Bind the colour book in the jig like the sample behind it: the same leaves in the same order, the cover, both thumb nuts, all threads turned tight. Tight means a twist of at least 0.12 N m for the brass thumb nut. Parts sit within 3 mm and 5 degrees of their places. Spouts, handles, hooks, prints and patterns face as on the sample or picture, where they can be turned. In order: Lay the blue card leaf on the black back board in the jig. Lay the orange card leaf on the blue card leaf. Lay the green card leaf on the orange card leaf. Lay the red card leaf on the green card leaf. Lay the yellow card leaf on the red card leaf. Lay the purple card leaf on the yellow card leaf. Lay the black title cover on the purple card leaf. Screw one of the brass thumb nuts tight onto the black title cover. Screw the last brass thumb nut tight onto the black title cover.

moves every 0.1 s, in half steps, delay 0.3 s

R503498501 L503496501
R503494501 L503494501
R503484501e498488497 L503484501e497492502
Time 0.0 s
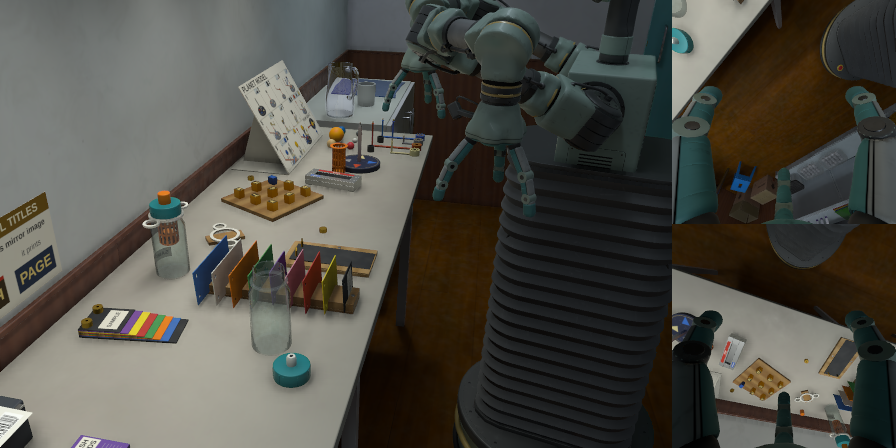C526 R553602625500600500458500409143t500418647i571541647m429541647e598553679 L563599479500600500542500591142t500582647i571459647m429459647e549547547

R505470501e499474498 L504470502e497476502
R505452501e499458498 L504452502e498460504
R505442501e500448496 L505440501e499450503
R504436502e499444494 L504434500e501446502
R503438501e499444494 L503436501e501446502
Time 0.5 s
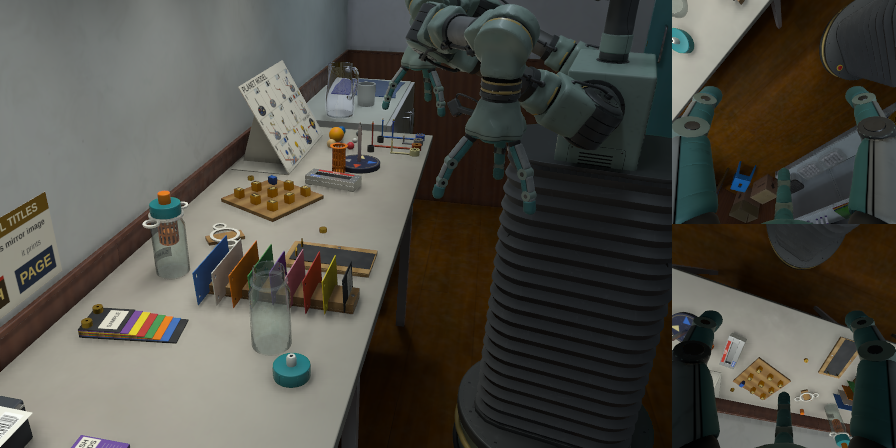C526 R553599625500600500458500409143t500418647i571541647m429541647e598548679 L563596479500600500542500591142t500582647i571459647m429459647e550543547

R503442501e497448495 L503442501e499450503
R503446501e498450497 L503446501e497454502
R503448501e496452498 L503448501e497454502
R504448502e496452498 L503448501e497454502
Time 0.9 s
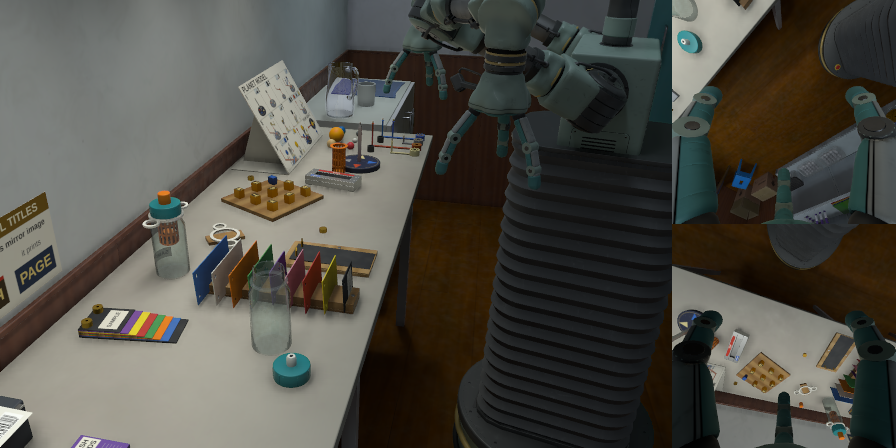C526 R553588625500600500458500409143t500418647i571541647m429541647e598538678 L563585479500600500542500591142t500582647i571459647m429459647e550532547

R504448502e496452498 L504448502e497454502
R505446501e498450497 L504446502e497454502
R504448500e498452497 L504446502e497454502
R504448500e498452497 L503446501e497456502
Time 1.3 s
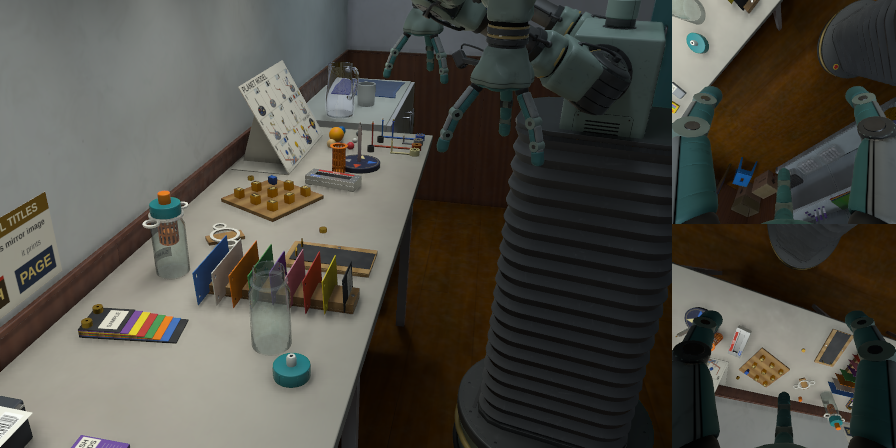C526 R553579625500600500458500409143t500418647i571541647m429541647e598529678 L563576479500600500542500591142t500582647i571459647m429459647e550523547

R503450501e498454497 L503448501e497456502
R503454501e496456498 L503454501e494460501
R504464502e494464501 L503466501e492468502
L505480501
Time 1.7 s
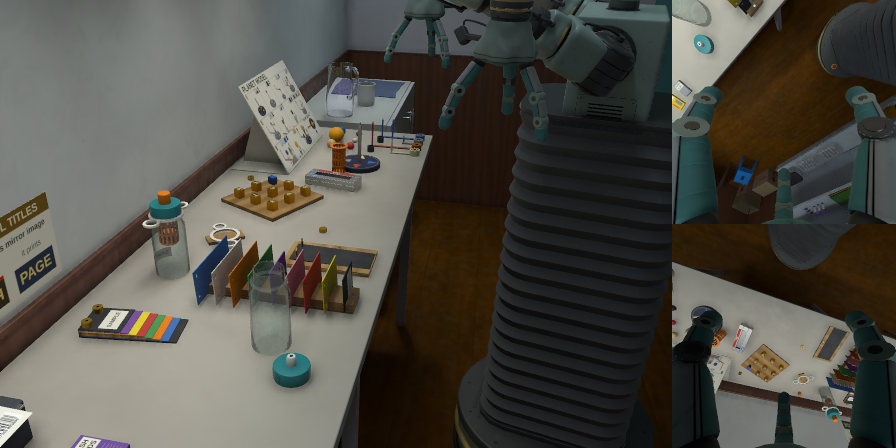C526 R553570625500600500458500409143t500418647i571541647m429541647e598520678 L563567479500600500542500591142t500582647i571459647m429459647e550514547

L505492501
hold
hold
hold
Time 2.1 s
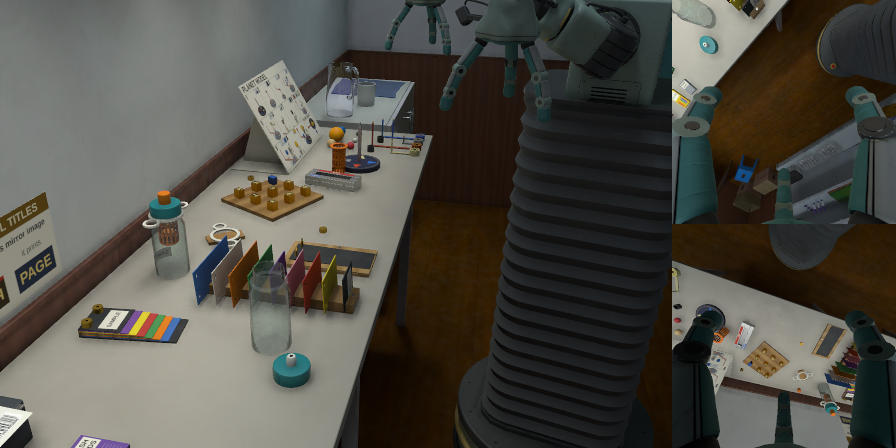C526 R553565625500600500458500409143t500418647i571541647m429541647e598515679 L563561479500600500542500591142t500582647i571459647m429459647e549509547

hold
hold
B502504503
B507511508
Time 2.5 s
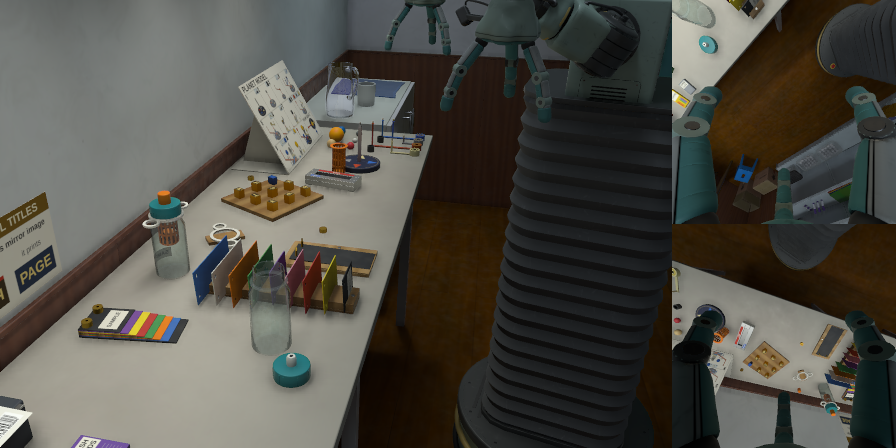C526 R553565625500600500458500409143t500418647i571541647m429541647e598515679 L563562479500600500542500591142t500582647i571459647m429459647e549510547

B512520514
B517528520
B522537526
B526544532
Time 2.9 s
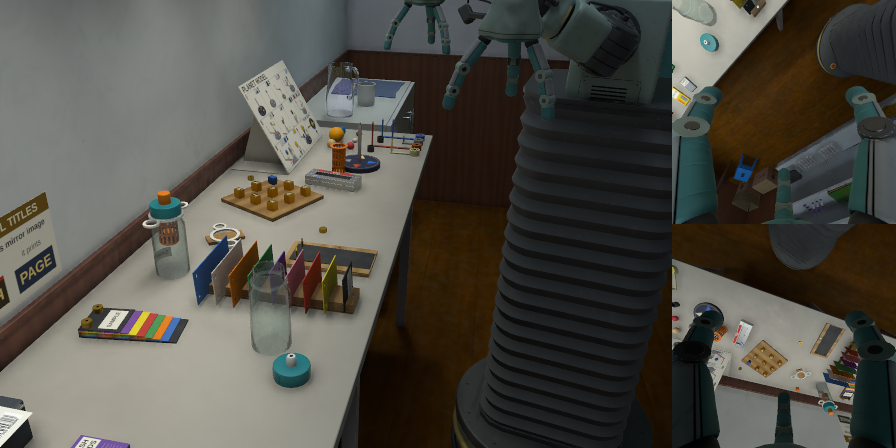C526 R550564621500600499460499408143t500418647i571541647m429541647e592515675 L563561476500600500540500591142t500582647i571459647m429459647e547510542

B529551536
B532555539
B534559542
B535561544
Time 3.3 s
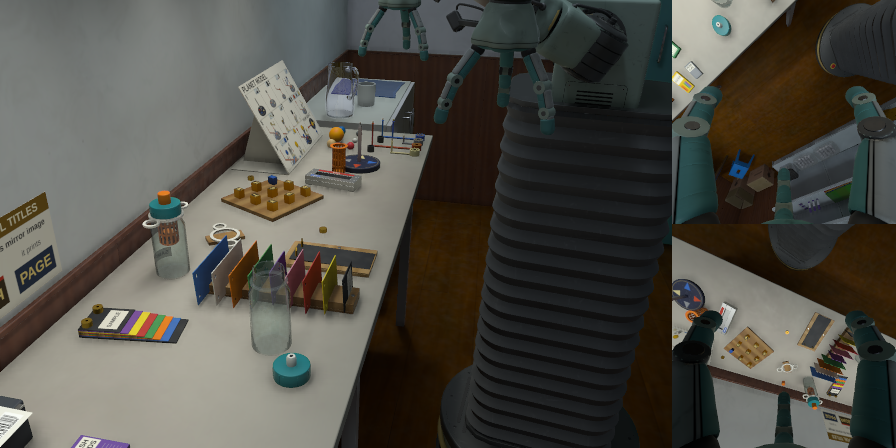C526 R531565599500600500468500405143t500418647i571541647m429541647e570515657 L556561456501600500533500595142t500582647i571459647m429459647e536510521

B536563545
R504496500 B536563544
B535561543
B533558541
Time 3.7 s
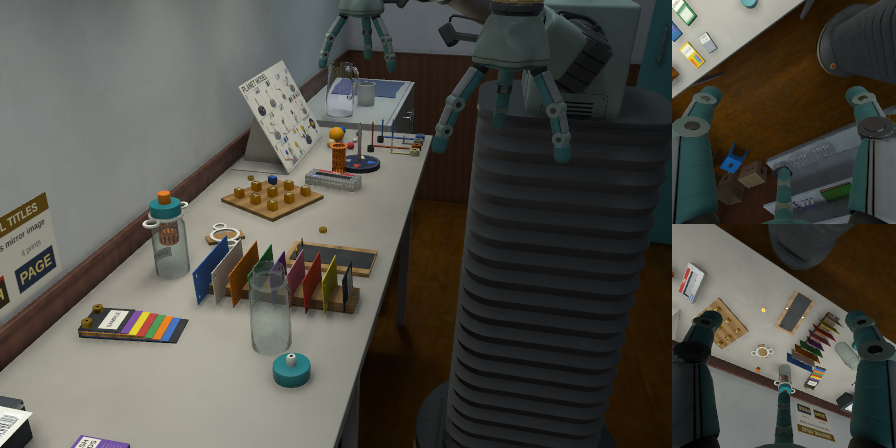C526 R509565566500600500479500402143t500418647i571541647m429541647e540515629 L551561427500600500521500598142t500582647i571459647m429459647e523509489

B531554539
B528548535
B524541530
B520534524
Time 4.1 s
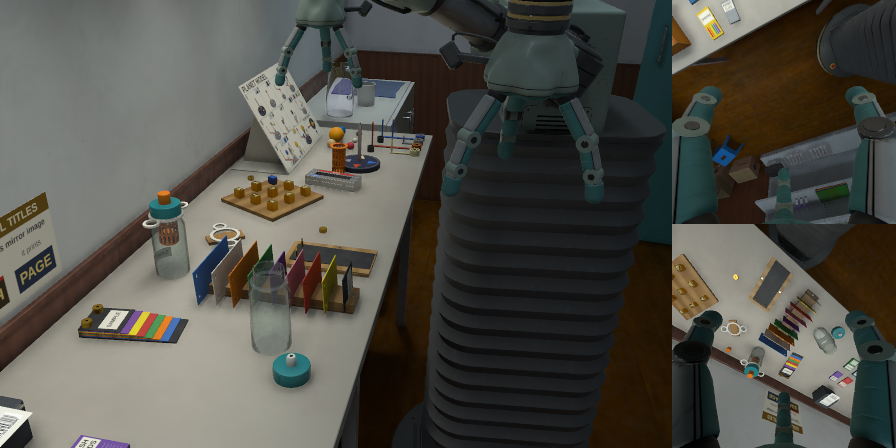C526 R491565531501600500491500400143t500418647i571541647m429541647e515515598 L549562398500600500509500600142t500582647i571459647m429459647e514509457

B515526518
B510517512
B505508506
hold
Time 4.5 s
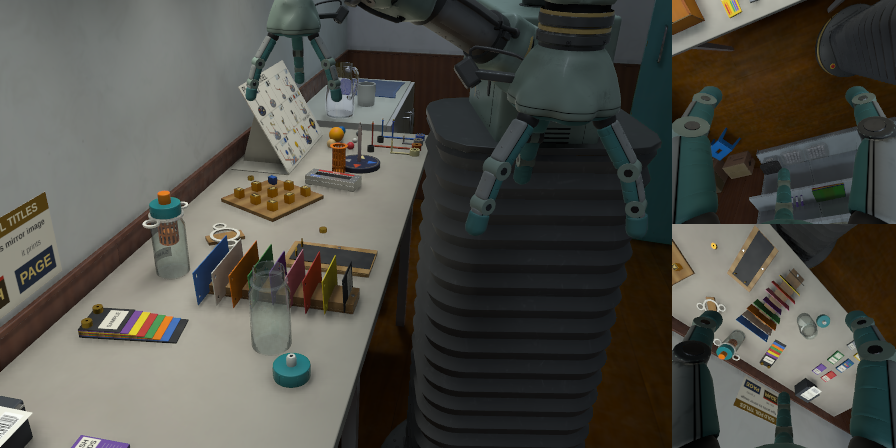C526 R482565509500600500498500400143t500418647i571541647m429541647e502515578 L551562380500600500502500600142t500582647i571459647m429459647e511509438

hold
hold
hold
hold
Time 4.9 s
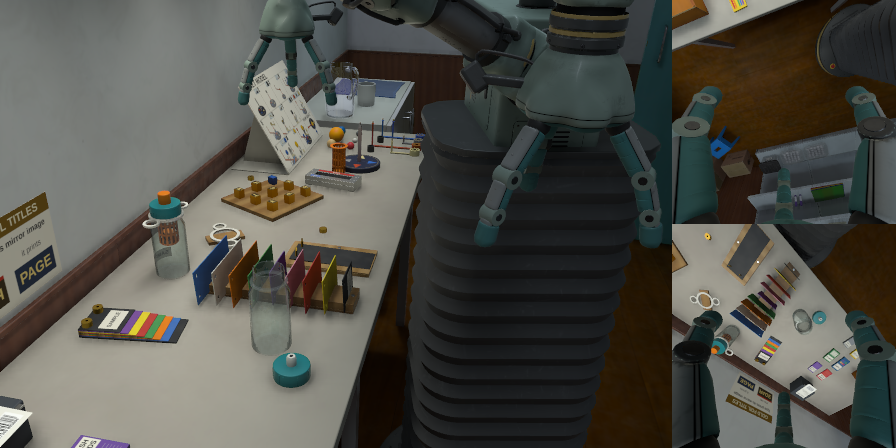C526 R482565507500600500499500400143t500418647i571541647m429541647e500515575 L551561379500600500501500600142t500582647i571459647m429459647e511509435

hold
hold
hold
hold
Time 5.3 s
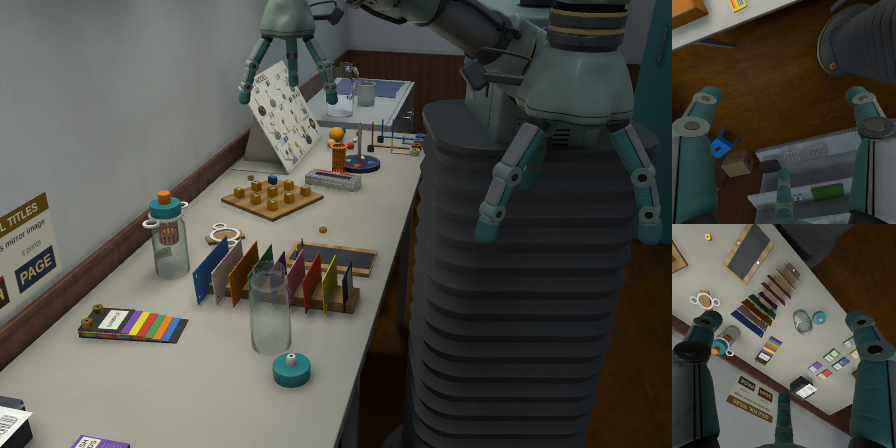C526 R481565506500600500499500400143t500418647i571541647m429541647e500515574 L551562378500600500501500600142t500582647i571459647m429459647e511510434

hold
hold
R503498501500458500500t500502500i498499500m502499500
R503498501500414500500t500511500i491495500m509495500
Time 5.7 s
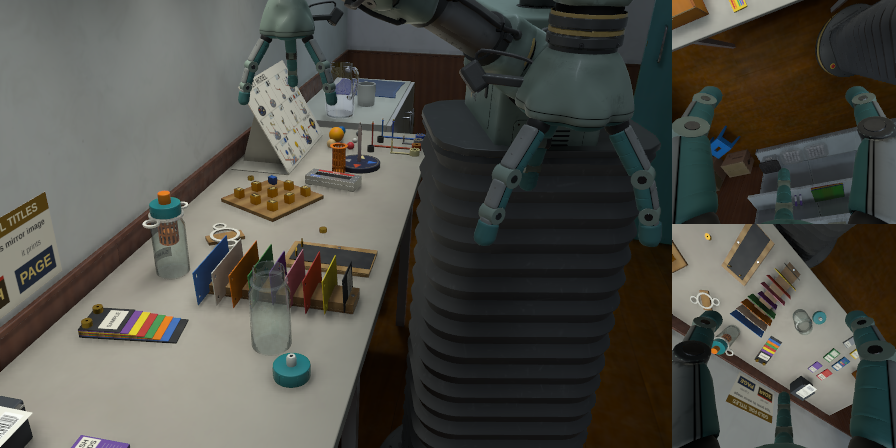C526 R481565507500600500499500400143t500418647i571541647m429541647e500515574 L551561379500600500501500600142t500582647i571459647m429459647e511509435

R503498501500382500500t500512500i490494500m510494500
R502498503498376501500t500510499i491495499m509495499
R503496505498374501500t500507499i491495499m509495499
R503496505498374501500t500505500i490494500m510494500
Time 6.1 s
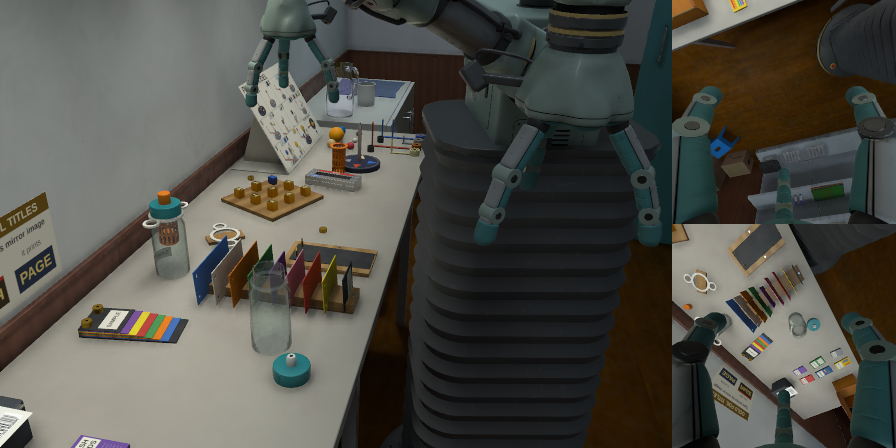C526 R481565506500600500538500408129t500428647i563536647m437536647e500514574 L551562378500600500501500600142t500582647i571459647m429459647e511509434

R505498504500374500500t500505500i489494500m511494500
R504498502500374500500t500506500i489494500m511494500
R503498501500374500500t500508500i490494500m510494500
R503496501498374501500t500508500i490494500m510494500
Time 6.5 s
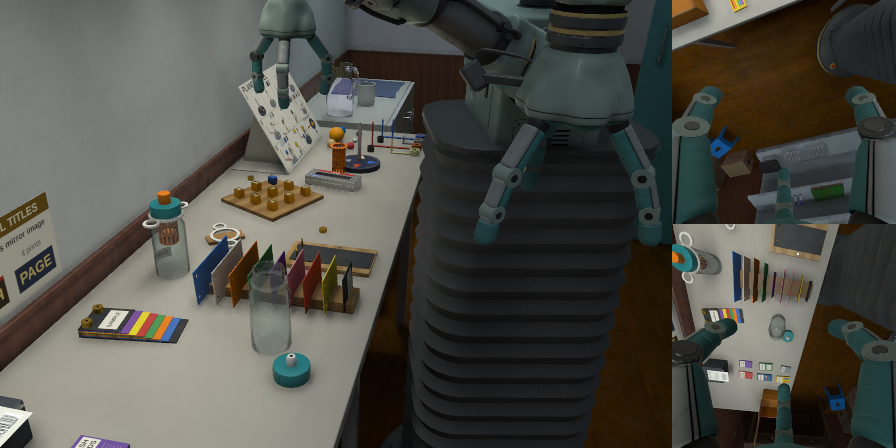C526 R481565507500600500592500460106t500436647i551529647m449530647e501512575 L551561379500600500501500600142t500582647i571459647m429459647e511509434

R504498502498374501500t500509500i490494500m510494500
R503498505500374500500t500509500i490494500m510494500
R503498505500374500500t500509500i490494500m510494500
R504496502500374500500t500512500i490494500m510494500
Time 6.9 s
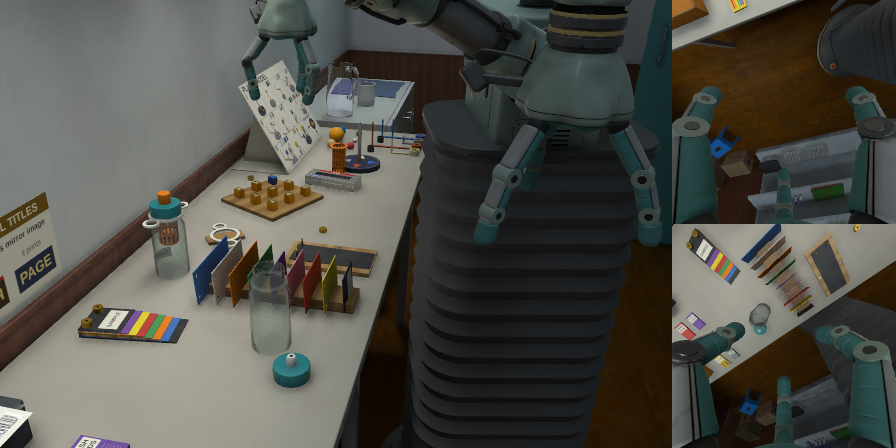C526 R481565506501600500593500536080t500446646i539522647m461522647e502510574 L551562378500600500501500600142t500582647i571459647m429459647e511509434

R504496502498374501500t500512500i490494500m510494500
R504498502498374501500t500512500i490494500m510494500
R502498503500374500500t500512500i489494500m511494500
R502500503500380500500t500512500i489494500m511494500
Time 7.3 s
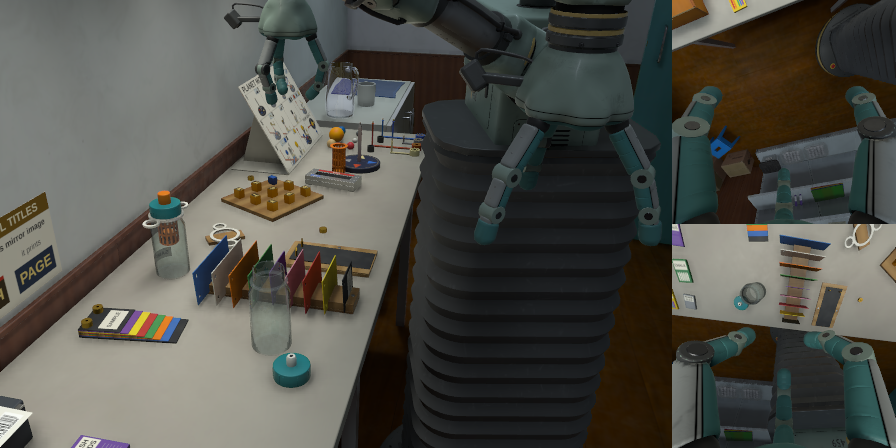C526 R481565507501600500542500591053t500460647i527515647m473515647e503508574 L551561379500600500501500600142t500582647i571459647m429459647e511509434

R496510509498412501500t500512500i495497500m505497500
R490524518495448503500t500512500i496498500m504497500
R477552532490470506500t500503499i495497498m505497498e475548548
R467574545486472511500t500511494i482490490m518490490e469566569
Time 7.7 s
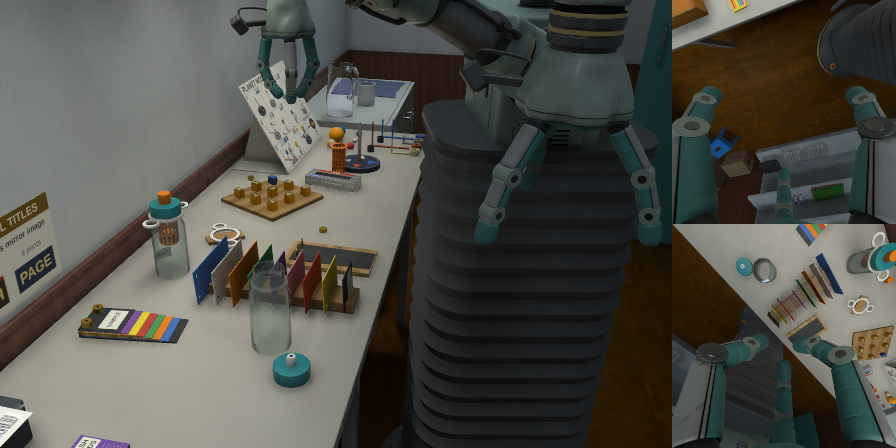C526 R481565507500600500472500596025t500475647i515509647m485509647e503508574 L551561379500600500501500600142t500582647i571459647m429459647e511509434

R458592555484468512500t500502500i497498499m503499499
R454598560482464513500t500511497i490494494m511494494
R452602561482462513500t500517492i481490486m519490486
R452604561482462513500t500497502i505504503m495504503
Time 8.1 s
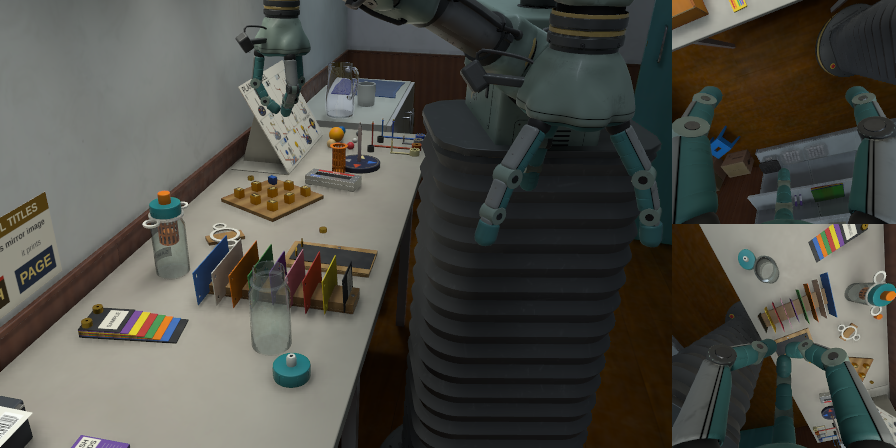C526 R475577513496600493454505589004t500485644i507503643m493503643e499517585 L551561379500600500501500600142t500582647i571459647m429459647e511509435

R453604558482462513500t500494504i508506505m492506505
R453604558482462513500i508506504m492506504
R452604561481462516500i504503502
R451604562481464516500
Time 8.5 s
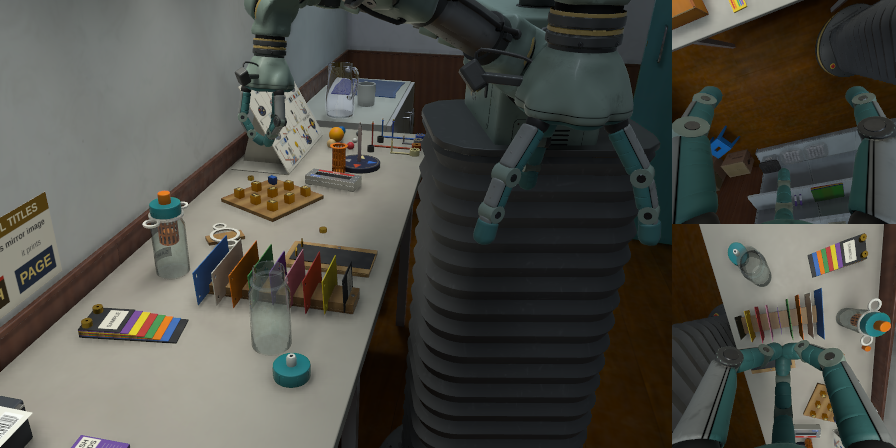C526 R466596523492598480434510575007t500486645i509505645m491505645e496533601 L551561379500600500501500600142t500582647i571459647m429459647e511509434

R451604562480464514500
R451602559482464513500
R453600558482464513500
R454596555485466514500
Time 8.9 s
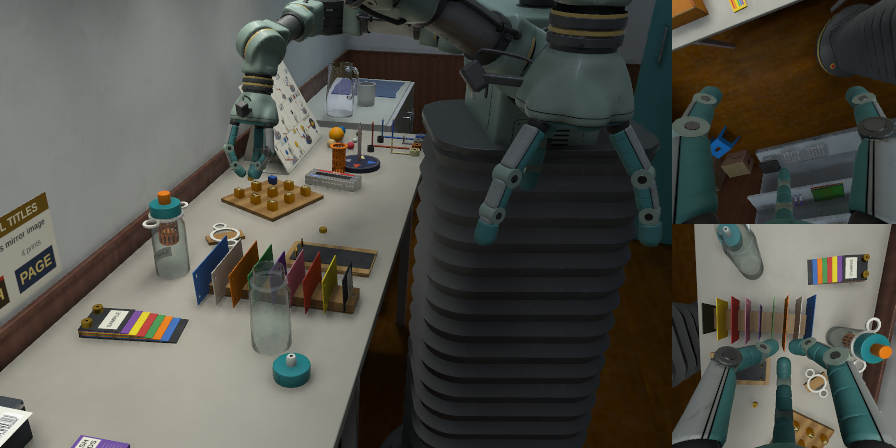C526 R457615533490594467418511557016t500484647i513507647m486508647e498549613 L551561379500600500501500600142t500582647i571459647m429459647e511509434

R457590553487470513500
R461582549488474512500
R465576544489478509500
R468566540491482508500
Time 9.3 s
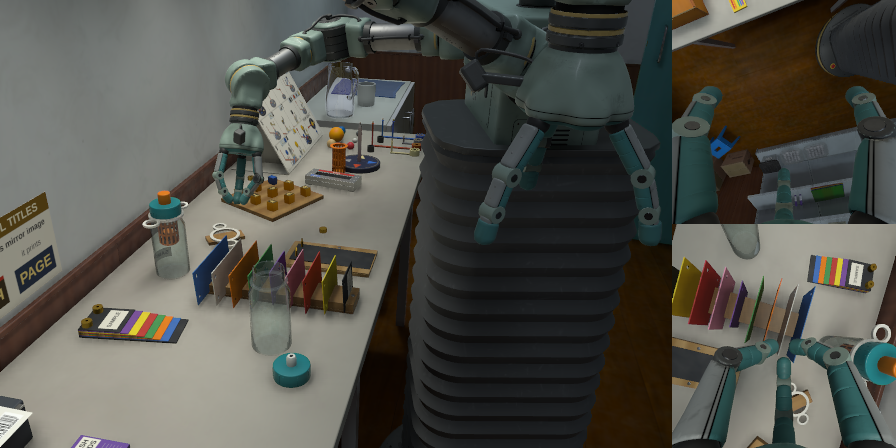C526 R448632542491589456408509537016t500484647i513508647m486508647e501564618 L551561379500600500501500600142t500582647i571459647m429459647e511509434

R476552530494486506500
R484534521496490505500
R494516510
R499504505
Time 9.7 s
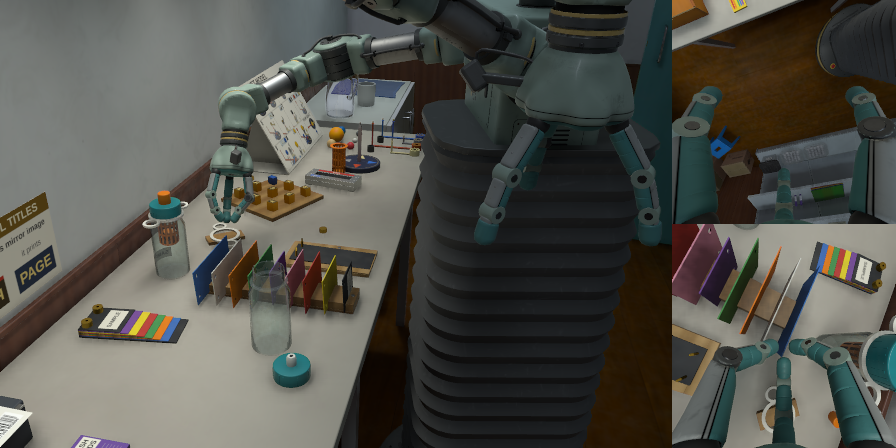C526 R442645549493586450404507526016t500484647i513508647m486508647e503574617 L551561379500600500501500600142t500582647i571459647m429459647e511509434

hold
hold
hold
hold
hold
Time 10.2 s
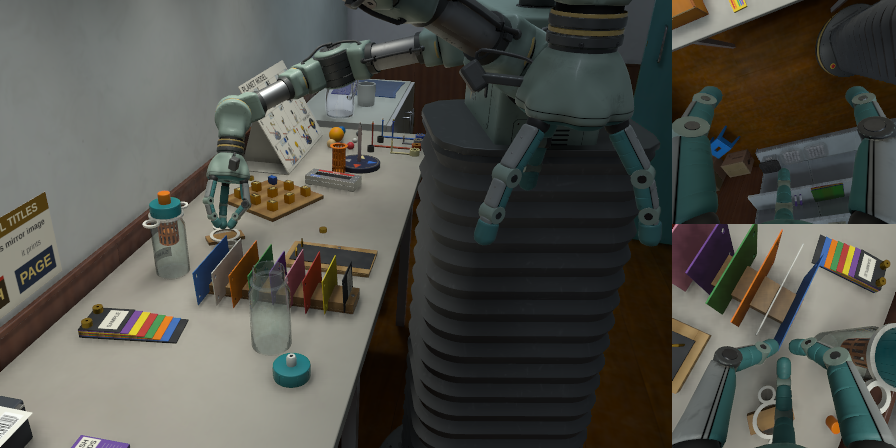C526 R441648550493586449403506523016t500484647i513508647m486508647e503576616 L551561379500600500501500600142t500582647i571459647m429459647e511509434

R504494502
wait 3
R504506500
R504518495
R504536491
R502546487
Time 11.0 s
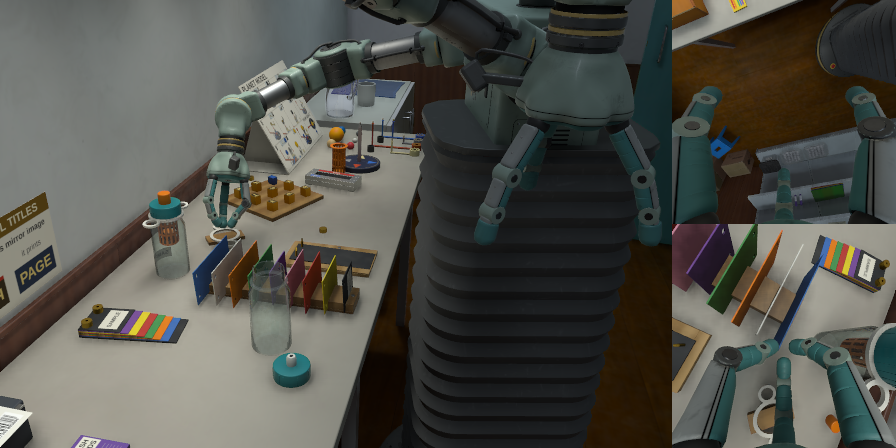C526 R441647550493586449403506523016t500484647i513508647m486508647e503576616 L551561379500600500501500600142t500582647i571459647m429459647e511509434

R502544487
R501534490
R502518496
hold
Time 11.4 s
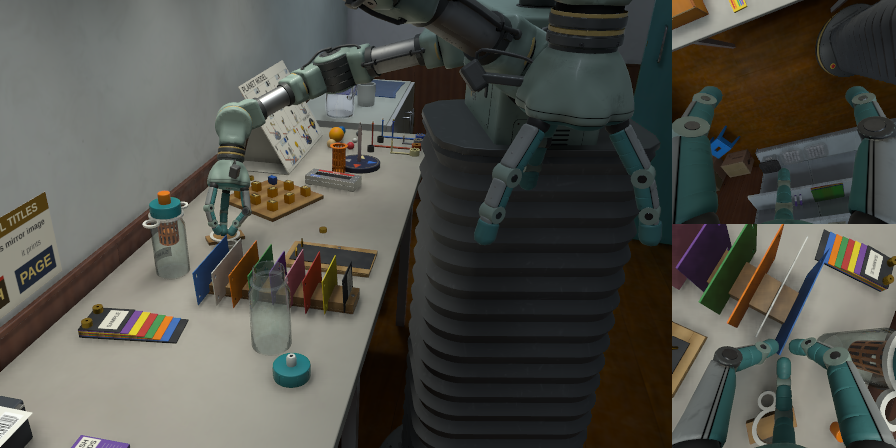C526 R441654549493586449403506523016t500484647i513508647m486508647e503581612 L551561379500600500501500600142t500582647i571459647m429459647e511509434

hold
hold
Rt500505500i496498500m504498500
Ri495497500
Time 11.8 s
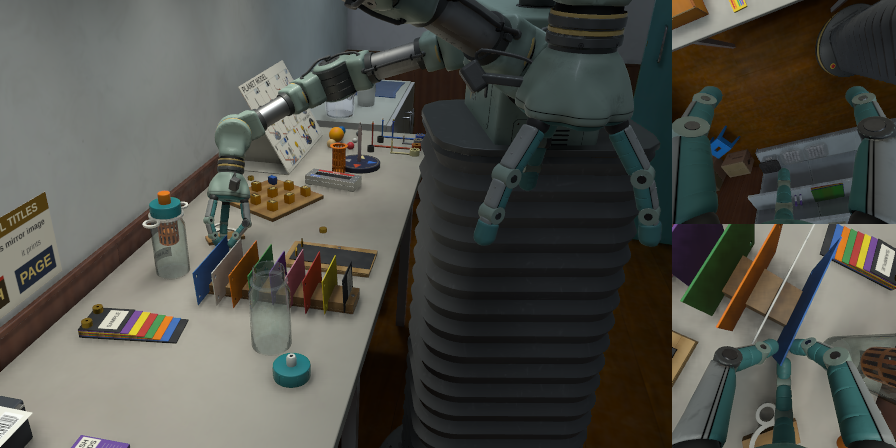C526 R441658547493586449403506523016t500484647i513508647m486508647e503582611 L551561379500600500501500600142t500582647i571459647m429459647e511509434

Rt500506500i495497500m505498500
R503496501t500506500i495497500m505497500
Rt500501500i495497500m505497500
R503496501i499499499m505496499
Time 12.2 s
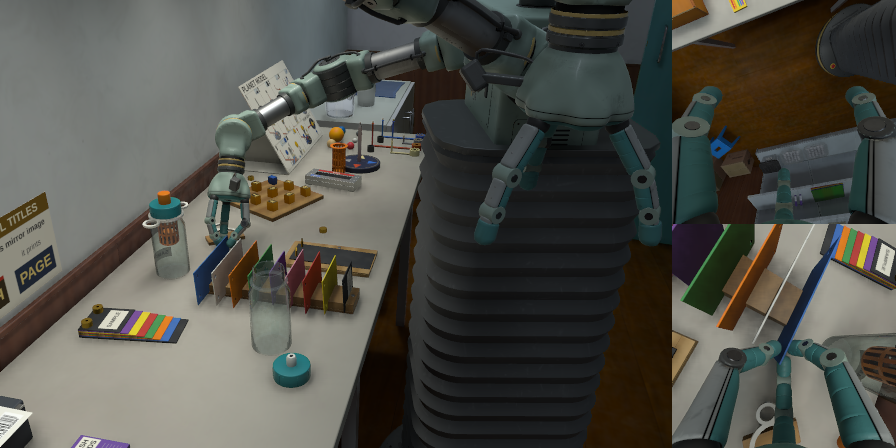C526 R441658548493586449403506523007t500489647i509505647m490506647e503582611 L551561379500600500501500600142t500582647i571459647m429459647e511509434

Rt500506497i495496497m504497497
Rt500513494i489493492m510494493
Rt500518490i482489487m515490488
Rt500518490i481488486m517489487
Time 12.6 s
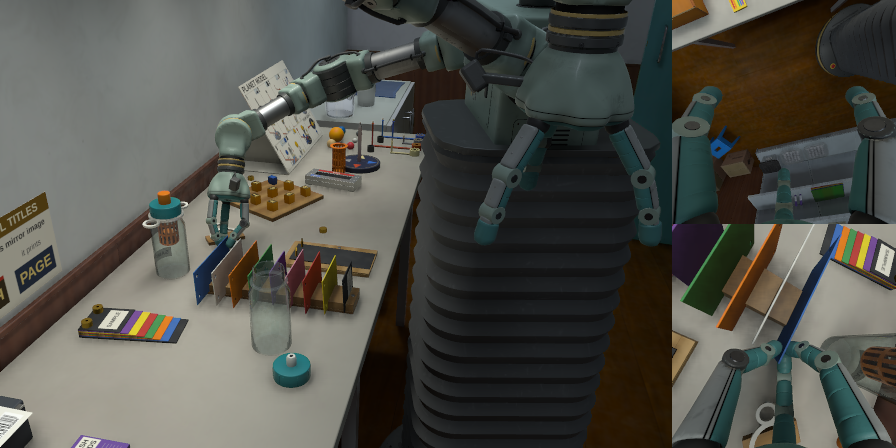C526 R441658547493586449403506523003t500489648i507504647m493504647e503582611 L551561379500600500501500600142t500582647i571459647m429459647e511509434

hold
Rt500516491i483488487
hold
hold
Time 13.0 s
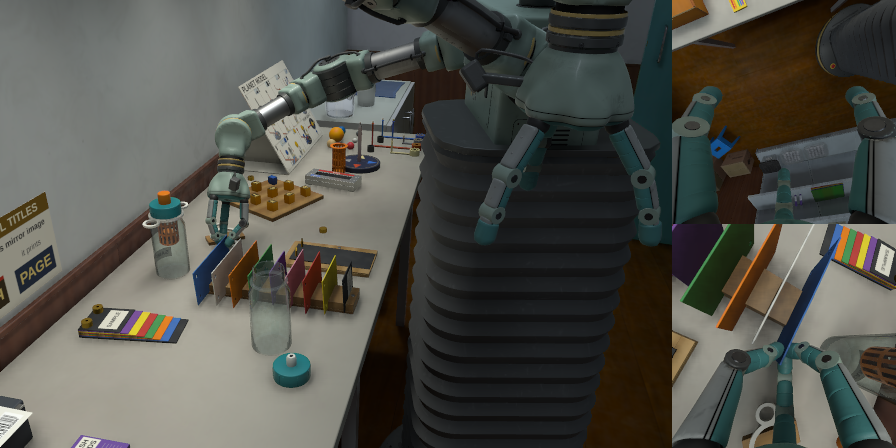C526 R441658547493586449403506523000t500492647i506504646m495505646e503582611 L551561379500600500501500600142t500582647i571459647m429459647e511509434

R504494502
R504488502
R502478503
R504460507
R506440515i482488487m516489488
R512418528499502498500
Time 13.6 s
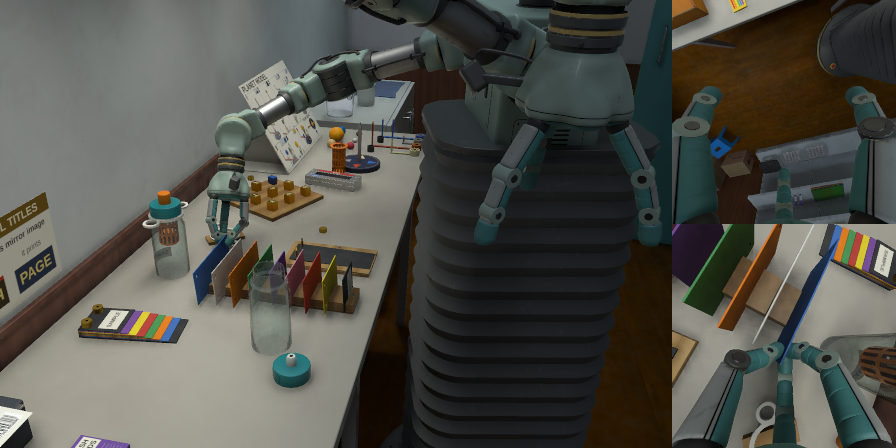C526 R441656548493586449403506523000t500492647i506504646m495505646e503581611 L551561379500600500501500600142t500582647i571459647m429459647e511509434

R518408538496504498500
R528420539491508493500
R538442533487514489500
R548468523481520483500
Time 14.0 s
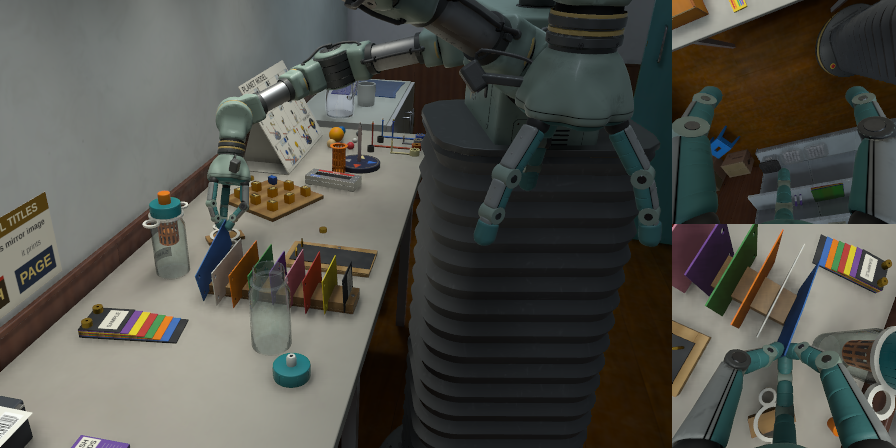C526 R442644551493585449403507524000t500492647i505504646m495505645e504574619 L551561378500600500501500600142t500582647i571459647m429459647e511509434

R553486515477526481500
R560498511473528479500
R560500511473528479500
R562502510472528477500
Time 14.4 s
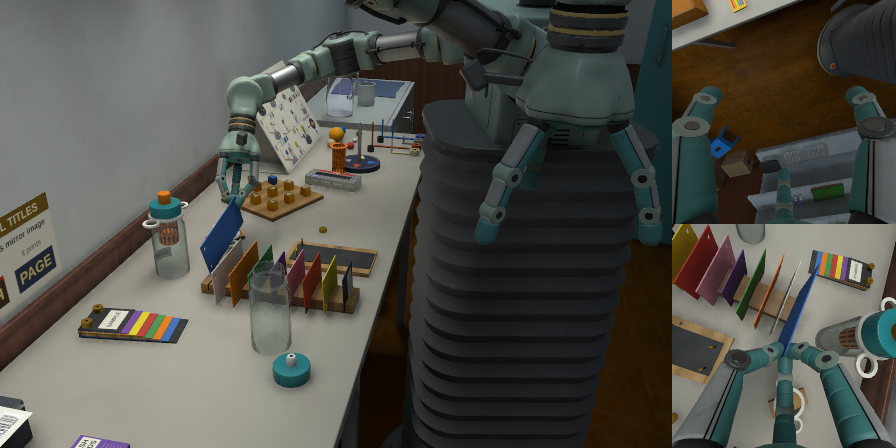C526 R449636556494580441407517534000t500492647i505504646m495505645e510572630 L551561379500600500501500600142t500582647i571459647m429459647e511509434

R559502509472528477500
R561502508473530479500
R561500508473530479500
R562500510473530479500
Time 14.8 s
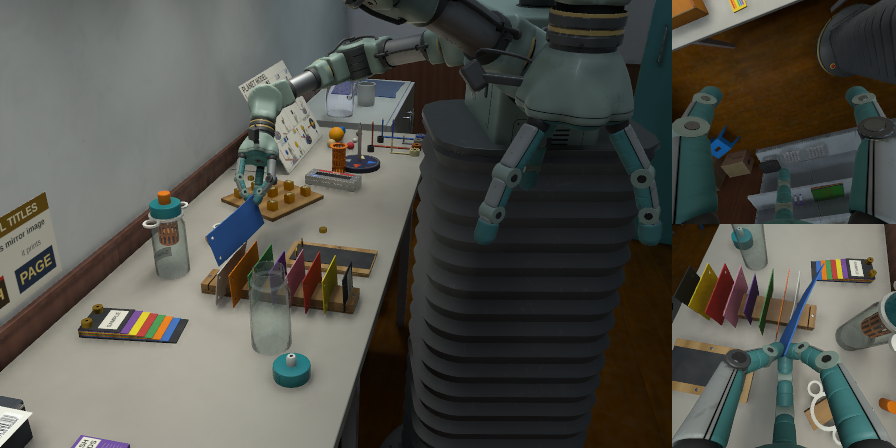C526 R459637557493571430418536545000t500492647i505504646m495505646e519578639 L551561379500600500501500600142t500582647i571459647m429459647e511509434

R561500508472528480500
R561502508472528480500
R561502508473528479500
R559502509472530477500
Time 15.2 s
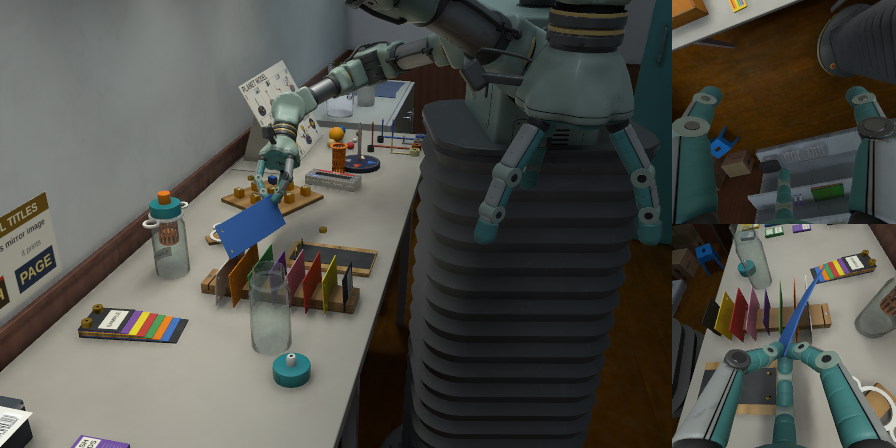C526 R469637558487560421433554551000t500492647i505504646m495505645e530583648 L551561379500600500501500600142t500582647i571459647m429459647e511510434

R561502508473530479500
R561502508473530479500
R562500507473528479500
R561500505472528477500
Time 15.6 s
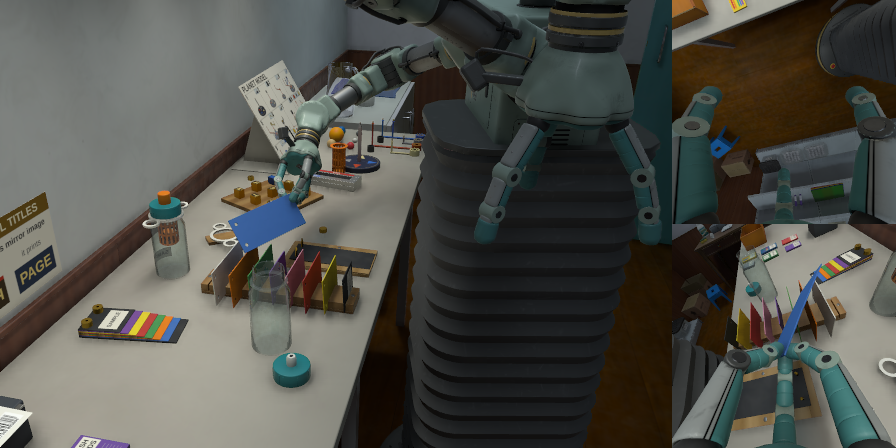C526 R480637560480548415451570552000t500492647i505504646m495505645e542586654 L551561379500600500501500600142t500582647i571459647m429459647e511510434

R561502505472528480500
R561502505473528479500
R560504506473530479500
R559506505473530479500
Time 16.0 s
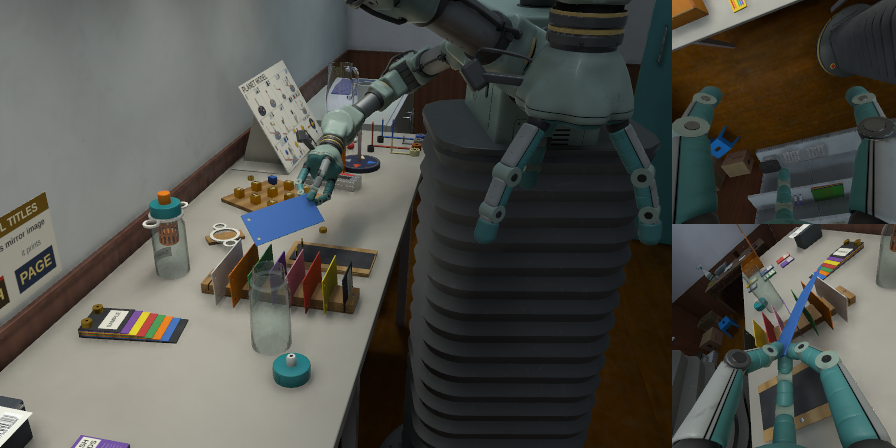C526 R490638561470538412470584546000t500492647i505504646m495505645e555590658 L551561379500600500501500600142t500582647i571459647m429459647e511510434

R555512502473530479500
R553518499473528479500
R549524496473528479500
R547528497472528480500
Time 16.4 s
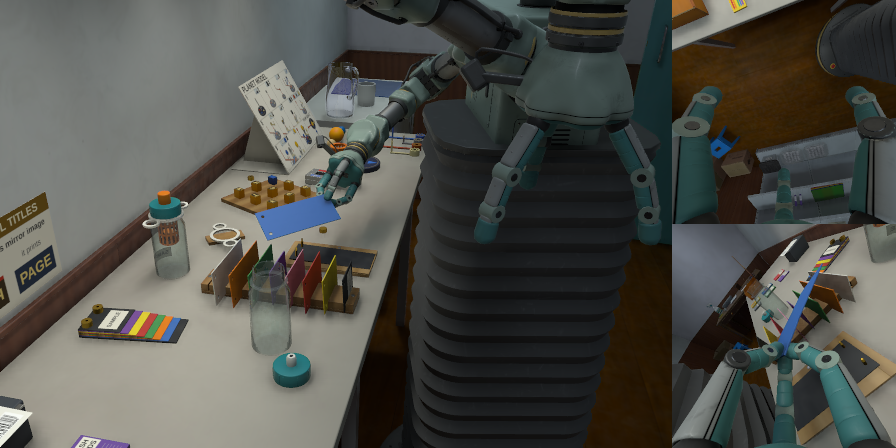C526 R500639562458528414490593535000t500492647i505504646m495505645e569595659 L551561379500600500501500600142t500582647i571459647m429459647e511510434

R546530496473530479500
R547530497473530479500
R546530496473530479500
R545528497474528480500
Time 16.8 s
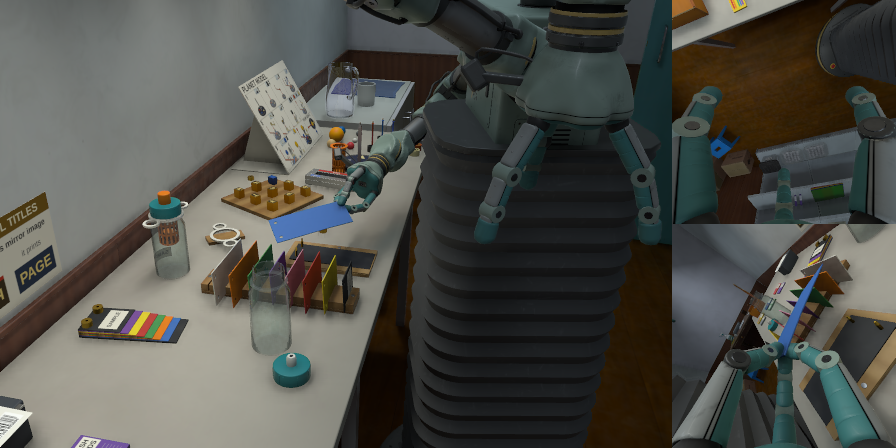C526 R507643561447520418507598519000t500492647i505504646m495505645e587605654 L551561379500600500501500600142t500582647i571459647m429459647e510510434

R542526496477526481500
R534520498482522485500
R525512499487516489500
R514506501
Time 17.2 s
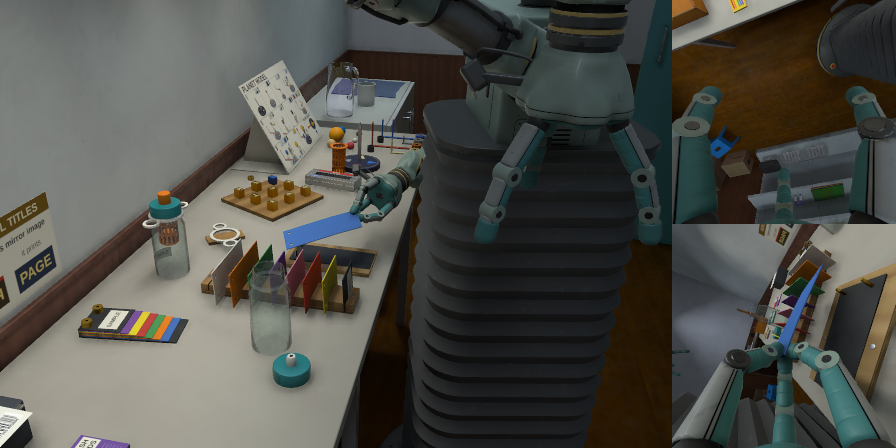C526 R515648561435516425522598502000t500492647i505504646m495505645e604613645 L551561379500600500501500600142t500582647i571459647m429459647e510510434

hold
hold
R500498500500500500500
hold
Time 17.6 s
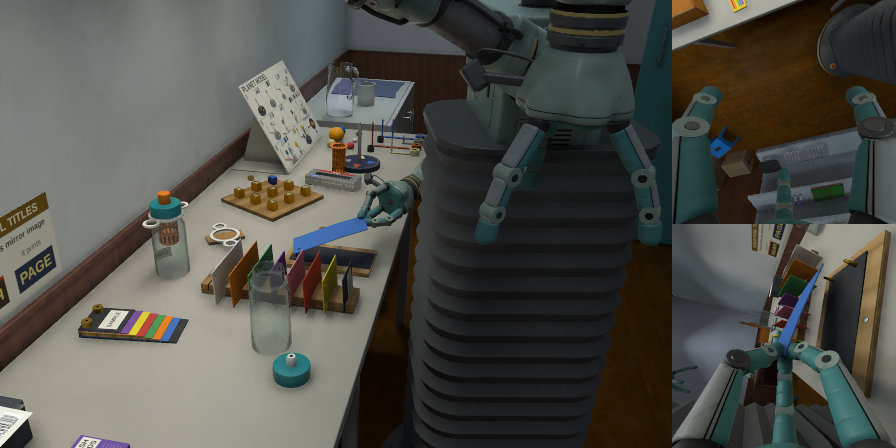C526 R518650561431515429527596494000t500492647i505504646m495505646e612615640 L551561379500600500501500600142t500582647i571459647m429459647e510510434

hold
hold
hold
hold
hold
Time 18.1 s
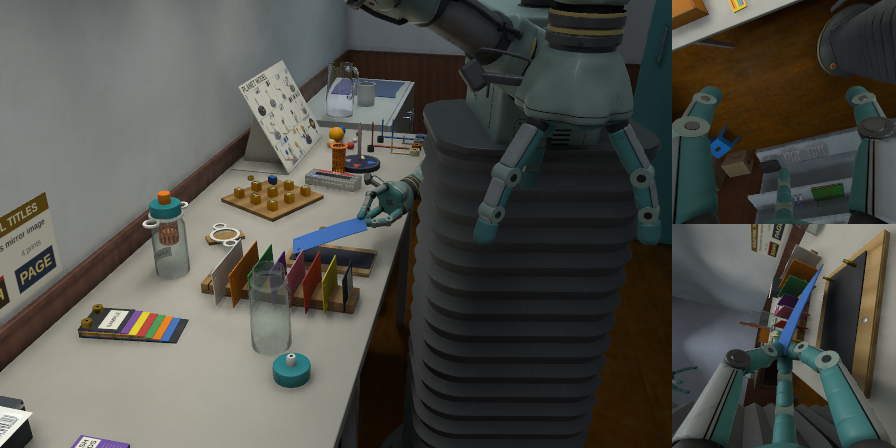C526 R517650561431515429527596494000t500492647i505504646m495505645e611615640 L551561379500600500501500600142t500582647i571459647m429459647e510510434

hold
R501498502 B500501500
R497498507 B498503500
R494498513 B497506500
R492498518 B495509500
R492498521 B494511500
R489496525 B493512500
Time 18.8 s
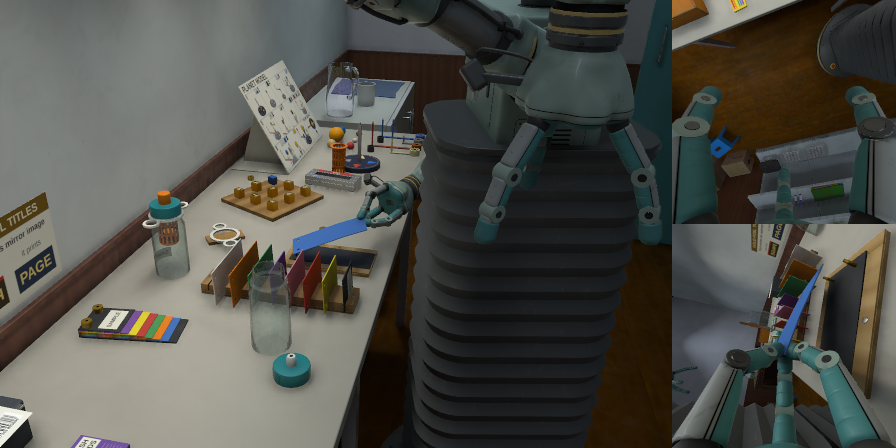C526 R517651561431515429527596494000t500492647i505504646m495505646e611615639 L551561378500600500501500600142t500582647i571459647m429459647e511510433

R488496526 B493512500
R486498527e482490517 B493512500
R487500524 B494510500
R491500520 B496507500
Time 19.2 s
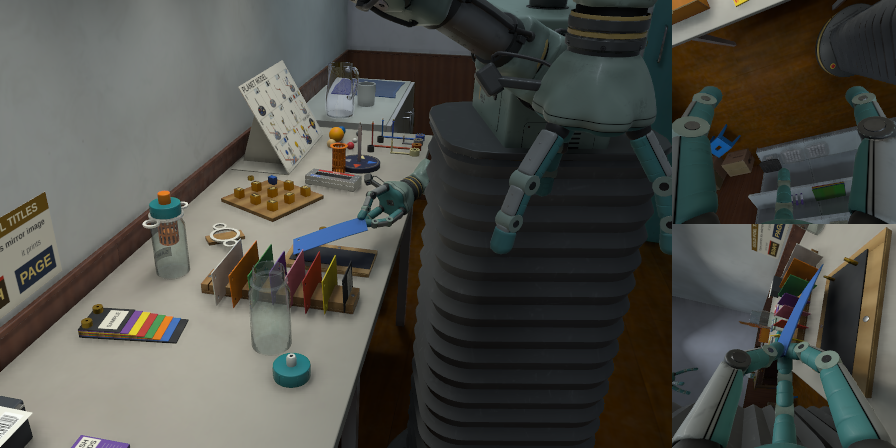C526 R518650560431515429527596494000t500492647i505504646m495505645e613613637 L555561373500600500501500600142t500582647i571459647m429459647e514510429

R497498514 B498504500
hold
hold
hold
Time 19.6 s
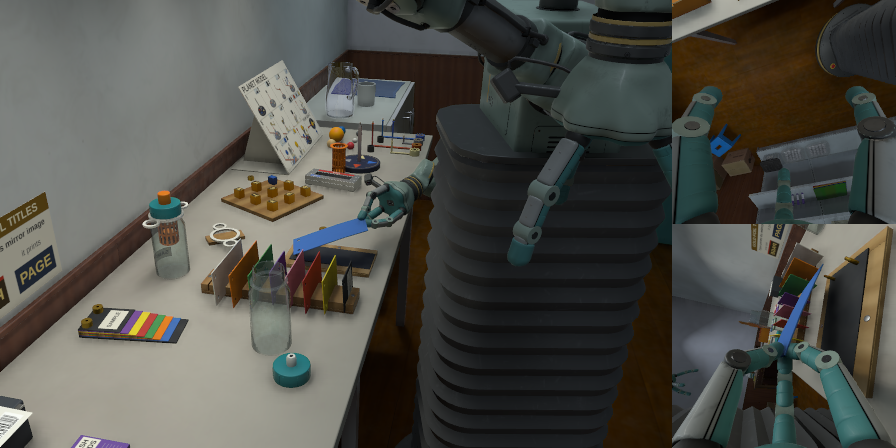C526 R517650560431515429527596494000t500492647i505504646m495505645e612612636 L556562369500600500501500600142t500582647i571459647m429459647e515510425

hold
hold
hold
R502498499
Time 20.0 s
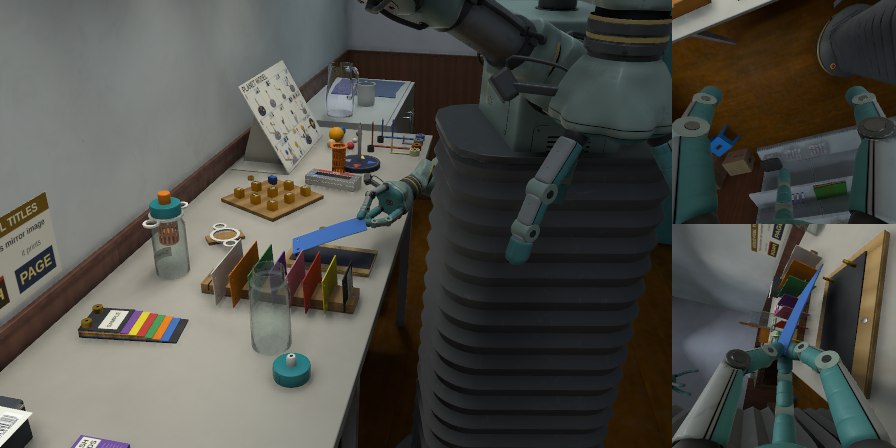C526 R517650561431515429527596494000t500492647i505504646m495505645e613612636 L556561370500600500501500600142t500582647i571459647m429459647e515510425

hold
hold
hold
hold
hold
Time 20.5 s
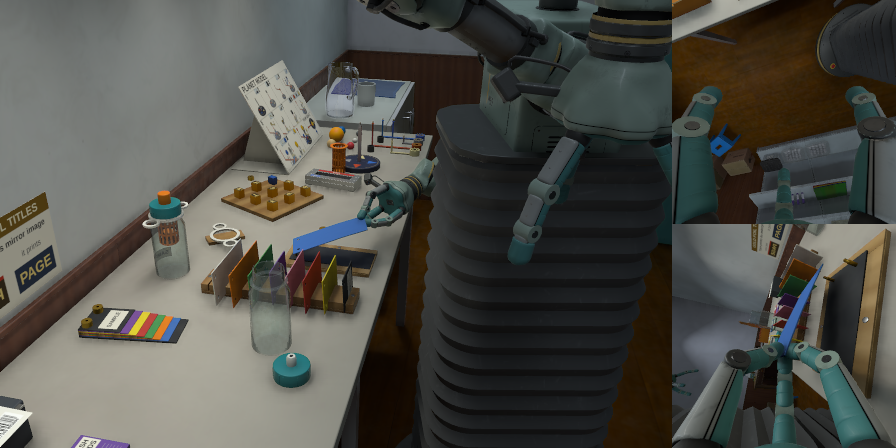C526 R517650561431515429527596494000t500492647i505504646m495505646e612612636 L556561370500600500501500600142t500582647i571459647m429459647e515510425

R505498497503510501500
R506498494505520501500
R510500489508532502500
R511498491508538502500
R511500491510536501500
R509498495508532502500
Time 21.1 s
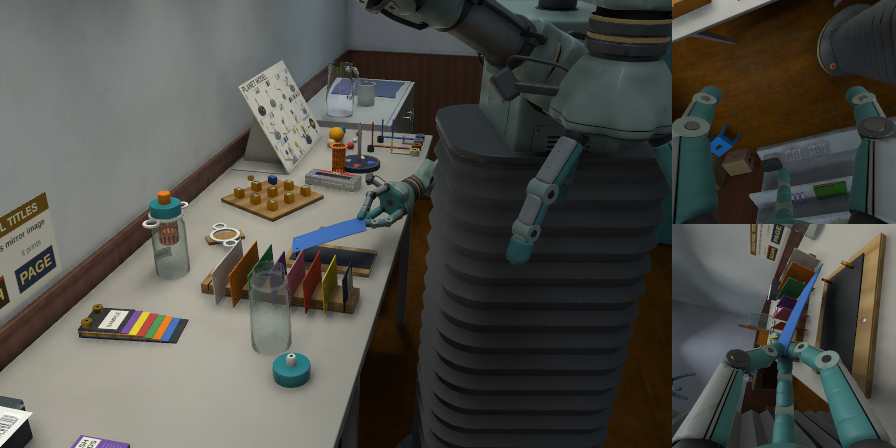C526 R518651560426516434526596494000t500492647i505504646m495505645e619614631 L556561370500600500501500600142t500582647i571459647m429459647e515510425

R505500497505520501500
hold
hold
hold
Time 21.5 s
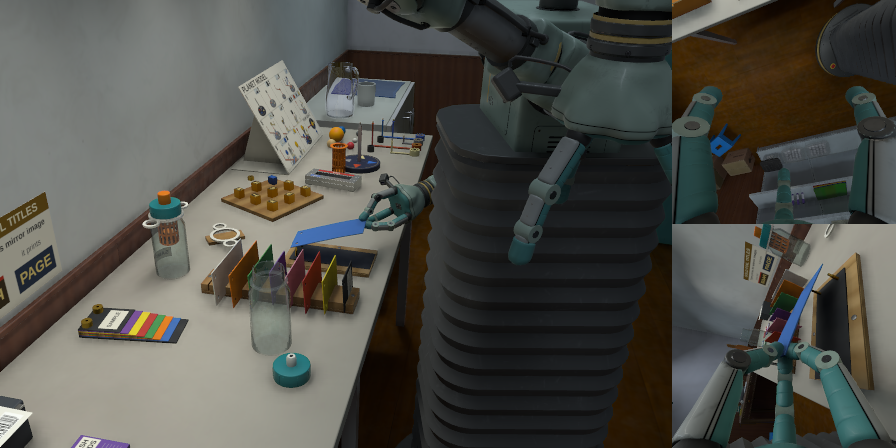C526 R519651559414518452524597494000t500492647i505504646m495505645e630620616 L556561370500600500501500600142t500582647i571459647m429459647e515510425

hold
R503504501
R503510501
R504514502498502501500
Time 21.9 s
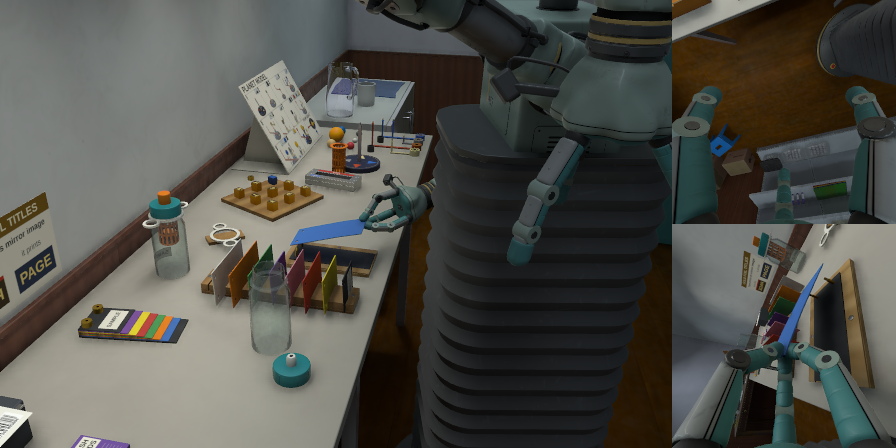C526 R519651559413518454524597494000t500492647i505504646m495505646e631620615 L556561370500600500501500600142t500582647i571459647m429459647e515510425

R504514502499502503500
R503514501
R503514501
R502516499
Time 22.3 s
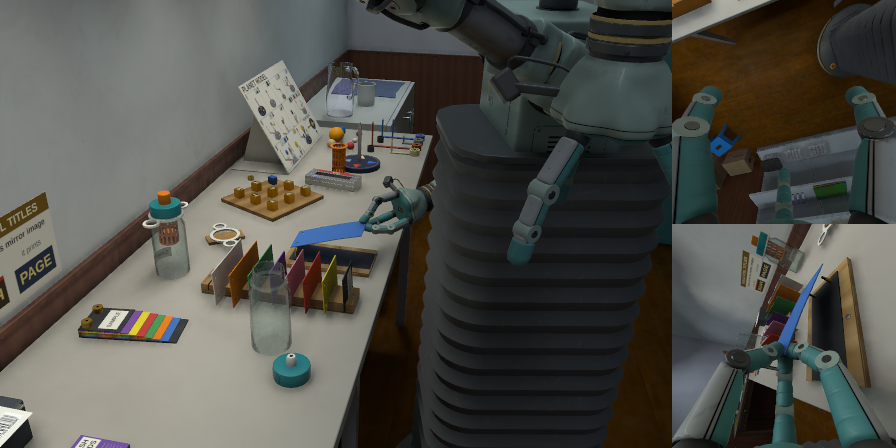C526 R519653559413518455523597494000t500492647i505504646m495505645e632621613 L556561370500600500501500600142t500582647i571459647m429459647e515510425

R502518499
R502520499
R502520499
R502522499503500501500
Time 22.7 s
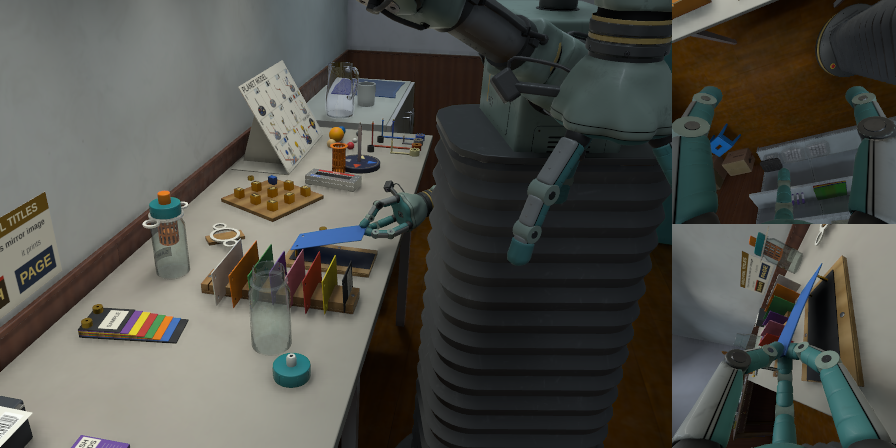C526 R519656559412517455522597494000t500492647i505504646m495505645e632622611 L556561370500600500501500600142t500582647i571459647m429459647e515510425

R503524498507498503500
R504528500510498506500
R506528499513498506500
R507524500513498506500
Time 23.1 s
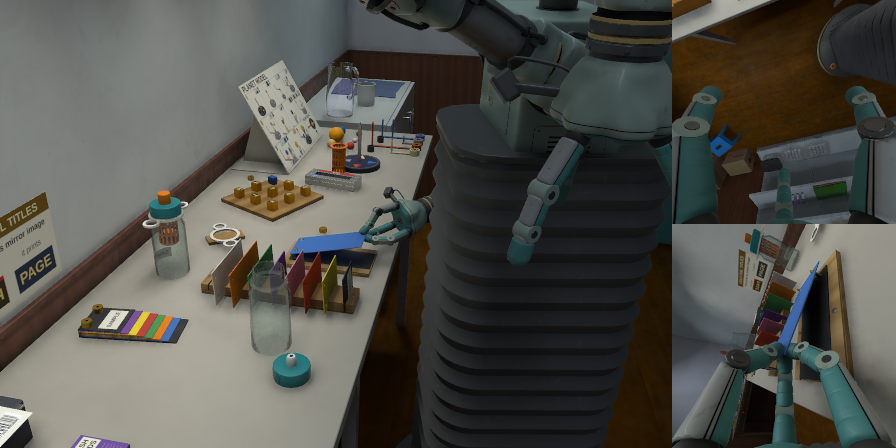C526 R519660559412517455522597495000t500492647i505504646m495505645e632624608 L556561370500600500501500600142t500582647i571459647m429459647e515510425

R505520501510498506500
R503512501507498503500
R503506501
hold
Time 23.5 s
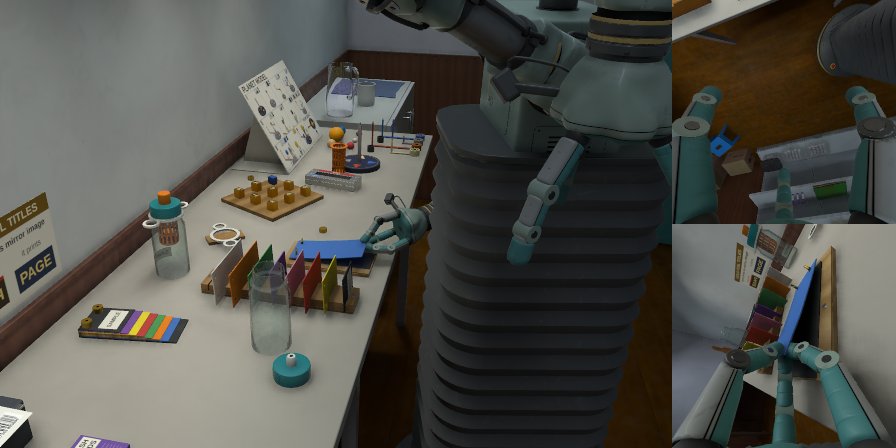C526 R520665558412518455519598502000t500492647i505504646m495505645e632625604 L556561370500600500501500600142t500582647i571459647m429459647e515510425

hold
hold
hold
hold
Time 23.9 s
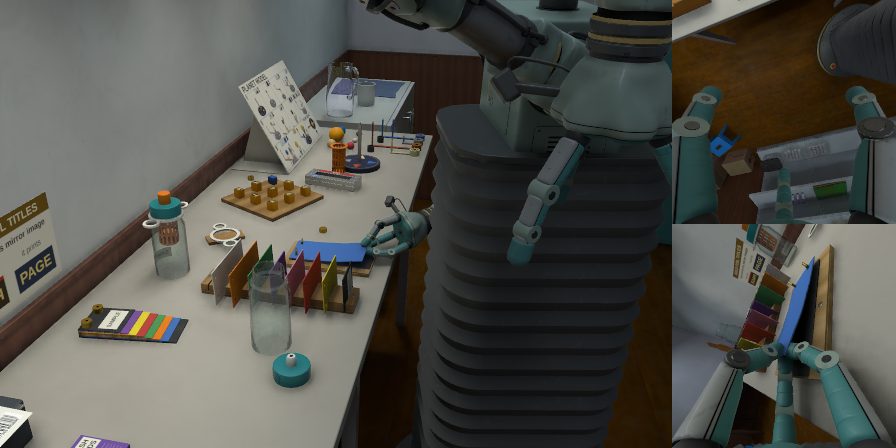C526 R520666558412518455518598504000t500492647i505504646m495505646e632626604 L556561370500600500501500600142t500582647i571459647m429459647e515510425

R502498503
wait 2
Rt500508496i491494494m509494495
Rt500499500i499500500m501500500
Rt500499500i501501500m499501500
Rt500498500i502501500m498501500
Rt500497499i503501499m497501499
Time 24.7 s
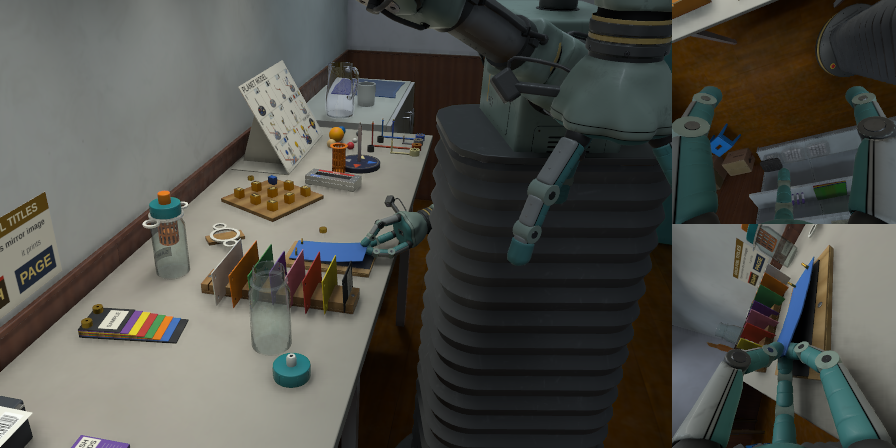C526 R520666559412518455518598504000t500491647i506505646m495505646e632625604 L556561370500600500501500600142t500582647i571459647m429459647e515510425

Rt500495499i505502499m496502499
Ri505502500m495502500
Rt500498500m496501501
hold
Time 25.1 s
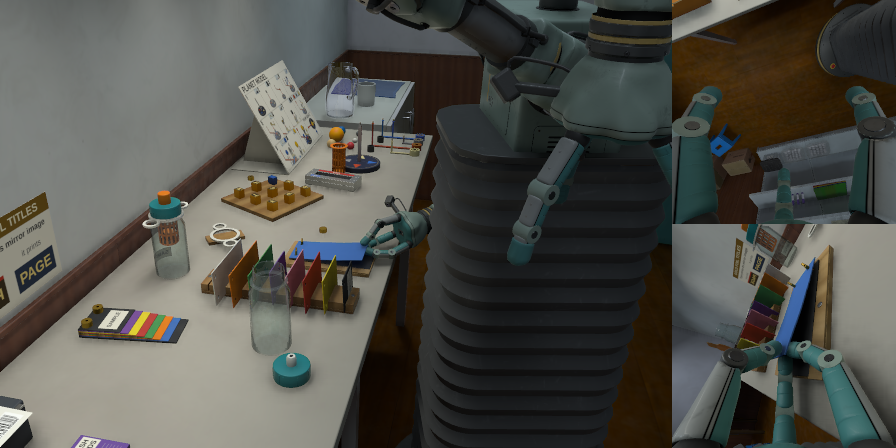C526 R520666559412518455518598504007t500488647i509506646m492506646e632625604 L556561370500600500501500600142t500582647i571459647m429459647e515510425

R503496501
R504496502m499500500
R509498504
R518500508
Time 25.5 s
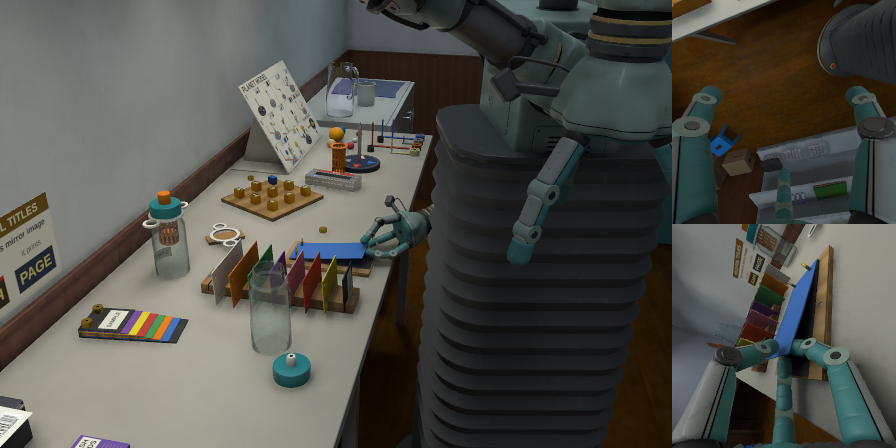C526 R520666559412518455518598504014t500485647i513508646m488508646e632625604 L556561370500600500501500600142t500582647i571459647m429459647e515510425

R530500512
R537498515501500502500
R541496518
R540492516502496503500
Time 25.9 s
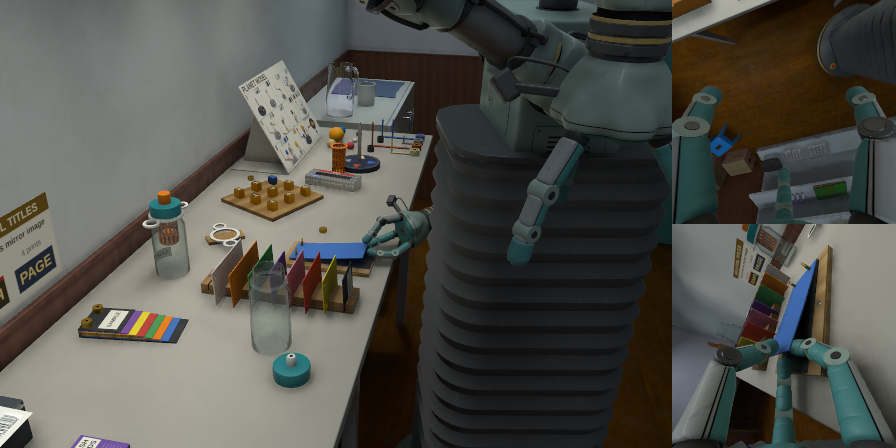C526 R522667560412518455518598504015t500485647i513508646m487508646e634624604 L556561370500600500501500600142t500582647i571459647m429459647e515510425

R536488514508492505500
R526478512514484508500
R518470510521476511500
R510462508525472515500
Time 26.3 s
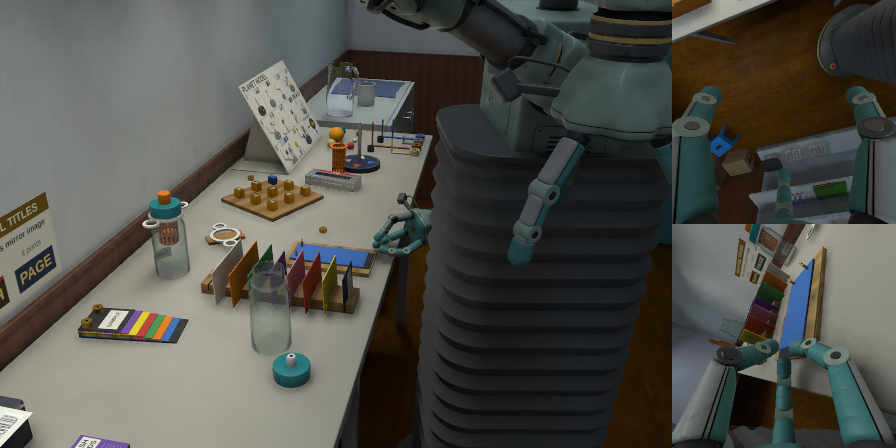C526 R529665562413517454516598507015t500485647i513508646m487508646e639620604 L556561370500600500501500600142t500582647i571459647m429459647e515510425

R509458507526470517500e471466585
R505458504526468517500e464464584
R500460504528468516500e453462589
R485464502528468516500
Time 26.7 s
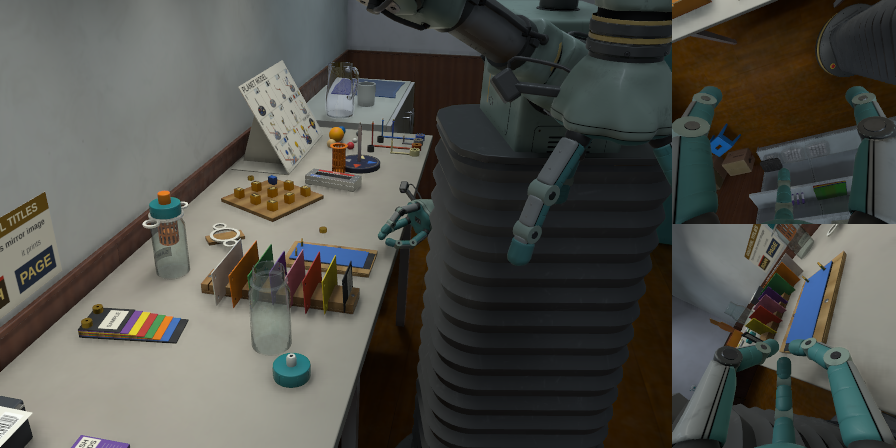C526 R531660563420518443506597522015t500485647i513508646m487508646e637615616 L556561370500600500501500600142t500582647i571459647m429459647e515510425

R467468499529468518500
R449474493529468518500
R438476490528468516500
R434478490528468516500
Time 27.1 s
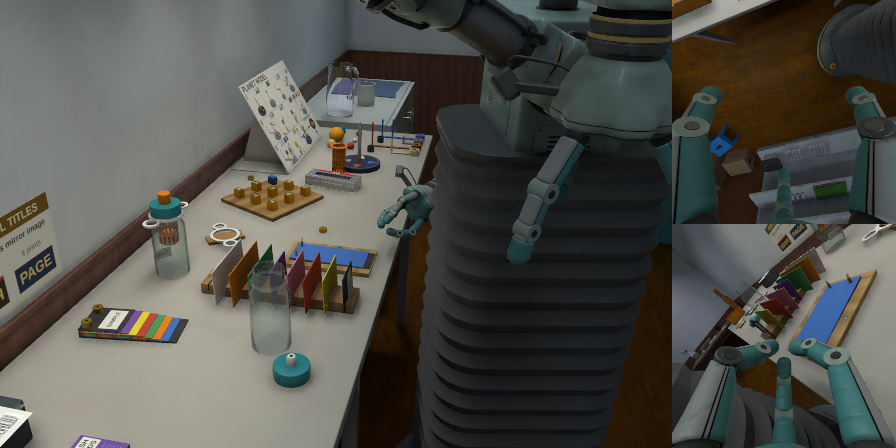C526 R530654563430521432491592538015t500485647i513508646m487508646e627609631 L556561370500600500501500600142t500582647i571459647m429459647e515510425

R430478492528468516500
R432478491528468516500
R431478490528468516500
R431478490528468516500
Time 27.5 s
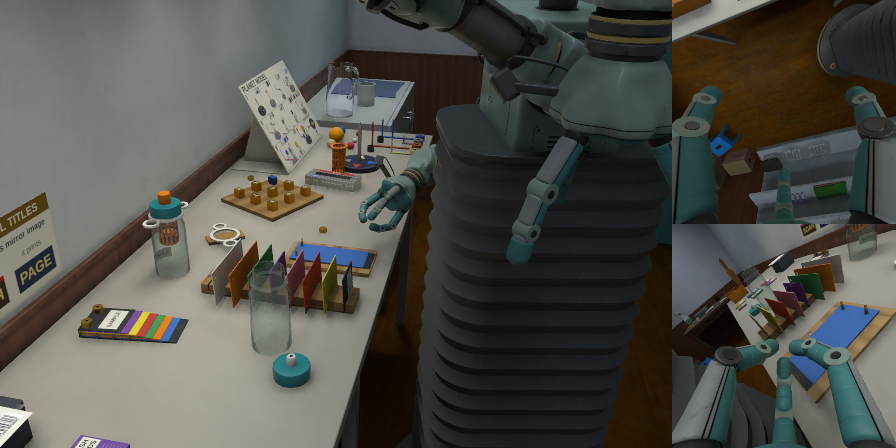C526 R518650561442527423473582550015t500485647i513508646m487508646e604605644 L556561370500600500501500600142t500582647i571459647m429459647e515510425

R431478490529468518500
R430478492529468518500
R431476490528468516500
R429476491528468516500
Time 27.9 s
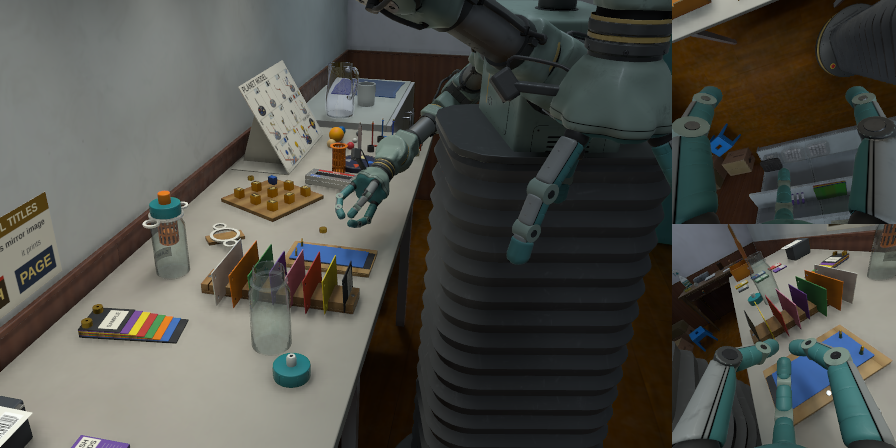C526 R506647559454536419454569556015t500485647i513508646m487508646e580597650 L556561370500600500501500600142t500582647i571459647m429459647e515510425

R430476488528468516500
R430478488529468518500
R431482485529468518500
R431488483529470518500
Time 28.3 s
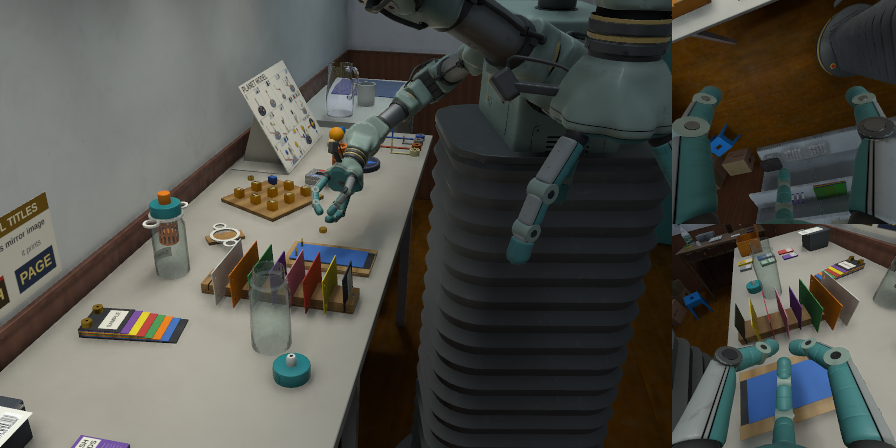C526 R494644557466546418437554556015t500485647i513508646m487508646e563592649 L556561370500600500501500600142t500582647i571459647m429459647e515510425

R434496479528470516500
R435504476530468515500
R435508476530468515500
R434510474529468518500
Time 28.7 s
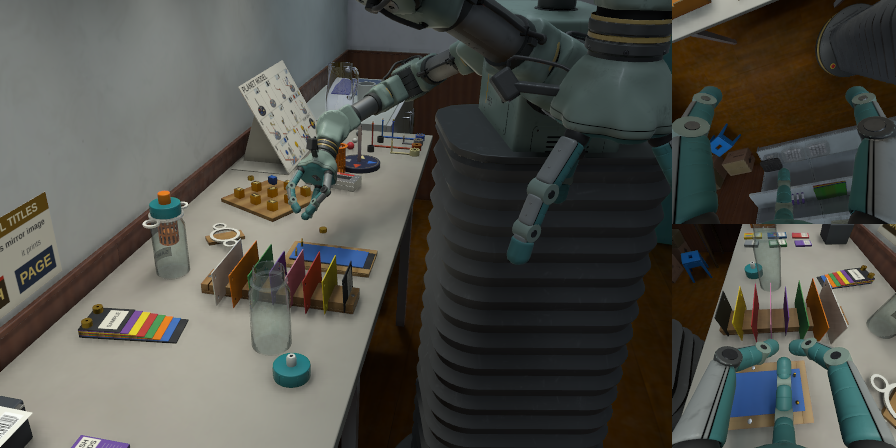C526 R481642554476557421422537550015t500485647i513508646m487508646e548590644 L556561370500600500501500600142t500582647i571459647m429459647e516510425

R434510474529470518500
R436510475528470516500
R439510476527470514500
R448508480524474513500
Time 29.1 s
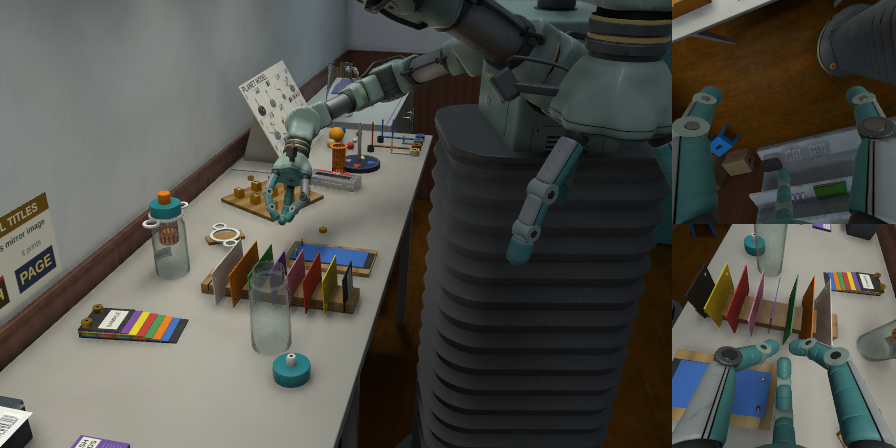C526 R470645550485569429410520539015t500485647i513508646m487508646e533589634 L556561370500600500501500600142t500582647i571459647m429459647e516510425

R462506483518480510500
R479502492511490507500
hold
hold
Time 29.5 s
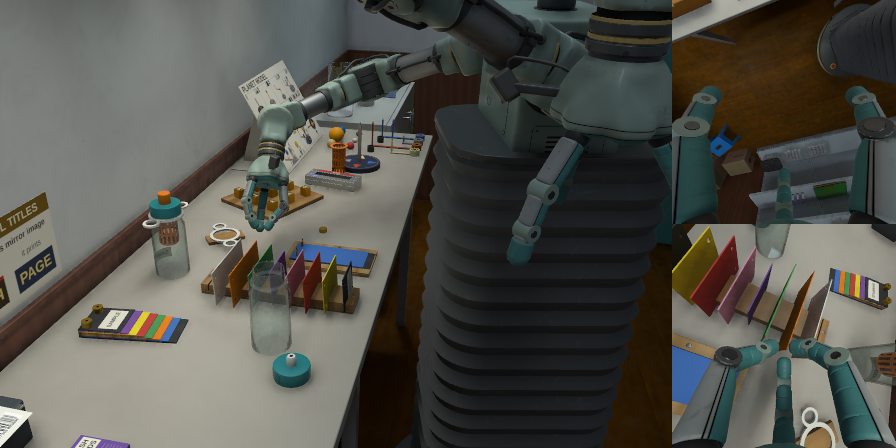C526 R460647546490578438404508525015t500485647i513508646m487508646e522586623 L556561370500600500501500600142t500582647i571459647m429459647e516510425

R503496501
hold
hold
hold
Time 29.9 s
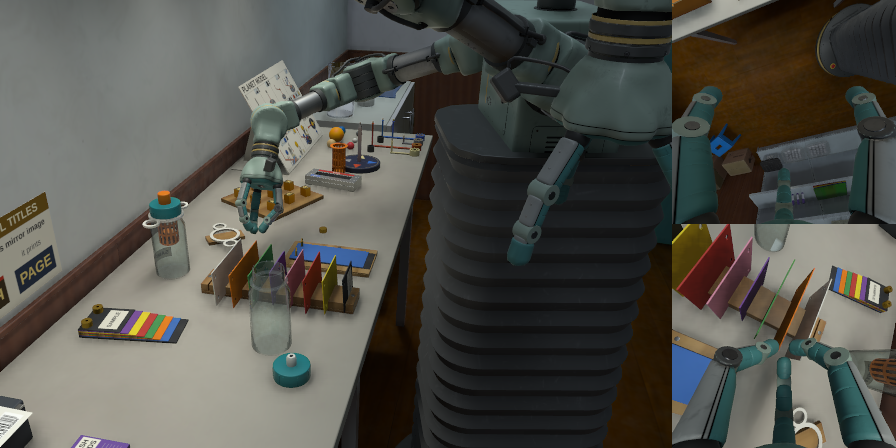C526 R458648546490579439403506524015t500485647i513508646m487508646e520585622 L556561370500600500501500600142t500582647i571459647m429459647e516509425

R502506496
R501518495
R502536487500498500500
R499544482
R499542482
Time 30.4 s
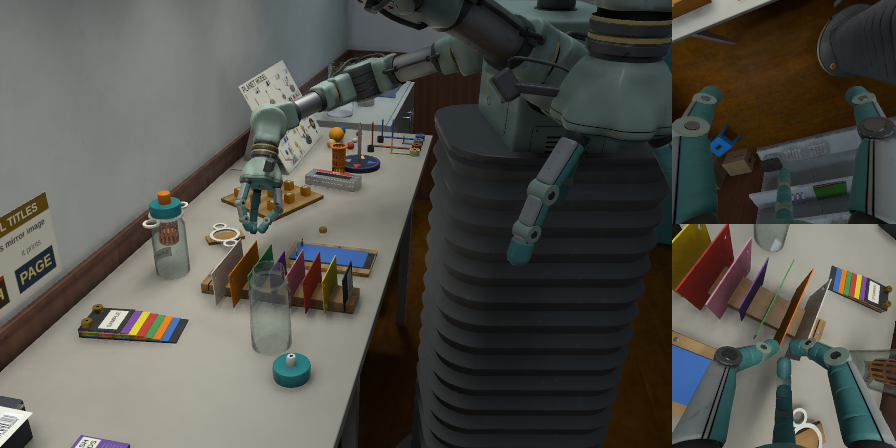C526 R458649545490579439403506524015t500485647i513508646m487508646e520586621 L556561370500600500501500600142t500582647i571459647m429459647e516510425

R499532487
R501518495
hold
hold
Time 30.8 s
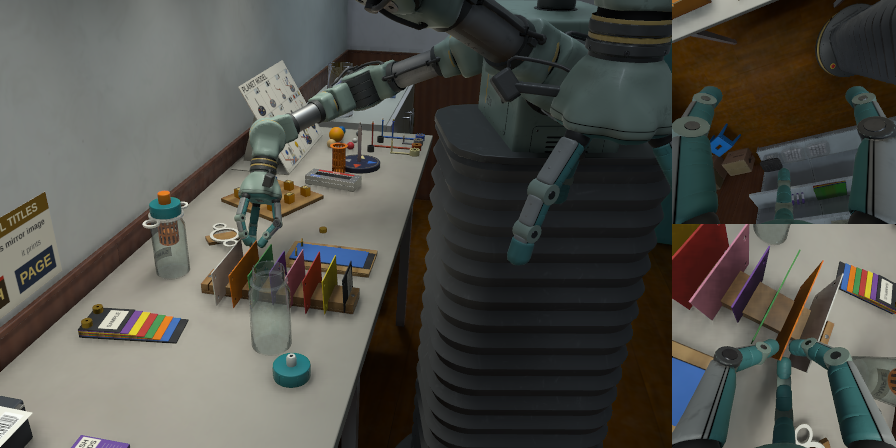C526 R458657542491579439403507523015t500485647i513508646m487508646e519591617 L556561370500600500501500600142t500582647i571459647m429459647e516510425

hold
Rt500504500i497498500m503498500
Rt500505500
Rt500505500i496497500m504498500
Rt500505500i496497500m504498500
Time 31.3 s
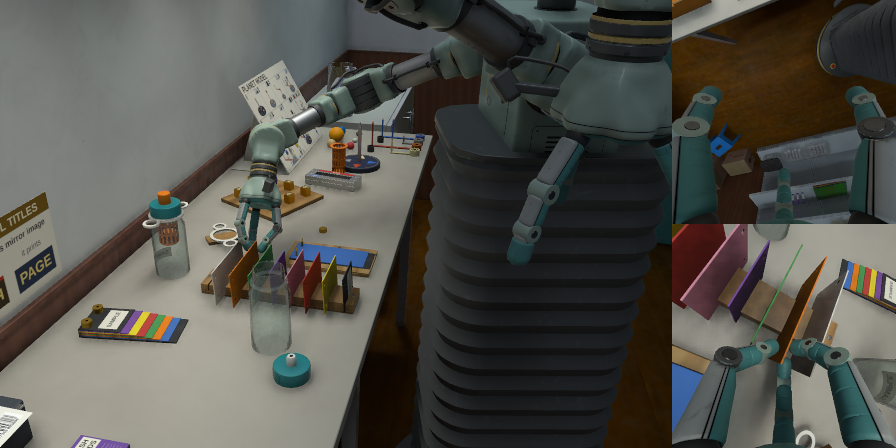C526 R458658542491579439403506523015t500485647i513508646m487508646e519591616 L556561370500600500501500600142t500582647i571459647m429459647e516509425

R503496501t500503500i496497500m504498500
Rt500500499i500499500m504497500
Rt500499499i501500499m505497499
Rt500505498i496497498m503497498
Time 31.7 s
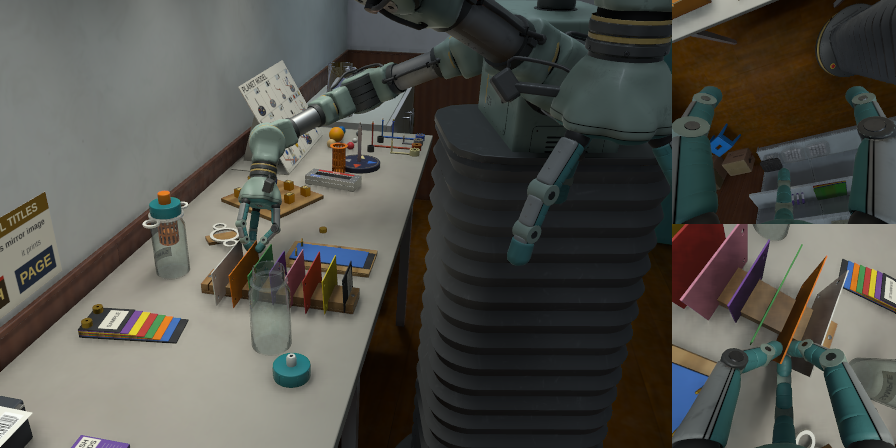C526 R458658542491579439403506523005t500490647i509506647m491506647e519591616 L556561370500600500501500600142t500582647i571459647m429459647e516510425

Rt500511495i488493493m508495494
Rt500516492i482489489m514491490
Rt500517491i482488488m517489488
Ri482489487m517489487
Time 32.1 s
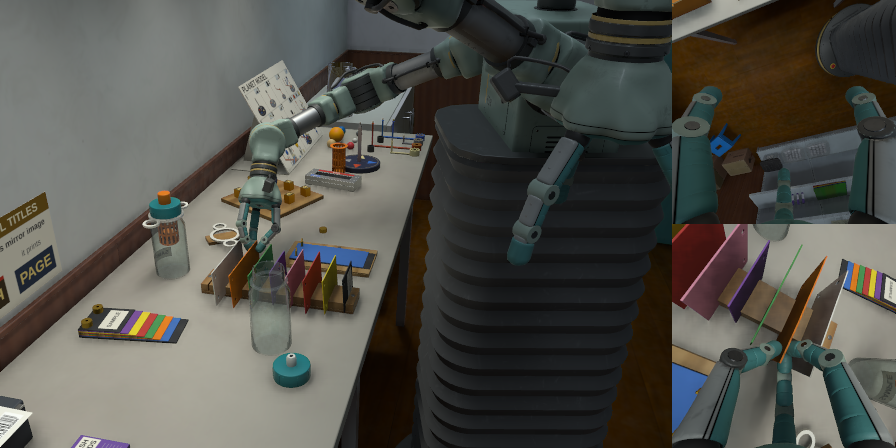C526 R458658542491579439403506523003t500490647i508505646m494504647e519591616 L556561370500600500501500600142t500582647i571459647m429459647e516510425

Rt500515492
hold
hold
hold
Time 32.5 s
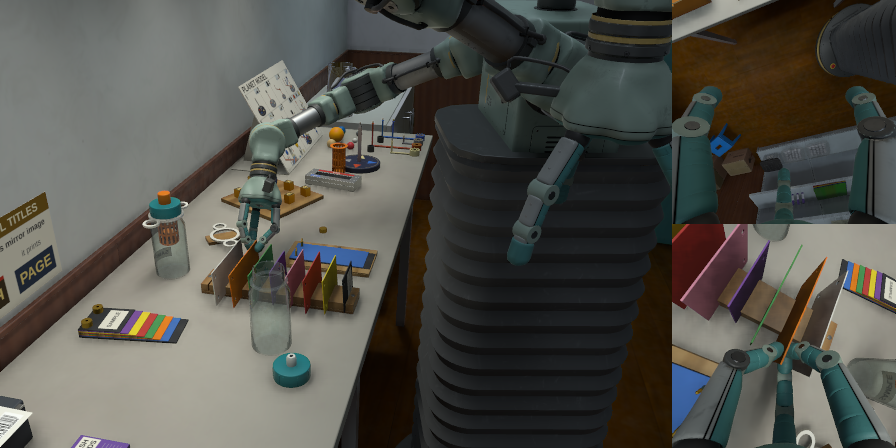C526 R458657542491579439403506523000t500492646i506504646m495504646e519591616 L556561370500600500501500600142t500582647i571459647m429459647e516510425

R503496501
R503490501
R503478501
R504458507
R506438515
R510418529497502499500
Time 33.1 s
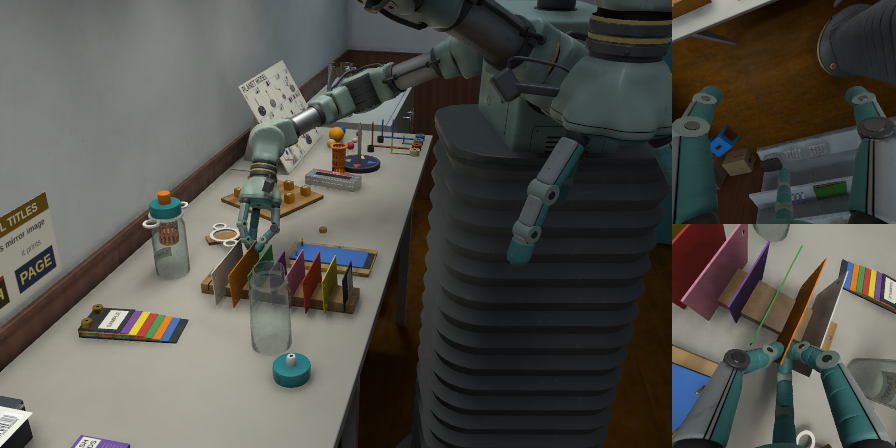C526 R458657541491579439403506523000t500492646i506504646m495504646e519590617 L556561370500600500501500600142t500582647i571459647m429459647e516510425

R515410537496502498500
R522420541491508493500
R529442534487514489500
R537470527481520483500
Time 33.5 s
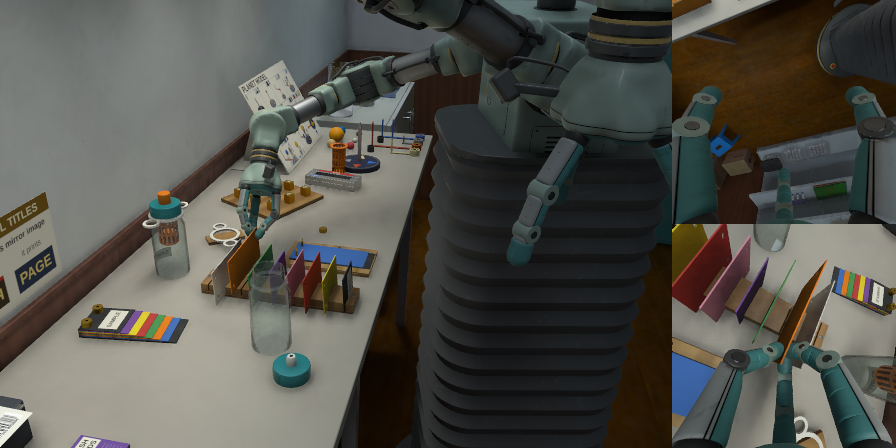C526 R458646544490578439403506524000t500492646i506504646m495504646e520584623 L556561370500600500501500600142t500582647i571459647m429459647e516510425

R540488520477526481500
R542500517473528479500
R543502514473530479500
R545502513473528479500
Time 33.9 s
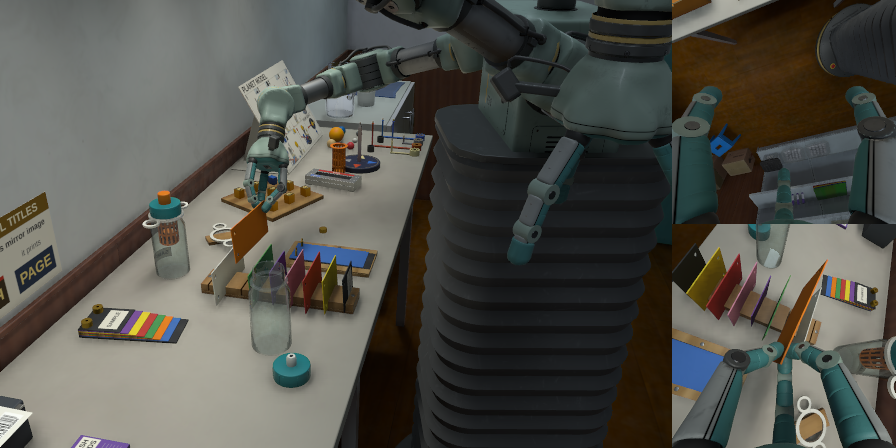C526 R463637550490574433406515531000t500492646i506504646m495504646e527583631 L556561370500600500501500600142t500582647i571459647m429459647e516510425

R545502513473528479500
R546504515473530479500
R546504515473530479500
R545502513473530479500
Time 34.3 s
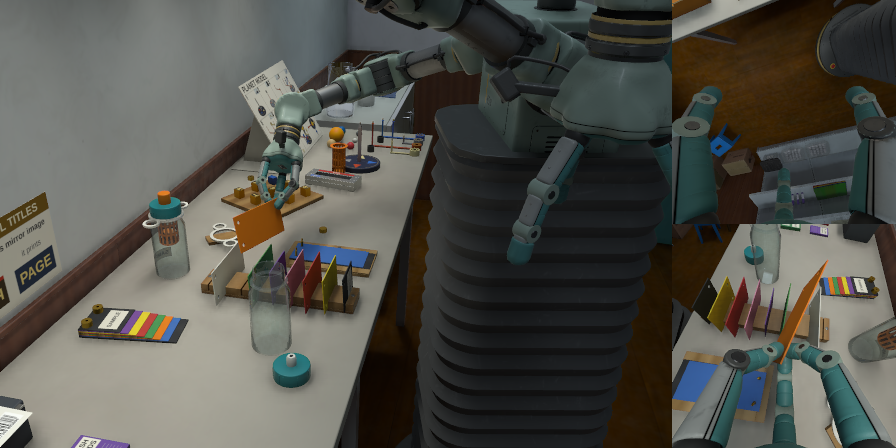C526 R470637552486564425416533543000t500492646i506504646m495504646e537587638 L556561370500600500501500600142t500582647i571459647m429459647e516510425

R545502513473528479500e555512526
R545502513472528477500
R545502513472528477500
R545504513473530479500
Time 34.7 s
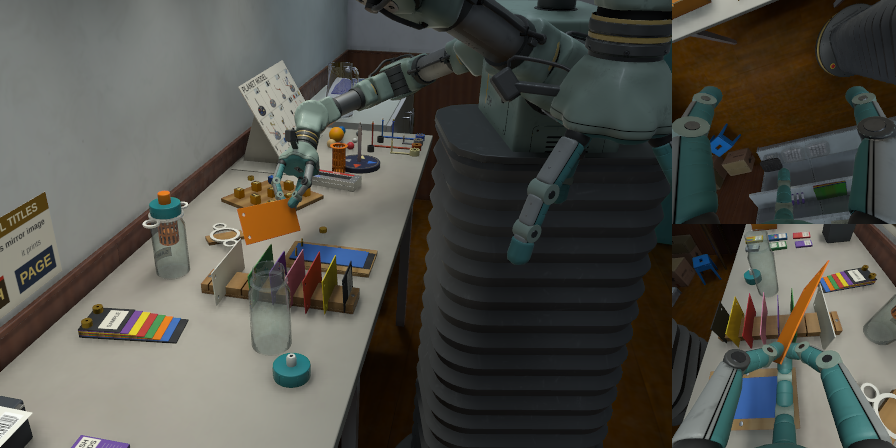C526 R478638554480554418431551551000t500492646i506504646m495504646e548590643 L556561370500600500501500600142t500582647i571459647m429459647e516510425

R545504513473530479500
R545502513473530479500
R544502511473528479500
R546502510473528479500
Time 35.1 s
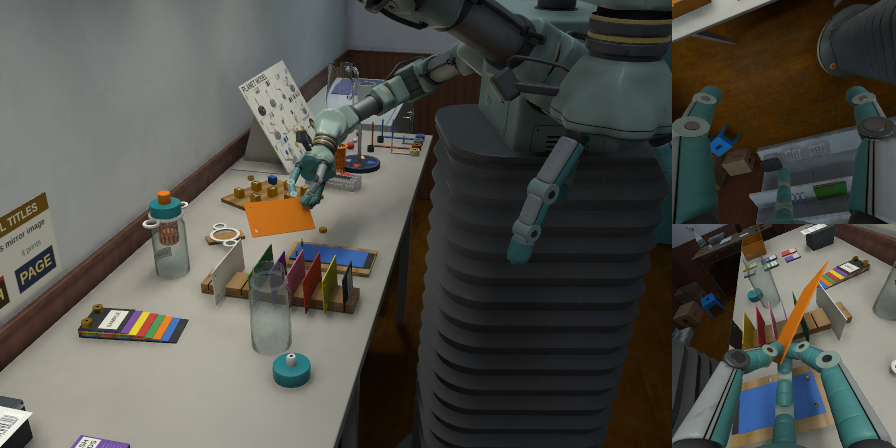C526 R485638557471543414449568552000t500492646i506504646m495504646e558592647 L556561370500600500501500600142t500582647i571459647m429459647e516510425

R546502510473528479500
R546502510473530479500
R544504511473530479500
R543508509473530479500
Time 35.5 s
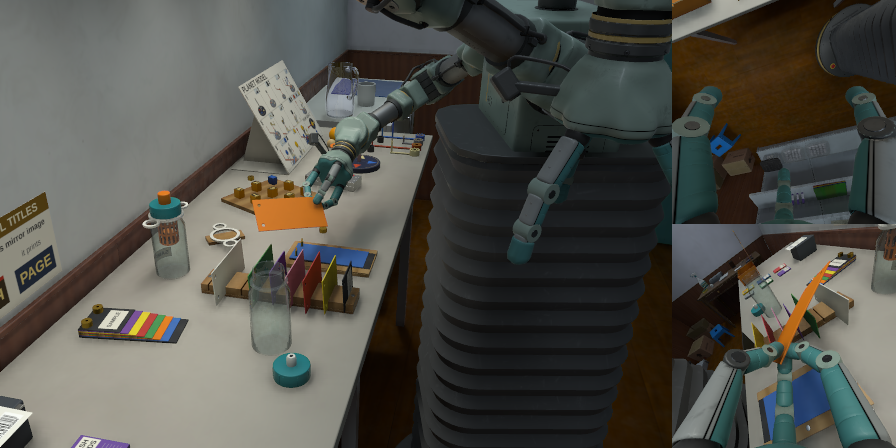C526 R493639559461534414468582547000t500492646i506504646m495504646e570594650 L556561370500600500501500600142t500582647i571459647m429459647e516510425

R541512506473530479500
R537520504473530479500
R535524500473528479500
R533528501473528479500
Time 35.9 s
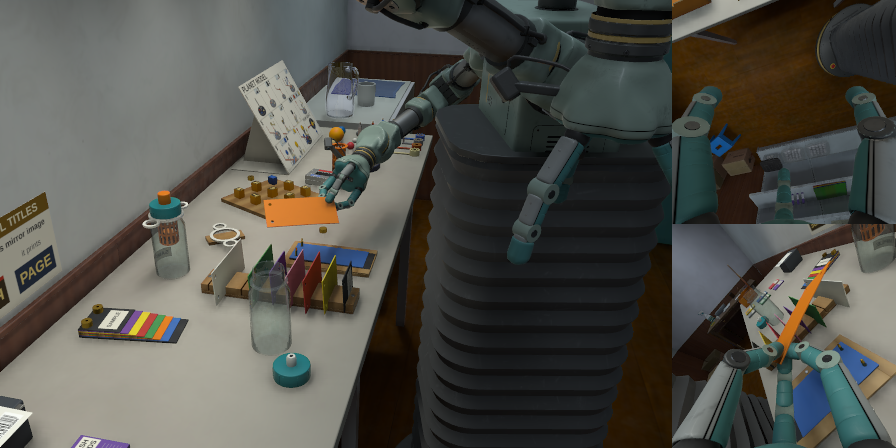C526 R500640561450526418488592537000t500492646i506504646m495504646e583599649 L556561370500600500501500600142t500582647i571459647m429459647e515510425

R535528500473530479500
R535528500473530479500
R535526500473530479500
R532524499474528480500
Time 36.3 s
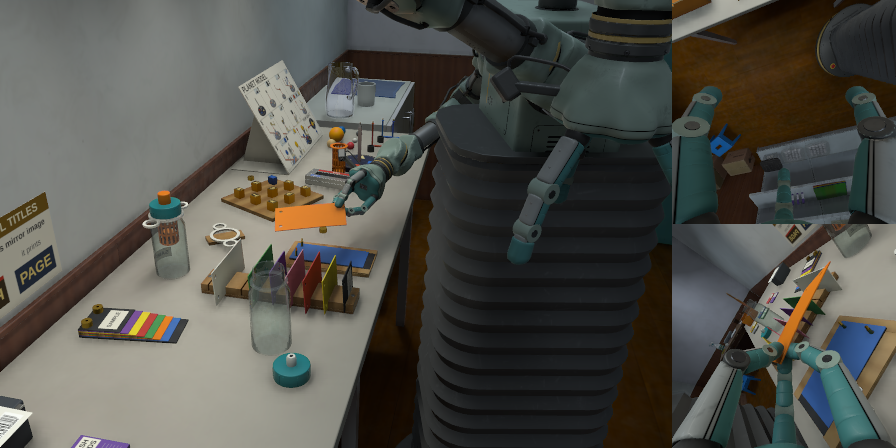C526 R505644561439521424506597522000t500492646i506504646m495504646e596607644 L556561370500600500501500600142t500582647i571459647m429459647e515510425

R531524500477526481500
R523520500482522485500
R517514501487516489500
hold
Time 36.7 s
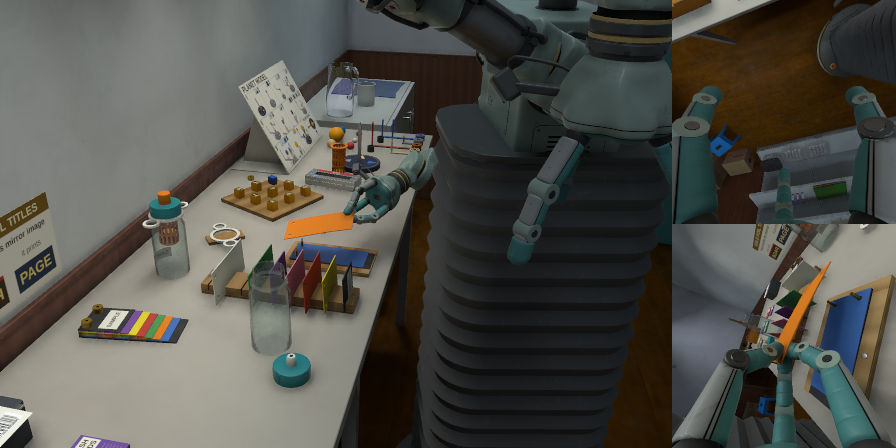C526 R511649562428518433521598504000t500492646i506504646m495504646e610614635 L556561370500600500501500600142t500582647i571459647m429459647e515510425

hold
hold
R502504499501500502500
R502510499502502503500
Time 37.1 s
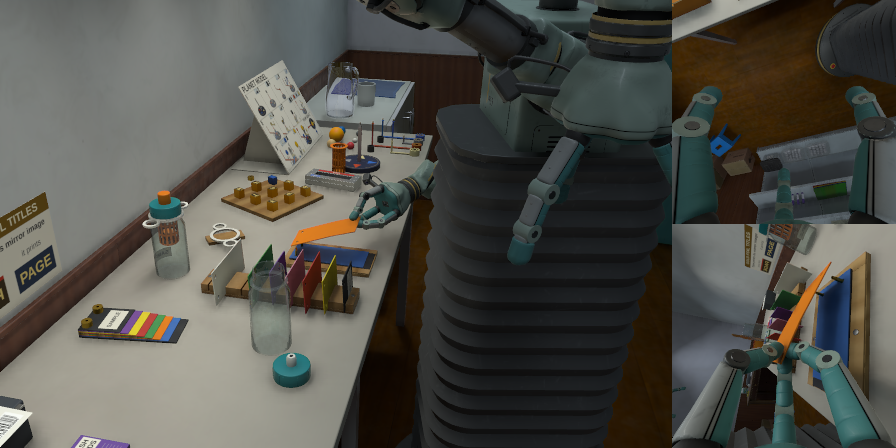C526 R513652562424518438527596494000t500492646i506504646m495504646e615616631 L556561370500600500501500600142t500582647i571459647m429459647e515510425

R502516499
R502516499502502503500
R502514499
R502512499
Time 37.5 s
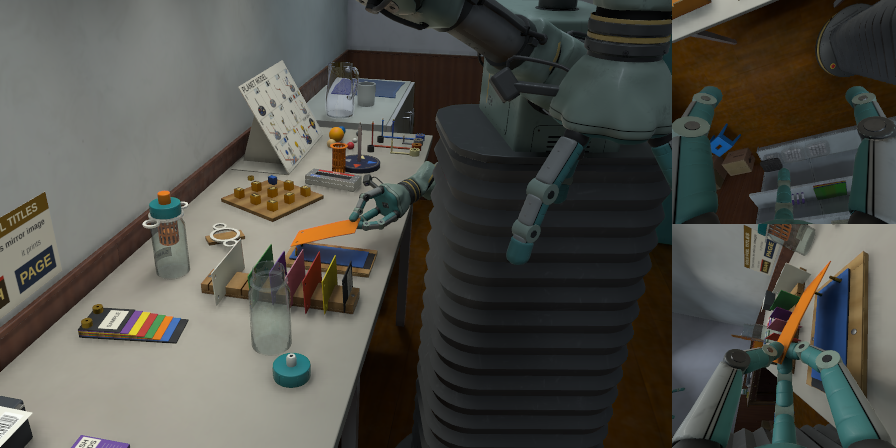C526 R513653562423517439526596495000t500492646i506504646m495504646e616617629 L556561370500600500501500600142t500582647i571459647m429459647e515510425

R502514499
R502518499
R502518499
R502518499501500502500
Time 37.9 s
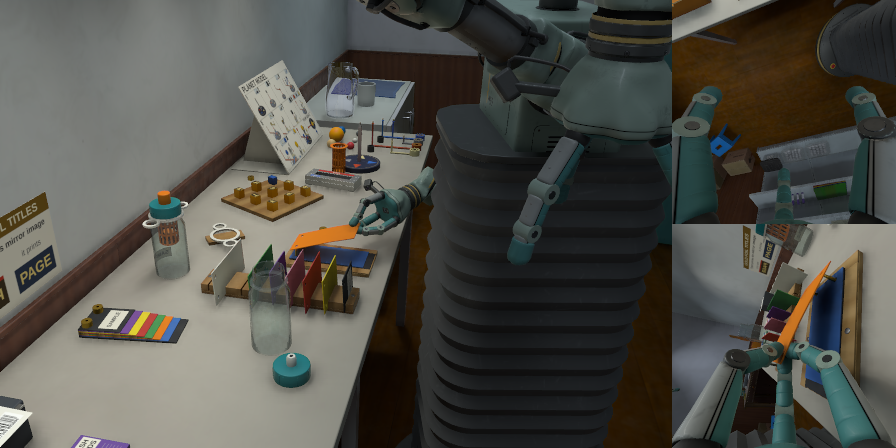C526 R513656561422517439525597495000t500492646i506504646m495504646e617619626 L556561370500600500501500600142t500582647i571459647m429459647e515510425

R502520499504500502500
R503522498508500505500
R504524500509498507500
R506526499510498508500
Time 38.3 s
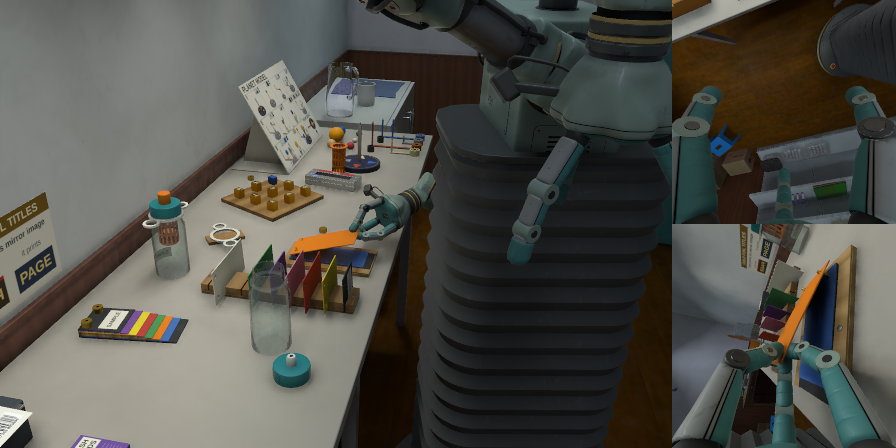C526 R513659561422517439525597495000t500492646i506504646m495504646e617621624 L556561370500600500501500600142t500582647i571459647m429459647e515510425

R504524500510498508500
R504518500509498507500
hold
hold
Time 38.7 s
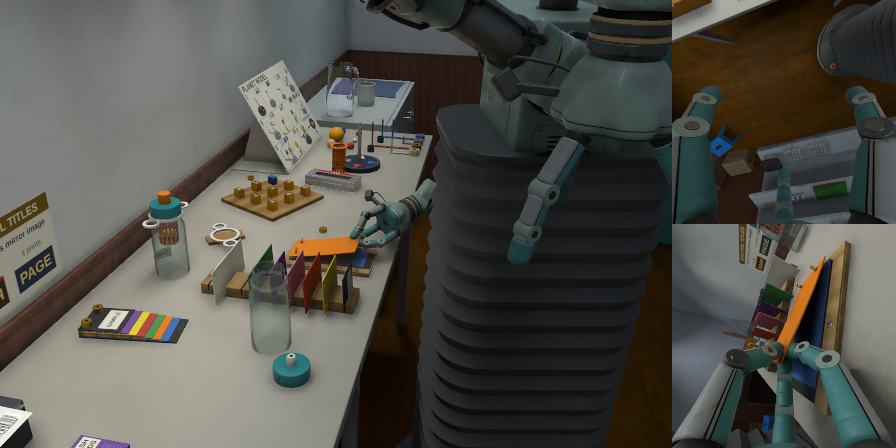C526 R514664561422517439521598501000t500492646i506504646m495504646e618623620 L556561370500600500501500600142t500582647i571459647m429459647e515510425

R501500502
hold
hold
Rt500512494i487492491m513492491
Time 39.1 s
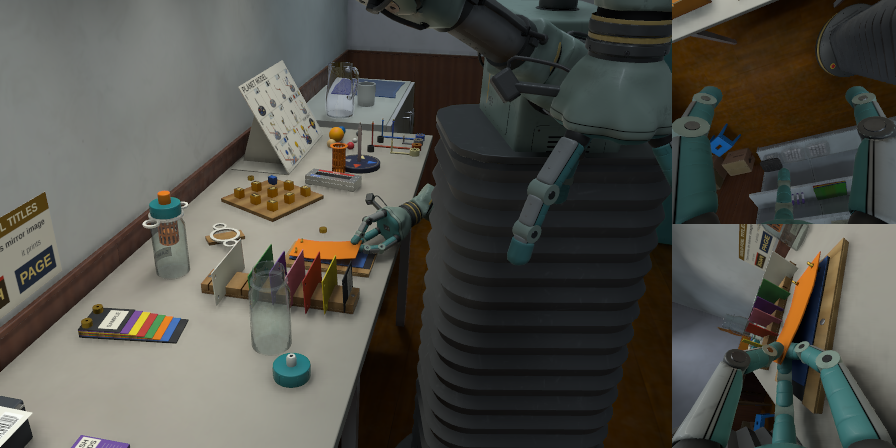C526 R514666561422517439518598504000t500492646i506504646m495504646e618624619 L556561370500600500501500600142t500582647i571459647m429459647e515510425

Rt500504498i495497497m505497497
Rt500499500i501500500m499500500
Rt500498500i502501500m498501500
Rt500497500i503501500m498501500
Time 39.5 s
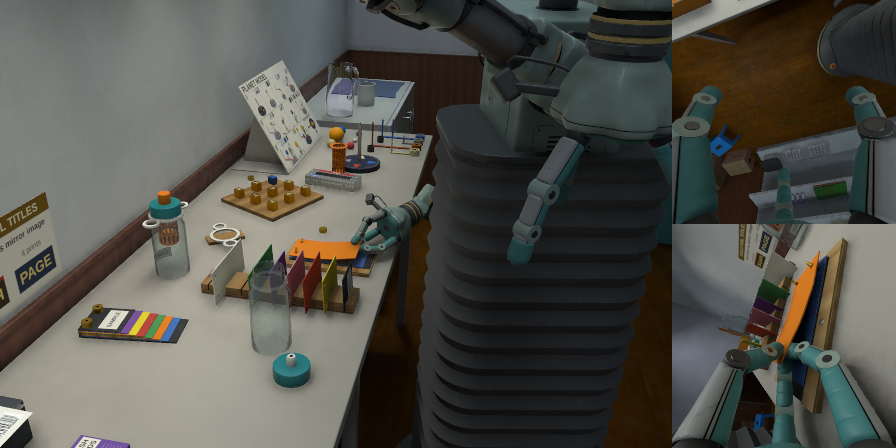C526 R514666561422517439519598504000t500491647i506505646m494504646e618624619 L556561370500600500501500600142t500582647i571459647m429459647e515510425

Rt500496500i503502500m497502500
Rt500496499i505502500m495502500
hold
Rt500499500
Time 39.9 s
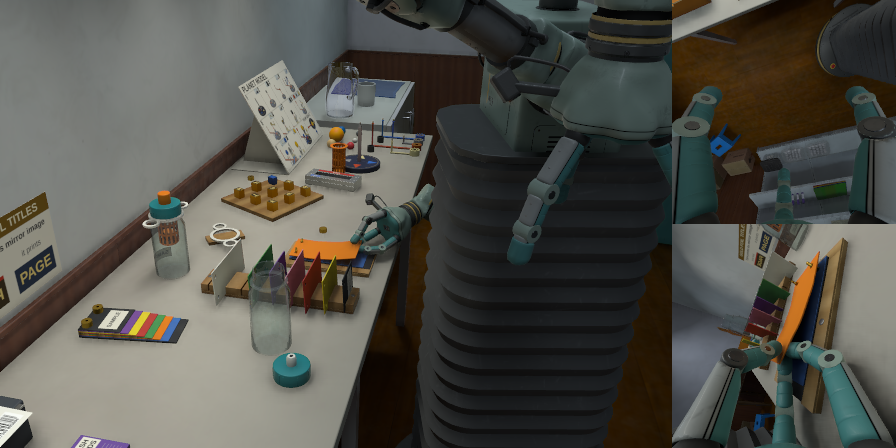C526 R514666561422517439519598504006t500488647i508506646m492506646e618624619 L556561370500600500501500600142t500582647i571459647m429459647e515510425

hold
hold
hold
hold
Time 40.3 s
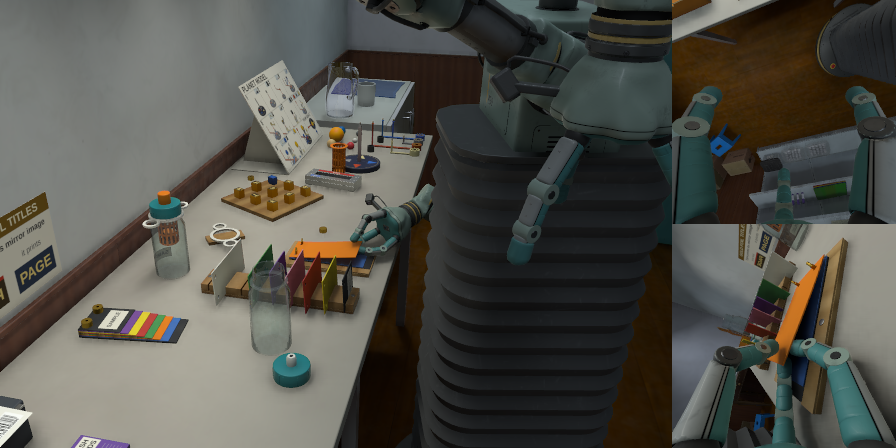C526 R514666561422517439519598504014t500485647i513508646m488508646e618624619 L556561370500600500501500600142t500582647i571459647m429459647e515510425

R507498503
R512498505
R524498509
R533498513
R541498515e531482505
R542494517501498502500
R539488514505494504500
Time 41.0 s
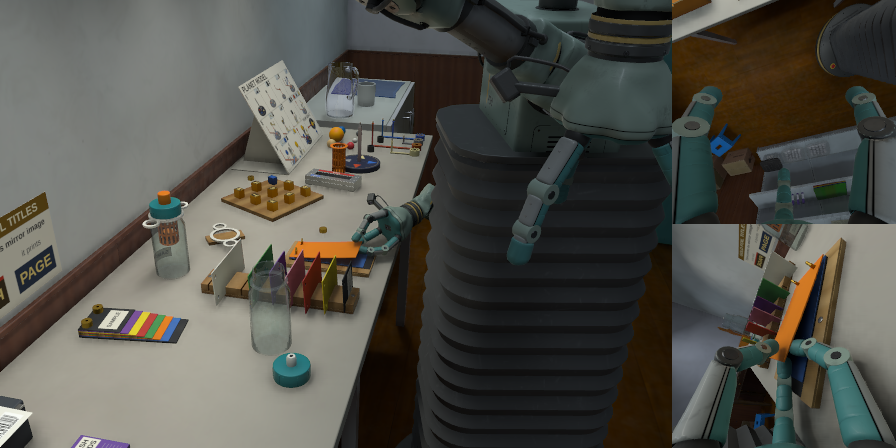C526 R516666562422517439519598504014t500485647i513508646m487508646e621623619 L556561370500600500501500600142t500582647i571459647m429459647e515510425

R530482512510490508500
R521472511516482516500
R514464508521476520500
R509456507525472522500
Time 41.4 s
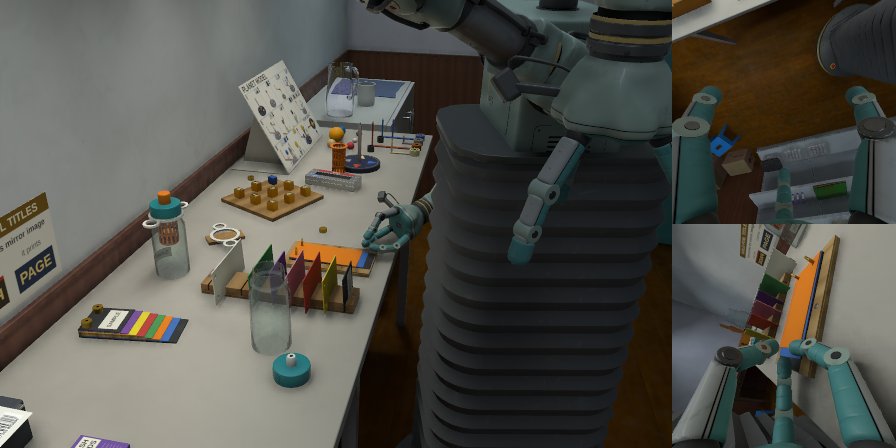C526 R523665564423517438517598506014t500485647i513508646m487508646e625619622 L556561370500600500501500600142t500582647i571459647m429459647e515510425

R508456505527472521500
R499458503527472521500
R491462501527472521500
R474466495526472524500
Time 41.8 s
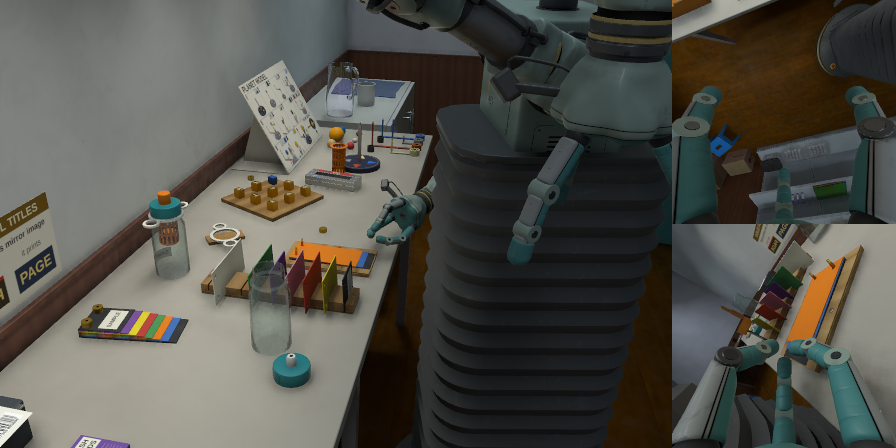C526 R526659565431518430504598521014t500485647i513508646m487508646e622613630 L556561370500600500501500600142t500582647i571459647m429459647e515510425

R459472490526470524500
R447476485526470524500
R442478485527470521500
R442478485527472521500
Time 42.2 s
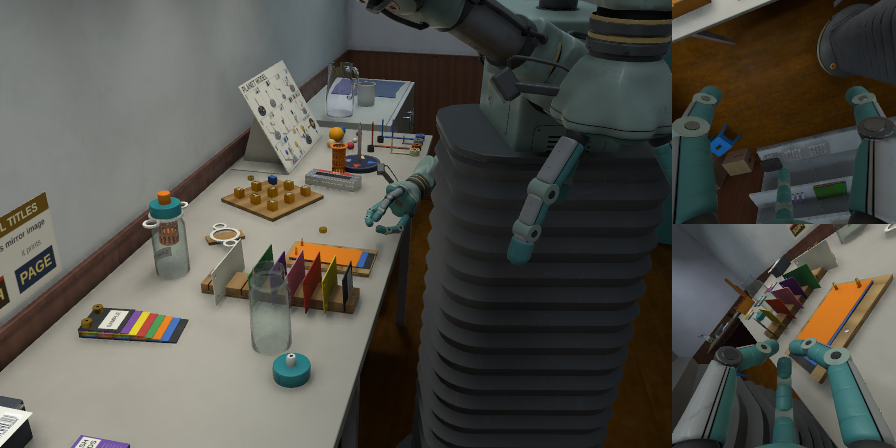C526 R523653565441521422486592536014t500485647i513508646m487508646e612608639 L556561370500600500501500600142t500582647i571459647m429459647e515510425

R441478484527472521500
R441478484528472523500
R441478484528472523500
R441478484528472523500
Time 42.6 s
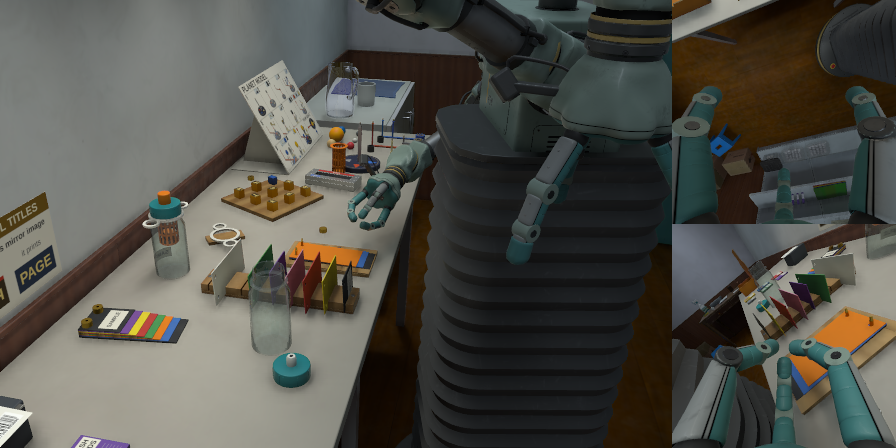C526 R513650562452527416466583545014t500485647i513508646m487508646e594605645 L556561370500600500501500600142t500582647i571459647m429459647e515510425

R441478484527470521500
R440476482527470521500
R440476482527470521500e407482492
R442478481528472523500
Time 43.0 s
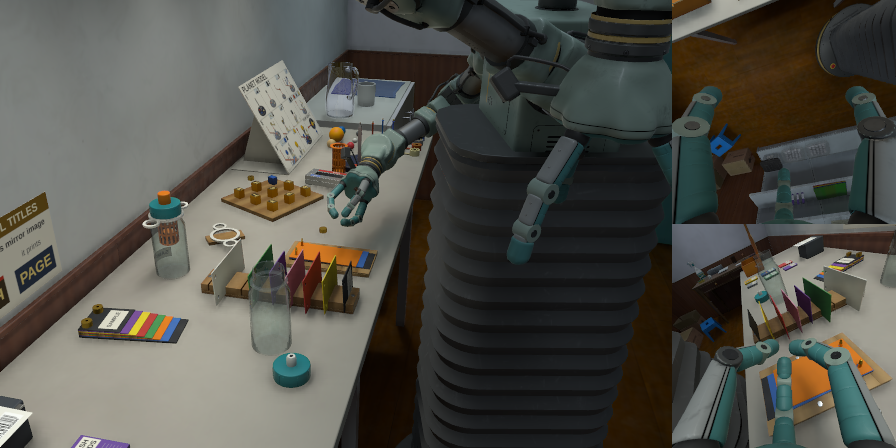C526 R503647558463535414447568551014t500485647i513508646m487508646e577602647 L556561370500600500501500600142t500582647i571459647m429459647e515510425

R442482481528472523500
R442490476528472523500
R443496474527472521500
R443504471527472521500
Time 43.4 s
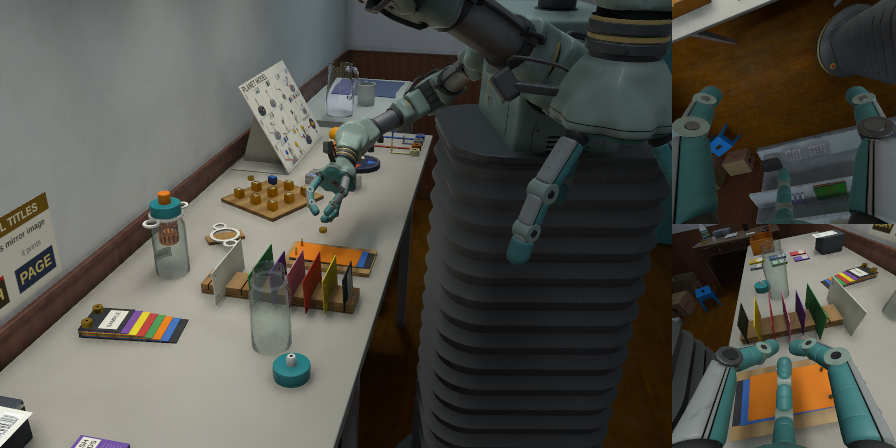C526 R492643555473545415430551549014t500485647i513508646m487508646e562599645 L556561370500600500501500600142t500582647i571459647m429459647e516510425

R444508468527470521500
R444512468528470523500
R446512467528472523500
R447512469525474522500
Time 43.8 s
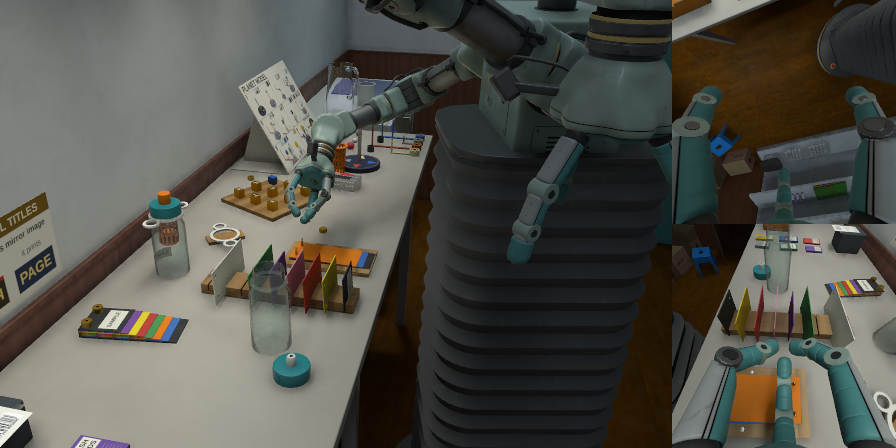C526 R482644550481555419416533543014t500485647i513508646m487508646e547599638 L556561370500600500501500600142t500582647i571459647m429459647e516510425

R452510470524474521500
R462508479519480517500
R475504485514486512500
R487502494
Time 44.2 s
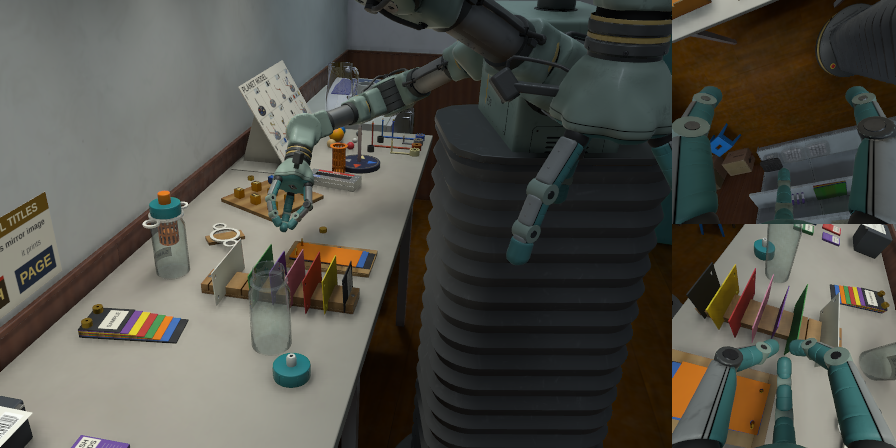C526 R472647545486566426406515531014t500485647i513508646m487508646e534597630 L556561370500600500501500600142t500582647i571459647m429459647e516510425

hold
hold
R503496501500500500500
hold
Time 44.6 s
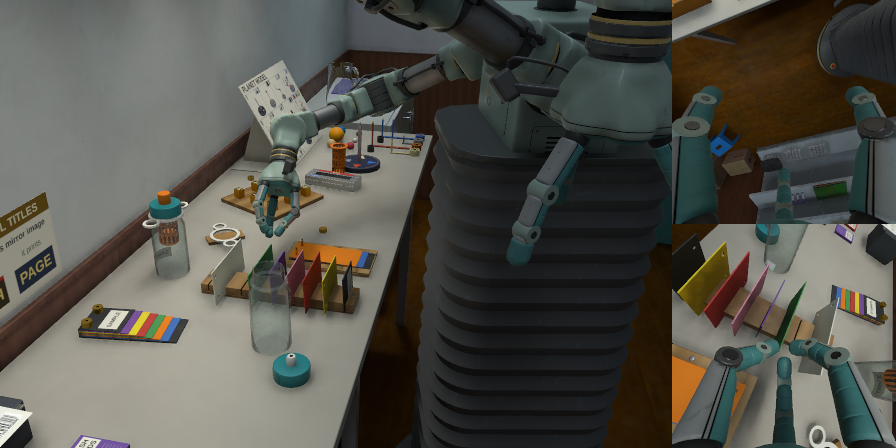C526 R467648542488570430403506524014t500485647i513508646m487508646e530596626 L556561370500600500501500600142t500582647i571459647m429459647e516510425

R502498499
R502506496
R502516492
R501532486
R500542481
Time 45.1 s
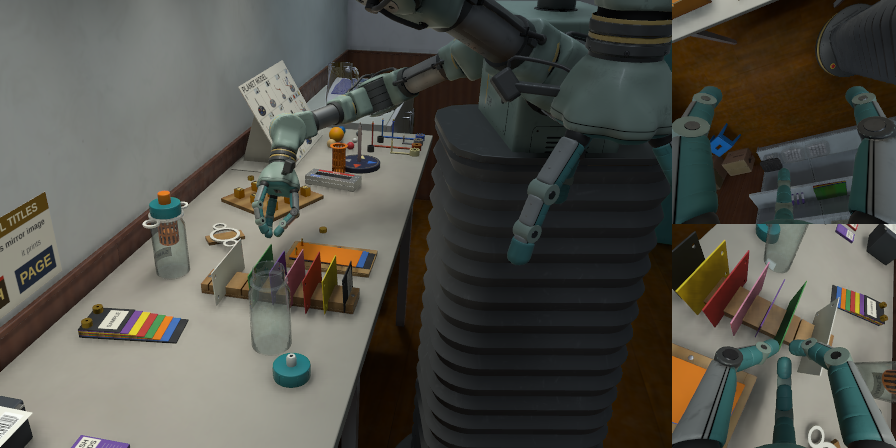C526 R467648542488571430403506523014t500485647i513508646m487508646e530596626 L556561370500600500501500600142t500582647i571459647m429459647e516510425

R500542481
R501532486
R500516493501500502500
hold
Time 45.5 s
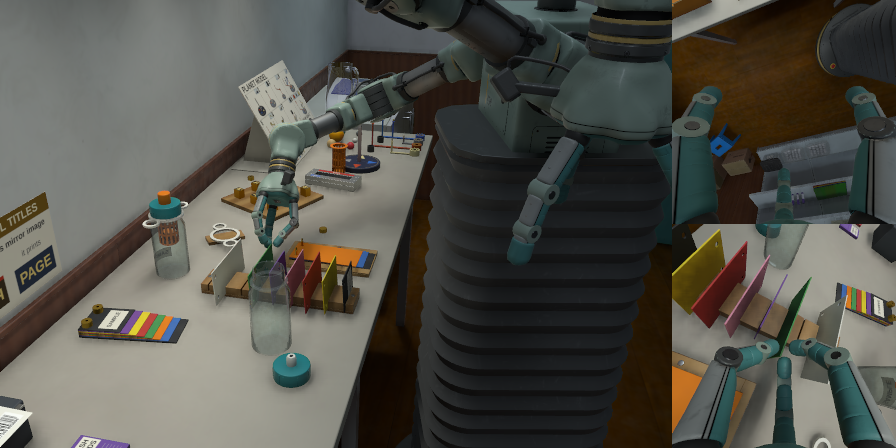C526 R467655539488570430403506523014t500485647i513508646m487508646e529600622 L556561370500600500501500600142t500582647i571459647m429459647e516510425

hold
hold
Rt500505500i497498501m503498501
hold
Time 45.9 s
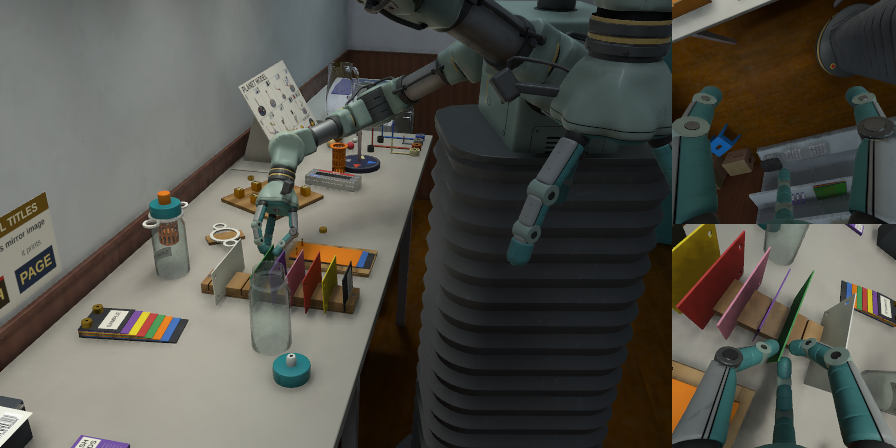C526 R466658538487571430403506523014t500485647i513508646m487508646e529601621 L556561370500600500501500600142t500582647i571459647m429459647e516510425

Rt500506500i496497500m504497500
Rt500505500i495497500m505497500
Rt500501500i495497500m505497500
Rt500500499i495496499m501499499
Rt500506497i495496496m505496496
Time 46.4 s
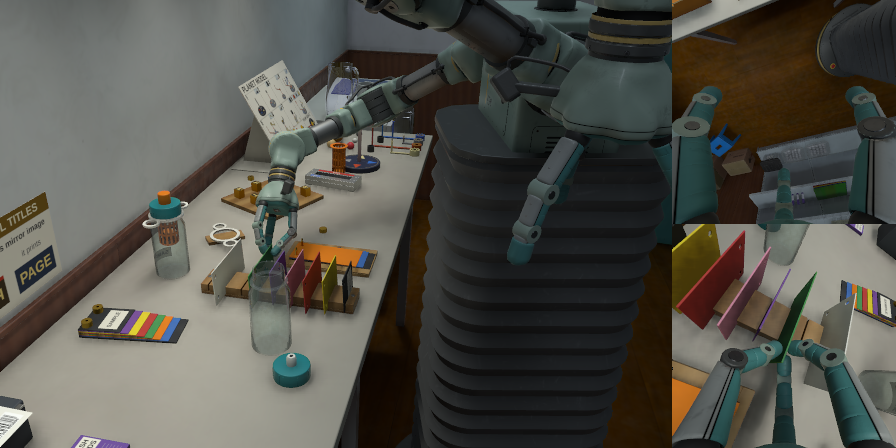C526 R466658538487571430403506523006t500490647i510506647m490506647e529601621 L556561370500600500501500600142t500582647i571459647m429459647e516510425

Rt500513494i490493493m511492492
Rt500518491i485490488m518489488
Rt500517490i483489487m518488487
Rt500516491i484488488
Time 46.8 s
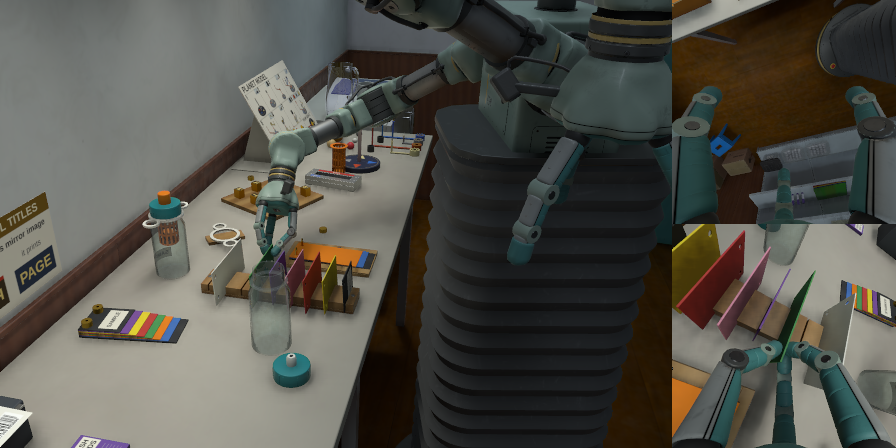C526 R466658538487571430403506523002t500490647i506505647m493505647e529601621 L556561370500600500501500600142t500582647i571459647m429459647e516510425

Rm516488488
hold
hold
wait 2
R503492501
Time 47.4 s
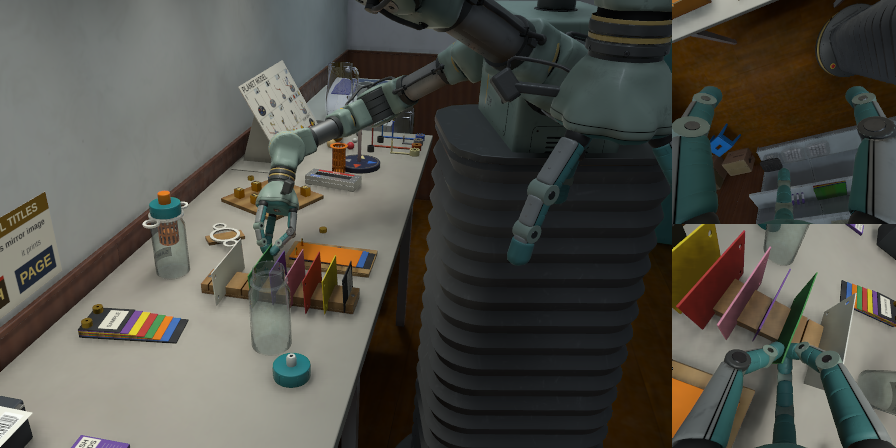C526 R466658538487571430403506523000t500492647i506505646m494505646e529601621 L556561370500600500501500600142t500582647i571459647m429459647e516510425

R503486501
R503470505m516487488
R504450511
R508426521
R510410533499502498500
R518414538495506496500i485487488m515487488
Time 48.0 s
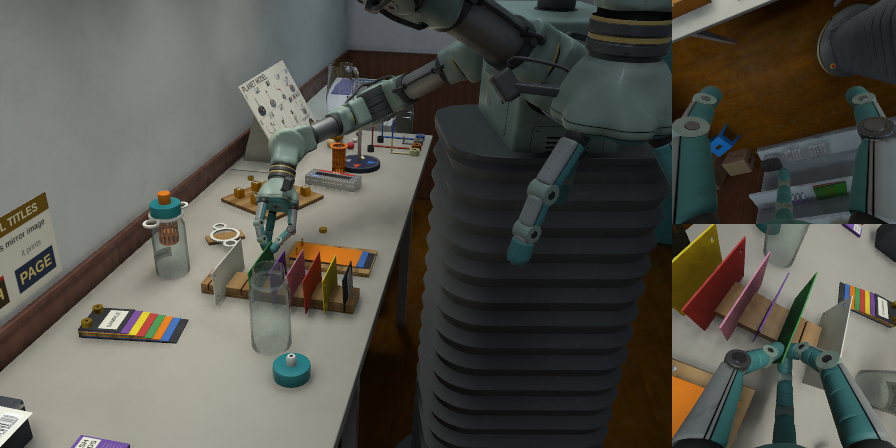C526 R467654538487571430403506523000t500492647i506505646m494505646e529599622 L556561370500600500501500600142t500582647i571459647m429459647e516510425

R522430538489510490500
R528458532483516487500
R531480526477524481500
R534496522474528480500
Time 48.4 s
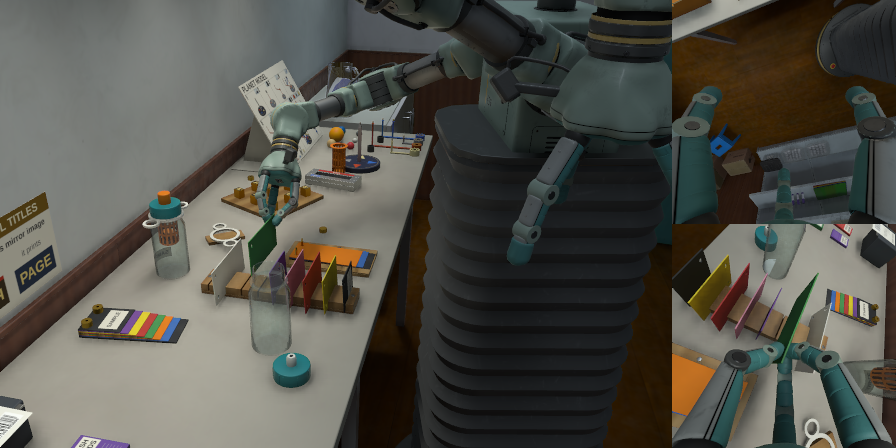C526 R469639544487569429404508526000t500492647i506504646m494504646e531592630 L556561370500600500501500600142t500582647i571459647m429459647e516510425

R535502519473530479500
R535504516473528479500
R535504516473528479500i486487488m514486488
R535504516473528479500
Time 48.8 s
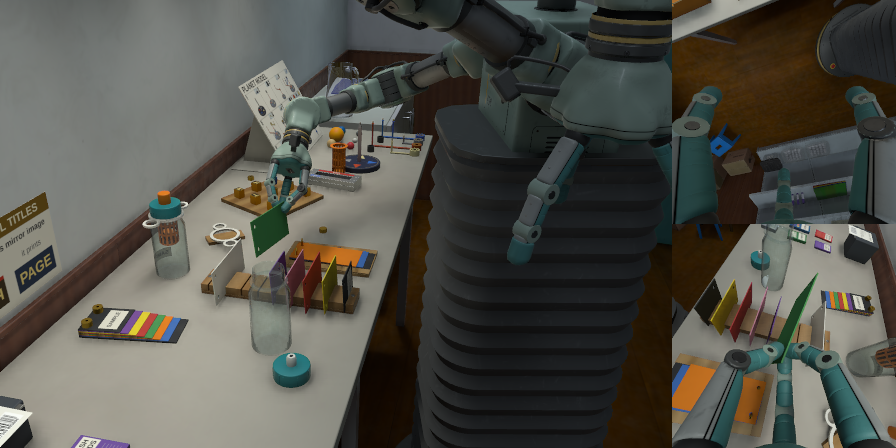C526 R474637548483561422411524539000t500492647i506504646m494504646e540594636 L556561370500600500501500600142t500582647i571459647m429459647e516510425

R535504516473530479500
R535504516473530479500
R535504516473530479500i483489488m518489488
R535504516473530479500
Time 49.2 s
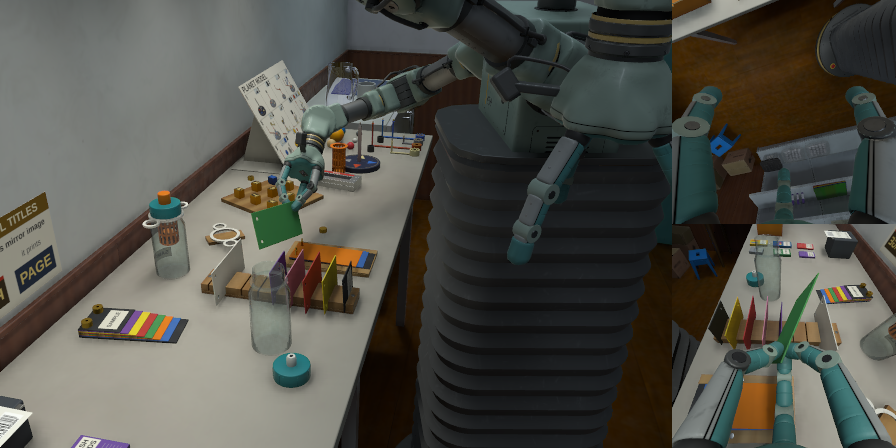C526 R480638551476550417423542548000t500492647i506504646m494504646e551598641 L556561370500600500501500600142t500582647i571459647m429459647e516510425

R537504515473530479500
R537504515473528479500
R537504515473528479500
R535504516473528479500
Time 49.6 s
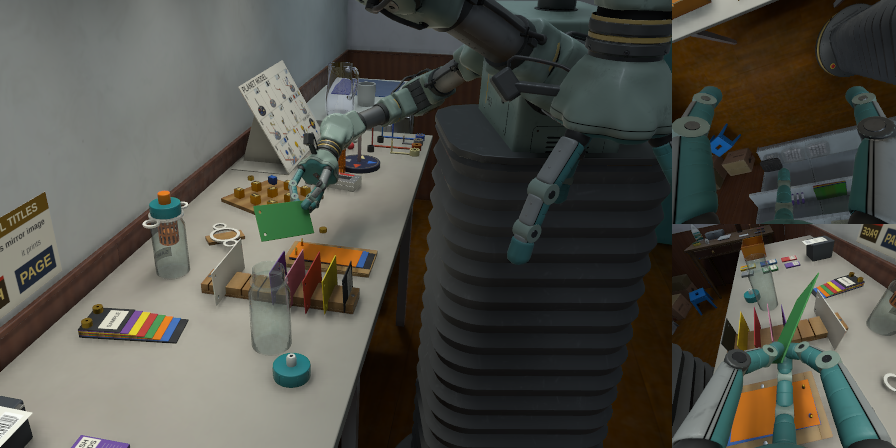C526 R485639554466541415440560552000t500492647i506504646m495505646e561600644 L556561370500600500501500600142t500582647i571459647m429459647e516510425

R536504514473530479500
R536504514473530479500
R536502514473530479500
R536502514473528479500
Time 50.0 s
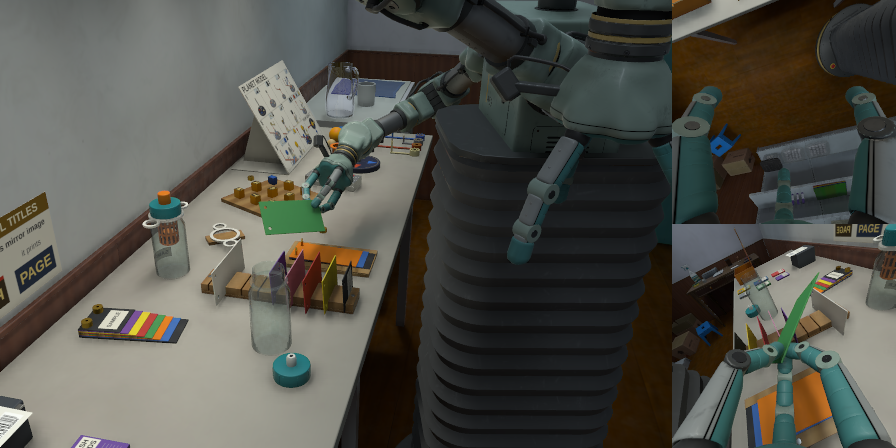C526 R491639556456532416458576550000t500492647i506504646m495505646e572602646 L556561370500600500501500600142t500582647i571459647m429459647e516510425

R536502514473528479500
R535506512473530479500
R532510511473530479500
R530516508473530479500
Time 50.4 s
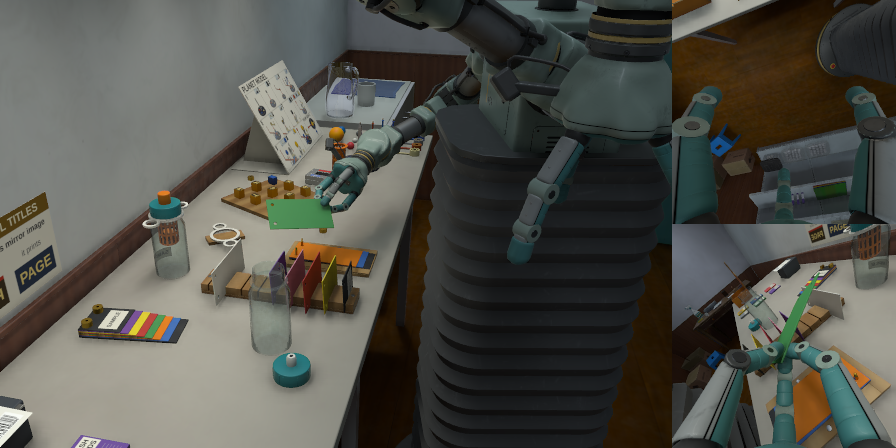C526 R497640559445525420478588543000t500492647i506504646m495505646e584604646 L556561370500600500501500600142t500582647i571459647m429459647e516510425

R529522506473530479500
R528526504473530479500
R527528503473530479500
R527528503473528479500
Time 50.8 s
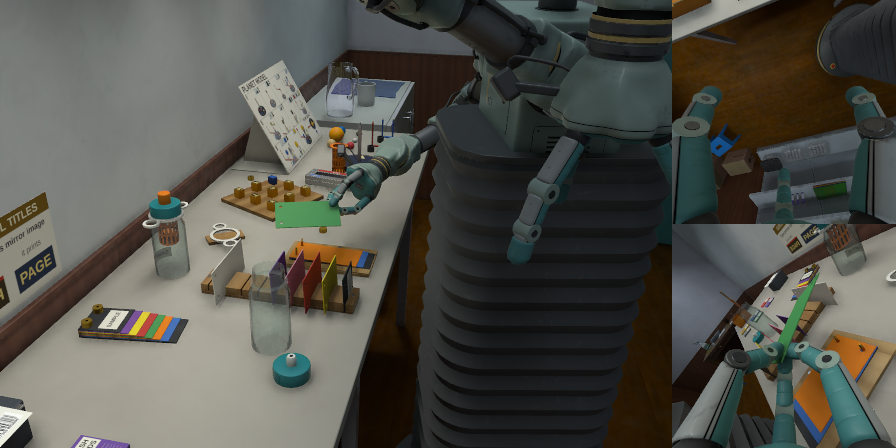C526 R502643561434521428497595530000t500492647i506504646m495505646e595609642 L556561370500600500501500600142t500582647i571459647m429459647e515510425

R527528503473530479500
R525526504473528479500
R524524502476528479500i483489487m517489487
R520520502480524482500
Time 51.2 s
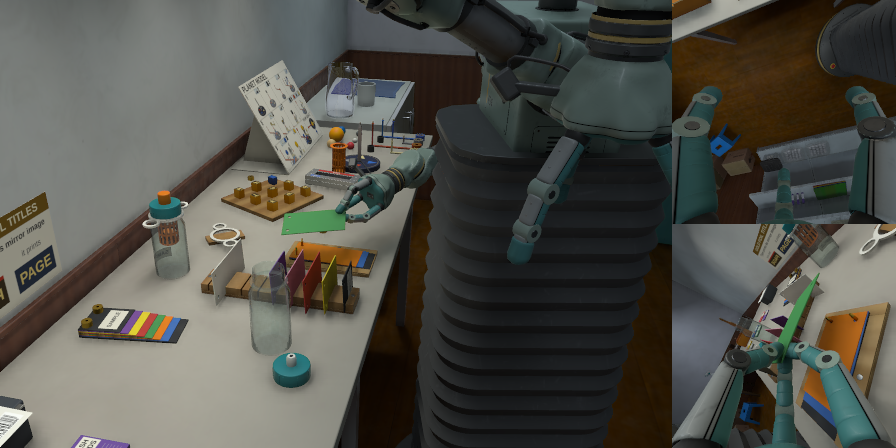C526 R506648562425520437514598513000t500492647i506504646m495505646e607615635 L556561370500600500501500600142t500582647i571459647m429459647e515510425

R517516501485518486500
R511510503490512492500
hold
hold
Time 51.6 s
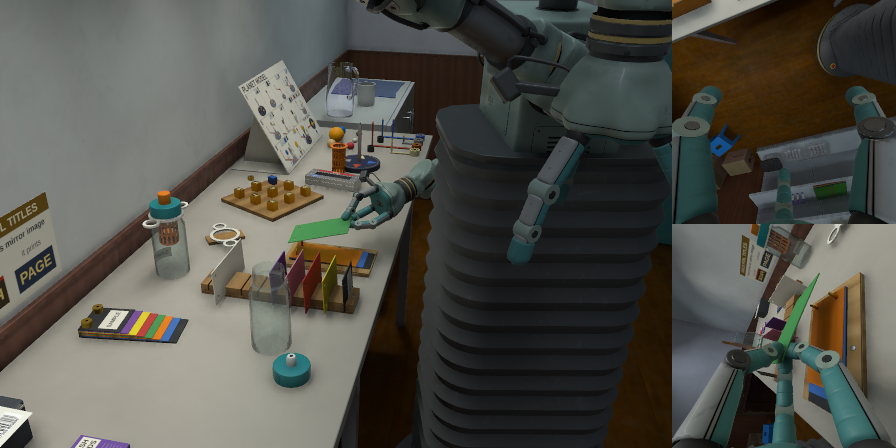C526 R509652562418521446527596497000t500492647i506504646m495505646e615618628 L556561370500600500501500600142t500582647i571459647m429459647e515510425

hold
R503504501498498501500
R503510501499498503500
R503516501
R503516501500500504500
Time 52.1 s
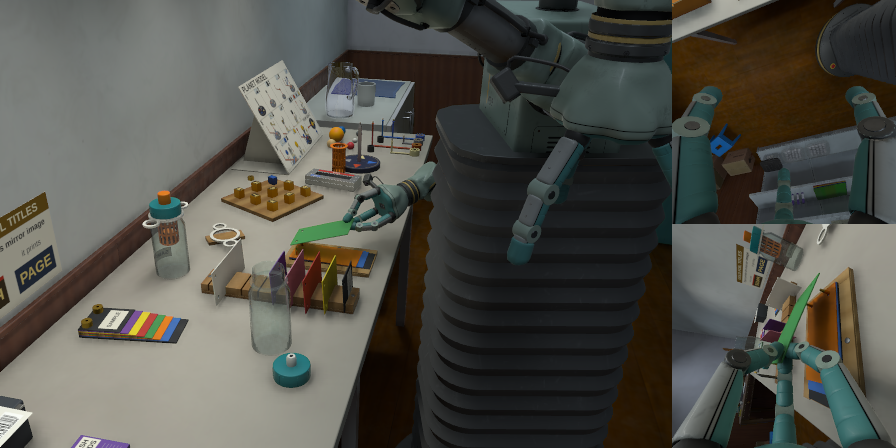C526 R510653562417521448528596495000t500492647i506504646m495505646e617619627 L556561370500600500501500600142t500582647i571459647m429459647e515510425

R503514501
R503514501
R502514499
R500516500
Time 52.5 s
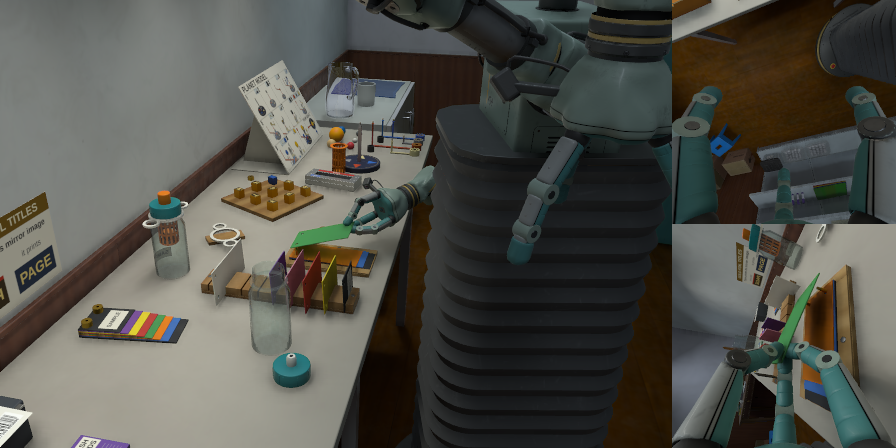C526 R510656563417520447526596495000t500492647i506504646m495505646e619622622 L556561370500600500501500600142t500582647i571459647m429459647e515510425

R500518500
R502520499503500501500
R503522498507498503500
R505524497510498506500
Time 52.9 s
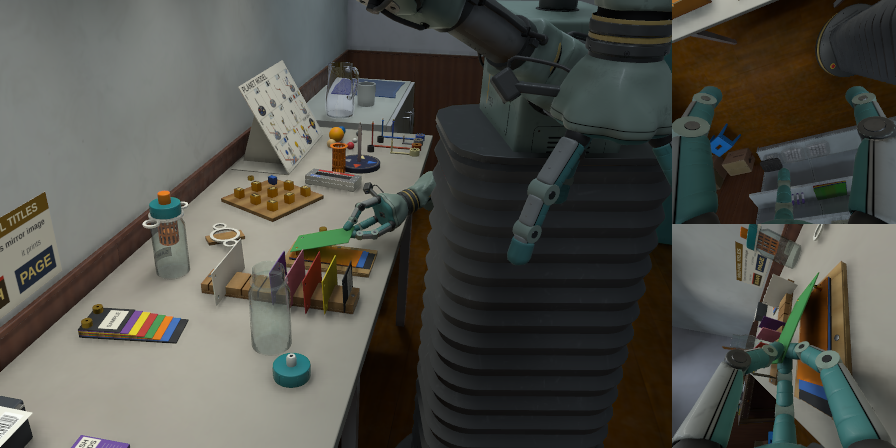C526 R510659562417519447526596495000t500492647i506504646m495505646e620624619 L556561370500600500501500600142t500582647i571459647m429459647e515510425

R506522499509496507500
R504518500509498507500
R503510501
hold
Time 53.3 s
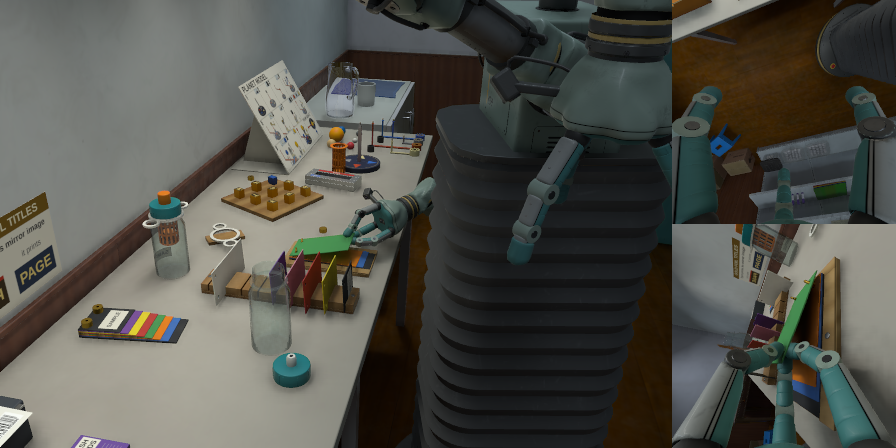C526 R510663562417520447524597499000t500492647i506504646m495505646e621626615 L556561370500600500501500600142t500582647i571459647m429459647e515510425

hold
hold
Rt500512494i487492491m513491491
Rt500504498i495497497m505497497
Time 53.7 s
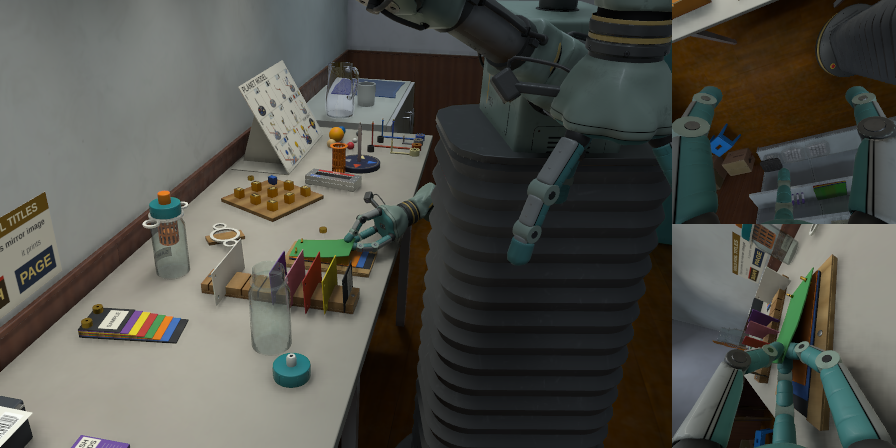C526 R510665562417519447522598502000t500492647i506504646m495505646e621627613 L556561370500600500501500600142t500582647i571459647m429459647e515510425

Rt500499500i501500500m499500500
Rt500498500i502501500m498501500
Rt500497500i503501500m498501500
Rt500496499i503502499m497502499
Rt500495499i505502500m495502500
hold
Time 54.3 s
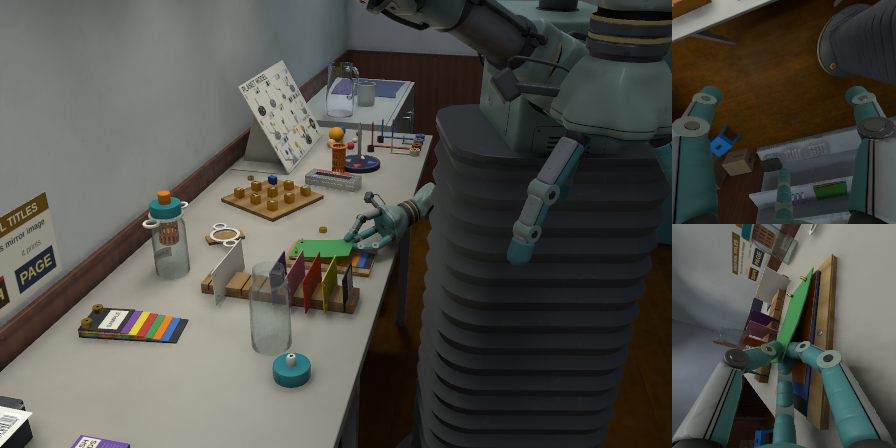C526 R511665562417519447522598502004t500489647i508506646m493506646e621627613 L556561370500600500501500600142t500582647i571459647m429459647e515510425

Rt500499500
Rm498500500
hold
Rm499500500
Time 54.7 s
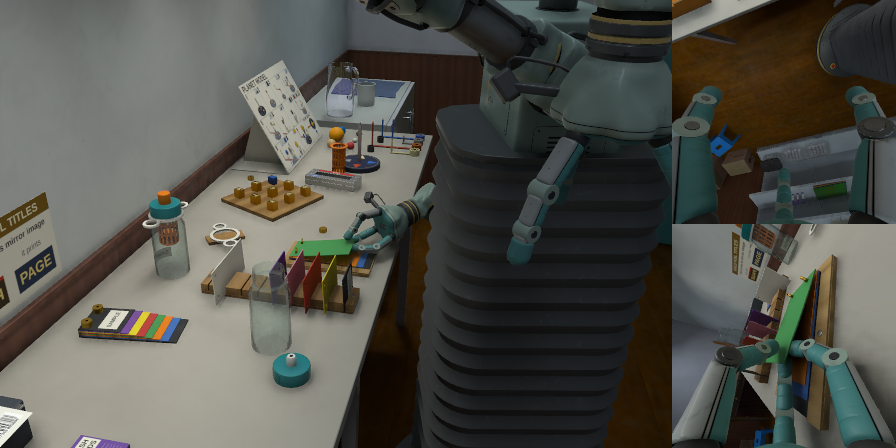C526 R510665562417519447522598502014t500484646i512508646m488508646e621627613 L556561370500600500501500600142t500582647i571459647m429459647e515510425

hold
R507498503
R513498506
R525498511
R534498515
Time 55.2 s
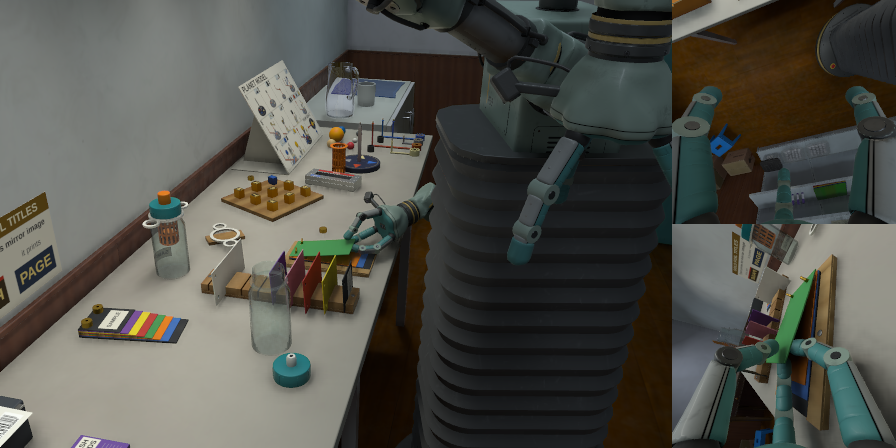C526 R510665562417519447522598502015t500485647i513508646m487508646e621627613 L556561370500600500501500600142t500582647i571459647m429459647e515510425

R542498517
R542496517503498501500
R537488515508492505500
R529480513512486509500
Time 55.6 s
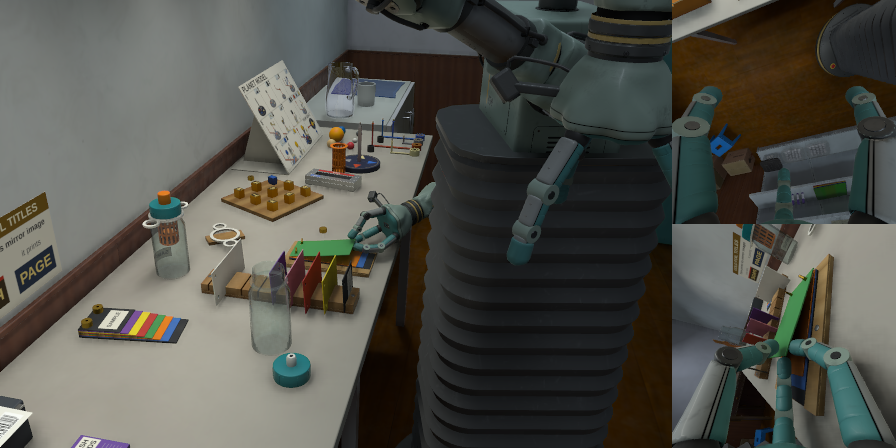C526 R515665563417519447522598502015t500485647i513508646m487508646e626625612 L556561370500600500501500600142t500582647i571459647m429459647e515510425

R521470511518480515500
R514462508523474519500
R510456508525470522500
R508454505527468521500
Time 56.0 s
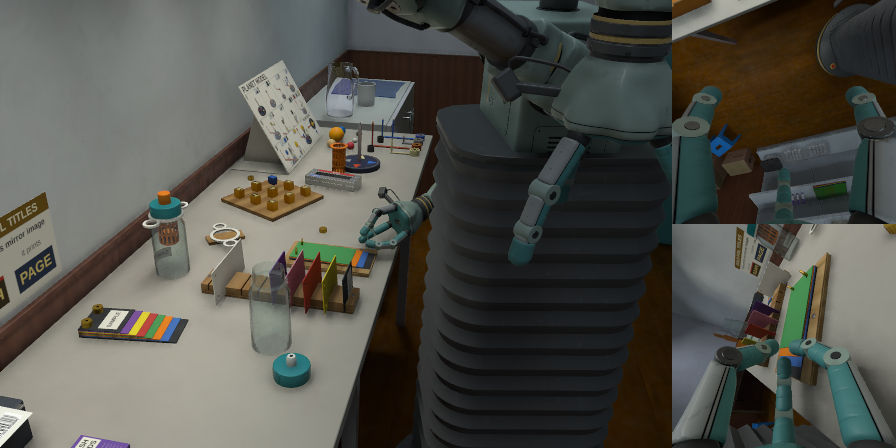C526 R521663566420520444518598508015t500485647i513508646m487508646e630621615 L556561370500600500501500600142t500582647i571459647m429459647e515510425

R504460502527470521500
R497462495528470523500
R487470489528470523500
R480474482528468523500
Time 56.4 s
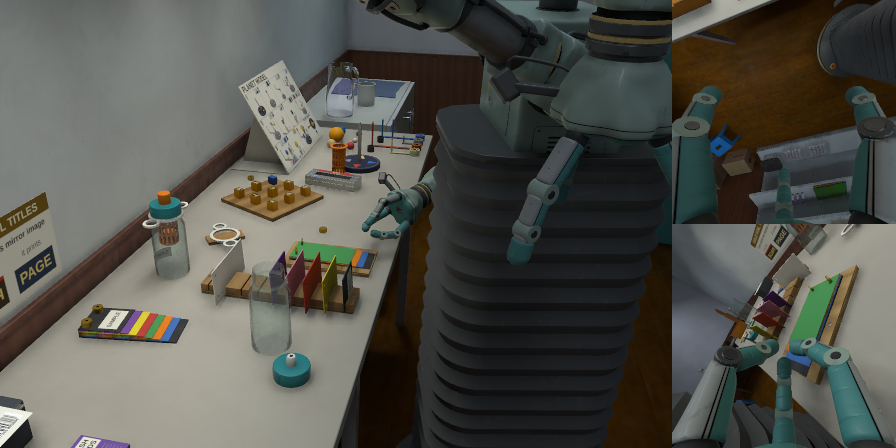C526 R523656566428520433503597525015t500485647i513508646m487508646e626615625 L556561370500600500501500600142t500582647i571459647m429459647e515510425

R473478479527468521500
R471480475527468521500e414482551
R469480474527470521500
R470480473528470523500
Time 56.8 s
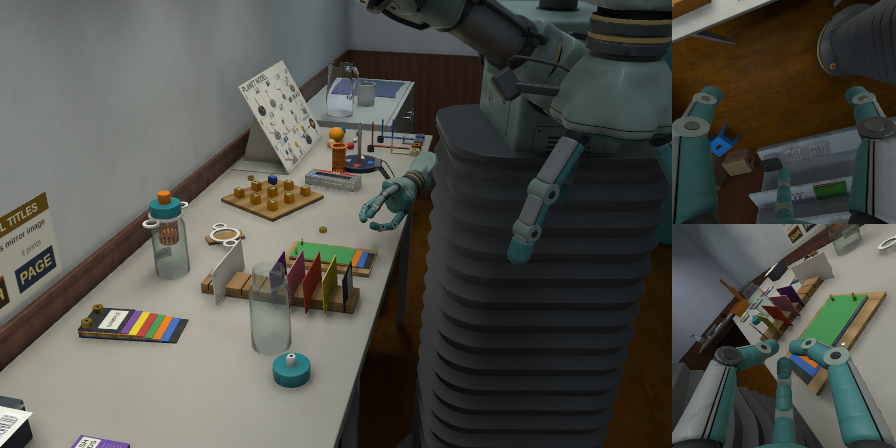C526 R520651564439522424484590540015t500485647i513508646m487508646e616613634 L556561370500600500501500600142t500582647i571459647m429459647e515510425

R470480473527470521500
R471480475528470520500
R471480475528470520500
R471480475528468523500
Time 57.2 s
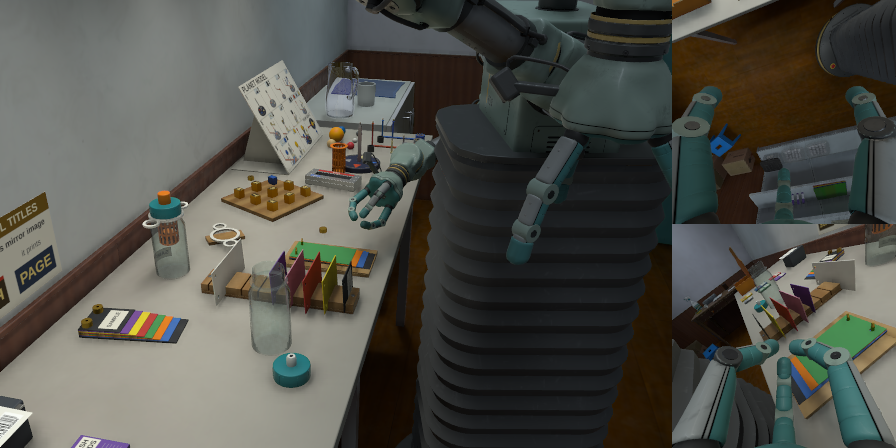C526 R515648559450528418464579549015t500485647i513508646m487508646e601609641 L556561370500600500501500600142t500582647i571459647m429459647e515510425

R470478473528468523500
R470478473527468521500
R470480473528470520500
R471484471528470520500
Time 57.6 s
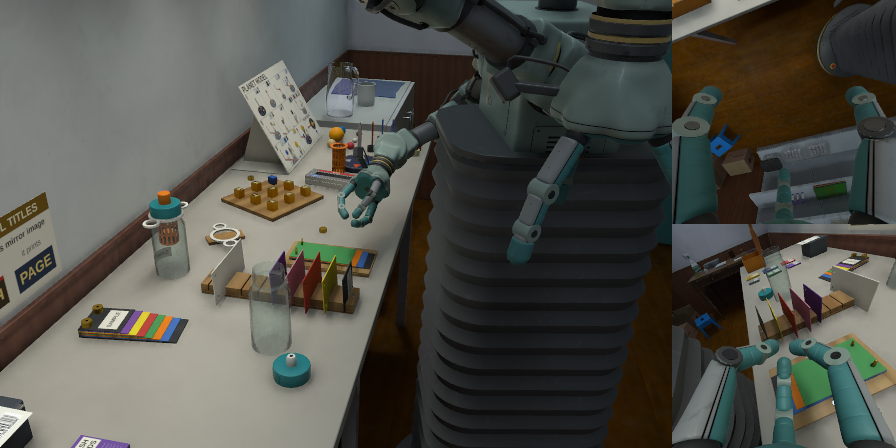C526 R510645554462536415444564553015t500485647i513508646m487508646e586606645 L556561370500600500501500600142t500582647i571459647m429459647e515510425

R472490468528470523500
R471498463527470521500
R471506463527470521500
R471510459527468521500
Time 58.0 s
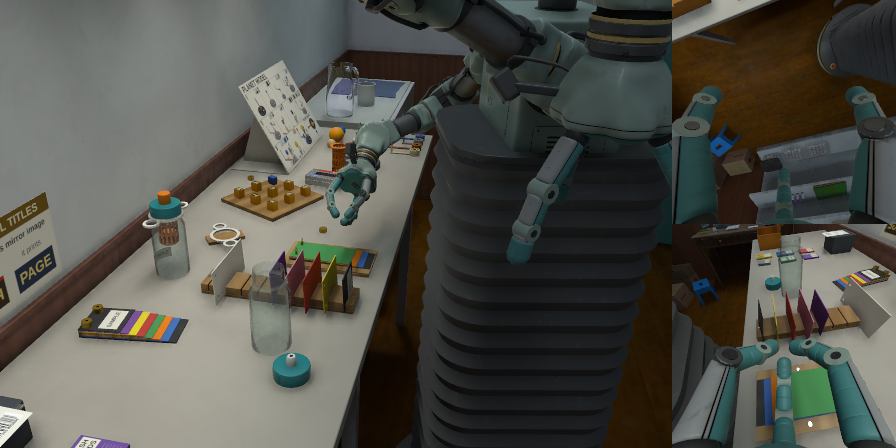C526 R504643549472547416427547550015t500485647i513508646m487508646e572605644 L556561370500600500501500600142t500582647i571459647m429459647e515510425

R472512461528468523500
R472512461529470522500
R473512462528472520500
R476510463526474520500
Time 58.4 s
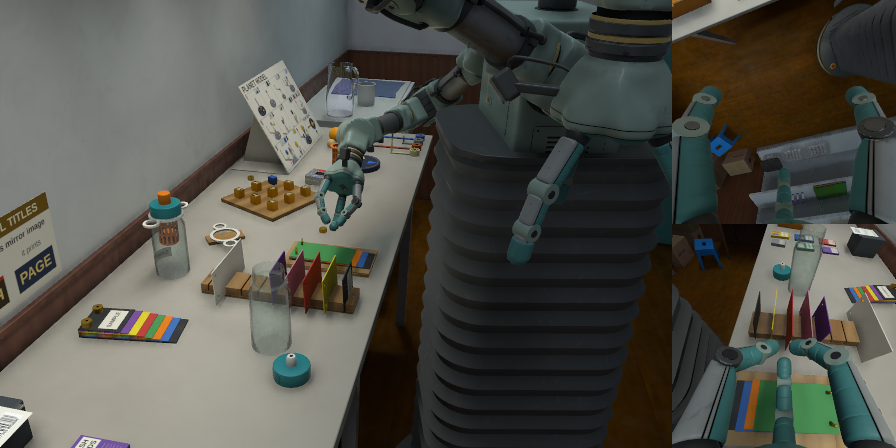C526 R499645542481557420413528541015t500485647i513508646m487508646e559606638 L556561370500600500501500600142t500582647i571459647m429459647e516510425

R482508469518478515500
R488504479513484511500
R494500490
R499498498504496502500
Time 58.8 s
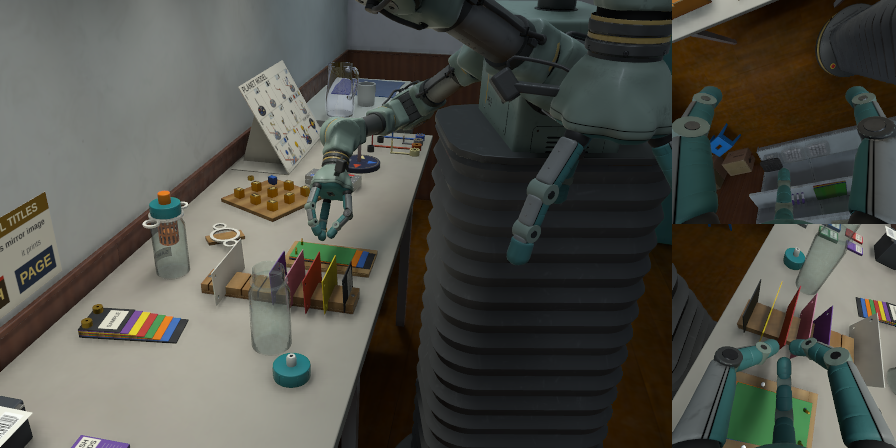C526 R494647536486568428405511528015t500485647i513508646m487508646e547606632 L556561370500600500501500600142t500582647i571459647m429459647e516510425

R503498501
hold
hold
R501506497
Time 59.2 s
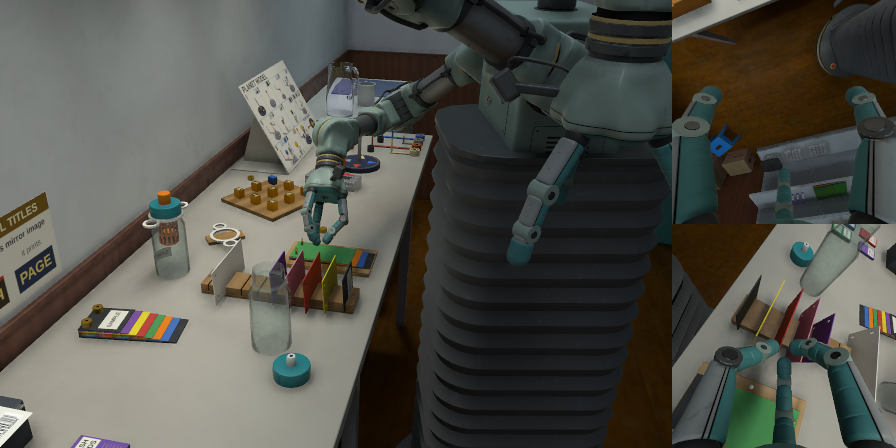C526 R493648534488571430403506523015t500485647i513508646m487508646e544606630 L556561370500600500501500600142t500582647i571459647m429459647e516510425

R500516493
R500534484
R500544481501502502500
R502542480
R501532486
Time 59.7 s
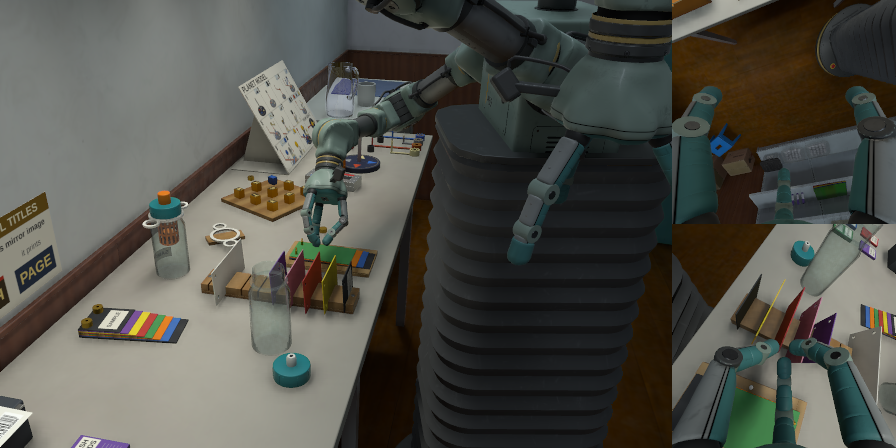C526 R493650533488570430403506523015t500485647i513508646m487508646e544607629 L556561370500600500501500600142t500582647i571459647m429459647e516510425

R500516493
hold
hold
hold
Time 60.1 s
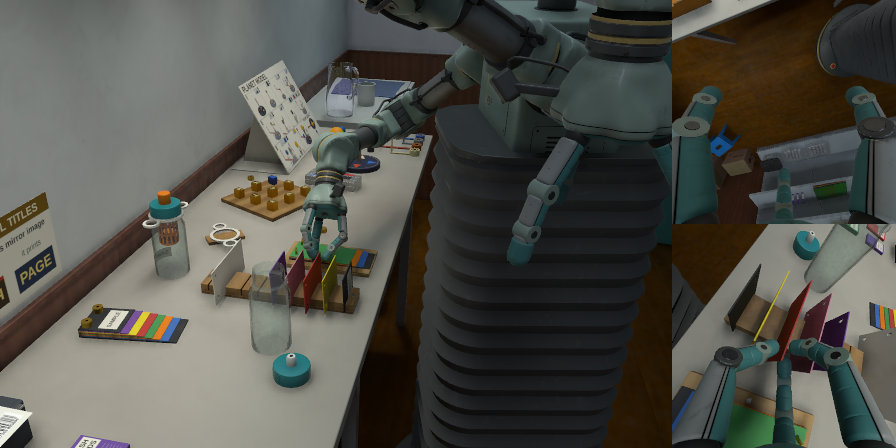C526 R492657530487571430403506524015t500485647i513508646m487508646e544611625 L556561370500600500501500600142t500582647i571459647m429459647e516510425

Rt500505500i496497500m504498500
hold
Rt500505500m504498500
Rt500505500i496497500m504497500
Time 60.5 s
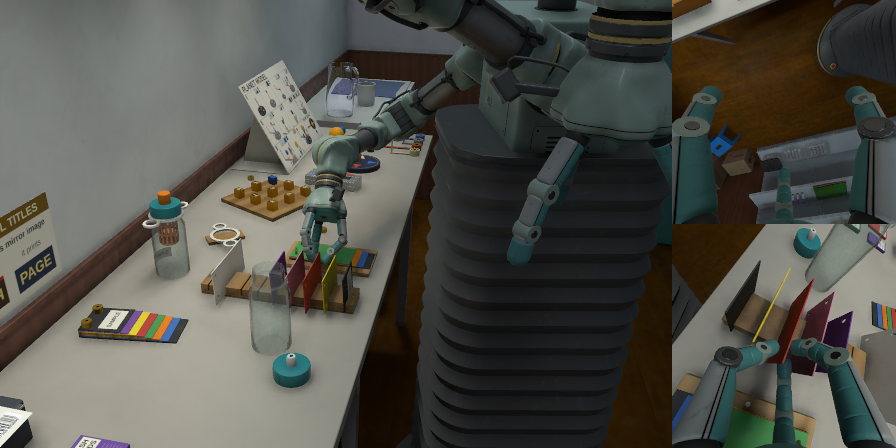C526 R492658529487571431403506524013t500486647i512508646m487508646e544611625 L556561370500600500501500600142t500582647i571459647m429459647e516510425

Rt500500499i496497500m504497500
Rt500499500i500500499m505497500
Rt500502499i498499499m503497499
Rt500509497i493495496m506496496
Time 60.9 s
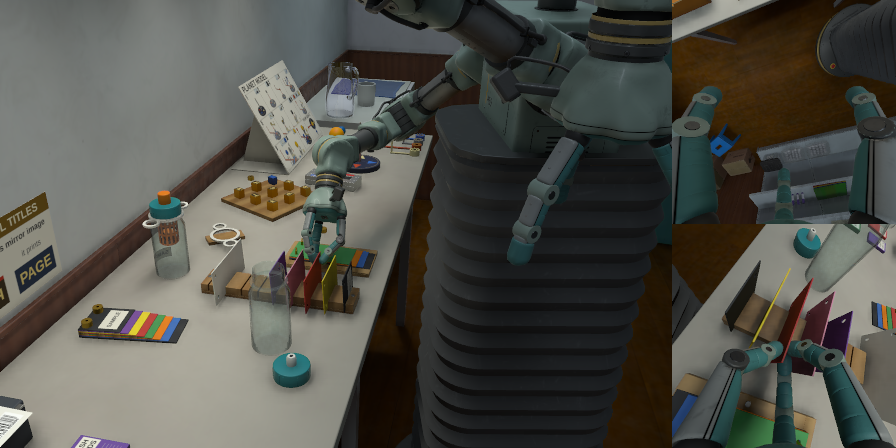C526 R492658529487571431403506524005t500490647i509505647m491506647e544611625 L556561370500600500501500600142t500582647i571459647m429459647e516510425

Rt500514493i485491491m513492490
Rt500517491i481488487m518489486
Ri482489487
hold
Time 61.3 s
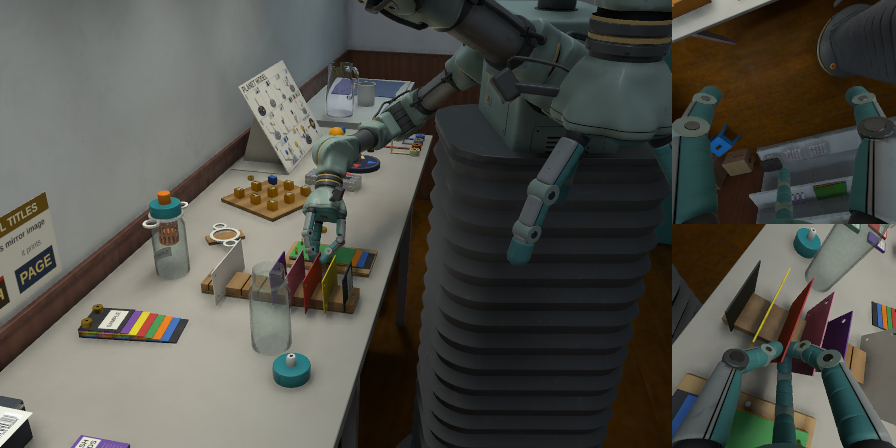C526 R492658529487571431403506524000t500491647i506504646m494504646e544611625 L556561370500600500501500600142t500582647i571459647m429459647e516510425

hold
R503496501
hold
hold
R501494502
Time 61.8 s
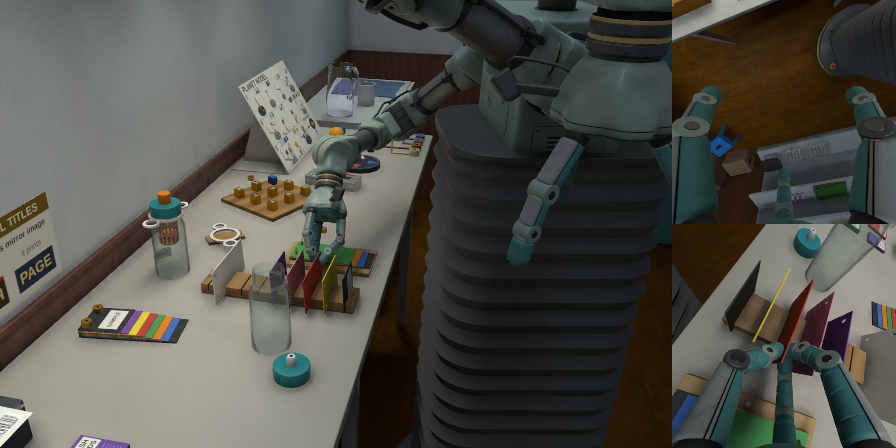C526 R492658529487571431403506524000t500491647i506504646m495504646e544611625 L556561370500600500501500600142t500582647i571459647m429459647e516510425

R501486502
R503470505
R503448510
R508428521
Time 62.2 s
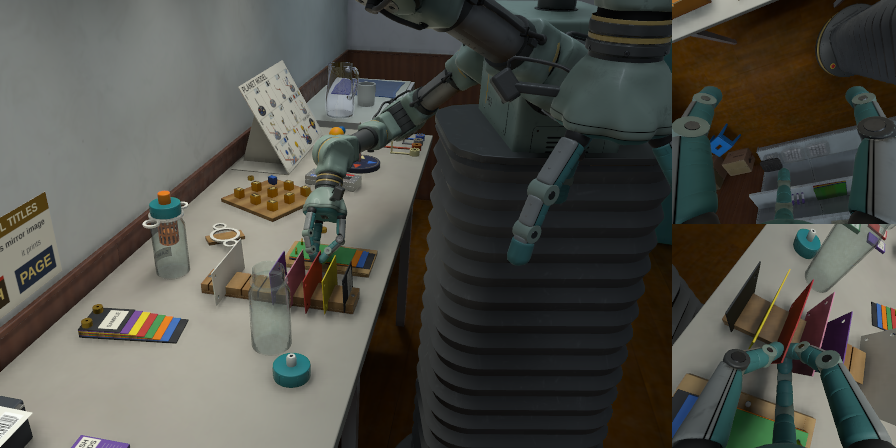C526 R492657529487571431403506524000t500491647i506504646m495504646e544611625 L556561370500600500501500600142t500582647i571459647m429459647e516510425

R509412532497502499500
R513416541495506496500e513464541
R513432541489510493500
R515458537483516487500
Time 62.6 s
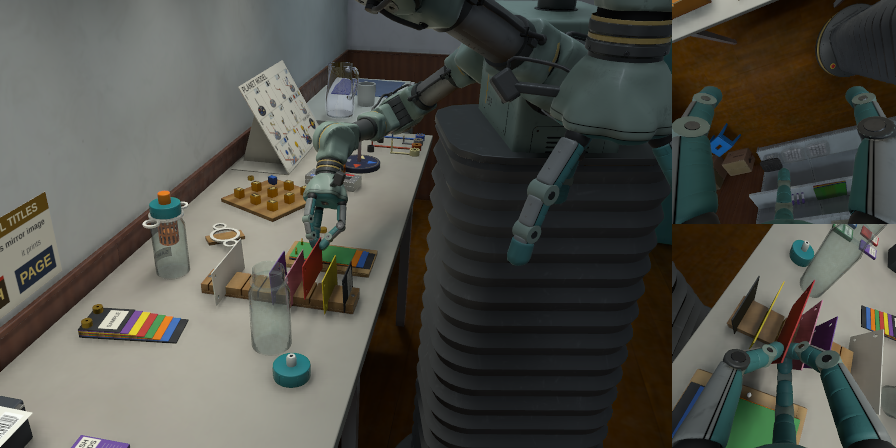C526 R493646532487571430403506524000t500491647i506504646m495504646e543605630 L556561370500600500501500600142t500582647i571459647m429459647e516510425

R514482531478524483500
R514496527475528478500
R513504525473530479500
R512506523473528479500
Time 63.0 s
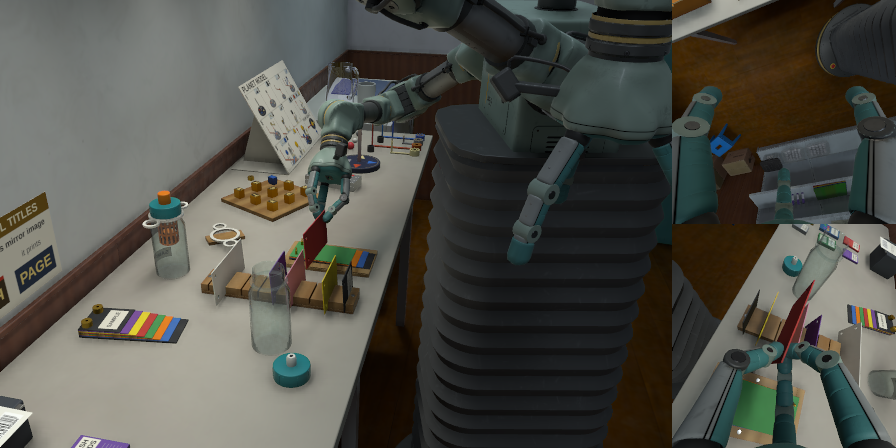C526 R495637539485565426406514532000t500491647i506504646m495504646e549602637 L556561370500600500501500600142t500582647i571459647m429459647e516510425

R514506524473528479500
R513504522473530479500
R513504522473530479500
R513506522473530479500
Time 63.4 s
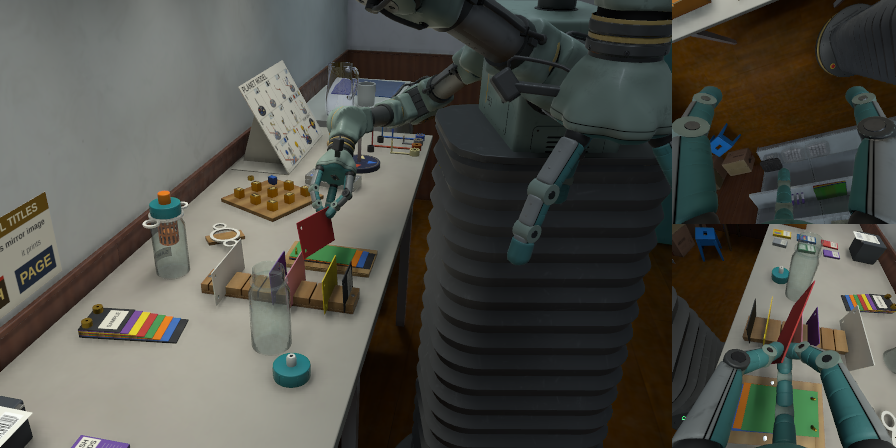C526 R497638543479556419416533544000t500491647i506504646m495504646e559605640 L556561370500600500501500600142t500582647i571459647m429459647e516510425

R513506525473530479500
R514506524473530479500
R513504522473528479500
R513504522473528479500
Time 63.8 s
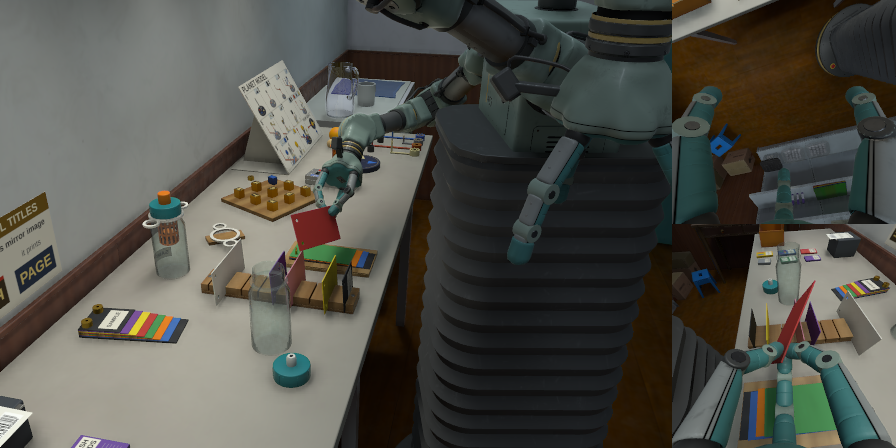C526 R499639547471545416431551551000t500491647i506504646m495504646e570607642 L556561370500600500501500600142t500582647i571459647m429459647e516510425

R513504522473530479500
R513506522475530478500
R515504521473530479500
R513504522473528479500
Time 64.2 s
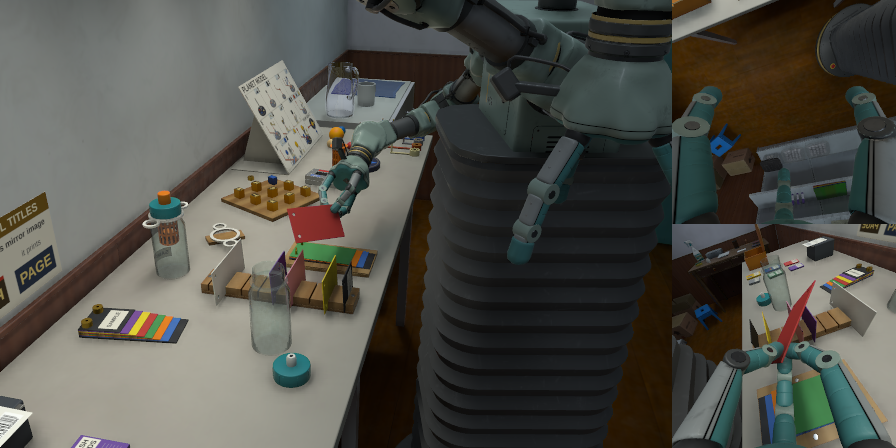C526 R500640551461536415449568552000t500491647i506504646m495504646e579609642 L556561370500600500501500600142t500582647i571459647m429459647e516510425

R515504521473530479500
R512504521473530479500
R514504520473530479500
R513508518473528479500
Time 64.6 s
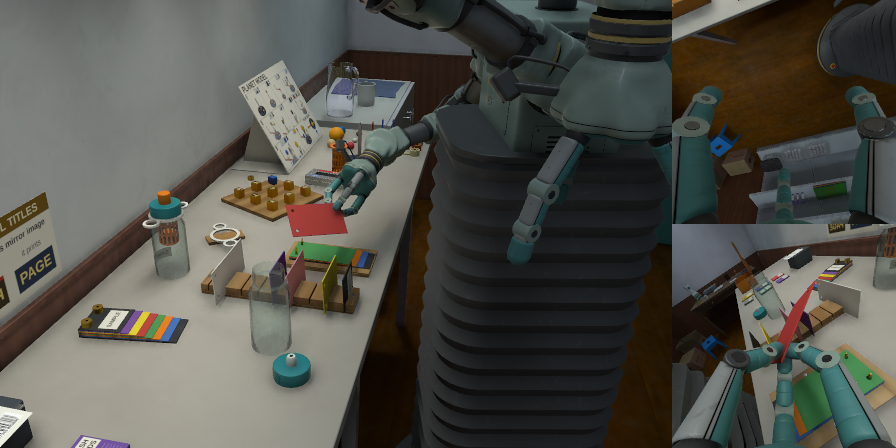C526 R502641555451529418468582548000t500491647i506504646m495504646e589610641 L556561370500600500501500600142t500582647i571459647m429459647e515510425

R513512518473528479500
R511516514473530479500
R510522513473530479500
R511524510475530478500
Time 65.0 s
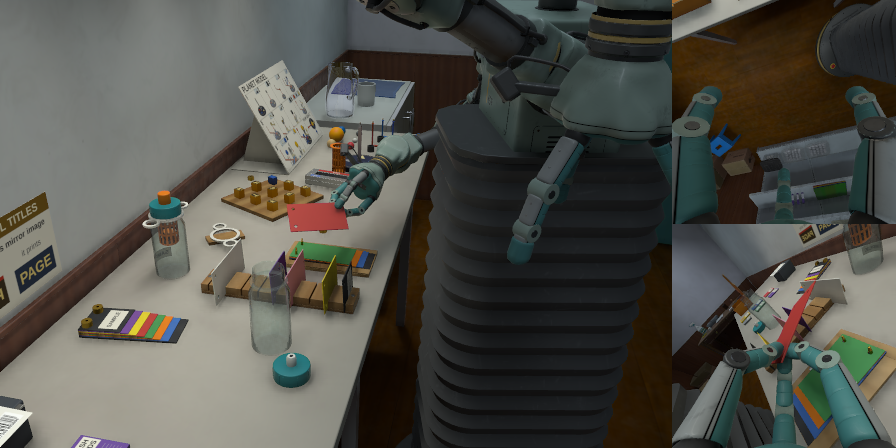C526 R504642559440523424488592537000t500491647i506504646m495504646e598613638 L556561370500600500501500600142t500582647i571459647m429459647e515510425

R510528508475530478500
R510528508473530479500
R510528508473530479500
R510526508473528479500
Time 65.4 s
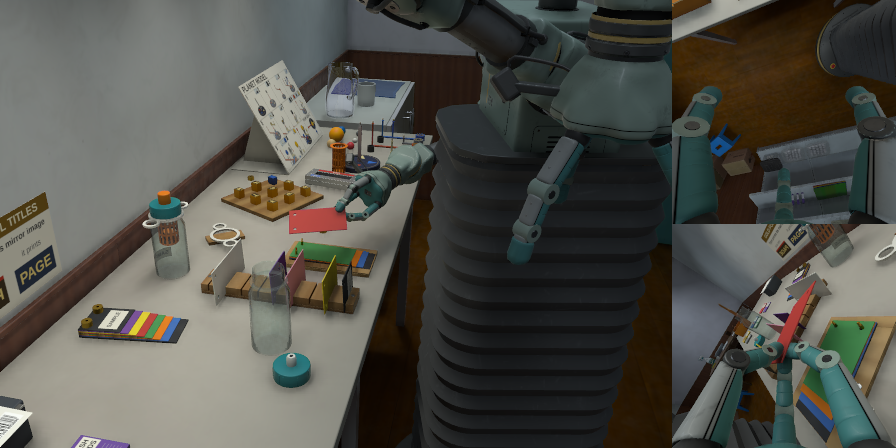C526 R505647561430521432507597523000t500491647i506504646m495504646e606616634 L556561370500600500501500600142t500582647i571459647m429459647e515510425

R510526508476526479500
R507522508480524482500
R506516506485518486500
R505508504490512492500
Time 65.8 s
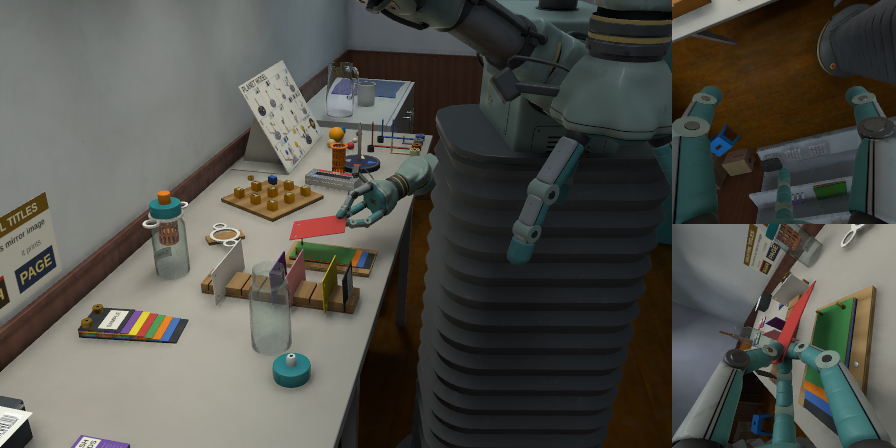C526 R506652562421521442522597504000t500491647i506504646m495504646e611619629 L556561370500600500501500600142t500582647i571459647m429459647e515510425

R504504502
hold
hold
hold
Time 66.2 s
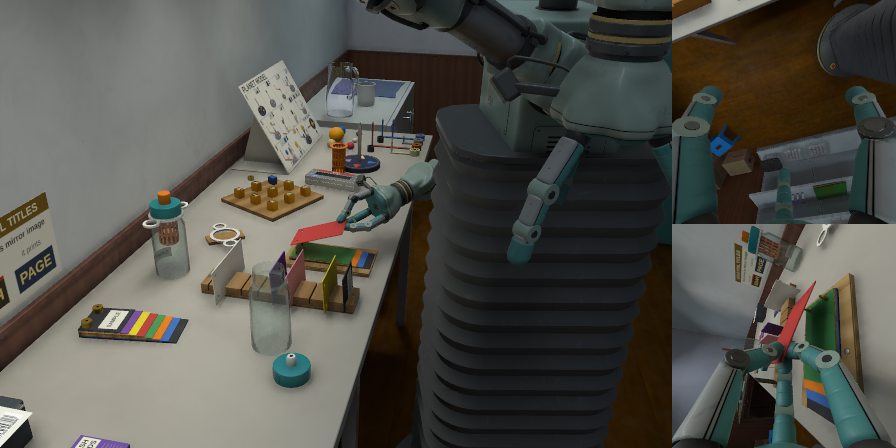C526 R506654563418522448529596495000t500491647i506504646m495504646e612619628 L556561370500600500501500600142t500582647i571459647m429459647e515510425

R501504502
R502510503499500503500
R504514502499502503500
R504516502
R503514501501502502500
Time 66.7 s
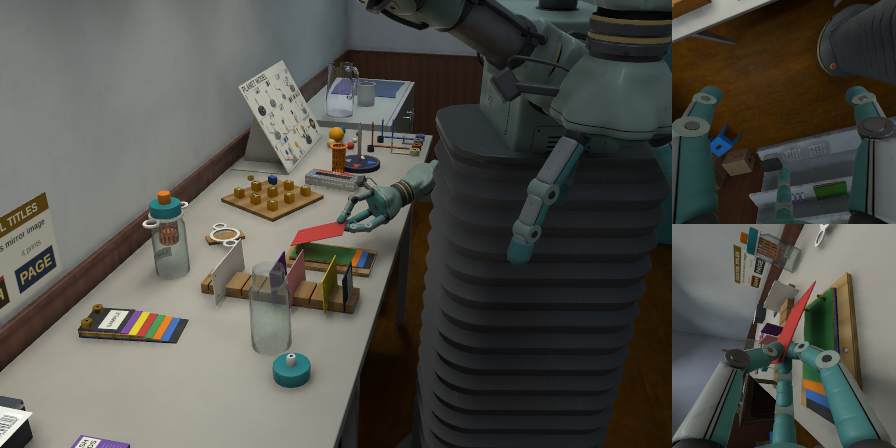C526 R506655563418522448529596495000t500491647i506504646m495504646e614620626 L556561370500600500501500600142t500582647i571459647m429459647e515510425

R503512501
R502512499
R500514500
R502516499
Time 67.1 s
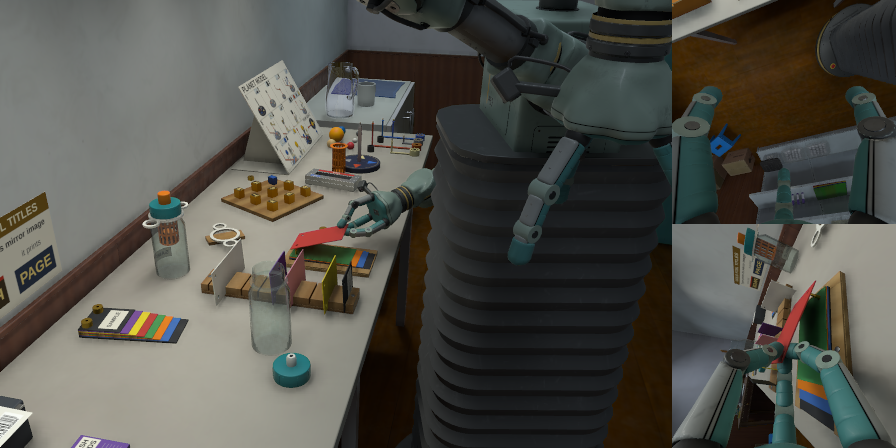C526 R507658563417521449527596494000t500491647i506504646m495504646e618624619 L556561370500600500501500600142t500582647i571459647m429459647e515510425

R502516499501500502500
R504518500504498502500
R504520500508498505500
R506518499509498507500
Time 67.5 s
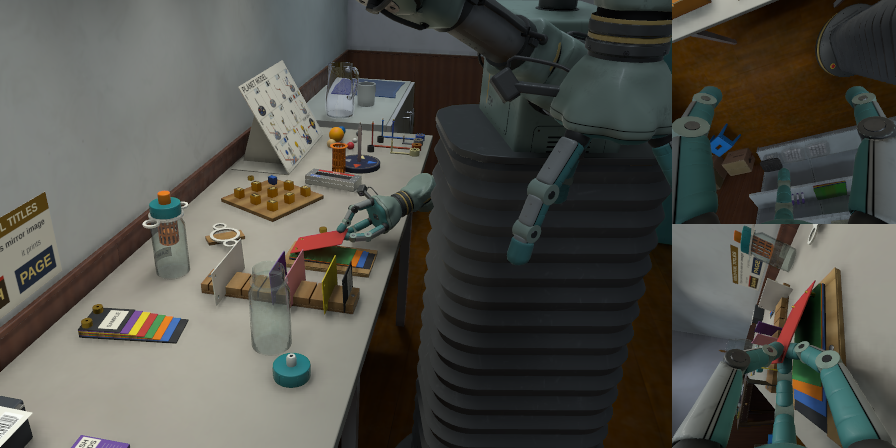C526 R506661563417521449527596494000t500491647i506504646m495504646e619627614 L556561370500600500501500600142t500582647i571459647m429459647e515510425

R504516500508498505500
hold
hold
hold
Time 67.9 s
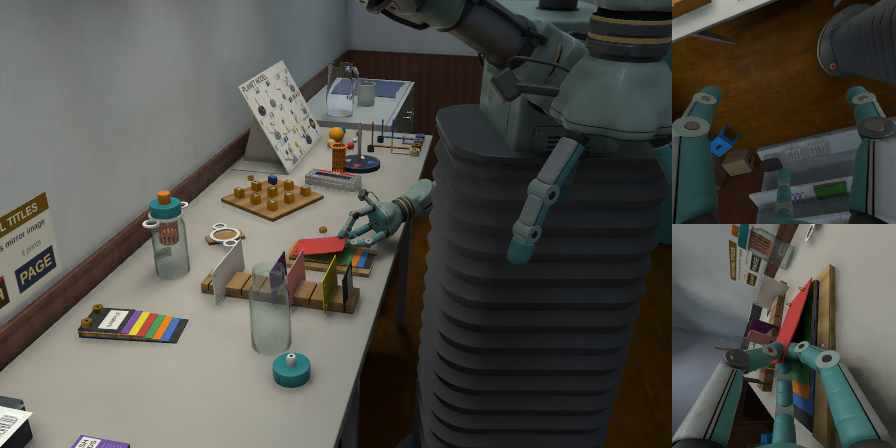C526 R507664563417520448524597499000t500491647i506504646m495504646e621629608 L556561370500600500501500600142t500582647i571459647m429459647e515510425

Rt500512494i487492491m513492491
Rt500504498i495497497m505497497
Rt500499500i501500500m499500500
Rt500498500i502501500m498501500
Rt500497500i503501500m497501500
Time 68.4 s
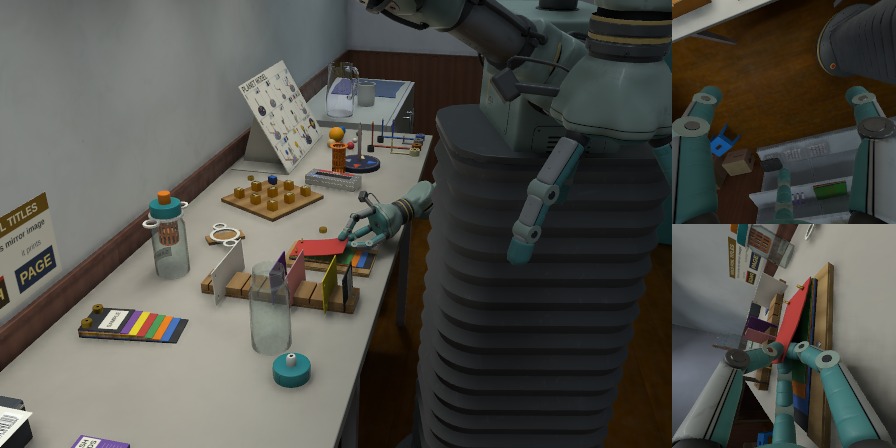C526 R507665563417521448524597500000t500491647i506504646m495504646e621629608 L556561370500600500501500600142t500582647i571459647m429459647e515510425

Rt500497499i503502499m497502499
Rt500496499i505502500m495502500
Rt500497500
Ri503501501
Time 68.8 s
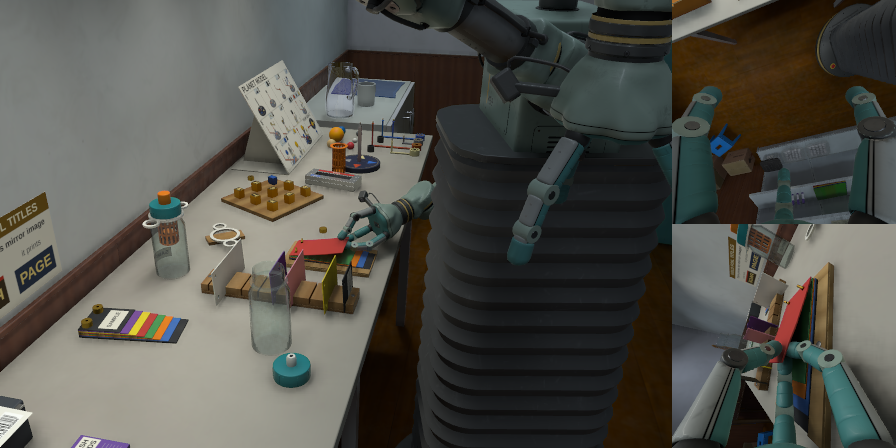C526 R507665563417521448524597500006t500488647i508506646m492506646e621629609 L556561370500600500501500600142t500582647i571459647m429459647e515510425

hold
Rm499500500
hold
hold
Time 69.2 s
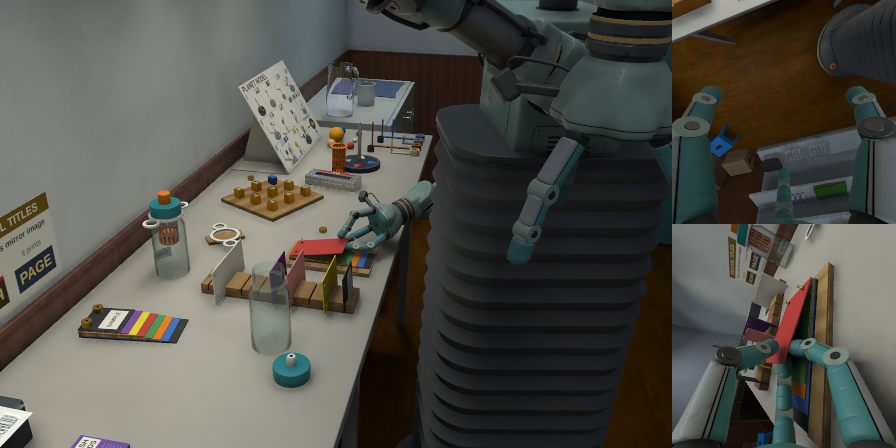C526 R507665563417521448524597500015t500484647i513508646m487508646e621629609 L556561370500600500501500600142t500582647i571459647m429459647e515510425

R507498503
R513498506
R524498509
R533498513
R540498516501500502500
R541496518
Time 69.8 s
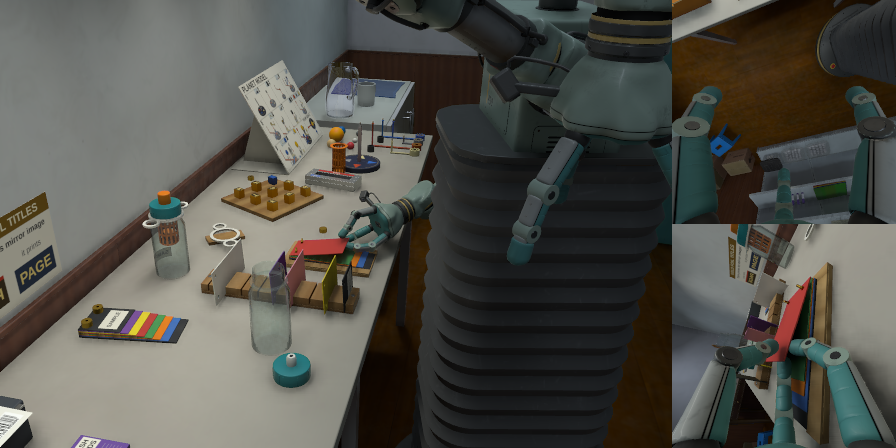C526 R509665564417521448524597500015t500484647i513508647m487508646e622629608 L556561370500600500501500600142t500582647i571459647m429459647e515510425

R537492515505496504500
R531484514510490508500
R521474511515482514500
R515466510519476517500
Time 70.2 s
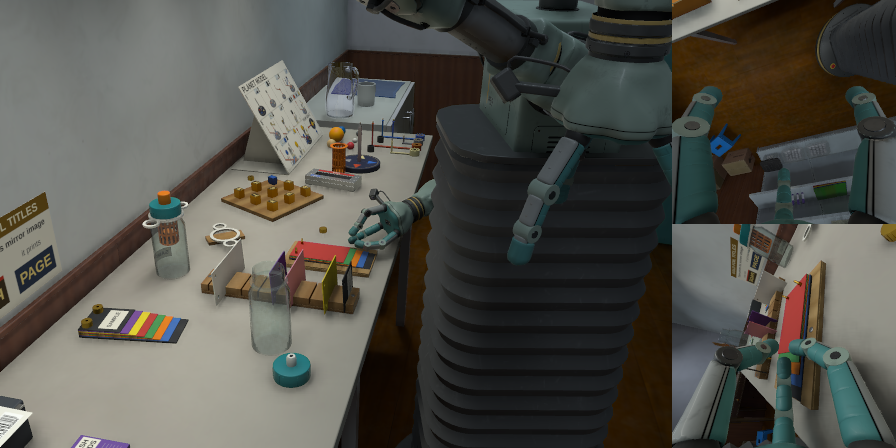C526 R515665566417521448523597501015t500484647i513508647m487508646e629626606 L556561370500600500501500600142t500582647i571459647m429459647e515510425

R510462508523472519500
R509460507526470520500
R507460503527470521500
R503460498527470521500
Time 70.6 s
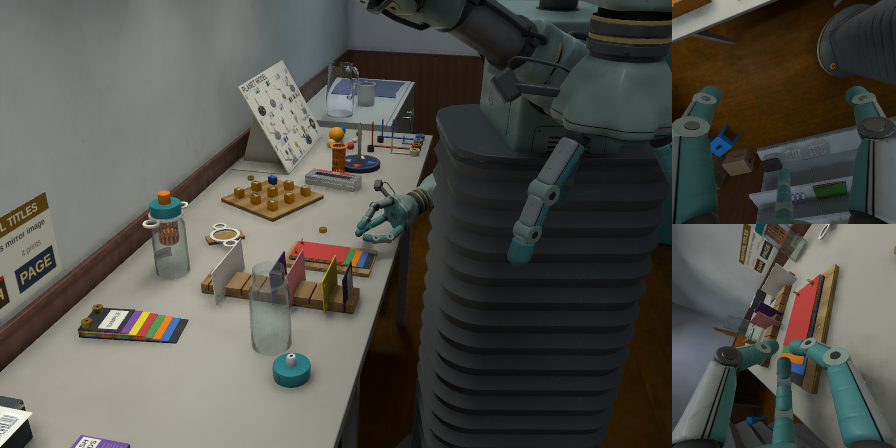C526 R518660567422519440513598514015t500484647i513508647m487508646e629623612 L556561370500600500501500600142t500582647i571459647m429459647e515510425

R498466492527470521500
R493472483527470521500
R487478478527470521500
R485480474525470522500
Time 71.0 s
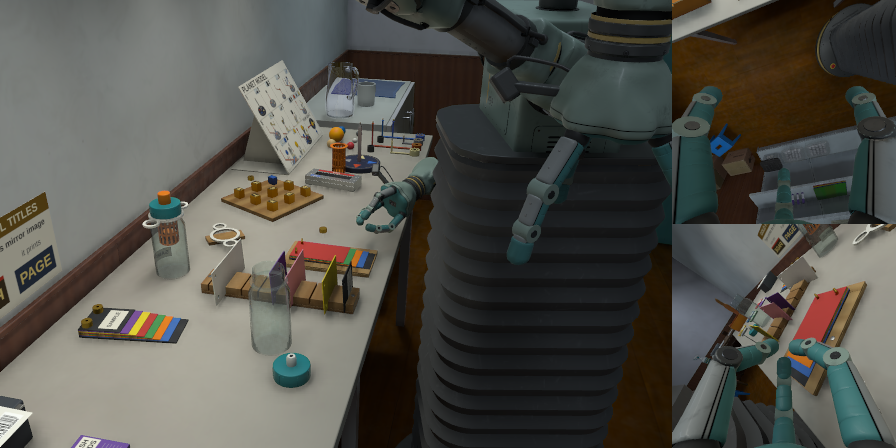C526 R519653567432521430497595531015t500484647i513508647m487508646e625619622 L556561370500600500501500600142t500582647i571459647m429459647e515510425

R484480472525470522500
R483480471527470521500
R483480471527470521500
R483482471526470520500
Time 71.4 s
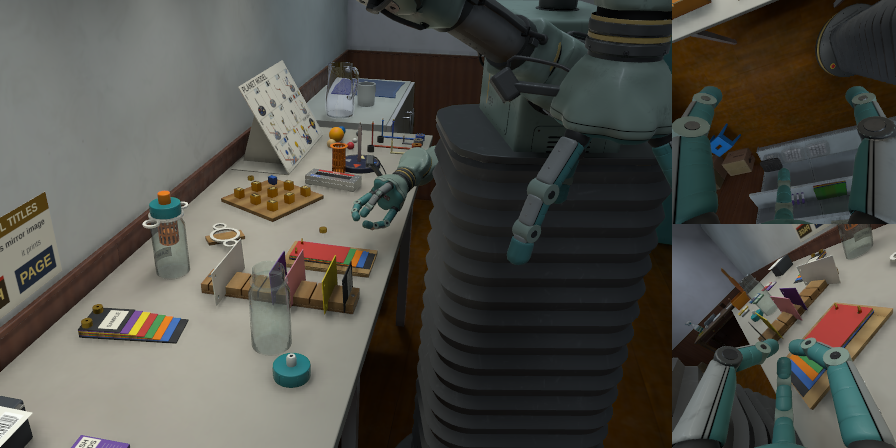C526 R517650562443524422477587544015t500484647i513508647m487508646e616618629 L556561370500600500501500600142t500582647i571459647m429459647e515510425

R483482471526472520500
R483482471527472521500
R484480470527470521500
R484480470527470521500
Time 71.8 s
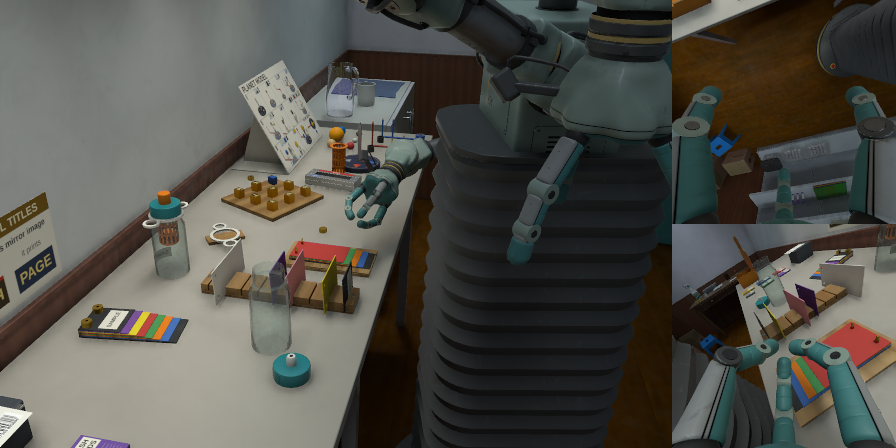C526 R514647557454531417458575551015t500484647i513508647m487508646e603616635 L556561370500600500501500600142t500582647i571459647m429459647e515510425

R483480471526470520500
R483480471526470520500
R484484470527470521500
R483488468527470521500
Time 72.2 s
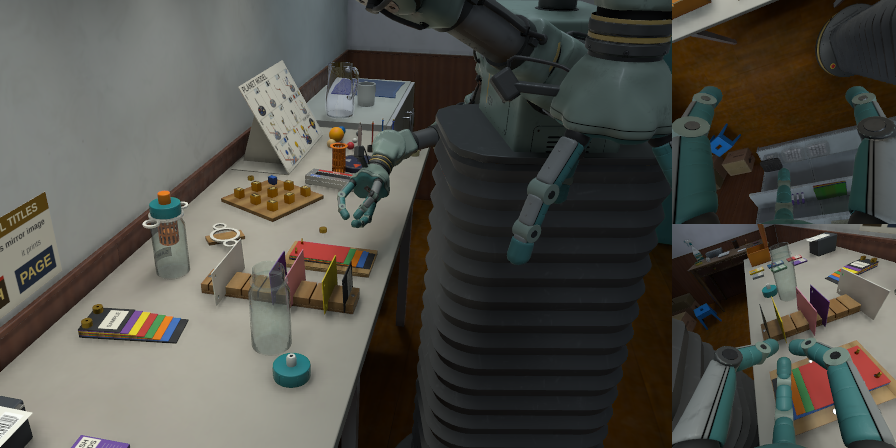C526 R511644551465539415440560553015t500484647i513508647m487508646e591614638 L556561370500600500501500600142t500582647i571459647m429459647e515510425

R484496465527470521500
R484502461526470520500
R484506458527472521500
R484510458527472521500
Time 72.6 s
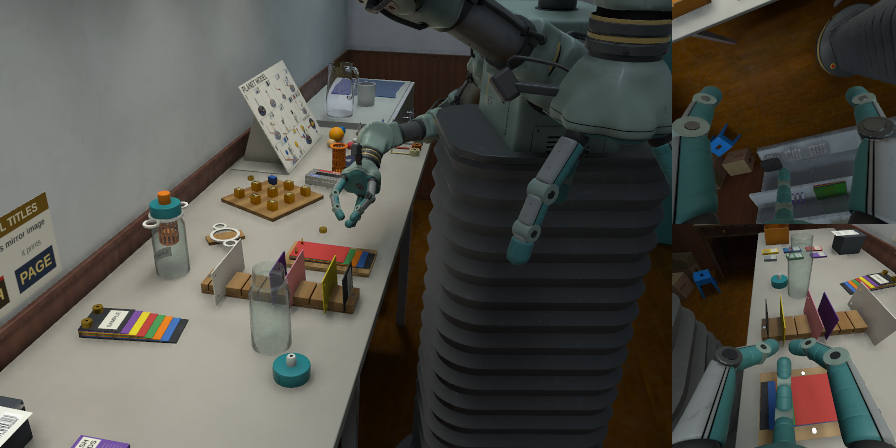C526 R507643545474549417424542549015t500484647i513508647m487508646e578613638 L556561370500600500501500600142t500582647i571459647m429459647e515510425

R484510458527470521500
R484512458526470520500
R484510458526472520500
R486510462523474519500e435504462
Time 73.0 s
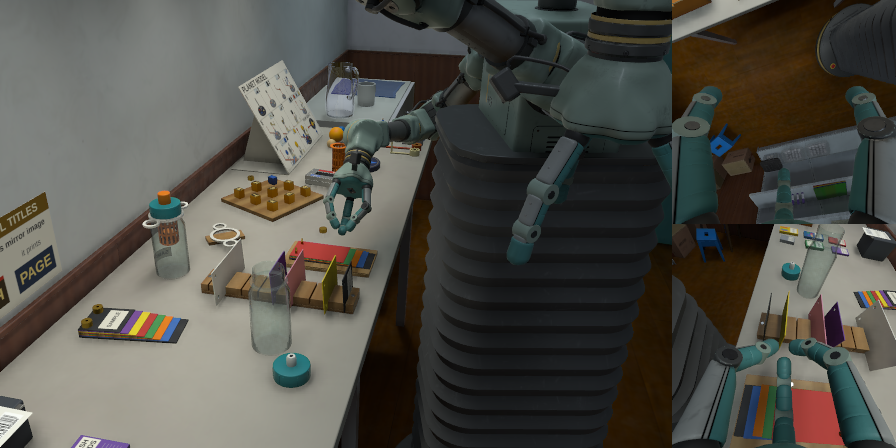C526 R505645538482559422411524539015t500484647i513508647m487508646e565614634 L556561370500600500501500600142t500582647i571459647m429459647e515510425

R491506468518480515500
R495504480513486511500
R498502489508492505500
hold
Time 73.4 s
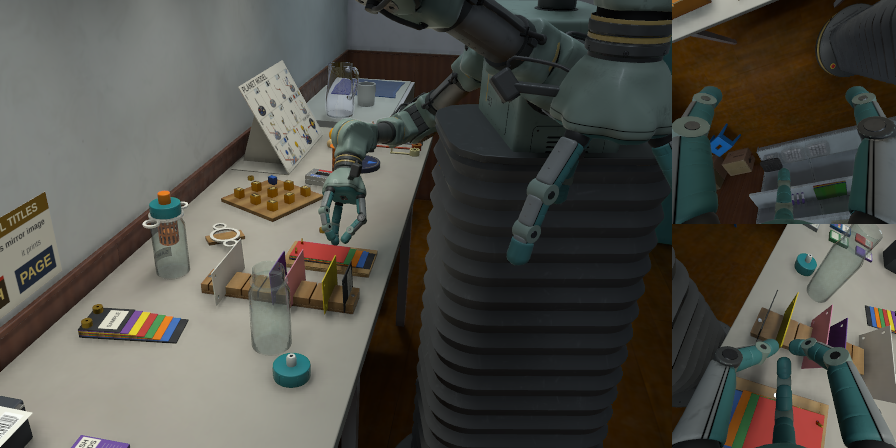C526 R502647531487568428404509526015t500484647i513508647m487508646e553614628 L556561370500600500501500600142t500582647i571459647m429459647e516510425

hold
hold
R502506499
R501516495
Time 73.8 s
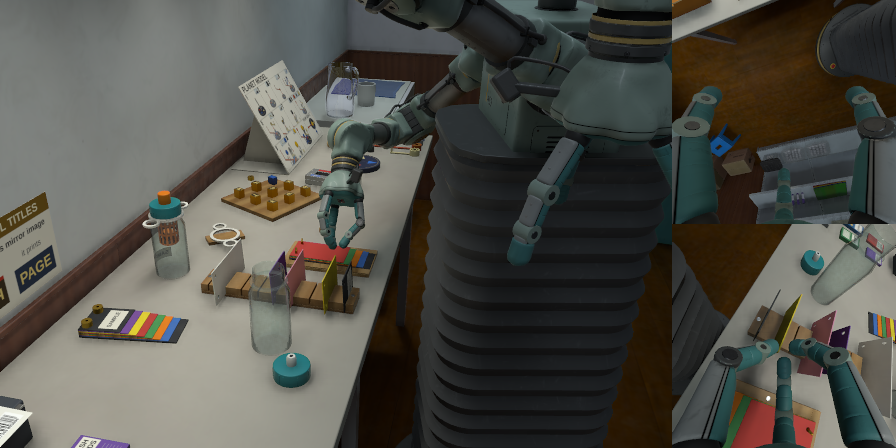C526 R501648530488571430403506523015t500484647i513508647m487508646e551614627 L556561370500600500501500600142t500582647i571459647m429459647e516510425

R501534486
R499544482498502501500
R499542482
R499532487
R500516493501500502500
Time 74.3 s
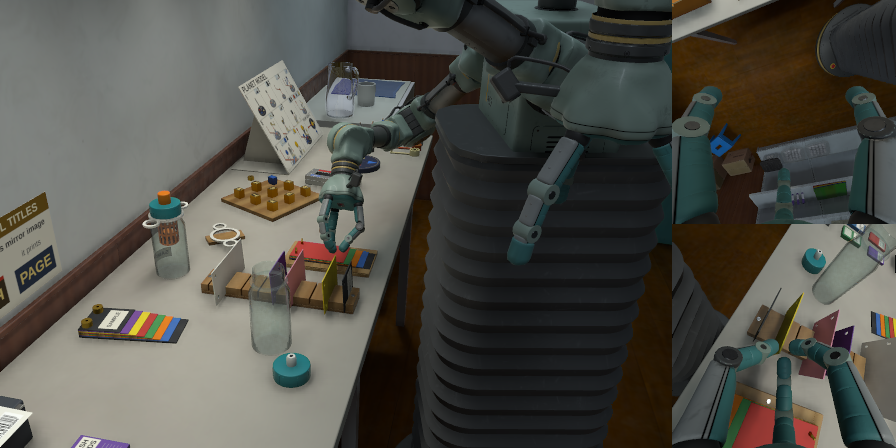C526 R501652528488570430403506523015t500484647i513508647m487508646e551616624 L556561370500600500501500600142t500582647i571459647m429459647e516510425

hold
hold
hold
Rt500505500i497498500m503498500
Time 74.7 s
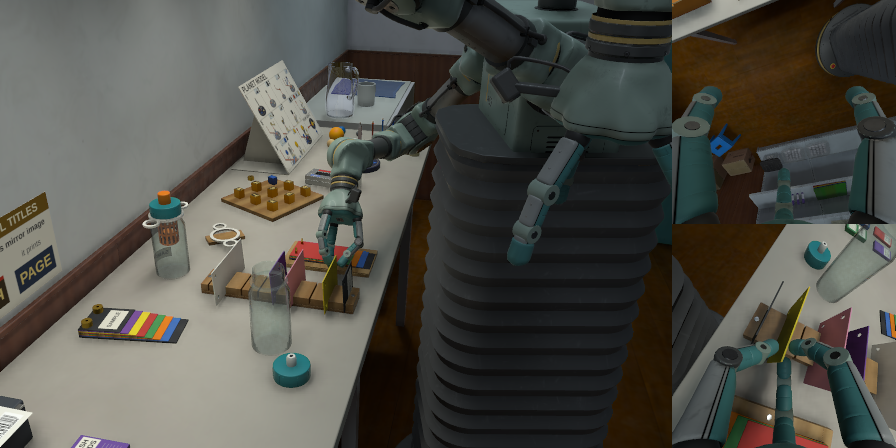C526 R501658526487570430403506524015t500484647i513508647m487508646e552619622 L556561370500600500501500600142t500582647i571459647m429459647e516510425

Rt500506500i496497500m504498500
Rt500506500i496497500m504498500
Rt500506500i496497500m504498500
Rt500501500i499500500m504497500
Rt500500499m504497500
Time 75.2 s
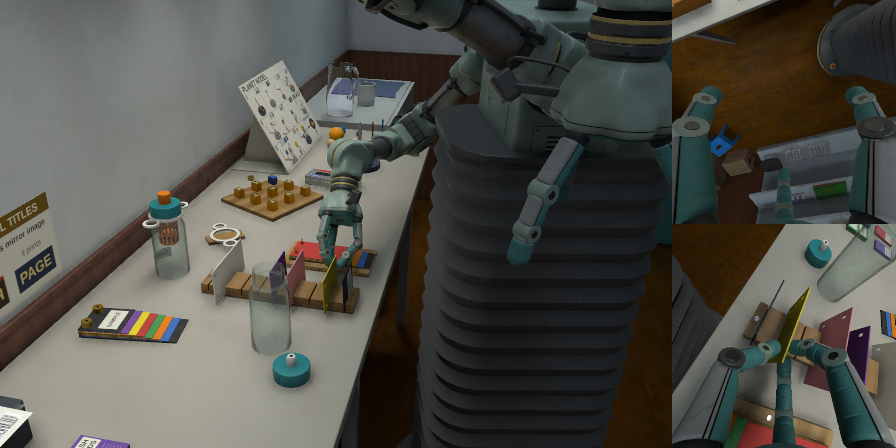C526 R501658526487570430403506524008t500489647i510506647m490506646e552619622 L556561370500600500501500600142t500582647i571459647m429459647e516510425

Rm505496499
Rt500507497i494496497m504497497
Rt500514494i487492493m510493493
Rt500518491i482488488m515490488
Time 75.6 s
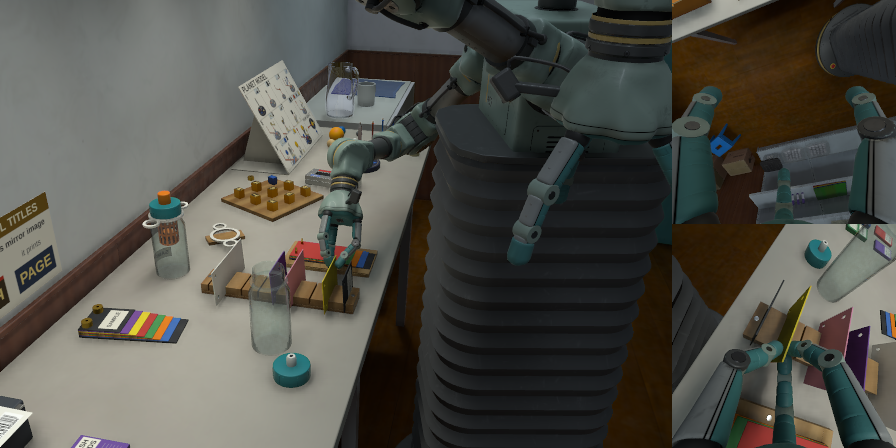C526 R501658526487570430403506524005t500489647i509506647m493505647e552619622 L556561370500600500501500600142t500582647i571459647m429459647e516510425

Ri483488487m517489487
Rt500516491i484488488m516488487
Rm517489487
Ri483489487
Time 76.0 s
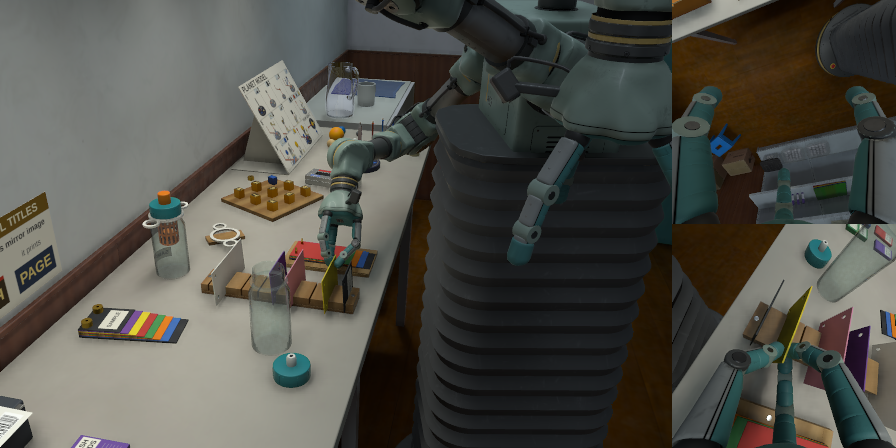C526 R501658526487570430403506524000t500492647i506505646m495505646e552619622 L556561370500600500501500600142t500582647i571459647m429459647e516510425

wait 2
R503494501
R503490501
R502480503
R503460510
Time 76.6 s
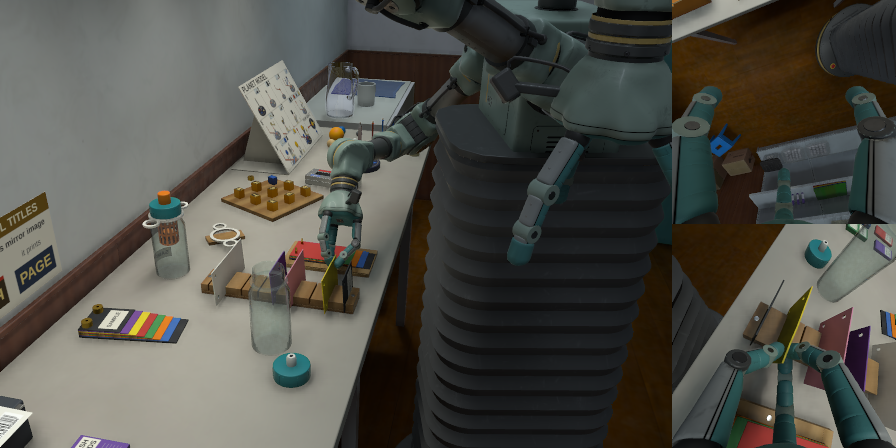C526 R501658526487570430403506524000t500492647i506505646m495505646e552619622 L556561370500600500501500600142t500582647i571459647m429459647e516510425

R505438516i483489488
R507418528499502498500e490470529
R511410538496504498500
R511422542491508493500
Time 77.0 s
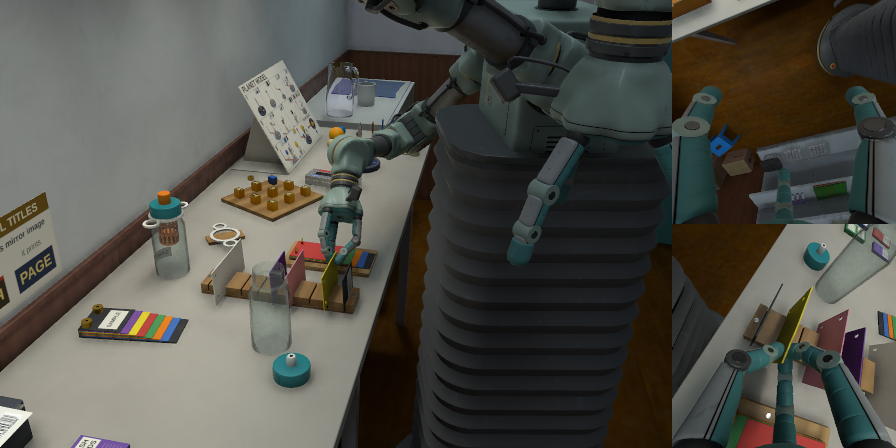C526 R501654526487570430403506524000t500492647i506505646m495505646e551616624 L556561370500600500501500600142t500582647i571459647m429459647e516510425

R510444541487514489500
R508474537481520483500
R505492532477526481500
R504504530475528478500
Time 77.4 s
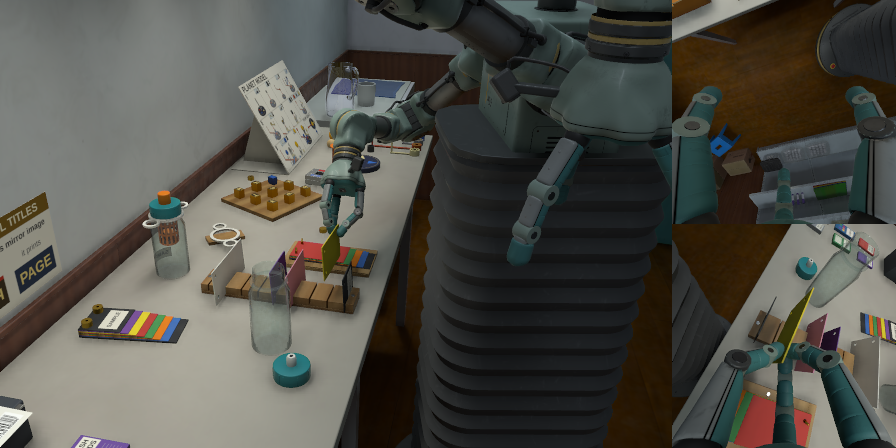C526 R502639532486569429404509527000t500492647i506505646m495505646e552611631 L556561370500600500501500600142t500582647i571459647m429459647e516510425

R505506527473530479500
R505506527473530479500
R505506527473530479500
R503506528473530479500
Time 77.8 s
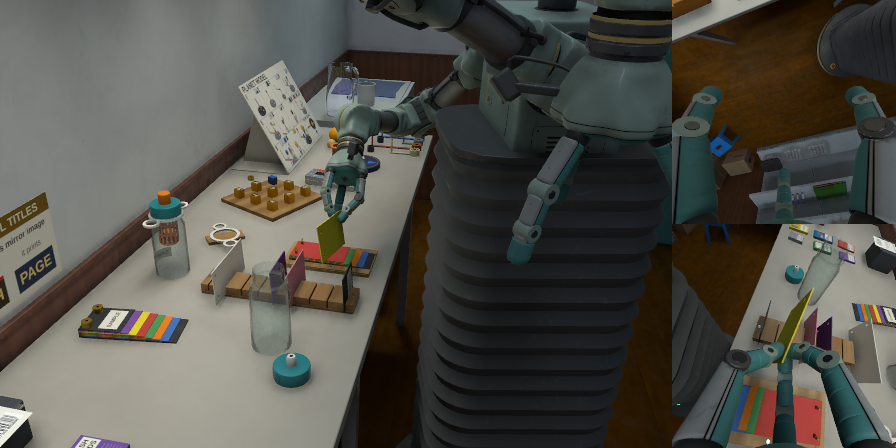C526 R503638538483561422411525539000t500492647i506505646m495505646e562612635 L556561370500600500501500600142t500582647i571459647m429459647e516510425

R505508527475530478500
R504508526475530478500
R505506525473530479500e557520490
R504506526473530479500e559520486
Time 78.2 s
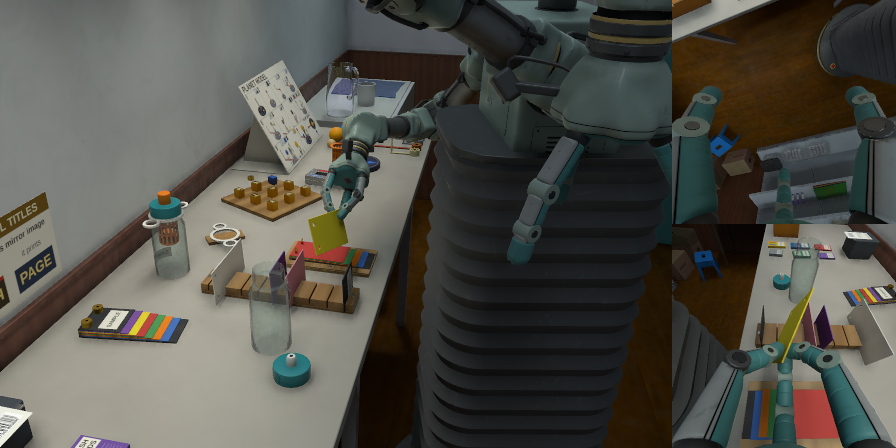C526 R503639543475550417424543549000t500492647i506505646m495505646e573615636 L556561370500600500501500600142t500582647i571459647m429459647e516510425

R506506526473530479500
R504506526473530479500
R505506525473530479500
R504506526473528479500
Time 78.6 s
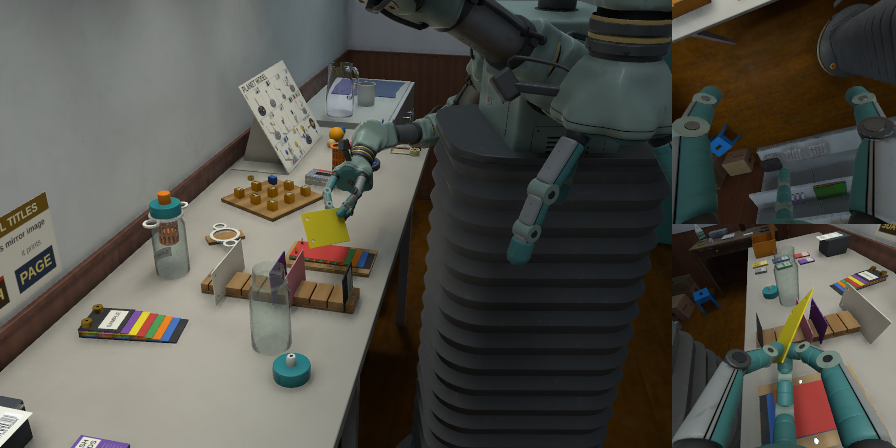C526 R503640547466541415441561553000t500492647i506505646m495505646e584618634 L556561370500600500501500600142t500582647i571459647m429459647e515510425

R505506525474528476500
R504506526475530478500
R505506525475530478500
R505504525473530479500
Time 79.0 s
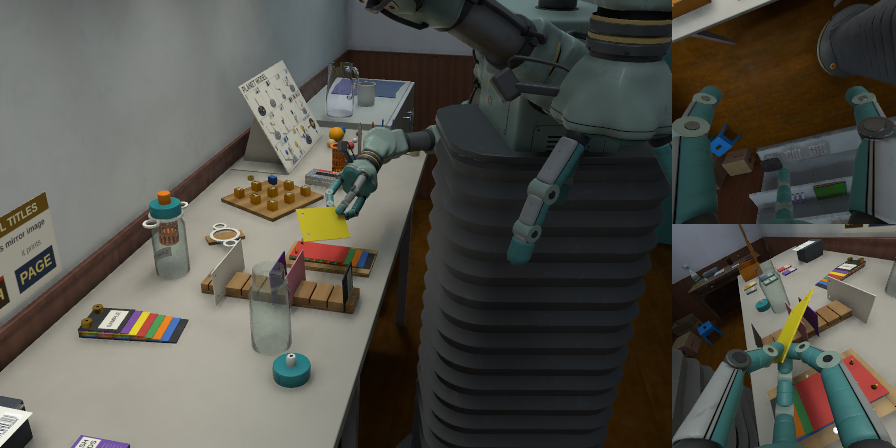C526 R503641552456532416459576551000t500492647i506505646m495505646e593620632 L556561370500600500501500600142t500582647i571459647m429459647e515510425

R505506525473530479500
R504510523473530479500
R505514520473530479500
R503520517473530479500
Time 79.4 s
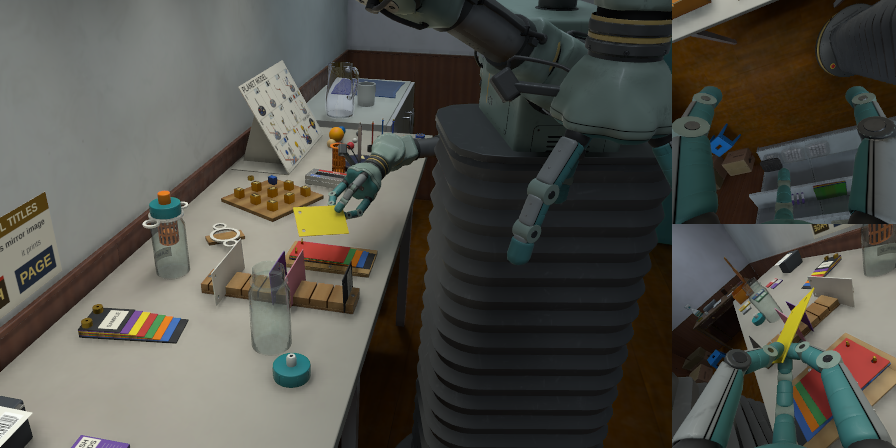C526 R503642556445527421480588543000t500492647i506505646m495505646e602622628 L556561370500600500501500600142t500582647i571459647m429459647e515510425

R503524512475530478500
R502528511475530478500
R503528512475530478500
R503528512473530479500
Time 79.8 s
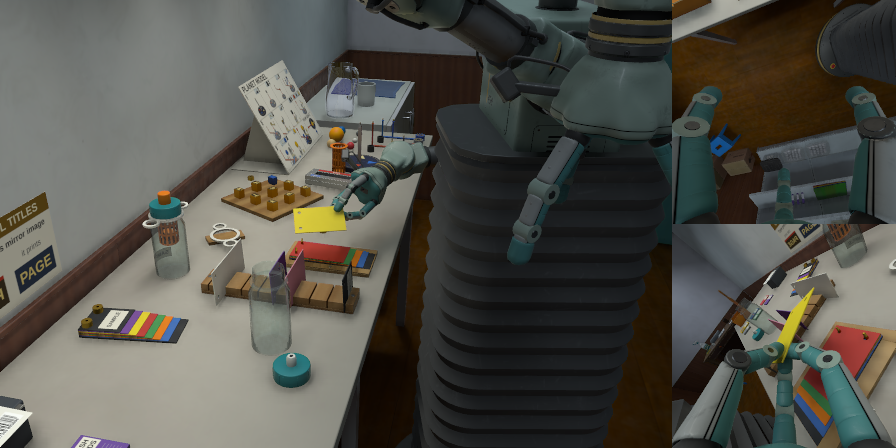C526 R503645560434522428499595530000t500492647i506505646m495505646e610625621 L556561370500600500501500600142t500582647i571459647m429459647e515510425

R503526512473530479500e530520449
R502526511474528480500e528520449
R502524511476526479500e523516452
R501518509482520485500
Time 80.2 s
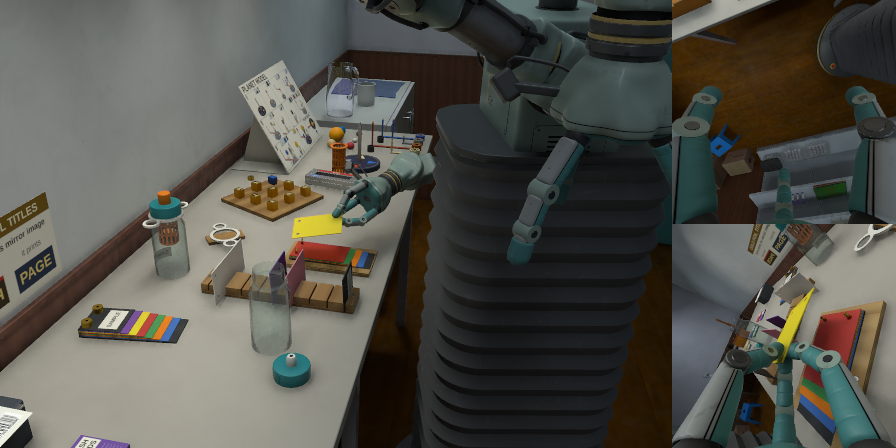C526 R503650562425522437517598513000t500492647i506505646m495505646e616628613 L556561370500600500501500600142t500582647i571459647m429459647e515510425

R501512506488514488500
R503506505494508494500
hold
hold
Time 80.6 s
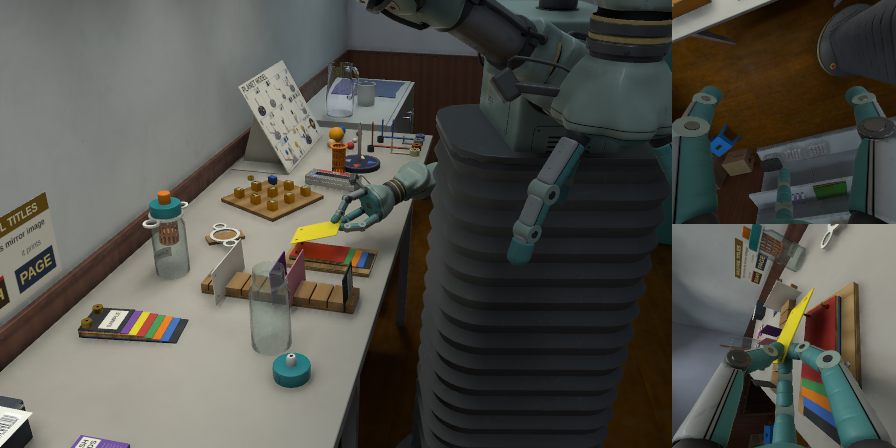C526 R503655564419522446529596497000t500492647i506505646m495505646e619630606 L556561370500600500501500600142t500582647i571459647m429459647e515510425

hold
R503504501
R502508499501500502500
R502512499502500503500
R502512499
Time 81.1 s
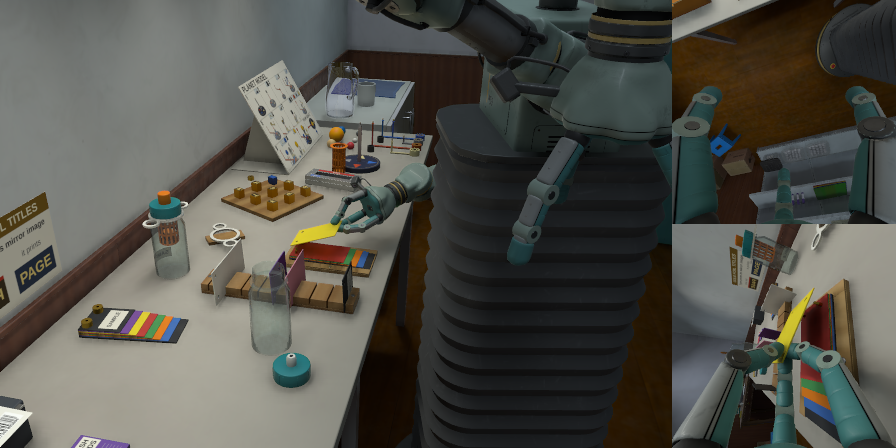C526 R503655564418523448531595494000t500492647i506505646m495505646e620631605 L556561370500600500501500600142t500582647i571459647m429459647e515510425

R502512499
R502512499
R502512499
R502516499
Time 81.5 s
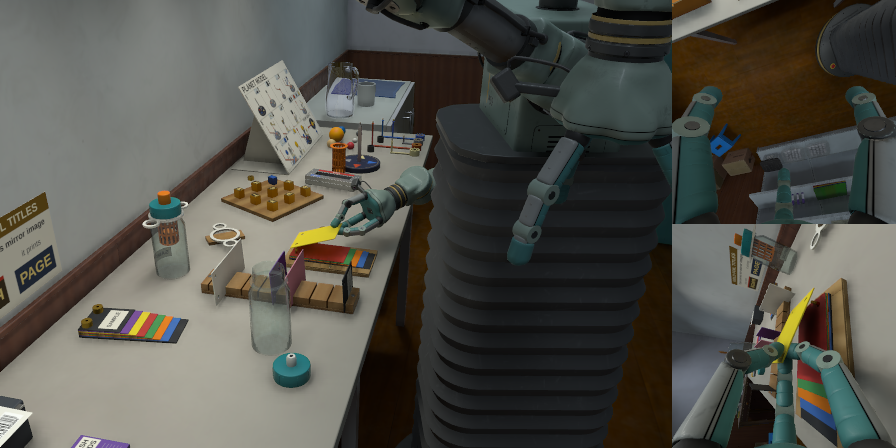C526 R503658564418523448529596495000t500492647i506505646m495505646e620631604 L556561370500600500501500600142t500582647i571459647m429459647e515510425

R502520499504500502500
R503520498505500504500
R504520500508498505500
R504516500507498503500
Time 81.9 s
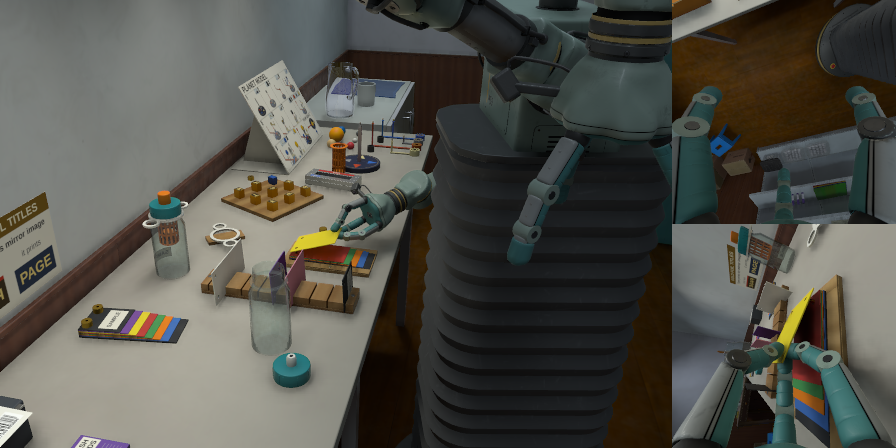C526 R503661564418523448529596495000t500492647i506505646m495505646e619632603 L556561370500600500501500600142t500582647i571459647m429459647e515510425

R503510501
R503504501501500502500
hold
hold
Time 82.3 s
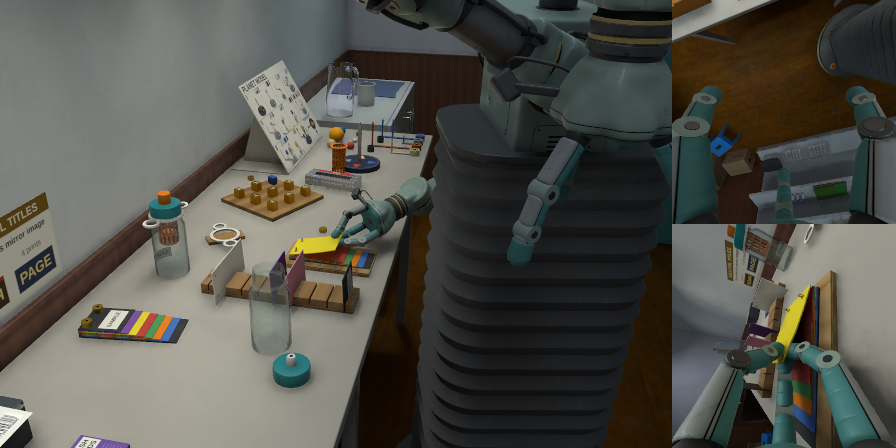C526 R503664563418523448527596500000t500492647i506505646m495505646e619633601 L556561370500600500501500600142t500582647i571459647m429459647e515510425

hold
Rt500512494i487491491m513491491
Rt500504498i495497497m504497497
Rt500499500i501500500m499500500
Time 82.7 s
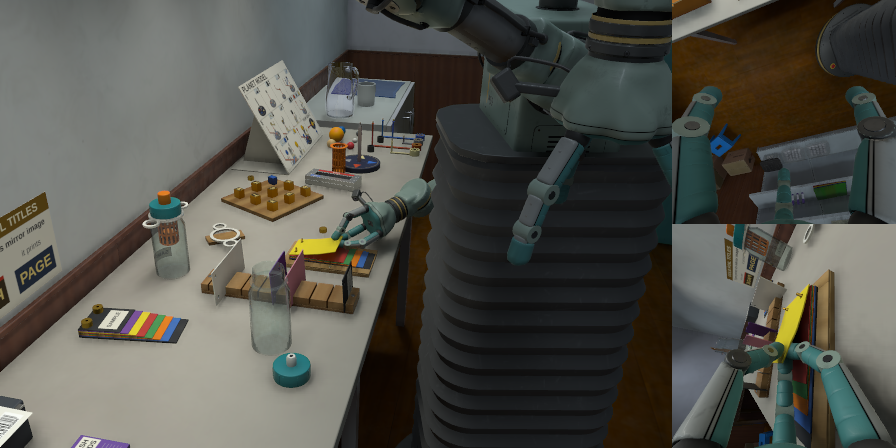C526 R503665563417522448526596500000t500492647i506505646m495505646e620633601 L556561370500600500501500600142t500582647i571459647m429459647e515510425

Rt500498500i502501500m498501500
Rt500497500i503501500m498501500
Rt500497500i503502500m497502500
Rt500495499i504501500m494502500
Ri504501500m495502500
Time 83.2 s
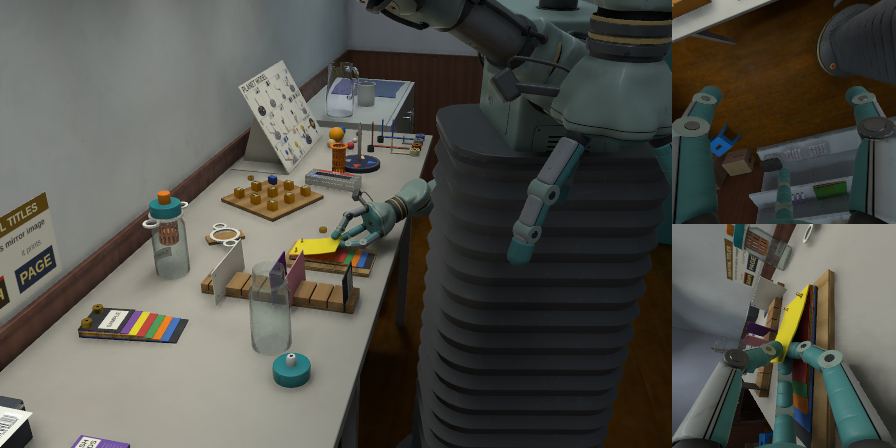C526 R503665563417522448526596500005t500489647i508506646m492506646e620633601 L556561370500600500501500600142t500582647i571459647m429459647e515510425

Rm497501500
hold
hold
hold
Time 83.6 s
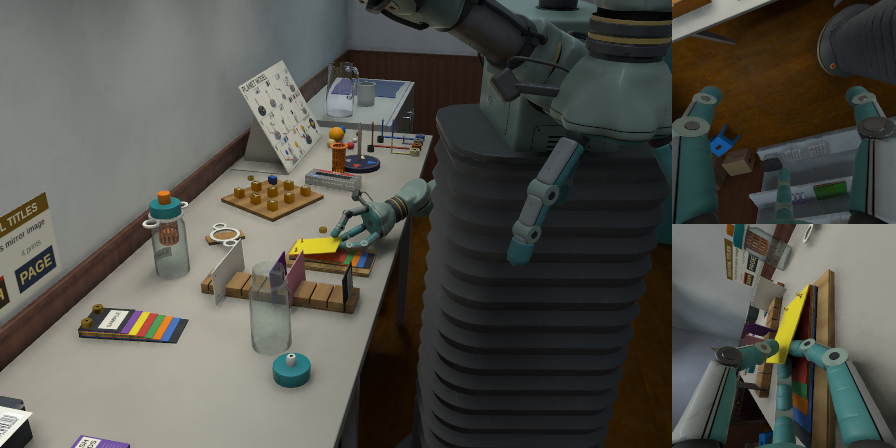C526 R503665563417522448526596500014t500484646i512508646m487508646e620633601 L556561370500600500501500600142t500582647i571459647m429459647e515510425

Rt500501500
R507498503
R513498506
R524498509
R533498513
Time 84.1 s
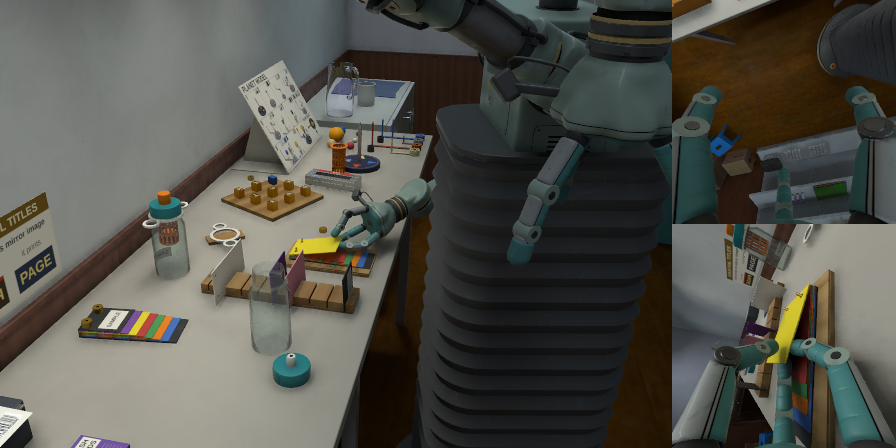C526 R503665563417522448526596500015t500485646i513508646m487508646e620633601 L556561370500600500501500600142t500582647i571459647m429459647e515510425

R540498516
R541496518501498502500
R538492517505494504500
R531484514510490508500
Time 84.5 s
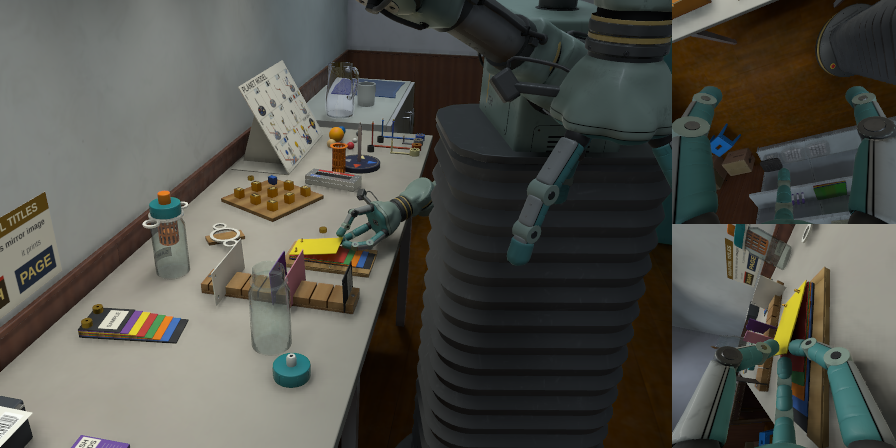C526 R508664565417522448526596500014t500485646i513508646m487508646e624631601 L556561370500600500501500600142t500582647i571459647m429459647e515510425

R522474510517482513500
R514466508522476517500
R510460508524472521500
R507458508524470521500
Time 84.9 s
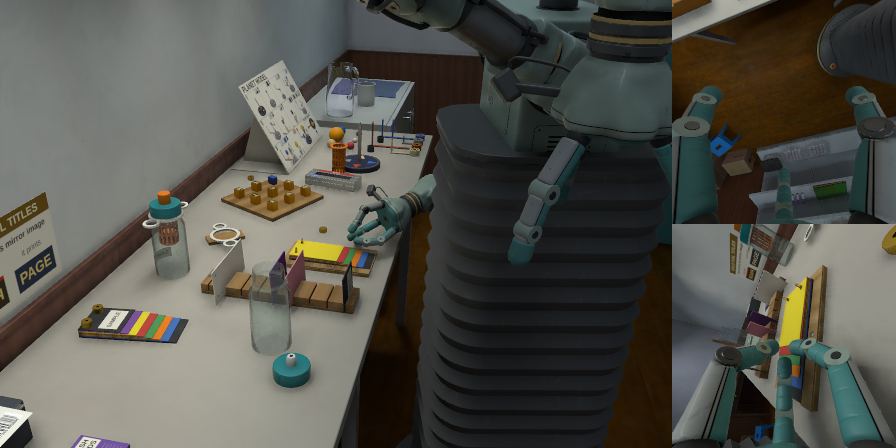C526 R514662567419522445522597506014t500485646i513508646m487508646e628628603 L556561370500600500501500600142t500582647i571459647m429459647e515510425

R505458504525470522500
R500460500527470521500
R489466493525470522500
R478474487527470521500
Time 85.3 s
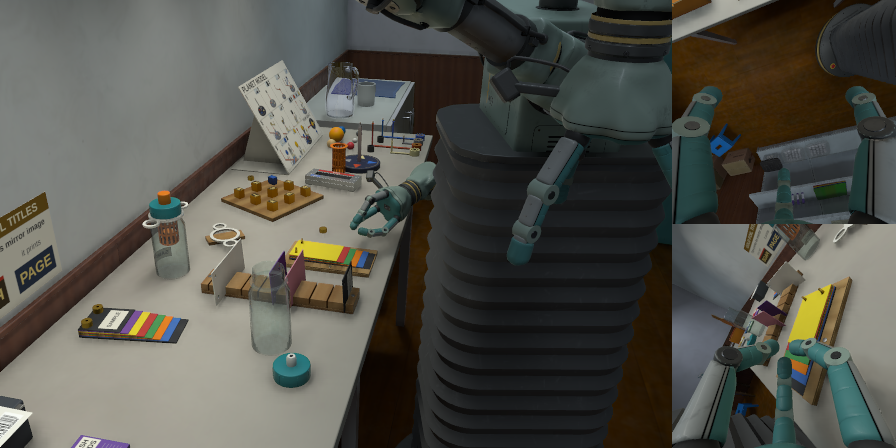C526 R515656568427522435508597524014t500485646i513508646m487508646e626624612 L556561370500600500501500600142t500582647i571459647m429459647e515510425

R468478482525470522500
R464482479527470521500
R462482476526470520500
R461482474526470520500
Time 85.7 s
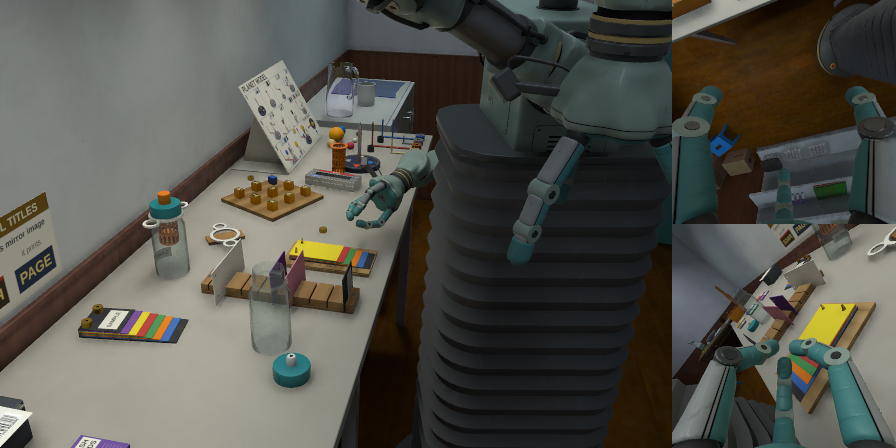C526 R512651566437524426489592539014t500485646i513508646m487508646e617623621 L556561370500600500501500600142t500582647i571459647m429459647e515510425

R461482474524470521500
R462482476525470522500
R462482476527470521500
R461482474527470521500
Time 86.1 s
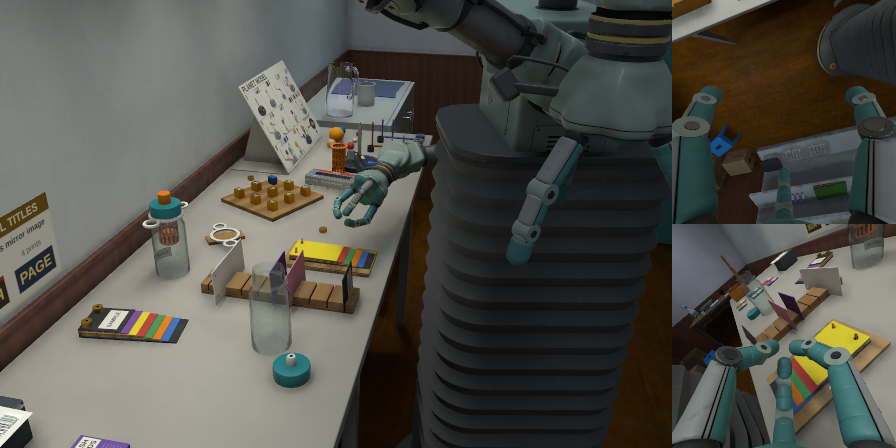C526 R505648561448528419470582548014t500485646i513508646m487508646e603622627 L556561370500600500501500600142t500582647i571459647m429459647e515510425

R461482474527470521500
R461482474527470521500
R462480476527470521500
R462480476527470521500
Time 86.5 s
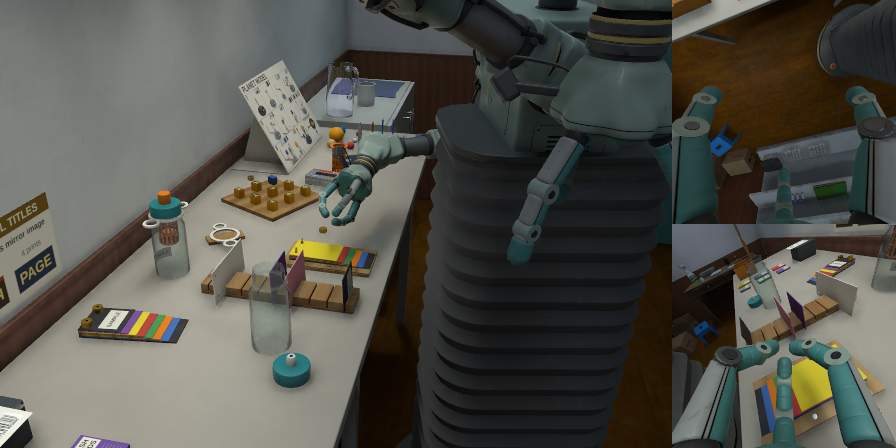C526 R498646556459536416450568553014t500485646i513508646m487508646e588621631 L556561370500600500501500600142t500582647i571459647m429459647e515510425

R463484473527470521500
R462488471527470521500
R463496469525470522500
R463502466524470521500
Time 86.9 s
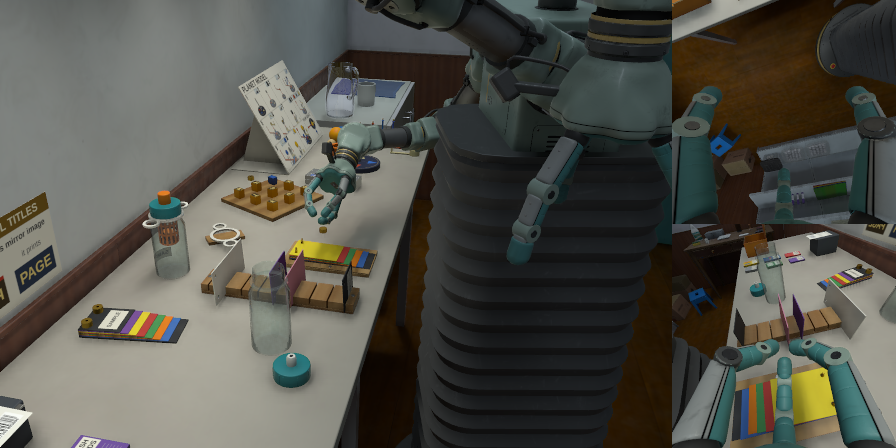C526 R492643551470545416432552552014t500485646i513508646m487508646e573618633 L556561370500600500501500600142t500582647i571459647m429459647e515510425

R464508463526470520500
R463510461527470521500
R462510460527470521500
R463512461527472521500
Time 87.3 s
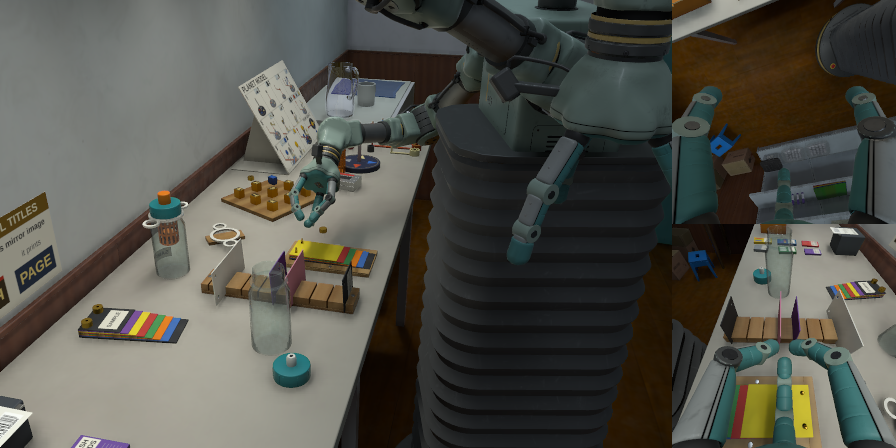C526 R485644545479554419417534544014t500485646i513508646m487508646e558615630 L556561370500600500501500600142t500582647i571459647m429459647e515510425

R466510462524472521500
R469510467523474519500
R476506472518478515500e449492465
R484504481513486511500e463494473
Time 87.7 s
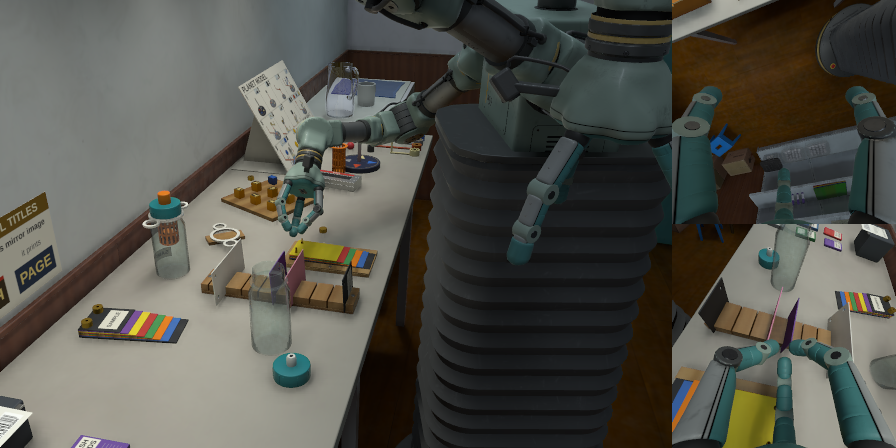C526 R478647538485565425407516533014t500485646i513508646m487508646e544612624 L556561370500600500501500600142t500582647i571459647m429459647e516510425

R492502491e481498483
R498498497502498503500e490498492
hold
hold
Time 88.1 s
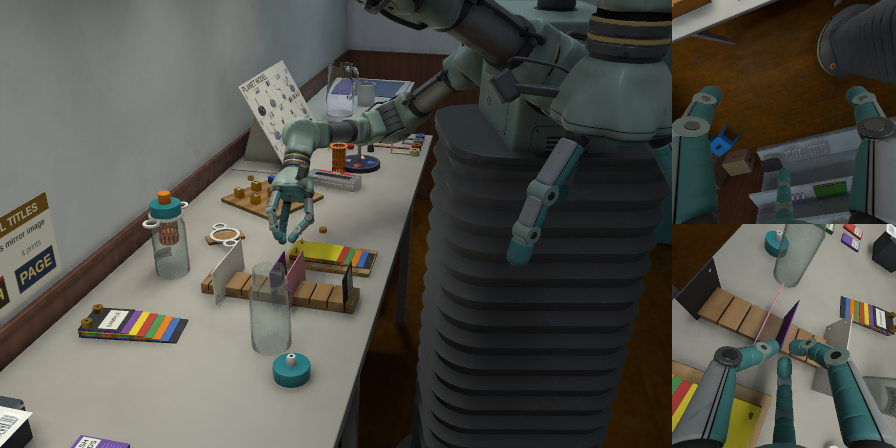C526 R474648534488570430403507524014t500485646i513508646m487508646e537611619 L556562370500600500501500600142t500582647i571459647m429459647e516510425

hold
R502506499
R501516495
R500534488
R500542484503500501500
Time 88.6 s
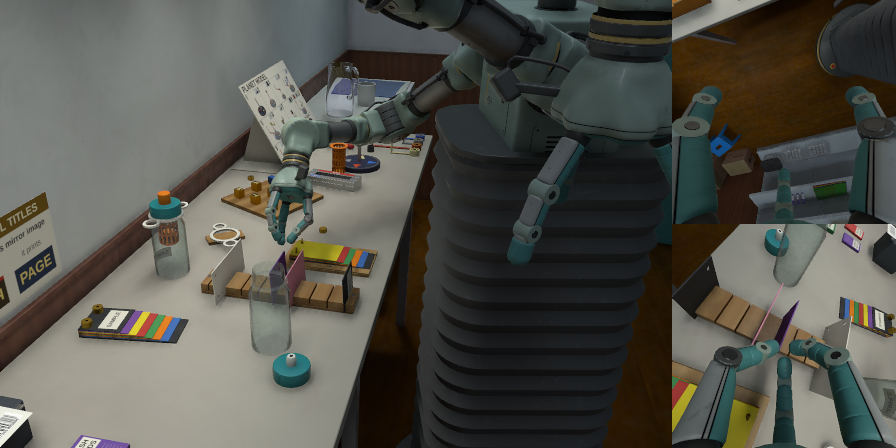C526 R474648534488570430403506523014t500485646i513508646m487508646e537611619 L556561370500600500501500600142t500582647i571459647m429459647e516510425

R500542484
R502530487
R501518495
R503506498
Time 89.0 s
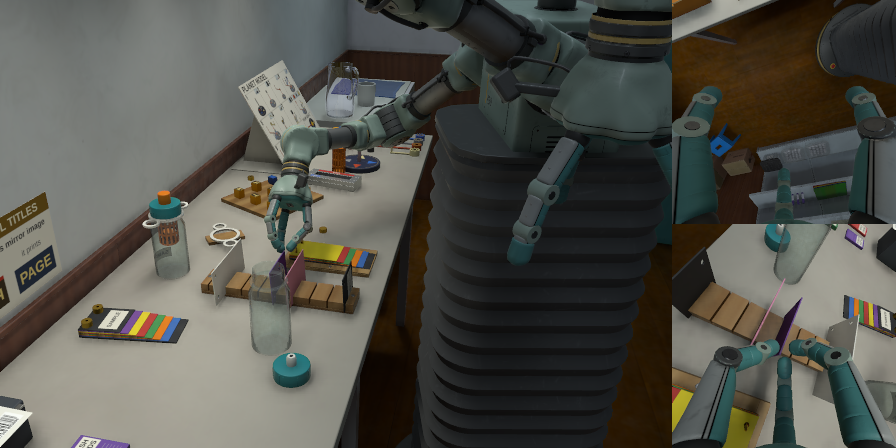C526 R474654532488571430403506523014t500485646i513508646m487508646e537613616 L556561370500600500501500600142t500582647i571459647m429459647e516510425

hold
hold
hold
Rt500503500i498498500m503498500
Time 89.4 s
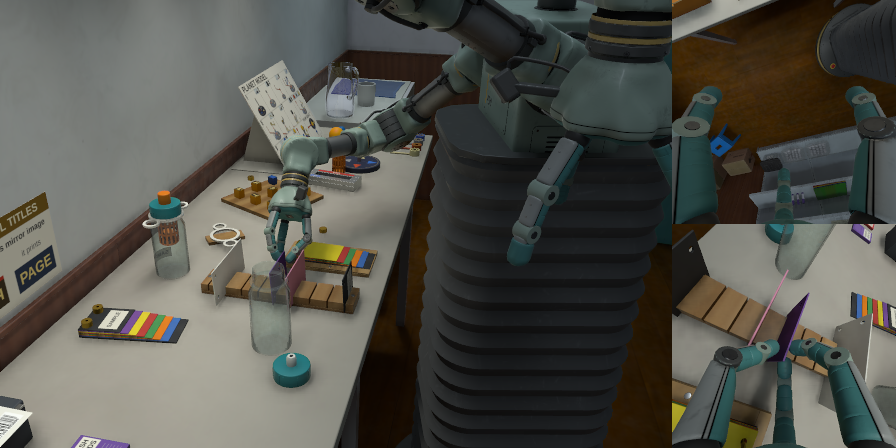C526 R474658531488571431403506523014t500485646i513508646m487508646e538614614 L556561370500600500501500600142t500582647i571459647m429459647e516510425

Rt500504500i497498500m503497500
Rt500504500m503497500
Rt500504500i496498500m504497500
Rt500504500m504498500
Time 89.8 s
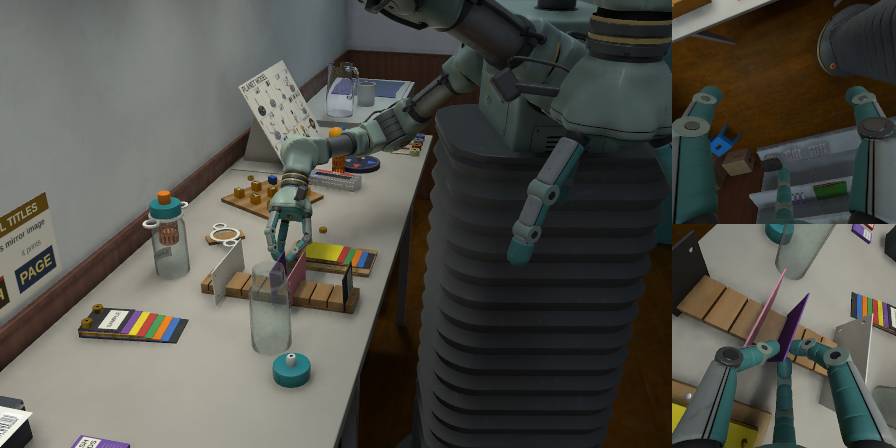C526 R474658531488571431403506523010t500487646i511507646m489507646e538614614 L556561370500600500501500600142t500582647i571459647m429459647e516510425

Rt500499500i496498500m501500500
Ri496497500m499500500
Ri496497500
Rt500504499i497498498m504497498
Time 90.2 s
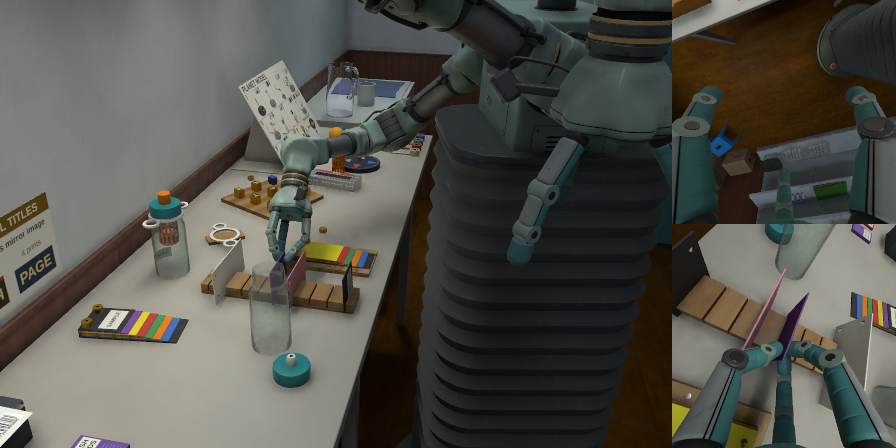C526 R474658531487571431403506523005t500489647i508506647m492506647e538614614 L556561370500600500501500600142t500582647i571459647m429459647e516510425

Rt500510495i491494493m512493493
Rt500515492i485491488m518490488
Rt500515491i483490487m518489487
Rt500514492i484490488
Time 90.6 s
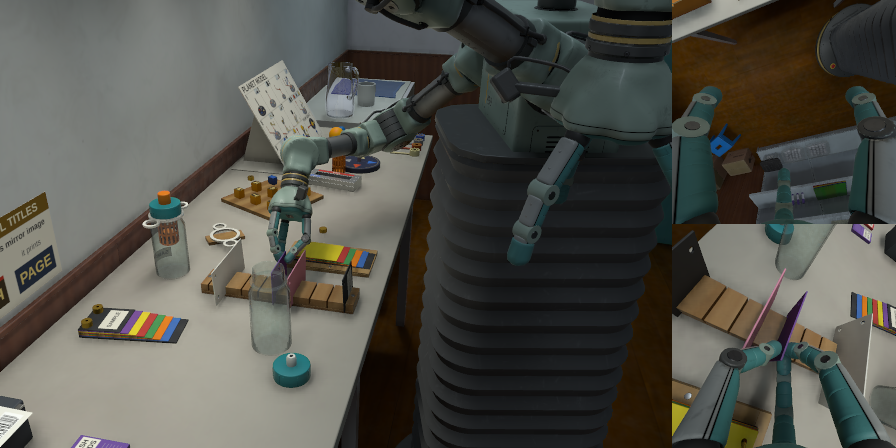C526 R474658531487571431403506523002t500490646i505504646m493504646e538614614 L556561370500600500501500600142t500582647i571459647m429459647e516510425

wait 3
R501496502
hold
R501494502
R503490501
R504480502
R504460507
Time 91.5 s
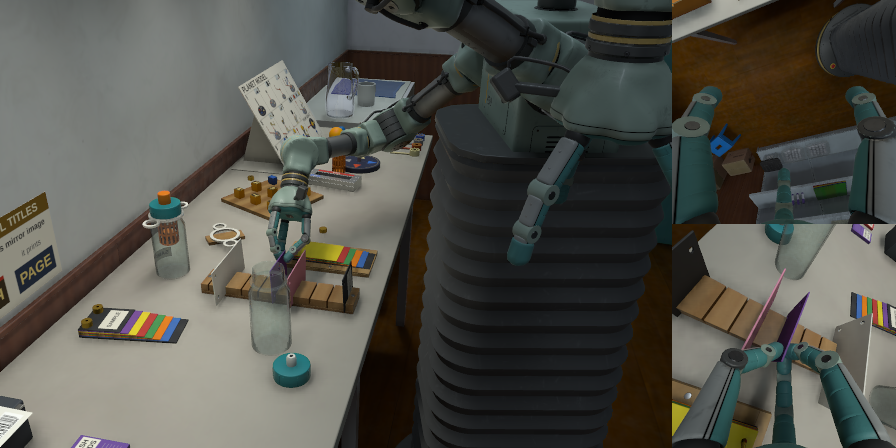C526 R474658531487571431403506523000t500491646i505504645m494504645e537614614 L556561370500600500501500600142t500582647i571459647m429459647e516510425

R505438516
R507416528497502499500e496472533
R512410540496504498500
R518424543491508493500
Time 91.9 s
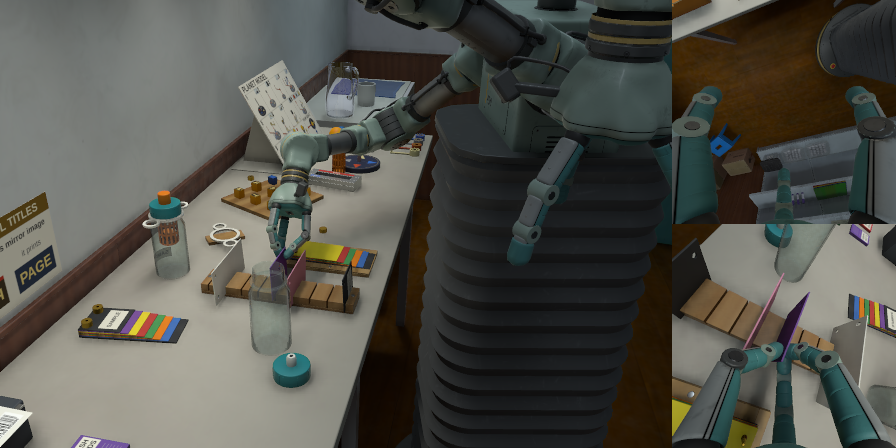C526 R474654531487571431403506523000t500491646i505504645m494504645e537612617 L556561370500600500501500600142t500582647i571459647m429459647e516510425

R519446540487514489500
R520474534481522483500
R522492529476526479500
R521504524475530478500
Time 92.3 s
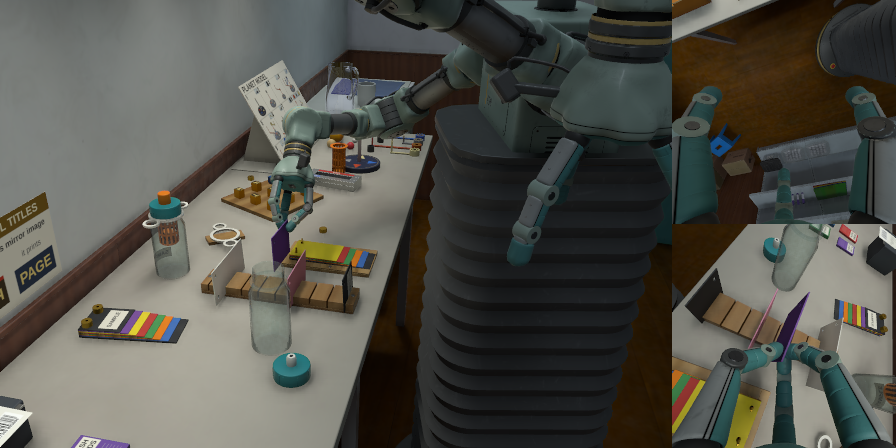C526 R476639537486569429404508527000t500491646i505504645m494504645e539608624 L556561370500600500501500600142t500582647i571459647m429459647e516510425

R521506524473530479500
R521508524473530479500
R521508524473530479500
R521508524475530478500
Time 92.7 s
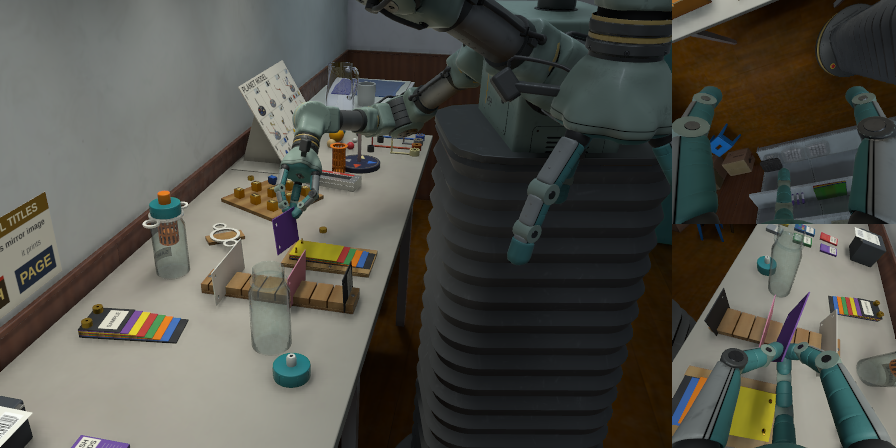C526 R479638542483561423411525539000t500491646i505504645m494504645e548612628 L556561370500600500501500600142t500582647i571459647m429459647e516510425

R521506524475530478500e562530498
R521506524473530479500
R523508523473530479500
R522508522473530479500
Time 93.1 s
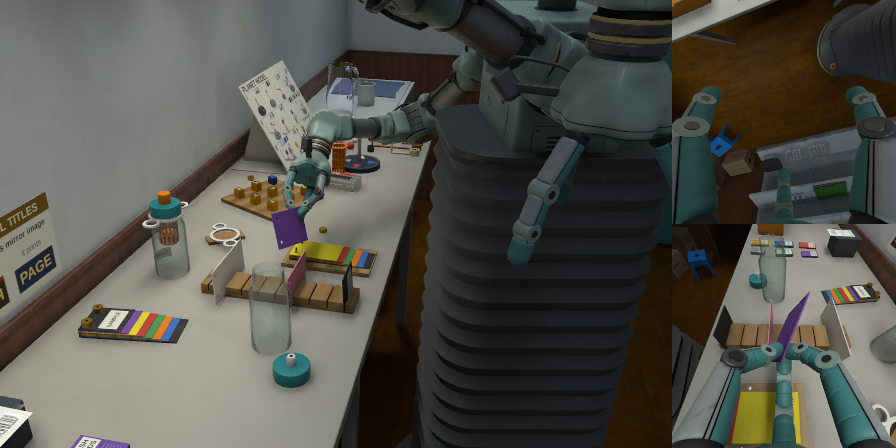C526 R482639546475551418424543549000t500491646i505504645m494504645e559616629 L556561370500600500501500600142t500582647i571459647m429459647e516510425

R522508522474530476500
R522506522472530477500
R523506523473530479500
R523506523473530479500
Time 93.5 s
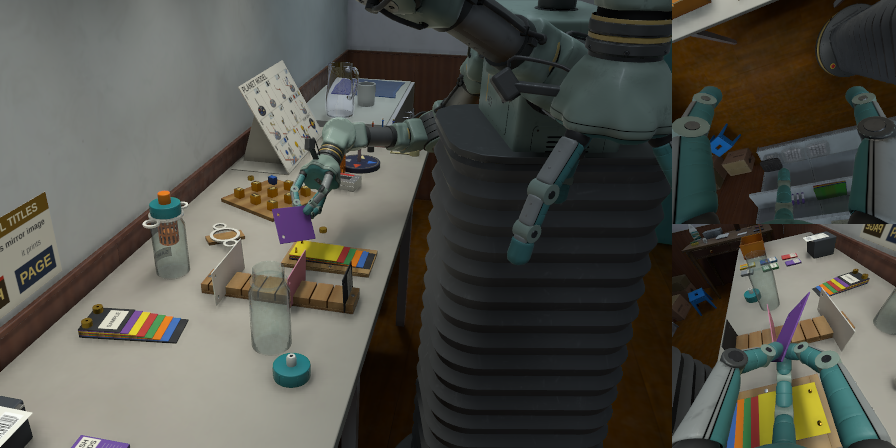C526 R486641550466542416441561553000t500491646i505504645m494504645e571621629 L556561370500600500501500600142t500582647i571459647m429459647e516510425

R522506522475528478500
R522506522475528478500
R522506522475530478500
R522508522473530479500
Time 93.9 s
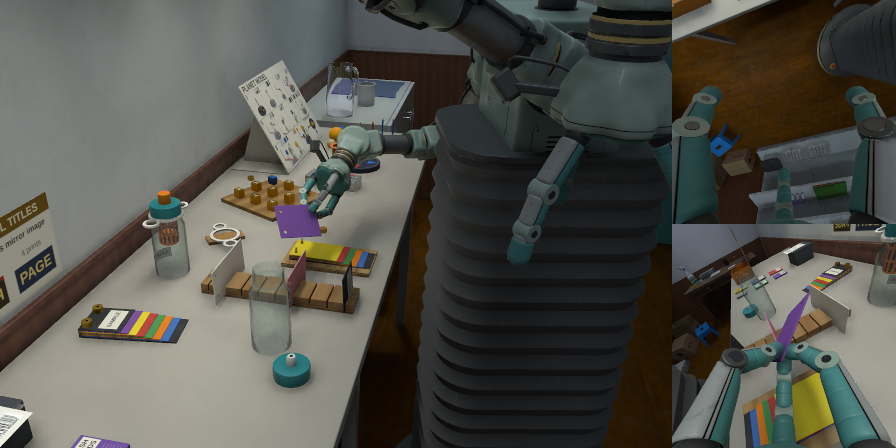C526 R489642554456533417461576551000t500491646i505504645m494504645e583624627 L556561370500600500501500600142t500582647i571459647m429459647e515510425

R522508522473530479500
R521512520473530479500
R519514517475530478500
R517520513475530478500
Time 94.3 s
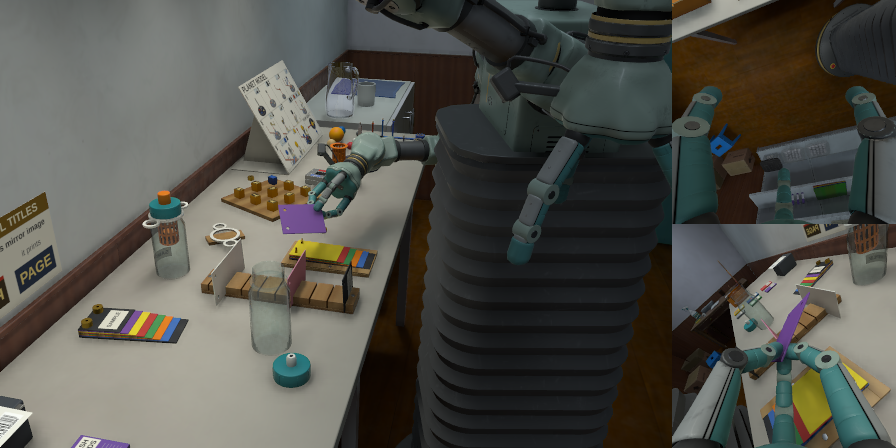C526 R492643558446527421481588543000t500491646i505504645m494504645e594627623 L556561370500600500501500600142t500582647i571459647m429459647e515510425

R516524511473530479500e549522450
R517528509473530479500e549522445
R517528509473530479500e546520445
R517526509475530478500e542514449
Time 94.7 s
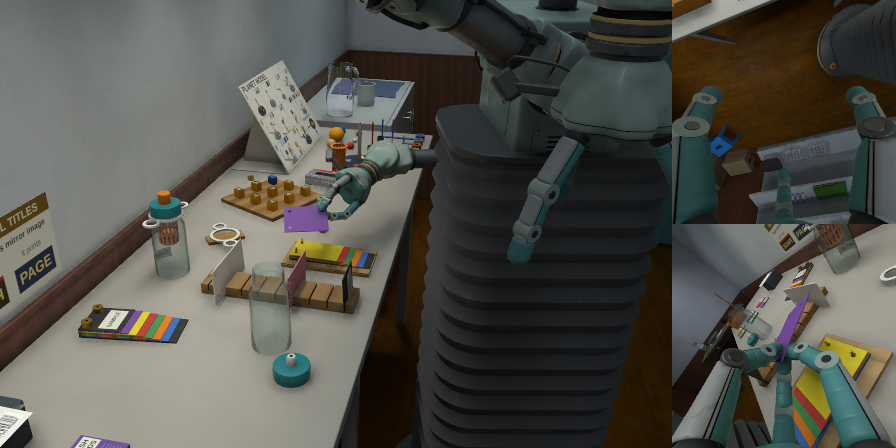C526 R495646561435524428501595531000t500491646i505504645m494504645e603630617 L556561370500600500501500600142t500582647i571459647m429459647e515510425

R515526510475530478500
R515526510475530478500
R514524508476526479500
R511518507481522483500
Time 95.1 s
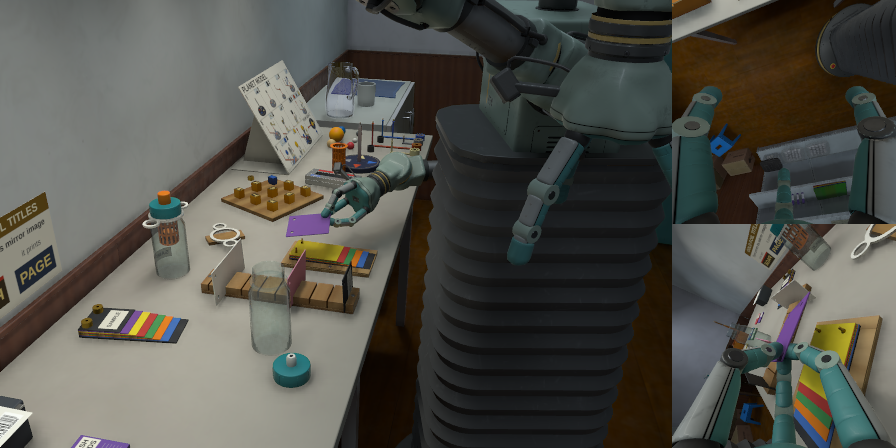C526 R497652563426522437518597513000t500491646i505504645m494504645e612633607 L556561370500600500501500600142t500582647i571459647m429459647e515510425

R508512505487514489500
R505506504494508494500
hold
hold
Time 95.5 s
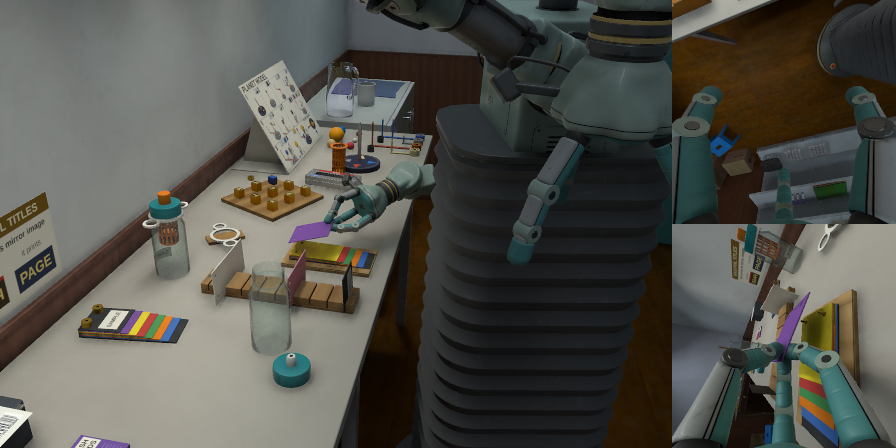C526 R499656565419524446531595496000t500491646i505504645m494504645e617634600 L556561370500600500501500600142t500582647i571459647m429459647e515510425

hold
R503504501
R505510501499498503500
R505514501500496504500
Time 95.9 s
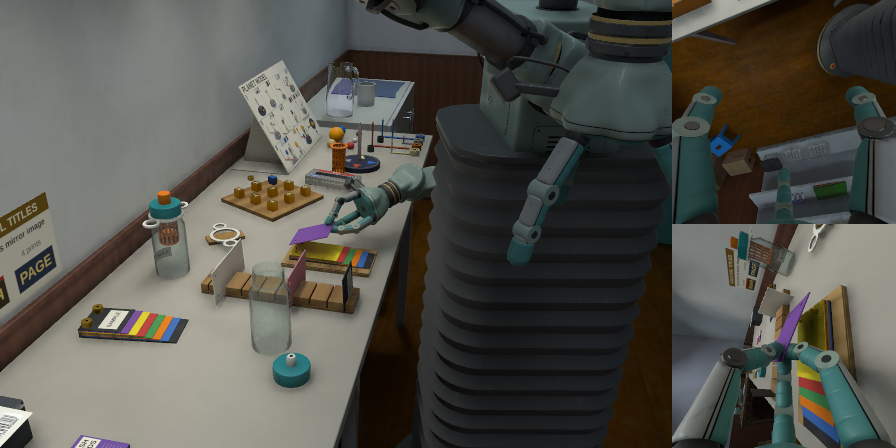C526 R499657565419524447532594494000t500491646i505504645m494504645e617634599 L556561370500600500501500600142t500582647i571459647m429459647e515510425

R505514501
R503514501
R502512499
R502514499
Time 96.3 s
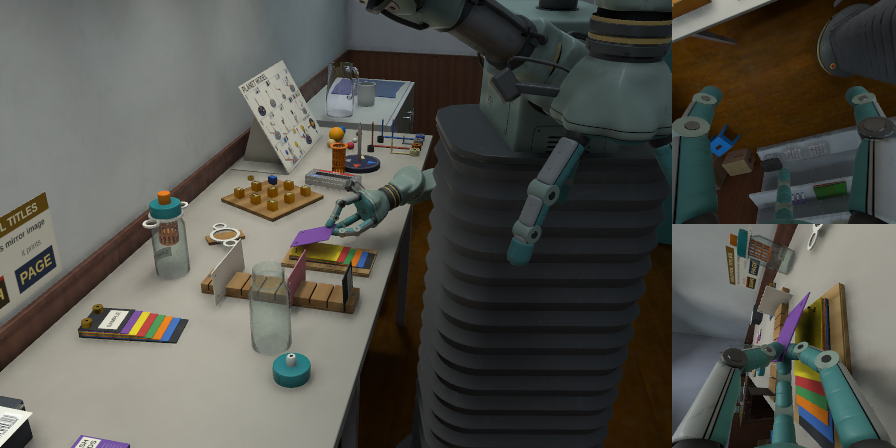C526 R500659565419523446531595495000t500491646i505504645m494504645e617634600 L556561370500600500501500600142t500582647i571459647m429459647e515510425

R501516497
R502516499502498503500
R503514498504498502500
R504508500504498502500
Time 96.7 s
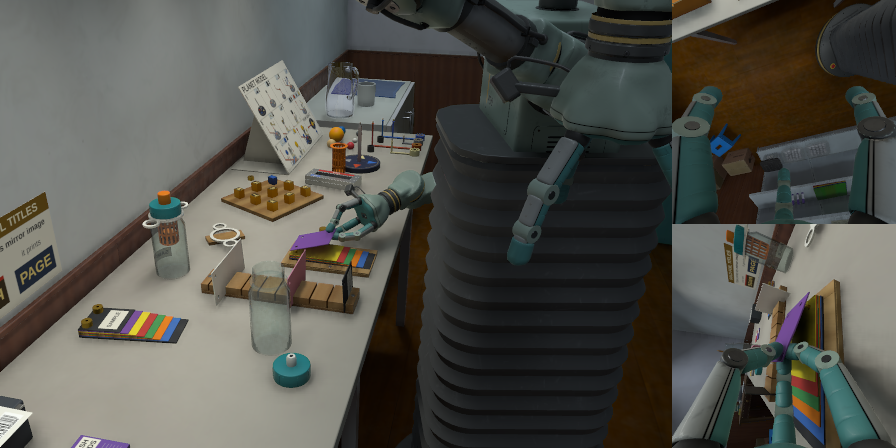C526 R500662564419523446531595495000t500491646i505504645m494504645e617635599 L556561370500600500501500600142t500582647i571459647m429459647e515510425

R503504501
hold
hold
hold
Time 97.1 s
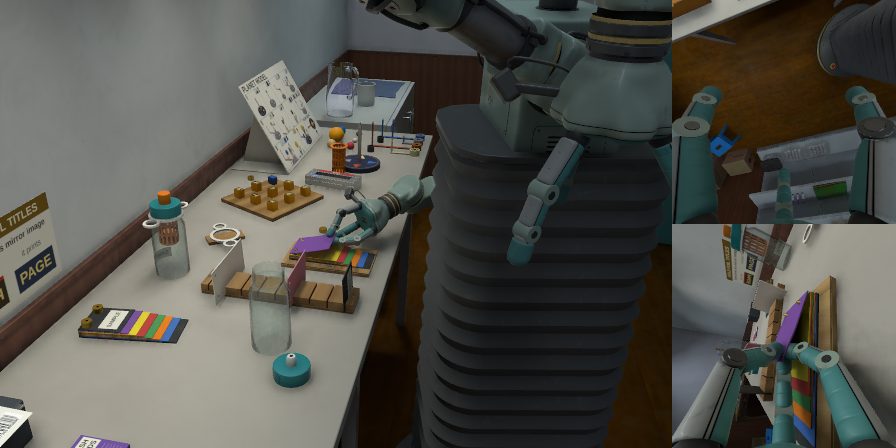C526 R500664564419523446529596497000t500491646i505504645m494504645e616635598 L556561370500600500501500600142t500582647i571459647m429459647e515510425

Rt500507497i492495495m509495495
Rt500501500i499500500m501500500
Rt500499500i501501500m499501500
Rt500498499i502501499m498501499
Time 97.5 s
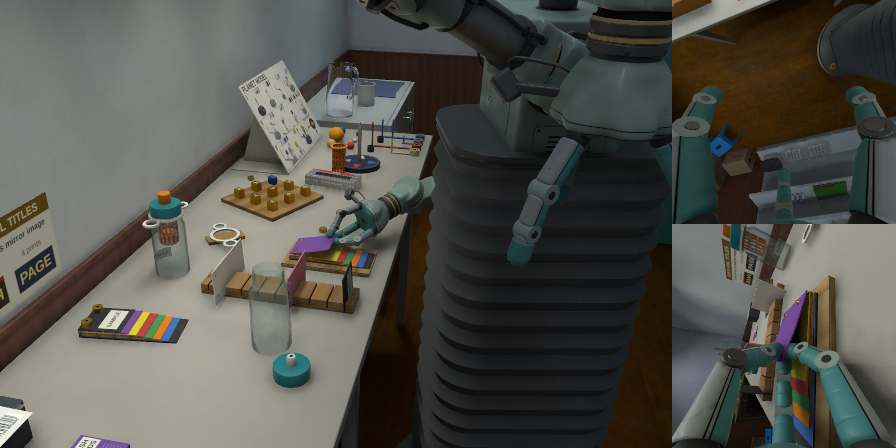C526 R500664564419523446529596497000t500491646i505504645m494504646e616635598 L556561370500600500501500600142t500582647i571459647m429459647e515510425

Rt500497499i503501499m497501499
Rt500497500
Rt500498500
Ri504502501m497501501
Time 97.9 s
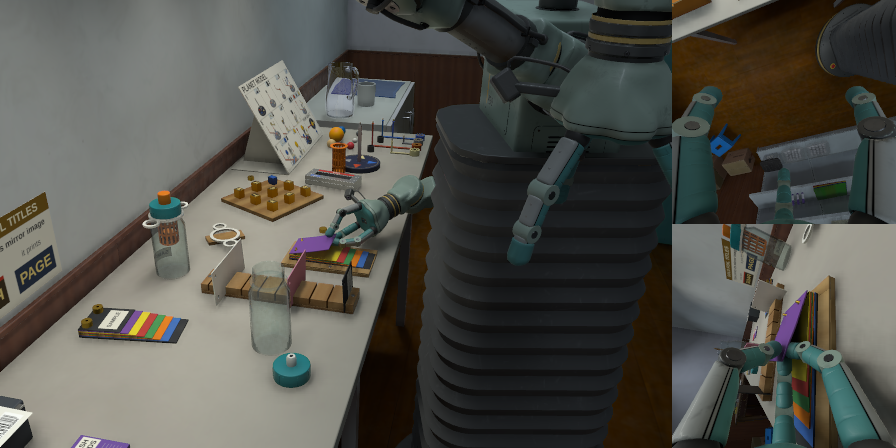C526 R500664564419523446529596497006t500488646i507505645m491506645e616635598 L556561370500600500501500600142t500582647i571459647m429459647e515510425

Rt500499500i504502501m497501501
Rt500499501
R505498501i502501501
R509498504
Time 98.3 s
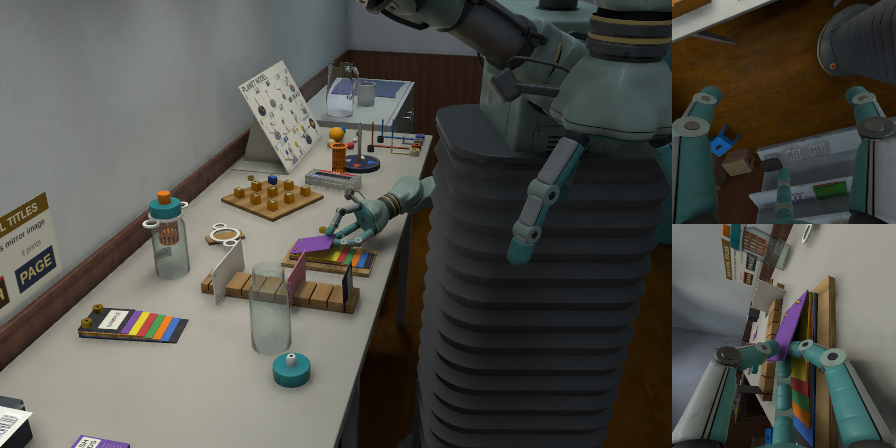C526 R500664564419523446529596497012t500486646i511507646m488507646e616635598 L556561370500600500501500600142t500582647i571459647m429459647e515510425

R518498508
R529498513m499501500
R537498515
R541498518
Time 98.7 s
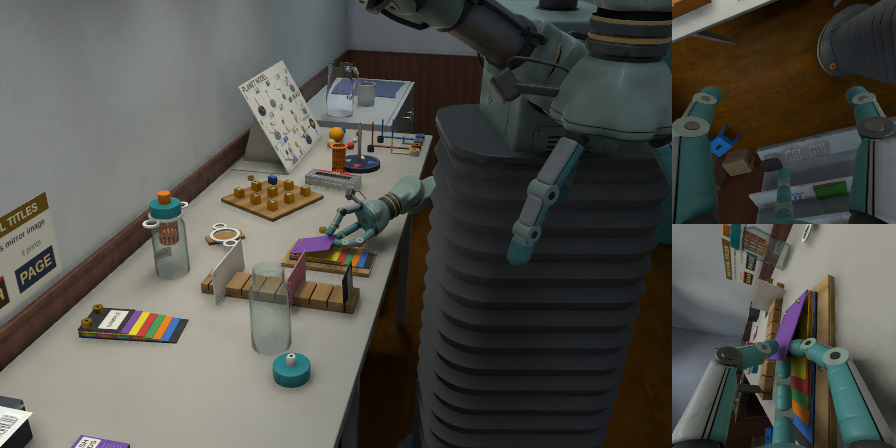C526 R501664564419523446529596497014t500485647i513508647m487507646e617635598 L556561370500600500501500600142t500582647i571459647m429459647e515510425

R540492516502496503500
R534486515507492508500
R526478512513486513500
R518470510519480517500
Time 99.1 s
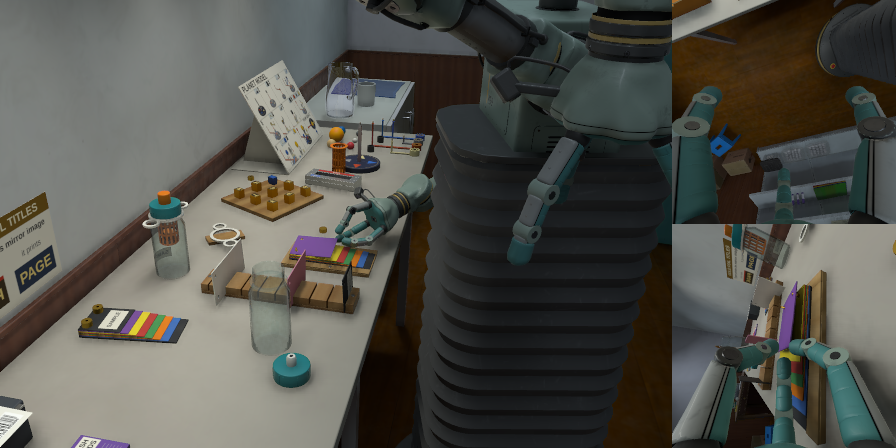C526 R508664567420523445529596497015t500485647i513508647m486508646e623632599 L556561370500600500501500600142t500582647i571459647m429459647e515510425

R511462507523474519500
R509458507525470522500
R508460505525470522500
R505460501525470522500
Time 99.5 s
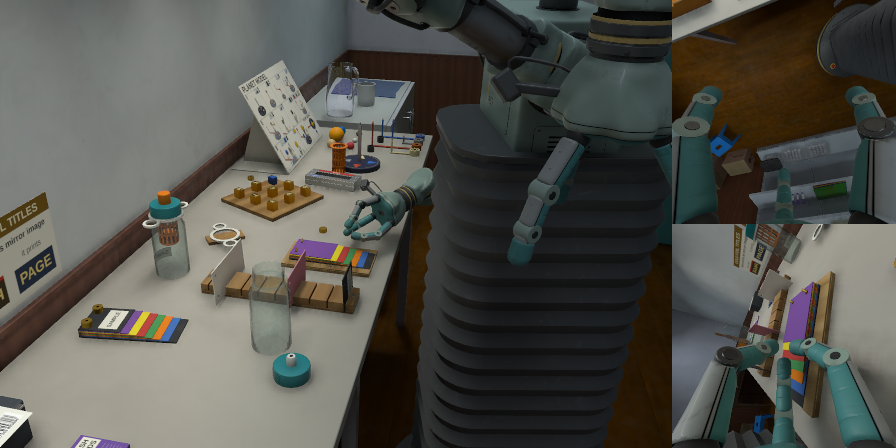C526 R511659569424522439520597510015t500485647i513508647m486508646e625629605 L556561370500600500501500600142t500582647i571459647m429459647e515510425

R504464495525470522500
R502470485525470522500
R501476474525470522500
R498482469525470522500
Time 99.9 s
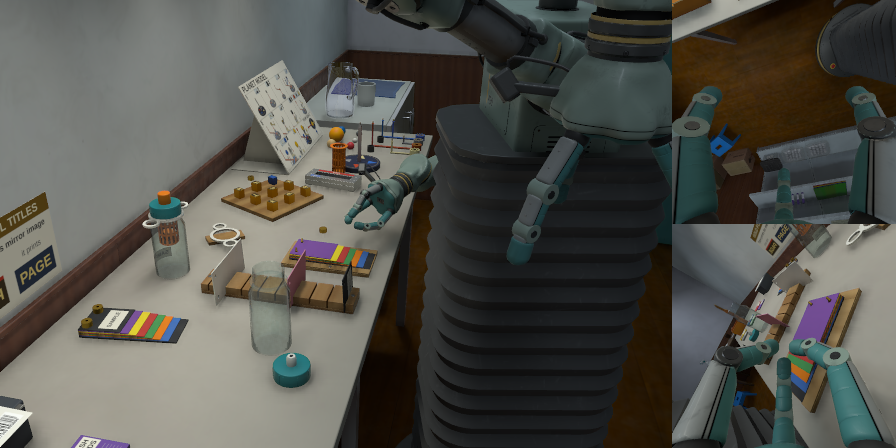C526 R512653569433523429503596528015t500485647i513508647m486508646e621626615 L556561370500600500501500600142t500582647i571459647m429459647e515510425

R496484465526470524500
R496484465526470524500e454498525
R497482464526470524500
R497482464525470522500
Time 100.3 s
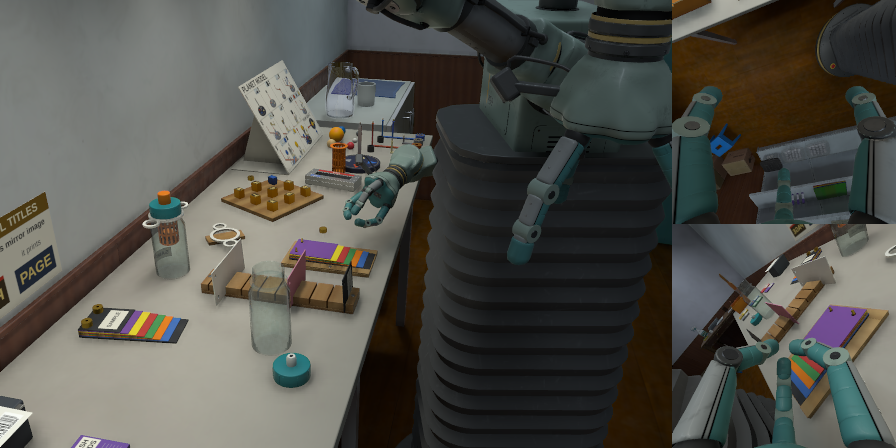C526 R512649563444526421484590541015t500485647i513508647m486508646e614624621 L556561370500600500501500600142t500582647i571459647m429459647e515510425

R497482464525470522500
R497484464525470522500
R497484464527470521500
R497482464527470521500
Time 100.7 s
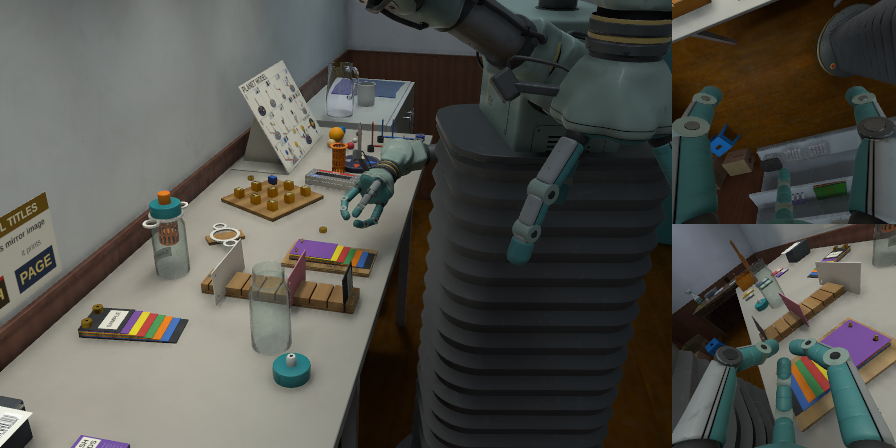C526 R512647556455531417463579549015t500485647i513508647m486508646e606623626 L556561370500600500501500600142t500582647i571459647m429459647e515510425

R496482463525470522500
R497482464525472522500
R496484463525472522500
R496486463525470522500
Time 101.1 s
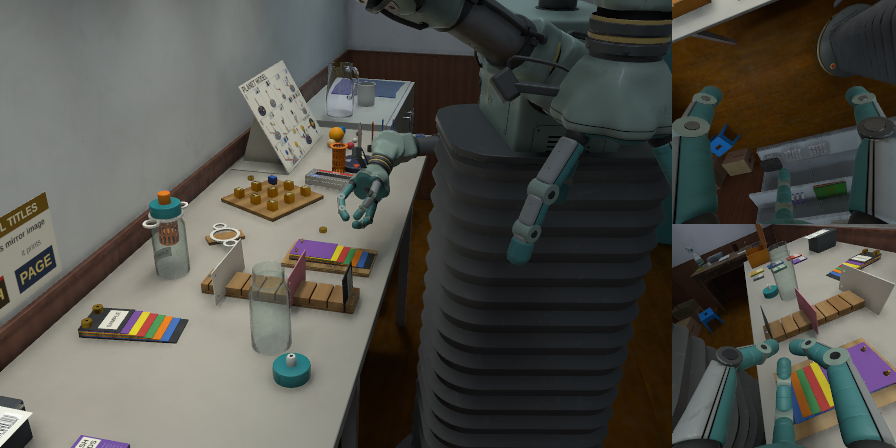C526 R511644550465539415444564552015t500485647i513508647m486508646e595621630 L556561370500600500501500600142t500582647i571459647m429459647e515510425

R497492460525470522500
R498500457526470524500
R499506454528470523500
R497510453527470521500
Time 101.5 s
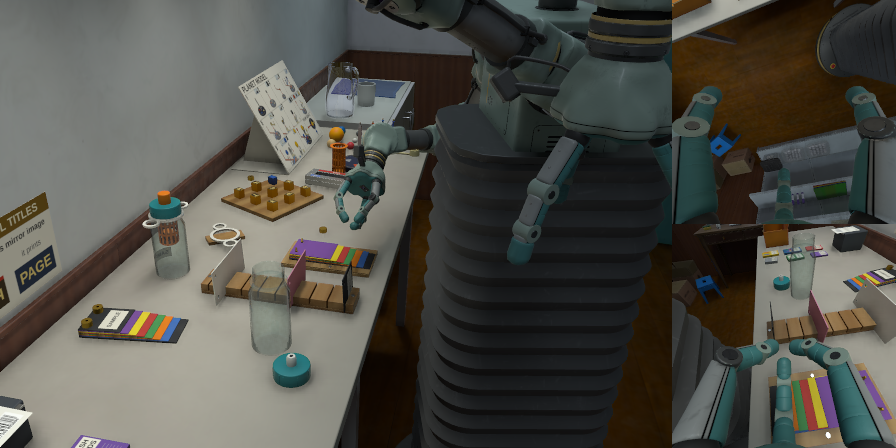C526 R510643543475548416427547549015t500485647i513508647m486508646e584620632 L556561370500600500501500600142t500582647i571459647m429459647e515510425

R496510451525470522500e428510473
R496512451525470522500e430510467
R497512453525472522500
R499510454524472521500
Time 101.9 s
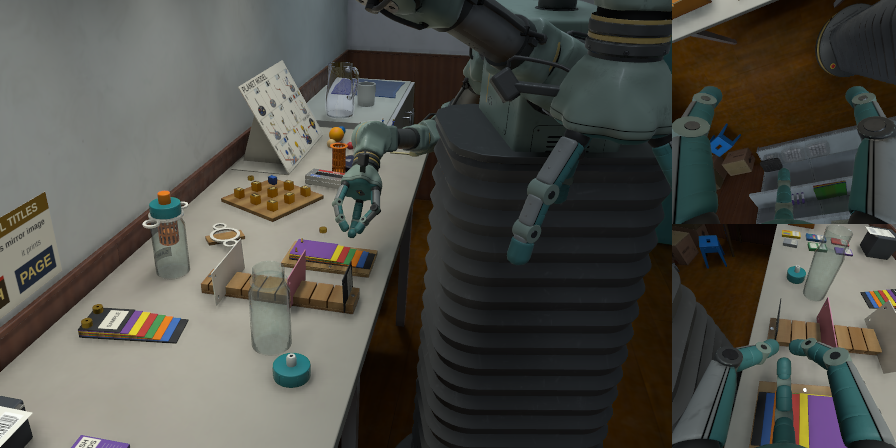C526 R510645534482558421413528541015t500485647i513508647m486508646e571621629 L556561370500600500501500600142t500582647i571459647m429459647e515510425

R500508461520476518500
R499506470515482514500
R500502484510490508500
hold
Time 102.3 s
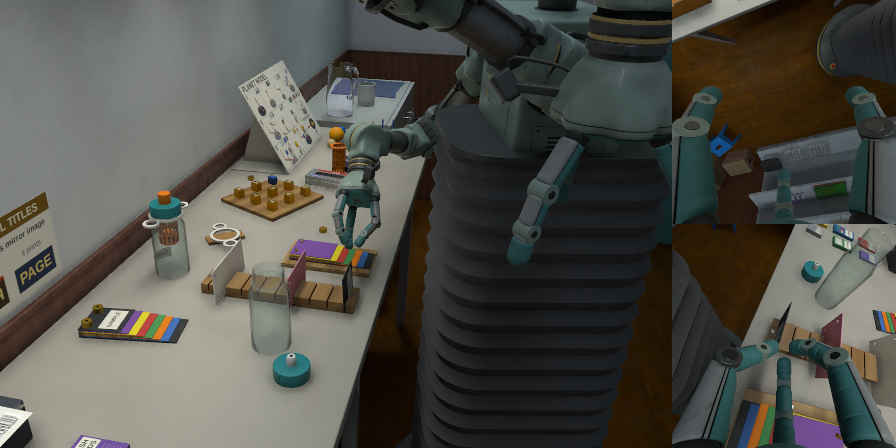C526 R509647526487567427404511527015t500485647i513508647m486508646e560622623 L556561370500600500501500600142t500582647i571459647m429459647e516510425

R503498498
hold
R503498501500500500500
hold
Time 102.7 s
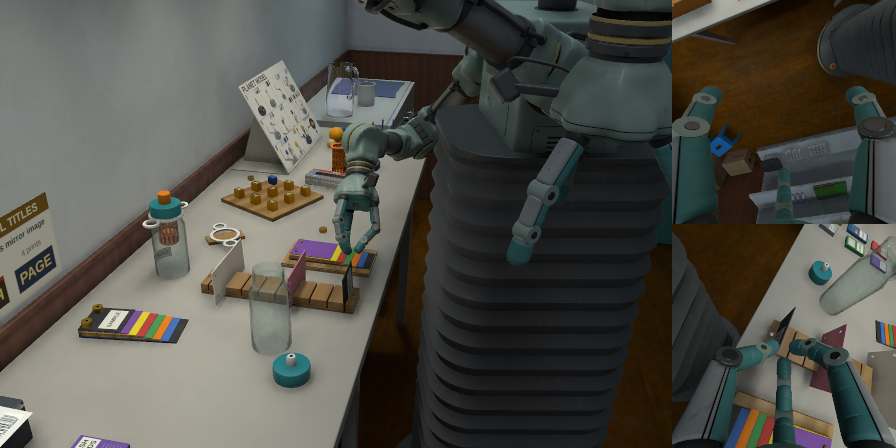C526 R509648524488570430403506524015t500485647i513508647m486508646e556621621 L556561370500600500501500600142t500582647i571459647m429459647e516510425

R501502502
R501512497
R501526490501500502500
R500540484
R500542484
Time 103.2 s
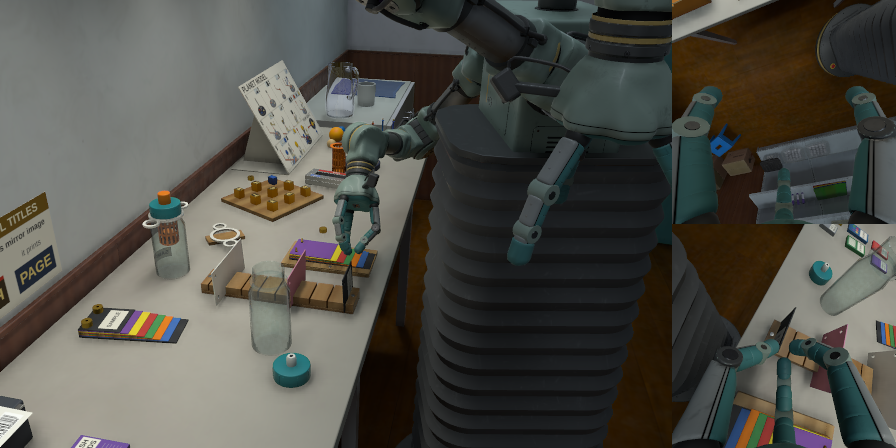C526 R509649524488570430403506524015t500485647i513508647m486508646e557622621 L556561370500600500501500600142t500582647i571459647m429459647e516510425

R499538487
R502524492
R502512496501500502500
hold
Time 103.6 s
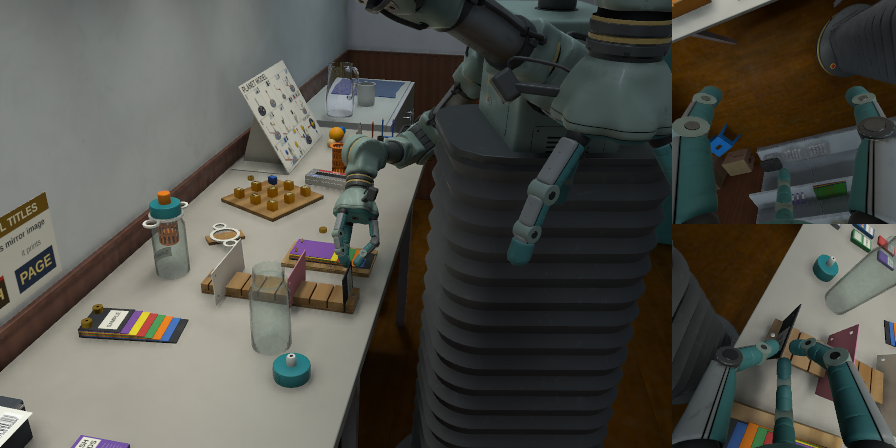C526 R509656521487570430403506523015t500485647i513508647m486508646e558624618 L556561370500600500501500600142t500582647i571459647m429459647e516510425

hold
R501496502
hold
hold
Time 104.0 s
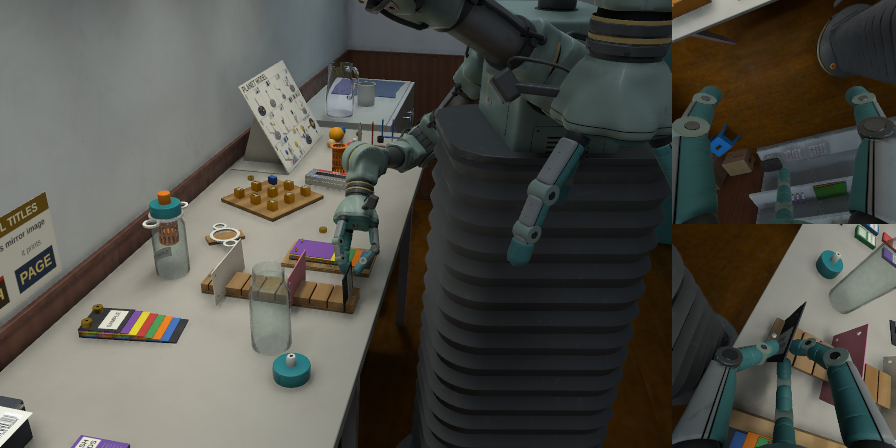C526 R509658520487571431403505523015t500485647i513508647m486508646e558625617 L556561370500600500501500600142t500582647i571459647m429459647e516510425

Rt500504500i496497500m503498501
Rt500505500
Rt500505500i495497500m504498500
Rt500505500i495497500m505497500
Rt500501500i495497500m505497500
Ri500499499m505497499
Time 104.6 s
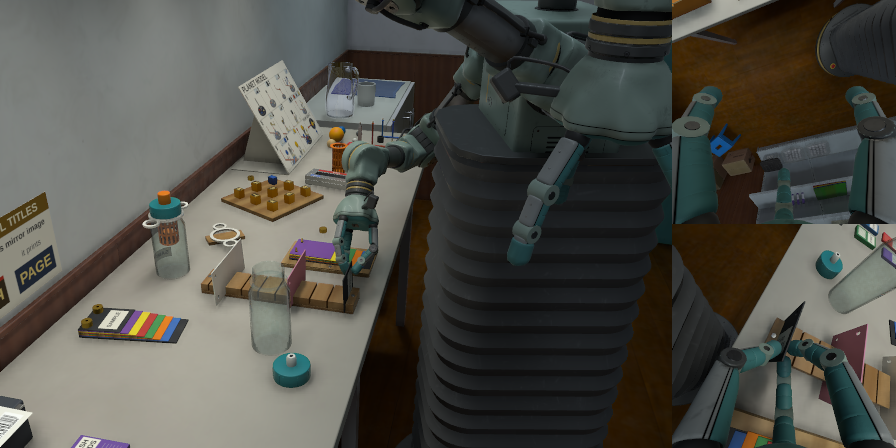C526 R509658520487571431403505523008t500489647i509506647m489506647e558625617 L556561370500600500501500600142t500582647i571459647m429459647e516510425

Rt500505498i496497497m504497497
Rt500511495i489493493m510494494
Rt500516491i482489488m515490489
Rt500517490i481488486m517489487
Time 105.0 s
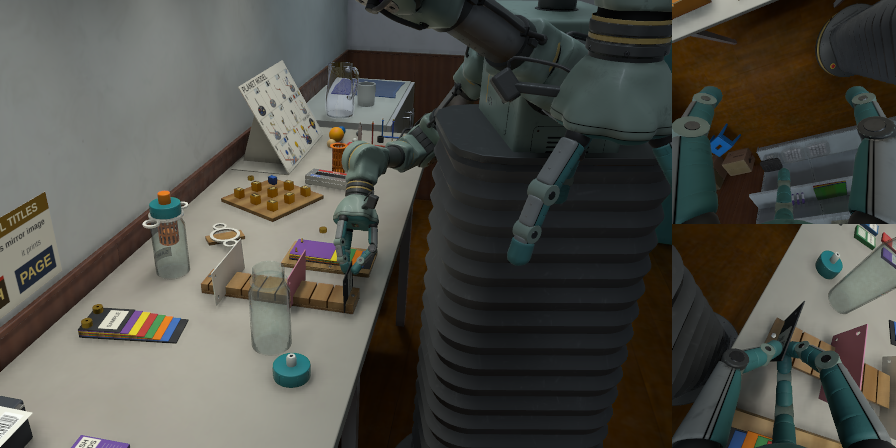C526 R509658520487571431403505523003t500489647i507505647m493505647e558625617 L556561370500600500501500600142t500582647i571459647m429459647e516510425

Rm517489487
Rm518489487
Rt500515491
hold
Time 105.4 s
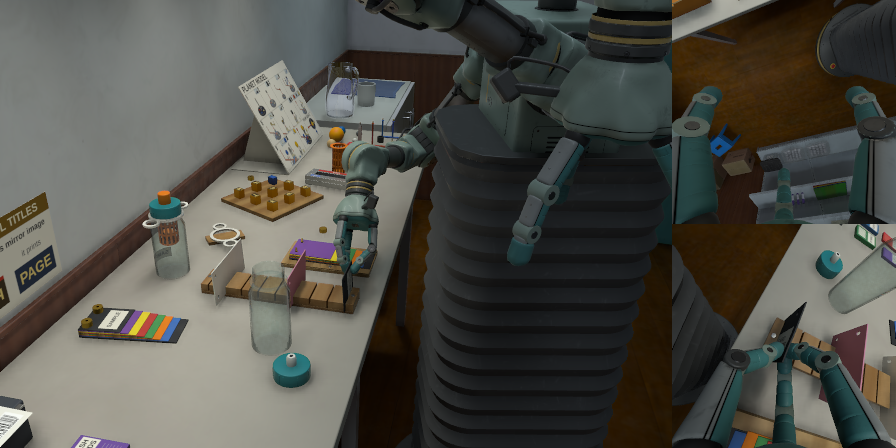C526 R509658520487571431403505523000t500492646i505504646m494504646e558625617 L556561370500600500501500600142t500582647i571459647m429459647e516510425

R501496502
hold
R501494502
R503490501
R504480502
R505460509
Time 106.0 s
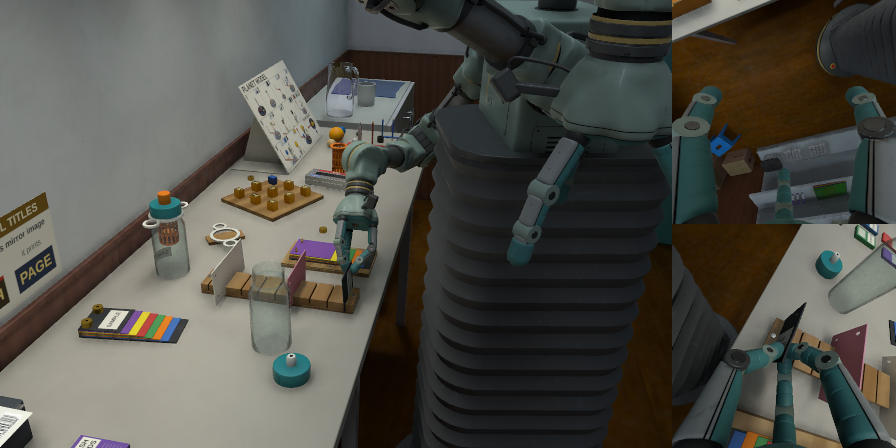C526 R508658520487571431403505523000t500492646i505504646m494504646e558625617 L556561370500600500501500600142t500582647i571459647m429459647e516510425

R505438516e483482515
R507416528499502498500e481472527
R510410541498504497500e486466536
R509424546491508493500
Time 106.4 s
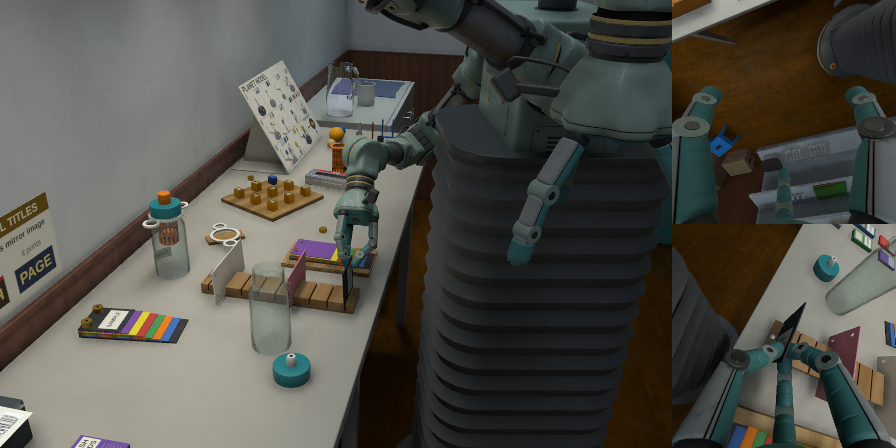C526 R509652521487571431403505524000t500492646i505504646m494504646e556623619 L556561370500600500501500600142t500582647i571459647m429459647e516510425

R504448546486514488500
R498474540480522482500
R495494535476526479500
R493504535475530478500
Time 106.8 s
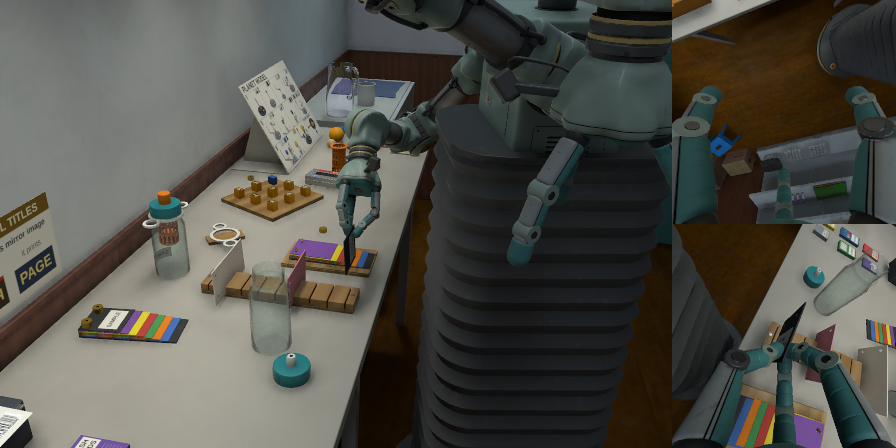C526 R510639528486569429404509528000t500492646i505504646m494504646e557618626 L556561370500600500501500600142t500582647i571459647m429459647e516510425

R492508533475530478500
R493508535475530478500
R493508532473530479500
R494508534473530479500
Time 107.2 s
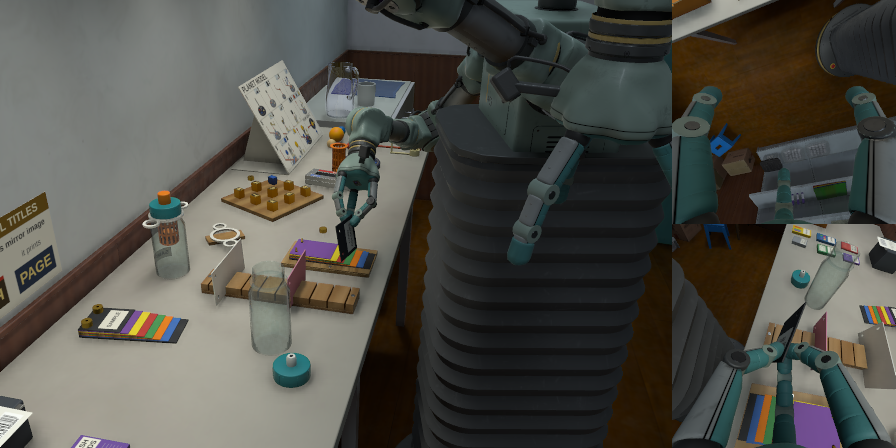C526 R508638534482560422413527541000t500492646i505504646m494504646e567619629 L556561370500600500501500600142t500582647i571459647m429459647e516510425

R493508532475530478500e558520489
R493508532475530478500e556520485
R493508532475530478500
R493506532472530477500
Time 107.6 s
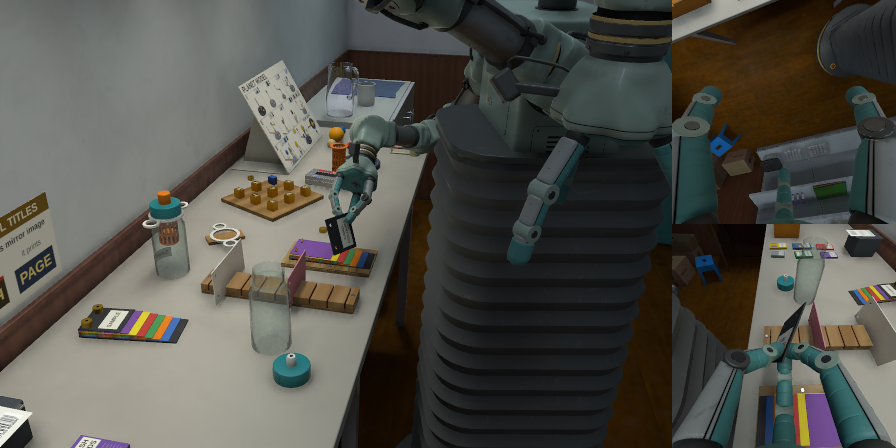C526 R506639540475550417426546550000t500492646i505504646m494504646e578622629 L556561370500600500501500600142t500582647i571459647m429459647e516510425

R493506532475530478500
R493506532475532478500
R493508532475532478500
R493508532472530477500
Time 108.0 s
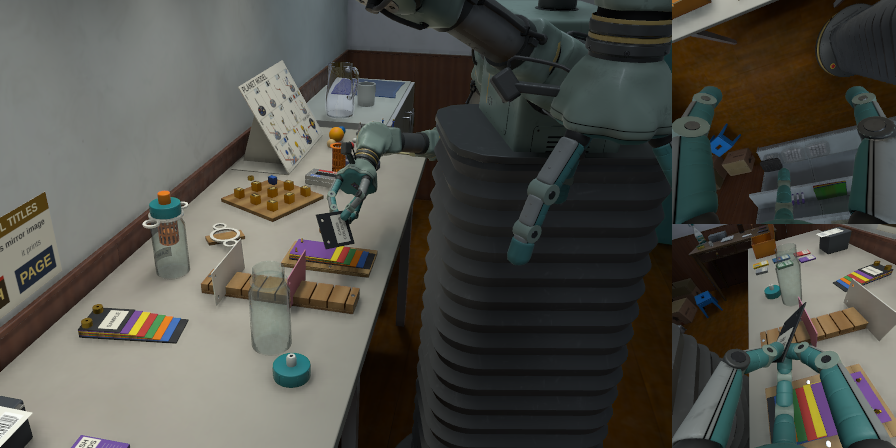C526 R505641545466541415444563553000t500492646i505504646m494504646e587625626 L556561370500600500501500600142t500582647i571459647m429459647e515510425

R493506532473530479500
R493506532475530478500
R495506531475530478500
R494508529475530478500
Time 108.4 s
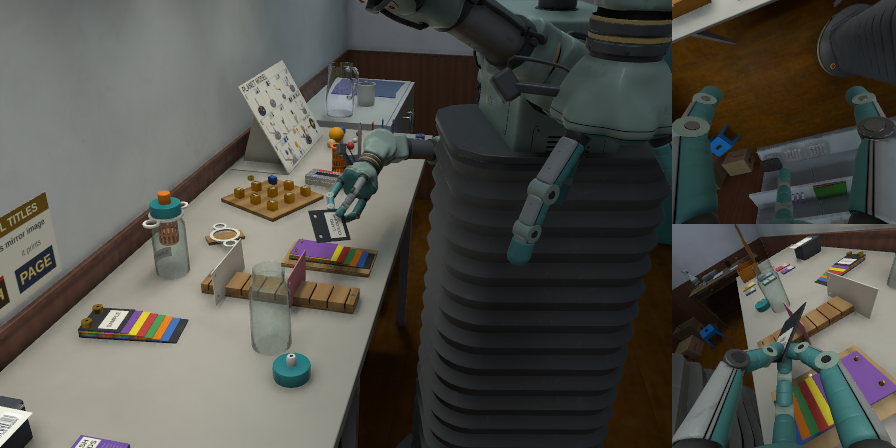C526 R503642551455533417464578551000t500492646i505504646m494504646e596627623 L556561370500600500501500600142t500582647i571459647m429459647e515510425

R492508530475530478500
R493512527475530478500
R494516525475532478500e531520454
R493522520473532479500e531522447
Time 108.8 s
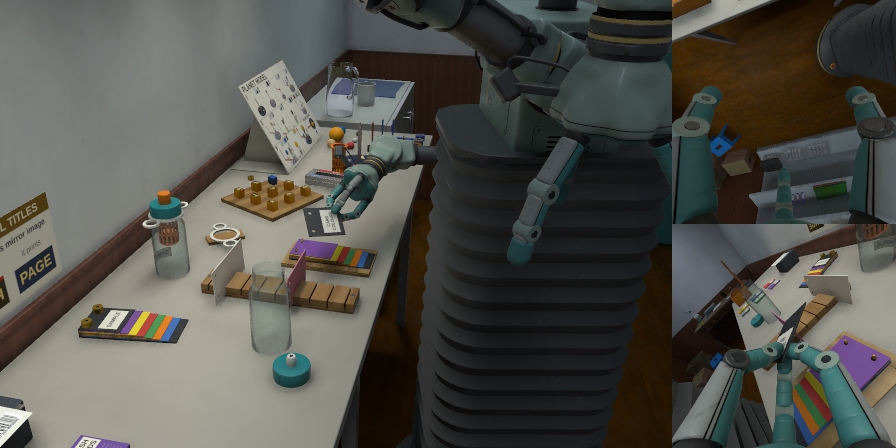C526 R501644556445528422485589542000t500492646i505504646m494504646e602630618 L556561370500600500501500600142t500582647i571459647m429459647e515510425

R494526517473530479500e527522444
R494528517474530476500
R494528517474530476500
R493530516474530476500
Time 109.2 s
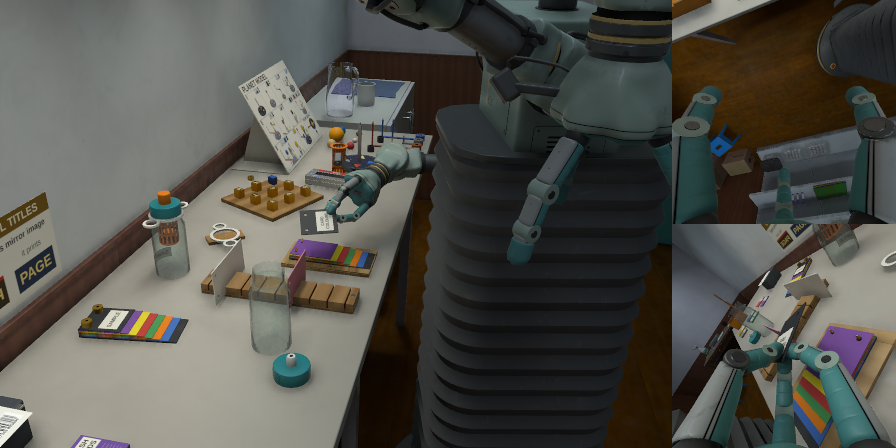C526 R499647560434524429504596528000t500492646i505504646m494504646e608633609 L556561370500600500501500600142t500582647i571459647m429459647e515510425

R493530516475530478500
R495528515476530479500
R495524515477528481500
R495520512481522483500
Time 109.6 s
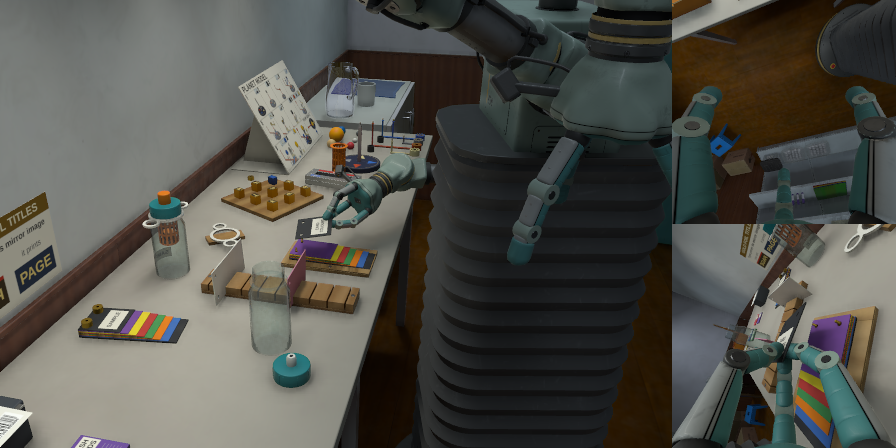C526 R497653563425524438522597510000t500492646i505504646m494504646e612636600 L556561370500600500501500600142t500582647i571459647m429459647e515510425

R496514509488514488500
R499508505494508494500
hold
hold
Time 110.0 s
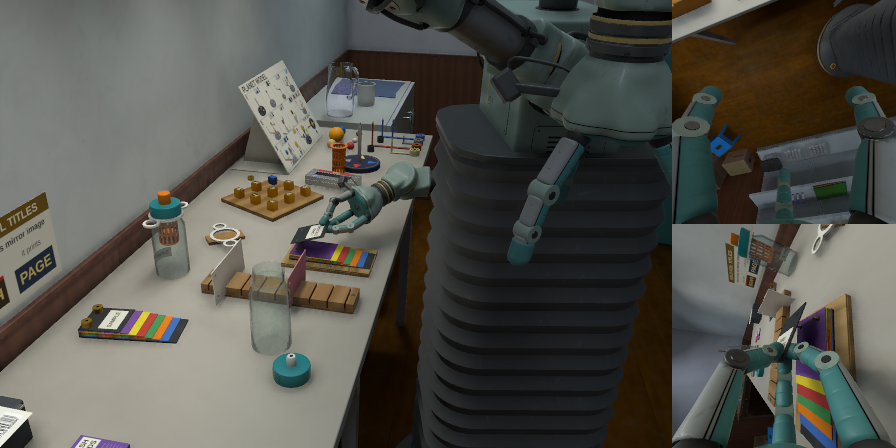C526 R496657566420525446533594495000t500492646i505504646m494504646e613637593 L556561370500600500501500600142t500582647i571459647m429459647e515510425

hold
R504502500
R504508500499500503500
R504512500
R504514500500500504500
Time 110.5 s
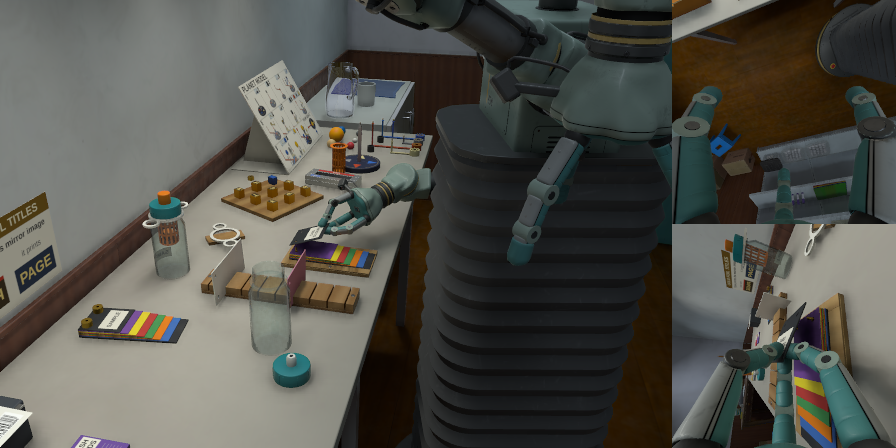C526 R496658566419526447534594494000t500492646i505504646m494504646e614637592 L556561370500600500501500600142t500582647i571459647m429459647e515510425

R504512500
R504510500
R502510499
R502512499
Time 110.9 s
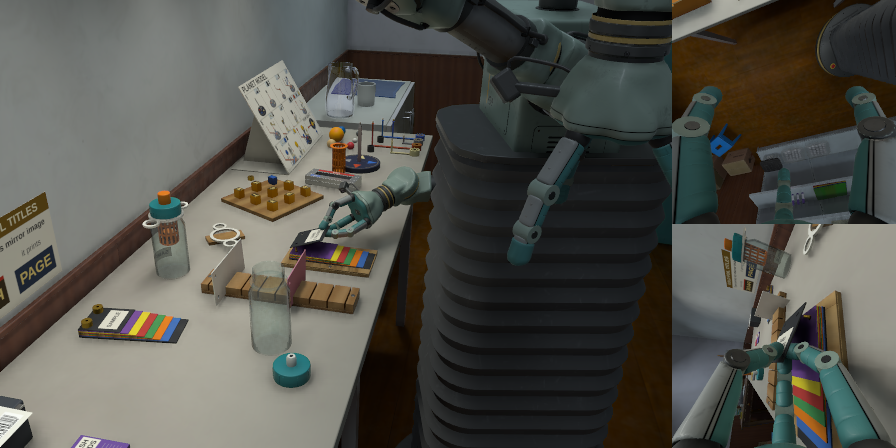C526 R496660566419524447532594494000t500492646i505504646m494504646e614638591 L556561370500600500501500600142t500582647i571459647m429459647e515510425

R502512499
R502510499
hold
hold
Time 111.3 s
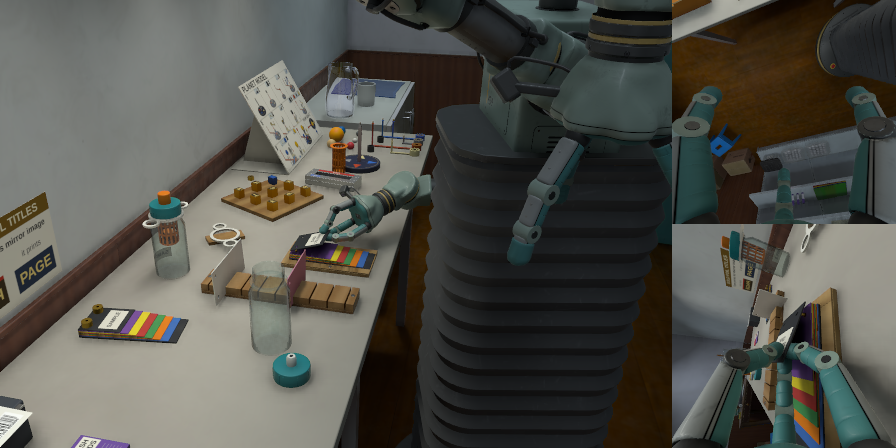C526 R496662565418524447532595494000t500492646i505504646m494504646e614638591 L556561370500600500501500600142t500582647i571459647m429459647e515510425

hold
hold
Le490524492
Le485544483
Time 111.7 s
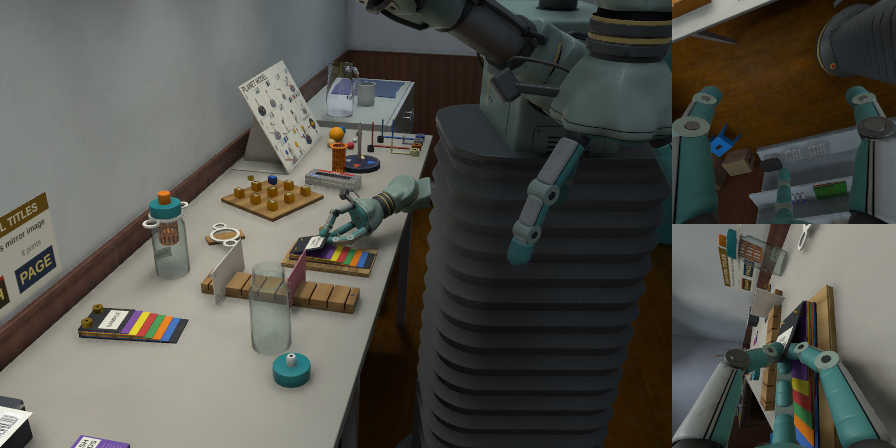C526 R496664565418524447532595494000t500492646i505504646m494504646e614638590 L556561370500600500501500600142t500582647i571459647m429459647e515510425

Le483558475
Le485560474
Rt500514492i483489488m517490488 Lt500499500i499501500m501501500e489556474
Rt500507497i491494495m508495495 L513492506501498497500t500495500i496503500m504503500e492546479
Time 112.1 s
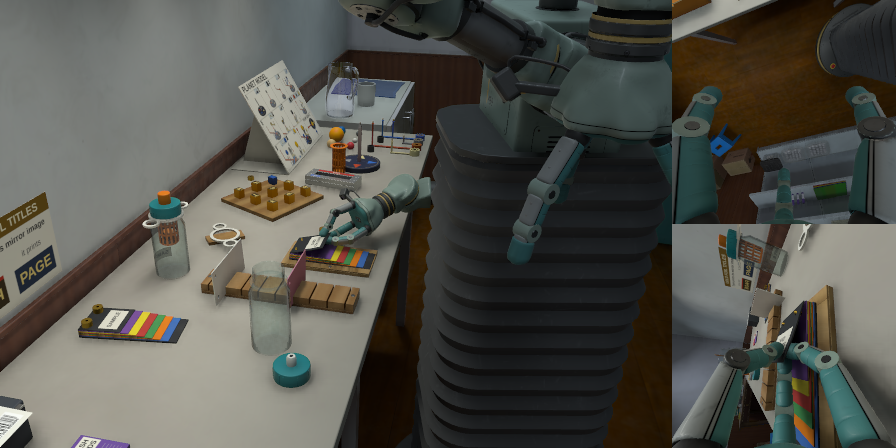C526 R496664565418524447532595494000t500492646i505504646m494504646e614638590 L556561370500600500501500600142t500582647i571459647m429459647e514516423

Rt500499500i500500501m500500501 L526488512499496491500i496502500m504502500
Rt500498500i501501500m499501500 L548476523500492481500t500495500i496502500m504502500
Rt500498499i502501499m498501499 L570466533502486471500t500496500i496502500m504502500
R505498504t500497499i503502499m497502499 L587458541502482464500t500497500i496502500m504502500
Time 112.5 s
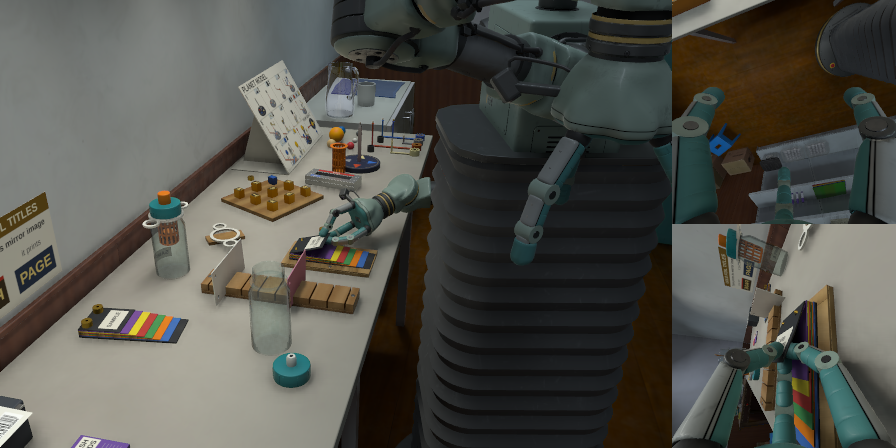C526 R496664565418524447532595494002t500490647i506505647m493505647e614638590 L558561370502600500500500600139t500578647i567461647m433461647e512524419

R510500506t500495500i505502500m495502500 L595456543502482460500t500498500i496502500m504502500
R520500509t500496500i505502500 L595454546502482460500t500497500i496502500m504502500
R528498511t500498500i504501500 L592452550503482459500i496502500m503502500
R537496515 L581446559504480460500t500497500i497502500m503502500
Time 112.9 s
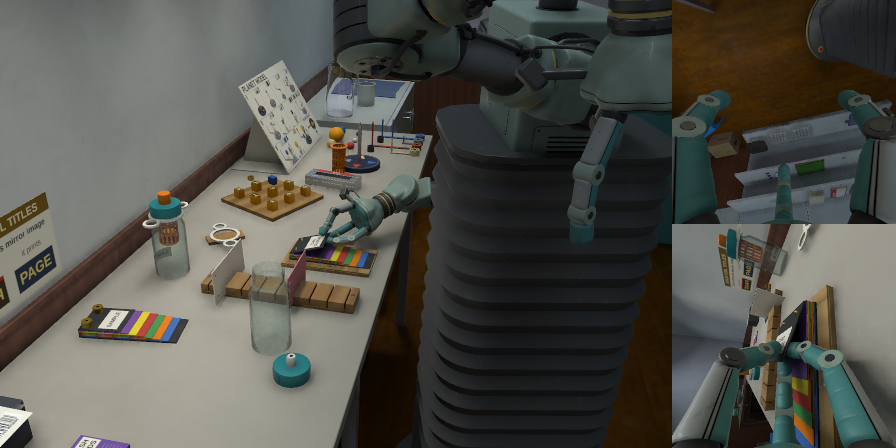C526 R497664565418524447532595494009t500486646i509507646m490507646e614638591 L572555376522598502491500600129t500573647i562464647m438464647e512526417

R541496518500498500500m499500500e533488504 L568440571504478460500t500497500i497502500m503502500
R541492518502494499500 L557434580505476462500t500497500i496502500m504502500
R533482516505488497500 L552432583505476462500t500497500i496502500m504502500e496516500
R524468513508480493500 L545432587508476463500t500497500i496502500m504502500
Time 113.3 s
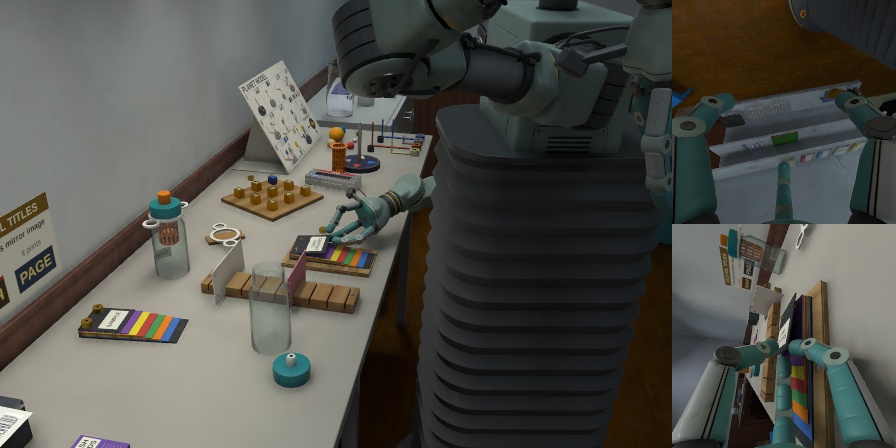C526 R502664567419524447532595494015t500484646i513508646m487508647e619636592 L587545386544589508479502598120t500569647i558466647m442466647e513531414

R516454511513472490500 L534434592508474463500t500497500i496502500m504502500
R505446509515466486500 L520436600509472464500t500497500i496502500m504502500
R492442507517462485500 L505436606507470465500t500496500i496502500m504502500
R466444506517460485500 L494440611507470468500t500496500i496503500m504502500
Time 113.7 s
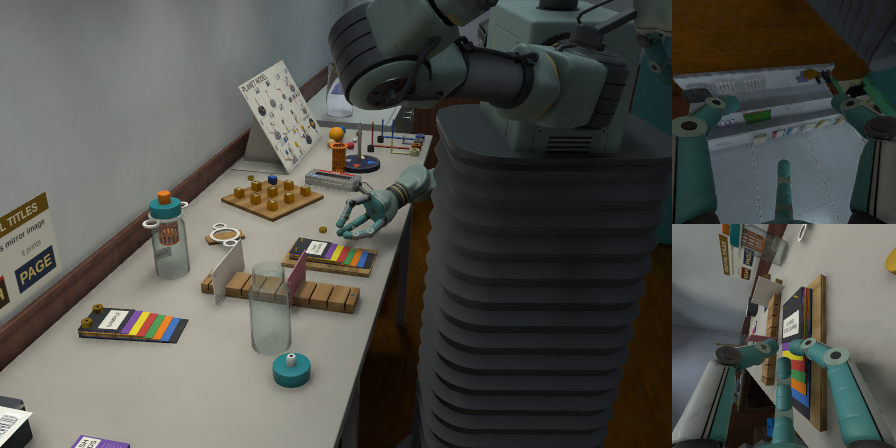C526 R507659569425529440535593502015t500484646i513508646m487508647e621632601 L595533401561577519466505594110t500565647i554469647m446469647e512534414

R439448506515460486500 L487442612508470470500t500496500i496503500m504502500e487530510
R413452505515460486500 L476452612509468472500t500496500i496503500m504503500e488528514
R396456506517460485500 L461460611508468474500t500496500i496502500m504503500
R389456505517460485500 L449470610507466477500t500496500i496502500m504503500
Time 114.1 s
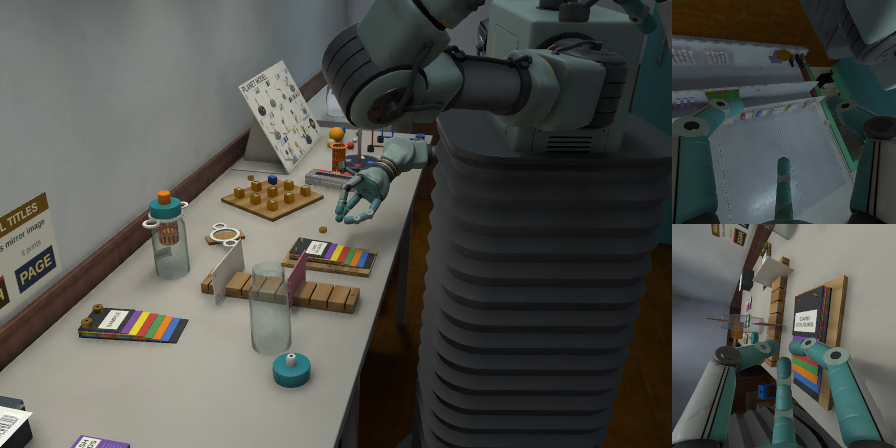C526 R503650570444542428541589520015t500484646i513508646m487508647e606627621 L595522421571562533451510587100t500561647i549472647m451471647e511539414

R386456505517462485500e303446529 L443474608507468480500t500496500i496502500m504502500
R397458503520466486500e322442510 L439486606504466484500t500496500i496502500m504502500
R415462502524472486500e346440499 L432500601503468486500t500496500i496502500m504502500
R444468500531482486500 L426512595501468490500t500497500i496503500m504502500
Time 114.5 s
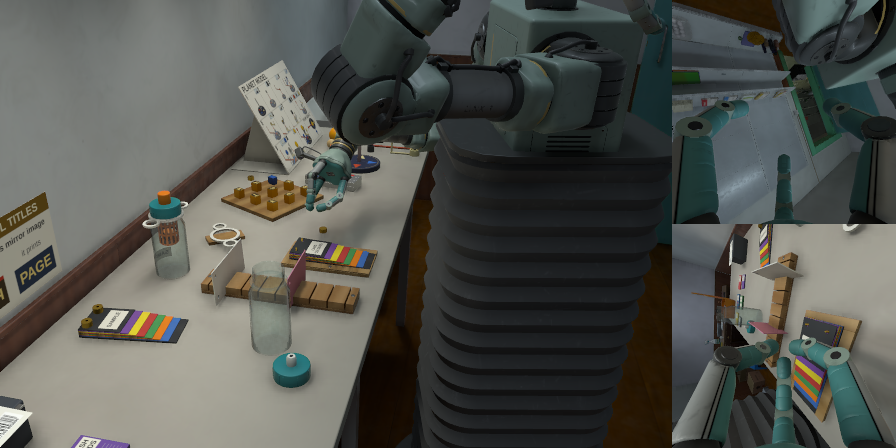C526 R484644570467553422542582539015t500484646i513508646m487508647e572619632 L586516441571550550437515576090t500556647i544474647m455474647e508545417

R469476500537490487500 L421518591501468490500t500496500i496503500m504503500
R489482497541496490500 L421528586499468494500t500495500i496503500m504503500
R498482497543498491500 L419542578498468497500t500495500i495502500m504503500e501568509
R501482495543500491500 L416552571495470499500t500495500i495502500m505502500e502570511
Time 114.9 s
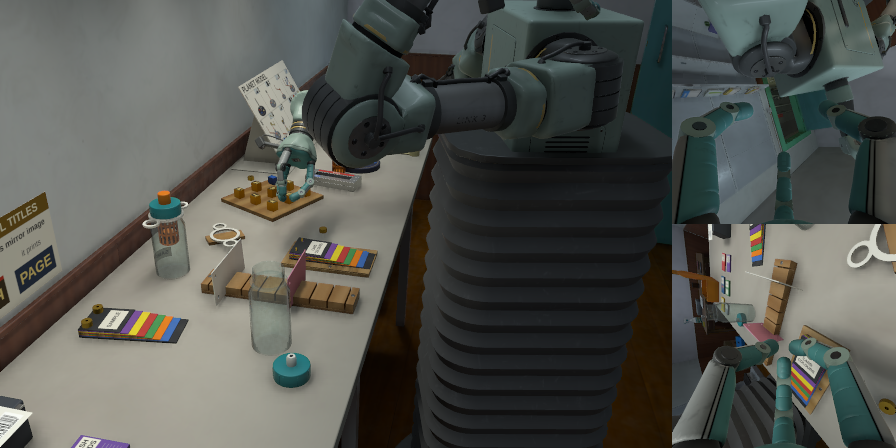C526 R473639571483569429542570558015t500484646i513508646m487508647e550608632 L572517460564544563425520563080t500551647i540477647m460477647e506554421

R501480495545500490500 L414558567494472501500t500495500i495502500m505502500e506572506
R501482495545500490500 L416566562492474502500t500495500i496503500m505502500
R500480496545500490500 L418576553491476505500t500495500i495503500m505503500
R501482495543500491500 L422584544488476507500t500495500i495503500m505503500
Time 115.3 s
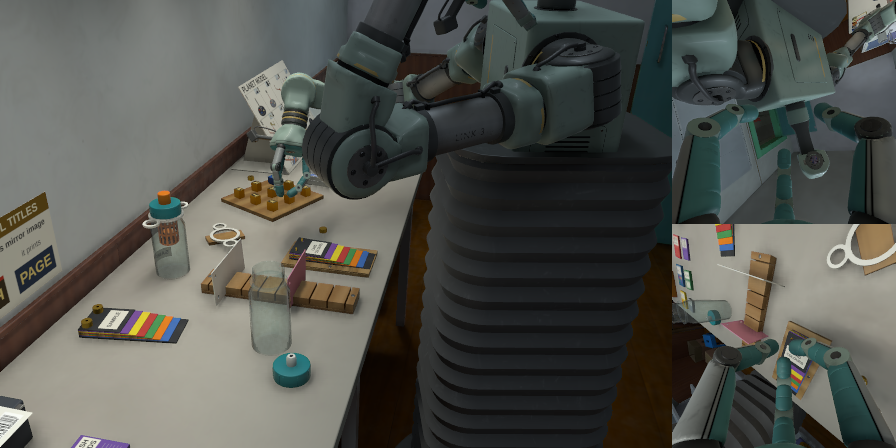C526 R472637571488586450545550574015t500484646i513508646m487508647e541600632 L557525473553544573415523548067t500545647i534480647m465480647e506565423

R503484493543500491500 L423588539487476510500t500495500i495503500m505503500
R503490493543500491500 L429592533486478511500t500494500i495503500m505503500
R501496495541500490500e436448463 L433600524485482514500t500494500i495503500m505503500
R500504496534500491500 L436606517483484515500t500494500i495503500m505503500
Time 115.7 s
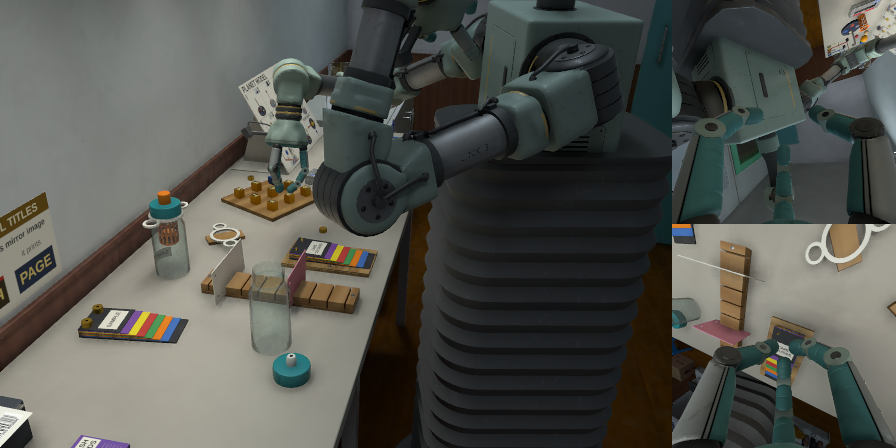C526 R472635571494597475548525584015t500484646i513508646m487508647e530591629 L541540483541550576409523534055t500539647i529483647m471483647e511577419

R501506497526500494500e461462474 L438608513483486515500t500494500i495503500m505503500
R502504499517500497500 L454584509486490511500t500494500i495503500m505503500
R503500501 L475546505491494508500t500494500i495503500m505503500
Lt500494500i495503500m505503500
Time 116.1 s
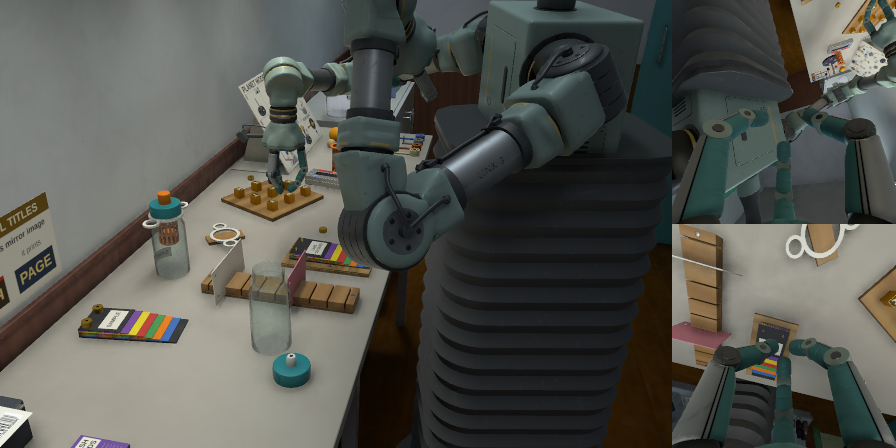C526 R472635571499600497548503587015t500484646i513508646m487508647e521583624 L528559486529560575404518522040t500531647i523487647m477486647e519585412

Lt500494500i495503500m505503500
Lt500494500i495503500m505503500
Lt500494500i495503500m505503500
Lt500494500i495503500m505503500
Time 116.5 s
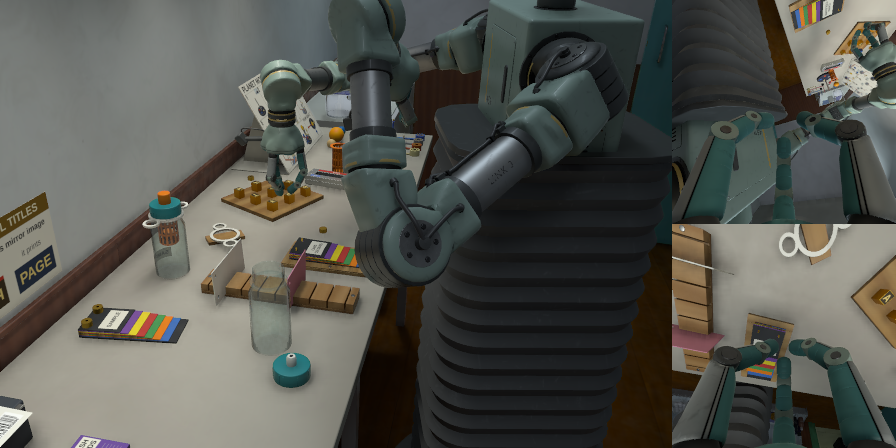C526 R472636571500600500548500587015t500484646i513508646m487508647e519581623 L525565487525564573403516519026t500523647i517490647m482490647e522587409

L504496500t500494500i495503500m505503500
R503498498 L505494501t500494500i495503500m505503500
R503498498 L505494501t500494500i495503500m505503500e495502508
Lt500494499i494503499m505503499
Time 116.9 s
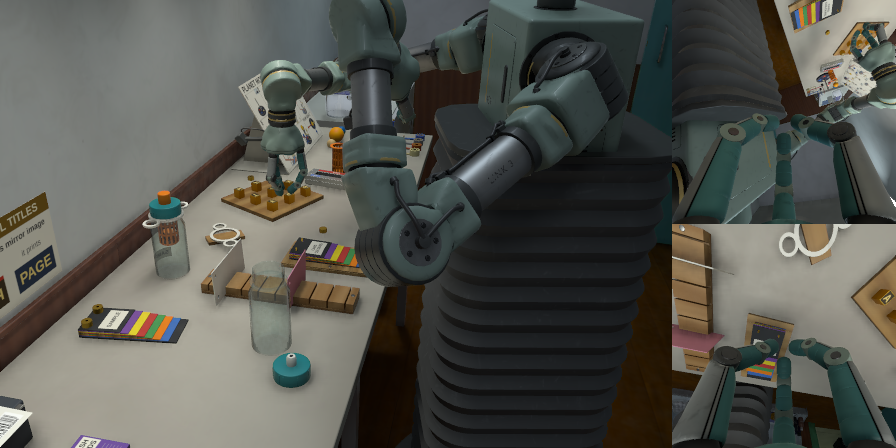C526 R472636571500600500548500588015t500484646i513508646m487508647e519582623 L525565487525564573403516519012t500516647i512493647m488493647e522587409

Lt500494499i495503499m506503499
Lt500495500
Lt500495500
Lt500496498i493504497m506504497 B500499501
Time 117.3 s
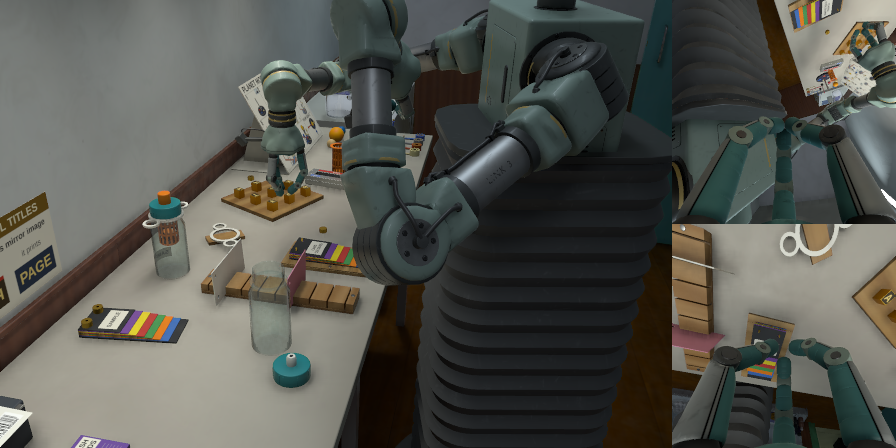C526 R472636571500600500548500588015t500484646i513508646m487508647e519582623 L525565487525564573403516519000t500509647i507496647m493496647e521587410

Lt500495497i492505496m507505496 B497495507
B492486518
Lm507504496 B487475532
B482464545
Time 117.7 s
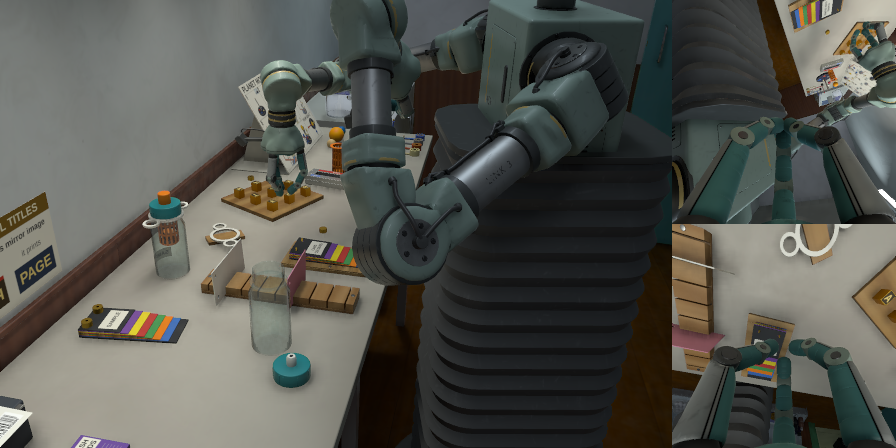C526 R472636570500600500548500588015t500484646i513508646m487508647e519582623 L525565487525564573403516519000t500508647i506496648m494496648e522587410

B478454557
B474446566
B473441573
Lt500496498i493504496 B471438578
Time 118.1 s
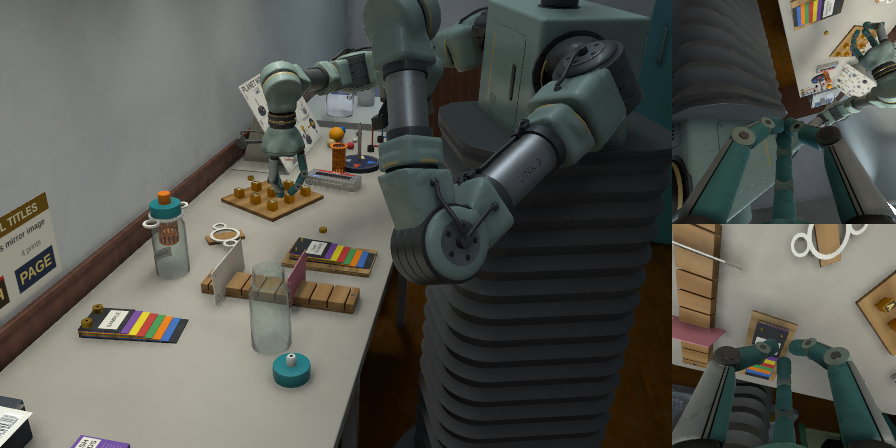C526 R473636568500600500537500593015t500484646i513508646m487508647e514582627 L536565491516564576402516507000t500508647i506497648m494496648e540587416

B471436581
B471436580
Li494504496 B472439576
Lm506504496 B473443571
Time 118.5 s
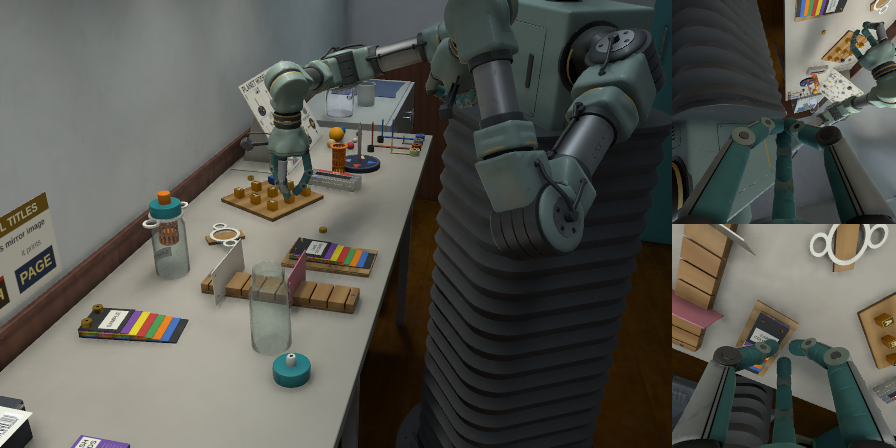C526 R476636566500600500517500599015t500484646i513508646m487508647e503582631 L553565505499564577402516486000t500508647i506497648m494496648e575587431

B476450563
B480457553
B484467541
B489478529
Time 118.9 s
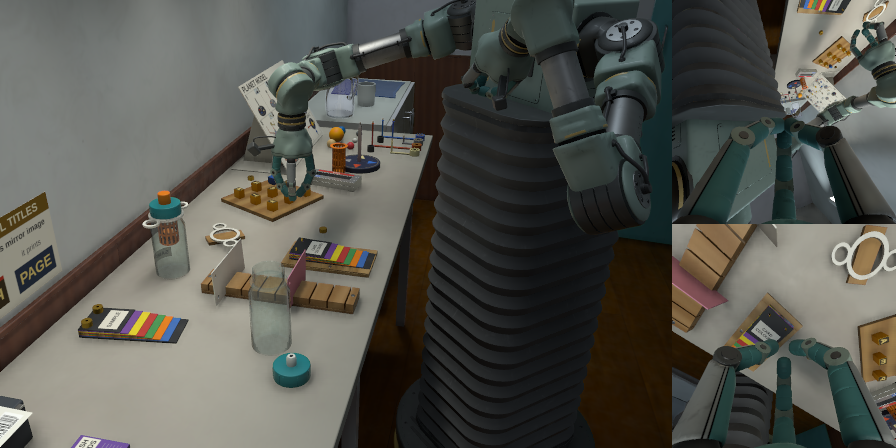C526 R478636564500600500496500600015t500484646i513508646m487508647e492582633 L567565520484564575407516466000t500508647i506497647m494497647e603587452

B494489515
hold
hold
hold
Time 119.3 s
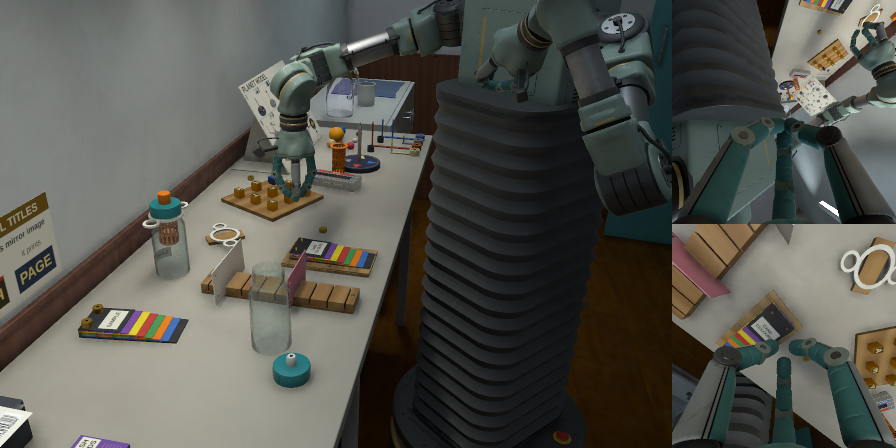C526 R479636564500600500487500599015t500484646i513508646m487508647e486582632 L571565528477564573411516458000t500508647i506497647m494497647e614587462

hold
Li494503497
hold
Lt500496498m505504497
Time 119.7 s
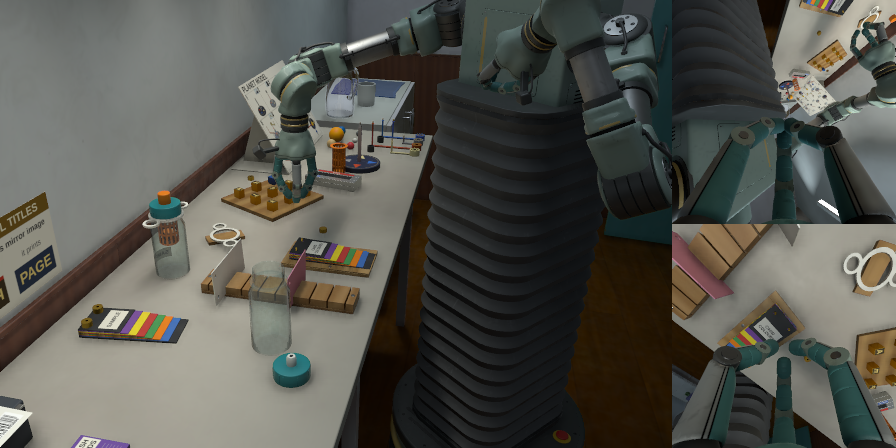C526 R479636562500600500487500599015t500484646i513508646m487508647e487582633 L571565526477564574411516458000t500508647i506497647m494497647e613587462

hold
hold
hold
hold
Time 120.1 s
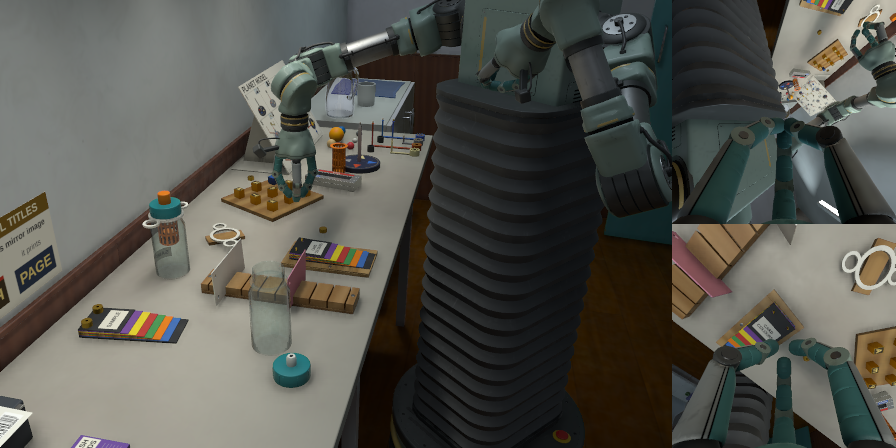C526 R479636563500600500487500599015t500484646i513508646m487508647e487582633 L571565527477564573410516458000t500508647i506497648m494497647e613587462

R504500502500498500500 L495512508497500499500
R504502502e498494497 L487528513496502498500
R505506501500494500500e497492495 L472558519493502497500
R507508500500492500500e497492495 L459580524492504495500
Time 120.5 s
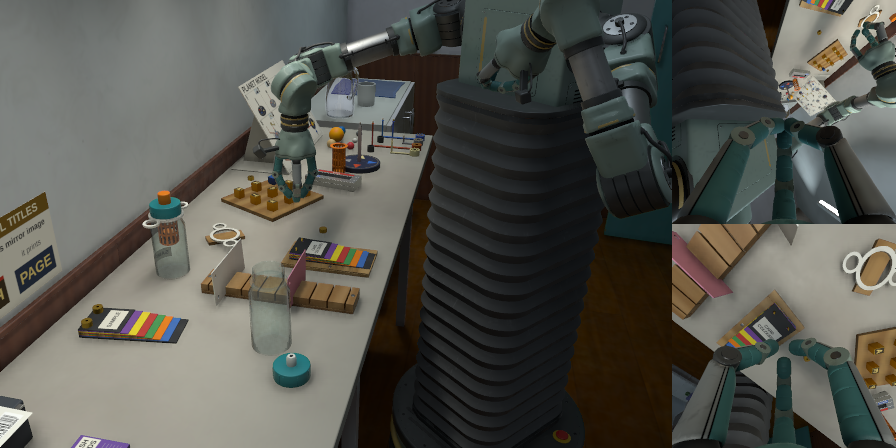C526 R479636563500600500487500599015t500484646i513508646m487508647e487582633 L571565527477564573411516458000t500508647i506497648m493497647e613587462

R511514498500488500500 L448600531490504494500
R512518497500484500500 L444608531490502494500
R514522496500482500500 L442612532491502496500t500497498i495503497
R517524497500480500500 L445614533493502497500
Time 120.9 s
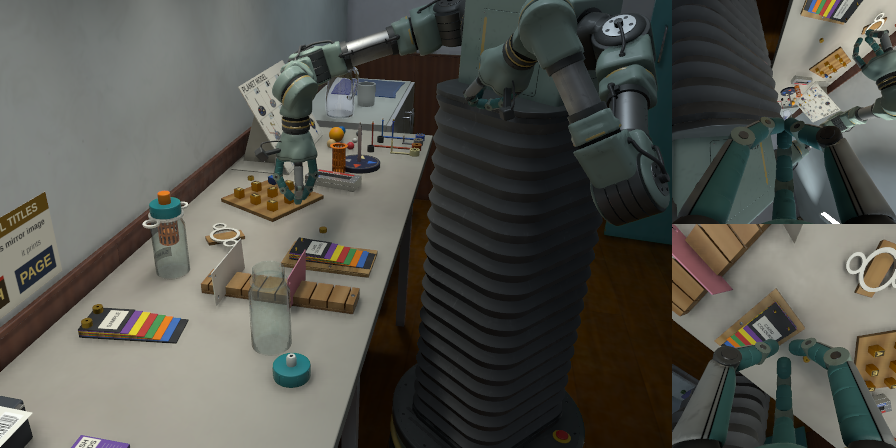C526 R480638563500600500483500598015t500484646i513508646m487508647e486581633 L564578531481568571410517460000t500508647i506497648m493497647e613593465

R518526499499480503500 L445614533493502497500
R518528499501478502500 L445612533493500497500t500496498e486548539
R517528497500478500500 L442612532491500496500i495503497e480544540
R517528497500478500500 L442612532491502496500e476542542
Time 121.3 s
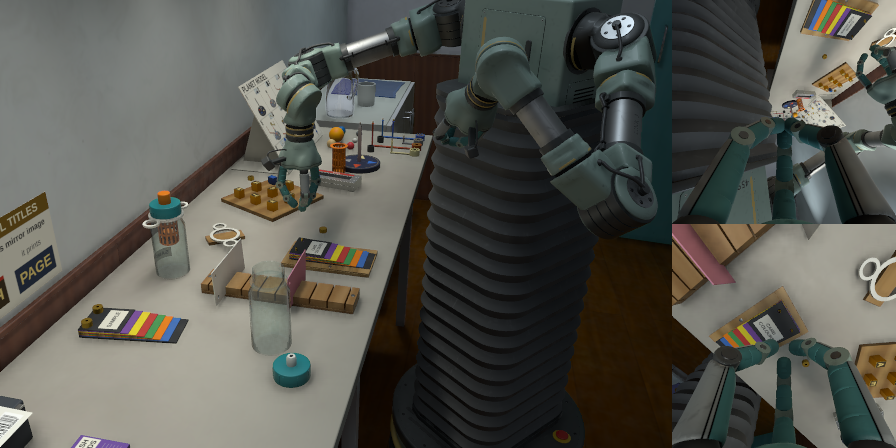C526 R483642562499600500471500596015t500484646i513508646m487508647e487583632 L554599536484571568410518461000t500508647i506497647m493497647e612601470

R517528497500478500500 L444612531491502496500
R517528497500478500500 L445612533493502497500
R517528497500480500500 L445612533493502497500
R517528497500482500500 L444612531492502498500
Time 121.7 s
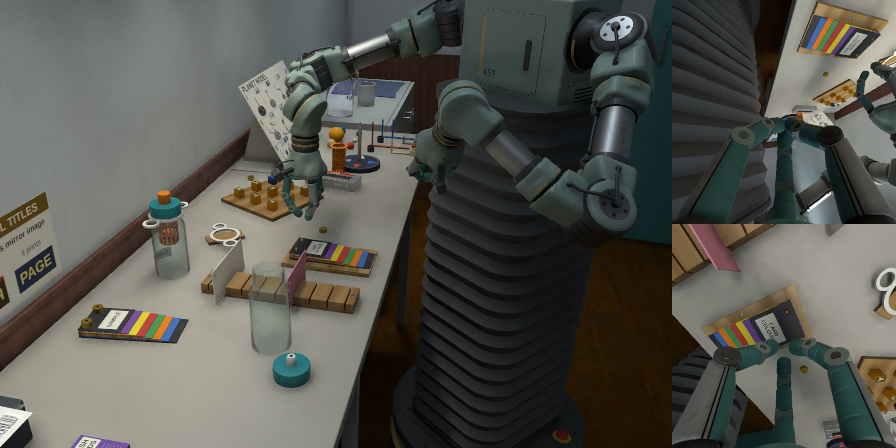C526 R485648561499600500458499591015t500484646i513508646m487508647e488585632 L543620541487575565410518461000t500508647i506497647m493497647e608609478

R515528498501484502500 L444610531492502498500
R511528498499484503500 L446608530492500498500
R509530499498486501500 L450602530492500495500
R509530499500488500500 L455592527492502495500e460520554
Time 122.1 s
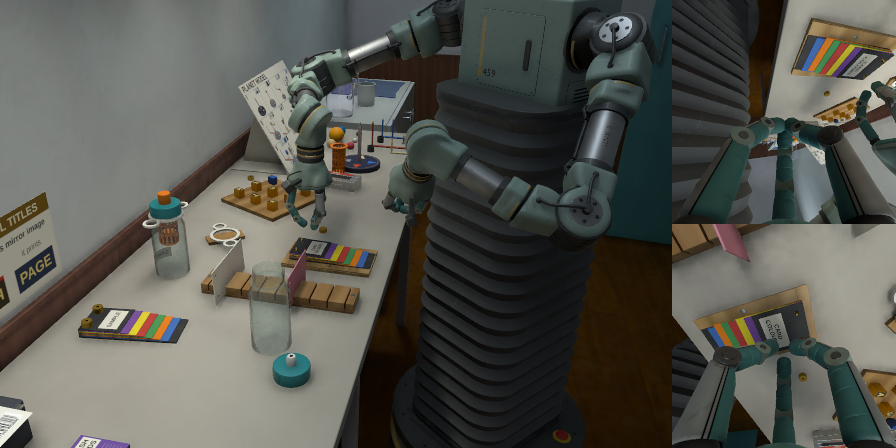C526 R488653561499600501448499585015t500484646i513508646m487508647e489587631 L533640547490578562410519462000t500508647i506497647m493497647e602614486

R506528499500490500500 L459578522492502498500
R506524499500492500500 L467568519493502500500
R506522499500494500500 L475554513495500499500
R506520499500496500500 L487542510
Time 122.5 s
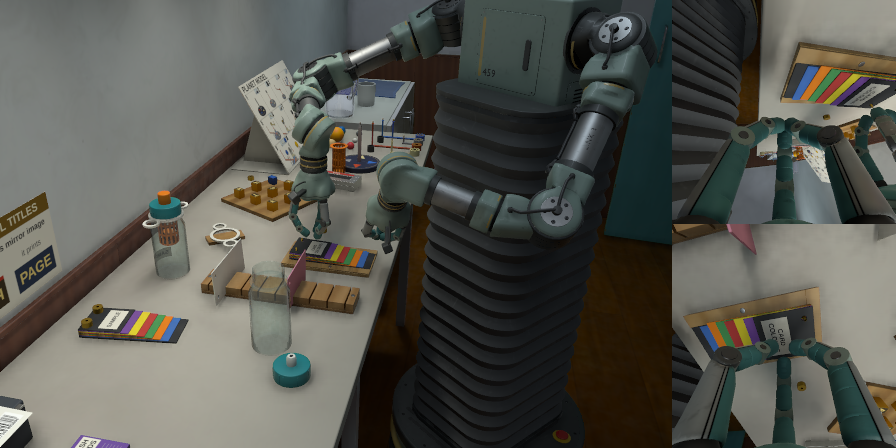C526 R489659561499600500441499581015t500484646i513508646m487508647e490590630 L524658552493580559410520462000t500508647i506497647m493497647e595618495

R504518500500496500500 L495530503
R503514501 L501524502
R503510501 L502516499
R502506499 L503510501
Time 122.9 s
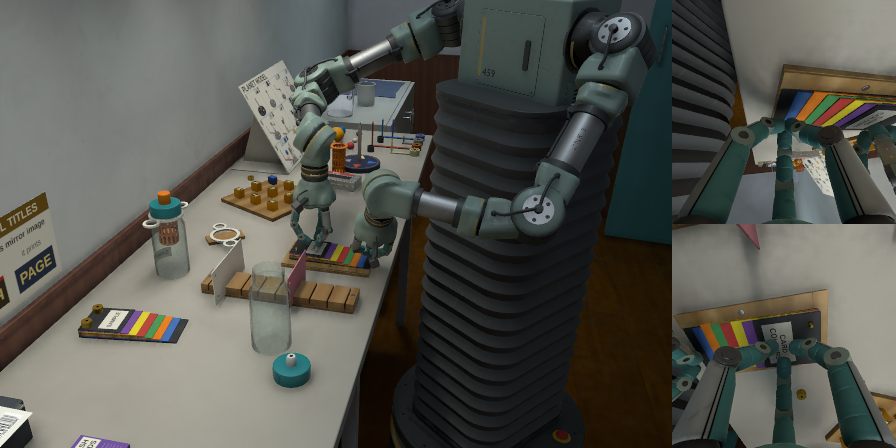C526 R489663560499600500439499579015t500484646i513508646m487508647e491592630 L521667554494582557410520462000t500508647i506497647m493497647e592619500

Lt500487492i482511486m518511486
R502502499 Lt500477484i470517472m530518472
Lt500472478i465520463m535521463
Lt500475481i468518468m532519468
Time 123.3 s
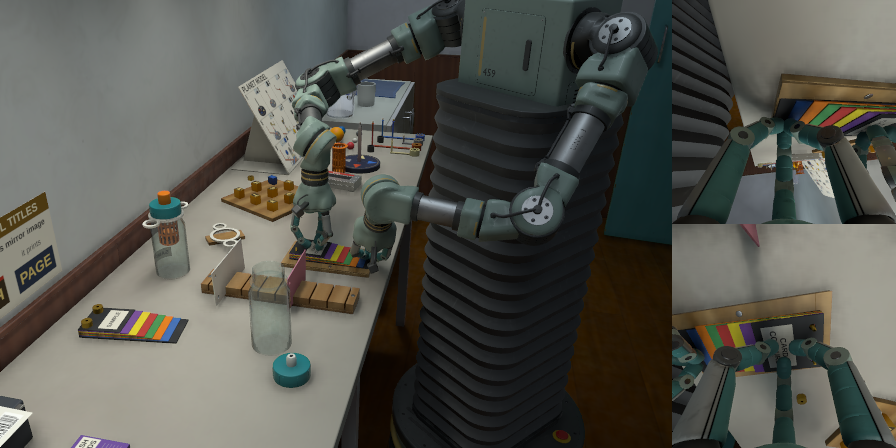C526 R490665560499600500438499579015t500484646i513508646m487508646e491593629 L520668553493582557410519462000t500507646i506497647m494497647e592620501

Ri501500501 Lt500482487i474514477m525515477
Lt500488492i482510485m519511485
Rt500500501 Lt500495496i489506492m511507492
Lt500501500i497501499m502502498
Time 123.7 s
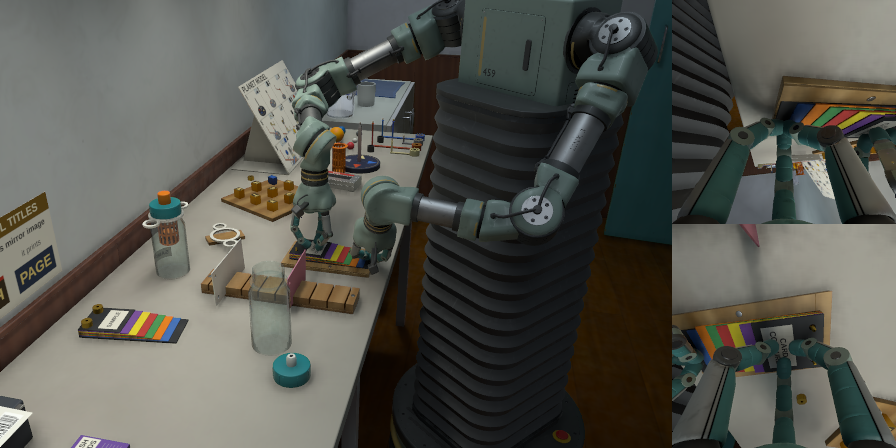C526 R490665560499600500438499579015t500485646i513508646m487508646e491593629 L521669554494582557410520462000t500506644i505497646m494497646e592620501

R501502502i502500501m500500501 Lt500502500i498500499m501502498
R498502501 Lt500507502i504497502m497499501
R497502502t500499500 Lt500505502i503498502m498500501
R495502503 Lt500506502
hold
Lm502501500
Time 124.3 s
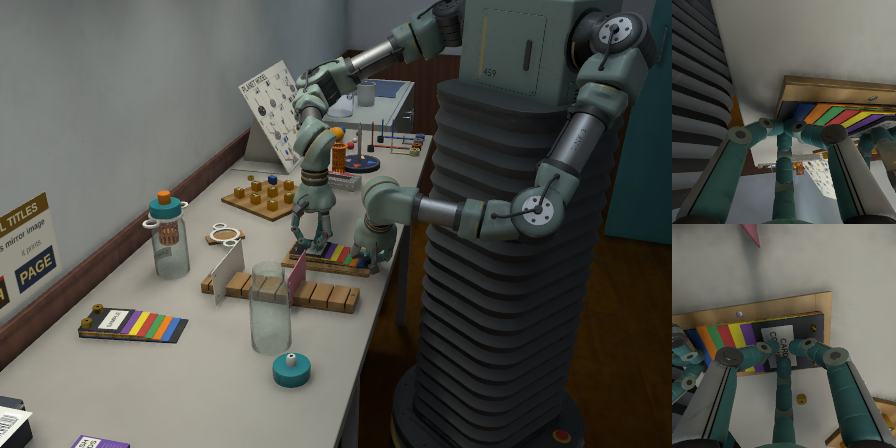C526 R489665560499600500438499579015t500485647i513507647m487507647e491593629 L521669554494582557410520462001t500508644i506495646m491496647e592620501

Li502499501m503501499
Lt500505500i499501498m506502496
Ri502501500m501503500 Lt500494493i485509486m520510484
Lt500483487i474516473m530516471
Lt500480485i472516470m531517468
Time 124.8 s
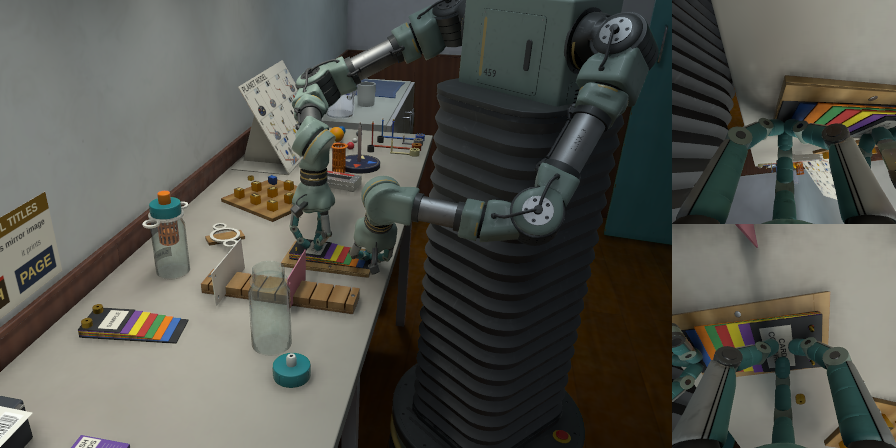C526 R489665560499600500438499579015t500484647i513507647m486506647e491593629 L521669554494582557410520462001t500509643i505495646m492497647e592620501

R501502502 Lt500487491i479511480m525512478
Ri501501501m500502501 Lt500493495i486508488m518508486
R501502502501500502500 Lt500500499i494504495m510504493
Rm499502501 Lt500505503i501499501m502500499
Lt500508504i505497503m498498501
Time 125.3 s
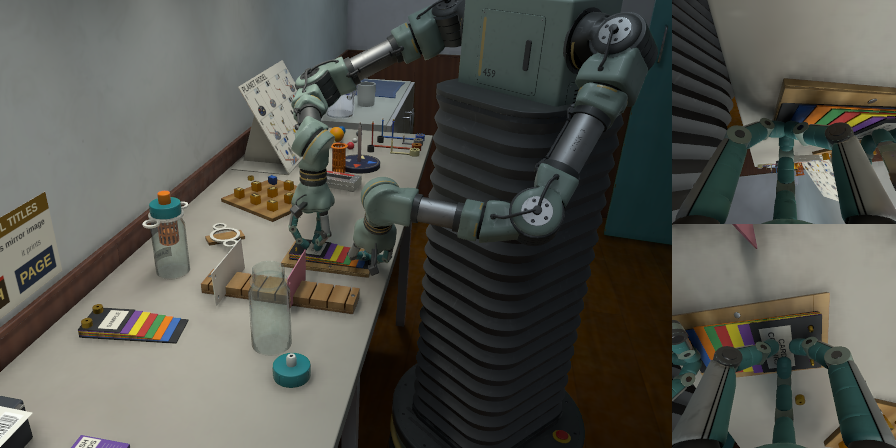C526 R489665560499600500438499579015t500485646i514508646m487508646e491593629 L521669554494582557410520462000t500508640i504498642m494500643e592620501

Lm498498501
L500500500t500495497i489506491m513507490
Ri500501501 Lt500484490i475514478m526514477
L500500500t500479486i472516472m529516471
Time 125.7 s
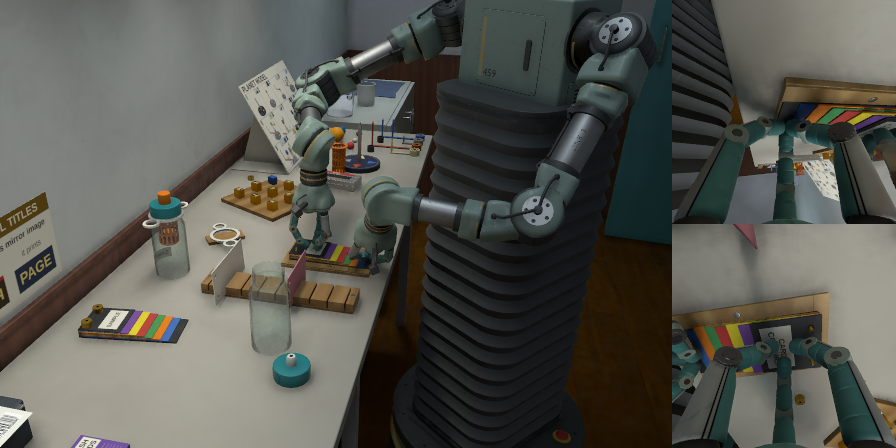C526 R489665560499600500438499578015t500485646i514508646m487508646e491593629 L521669554494582557410520462002t500511641i507496644m492498644e593620501

Lt500485490i478512480m524512479
Rm499502501 Lt500491494i485508487m518509486
Lt500497498i492505494m511505493
Lt500503502i500501500m503501499
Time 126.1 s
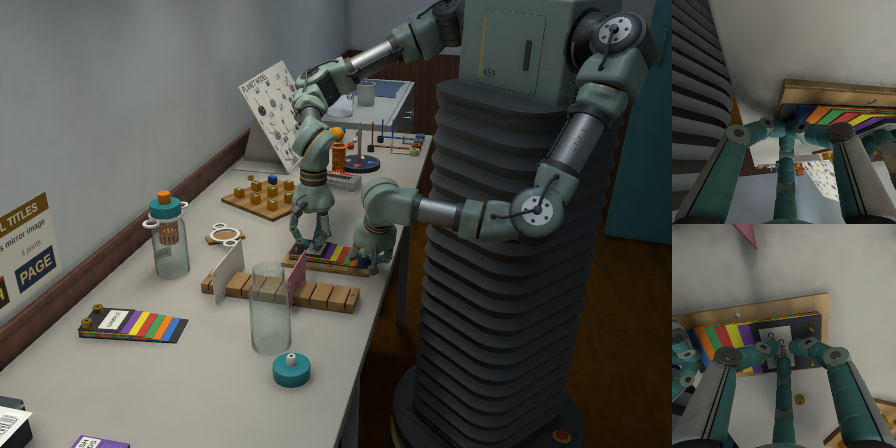C526 R489665560498600500438499578015t500485646i513507647m487508647e491593629 L521669553494582557410520462000t500509640i504498641m494500642e592620501

Lt500508504i506497504m496497503
Li505497503
Lt500499499i494504495m507504494
Lt500487492i479512482m523513481
Lt500479486i472516472m529517471
Ri501502501 Lt500484490i478512480m523513479
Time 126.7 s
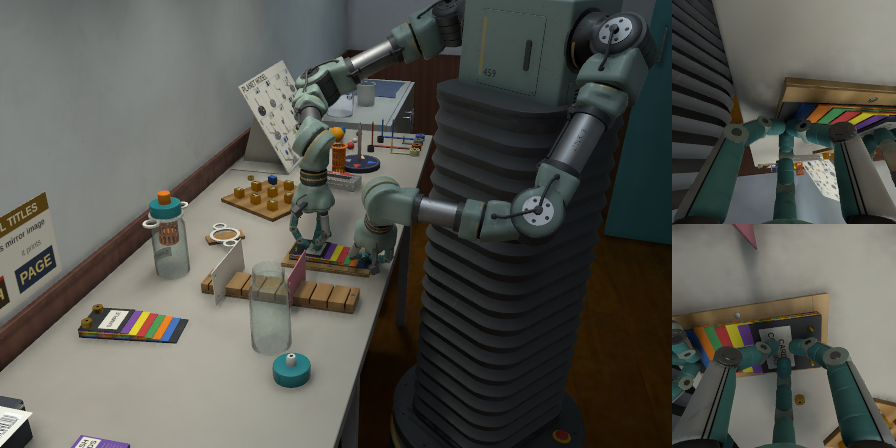C526 R489665560498600500438499578015t500485647i513507647m487508647e491593629 L521669553494582557410520462003t500511641i508497643m491498644e593620501

Lt500491495i485508489m517508487
Lt500497498i493504495m510504493
Lt500503501i500500501m503499499
Lt500508504i506497504m496496503
hold
Lt500499499i494504495m507504495
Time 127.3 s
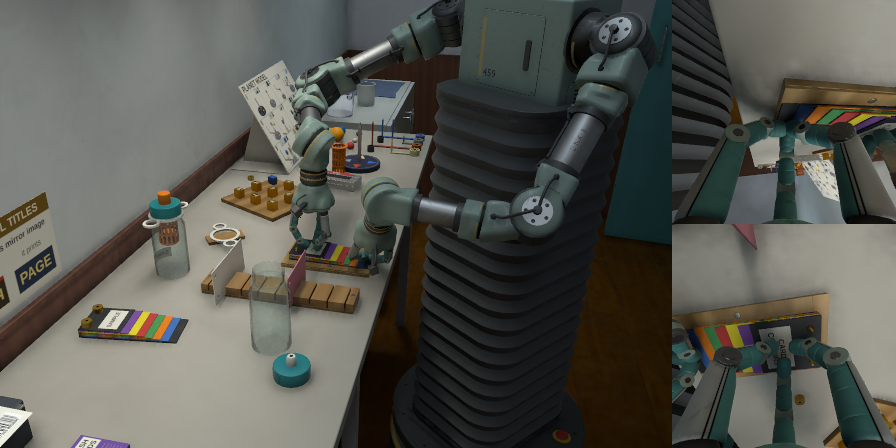C526 R489665560498600500438499578015t500485647i513508647m487508647e491593629 L521669553494582557410520462000t500510640i505499641m493500642e593620501

Lt500487492i479512482m523512481
Ri502502500 Lt500478486i471516472m530516471
Lt500483490i477512480m524512479
Rm499502500 Lt500490495i484509488m517509487
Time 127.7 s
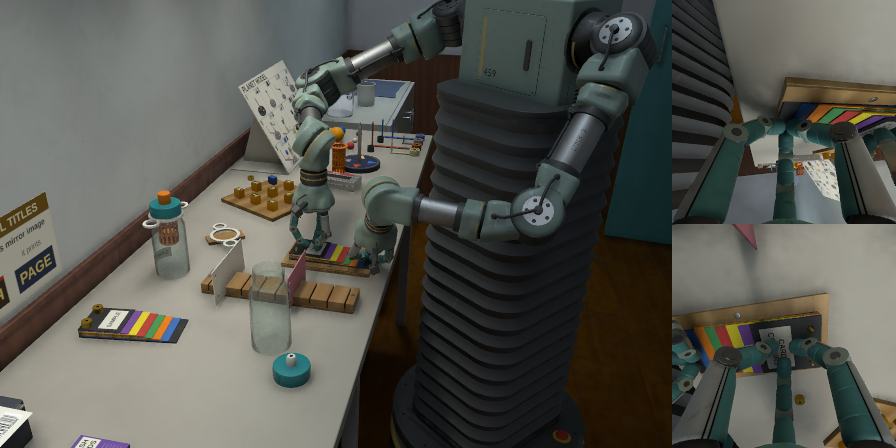C526 R489665560498600500438499578015t500484647i513508647m487508647e491593629 L521669553494582557410520462000t500511640i506499641m493499642e593620501

Ri501501501 Lt500497499i491505495m510505494
Lt500502502i499501500m502501500
Ri500500501 Lt500507503i505498503m496498503
Rm499501501 Lt500507503
R502502503t500495500i505502500m495503500 Lt500498499i493504495m507504495
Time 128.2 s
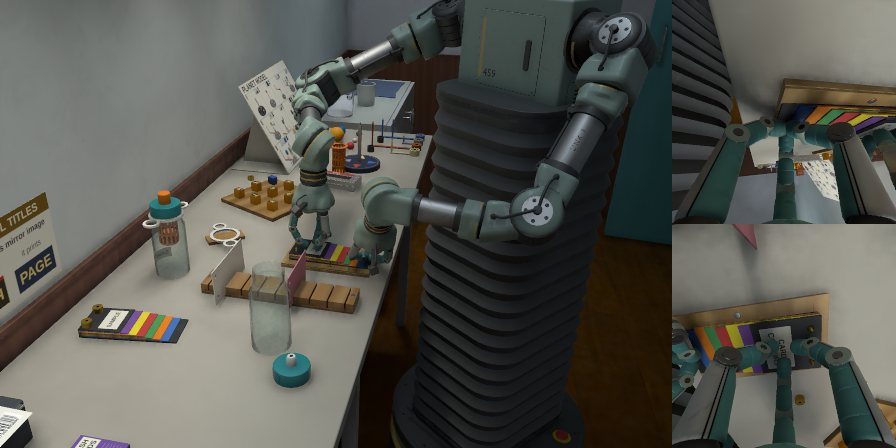C526 R489665560499600500438499578017t500485646i514509647m486509646e491593629 L521669553494582557410520462000t500510641i506499642m494500642e593620501

R502498503t500491500i509504500m491505500 Lt500486492i479512483m522512481
R502492503t500490500i510505500m490505500 Lt500479486i472516472m529516471
R502480503t500491501m492504501 Lt500483488i476514477m525514476
R503470505500498500500t500497500i502502500m498500500 Lt500489493i483510485m518510484
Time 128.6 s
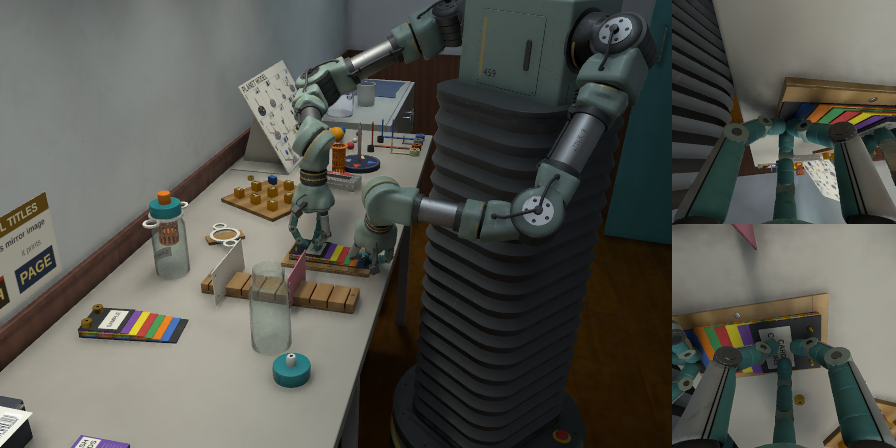C526 R489665560498600500438499578020t500483646i515509646m485510646e491593629 L521669553494582557410520462000t500510641i506499642m493499643e593620501

R505466516500494500500t500502500i498499500m502498500 Lt500495497i489506492m512506491
R510468533500486500500m503498500 Lt500501501i497501499m505502498
R513476562500476500500 Lt500507504i504497504m497497503
R515484589499468498500t500501500e500484582 Lt500508504i505497504m496497503
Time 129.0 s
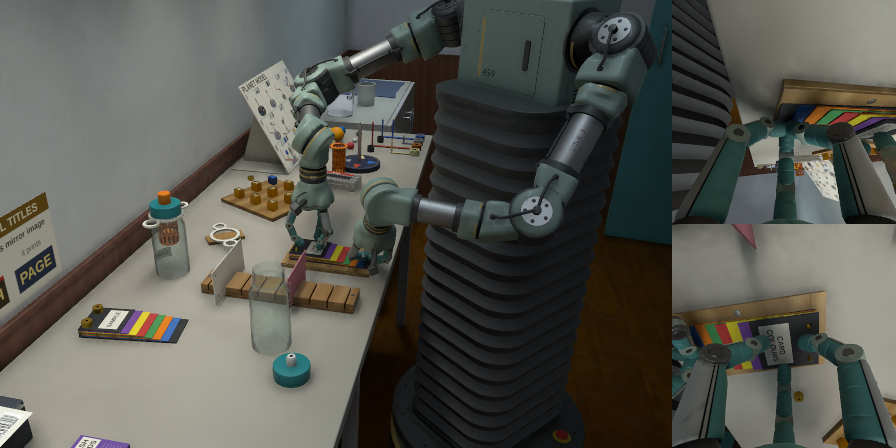C526 R489662561498600500438499578038t500474647i523513646m477513647e490590631 L521669553494582557410520462000t500509640i505499641m494500642e593620501

R518492608499466498500e506484604 Lt500502501i498501499m503501498
R520498616501466497500e511482609 Lt500490494i483510486m519510485
R519504610501466497500 Lt500479486i471516472m530516471
R518508596501470497500 Lt500482488i474514476m526514476
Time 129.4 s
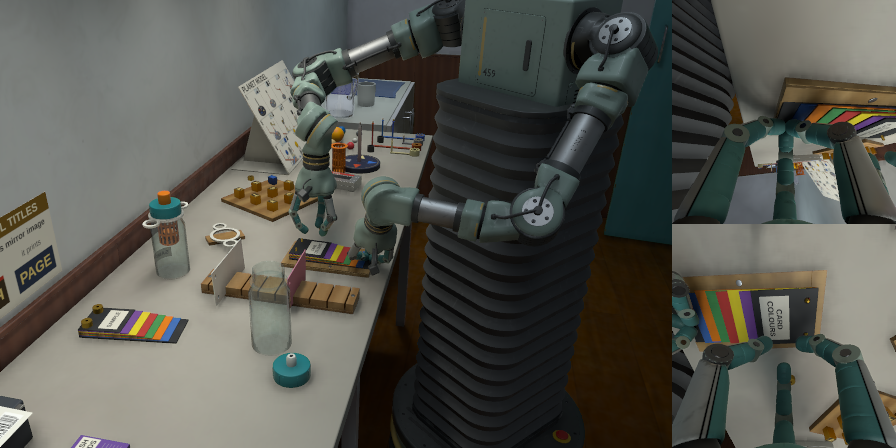C526 R491658572499600500427499568032t500476646i521512646m479512647e490587644 L521669553494582557410520462002t500511641i507497644m491498644e593620501

R515510568502476499500 Lt500488494i481510485m519510485
R511508542500486500500 Lt500495498i489506492m512507492
R507504519500492500500 Lt500501501i496502498m505503498
Lt500507503i504498502m497498502
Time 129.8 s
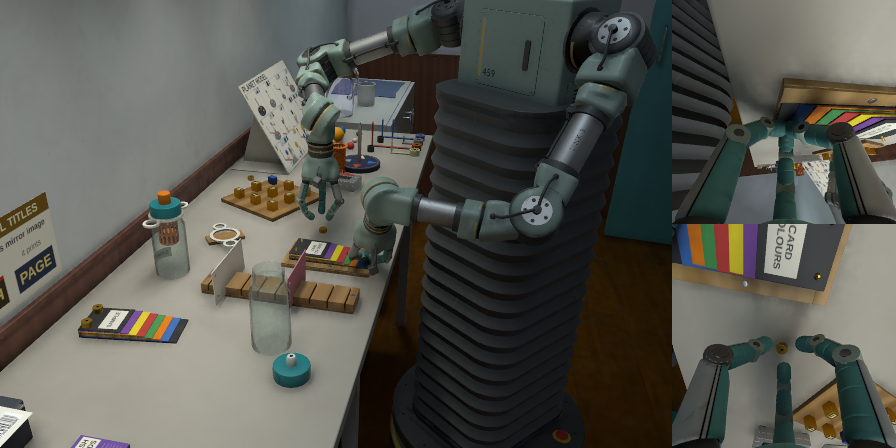C526 R493659591500600500415500552032t500477646i521512646m479512647e492583661 L520670554494582557410520462000t500508640i505499641m494500642e592620501

Lt500507503i504498502m496498502
Lt500502501i498502498m503502498
Lt500490495i482510487m518510486
Lt500480487i472516473m530516472
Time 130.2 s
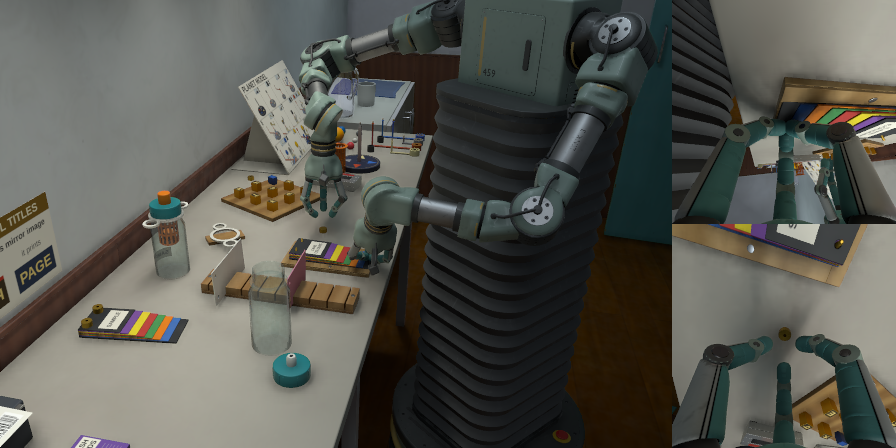C526 R494661595500600500412500548032t500477646i521512646m479512647e493583663 L521669554494582557410520462001t500510641i507498643m492498644e593620501

Lt500482488i475514476m526514475
R502496499 Lt500489493i482511485m520510484
Lt500495497i490507492m513506491
Lt500501500i497503498m505502497
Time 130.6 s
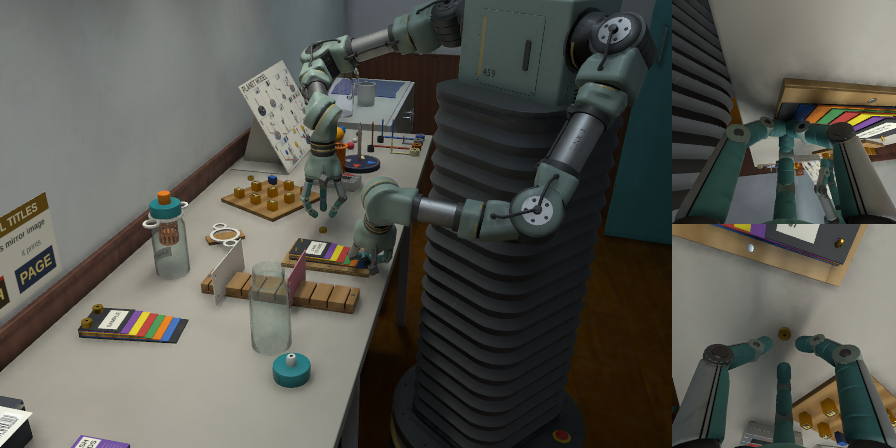C526 R494661595500600500412501548032t500477646i521512646m479512647e493583663 L520669553494582557410520462000t500509640i504499641m494500642e592620501

R502498499 Lt500507503i505498502m497498502
Lt500507504i505498503m497497503
Lt500502501i498502498m503501498
Lt500491495i484510487m519510486
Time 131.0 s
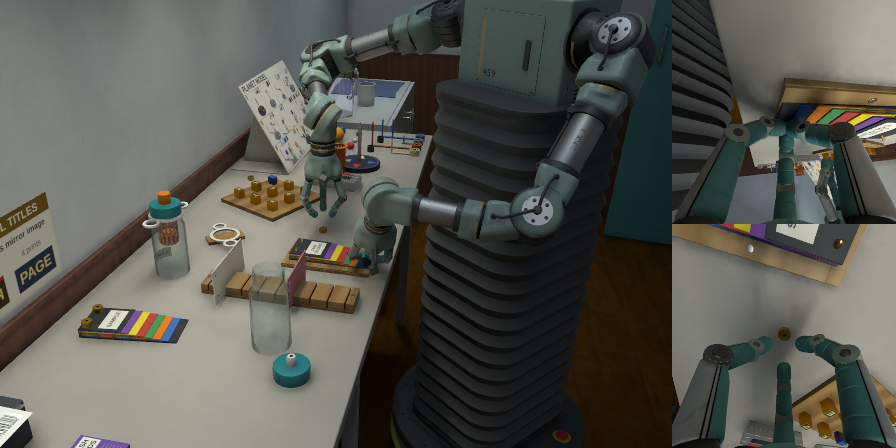C526 R494661595500600500412500548032t500477646i521512646m479512647e493583663 L521669554494582557410520462000t500510641i506498642m493499643e593620501

Lt500481486i474516473m530516471
Li475515474m528515473
Lt500488492i481511483m521511482
Lt500494496i488507491m514508489
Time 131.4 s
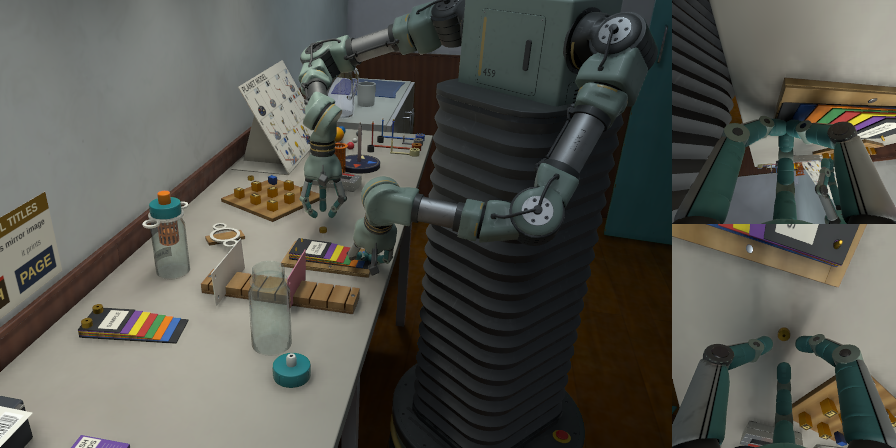C526 R494661595500600500412500548032t500477646i521512646m479512647e493583663 L521669553494582557410520462000t500509640i506500640m495500642e592620501

Lt500500499i494503497m507504496
Lt500506503i501499502m499499501
Lt500508504i505496504m496497503
Lt500506503i503498502m498498501
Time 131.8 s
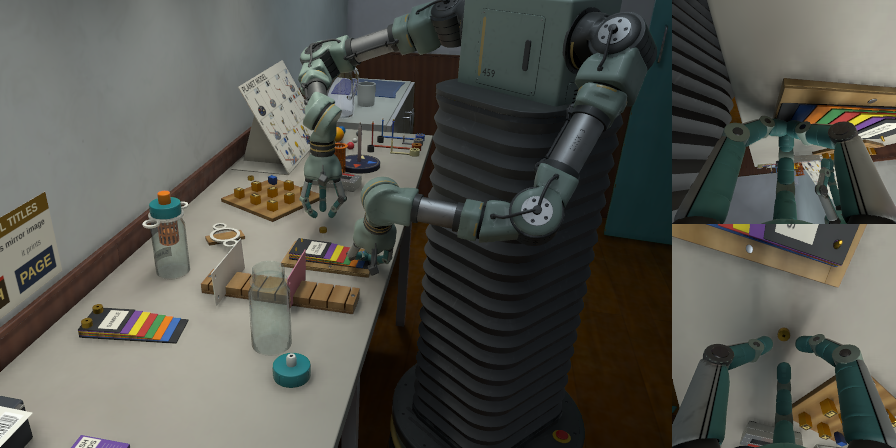C526 R494661595500600500412500548032t500477646i521512646m479512647e493583663 L521669554494582557410520462000t500511640i506500641m495500642e593620501

Lt500495497i488506491m513507490
Lt500483490i475514478m526515476
Lt500480487i473515473m528515472
Lt500485491i478511481m522512480
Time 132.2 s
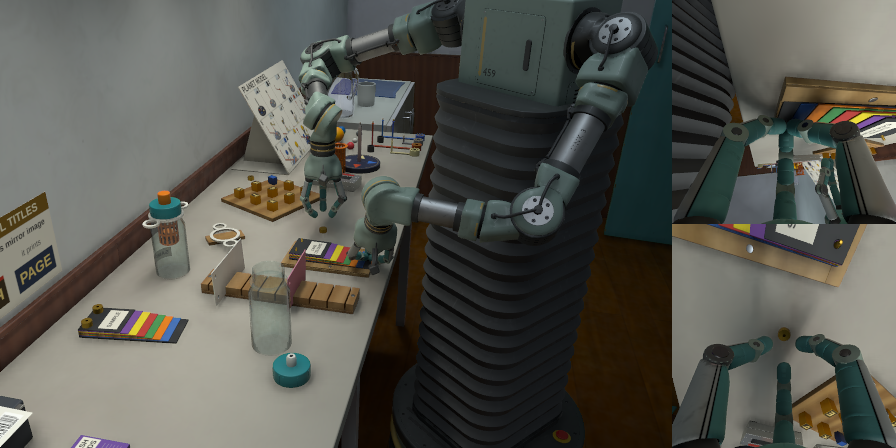C526 R494661595500600500412500548032t500477646i521512646m479512647e493583663 L521669553494582557410520462000t500512640i507499642m494499642e593620501

Lt500491495i485508488m516508487
Lt500497499i492504495m509505494
Lt500503502i499500500m501501500
Lt500508504i505497504m495497503
hold
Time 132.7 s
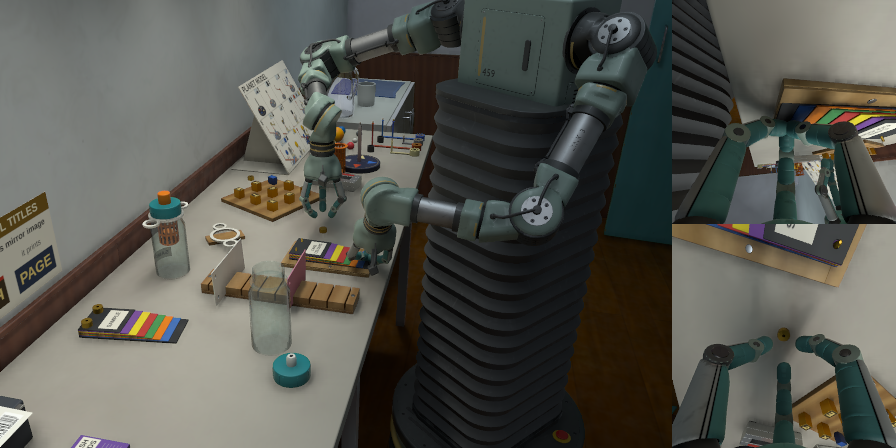C526 R494661595500600500412500548032t500477646i521512646m479512647e493583663 L521669553494582557410520462000t500510640i505500641m495500641e593620501

Lt500499499i494504495m506504495
Lt500487493i480512483m522512482
Lt500480486i472516472m530516471
Lt500484490i478512480m523512480
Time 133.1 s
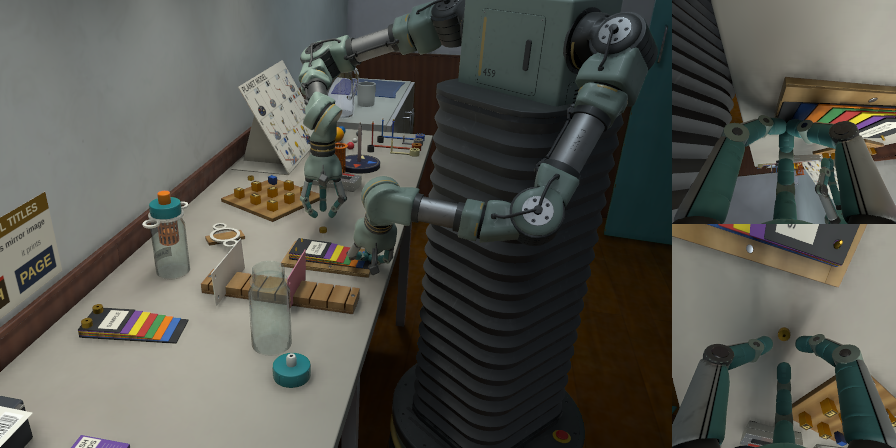C526 R494661595500600500412500548032t500477646i521512646m479512647e493583663 L521669553494582557410520462003t500512641i508499643m491498644e593620501

Lt500491495i485508488m516509488
Lt500497499i492504495m509505494
Lt500503502i499499500m502501500
Lt500508504i505496504m496497503
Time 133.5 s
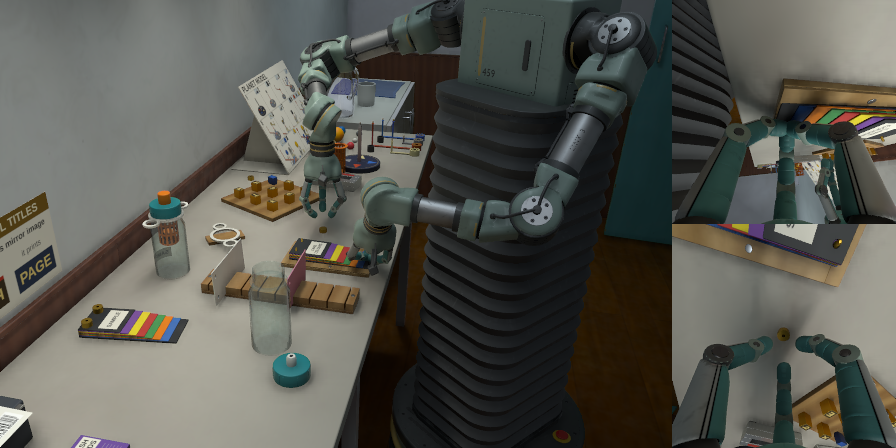C526 R494661595500600500412501548032t500477646i521512646m479512647e493583663 L520669553494582557410520462000t500510639i505501640m495501641e593620501

hold
Lt500499500i493503496m507504495
Lt500487493i479512483m522512482
Lt500480486i472516471m529516471
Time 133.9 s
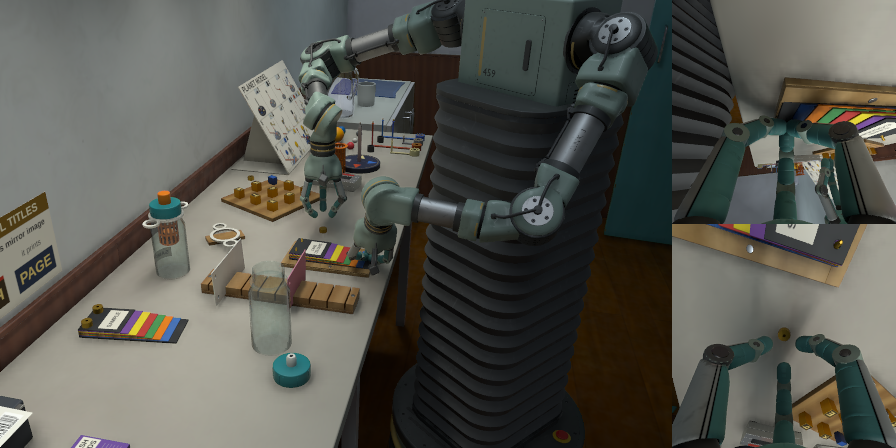C526 R494661595500600500412500548032t500477646i521512646m479512647e493583663 L521669553494582557410520462002t500511641i507498643m492499644e593620501

Lt500482488i475514476m526514475
Lt500489492i482510484m519510483
Lt500495497i489506492m513506491
Lt500501500i496502497m506502497
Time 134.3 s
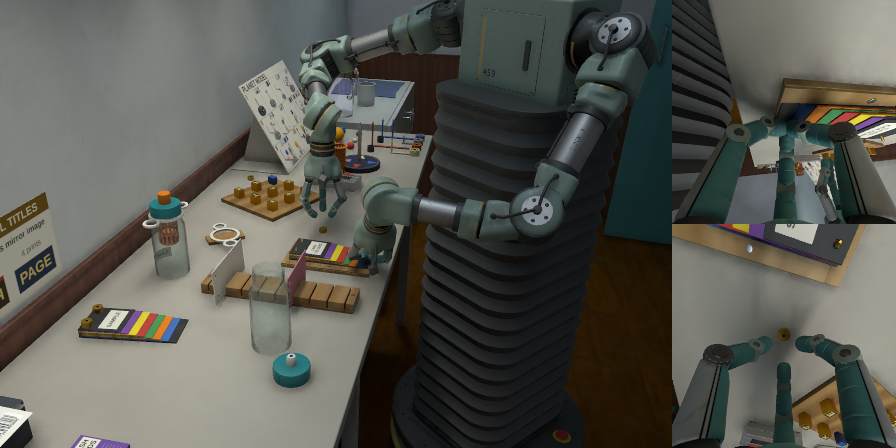C526 R494661595500600500412501548032t500477646i521512646m479512647e493583663 L520670553494582557410520462000t500509640i505500641m494501641e592620501

Lt500506503i504498502m498498502
Lt500508504i505497503m495497503
Lt500502501i497502498m503501498
Lt500489494i482510486m519510485
R502506499 Lt500479487i471516473m530516471
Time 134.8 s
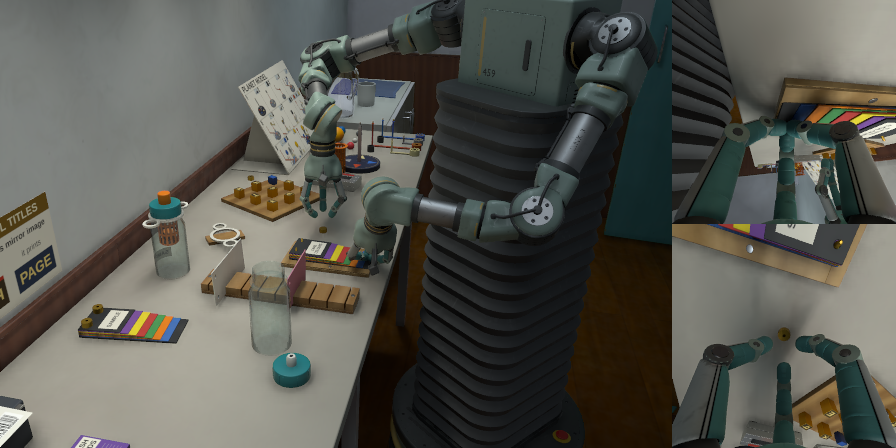C526 R494661595500600500412500548032t500477646i521512646m479512647e493583663 L521669554494582557410520462001t500511640i507499642m493499643e593620501

R503516498 Lt500481488i474514476m527514475
R506530499 Lt500487493i481510485m520510484
R506540499 Lt500494497i488507492m513507491
R505544501 Lt500500501i495503497m506503496
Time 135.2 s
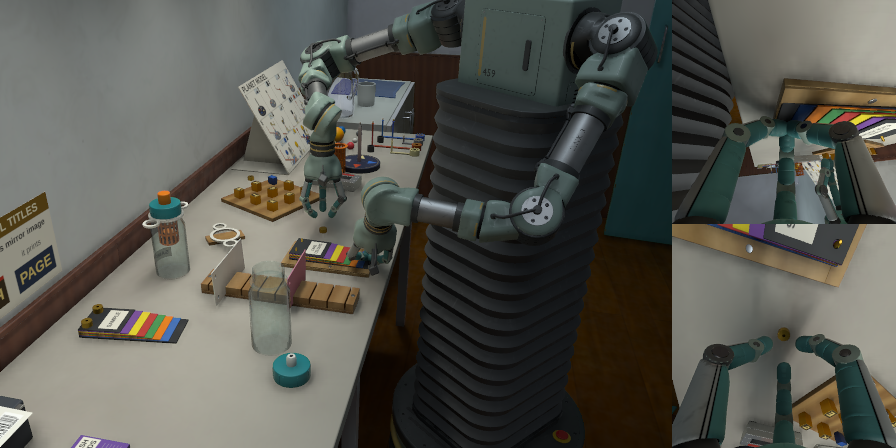C526 R494661595500600500412501548032t500477646i521512646m479512647e493584663 L520670553494582557410520462000t500509640i505500640m494501641e592620501

R503542501 Lt500506503i503499502m498499501
R503530501501500502500 Lt500507503i505498503m496497502
R502520499 Lt500505502i501500501m499500500
R502510499 Lt500493496i487508489m515508489
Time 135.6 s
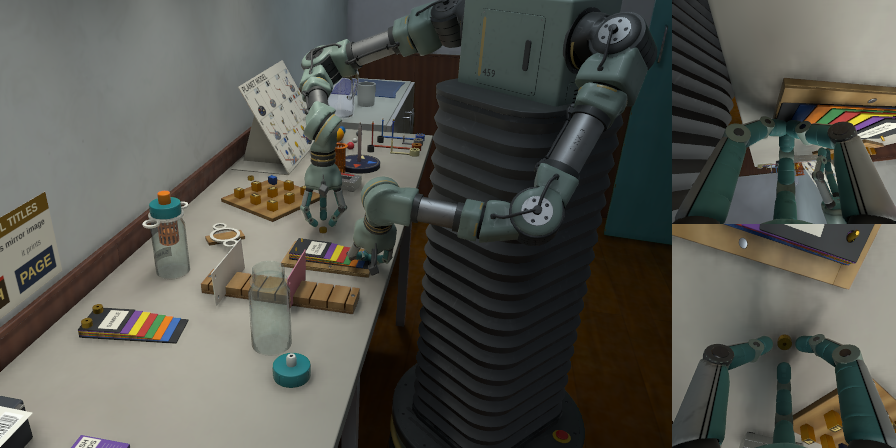C526 R494669595500600500412501548032t500477646i521512646m479512647e494588661 L521669553494582557410520462000t500510641i506499642m493500642e593620501

Lt500483489i476515476m528515476
Rm501500500 Lt500482487i476515475m528514475
Lt500488492i482510484m520510484
Rt500501500i498499500m502499500 Lt500494497i489506492m513506491
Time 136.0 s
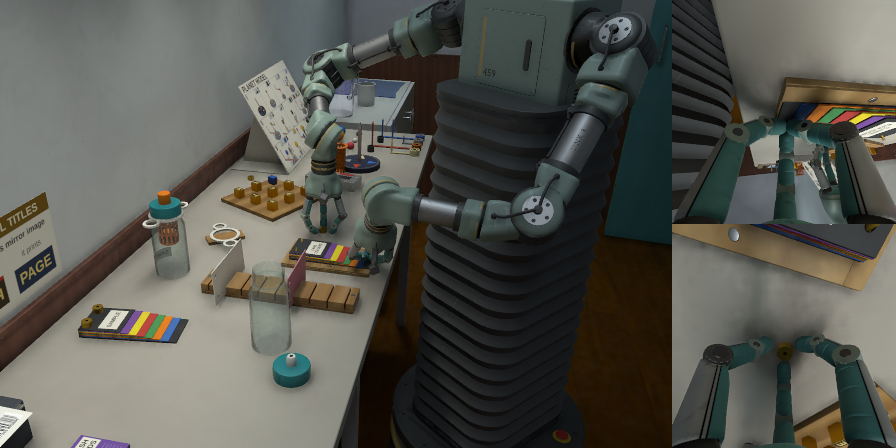C526 R494672595500600500412500548032t500477646i520512646m479512646e495589661 L521669553494582557410520462000t500511640i505500641m494501641e592620501

Rt500505499i494496498m506496498 Lt500501500i496502497m506502497
Rt500508497i490494496m510494496 Lt500506503i503498502m498497502
Lt500508504i505497504m496496504
Rt500496502i505503502m495503502 Lt500502502i498501500m502500499
Rt500493503i508504503m493505503 Lt500490495i483510487m518509486
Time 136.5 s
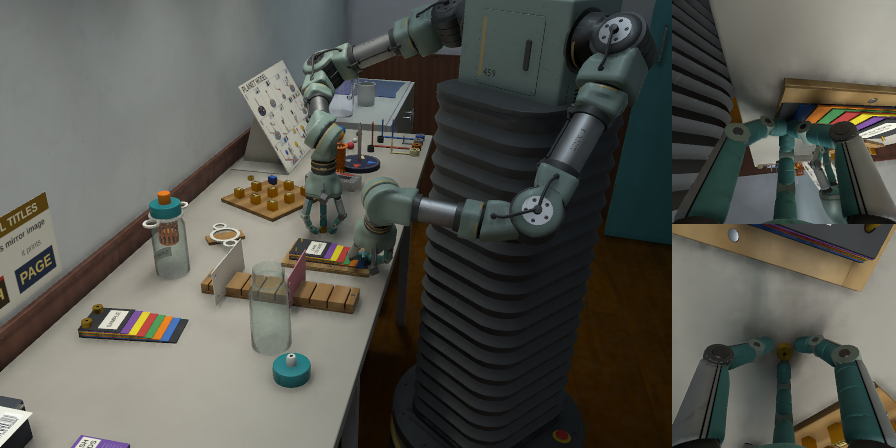C526 R494672595500600500412500548024t500479646i517510645m483510645e495589661 L521669554494582557410520462000t500511640i506500641m494500642e592620501

Rt500492503i508505503m492505503 Lt500479488i471516474m530516472
Rt500492503i507504503m493504503 Lt500481489i474514477m526514477
Rt500493503m494504503 Lt500488493i481510485m519510485
Rt500493502i505503502 Lt500495497i488506492m512506492
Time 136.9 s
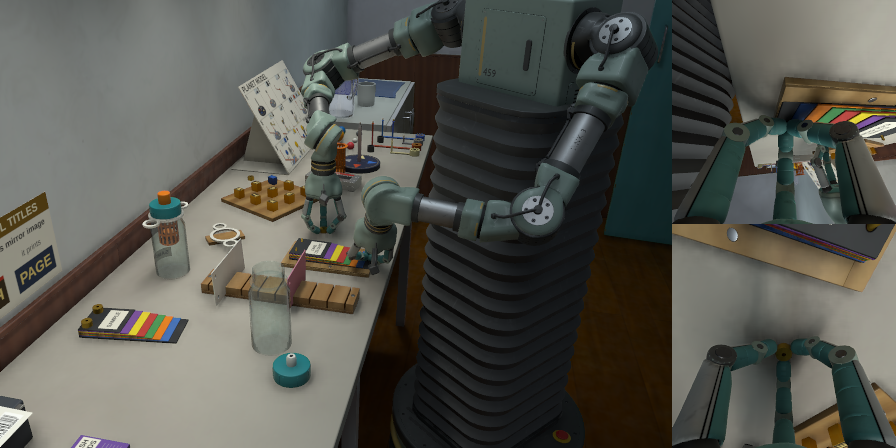C526 R494672595500600500412500548024t500481645i517510645m483510645e495589661 L521669553494582557410520462000t500510640i506501641m495500642e592620501

Rt500494502 Lt500501500i495501497m504502497
Lt500507503i503497502m496498502
Lt500507503i504497502m496498502
Rm495503501 Lt500501501i496502498m504503498
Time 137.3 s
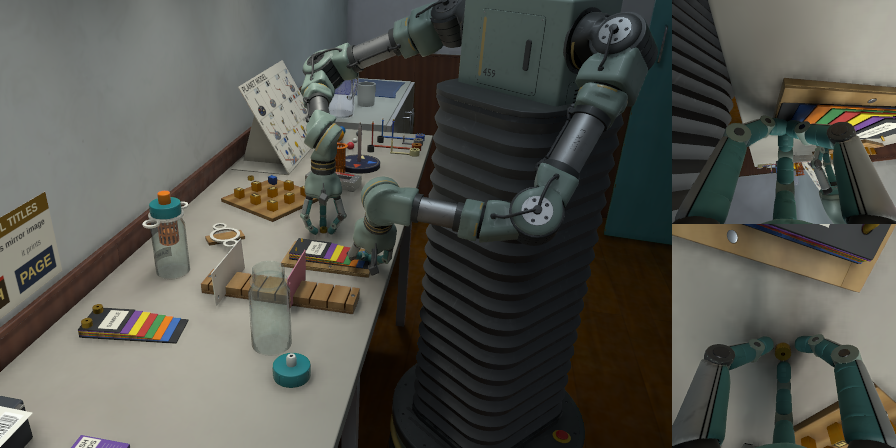C526 R494672594500600500412500548031t500476647i521512647m480511647e495589661 L521669553494582557410520462000t500510640i506500642m495499642e592620501

Lt500490494i483510486m520511485
Rt500497501i502501501 Lt500480486i473516472m530517471
Lt500484488i477513477m525513476
Rm498502501 Lt500490494i484509487m518509485
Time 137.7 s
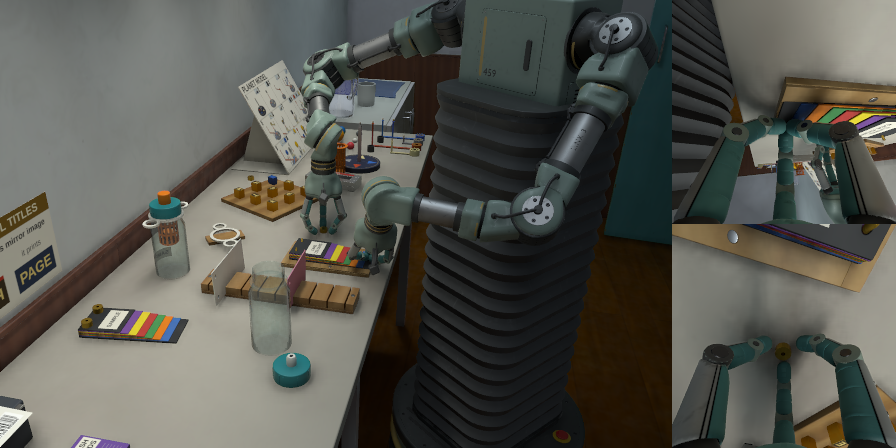C526 R494672595500600500412500548033t500476647i521512647m479512647e495589661 L521669553494582557410520462000t500511641i507499642m493499643e592620501

Ri501501501 Lt500496498i491505494m511505492
Rt500498501 Lt500502501i498501499m503501498
Rm499501501 Lt500508504i505497504m495497503
hold
Rt500498501i500500501m500501501 Lt500501501i496502498m504502497
Rm500500501 Lt500489494i482510486m520511484
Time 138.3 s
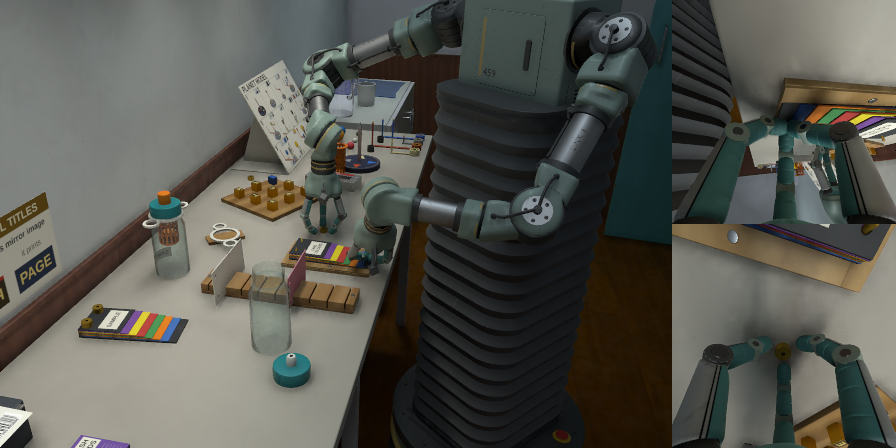C526 R494672594500600500412500548034t500476647i521512647m478513647e495589661 L521669554494582557410520462000t500511640i507500641m494500642e592620501

Rt500499501 Lt500478486i470516472m531516471
Rm501500501 Lt500482489i475513478m525513478
Ri499500500 Lt500488494i482509486m518509486
Rm501500500 Lt500495498i489505493m511506493
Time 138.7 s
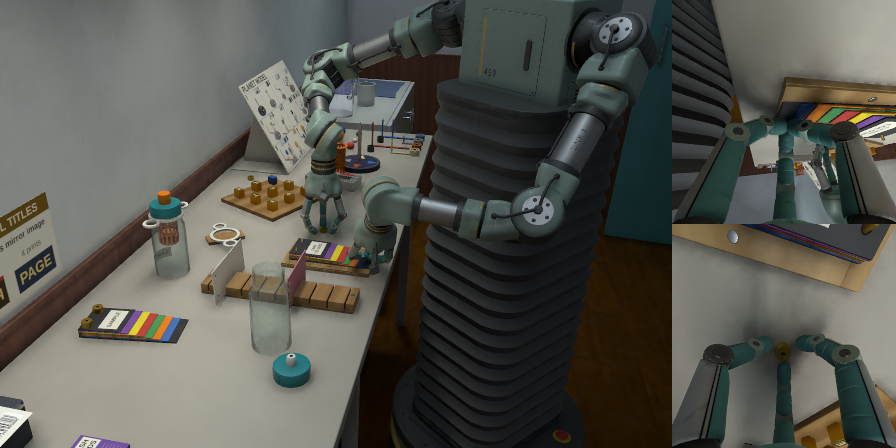C526 R494672595499600500412500548034t500476647i521512647m478512647e495589661 L521669553494582557410520462000t500511640i506501641m495500641e592620501

Lt500501501i496502498m503502498
Rt500500499m502500500 Lt500507504i504497503m495498503
Rm502499500 Lt500507503
Lt500501500i496502497m504503497
Rt500501500i499500499 Lt500490493i483511485m520511484
Rm502499500 Lt500480485i473516471m531516470
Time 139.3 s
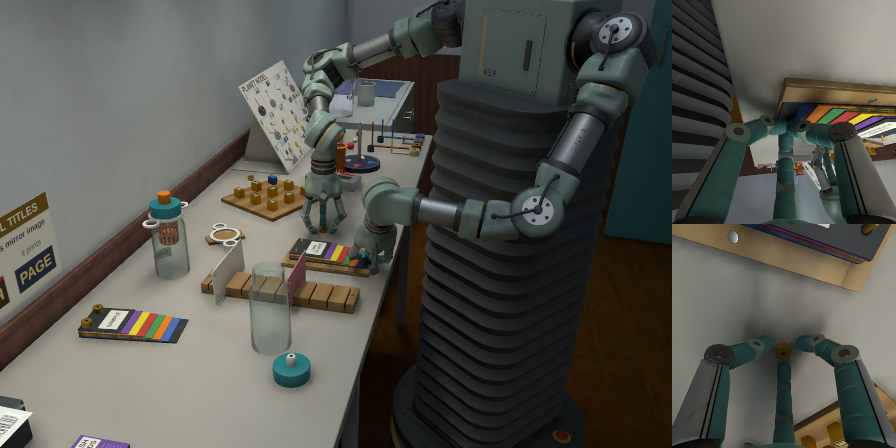C526 R494672595499600500412500548033t500476647i521512647m479512647e495589661 L521669553494582557410520462001t500511641i507499643m492498644e593620501

Ri499500499 Lt500484489i477513478m526513477
R504504500 Lt500490494i484509487m518509486
Ri500500501 Lt500496498i491505494m511506493
Lt500502501i498501499m503501498
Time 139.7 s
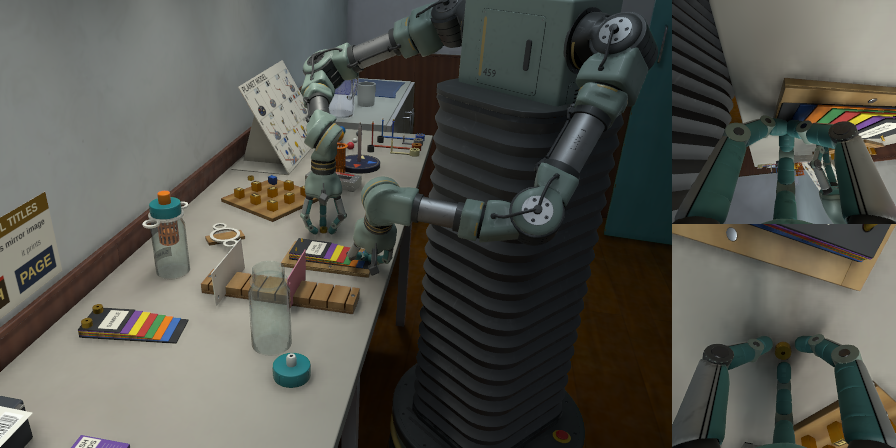C526 R494672595500600500412499548031t500476647i520512646m480512647e494589661 L521669553494582557410520462000t500510639i506501640m495501641e592620501

Rm501499500 Lt500508504i505496504m496497503
hold
Ri501500500 Lt500502501i498501499m503502498
Lt500489495i483510487m519510485
Lt500479487i471516473m530516472
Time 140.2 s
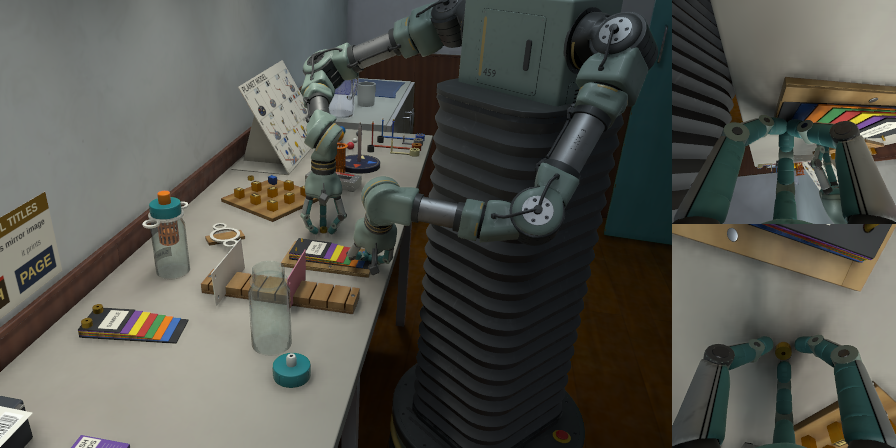C526 R494672595499600500412499548030t500477646i519512647m481511647e495589661 L521669554494582557410520462003t500512641i508499643m492498644e592620501

Lt500481489i474513477m526514476
Rm499500500 Lt500488493i481510485m519510484
Lt500494497i488506492m512507491
Lt500501500i496502497m504503497
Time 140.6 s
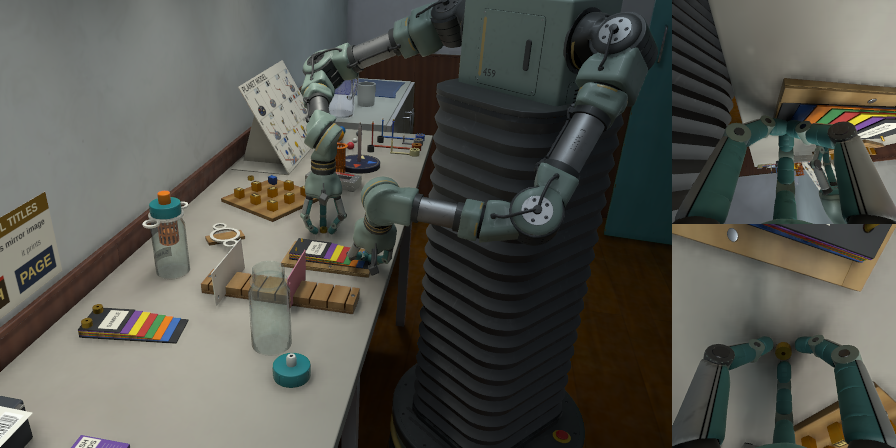C526 R494672595500600500412500548030t500477646i519512646m481511646e495589661 L521669553494582557410520462000t500509640i506500641m495500642e592620501

Ri502499500 Lt500507503i503498502m496498502
Ri502499501 Li504498502m496498502
Rt500499501 Lt500502501i498502498m503502498
Rm499500501 Lt500490495i484510487m518510486
Lt500481487i474516474m530516473
Rt500502500i499499500m501499500 Lt500482488i476514477m526514476
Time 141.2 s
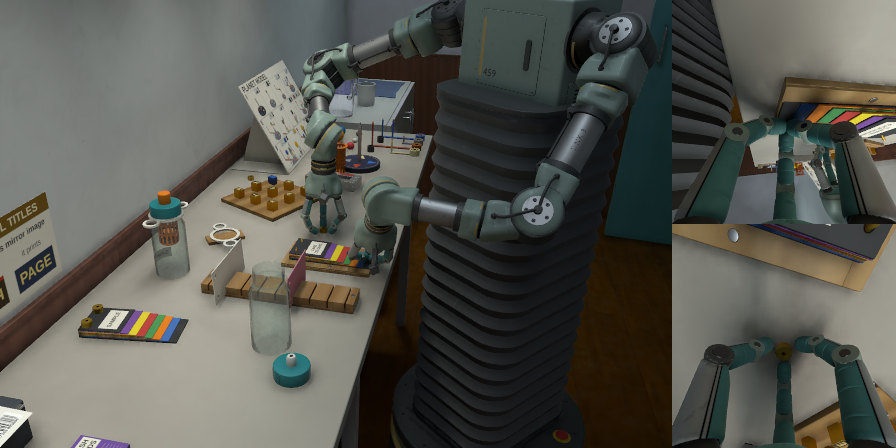C526 R494672595500600500412500548030t500478646i520511646m481511646e495589661 L521669554494582557410520462002t500512641i508499642m492498644e592620501

Rt500505500i496498500m504498500 Lt500489493i482510485m520510484
Lt500495497i489505492m513506491
Rt500505500i496498500m504498500 Lt500501500i496501498m505501497
Rt500505500i496498500m504498500 Lt500507503i503497503m498497502
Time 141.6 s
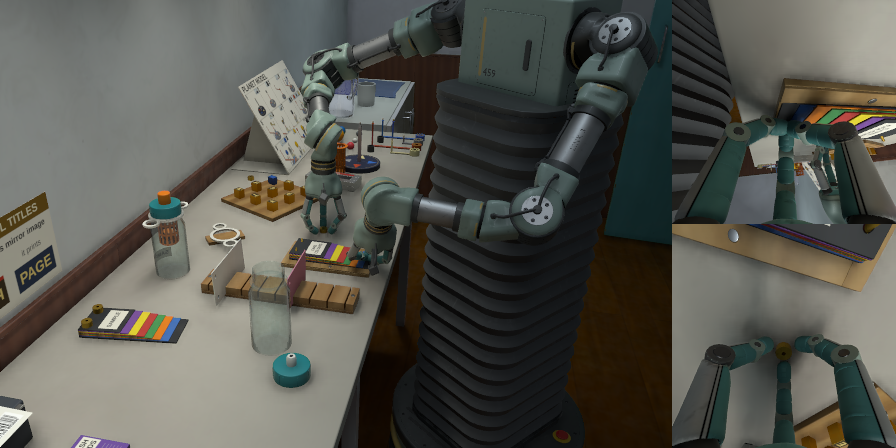C526 R494672595500600500412500548027t500479647i519511646m482511646e495589661 L521669553494582557410520462000t500510640i506501640m496500641e592620501

Rt500505500i496498500m504498500 Lt500508504i504496504m496497503
Rt500505500i496498500m504497500 Lt500505503i501499502m500499501
Rt500502499i497498499m502498499 Lt500492497i487507490m515508489
Rt500505497i492495496m507495496 Lt500481489i474514476m528515475
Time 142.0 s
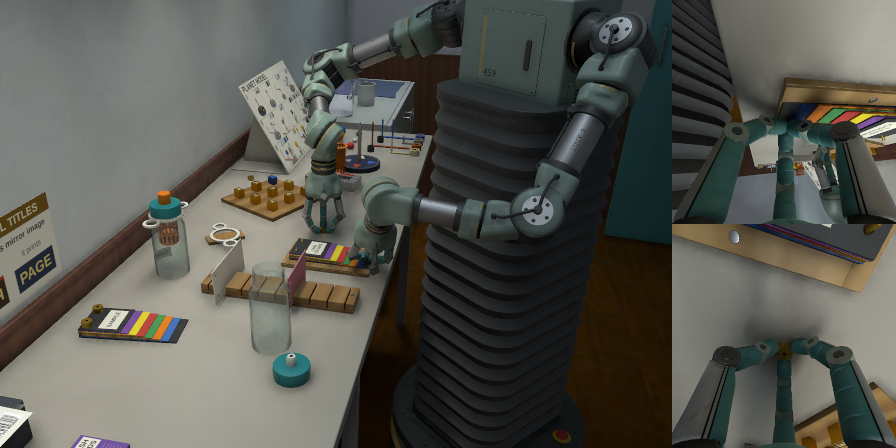C526 R494672594500600500412500548017t500485647i515509647m486509647e495589661 L521669554494582557410520462002t500512640i508499642m493498644e592620501

Rt500509494i487493492m512492492 Lt500479486i472515472m528515472
Rt500510494i487493492m513493492 Lt500484490i478512480m522512479
R504500502t500510495i488493493 Lt500491495i484508488m515509487
R504494502m512494494 Lt500497499i491504494m508505494
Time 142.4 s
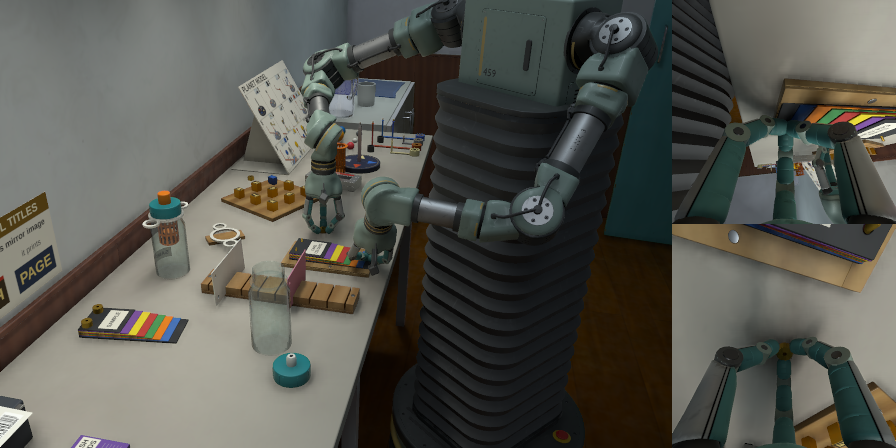C526 R494672594500600500412500548015t500486646i514508646m487508646e495589661 L521670553494582557410520462000t500509640i506501641m496500642e592620501

R504484502 Lt500503501i498500499m501501499
R503472501 Lt500508504i504497503m495497503
R500454493500496500500
R495442484500490500500 Lt500499500i494504496m506504495
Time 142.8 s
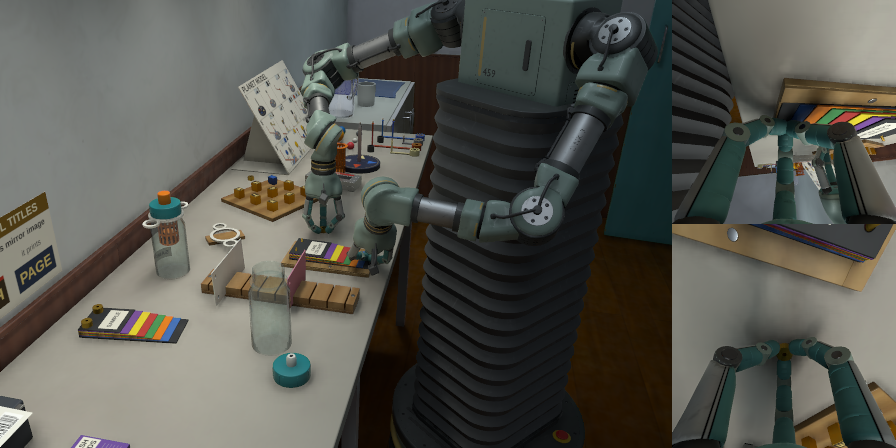C526 R494672595500600500412500548014t500486646i513507646m487508646e495589661 L521669553494582557410520462000t500510640i507500642m495499642e592620501

R486434464500482500500 Lt500488492i481512483m522513481
R476434444500474500500 Lt500480486i473516472m529517471
R466442420500466500500 Lt500485490i479512480m522512480
R460454405501462502500 Lt500491494i485507488m515508488
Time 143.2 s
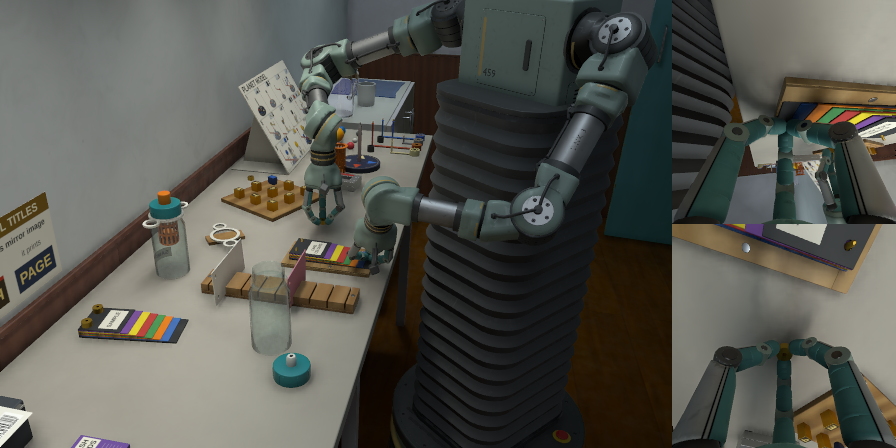C526 R493663593500600500410500543014t500486646i513507646m487508646e492584660 L521669553494582557410520462000t500510640i506501641m495500641e592620501

R460470405501464502500 Lt500498498i491503495m508505494
R463484415501466502500 Lt500503502i498499501m500501500
R474496436498474501500 Lt500508504i504496504m494497504
R482502457498478501500 Lt500505503i501498502m498499502
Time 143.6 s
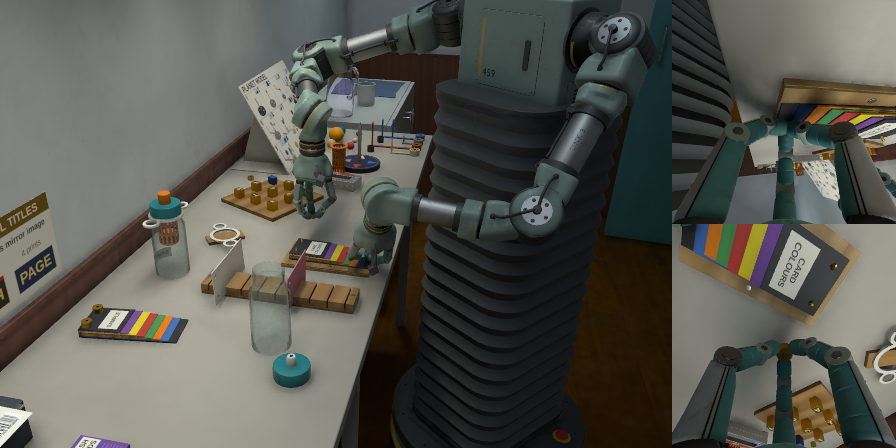C526 R486655577499600500403499523014t500486646i513507646m487508646e487580646 L521669554494582557410520462000t500510640i506501640m495500641e593620501

R493504481500462500500 Lt500494496i487507490m513508490
R498502492500434500500 Lt500484489i476514477m527515475
R499498498501410502500e495484491 Lt500482488i476514475m526514474
R503498501501400502500 Lt500489493i482509485m519510484
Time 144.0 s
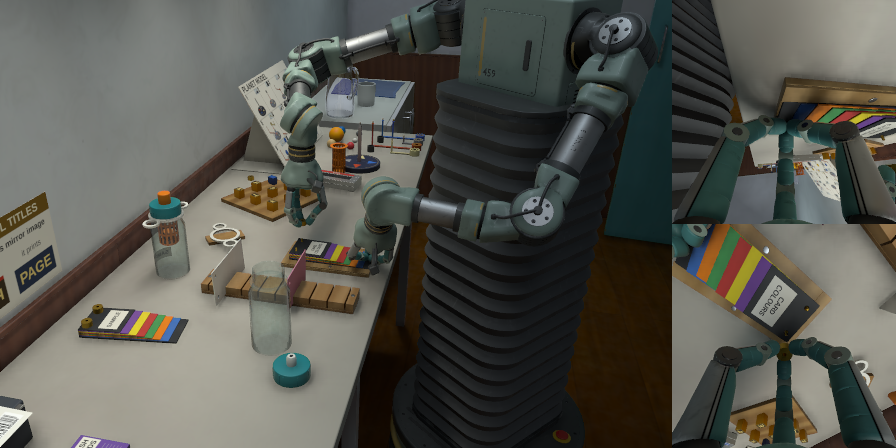C526 R482655568499600500400499506014t500486646i513507646m487508646e486579637 L521669553494582557410520462000t500511640i506500642m494500642e593620501

R504496500500396500500i488494494m512492493 Lt500494497i489505492m512506491
R504496500500400500500 Lt500500501i496502498m504502497
R502496499500426500500 Lt500506504i503498503m496498502
R503498501500460500500 Lt500507504i505497504m494497503
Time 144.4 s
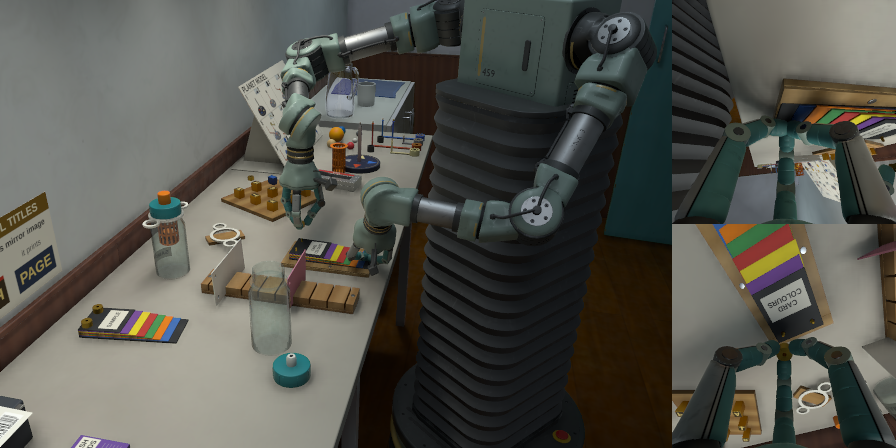C526 R482655568499600500413499451014t500486646i513507646m487508646e485576636 L521669554494582557410520462000t500510639i506501640m495501641e593620501

Lt500504502i501499501m499499501
Lt500493496i487508489m515508489
Lt500482489i474514476m529515475
Lt500481488i474514476m527514475
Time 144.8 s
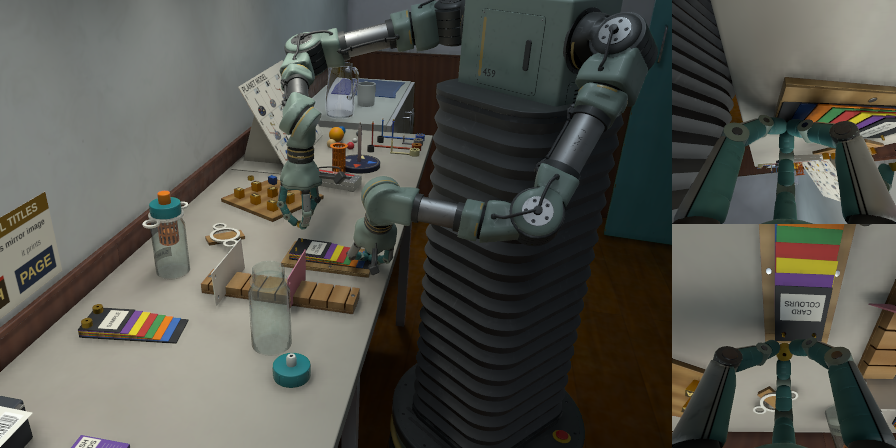C526 R482655568499600499434499425014t500486646i513508646m487507646e484573635 L521669553494582557410520462003t500512641i508499643m490498643e593620501

Lt500487493i481510485m519510485
Lt500494497i488506492m512507492
R505496501 Lt500500501i495502497m505503497
Lt500506503i502497503m498499502
Lt500508504i505496504m495497503
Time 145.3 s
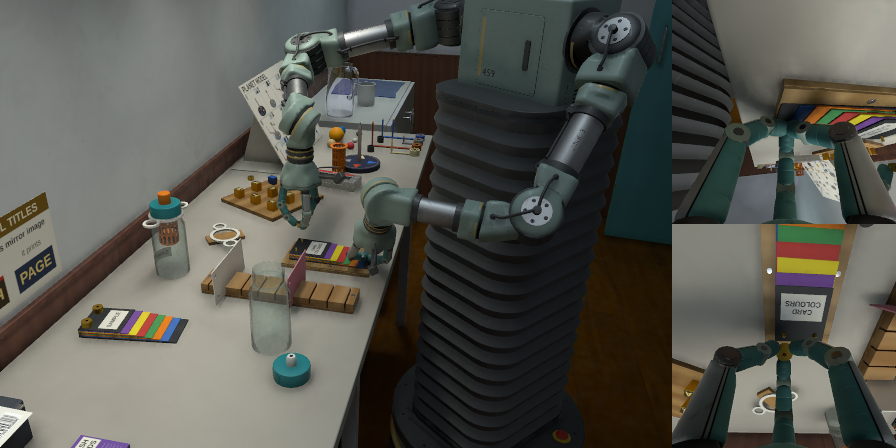C526 R482655568500600499434499425014t500486646i513508646m487507646e484573635 L520669553494582557410520462000t500510640i505500641m495500641e593620501

Ri489493494m513494493 Lt500499499i494503496m506504495
Lt500487493i480511483m521512483
Lt500479486i472516472m529516472
Lt500482488i476513476m525513476
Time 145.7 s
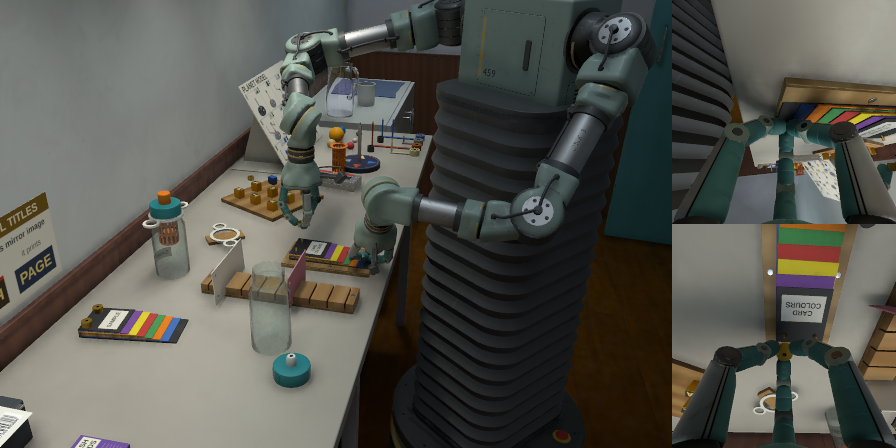C526 R482655568499600499434499425014t500486646i513508646m487507646e484573635 L521669553494582557410520462002t500511641i507498643m492498644e593620501

Lt500489493i482510485m519510485
Lt500495497i489506492m512505492
Lt500501501i497502498m505501498
Lt500507504i504498503m497497503
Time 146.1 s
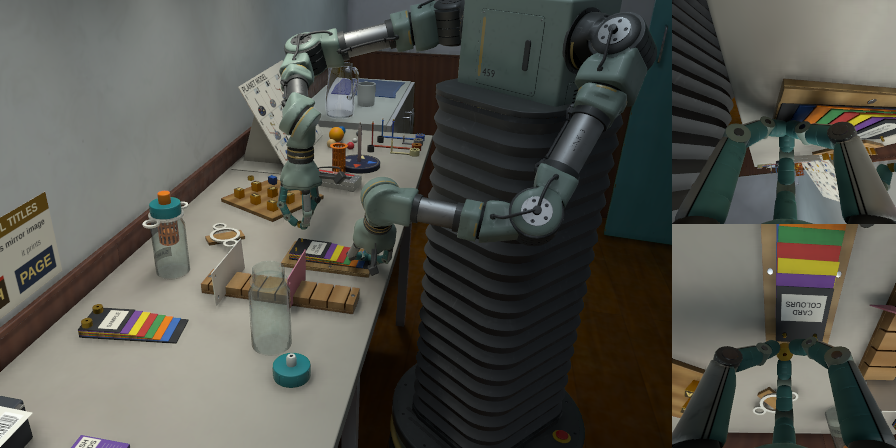C526 R482655568500600500434499425014t500486646i514507646m487508646e484573635 L520670553494582557410520462000t500509640i505500641m494501641e593620501

Lt500508503i505497503m495496503
Lt500503501i498501499m502501499
Lt500490495i483510487m518510486
Lt500479487i471516473m530516471
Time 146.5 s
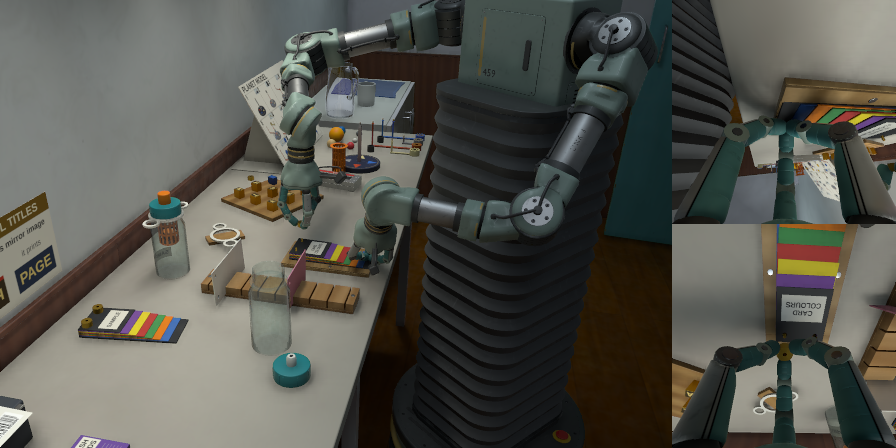C526 R482655568499600499434499425014t500486646i514507646m487508646e484573635 L521669553494582557410520462002t500511641i507498643m492498644e593620501

Lt500481488i474514475m527514474
Rt500509496i488493493m512492493 Lt500487493i481511484m520510484
Lt500494497i488507491m513507491
Lt500500501i495503497m506503497
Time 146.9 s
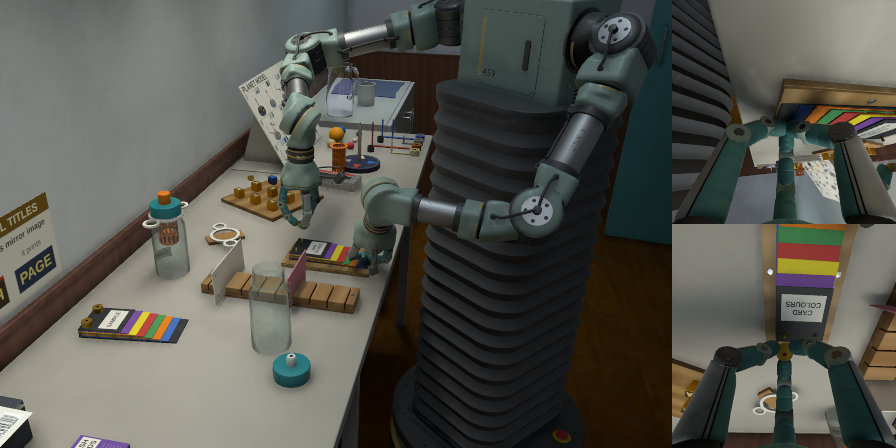C526 R482655568500600500434499425014t500486646i514507646m487508646e484573635 L520670553494582557410520462000t500509640i505500641m495500641e593620501

Lt500506503i502498502m498499502
Lt500508503i504497503m496497502
Lt500499499i494503496m506504495
Lt500488492i481511483m521512482
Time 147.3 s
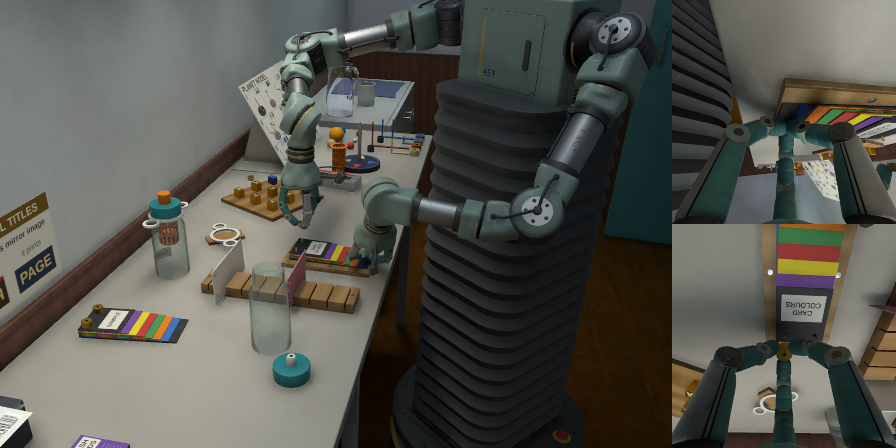C526 R482655568499600499434499425014t500485646i513507646m487507646e484573635 L521669553494582557410520462000t500510641i506499642m493499643e593620501

Lt500481486i473516472m529516471
Lt500485490i479512480m523512479
Lt500492495i486508488m516508488
Lt500498499i493504495m509504494
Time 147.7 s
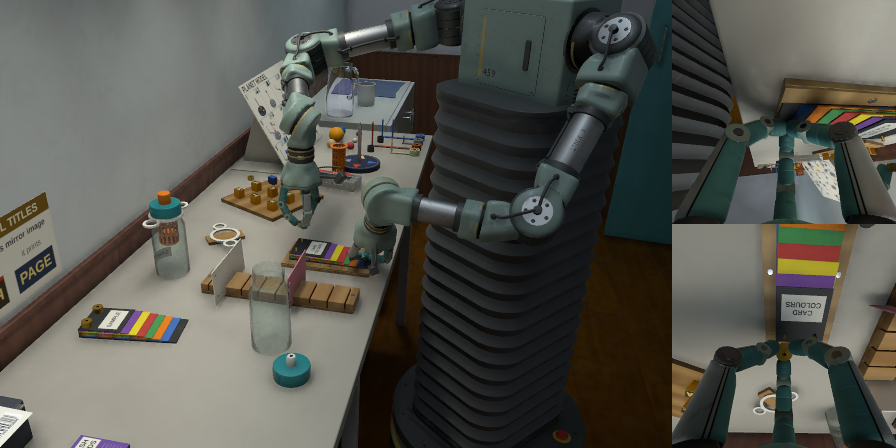C526 R482655568500600500434499425014t500485646i513507646m487507646e484573635 L521670553494582557410520462000t500509639i505500640m494501641e593620501

Lt500504502i500500501m501500500
Lt500508504i505497504m495497503
Lm495497503
Lt500499500i494504496m506504496
Lt500487493i480511483m522512482
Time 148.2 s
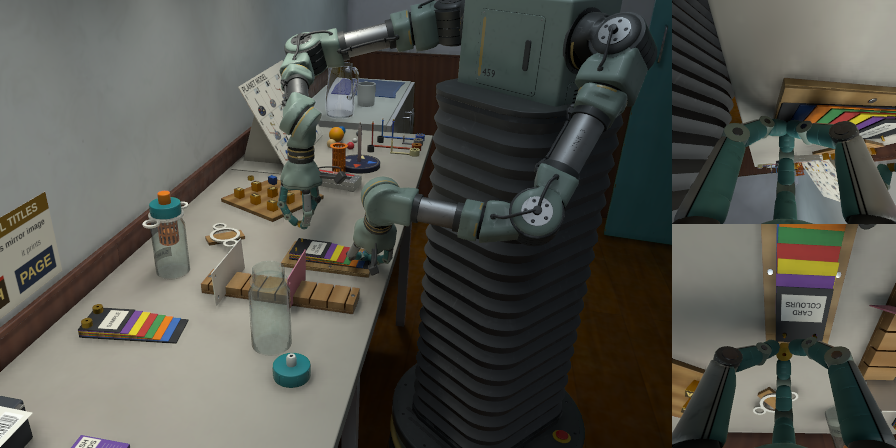C526 R482655568499600499434499425014t500485646i513507646m487507646e484573635 L521669554494582557410520462000t500511640i507499642m493500642e593620501

Lt500478487i471516472m531516471
Lt500481488i474514476m526513476
Lt500488493i481510484m520510484
R503500501501500502500 Lt500494497i488507491m513507491
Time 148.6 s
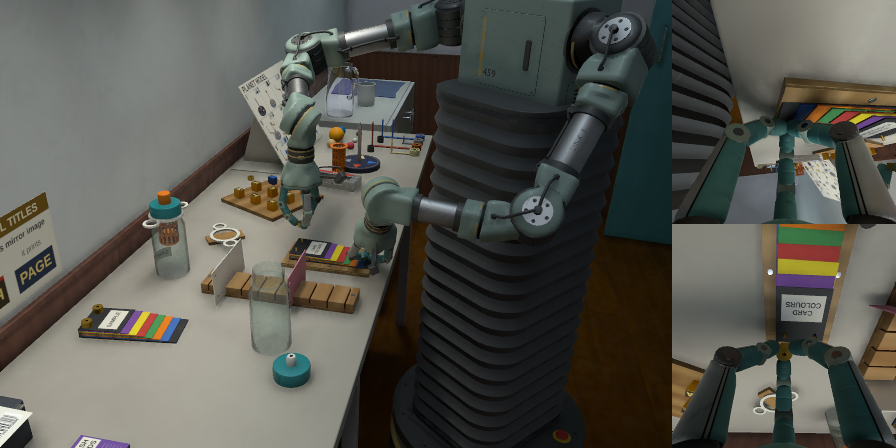C526 R482655568499600499434499425014t500485646i513507646m487507646e484573635 L521669553494582557410520462000t500510640i505500641m494501641e593620501

R502516499 Lt500500501i495503497m506503497
R503530498 Lt500506503i503499502m498498502
R503538498 Lt500508503i505497503m496497503
R502532499 Lt500501500i495503497m505503497
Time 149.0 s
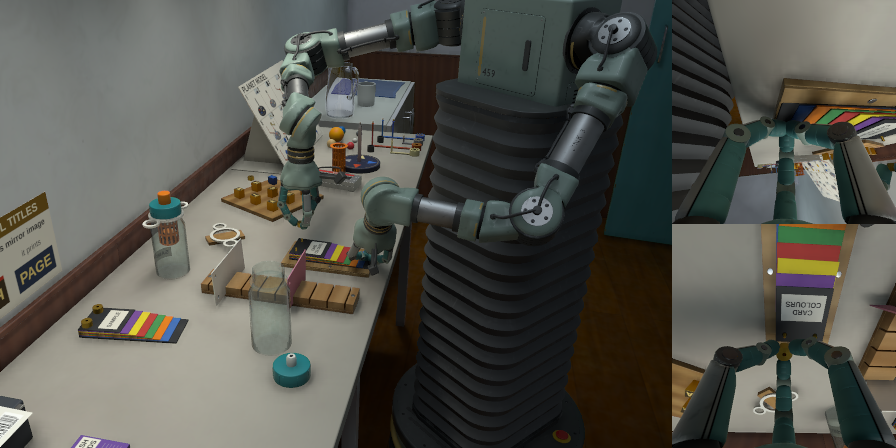C526 R482656568499600500434499425014t500485646i513507646m487507646e484574635 L521669553494582557410520462000t500510641i505499641m494500642e593620501

Lt500489493i482511484m520511483
R503506501 Lt500481486i473516472m529516471
Lt500482487i476514475m526514474
Lt500489492i482510484m520510483
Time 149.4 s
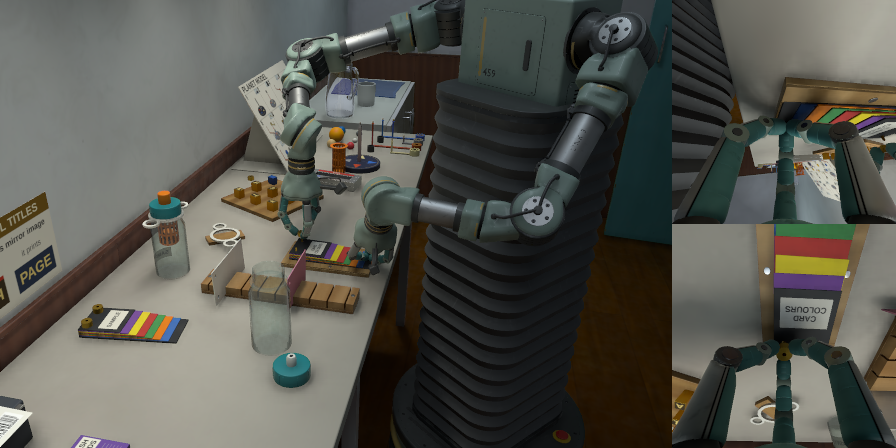C526 R482662568499600500434499425014t500485646i513507646m487507646e485577634 L521669553494582557410520462000t500510640i505500641m494500642e593620501

Lt500495497i489506492m513506491
Lt500500501i496502498m506503497
Lt500506504i503498503m498498502
Lt500508504i505496504m495497503
R500500500 Lt500500501i496502498m504502497
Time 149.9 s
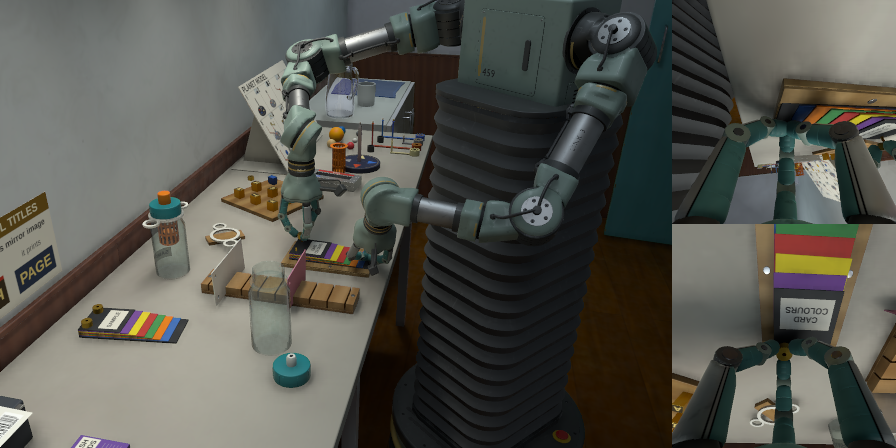C526 R482663568499600500434499425014t500485646i513507646m487507646e485578634 L521669554494582557410520462000t500510639i505500640m494501641e593620501

R502506499 Lt500488494i481511485m520511484
R503510501 Lt500478486i471516471m530516471
R503512501 Lt500480487i474514474m527514474
R503508501 Lt500487492i480511483m520510483
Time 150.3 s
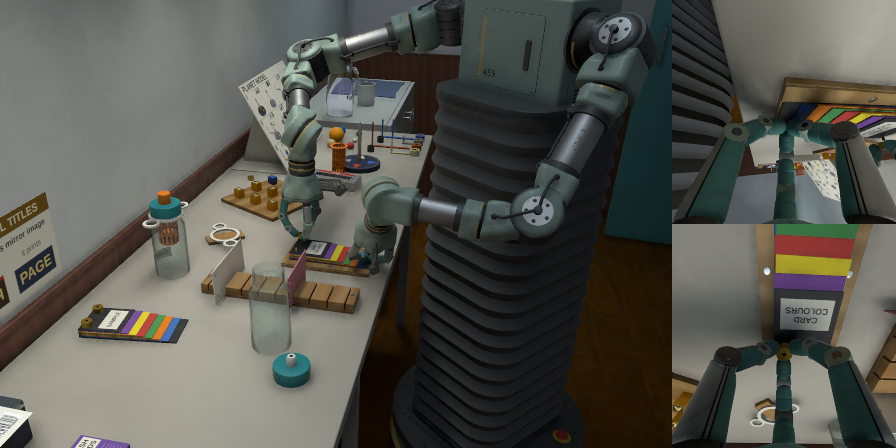C526 R482663568499600500434499425014t500485646i513507646m487507646e485578634 L521669553494582557410520462000t500511641i506499642m493500642e593620501

Lt500493496i487507490m514506490
R503502501i488494494 Lt500499499i494504496m507502496
Lt500505503i502499502m499498502
Lt500508503i505498503m496497503
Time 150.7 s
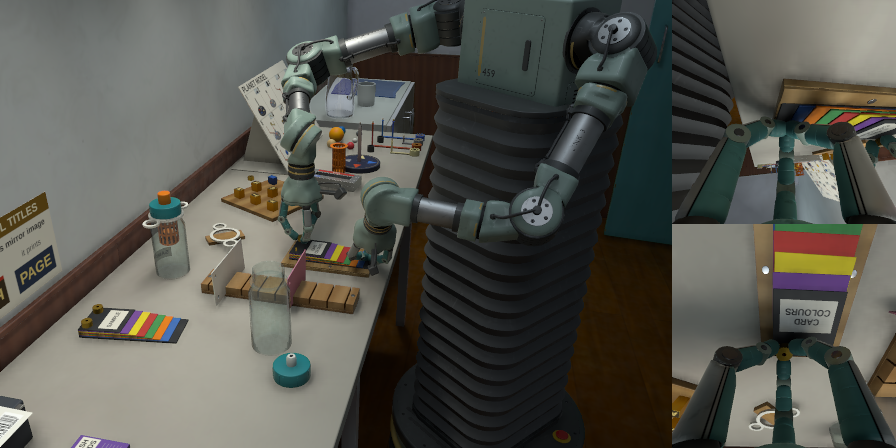C526 R482665568499600500434499425014t500485646i514507645m487507645e486579633 L521669553494582557410520462000t500509640i505500641m494500641e593620501

Lt500505503i501500501m499499501
Lt500493496i487508489m514508489
Lt500482489i475515476m527515475
Lt500481487i474515475m527514474
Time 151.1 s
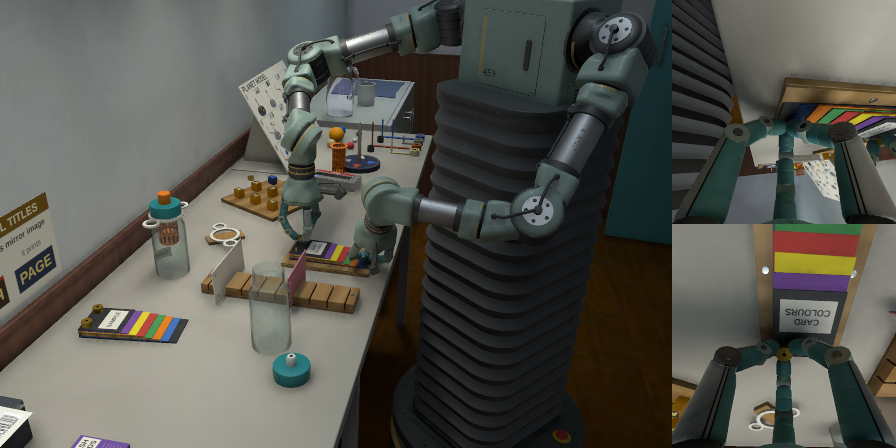C526 R482665568499600500434499425014t500485646i513507645m487507645e486579633 L521669554494582557410520462002t500512641i507498643m491498644e593620501

Lt500487492i481510484m519510483
Lt500494497i488506492m512506491
Lt500499500i495502497m505502497
Lt500506503i503498502m497498502
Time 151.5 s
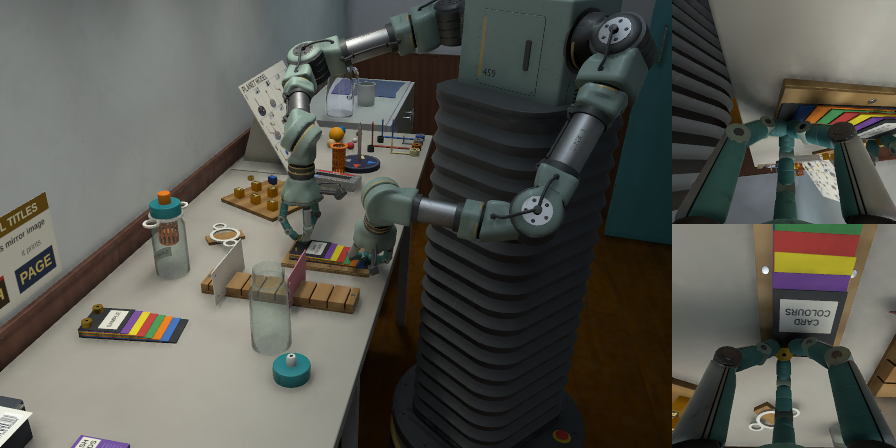C526 R482665568499600500434499425014t500485646i513507645m487507645e486579633 L521669554494582557410520462000t500510640i505500641m494500641e592620501

Lt500508503i505497503m495497503
Lt500504502i500500501m501500500
Lt500491496i484509489m517509488
Lt500480489i472515475m529516474
Lt500481488i474514475
Rt500510495m511494494 Lt500487493i481510484m519510484
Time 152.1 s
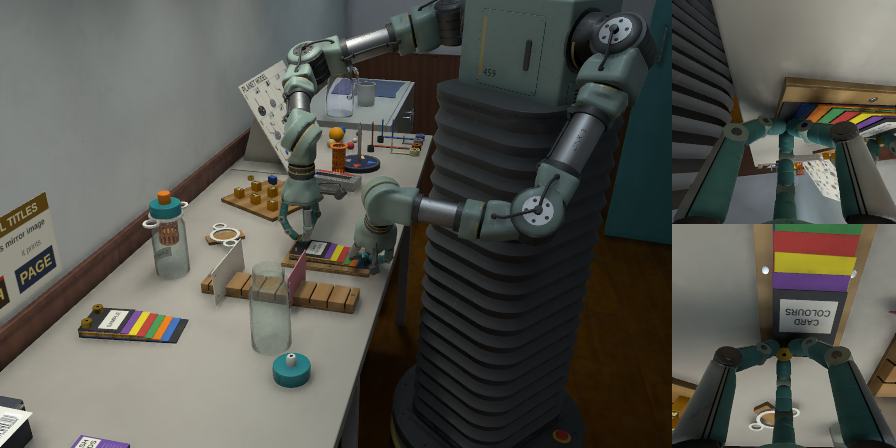C526 R482665568499600500434499425014t500485646i513507645m487507645e486579633 L521669554494582557410520462002t500511641i507498643m492499643e593620501

Lt500494497i488507491m512507491
Lt500501500i495503497m505503497
Lt500506503i503498502m497498502
Lt500507503i505498502m496498502
Lt500502501i498502498m502501498
Lt500491494i484510486m518510486
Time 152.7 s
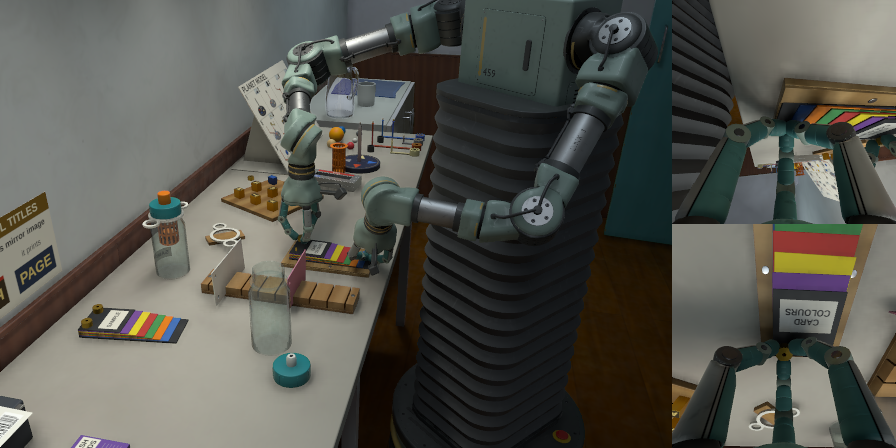C526 R482665568499600500434499425014t500486646i513507645m487507645e486579633 L521669554494582557410520462000t500510641i506499642m493500642e593620501

Lt500481487i474516474m530516473
R503502501500522500500 Lt500483488i477514477m526514477
R503502501500564500500i489494495 Lt500489493i484510486m519510485
R503502501498602501500e510532506 Lt500495497i490506493m512505492
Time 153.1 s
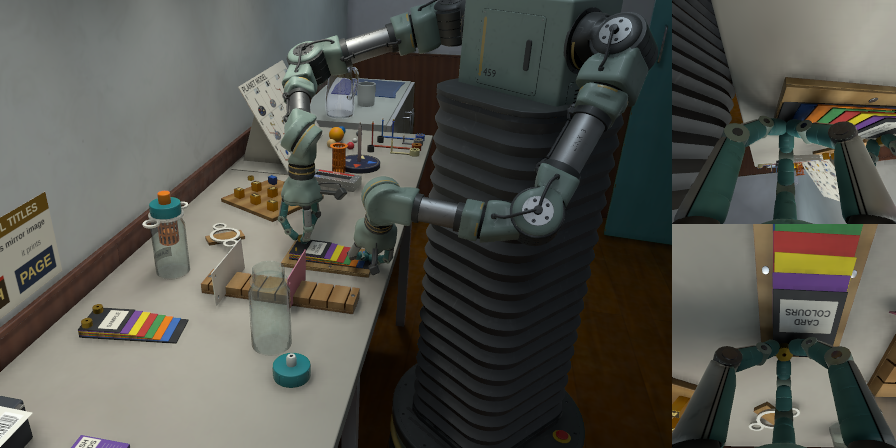C526 R482665568499600500434499425014t500486646i513507645m487507645e486579633 L521669553494582557410520462000t500510640i505500641m494500641e592620501

R503502501498624501500 Lt500501501i497502499m505501499
R503502501498628501500 Lt500508503i505497503m497496503
R503502501498630501500 Lt500508504i505497503m496496503
R502502499498628501500 Lt500497498i491505493m509504493
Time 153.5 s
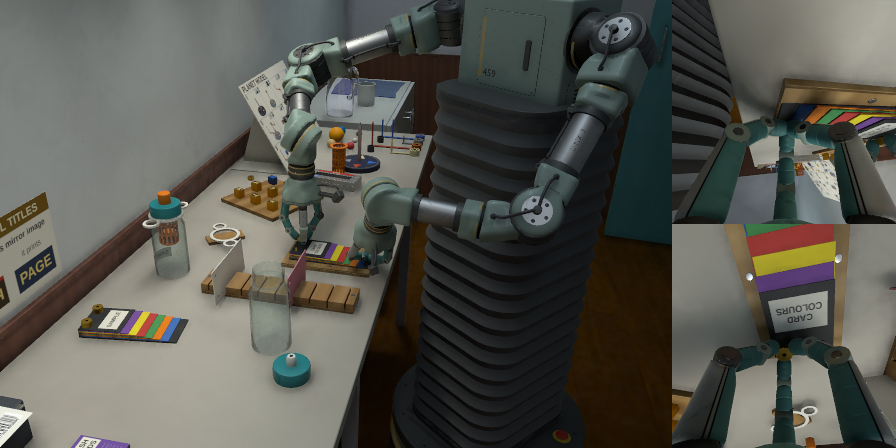C526 R482665568499600500410499456014t500486646i514507646m487508645e487582635 L521669554494582557410520462000t500510640i506500641m494501641e592620501

R502502499498628501500e517540506 Lt500485491i477513480m524513479
R501502502497628499500 Lt500479487i472516473m529516472
R501502502497630499500 Lt500486491i479511482m521511481
R501500502498630501500 Lt500492495i486507489m514507489
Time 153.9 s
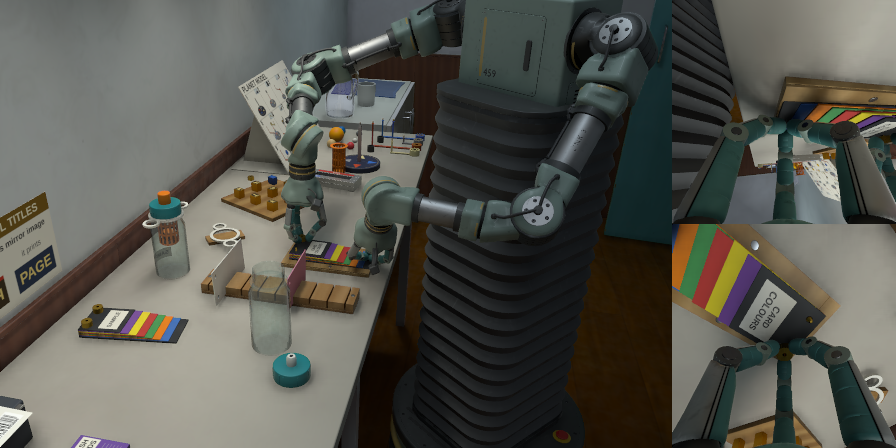C526 R482665568498600500405498532014t500486646i514507646m487508645e489588636 L521669553494582557410520462000t500511640i506500641m494499642e592620501

R503502501498630501500i489495495m510493495e512524497 Lt500498499i493503496m507504496
R503502501498630501500e507512496 Lt500504502i500499501m499499501
R501502502498630501500e502504496 Lt500508504i505497504m495497503
R501502502497628499500e501504495
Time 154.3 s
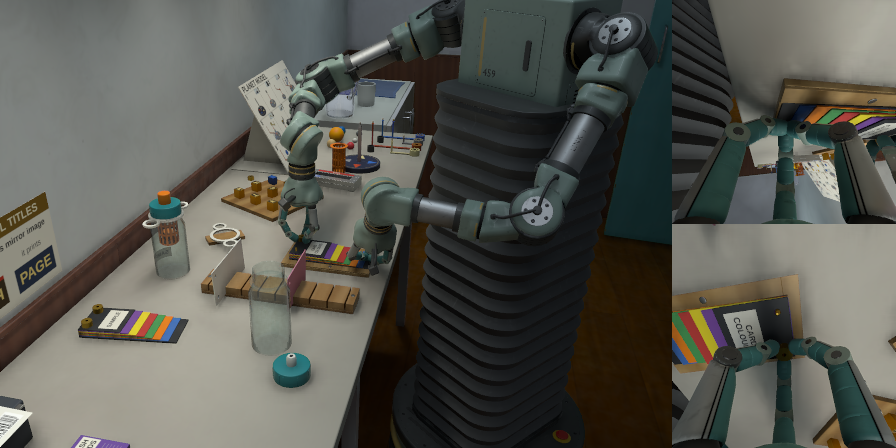C526 R482665568498600500455500589014t500486646i514507646m487508645e492594637 L521669553494582557410520462000t500510640i506501640m495500641e592620501

R501502502497628499500e501504495 Lt500497498i491505493m509506493
R503502501497628499500e500502496 Lt500485491i477513480m524514479
R504500502498630501500 Lt500479486i472516473m528516472
R504500502498630501500e501504495 Lt500485491i479511482m521511482
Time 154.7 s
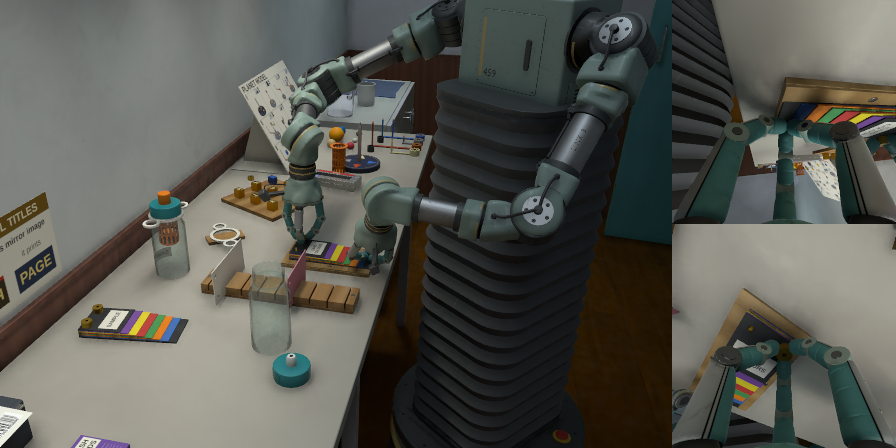C526 R482665568498600500531501595014t500486646i513507646m487508646e492594637 L521669553494582557410520462003t500512641i508499643m491498644e593620501

R504500502497630499500e501502495 Lt500492496i486507490m514507490
R504502502497628499500e499498494 Lt500498499i493503496m507503496
R503502501497628499500e501502495 Lt500504502i500498501m499499501
R503502501499630498500e500502493 Lt500508504i504496504m494497504
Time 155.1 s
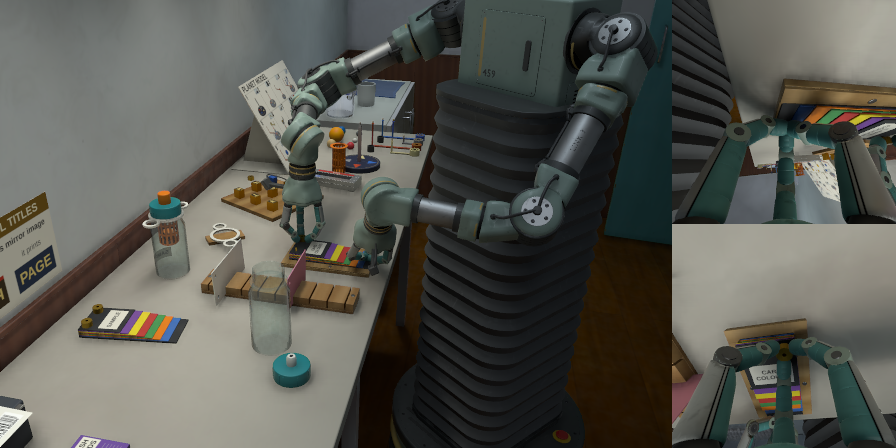C526 R482665568497600500589502545014t500486646i513507646m487508646e492594637 L521669553494582557410520462000t500510640i506501640m495500641e592620501

R503500501499630498500e500500493 Lt500503502i498500500m501501500
R503500501497630499500e503506493 Lt500491495i485508488m515509487
R503500501498628501500e502506496 Lt500480487i473515473m528516472
R503502501498628501500e501504495 Lt500482488i476513476m525513476
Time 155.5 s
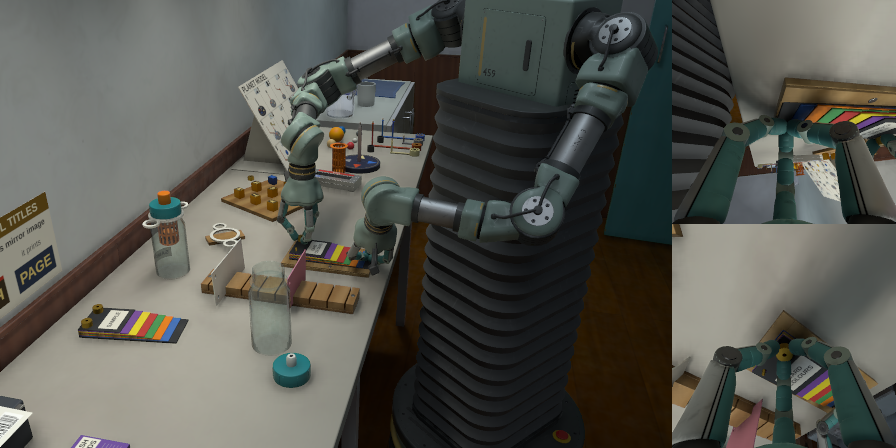C526 R482665568498600500595502470014t500486646i513507646m487508646e492594637 L521669553494582557410520462002t500512641i507499643m492498644e593620501

R503500501498628501500 Lt500489494i483509486m517509486
R503500501497630499500 Lt500495498i490505493m510505493
R503500501497630499500i488495494 Lt500501501i497501499m503501498
R503500501497606499500e514526496 Lt500507504i504496504m495497503
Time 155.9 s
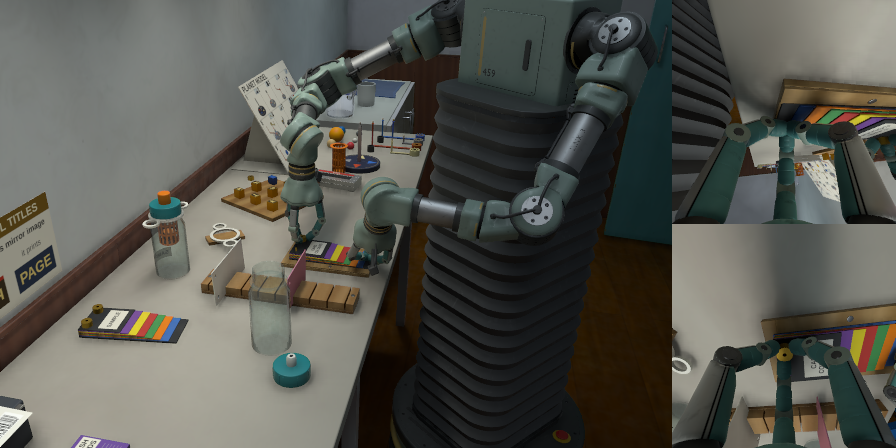C526 R482665568498600500547501412014t500486645i514507646m487508646e492595637 L521670554494582557410520462000t500510639i505500640m495501641e592620501

R503500501500564500500 Lt500508504i505496504
Lt500503501i498501499m502501499
Lt500490495i483510487m518510487
Lt500479487i471516473m530516473
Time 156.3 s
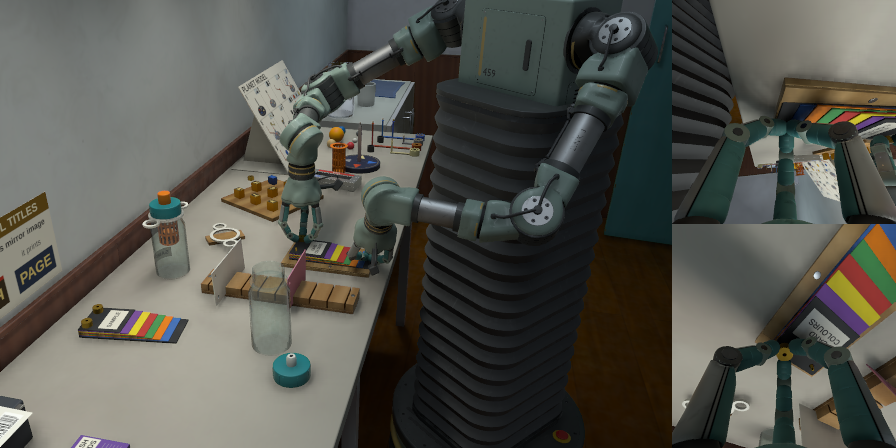C526 R482665568499600500477500403014t500486645i513508646m487508646e495599637 L521669554494582557410520462002t500511641i507498643m492498643e593620501

Lt500481489i475514477m526514477
Lt500488493i482510485m519510485
Lt500495497i489506492m512506492
Lt500501501i496502498m504502498
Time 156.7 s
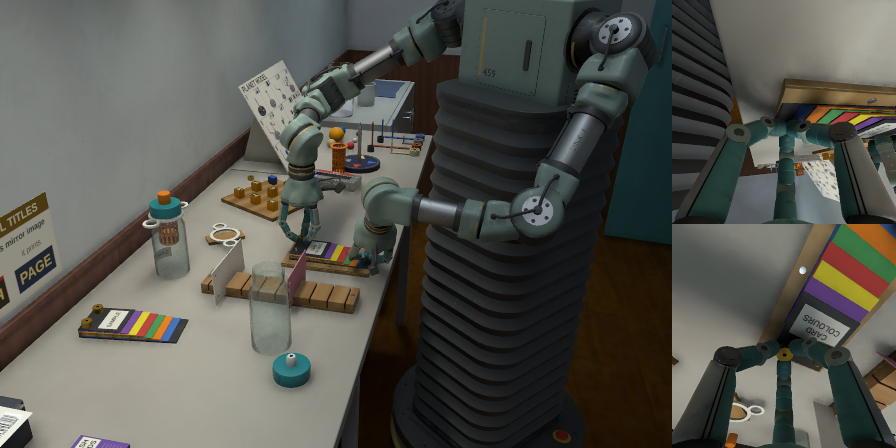C526 R482665568499600500472500404014t500486645i513508646m487508646e495599637 L521669553494582557410520462000t500509640i504500641m494500641e592620501

Lt500507503i504498502m496498502
Li505498503m496498503
Rt500508497i489495495m509493495 Lt500501500i497503497m504502497
Rt500504499i495497498m504497498 Lt500490494i483511486m520511485
R502500499500496500500t500499500i501500500m500501500 Lt500480486i473516472m531516471
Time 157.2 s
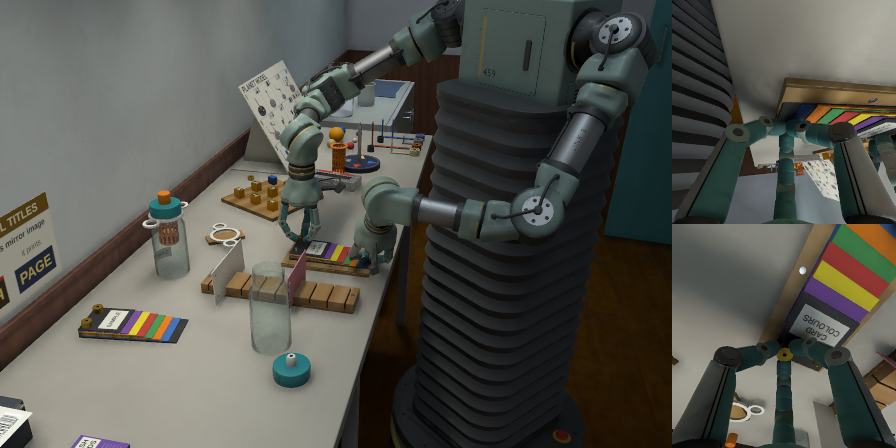C526 R482665568499600500472500404014t500486645i513508646m487508646e495599637 L521669553494582557410520462002t500511641i507498643m491499643e593620501

R503494501500492500500t500498500i501501500m499501500 Lt500484489i478513478m525513478
R503484501500484500500t500497499i502502500m497501500 Lt500490494i485509487m518508486
R503480501501456502500t500497500i503502500m497502500 Lt500497498i492505494m511504493
R502484499501418502500 Lt500503502i499501500m503500499
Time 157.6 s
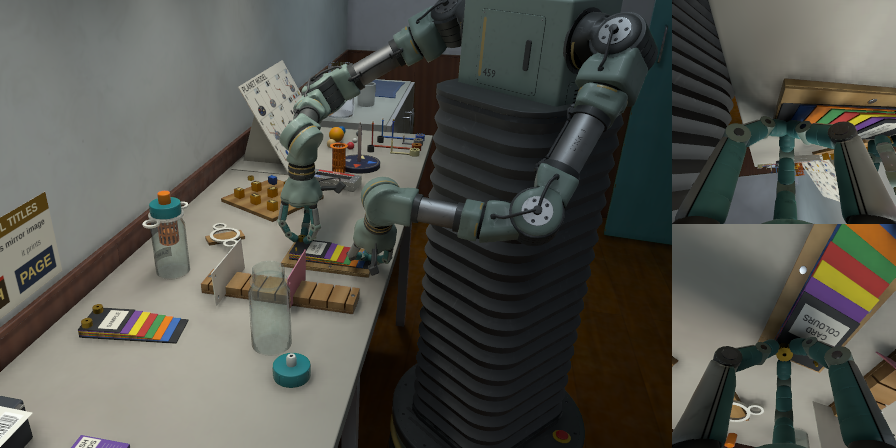C526 R482665568499600500474500404018t500484646i515508646m486508646e495599637 L521670553494582557410520462000t500509640i505500640m495501641e592620501

R504494500503388501500t500498500m498501500 Lt500508504i505497504m496496504
R503496501502374499500t500498500m498501500 Lt500508504i505498503m497496503
R503498501502372499500t500498500i501501500 Lt500501500i495503496m506502496
R500496500502372499500t500498501 Lt500488493i481511484m522511482
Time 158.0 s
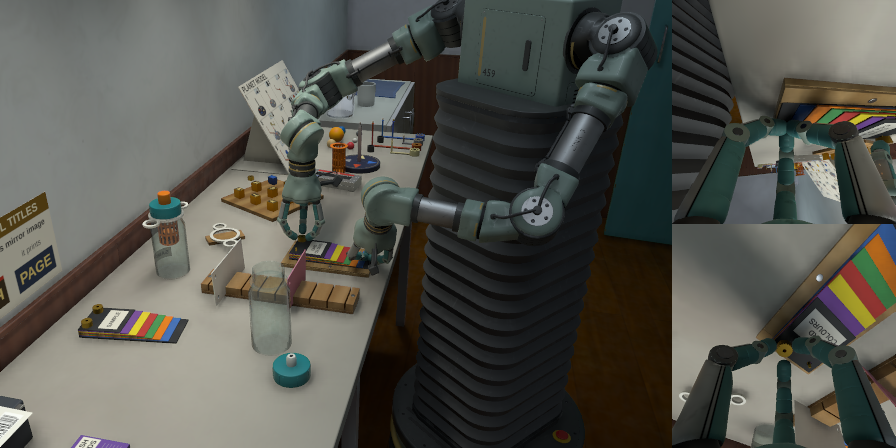C526 R482663568498600500514501401024t500481646i517510646m483510646e492594637 L521669553494582557410520462001t500511640i507499642m493499643e593620501

R502498499503372501500m499500501 Lt500478486i472516472m530516470
R502496499503372501500 Lt500483490i477512479m524512478
R504496500503370501500 Lt500490495i483509487m516509487
R503496501503372501500 Lt500496499i490505494m509505494
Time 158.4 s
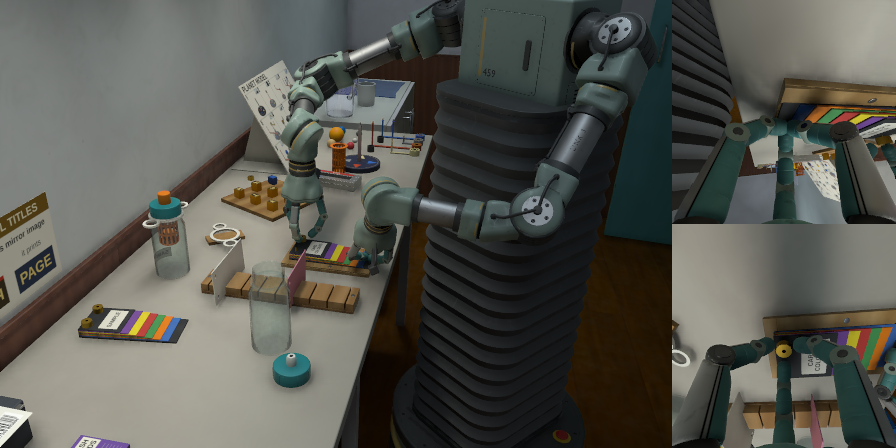C526 R482663568498600500580501440027t500479647i518511646m481511646e489588637 L520670553494582557410520462000t500509640i506501640m496500641e593620501

R503496501503372501500 Lt500502501i498501499m502501499
R503498501503372501500 Lt500508503i505497503m495497503
R503498501502370499500 Lt500507503
R503498501502370499500 Lt500499500i495503497m505503496
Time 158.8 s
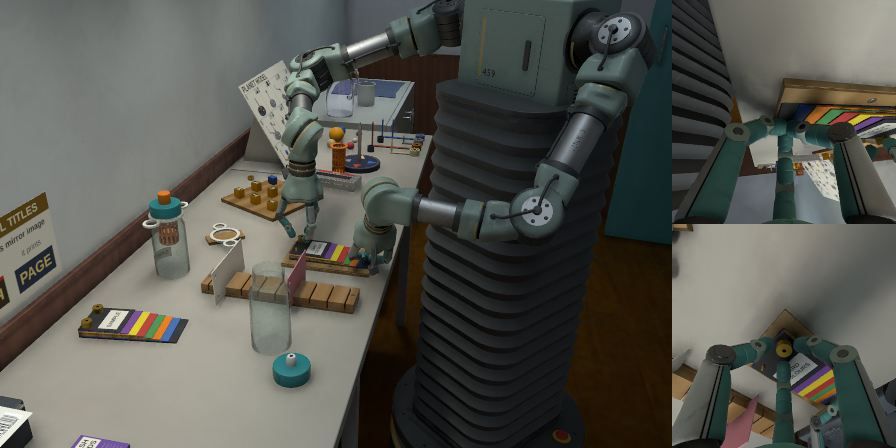C526 R482663568498600500599502515028t500478647i518511646m481511647e487583635 L521669553494582557410520462000t500510641i507500642m495499642e593620501

R502496499503372501500 Lt500487494i480511485m521512483
R502496499503372501500 Lt500479486i472516472m530517471
R503496501503372501500 Lt500484489i476513478m524513478
R503496501503372501500 Lt500490494i483509487m517510487
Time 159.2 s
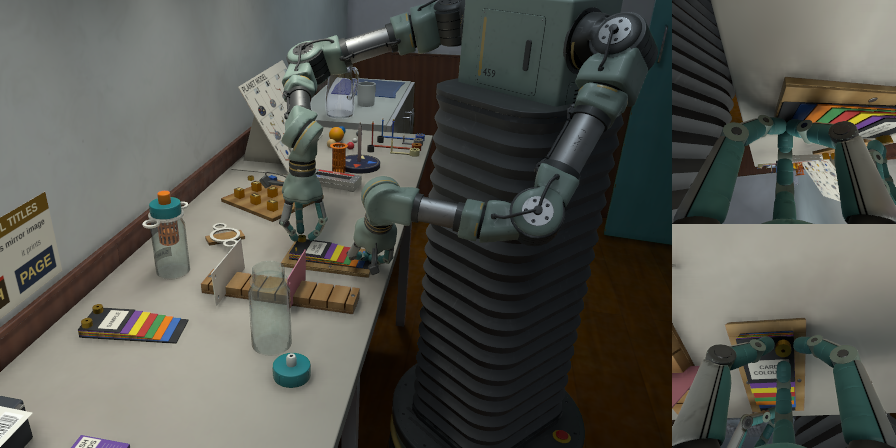C526 R482663568498600500559501581028t500478647i518511646m481511647e485577634 L521669553494582557410520462000t500510640i506500641m495499642e593620501

R504496500503372501500 Lt500496498i490504494m509506494
R504496500503370501500 Lt500503501i497500499m502502499
R503498501503370498500 Lt500508504i504496504m495498503
R500498500502370499500 Li504496503
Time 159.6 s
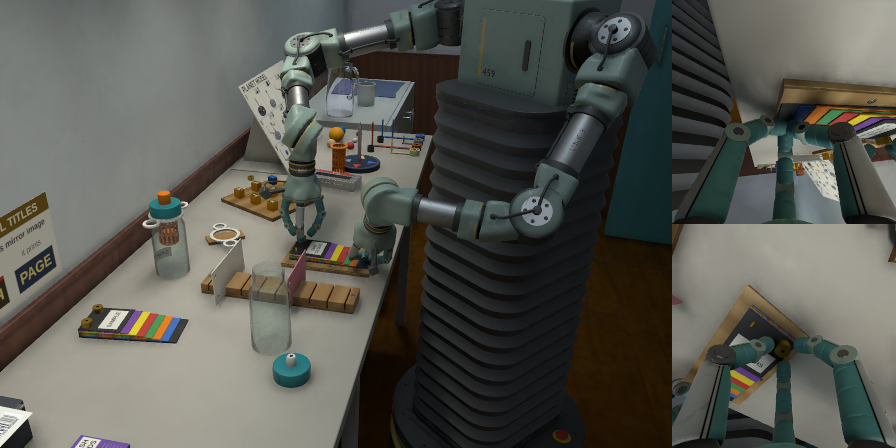C526 R482663568498600500485500599028t500478647i518511646m481511647e484572632 L521669553494582557410520462000t500509640i506500641m495499642e593620501

R500498500502372499500 Lt500500499i495502497m505503496
R502498499503372501500 Lt500488493i480510484m521512483
R502496499503372501500 Lt500478486i471516471m529516470
R504496500503372501500 Lt500483490i477512479m524513478
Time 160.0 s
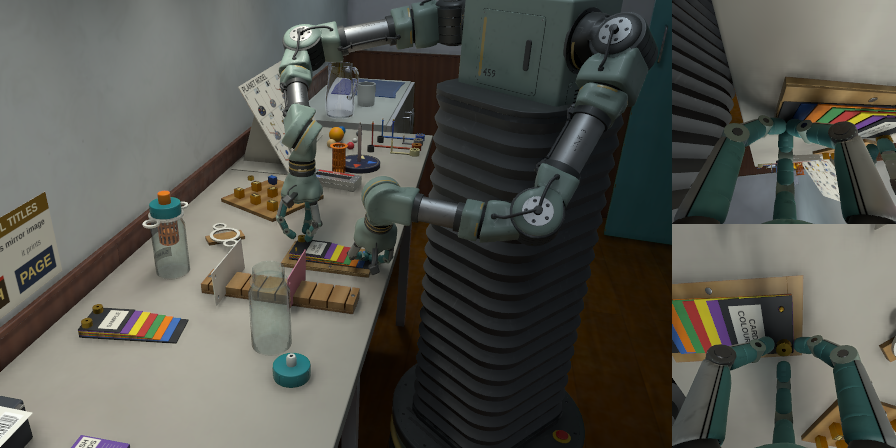C526 R482663568498600500419499558028t500478647i518511646m481511647e483567629 L521669553494582557410520462002t500511641i507498643m492498643e593620501

R504496500502372499500 Lt500490495i484509487m517509487
R504496500503372501500 Lt500496498i491505493m510505493
R503496501503370501500 Lt500502501i498501499m502501499
R503496501503372501500 Lt500508504i505497504m495497503
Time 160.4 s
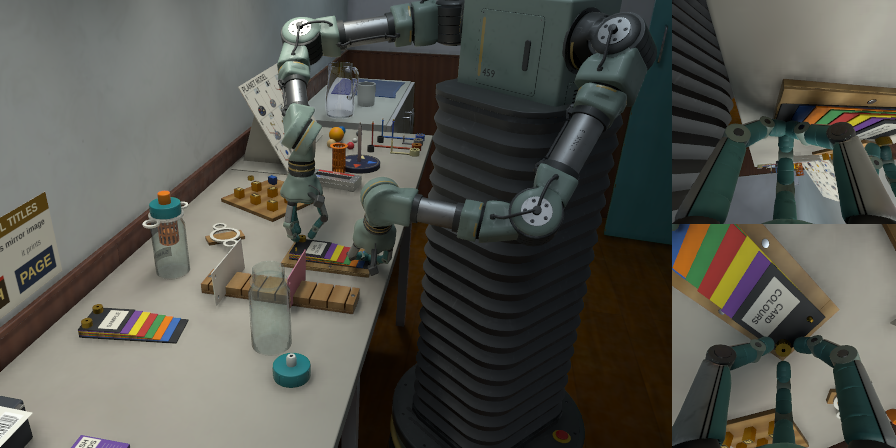C526 R482663568498600500401498484028t500478647i518511646m481511647e482563626 L520670553494582557410520462000t500509640i505500641m495500641e593620501

R503506501502402499500 Li505498503
R502516499502446499500 Lt500499500i495503497m506503496
R503518501 Lt500488493i481511484m521512483
R501510502 Lt500479485i472517471m531517470
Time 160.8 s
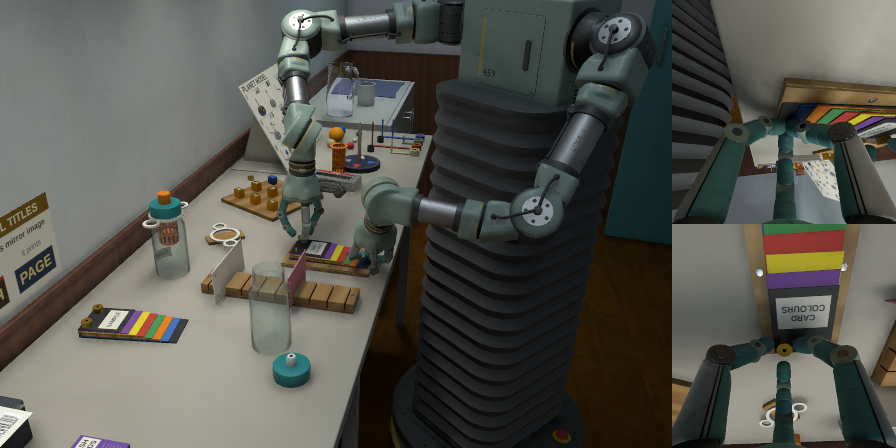C526 R482663568498600500439499421028t500478647i518511646m481511647e482559623 L521669553494582557410520462002t500511641i507498643m491497644e593620501

Ri501500501 Lt500483489i477513478m524513478
Ri501501501 Lt500490494i484509487m517509487
Lt500496498i491505494m510505494
Ri501501501 Lt500502501i498501499m503501499
Lt500507503i505497503m496497503
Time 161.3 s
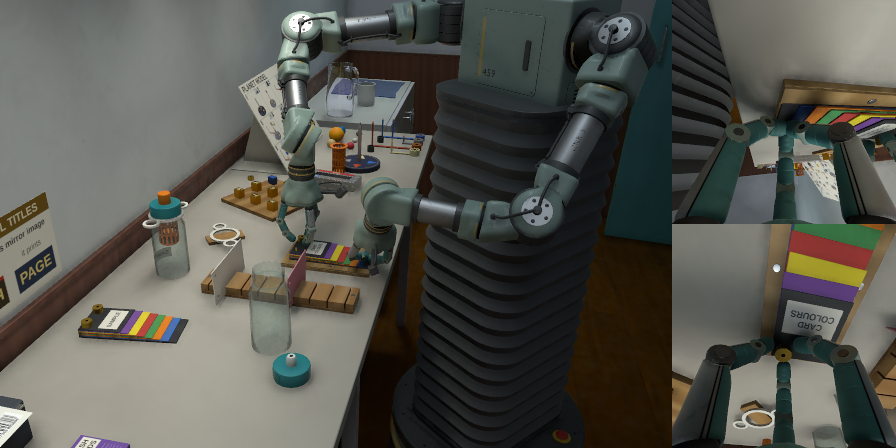C526 R482665568499600500446499416028t500478647i518510646m481511647e482560622 L521669553494582557410520462000t500509640i506500641m495500641e593620501

Lt500507503
Rt500505500i497499501m505497500 Lt500499499i494504496m507504495
R501498502 Lt500486492i479512483m522512481
R501496502t500505500i497498501m505497500 Lt500479486i472516472m529516471
R502496503501508502500t500505500i496498500m506497499 Lt500483490i477512479m523513479
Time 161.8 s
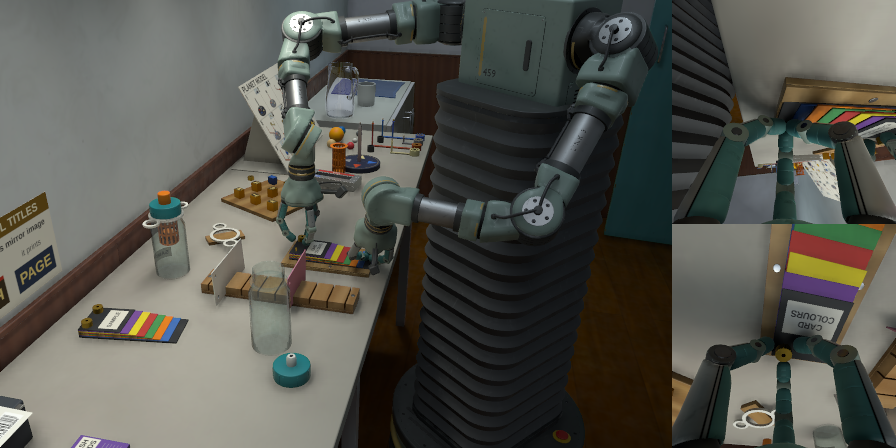C526 R482665568499600500446499416027t500479647i518510646m481511647e482560622 L521669553494582557410520462003t500511641i508498643m492498644e593620501

R502496503501526502500t500501500i495497500m503498500 Lt500490494i483508487m516509487
R504498502498568501500t500500499i495497500m501500499 Lt500496498i490504494m509505493
R503498501498604501500t500504498i497499499m504497498 Lt500502501i498500500m502501499
R503498501498628501500t500509497i493498496m509494495 Lt500508504i505496504m495497503
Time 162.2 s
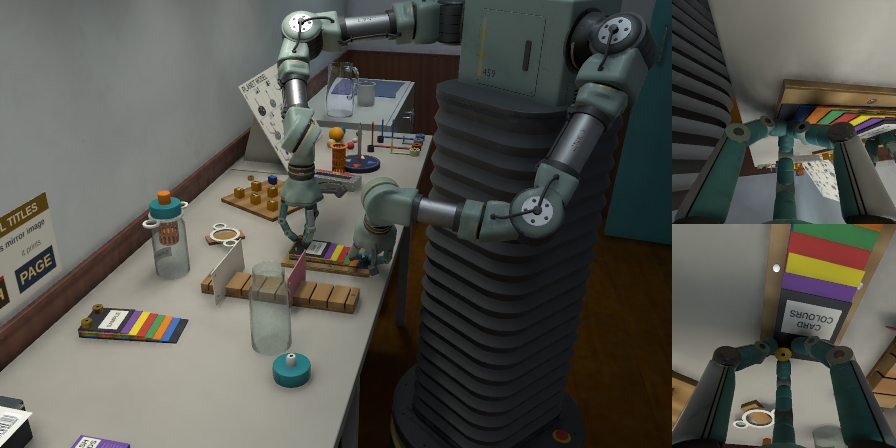C526 R482665568499600500444499417018t500484648i515509647m486508647e482560622 L521670553494582557410520462000t500509640i505500641m495500641e593620501

R501498502498634501500t500511496i488495493m513491493 Li505497503
R501498502497636499500m513491493 Lt500500499i495503497m505504497
R501498502497638499500t500510495i487494493m513490492 Lt500488493i481511484m521512483
R503498501497638499500t500511495m513490492 Lt500478486i470517471m531517471
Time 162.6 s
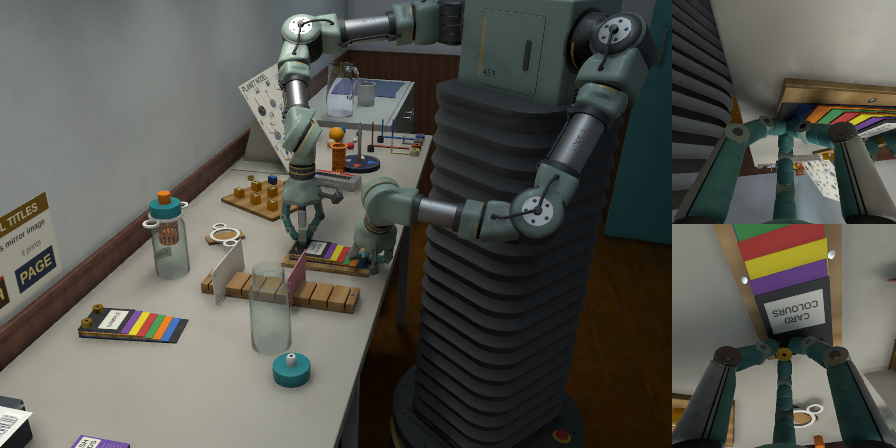C526 R482665568498600500406498465015t500485647i514507647m487509647e483564625 L521669553494582557410520462002t500511641i507498643m492498643e593620501

R503498501498636501500i486494492e503522510 Lt500482490i476513478m524513478
R503496501497636502500i486495493 Lt500489495i483509487m517509487
R503496501497636502500 Lt500496498i490505494m511505493
R503496501498636501500 Lt500502501i497501499m503501499
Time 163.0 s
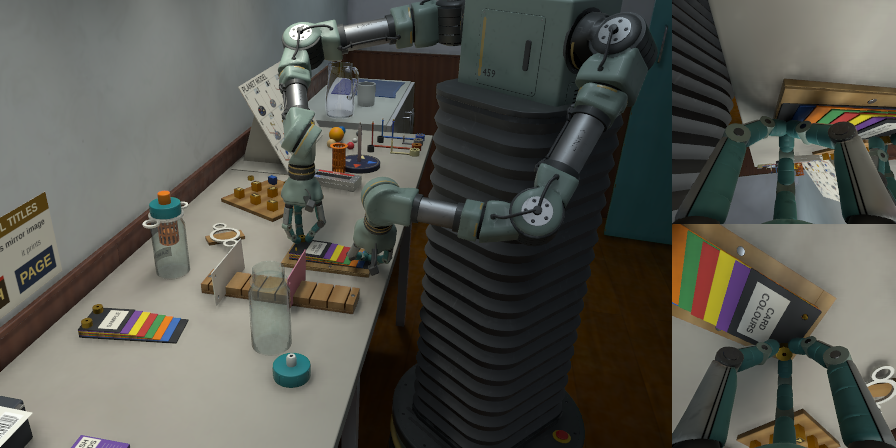C526 R482665568499600500411499546014t500485647i514506646m488508647e483569628 L521670553494582557410520462000t500509640i505500641m495500641e593620501

R503496501498636501500 Lt500507504i504497503m496497503
R501498502498636501500 Lt500507503
R501498502498636501500 Lt500500499i495503496m506503496
R501498502497636499500 Lt500488493i480512484m522512483
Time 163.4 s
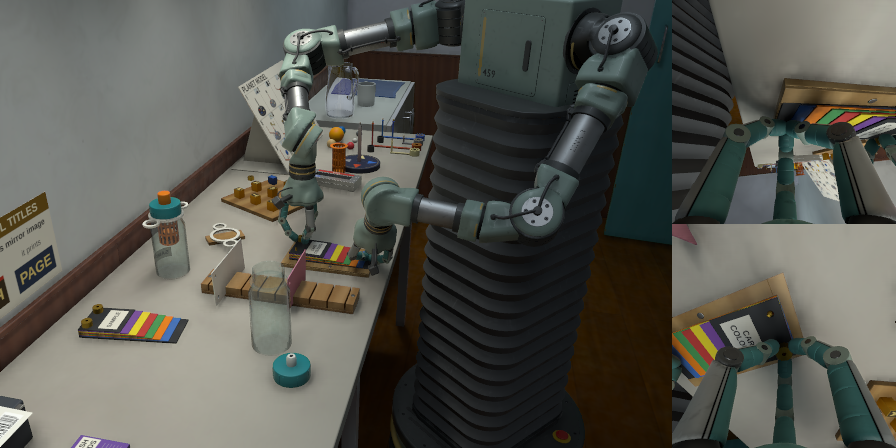C526 R482665568498600500474500597014t500485647i514506646m488508647e484573631 L521669553494582557410520462000t500510641i506499642m493499643e593620501

R503496501498636501500 Lt500479486i471516471m530516470
R503496501498636501500 Lt500483489i476513478m524513477
R503498501498636501500 Lt500490494i483509486m517509485
R503498501498636501500 Lt500496498i491506493m510505492
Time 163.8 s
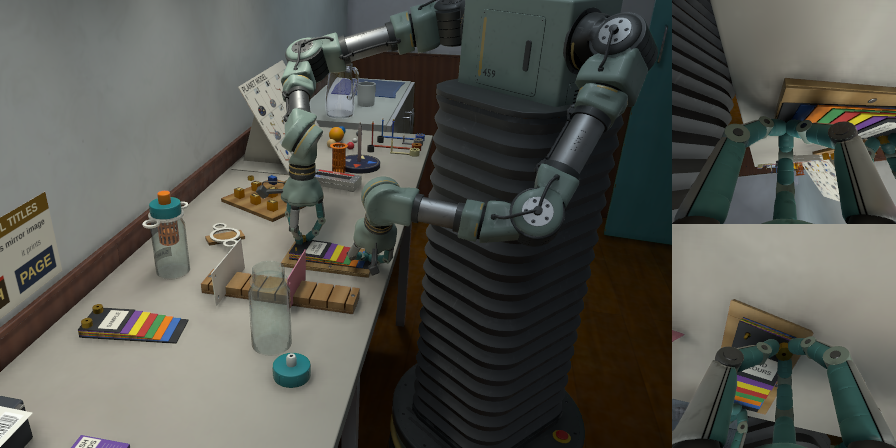C526 R482665568499600500554501584014t500485647i514506646m488508647e486579633 L521669553494582557410520462000t500509640i505500641m494500642e593620501

R503498501498636501500 Lt500502501i498501499m503501498
R503498501498636501500 Lt500508504i505498503m496497503
R503498501498636501500 Li505498503
R503498501498636501500 Lt500501500i495504496m506503496
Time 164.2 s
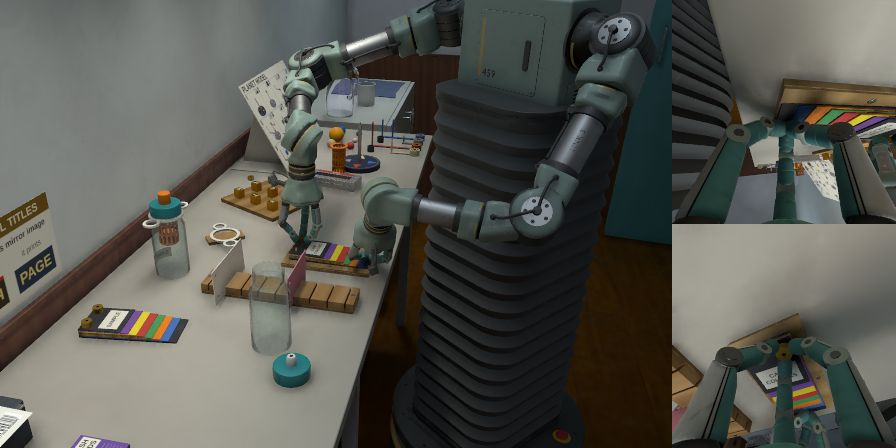C526 R482665568498600500599502517014t500485647i514506646m488508647e488585635 L521669553494582557410520462000t500509640i505499642m494500642e593620501

R503498501498636501500 Lt500489493i482511484m521512483
R503498501497636499500 Lt500480486i473516472m530517471
R503496501497636499500 Lt500484489i478513479m524513478
R503496501498636501500 Lt500491494i485509487m517509486
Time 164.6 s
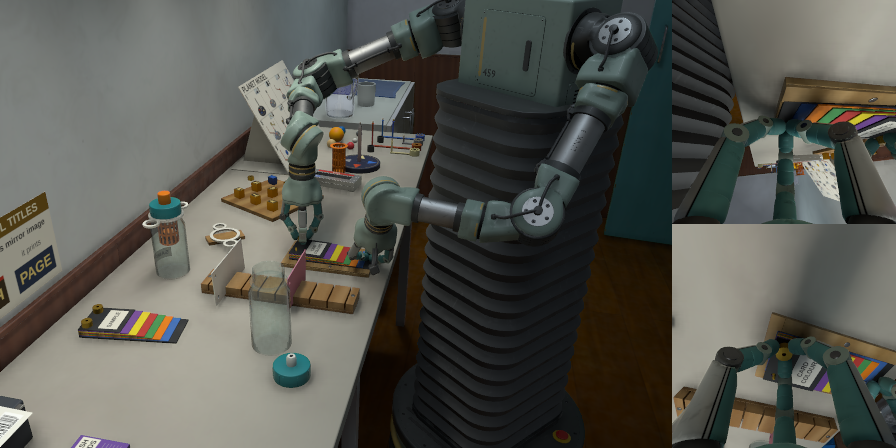C526 R482665568498600501579502439014t500485647i514506646m488509647e490591636 L521669553494582557410520462000t500511641i506499642m493499642e593620501

R503496501498624501500 Lt500497498i492505494m510505493
R503496501498582501500 Lt500503502i499501500m502501499
Lt500508504i505497504m495497503
hold
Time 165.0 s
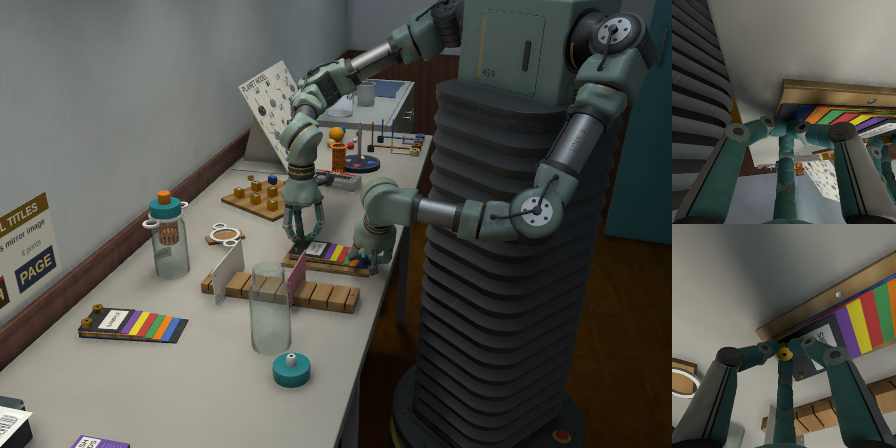C526 R482665568499600501508501400014t500486647i514507646m488509647e494597637 L521669554494582557410520462000t500510640i506500640m495500641e593620501

Lt500501500i495503497m506503497
Rt501511494i487496493 Lt500488493i481511484m521512483
Lt500479486i472516472m531516471
Lt500482488i475514476m526514475
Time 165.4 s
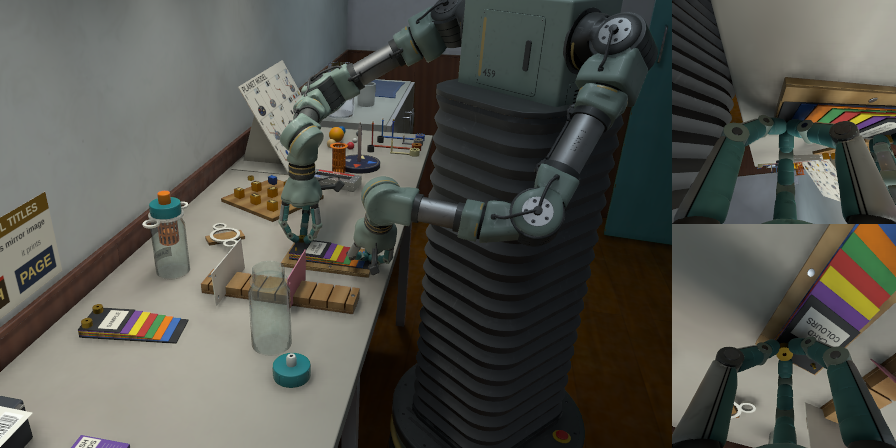C526 R482665568498600500482500402014t500486647i514507647m488509647e495599637 L521669553494582557410520462003t500512641i508499643m491498644e593620501

Lt500488493i482510485m520510484
Lt500494497i488507491m513507491
Lt500500501i496503497m505503496
Lt500506503i503498502m498499501
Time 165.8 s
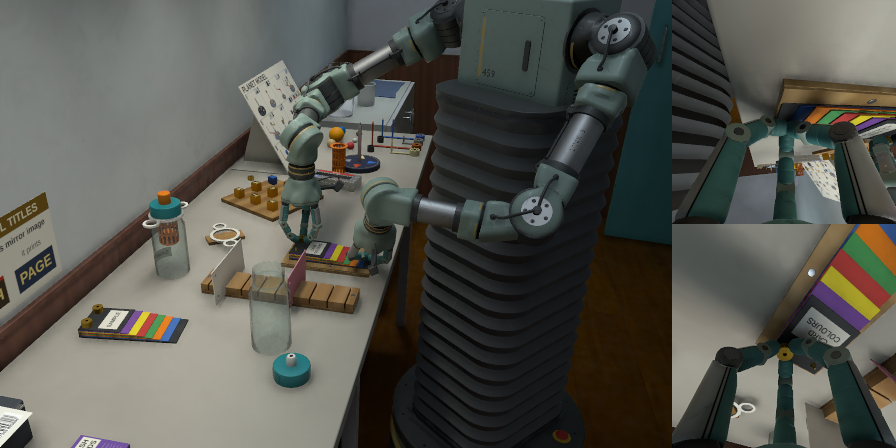C526 R482665568498600500482500402014t500486646i514507646m488509647e494599637 L521669553494582557410520462000t500510640i506501641m495500642e593620501

Lt500508504i505497504m495497503
Lt500504502i499500500m501500500
Lt500493496i486508489m517509488
Lt500483488i475515475m529516474
Lt500482486i475515473m528515472
Lt500487491i480511482m521511481
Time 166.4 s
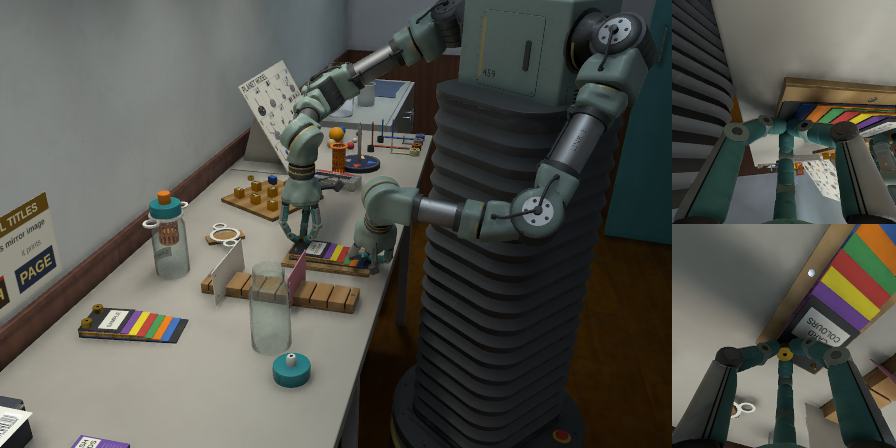C526 R482665568498600500482500402014t500486646i514507646m488509647e495599637 L521669553494582557410520462001t500512641i507499642m493499643e593620501

Lt500493496i487507490m515507489
Lt500499500i493503496m507503495
Lt500504503i500499502m500499501
Lt500507504i505497504m495496503
Lt500503502i498500500m502500499
Lt500491495i485509488m516509487
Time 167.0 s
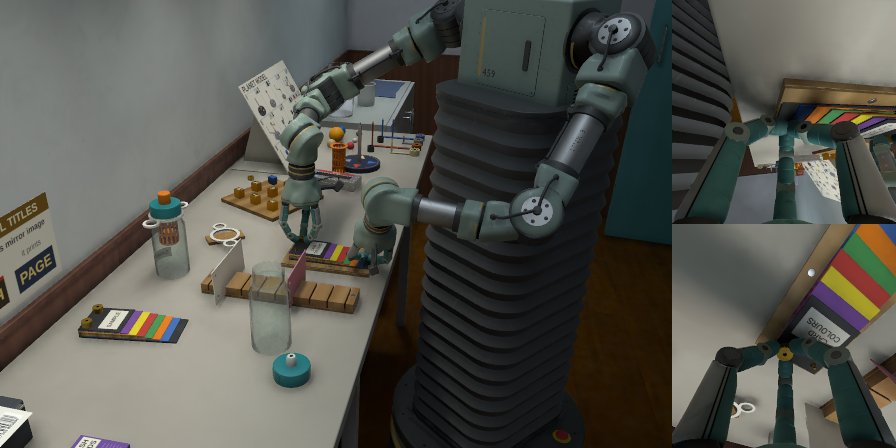C526 R482665568498600500482500402014t500486646i514507646m488509647e494599637 L521669553494582557410520462000t500511640i507501641m495500642e593620501

Lt500482487i474515473m528516472
Lt500483488i476514476m525514476
Rt501506497i492498497m507494496 Lt500489493i483509485m518510485
R503496501500498500500t500501500i499500500m501499500 Lt500495498i489505493m511506492
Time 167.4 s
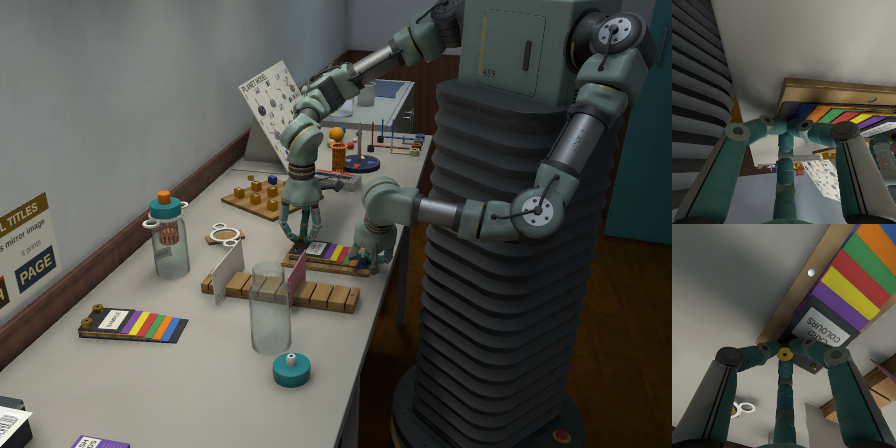C526 R482665568498600500482500402014t500486646i514507646m488509647e495599637 L521669553494582557410520462000t500511640i506501641m495500641e593620501

R503494501500494500500t500499500i501501500m499501500 Lt500501501i496500498m503502498
R503486501500488500500t500497500i502501500m498501500 Lt500507504i503496504m496498503
R503482501500466500500t500496499i503502499m497501499 Lt500507504i504496504m494497503
R503486501503428501500t500495499i504502499m495502499 Lt500503502i499499500m500501500
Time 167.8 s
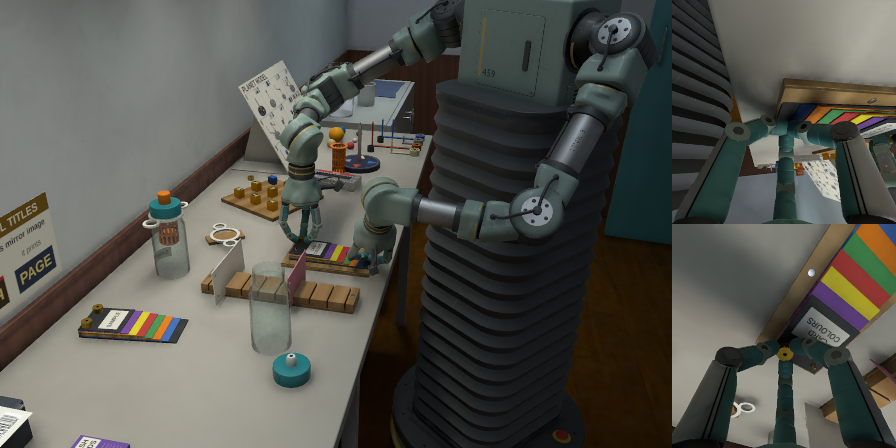C526 R482664568499600500484500401017t500485647i515508647m487510647e494599637 L521669553494582557410520462000t500511640i507501641m495500641e593620501

R503492501503392501500t500496500i503502500m495501500 Lt500491495i484508488m517509487
R502496499503374501500 Lt500480488i472515474m529515473
R502496499502370499500 Li474514476m527514475
R504498500503370501500 Lt500487493i481510484m519510484
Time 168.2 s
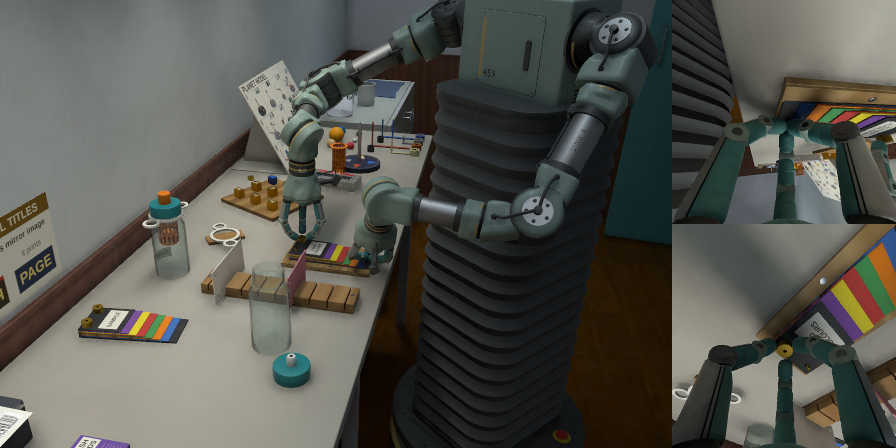C526 R482663568498600500520501402026t500480646i519510646m483512647e492595637 L521669553494582557410520462000t500511640i506500641m494500642e593620501

R503496501503368501500t500499500 Lt500494497i488506491m513506491
R503496501503368501500 Lt500500501i496503497m505502497
R503496501503368501500 Lt500506503i503498502m497498502
R503498501503370501500 Lt500507504i505498504m496498503
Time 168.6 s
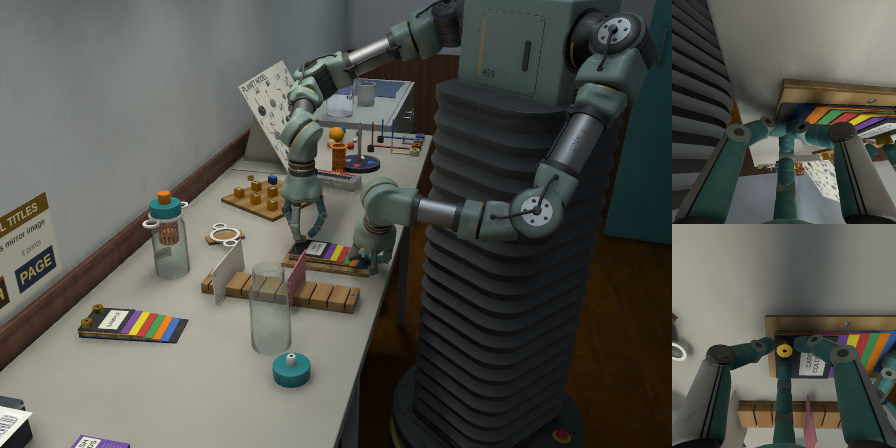C526 R482663568498600500584502446028t500479646i519511647m481511647e489588637 L521669553494582557410520462000t500510640i505500641m494500642e593620501

R503498501503368501500 Lt500503502i499501500m501501500
R502496499503368498500 Lt500492495i485509488m517509487
R502496499503368498500 Lt500482487i475515474m529516473
R502496499502370499500
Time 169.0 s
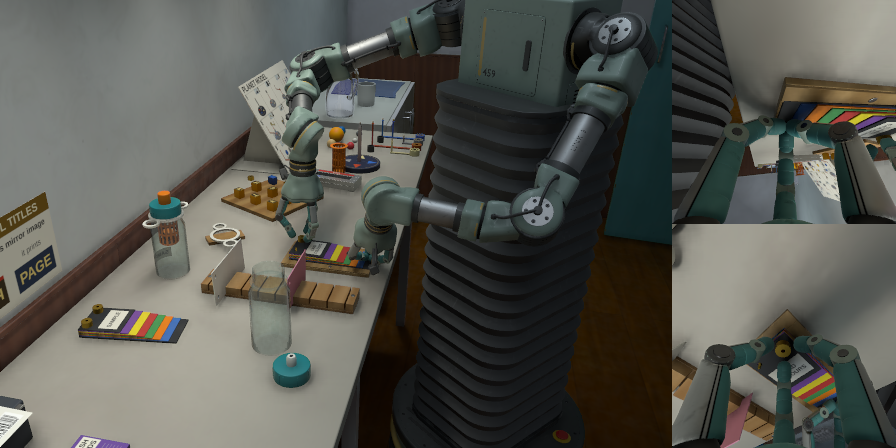C526 R482663568497600500597502524028t500478646i519511647m481511647e487583635 L521669553494582557410520462002t500511641i507498643m491498644e593620501

R503498501503370501500 Lt500489493i483510485m520510484
R503496501503368501500 Lt500495497i490506492m513506491
R504496500503368501500e492464482 Lt500501500i497502498m506502497
R504496500502368499500 Lt500507503i504498503m498497502
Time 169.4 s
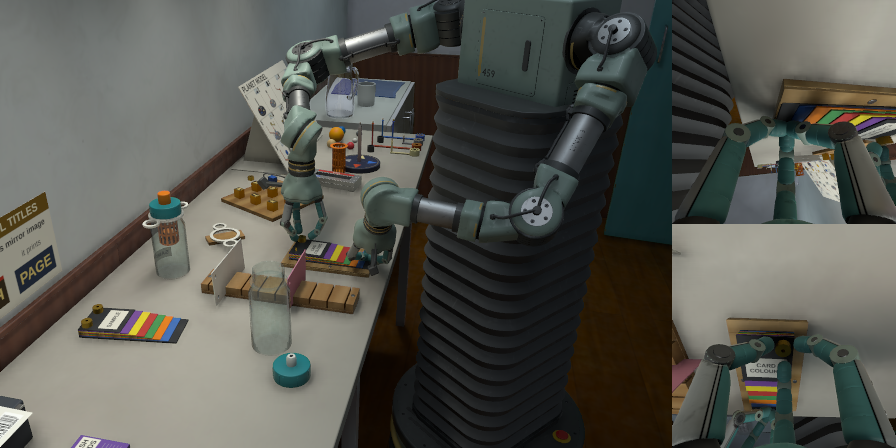C526 R482663568498600500550501586028t500478646i519511647m481511647e485577633 L520670553494582557410520462000t500509639i505500640m495501641e593620501

R503498501502368499500 Lt500508504i505497504m496496503
R503498501502368499500 Lt500503502i499500500m501499499
R500498500503368501500 Lt500491496i484508489m517509488
R502496499503368501500 Lt500480489i472515475m529516474
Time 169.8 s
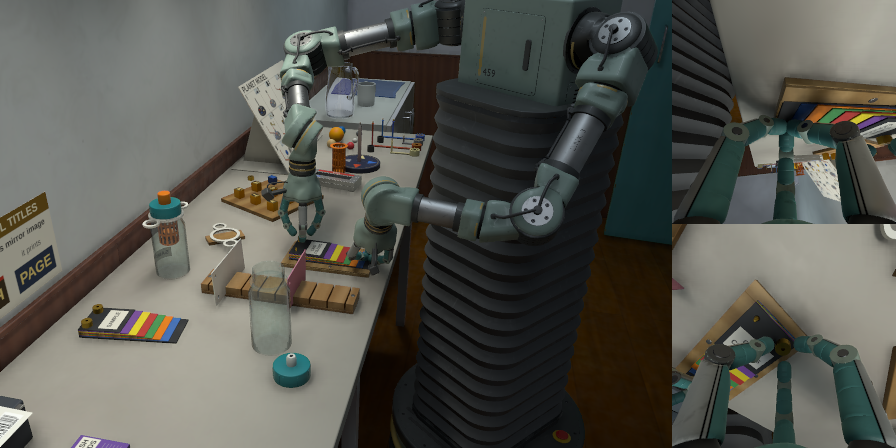C526 R482662568498600500472500596028t500478646i519511647m481511647e484571631 L521669554494582557410520462002t500512640i508499642m492498643e593620501

R502496499503368501500 Lt500481489
R504496500502370499500 Lt500488493i480510484m519510484
R504496500502370499500 Lt500494497i487506491m512507491
R503496501502368499500 Lt500500501i495502497m505503497
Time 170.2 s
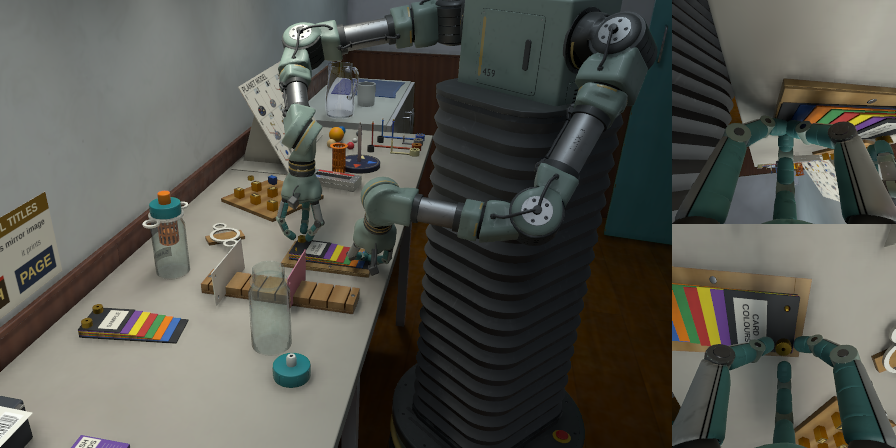C526 R482663568498600500411498546028t500478646i519511647m481511647e483566628 L520669553494582557410520462000t500509640i506501641m495500641e593620501

R503496501503368501500 Lt500506503i503498502m497498502
R503498501503368501500 Lt500507504i504498503m496498503
R503498501503368501500 Lt500503501i499501499m501501499
R500498500503368501500 Lt500492495i485509488m517510487
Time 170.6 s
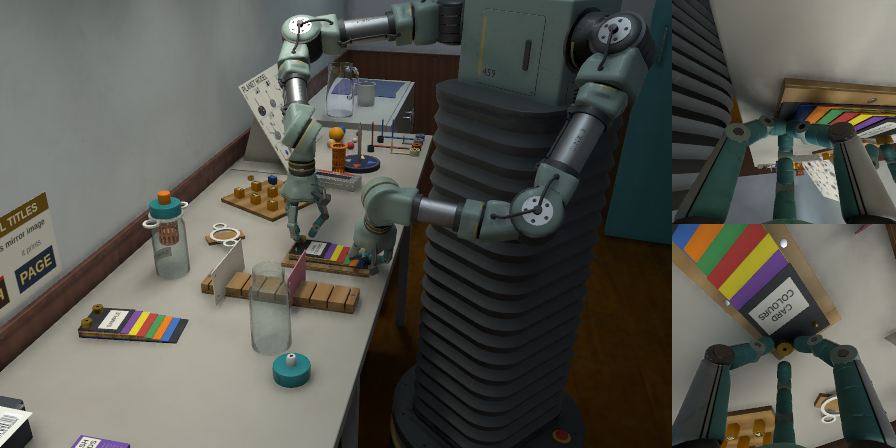C526 R482662568499600500405499468028t500478646i519511647m481511647e482562625 L521669553494582557410520462000t500510641i507499642m494499643e593620501

R500502500503388501500 Lt500482487i475515474m529516473
R503512501502432499500
R503516501502472499500 Lt500489493i482510485m519510484
R504512500 Lt500495497i489506492m512507491
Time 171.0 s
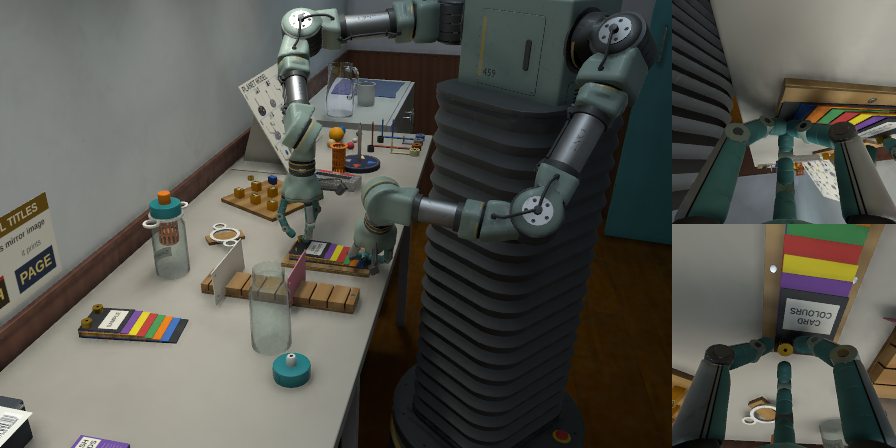C526 R482663568498600500455499410028t500478646i519511647m481511647e482558622 L521669553494582557410520462000t500510640i506501641m495500642e593620501

Lt500501500i496501498m505503497
Lt500507503i503497503m497498502
Lt500507504i504496504m495497503
Ri501501501 Lt500503502i499500500m501500499
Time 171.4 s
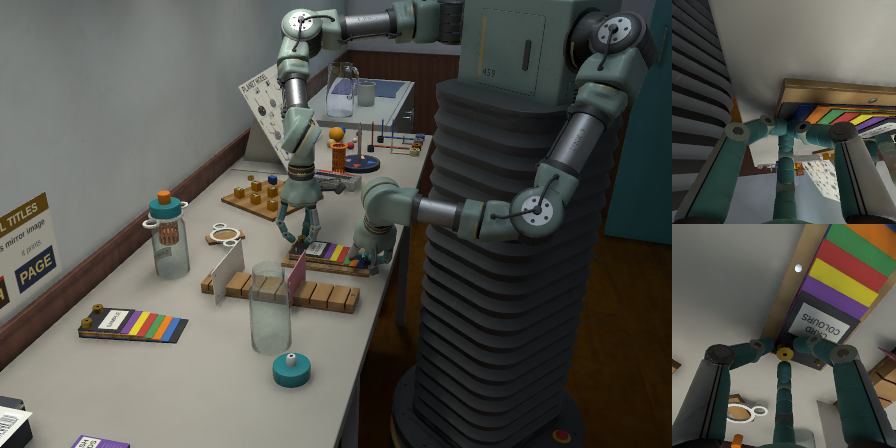C526 R482665568499600500467500406028t500478646i518510646m481511647e483559621 L521669554494582557410520462000t500511640i507501641m495500642e593620501

Ri501502501 Lt500490496i484508489m517509487
Lt500480488i472515475m529516473
Rt500504500i497499501m505497500 Lt500479487i472515473m528515473
R502498503 Lt500486492i479511482m521512482
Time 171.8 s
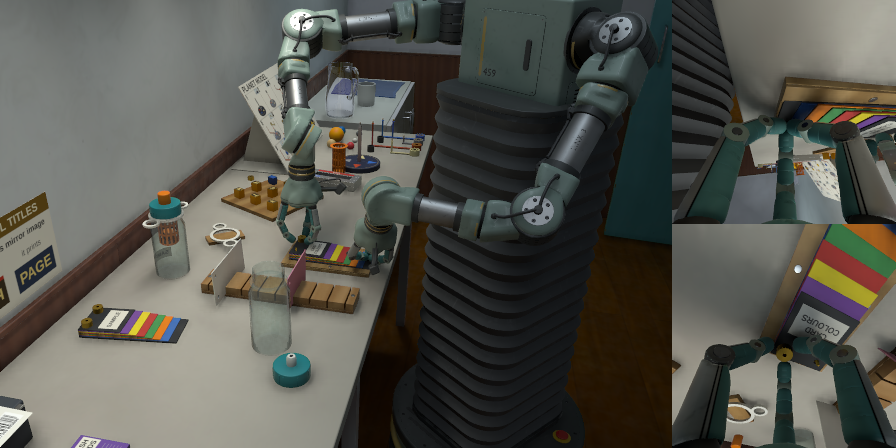C526 R482665568499600500467500406028t500478646i518510646m481511647e483559620 L521669553494582557410520462000t500511640i506500642m494500642e593620501

R502496503t500504501i497499501m505497500 Lt500492496i486508489m514508489
R502496503501508502500t500504500i495498500 Lt500498499i493504495m507504495
R504498502500524500500t500505500i495498500m500499499 Lt500504502i500499501m499500500
R503498501498564501500t500505500i499500500 Lt500508503i504497503m496498502
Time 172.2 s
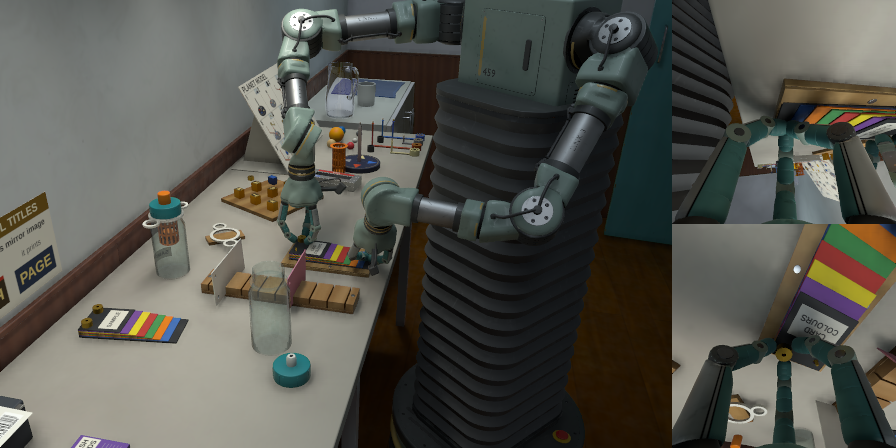C526 R482665568499600500467500406021t500482647i517509647m485509647e482559621 L521669553494582557410520462000t500509640i506500641m495500642e593620501

R503498501498602501500t500502499i497498498m504497498
R501498502498626501500t500505497i492496496m510494496 Lt500495497i489506492m512507492
R500498500498634501500t500508495i486494493m515492493 Lt500483490i476513479m525514478
R501498502497636499500t500509495i485494492m514492493 Lt500479486i472515472m528516472
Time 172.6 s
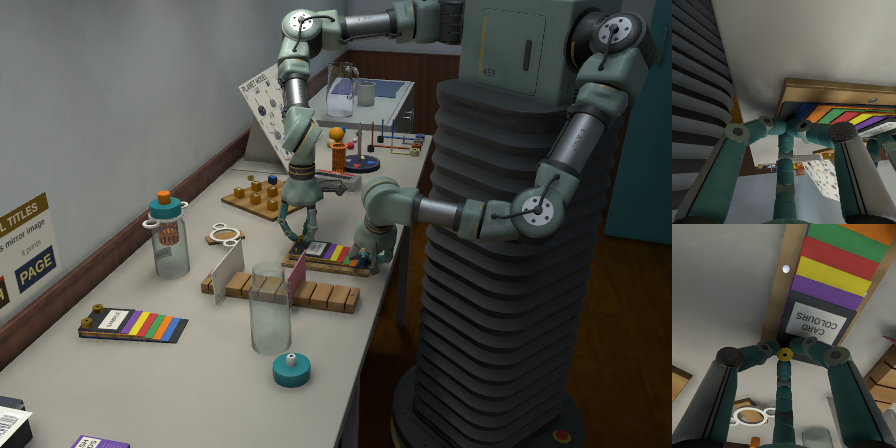C526 R482665568499600500439499421017t500486647i515508647m485509647e482560622 L521669553494582557410520462002t500512641i507498643m492498644e593620501

R503498501498638501500i484495492 Lt500486492i479511482m521512482
R503496501497638502500m512493494 Lt500492496i486508489m514508489
R503496501498636501500i485496493 Lt500499500i494504496m507504496
R501496502497636502500 Lt500505502i501500501m499500501
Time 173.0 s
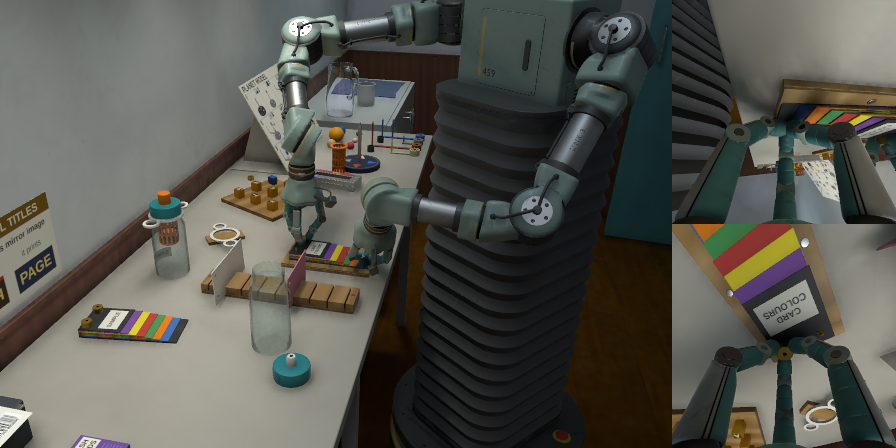C526 R482665568499600500400499491014t500486646i515506646m488508646e483565626 L521670553494582557410520462000t500509640i505500641m495500641e593620501

R501498502497636499500 Lt500508503i505497503m495498503
R501496502498636501500 Lm496498502
R501498502497636499500 Lt500495497i490506492m511507491
R501498502498636501500 Lt500483490i476514479m526514477
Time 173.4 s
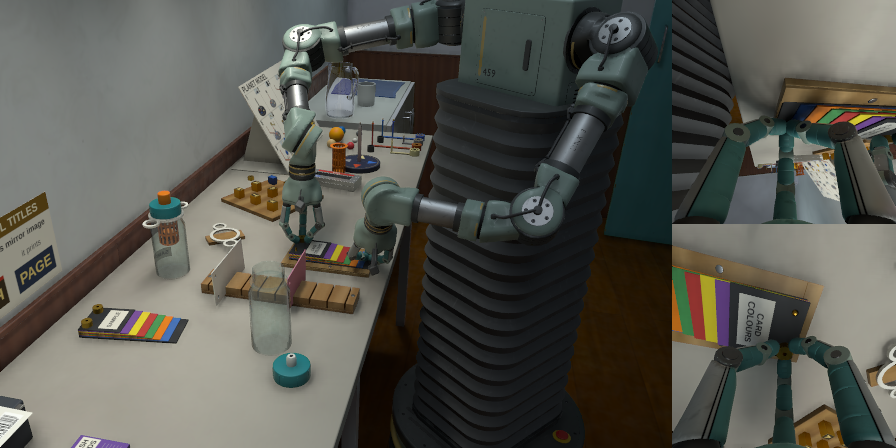C526 R482665568498600500426499567014t500485646i514506646m488508646e483570629 L521669553494582557410520462001t500511641i507499643m492499643e593620501

R501496502497638502500 Lt500479487i472516473m529516472
R502496503498638501500 Lt500486492i480511483m521511482
R502496503498638501500 Lt500492496i487507490m514507490
R502498503498636501500 Lt500498499i494503496m507503496
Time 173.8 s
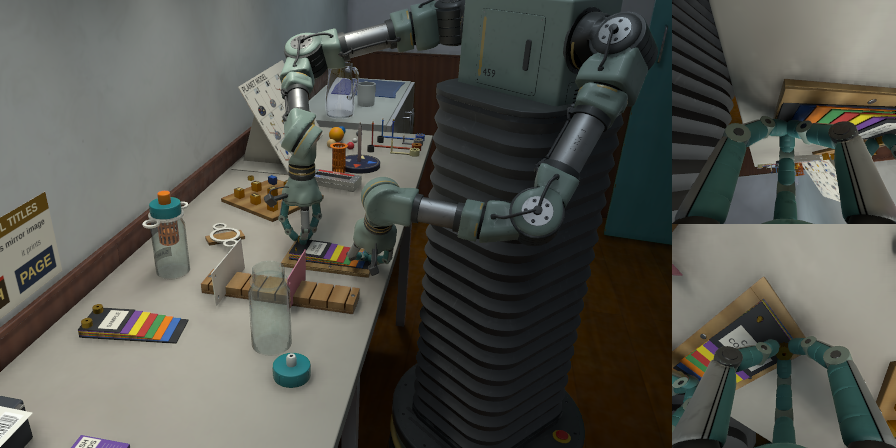C526 R482665568498600500500500600014t500485646i514506646m487507647e485575631 L521670553494582557410520462000t500510640i505500640m494501641e593620501

R504498502498636501500 Lt500505502i501498501m500498501
R504498502498636501500 Lt500508504i505497504m496496503
R504498502498636501500 Li504497503
R504498502498636501500e510528501 Lt500495497i489506492m512506491
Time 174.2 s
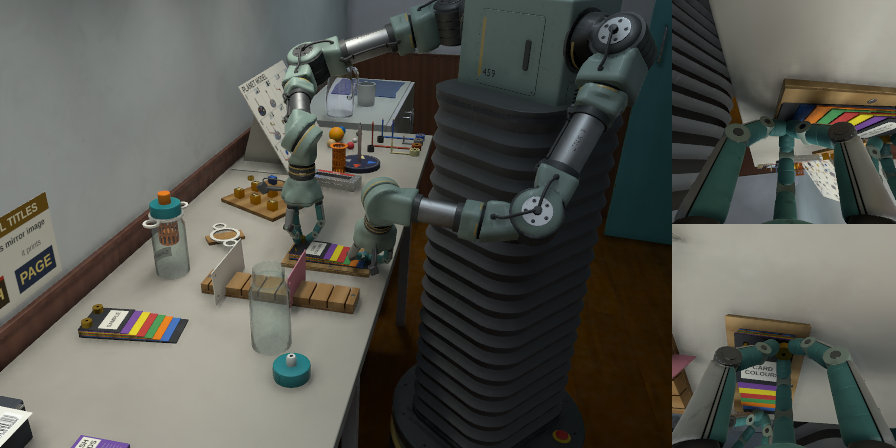C526 R482665568498600500574501567014t500485646i513506646m487507647e486581634 L521669553494582557410520462000t500510640i506499642m493500642e593620501

R504498502498636501500t500510495i486497494m513493493 Lt500484490i476513478m526514477
R504498502498636501500 Lt500479486i472515472m529516472
R504498502497636499500 Lt500486492i480511483m521511482
R504498502498636501500 Lt500493496i487507490m514507490
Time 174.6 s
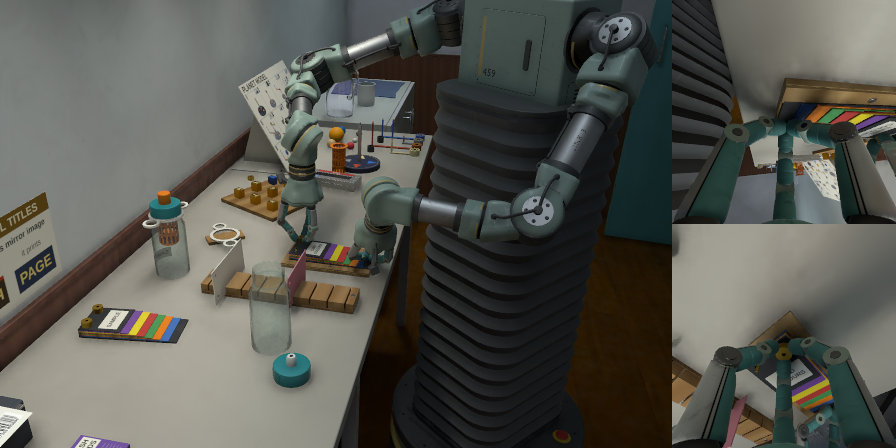C526 R482665568498600500599502490014t500485646i513507646m487508647e488586635 L521670553494582557410520462000t500510640i505500641m494500641e593620501

R503496501498638501500 Lt500499500i494503497m506503496
R504498500498638501500t500508497i487496494m512492494 Lt500505503i501499502m499499502
R504498500498626501500t500509496i486495493m513491493 Lt500508504i505497504m495497504
R503498501498584501500t500506497i490497495m509494495 Lm496498502
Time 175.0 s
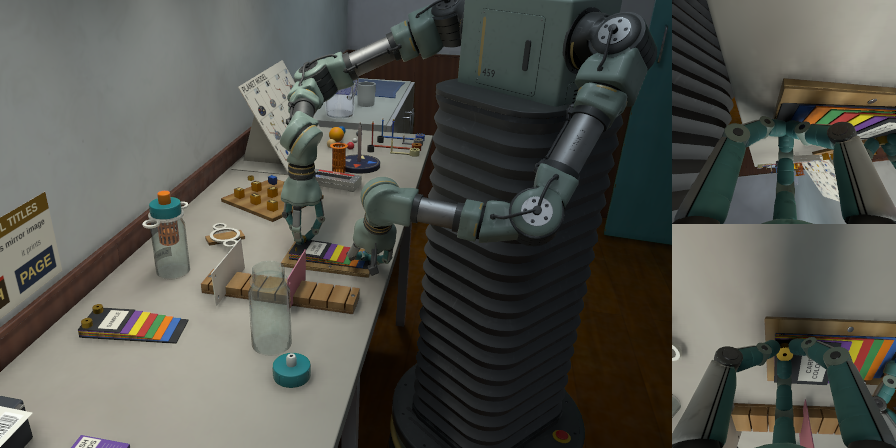C526 R482665568498600500559501420014t500486646i513508647m487508647e491592637 L521669554494582557410520462000t500510640i506499641m494499642e593620501

R503498501500542500500 Lt500496497i490507492m511507491
Rt500507496i489496494m511494494 Lt500484490i476514478m526515477
R502498499500502500500t500506497i489497495m509494495 Lt500479486i472516472m528516472
Lt500486491i480511482m521511482
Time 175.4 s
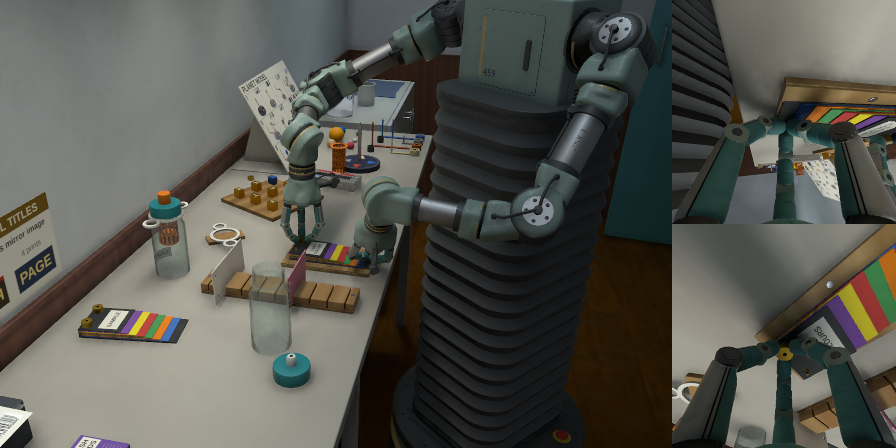C526 R482665568498600500505500400015t500486646i514508647m487508647e493597637 L521669553494582557410520462001t500511641i507499643m493499643e593620501

Lt500492496i487507490m514507490
Lt500499499i494503496m507503496
Lt500505502i501498501m499499501
Lt500508504i505496504m495497504
Lt500504502i500499500m500499500
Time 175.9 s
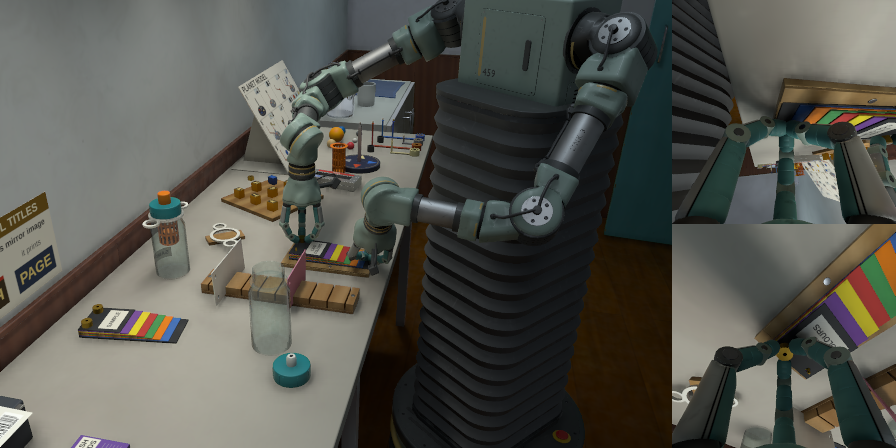C526 R482665568498600500504500400015t500486646i514508646m487508646e493597637 L521669554494582557410520462000t500510640i506500641m494500642e593620501

Lt500492496i486508489m515508488
Rt500504498i493498497m506496497 Lt500481488i474515474m528515473
R503496501500498500500t500501500i498500500m501499500 Lt500481487i474515475m526514474
R503494501500494500500t500499500i501501500m499501500 Lt500487492i481510484m519510483
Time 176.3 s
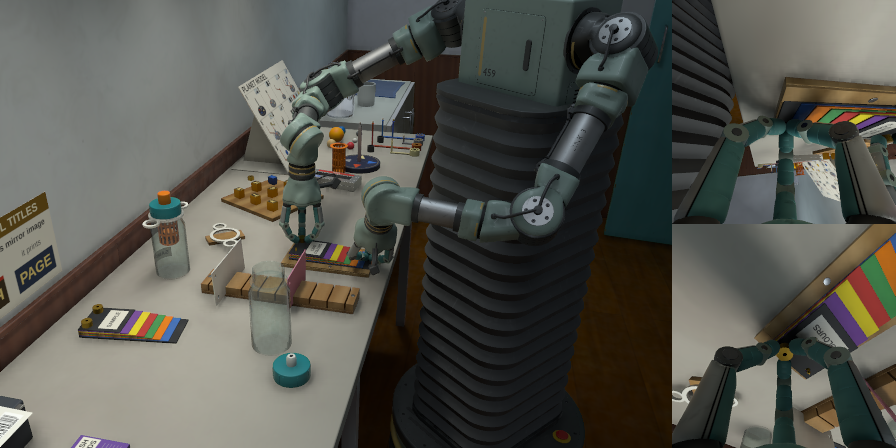C526 R482665568498600500504500400015t500486646i514507646m487508646e493597637 L521669553494582557410520462000t500511640i506499641m493499642e593620501

R503486501500488500500t500498500i502502500m498502500 Lt500494497i488507492m512507491
R502482499500472500500t500497499i503502499m497502499 Lt500499500i495503497m505503497
R503482498501434502500t500496500i503502500m497502500 Lt500506503i503499502m498499502
R503490501503396501500m497502500 Lt500508504i506497504m495497504
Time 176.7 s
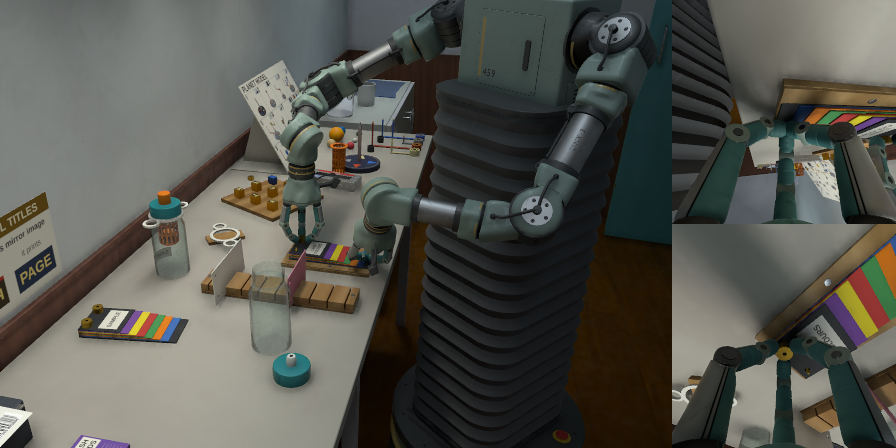C526 R482664568499600500508500400019t500484646i515508647m485509647e493596637 L521670554494582557410520462000t500509640i505499640m494500641e592620501

R503496501503372501500t500497500 Lt500506503i503499502m497498502
R502498499503366501500t500498500i501501500 Lt500493497i487508491m514507490
R502498499503366501500m499500500 Lt500482489i474514477m528515475
R503496501503364501500 Lt500479487i472515474m528515473
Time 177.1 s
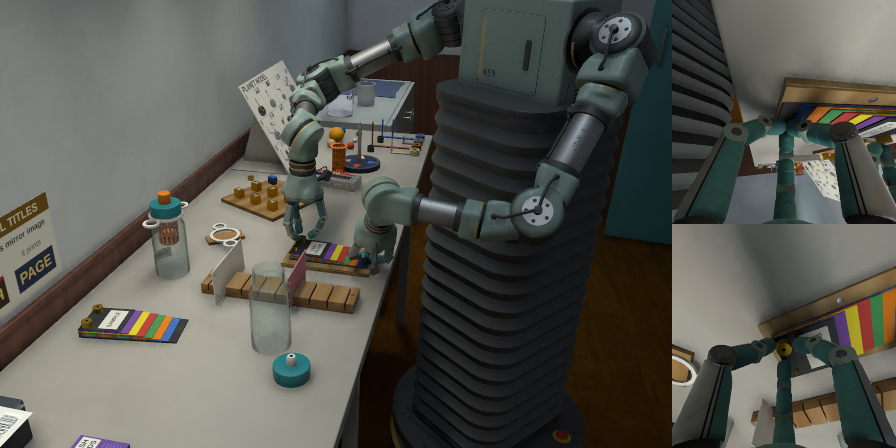C526 R482662568498600500557501418026t500480646i518510647m482511646e491591637 L521669554494582557410520462004t500511641i508498643m490498644e593620501

R503496501504364500500 Lt500486492i480511483m521511483
R503496501504364500500 Lt500493496i487507490m514507490
R503496501502366499500 Lt500499499i494503496m507504496
R503496501502366499500 Lt500505502i501499501m499499501
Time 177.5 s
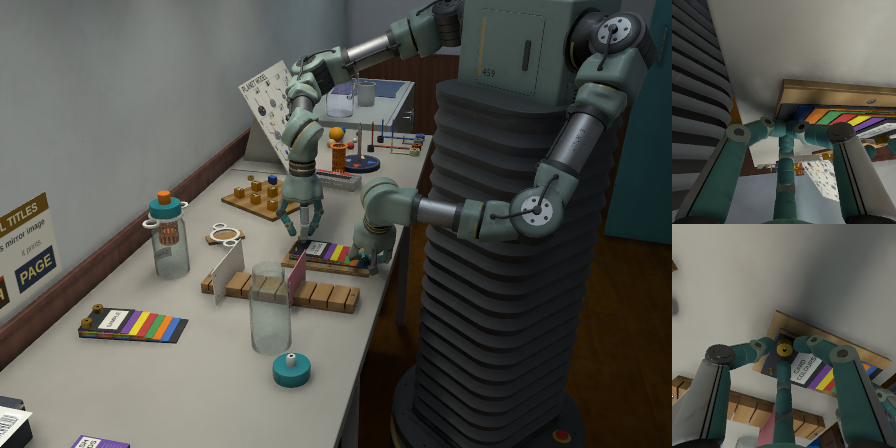C526 R482663568498600500599502486028t500479646i519511647m481511647e488585636 L520669553494582557410520462000t500509640i505499641m494500641e593620501

R503496501502364499500 Lt500507504i504497504m496498503
R502498499503364501500 Lt500506503i502498502m498499501
R502498499503364501500 Lt500494497i487507491m513508490
R502498499503366501500 Lt500483489i475514477m526515476
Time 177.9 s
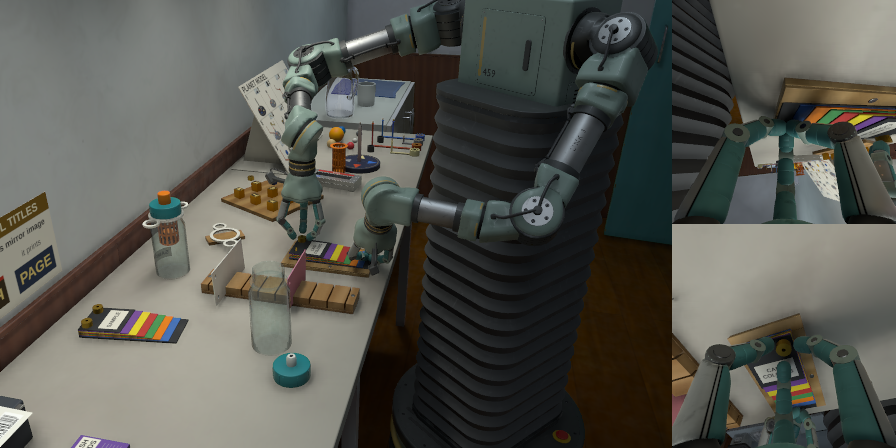C526 R482662568498600500577502563028t500479646i519511647m481511647e486579634 L521669554494582557410520462001t500511641i507498643m492498643e593620501

R503496501503364501500 Lt500480486i472516472m528516472
R503496501503364501500 Lt500484490i478513479m524512479
R505496501502364499500 Lt500490495i484509487m517508487
R504496500502366499500 Lt500496498i491505493m510504493
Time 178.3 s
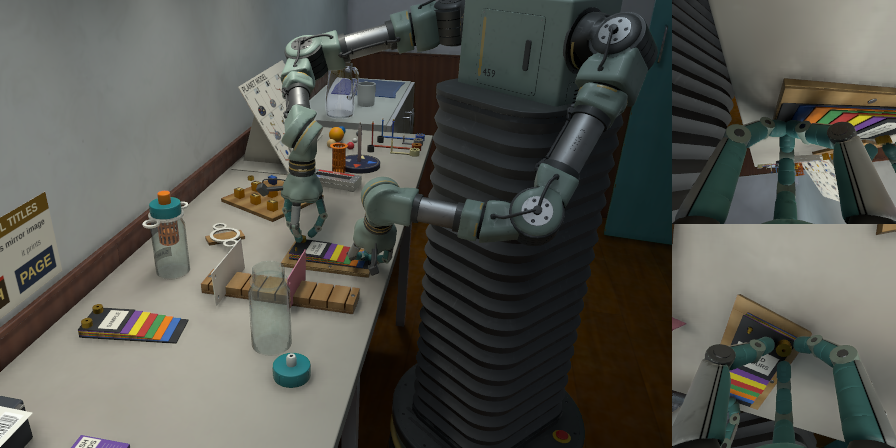C526 R482663568498600500505500600028t500479646i519511647m481511647e484574632 L520670553494582557410520462000t500509640i504499641m494501641e593620501

R503496501503366501500 Lt500502501i499501499m503500499
R502498499503364501500 Lt500508503i506498503m496496503
R502498499503364501500 Lm496497503
R502498499503364501500 Lt500500501i496504496m505503496
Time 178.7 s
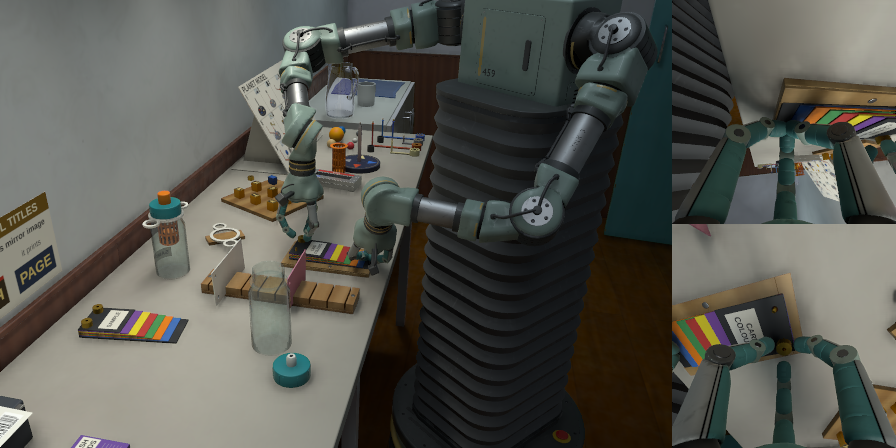C526 R482662568498600499430499572028t500479646i519511647m481511647e483568630 L521669553494582557410520462000t500510640i505498642m493500642e593620501

R503496501503364501500 Lt500488493i481511484m521512483
R503496501504364500500 Lt500479486i472516472m531517471
R503496501504364500500 Lt500484489i477513479m524513479
R502498499503366501500 Lt500490494i484509488m517509487
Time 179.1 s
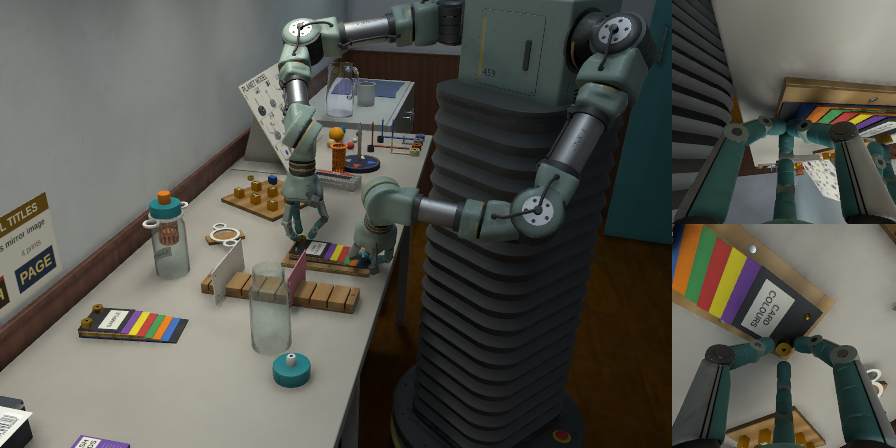C526 R482663568498600500400498496028t500479646i519511647m481511647e482564627 L521669553494582557410520462000t500510640i505499641m494500641e593620501

R503496501502366499500 Lt500496498i491505494m510505494
R503500501502378499500 Lt500502502i499501500m503500500
R503510501502418499500 Lt500508504i506497504m496496504
R503518501 Lt500506503i504499502m498498502
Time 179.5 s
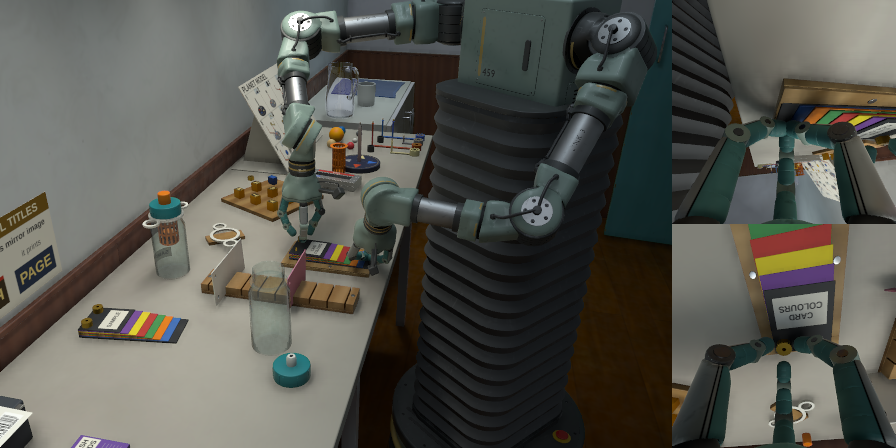C526 R482663568498600500435499424028t500479646i519511647m481511647e482559623 L521669553494582557410520462000t500510640i505500641m494500641e593620501

R503514501 Lt500495496i489507491m512507490
Lt500483489i475514477m526515475
Lt500480487i473515474m527515473
Lt500487492i481511484m520510483
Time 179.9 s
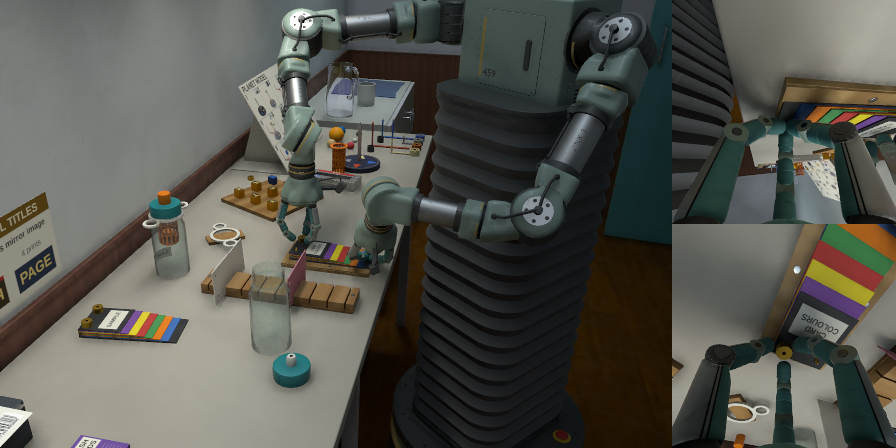C526 R482665568499600500466500406027t500479646i518510646m481511647e482559621 L521669553494582557410520462000t500511641i507499642m493499643e593620501

Lt500493496i487507491m513507490
Ri501501501 Lt500499500i494502498m506503497
Lt500505503i502498502m498499502
Rt500501500i500500501m501499500 Lt500508504i505496504m495497503
Rt500504500i497498500m504498500 Lt500506503i503498502m497499501
R501498502i496498500 Lt500495497i488507491m514508490
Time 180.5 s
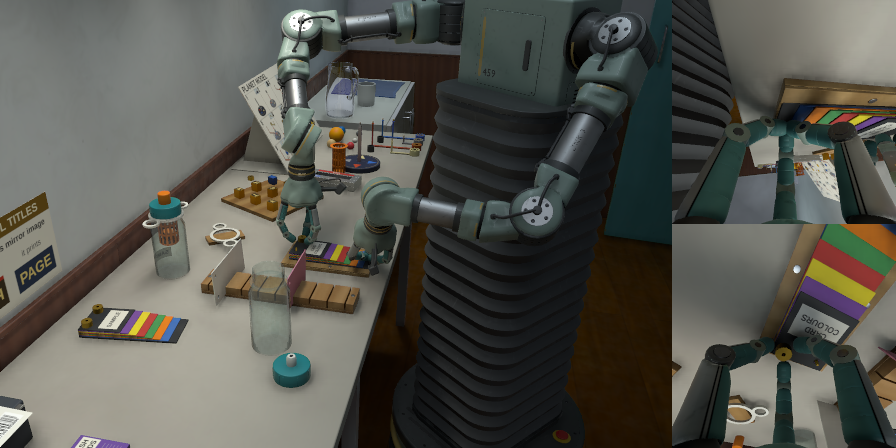C526 R482665568499600500466499406027t500479646i518510646m481511647e482559621 L521669553494582557410520462000t500510640i506500642m494500642e593620501

R501498502501506502500t500504500i496498500m504498500 Lt500483489i475514477m528515476
R501498502501514502500t500504500i496498500m504498500 Lt500480486i473515472m529515472
R503498501500546500500t500504500i496498500m504497500 Lt500484490i478512480m524512479
R503498501498586501500t500499500i496498500m501500500 Lt500490494i484508487m517509486
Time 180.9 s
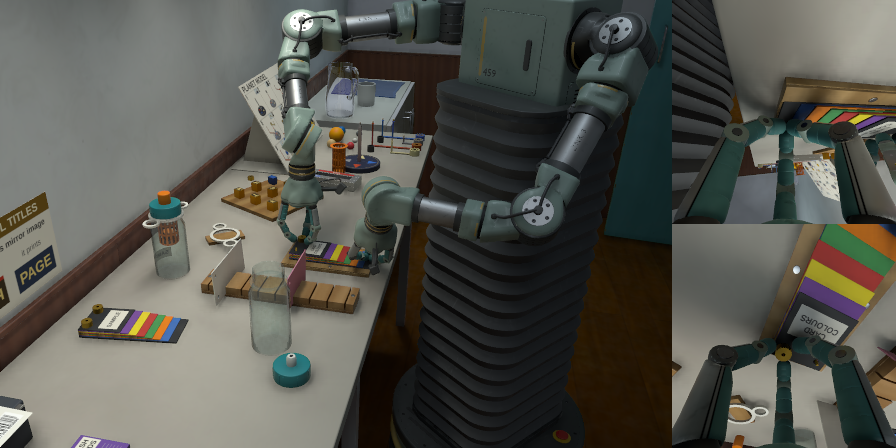C526 R482665568499600500466500406021t500482646i516509646m484509647e482559621 L521669553494582557410520462000t500511640i506500641m494500642e593620501

R503498501498620501500t500503498i496499498m505497497 Lt500496498i492505494m510505493
R503498501498634501500t500507496i491497495m509494494 Lt500502501i499501500m502501499
R501498502498636501500t500511495i487495493m513490492 Lt500508504i505497504m495497503
R501498502498636501500 Lm496497503
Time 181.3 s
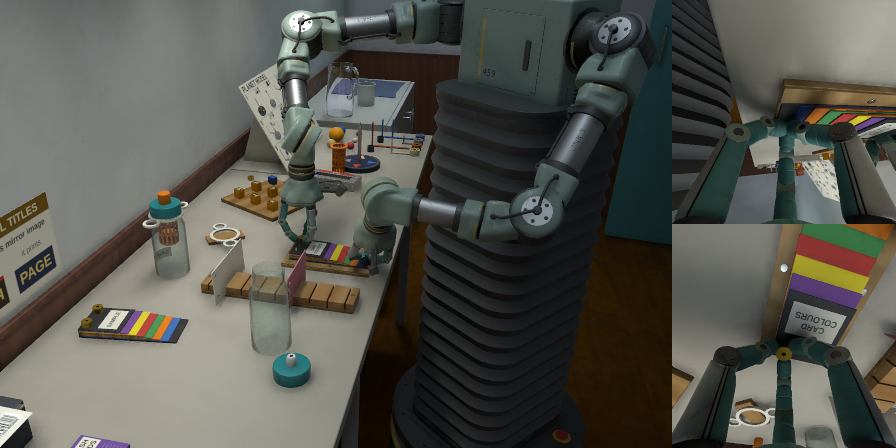C526 R482665568499600500437499422017t500483647i514506647m486509647e482561623 L521669553494582557410520462000t500510640i505500641m494501641e593620501

R503496501497638499500i488496494m511489493 Lt500501500i495503496m506503496
R503498501496638500500i488497494m509486493 Lt500488493i481511484m521511483
R504498502496638500500m507482493 Lt500479486i472516472m531516471
R507498503498636501500i490498495m505479493 Lt500484490i477513479m525513479
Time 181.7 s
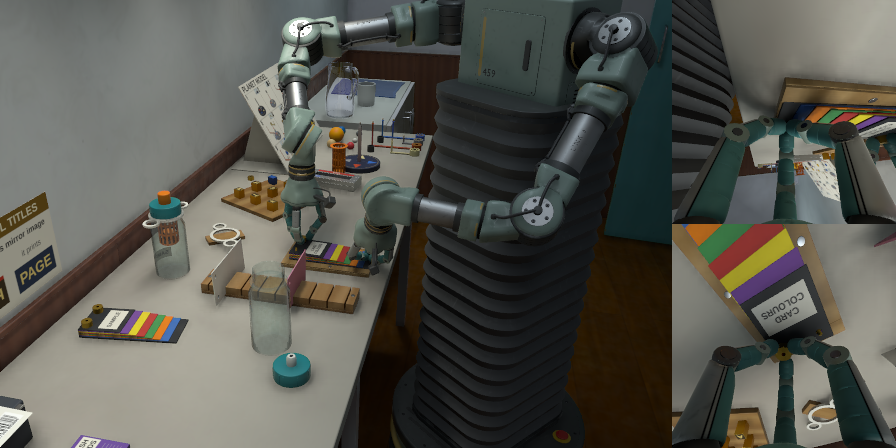C526 R482665568498600500400498493016t500484646i513505646m489512646e483566626 L521669553494582557410520462003t500512641i507498643m491498644e593620501

R507498503497636499500 Lt500490494i484509487m517509486
R508498502497636499500i493497496m503482494 Lt500497498i491505494m510505493
R507498500497638499500e506526506 Lt500503502i499501500m503501499
R506498499498638501500 Lt500508504i506497504m496497503
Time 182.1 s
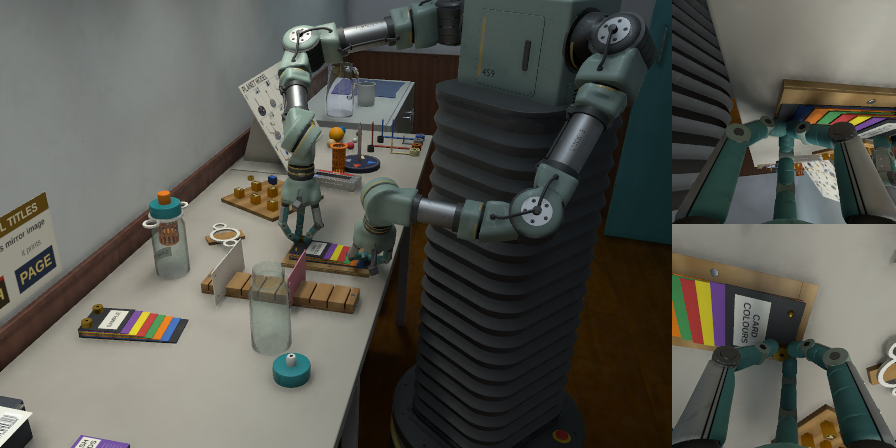C526 R481665568498600500428499570013t500484646i511507645m491511646e484571630 L520670553494582557410520462000t500509640i505500641m495500641e593620501

R506498499498636501500 Lt500507503i503499502m497498502
R505498497498636501500 Lt500495497i489507491m512507491
R505498497497636499500 Lt500483489i476514477m526515476
R504498495497636499500i494496497 Lt500480487i473515473m528515472
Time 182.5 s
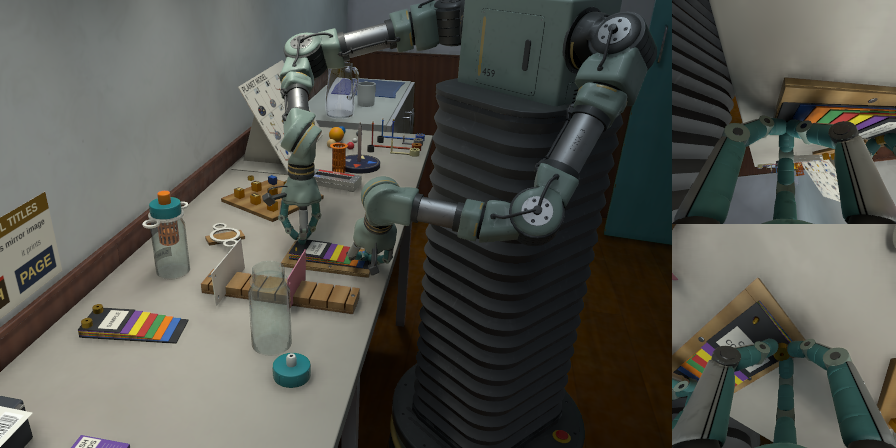C526 R482665568498600500504500600014t500484646i511507645m489510646e485575632 L521669554494582557410520462002t500511641i507499643m492499643e593620501

R504498495497636502500 Lt500484490i478512480m523512479
R502498496497636502500 Lt500490495i484508488m516509487
R502498496497636502500 Lt500497498i491504494m509505493
R501498497498636501500 Lt500503501i498500500m502501499
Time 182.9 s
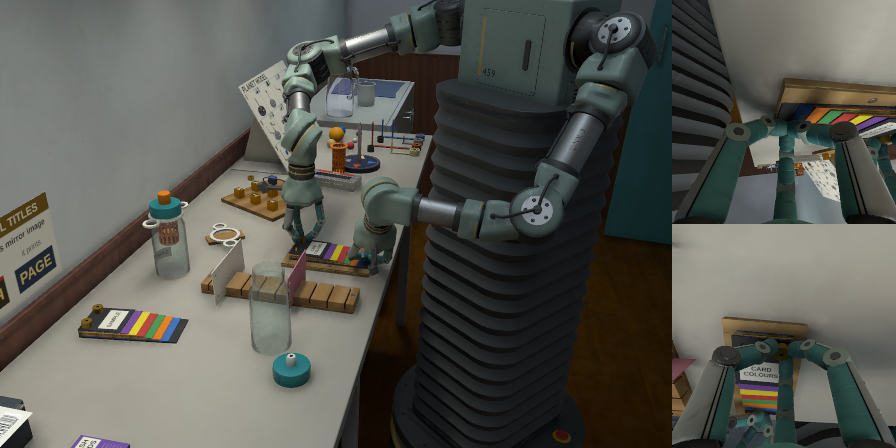C526 R482665569499600500577501564014t500484646i511507645m488510646e486581634 L521670554494582557410520462000t500510639i505501640m495501641e593620501

R500498496498636501500 Lt500508504i505496504m495497503
R498496497498636501500i495495497
R498498497497636502500 Lt500500501i495502497m505503496
R497498499497638502500 Lt500487493i480511484m521512483
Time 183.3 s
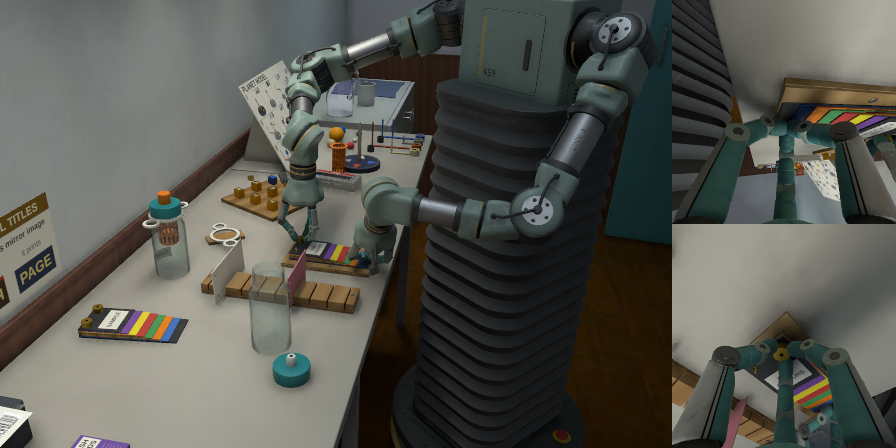C526 R483665568498600500599502487014t500483646i510507645m489510646e489587636 L521669554494582557410520462000t500511640i506500641m493500642e593620501

R497496499497638502500 Lt500478486i470516471m530516471
R498498501498636501500 Lt500483490i476513479m524513479
R498498501498604501500 Lt500489494i483509487m517509487
R499498503498558501500 Lt500496498i491505494m510505494
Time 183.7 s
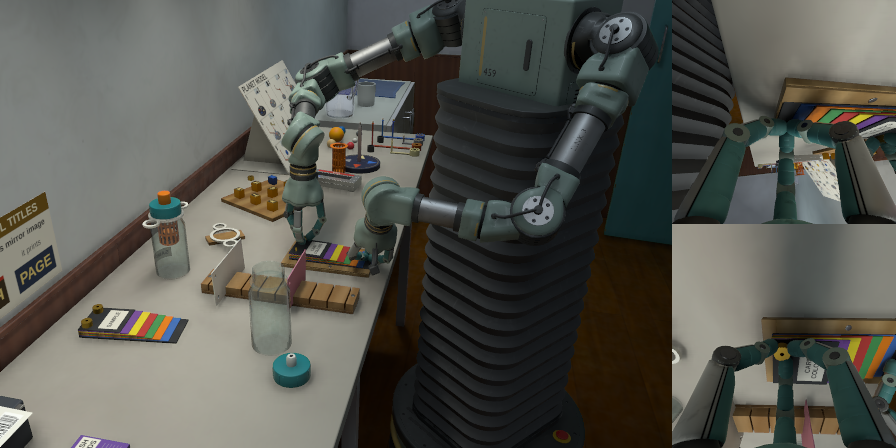C526 R483665568498600500557501418014t500484646i511507645m488509646e492594637 L521669553494582557410520462000t500510640i505500641m494501641e593620501

Lt500502501i498501499m503501499
Lt500507503i505498503m496497503
R498496504500500500500 Lt500507503
Lt500499500i495504496m505503496
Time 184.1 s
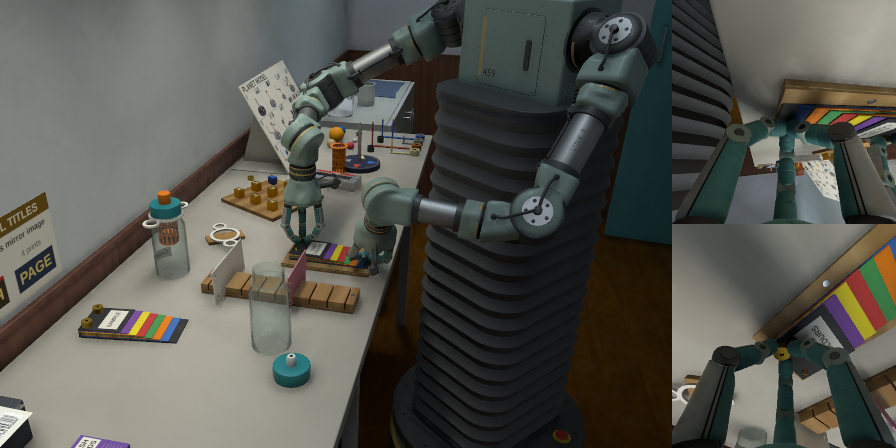C526 R483665567498600500504500400014t500483646i511507645m488509646e494597637 L521669553494582557410520462000t500510641i505500642m494500642e593620501

Rt500512495i495495497 Lt500488493i482511484m521512483
Lt500480486i473516472m530517471
Lt500485490i479512480m524513479
Lt500491494i485508488m517508487
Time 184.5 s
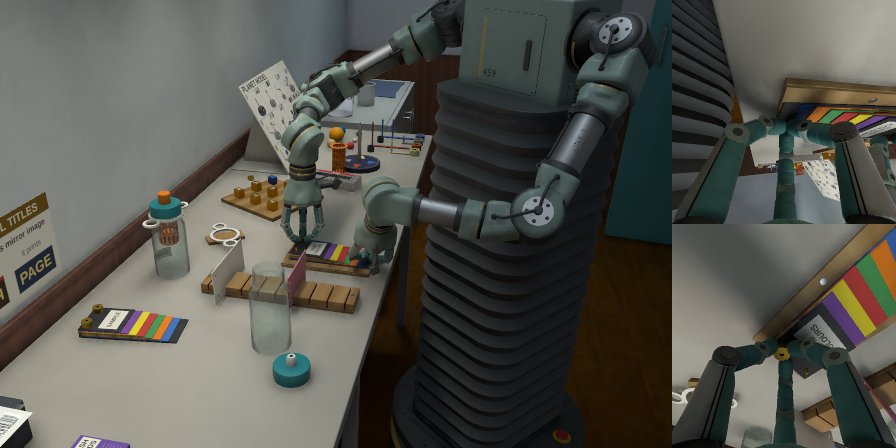C526 R482665568499600500503500400014t500484646i511507645m488509646e494597637 L521669553494582557410520462000t500511641i506500642m493500642e593620501

Lt500497498i492504495m510504494
Lt500503502i500500501m503499500
Lt500508504i505496504m496496503
hold
Lt500499499i494504495m508503495
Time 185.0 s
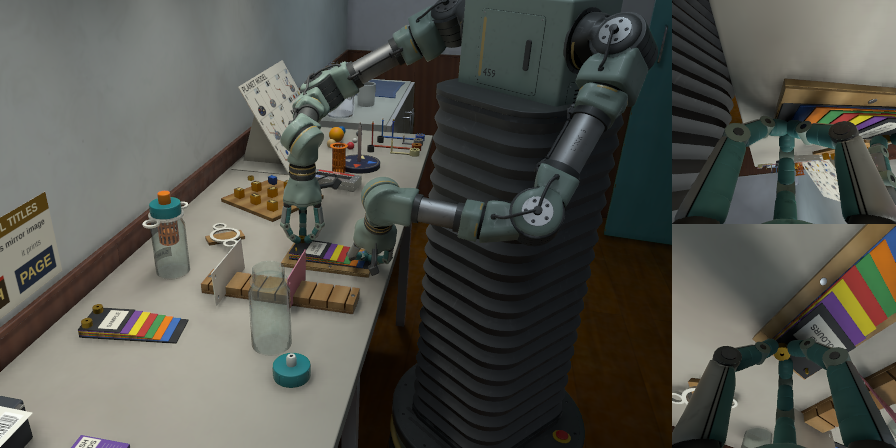C526 R482665568499600500503500400014t500484647i511507646m488509646e494597637 L521669553494582557410520462000t500511640i506500641m494500642e593620501

Lt500487493i479512483m523512482
Lt500478486i472516472m529516471
Lt500482489i476512478m524513477
Lt500489494i483509486m517509486
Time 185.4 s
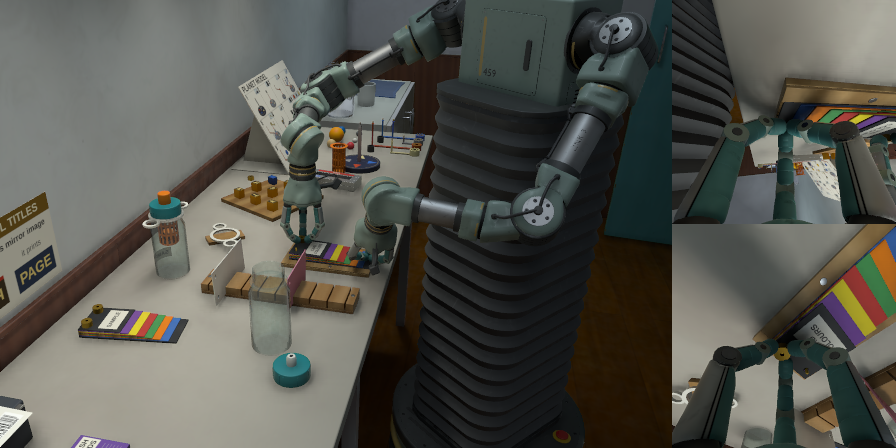C526 R482665568499600500503500400014t500484647i511507646m488509646e494597637 L521669553494582557410520462000t500511640i506501641m495500642e593620501

Lt500495498i490505493m510506493
Lt500501501i497501499m503502498
Lt500507504i505497504m495497503
Rt500512494i496494497m506485494 Lt500507503
Lt500499499i494504495m506504495
R499498503 Lt500488492i481512483m522513482
Lt500480485i473516471m529516471
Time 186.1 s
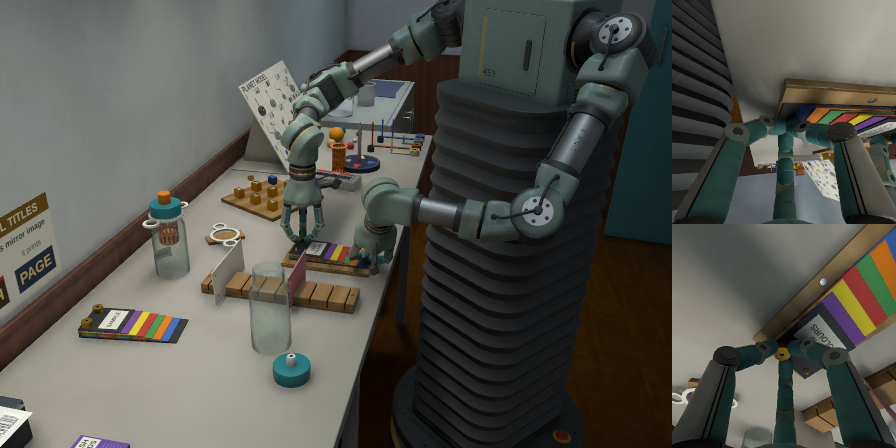C526 R482665568499600500503500400014t500484647i511507646m488509646e494597637 L521669553494582557410520462001t500511641i507499643m492498644e593620501

Lt500484489i478513478m524513478
Rt500509496i497496498m505490496 Lt500490494i484508487m516509487
R499498503501496502500t500503499i499499500m501497499 Lt500496498i491504494m509505493
R499496503501494502500t500499500i501500500m499500500 Lt500502501i497500500m502501499
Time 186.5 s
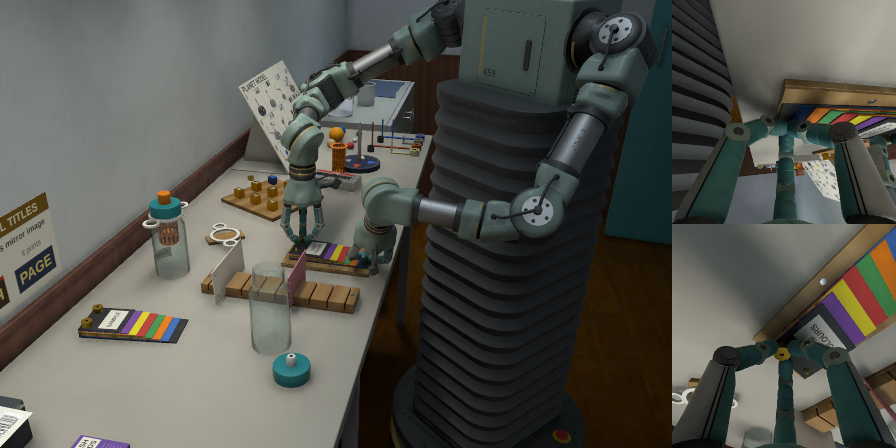C526 R482665568499600500503500400014t500484646i512506646m488509646e494597637 L521670553494582557410520462000t500510640i506501640m495500641e593620501

R499488503500488500500t500498500i502501500m498501500 Lt500508504i505496504m494497504
R499482503500474500500t500496500i503501500m497501500
R501482502502436499500t500496500i503501500m496501500 Lt500501501i497501498m503502498
R503488501503398501500m497501500 Lt500489494i482510486m520511484
R502494499503372501500i503502500m497500500 Lt500479486i470516472m531517470
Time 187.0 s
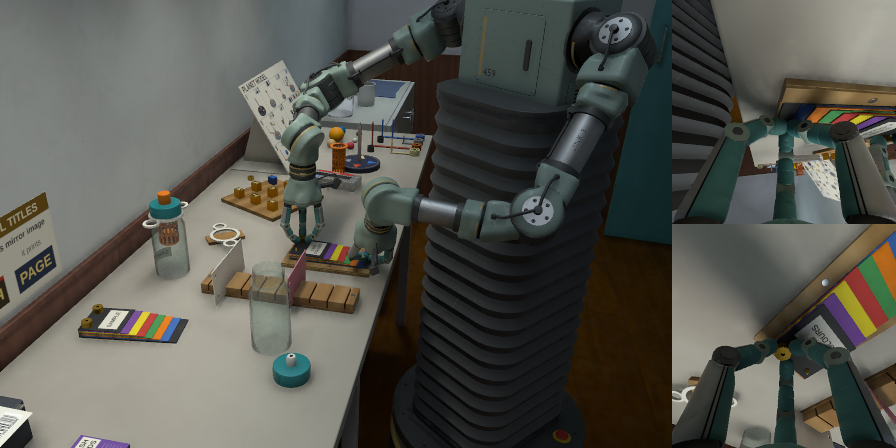C526 R482664568498600500507500400019t500482647i514508646m486511647e493596637 L521669553494582557410520462002t500512641i507499642m492499643e593620501

R502496499503366501500m498499500 Lt500480487i473514474m527514473
R503496498502364499500i502502500m498499500 Lt500486492i480511483m521511482
R504496500502364499500 Lt500492496i486507490m514507489
R503496501502364499500 Lt500499500i493503497m507504496
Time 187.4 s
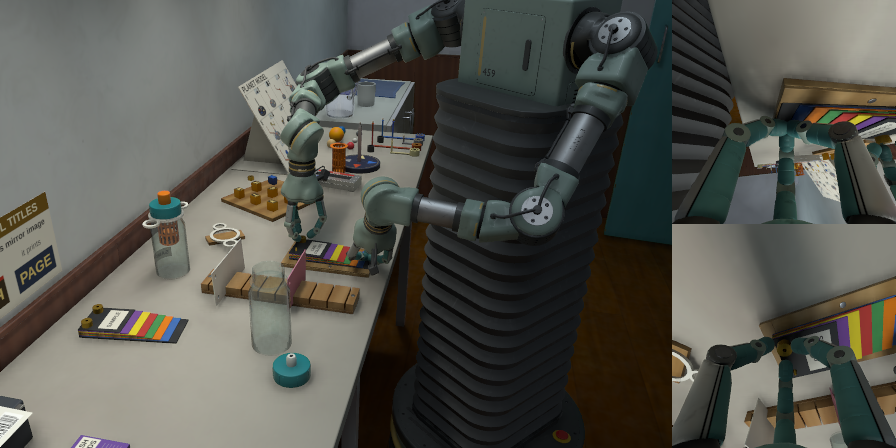C526 R482663568498600500562502422025t500479647i517509646m483512647e490590637 L520669553494582557410520462000t500510640i505501640m495501641e592620501

R503498501503364501500i501500500 Lt500505503i501498502m499499501
R502496499503366501500 Lt500508504i505497504m495497503
R502498499503366501500 Lt500501501i497501498m503502498
R502496499503364501500 Lt500490493i483510485m517510485
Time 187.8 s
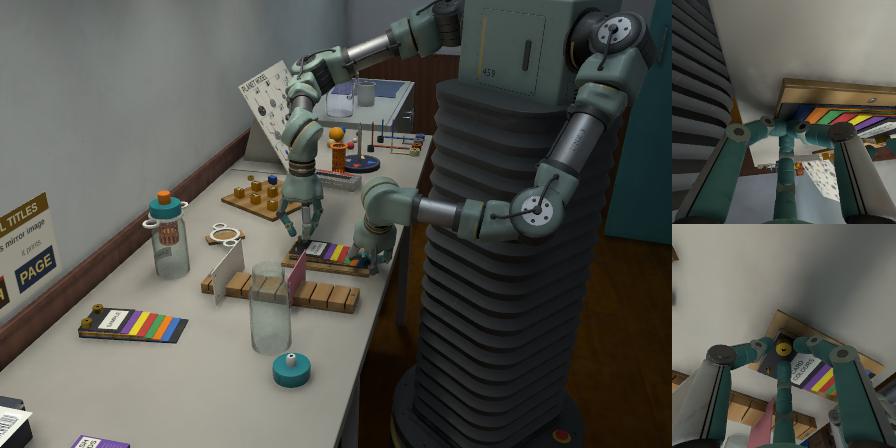C526 R482662568498600500600502493027t500479647i518511646m482511647e487584636 L521669553494582557410520462000t500510641i506500642m494500642e593620501

R501498502502364499500 Lt500481486i473516471m529516471
R503496501502364499500 Lt500484489i478513478m524513478
R503496501502364499500 Lt500491494i485508487m517509487
R504496500503364501500 Lt500497498i491504494m510505493
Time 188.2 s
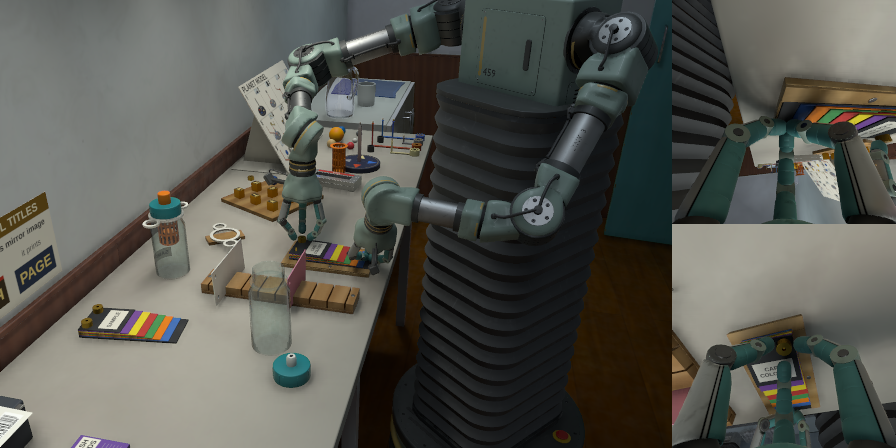C526 R482663568498600500572502569028t500479647i519511646m481511647e485578634 L521669553494582557410520462000t500510640i505500641m494501641e593620501

R504496500503364501500 Lt500503501i498500499m503500499
R504496500503364501500 Lt500508504i506496504m495496504
R502496499503364501500
R502498499503364501500 Lt500501501i497502498m504501498
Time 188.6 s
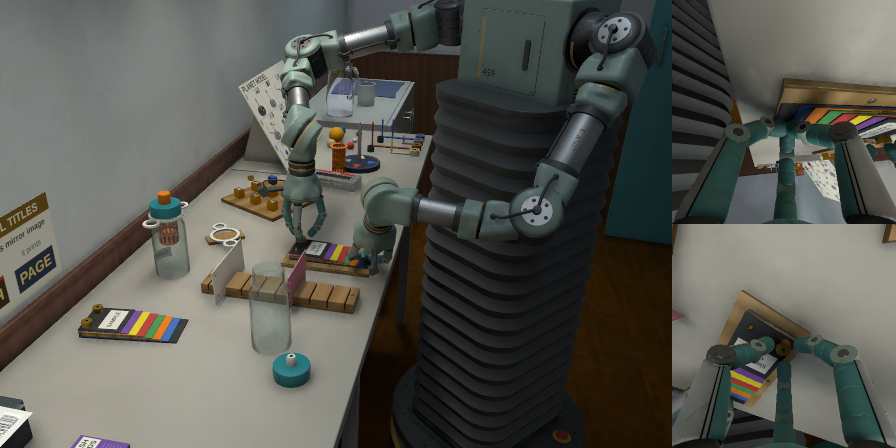C526 R482662568498600500498500600028t500479647i519511646m481511647e484573632 L521669554494582557410520462000t500511640i505500640m494501641e593620501

R500498500502366499500 Lt500489495i481510486m520511485
R501498502502366499500 Lt500478487i470517472m531517471
R503496501503364501500 Li473514475m528514474
R504496500503364501500 Lt500486492i480511483m521511482
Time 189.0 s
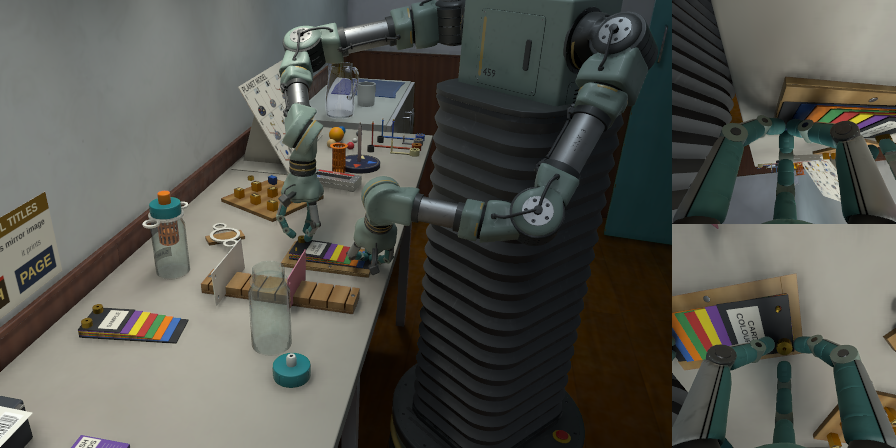C526 R482662568498600500424498565028t500479647i519511646m481511647e483568629 L521669553494582557410520462001t500511640i506499642m493499642e593620501

R504496500503364501500 Lt500493496i487508490m514508489
R503498501504364500500 Lt500499499i494504496m507504495
R503498501504364500500 Lt500505502i501500501m499499500
R502496499503364501500 Lt500508504i505497504m496497503
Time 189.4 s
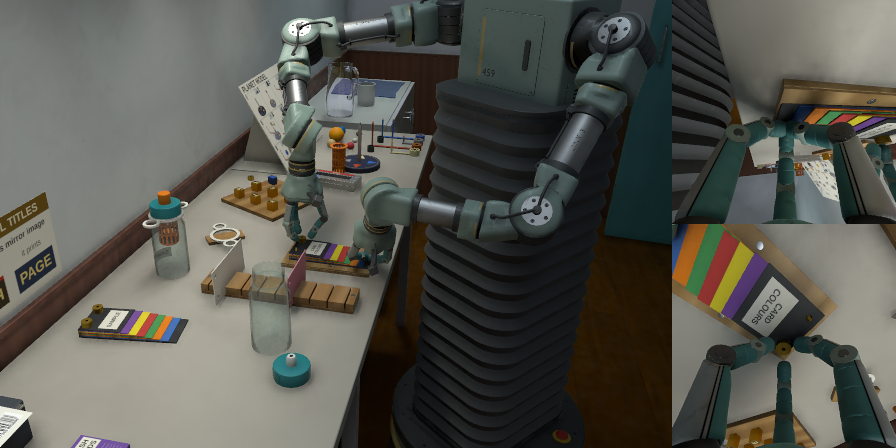C526 R482662568498600500401498489028t500479647i519511646m481511647e482563626 L520669553494582557410520462000t500509640i505499641m494500641e593620501

R503500501502376499500 Li505498503
R502508499502416499500 Lt500495498i490507492m511507492
R503518501502458499500 Lt500484490i476514478m526515477
R501516502 Lt500479486i472516472m529516472
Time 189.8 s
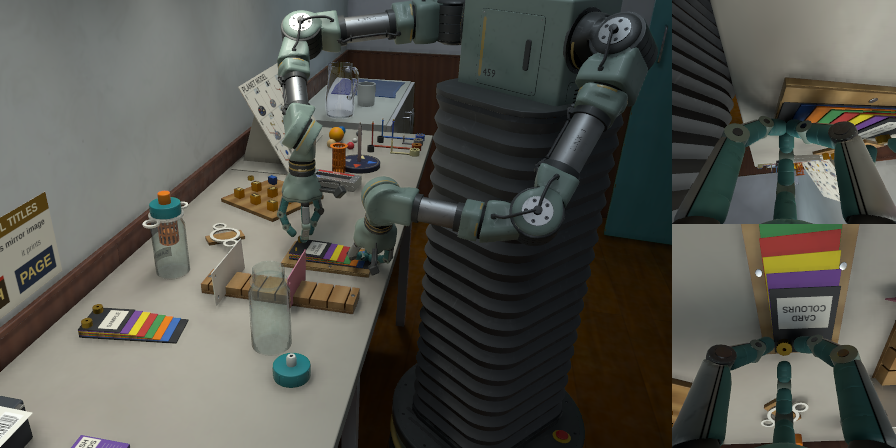C526 R482662568498600500441499419028t500479647i519511646m481511647e482559623 L521669554494582557410520462002t500511641i507498643m491498643e593620501

Lt500483489i477513479m524513478
Lt500490494i483509487m517509486
R504500502i500501501 Lt500496497i490505493m511505493
Lt500502501i497500499m503500499
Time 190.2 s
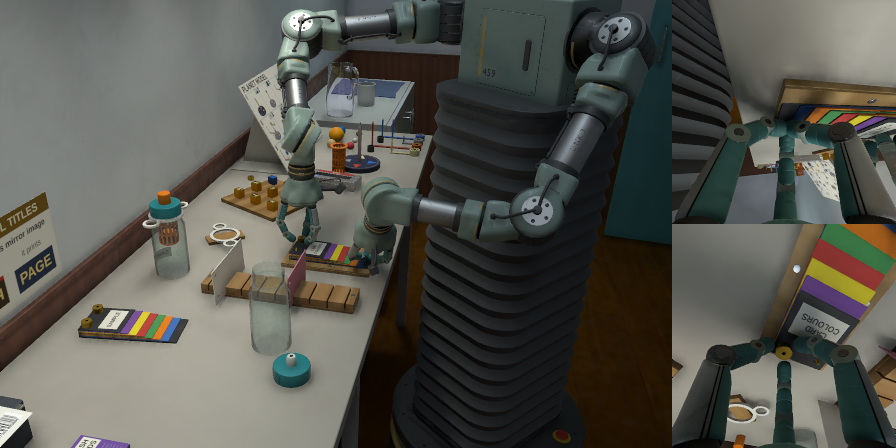C526 R482665568499600500466500406027t500479647i519510646m481511647e482559621 L521669553494582557410520462000t500509640i505500641m494501641e593620501

Lt500508504i505496504m495496504
Lm496496503
Rt500502500m501499500 Lt500501500i495502497m506502496
R501500502t500505500i497498501m504497500 Lt500488493i481511484m521512483
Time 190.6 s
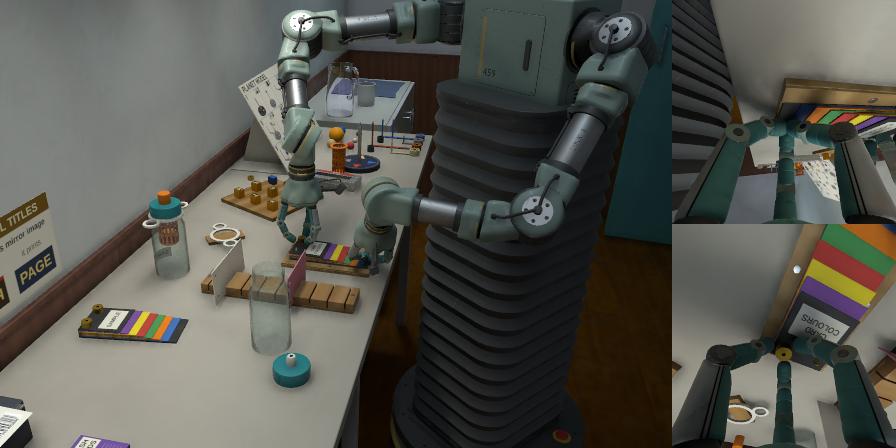C526 R482665568499600500466500406027t500479647i518511646m481511647e482560621 L521669553494582557410520462001t500511641i506498642m492499643e593620501

R501498502t500505500 Lt500478486i471517471m531517470
R501498502501506502500t500505500m504497500 Lt500483490i476513479m524513479
R502498503501514502500t500501500i495498500m505497500 Lt500489495i483509487m517509487
R502500503500544500500i495497500m501500500 Lt500496498i490505493m510505493
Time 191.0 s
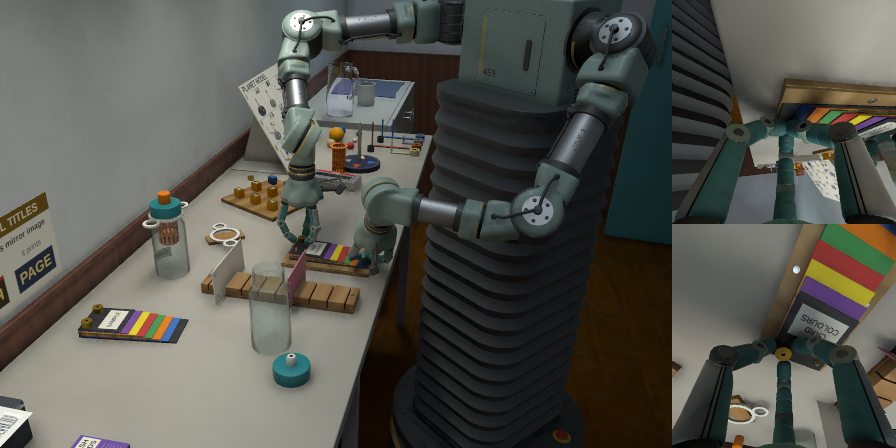C526 R482665568499600500466500406022t500482647i517510647m484509647e483559621 L521669553494582557410520462000t500509640i505500641m494500641e593620501

R503500501498582501500t500500499i495497499 Lt500502501i498501499m503501499
R501500502498612501500t500504499i498499499m504497498 Lt500508503i505498503m496497503
R502500503498624501500t500508497i493499497m509493495
R501500502498626501500t500511495i488497494m514490492 Lt500499500i495503496m506503496
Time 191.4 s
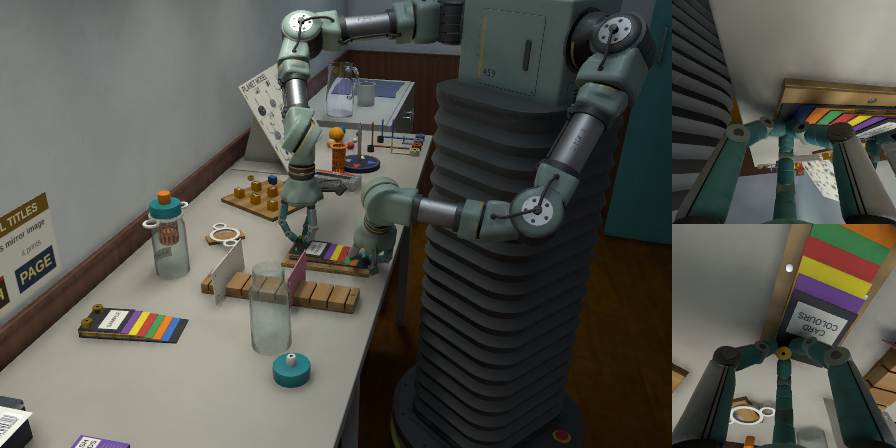C526 R482665568499600500446499416018t500483647i514506647m485509647e482560622 L521669553494582557410520462000t500510641i506499642m494499642e593620501

R503500501497626499500i487495493m512492493 Lt500487493i480511484m521512483
R503498501497628499500i487494493m513491492 Lt500479486i471516471m529517470
R503498501497628499500t500510495i486495493m512488492 Lt500483490i477513479m524513478
R503498501498628501500t500511495i486497493m510484492 Lt500490494i484509487m517509486
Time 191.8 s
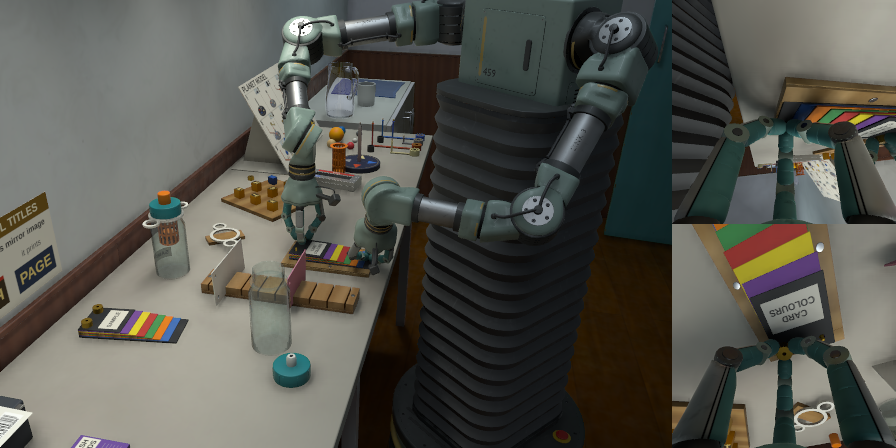C526 R482665568498600500403498475016t500485646i514505646m488511647e483564625 L521669553494582557410520462000t500510641i505499641m494500642e593620501

R504498502498626501500i486499494m508481492 Lt500496498i491505494m510505493
R504498502498626501500t500509496i488500495m505484494e504524511 Lt500502501i498501499m502501499
R504498502497626499500t500510495i486500494m507483493 Lt500508504i505497504m495498503
R504498502498626501500m507483493
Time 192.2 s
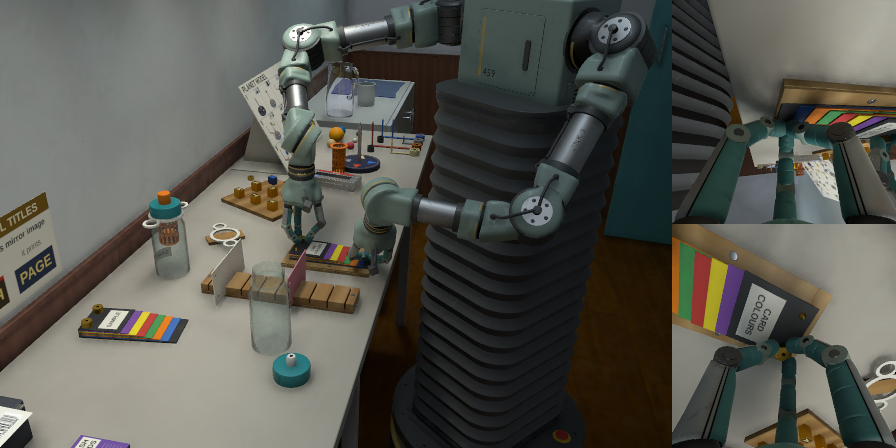C526 R482665568498600500414499550014t500485646i514503646m491512646e483569628 L521669553494582557410520462000t500509640i505499641m494500642e593620501

R504498500498626501500m507483493 Lt500501500i495503497m505504496
R504498500498626501500i486500494m507483493 Lt500488493i481511484m521512483
R504498500497626499500 Lt500479486i472516471m531516471
R504498500498626501500i486501494m507482492 Lt500484489i477513478m525512478
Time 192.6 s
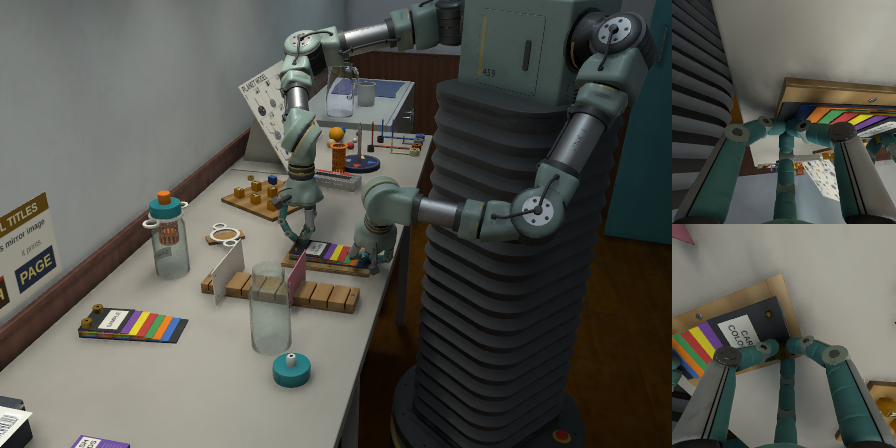C526 R482665568498600500473499596014t500485646i514504646m490511646e484573631 L521669553494582557410520462002t500511641i507498643m491499643e593620501

R504498500498626501500 Lt500490494i484509487m518508487
R503498498498626501500 Lt500497498i492506494m511504493
R503498498498624501500i489498495m507483493 Lt500503501i499502499m504500499
R502498499498596501500 Lt500508504i506498504m497495504
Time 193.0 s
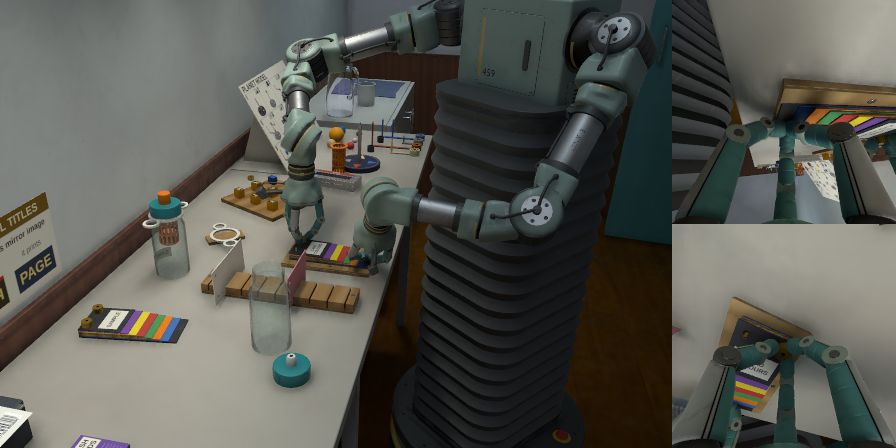C526 R482665568498600500547501588014t500484646i512506646m490510646e485578633 L521670554494582557410520462000t500509640i504499641m494501641e593620501

R501498497498554501500i490496495 Li505498503m497496503
Lt500500501i495503496m506502496
Lt500488493i481511484m522512482
R500498500t500512495i487496494m510487493 Lt500479485i472516471m530516470
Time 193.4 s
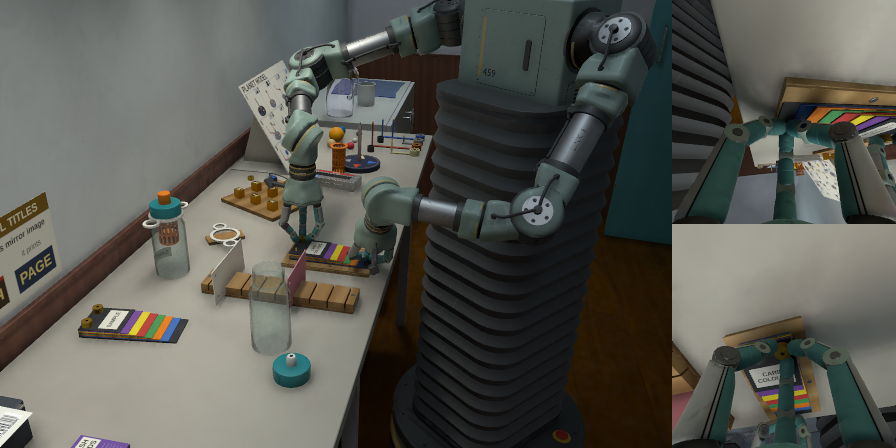C526 R482665568498600500589502546014t500484646i513507646m488508646e487583635 L521669554494582557410520462002t500511641i507498643m492497644e593620501

Lt500484489i477513479m524512478
Lt500490494i484509487m517508487
Ri488495494m510488493 Lt500496498i491505494m509505494
R500498500500506500500 Lt500502501i498501499m502501499
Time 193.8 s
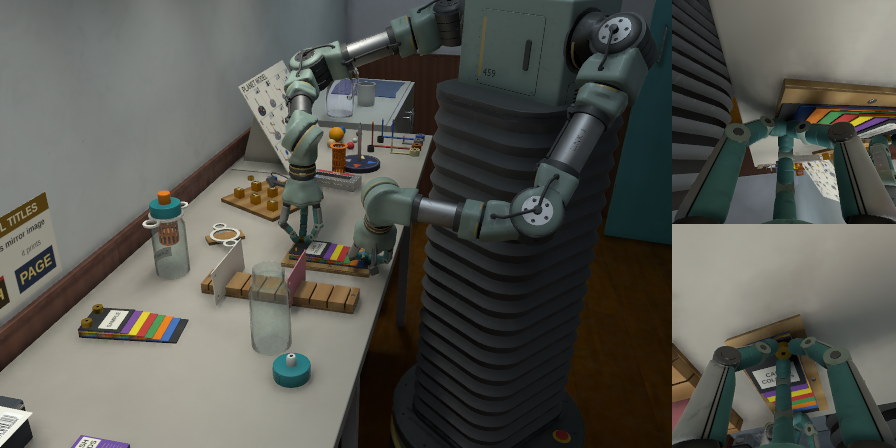C526 R482665568498600500589502545014t500484646i513507646m487507646e487583635 L521670553494582557410520462000t500509640i505500640m495500641e592620501

R500498500500524500500 Lt500508504i505497504m495497504
R500498500500542500500 Lm495497503
R501498502500554500500 Lt500499500i495503497m505503496
R501498502498552501500 Lt500488493i481511484m521512482
R503498501500536500500t500510495i487494493m513492492 Lt500479486i472516472m530517471
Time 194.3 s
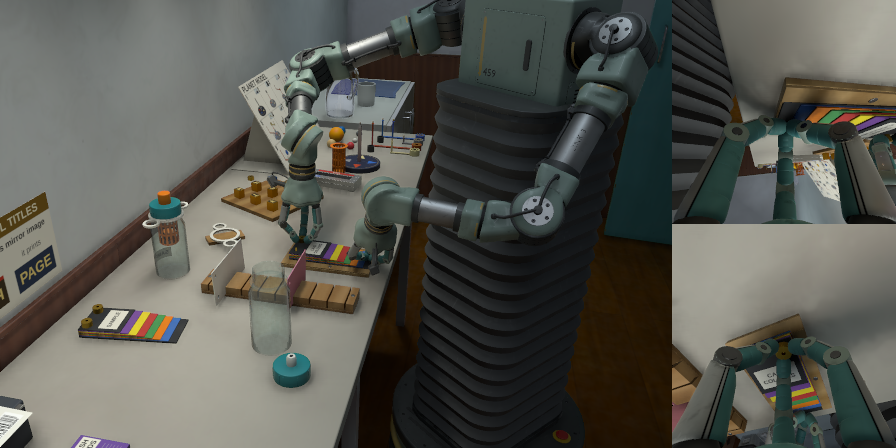C526 R482665568498600500594502534015t500484647i514506646m487507647e487583635 L521669553494582557410520462003t500512641i508499643m491497644e593620501

Lt500484490i477513479m524513479
Ri486496493m514492492 Lt500490494i484509487m517509487
Lt500496498i490504494m510505494
Lt500502501i498500499m502501499
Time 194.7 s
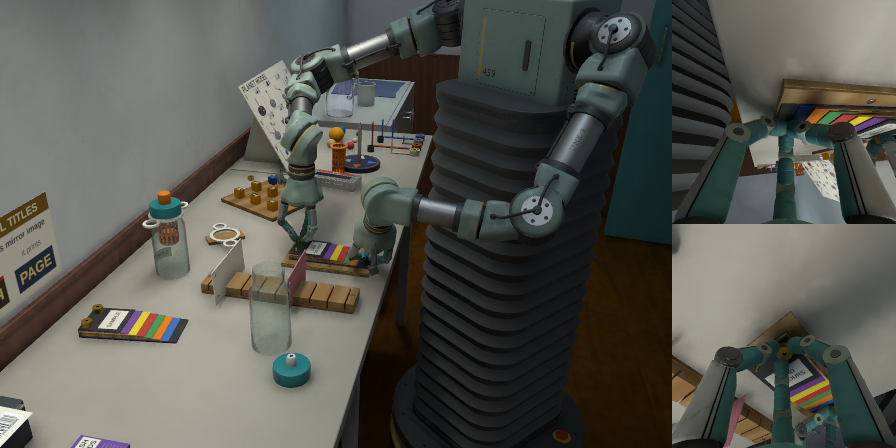C526 R482665568498600500599501511014t500486646i515504646m486505646e488585635 L520669553494582557410520462000t500509640i506501641m495500641e593620501

Ri486497494m514492493 Lt500508504i505496504m495497503
hold
Rm515493492 Lt500499500i494503496m507504496
R504498502500516500500 Lt500487492i479512483m522512482
R504498502498534501500 Lt500480486i472516472m529516471
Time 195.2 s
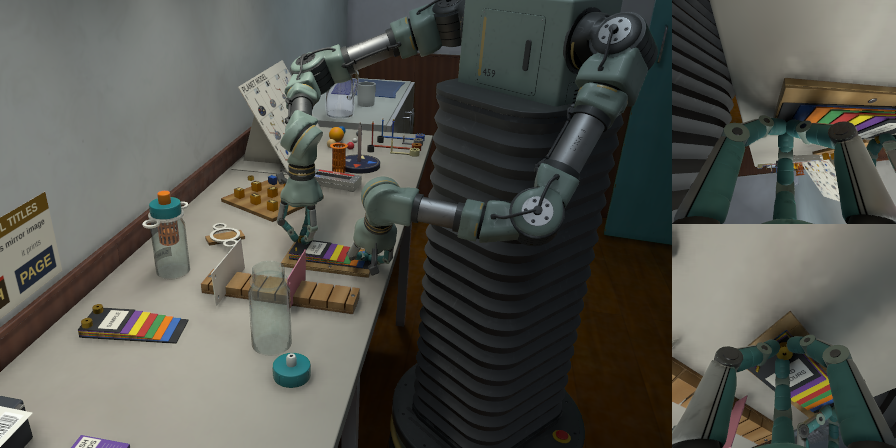C526 R482665568498600500599502511014t500486646i515504646m486506647e488585635 L521669553494582557410520462002t500511641i507498643m492498643e593620501

R504498502498550501500 Lt500482488i475514476m526514475
R504498502498556501500 Lt500488493i482510484m519510484
R504498502500542500500t500509496i485498493 Lt500494497i488506491m512507491
R504498502500524500500 Lt500501500i496502497m505503497
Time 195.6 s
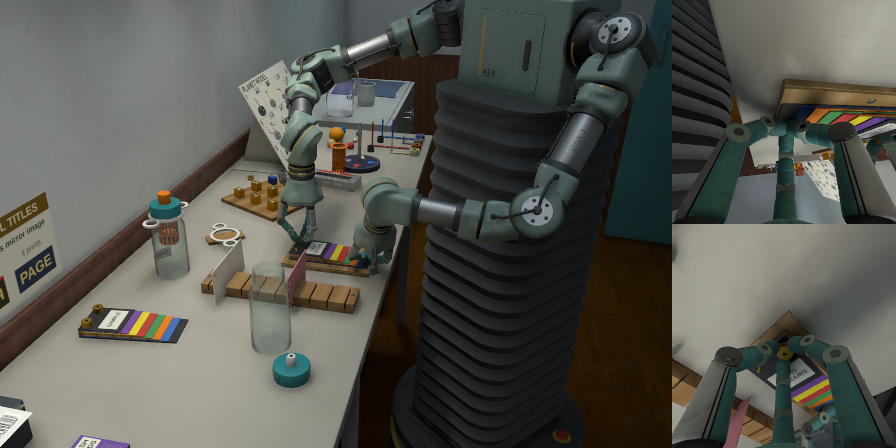C526 R482665568498600500600502499014t500486646i515504646m487507647e488586636 L520670553494582557410520462000t500509640i505500641m495500641e593620501

Ri484500493 Lt500506503i503498502m497498502
Lt500508504i505497503m495497503
Lt500505503i501500501m498500501
Lt500494496i487508490m515509489
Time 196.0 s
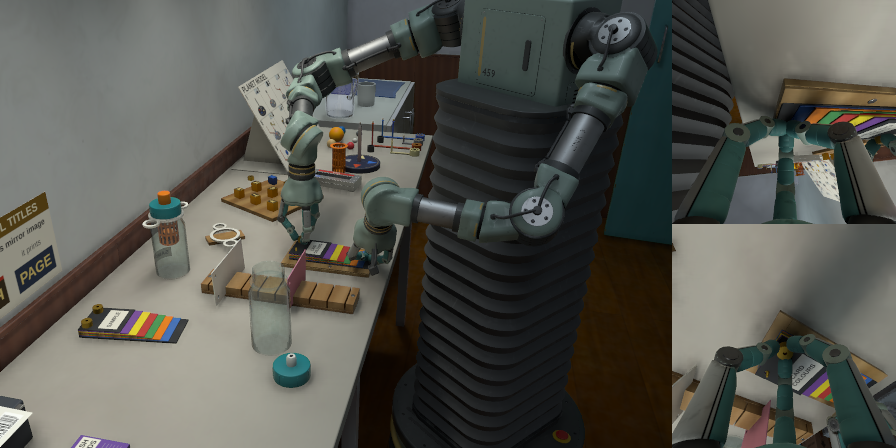C526 R482665568498600500597502476015t500486646i515503646m488509647e489588636 L521669553494582557410520462000t500510640i506500641m494500642e593620501

Ri484501494 Lt500482489i474515477m528515475
Lt500480487i473515474m528515473
R504498502502510499500 Lt500486491i480511482m522511481
R504498502500528500500 Lt500492496i486507490m515507489
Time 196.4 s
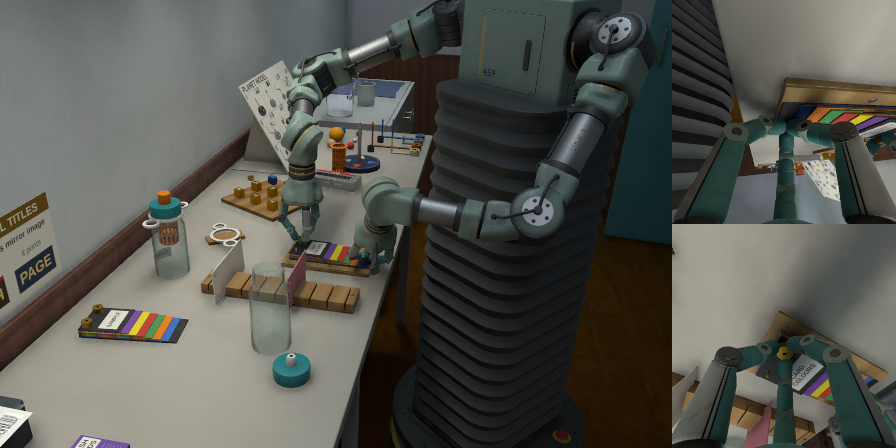C526 R482665568498600500597502476015t500485646i515504646m488509647e489588636 L521669553494582557410520462000t500511640i506500641m494501642e593620501

R504498500500546500500 Lt500499499i493503496m508503495
R504498500500556500500i484501494m513488492 Lt500505502i501499501m501499500
R504500500500548500500 Lt500508504i505496504m496497503
Ri484503494m513487491
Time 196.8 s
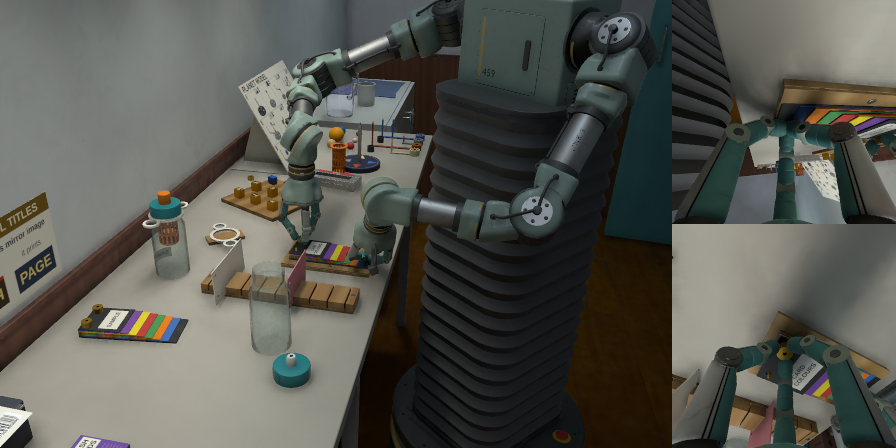C526 R482665568498600500594502467014t500486646i515504646m488509647e489589637 L521669553494582557410520462000t500510640i505500641m494500642e593620501

Lt500497499i491505494m510505493
R503498501500502500500i486498494 Lt500485491i477513480m525513479
Lt500479486i472516471m529516471
Lt500483489i476513477m524513477
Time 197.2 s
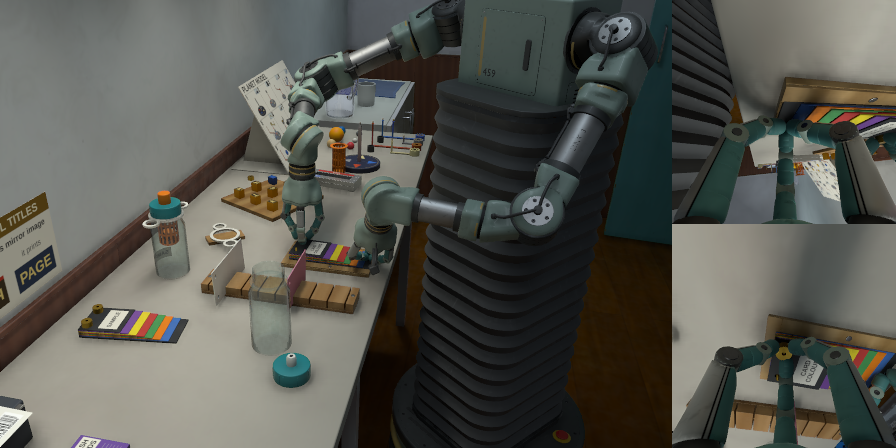C526 R482665568498600500583502445014t500485647i513508646m489510646e490591636 L521669553494582557410520462003t500512641i508498643m491498644e593620501

R503498501i487497494m511486492 Lt500489493i483509485m518509485
Lt500496497i490506492m511506492
R503498501500502500500 Lt500502501i497502499m503502498
R503498501500518500500 Lt500508504i505497503m496497503
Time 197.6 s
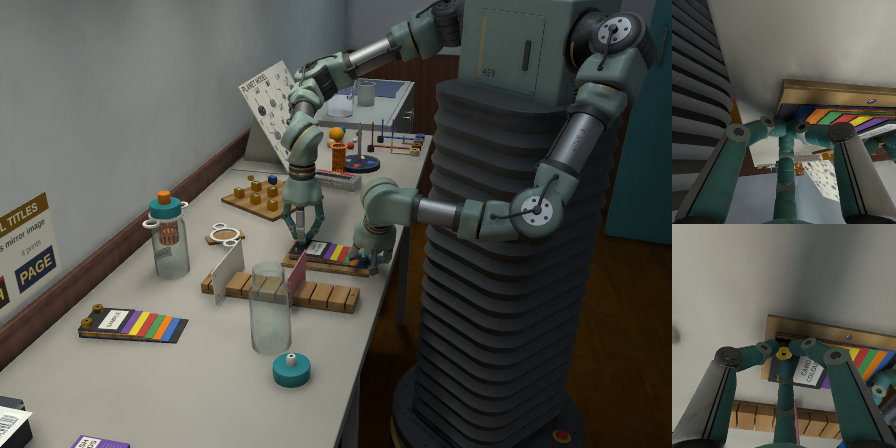C526 R482665568498600500583502444014t500485647i513508646m489510646e490590637 L521669553494582557410520462000t500509640i505500641m495500641e593620501

R503498501500538500500i487496494 Li505497503m495497503
R503498501500552500500 Lt500498499i493504495m507504495
R503498501500554500500 Lt500486492i478512482m523513481
R500498500498540501500 Lt500480486i472516472m530516471
R500498500i487498494m511484491 Lt500485491i479512481m523512480
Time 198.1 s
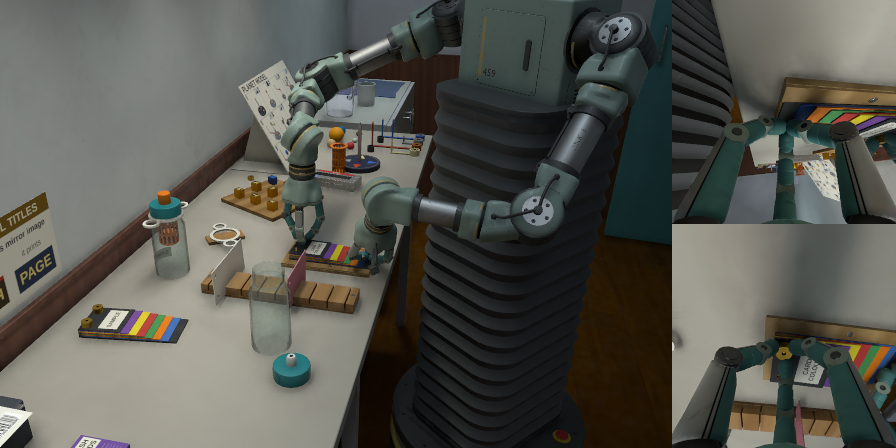C526 R482665568498600500575501434014t500485647i513507646m489510646e491592637 L521669553494582557410520462003t500512641i508498643m491498644e593620501

Lt500491495i486508489m516508488
Lt500498499i493504495m509504495
Rm509483491 Lt500504502i500500501m501500500
Lt500508504i505497504m495497503
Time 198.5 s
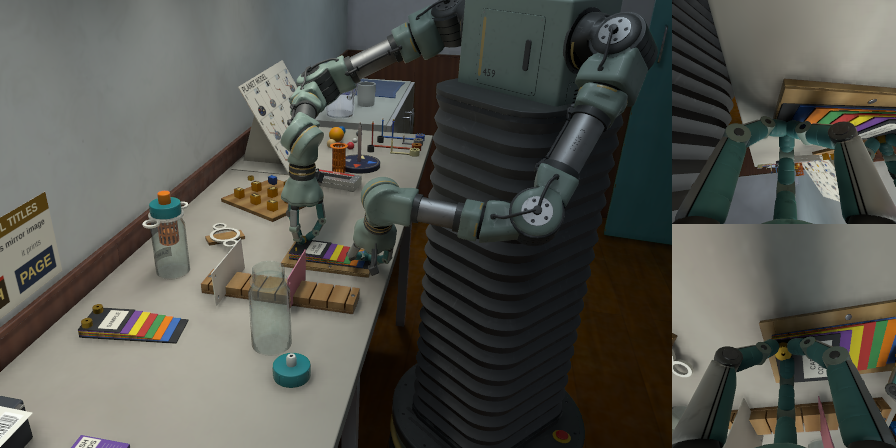C526 R482665568498600500559501419014t500485647i513506646m490511646e492593637 L521669553494582557410520462000t500510640i505500640m494501641e593620501

Rt500511495i489496495
Lt500497498i491506493m510506493
Lt500485491i478513480m525513479
Lt500479486i473516472m529516471
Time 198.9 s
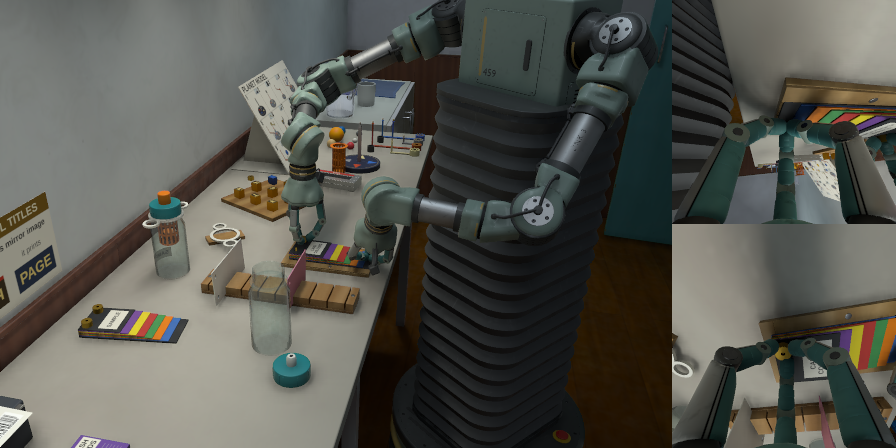C526 R482665568498600500559501419014t500485647i512507646m490510646e492593637 L521669553494582557410520462003t500512641i507499643m491498644e593620501

Lt500483489i477513478m524512478
Rt500508497i493497497m507488495 Lt500490494i484509487m517509486
R501498502500498500500t500502499i498499499m502496499 Lt500496498i490505494m511504493
R501496502500496500500t500499500i501500500m499500500 Lt500502501i497500499m503500499
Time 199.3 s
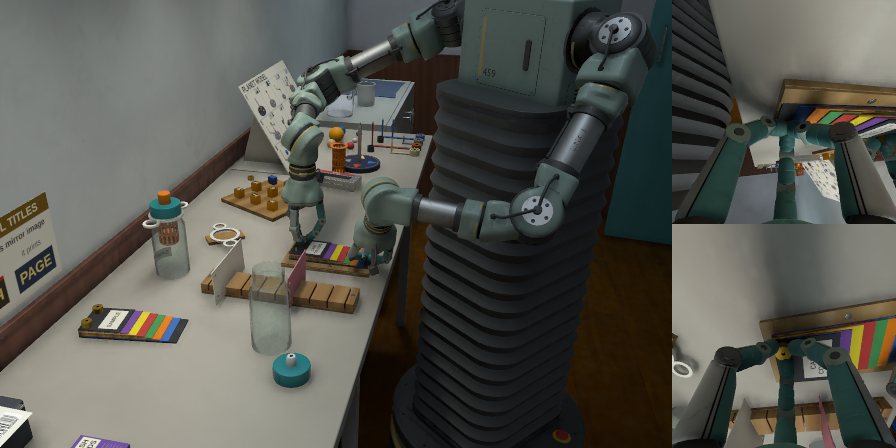C526 R482665568498600500559501419014t500485647i512507646m490510646e492593637 L521670553494582557410520462000t500510640i505501640m495501641e592620501

R501488502500490500500t500498500i502501500m498501500 Lt500508504i505496504m495496504
R501482502500476500500t500497500i502502500m497501500
R502482499501442502500t500496500i503502500m496501500 Lt500501501i497502498m504502497
R502490499503410501500t500496500i504502500m495500500 Lt500489494i482510485m520511483
R502494499503386501500i503502500m495499500 Lt500479486i471516471m531516470
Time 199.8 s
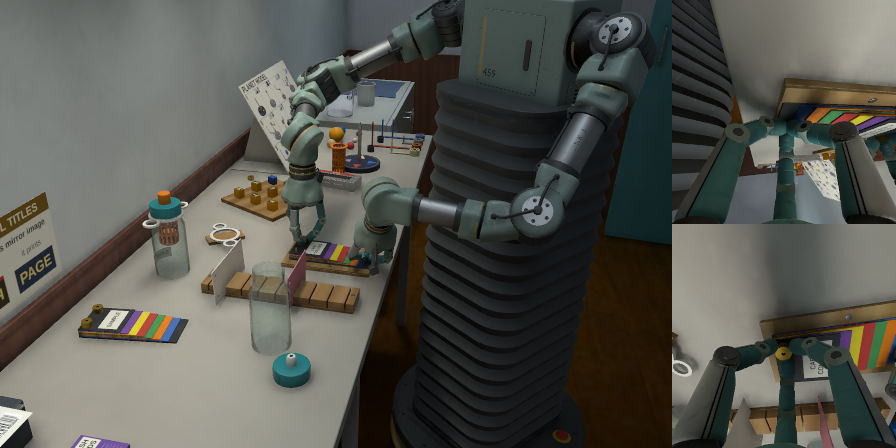C526 R482664568498600500562501422019t500483647i515508647m488512647e491592637 L521669553494582557410520462002t500511640i507498643m492498644e593620501

R503496501502380499500 Lt500482490i475513478m525513478
R504496500502378499500m498499500 Lt500489494i482509486m518509486
R504496500503378501500 Lt500496498i490506493m511505493
R503496501503378501500 Lt500502501i497502498m504502498
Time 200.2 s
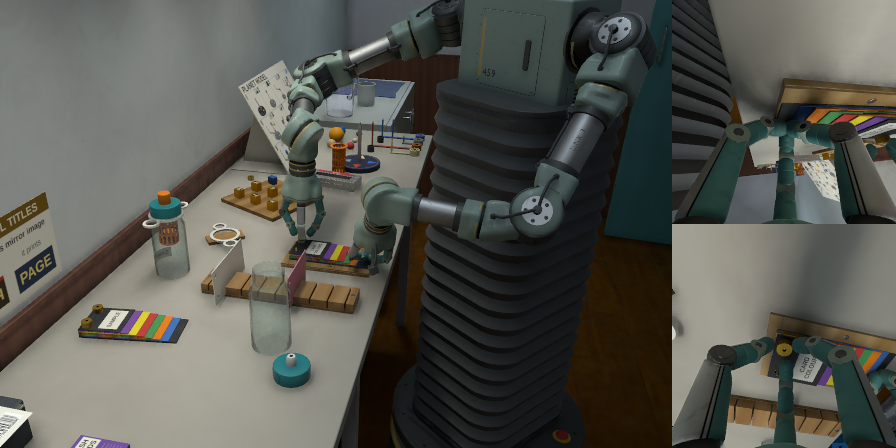C526 R482663568498600500594502465027t500478647i518510646m483512647e489587636 L520670553494582557410520462000t500509640i505500641m495500641e592620501

R503498501503378501500e486464485 Lt500508504i505498503m496497503
R503498501502378499500
R502498499502378499500 Lt500501501i496503498m504502498
R503496501502378499500 Lt500490494i483511486m520511485
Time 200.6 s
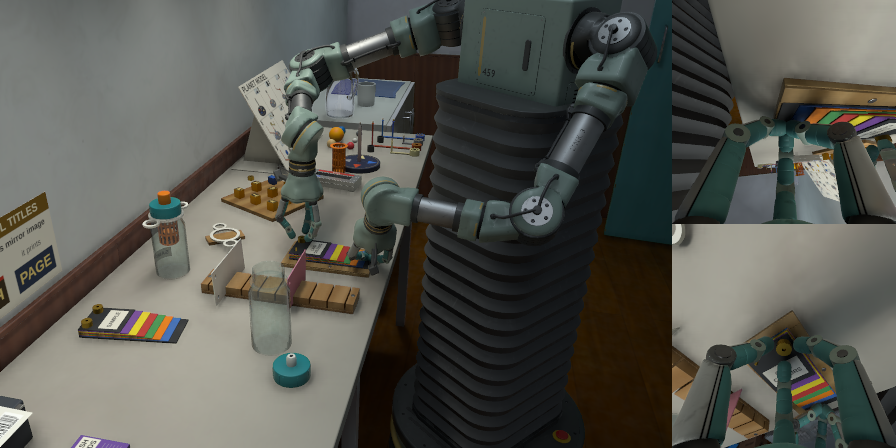C526 R482662568498600500592502538028t500478647i518511647m481511647e486581635 L521669554494582557410520462000t500510641i506499642m493499642e593620501

R502500499503388501500 Lt500480486i473516472m531517471
R503508501501424502500 Lt500484488i477513477m525514476
R504516500 Lt500490494i484509486m518510485
R503514501500490500500 Lt500496498i491505493m511506492
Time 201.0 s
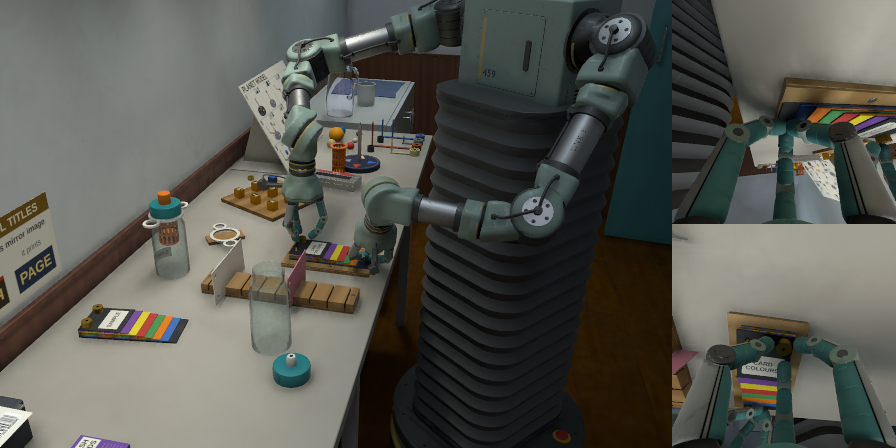C526 R482663568498600500542501591028t500478647i518511647m481511647e485576633 L521669553494582557410520462000t500510640i506500641m495500642e593620501

Lt500502501i498501499m503502498
Lt500508504i505497504m495497503
hold
Lt500501501i496502498m504502497
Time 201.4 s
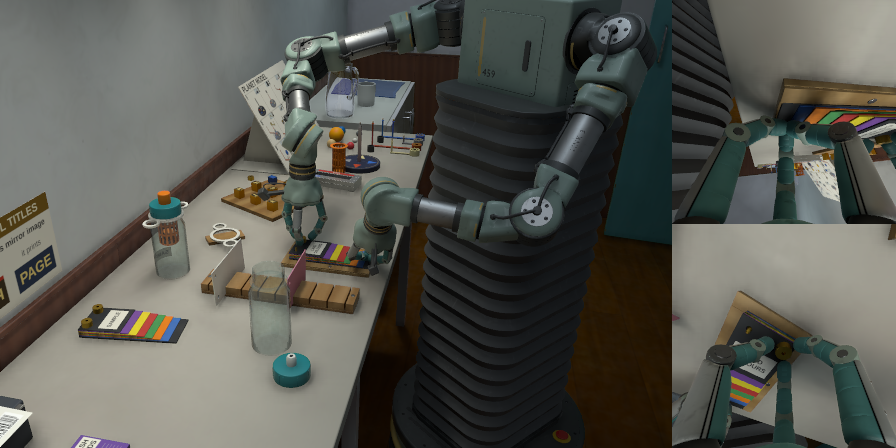C526 R482665568498600500518501598028t500479647i518511647m481511646e485576632 L521669553494582557410520462000t500510640i506500641m495500642e593620501

Lt500488494i482510485m520511484
R503502501t500499500m499499500 Lt500478486i471516471m531516470
Rt500501500i500499500m500499500 Lt500480487i473514474m527514474
R503500501t500505500i496497500m503497500 Lt500487492i480511483m520511483
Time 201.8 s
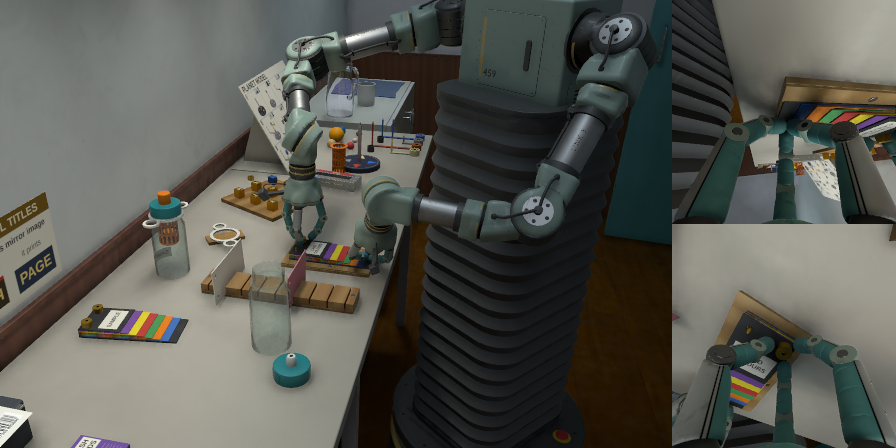C526 R482665568498600500518501598028t500479647i518511647m481511646e485576632 L521669553494582557410520462001t500511641i507500642m493499643e592620501

R503498501 Lt500493496i486507490m514508490
R503498501501506502500t500505500i496498500m503498500 Lt500499499i493503496m506504496
R501498502500514500500t500505500i495498500m504498500 Lt500505502i501499501m499499501
R503498501500532500500t500505500i495498500m504498500 Lt500507504i504497503m495498503
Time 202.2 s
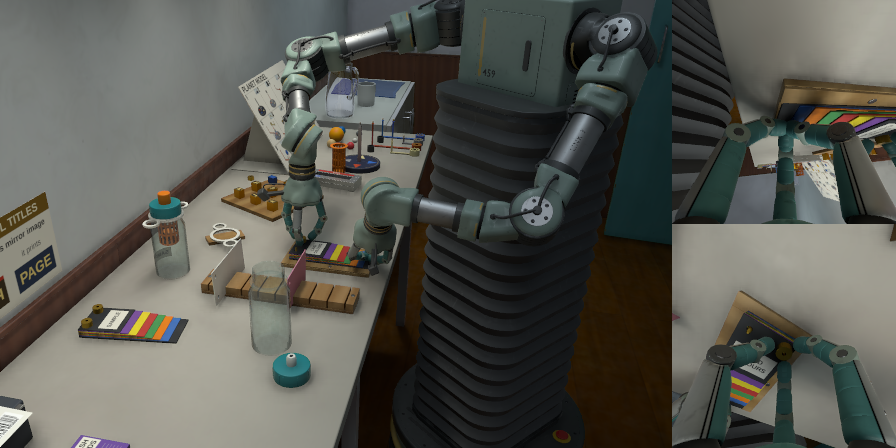C526 R482665568498600499518501598024t500481647i517509647m483510646e485576632 L521669553494582557410520462000t500509640i506500641m495500641e592620501

R504498502500554500500t500500499i499500499m504498500 Lm496498502
R504498502500570500500t500505497i493497496m505497497 Lt500495497i489507492m512507491
R504500502500578500500t500510495i485495492m511493493 Lt500485490i477514479m526514477
R501498502498580501500t500515492i481491489m516490489 Lt500481486i474516472m529516472
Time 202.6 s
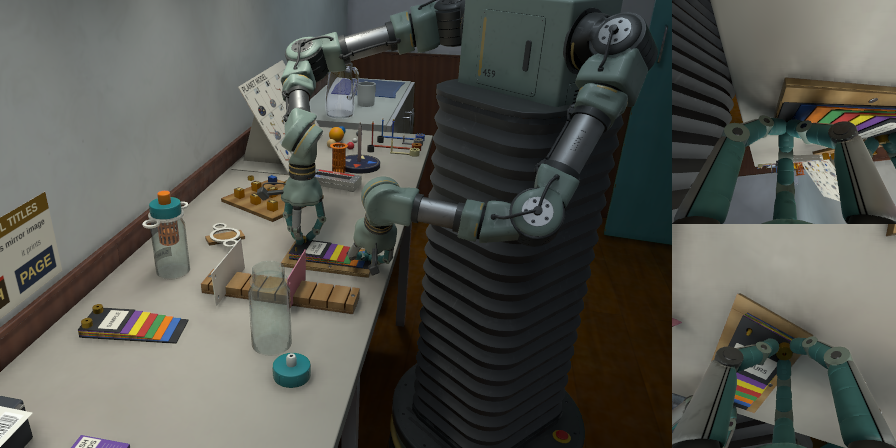C526 R482664568498600500529501596018t500485648i515507648m485509647e485577632 L521669553494582557410520462002t500511641i507498643m492498644e593620501

R503498501498582501500t500511495i488494494m510493494 Lt500487491i481511482m521511482
R503496501498582501500t500511495i487494493m509491494 Lt500493496i487507490m514507489
R503496501497582499500t500512494i484495492m509488493 Lt500499500i494502497m507503496
R503496501497580499500t500511495i486498494m507487494 Lt500505503i501498502m500498501
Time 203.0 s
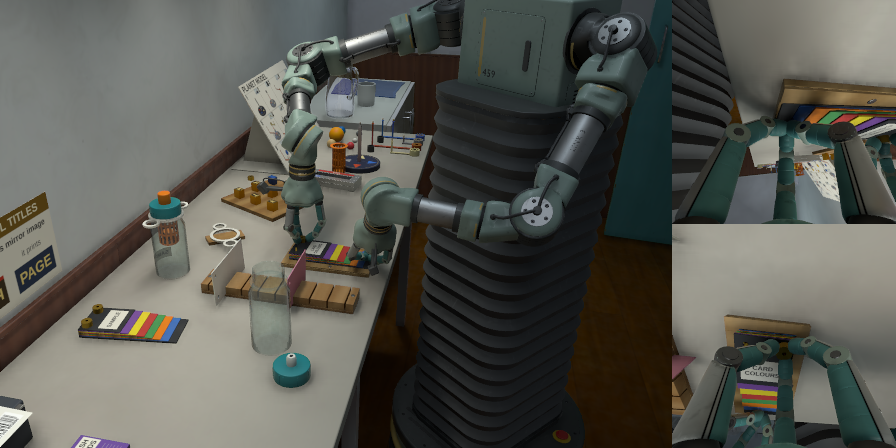C526 R482665568498600500569501572014t500485646i514505646m489510645e486580634 L520670553494582557410520462000t500509640i505501640m495501641e593620501

R503496501500580500500t500512494i484499493m508485493 Lt500508504i505497504m496496503
R503496501500564500500t500514493i482500492m509483492 Lt500502501i497502498m504501498
R504496500500538500500i481500492m511483491 Lt500491494i484510486m518510486
Ri484502494m509483492 Lt500481486i473515472m528516471
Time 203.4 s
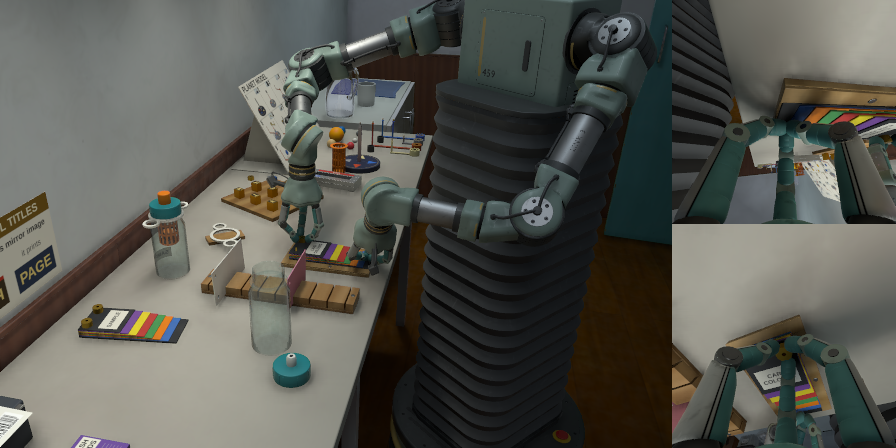C526 R482665568498600499595502530014t500485646i515501645m489511645e487584635 L521669553494582557410520462000t500511640i507499642m493499643e593620501

Rt500515492i483502493m510481491 Li475514474m526514474
Lt500488492i481510483m519510483
Ri483502493m509480490 Lt500494497i488506491m512506491
Ri483503493m509479490 Lt500499501i494502497m505503497
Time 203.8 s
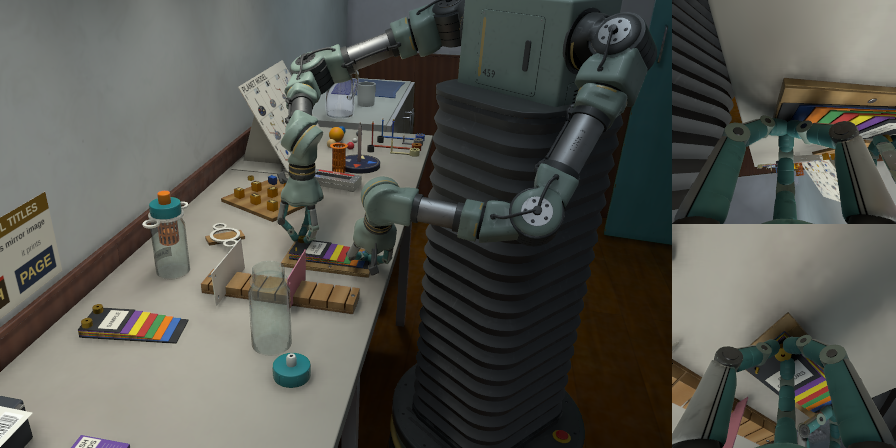C526 R482665568498600500600502508013t500486646i513501645m489512646e488585636 L520670554494582557410520462000t500510639i506501640m495500640e592620501

Lt500505503i501498502m497498502
Lt500507504i505497504m494497504
Lt500501501i497501499m502501499
Ri484503494m509479490 Lt500490494i484510486m518510485
Lt500481486i473516472m530516471
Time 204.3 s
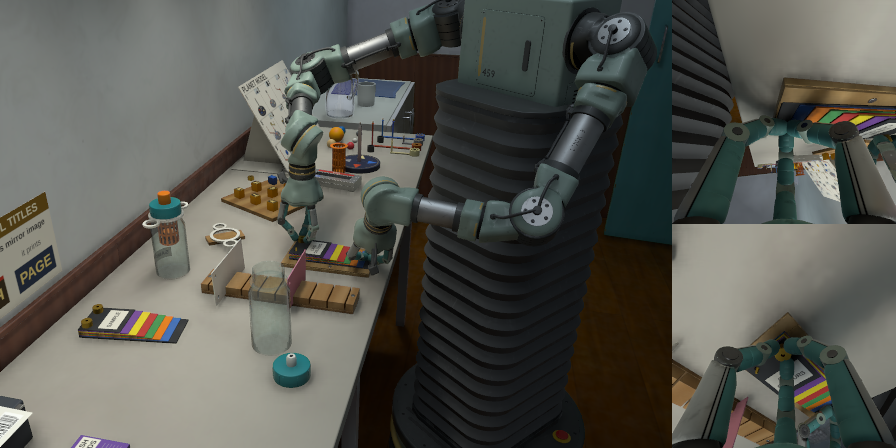C526 R482665569498600500600502508013t500485646i512502645m488511646e488585636 L521669554494582557410520462001t500511640i507499642m493499642e593620501

Lt500483488i476514476m526514476
Lt500489493i483509485m519510485
Lt500495498i489505493m512506492
Lt500500501i495501499m505502498
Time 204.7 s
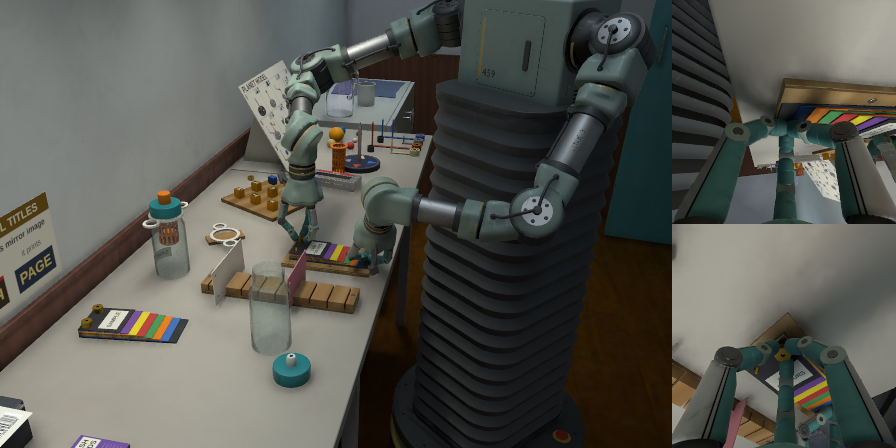C526 R482665569498600500600502508013t500485646i512503645m488511646e488585636 L520670554494582557410520462000t500510639i505501640m495500640e593620501

Lt500506503i503497503m497498502
Lt500507504i505496504m495497503
Ri484503494 Lt500500501i495502497m504503497
Lt500488494i481510485m520511484
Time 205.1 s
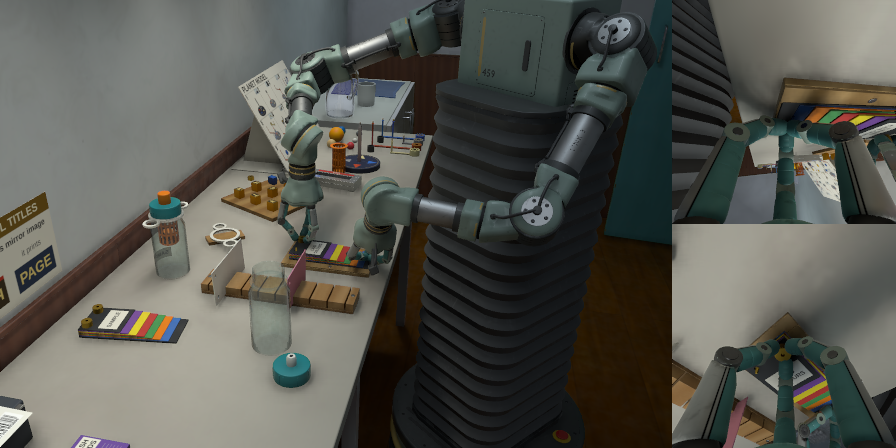C526 R482665569498600500600502508013t500485646i512503646m487510646e488585635 L521669554494582557410520462000t500511640i507500642m494499642e593620501

Lt500478486i471516472m530516471
Lt500481488i474514476m526514476
Lt500488493i481510485m519510484
Lt500494497i488506492m512506491
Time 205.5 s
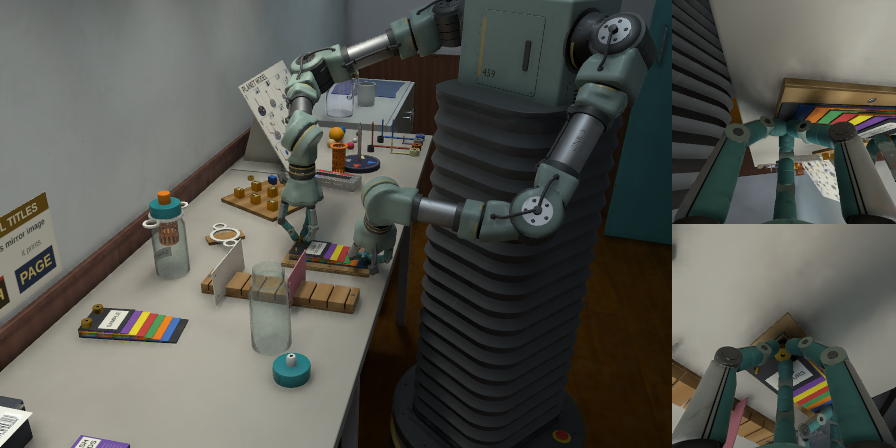C526 R482665569498600500600502508013t500485646i512504646m487510646e488585635 L520669553494582557410520462000t500509640i505500641m495500641e593620501

Lt500501500i495502497m505502497
Lt500506503i503498502m497498502
Lt500507503i505498503m496497503
Lt500503502i499501500m501501500
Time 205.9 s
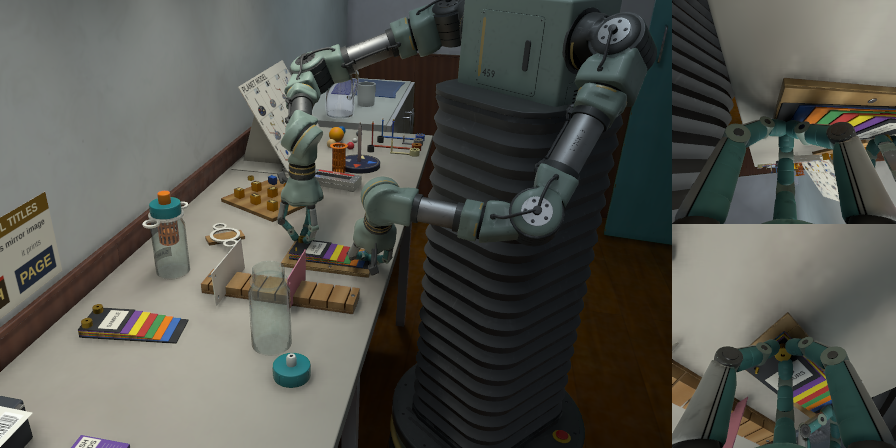C526 R482665569498600500600502508013t500485646i512504646m487510646e488585635 L521669554494582557410520462000t500510641i505499642m494499642e593620501

Ri485503494 Lt500492495i485509488m517509487
Lt500482488i475515475m529516474
Lt500483488
Lt500489493i483510485m520510484
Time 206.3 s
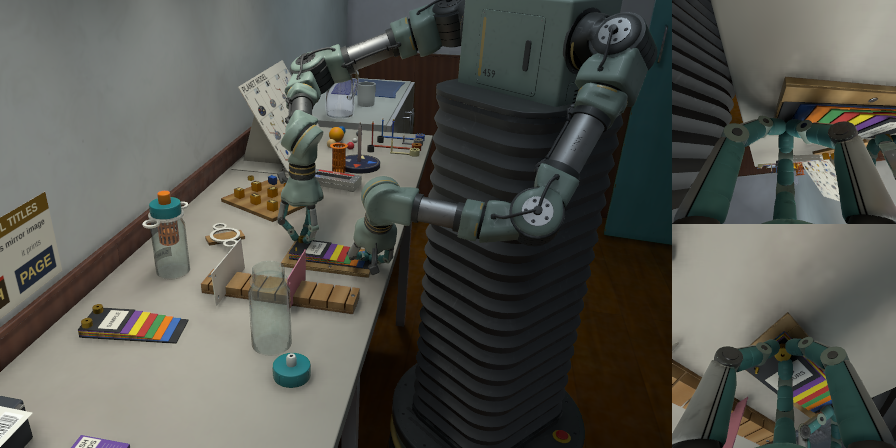C526 R482665569498600500600502508013t500485646i512504646m487510646e488585635 L521669554494582557410520462000t500510641i506499642m493499642e593620501

Lt500495497i490506492m513506491
Lt500501500i497502498m505502497
Rt499516492i486503495m511481490 Lt500507503i504498503m497498502
Lt500508504i505497504m496497503
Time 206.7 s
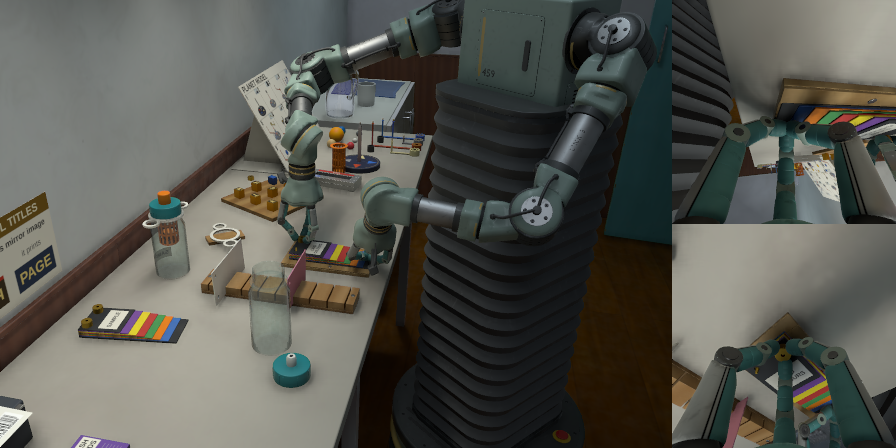C526 R482665569498600500600502508014t500485646i512504646m487510646e488585635 L521669554494582557410520462000t500510640i506500641m495500641e593620501

Lt500504502i499500500m501500500
Lt500491496i484509489m517509488
R502498496 Lt500480489i472515475m529516474
Lt500479487i472515473m528515472
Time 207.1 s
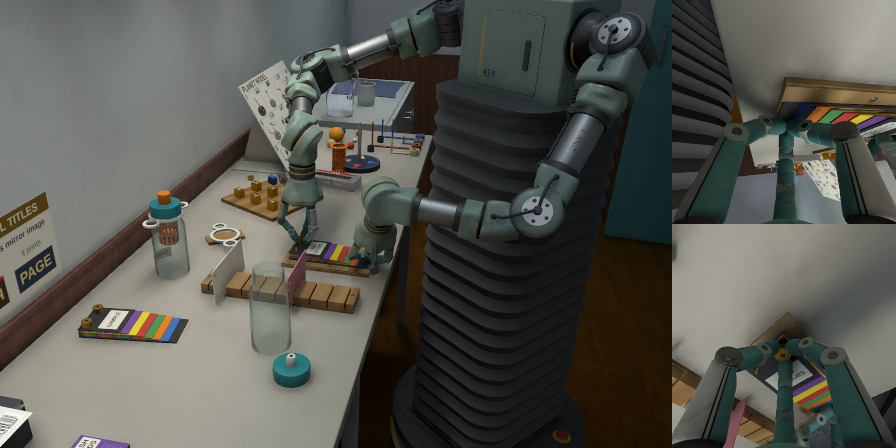C526 R482665569498600500600502508014t500486646i512505646m487510646e488585635 L521669554494582557410520462003t500512640i508499643m492498644e593620501

Rt499516492i487502495 Lt500485491i478512481m523512480
Lt500492495i485509488m516509487
Lt500498498i492505494m509505493
Lt500504502i499501500m501501499
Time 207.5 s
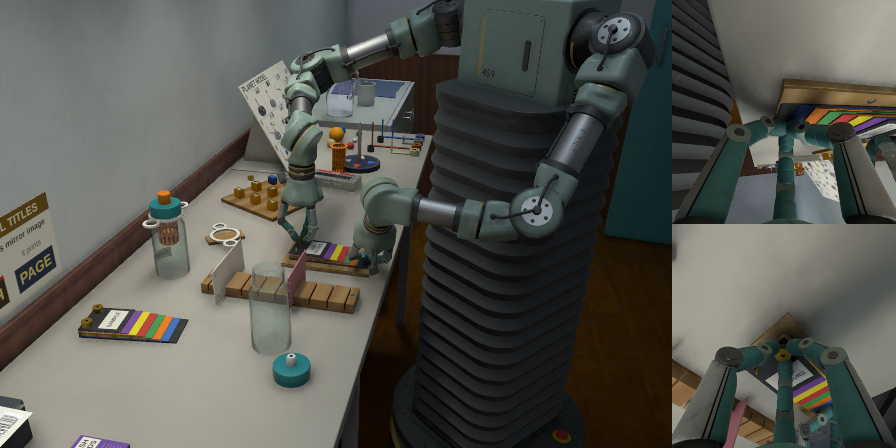C526 R482665569498600500600502508014t500486646i512505646m487510646e488585635 L521669554494582557410520462000t500509640i505500641m495500642e593620501

Lt500508504i505498503m495498503
Rt499516491i488502495
Lt500499499i494504495m507504494
Lt500488492i481512483m523512481
Rt499515492 Lt500481486i473516472m530516471
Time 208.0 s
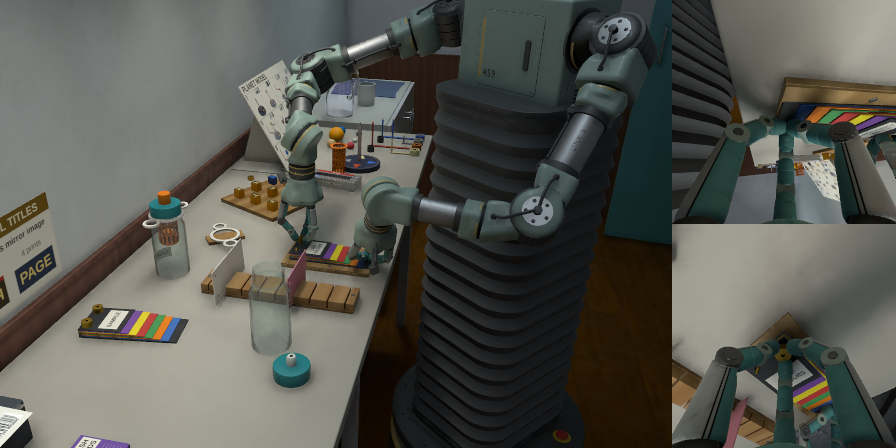C526 R482665569498600500600502508014t500486646i512505646m487510646e488585635 L521669554494582557410520462003t500511641i507499643m491498644e593620501

Rt499515492 Lt500485490i479512480m523513480
Lt500492495i485508488m516508488
Lt500498499i492504495m509504494
Rt499512494i492499497m511487492 Lt500503502i499499500m502499500
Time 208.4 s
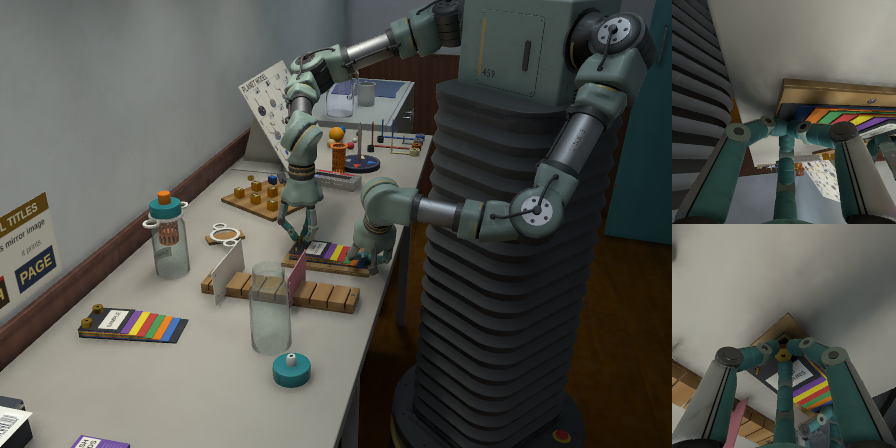C526 R482665568498600500600502508014t500486646i512505646m487510646e488585635 L521669554494582557410520462000t500510639i506501640m495501641e592620501

R502496496500498500500t500505498i496500499m504494498 Lt500508504i505496504m495496503
R502496496500496500500t500499500i500501500m499500500
R503490498500490500500t500498500i501502500m498500500 Lt500498499i492504495m508504494
R504482500500482500500t500497500i502502500m497501500 Lt500486492i478512482m523513481
R503480501500456500500t500497500i503502500m496502500 Lt500478487i472515472m529516472
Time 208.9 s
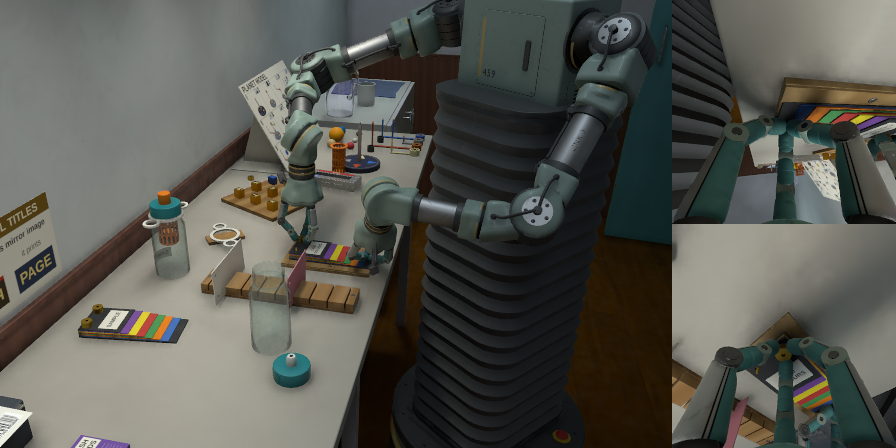C526 R482665568498600501600502509016t500485647i513505646m487511646e488585635 L521669554494582557410520462003t500512640i508498643m491498644e593620501

R503486501501430502500t500495500i505504500m495502500 Lt500482489i476513477m525513477
R504494502501410502500i505504500m497500500 Lt500488494i482509485m518510485
R503496501501404502500t500497500 Lt500494497i489506492m511506492
R503498501502404499500m499499500 Lt500500501i496502498m504502498
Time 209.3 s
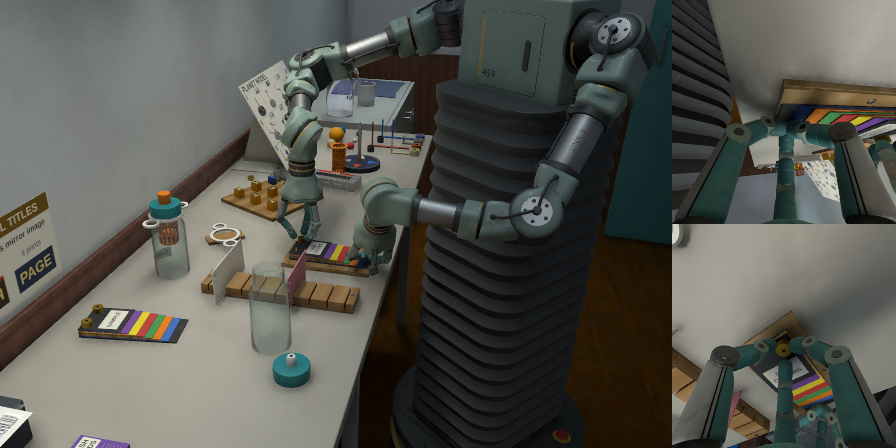C526 R482663568498600500595502531024t500480647i517508646m482512646e487582635 L520670553494582557410520462000t500509640i505500641m495500641e593620501

R502498499502408499500 Lt500507504i504498503m496498503
R503502498502434499500i500501500 Lt500508503i505497503m495498503
R503508498501464502500 Lt500504501i500500499m500501499
R503512498 Lt500492495i486509488m517509487
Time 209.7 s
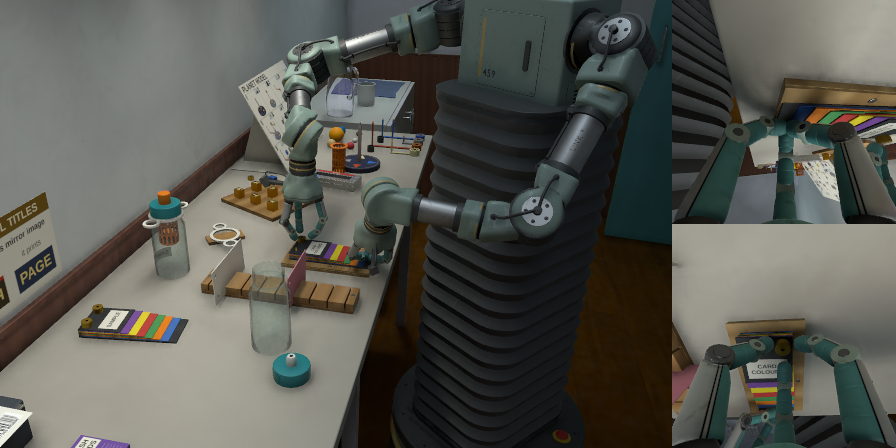C526 R482662568498600500562501578030t500477647i520511646m481511646e485578634 L521669553494582557410520462000t500510641i507499642m493499643e593620501

R502512499 Lt500481488i473515475m529516474
R501506502 Li475514477m526514476
R502500503 Lt500488493i482510485m519510485
R501500506t500499500 Lt500494497i489506492m512506492
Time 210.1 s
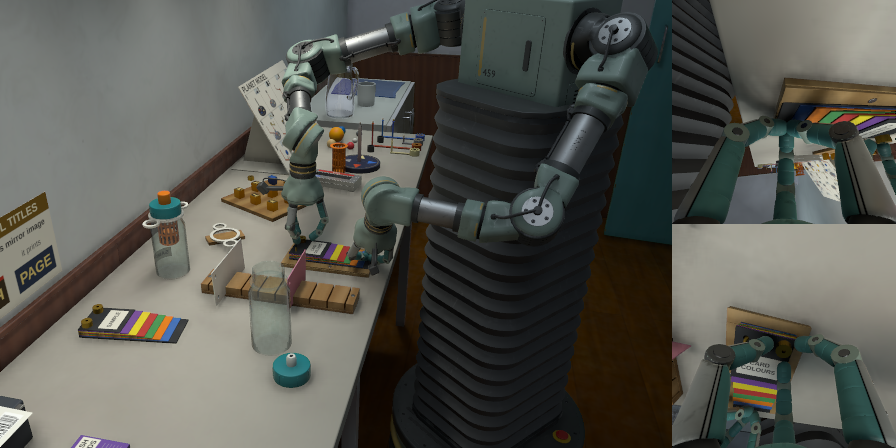C526 R482665568498600500549501587030t500477647i520511646m480511646e485578633 L521669553494582557410520462000t500510640i505500640m495500641e593620501

R500500507 Lt500500501i496502498m505502497
Rm500501501 Lt500506503i504498503m497498502
Lt500508503i505497503m496497503
Lt500504502i500501500m501500500
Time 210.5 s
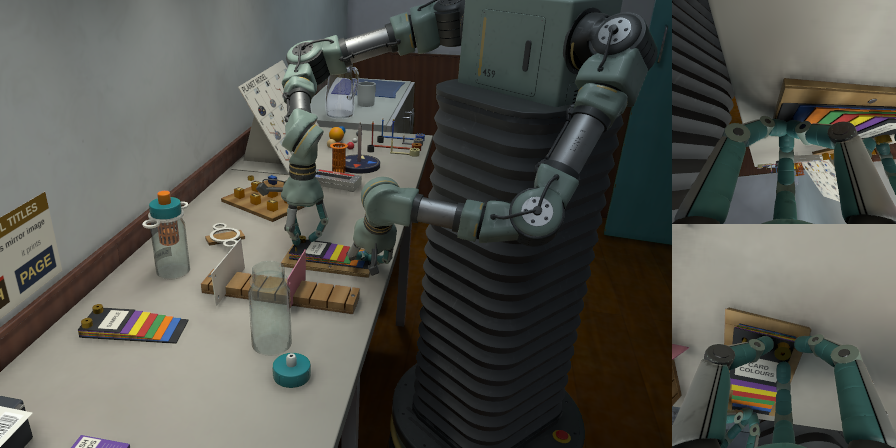C526 R482665569498600500549501587030t500477647i520511646m480511646e485578634 L521669553494582557410520462000t500510640i506500641m494500642e593620501

Rm500502501 Lt500491496i484509489m517509488
Lt500480488i472515475m529516473
Lt500479486i472515473m528515472
R501500502 Lt500485491i478512481m522512481
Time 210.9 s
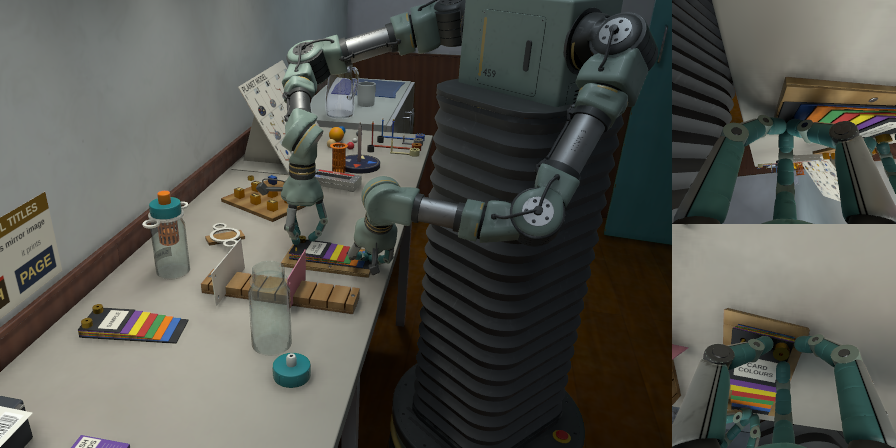C526 R482665569498600500549501587030t500477647i520511646m480510646e485578634 L521669553494582557410520462000t500511641i506500642m494499642e593620501

Rm500502501 Lt500491495i485508489m515508488
Rm500503501 Lt500498499i492503495m508504495
Lt500504502i499499501m501500500
Lt500507503i504496503m495498502
Lt500507503m496498502
Lt500498499i493504495m507505495
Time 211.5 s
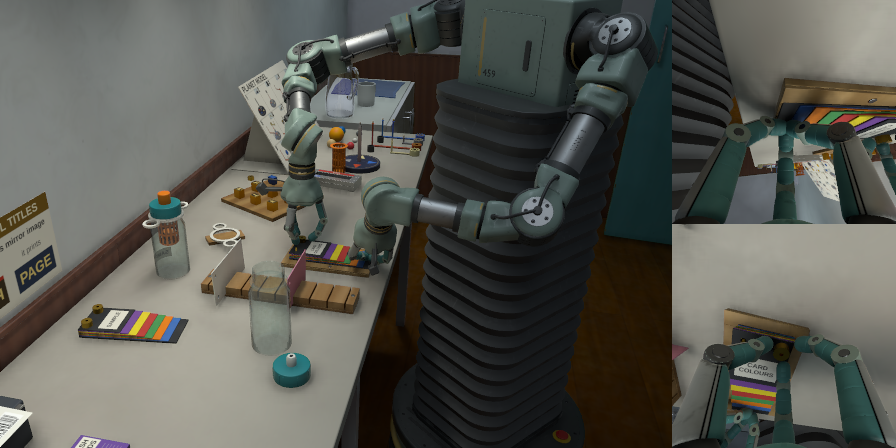C526 R482665569498600500549501587030t500477647i520511646m480511647e485578634 L521669553494582557410520462000t500510641i506499642m494499643e593620501

Lt500486493i479512483m523512482
Lt500479486i472516472m530516471
Rm500503500 Lt500484490i477513479m524512479
Lt500491494i484509487m517509486
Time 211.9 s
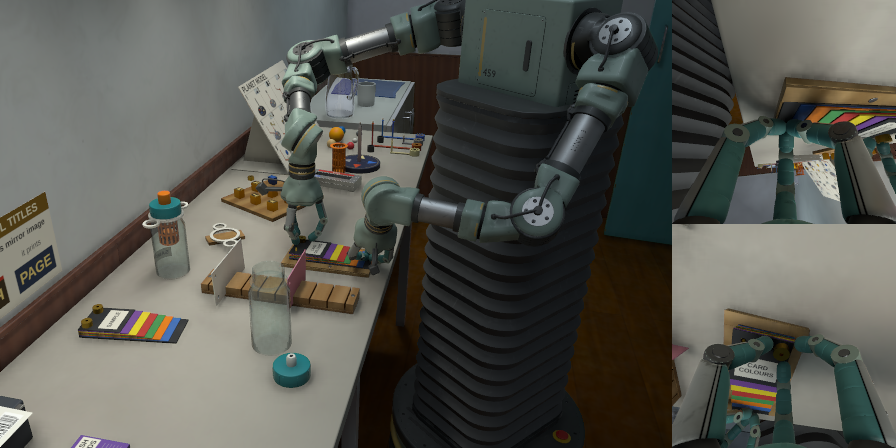C526 R482665569498600500549501587030t500477647i520511646m480511647e485578634 L521669553494582557410520462000t500510641i505499642m494500642e593620501

Lt500497498i492505494m510505493
Lt500503501i499501499m502501499
Lt500508504i505498503m495497503
Rm500502501 Li505498503
Lt500501501i497503498m504503497
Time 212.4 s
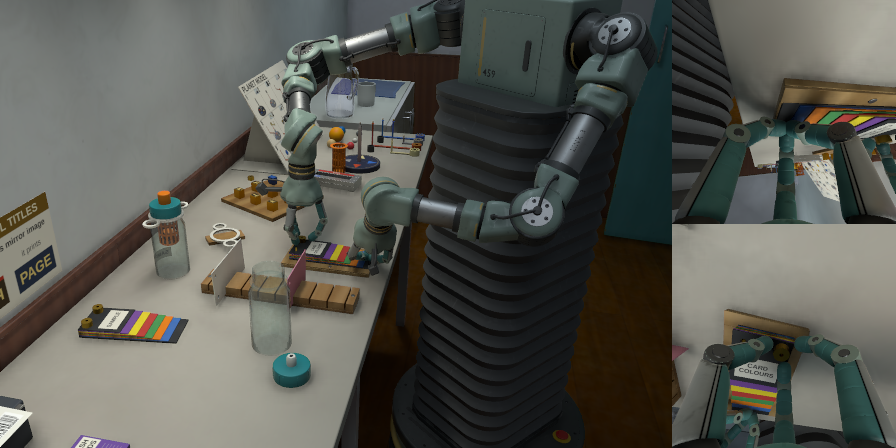C526 R482665569498600500549501587031t500477647i520511646m480512646e485578634 L521669553494582557410520462000t500510640i506499642m493500642e593620501

Rt500504500i497498500m502499501 Lt500489494i482511485m520511484
R501496502t500505500i496498500m503498500 Lt500478486i471517471m531517470
R502494499t500505500i496498500m504497500 Lt500481488i475514476m526513476
R503496498500502500500t500505500i496498500m504497500 Lt500488493i482509485m519509485
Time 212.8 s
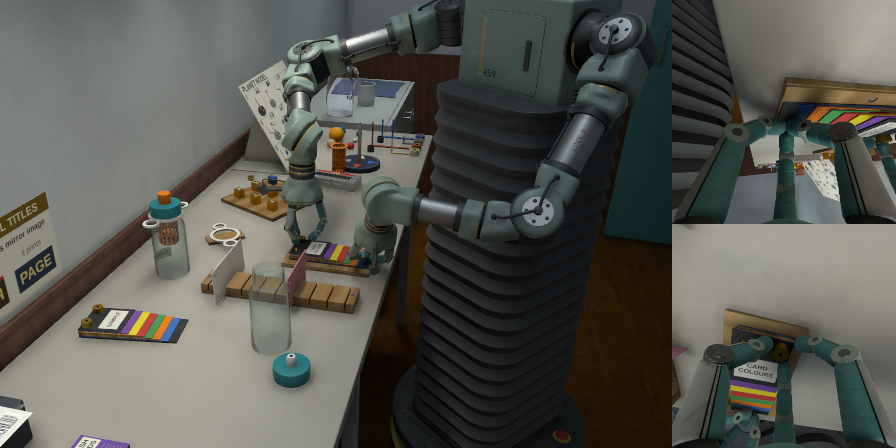C526 R482665569498600500549501587029t500478647i519511646m481512646e485578634 L521669553494582557410520462000t500510641i505500642m493500642e593620501

R507496496500506500500t500500499i496498500m504497500 Lt500494497i488506492m513505492
R505496497500512500500t500499500i496498500m502499500 Lt500501500i496501498m505501498
R505496497500520500500i496497500m499500500 Lt500507503i503497503m497497502
R502498499500544500500i496497500 Lt500507503i504497503m497497502
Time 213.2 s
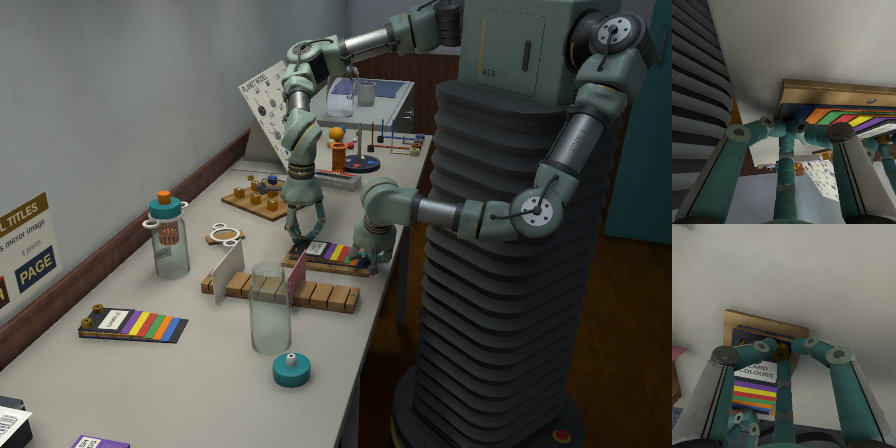C526 R482665569498600500550501587020t500482647i515508647m485509647e485578634 L521669553494582557410520462000t500509640i505499641m494500642e593620501

R502498499498570501500t500501499i499499499m502499499 Lt500502501i497501498m503501498
R502498499498590501500t500505498i494497496m508496497 Lt500490495i483510486m519510486
R502498499498598501500t500508497i490495494m512493495 Lt500479488i472516473m529516473
R502496499498598501500t500504499i493497497m507495497 Lt500481489i475514477m526514477
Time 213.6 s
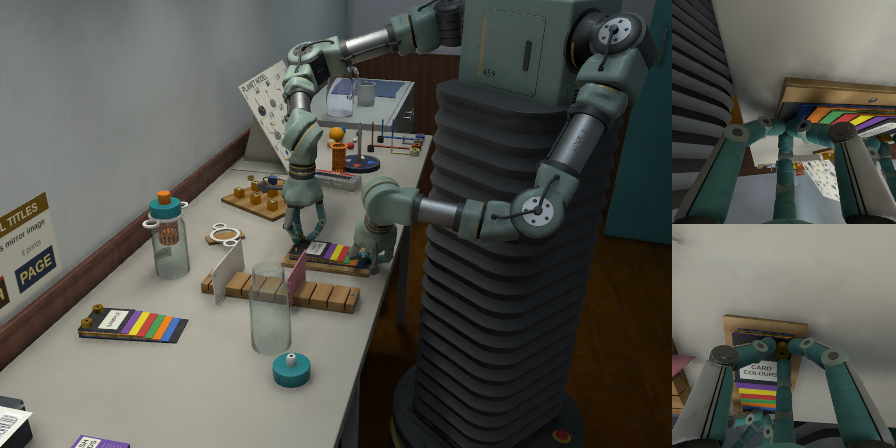C526 R482665568498600500569501572019t500481647i513506647m484509647e486580634 L521669554494582557410520462002t500511641i507497643m492498643e593620501

R502496499498592501500t500504498i491498496m506493496 Lt500488493i482510485m519510485
R502496499498564501500t500505497i489498495m507490495 Lt500495497i489507492m512506492
Rt500507497i488498494m508489494 Lt500501500i497503498m504502497
Ri487498494m509488493 Lt500507503i504498503m497498502
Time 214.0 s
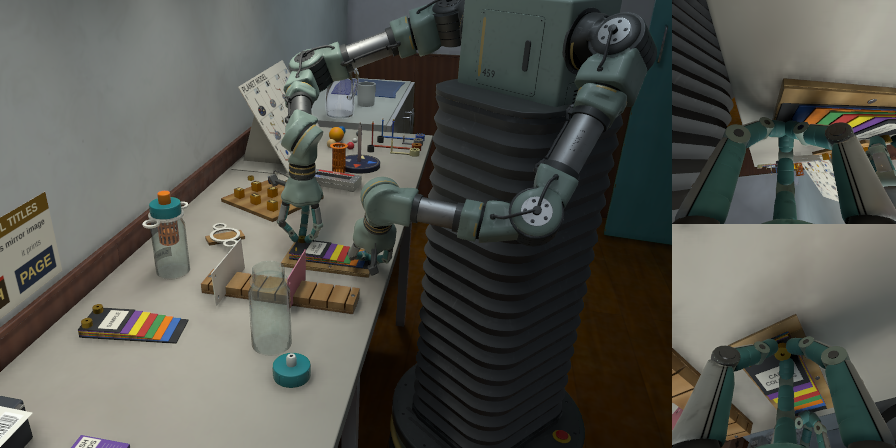C526 R482665568498600500598502522015t500483646i513504646m488511646e487584635 L521670553494582557410520462000t500508641i504498641m494499642e592620501

R502496499500502500500t500508496i486498493m510486492 Li505498503m496498503
Rt500509496i485498493m510485492 Lt500502501i498502498m503502498
Ri485499493 Lt500490494i484510486m519510485
Lt500481487i474516473m530516472
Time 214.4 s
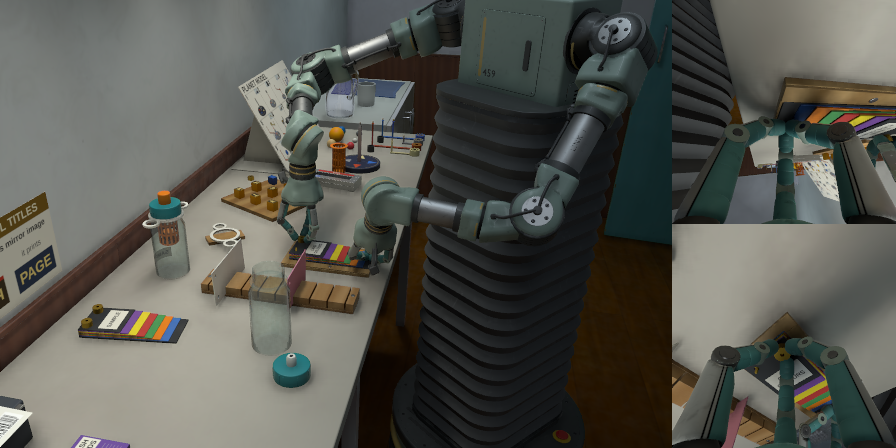C526 R482665569498600500600502507014t500484645i512503645m489511646e488585636 L521669554494582557410520462002t500510641i507497643m491498644e593620501

Rm509484492 Lt500483489i477514478m526514477
Lt500490494i485510487m518510486
R501496497498522501500i485500493 Lt500496498i491506494m511505493
R501496497498554501500 Lt500502501i498502499m504501498
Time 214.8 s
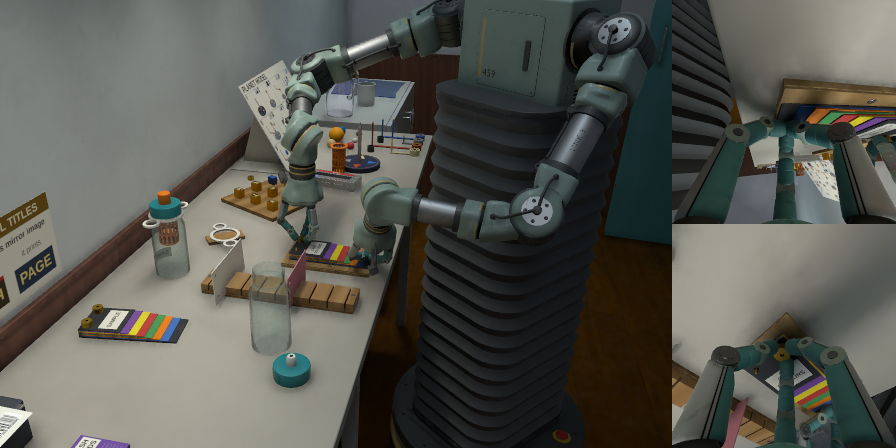C526 R482665569499600500600501507014t500484645i512503645m488511646e488585636 L520670554494582557410520462000t500509640i505499640m495500641e592620501

R501496497498560501500 Lt500508504i506498504m496496503
Ri484502494m509483492 Li505498503
R499496498 Lt500500499i495504497m506502497
R499496498500504500500i487498494m507481492 Lt500488493i481511484m522512483
Lt500479485i472516471m531517470
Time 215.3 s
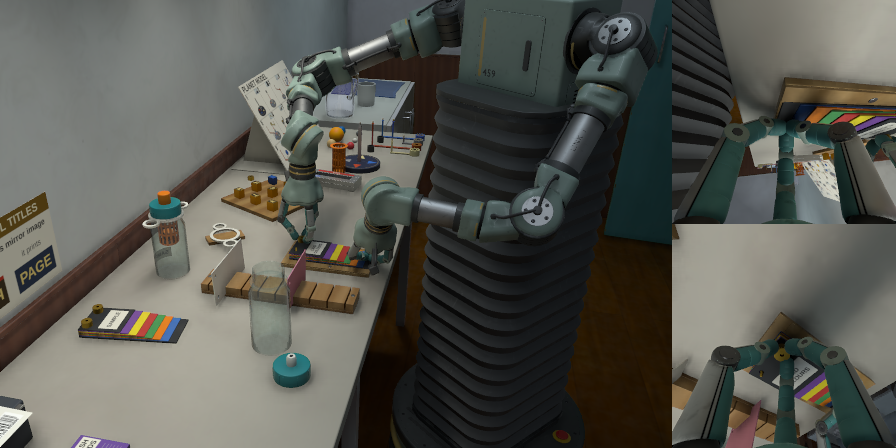C526 R483665569499600500598502481014t500484646i510505645m489511646e489588636 L521669554494582557410520462002t500511641i507498643m492498643e593620501

Lt500483490i477513479m524513478
Lt500490494i483509487m517509486
Rt500510495i489497494 Lt500496498i491505494m510505493
Lt500502501i498501499m502501499
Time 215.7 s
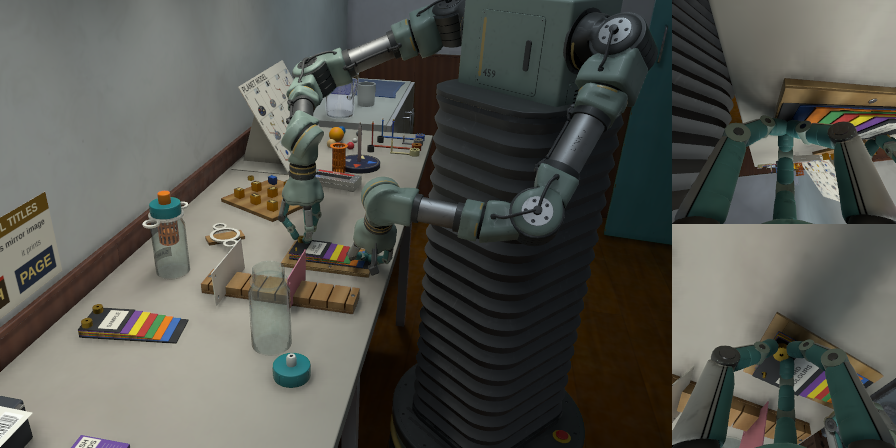C526 R483665569499600500597501478014t500484646i510507646m489511646e489588636 L521670553494582557410520462000t500509640i506501641m496500641e592620501

R499496498499518503500 Lt500508504i505497503m495497503
R497496499499550503500
R497496499498560501500 Lt500502501i498501499m503502498
R496496498498544501500 Lt500490494i483510487m519511485
Rt500511495i491496496 Lt500479487i471516474m530517472
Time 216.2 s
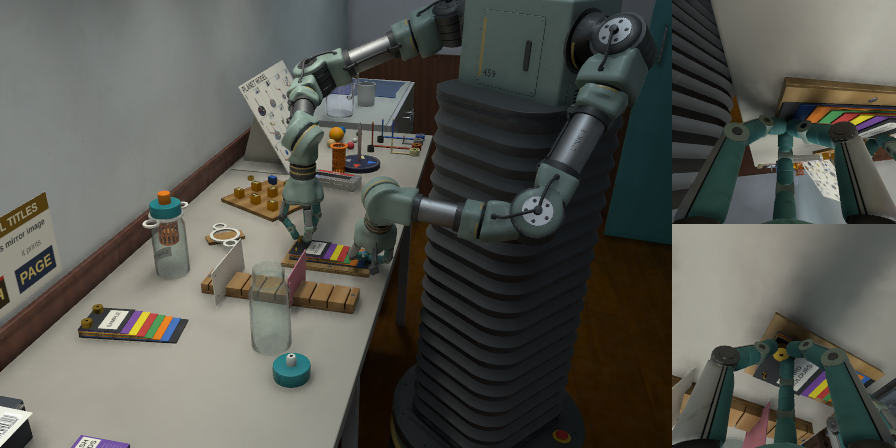C526 R483665569498600501595502468013t500483646i509506645m489511646e489589636 L521669554494582557410520462003t500511641i508499642m492497644e593620501

Lt500481489i474513477m526514477
Lt500488493i481509485m518510485
Ri490494495m509484492 Lt500494497i488506492m511506492
Lt500501500i495501498m504502497
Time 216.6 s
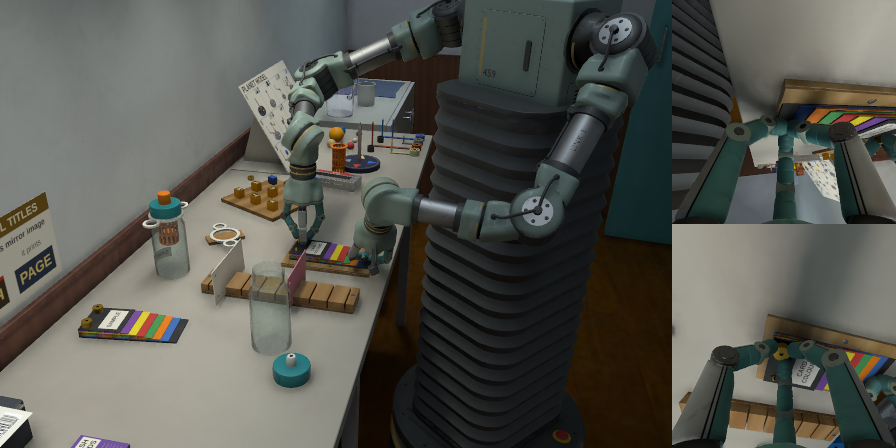C526 R483665568499600500587501450014t500483646i509507646m487508646e490590637 L521669553494582557410520462000t500509641i506501641m495500642e592620501

Lt500507503i503497503m496498502
Li503497503m496498503
Ri491494495m509485492 Lt500504502i500499500m499500500
Lt500492496i486508489m516509488
Lt500482488i475514475m528516474
Lt500481486i474515473m529516472
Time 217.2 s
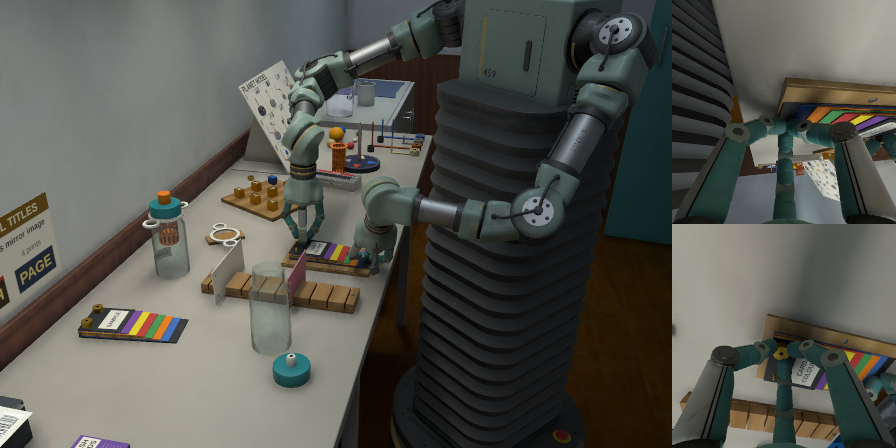C526 R483664568499600500587501450014t500483646i509507646m487508646e490590637 L521669553494582557410520462002t500512641i507499643m492498644e593620501

Ri492493495 Lt500486490i479512481m523512480
Lt500492495i486508489m516508488
Lt500498499i493504495m508504494
Lt500504502i500500501m501500500
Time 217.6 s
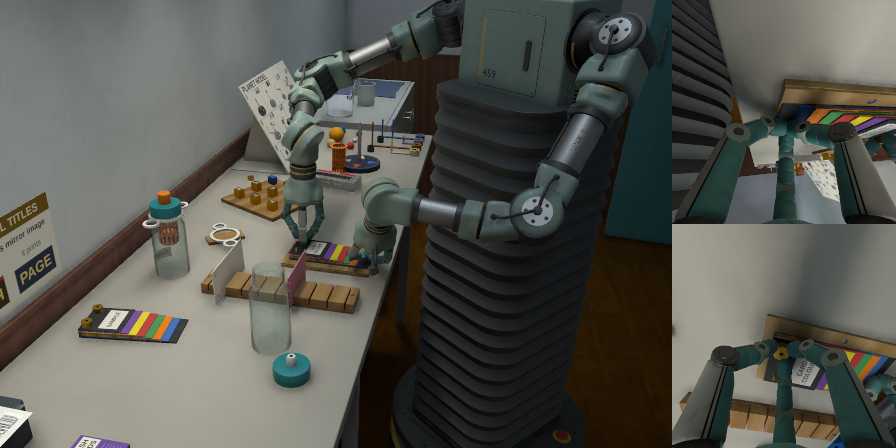C526 R483664568499600500587501450014t500483646i510506646m487508646e490590637 L521669553494582557410520462000t500510640i506501641m495500642e592620501

Lt500508504i505497504m495497503
hold
Lt500497498i491505493m510506493
Ri493493495m509486492 Lt500485491i477512480m525514479
Lt500479486i472515472m529516472
Lt500485491i479511482m521511481
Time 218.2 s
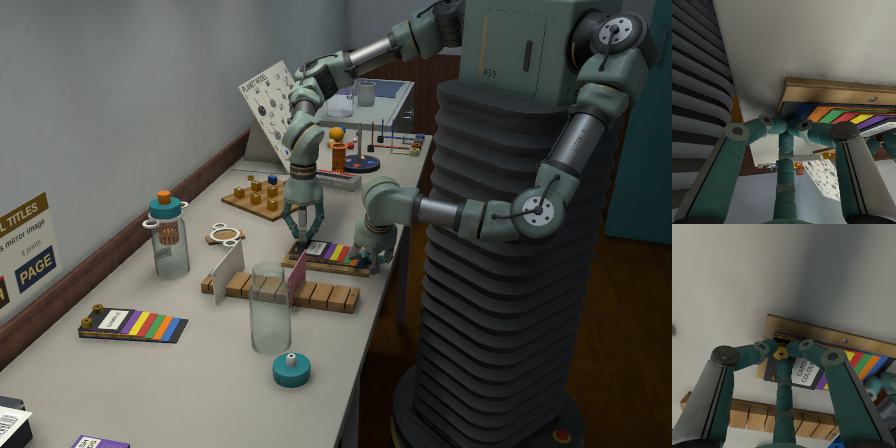C526 R483664568499600500587501450014t500483646i510506646m487508646e490590637 L521669553494582557410520462001t500512641i507500642m493499643e593620501

Lt500492495i486507489m514508488
Lt500498499i493504496m507504495
Lt500504502i501500501m499500500
Ri493492496m509486493 Lt500507504i505497504m495497503
hold
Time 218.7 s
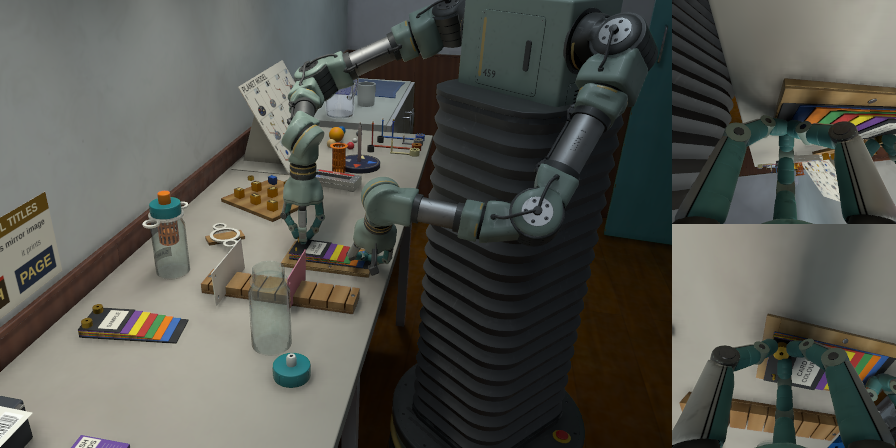C526 R483664568499600500587501450014t500483646i510506645m488508646e490590637 L521669553494582557410520462000t500511640i506501641m494500642e592620501

Lt500496498i491505493m509506493
Lt500486491i479513480m524514479
Lt500480486i474516472m529516472
Lt500486491i480511482m521511482
Lt500492495i487507490m514507489
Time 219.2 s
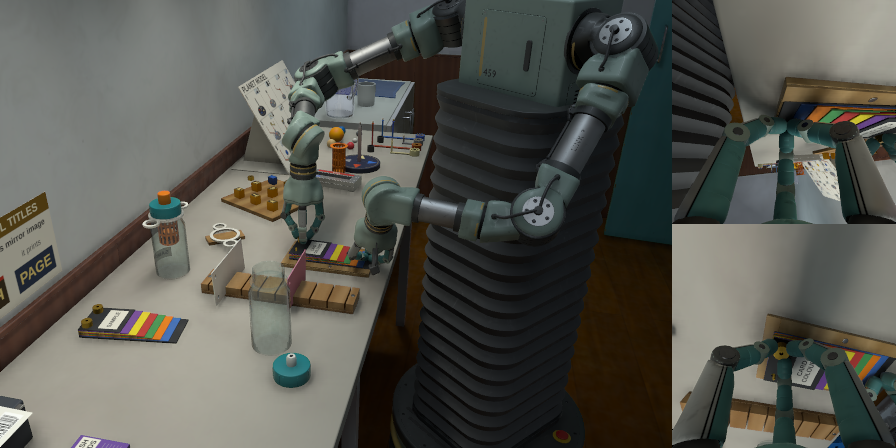C526 R483664568499600500587501450014t500483646i510506646m487508646e490590637 L521669553494582557410520462000t500511640i506501641m494500642e592620501

Lt500498499i493502496m507502496
Lt500504503i501498502m500498502
Lt500507504i505496504m495496504
Rt500512494i494492496 Lt500502502i499500500m501500500
Lt500491495i485509488m516509487
Lt500480487i473515474m528515472
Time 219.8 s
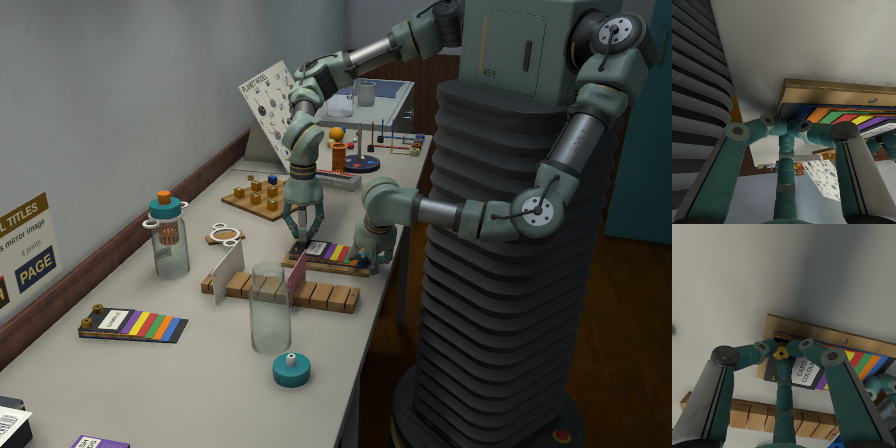C526 R483664568499600500587501450014t500483646i511506646m487508646e490590637 L521669553494582557410520462001t500512640i507500642m494499643e593620501

Lt500480486i473514474m527514473
Lt500486491i480511482m520511482
Lt500493496i486507490m513507490
Lt500499499i493503496m506503495
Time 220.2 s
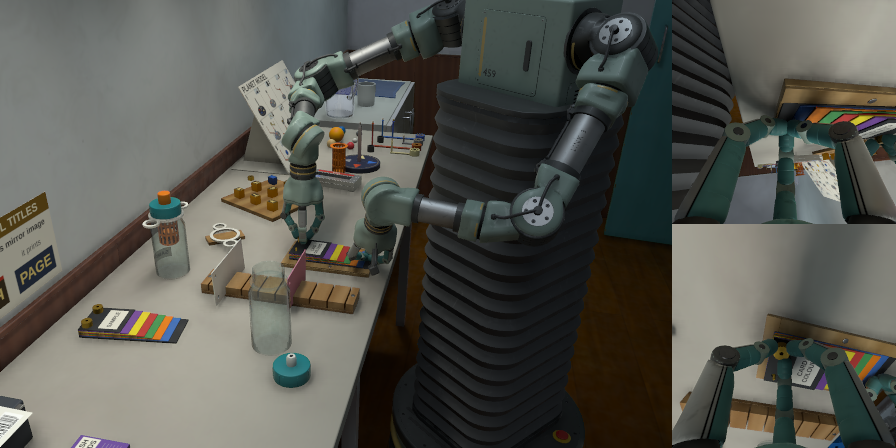C526 R483665568499600500587501450014t500483646i511506646m487508646e490590637 L521669553494582557410520462000t500510640i506501640m495500641e592620501

Lt500504502i500498501m499499501
Lt500507504i505496504m494497504
hold
Lt500498500i493503496m508504495
R497498502 Lt500486492i479511483m524513481
Lt500478486i471516472m531517470
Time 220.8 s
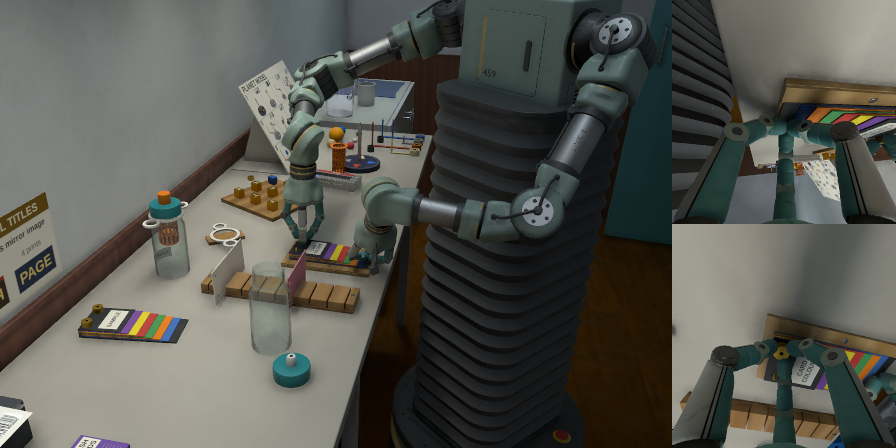C526 R483664568499600500587501450014t500483646i511506646m487508646e490590637 L521669553494582557410520462003t500512641i508499642m491498644e593620501

Lt500483490i477512480m524512479
Lt500490495i484509488m517509487
Lt500496498i491505494m510505493
Lt500502501i498501499m502501499
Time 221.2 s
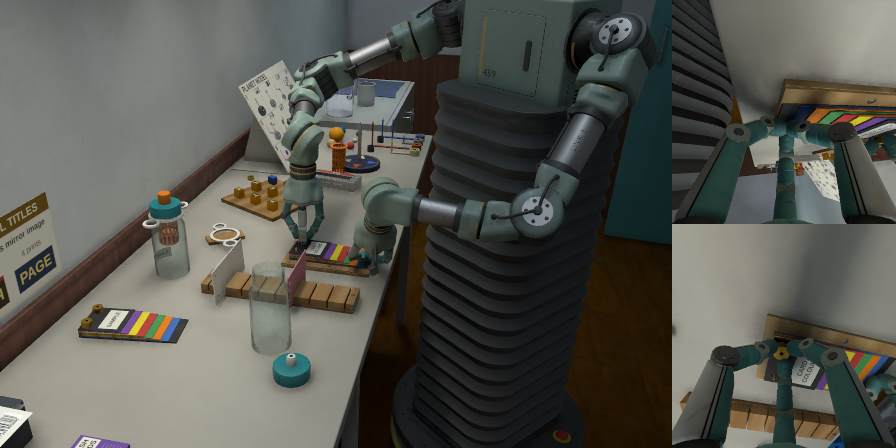C526 R483665568499600500587501450014t500483646i511506646m487508646e490590637 L521669553494582557410520462000t500509640i505500641m495500642e592620501

Lt500507503i505497503m496497502
Lm496498502
Lt500498499i493504495m507505495
Lt500486492i479512483m522513482
Lt500479486i472517472m530516471
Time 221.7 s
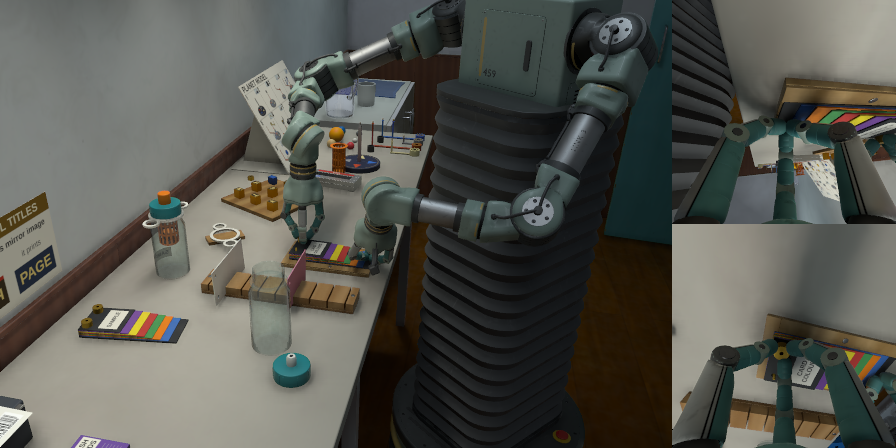C526 R483664568499600500587501450014t500483646i511506646m487508646e490590637 L521669553494582557410520462002t500511641i507498643m491498643e593620501

Lt500484490i478513480m524513479
Ri494491495m508487493 Lt500490494i485509487m517508487
Lt500496498i492505494m510504494
Lt500502501i499501499m503500499
Lt500507503i505497503m496496503
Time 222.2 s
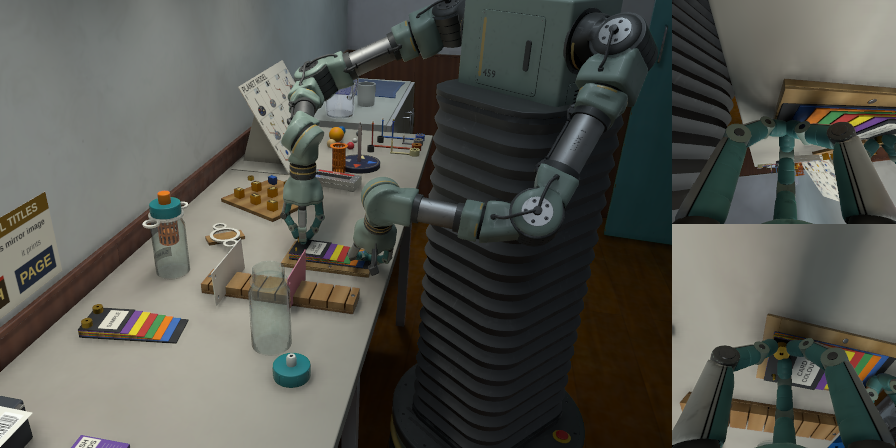C526 R483664568499600500587501450014t500483646i511506646m487508646e490590637 L521669553494582557410520462000t500510641i505500641m494500642e592620501

Lt500507503
Lt500499499i494504496m507503495
Lt500486492i479512483m523512481
Rt500508496i496495497m506493496 Lt500479486i472516472m530516471
Rt500502499i499499499m501498499 Lt500483490i477513479m523512479
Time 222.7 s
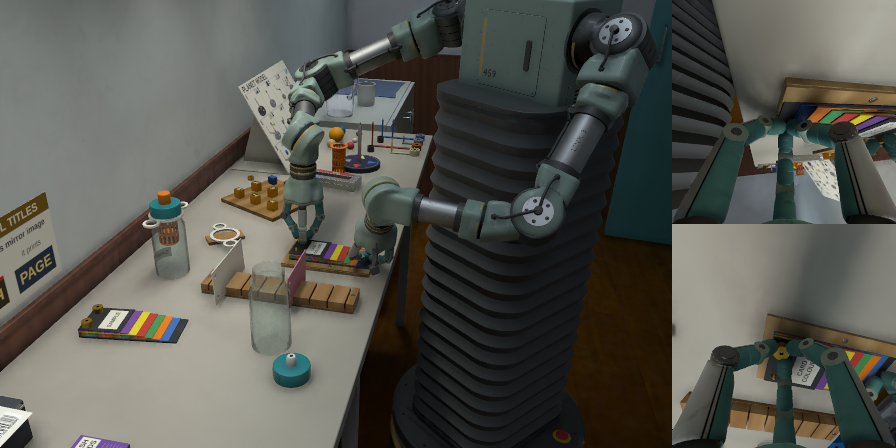C526 R483664568499600500587501450014t500483646i511505646m487508646e490590637 L521669553494582557410520462002t500511641i507498642m492498643e593620501

Rt500499500i501500500m499500500 Lt500490494i484509487m516509487
Rt500497500i502500500m497500500 Lt500496498i491505494m509505494
Rt500496500i503501500m497500500 Lt500502501i498501499m502501499
Rt500495500i505502500m495501500 Lt500508503i505498503m495497503
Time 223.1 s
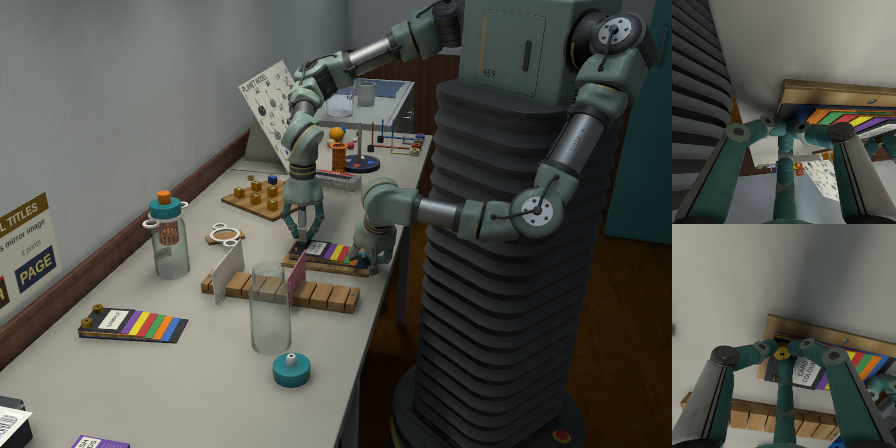C526 R483665568499600500586501450016t500483646i512507646m487510646e490590637 L521669553494582557410520462000t500509640i506500641m495500641e592620501

Rt500497501i507504500m495501500
Ri505503500 Lt500501500i495503497m505503497
R503494501 Lt500489493i482511484m521512483
R502490499 Lt500480486i473516472m530517471
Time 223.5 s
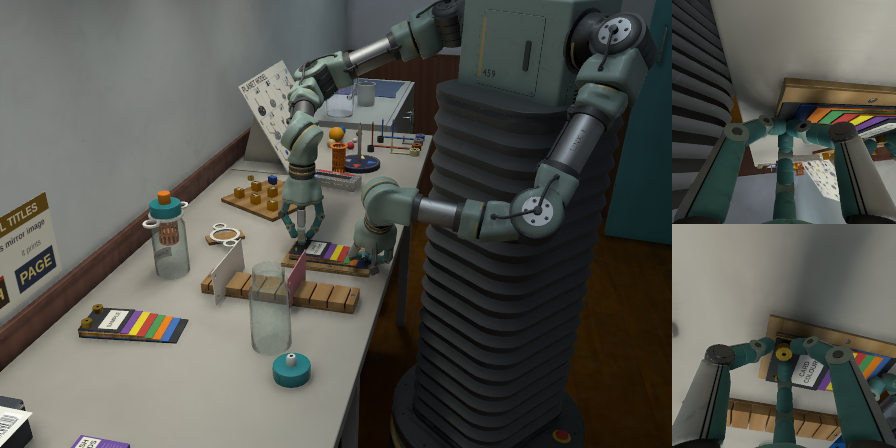C526 R482664568498600500587502450026t500478646i517509646m482511646e490590637 L521669554494582557410520462003t500512641i508499642m491497644e593620501

R503482501 Lt500484490i478512479m524513479
R504472500 Lt500491495i485508488m517509487
R504468500500486500500 Lt500497499i491504495m509505494
R504476500502446499500 Lt500503502i498500500m502501499
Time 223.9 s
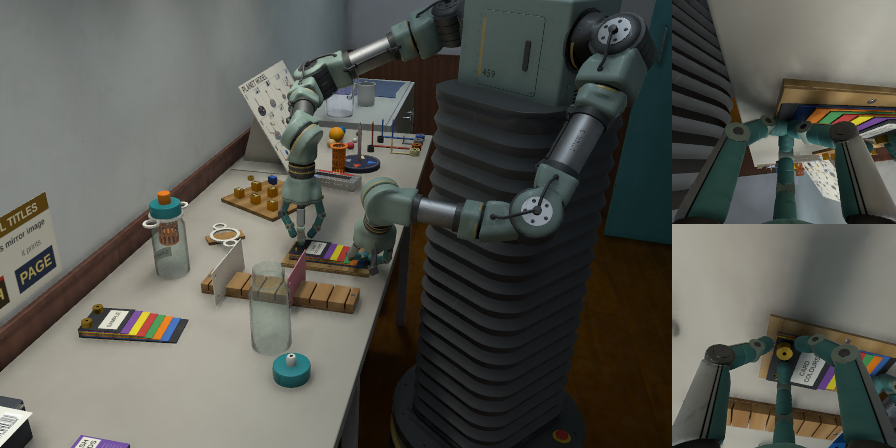C526 R482663568498600500587502450030t500477647i520511646m480512647e490589637 L520670553494582557410520462000t500510639i506501640m496500641e592620501

R503488501503402501500 Lt500508504i505496504m495497503
R503494501503374501500 Lt500506503i503497502m497498502
R502496499503366501500 Lt500495497i488506491m512507491
R502496499502364499500 Lt500483490i475514478m526514477
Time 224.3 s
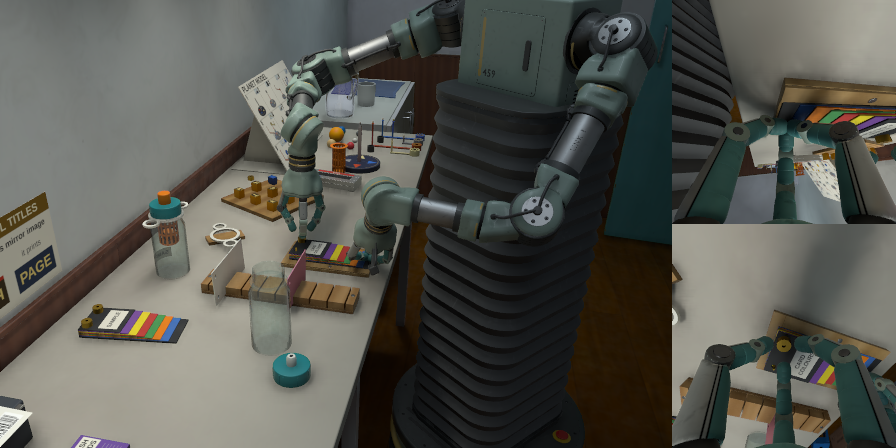C526 R482660568498600500597502475030t500477647i520511646m480512647e488585637 L521669553494582557410520462001t500512640i507500642m493499643e593620501

R501498502502376499500e488464484 Lt500480487i473515474m528515473
R499494510502412499500 Lt500484490i478512480m523512479
R494490522501450502500 Lt500491495i484508488m516509487
R488486539500468500500 Lt500497498i491504494m509505493
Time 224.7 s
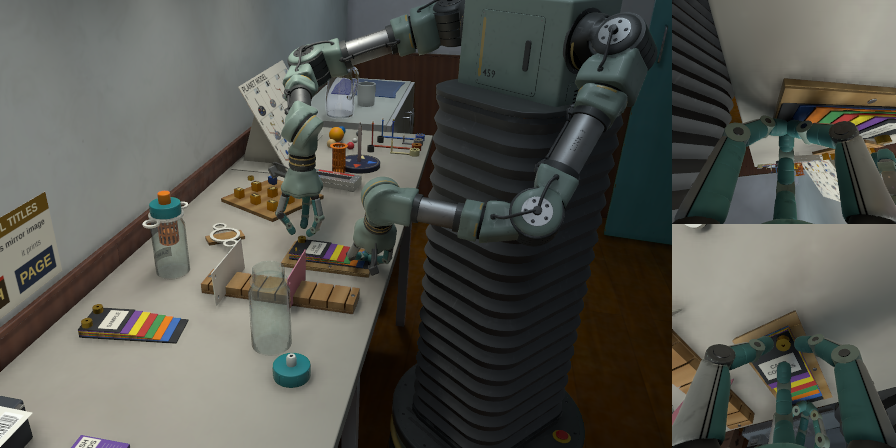C526 R482660568498600500585501553030t500477647i520511646m480512647e486579636 L520669553494582557410520462000t500510640i505501640m495500641e592620501

R483484557500466500500 Lt500503502i498500500m501501499
R475484571500460500500 Lt500508504i505497504m494497503
R472484582500458500500 Lt500506503i503498503m496498502
R466488595502460499500 Lt500495497i489507491m511507491
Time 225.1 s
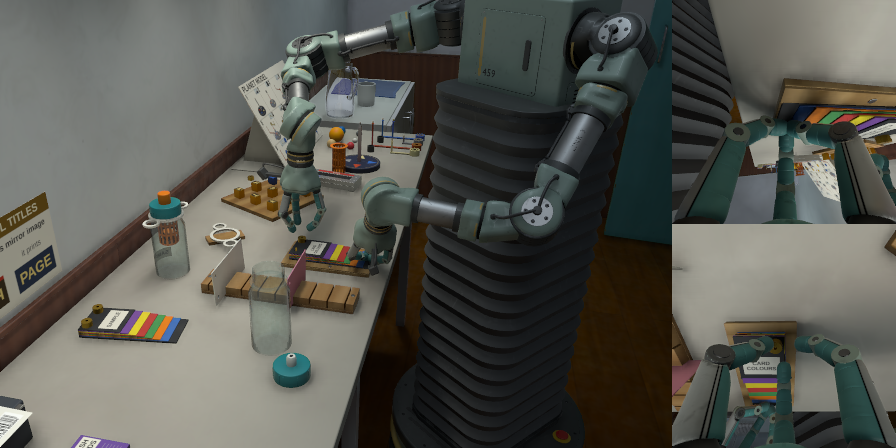C526 R480658574498600500566501575030t500477647i520511646m480512647e485574640 L521669553494582557410520462000t500511640i506500641m494500642e593620501

R462492604502460499500 Lt500484490i477514478m526515477
R458496613500462500500 Lt500481487i475515474m527515474
R458496618500462500500 Lt500488492i482510484m519510484
R458496621500462500500 Lt500494496i488506491m513506491
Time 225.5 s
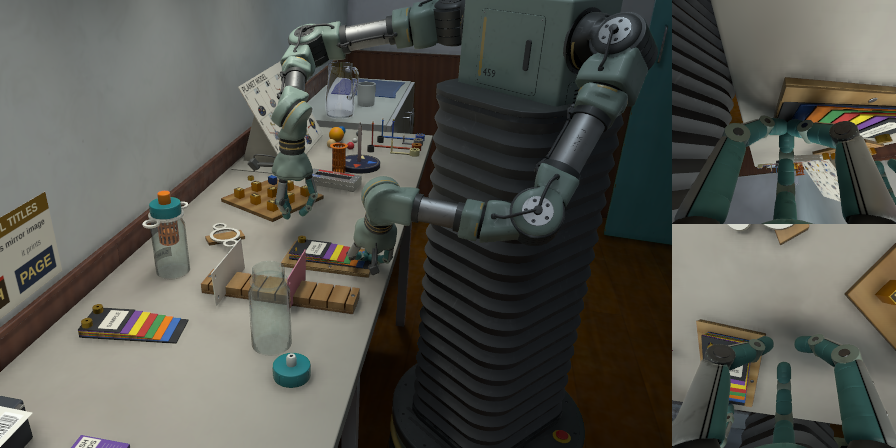C526 R474656590498600500545501589030t500477647i520511646m480512647e486570654 L521669553494582557410520462000t500511640i505501640m494501641e593620501

R457496619500460500500 Lt500499500i495501497m505502497
R457496619500460500500 Lt500505503i502497502m498498502
R457496619502462499500 Lt500507504i505496504m495496504
R455496620502462499500 Lt500506503i503498502m497498502
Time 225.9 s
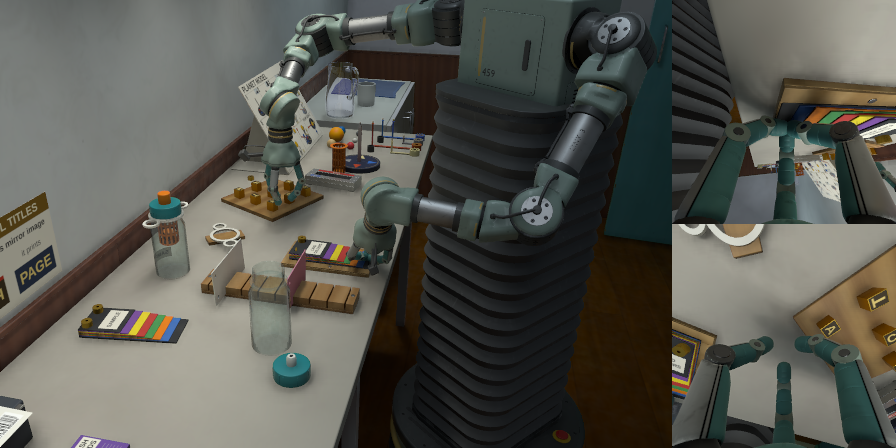C526 R465656611499600499522501597030t500477647i520511646m480512647e491566670 L521669554494582557410520462000t500511640i506501640m494501641e593620501

R455498620500462500500 Lt500493497i487507491m514507490
R455498620501460502500 Lt500482490i474514478m527515476
R457498619501460502500 Lt500479487i472515474m528515473
R458496618501460502500 Lt500486492i479511483m521511483
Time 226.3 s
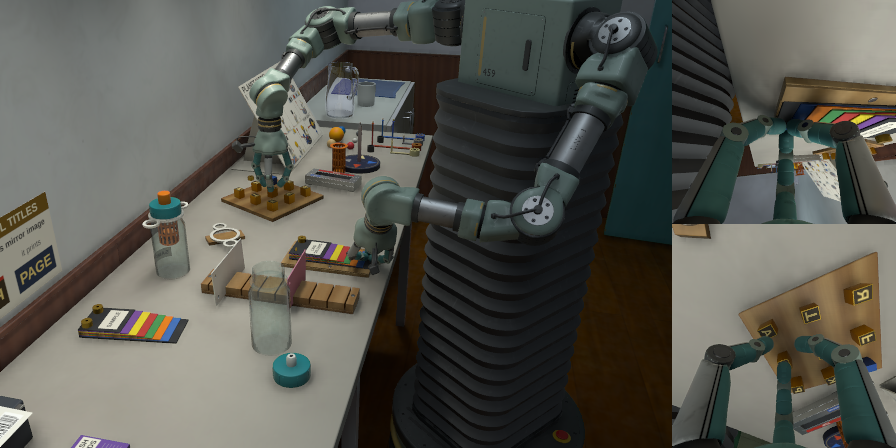C526 R457656633500600499499501600030t500477647i520511646m480512647e497563681 L521669553494582557410520462000t500511640i506499641m493499642e593620501

R458496618500462500500 Lt500493496i487507490m514507490
R459498615500462500500 Lt500499500i494504497m506503497
R460500610502462499500 Lt500505503i502499502m499499501
R463506599503462501500 Lt500507504i505498503m496497503
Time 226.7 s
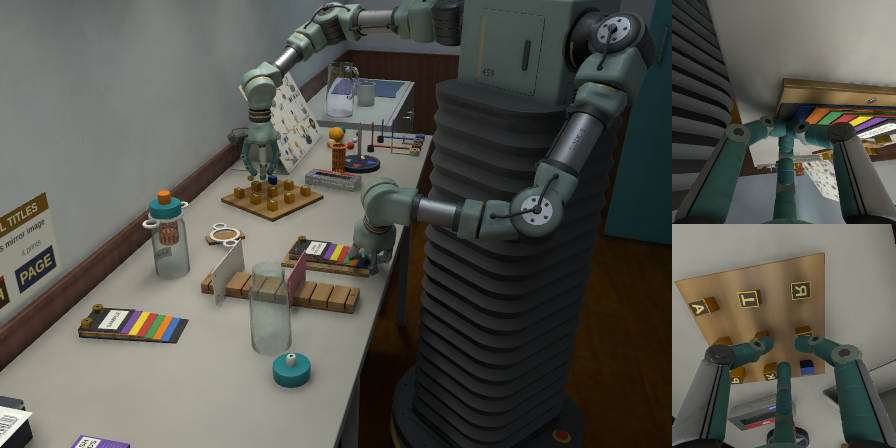C526 R449656654499600499476501597030t500477647i520511646m480512647e501562687 L521669554494582557410520462000t500509640i505500641m494500641e593620501

R469510588503464501500 Lt500506502i502499501m498499501
R472516575500466500500 Lt500494496i488508490m513508490
R478516564500470500500 Lt500484489i476514477m526515476
R484512547500476500500 Lt500481487i474515474m527515473
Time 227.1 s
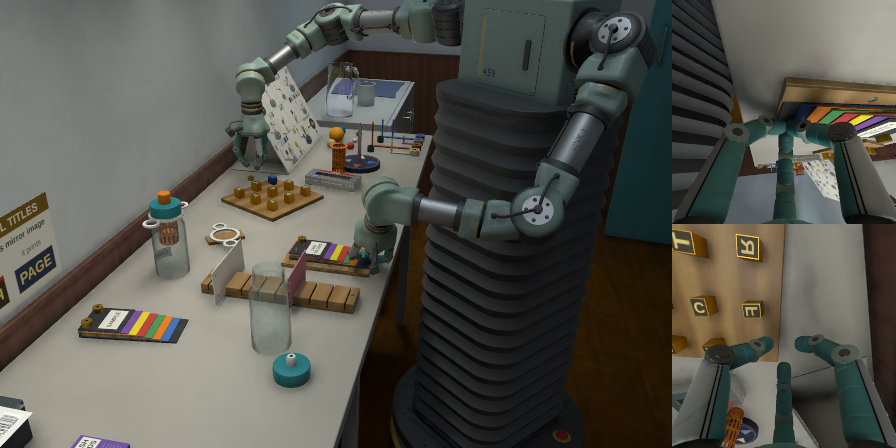C526 R442658672500600500455500589030t500477647i520511646m480512647e501563687 L521669554494582557410520462002t500511641i507498643m491498644e593620501

R491506528501484502500 Lt500487492i481510484m520511483
R499500514 Lt500494496i488506491m513507490
Lt500500501i495502497m506503496
Lt500506503i502498502m498499501
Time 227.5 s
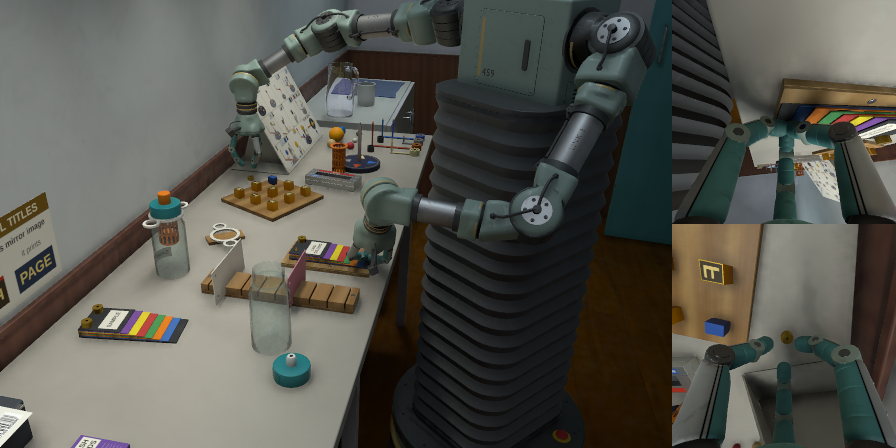C526 R438661682501600499441501581030t500477647i520511646m480512647e500567684 L520670554494582557410520462000t500509639i505500640m495500641e593620501

Lt500508504i505496504m495497503
Lt500501500i496502498m504503497
Lt500488494i481511485m519511485
Lt500478487i471516472m530516472
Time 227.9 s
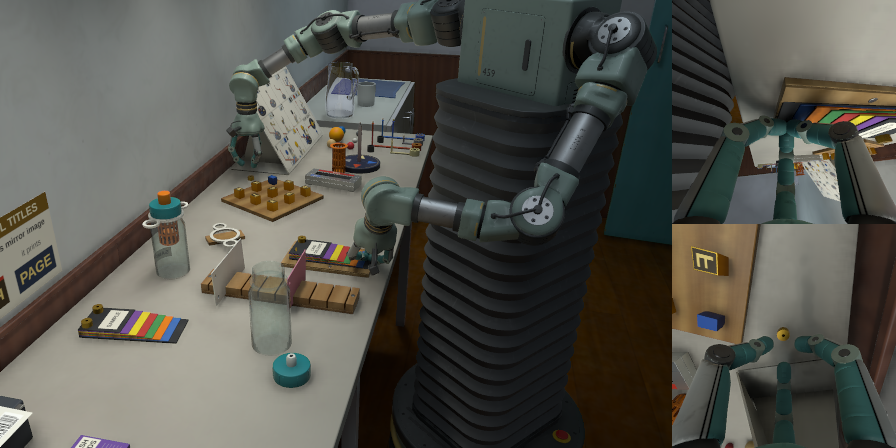C526 R438661683500600500440500580030t500477647i520511646m480512647e500567684 L521669554494582557410520462002t500511641i507498642m492499643e593620501

R502496496 Lt500483490i476513479m524512479
Lt500489494i483509487m518509487
Lt500496498i490506494m511505494
Lt500502501i498502499m503500499
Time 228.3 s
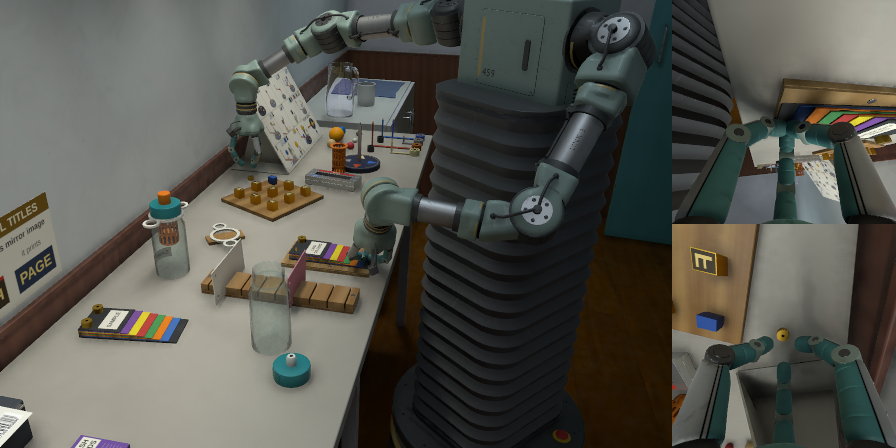C526 R437661682500600500440500580030t500477647i520511646m480512647e500567684 L520669553494582557410520462000t500509640i505500641m494500641e593620501

Lt500508504i505498503m496496503
hold
Lt500499500i495504496m506503496
Lt500489493i482511484m522512483
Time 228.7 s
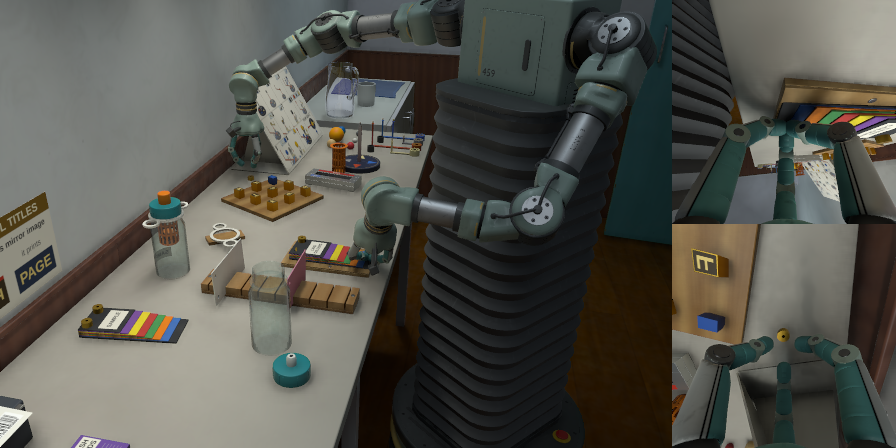C526 R437661682500600500440500580030t500477647i520511646m480512647e500567684 L521669553494582557410520462001t500511641i507499643m493499643e593620501

Lt500480485i473516471m530517470
Lt500484489i477513478m524513478
Lt500490494i484509487m517509486
Lt500497498i491505494m510505493
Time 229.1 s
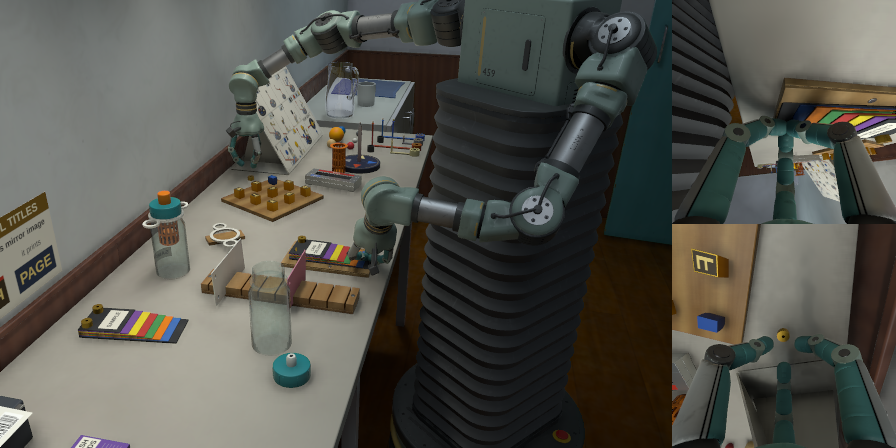C526 R437661682500600500441500580030t500477647i520511646m480512647e500567684 L520669553494582557410520462000t500509640i506500641m495500641e593620501

Lt500503501i498501499m503501499
Lt500508504i505496504m495497504
Lm495497503
Lt500499499i494503496m506504495
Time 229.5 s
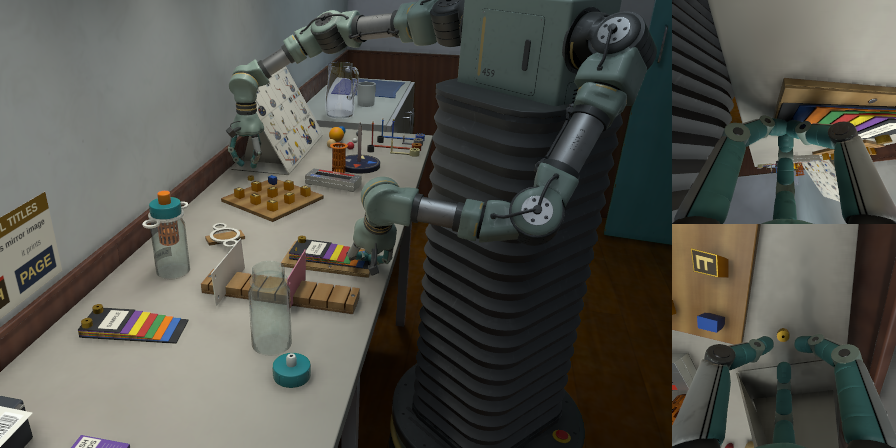C526 R437661682500600500440500580030t500477647i520511646m480512647e500567684 L521669554494582557410520462000t500511640i507500641m495500642e593620501

Lt500487492i479512483m522512481
Lt500479486i471516472m530516471
Lt500484491i477512480m523512480
Lt500490496i484508488m516508488
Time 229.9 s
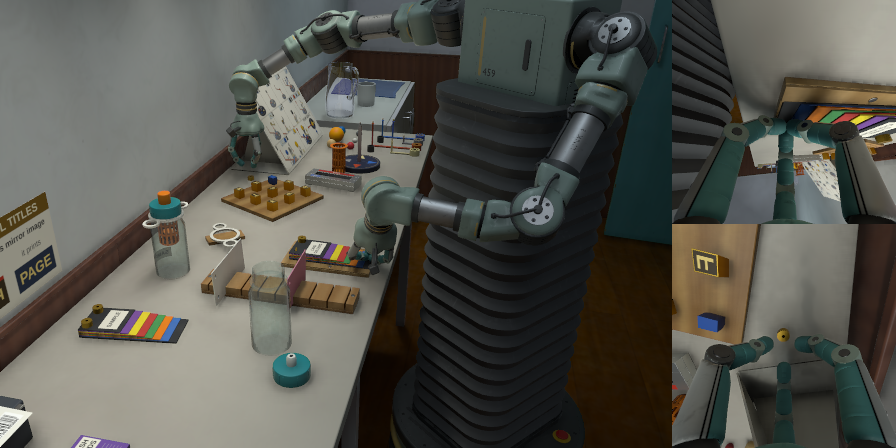C526 R437661682500600500440500580030t500477647i520511646m480512647e500567684 L521669553494582557410520462000t500511640i506500641m494500641e593620501

Lt500497499i490504494m509505494
Lt500503502i498500500m502501500
Lt500507503i504497503m495497503
hold
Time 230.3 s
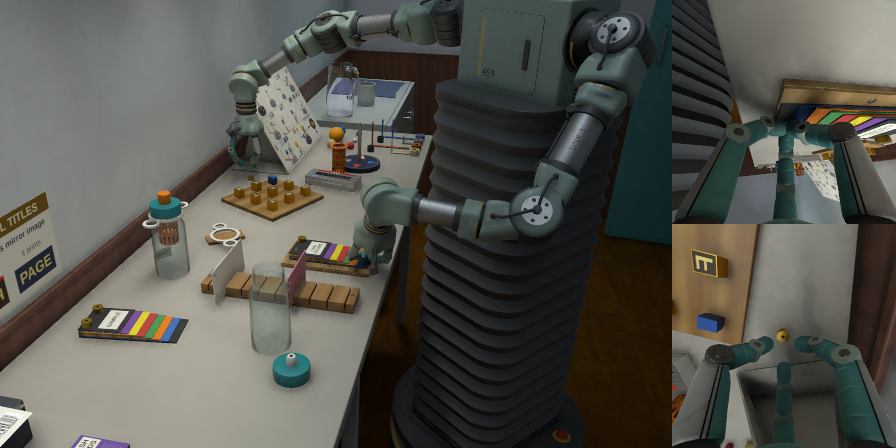C526 R437661682500600500440500580030t500477647i520511646m480512647e500567684 L521669553494582557410520462000t500510640i506500641m494500642e593620501

Lt500495498i489506492m511506492
Lt500484490i476514478m526514477
Lt500479486i472516472m529516471
Lt500486491i479512482m521511481
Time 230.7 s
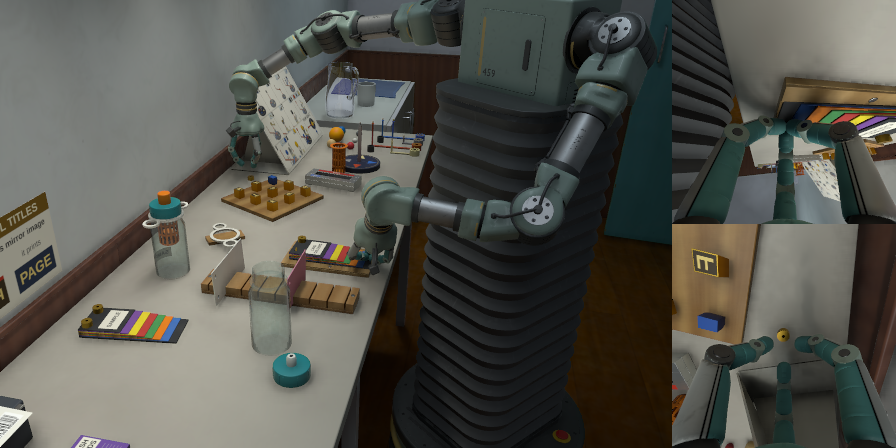C526 R437661682500600500440500580030t500477647i520511646m480512647e500567684 L521669553494582557410520462001t500511641i506499642m493499643e593620501

Lt500493496i486507490m514508489
Lt500499500i493503496m507504496
Lt500505503i501499501m499500501
Lt500508504i505497503m495497503
Lm496498502
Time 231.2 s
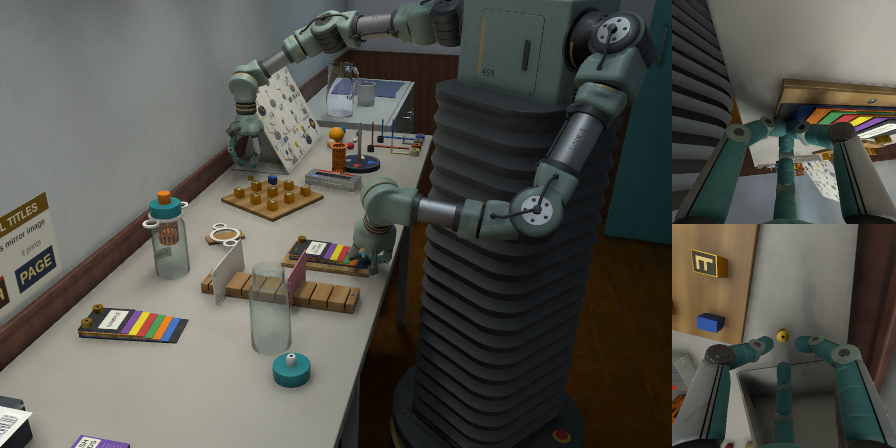C526 R437661682500600500440500580030t500477647i520511646m480512647e500567684 L521669554494582557410520462000t500510640i505500641m494500641e593620501

Lt500495497i489506492m511507491
Lt500484490i476514479m526514477
Lt500480486i472516473m529516472
Lt500486491i480511482m521511482
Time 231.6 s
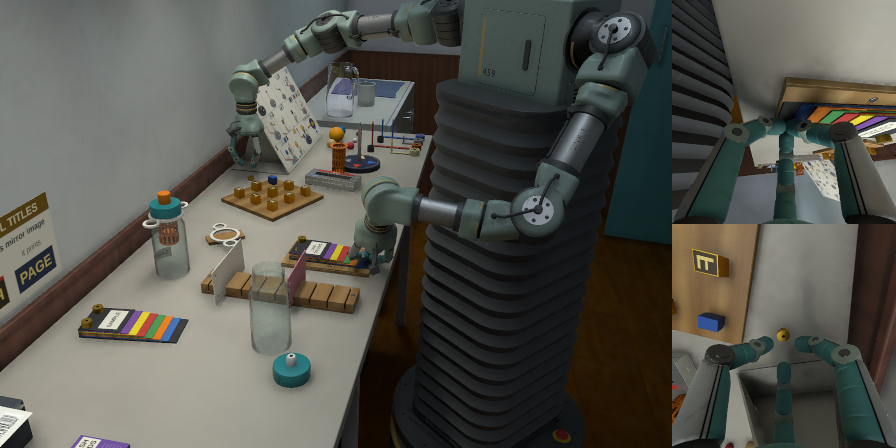C526 R438661682500600500440500580030t500477647i520511646m480512647e500567684 L521669554494582557410520462003t500511641i507498643m490498644e593620501

Lt500493496i487508490m514507490
Lt500499500i494504496m507503496
Lt500505502i502500501m500498501
Lt500507503i506498503m496496503
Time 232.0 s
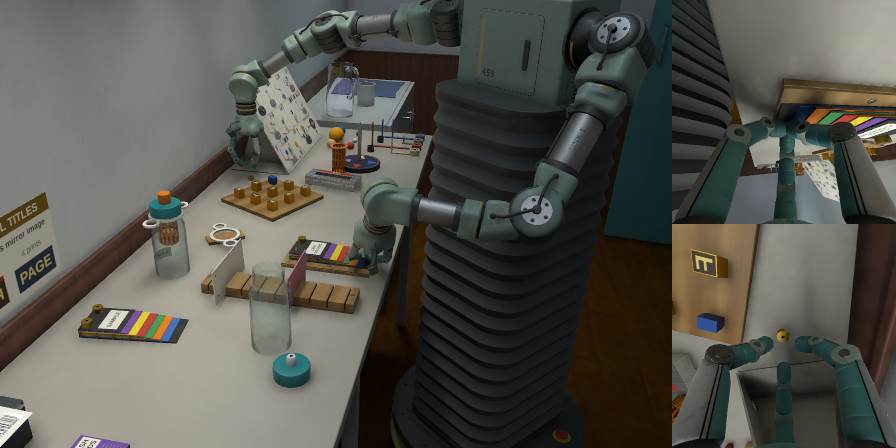C526 R437661682500600500440500580030t500477647i520511646m480512647e500567684 L521669554494582557410520462000t500510640i504500641m494501641e593620501

Lt500507504i505498503
Lt500495498i490507492m512506492
Lt500484491i477514479m527514478
Lt500480486i473516472m530516472
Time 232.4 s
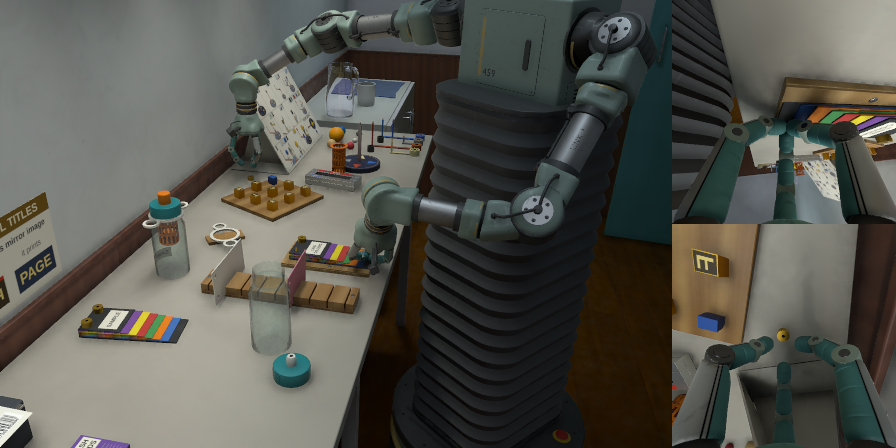C526 R437661682500600500440500580030t500477647i520511646m480512647e500567684 L521669554494582557410520462003t500512641i507498643m491498644e593620501

Lt500484490i477513480m524513479
Lt500490494i484509487m517509487
Lt500496498i491505494m509505493
Lt500502501i498501499m502501499
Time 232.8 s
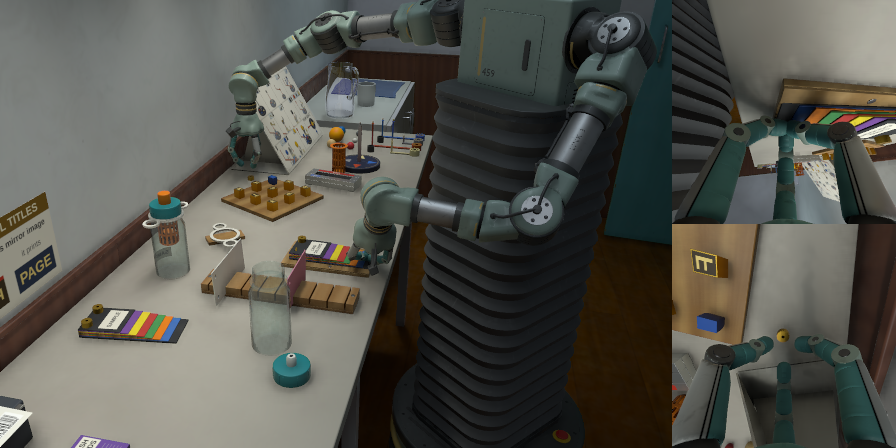C526 R437661682500600500440500580030t500477647i520511646m480512647e500567684 L520669553494582557410520462000t500509640i506501641m495500641e593620501

R504498500 Lt500508504i505497504m495497503
R504506500
R503518498 Lt500497498i491505494m509506493
R503532498 Lt500486490i479513480m524514479
R502542499 Lt500481486i474516472m529516472
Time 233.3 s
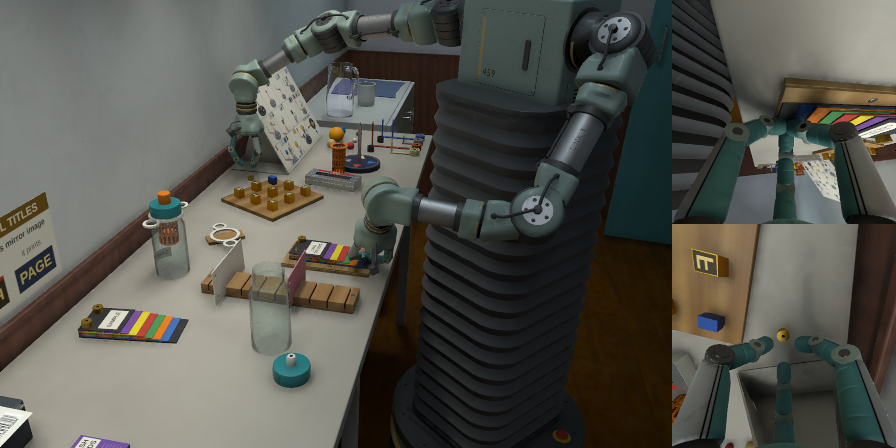C526 R438661682500600500440500580030t500477647i520511646m480512647e500567684 L521669553494582557410520462002t500511641i507499643m492498643e593620501

R504542500 Lt500487491i480511482m521511482
R504536500 Lt500493496i487507490m514507490
R504524500 Lt500499500i493503496m507503496
R504516500 Lt500504503i501499502m500499501
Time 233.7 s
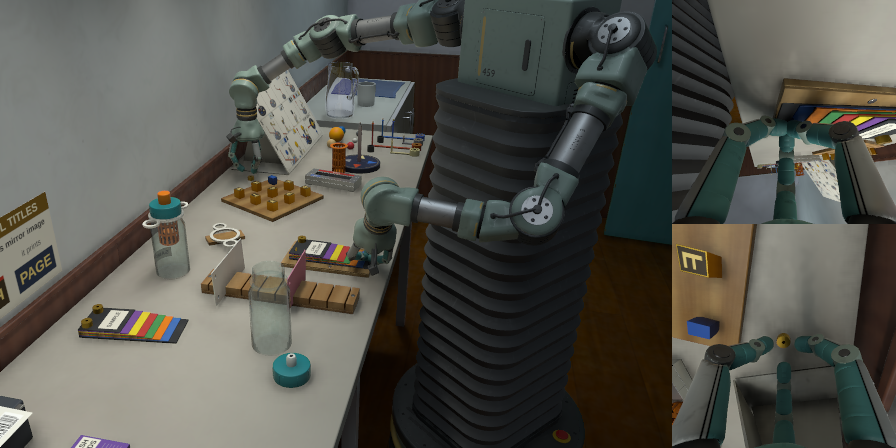C526 R437667682500600500440500580030t500477647i520511646m480512647e498572680 L520670553494582557410520462000t500510639i505501640m495501641e593620501

Lt500508504i505496504m495496504
Lt500503501i499500499m501500499
R503502498t500499500 Lt500491495i485509487m516509487
Lt500480487i473515473m528516472
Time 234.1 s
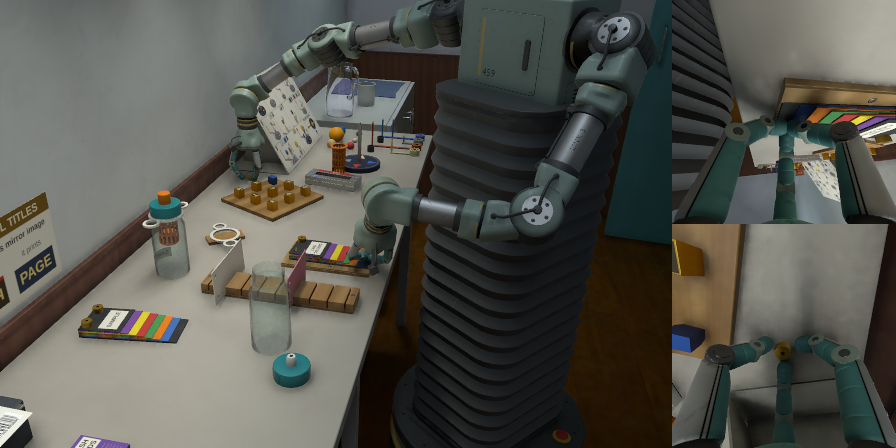C526 R437672682500600500441500580030t500478647i520511646m480512646e498575678 L521669553494582557410520462001t500512640i507500642m493499642e593620501

Lt500482489i476513478m524513477
Lt500489494i483509487m517509486
Ri500501501m500500501 Lt500495498i490505494m510505493
Rt500499501 Lt500501501i497501499m503501499
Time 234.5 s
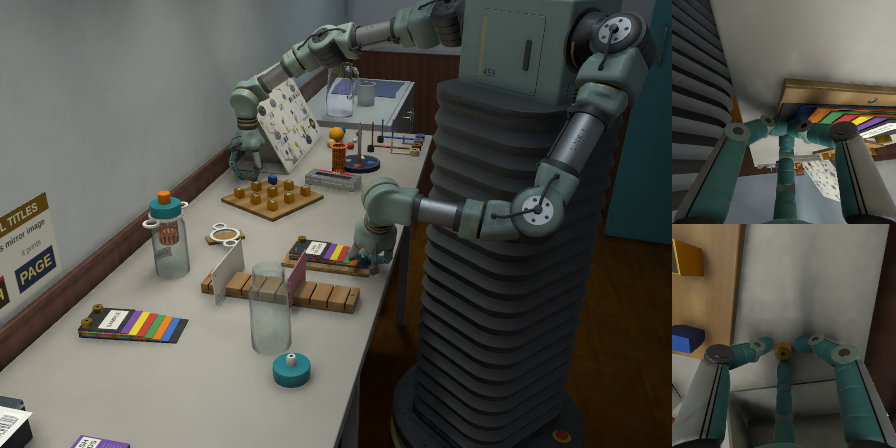C526 R437672682500600500441500580030t500477646i520511646m480512646e498576678 L521670553494582557410520462000t500510640i505501640m495501640e593620501

Lt500507504i504497504m495497504
Ri500502501 Lt500507503i505497503m495497503
Lt500503502i499501500m500501500
Rt500498500 Lt500491495i484509488m517509487
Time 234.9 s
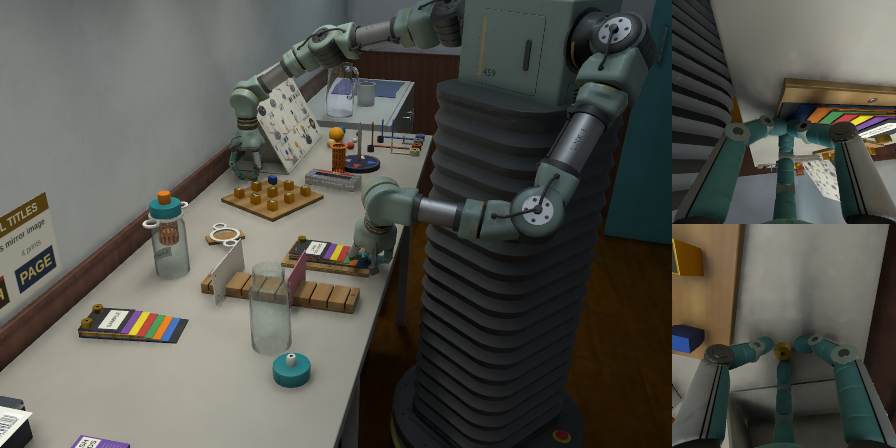C526 R437672682500600500441500580030t500477647i520511647m480511647e498576678 L521669553494582557410520462001t500511641i507499642m493499643e593620501

Ri501502500 Lt500480488i472515475m529516473
Lt500479486i472515473m528515472
Lt500485491i478511481m522511481
Lt500492495i485507489m515508489
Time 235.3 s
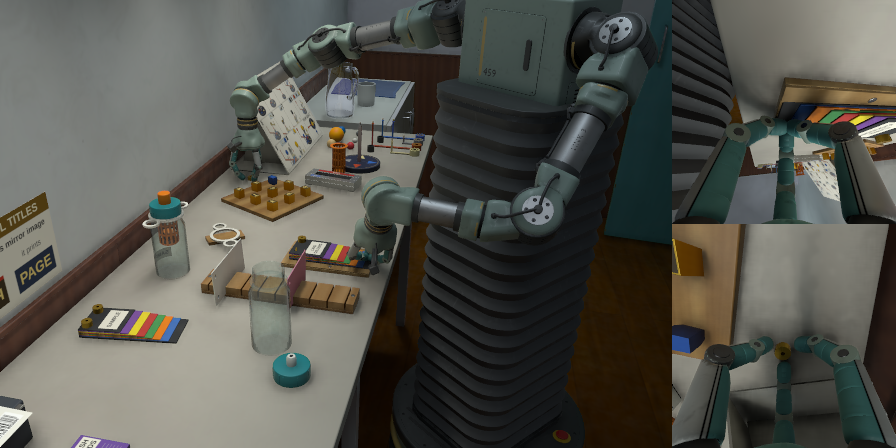C526 R437672682500600500441500580030t500477647i519511647m480511647e498576678 L521669553494582557410520462000t500510640i505501641m495500641e592620501

Ri501501501 Lt500498499i492503495m508504495
Lt500504502i499499501m500500501
Lt500507504i504496504m495497503
Rt500500501 Lm496498502
Lt500497498i492504494m509505493
Lt500486491i478512480m524513480
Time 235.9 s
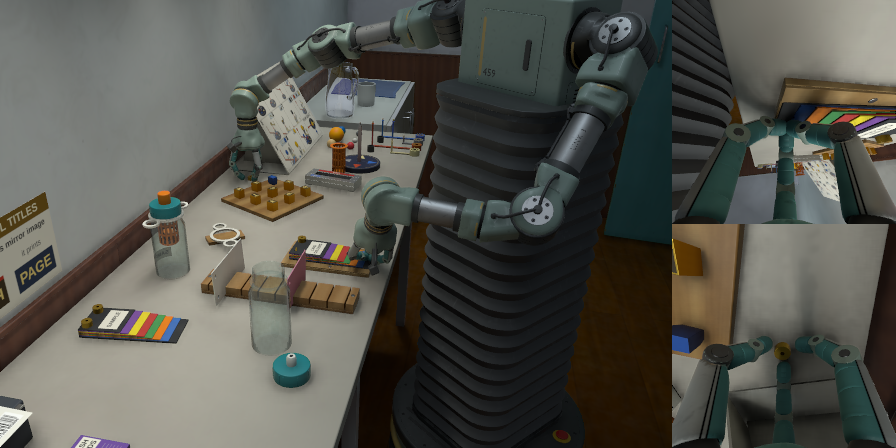C526 R437672682500600500441500580031t500476646i520512647m480511646e498576678 L521669554494582557410520462000t500511641i506499643m493499643e593620501

Lt500479486i472516471m529516471
Lt500485490i478512480m522512480
Ri501500501 Lt500491495i485508488m515508488
Lt500498499i492505495m509504495
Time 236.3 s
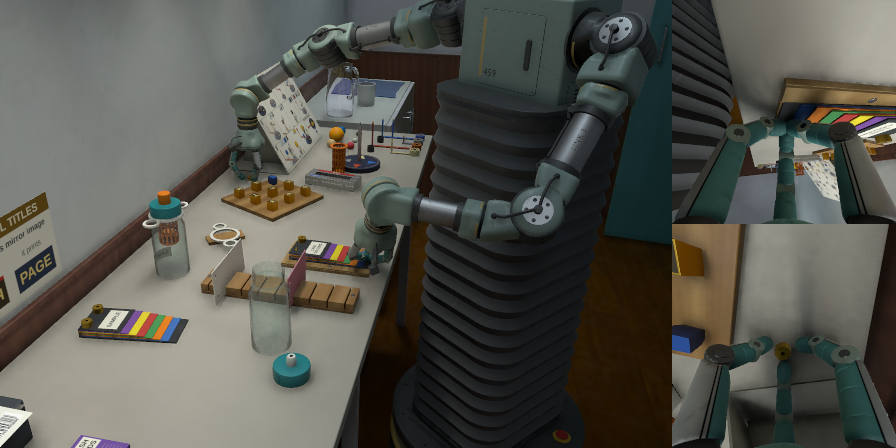C526 R437672682500600500441500580031t500477647i520512647m480512647e498576678 L521669553494582557410520462000t500510640i505499641m494500641e592620501

Lt500504502i500501500m501500500
Ri502499501 Lt500508503i505497503m495497503
Rt500500499i502499500
Lt500497499i492505494m508505494
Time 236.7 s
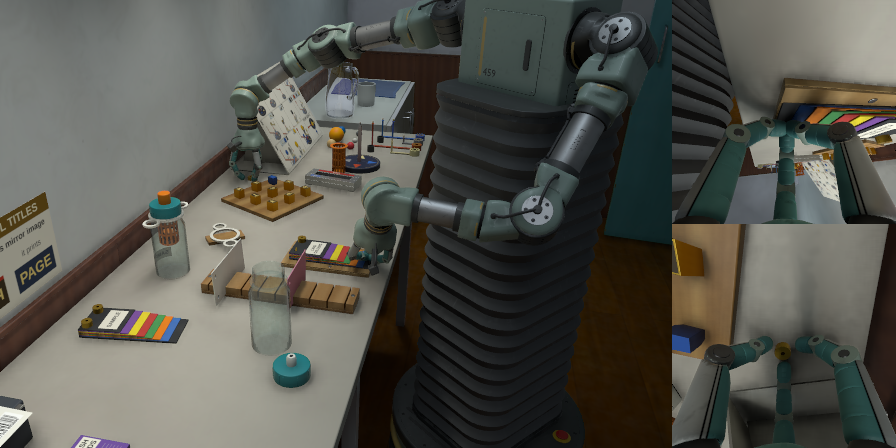C526 R437672682500600500441500580031t500477647i520512647m480511647e498576678 L521669554494582557410520462000t500510641i505499642m493500642e592620501

Rm499501500 Lt500485492i478513481m524513480
Lt500479486i472516472m529516471
Lt500485491i479512481m522511481
Rt500500501m499502501 Lt500491495i486509489m516507489
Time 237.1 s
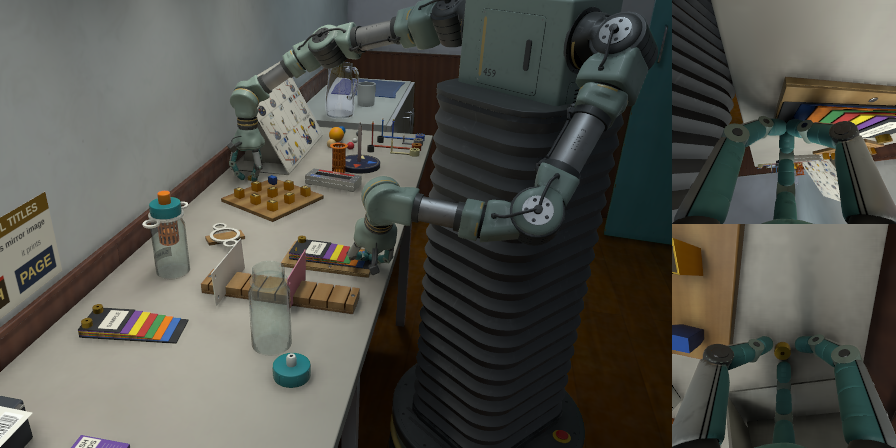C526 R437672683500600500441500581030t500477646i520512646m480511646e498576678 L521669553494582557410520462000t500510640i505500641m493501641e592620501

Rt500501500i498498500m502500500 Lt500497499i493505495m509503495
Rt500505498i493496497m507496497 Lt500503502i501501501m501499501
Rt500508497i490494496m511494496 Lt500508503i506498503m496496503
Rt500505498i494496497m507496497 Lt500506503i504499502m498497502
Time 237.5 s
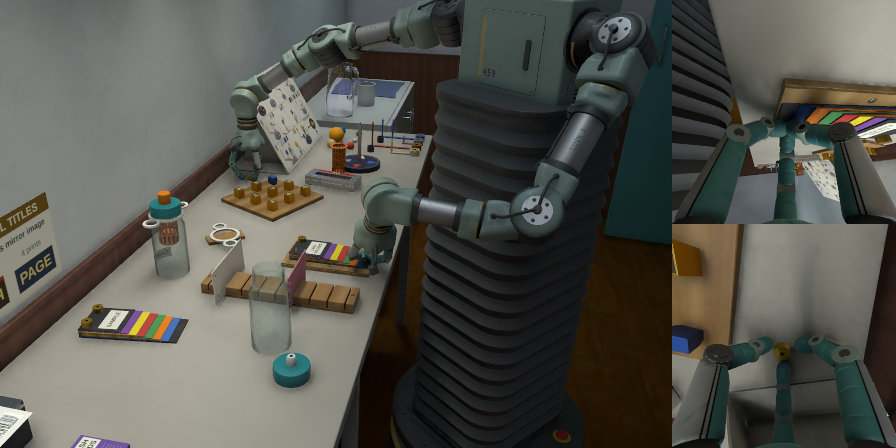C526 R437672682500600500441500580030t500477646i520511646m480511646e498576678 L521669553494582557410520462000t500510640i505500641m493501641e593620501

Rt500505498i494496497m507496497 Lt500495497i489507491m512506491
Rt500506498i492496496m507496496 Lt500483489i476514477m526515476
R504496500m508496496 Lt500480486i473515473m528516472
R504490500t500506498 Lt500485491i479512481m521511481
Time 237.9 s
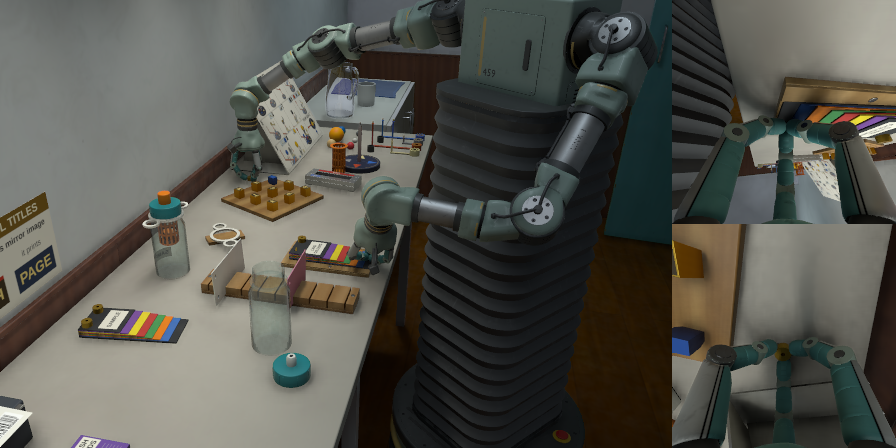C526 R437672682500600499440500580016t500483644i513507644m487507644e498576677 L521669553494582557410520462000t500511641i506499642m493499643e593620501

R504482500m507496497 Lt500492495i485508489m514508489
R504470500 Lt500498499i492503496m507504495
R507460491500494500500e500468512 Lt500504502i500499501m500500501
R512452477500486500500 Lt500508504i505496504m494497504
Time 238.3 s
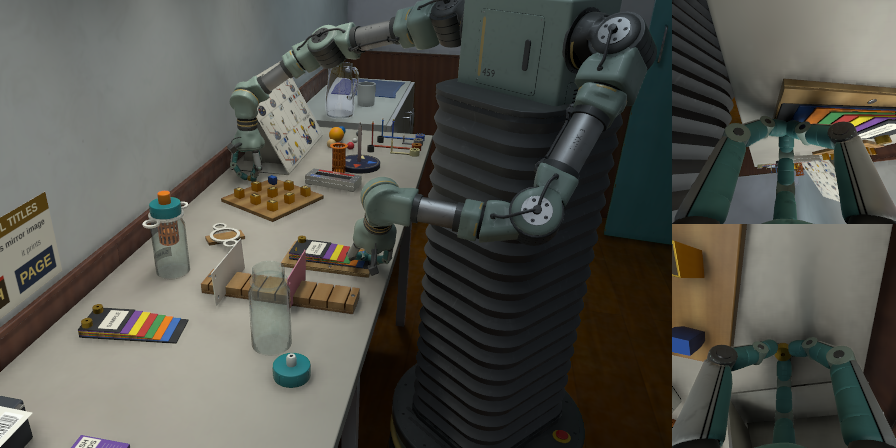C526 R437672682500600500440500580015t500483644i513507644m487507644e498575678 L520669554494582557410520462000t500510640i505500640m495500641e593620501

R516448460500476500500
R522448443500466500500 Lt500498499i492504495m508505494
R525450429500458500500 Lt500486492i478512481m524513480
R531456414500456500500 Lt500478487i471516472m530516471
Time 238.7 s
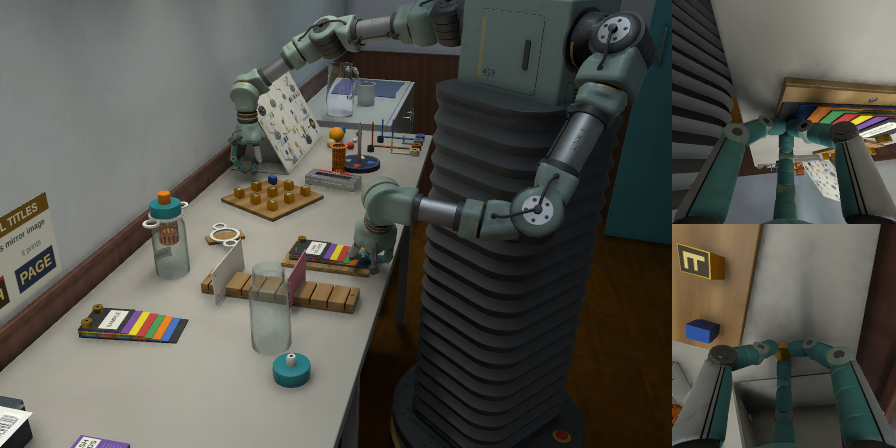C526 R439665679500600500435500576015t500483644i513507644m487507644e499568683 L521669554494582557410520462004t500512641i507498643m490498644e593620501

R535464402500456500500 Lt500481489i475514477m526513477
R540474390500458500500 Lt500488493i482510485m519510485
R543482381500458500500 Lt500495497i489507492m513506492
R545488376500460500500 Lt500501500i496503497m505502497
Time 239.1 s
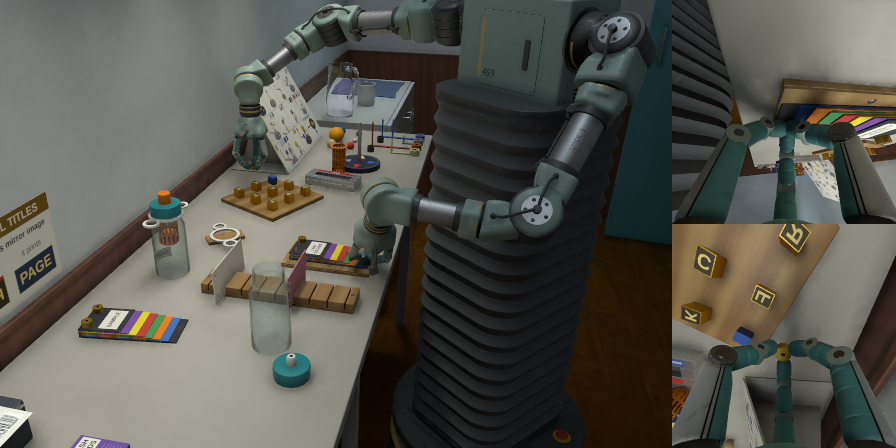C526 R443657665500600500418500557015t500483644i513507644m487507644e501562687 L520670553494582557410520462000t500509640i504499641m494500641e593620501

R546492373500460500500 Lt500507503i504499502m498498502
R545492371500460500500 Lt500507504i505498503m496497503
R545492371500460500500e463498441 Lt500503502i500501500m501500500
R545492371499460498500e460498433 Lt500492495i486509488m517509487
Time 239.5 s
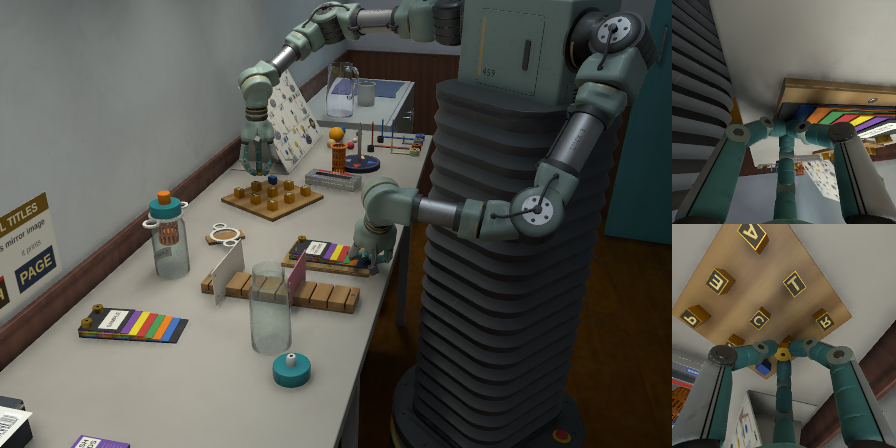C526 R451655644500600500406500534015t500483644i513507644m487507644e498561683 L521669554494582557410520462000t500511640i506499642m493499642e593620501

R543492372500460500500e461502426 Lt500481487i473516474m529516473
R543492372500460500500
R546492373500458500500 Lt500488493i482510485m520510484
R547494372500460500500 Lt500494497i489506492m513506491
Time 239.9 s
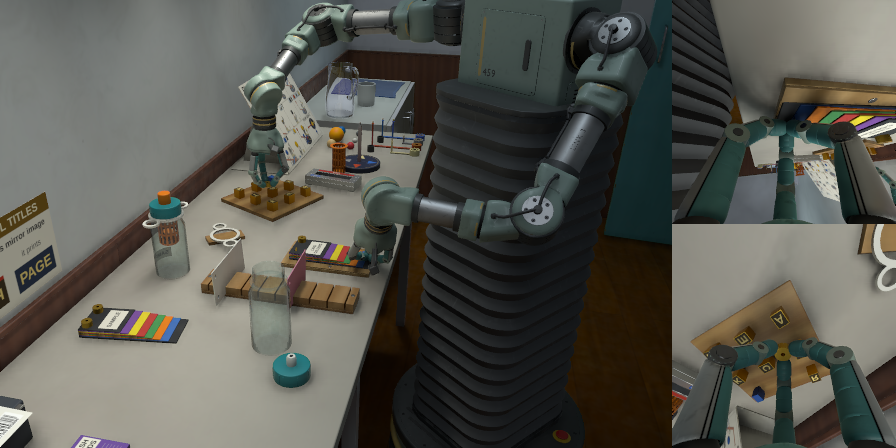C526 R458655621500600500400500510015t500483644i513507644m487507644e492561673 L521670553494582557410520462000t500509640i505500641m494500641e593620501

R547492372500460500500 Lt500500501i496502498m505502497
R546492373500460500500 Lt500506503i504498503m497498502
R544492374500460500500 Lt500507504i505497504m496497503
R543494377500460500500 Lt500503502i500501500m501501500
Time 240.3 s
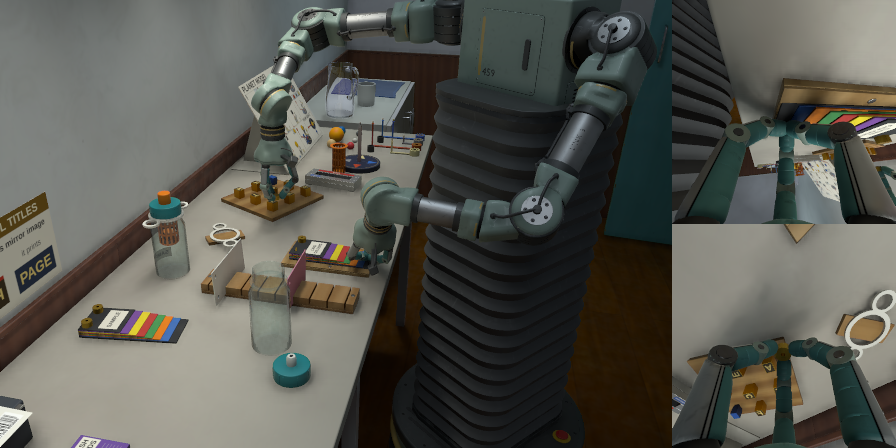C526 R466654598500600500401500485015t500483644i513507644m487507644e486562657 L521669553494582557410520462000t500510640i506499641m494500642e593620501

R540496383498460501500i492496497m507495496 Lt500492495i486509488m517509487
R537500394498462501500 Lt500481487i473516474m529516473
R534504408500462500500
R531506419500464500500 Lt500488493i482510485m520510484
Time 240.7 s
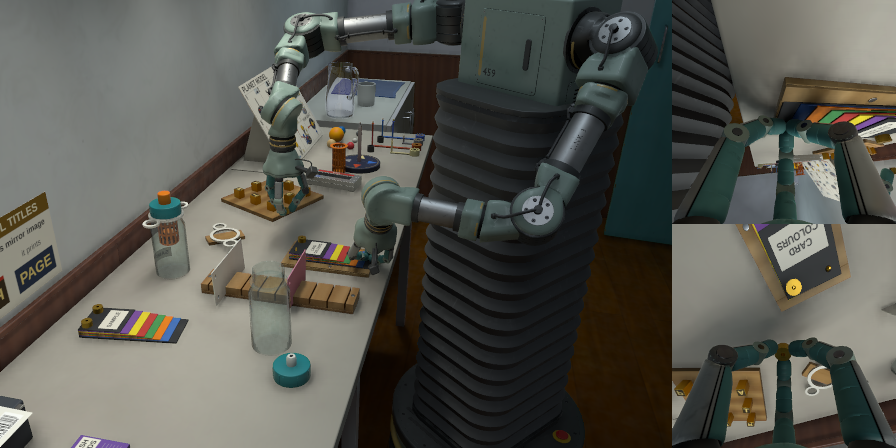C526 R473653576499600501408500461015t500483644i513507644m487507644e483563639 L521669553494582557410520462000t500511641i506500642m494500642e593620501

R526506434500470500500 Lt500494497i489506492m513506491
R520504451498478501500 Lt500500501i496501498m506501497
R514502469500486500500 Lt500507503i504497503m498497502
Lt500508504i505497504m496497503
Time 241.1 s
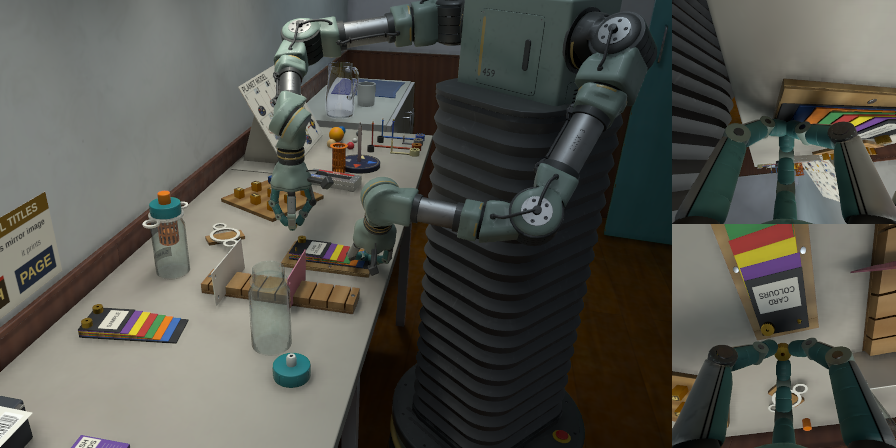C526 R478655561499600500419500442015t500483644i512507644m487507644e483565624 L521669553494582557410520462000t500510640i505500641m494500642e593620501

Lt500504502i499500500m502500500
Lt500491495i484509488m517509487
Lt500480488i472515474m529516473
Lt500479487i472515473m528515472
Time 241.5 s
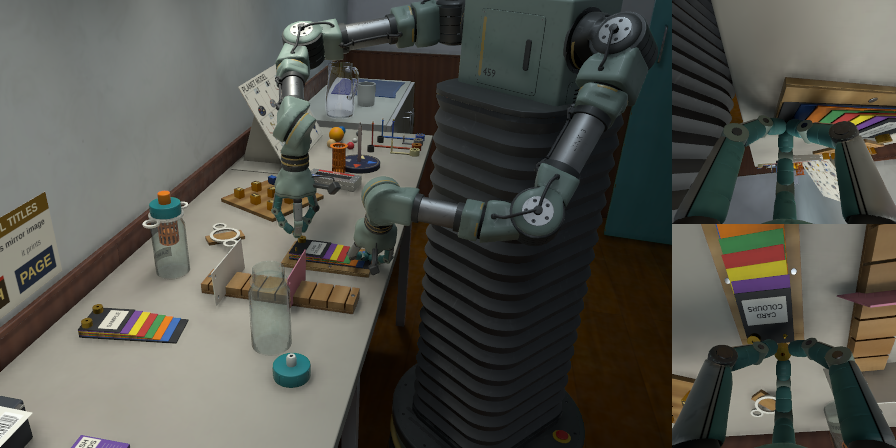C526 R480655557500600501423500437015t500483644i512507644m487507644e483565620 L521669553494582557410520462002t500512641i508498643m492498644e593620501

Lt500485491i478512481m523512480
Lt500491495i485508488m516509487
Lt500497499i492505495m509505494
Lt500504502i499501500m501501500
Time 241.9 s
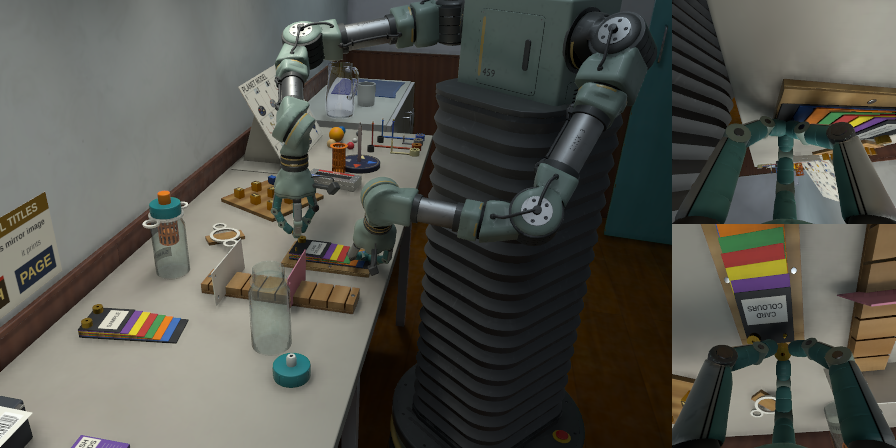C526 R479655557500600500423500437015t500483644i512507644m487507644e483565620 L521669553494582557410520462000t500509640i505500641m495499642e593620501

Lt500508503i505498503m496498502
Lm496498502
Lt500497498i492505494m509505493
Lt500485491i478512481m523513480
Lt500479486i472516472m529516471
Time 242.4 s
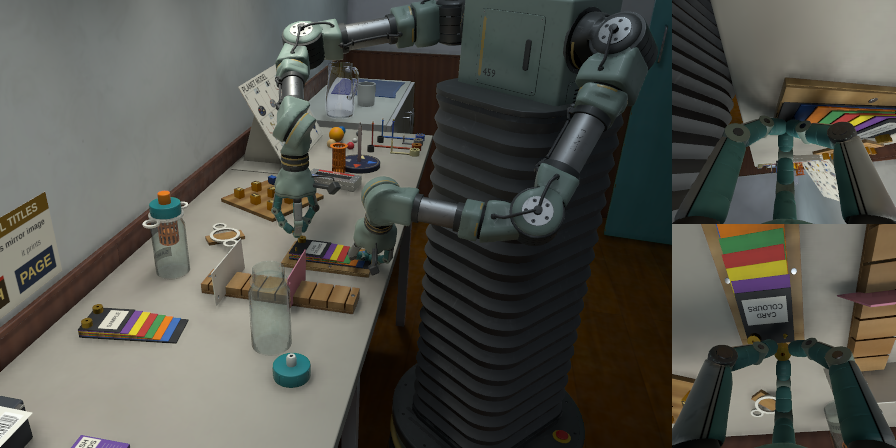C526 R480655557499600500423500437015t500483644i512507644m487507644e483565620 L521669554494582557410520462002t500511641i507499643m492498644e593620501

Lt500485491i479512481m522512481
Lt500492496i485508489m515508489
Lt500498499i492503495m507504495
Lt500504502i500499501m500500501
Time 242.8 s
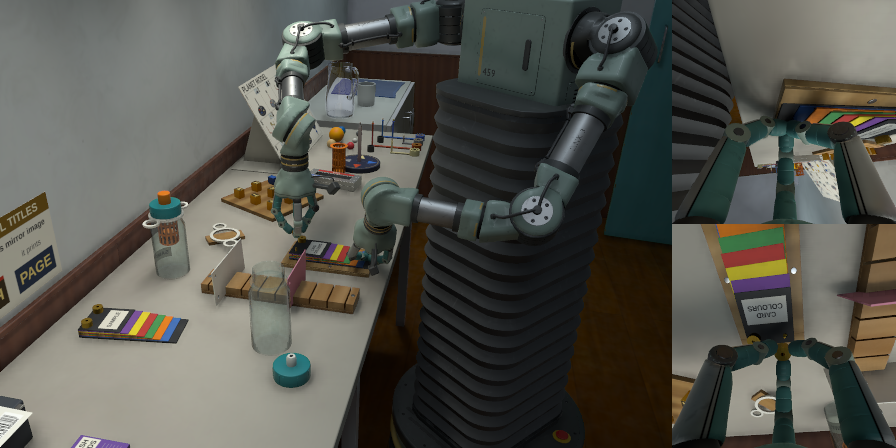C526 R479655557500600500423500437015t500483644i512507644m487507644e483565620 L520670553494582557410520462000t500509640i505500641m495500641e593620501

Lt500508504i505496504m495498503
Li504497503
Lt500496498i491505493m510506492
Lt500485491i477513480m525514479
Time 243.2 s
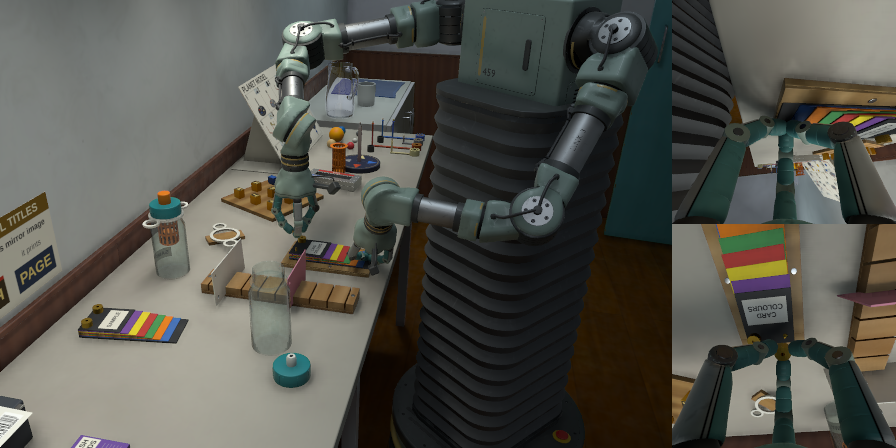C526 R480655557500600500423500437015t500483644i512507644m487507644e483565620 L521669553494582557410520462000t500511641i507499642m493499643e593620501

Lt500479486i472516472m529516471
Lt500485491i479511482m522511481
Lt500492495i486508489m515507488
Lt500498499i493504495m508503495
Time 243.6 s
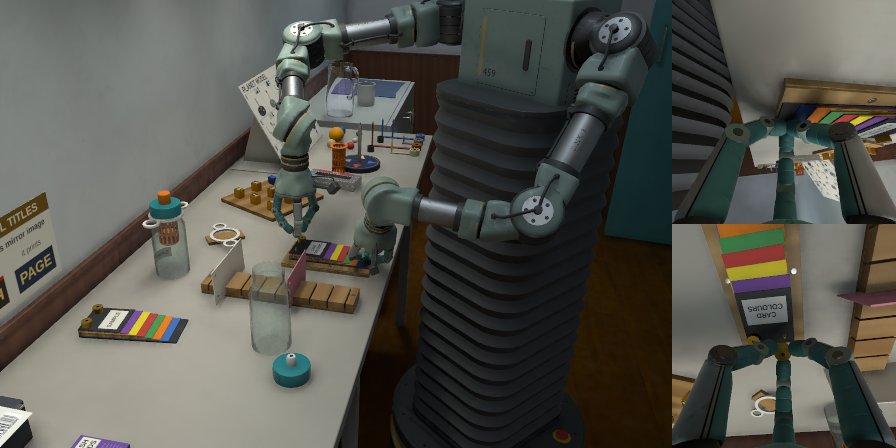C526 R479655557500600500423500437015t500483644i512507644m487507644e483565620 L521669553494582557410520462000t500510640i505500641m494501641e593620501

Lt500504502i501500501m500499501
Lt500508503i506497503m496497503
Lt500506503i503499502m498498502
Lt500494497i489507491m512507490
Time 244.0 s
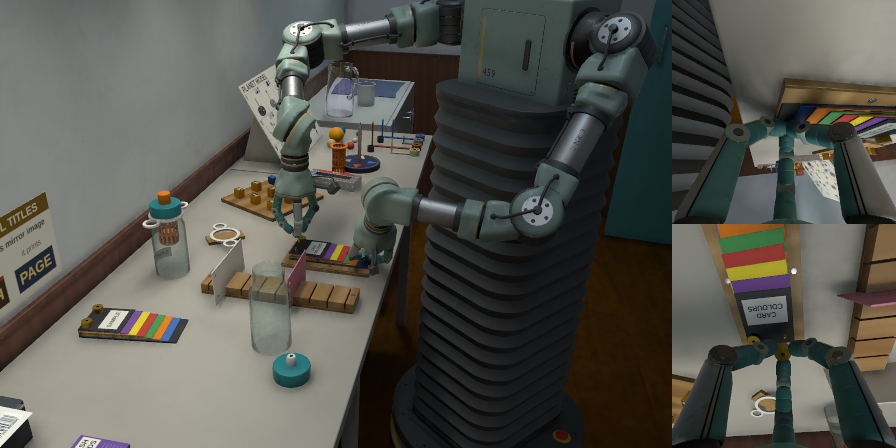C526 R480655557500600500423500437015t500483644i512507644m487507644e483565620 L521669553494582557410520462000t500510641i506499642m493499642e593620501

Lt500483490i475514478m526514476
Lt500480487i473515474m527515473
Lt500487492i481511484m520511483
R504496502 Lt500493496i488507491m513507490
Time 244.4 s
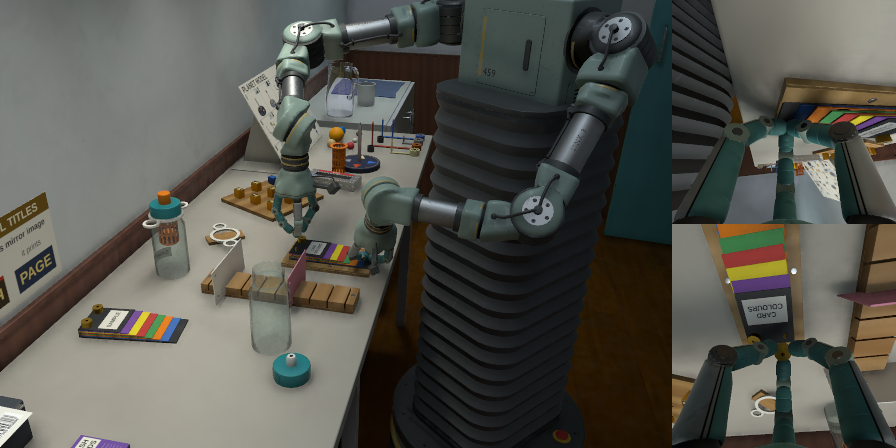C526 R479655557500600500423500437015t500483644i512507644m487507644e483565620 L521669553494582557410520462000t500510640i505500641m494500641e593620501

Ri493495495m508497496 Lt500499500i495502497m506503497
Lt500506503i502498502m498499502
Lt500508504i505496504m495497504
Lt500506503i502498503m497499502
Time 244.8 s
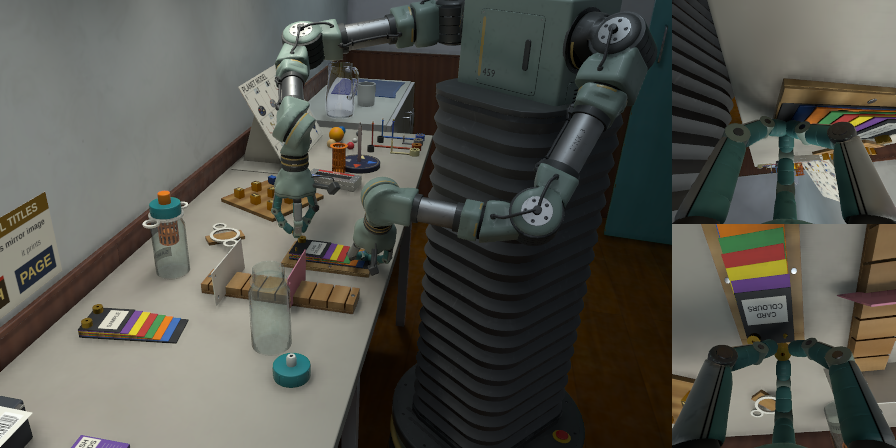C526 R479655557500600500423500437015t500483644i512507644m487507644e483565620 L521669553494582557410520462000t500510640i506500641m494500641e593620501

Lt500493497i487507491m514508490
Lt500482489i474514477m528515475
Lt500479487i472515473m529515472
Ri492496496m507495496 Lt500486492i480511483m521511482
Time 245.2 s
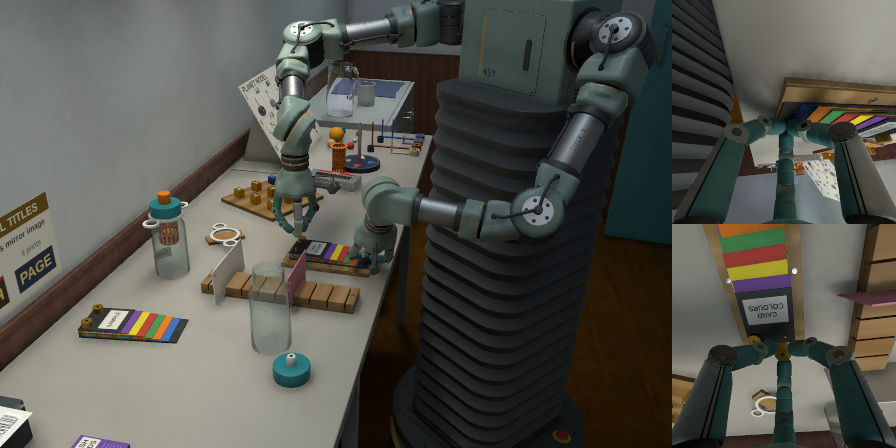C526 R479655557500600500423500437015t500483644i513507644m488508644e483565620 L521669553494582557410520462000t500511641i506498643m493499643e593620501

Lt500493496i487508490m514507489
Lt500499499i494504496m507503495
Lt500505502i502500501m500499501
Lt500508504i505498503m496497503
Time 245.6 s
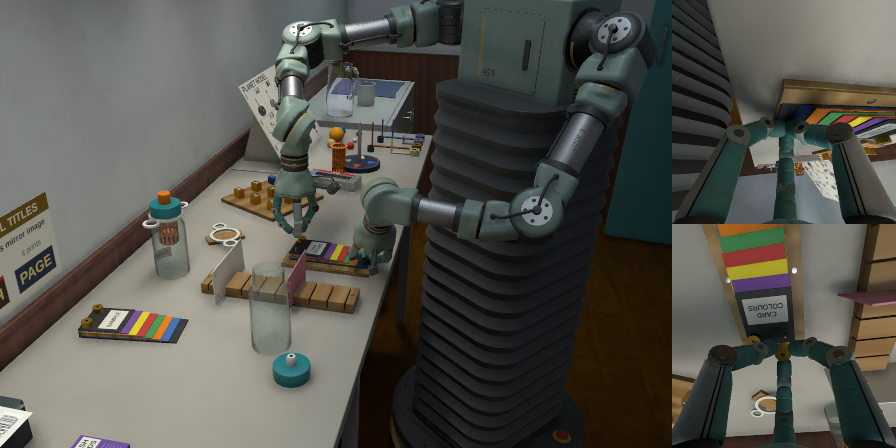C526 R479655557500600500423500437015t500483644i513507644m487507644e483565620 L521669553494582557410520462000t500509641i505499641m494500642e593620501

R502500499 Lt500507503m497498502
R501514497 L500500500t500495497i489507492m512507491
R500530496 L500502500t500484490i476514478m526515477
R501536497 Lt500479486i472516472m529516471
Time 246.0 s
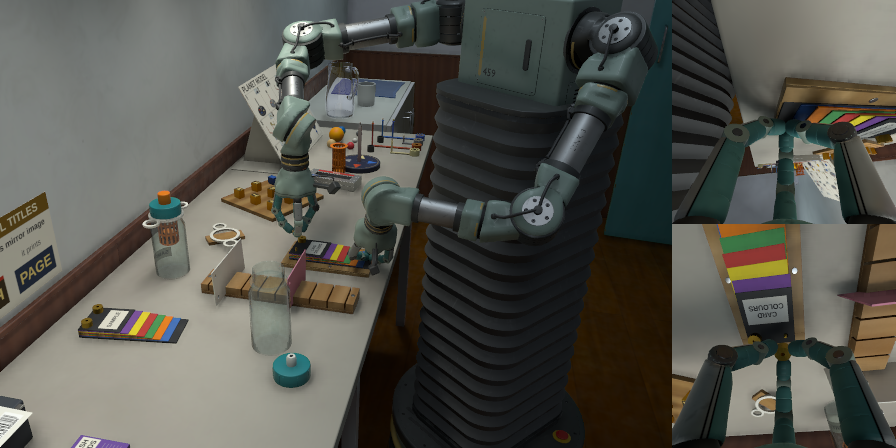C526 R479655557499600500423500437015t500483644i513507644m487507644e483565620 L521669554494582557410520462003t500511641i507498643m491498644e593620501

R502532499499500503500 Lt500486492i480512482m522511482
R503518501 Lt500493496i486508490m515507489
Lt500499500i493504496m508503496
Lt500505503i501499501m500499501
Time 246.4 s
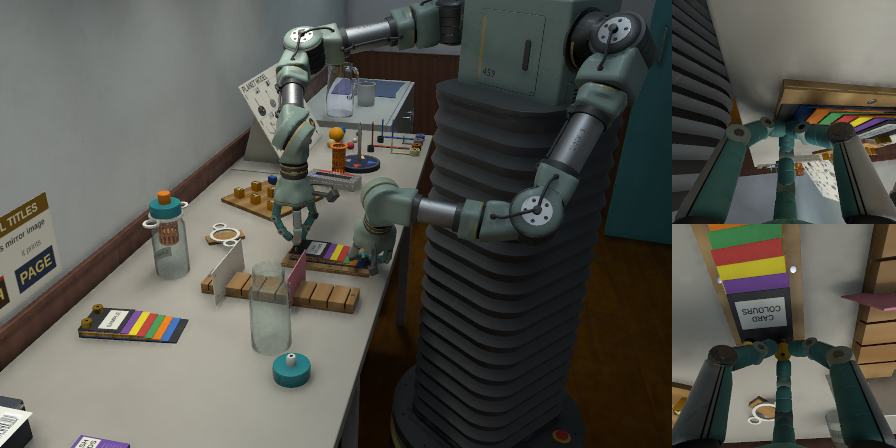C526 R479661556500600500423500437015t500483644i513507644m487507644e484569619 L520670553494582557410520462000t500508640i504499641m494500642e593620501

R503498501 Lt500508504i505497503m496497503
Lt500502501i497502498m504502498
Lt500491494i484510486m518510485
Rt500507497i492497497m507496497 Lt500481486i474516472m528516470
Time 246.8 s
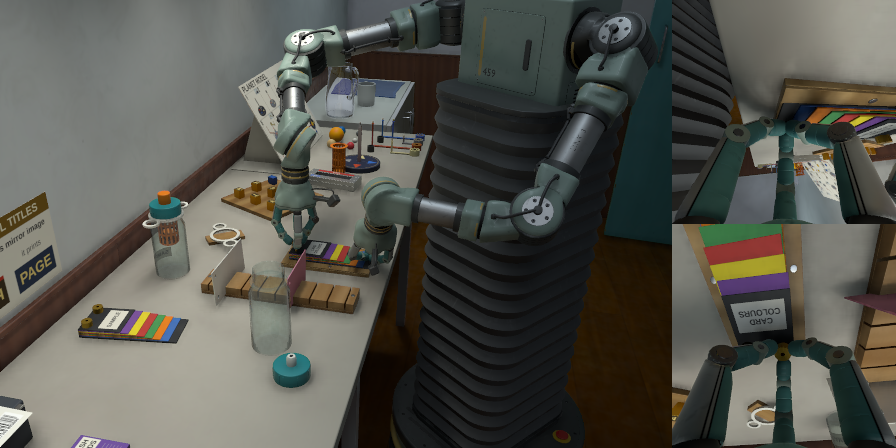C526 R479662556499600500423499437015t500483644i513507644m487507644e484570618 L521669553494582557410520462001t500510641i506498643m492498644e593620501

R500498500 Lm526514473
Lt500488492i482511483m519510482
Lt500495497i489507491m513506490
Lt500501500i495503497m506502496
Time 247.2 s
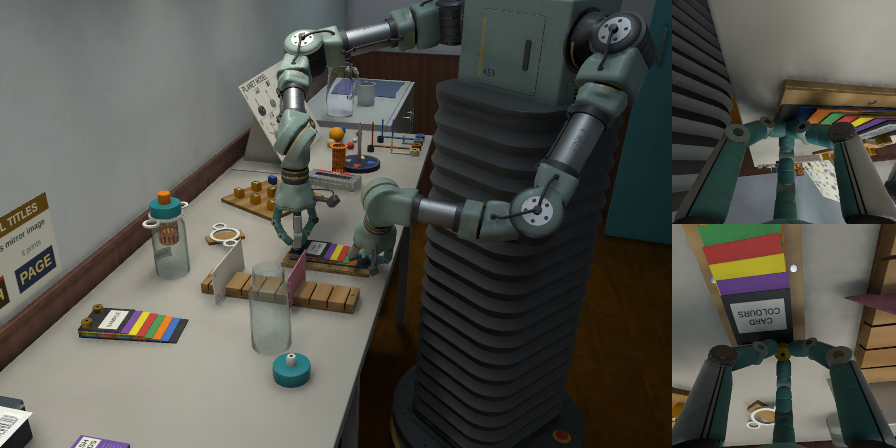C526 R479662556499600500423499437015t500484644i512508644m487507644e484570618 L521670553494582557410520462000t500509639i504499640m494501641e593620501

Lt500506503i502498502m499498501
Rt500505498i493495496m508495496 Lt500509505i505496505m495496504
Lt500502502i498501500m503501499
Lt500490495i484509487m518509486
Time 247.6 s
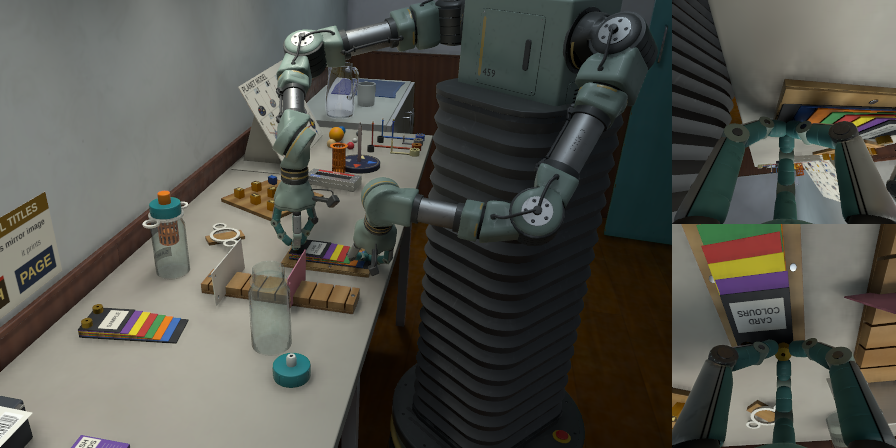C526 R479662556499600500423499437015t500484644i512508644m487508644e484570618 L521670554494582557410520462000t500510639i506499641m493499642e593620501

Lt500479487i473516472m530516471
Lt500481488i475514475m526513475
R503500501 Lt500488493i482510484m519510484
R504506500 Lt500495497i489507491m512506491
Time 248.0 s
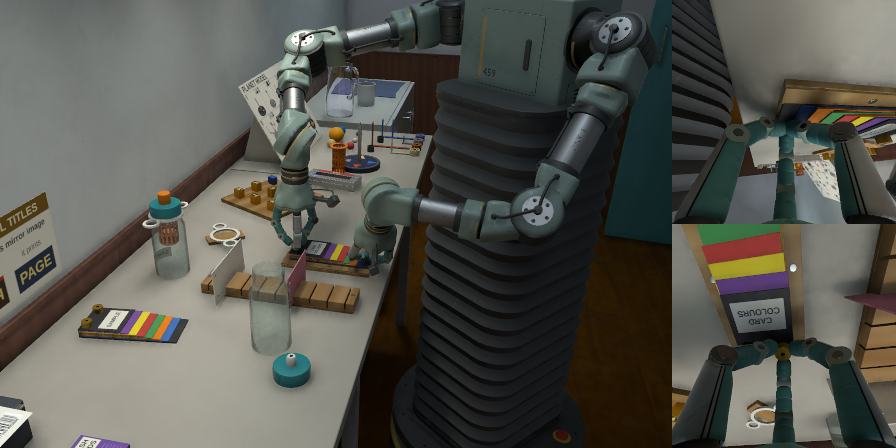C526 R479663556499600500423499437015t500483645i513507644m487507644e484570618 L521670553494582557410520462000t500509639i504499641m494500641e593620501

R504510500 Lt500501501i497503498m505502498
R504512500 Lt500507504i504499503m497498503
R503508501 Lt500508504i506498504m495497503
Lt500500499i495504497m506504496
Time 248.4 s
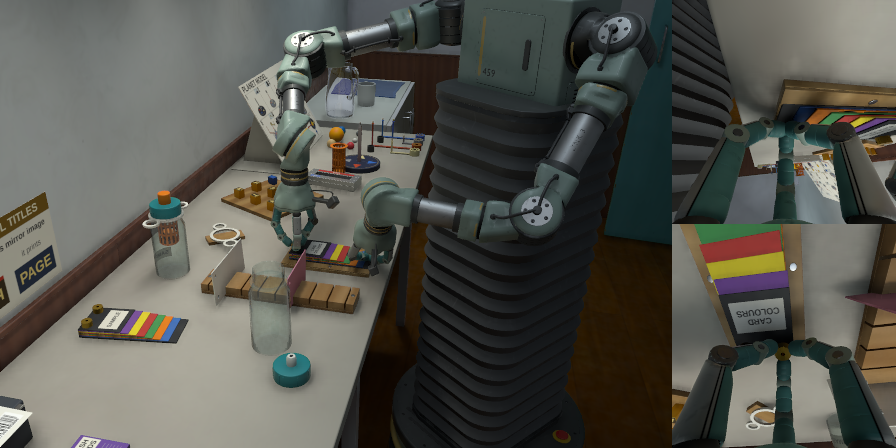C526 R479664556499600500423499437015t500483645i513507644m487507644e485571618 L521670554494582557410520462000t500509640i505498641m493499642e593620501

Lt500489492i482511483m522512482
Lt500481486i474516472m530516471
Lt500486491i480512480m524512480
Lt500492496i487508489m517508488
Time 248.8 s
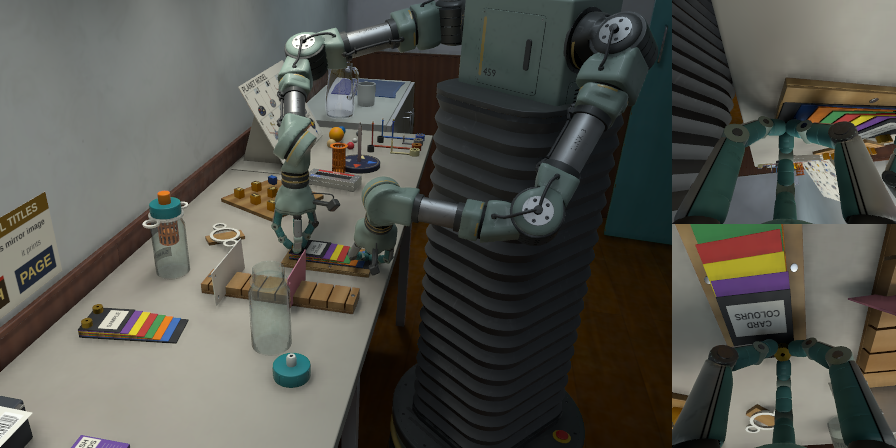C526 R479665556498600500423499437015t500483645i512507644m487507644e485571618 L521670553494582557410520462000t500510640i505499641m494500642e593620501

Lt500498499i493505495m509504494
Lt500504503i500501501m502500500
Lt500509504i506497504m496496503
Lt500508504m496497503
Lt500496498i491506493m511506492
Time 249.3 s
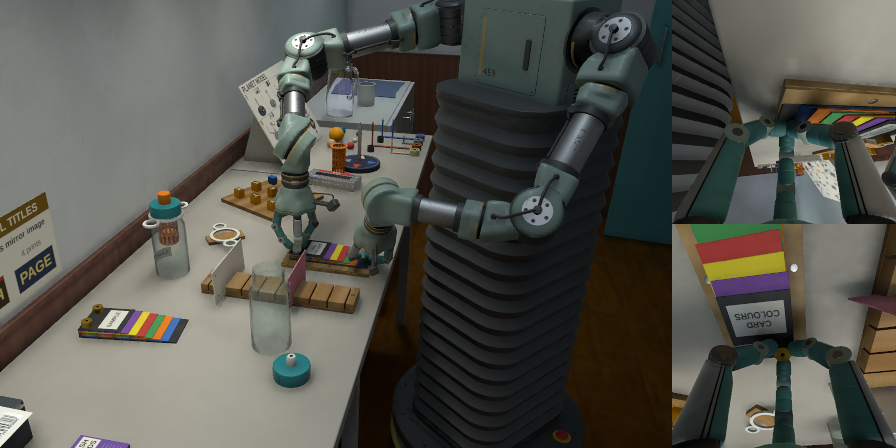C526 R479665556499600500423499437015t500483645i512507644m487507644e485571618 L521670554494582557410520462000t500510640i506499641m493500642e593620501

Lt500484491i477513480m526514478
Lt500480487i473516473m529516472
Lt500486491i479512481m522511480
R503500501500502500500 Lt500492495i486508489m515508488
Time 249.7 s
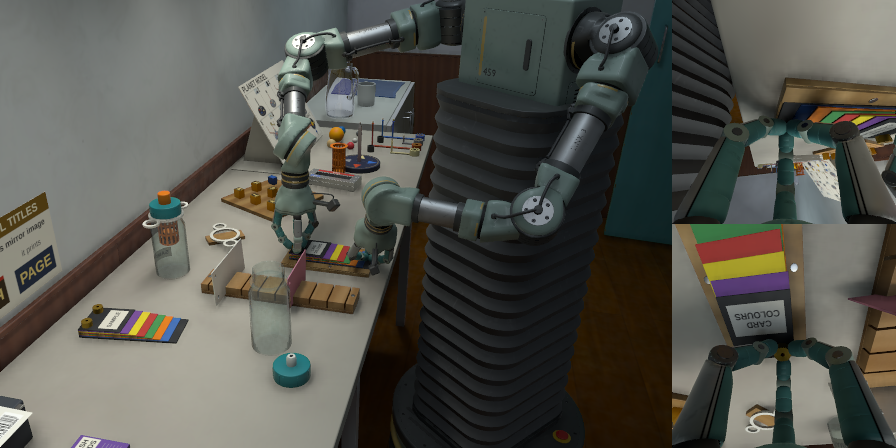C526 R479665556499600500423499437015t500483645i512507644m487507644e485571618 L521670553494582557410520462000t500510640i505500641m494500641e593620501

R503500501500536500500 Lt500498499i492504495m508504494
R503500501498580501500 Lt500504502i500500501m501500500
R503500501498616501500t500506497i493497497m507496496 Lt500508504i505497504m495497503
R503500501497628499500 Lt500506503i502499502m498499501
R502500499497632499500 Lt500494497i488507491m513508490
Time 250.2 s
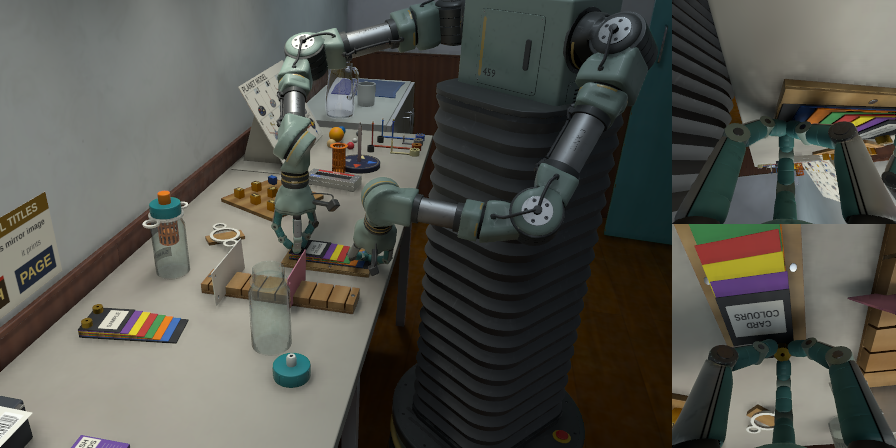C526 R479665556499600500416499445015t500483645i513507644m487507644e485572618 L521670553494582557410520462000t500510640i506500641m494500642e593620501

R502500499497634499500 Lt500484489i477514477m527515475
R502500499498634501500 Lt500482487i475515473m528515473
R503500498498634501500 Lt500487491i480512481m522511481
R503500498498632501500 Lt500492496i486507489m515508488
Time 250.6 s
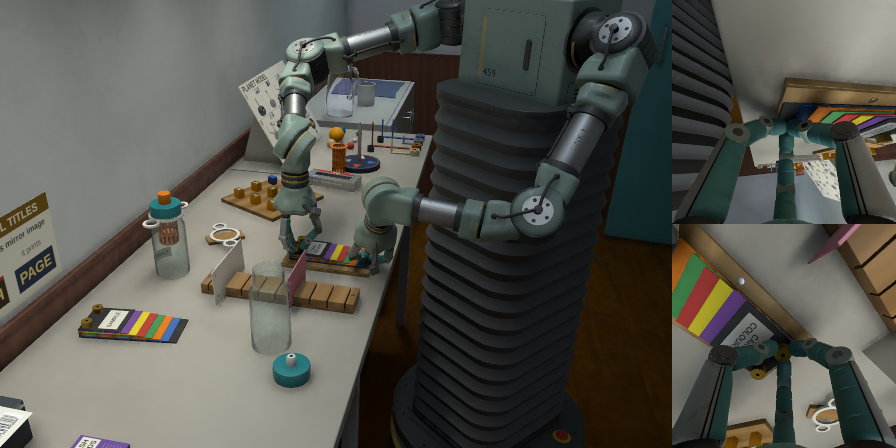C526 R479665556499600500402499518015t500484644i512507644m487508644e486576620 L521669553494582557410520462000t500511640i505500641m494500641e593620501

R503500498497634502500 Lt500498499i493503495m508504494
R502500499497634502500 Lt500503503i500499501m501500500
R502500499498634501500m508494496e513538506 Lt500508505i505496505m495497504
R501500497498632501500 Lt500505503i502498502m498499501
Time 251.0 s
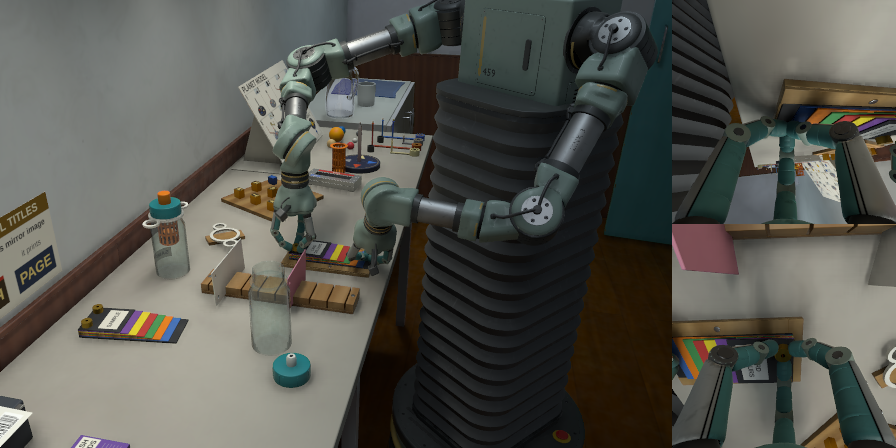C526 R479665557499600500445499584015t500484644i512507644m487508644e487581622 L521670554494582557410520462000t500510639i505500640m494501641e593620501

R501500497498632501500 Lt500494497i488507491m513508490
R501500497497634502500 Lt500483489i475514476m527515475
R501500497497634502500t500504498 Lt500480487i474515473m527515473
R501498497497634502500i493496496 Lt500485491i479512481m522511480
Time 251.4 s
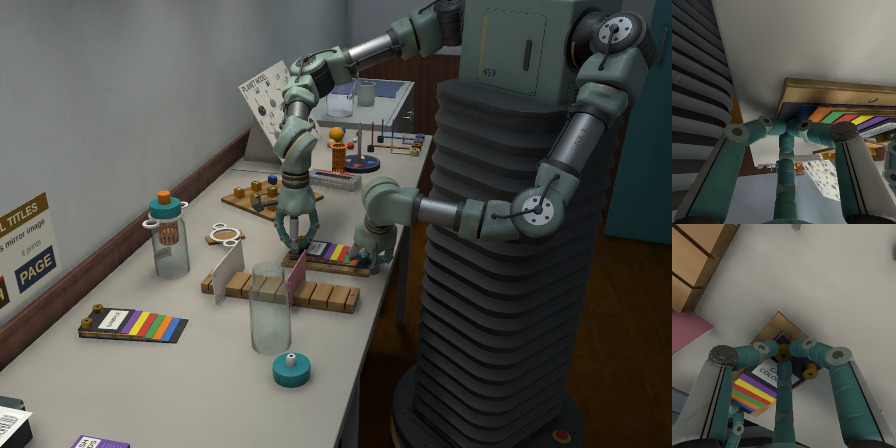C526 R479665557498600500523500597015t500484644i512508644m487508644e489587623 L521669553494582557410520462002t500511640i507498642m491499643e593620501

R501498497498632501500m507493496 Lt500492495i486508489m516507488
R501500497498634501500t500503499i492496496e511522496 Lt500498499i492504496m509503495
R501500497498634501500e506510494 Lt500504502i500500501m502499500
R499498498497634502500e501500495 Lt500508504i506496504m495495504
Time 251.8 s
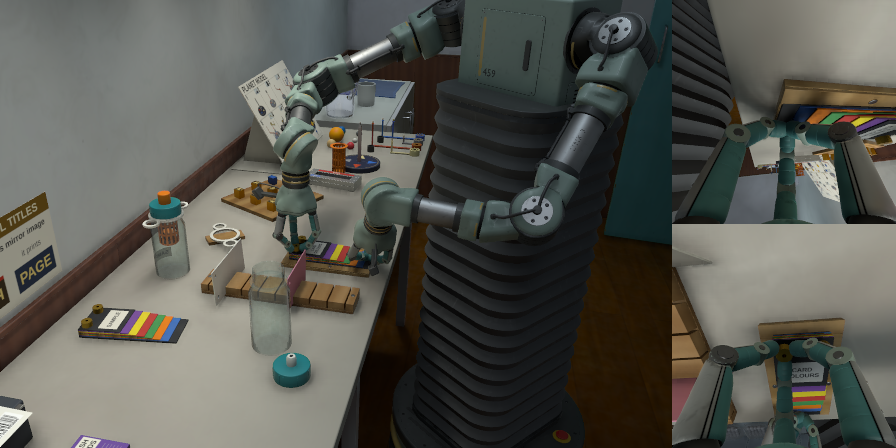C526 R479665557498600500586502551015t500485644i513508644m487509644e491592624 L521670554494582557410520462000t500509639i504500640m494501641e593620501

R499498498497632502500e500498496 Lt500506503i502499501m499498501
R499498498497632502500t500504498e501502495 Lt500494497i488507491m513506490
R499500498498634501500e501502495 Lt500483489i475515476m527515475
R500498500497634499500e501502495 Lt500481487i474515473m527515473
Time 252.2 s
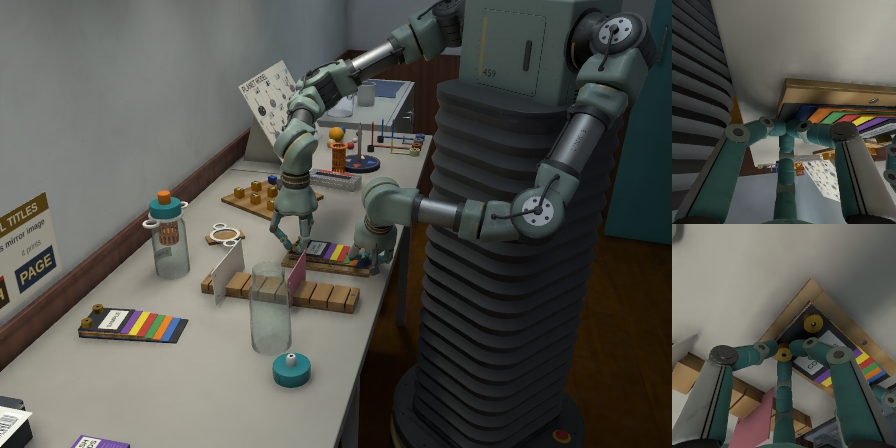C526 R479665556498600501596502473015t500484644i513508644m488508644e492593624 L521669554494582557410520462002t500511640i507498643m491498644e593620501

R500498500497634499500t500505498e502502496 Lt500486491i479512481m522511481
R500498500497634502500m505495497 Lt500492495i486508488m515507488
R500498500498630501500 Lt500498499i493504495m508504495
R500498500498596501500 Lt500504502i500500501m501500500
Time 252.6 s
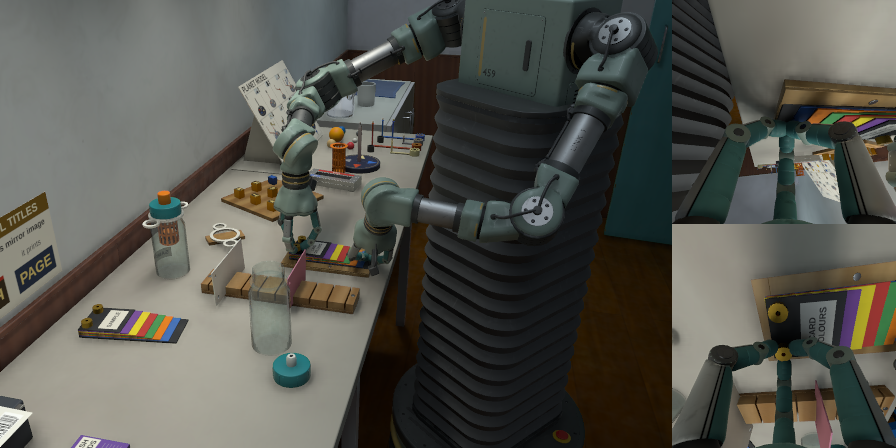C526 R479665556499600501548501412015t500483644i513507644m488507644e492593624 L521670553494582557410520462000t500509639i504500640m494501640e593620501

R500498500500552500500 Lt500509504i506497504m495496504
Lt500506503i502499502m498498502
Lt500494497i488507491m513507490
Lt500482490i475514477m527515475
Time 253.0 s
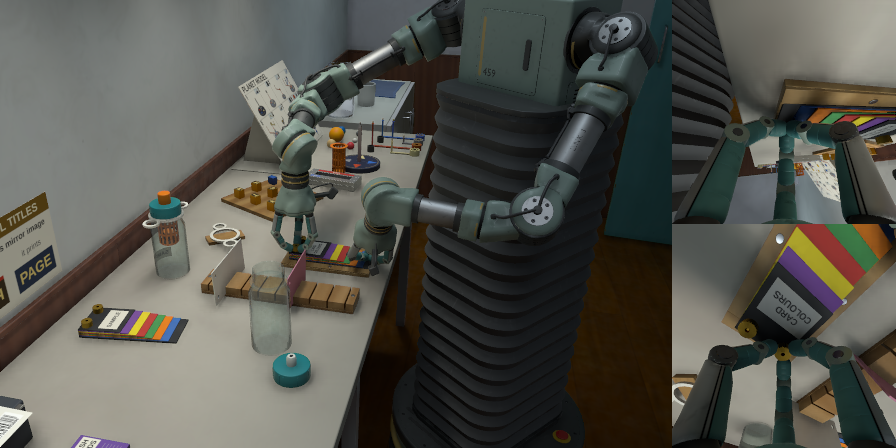C526 R479665556499600500480500402015t500483645i513507644m487507644e493596624 L521670553494582557410520462000t500511640i506499642m493499642e593620501

R501498502498500501500 Lt500480487i474515473m527515473
Lt500486491i480511481m521511481
Lt500493496i486508489m515508489
Lt500499499i493503495m507504495
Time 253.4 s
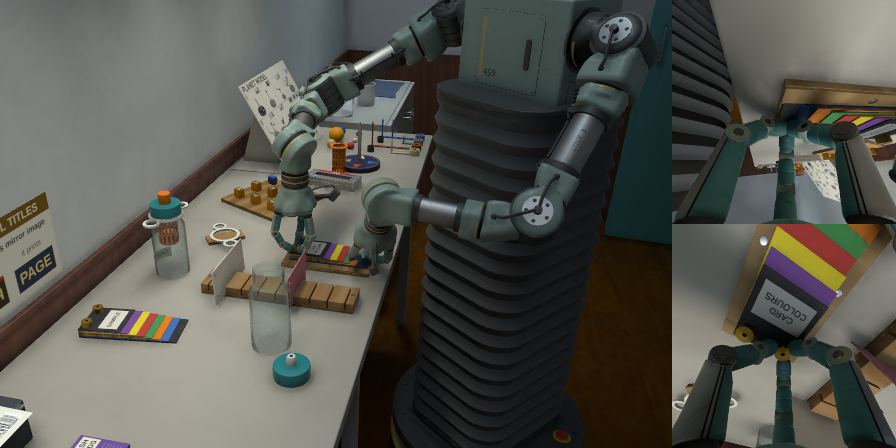C526 R479665556499600501476501403015t500483645i513507644m487507644e493596624 L521670553494582557410520462000t500509639i505500640m494500641e593620501

Lt500505503i500499501m500500501
Lt500508504i505496504m495497504
Rt500504498i495499498m504497498 Lt500507504i503497503m497498503
R500500500500498500500t500501500i499500500m501499500 Lt500495498i489506492m512507491
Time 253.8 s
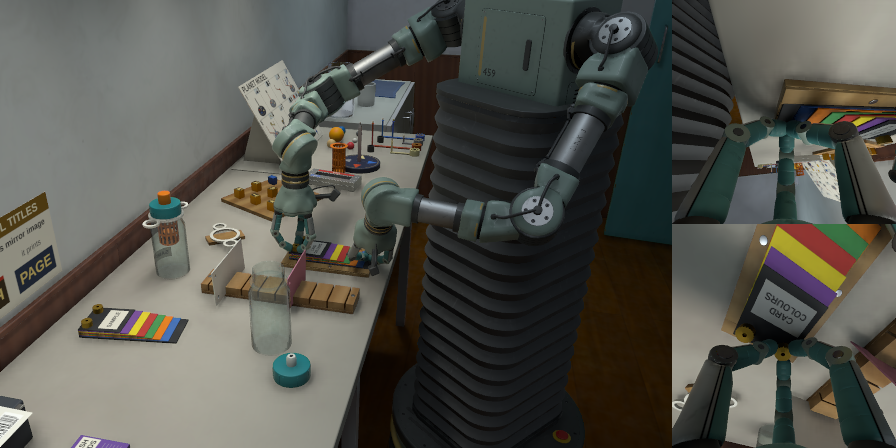C526 R479665556499600500476500403015t500483645i513507644m487507644e494597625 L521670553494582557410520462000t500511640i506499641m493500642e593620501

R502496499500494500500t500499500i501500500m499500500 Lt500484490i476514478m527514476
R502488499500488500500t500499500m499500500 Lt500480487i474515473m528515472
R503482501500472500500 Lt500485490i479512480m523512479
R503484501503438501500 Lt500491495i486509488m516508487
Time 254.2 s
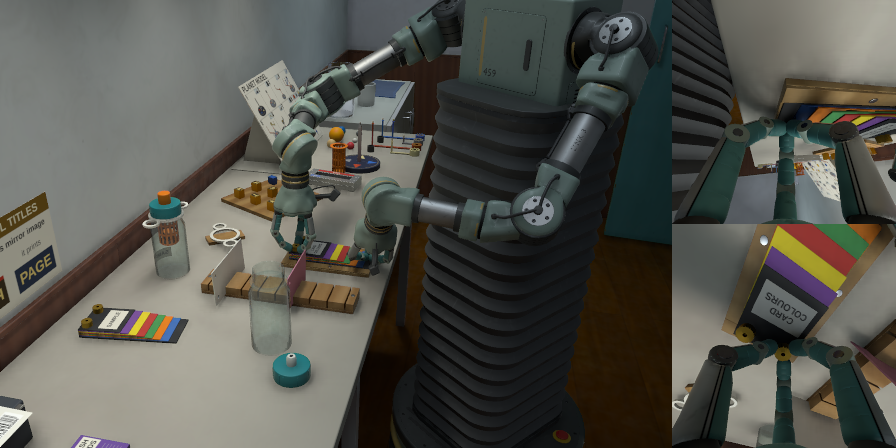C526 R479665556499600500477500403017t500482645i514508645m487507644e494597625 L521670553494582557410520462000t500510640i504499641m494501641e593620501

R503490501503402501500 Lt500498499i493505495m510505494
R504494500503378501500t500501500 Lt500503502i500501500m502501499
R503496501502372499500 Lt500509504i506497504m495496503
R503496501502372499500t500499500i501501500m498501500 Lt500507504i504498503m497497502
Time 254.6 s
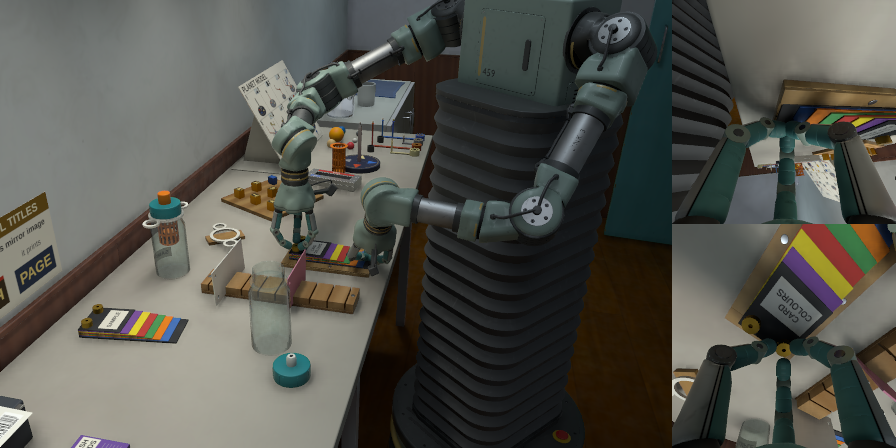C526 R479663556498600501510501400018t500482645i514508644m486507644e492593625 L521670553494582557410520462000t500509639i504499641m493501641e593620501

R503498501502372499500t500498501i503502501m497502501 Lt500496497i490507492m512506491
R503498501503372501500t500497501i504503502m496503502 Lt500484490i477514478m526514477
R503498501503370501500 Lt500480487i474516473m528515473
R502496499503370501500t500498501m498502501 Lt500485491i478512480m523512480
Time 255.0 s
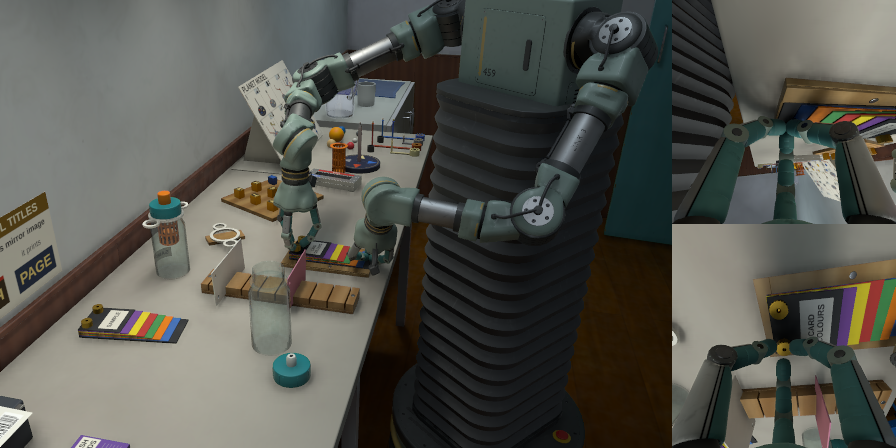C526 R479663556498600500577502436020t500481645i515508644m485508644e489587624 L521669553494582557410520462000t500511640i506499642m492499642e593620501

R503496501502370499500i501501501 Lt500491495i485508488m516508488
R503496501502372499500 Lt500498499i492504495m509504494
R503496501502372499500m499500500 Lt500504502i499501500m502500500
R503496501503372501500 Lt500509504i506497504m495496504
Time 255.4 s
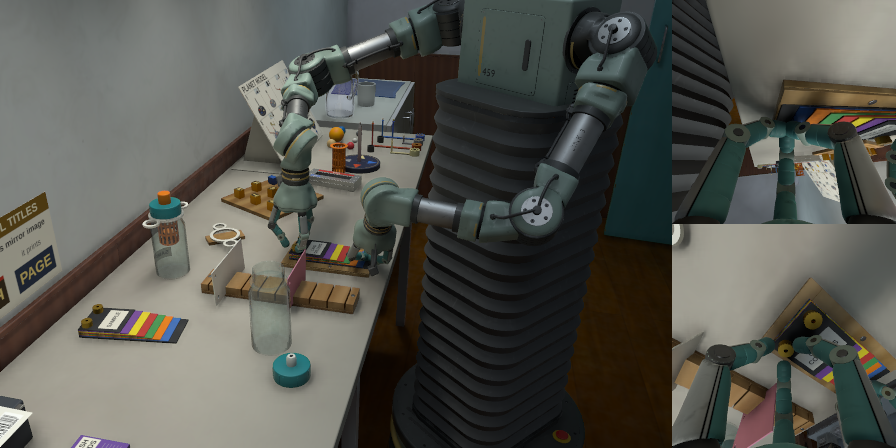C526 R479663556498600500599502511026t500479646i518510646m482511646e487582623 L521670553494582557410520462000t500509639i504499640m494500641e593620501

R503498501503372501500 Lt500507504i504498503m497497503
R502498499503372501500 Lt500495498i490506492m512506491
R502498499502370499500 Lt500484490i476514478m527515476
R502496499502370499500 Lt500480487i473515473m528515472
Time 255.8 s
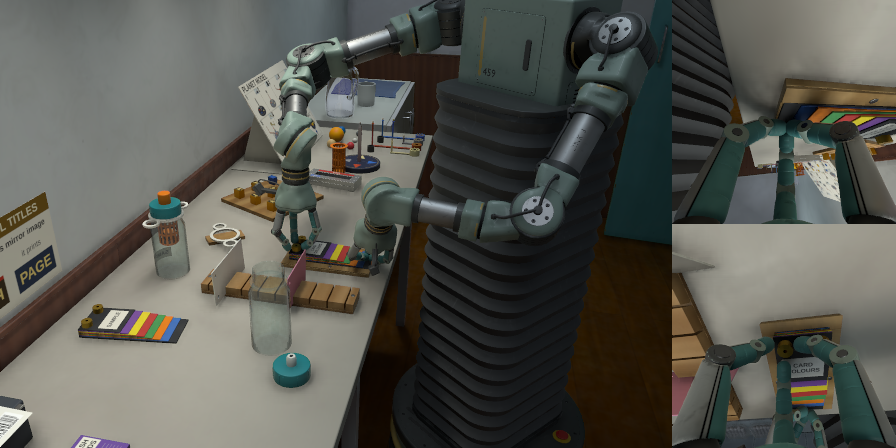C526 R479663556498600500563501578028t500478647i519511647m481511646e486577621 L521669554494582557410520462003t500511640i507498642m490498644e593620501

R503496501502370499500 Lt500485490i478512480m523512479
R504496502503372501500 Lt500491495i485509488m516508487
R503496501503372501500 Lt500498499i492505495m509505494
R503496501503372501500 Lt500504502i499501500m501501499
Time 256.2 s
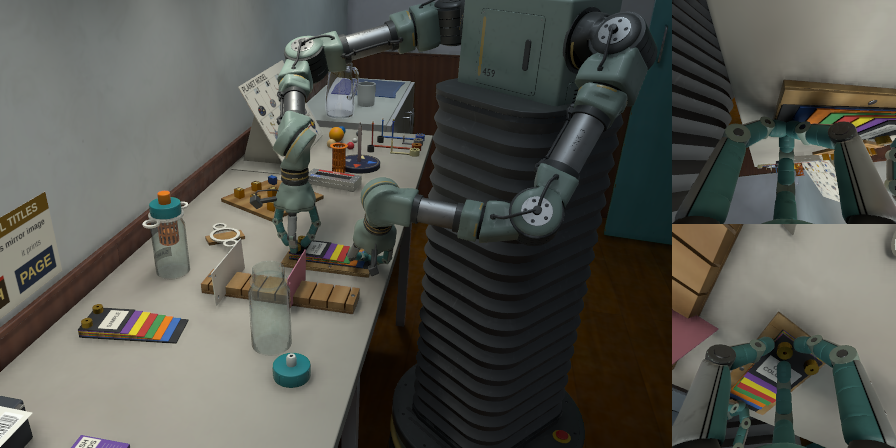C526 R479663556499600500489500599028t500478647i519511647m481511646e485572619 L520670553494582557410520462000t500509639i504500640m494500641e593620501

R502496499502370499500 Lt500509504i506497504m495497504
R503498501502370499500 Lt500507503i504498502m497498502
R501498502502370499500 Lt500495497i490507492m512506491
R501498502503372501500 Lt500483490i477514478m526514476
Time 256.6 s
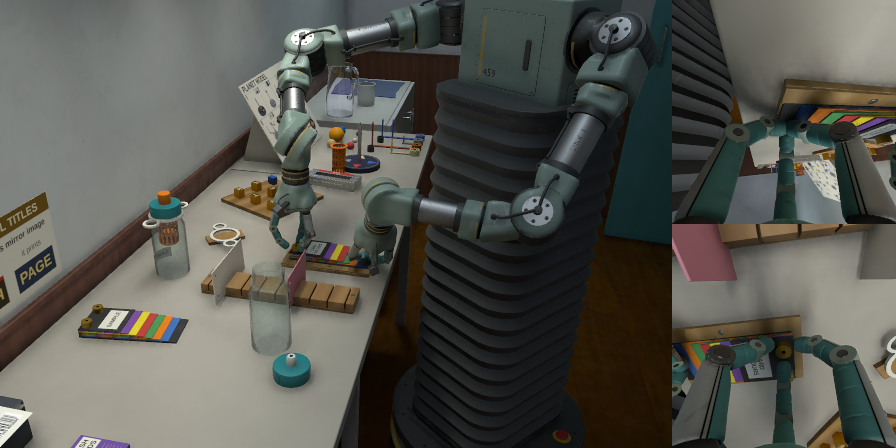C526 R479663556498600500422499562028t500478647i519511647m481511646e484568617 L521669553494582557410520462001t500511640i506499642m492499643e593620501

R500496500503372501500 Lt500480488i474515474m528515473
R503496501503372501500 Lt500485491i478512480m522512480
R504496500502370499500 Lt500491495i485508488m516508488
R504496500502370499500 Lt500498499i491504495m509504495
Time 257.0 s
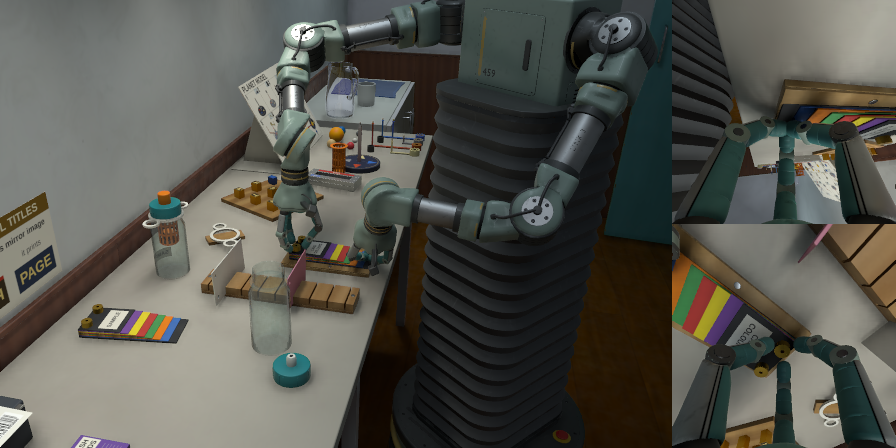C526 R479663556498600500401498488028t500478647i519511647m481511646e484565615 L521670553494582557410520462000t500509639i505500640m494500641e593620501

R503500501502384499500 Lt500504502i499500500m502500500
R503510501503424501500 Lt500509504i506496504m495496503
R501518502 Lt500507504i504497503m497498502
R503516501500492500500 Lt500495497i489506492m512506491
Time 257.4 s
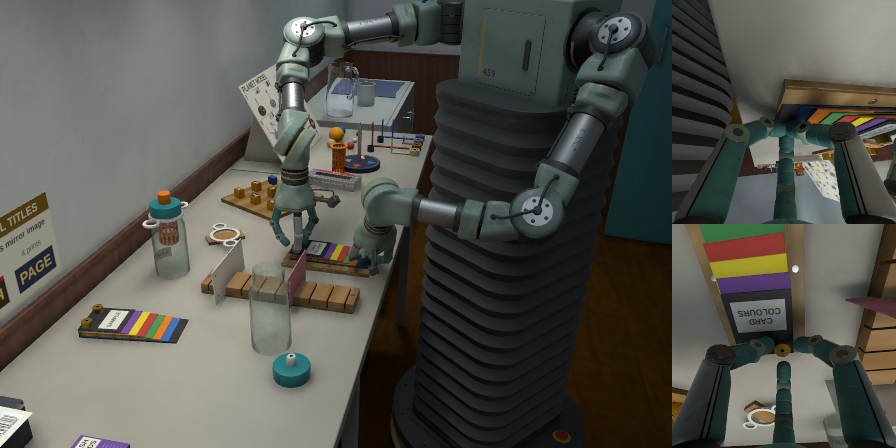C526 R479663556499600500438499422028t500478647i519511647m481511646e484562613 L521670553494582557410520462000t500510640i505499641m493500642e593620501

Lt500484490i476514478m526514477
R501504502500500500500 Lt500480487i473515473m528515473
Ri501501500 Lt500485491i478512480m523512480
Lt500491495i485508488m516508488
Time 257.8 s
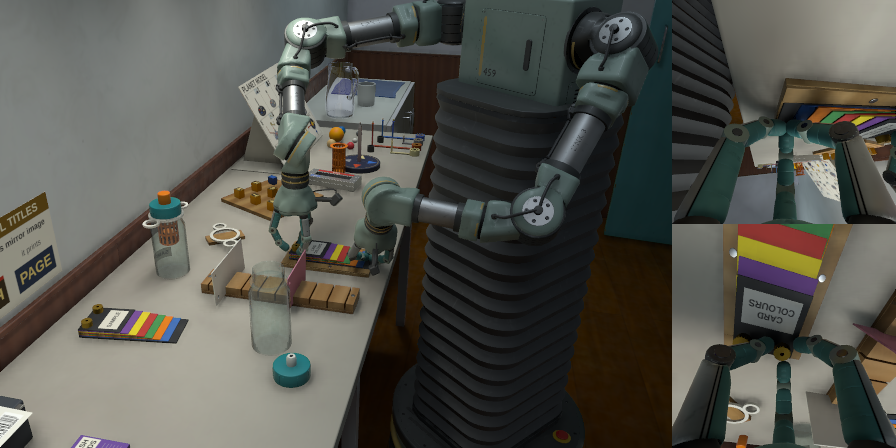C526 R479665556499600500451500413027t500478646i518510646m481511646e484563612 L521670553494582557410520462000t500510639i505500640m494500641e593620501

Lt500497498i492505494m509505494
Ri501501501 Lt500503502i499501500m502501500
Rt500504501i498499501m503499501 Lt500509504i506497504m495497504
R501500502t500504500i497498500m504498500 Lt500508504
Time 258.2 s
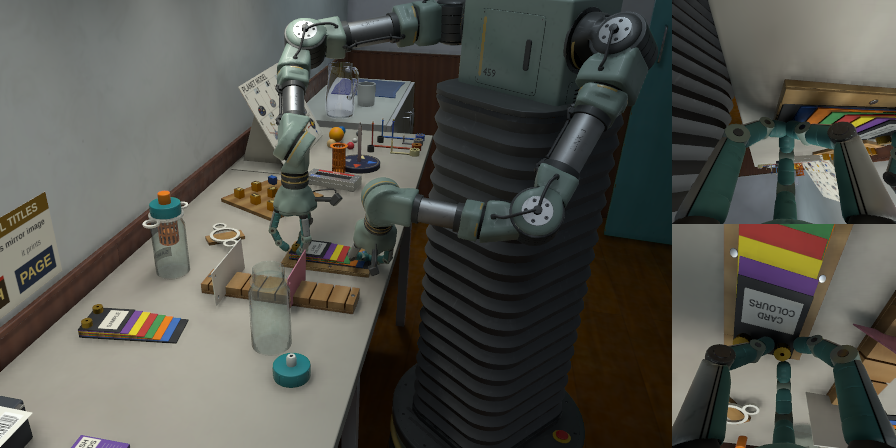C526 R479665556499600501451500413027t500478646i518511646m481511646e484563612 L521670554494582557410520462000t500510640i505499641m494500641e593620501

R501496502t500505500i496498500m504498500 Lt500497498i492505494m509505493
R500496500498508501500t500506500i500499500m505497500 Lt500485492i478513481m525513479
R501496502498520501500t500501500 Lt500480487i473516473m529516472
R501498502498558501500m504497500 Lt500484489i477513478m524513477
R503498501498598501500t500505498i495498498m503498498 Lt500490494i483509486m518509485
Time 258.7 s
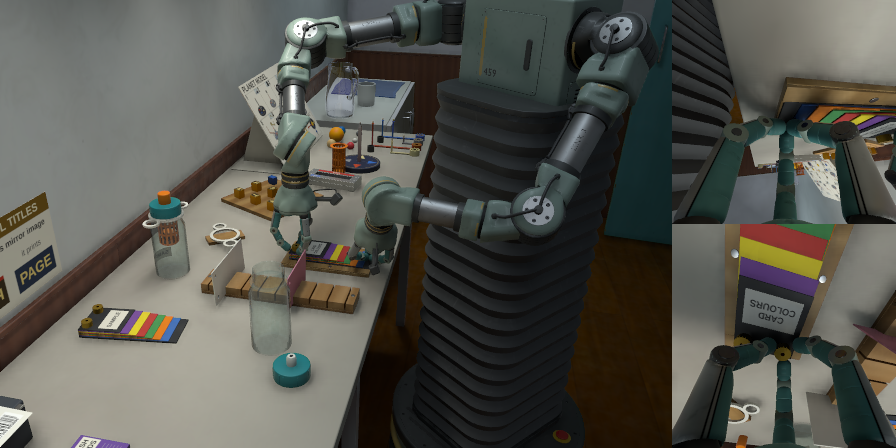C526 R479665556499600501451500413022t500482647i517510647m485509647e484562612 L521670553494582557410520462000t500510640i505499641m493500642e593620501

R504498500498626501500t500510496i490495496m507495495 Lt500496498i490505493m511505492
R504498500498636501500t500513494i486493493m511493492 Lt500502501i498501499m504500498
R503496498497636502500i489494494 Lt500508504i505497504m496496503
R502496496497636502500i491493495m511492493 Lt500508504i506497504m496496503
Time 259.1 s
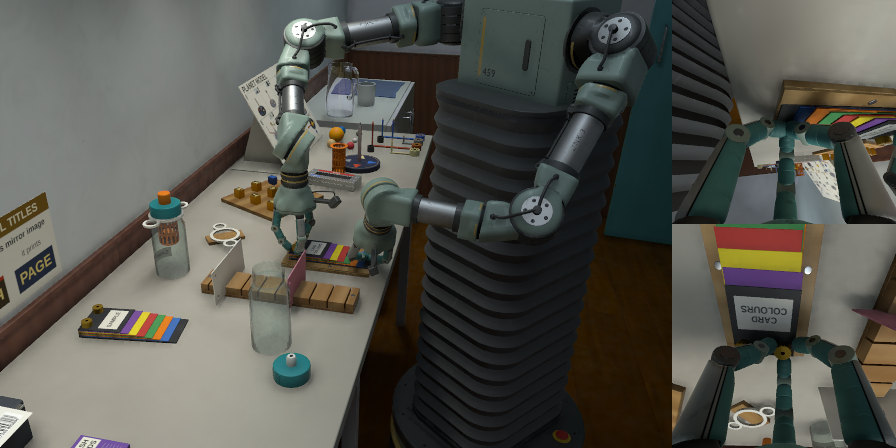C526 R479665556499600501421499439017t500483647i515509646m488507647e484564613 L521670553494582557410520462000t500509639i504499640m494500641e593620501

R501496497497636502500 Lt500498499i492505494m509504494
R501496497496638500500 Lt500486492i478513481m524513480
R501496497496638500500 Lt500480487i473516473m529516472
R501496497497636502500 Lt500484489i477513478m524513478
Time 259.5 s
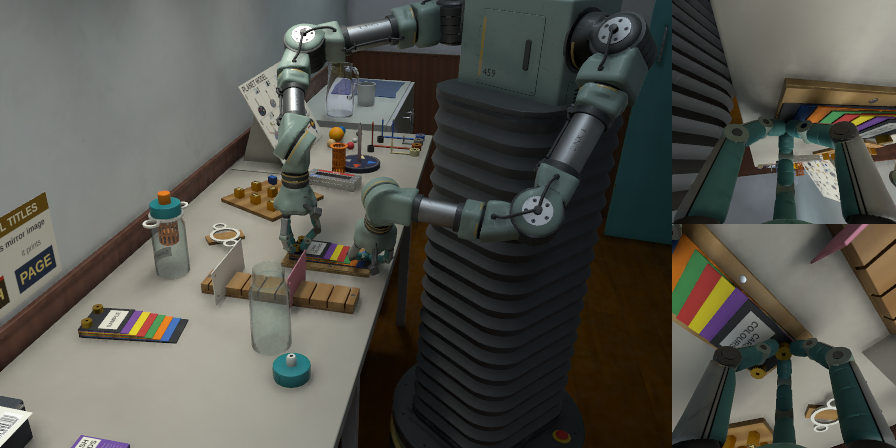C526 R479665557499600500401498517015t500485646i513508645m488508646e484568616 L521669554494582557410520462003t500511640i507497643m491497644e593620501

R501496497498636501500 Lt500490494i483509486m517509486
R501494497498636501500 Lt500496498i490505493m510505493
R501494497498638501500 Lt500502501i497501498m503501498
R501496497497636502500 Lt500508504i505497503m496497503
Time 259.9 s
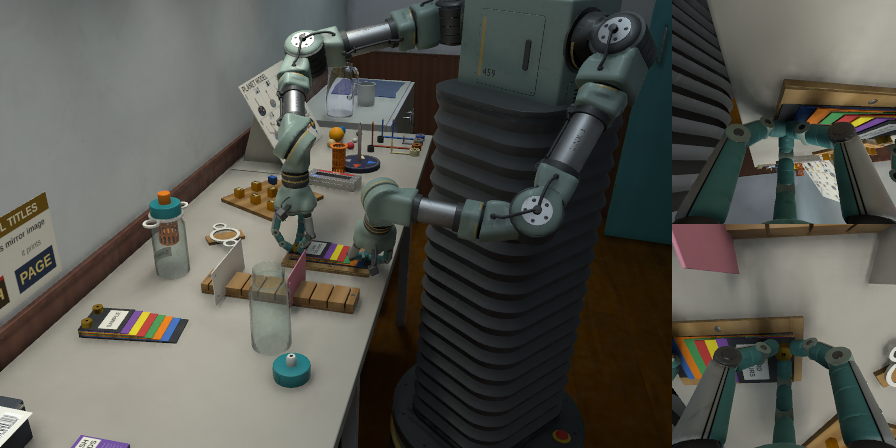C526 R479665557499600500446499584014t500485646i513508645m488508646e485572618 L521670554494582557410520462000t500509639i505500641m494500641e593620501

R499496498497636502500 Lt500508504i505497503m495497503
R499494498497636502500 Lt500503502i499501500m502501499
R499494498498638501500 Lt500491495i484510488m518510486
R499496498498638501500t500509496i490492494m510490493 Lt500480488i472516474m530517472
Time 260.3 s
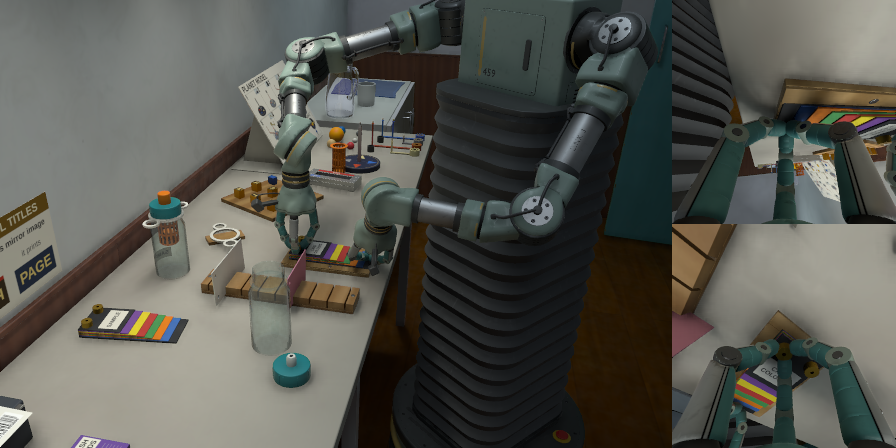C526 R479665557499600500526500596015t500485646i513508645m488508646e486576621 L521669554494582557410520462001t500511640i507498642m492498643e593620501

R499496498498636501500 Lt500480487i473515474m528515474
R499494498498636501500 Lt500486492i479512482m522511482
R500494500498636501500 Lt500492495i486508489m515508489
R500496500497638502500 Lt500498499i493504495m508504495
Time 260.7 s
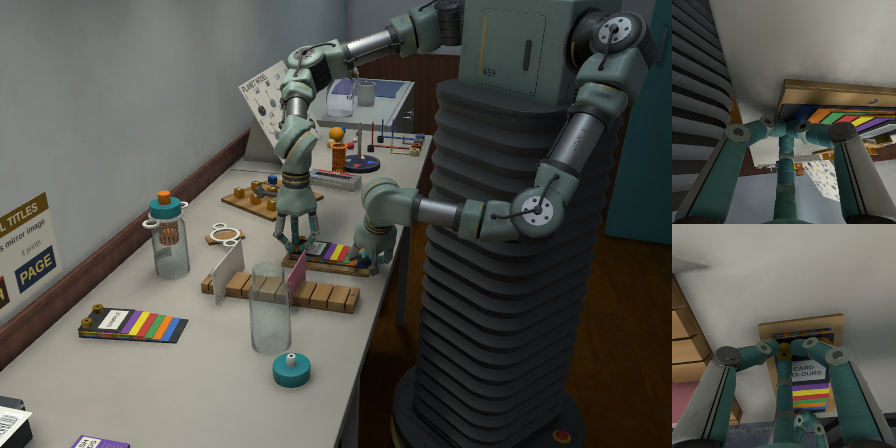C526 R479665556498600500589501545014t500485646i514508645m488508646e487581622 L521670553494582557410520462000t500509640i504499641m494500641e593620501

R500496500497638502500 Lt500505502i500499501m500500501
R500494500498636501500 Lt500508504i505497504m495497503
R500494500498636501500 Lt500503502i498501500m502501499
R500496500498636501500 Lt500492495i485509488m516509487
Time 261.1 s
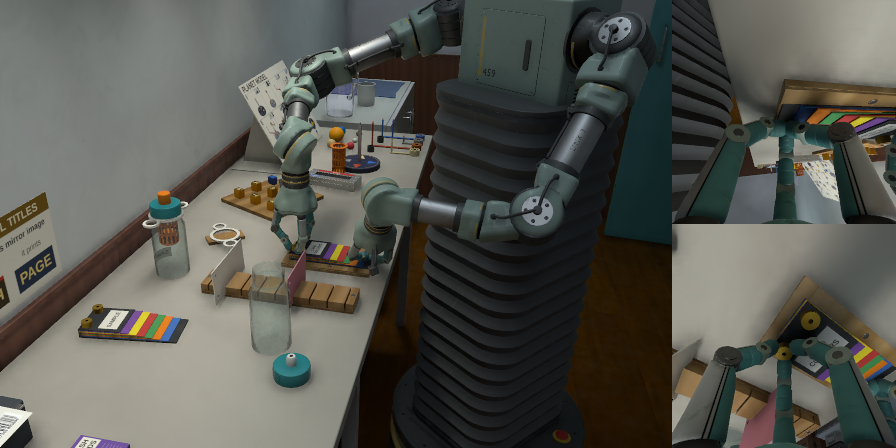C526 R479665556498600500593502464015t500485646i514508645m488507646e489587624 L521670553494582557410520462000t500509640i505499641m493499642e593620501

R502496499498636501500 Lt500482487i474515473m528516472
R502496499498628501500 Lt500482487i475514473
R503496501498590501500m509492495 Lt500488492i481511482m520511482
R503496501498546501500 Lt500494496i488507490m514507490
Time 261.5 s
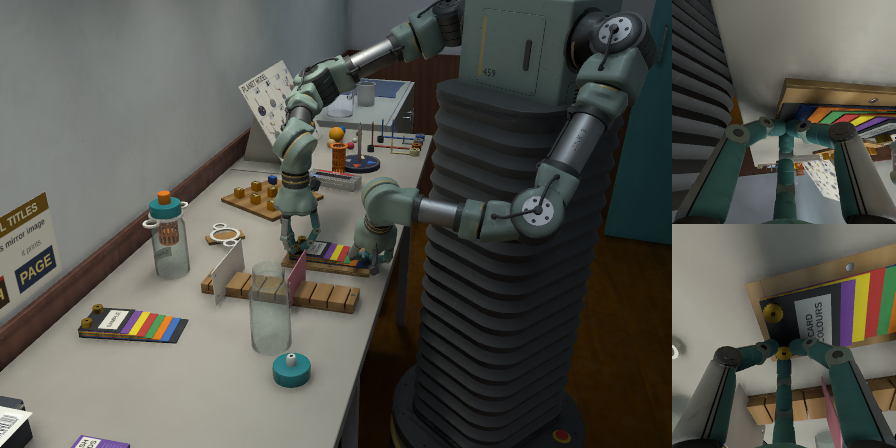C526 R479665556498600501536501407015t500484646i514508646m488507645e491593624 L521670553494582557410520462000t500510640i505499641m493500641e593620501

Lt500499500i495503496m507503496
Lt500505503i502499501m500499501
Lt500508505i506497504m495496504
Lt500508504m496497503
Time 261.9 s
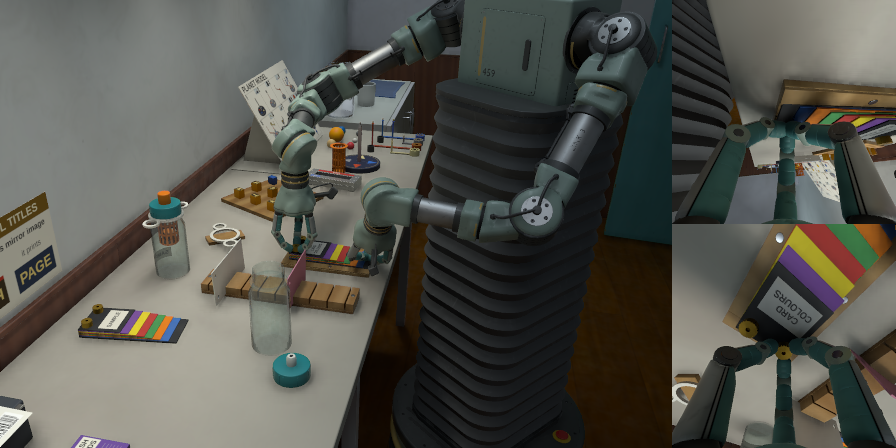C526 R479665556498600501487501401015t500484647i514507645m488507646e493596625 L521670554494582557410520462000t500510639i504499641m493501641e593620501

Lt500496498i490506493m511506492
Lt500485490i477514479m526514477
Lt500480487i473516473m529516472
Rm509491494 Lt500485491i479512481m522512480
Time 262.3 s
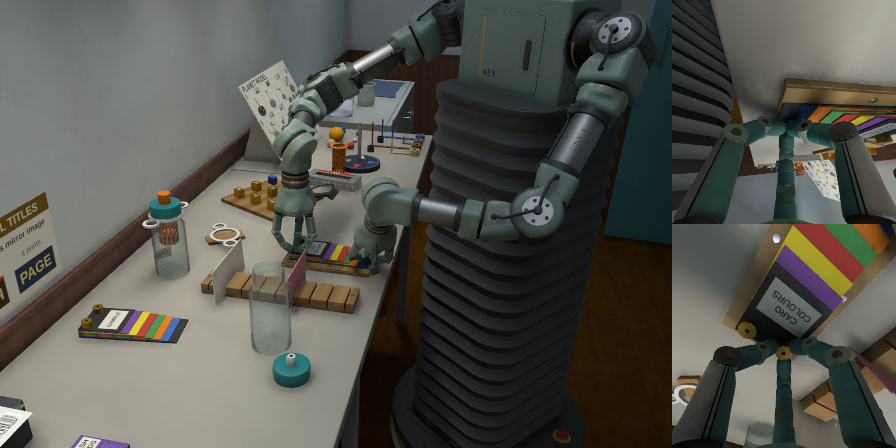C526 R479665556498600501487500401015t500484647i514507645m488507646e493596625 L521669554494582557410520462003t500511640i507497643m490498644e593620501

Lt500492495i486508488m516508488
Rt500506497i493496496m505495496 Lt500498499i493505495m509504495
R503496501500498500500t500501500i499499500m501499500 Lt500504502i500500501m502499500
R503492501500494500500t500499500i501501500m499501500 Lt500508505i506497505m495496504
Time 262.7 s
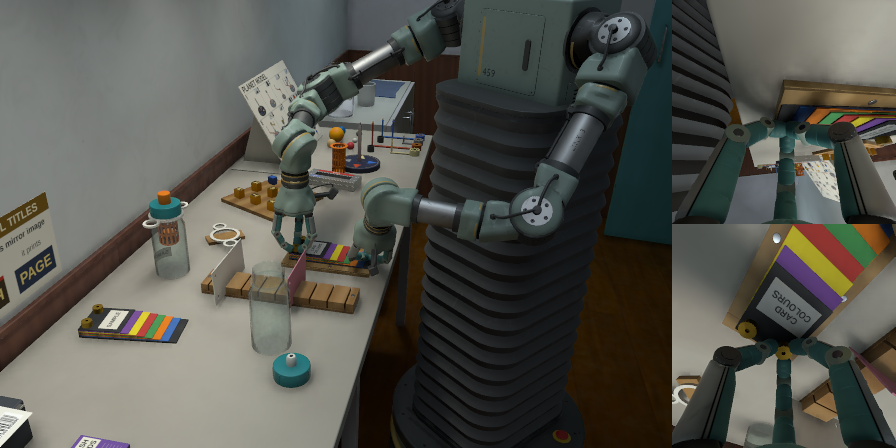C526 R479665556499600501487500401015t500484647i514507645m488506646e493595625 L521670553494582557410520462000t500509639i504499640m494501641e593620501

R503486501500488500500t500498500i502501500m498501500 Lt500506503i502499502m499498501
R503482501500470500500t500497499i503502499m497502499 Lt500494497i489508491m513507490
R502486499500434500500t500497500i504502500 Lt500484489i477514476m527515475
R502492499502400499500t500497500i502501500m496502500 Lt500482487i475515473m528515473
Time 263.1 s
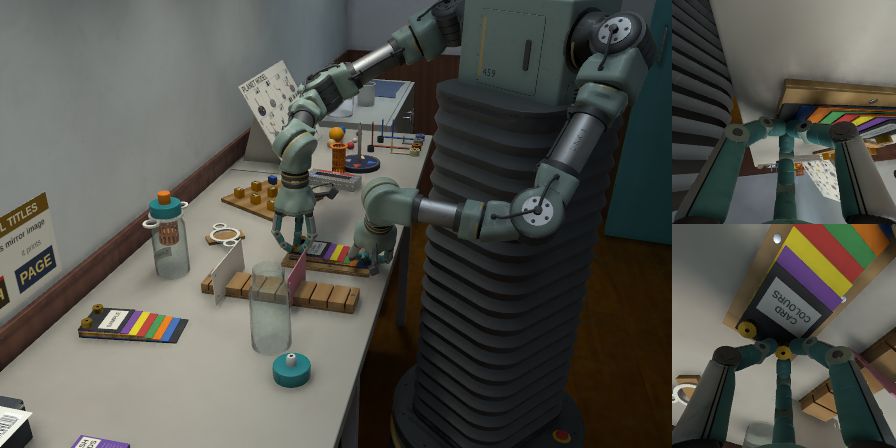C526 R479664556499600501489501401018t500482647i515508646m487507647e493595625 L521669553494582557410520462002t500511640i506498643m491498644e593620501

R503496501502378499500i501501501m497502501 Lt500487491i480512481m522511481
R503496501503374501500 Lt500493495i487508489m515508488
R503496501503372501500i501501501m498501501 Lt500498499i493504495m508504495
R504498500503372501500m499501500 Lt500504503i500500501m501500501
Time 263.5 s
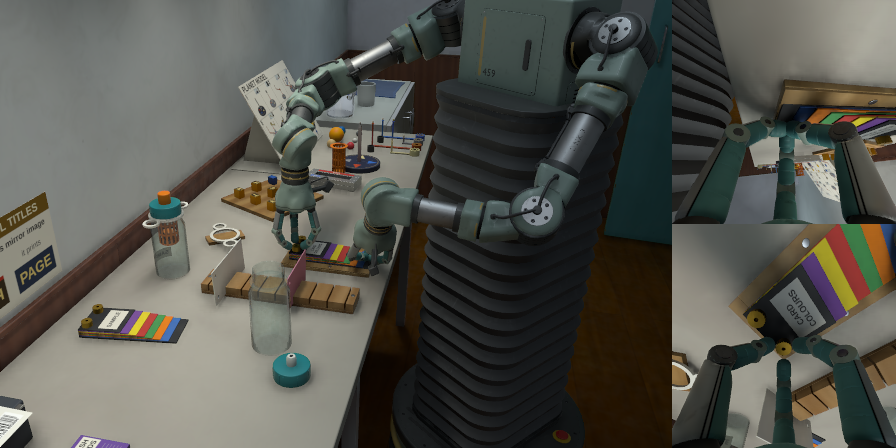C526 R479663556499600500531501405025t500479647i518510645m483509646e490590624 L521670553494582557410520462000t500509639i504500640m494501640e593620501

R503498501502372499500 Lt500508505i506496504m495496504
R503498501502372499500 Lt500505503i502499502m498498501
R501496502502372499500 Lt500494497i488507491m513507490
R500496500503372501500 Lt500483489i475514477m527515475
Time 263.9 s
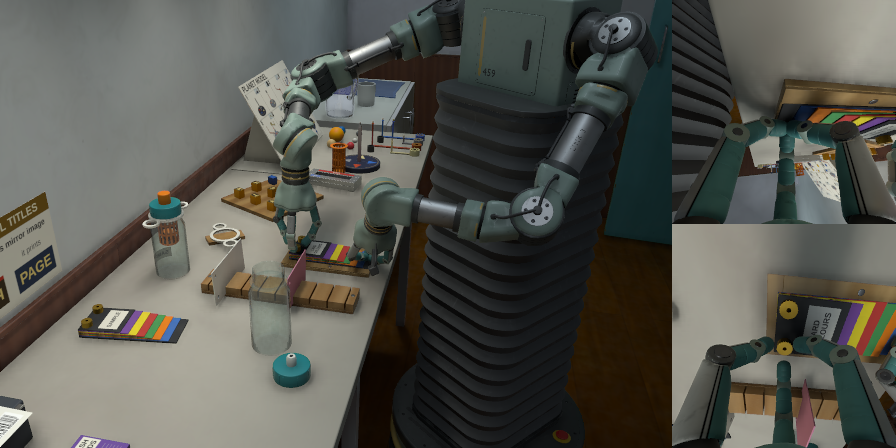C526 R479663556498600501589502454028t500478647i519510646m481511647e488585624 L521670553494582557410520462000t500511640i506499641m493500642e593620501

R500496500503372501500 Lt500481487i474515474m527515473
R503498501503374501500 Lt500486491i479512481m522511481
R504496500502374499500 Lt500492495i486508488m515508488
R504496500502372499500 Lt500498499i492504495m508504495
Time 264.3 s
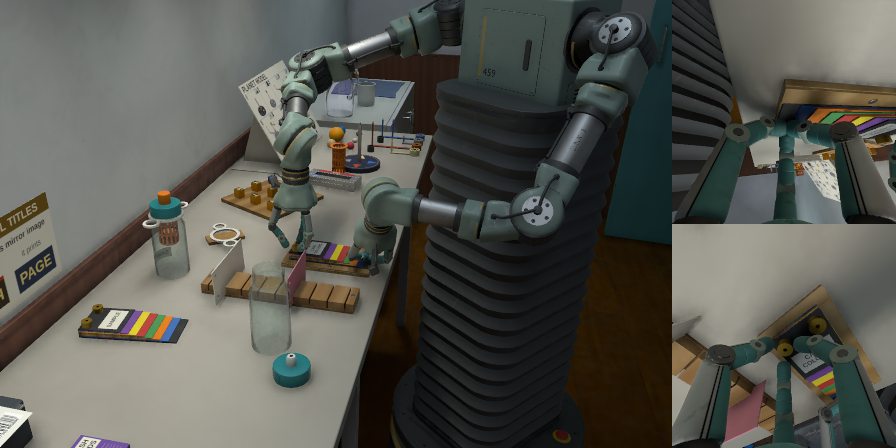C526 R479663556498600500595502530028t500478647i519510647m481511646e486580622 L521670553494582557410520462000t500509639i505500640m494501641e593620501

R503496501502372499500 Lt500504502i500500501m501500500
R503498501502372499500 Lt500508505i506496505m495497504
R503498501502372499500 Lt500505504i502498502m498499502
R502498499503372501500 Lt500494497i488507491m513507490
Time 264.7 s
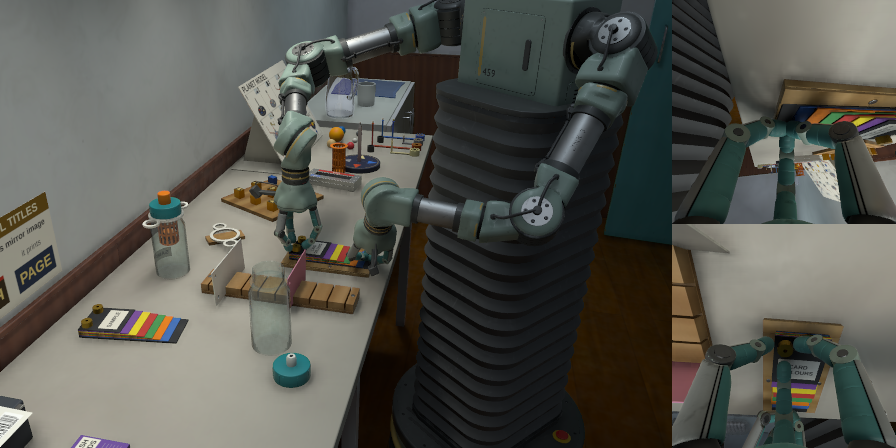C526 R479663556498600500546501589028t500478647i519510647m481511646e485575621 L521670553494582557410520462000t500510639i505500641m493500641e593620501

R500498500503372501500 Lt500484489i477514476m527515475
R501498502503372501500 Lt500482486i475515473m528515472
R503496501502372499500 Lt500487491i481512481m522511480
R505496501502372499500 Lt500493495i487508489m516507488
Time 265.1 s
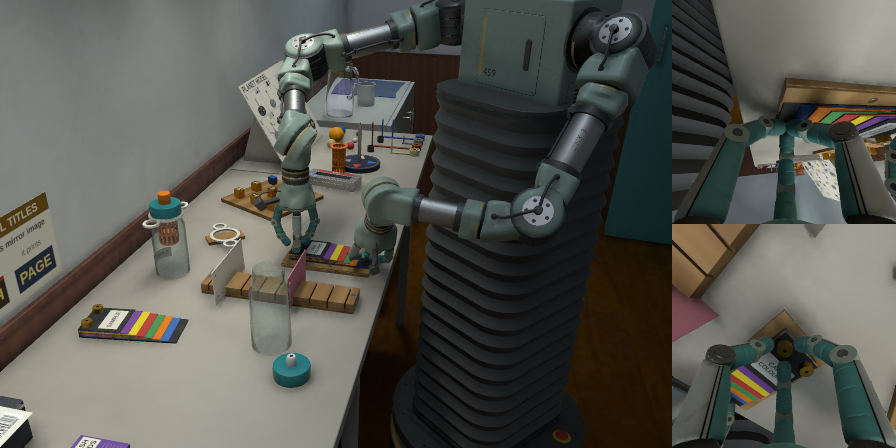C526 R479663556498600500470500595028t500478647i519510647m481511646e485571618 L521670553494582557410520462000t500510640i505499641m493501641e593620501

R504496500502374499500 Lt500498500i493504496m509503495
R503496501502374499500 Lt500504503i500500501m502498501
R500496500503372501500 Lt500508505i506496505m495495504
R501496502503372501500 Lt500505503i503499502m499498501
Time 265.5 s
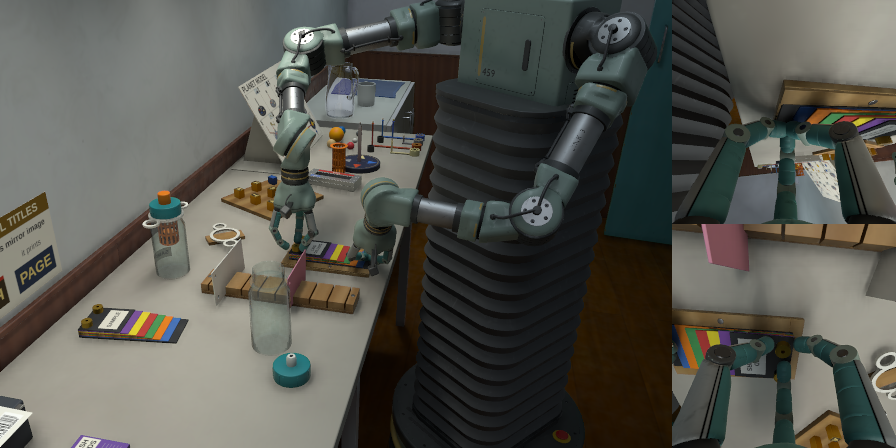C526 R479663556499600500412499547028t500478647i519511647m481511646e484567616 L521670554494582557410520462000t500510639i504500640m494501641e593620501

R503498501502372499500 Lt500494496i488507490m513507489
R503498501502372499500 Lt500483489i475514476m527515475
R503498501502372499500 Lt500481487i474515473m527514473
R503500501503388501500 Lt500486491i479511481m522511481
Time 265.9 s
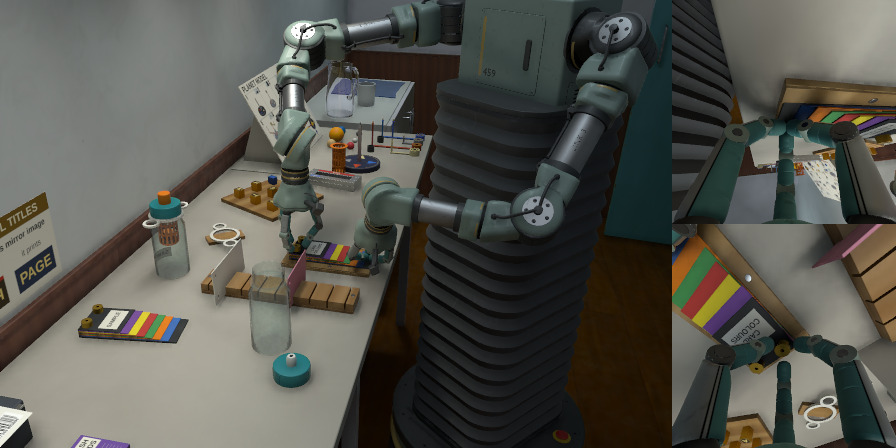C526 R479663556498600500404499471028t500478647i519511647m481511646e484563614 L521669553494582557410520462002t500511640i506498642m491498643e593620501

R503510501501428502500 Lt500492496i486508489m515507489
R503516501 Lt500498499i493504495m508504495
R503514501 Lt500504503i500500501m501500501
R503504501 Lt500508504i506497504m495496504
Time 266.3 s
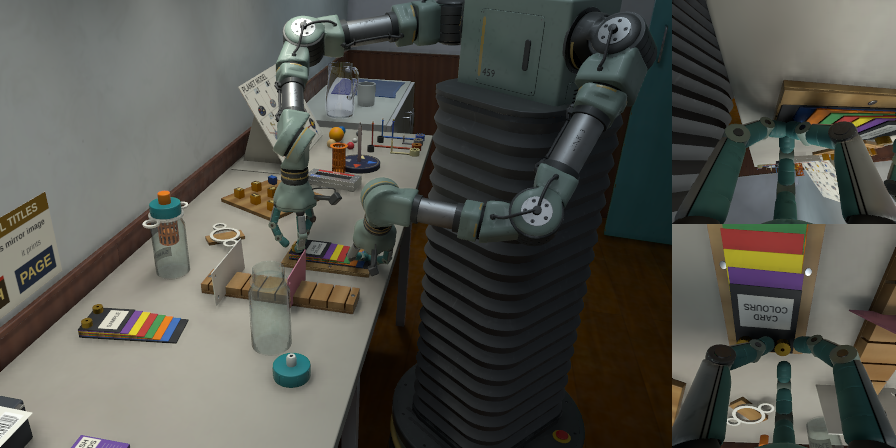C526 R479663556499600500448500414028t500478647i519511647m481511646e484561612 L521670553494582557410520462000t500509639i504499640m494500640e593620501

Lt500506503i502499502m499498502
Lt500494497i488508491m513507490
Lt500483489i475515477m527515475
Lt500480487i474515474m527515473
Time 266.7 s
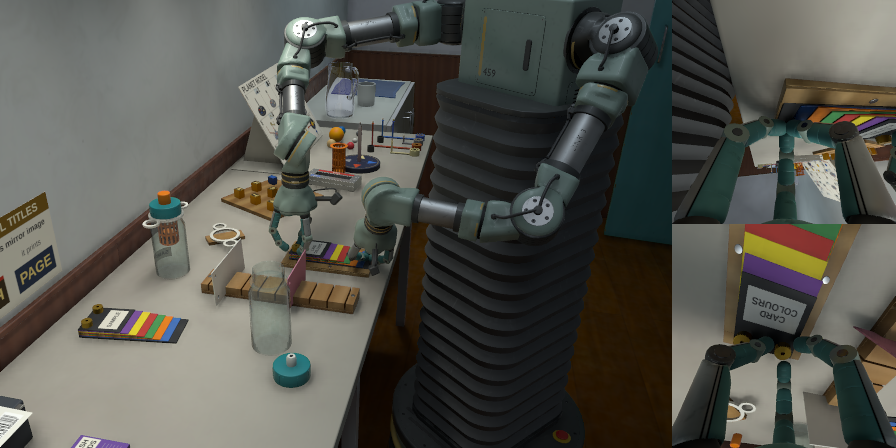C526 R479665556498600500455499411028t500478647i519511646m481511646e484562612 L521669553494582557410520462002t500511640i507498642m491498643e593620501

Lt500486491i480511481m521511481
Rt500504500i497499500m503498500 Lt500492496i486508489m515508489
R503500501t500505500i496498500m504498500 Lt500498499i493503495m508504495
R503496501500502500500m504498500 Lt500504502i500499501m500500501
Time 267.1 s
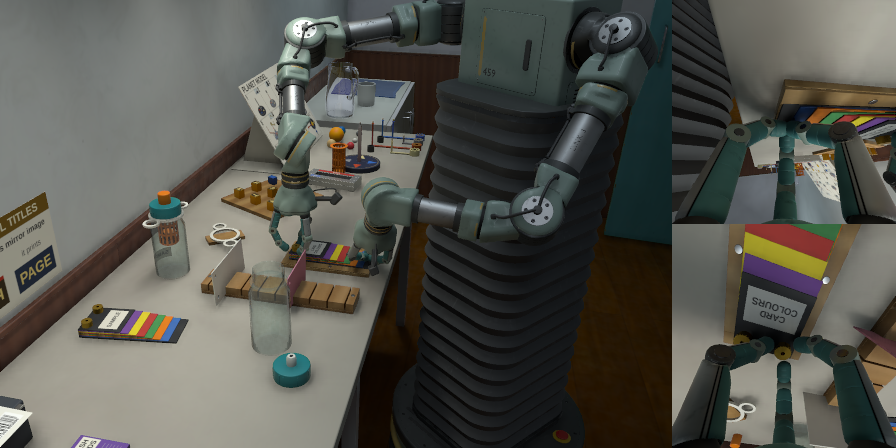C526 R479665556498600500455500411028t500478647i519510646m481511646e484562612 L521670553494582557410520462000t500509639i504500640m494501641e593620501

R501496502500508500500t500505500i501500500m504498500 Lt500508504i505496504m495497503
R501498502500520500500t500500499m504498500
R500498500498558501500t500499500i502501500m504497500 Lt500497499i492505494m510505493
R502498499498598501500t500502500i499500500m501499500 Lt500486492i478513481m525513479
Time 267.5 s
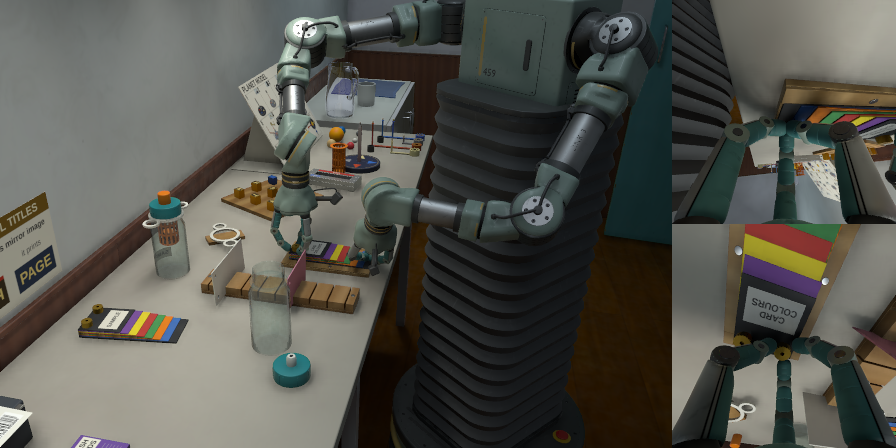C526 R479665556499600500454500411020t500482647i516509647m485509647e484562612 L521669553494582557410520462001t500511640i506498642m492499643e593620501

R503498501497626499500t500507498i494497498m504497498 Lt500480487i473516473m529516472
R504498500497634499500t500511495i489494495m508494494 Lt500484489i477513478m524513477
R503498498497636499500t500513494i487493493m511492492 Lt500490494i484510486m518509485
R503496498498636501500t500511495i490494495 Lt500496498i490506493m511505492
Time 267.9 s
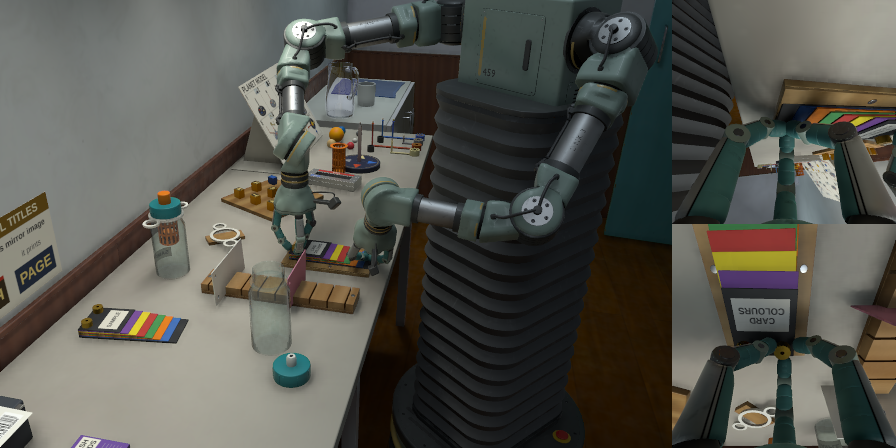C526 R479665556499600501418499443018t500482647i516509646m488508647e484564613 L521670553494582557410520462000t500509639i504499641m494501641e593620501

R502496496497638502500 Lt500502501i498501499m504501498
R502496496497638502500i492493496m510492494 Lt500508504i505497504m496497503
R502496496497638502500 Lt500509504i506497503m496497503
R501496497498636501500 Lt500498499i492505494m509505494
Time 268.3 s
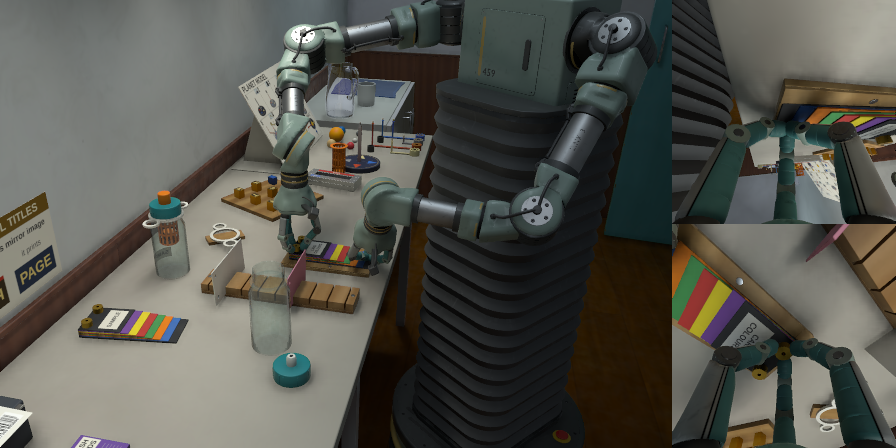C526 R479665557499600500403499522015t500484646i513509645m488508646e484567616 L521670554494582557410520462000t500510640i505499641m493500642e593620501

R501496497498636501500 Lt500486492i478513481m524513480
R500496496498636501500 Lt500480487i473515473m529515472
R501496497497636502500 Lt500484489i477513478m524512477
R501496497497638502500i492492495m511491493 Lt500490494i484509486m518509485
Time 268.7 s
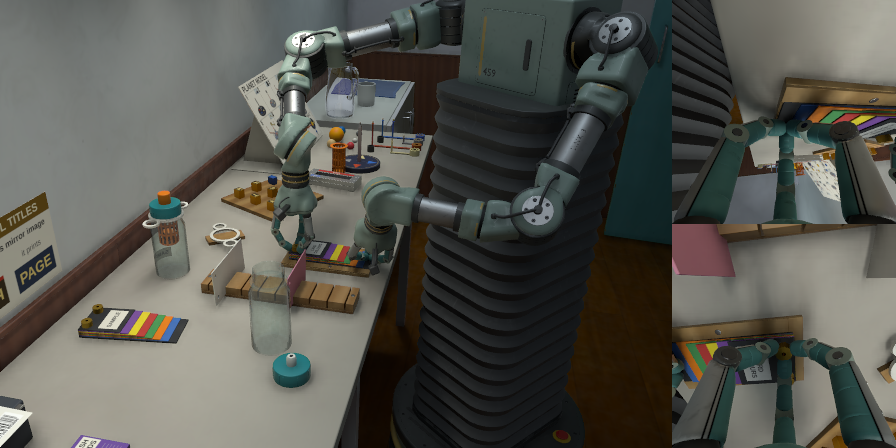C526 R479665557499600500451499587015t500485646i513509645m488508646e485571618 L521670554494582557410520462000t500510640i505499641m493501641e593620501

R501496497497638502500 Lt500496498i491506493m511505492
R499496498498638501500 Lt500502501i498502499m504501498
R499496498498636501500 Lt500508504i506498504m496497503
R499496498498636501500 Lt500509504i506497504m496497503
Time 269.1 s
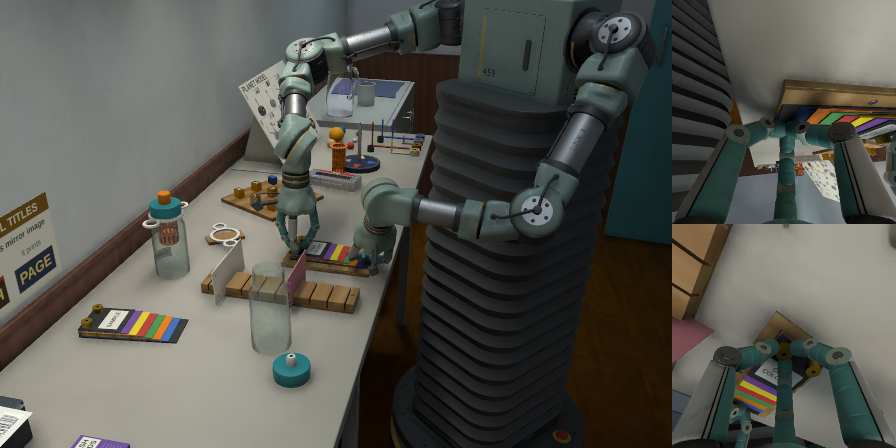C526 R479665557499600500532501595015t500485646i513509645m488508646e486576620 L521670554494582557410520462000t500509639i504499641m493500641e593620501

R499496498498636501500 Lt500503502i499501499m503501499
R499496498498636501500 Lt500490495i484510487m519510486
R499496498498638501500t500509496i491491494 Lt500480488i472516473m530516472
R500496500498638501500 Lt500480487i473515474m528515473
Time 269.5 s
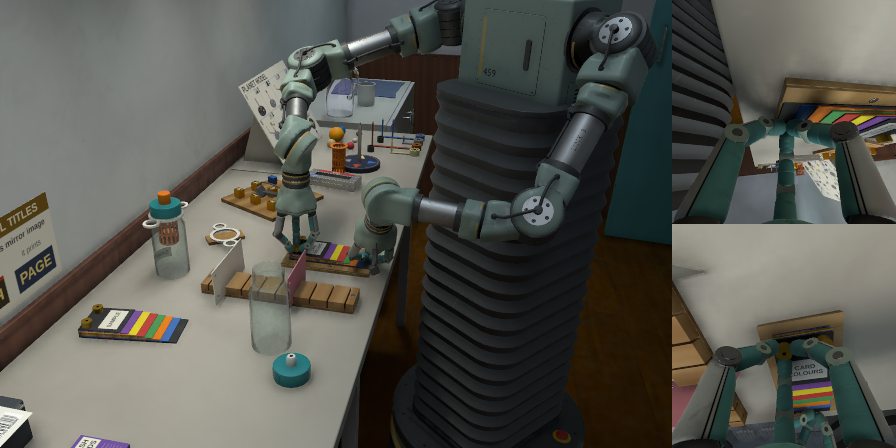C526 R479665556499600500592501540015t500485646i513509645m488508646e487581622 L521669554494582557410520462002t500511640i507498643m491498644e593620501

R500494500498638501500 Lt500486492i479512482m522511481
R500494500498636501500m509490494 Lt500493495i486509489m515508488
R500496500498636501500 Lt500499500i493504496m508504495
R501496502498636501500 Lt500505502i501500500m501500500
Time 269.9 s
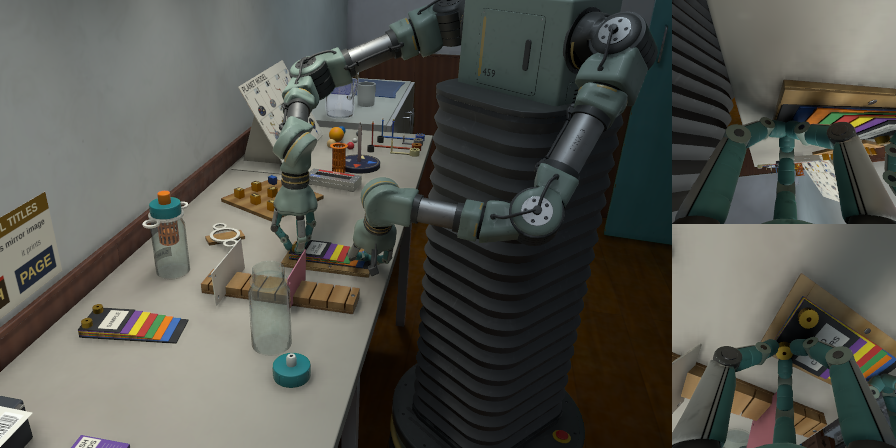C526 R479665556499600500591501459015t500484646i514508645m489508646e489586623 L521670553494582557410520462000t500509640i504499641m494500641e593620501

R503496501498636501500 Lt500508504i506497503m496497503
R503496501498628501500t500509496i491493494m506492495 Lt500503502i499501500m502501499
R503496501498590501500t500508496i492494495m505493496 Lt500492495i486509488m516509487
R503496501498546501500t500509496i491493495m507492495 Lt500482487i475516474m529516472
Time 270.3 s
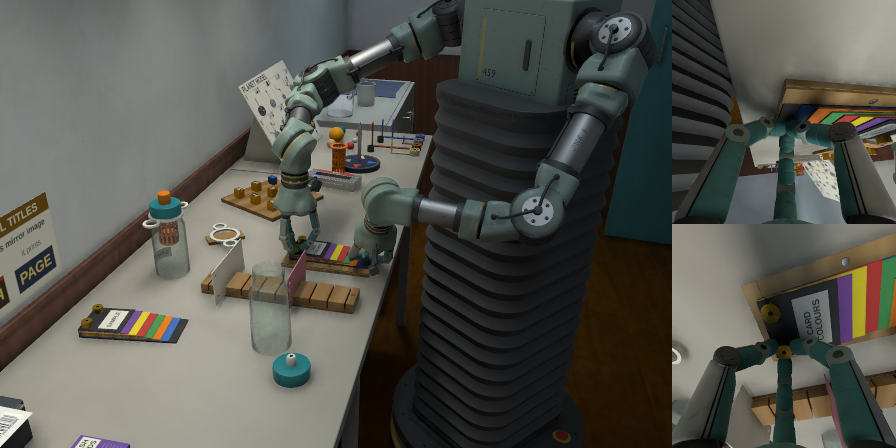C526 R479665556499600501531501405015t500484647i514508645m489507646e491592624 L521669553494582557410520462001t500511640i506498642m492499643e593620501

Rt500508496i493494496m506493496 Lt500482487i475515474m527515473
R504496500500502500500t500507497i494495497m505494497 Lt500488492i481511483m521511482
Lt500494496i488507490m515507489
Ri494495496 Lt500500499i495503497m508502496
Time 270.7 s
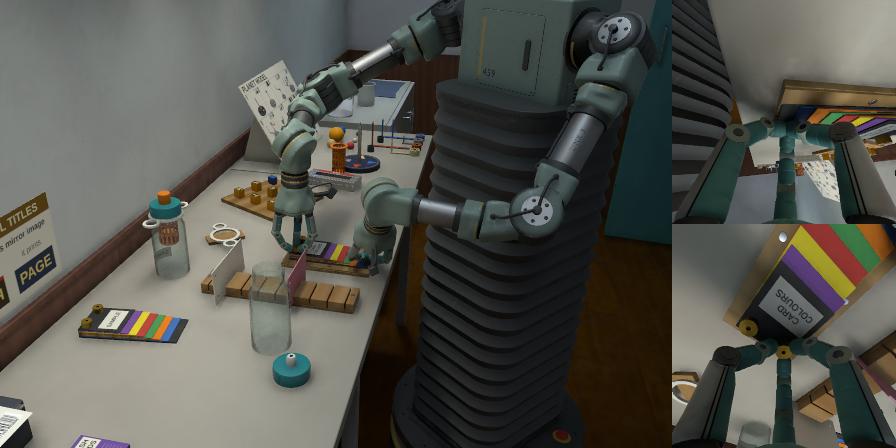C526 R479665556498600500491500400015t500484647i514508645m488507646e493595625 L520670553494582557410520462000t500509639i504499640m494501641e593620501

Rt500508496 Lt500505503i502499502m500498501
Rt500509496i493494496m507494496 Lt500508505i506496505m496495504
R503496501t500510496i492493495m508493495 Lt500503502i499500500m502499499
Rt500511495i490493494m509492494 Lt500492496i486509488m516508487
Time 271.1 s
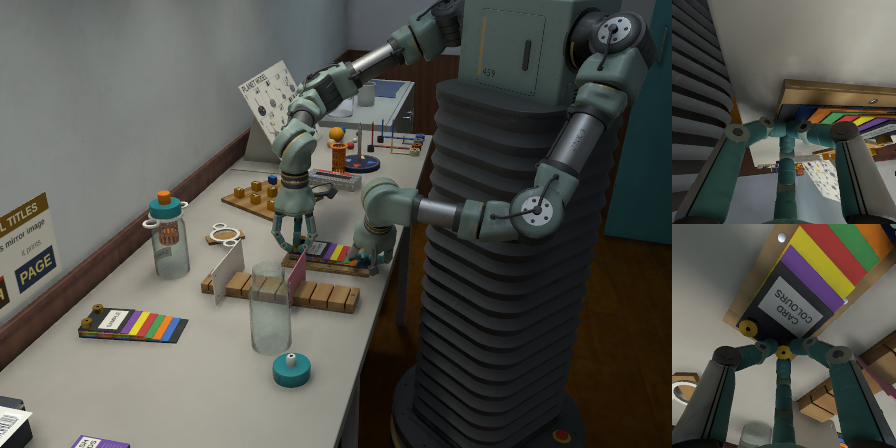C526 R479665556499600501491500400016t500483647i514507645m488506646e493595625 L521670554494582557410520462000t500511639i506499641m493500642e593620501

Lt500481488i474515474m528516472
Rt500508497i493494496m507494496 Lt500481488i474514474m527514474
R503496501500498500500t500503499i498498499m502498499 Lt500487492i480511483m521511483
R503494501500494500500t500499500i501500500m499501500 Lt500494496i487508490m514507490
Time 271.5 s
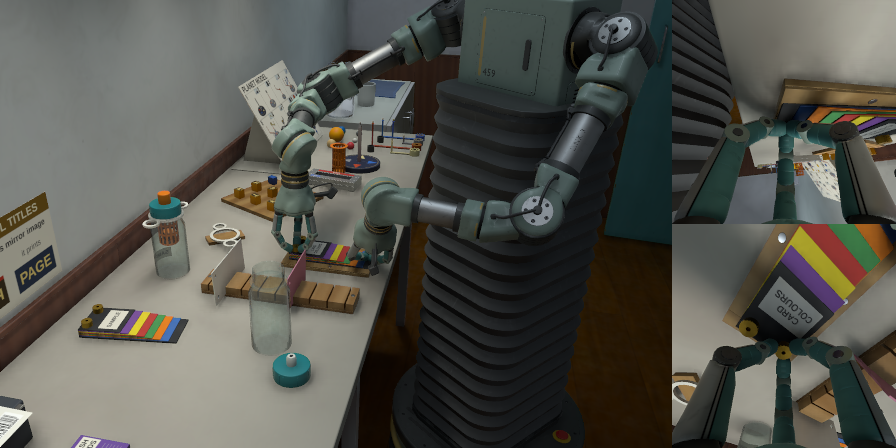C526 R479665556499600501491500400015t500484647i514508645m488506646e493595625 L521670553494582557410520462000t500509639i505500640m494500641e593620501

R505488501500490500500t500498500i502501500m498501500 Lt500500499i494504496m507504496
R507482500500478500500t500497500i503501500m497501500 Lt500506503i501500502m499499501
R505484501500442500500t500497500i503502500m497501500 Lt500509505i506497504m495497504
R504490500501402502500t500497500i501501500m497502500 Lt500503502i499501500m501500500
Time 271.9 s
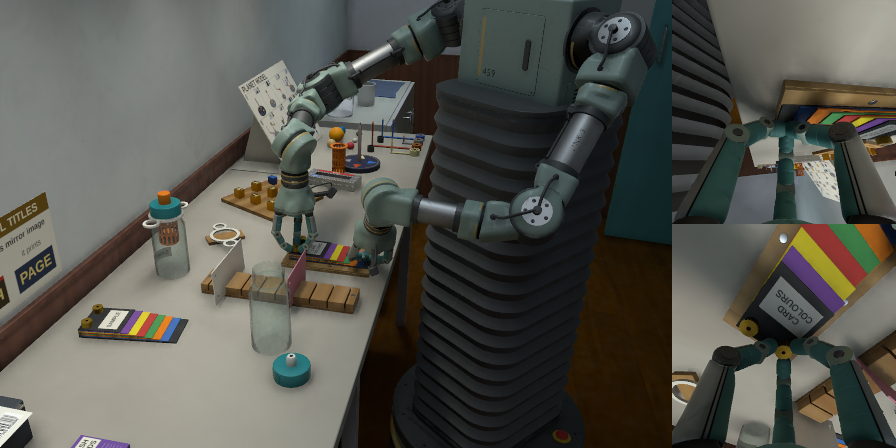C526 R479664556499600501494501400019t500482647i515508646m486508646e492595625 L521670554494582557410520462000t500510639i505499641m494500641e593620501

R503496501503376501500m497502500 Lt500492495i486509488m516509487
R502498499503366501500i501501501m498502500 Lt500482487i475515474m529516472
R501498502503364498500m498502500 Li476514474
R503496501502364499500 Lt500488492i482511483m520510482
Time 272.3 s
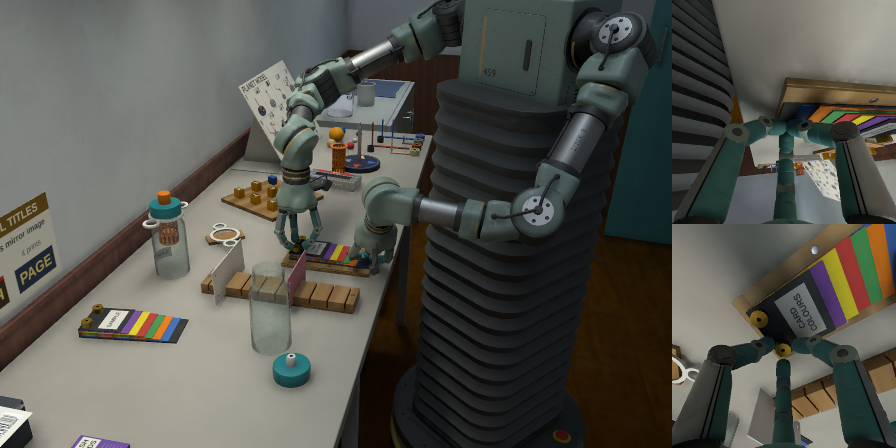C526 R480662556498600500542501409025t500478647i518510645m483509646e490590625 L521670553494582557410520462000t500511640i505500641m493500642e593620501

R503496501502364499500 Lt500494497i488507491m514507490
R503496501503364501500 Lt500499500i494502497m507503496
R503496501503364501500 Lt500505503i501498502m499499501
R503496501503364501500 Lt500508505i506496505m495496504
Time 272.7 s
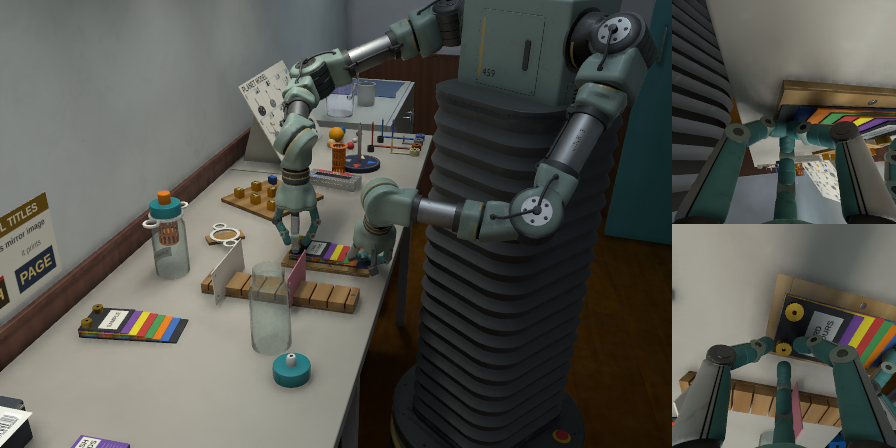C526 R480663556498600500595502469028t500478647i518510646m481511646e488584624 L521670553494582557410520462000t500510639i505500640m494501641e593620501

R503498501502364499500 Lt500503502i499500500m501500500
R502498499502364499500 Lt500492495i486509488m516509487
R502498499502364499500 Lt500481488i473515474m529516473
R502496499503364501500 Lt500481488i474514475m527514474
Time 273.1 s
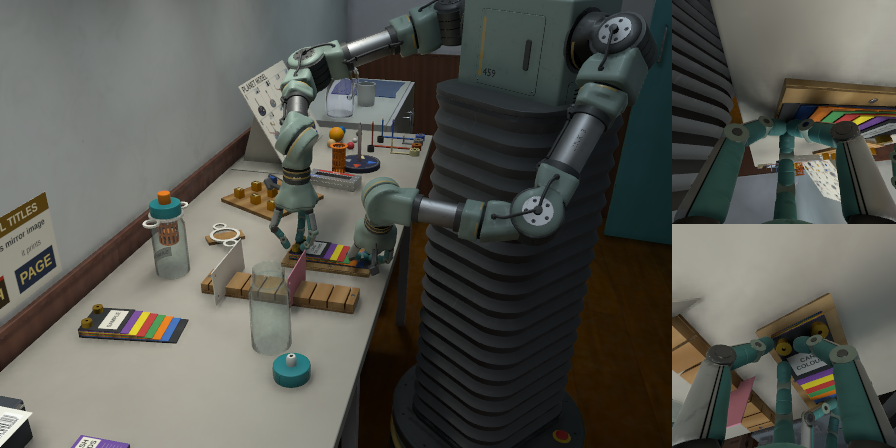C526 R480662556498600500587502550028t500478647i518510646m481511646e486579622 L521669553494582557410520462002t500512640i507498642m491499643e593620501

R503496501503364501500 Lt500487492i481511483m521510482
R504496502503364501500 Lt500493496i488508490m514507489
R504496502502364499500 Lt500499500i495504496m507503496
R503496501502364499500 Lt500505503i502500502m499499501
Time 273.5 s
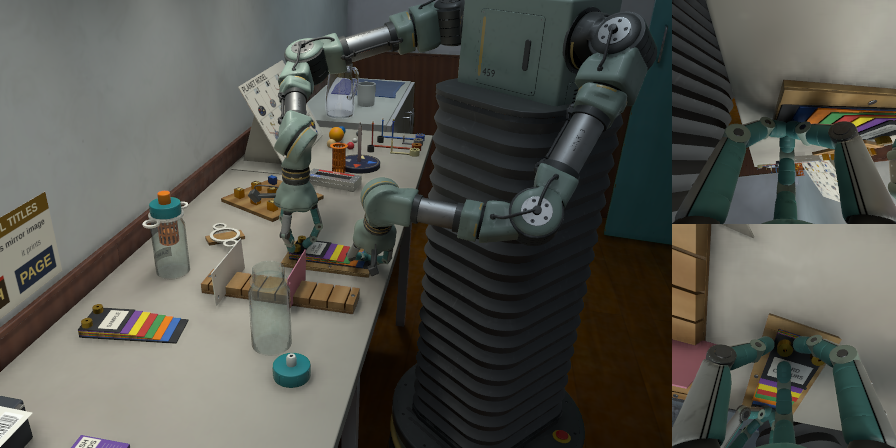C526 R479663556498600500521500598028t500478647i518510646m481511646e485574620 L520670553494582557410520462000t500509639i504500640m494501641e593620501

R503498501502364499500 Lt500508504i506497504m495497503
R502498499503364501500 Lt500503502i499501500m501501499
R503498501503364501500 Lt500492495i486509488m516509487
R502496499503364501500 Lt500482487i475515474m528515473
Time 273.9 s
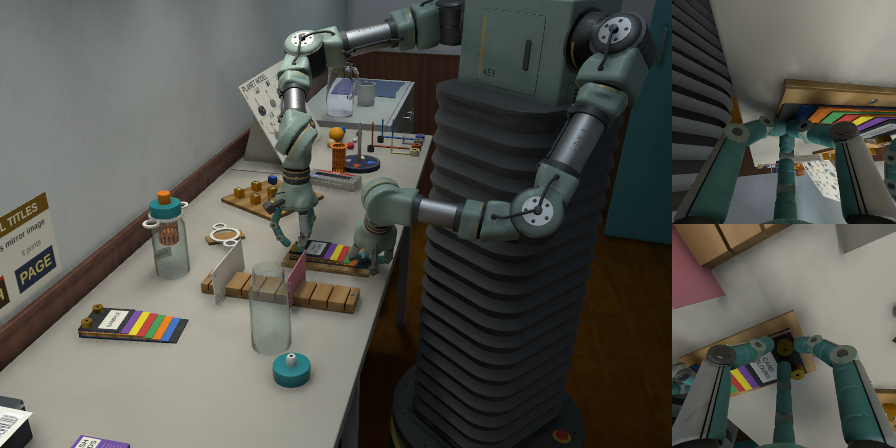C526 R480662556498600500442499581028t500478647i518510646m481511646e484569618 L521669553494582557410520462001t500511640i506499642m491499643e593620501

R503496501503364498500 Li476514474m527514474
R502496499502364499500 Lt500488492i482510483m521510483
R503496501502364499500 Lt500494497i488507491m514506491
R503496501503364501500 Lt500499501i495503498m507502497
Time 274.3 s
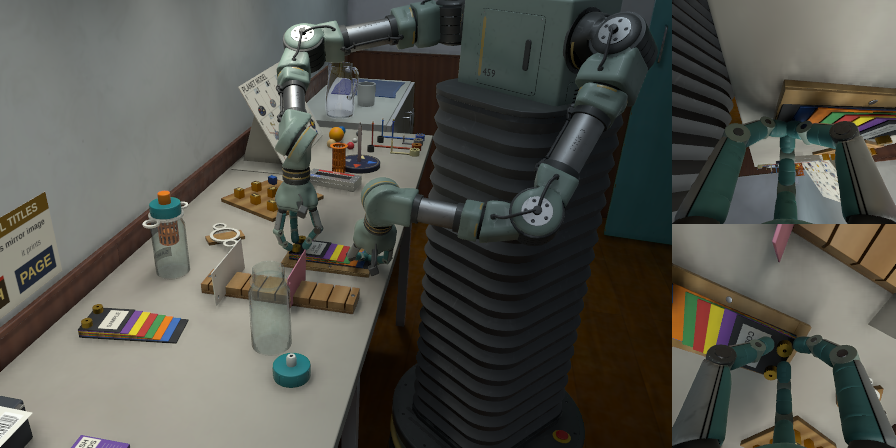C526 R480663556499600500401499512028t500478647i518510646m481511646e484565616 L521670553494582557410520462000t500510638i504500639m494501640e593620501

R503498501503364501500 Lt500505503i502499502m500498502
R503500501503372501500 Lt500508504i506496504m495496504
R501508502502410499500 Lt500503502i499500500m501499500
R501516502 Lt500492495i485508488m516508487
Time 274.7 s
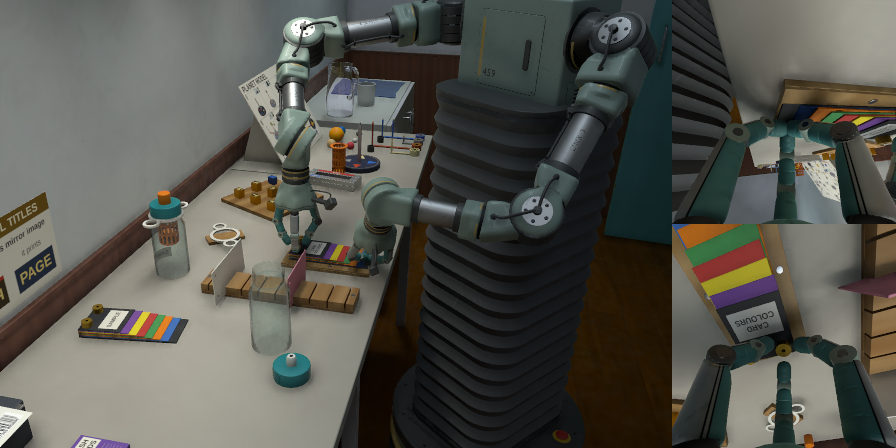C526 R480663556499600500424499435028t500478647i518510646m481511646e484562613 L521669553494582557410520462000t500511640i506499641m493500642e593620501

R503516501500488500500 Lt500481488i473515475m529515473
Lt500481488i474514475m527514474
Lt500487492i481511483m520510482
R503502501 Lt500493496i487508490m514507489
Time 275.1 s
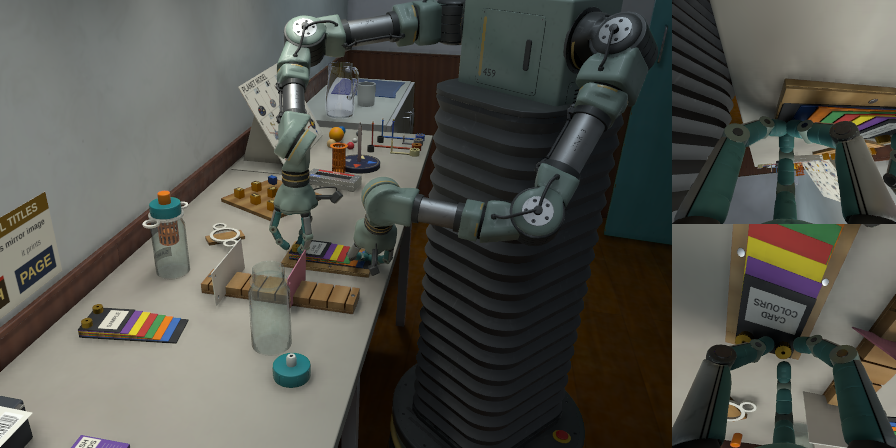C526 R479665556499600501455500410028t500478647i518510646m481511646e484562612 L521670553494582557410520462000t500510639i505500640m494501641e593620501

R503502501500500500500 Lt500499500i494504497m506503496
Ri501501501 Lt500505503i502500502m499499501
Lt500508504i506497504m495497504
Lt500508504
Lt500496498i491506493m511506492
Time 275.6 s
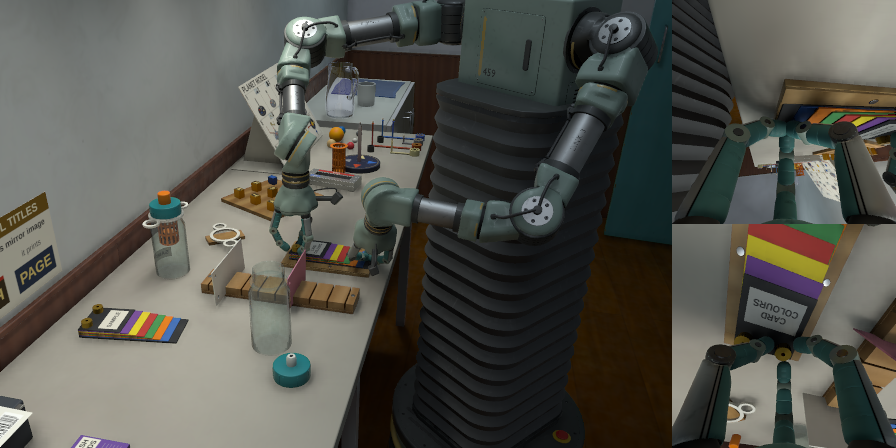C526 R479665556499600501456500410028t500478647i518510646m481511646e484562611 L521670554494582557410520462000t500510640i505499641m493500641e593620501

Rt500502500i500500501m501499501 Lt500484491i477513479m526514477
R503500501t500505500i496498500m504498500 Lt500480487i473516473m529516472
R503498501 Lt500485490i478512480m523512479
R503498501500506500500t500506500i495497500m505497500 Lt500491494i485508487m517508487
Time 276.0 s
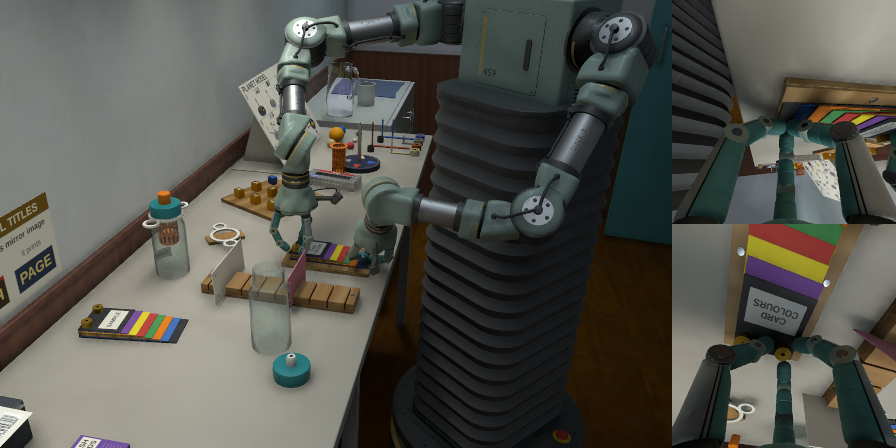C526 R479665556499600500456500410028t500478647i518510646m481511646e484562611 L521669553494582557410520462000t500511640i505500641m493500642e593620501

R502498503501514502500t500506500i499500500m500499500 Lt500497498i491504494m510504494
R502498503498546501500t500504498i495497498m504498498 Lt500503502i499500500m502500500
R501500502498586501500t500506496i492495495m508495495 Lt500509504i506496504m495496503
R502500499498620501500t500508495i489494494m512493493 Lt500507504i504498503m497497502
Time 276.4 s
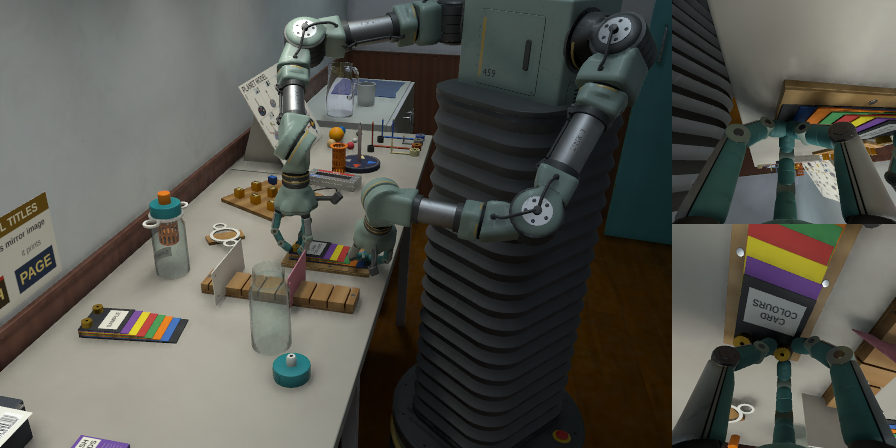C526 R480665556499600500455500411020t500483647i516509647m485509647e484562612 L521670553494582557410520462000t500509639i505499640m494500641e593620501

R502498499498634501500t500505497i493497496m508494496 Lt500495497i489506492m512506491
R503496501498636501500i494498497m507494496 Lt500484490i476514478m526514477
R503496501497638502500 Lt500480487i473515473m528515473
R503496501497638502500t500506498i493498497 Lt500485491i478512480m523512480
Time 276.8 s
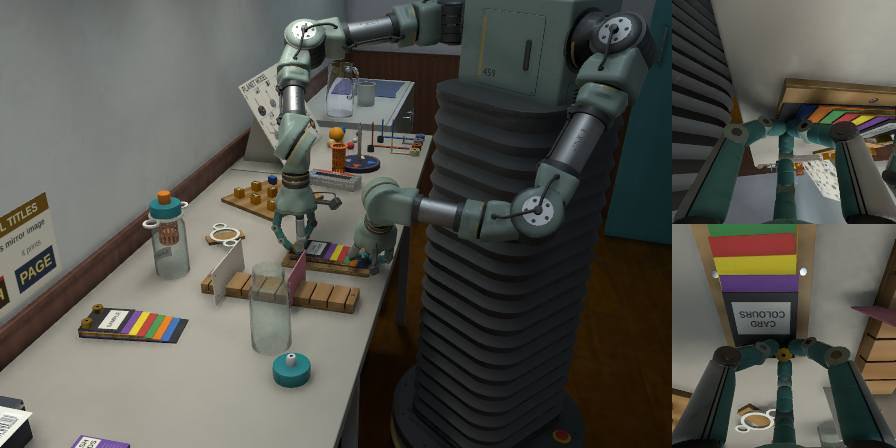C526 R480665556499600501416499445015t500485646i513507645m486509646e484564613 L521669553494582557410520462002t500511640i507498642m491498643e593620501

R503496501498636501500t500507497i492497496m508493495 Lt500492495i485509487m516508487
R503496501497636499500 Lt500498499i492505494m509505494
R503496501497636499500i491497496 Lt500504502i499501500m502501500
R504496500497638502500t500508496i490496495m510492494 Lt500509505i506497504m495497504
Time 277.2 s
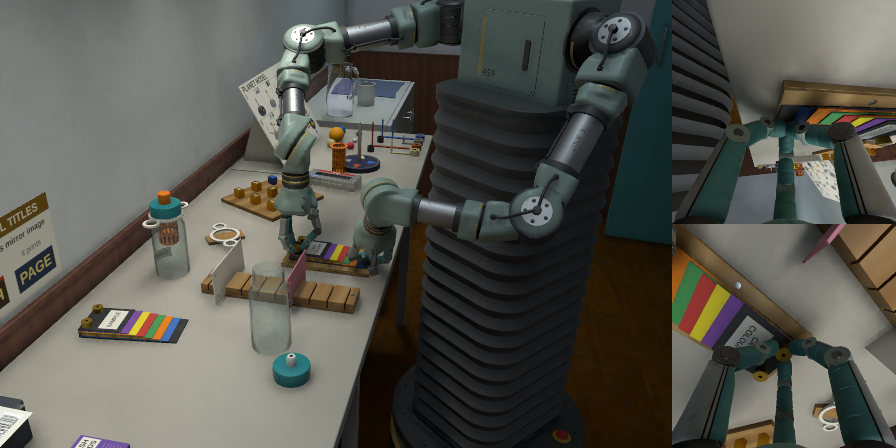C526 R479665556498600500403498526016t500485646i513507645m486509646e484568616 L521670553494582557410520462000t500509639i504499640m494500641e593620501

R504496500498636501500i489496495m510491494 Lt500507504i504498503m497498503
R504496500498636501500 Lt500495498i490507492m512507491
R504496500497636499500 Lt500485490i478514478m526514476
R504496500498636501500 Lt500482486i475515473m528515471
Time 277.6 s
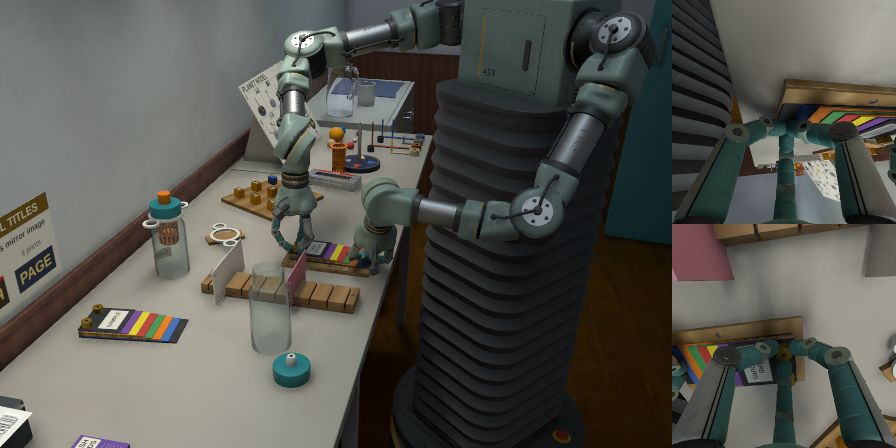C526 R479665556498600500454499589015t500485646i513507645m486509645e485572618 L521669554494582557410520462002t500511640i507498642m491498644e593620501

R504496500498636501500 Lt500486490i479512480m523512479
R504496500498636501500 Lt500492495i486508488m516508487
R506496499498638501500 Lt500498499i492504495m509504494
R506496499498638501500 Lt500503503i499500501m502500500
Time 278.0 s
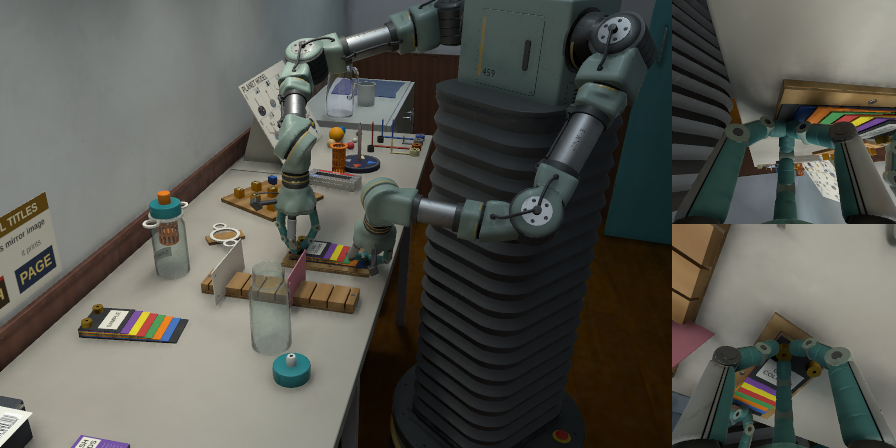C526 R479665557498600500535501594015t500485646i513508645m486508645e486576621 L520670554494582557410520462000t500509639i505500640m494501641e593620501

R503496498498636501500 Lt500508505i506496505m495496504
R503496498497636502500i489495494m510494494 Lt500507504i504498503m497498502
R503496498497636502500 Lt500495498i489507492m512507491
R503496498496636500500 Lt500484490i476514478m526514476
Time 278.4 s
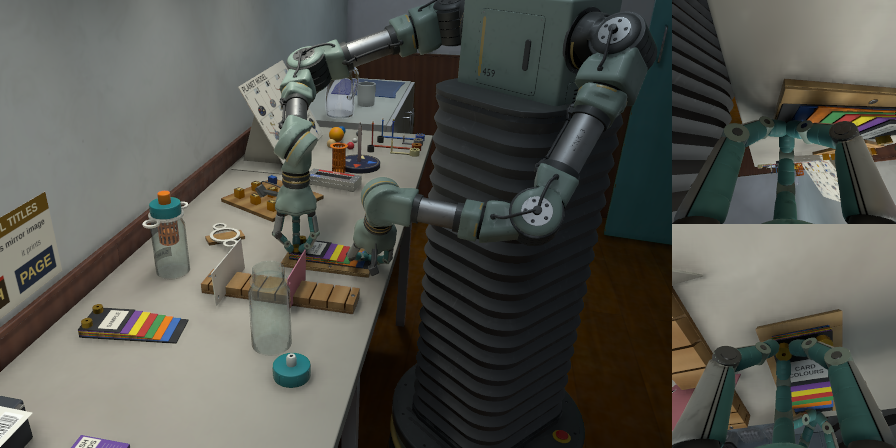C526 R479665557498600501593502537015t500485646i513508646m486507645e487582622 L521670554494582557410520462000t500510640i506499641m493499642e593620501

R503496498497636499500 Lt500480486i473515473m528515472
R503496498497636499500 Lt500485490i478512479m523512479
R503496498498636501500 Lt500491495i485509488m516508488
R503496498498636501500t500508497i490495495m509494495 Lt500497499i492505494m509505494
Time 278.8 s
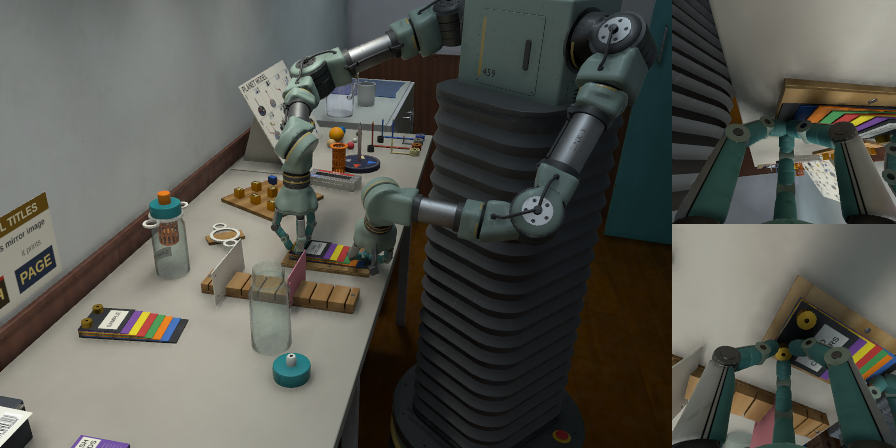C526 R479665557498600500590502456015t500485646i513507645m487507645e489587624 L521670553494582557410520462000t500509639i505500640m494500641e593620501

R503496498498636501500t500507497i492496496m508495496 Lt500503502i499501500m502501500
R502496499498604501500 Lt500508504i506497504m495497503
R502496499498558501500t500508496i490496495m509495495 Lt500507503i504498503m497498502
Rt500509496i490495495m511494495 Lt500495497i489506492m512507491
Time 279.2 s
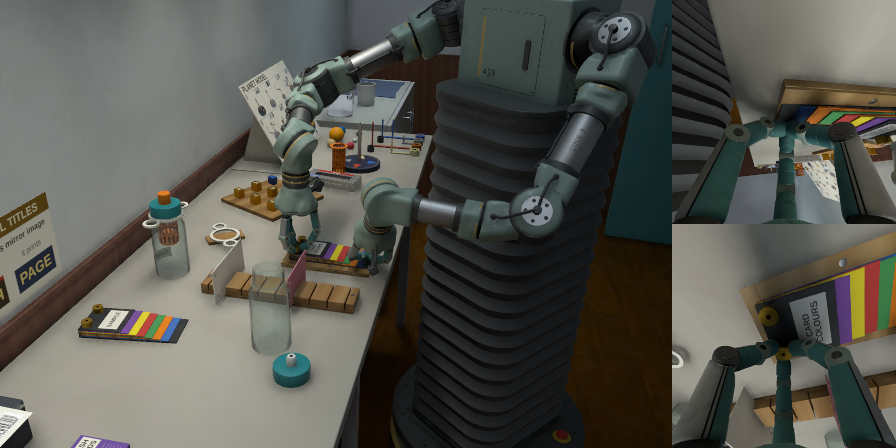C526 R479665556499600501528501404015t500484646i513507645m486507645e492593625 L521670554494582557410520462000t500510640i505499641m493500641e593620501

Lt500485490i478513478m526514477
R502496499500500500500 Lt500482487i475515473m528515473
Rm510494494 Lt500486490i480512480m523512479
Lt500492495i486508488m516508487
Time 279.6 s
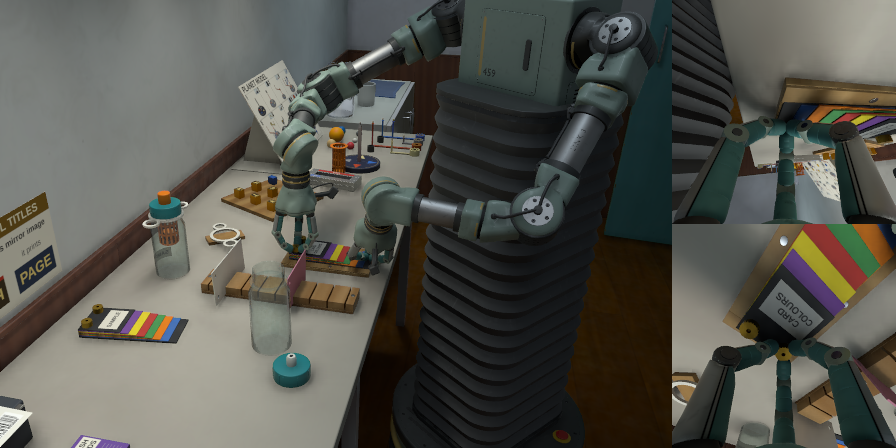C526 R479665556499600501492500400015t500484646i513507645m486508646e493595625 L521670554494582557410520462000t500510640i505499641m493500642e593620501

Lt500498499i493504495m509504494
Lt500503503i499500501m502500500
Lt500508505i506497505m495496504
hold
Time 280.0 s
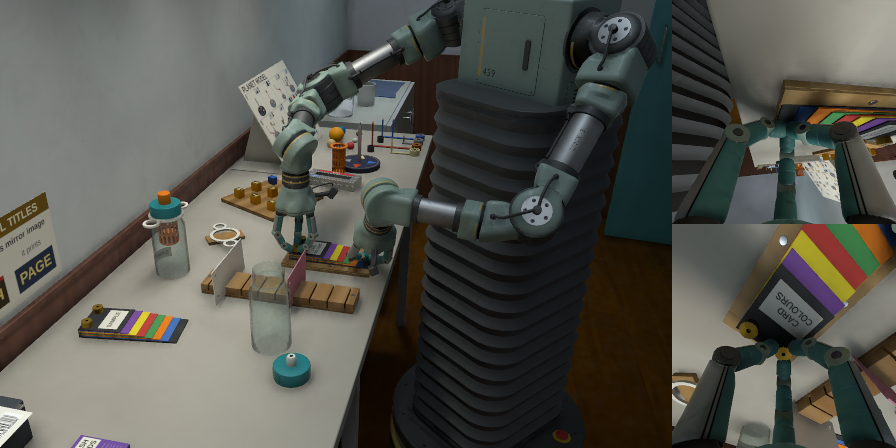C526 R479665556499600501492501400015t500484646i513507645m487507646e493595625 L521670554494582557410520462000t500510639i505500640m494501641e593620501

Lt500498499i492505494m509505494
Lt500486492i478513481m525513479
Lt500480486i473516472m529516471
Lt500484489i477513478m524512477
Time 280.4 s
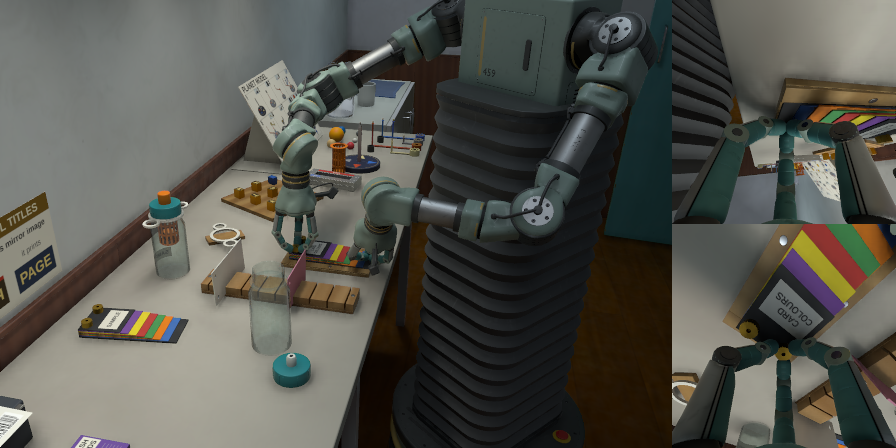C526 R479665556499600501492501400015t500484646i513507645m487507646e493595625 L521669553494582557410520462003t500511641i507498643m490498644e593620501

Lt500490494i484509486m518509485
Lt500496498i490505493m511505492
Lt500502501i498501499m503501498
Lt500508504i505497504m496497503
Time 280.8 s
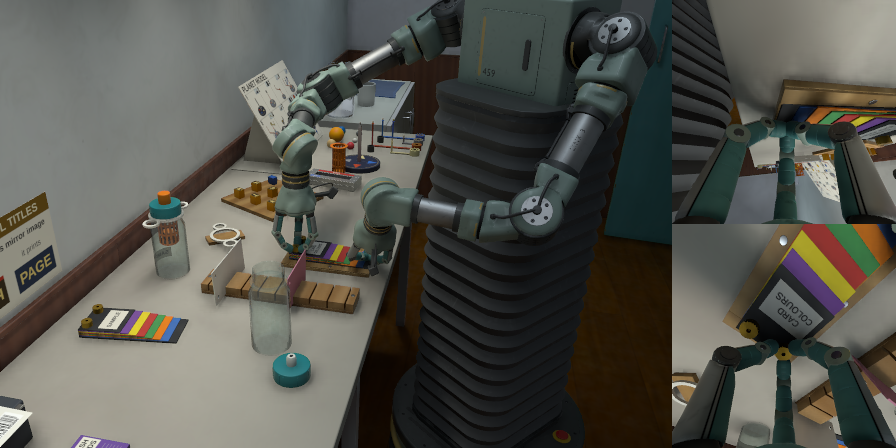C526 R479665556499600501492501400015t500484646i513507645m487507645e493595625 L521670554494582557410520462000t500510639i505499641m493500641e593620501

Lt500508504i506497504m496497503
Lt500503502i499501499m503501499
Lt500491495i484510487m519510486
Lt500480488i472516474m530516472
Lt500480487i473515474m528515473
Lt500486492i479511482m522511481
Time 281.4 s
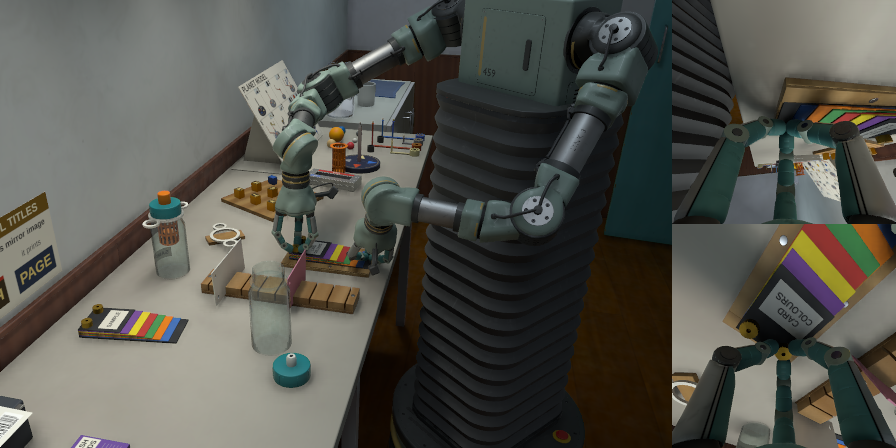C526 R479665556499600501492501400015t500484646i513507645m487507645e493595625 L521669554494582557410520462001t500511640i506498642m492499643e593620501

Lt500493496i486508489m515508488
Lt500499500i493504496m508504495
Lt500505503i501500501m501500500
Lt500508504i506497503m496497503
Lt500503502i499501499m502501499
Lt500492495i486509488m516510487
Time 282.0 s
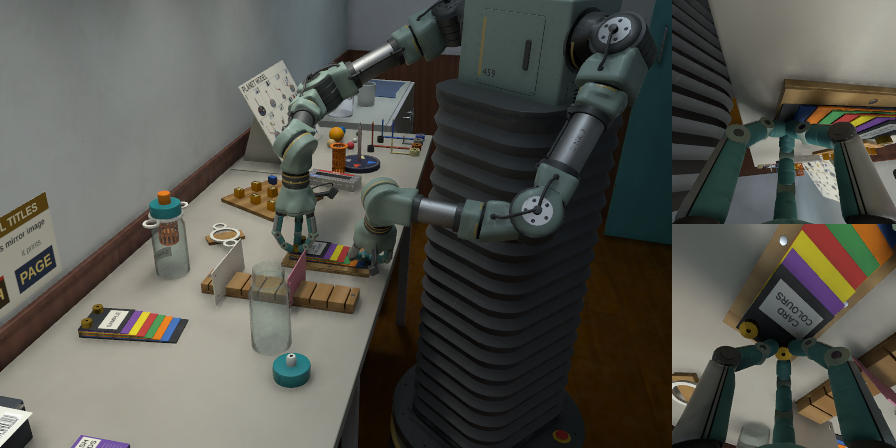C526 R479665556499600501492501400015t500484646i513507645m487507645e493595625 L521670553494582557410520462000t500510640i505498642m493500642e593620501

Lt500482487i475516474m529516472
Lt500483488m526514475
Lt500489493i483510485m520510484
Lt500496497i490506492m513505491
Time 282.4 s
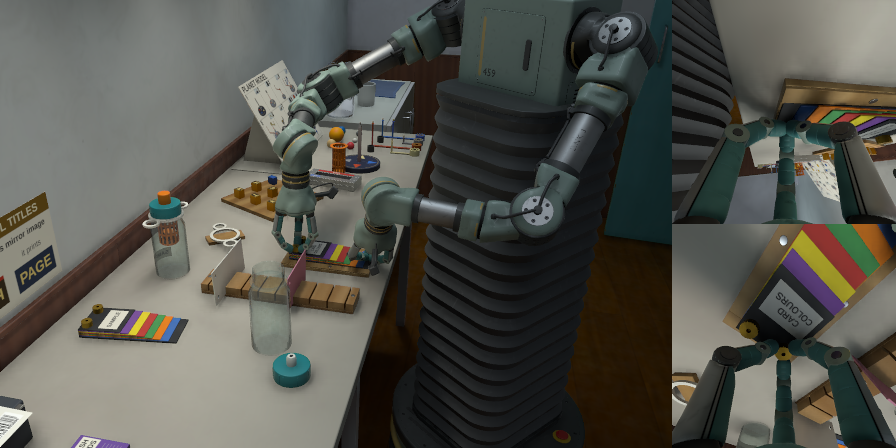C526 R479665556499600501492501400015t500484646i513507645m487507645e493595625 L521670553494582557410520462000t500509639i504499640m494501641e593620501

Lt500502501i497502499m506501497
Lt500507504i504498504m498497503
Lt500508505i506497505m496495504
Lt500502502i498501499m504500498
Lt500490494i483510486m520510484
Lt500479487i471516472m531517470
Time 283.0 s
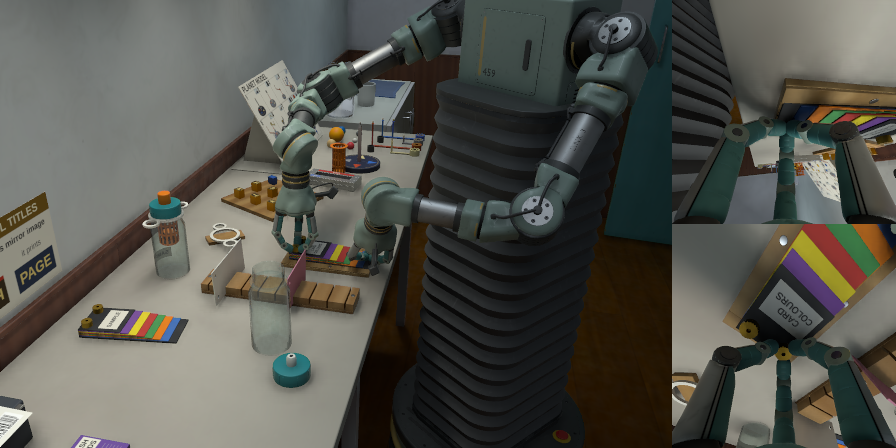C526 R479665556499600501492501400015t500484646i513507645m487507645e493595625 L521669554494582557410520462002t500511640i506498643m491498644e593620501

Lt500481488i474514475m527514475
Rt500505498i494497497m506497497 Lt500488493i481510484m520510483
R503496501500498500500t500501500i499500500m501500500 L503500501t500495497i488507491m513507491
R503492501500492500500t500499500i501501500m499501500 Lt500501501i495503497m505503497
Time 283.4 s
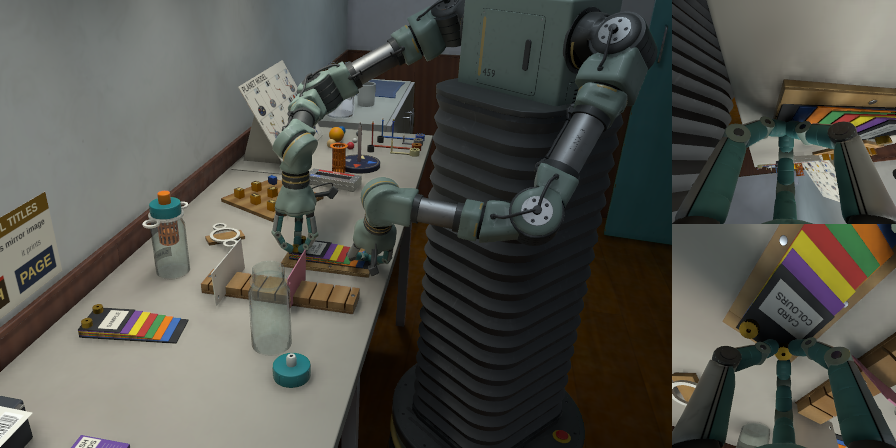C526 R479665556499600501492501400015t500484646i513507645m487507645e493595625 L521670553494582557410520462000t500508639i505499641m495500641e593620501

R503484501500486500500t500497500i502501500m498501500 L503502501t500507503i503499502m498499501
R502480499500466500500t500497499i503501499m498501499 L502504499t500509504i505497503m495498502
R503484501500430500500 Lt500499500i494504496m507504495
R503492501502396499500t500498500i503502500m498501500 Lt500489493i482511484m521512482
R503496501503376501500t500498501i502502501m498502501 Lt500483488i475515474m528516472
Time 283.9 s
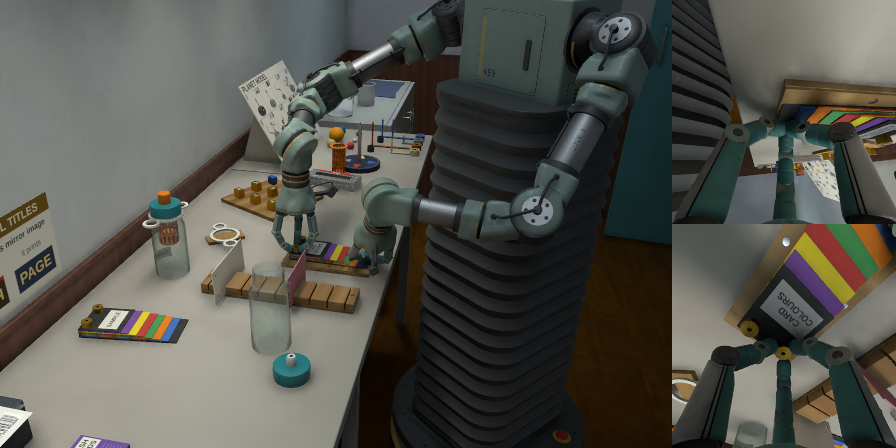C526 R479663556499600501498501400019t500482646i514508646m485509646e492593625 L521670554494582557410520462000t500510640i506498642m492498643e593620501

R502498499503372501500i502502501 Lt500486489i478514477m524513476
R503498501503372501500m498501501 Lt500492494i484510486m518509485
R503496501502372499500 Lt500498499i491506493m511505492
R503496501502372499500 Lt500503503i498501500m504501499
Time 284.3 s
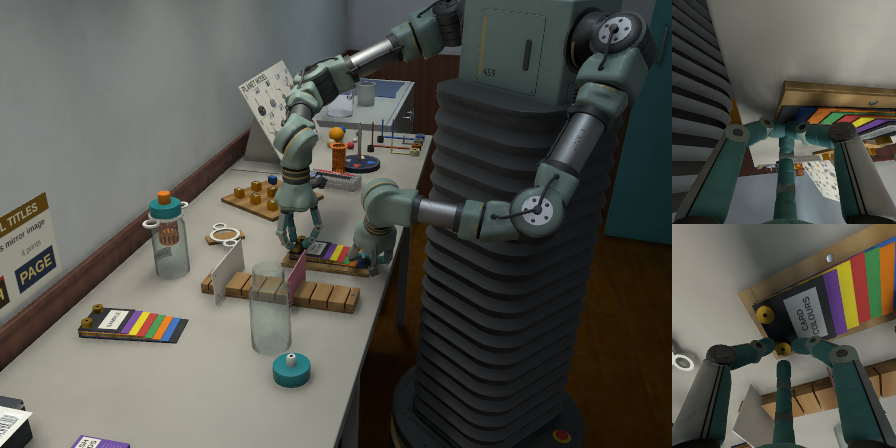C526 R479662556498600501556502417025t500479646i517510646m483510646e489588624 L520670553494582557410520462000t500508638i504499640m494500641e593620501

R503496501502370499500 Lt500508505i505497504m497497503
R501498502503370501500 Lt500506504i502499502m500499501
R501498502503370501500 Lt500495497i488507491m514507489
R500498500502372499500 Lt500485490i477513478m526514475
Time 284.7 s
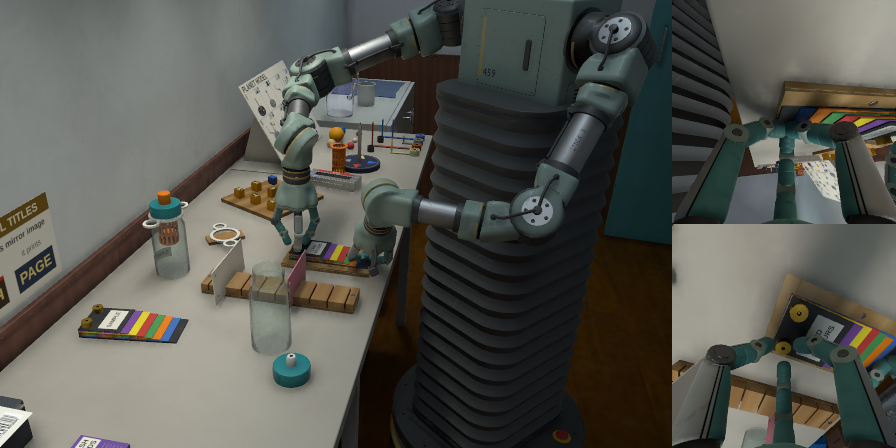C526 R480662556498600500598502481027t500479647i518511646m481511646e487583623 L521670553494582557410520462000t500510639i505498641m492500642e593620501

R502496499502372499500 Lt500484488i476514475m526514473
R503496501502372499500 Lt500489493i482511483m521511482
R504496500503370501500 Lt500495498i488508491m515507490
R503496501503370501500 Lt500501502i495504497m508503496
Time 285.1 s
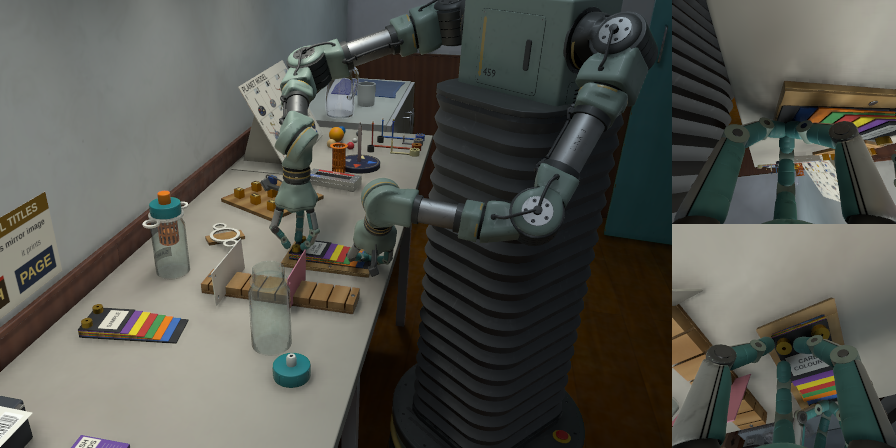C526 R479662556498600500582501557027t500479647i518511646m481511646e486577622 L520670553494582557410520462000t500508638i503498640m493500640e593620501

R503498501503370501500 Lt500506504i501500502m501499501
R503498501502372499500 Lt500506504i502499502m500499501
R503498501502372499500 Lt500495498i489507491m514507490
R500496500502372499500 Lt500485490i478513477m525514475
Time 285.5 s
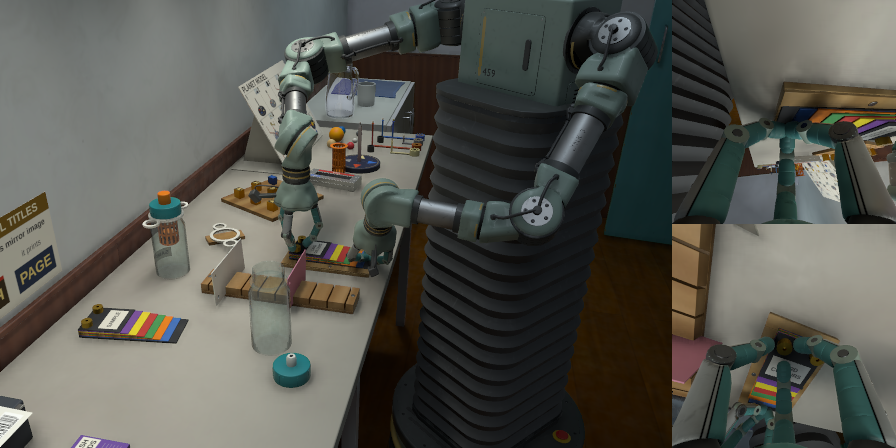C526 R480662556498600500517500598027t500479647i518511646m481511646e485573620 L521670553494582557410520462000t500509638i504498640m492500641e593620501

R500496500502370499500 Lt500484489i476514475m526514473
R503496501502370499500 Lt500487491i479513480m524512478
R504496500502370499500 Lt500493496i485509488m518508486
R504496500503372501500 Lt500498500i491506495m512504493
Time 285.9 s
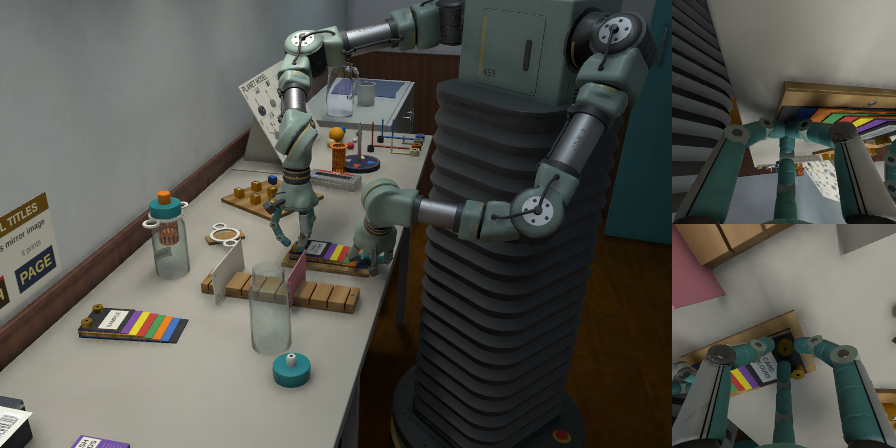C526 R479662556498600500443499582027t500479647i518511646m481511646e484568618 L520670553494582557410520462000t500508638i503498639m493501641e593620501

R503498501503372501500 Lt500504503i498502500m505500499
R501498502503372501500 Lt500509505i505498504m498496503
R501504502502390499500 Lt500501501i495504497m508502496
R500512500500432500500 Lt500490494i483511484m520510482
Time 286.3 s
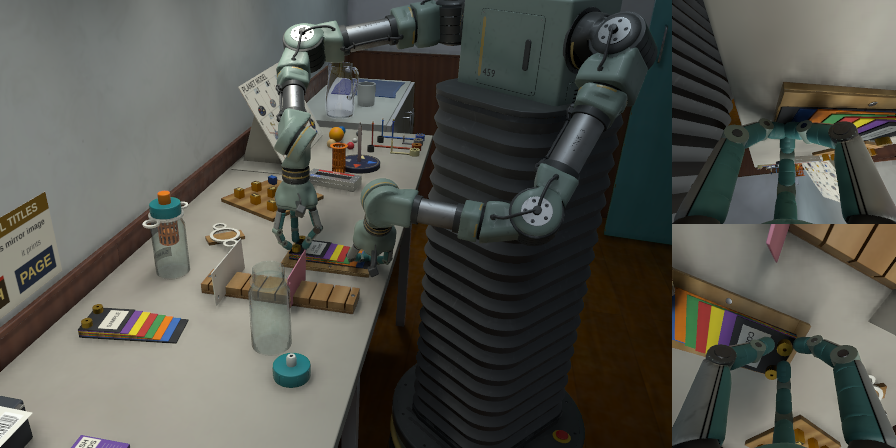C526 R480662556499600500401499517027t500479647i518511646m481511646e484565615 L520670553494582557410520462000t500509638i504498640m493500641e593620501

R503518501 Lt500484488i476515474m527514472
R503512501500494500500 Lt500485489i477514476m526513474
Lt500490494i482511484m521510482
R503500501t500499500 Lt500496498i489508491m515506489
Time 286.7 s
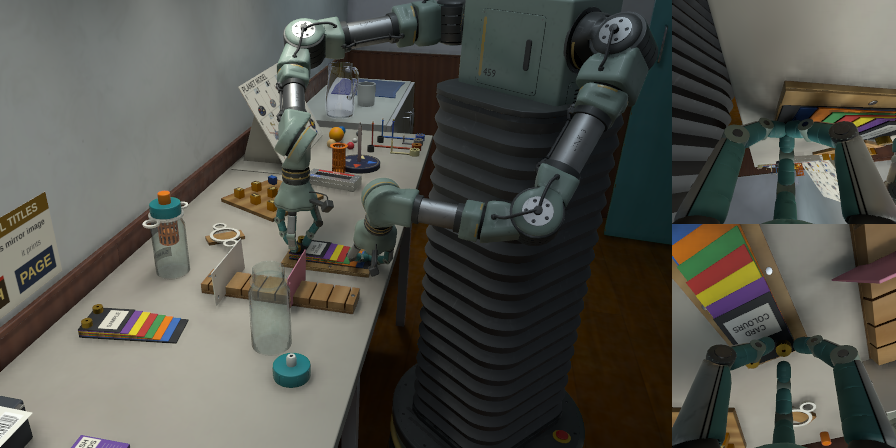C526 R479664556499600500409499459027t500479647i518511646m481511646e484564614 L521670553494582557410520462000t500509638i503498640m493501641e593620501

Lt500501502i495504497m508502496
Lt500506504i502500502m501498501
Lt500509506i507497505m496495504
Rt500498501 Lt500500501i494505496m509503495
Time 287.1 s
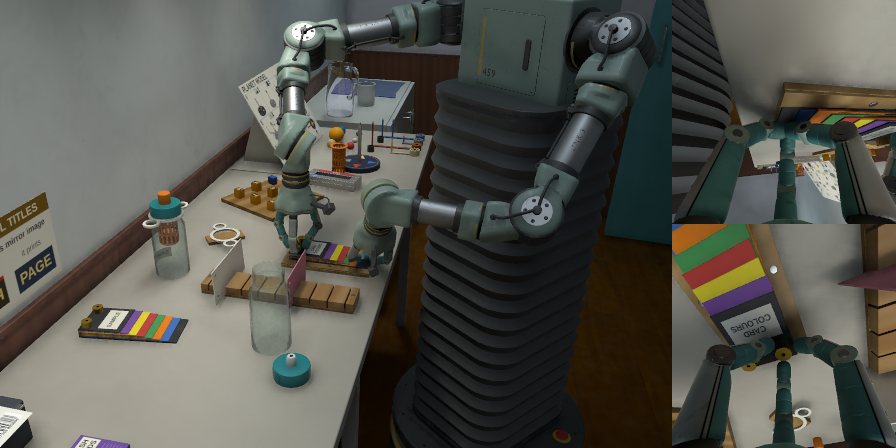C526 R480665556499600500409499458027t500479646i518511646m481511646e484565614 L521670553494582557410520462000t500509638i503498640m493501641e593620501

Rt500500501i499499501m502499500 Lt500489494i482512483m522511481
Rt500503501i497498501m504498500 Lt500483488i476516474m528515472
R503498501t500504500i496498500m504498500 Lt500486490i478514477m525513476
Rt500505500i495497500m504498500 Lt500492495i484510486m518509485
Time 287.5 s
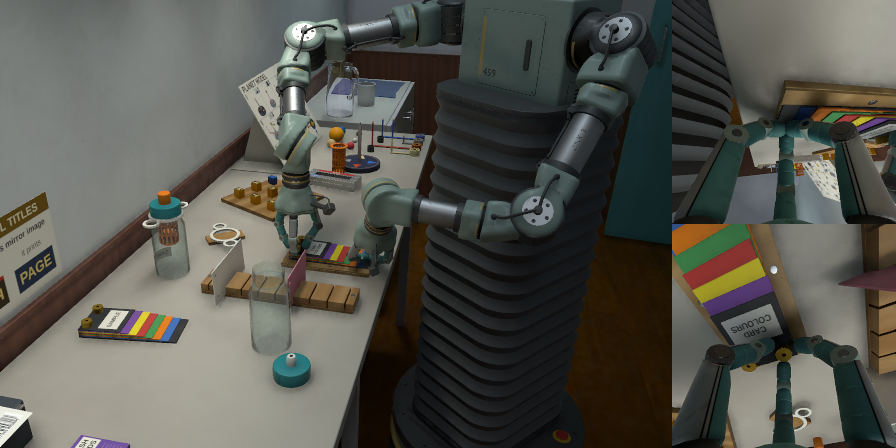C526 R480665556499600500409499458027t500479646i518511646m481511646e484565614 L521670553494582557410520462000t500510639i504498641m492499642e593620501

Rt500505500i495497500m500500499 Lt500498499i491506493m512506492
Rt500505500i496497500m500500499 Lt500503503i497502500m506502498
Rt500505500i500500499 Lt500508505i505498504m498498503
Rt500503498i494496497m506497498 Li504499503m499498502
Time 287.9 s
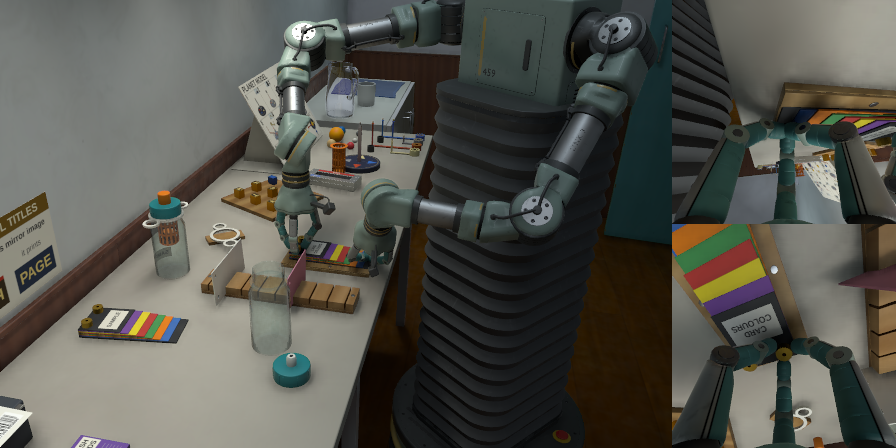C526 R480665556499600500409499458020t500483647i514509647m484509647e484565614 L521670553494582557410520462000t500508637i503498639m493501641e593620501

R500500500t500506497i489493494m511494496 L501502502t500496498i490506492m513506490
Rt500509494i485490491m514491493 Lt500486491i479513479m526514476
Rm513493494 Lt500484488i476515474m527514472
R501500502500506500500t500510495i485492492 Lt500489493i481512482m522511480
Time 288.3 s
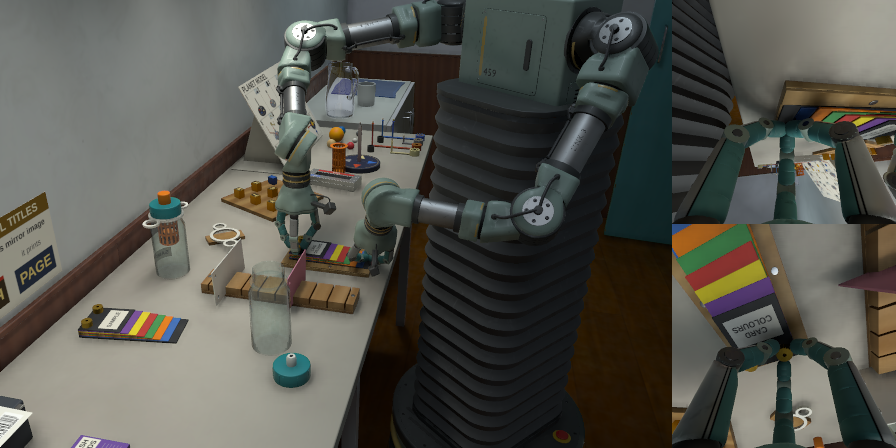C526 R480665556499600500409499458017t500485647i514508647m484509646e484565614 L521670553494582557410520462000t500510639i505497641m491499643e593620501

R502498503500514500500 Lt500495497i488508490m516507488
R504498502500538500500 Lt500500501i494504497m509503495
R503498501500562500500 Lt500505504i501500502m502499500
R503498501500582500500 Lt500509506i507497505m496496504
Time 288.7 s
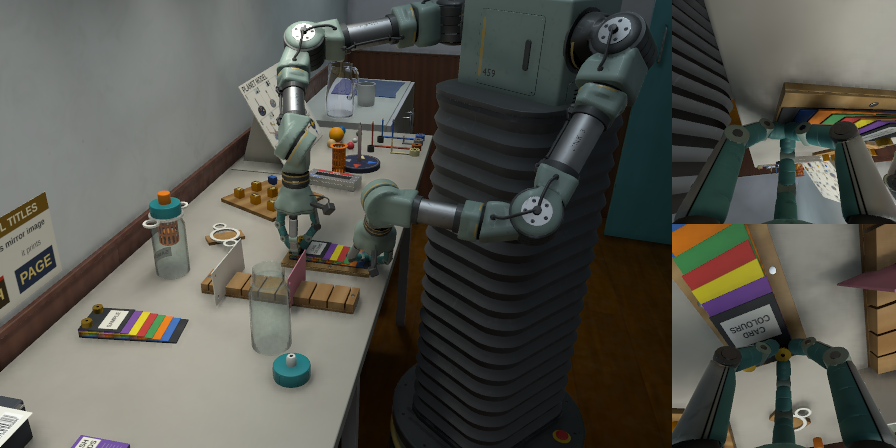C526 R479665556499600500408499460016t500485646i514507647m485508646e484565614 L521670553494582557410520462000t500508637i503498639m493501641e593620501

R501498502500590500500i487496493m511490493 Lt500502502i497503498m506502497
R501498502498592501500 Lt500491495i484510486m520510484
R503498501498592501500 Lt500483488i476515474m528515471
R503498501498592501500 Lm526513474
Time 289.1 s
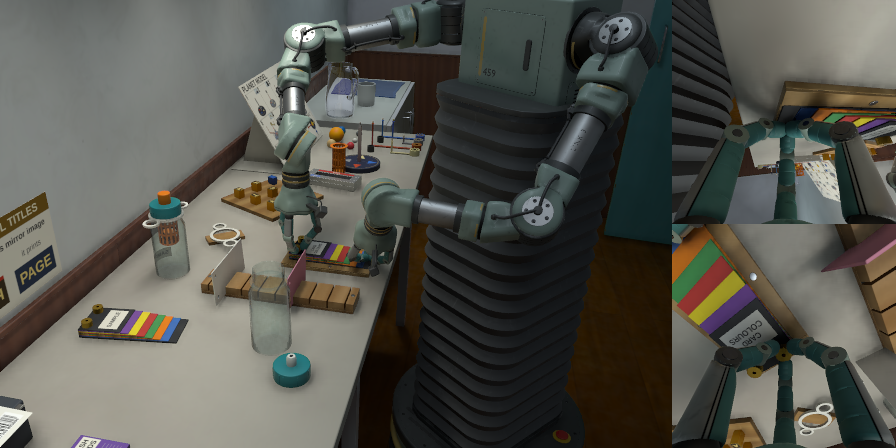C526 R480665556499600500400499496014t500486646i513505646m487510646e484566615 L521670553494582557410520462001t500510639i505497642m490499644e593620501

R504498502500592500500i486497494m510489494 Lt500489493i482512483m522510481
R504498502498590501500 Lt500495497i488508490m516506488
R504498502498590501500 Lt500500501i494504497m509502495
R504498502498592501500 Lt500505504i501500502m502498501
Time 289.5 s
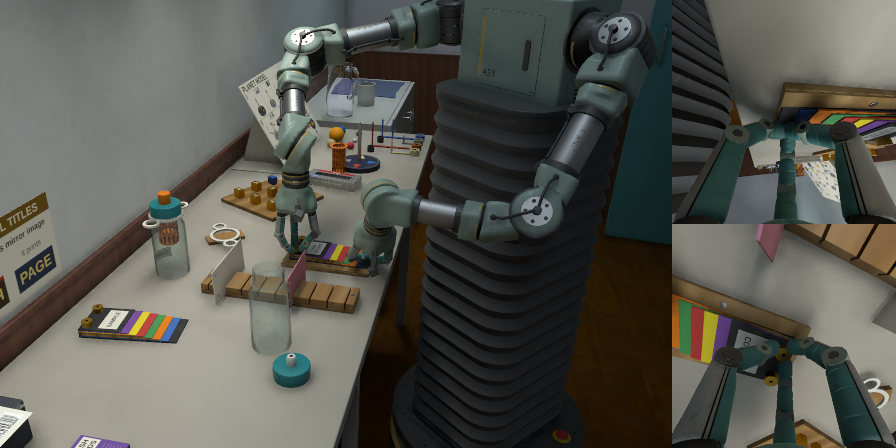C526 R479665556499600500414499550014t500486646i513505646m486510646e484569617 L521670553494582557410520462000t500508637i503498639m493501641e593620501

R505498501497592499500i485498493m511489493 Lt500509506i507497505m496495504
R505498501497592499500 Lt500501502i497503498m507502497
R505498501499592498500 Lt500491495i484511485m520510483
R505498501500592500500 Lt500483488i475515474m528515471
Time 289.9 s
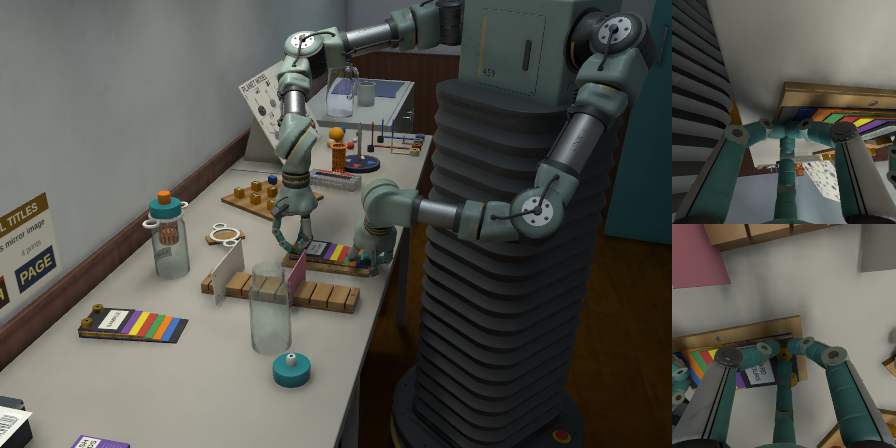C526 R479665556498600500453499588014t500486646i513505647m486509646e485572618 L521670553494582557410520462000t500510638i504497641m492499643e593620501

R505498501500590500500t500508496i483500493 Lt500485489i477514476m526513474
R505498501498566501500 Lt500489493i482512483m521511481
Lt500495497i488509490m515507488
R505498501500512500500 Lt500500501i494505497m509504495
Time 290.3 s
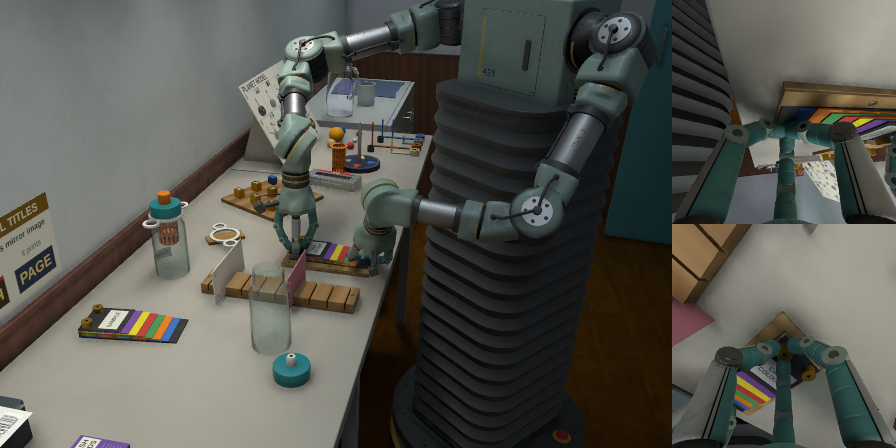C526 R479665556498600500507500600014t500486646i514505646m486507646e485575620 L520670553494582557410520462000t500508637i503498639m493501641e593620501

Lt500506504i501501502m502500500
Rt501508496i483502493 Lt500510506i507497505m496496504
Lt500502502i497503498m506502497
Lt500491494i484511485m520510483
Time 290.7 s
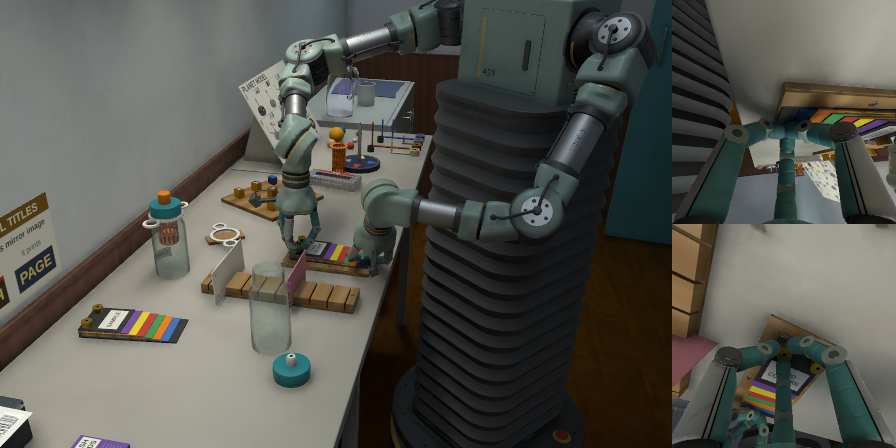C526 R479665556498600500530501595014t500486646i514505646m486507646e485576620 L521670553494582557410520462000t500509638i504498640m492500642e593620501

Lt500483488i476515474m528515471
R506498499499500498500 Lt500485489m526514474
R507498500499516498500 Lt500490493i482511483m521510481
R507498500500536500500 Lt500495498i489508491m515506489
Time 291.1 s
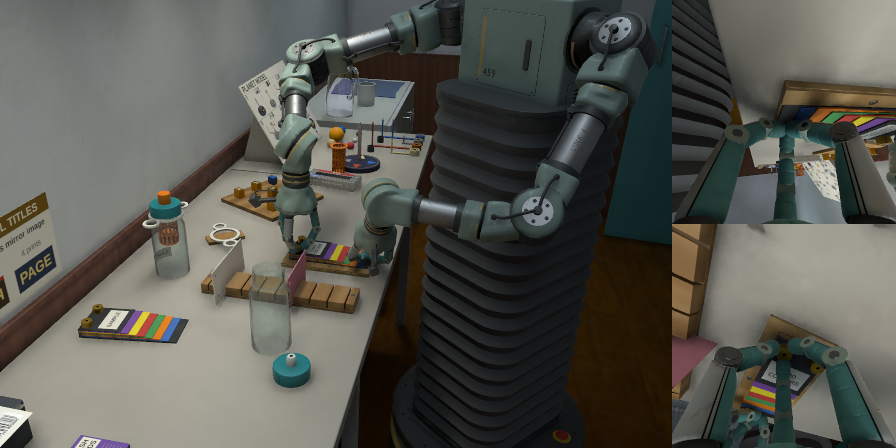C526 R479665556498600500530501595014t500486646i513506646m485507646e485576620 L521670553494582557410520462000t500509638i504498640m493501641e593620501

R507498500500550500500t501508496m512491492 Lt500501502i495504498m508503496
R506498499500554500500 Lt500506505i502500503m501499501
R504498500497538499500 Lt500506504i503499502m500498501
Lt500495498i489507491m514506490
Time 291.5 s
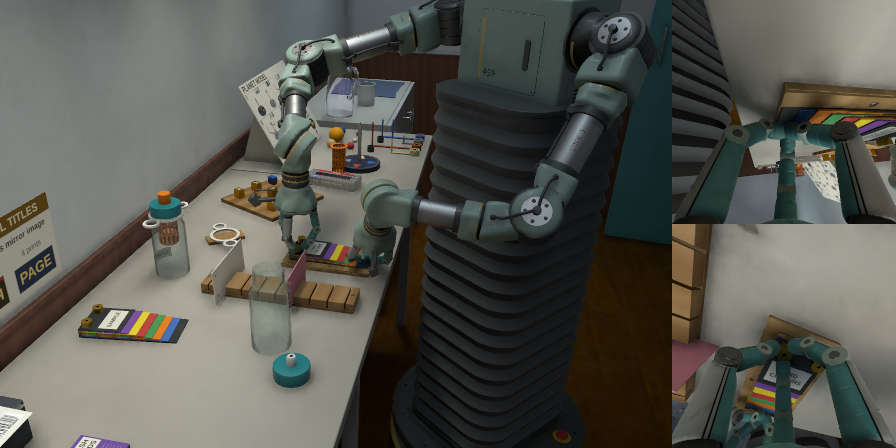C526 R479665557498600500542501591014t500486646i513507646m486507646e486577621 L521670553494582557410520462000t500509637i503498639m493501641e593620501

R504498500500506500500 Lt500486490i478514477m526513475
Rt501509496i485497494m510491494 Lt500484489i476514475m527514473
Lt500487491i479513479m524512477
Lt500493496i486510488m518508486
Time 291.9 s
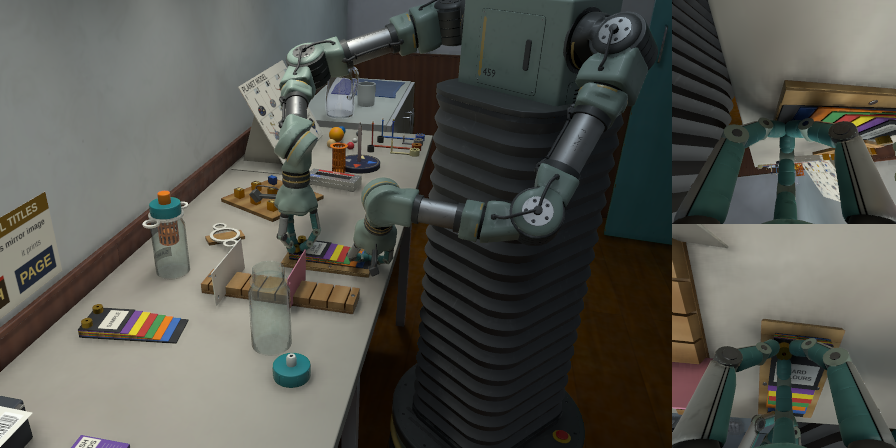C526 R479665557498600500560501580014t500485646i512508646m487508645e486578621 L521670553494582557410520462000t500509638i504498640m493500642e593620501

Lt500498499i492507494m512504492
Rt501509495i486496493 Lt500503503i499503500m505500499
Lt500509505i506498504m498496503
R503498498499502498500 Lt500505504i501501501m502499500
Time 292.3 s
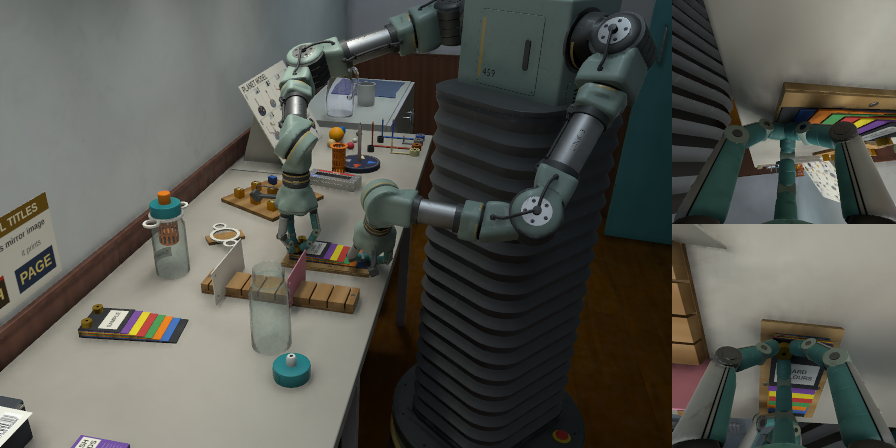C526 R479665557498600501560501580014t500485646i512508647m487508646e486578621 L521670553494582557410520462000t500508637i503498639m493501641e593620501

R503498498497518499500 Lt500494497i488509490m516507488
R503498498497536499500 Lt500484489i477515476m527514473
R503498498498552501500t501509496i486496493 Lt500484489i477515475m526514474
R503498498500554500500 Lt500489493i482512483m521510482
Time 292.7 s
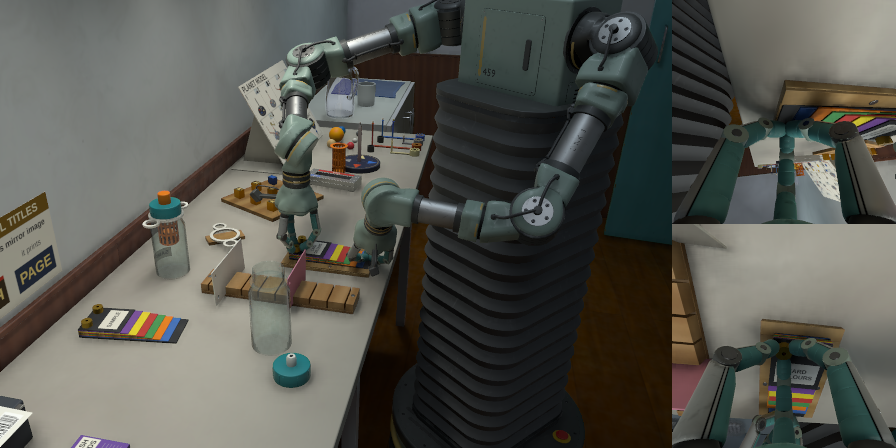C526 R479665557498600501561501579014t500485646i513508647m487507645e486578621 L521670553494582557410520462000t500510639i505497641m491499643e593620501

R503498498500540500500 Lt500495498i488508491m515506490
Lt500501501i495504497m509502496
Rt501510496m509489494 Lt500506504i502500502m501498501
Rt501510496 Lt500510506i507497505m496495504
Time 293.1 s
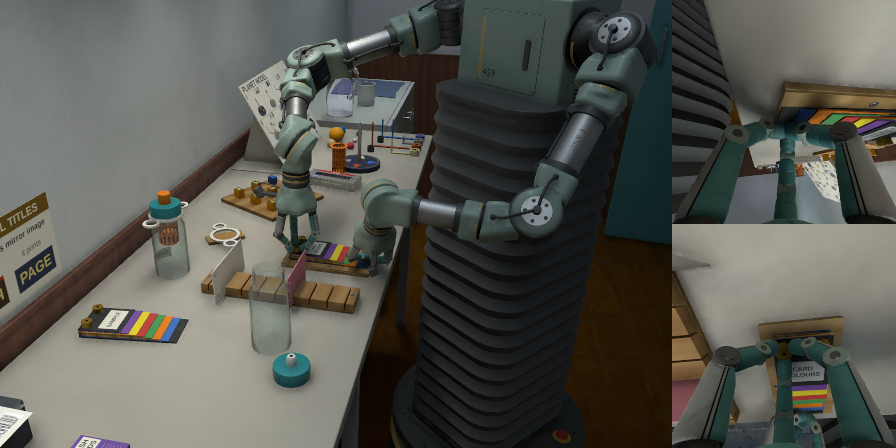C526 R479665557498600501581501559015t500485646i513507646m487509646e486580622 L521670554494582557410520462000t500508637i503498639m493501641e593620501

Rt501510496m508488494 Lt500500501i495503497m508502495
Rt501510495 Lt500490494i483511484m522511482
Rt502510495 Lt500483488i476515474m528515471
Rt502510495m508488493 Lt500485489i477514476m526513474
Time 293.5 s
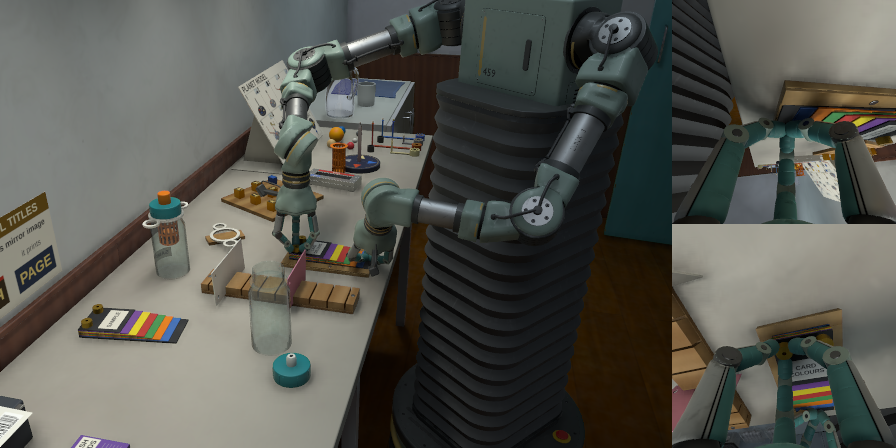C526 R479665556498600501584501554015t500485646i514506647m488509646e487580621 L521670553494582557410520462001t500510639i505497642m491498644e593620501

R504498500498512501500t502509496i484498494 Lt500490494i483511484m520510482
R504498500498530501500t502509496 Lt500496498i489508491m514506490
R504498500498548501500t502509496 Lt500501502i495503498m507503496
R504500500500556500500t502510495 Lt500507505i502500503m500499502
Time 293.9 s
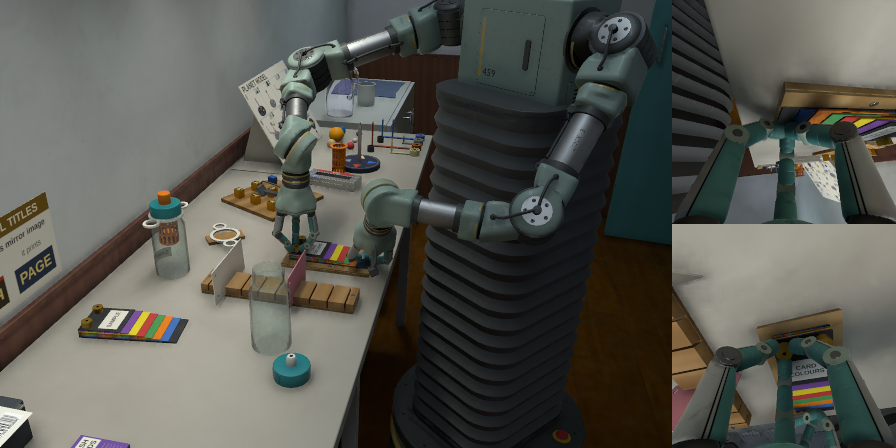C526 R479665556498600501584501554015t500485646i514507647m488508646e487580622 L521670553494582557410520462000t500508637i503498639m493501641e593620501

R504500500500548500500t502509496m509494495 Lt500510506i507497505m496496504
Rt502509496i483499493 Lt500499500i494504495m509504494
Rt502509495i484497493 Lt500489493i482512483m523512480
Rt502510495 Lt500483488i476515474m528515471
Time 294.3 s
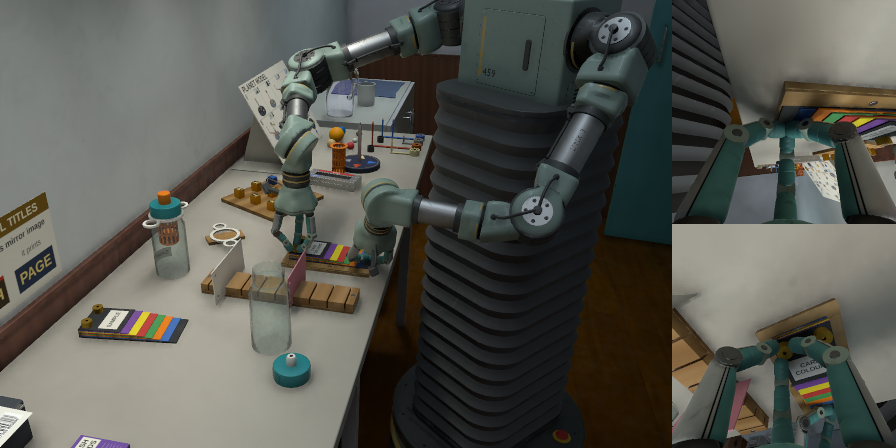C526 R479665556498600501595502530015t500485646i515506647m486505645e487582622 L521670553494582557410520462000t500510639i505498641m491499643e593620501

Rt502510495m509494495 Lt500485489i477514476m525513474
Rt502510496i485495493 Lt500490494i483511484m520510482
Rt502510496 Lt500496498i489507492m514506490
Rt502510495 Lt500501502i495503498m507503496
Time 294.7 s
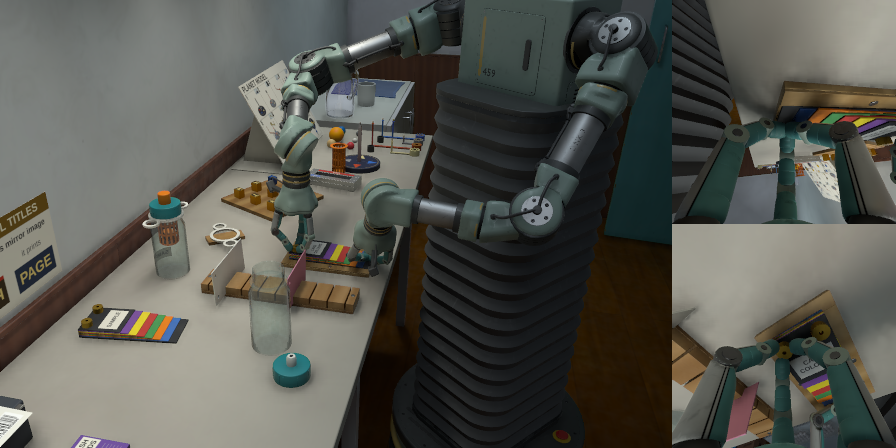C526 R479665556498600501597502522014t500485646i514508647m487505645e487582622 L521670553494582557410520462000t500508637i503498639m493501641e593620501

R503500501500506500500t502510495m509494495 Lt500506505i502499503m500499502
R503500501498522501500t502510495 Lt500509506i506497505m496496504
R503500501497540499500t502510495i485494493 Lt500498500i492505495m510505493
R503500501497552499500t502510495 Lt500488492i480512481m524512478
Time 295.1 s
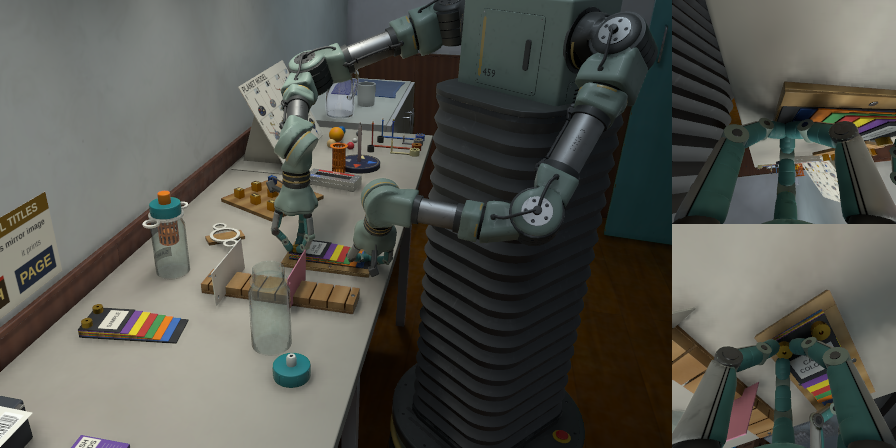C526 R479665556498600501598502522014t500485646i514508647m487506645e487582622 L521670553494582557410520462000t500509638i504498640m492500642e593620501

R503500501500552500500t502509495 Lt500484488i476515474m528515472
R503500501500536500500t502509495i484497492 Lm526513474
R504500500500518500500t502510495i483498492 Lt500491494i484510485m520510483
R504500500500506500500t502509495 Lt500497498i490507492m514506490
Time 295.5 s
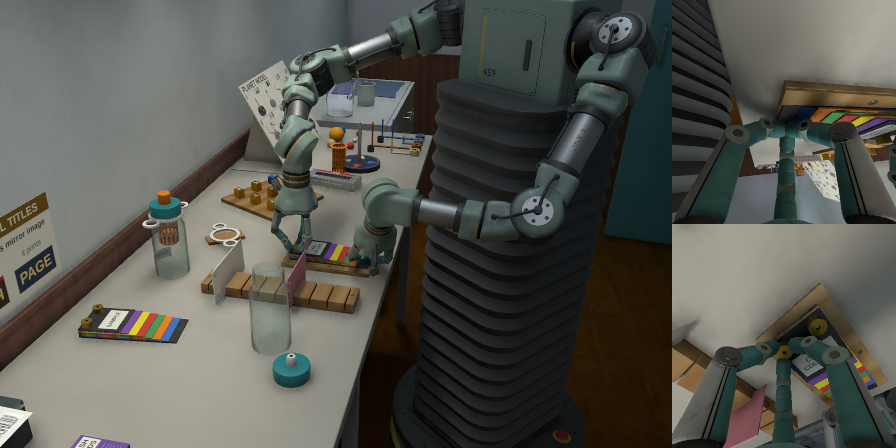C526 R479665556498600500600502499015t500485646i515506647m488507645e488584623 L521670553494582557410520462000t500508638i503498640m493501641e593620501

Rt502509496 Lt500502502i496503498m507502496
Rt502509496 Lt500507505i503499503m500498502
Rt502509496i483499493 Lt500508505i505497504m498497503
Rt502510496 Lt500498499i491506493m512505492
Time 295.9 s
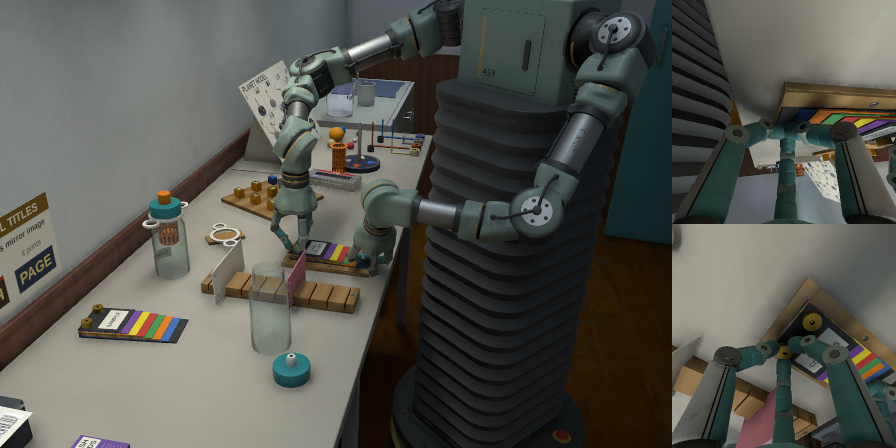C526 R479665556498600501599502487014t500485646i515505647m487507645e488584623 L521670553494582557410520462000t500509637i503498640m493501641e593620501

Rt502510496 Lt500487492i480513480m525513477
Rt502510496i482500493 Lt500484489i476515475m527515473
Rt502509495 Lt500487492i480512480m524512478
Rt502509495 Lt500493496i486509488m518508486
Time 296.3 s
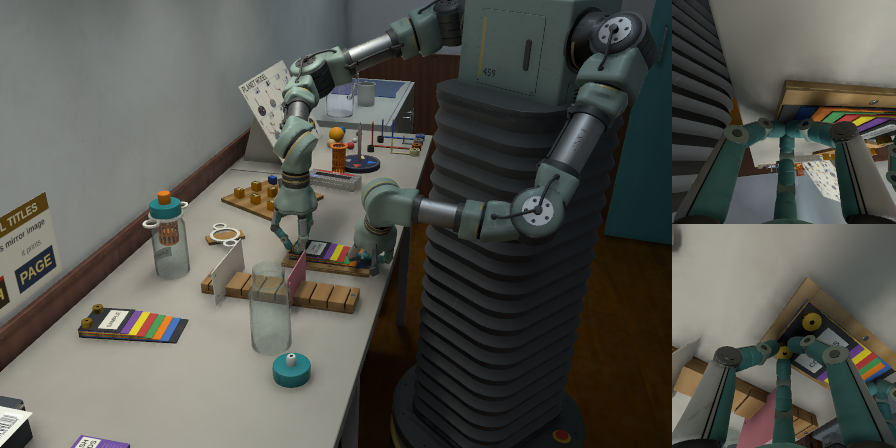C526 R479665556498600501599502487014t500485646i515505647m487507645e488584623 L521670553494582557410520462000t500509638i504498640m492500642e593620501

Rt501508496i486496494m508493496 Lt500499500i493506495m512504493
R506500499500498500500t501504498i493500497m504497498 Lt500504503i500502500m505500499
R506500499500496500500t500500501i500501500m500501500 Lt500509506i507498505m497495504
R504494500500490500500t500499500i501501500m498501500 Lt500503503i498502499m505500498
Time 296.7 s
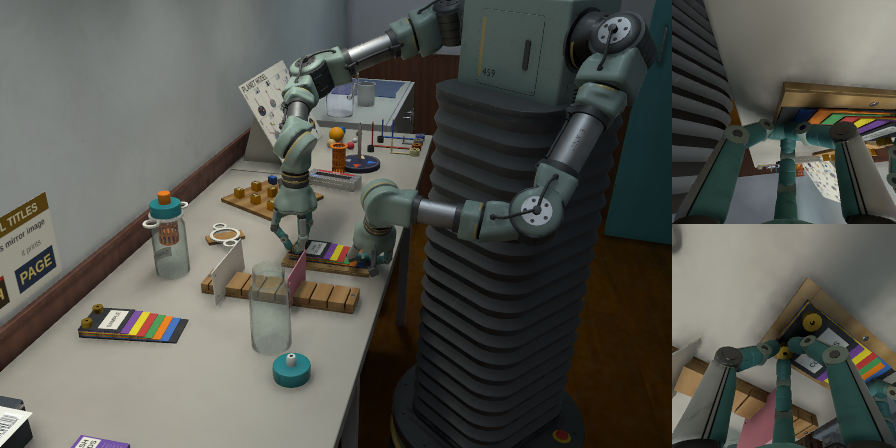C526 R479665556498600501599502487014t500486646i515505647m487507645e488584623 L521670554494582557410520462000t500508637i503498639m493501641e593620501

R504484500500484500500t500498500i502502500m497502500 Lt500492496i485510487m518509485
R503482501500458500500t500497499i503503500m496502500 Lt500483488i476515474m528515471
R503486501500424500500t500497499m498501500 Lt500485489m526513474
R501492502503394501500t500497500i503503500 Lt500489493i481512482m522511480
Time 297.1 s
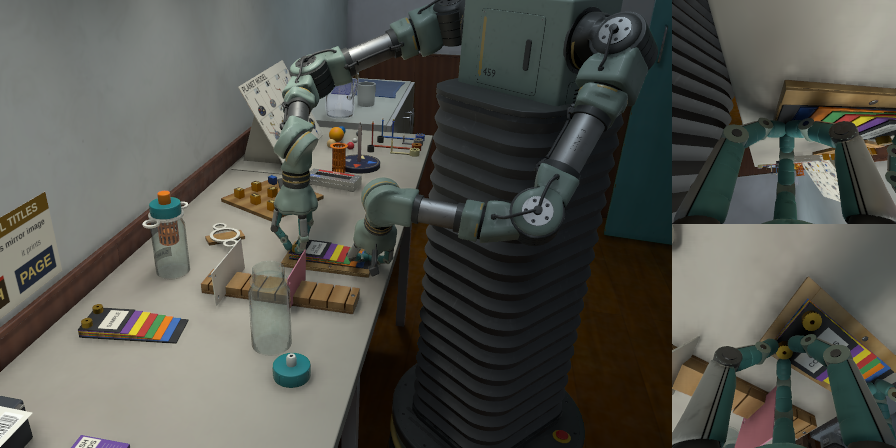C526 R479664556498600501600502490019t500483647i517505647m486508645e488584623 L521670553494582557410520462000t500510639i505497641m492499643e593620501

R503496501503382501500i501503500m499501501 Lt500495497i488509490m516507488
R502496499503380501500t500499500m498501501 Lt500500501i494505496m510504494
R503498501502380499500t500499500i499502500 Lt500505504i501501502m503500500
R502496499502380499500m499501501 Lt500510506i507497505m496496504
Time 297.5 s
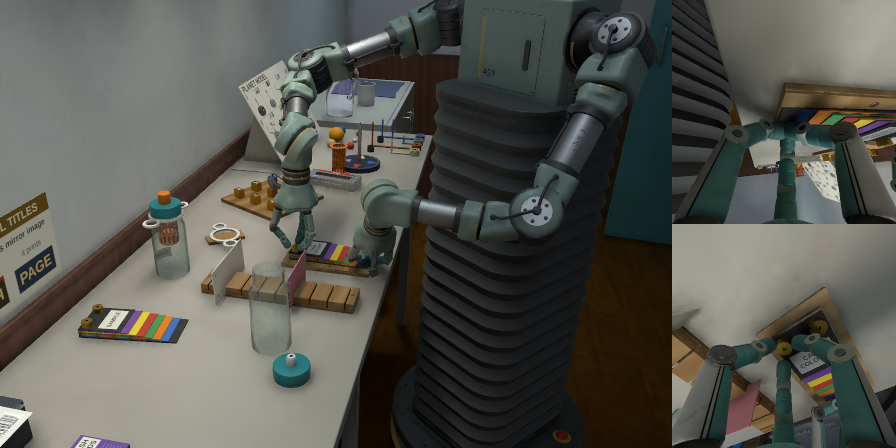C526 R480663556498600500593502536025t500480646i520509647m483509645e486579622 L521670553494582557410520462000t500508637i503498639m493501641e593620501

R503498501502380499500 Lt500503502i498502499m505501497
R500496500502380499500 Lt500492495i485510486m519510484
R501498502502380499500 Lt500483488i475515474m528515471
R501496502503382501500 Lt500485490i477514477m525513475
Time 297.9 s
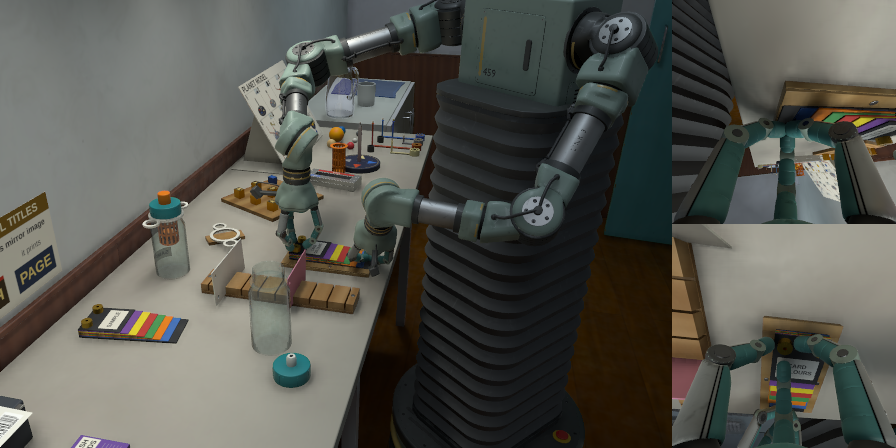C526 R480663556498600500545501590028t500479646i519511647m481510646e485575621 L521670553494582557410520462001t500510639i505497642m491499644e593620501

R503498501503382501500 Lt500491495i484510486m519509484
R504504500500410500500 Lt500497499i491507493m513505492
R503514501500448500500 Lt500502503i497503499m507501498
R503516501 Lt500508505i505499504m499497503
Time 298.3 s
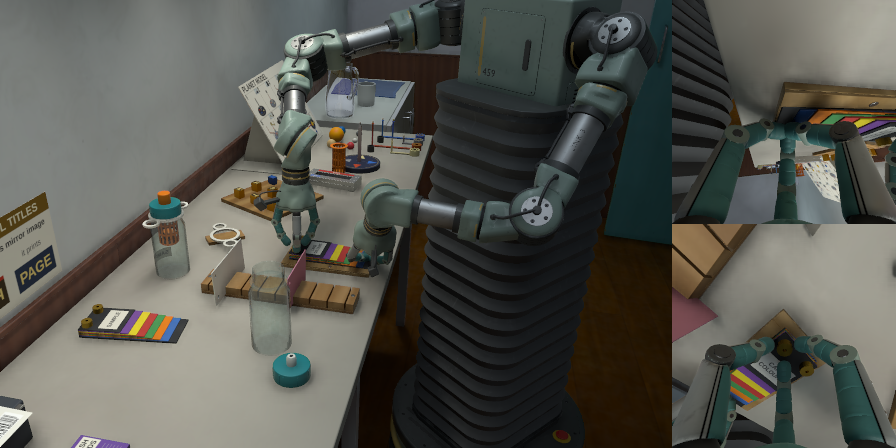C526 R479663556498600500473499596028t500479646i519511647m481511647e484571619 L520670554494582557410520462000t500508637i503498639m493501641e593620501

Lt500503502i499502499m505500498
Lt500492496i486510487m518508485
Lt500483489i476515474m528514472
Lt500484489i477514476m526513474
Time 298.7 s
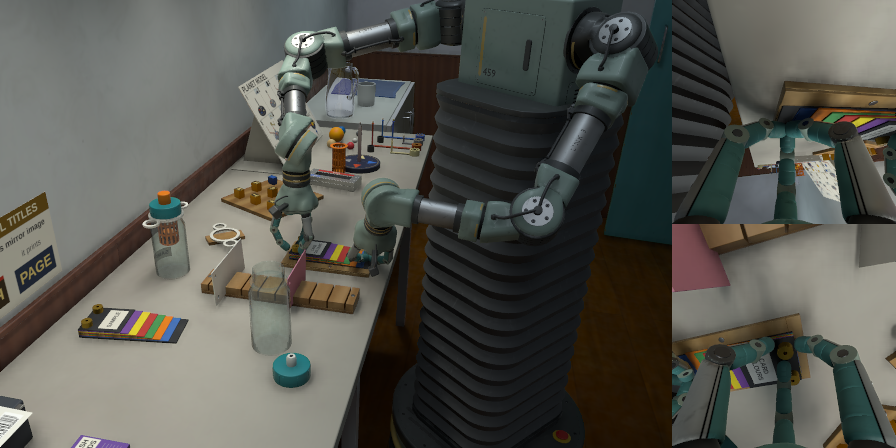C526 R480665556498600500444499583028t500479646i519511647m481511647e485571618 L521670553494582557410520462000t500510639i505497641m491500643e593620501

R503502501 Lt500489492i481512482m522510480
R503502501m500501500 Lt500494497i488509490m516507488
Lt500500501i494506496m510503495
Rt500504500i495497499m504498500 Lt500505504i501502501m503499500
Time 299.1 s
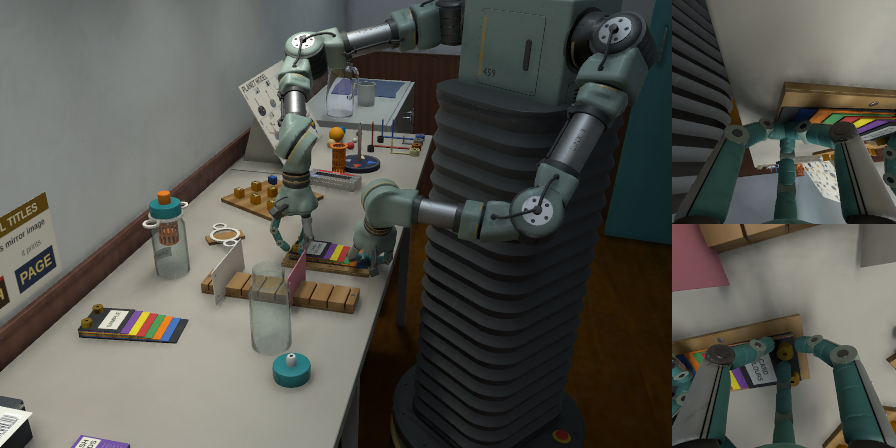C526 R480665556499600500444499583028t500479646i519511647m481510646e485571618 L521670553494582557410520462000t500508637i503498639m493501641e593620501

R501500502i495497500 Lt500509506i507498505m496495504
R501498502500504500500t500504500 Lt500501502i497504498m507501497
R500498500500510500500t500504500i500500499m504498500 Lt500491494i484511485m520509483
R502498499500526500500t500504500i500500499m504498500 Lt500483488i476516474m528515471
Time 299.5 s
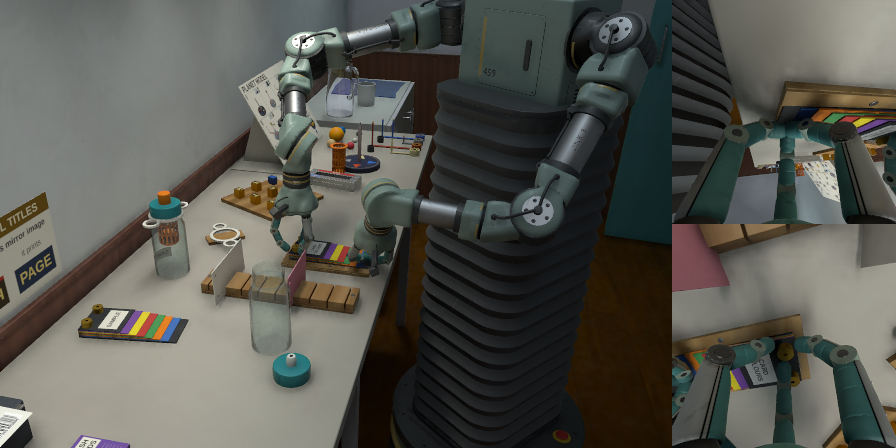C526 R480665556498600500444499583024t500480646i517510647m482511646e485571618 L521670553494582557410520462000t500510639i505497641m492500643e593620501

R502498499498550501500t500504500m504498500 Lt500486490i478514477m525513476
R503498501498574501500t500501499i497498499m503498499 Lt500492495i484510486m518509485
R503500501498590501500t500506497i490494496m508493495 Lt500497499i491507493m512505492
R503500501498594501500t500511494i484491492m514489491 Lt500503502i497502499m505502498
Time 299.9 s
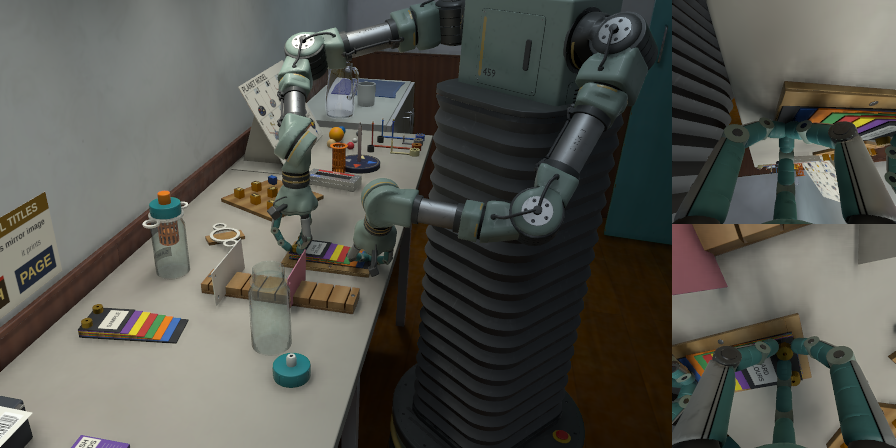C526 R479665556499600500452499588018t500485647i516509646m486509647e485572618 L521670553494582557410520462000t500508637i504498639m494500641e593620501

R502498499498594501500t500513493i483492491m515488490 Lt500508505i504498504m498498503
R502498499498594501500m513488491 Lm499498502
R503496501498594501500i482496491m511486491 Lt500496498i490506492m513506490
R503496501498582501500i481498491m510484491 Lt500486491i479513479m526514476
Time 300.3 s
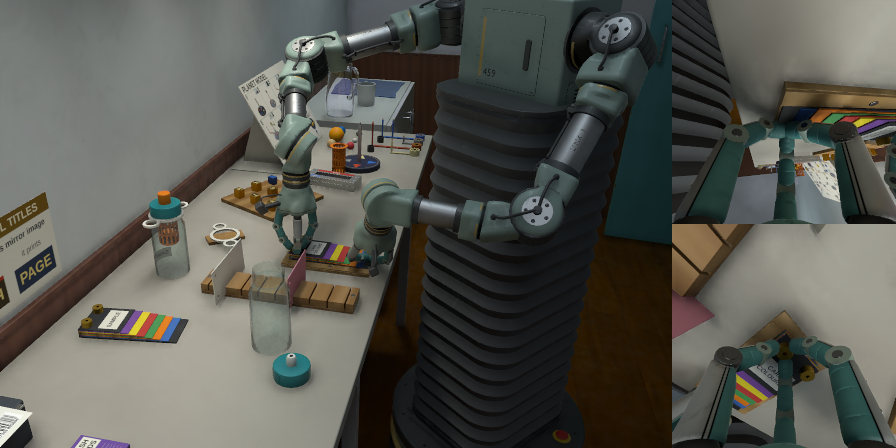C526 R480665556498600500503500600015t500486646i515506646m489510646e485575620 L521670553494582557410520462000t500509638i504498640m492500642e593620501

R503496501498552501500t500508496i484503494m506486493 Lt500484488i476515474m527514472
Ri483504494m507486493 Lt500489493i481512482m522511480
R503496501500506500500t500510495i481503492m509484492 Lt500495497i488508490m515507488
Rt500511494i480500491m511484491 Lt500500501i494504497m509504495
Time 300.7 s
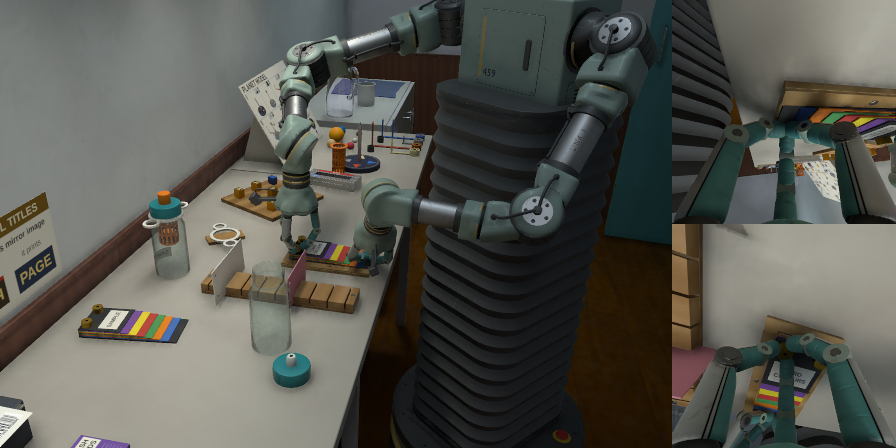C526 R479665556498600500553501585014t500486645i516502645m489510645e486578621 L520670553494582557410520462000t500508637i503498639m493501641e593620501

R504498500i481497491 Lt500506504i501500502m502500500
Ri482495491 Lt500510506i507497505m496496504
Rt500512494 Lt500501501i495504497m507503495
R504498500500504500500 Lt500490494i483511484m521511482
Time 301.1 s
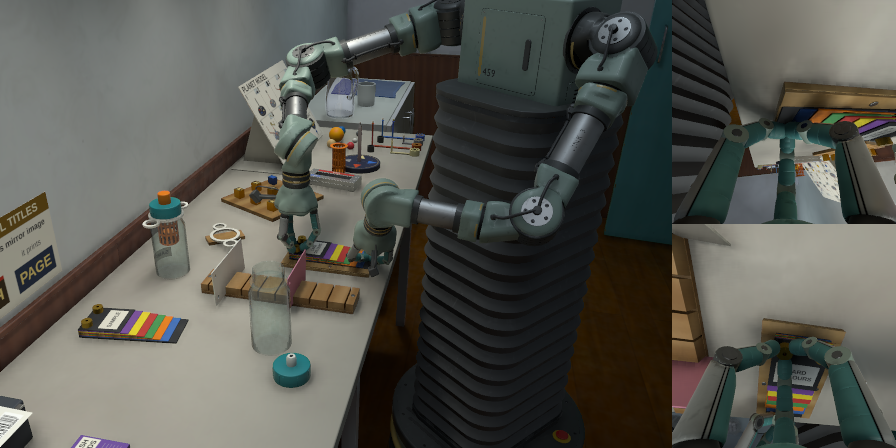C526 R479665556498600500558501582014t500486645i513508646m487508645e486578621 L521670553494582557410520462000t500509638i504498640m493500642e593620501

R504498500500520500500 Lt500483488i475515474m528515471
R504496500500538500500 Lt500485489i477513476m526513474
R504496500500552500500 Lt500490494i483511484m520510482
R504496500498554501500 Lt500496499i489507492m514507490
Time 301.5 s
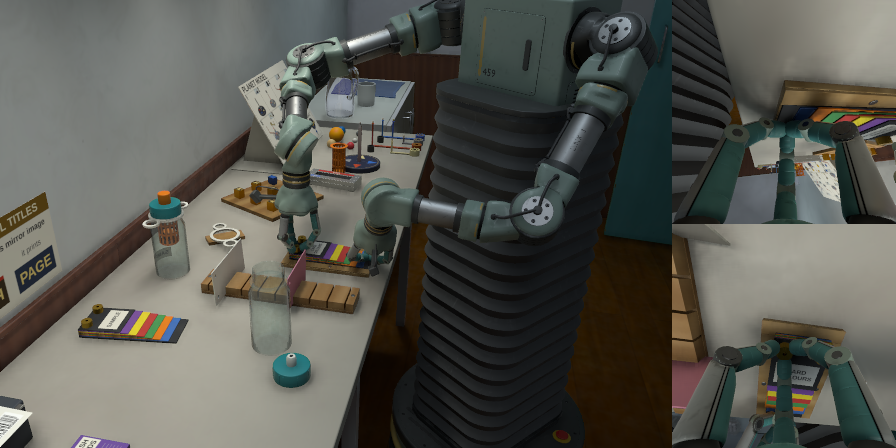C526 R479665556498600500559501581014t500486645i513508646m487508645e486578621 L520670553494582557410520462000t500509638i504499640m493501641e593620501

R504498500498538501500 Lt500501502i496504498m508503496
Lt500506505i503500503m500499502
R503498501500506500500 Lt500505504i501500502m502500501
Rm510485492 Lt500494497i488508489m515508488
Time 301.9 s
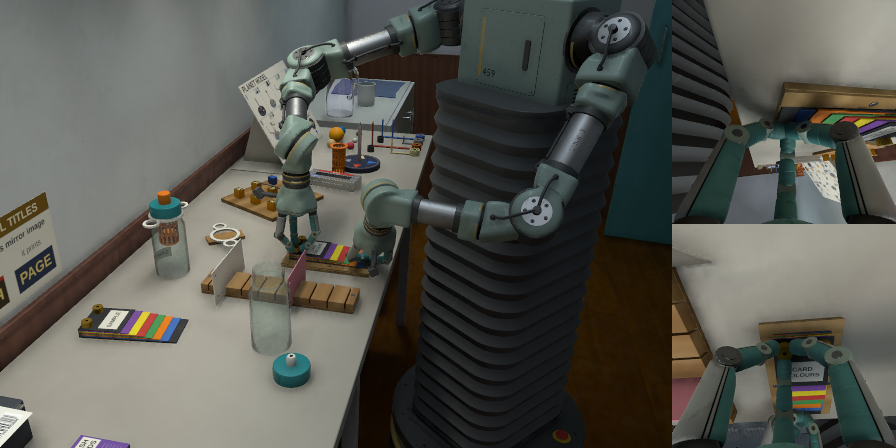C526 R479665556498600500579502561014t500486646i514507646m488508645e486580622 L521670553494582557410520462000t500509638i503498639m493501641e593620501

Lt500485489i477515475m527514473
Lt500484489i477515475m526514473
Rm512490492 Lt500488492i481512481m523511479
R504496500i482495490m514496493 Lt500493497i487509489m517507487
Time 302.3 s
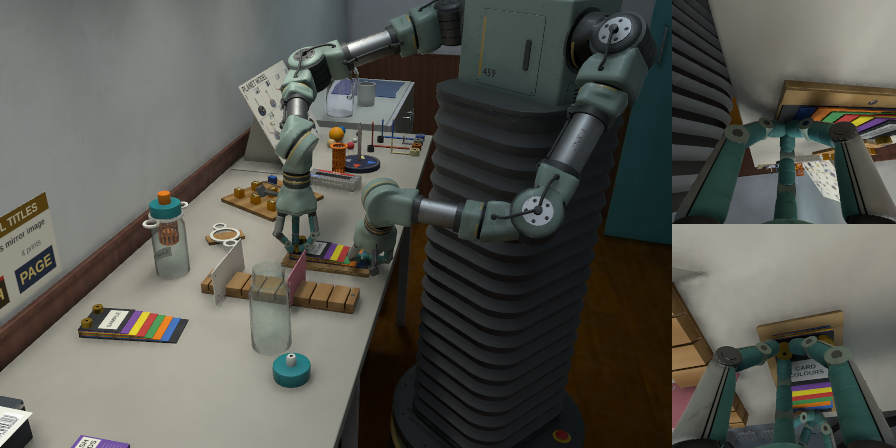C526 R479665556498600500582502557014t500486646i514507646m487507645e487580622 L521670553494582557410520462000t500509638i504498640m493501642e593620501

Ri482493490m513504496 Lt500499500i493505495m511503493
Rm512506497 Lt500504503i500501501m504499499
Lt500509506i507497506m496495504
Ri482491490m513506497 Lt500504503i500501500m504500499
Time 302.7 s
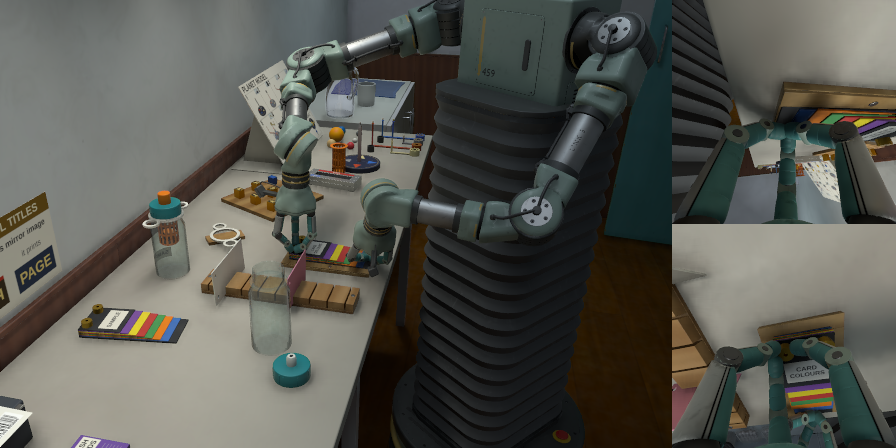C526 R479665556498600500582502557013t500487645i514509646m487496643e486580622 L520670553494582557410520462000t500508638i503498639m493501641e593620501

Rm514507496 Lt500493496i486509488m518508486
Lt500483488i476515474m529515471
Ri482490489m515508496 Lt500484489m526514473
Lt500490494i483511484m520510482
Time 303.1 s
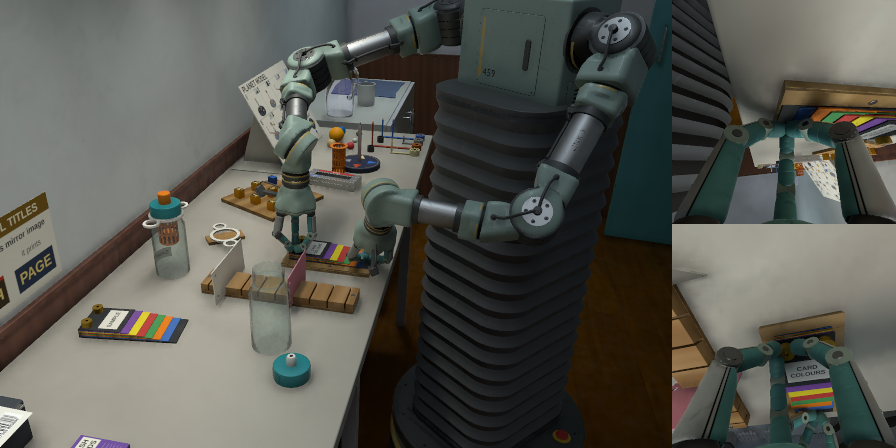C526 R479665556497600500582502557012t500488645i514509646m487498644e486580622 L521670553494582557410520462000t500510639i504497641m492499643e593620501

Rt500509495i482488488m515509495 Lt500496499i489508492m514506490
Lt500501502i496504498m508502496
Ri482488488m516510495 Lt500507505i503500503m501498502
Lt500509506i507498505m496496504
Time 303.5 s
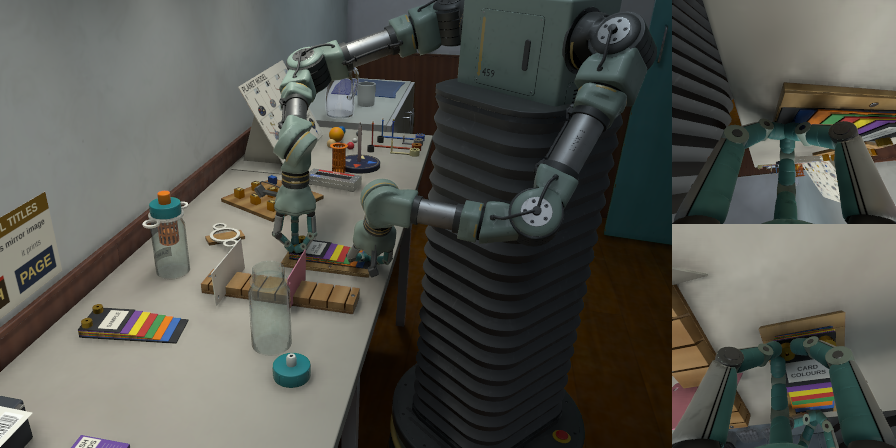C526 R479665556497600500582502557012t500488645i515508646m488499644e486580622 L520670553494582557410520462000t500508637i503498639m493501641e593620501

Lt500498500i493506494m511505493
Rt500508496i482487488 Lt500488492i481513481m524512478
Lt500484488i476516474m528515471
Lt500488491i480513480m523512478
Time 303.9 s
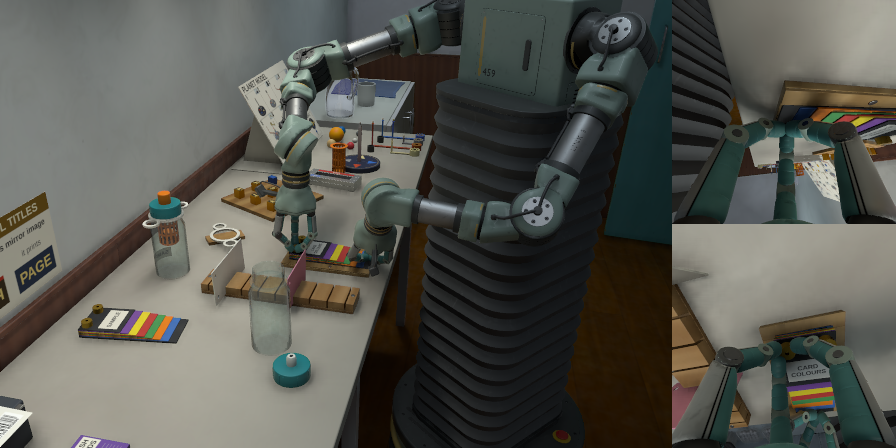C526 R479665556497600500583502556012t500488645i516508646m488499643e487580622 L521670553494582557410520462000t500510639i505497642m491499644e593620501

Lt500494496i486509488m517508486
Lt500499500i493505495m511504493
Lt500505504i500501501m504500500
Lt500510506i507497505m496496504
Ri480488487m515510496 Lt500504503i499501500m504500499
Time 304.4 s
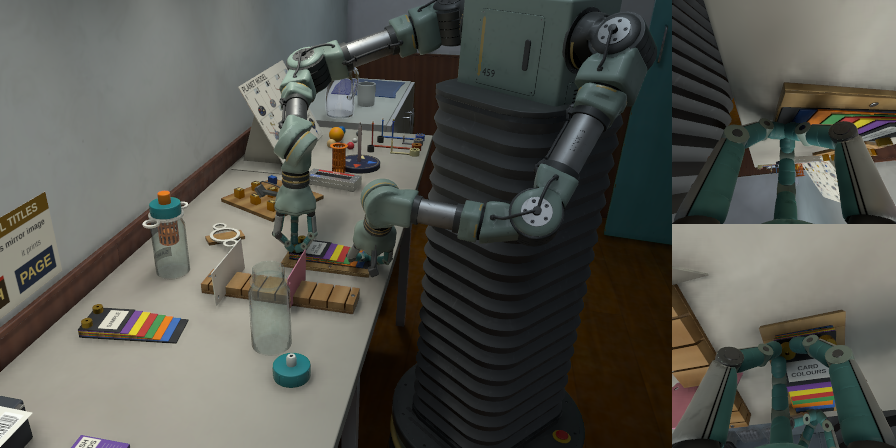C526 R479665556498600500583502556012t500488645i516507646m488500643e486580622 L521670553494582557410520462000t500508637i503498639m493501641e593620501

Lt500493496i486509488m518508485
Lt500484489i476515475m528515471
Lm526514473
Lt500491494i483511485m520510483
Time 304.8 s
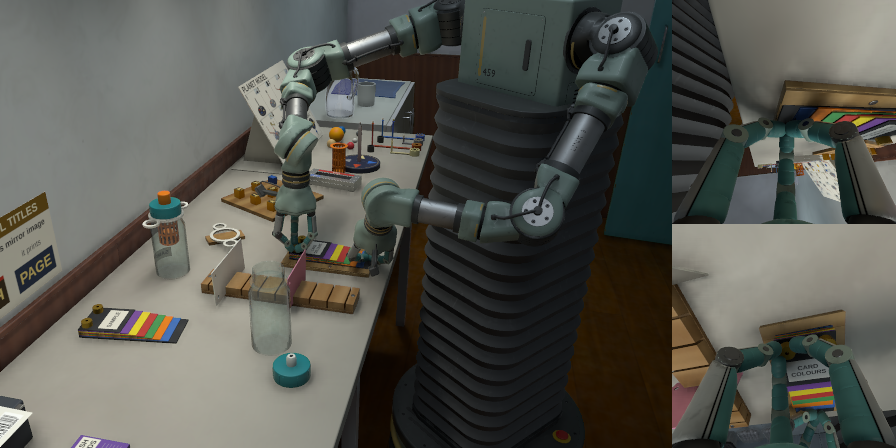C526 R479665556497600500583502556012t500488645i516506646m488500643e486580622 L521670553494582557410520462000t500510639i505497641m492499643e593620501

Lt500496498i490507492m513506490
Lt500502502i496504498m507502496
Rt500507496 Lt500507505i503500503m500498502
Lt500509506i507498505m496496504
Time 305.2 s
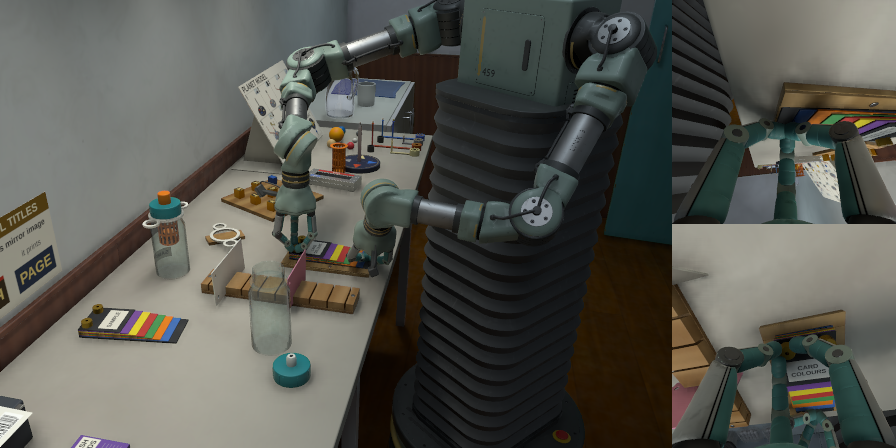C526 R479665556498600500583502556012t500488645i516506646m488500644e486580622 L521670553494582557410520462000t500508637i503498639m493501641e593620501

Ri480488486 Lt500498500i493506495m510505493
Lt500488492i481513481m524513478
Lt500483488i476515474m528515471
Ri480488487m515510496 Lt500487491i480512480m523512478
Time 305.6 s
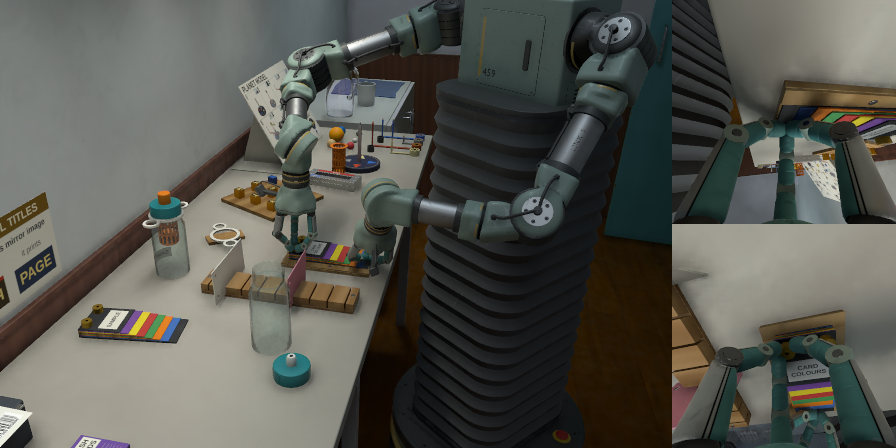C526 R479665556497600500583502556012t500488645i516506646m488500644e486580622 L521670553494582557410520462000t500510639i505498641m492499643e593620501

Lt500494497i486509489m517508487
Rt501507497 Lt500499500i493505495m510505493
Rt501507497 Lt500505504i499501501m503501499
Rt501507496i480489487 Lt500510506i507496505m496496504
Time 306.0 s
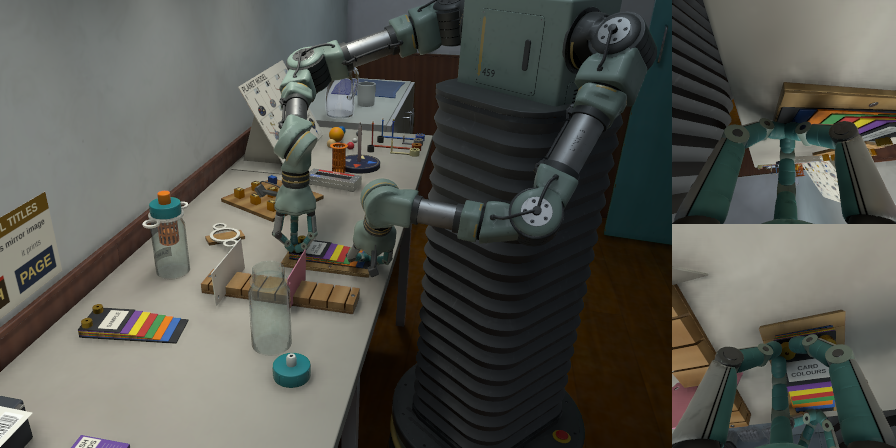C526 R479665556498600500583502556012t500488645i516506646m488500644e486580622 L520670553494582557410520462000t500508637i503498639m493501641e593620501

Rt501507496 Lt500504503i499501500m503501499
Rt501507496 Lt500493496i486509488m518509486
Rt501507496 Lt500484488i476515474m528516471
Rt501507496 Li477514475m526514473
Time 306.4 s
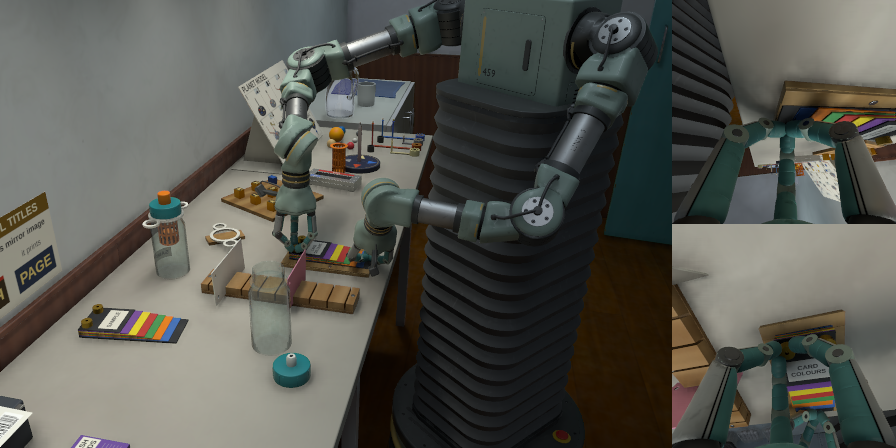C526 R479664556497600500583502556012t500488645i516506646m488500644e486580622 L521670553494582557410520462001t500510639i505497641m491499644e593620501

R508500505502494499500t500504498i488494493m508505498 Lt500490494i482511484m521510482
R508500505502484499500t500501500i499499500m501500500 Lt500495498i489507491m515506489
R507498503502472499500t500499500i501500500m499501500 Lt500501502i495503498m509502496
R505496504502468499500t500498500i502501500m498503501 Lt500506504i502500502m502498501
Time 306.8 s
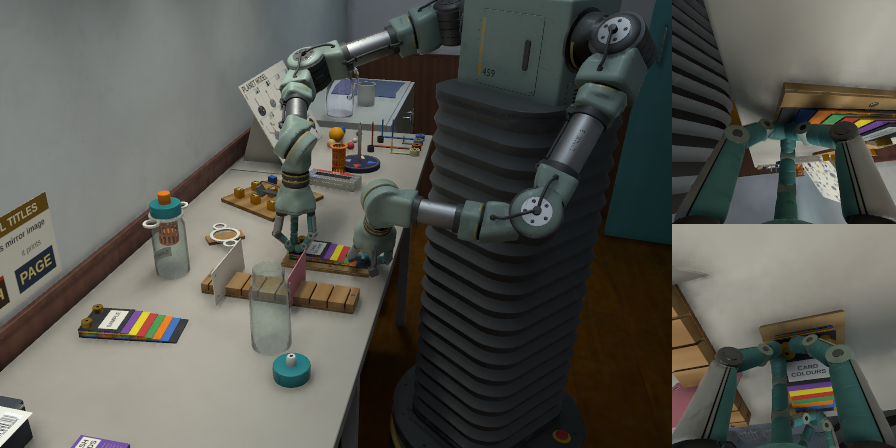C526 R479665556498600500582502557012t500488645i516506646m488500644e486580622 L521670553494582557410520462000t500508637i503498639m493502641e593620501

R504490502500466500500t500497499i503502499m497504500 Lt500509506i507497505m496495504
R500482504500466500500t500495500i504503500m495506501 Lt500500501i495504497m508503495
R499480503501452502500t500494501i502504501m495508502 Lt500490494i482511484m521511481
R498486504503420501500i500503501m496508502 Lt500483488i475515474m528515471
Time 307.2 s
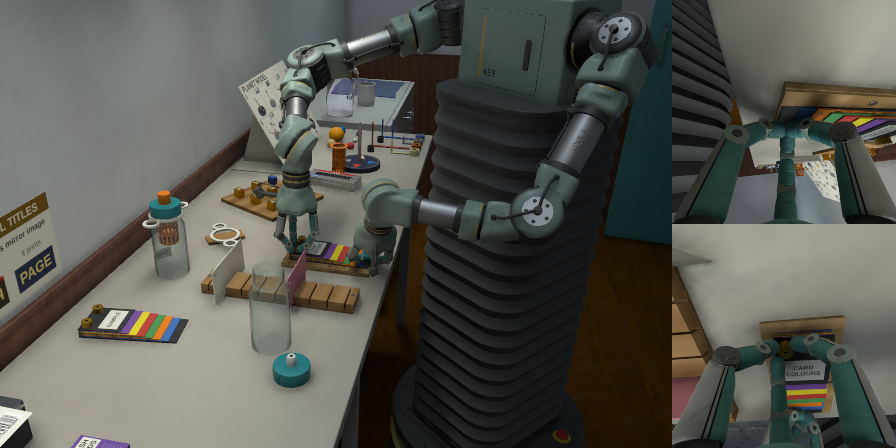C526 R480664556498600500572501570019t500484646i519507646m485501644e486579622 L521670553494582557410520462001t500510639i505497641m491499643e593620501

R501492502503392501500m498506502 Lt500485489i477513476m526513474
R503496501502374499500 Lt500490494i482511484m521510482
R503498501502390499500t500499500m499502501 Lt500495498i489508491m515507489
R503504501500430500500i500501500 Lt500501502i495504497m509503496
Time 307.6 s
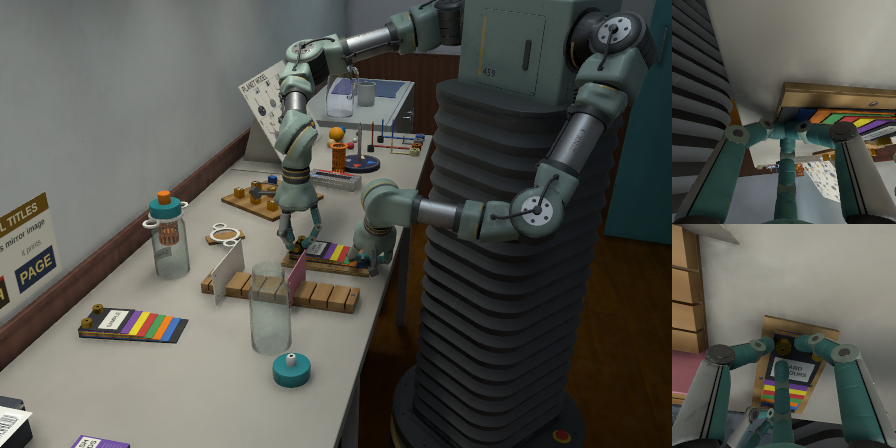C526 R479662557498600500536500593029t500478646i520511646m481509646e485574621 L520670553494582557410520462000t500508637i503498639m493501641e593620501

R502510499 Lt500506504i502500502m501499501
R503514501m500501500 Lt500509506i507497505m496496504
R501514502 Lt500500501i495504497m508503495
Lt500490494i483512484m521511482
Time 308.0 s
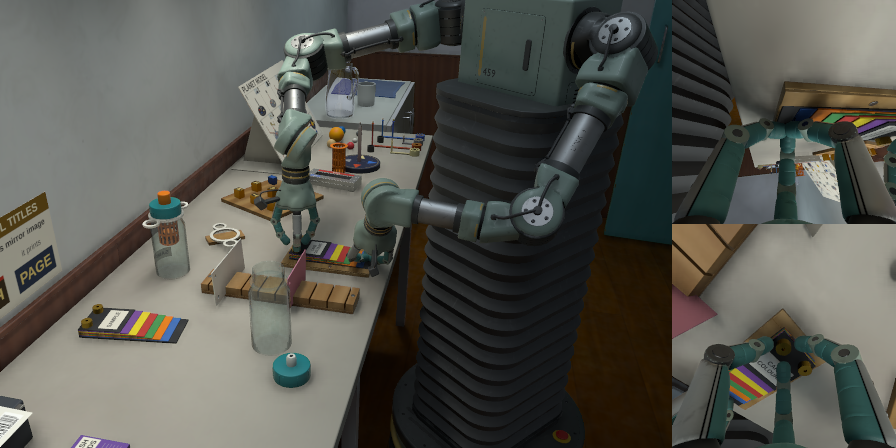C526 R479663557498600500486500599030t500477646i520511646m480511647e485572620 L521670553494582557410520462000t500510638i504497641m492500642e593620501

Lt500483488i476516474m528515471
Lt500486490i479513478m524513476
Lt500492495i485510487m518508485
Lt500498500i492506494m512504493
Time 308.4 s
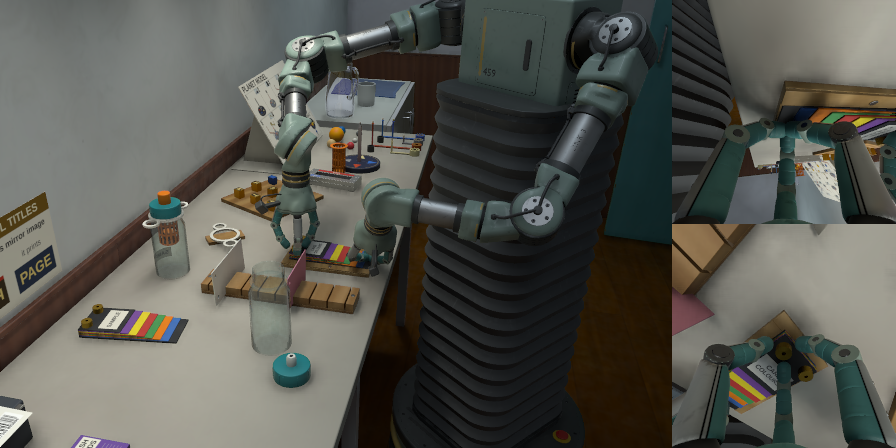C526 R479665557498600499486500599031t500477646i520512647m480511646e485573620 L521670553494582557410520462000t500508638i503498640m493501641e593620501

Lt500503503i499502500m505500499
Lt500509505i506498504m498496503
Lt500508505
Lt500497499i491506493m513505491
Lt500487492i479513480m525513477
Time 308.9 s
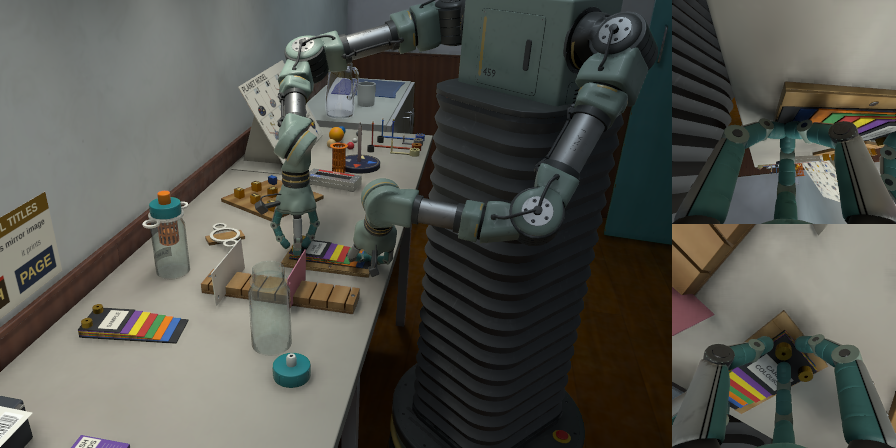C526 R479665557498600500486500599031t500477646i520512647m480511646e485573620 L521670553494582557410520462000t500509638i504497641m492500642e593620501

Lt500483488i476515474m527515472
Lt500485489i478513477m525513475
Rt500505500i496498500m504498500 Lt500491495i484510486m519509484
R503500501501502502500 Lt500497499i490507493m513506491
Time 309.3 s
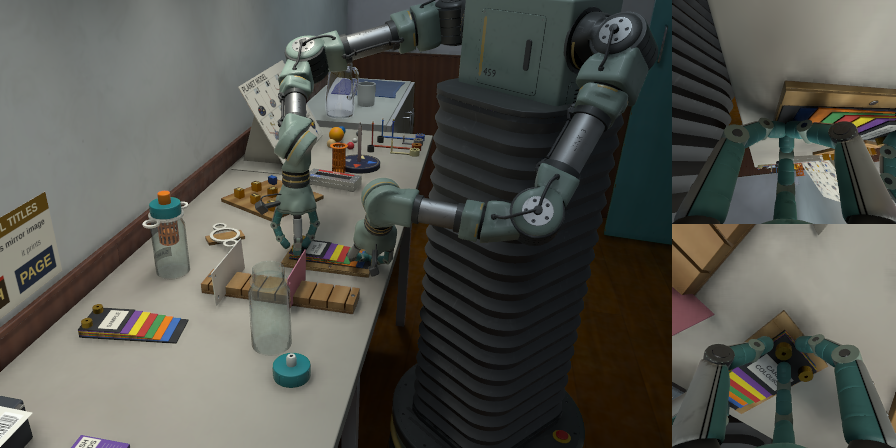C526 R479665557498600500486500599031t500477646i520512647m480511646e485573620 L521670553494582557410520462000t500508638i503498640m493500641e593620501

Rt500505500i496498500m504498500 Lt500503502i497503499m506502497
R502500499500504500500t500505500i496497500m504498500 Lt500508505i504499504m499498503
R500500500500506500500t500505500i496497500m504498500 Li504499503m499498502
R501500502500512500500t500501500i496497500m504498500 Lt500496498i490507492m513506490
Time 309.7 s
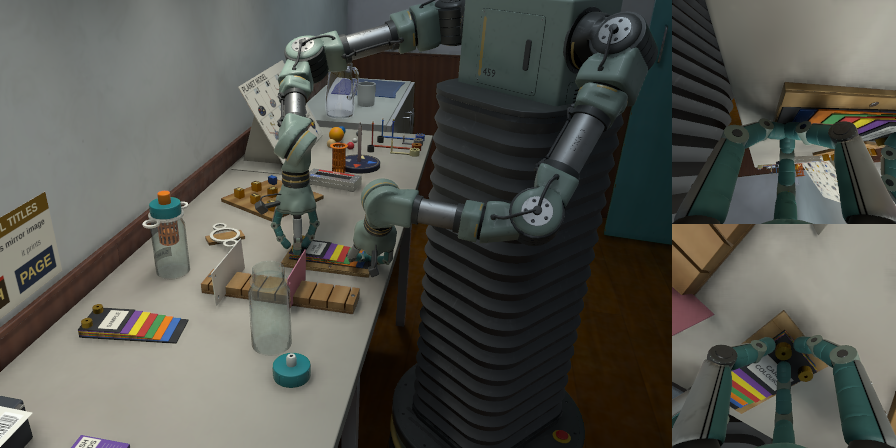C526 R479665557498600500487500599024t500481646i517510647m482510646e485573619 L521670553494582557410520462000t500509638i503498640m493500641e593620501

R501500502500524500500t500499500i499500500m504497500 Lt500486490i479514478m526514475
R501500502498548501500t500501499i498499499m500499500 Lt500484488i476515474m527515472
R501500502498570501500t500508497i492496496m505496497 Lt500489493i481512482m522511481
R503500501498582501500t500513494i486492492m512492493 Lt500495497i488508490m516507488
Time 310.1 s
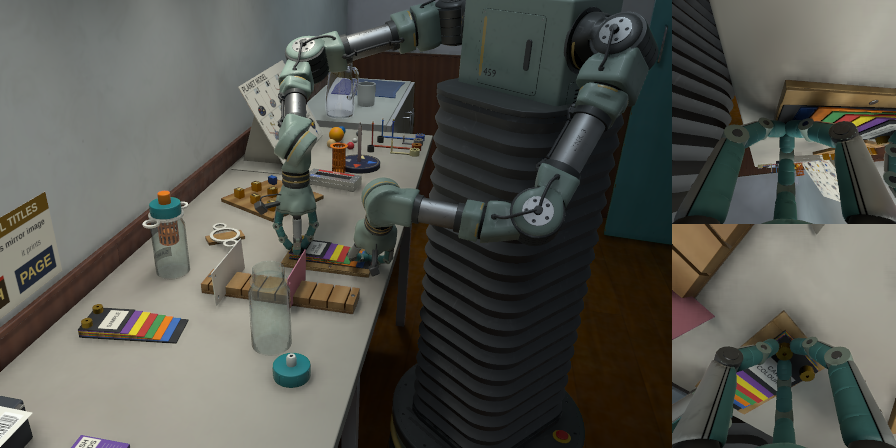C526 R479665557498600500491500600018t500484647i515508647m485509647e485574619 L521670553494582557410520462000t500509638i504498640m493500642e593620501

R503500501498586501500t500516492i480490488m517488489 Lt500500501i494504496m509503495
R504500500498588501500i479492488 Lt500506504i501500502m502499501
R505500501498588501500t500514493i477494488m516486489 Lt500510506i507497505m496495504
R507500500497588499500i477497488m514484489 Lt500502502i497503498m507502497
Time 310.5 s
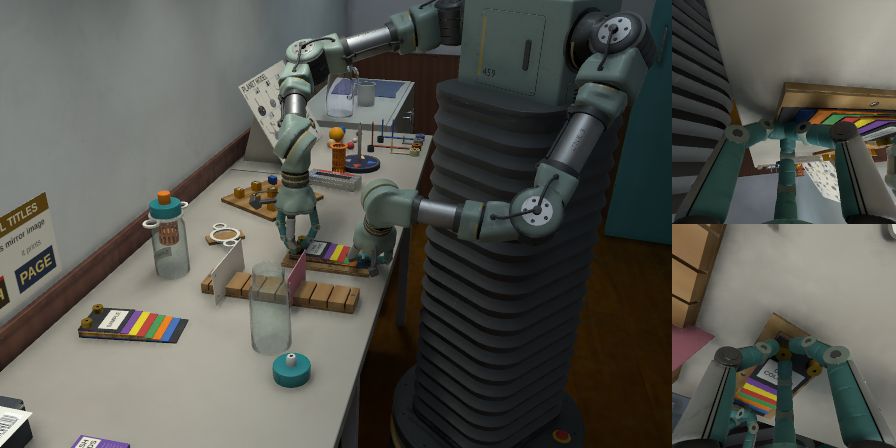C526 R479665557498600500531501595016t500486646i516505647m487510646e486576621 L521670553494582557410520462000t500508637i503498639m493501641e593620501

R504498500499576498500i480500491m513482489 Lt500491495i484510485m520510483
R504498500499550498500i481502492m511480490 Lt500483488i475515474m528515471
Ri480504492m509478490 Li477514476m526513474
Ri481506493m508475490 Lt500489493i482511483m521510481
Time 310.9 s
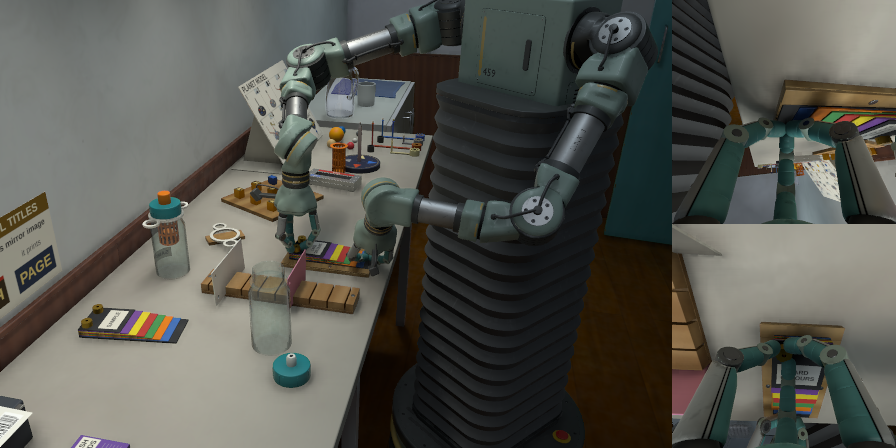C526 R479665557497600500574502567013t500487646i513500645m490514645e486580622 L521670553494582557410520462000t500510639i505498641m492499643e593620501

Lt500495498i488508491m515507489
Rt500513493i482508493m508474489 Lt500500501i494505496m509503495
R507498496 Lt500505504i501501502m502500500
Lt500509506i507497505m496496504
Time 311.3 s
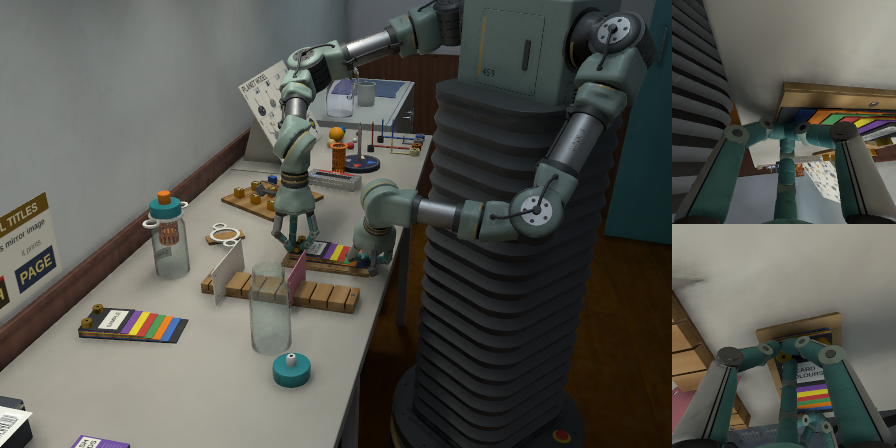C526 R479665557498600500584502555012t500487646i511500644m490514645e487580622 L520670554494582557410520462000t500508637i503498639m493501641e593620501

Lt500500501i496504497m507503496
Lt500490494i483511484m521511482
Lt500483488i476516474m528515471
Lt500486490i479514478m524513476
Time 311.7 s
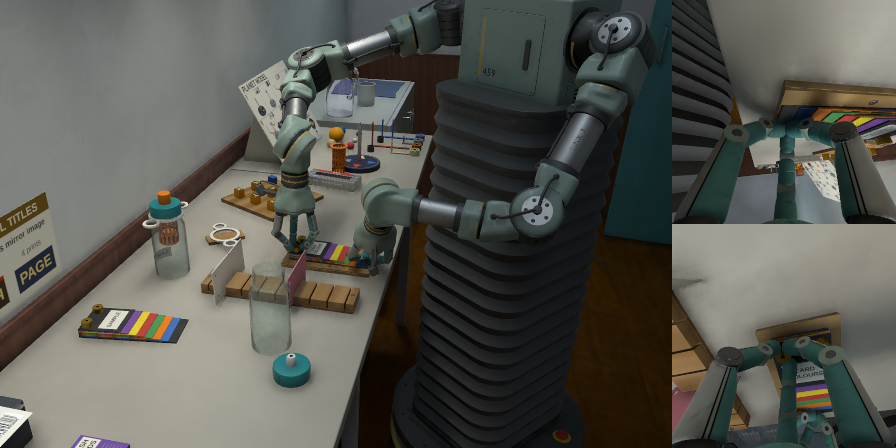C526 R479665557498600500584502555012t500487646i511500644m490514645e487580622 L521670554494582557410520462001t500510639i505497641m491499644e593620501

Lt500492495i485510487m518509485
Lt500498500i491506494m512504493
Lt500503503i498502500m505500498
Lt500509505i505498504m498496503
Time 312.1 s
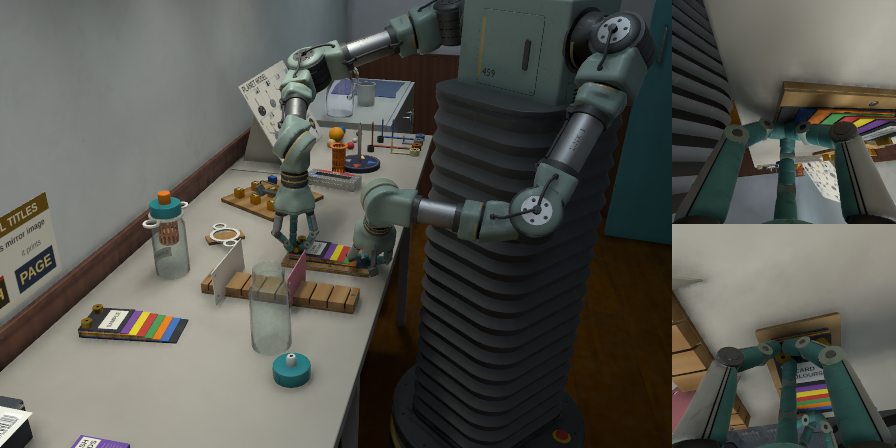C526 R479665557498600500584501555012t500487646i511501644m490514645e487580622 L520670554494582557410520462000t500508637i503498639m493501641e593620501

Lt500504503i500501500m503500499
Lt500493496i487509488m517508486
Lt500484489i476515475m528515472
hold
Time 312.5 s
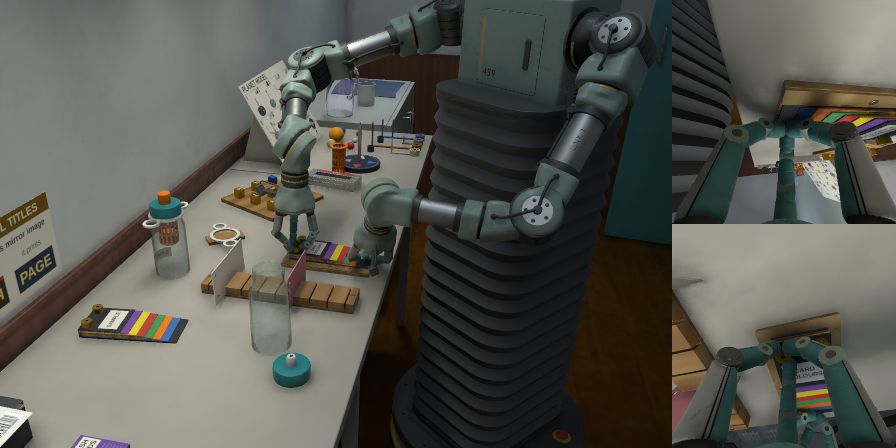C526 R479665557498600500584501555012t500487646i511501644m490514645e487580622 L521670554494582557410520462000t500510639i505497641m491499643e593620501

Lt500491494i483511485m520509483
Lt500496499i490507493m514506491
Lt500502502i496503498m507502497
Lt500507505i503499503m500498502
Lt500508505i505498504m498497503
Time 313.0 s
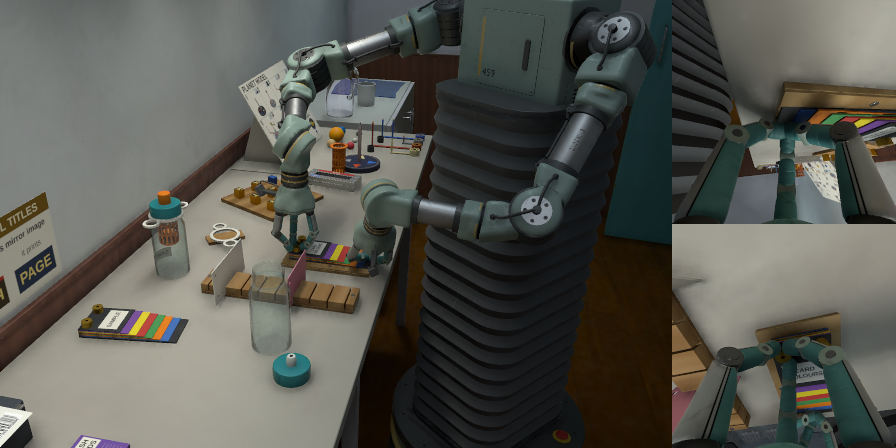C526 R479665557498600500584501555012t500487646i511501644m490514645e487580622 L520670554494582557410520462000t500508637i503498639m493501641e593620501

Lt500497500i491506494m512505492
Lt500487492i480513480m524513477
Rt501514492 Lt500484488i476515474m527515472
Lt500487490i479513478m524513476
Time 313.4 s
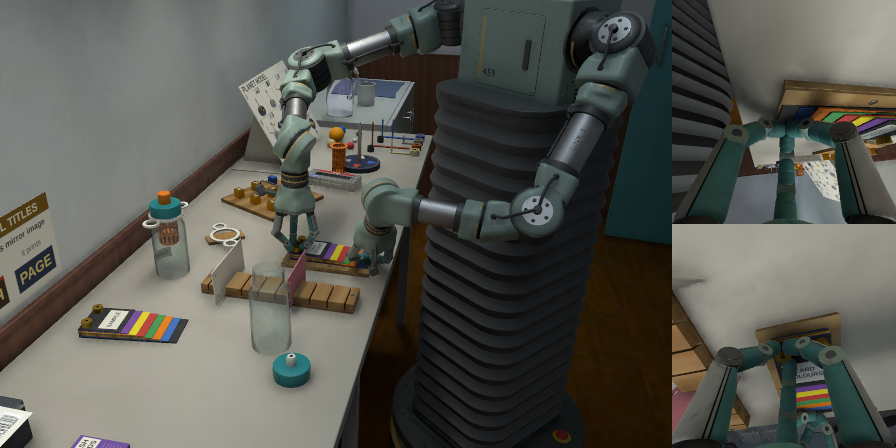C526 R479665557498600500584501555012t500487646i511501644m490514645e487580622 L521670554494582557410520462001t500510639i505497641m491499644e593620501

Lt500493495i485509487m518508485
Rt501513493i484506493m510477489 Lt500498500i492505494m512504492
R509498495500492500500t500506497i494500498m506490496 Lt500503503i498502500m505500498
R509496495500476500500t500499500i500501500m500500501 Lt500509506i505498505m498496504
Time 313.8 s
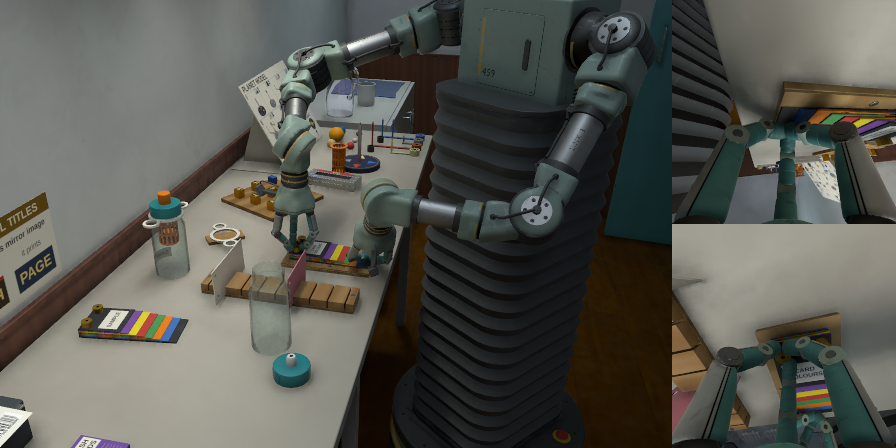C526 R479665557498600500584501555012t500487646i510501644m490514645e487580622 L521670554494582557410520462000t500508637i503498639m493501641e593620501

R507492496500466500500t500498500i501501500m498501500 Lt500504503i500501500m503500499
R507488496500464500500t500498500i501503500m497501500 Lt500493496i487509488m517509486
R505482497500464500500t500498500i502503500m496501500 Lt500484489i476515474m528515471
R506476499500460500500t500494500i505507500m494501500 Lt500485489m526514473
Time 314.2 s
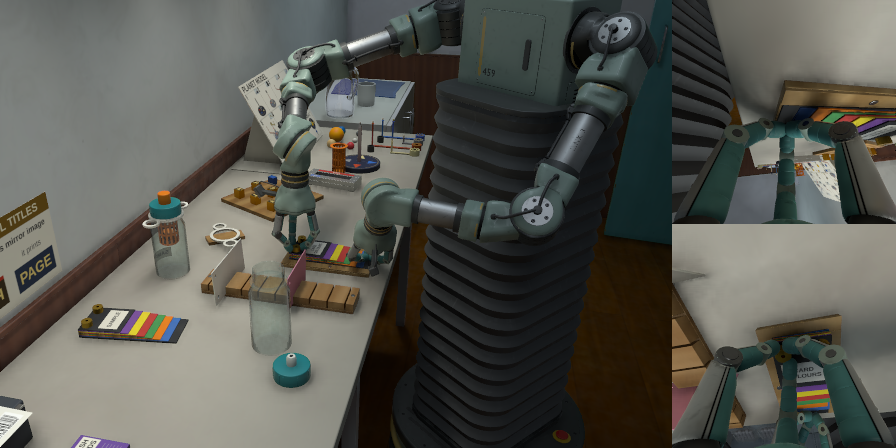C526 R479665557498600500577501564016t500484646i513500645m489515646e486579622 L521670553494582557410520462000t500510639i504497642m491499644e593620501

R505474504500456500500i506508500m495498500 Lt500491494i483510485m520510483
R505478513500454500500i504507501m495497501 Lt500497499i490507493m514506491
R507484524501454502500t500498500m497497501 Lt500502502i496503498m507501497
R510494533503454501500 Lt500507505i503499503m500497502
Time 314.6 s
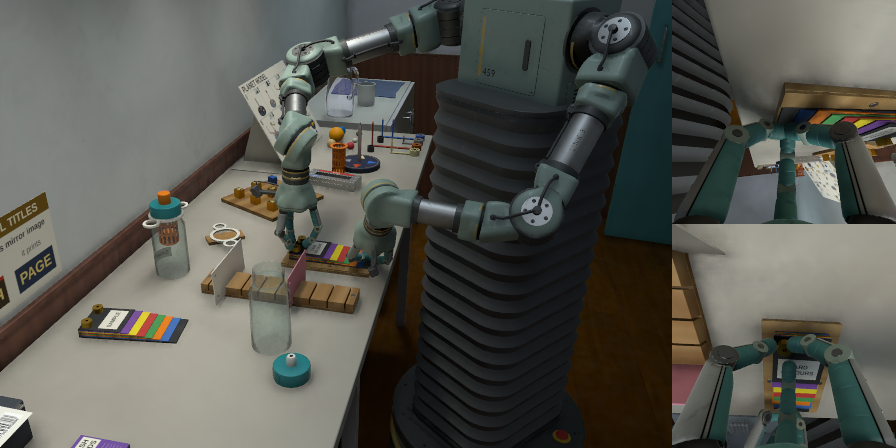C526 R479662557498600500560501580026t500479646i518507645m484515646e485576622 L521671553494582557410520462000t500508637i503498639m493501641e593620501

R511498538502454499500i500501501m499499500 Lt500509506i507497505m496495504
R511500542502454499500 Lt500498500i493505495m511504493
R509500539500458500500 Lt500488492i480512481m524512478
R509500534500462500500m500499500 Lt500483488i476515474m528515471
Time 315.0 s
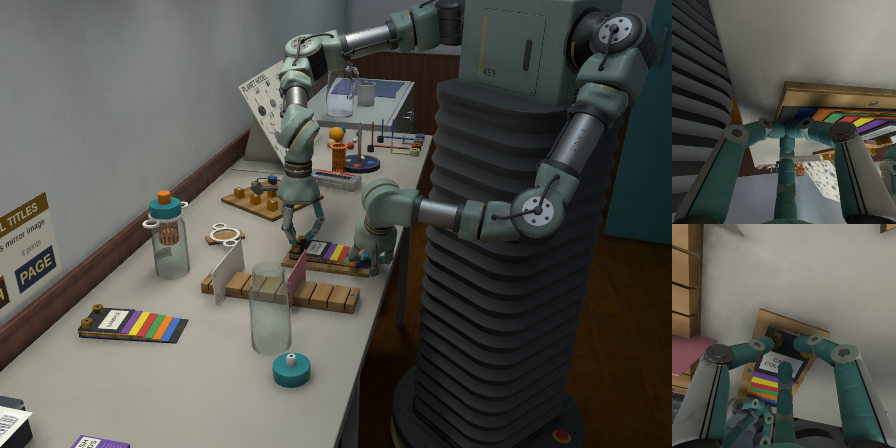C526 R481660562498600500534501594030t500477646i520511646m481512647e484573626 L521670553494582557410520462001t500510639i505497641m491498644e593620501

R507498524500474500500 Lt500485489i477514476m525513474
Lt500491494i483511485m520510483
R507496503500496500500 Lt500497499i490507492m513506491
Lt500502502i496504498m507503497
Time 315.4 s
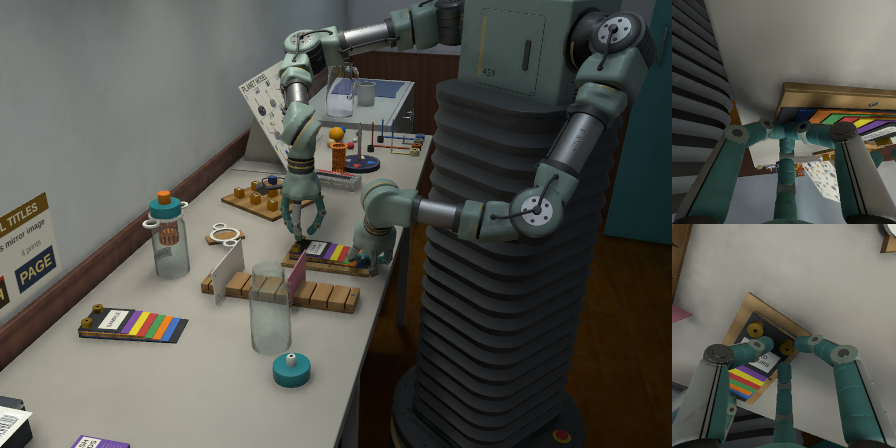C526 R482661568498600500511501599030t500477646i520511647m480512646e484571632 L520670553494582557410520462000t500507637i503498639m493501641e593620501

Lt500507505i503500503m500499502
Lt500508505i505498504m497497503
Lt500497499i491506493m512506491
Lt500487492i480513480m524513477
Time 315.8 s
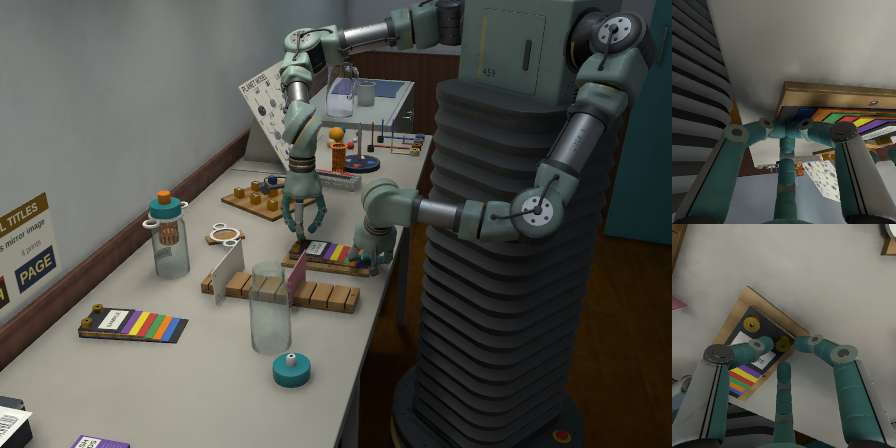C526 R482661568498600500510501600030t500477646i520511647m480511646e484571632 L521670553494582557410520462000t500510638i504498641m492500643e593620501

Lt500484488i476515474m527515472
Lt500487491i480513480m523512478
Lt500493496i486509488m517508486
Lt500499500i492505495m511504493
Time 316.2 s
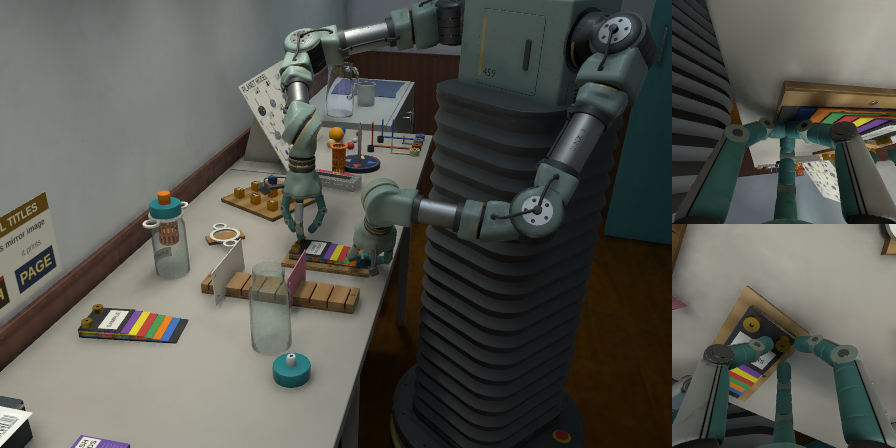C526 R482661568498600500510501600030t500477646i520511647m480511646e484571632 L520670554494582557410520462000t500508637i503498639m493501641e593620501

R502504499 Lt500504503i499501500m504500499
R502514499 Lt500509506i506497505m497496504
R502522499 Lt500502502i497502498m506501497
R502522499 Lt500491495i484510486m520509484
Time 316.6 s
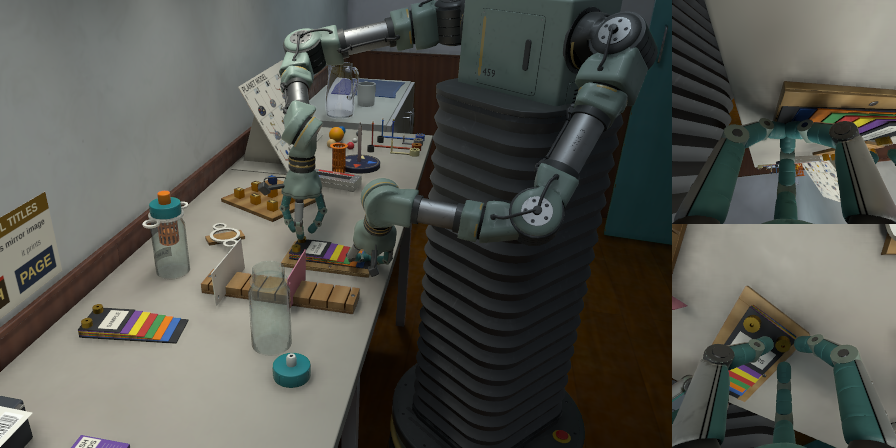C526 R482661568498600500510501600030t500477646i520511647m480511646e484571632 L521670553494582557410520462000t500510638i504498640m492501642e593620501

R503516501 Lt500483488i476515474m528514471
Li477514476m526513474
Lt500489493i482511483m521510481
Rm499500501 Lt500495498i488508491m515507489
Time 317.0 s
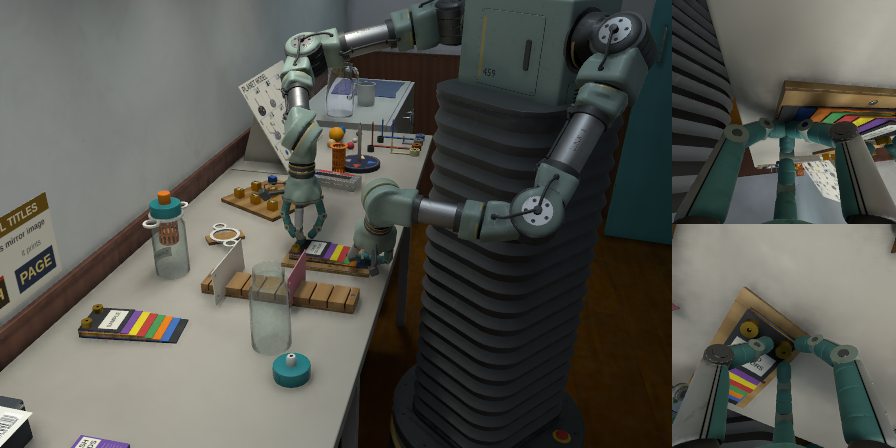C526 R482665568498600500510500600030t500477646i520511647m480511646e484574631 L521670553494582557410520462000t500508637i503498639m493501641e593620501

Lt500500501i494505496m509503495
Lt500505504i501501502m502499501
Lt500509506i507497505m496496504
Rt500501501i498499500m500500501 Lt500500501i496504497m508503496
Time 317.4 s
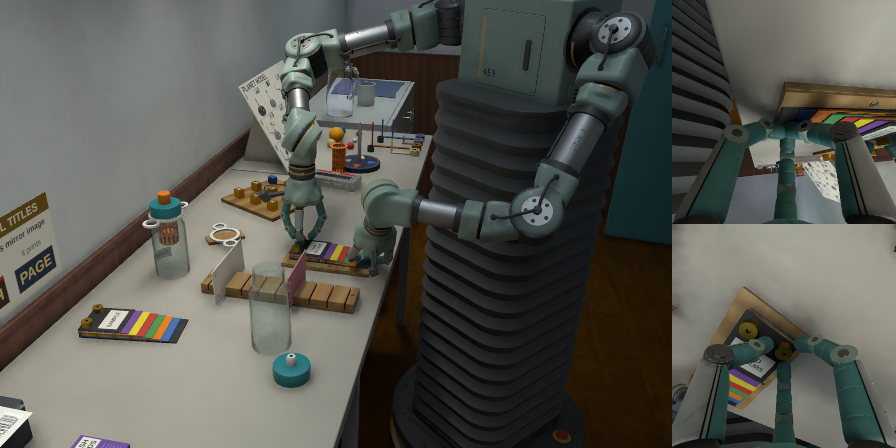C526 R482665568498600500510500600029t500477646i520511647m481511646e484574631 L521670553494582557410520462000t500509638i504498640m493501641e593620501

Rt500504501i495498500m503498501 Lt500490494i483512484m521511482
R502500499500502500500t500505500 Lt500483488i476516474m528515471
Rt500506500i495497500m504497500 Lt500485489i478514476m525513474
R500502500501504502500t500506500i495497500m505497500 Lt500491494i484510485m519509483
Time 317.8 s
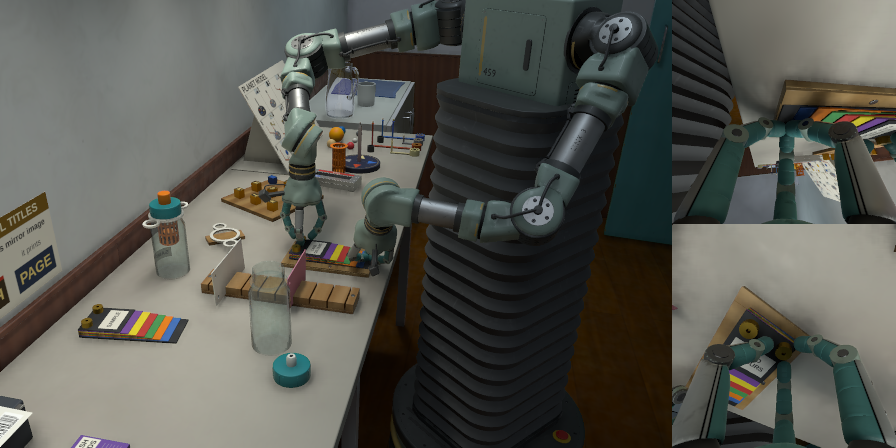C526 R482665568498600500510501600027t500478647i518510647m481511647e484574631 L521670553494582557410520462000t500509638i504498640m493500642e593620501

R500502500501508502500t500505500i495497500m501499500 Lt500497499i490507493m513505491
R500502500499514503500t500503498i495497497m505496497 Lt500502502i497503499m506501497
R501502502498534501500t500508495i489493493m511493494 Lt500508505i504498504m499497502
R504502502498556501500t500512493i483490488m516491491e503510501 Lt500508505i505498504m498497503
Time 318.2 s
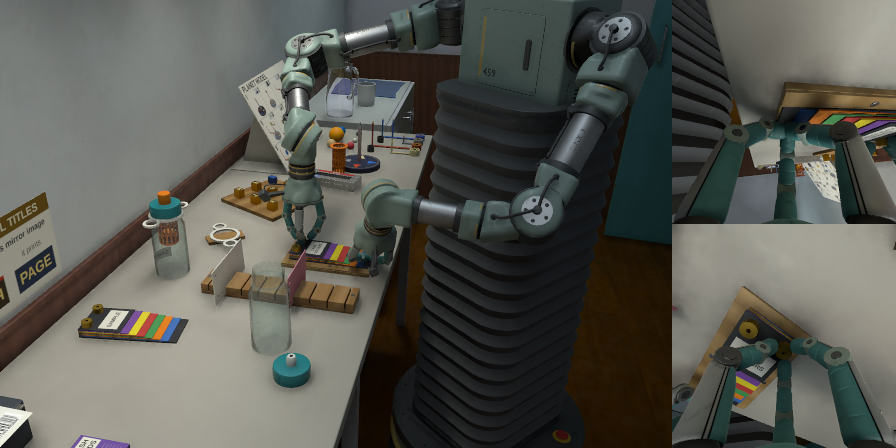C526 R482664568498600500512500599019t500484648i514508648m483510647e484574631 L521670553494582557410520462000t500508637i503498639m493501641e593620501

R504500502500576500500i481490489 Lt500498499i491506493m512505492
R503500501500584500500i480492489m514491492 Lt500487492i480513480m525513477
R503500501499586498500m513489492 Lt500484488i476515474m527514472
R504498500497586499500i478497489m512487492 Lt500488492i480512481m522511479
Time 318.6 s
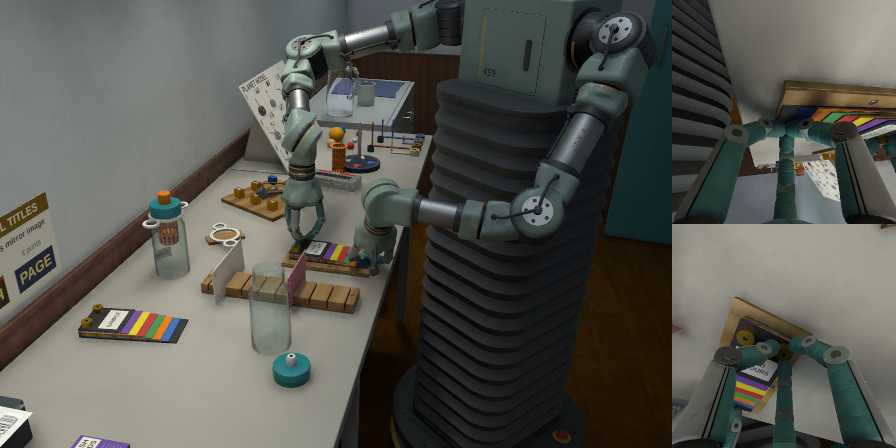C526 R482665568498600500539501592016t500486646i516505647m487510646e485575632 L521670553494582557410520462000t500510639i505497641m492499643e593620501

R505498501498588501500i477500489m511485492 Lt500494497i487508489m516507488
R505498501498586501500i476503489m509483492 Lt500500501i494505496m510504494
R506498499498566501500i476506490m509481492 Lt500505504i500501501m503500500
Ri485500493m508480492 Lt500510506i507497505m496496504
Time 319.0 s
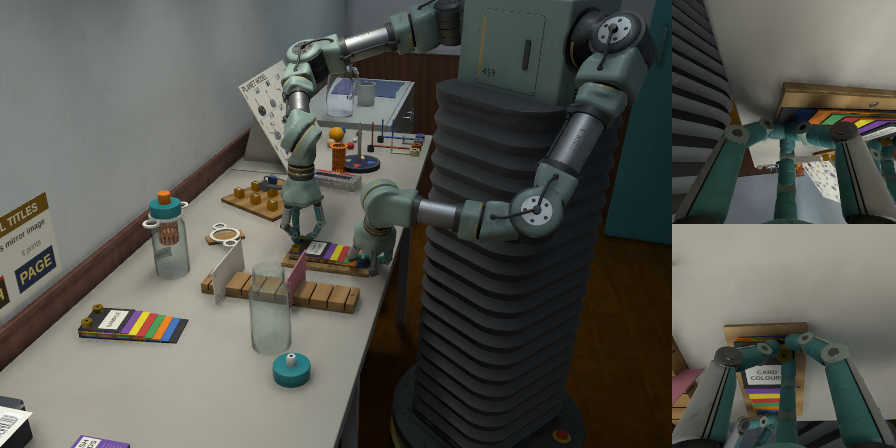C526 R481665568498600500580502560016t500487645i516499646m489514645e486578633 L520670554494582557410520462000t500508637i503498639m493501641e593620501

R505498497500514500500 Lt500503503i498502499m505501498
Ri487498493m506480492 Lt500492496i485510487m519510485
Lt500483488i475515474m528515471
Rt501511495m505479493 Li476514476m526514474
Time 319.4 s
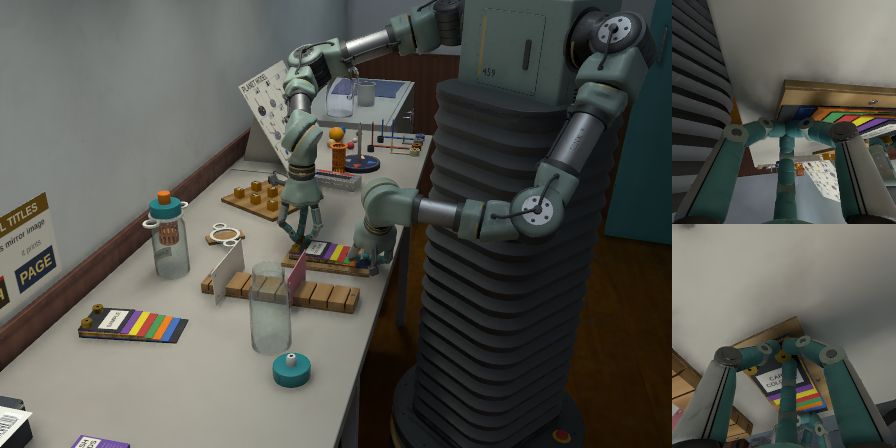C526 R482665569498600500594502534013t500486646i512499644m490513645e486581634 L521670554494582557410520462001t500510639i505497641m491499644e593620501

Lt500489493i481511483m521511481
Lt500495497i488508490m515507488
Lt500500501i494505496m509503495
Lt500505504i501501501m502499500
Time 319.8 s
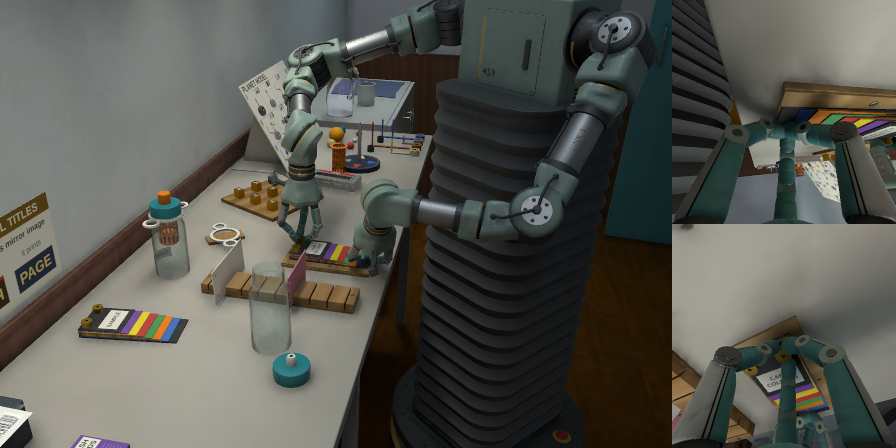C526 R482665569498600501594502533013t500486646i512499644m489512645e486581634 L521670554494582557410520462000t500508637i503498639m493501641e593620501

Lt500509506i507497505m496496504
Lt500503502i498502499m505501498
Rt501512494i487499494 Lt500492495i485510487m519509484
Lt500483488i476516474m528515471
Lt500484489i477515476m526514474
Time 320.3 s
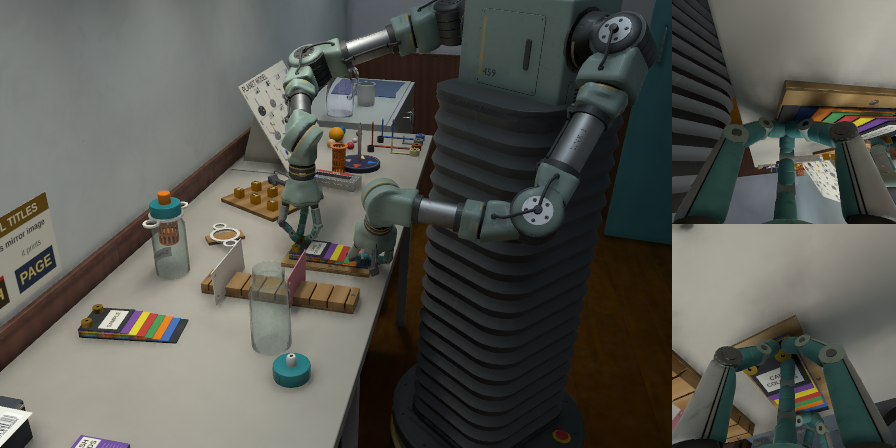C526 R482665569498600501594502533013t500485646i512499644m489512645e486581634 L521670553494582557410520462001t500510639i505497641m491499644e593620501

Lt500490494i483511484m520510482
Lt500496499i489508492m514506490
Lt500501502i495503498m507503496
Lt500506505i502499503m500499502
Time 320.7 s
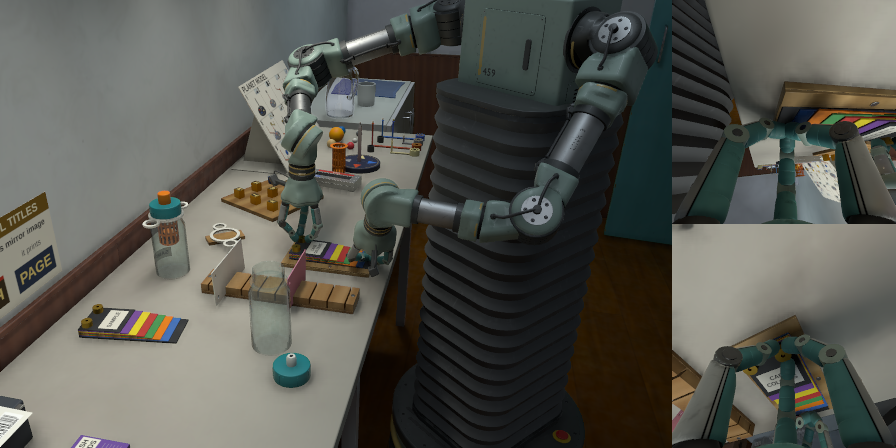C526 R482665569498600501594502533013t500486646i512498644m489512645e486581634 L521670554494582557410520462000t500508637i503499639m494501641e593620501

Lt500506504i502499502m500499501
Lt500495498i489507491m514507489
Rt501512494i488498494m505480492 Lt500486490i478514477m526514474
Lt500484489i477515475m526514473
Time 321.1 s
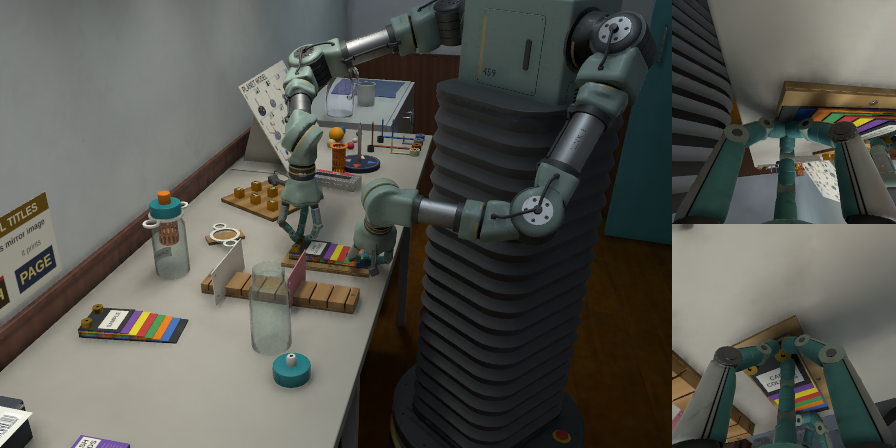C526 R482665569498600501594502533013t500485646i512498644m489512645e486581634 L521670553494582557410520462000t500510639i505498641m492500643e593620501

Lt500487491i479513480m524512478
Lt500493496i485509488m518508486
Lt500498500i491506495m512504493
Lt500503503i498502500m505500499
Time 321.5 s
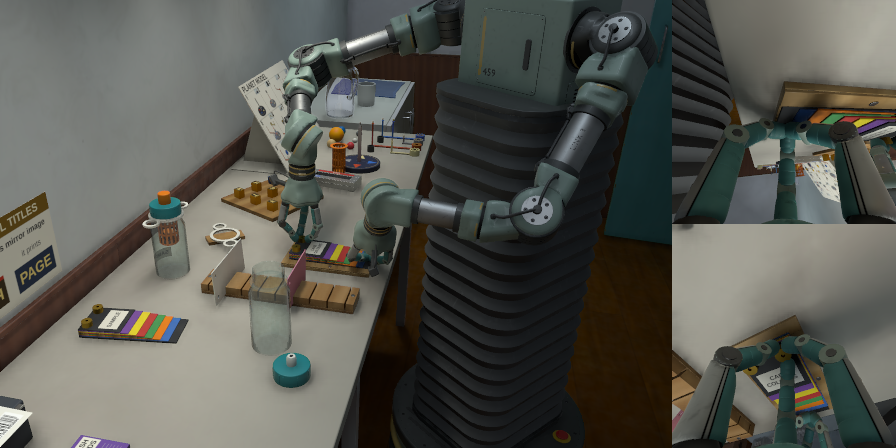C526 R482665569498600501594502533014t500486646i513498644m489512645e486581634 L521670554494582557410520462000t500508637i503498639m493501641e593620501

Lt500509505i505498504m498496503
Lt500503502i498502499m505501498
Lt500492496i485509487m518509485
Lt500484488i476515474m528514471
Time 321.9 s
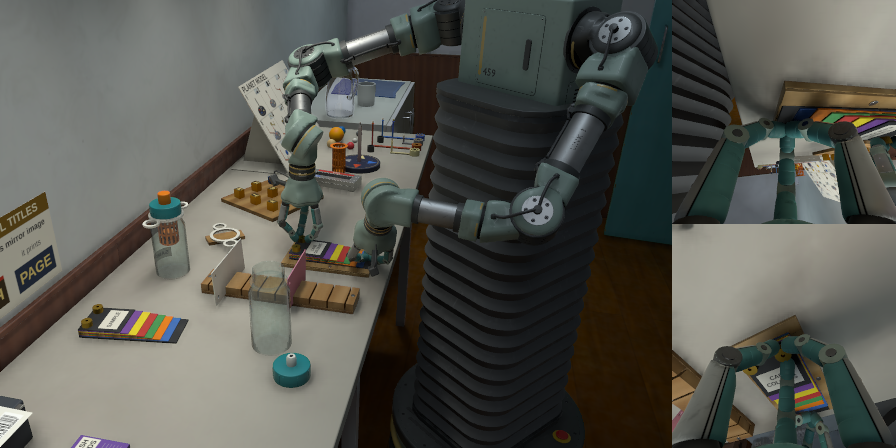C526 R482665569498600501594502533014t500485646i513498644m489512645e486581634 L521670553494582557410520462000t500510639i504497641m492499643e593620501

Lm526513474
Lt500489493i481512482m522511480
Lt500494498i488509490m516507488
Lt500500501i494505496m510503494
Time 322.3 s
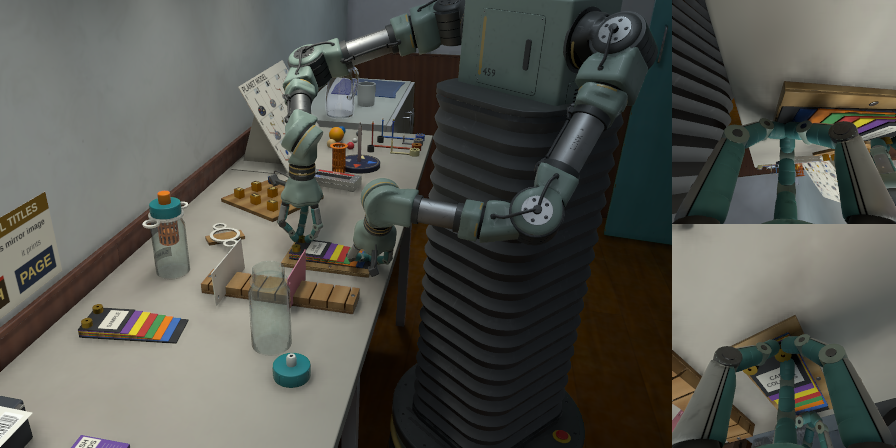C526 R482665569498600501594502533014t500485646i513498644m488512645e486581634 L521670554494582557410520462000t500508637i503498639m493501641e593620501

Ri489497494m505481493 Lt500505504i501501501m503500500
Lt500510506i507498505m496496504
Lt500503502i498503499m505501498
Lt500492496i485510487m519509485
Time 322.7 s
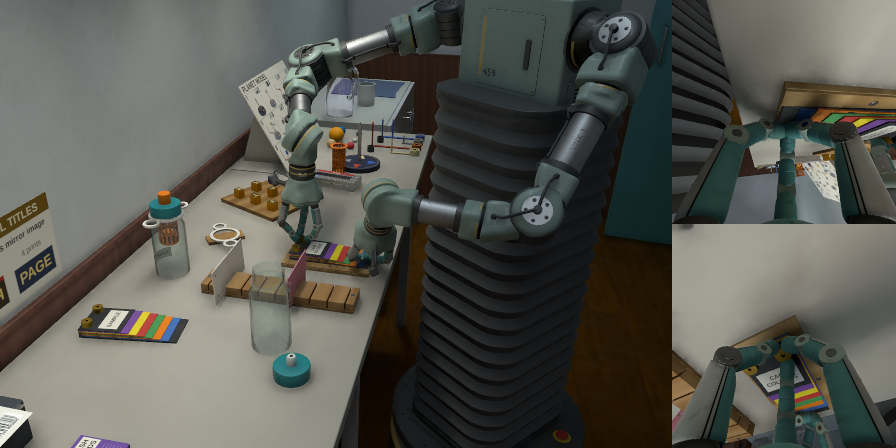C526 R482665569498600501594502533014t500485646i513498644m489512645e486581634 L521670553494582557410520462000t500509638i504498640m492500642e593620501

Lt500483488i476516474m528515471
Lm526514473
Lt500488493i481512482m522511480
Lt500494497i487508490m516507488
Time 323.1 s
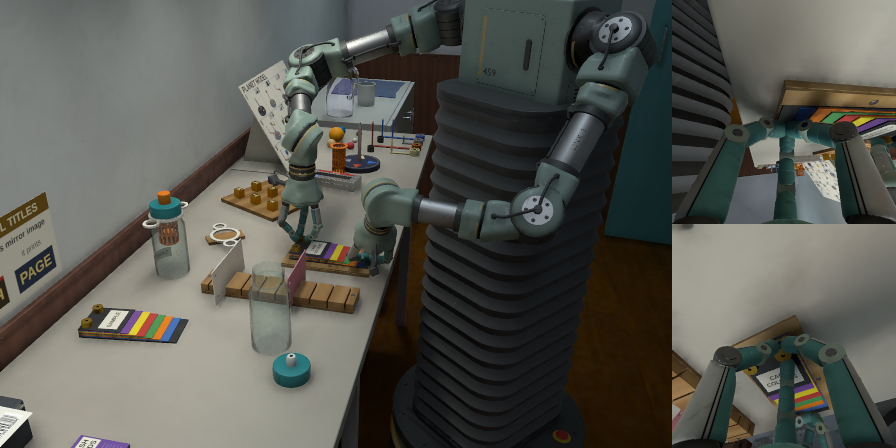C526 R482665569498600501594502533014t500485646i513498644m489512645e486581634 L521670554494582557410520462000t500508638i504499640m493501641e593620501

Lt500500501i493505496m510503495
Lt500505503i500500501m503499500
Lt500510506i507497505m496495504
Lt500503502i498502499m505501497
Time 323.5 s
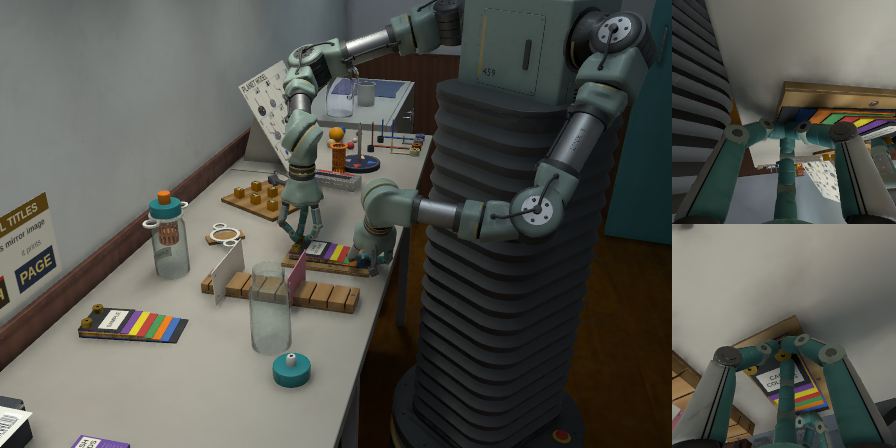C526 R482665569498600501594502533014t500485646i513498644m489512645e486581634 L521670553494582557410520462000t500509638i504498640m493500642e593620501

Lt500492496i485510487m519509485
Lt500483488i475515474m528515471
Lt500484489i477514476m526514474
R502498496500490500500t500506497i494498497m504493497 Lt500490494i482511484m520510482
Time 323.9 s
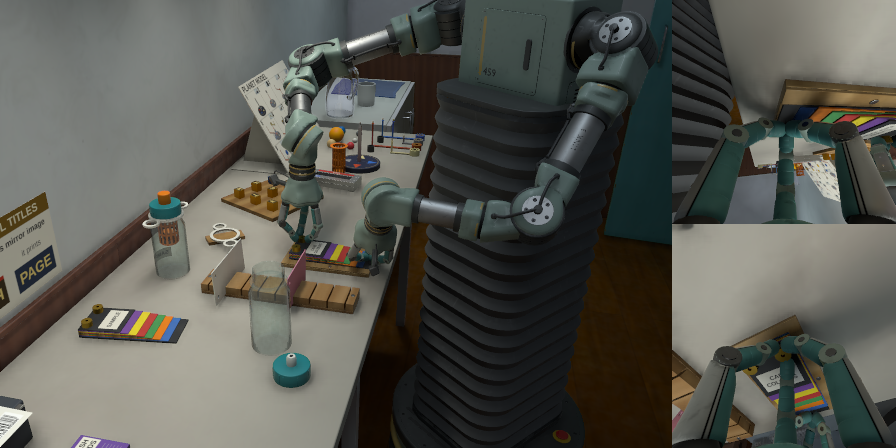C526 R482665569498600501594502533014t500485646i513498644m488512645e486581634 L521670554494582557410520462000t500509638i504498641m493500642e593620501

R502498496500476500500t500499500i499500500m501500500 Lt500496498i489508491m514506490
R502494496500466500500t500498500i501501500m498500500 Lt500501502i495504498m508503496
R503490498500468500500t500497500i502501500m497501500 Lt500507504i502499502m501499501
R503484498500470500500t500497500i502501499m496501500 Lt500510506i506497505m496496504
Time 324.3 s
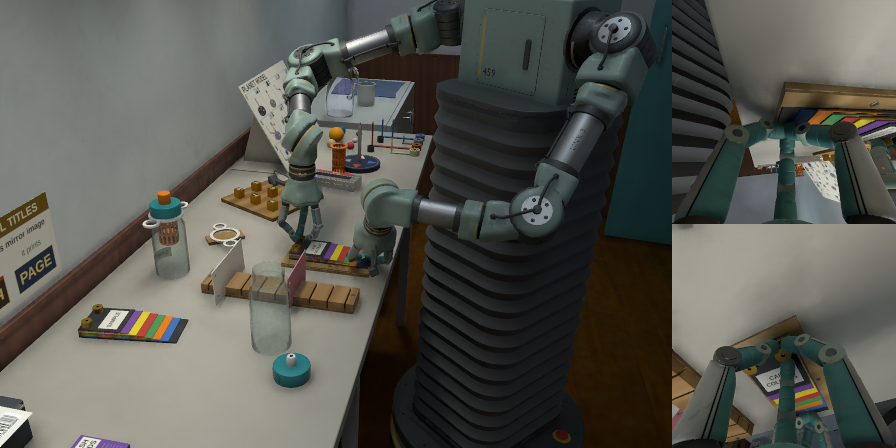C526 R482665569498600501593502538015t500485646i514498644m489513645e486580634 L521670553494582557410520462000t500508637i503498639m493500641e593620501

R502478499500468500500t500494500i505506500m494502500 Lt500500501i494504495m509504494
R504468502500466500500i506510501m494500500 Lt500489493i482512483m522512480
R508458509500468500500t500496500i504510502m495499501 Lt500483488i476515474m528515471
R516442519500478500500i502507502 L503498501t500485489i477514476m526513474
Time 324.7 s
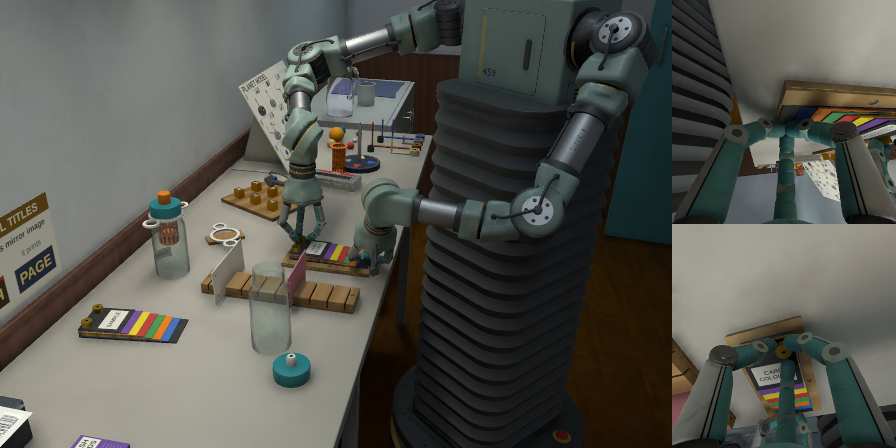C526 R482663568498600500583502555023t500480646i517500644m485514645e485578634 L521670553494582557410520462000t500510639i505497641m491499643e593620501

R523422531500488500500m498499501 L503490501t500491494i483511485m520510483
R530406538t500499501i500502501 L504476500t500496498i489507492m514506490
R534400542 L505460497t500501502i495503498m508502497
R532408539i500501500 L511444487t500506504i502499503m501498502
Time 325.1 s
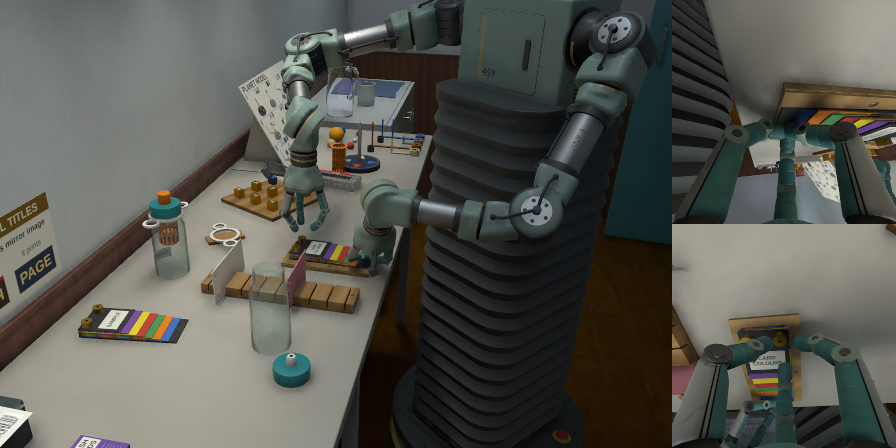C526 R484654571498600500574502567032t500476646i521511646m480513646e484572638 L521670554494582557410520462000t500508637i503498639m493501641e593620501

R526426531502500499500 L519430473t500508505i507497505m496495504
R517450520 L527418456i506497504e513474451
R511474510 L536410444t500492497i491505494m510504493
L539408437t500478488i475514479m525514478
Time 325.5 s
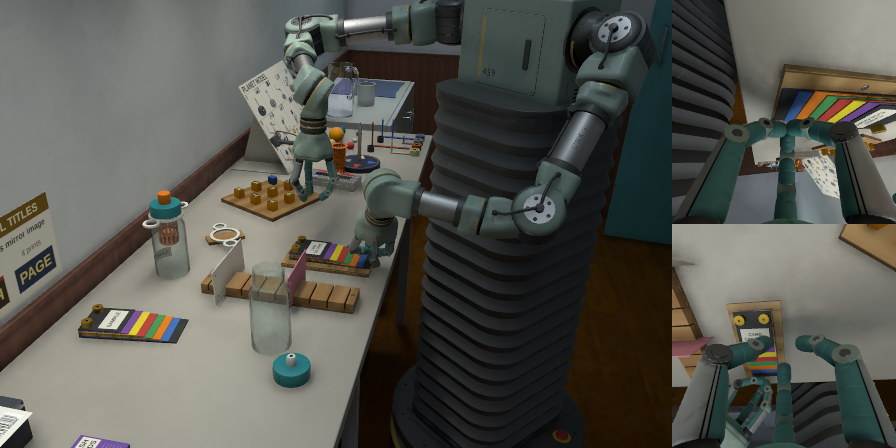C526 R489638578498600499574502568033t500475647i521512647m479512647e483562646 L522662552494582557410520462004t500514642i506497642m491499644e593617497

L541408436t500474484i470517471m530516471
L537420445t500482489i476513478m525513478
L529438459t500488493i483510486m519509486
L518462475t500494497i490506493m512506493
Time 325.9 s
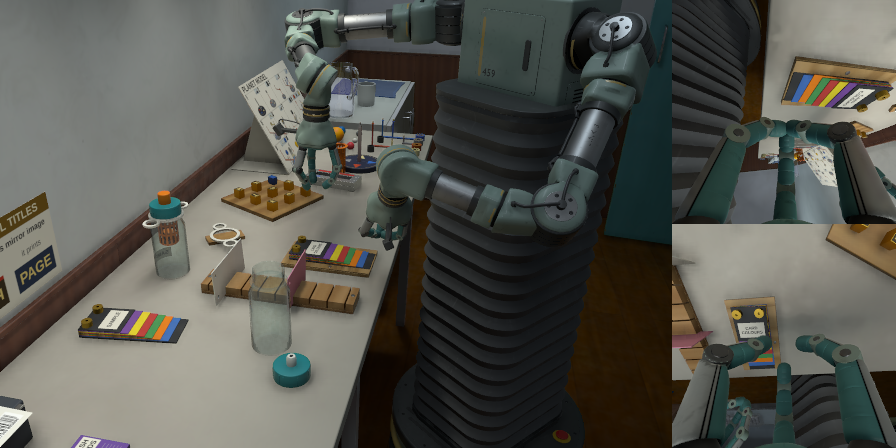C526 R490635579498600500573501568033t500475647i521512647m479512647e483561648 L528646541493582557410519461000t500509640i504499641m494500641e598611486

L509480488t500501500i497502498m504502498
Lt500506503i505498503m497497503
Lt500506503i505497503m496497503
Lt500504502
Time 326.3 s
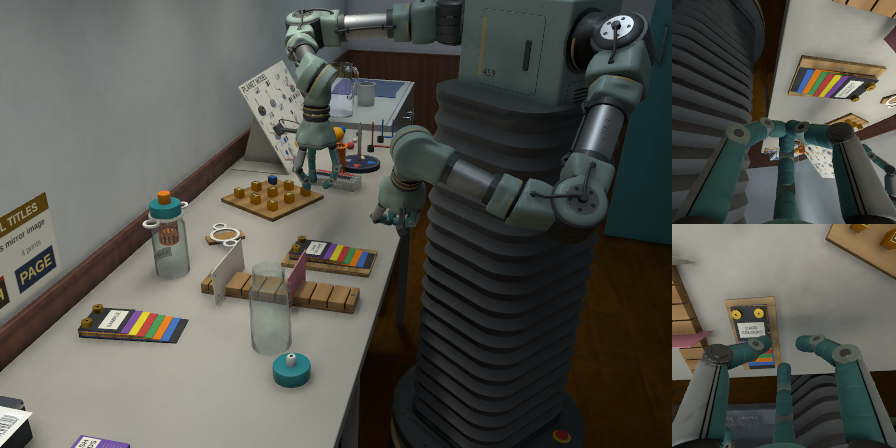C526 R490635579498600500574501568033t500475647i521512647m479512647e483561648 L532638535494582557410520462000t500510641i505498642m493500642e600607480

Lt500490495i488507492m512506491
Lt500478487i474515478m527514477
Lt500475483i471517471m530516471
R504496500 L503500501t500483490i478512481m523512481
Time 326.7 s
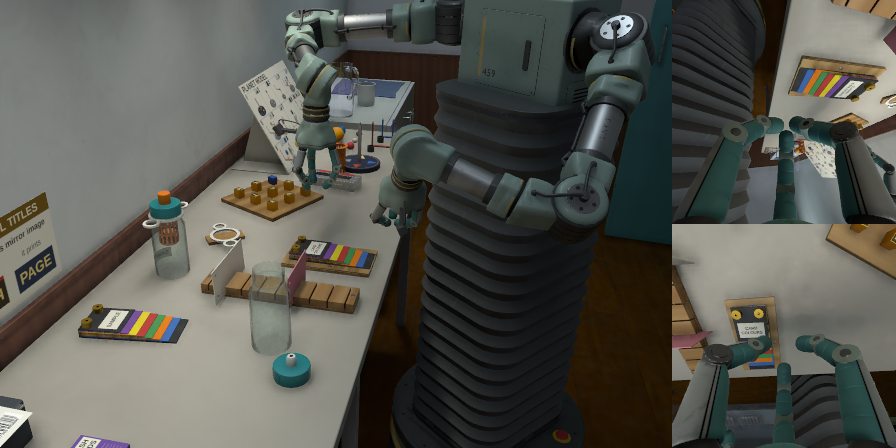C526 R490635579498600500574501568033t500475647i521512647m479512647e483561648 L532638535494582557410520462002t500513643i507498643m492499643e600607480

Lt500489495i485508489m516508489
Lt500496498i492504495m508504495
Lt500502501i500500501m501500500
Lt500505502i505498503m496497503
hold
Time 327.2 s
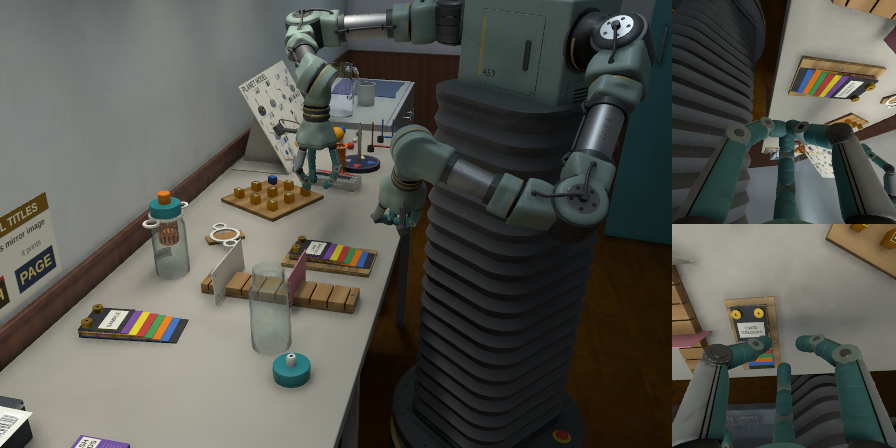C526 R490635579498600500574501568033t500475647i521512647m479512647e483561647 L532638535494582557410520462000t500509642i505499642m494500642e600607480

Lt500502501
Lt500488494i486508490m514508490
Rt500498500i502501500m498501500 Lt500480489i476513481m524513481
Rt500490500i509506500m491505500 Lt500490494i487507489m514507489
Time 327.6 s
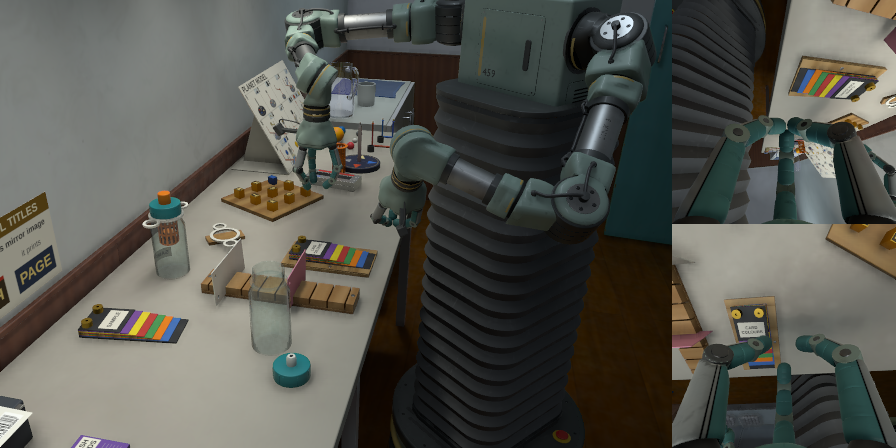C526 R490635579498600500574501568033t500475647i521512647m479512647e483561647 L532638535494582557410520462006t500514644i509497644m490498645e600607480

Rt500484500i514509500m485508500 Lt500513502i511493502m490493502
Ri512507500 Lt500531504i532481505m469481505
Lt500532504i534480505m466480505
Rm497502500 Li525485503m476485503
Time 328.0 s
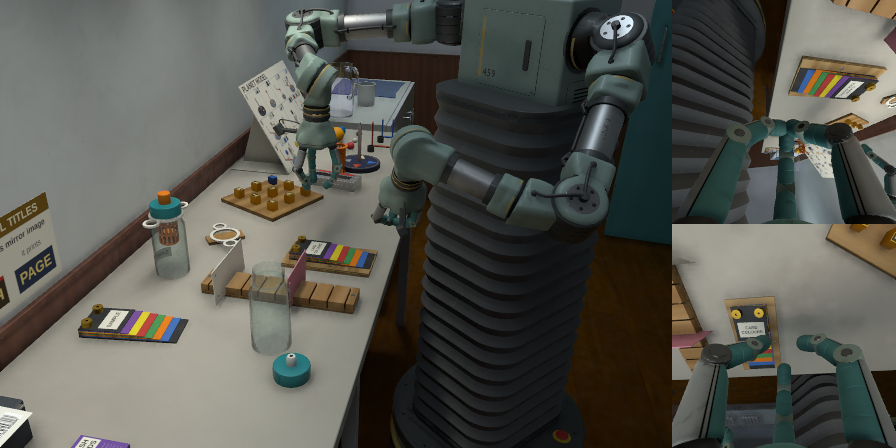C526 R490635579498600500574501568045t500469647i526515647m474515647e483561647 L532638535494582557410520462000t500510642i505499642m494500642e600607480

Li510493500m490493500
Lt500502500m498497500
Li500499500
Lt500499500i499500500
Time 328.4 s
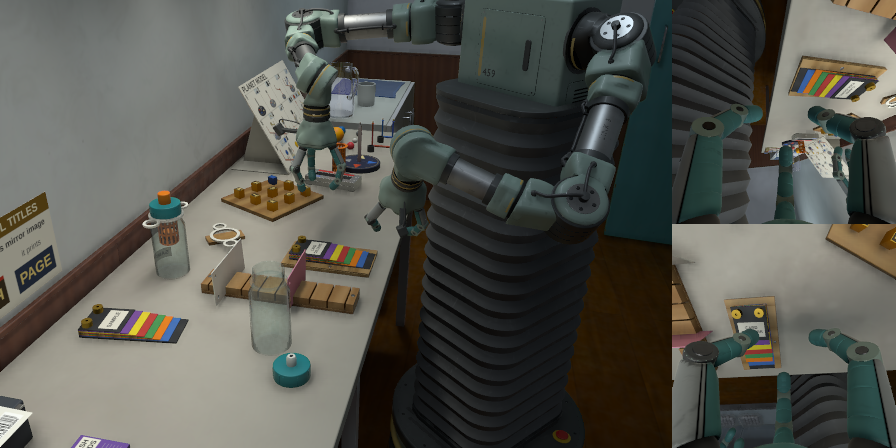C526 R490635579498600500574501568066t500459647i535520647m464520647e483561647 L532638535494582557410520462068t500542646i538480647m463481647e600607480

Lm501500499
Li498501500
Lm501500500
Lm501500500
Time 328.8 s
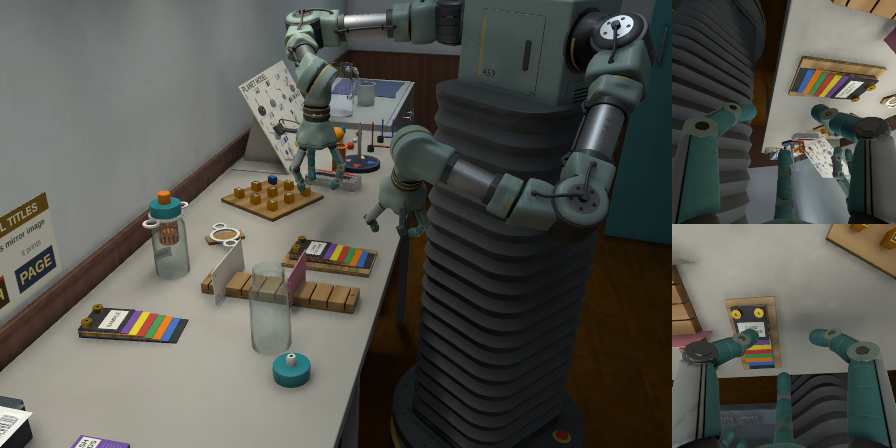C526 R490635579498600500574501568066t500459647i535520647m464521647e483561647 L532638535494582557410520462071t500543646i538479647m462479647e600607480

Lt500499500i499500500
Li499500500m501500500
hold
hold
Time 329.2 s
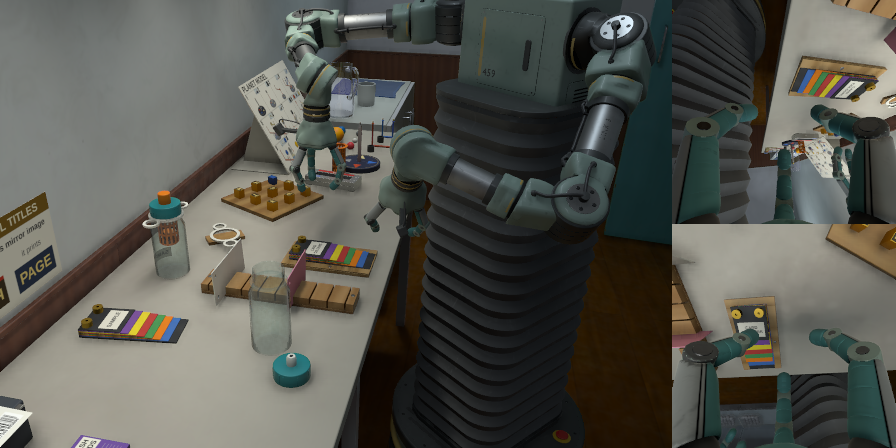C526 R490635579498600500574501568066t500459647i535520647m464521647e483561647 L532638535494582557410520462068t500542646i537479647m463479647e600607480

done
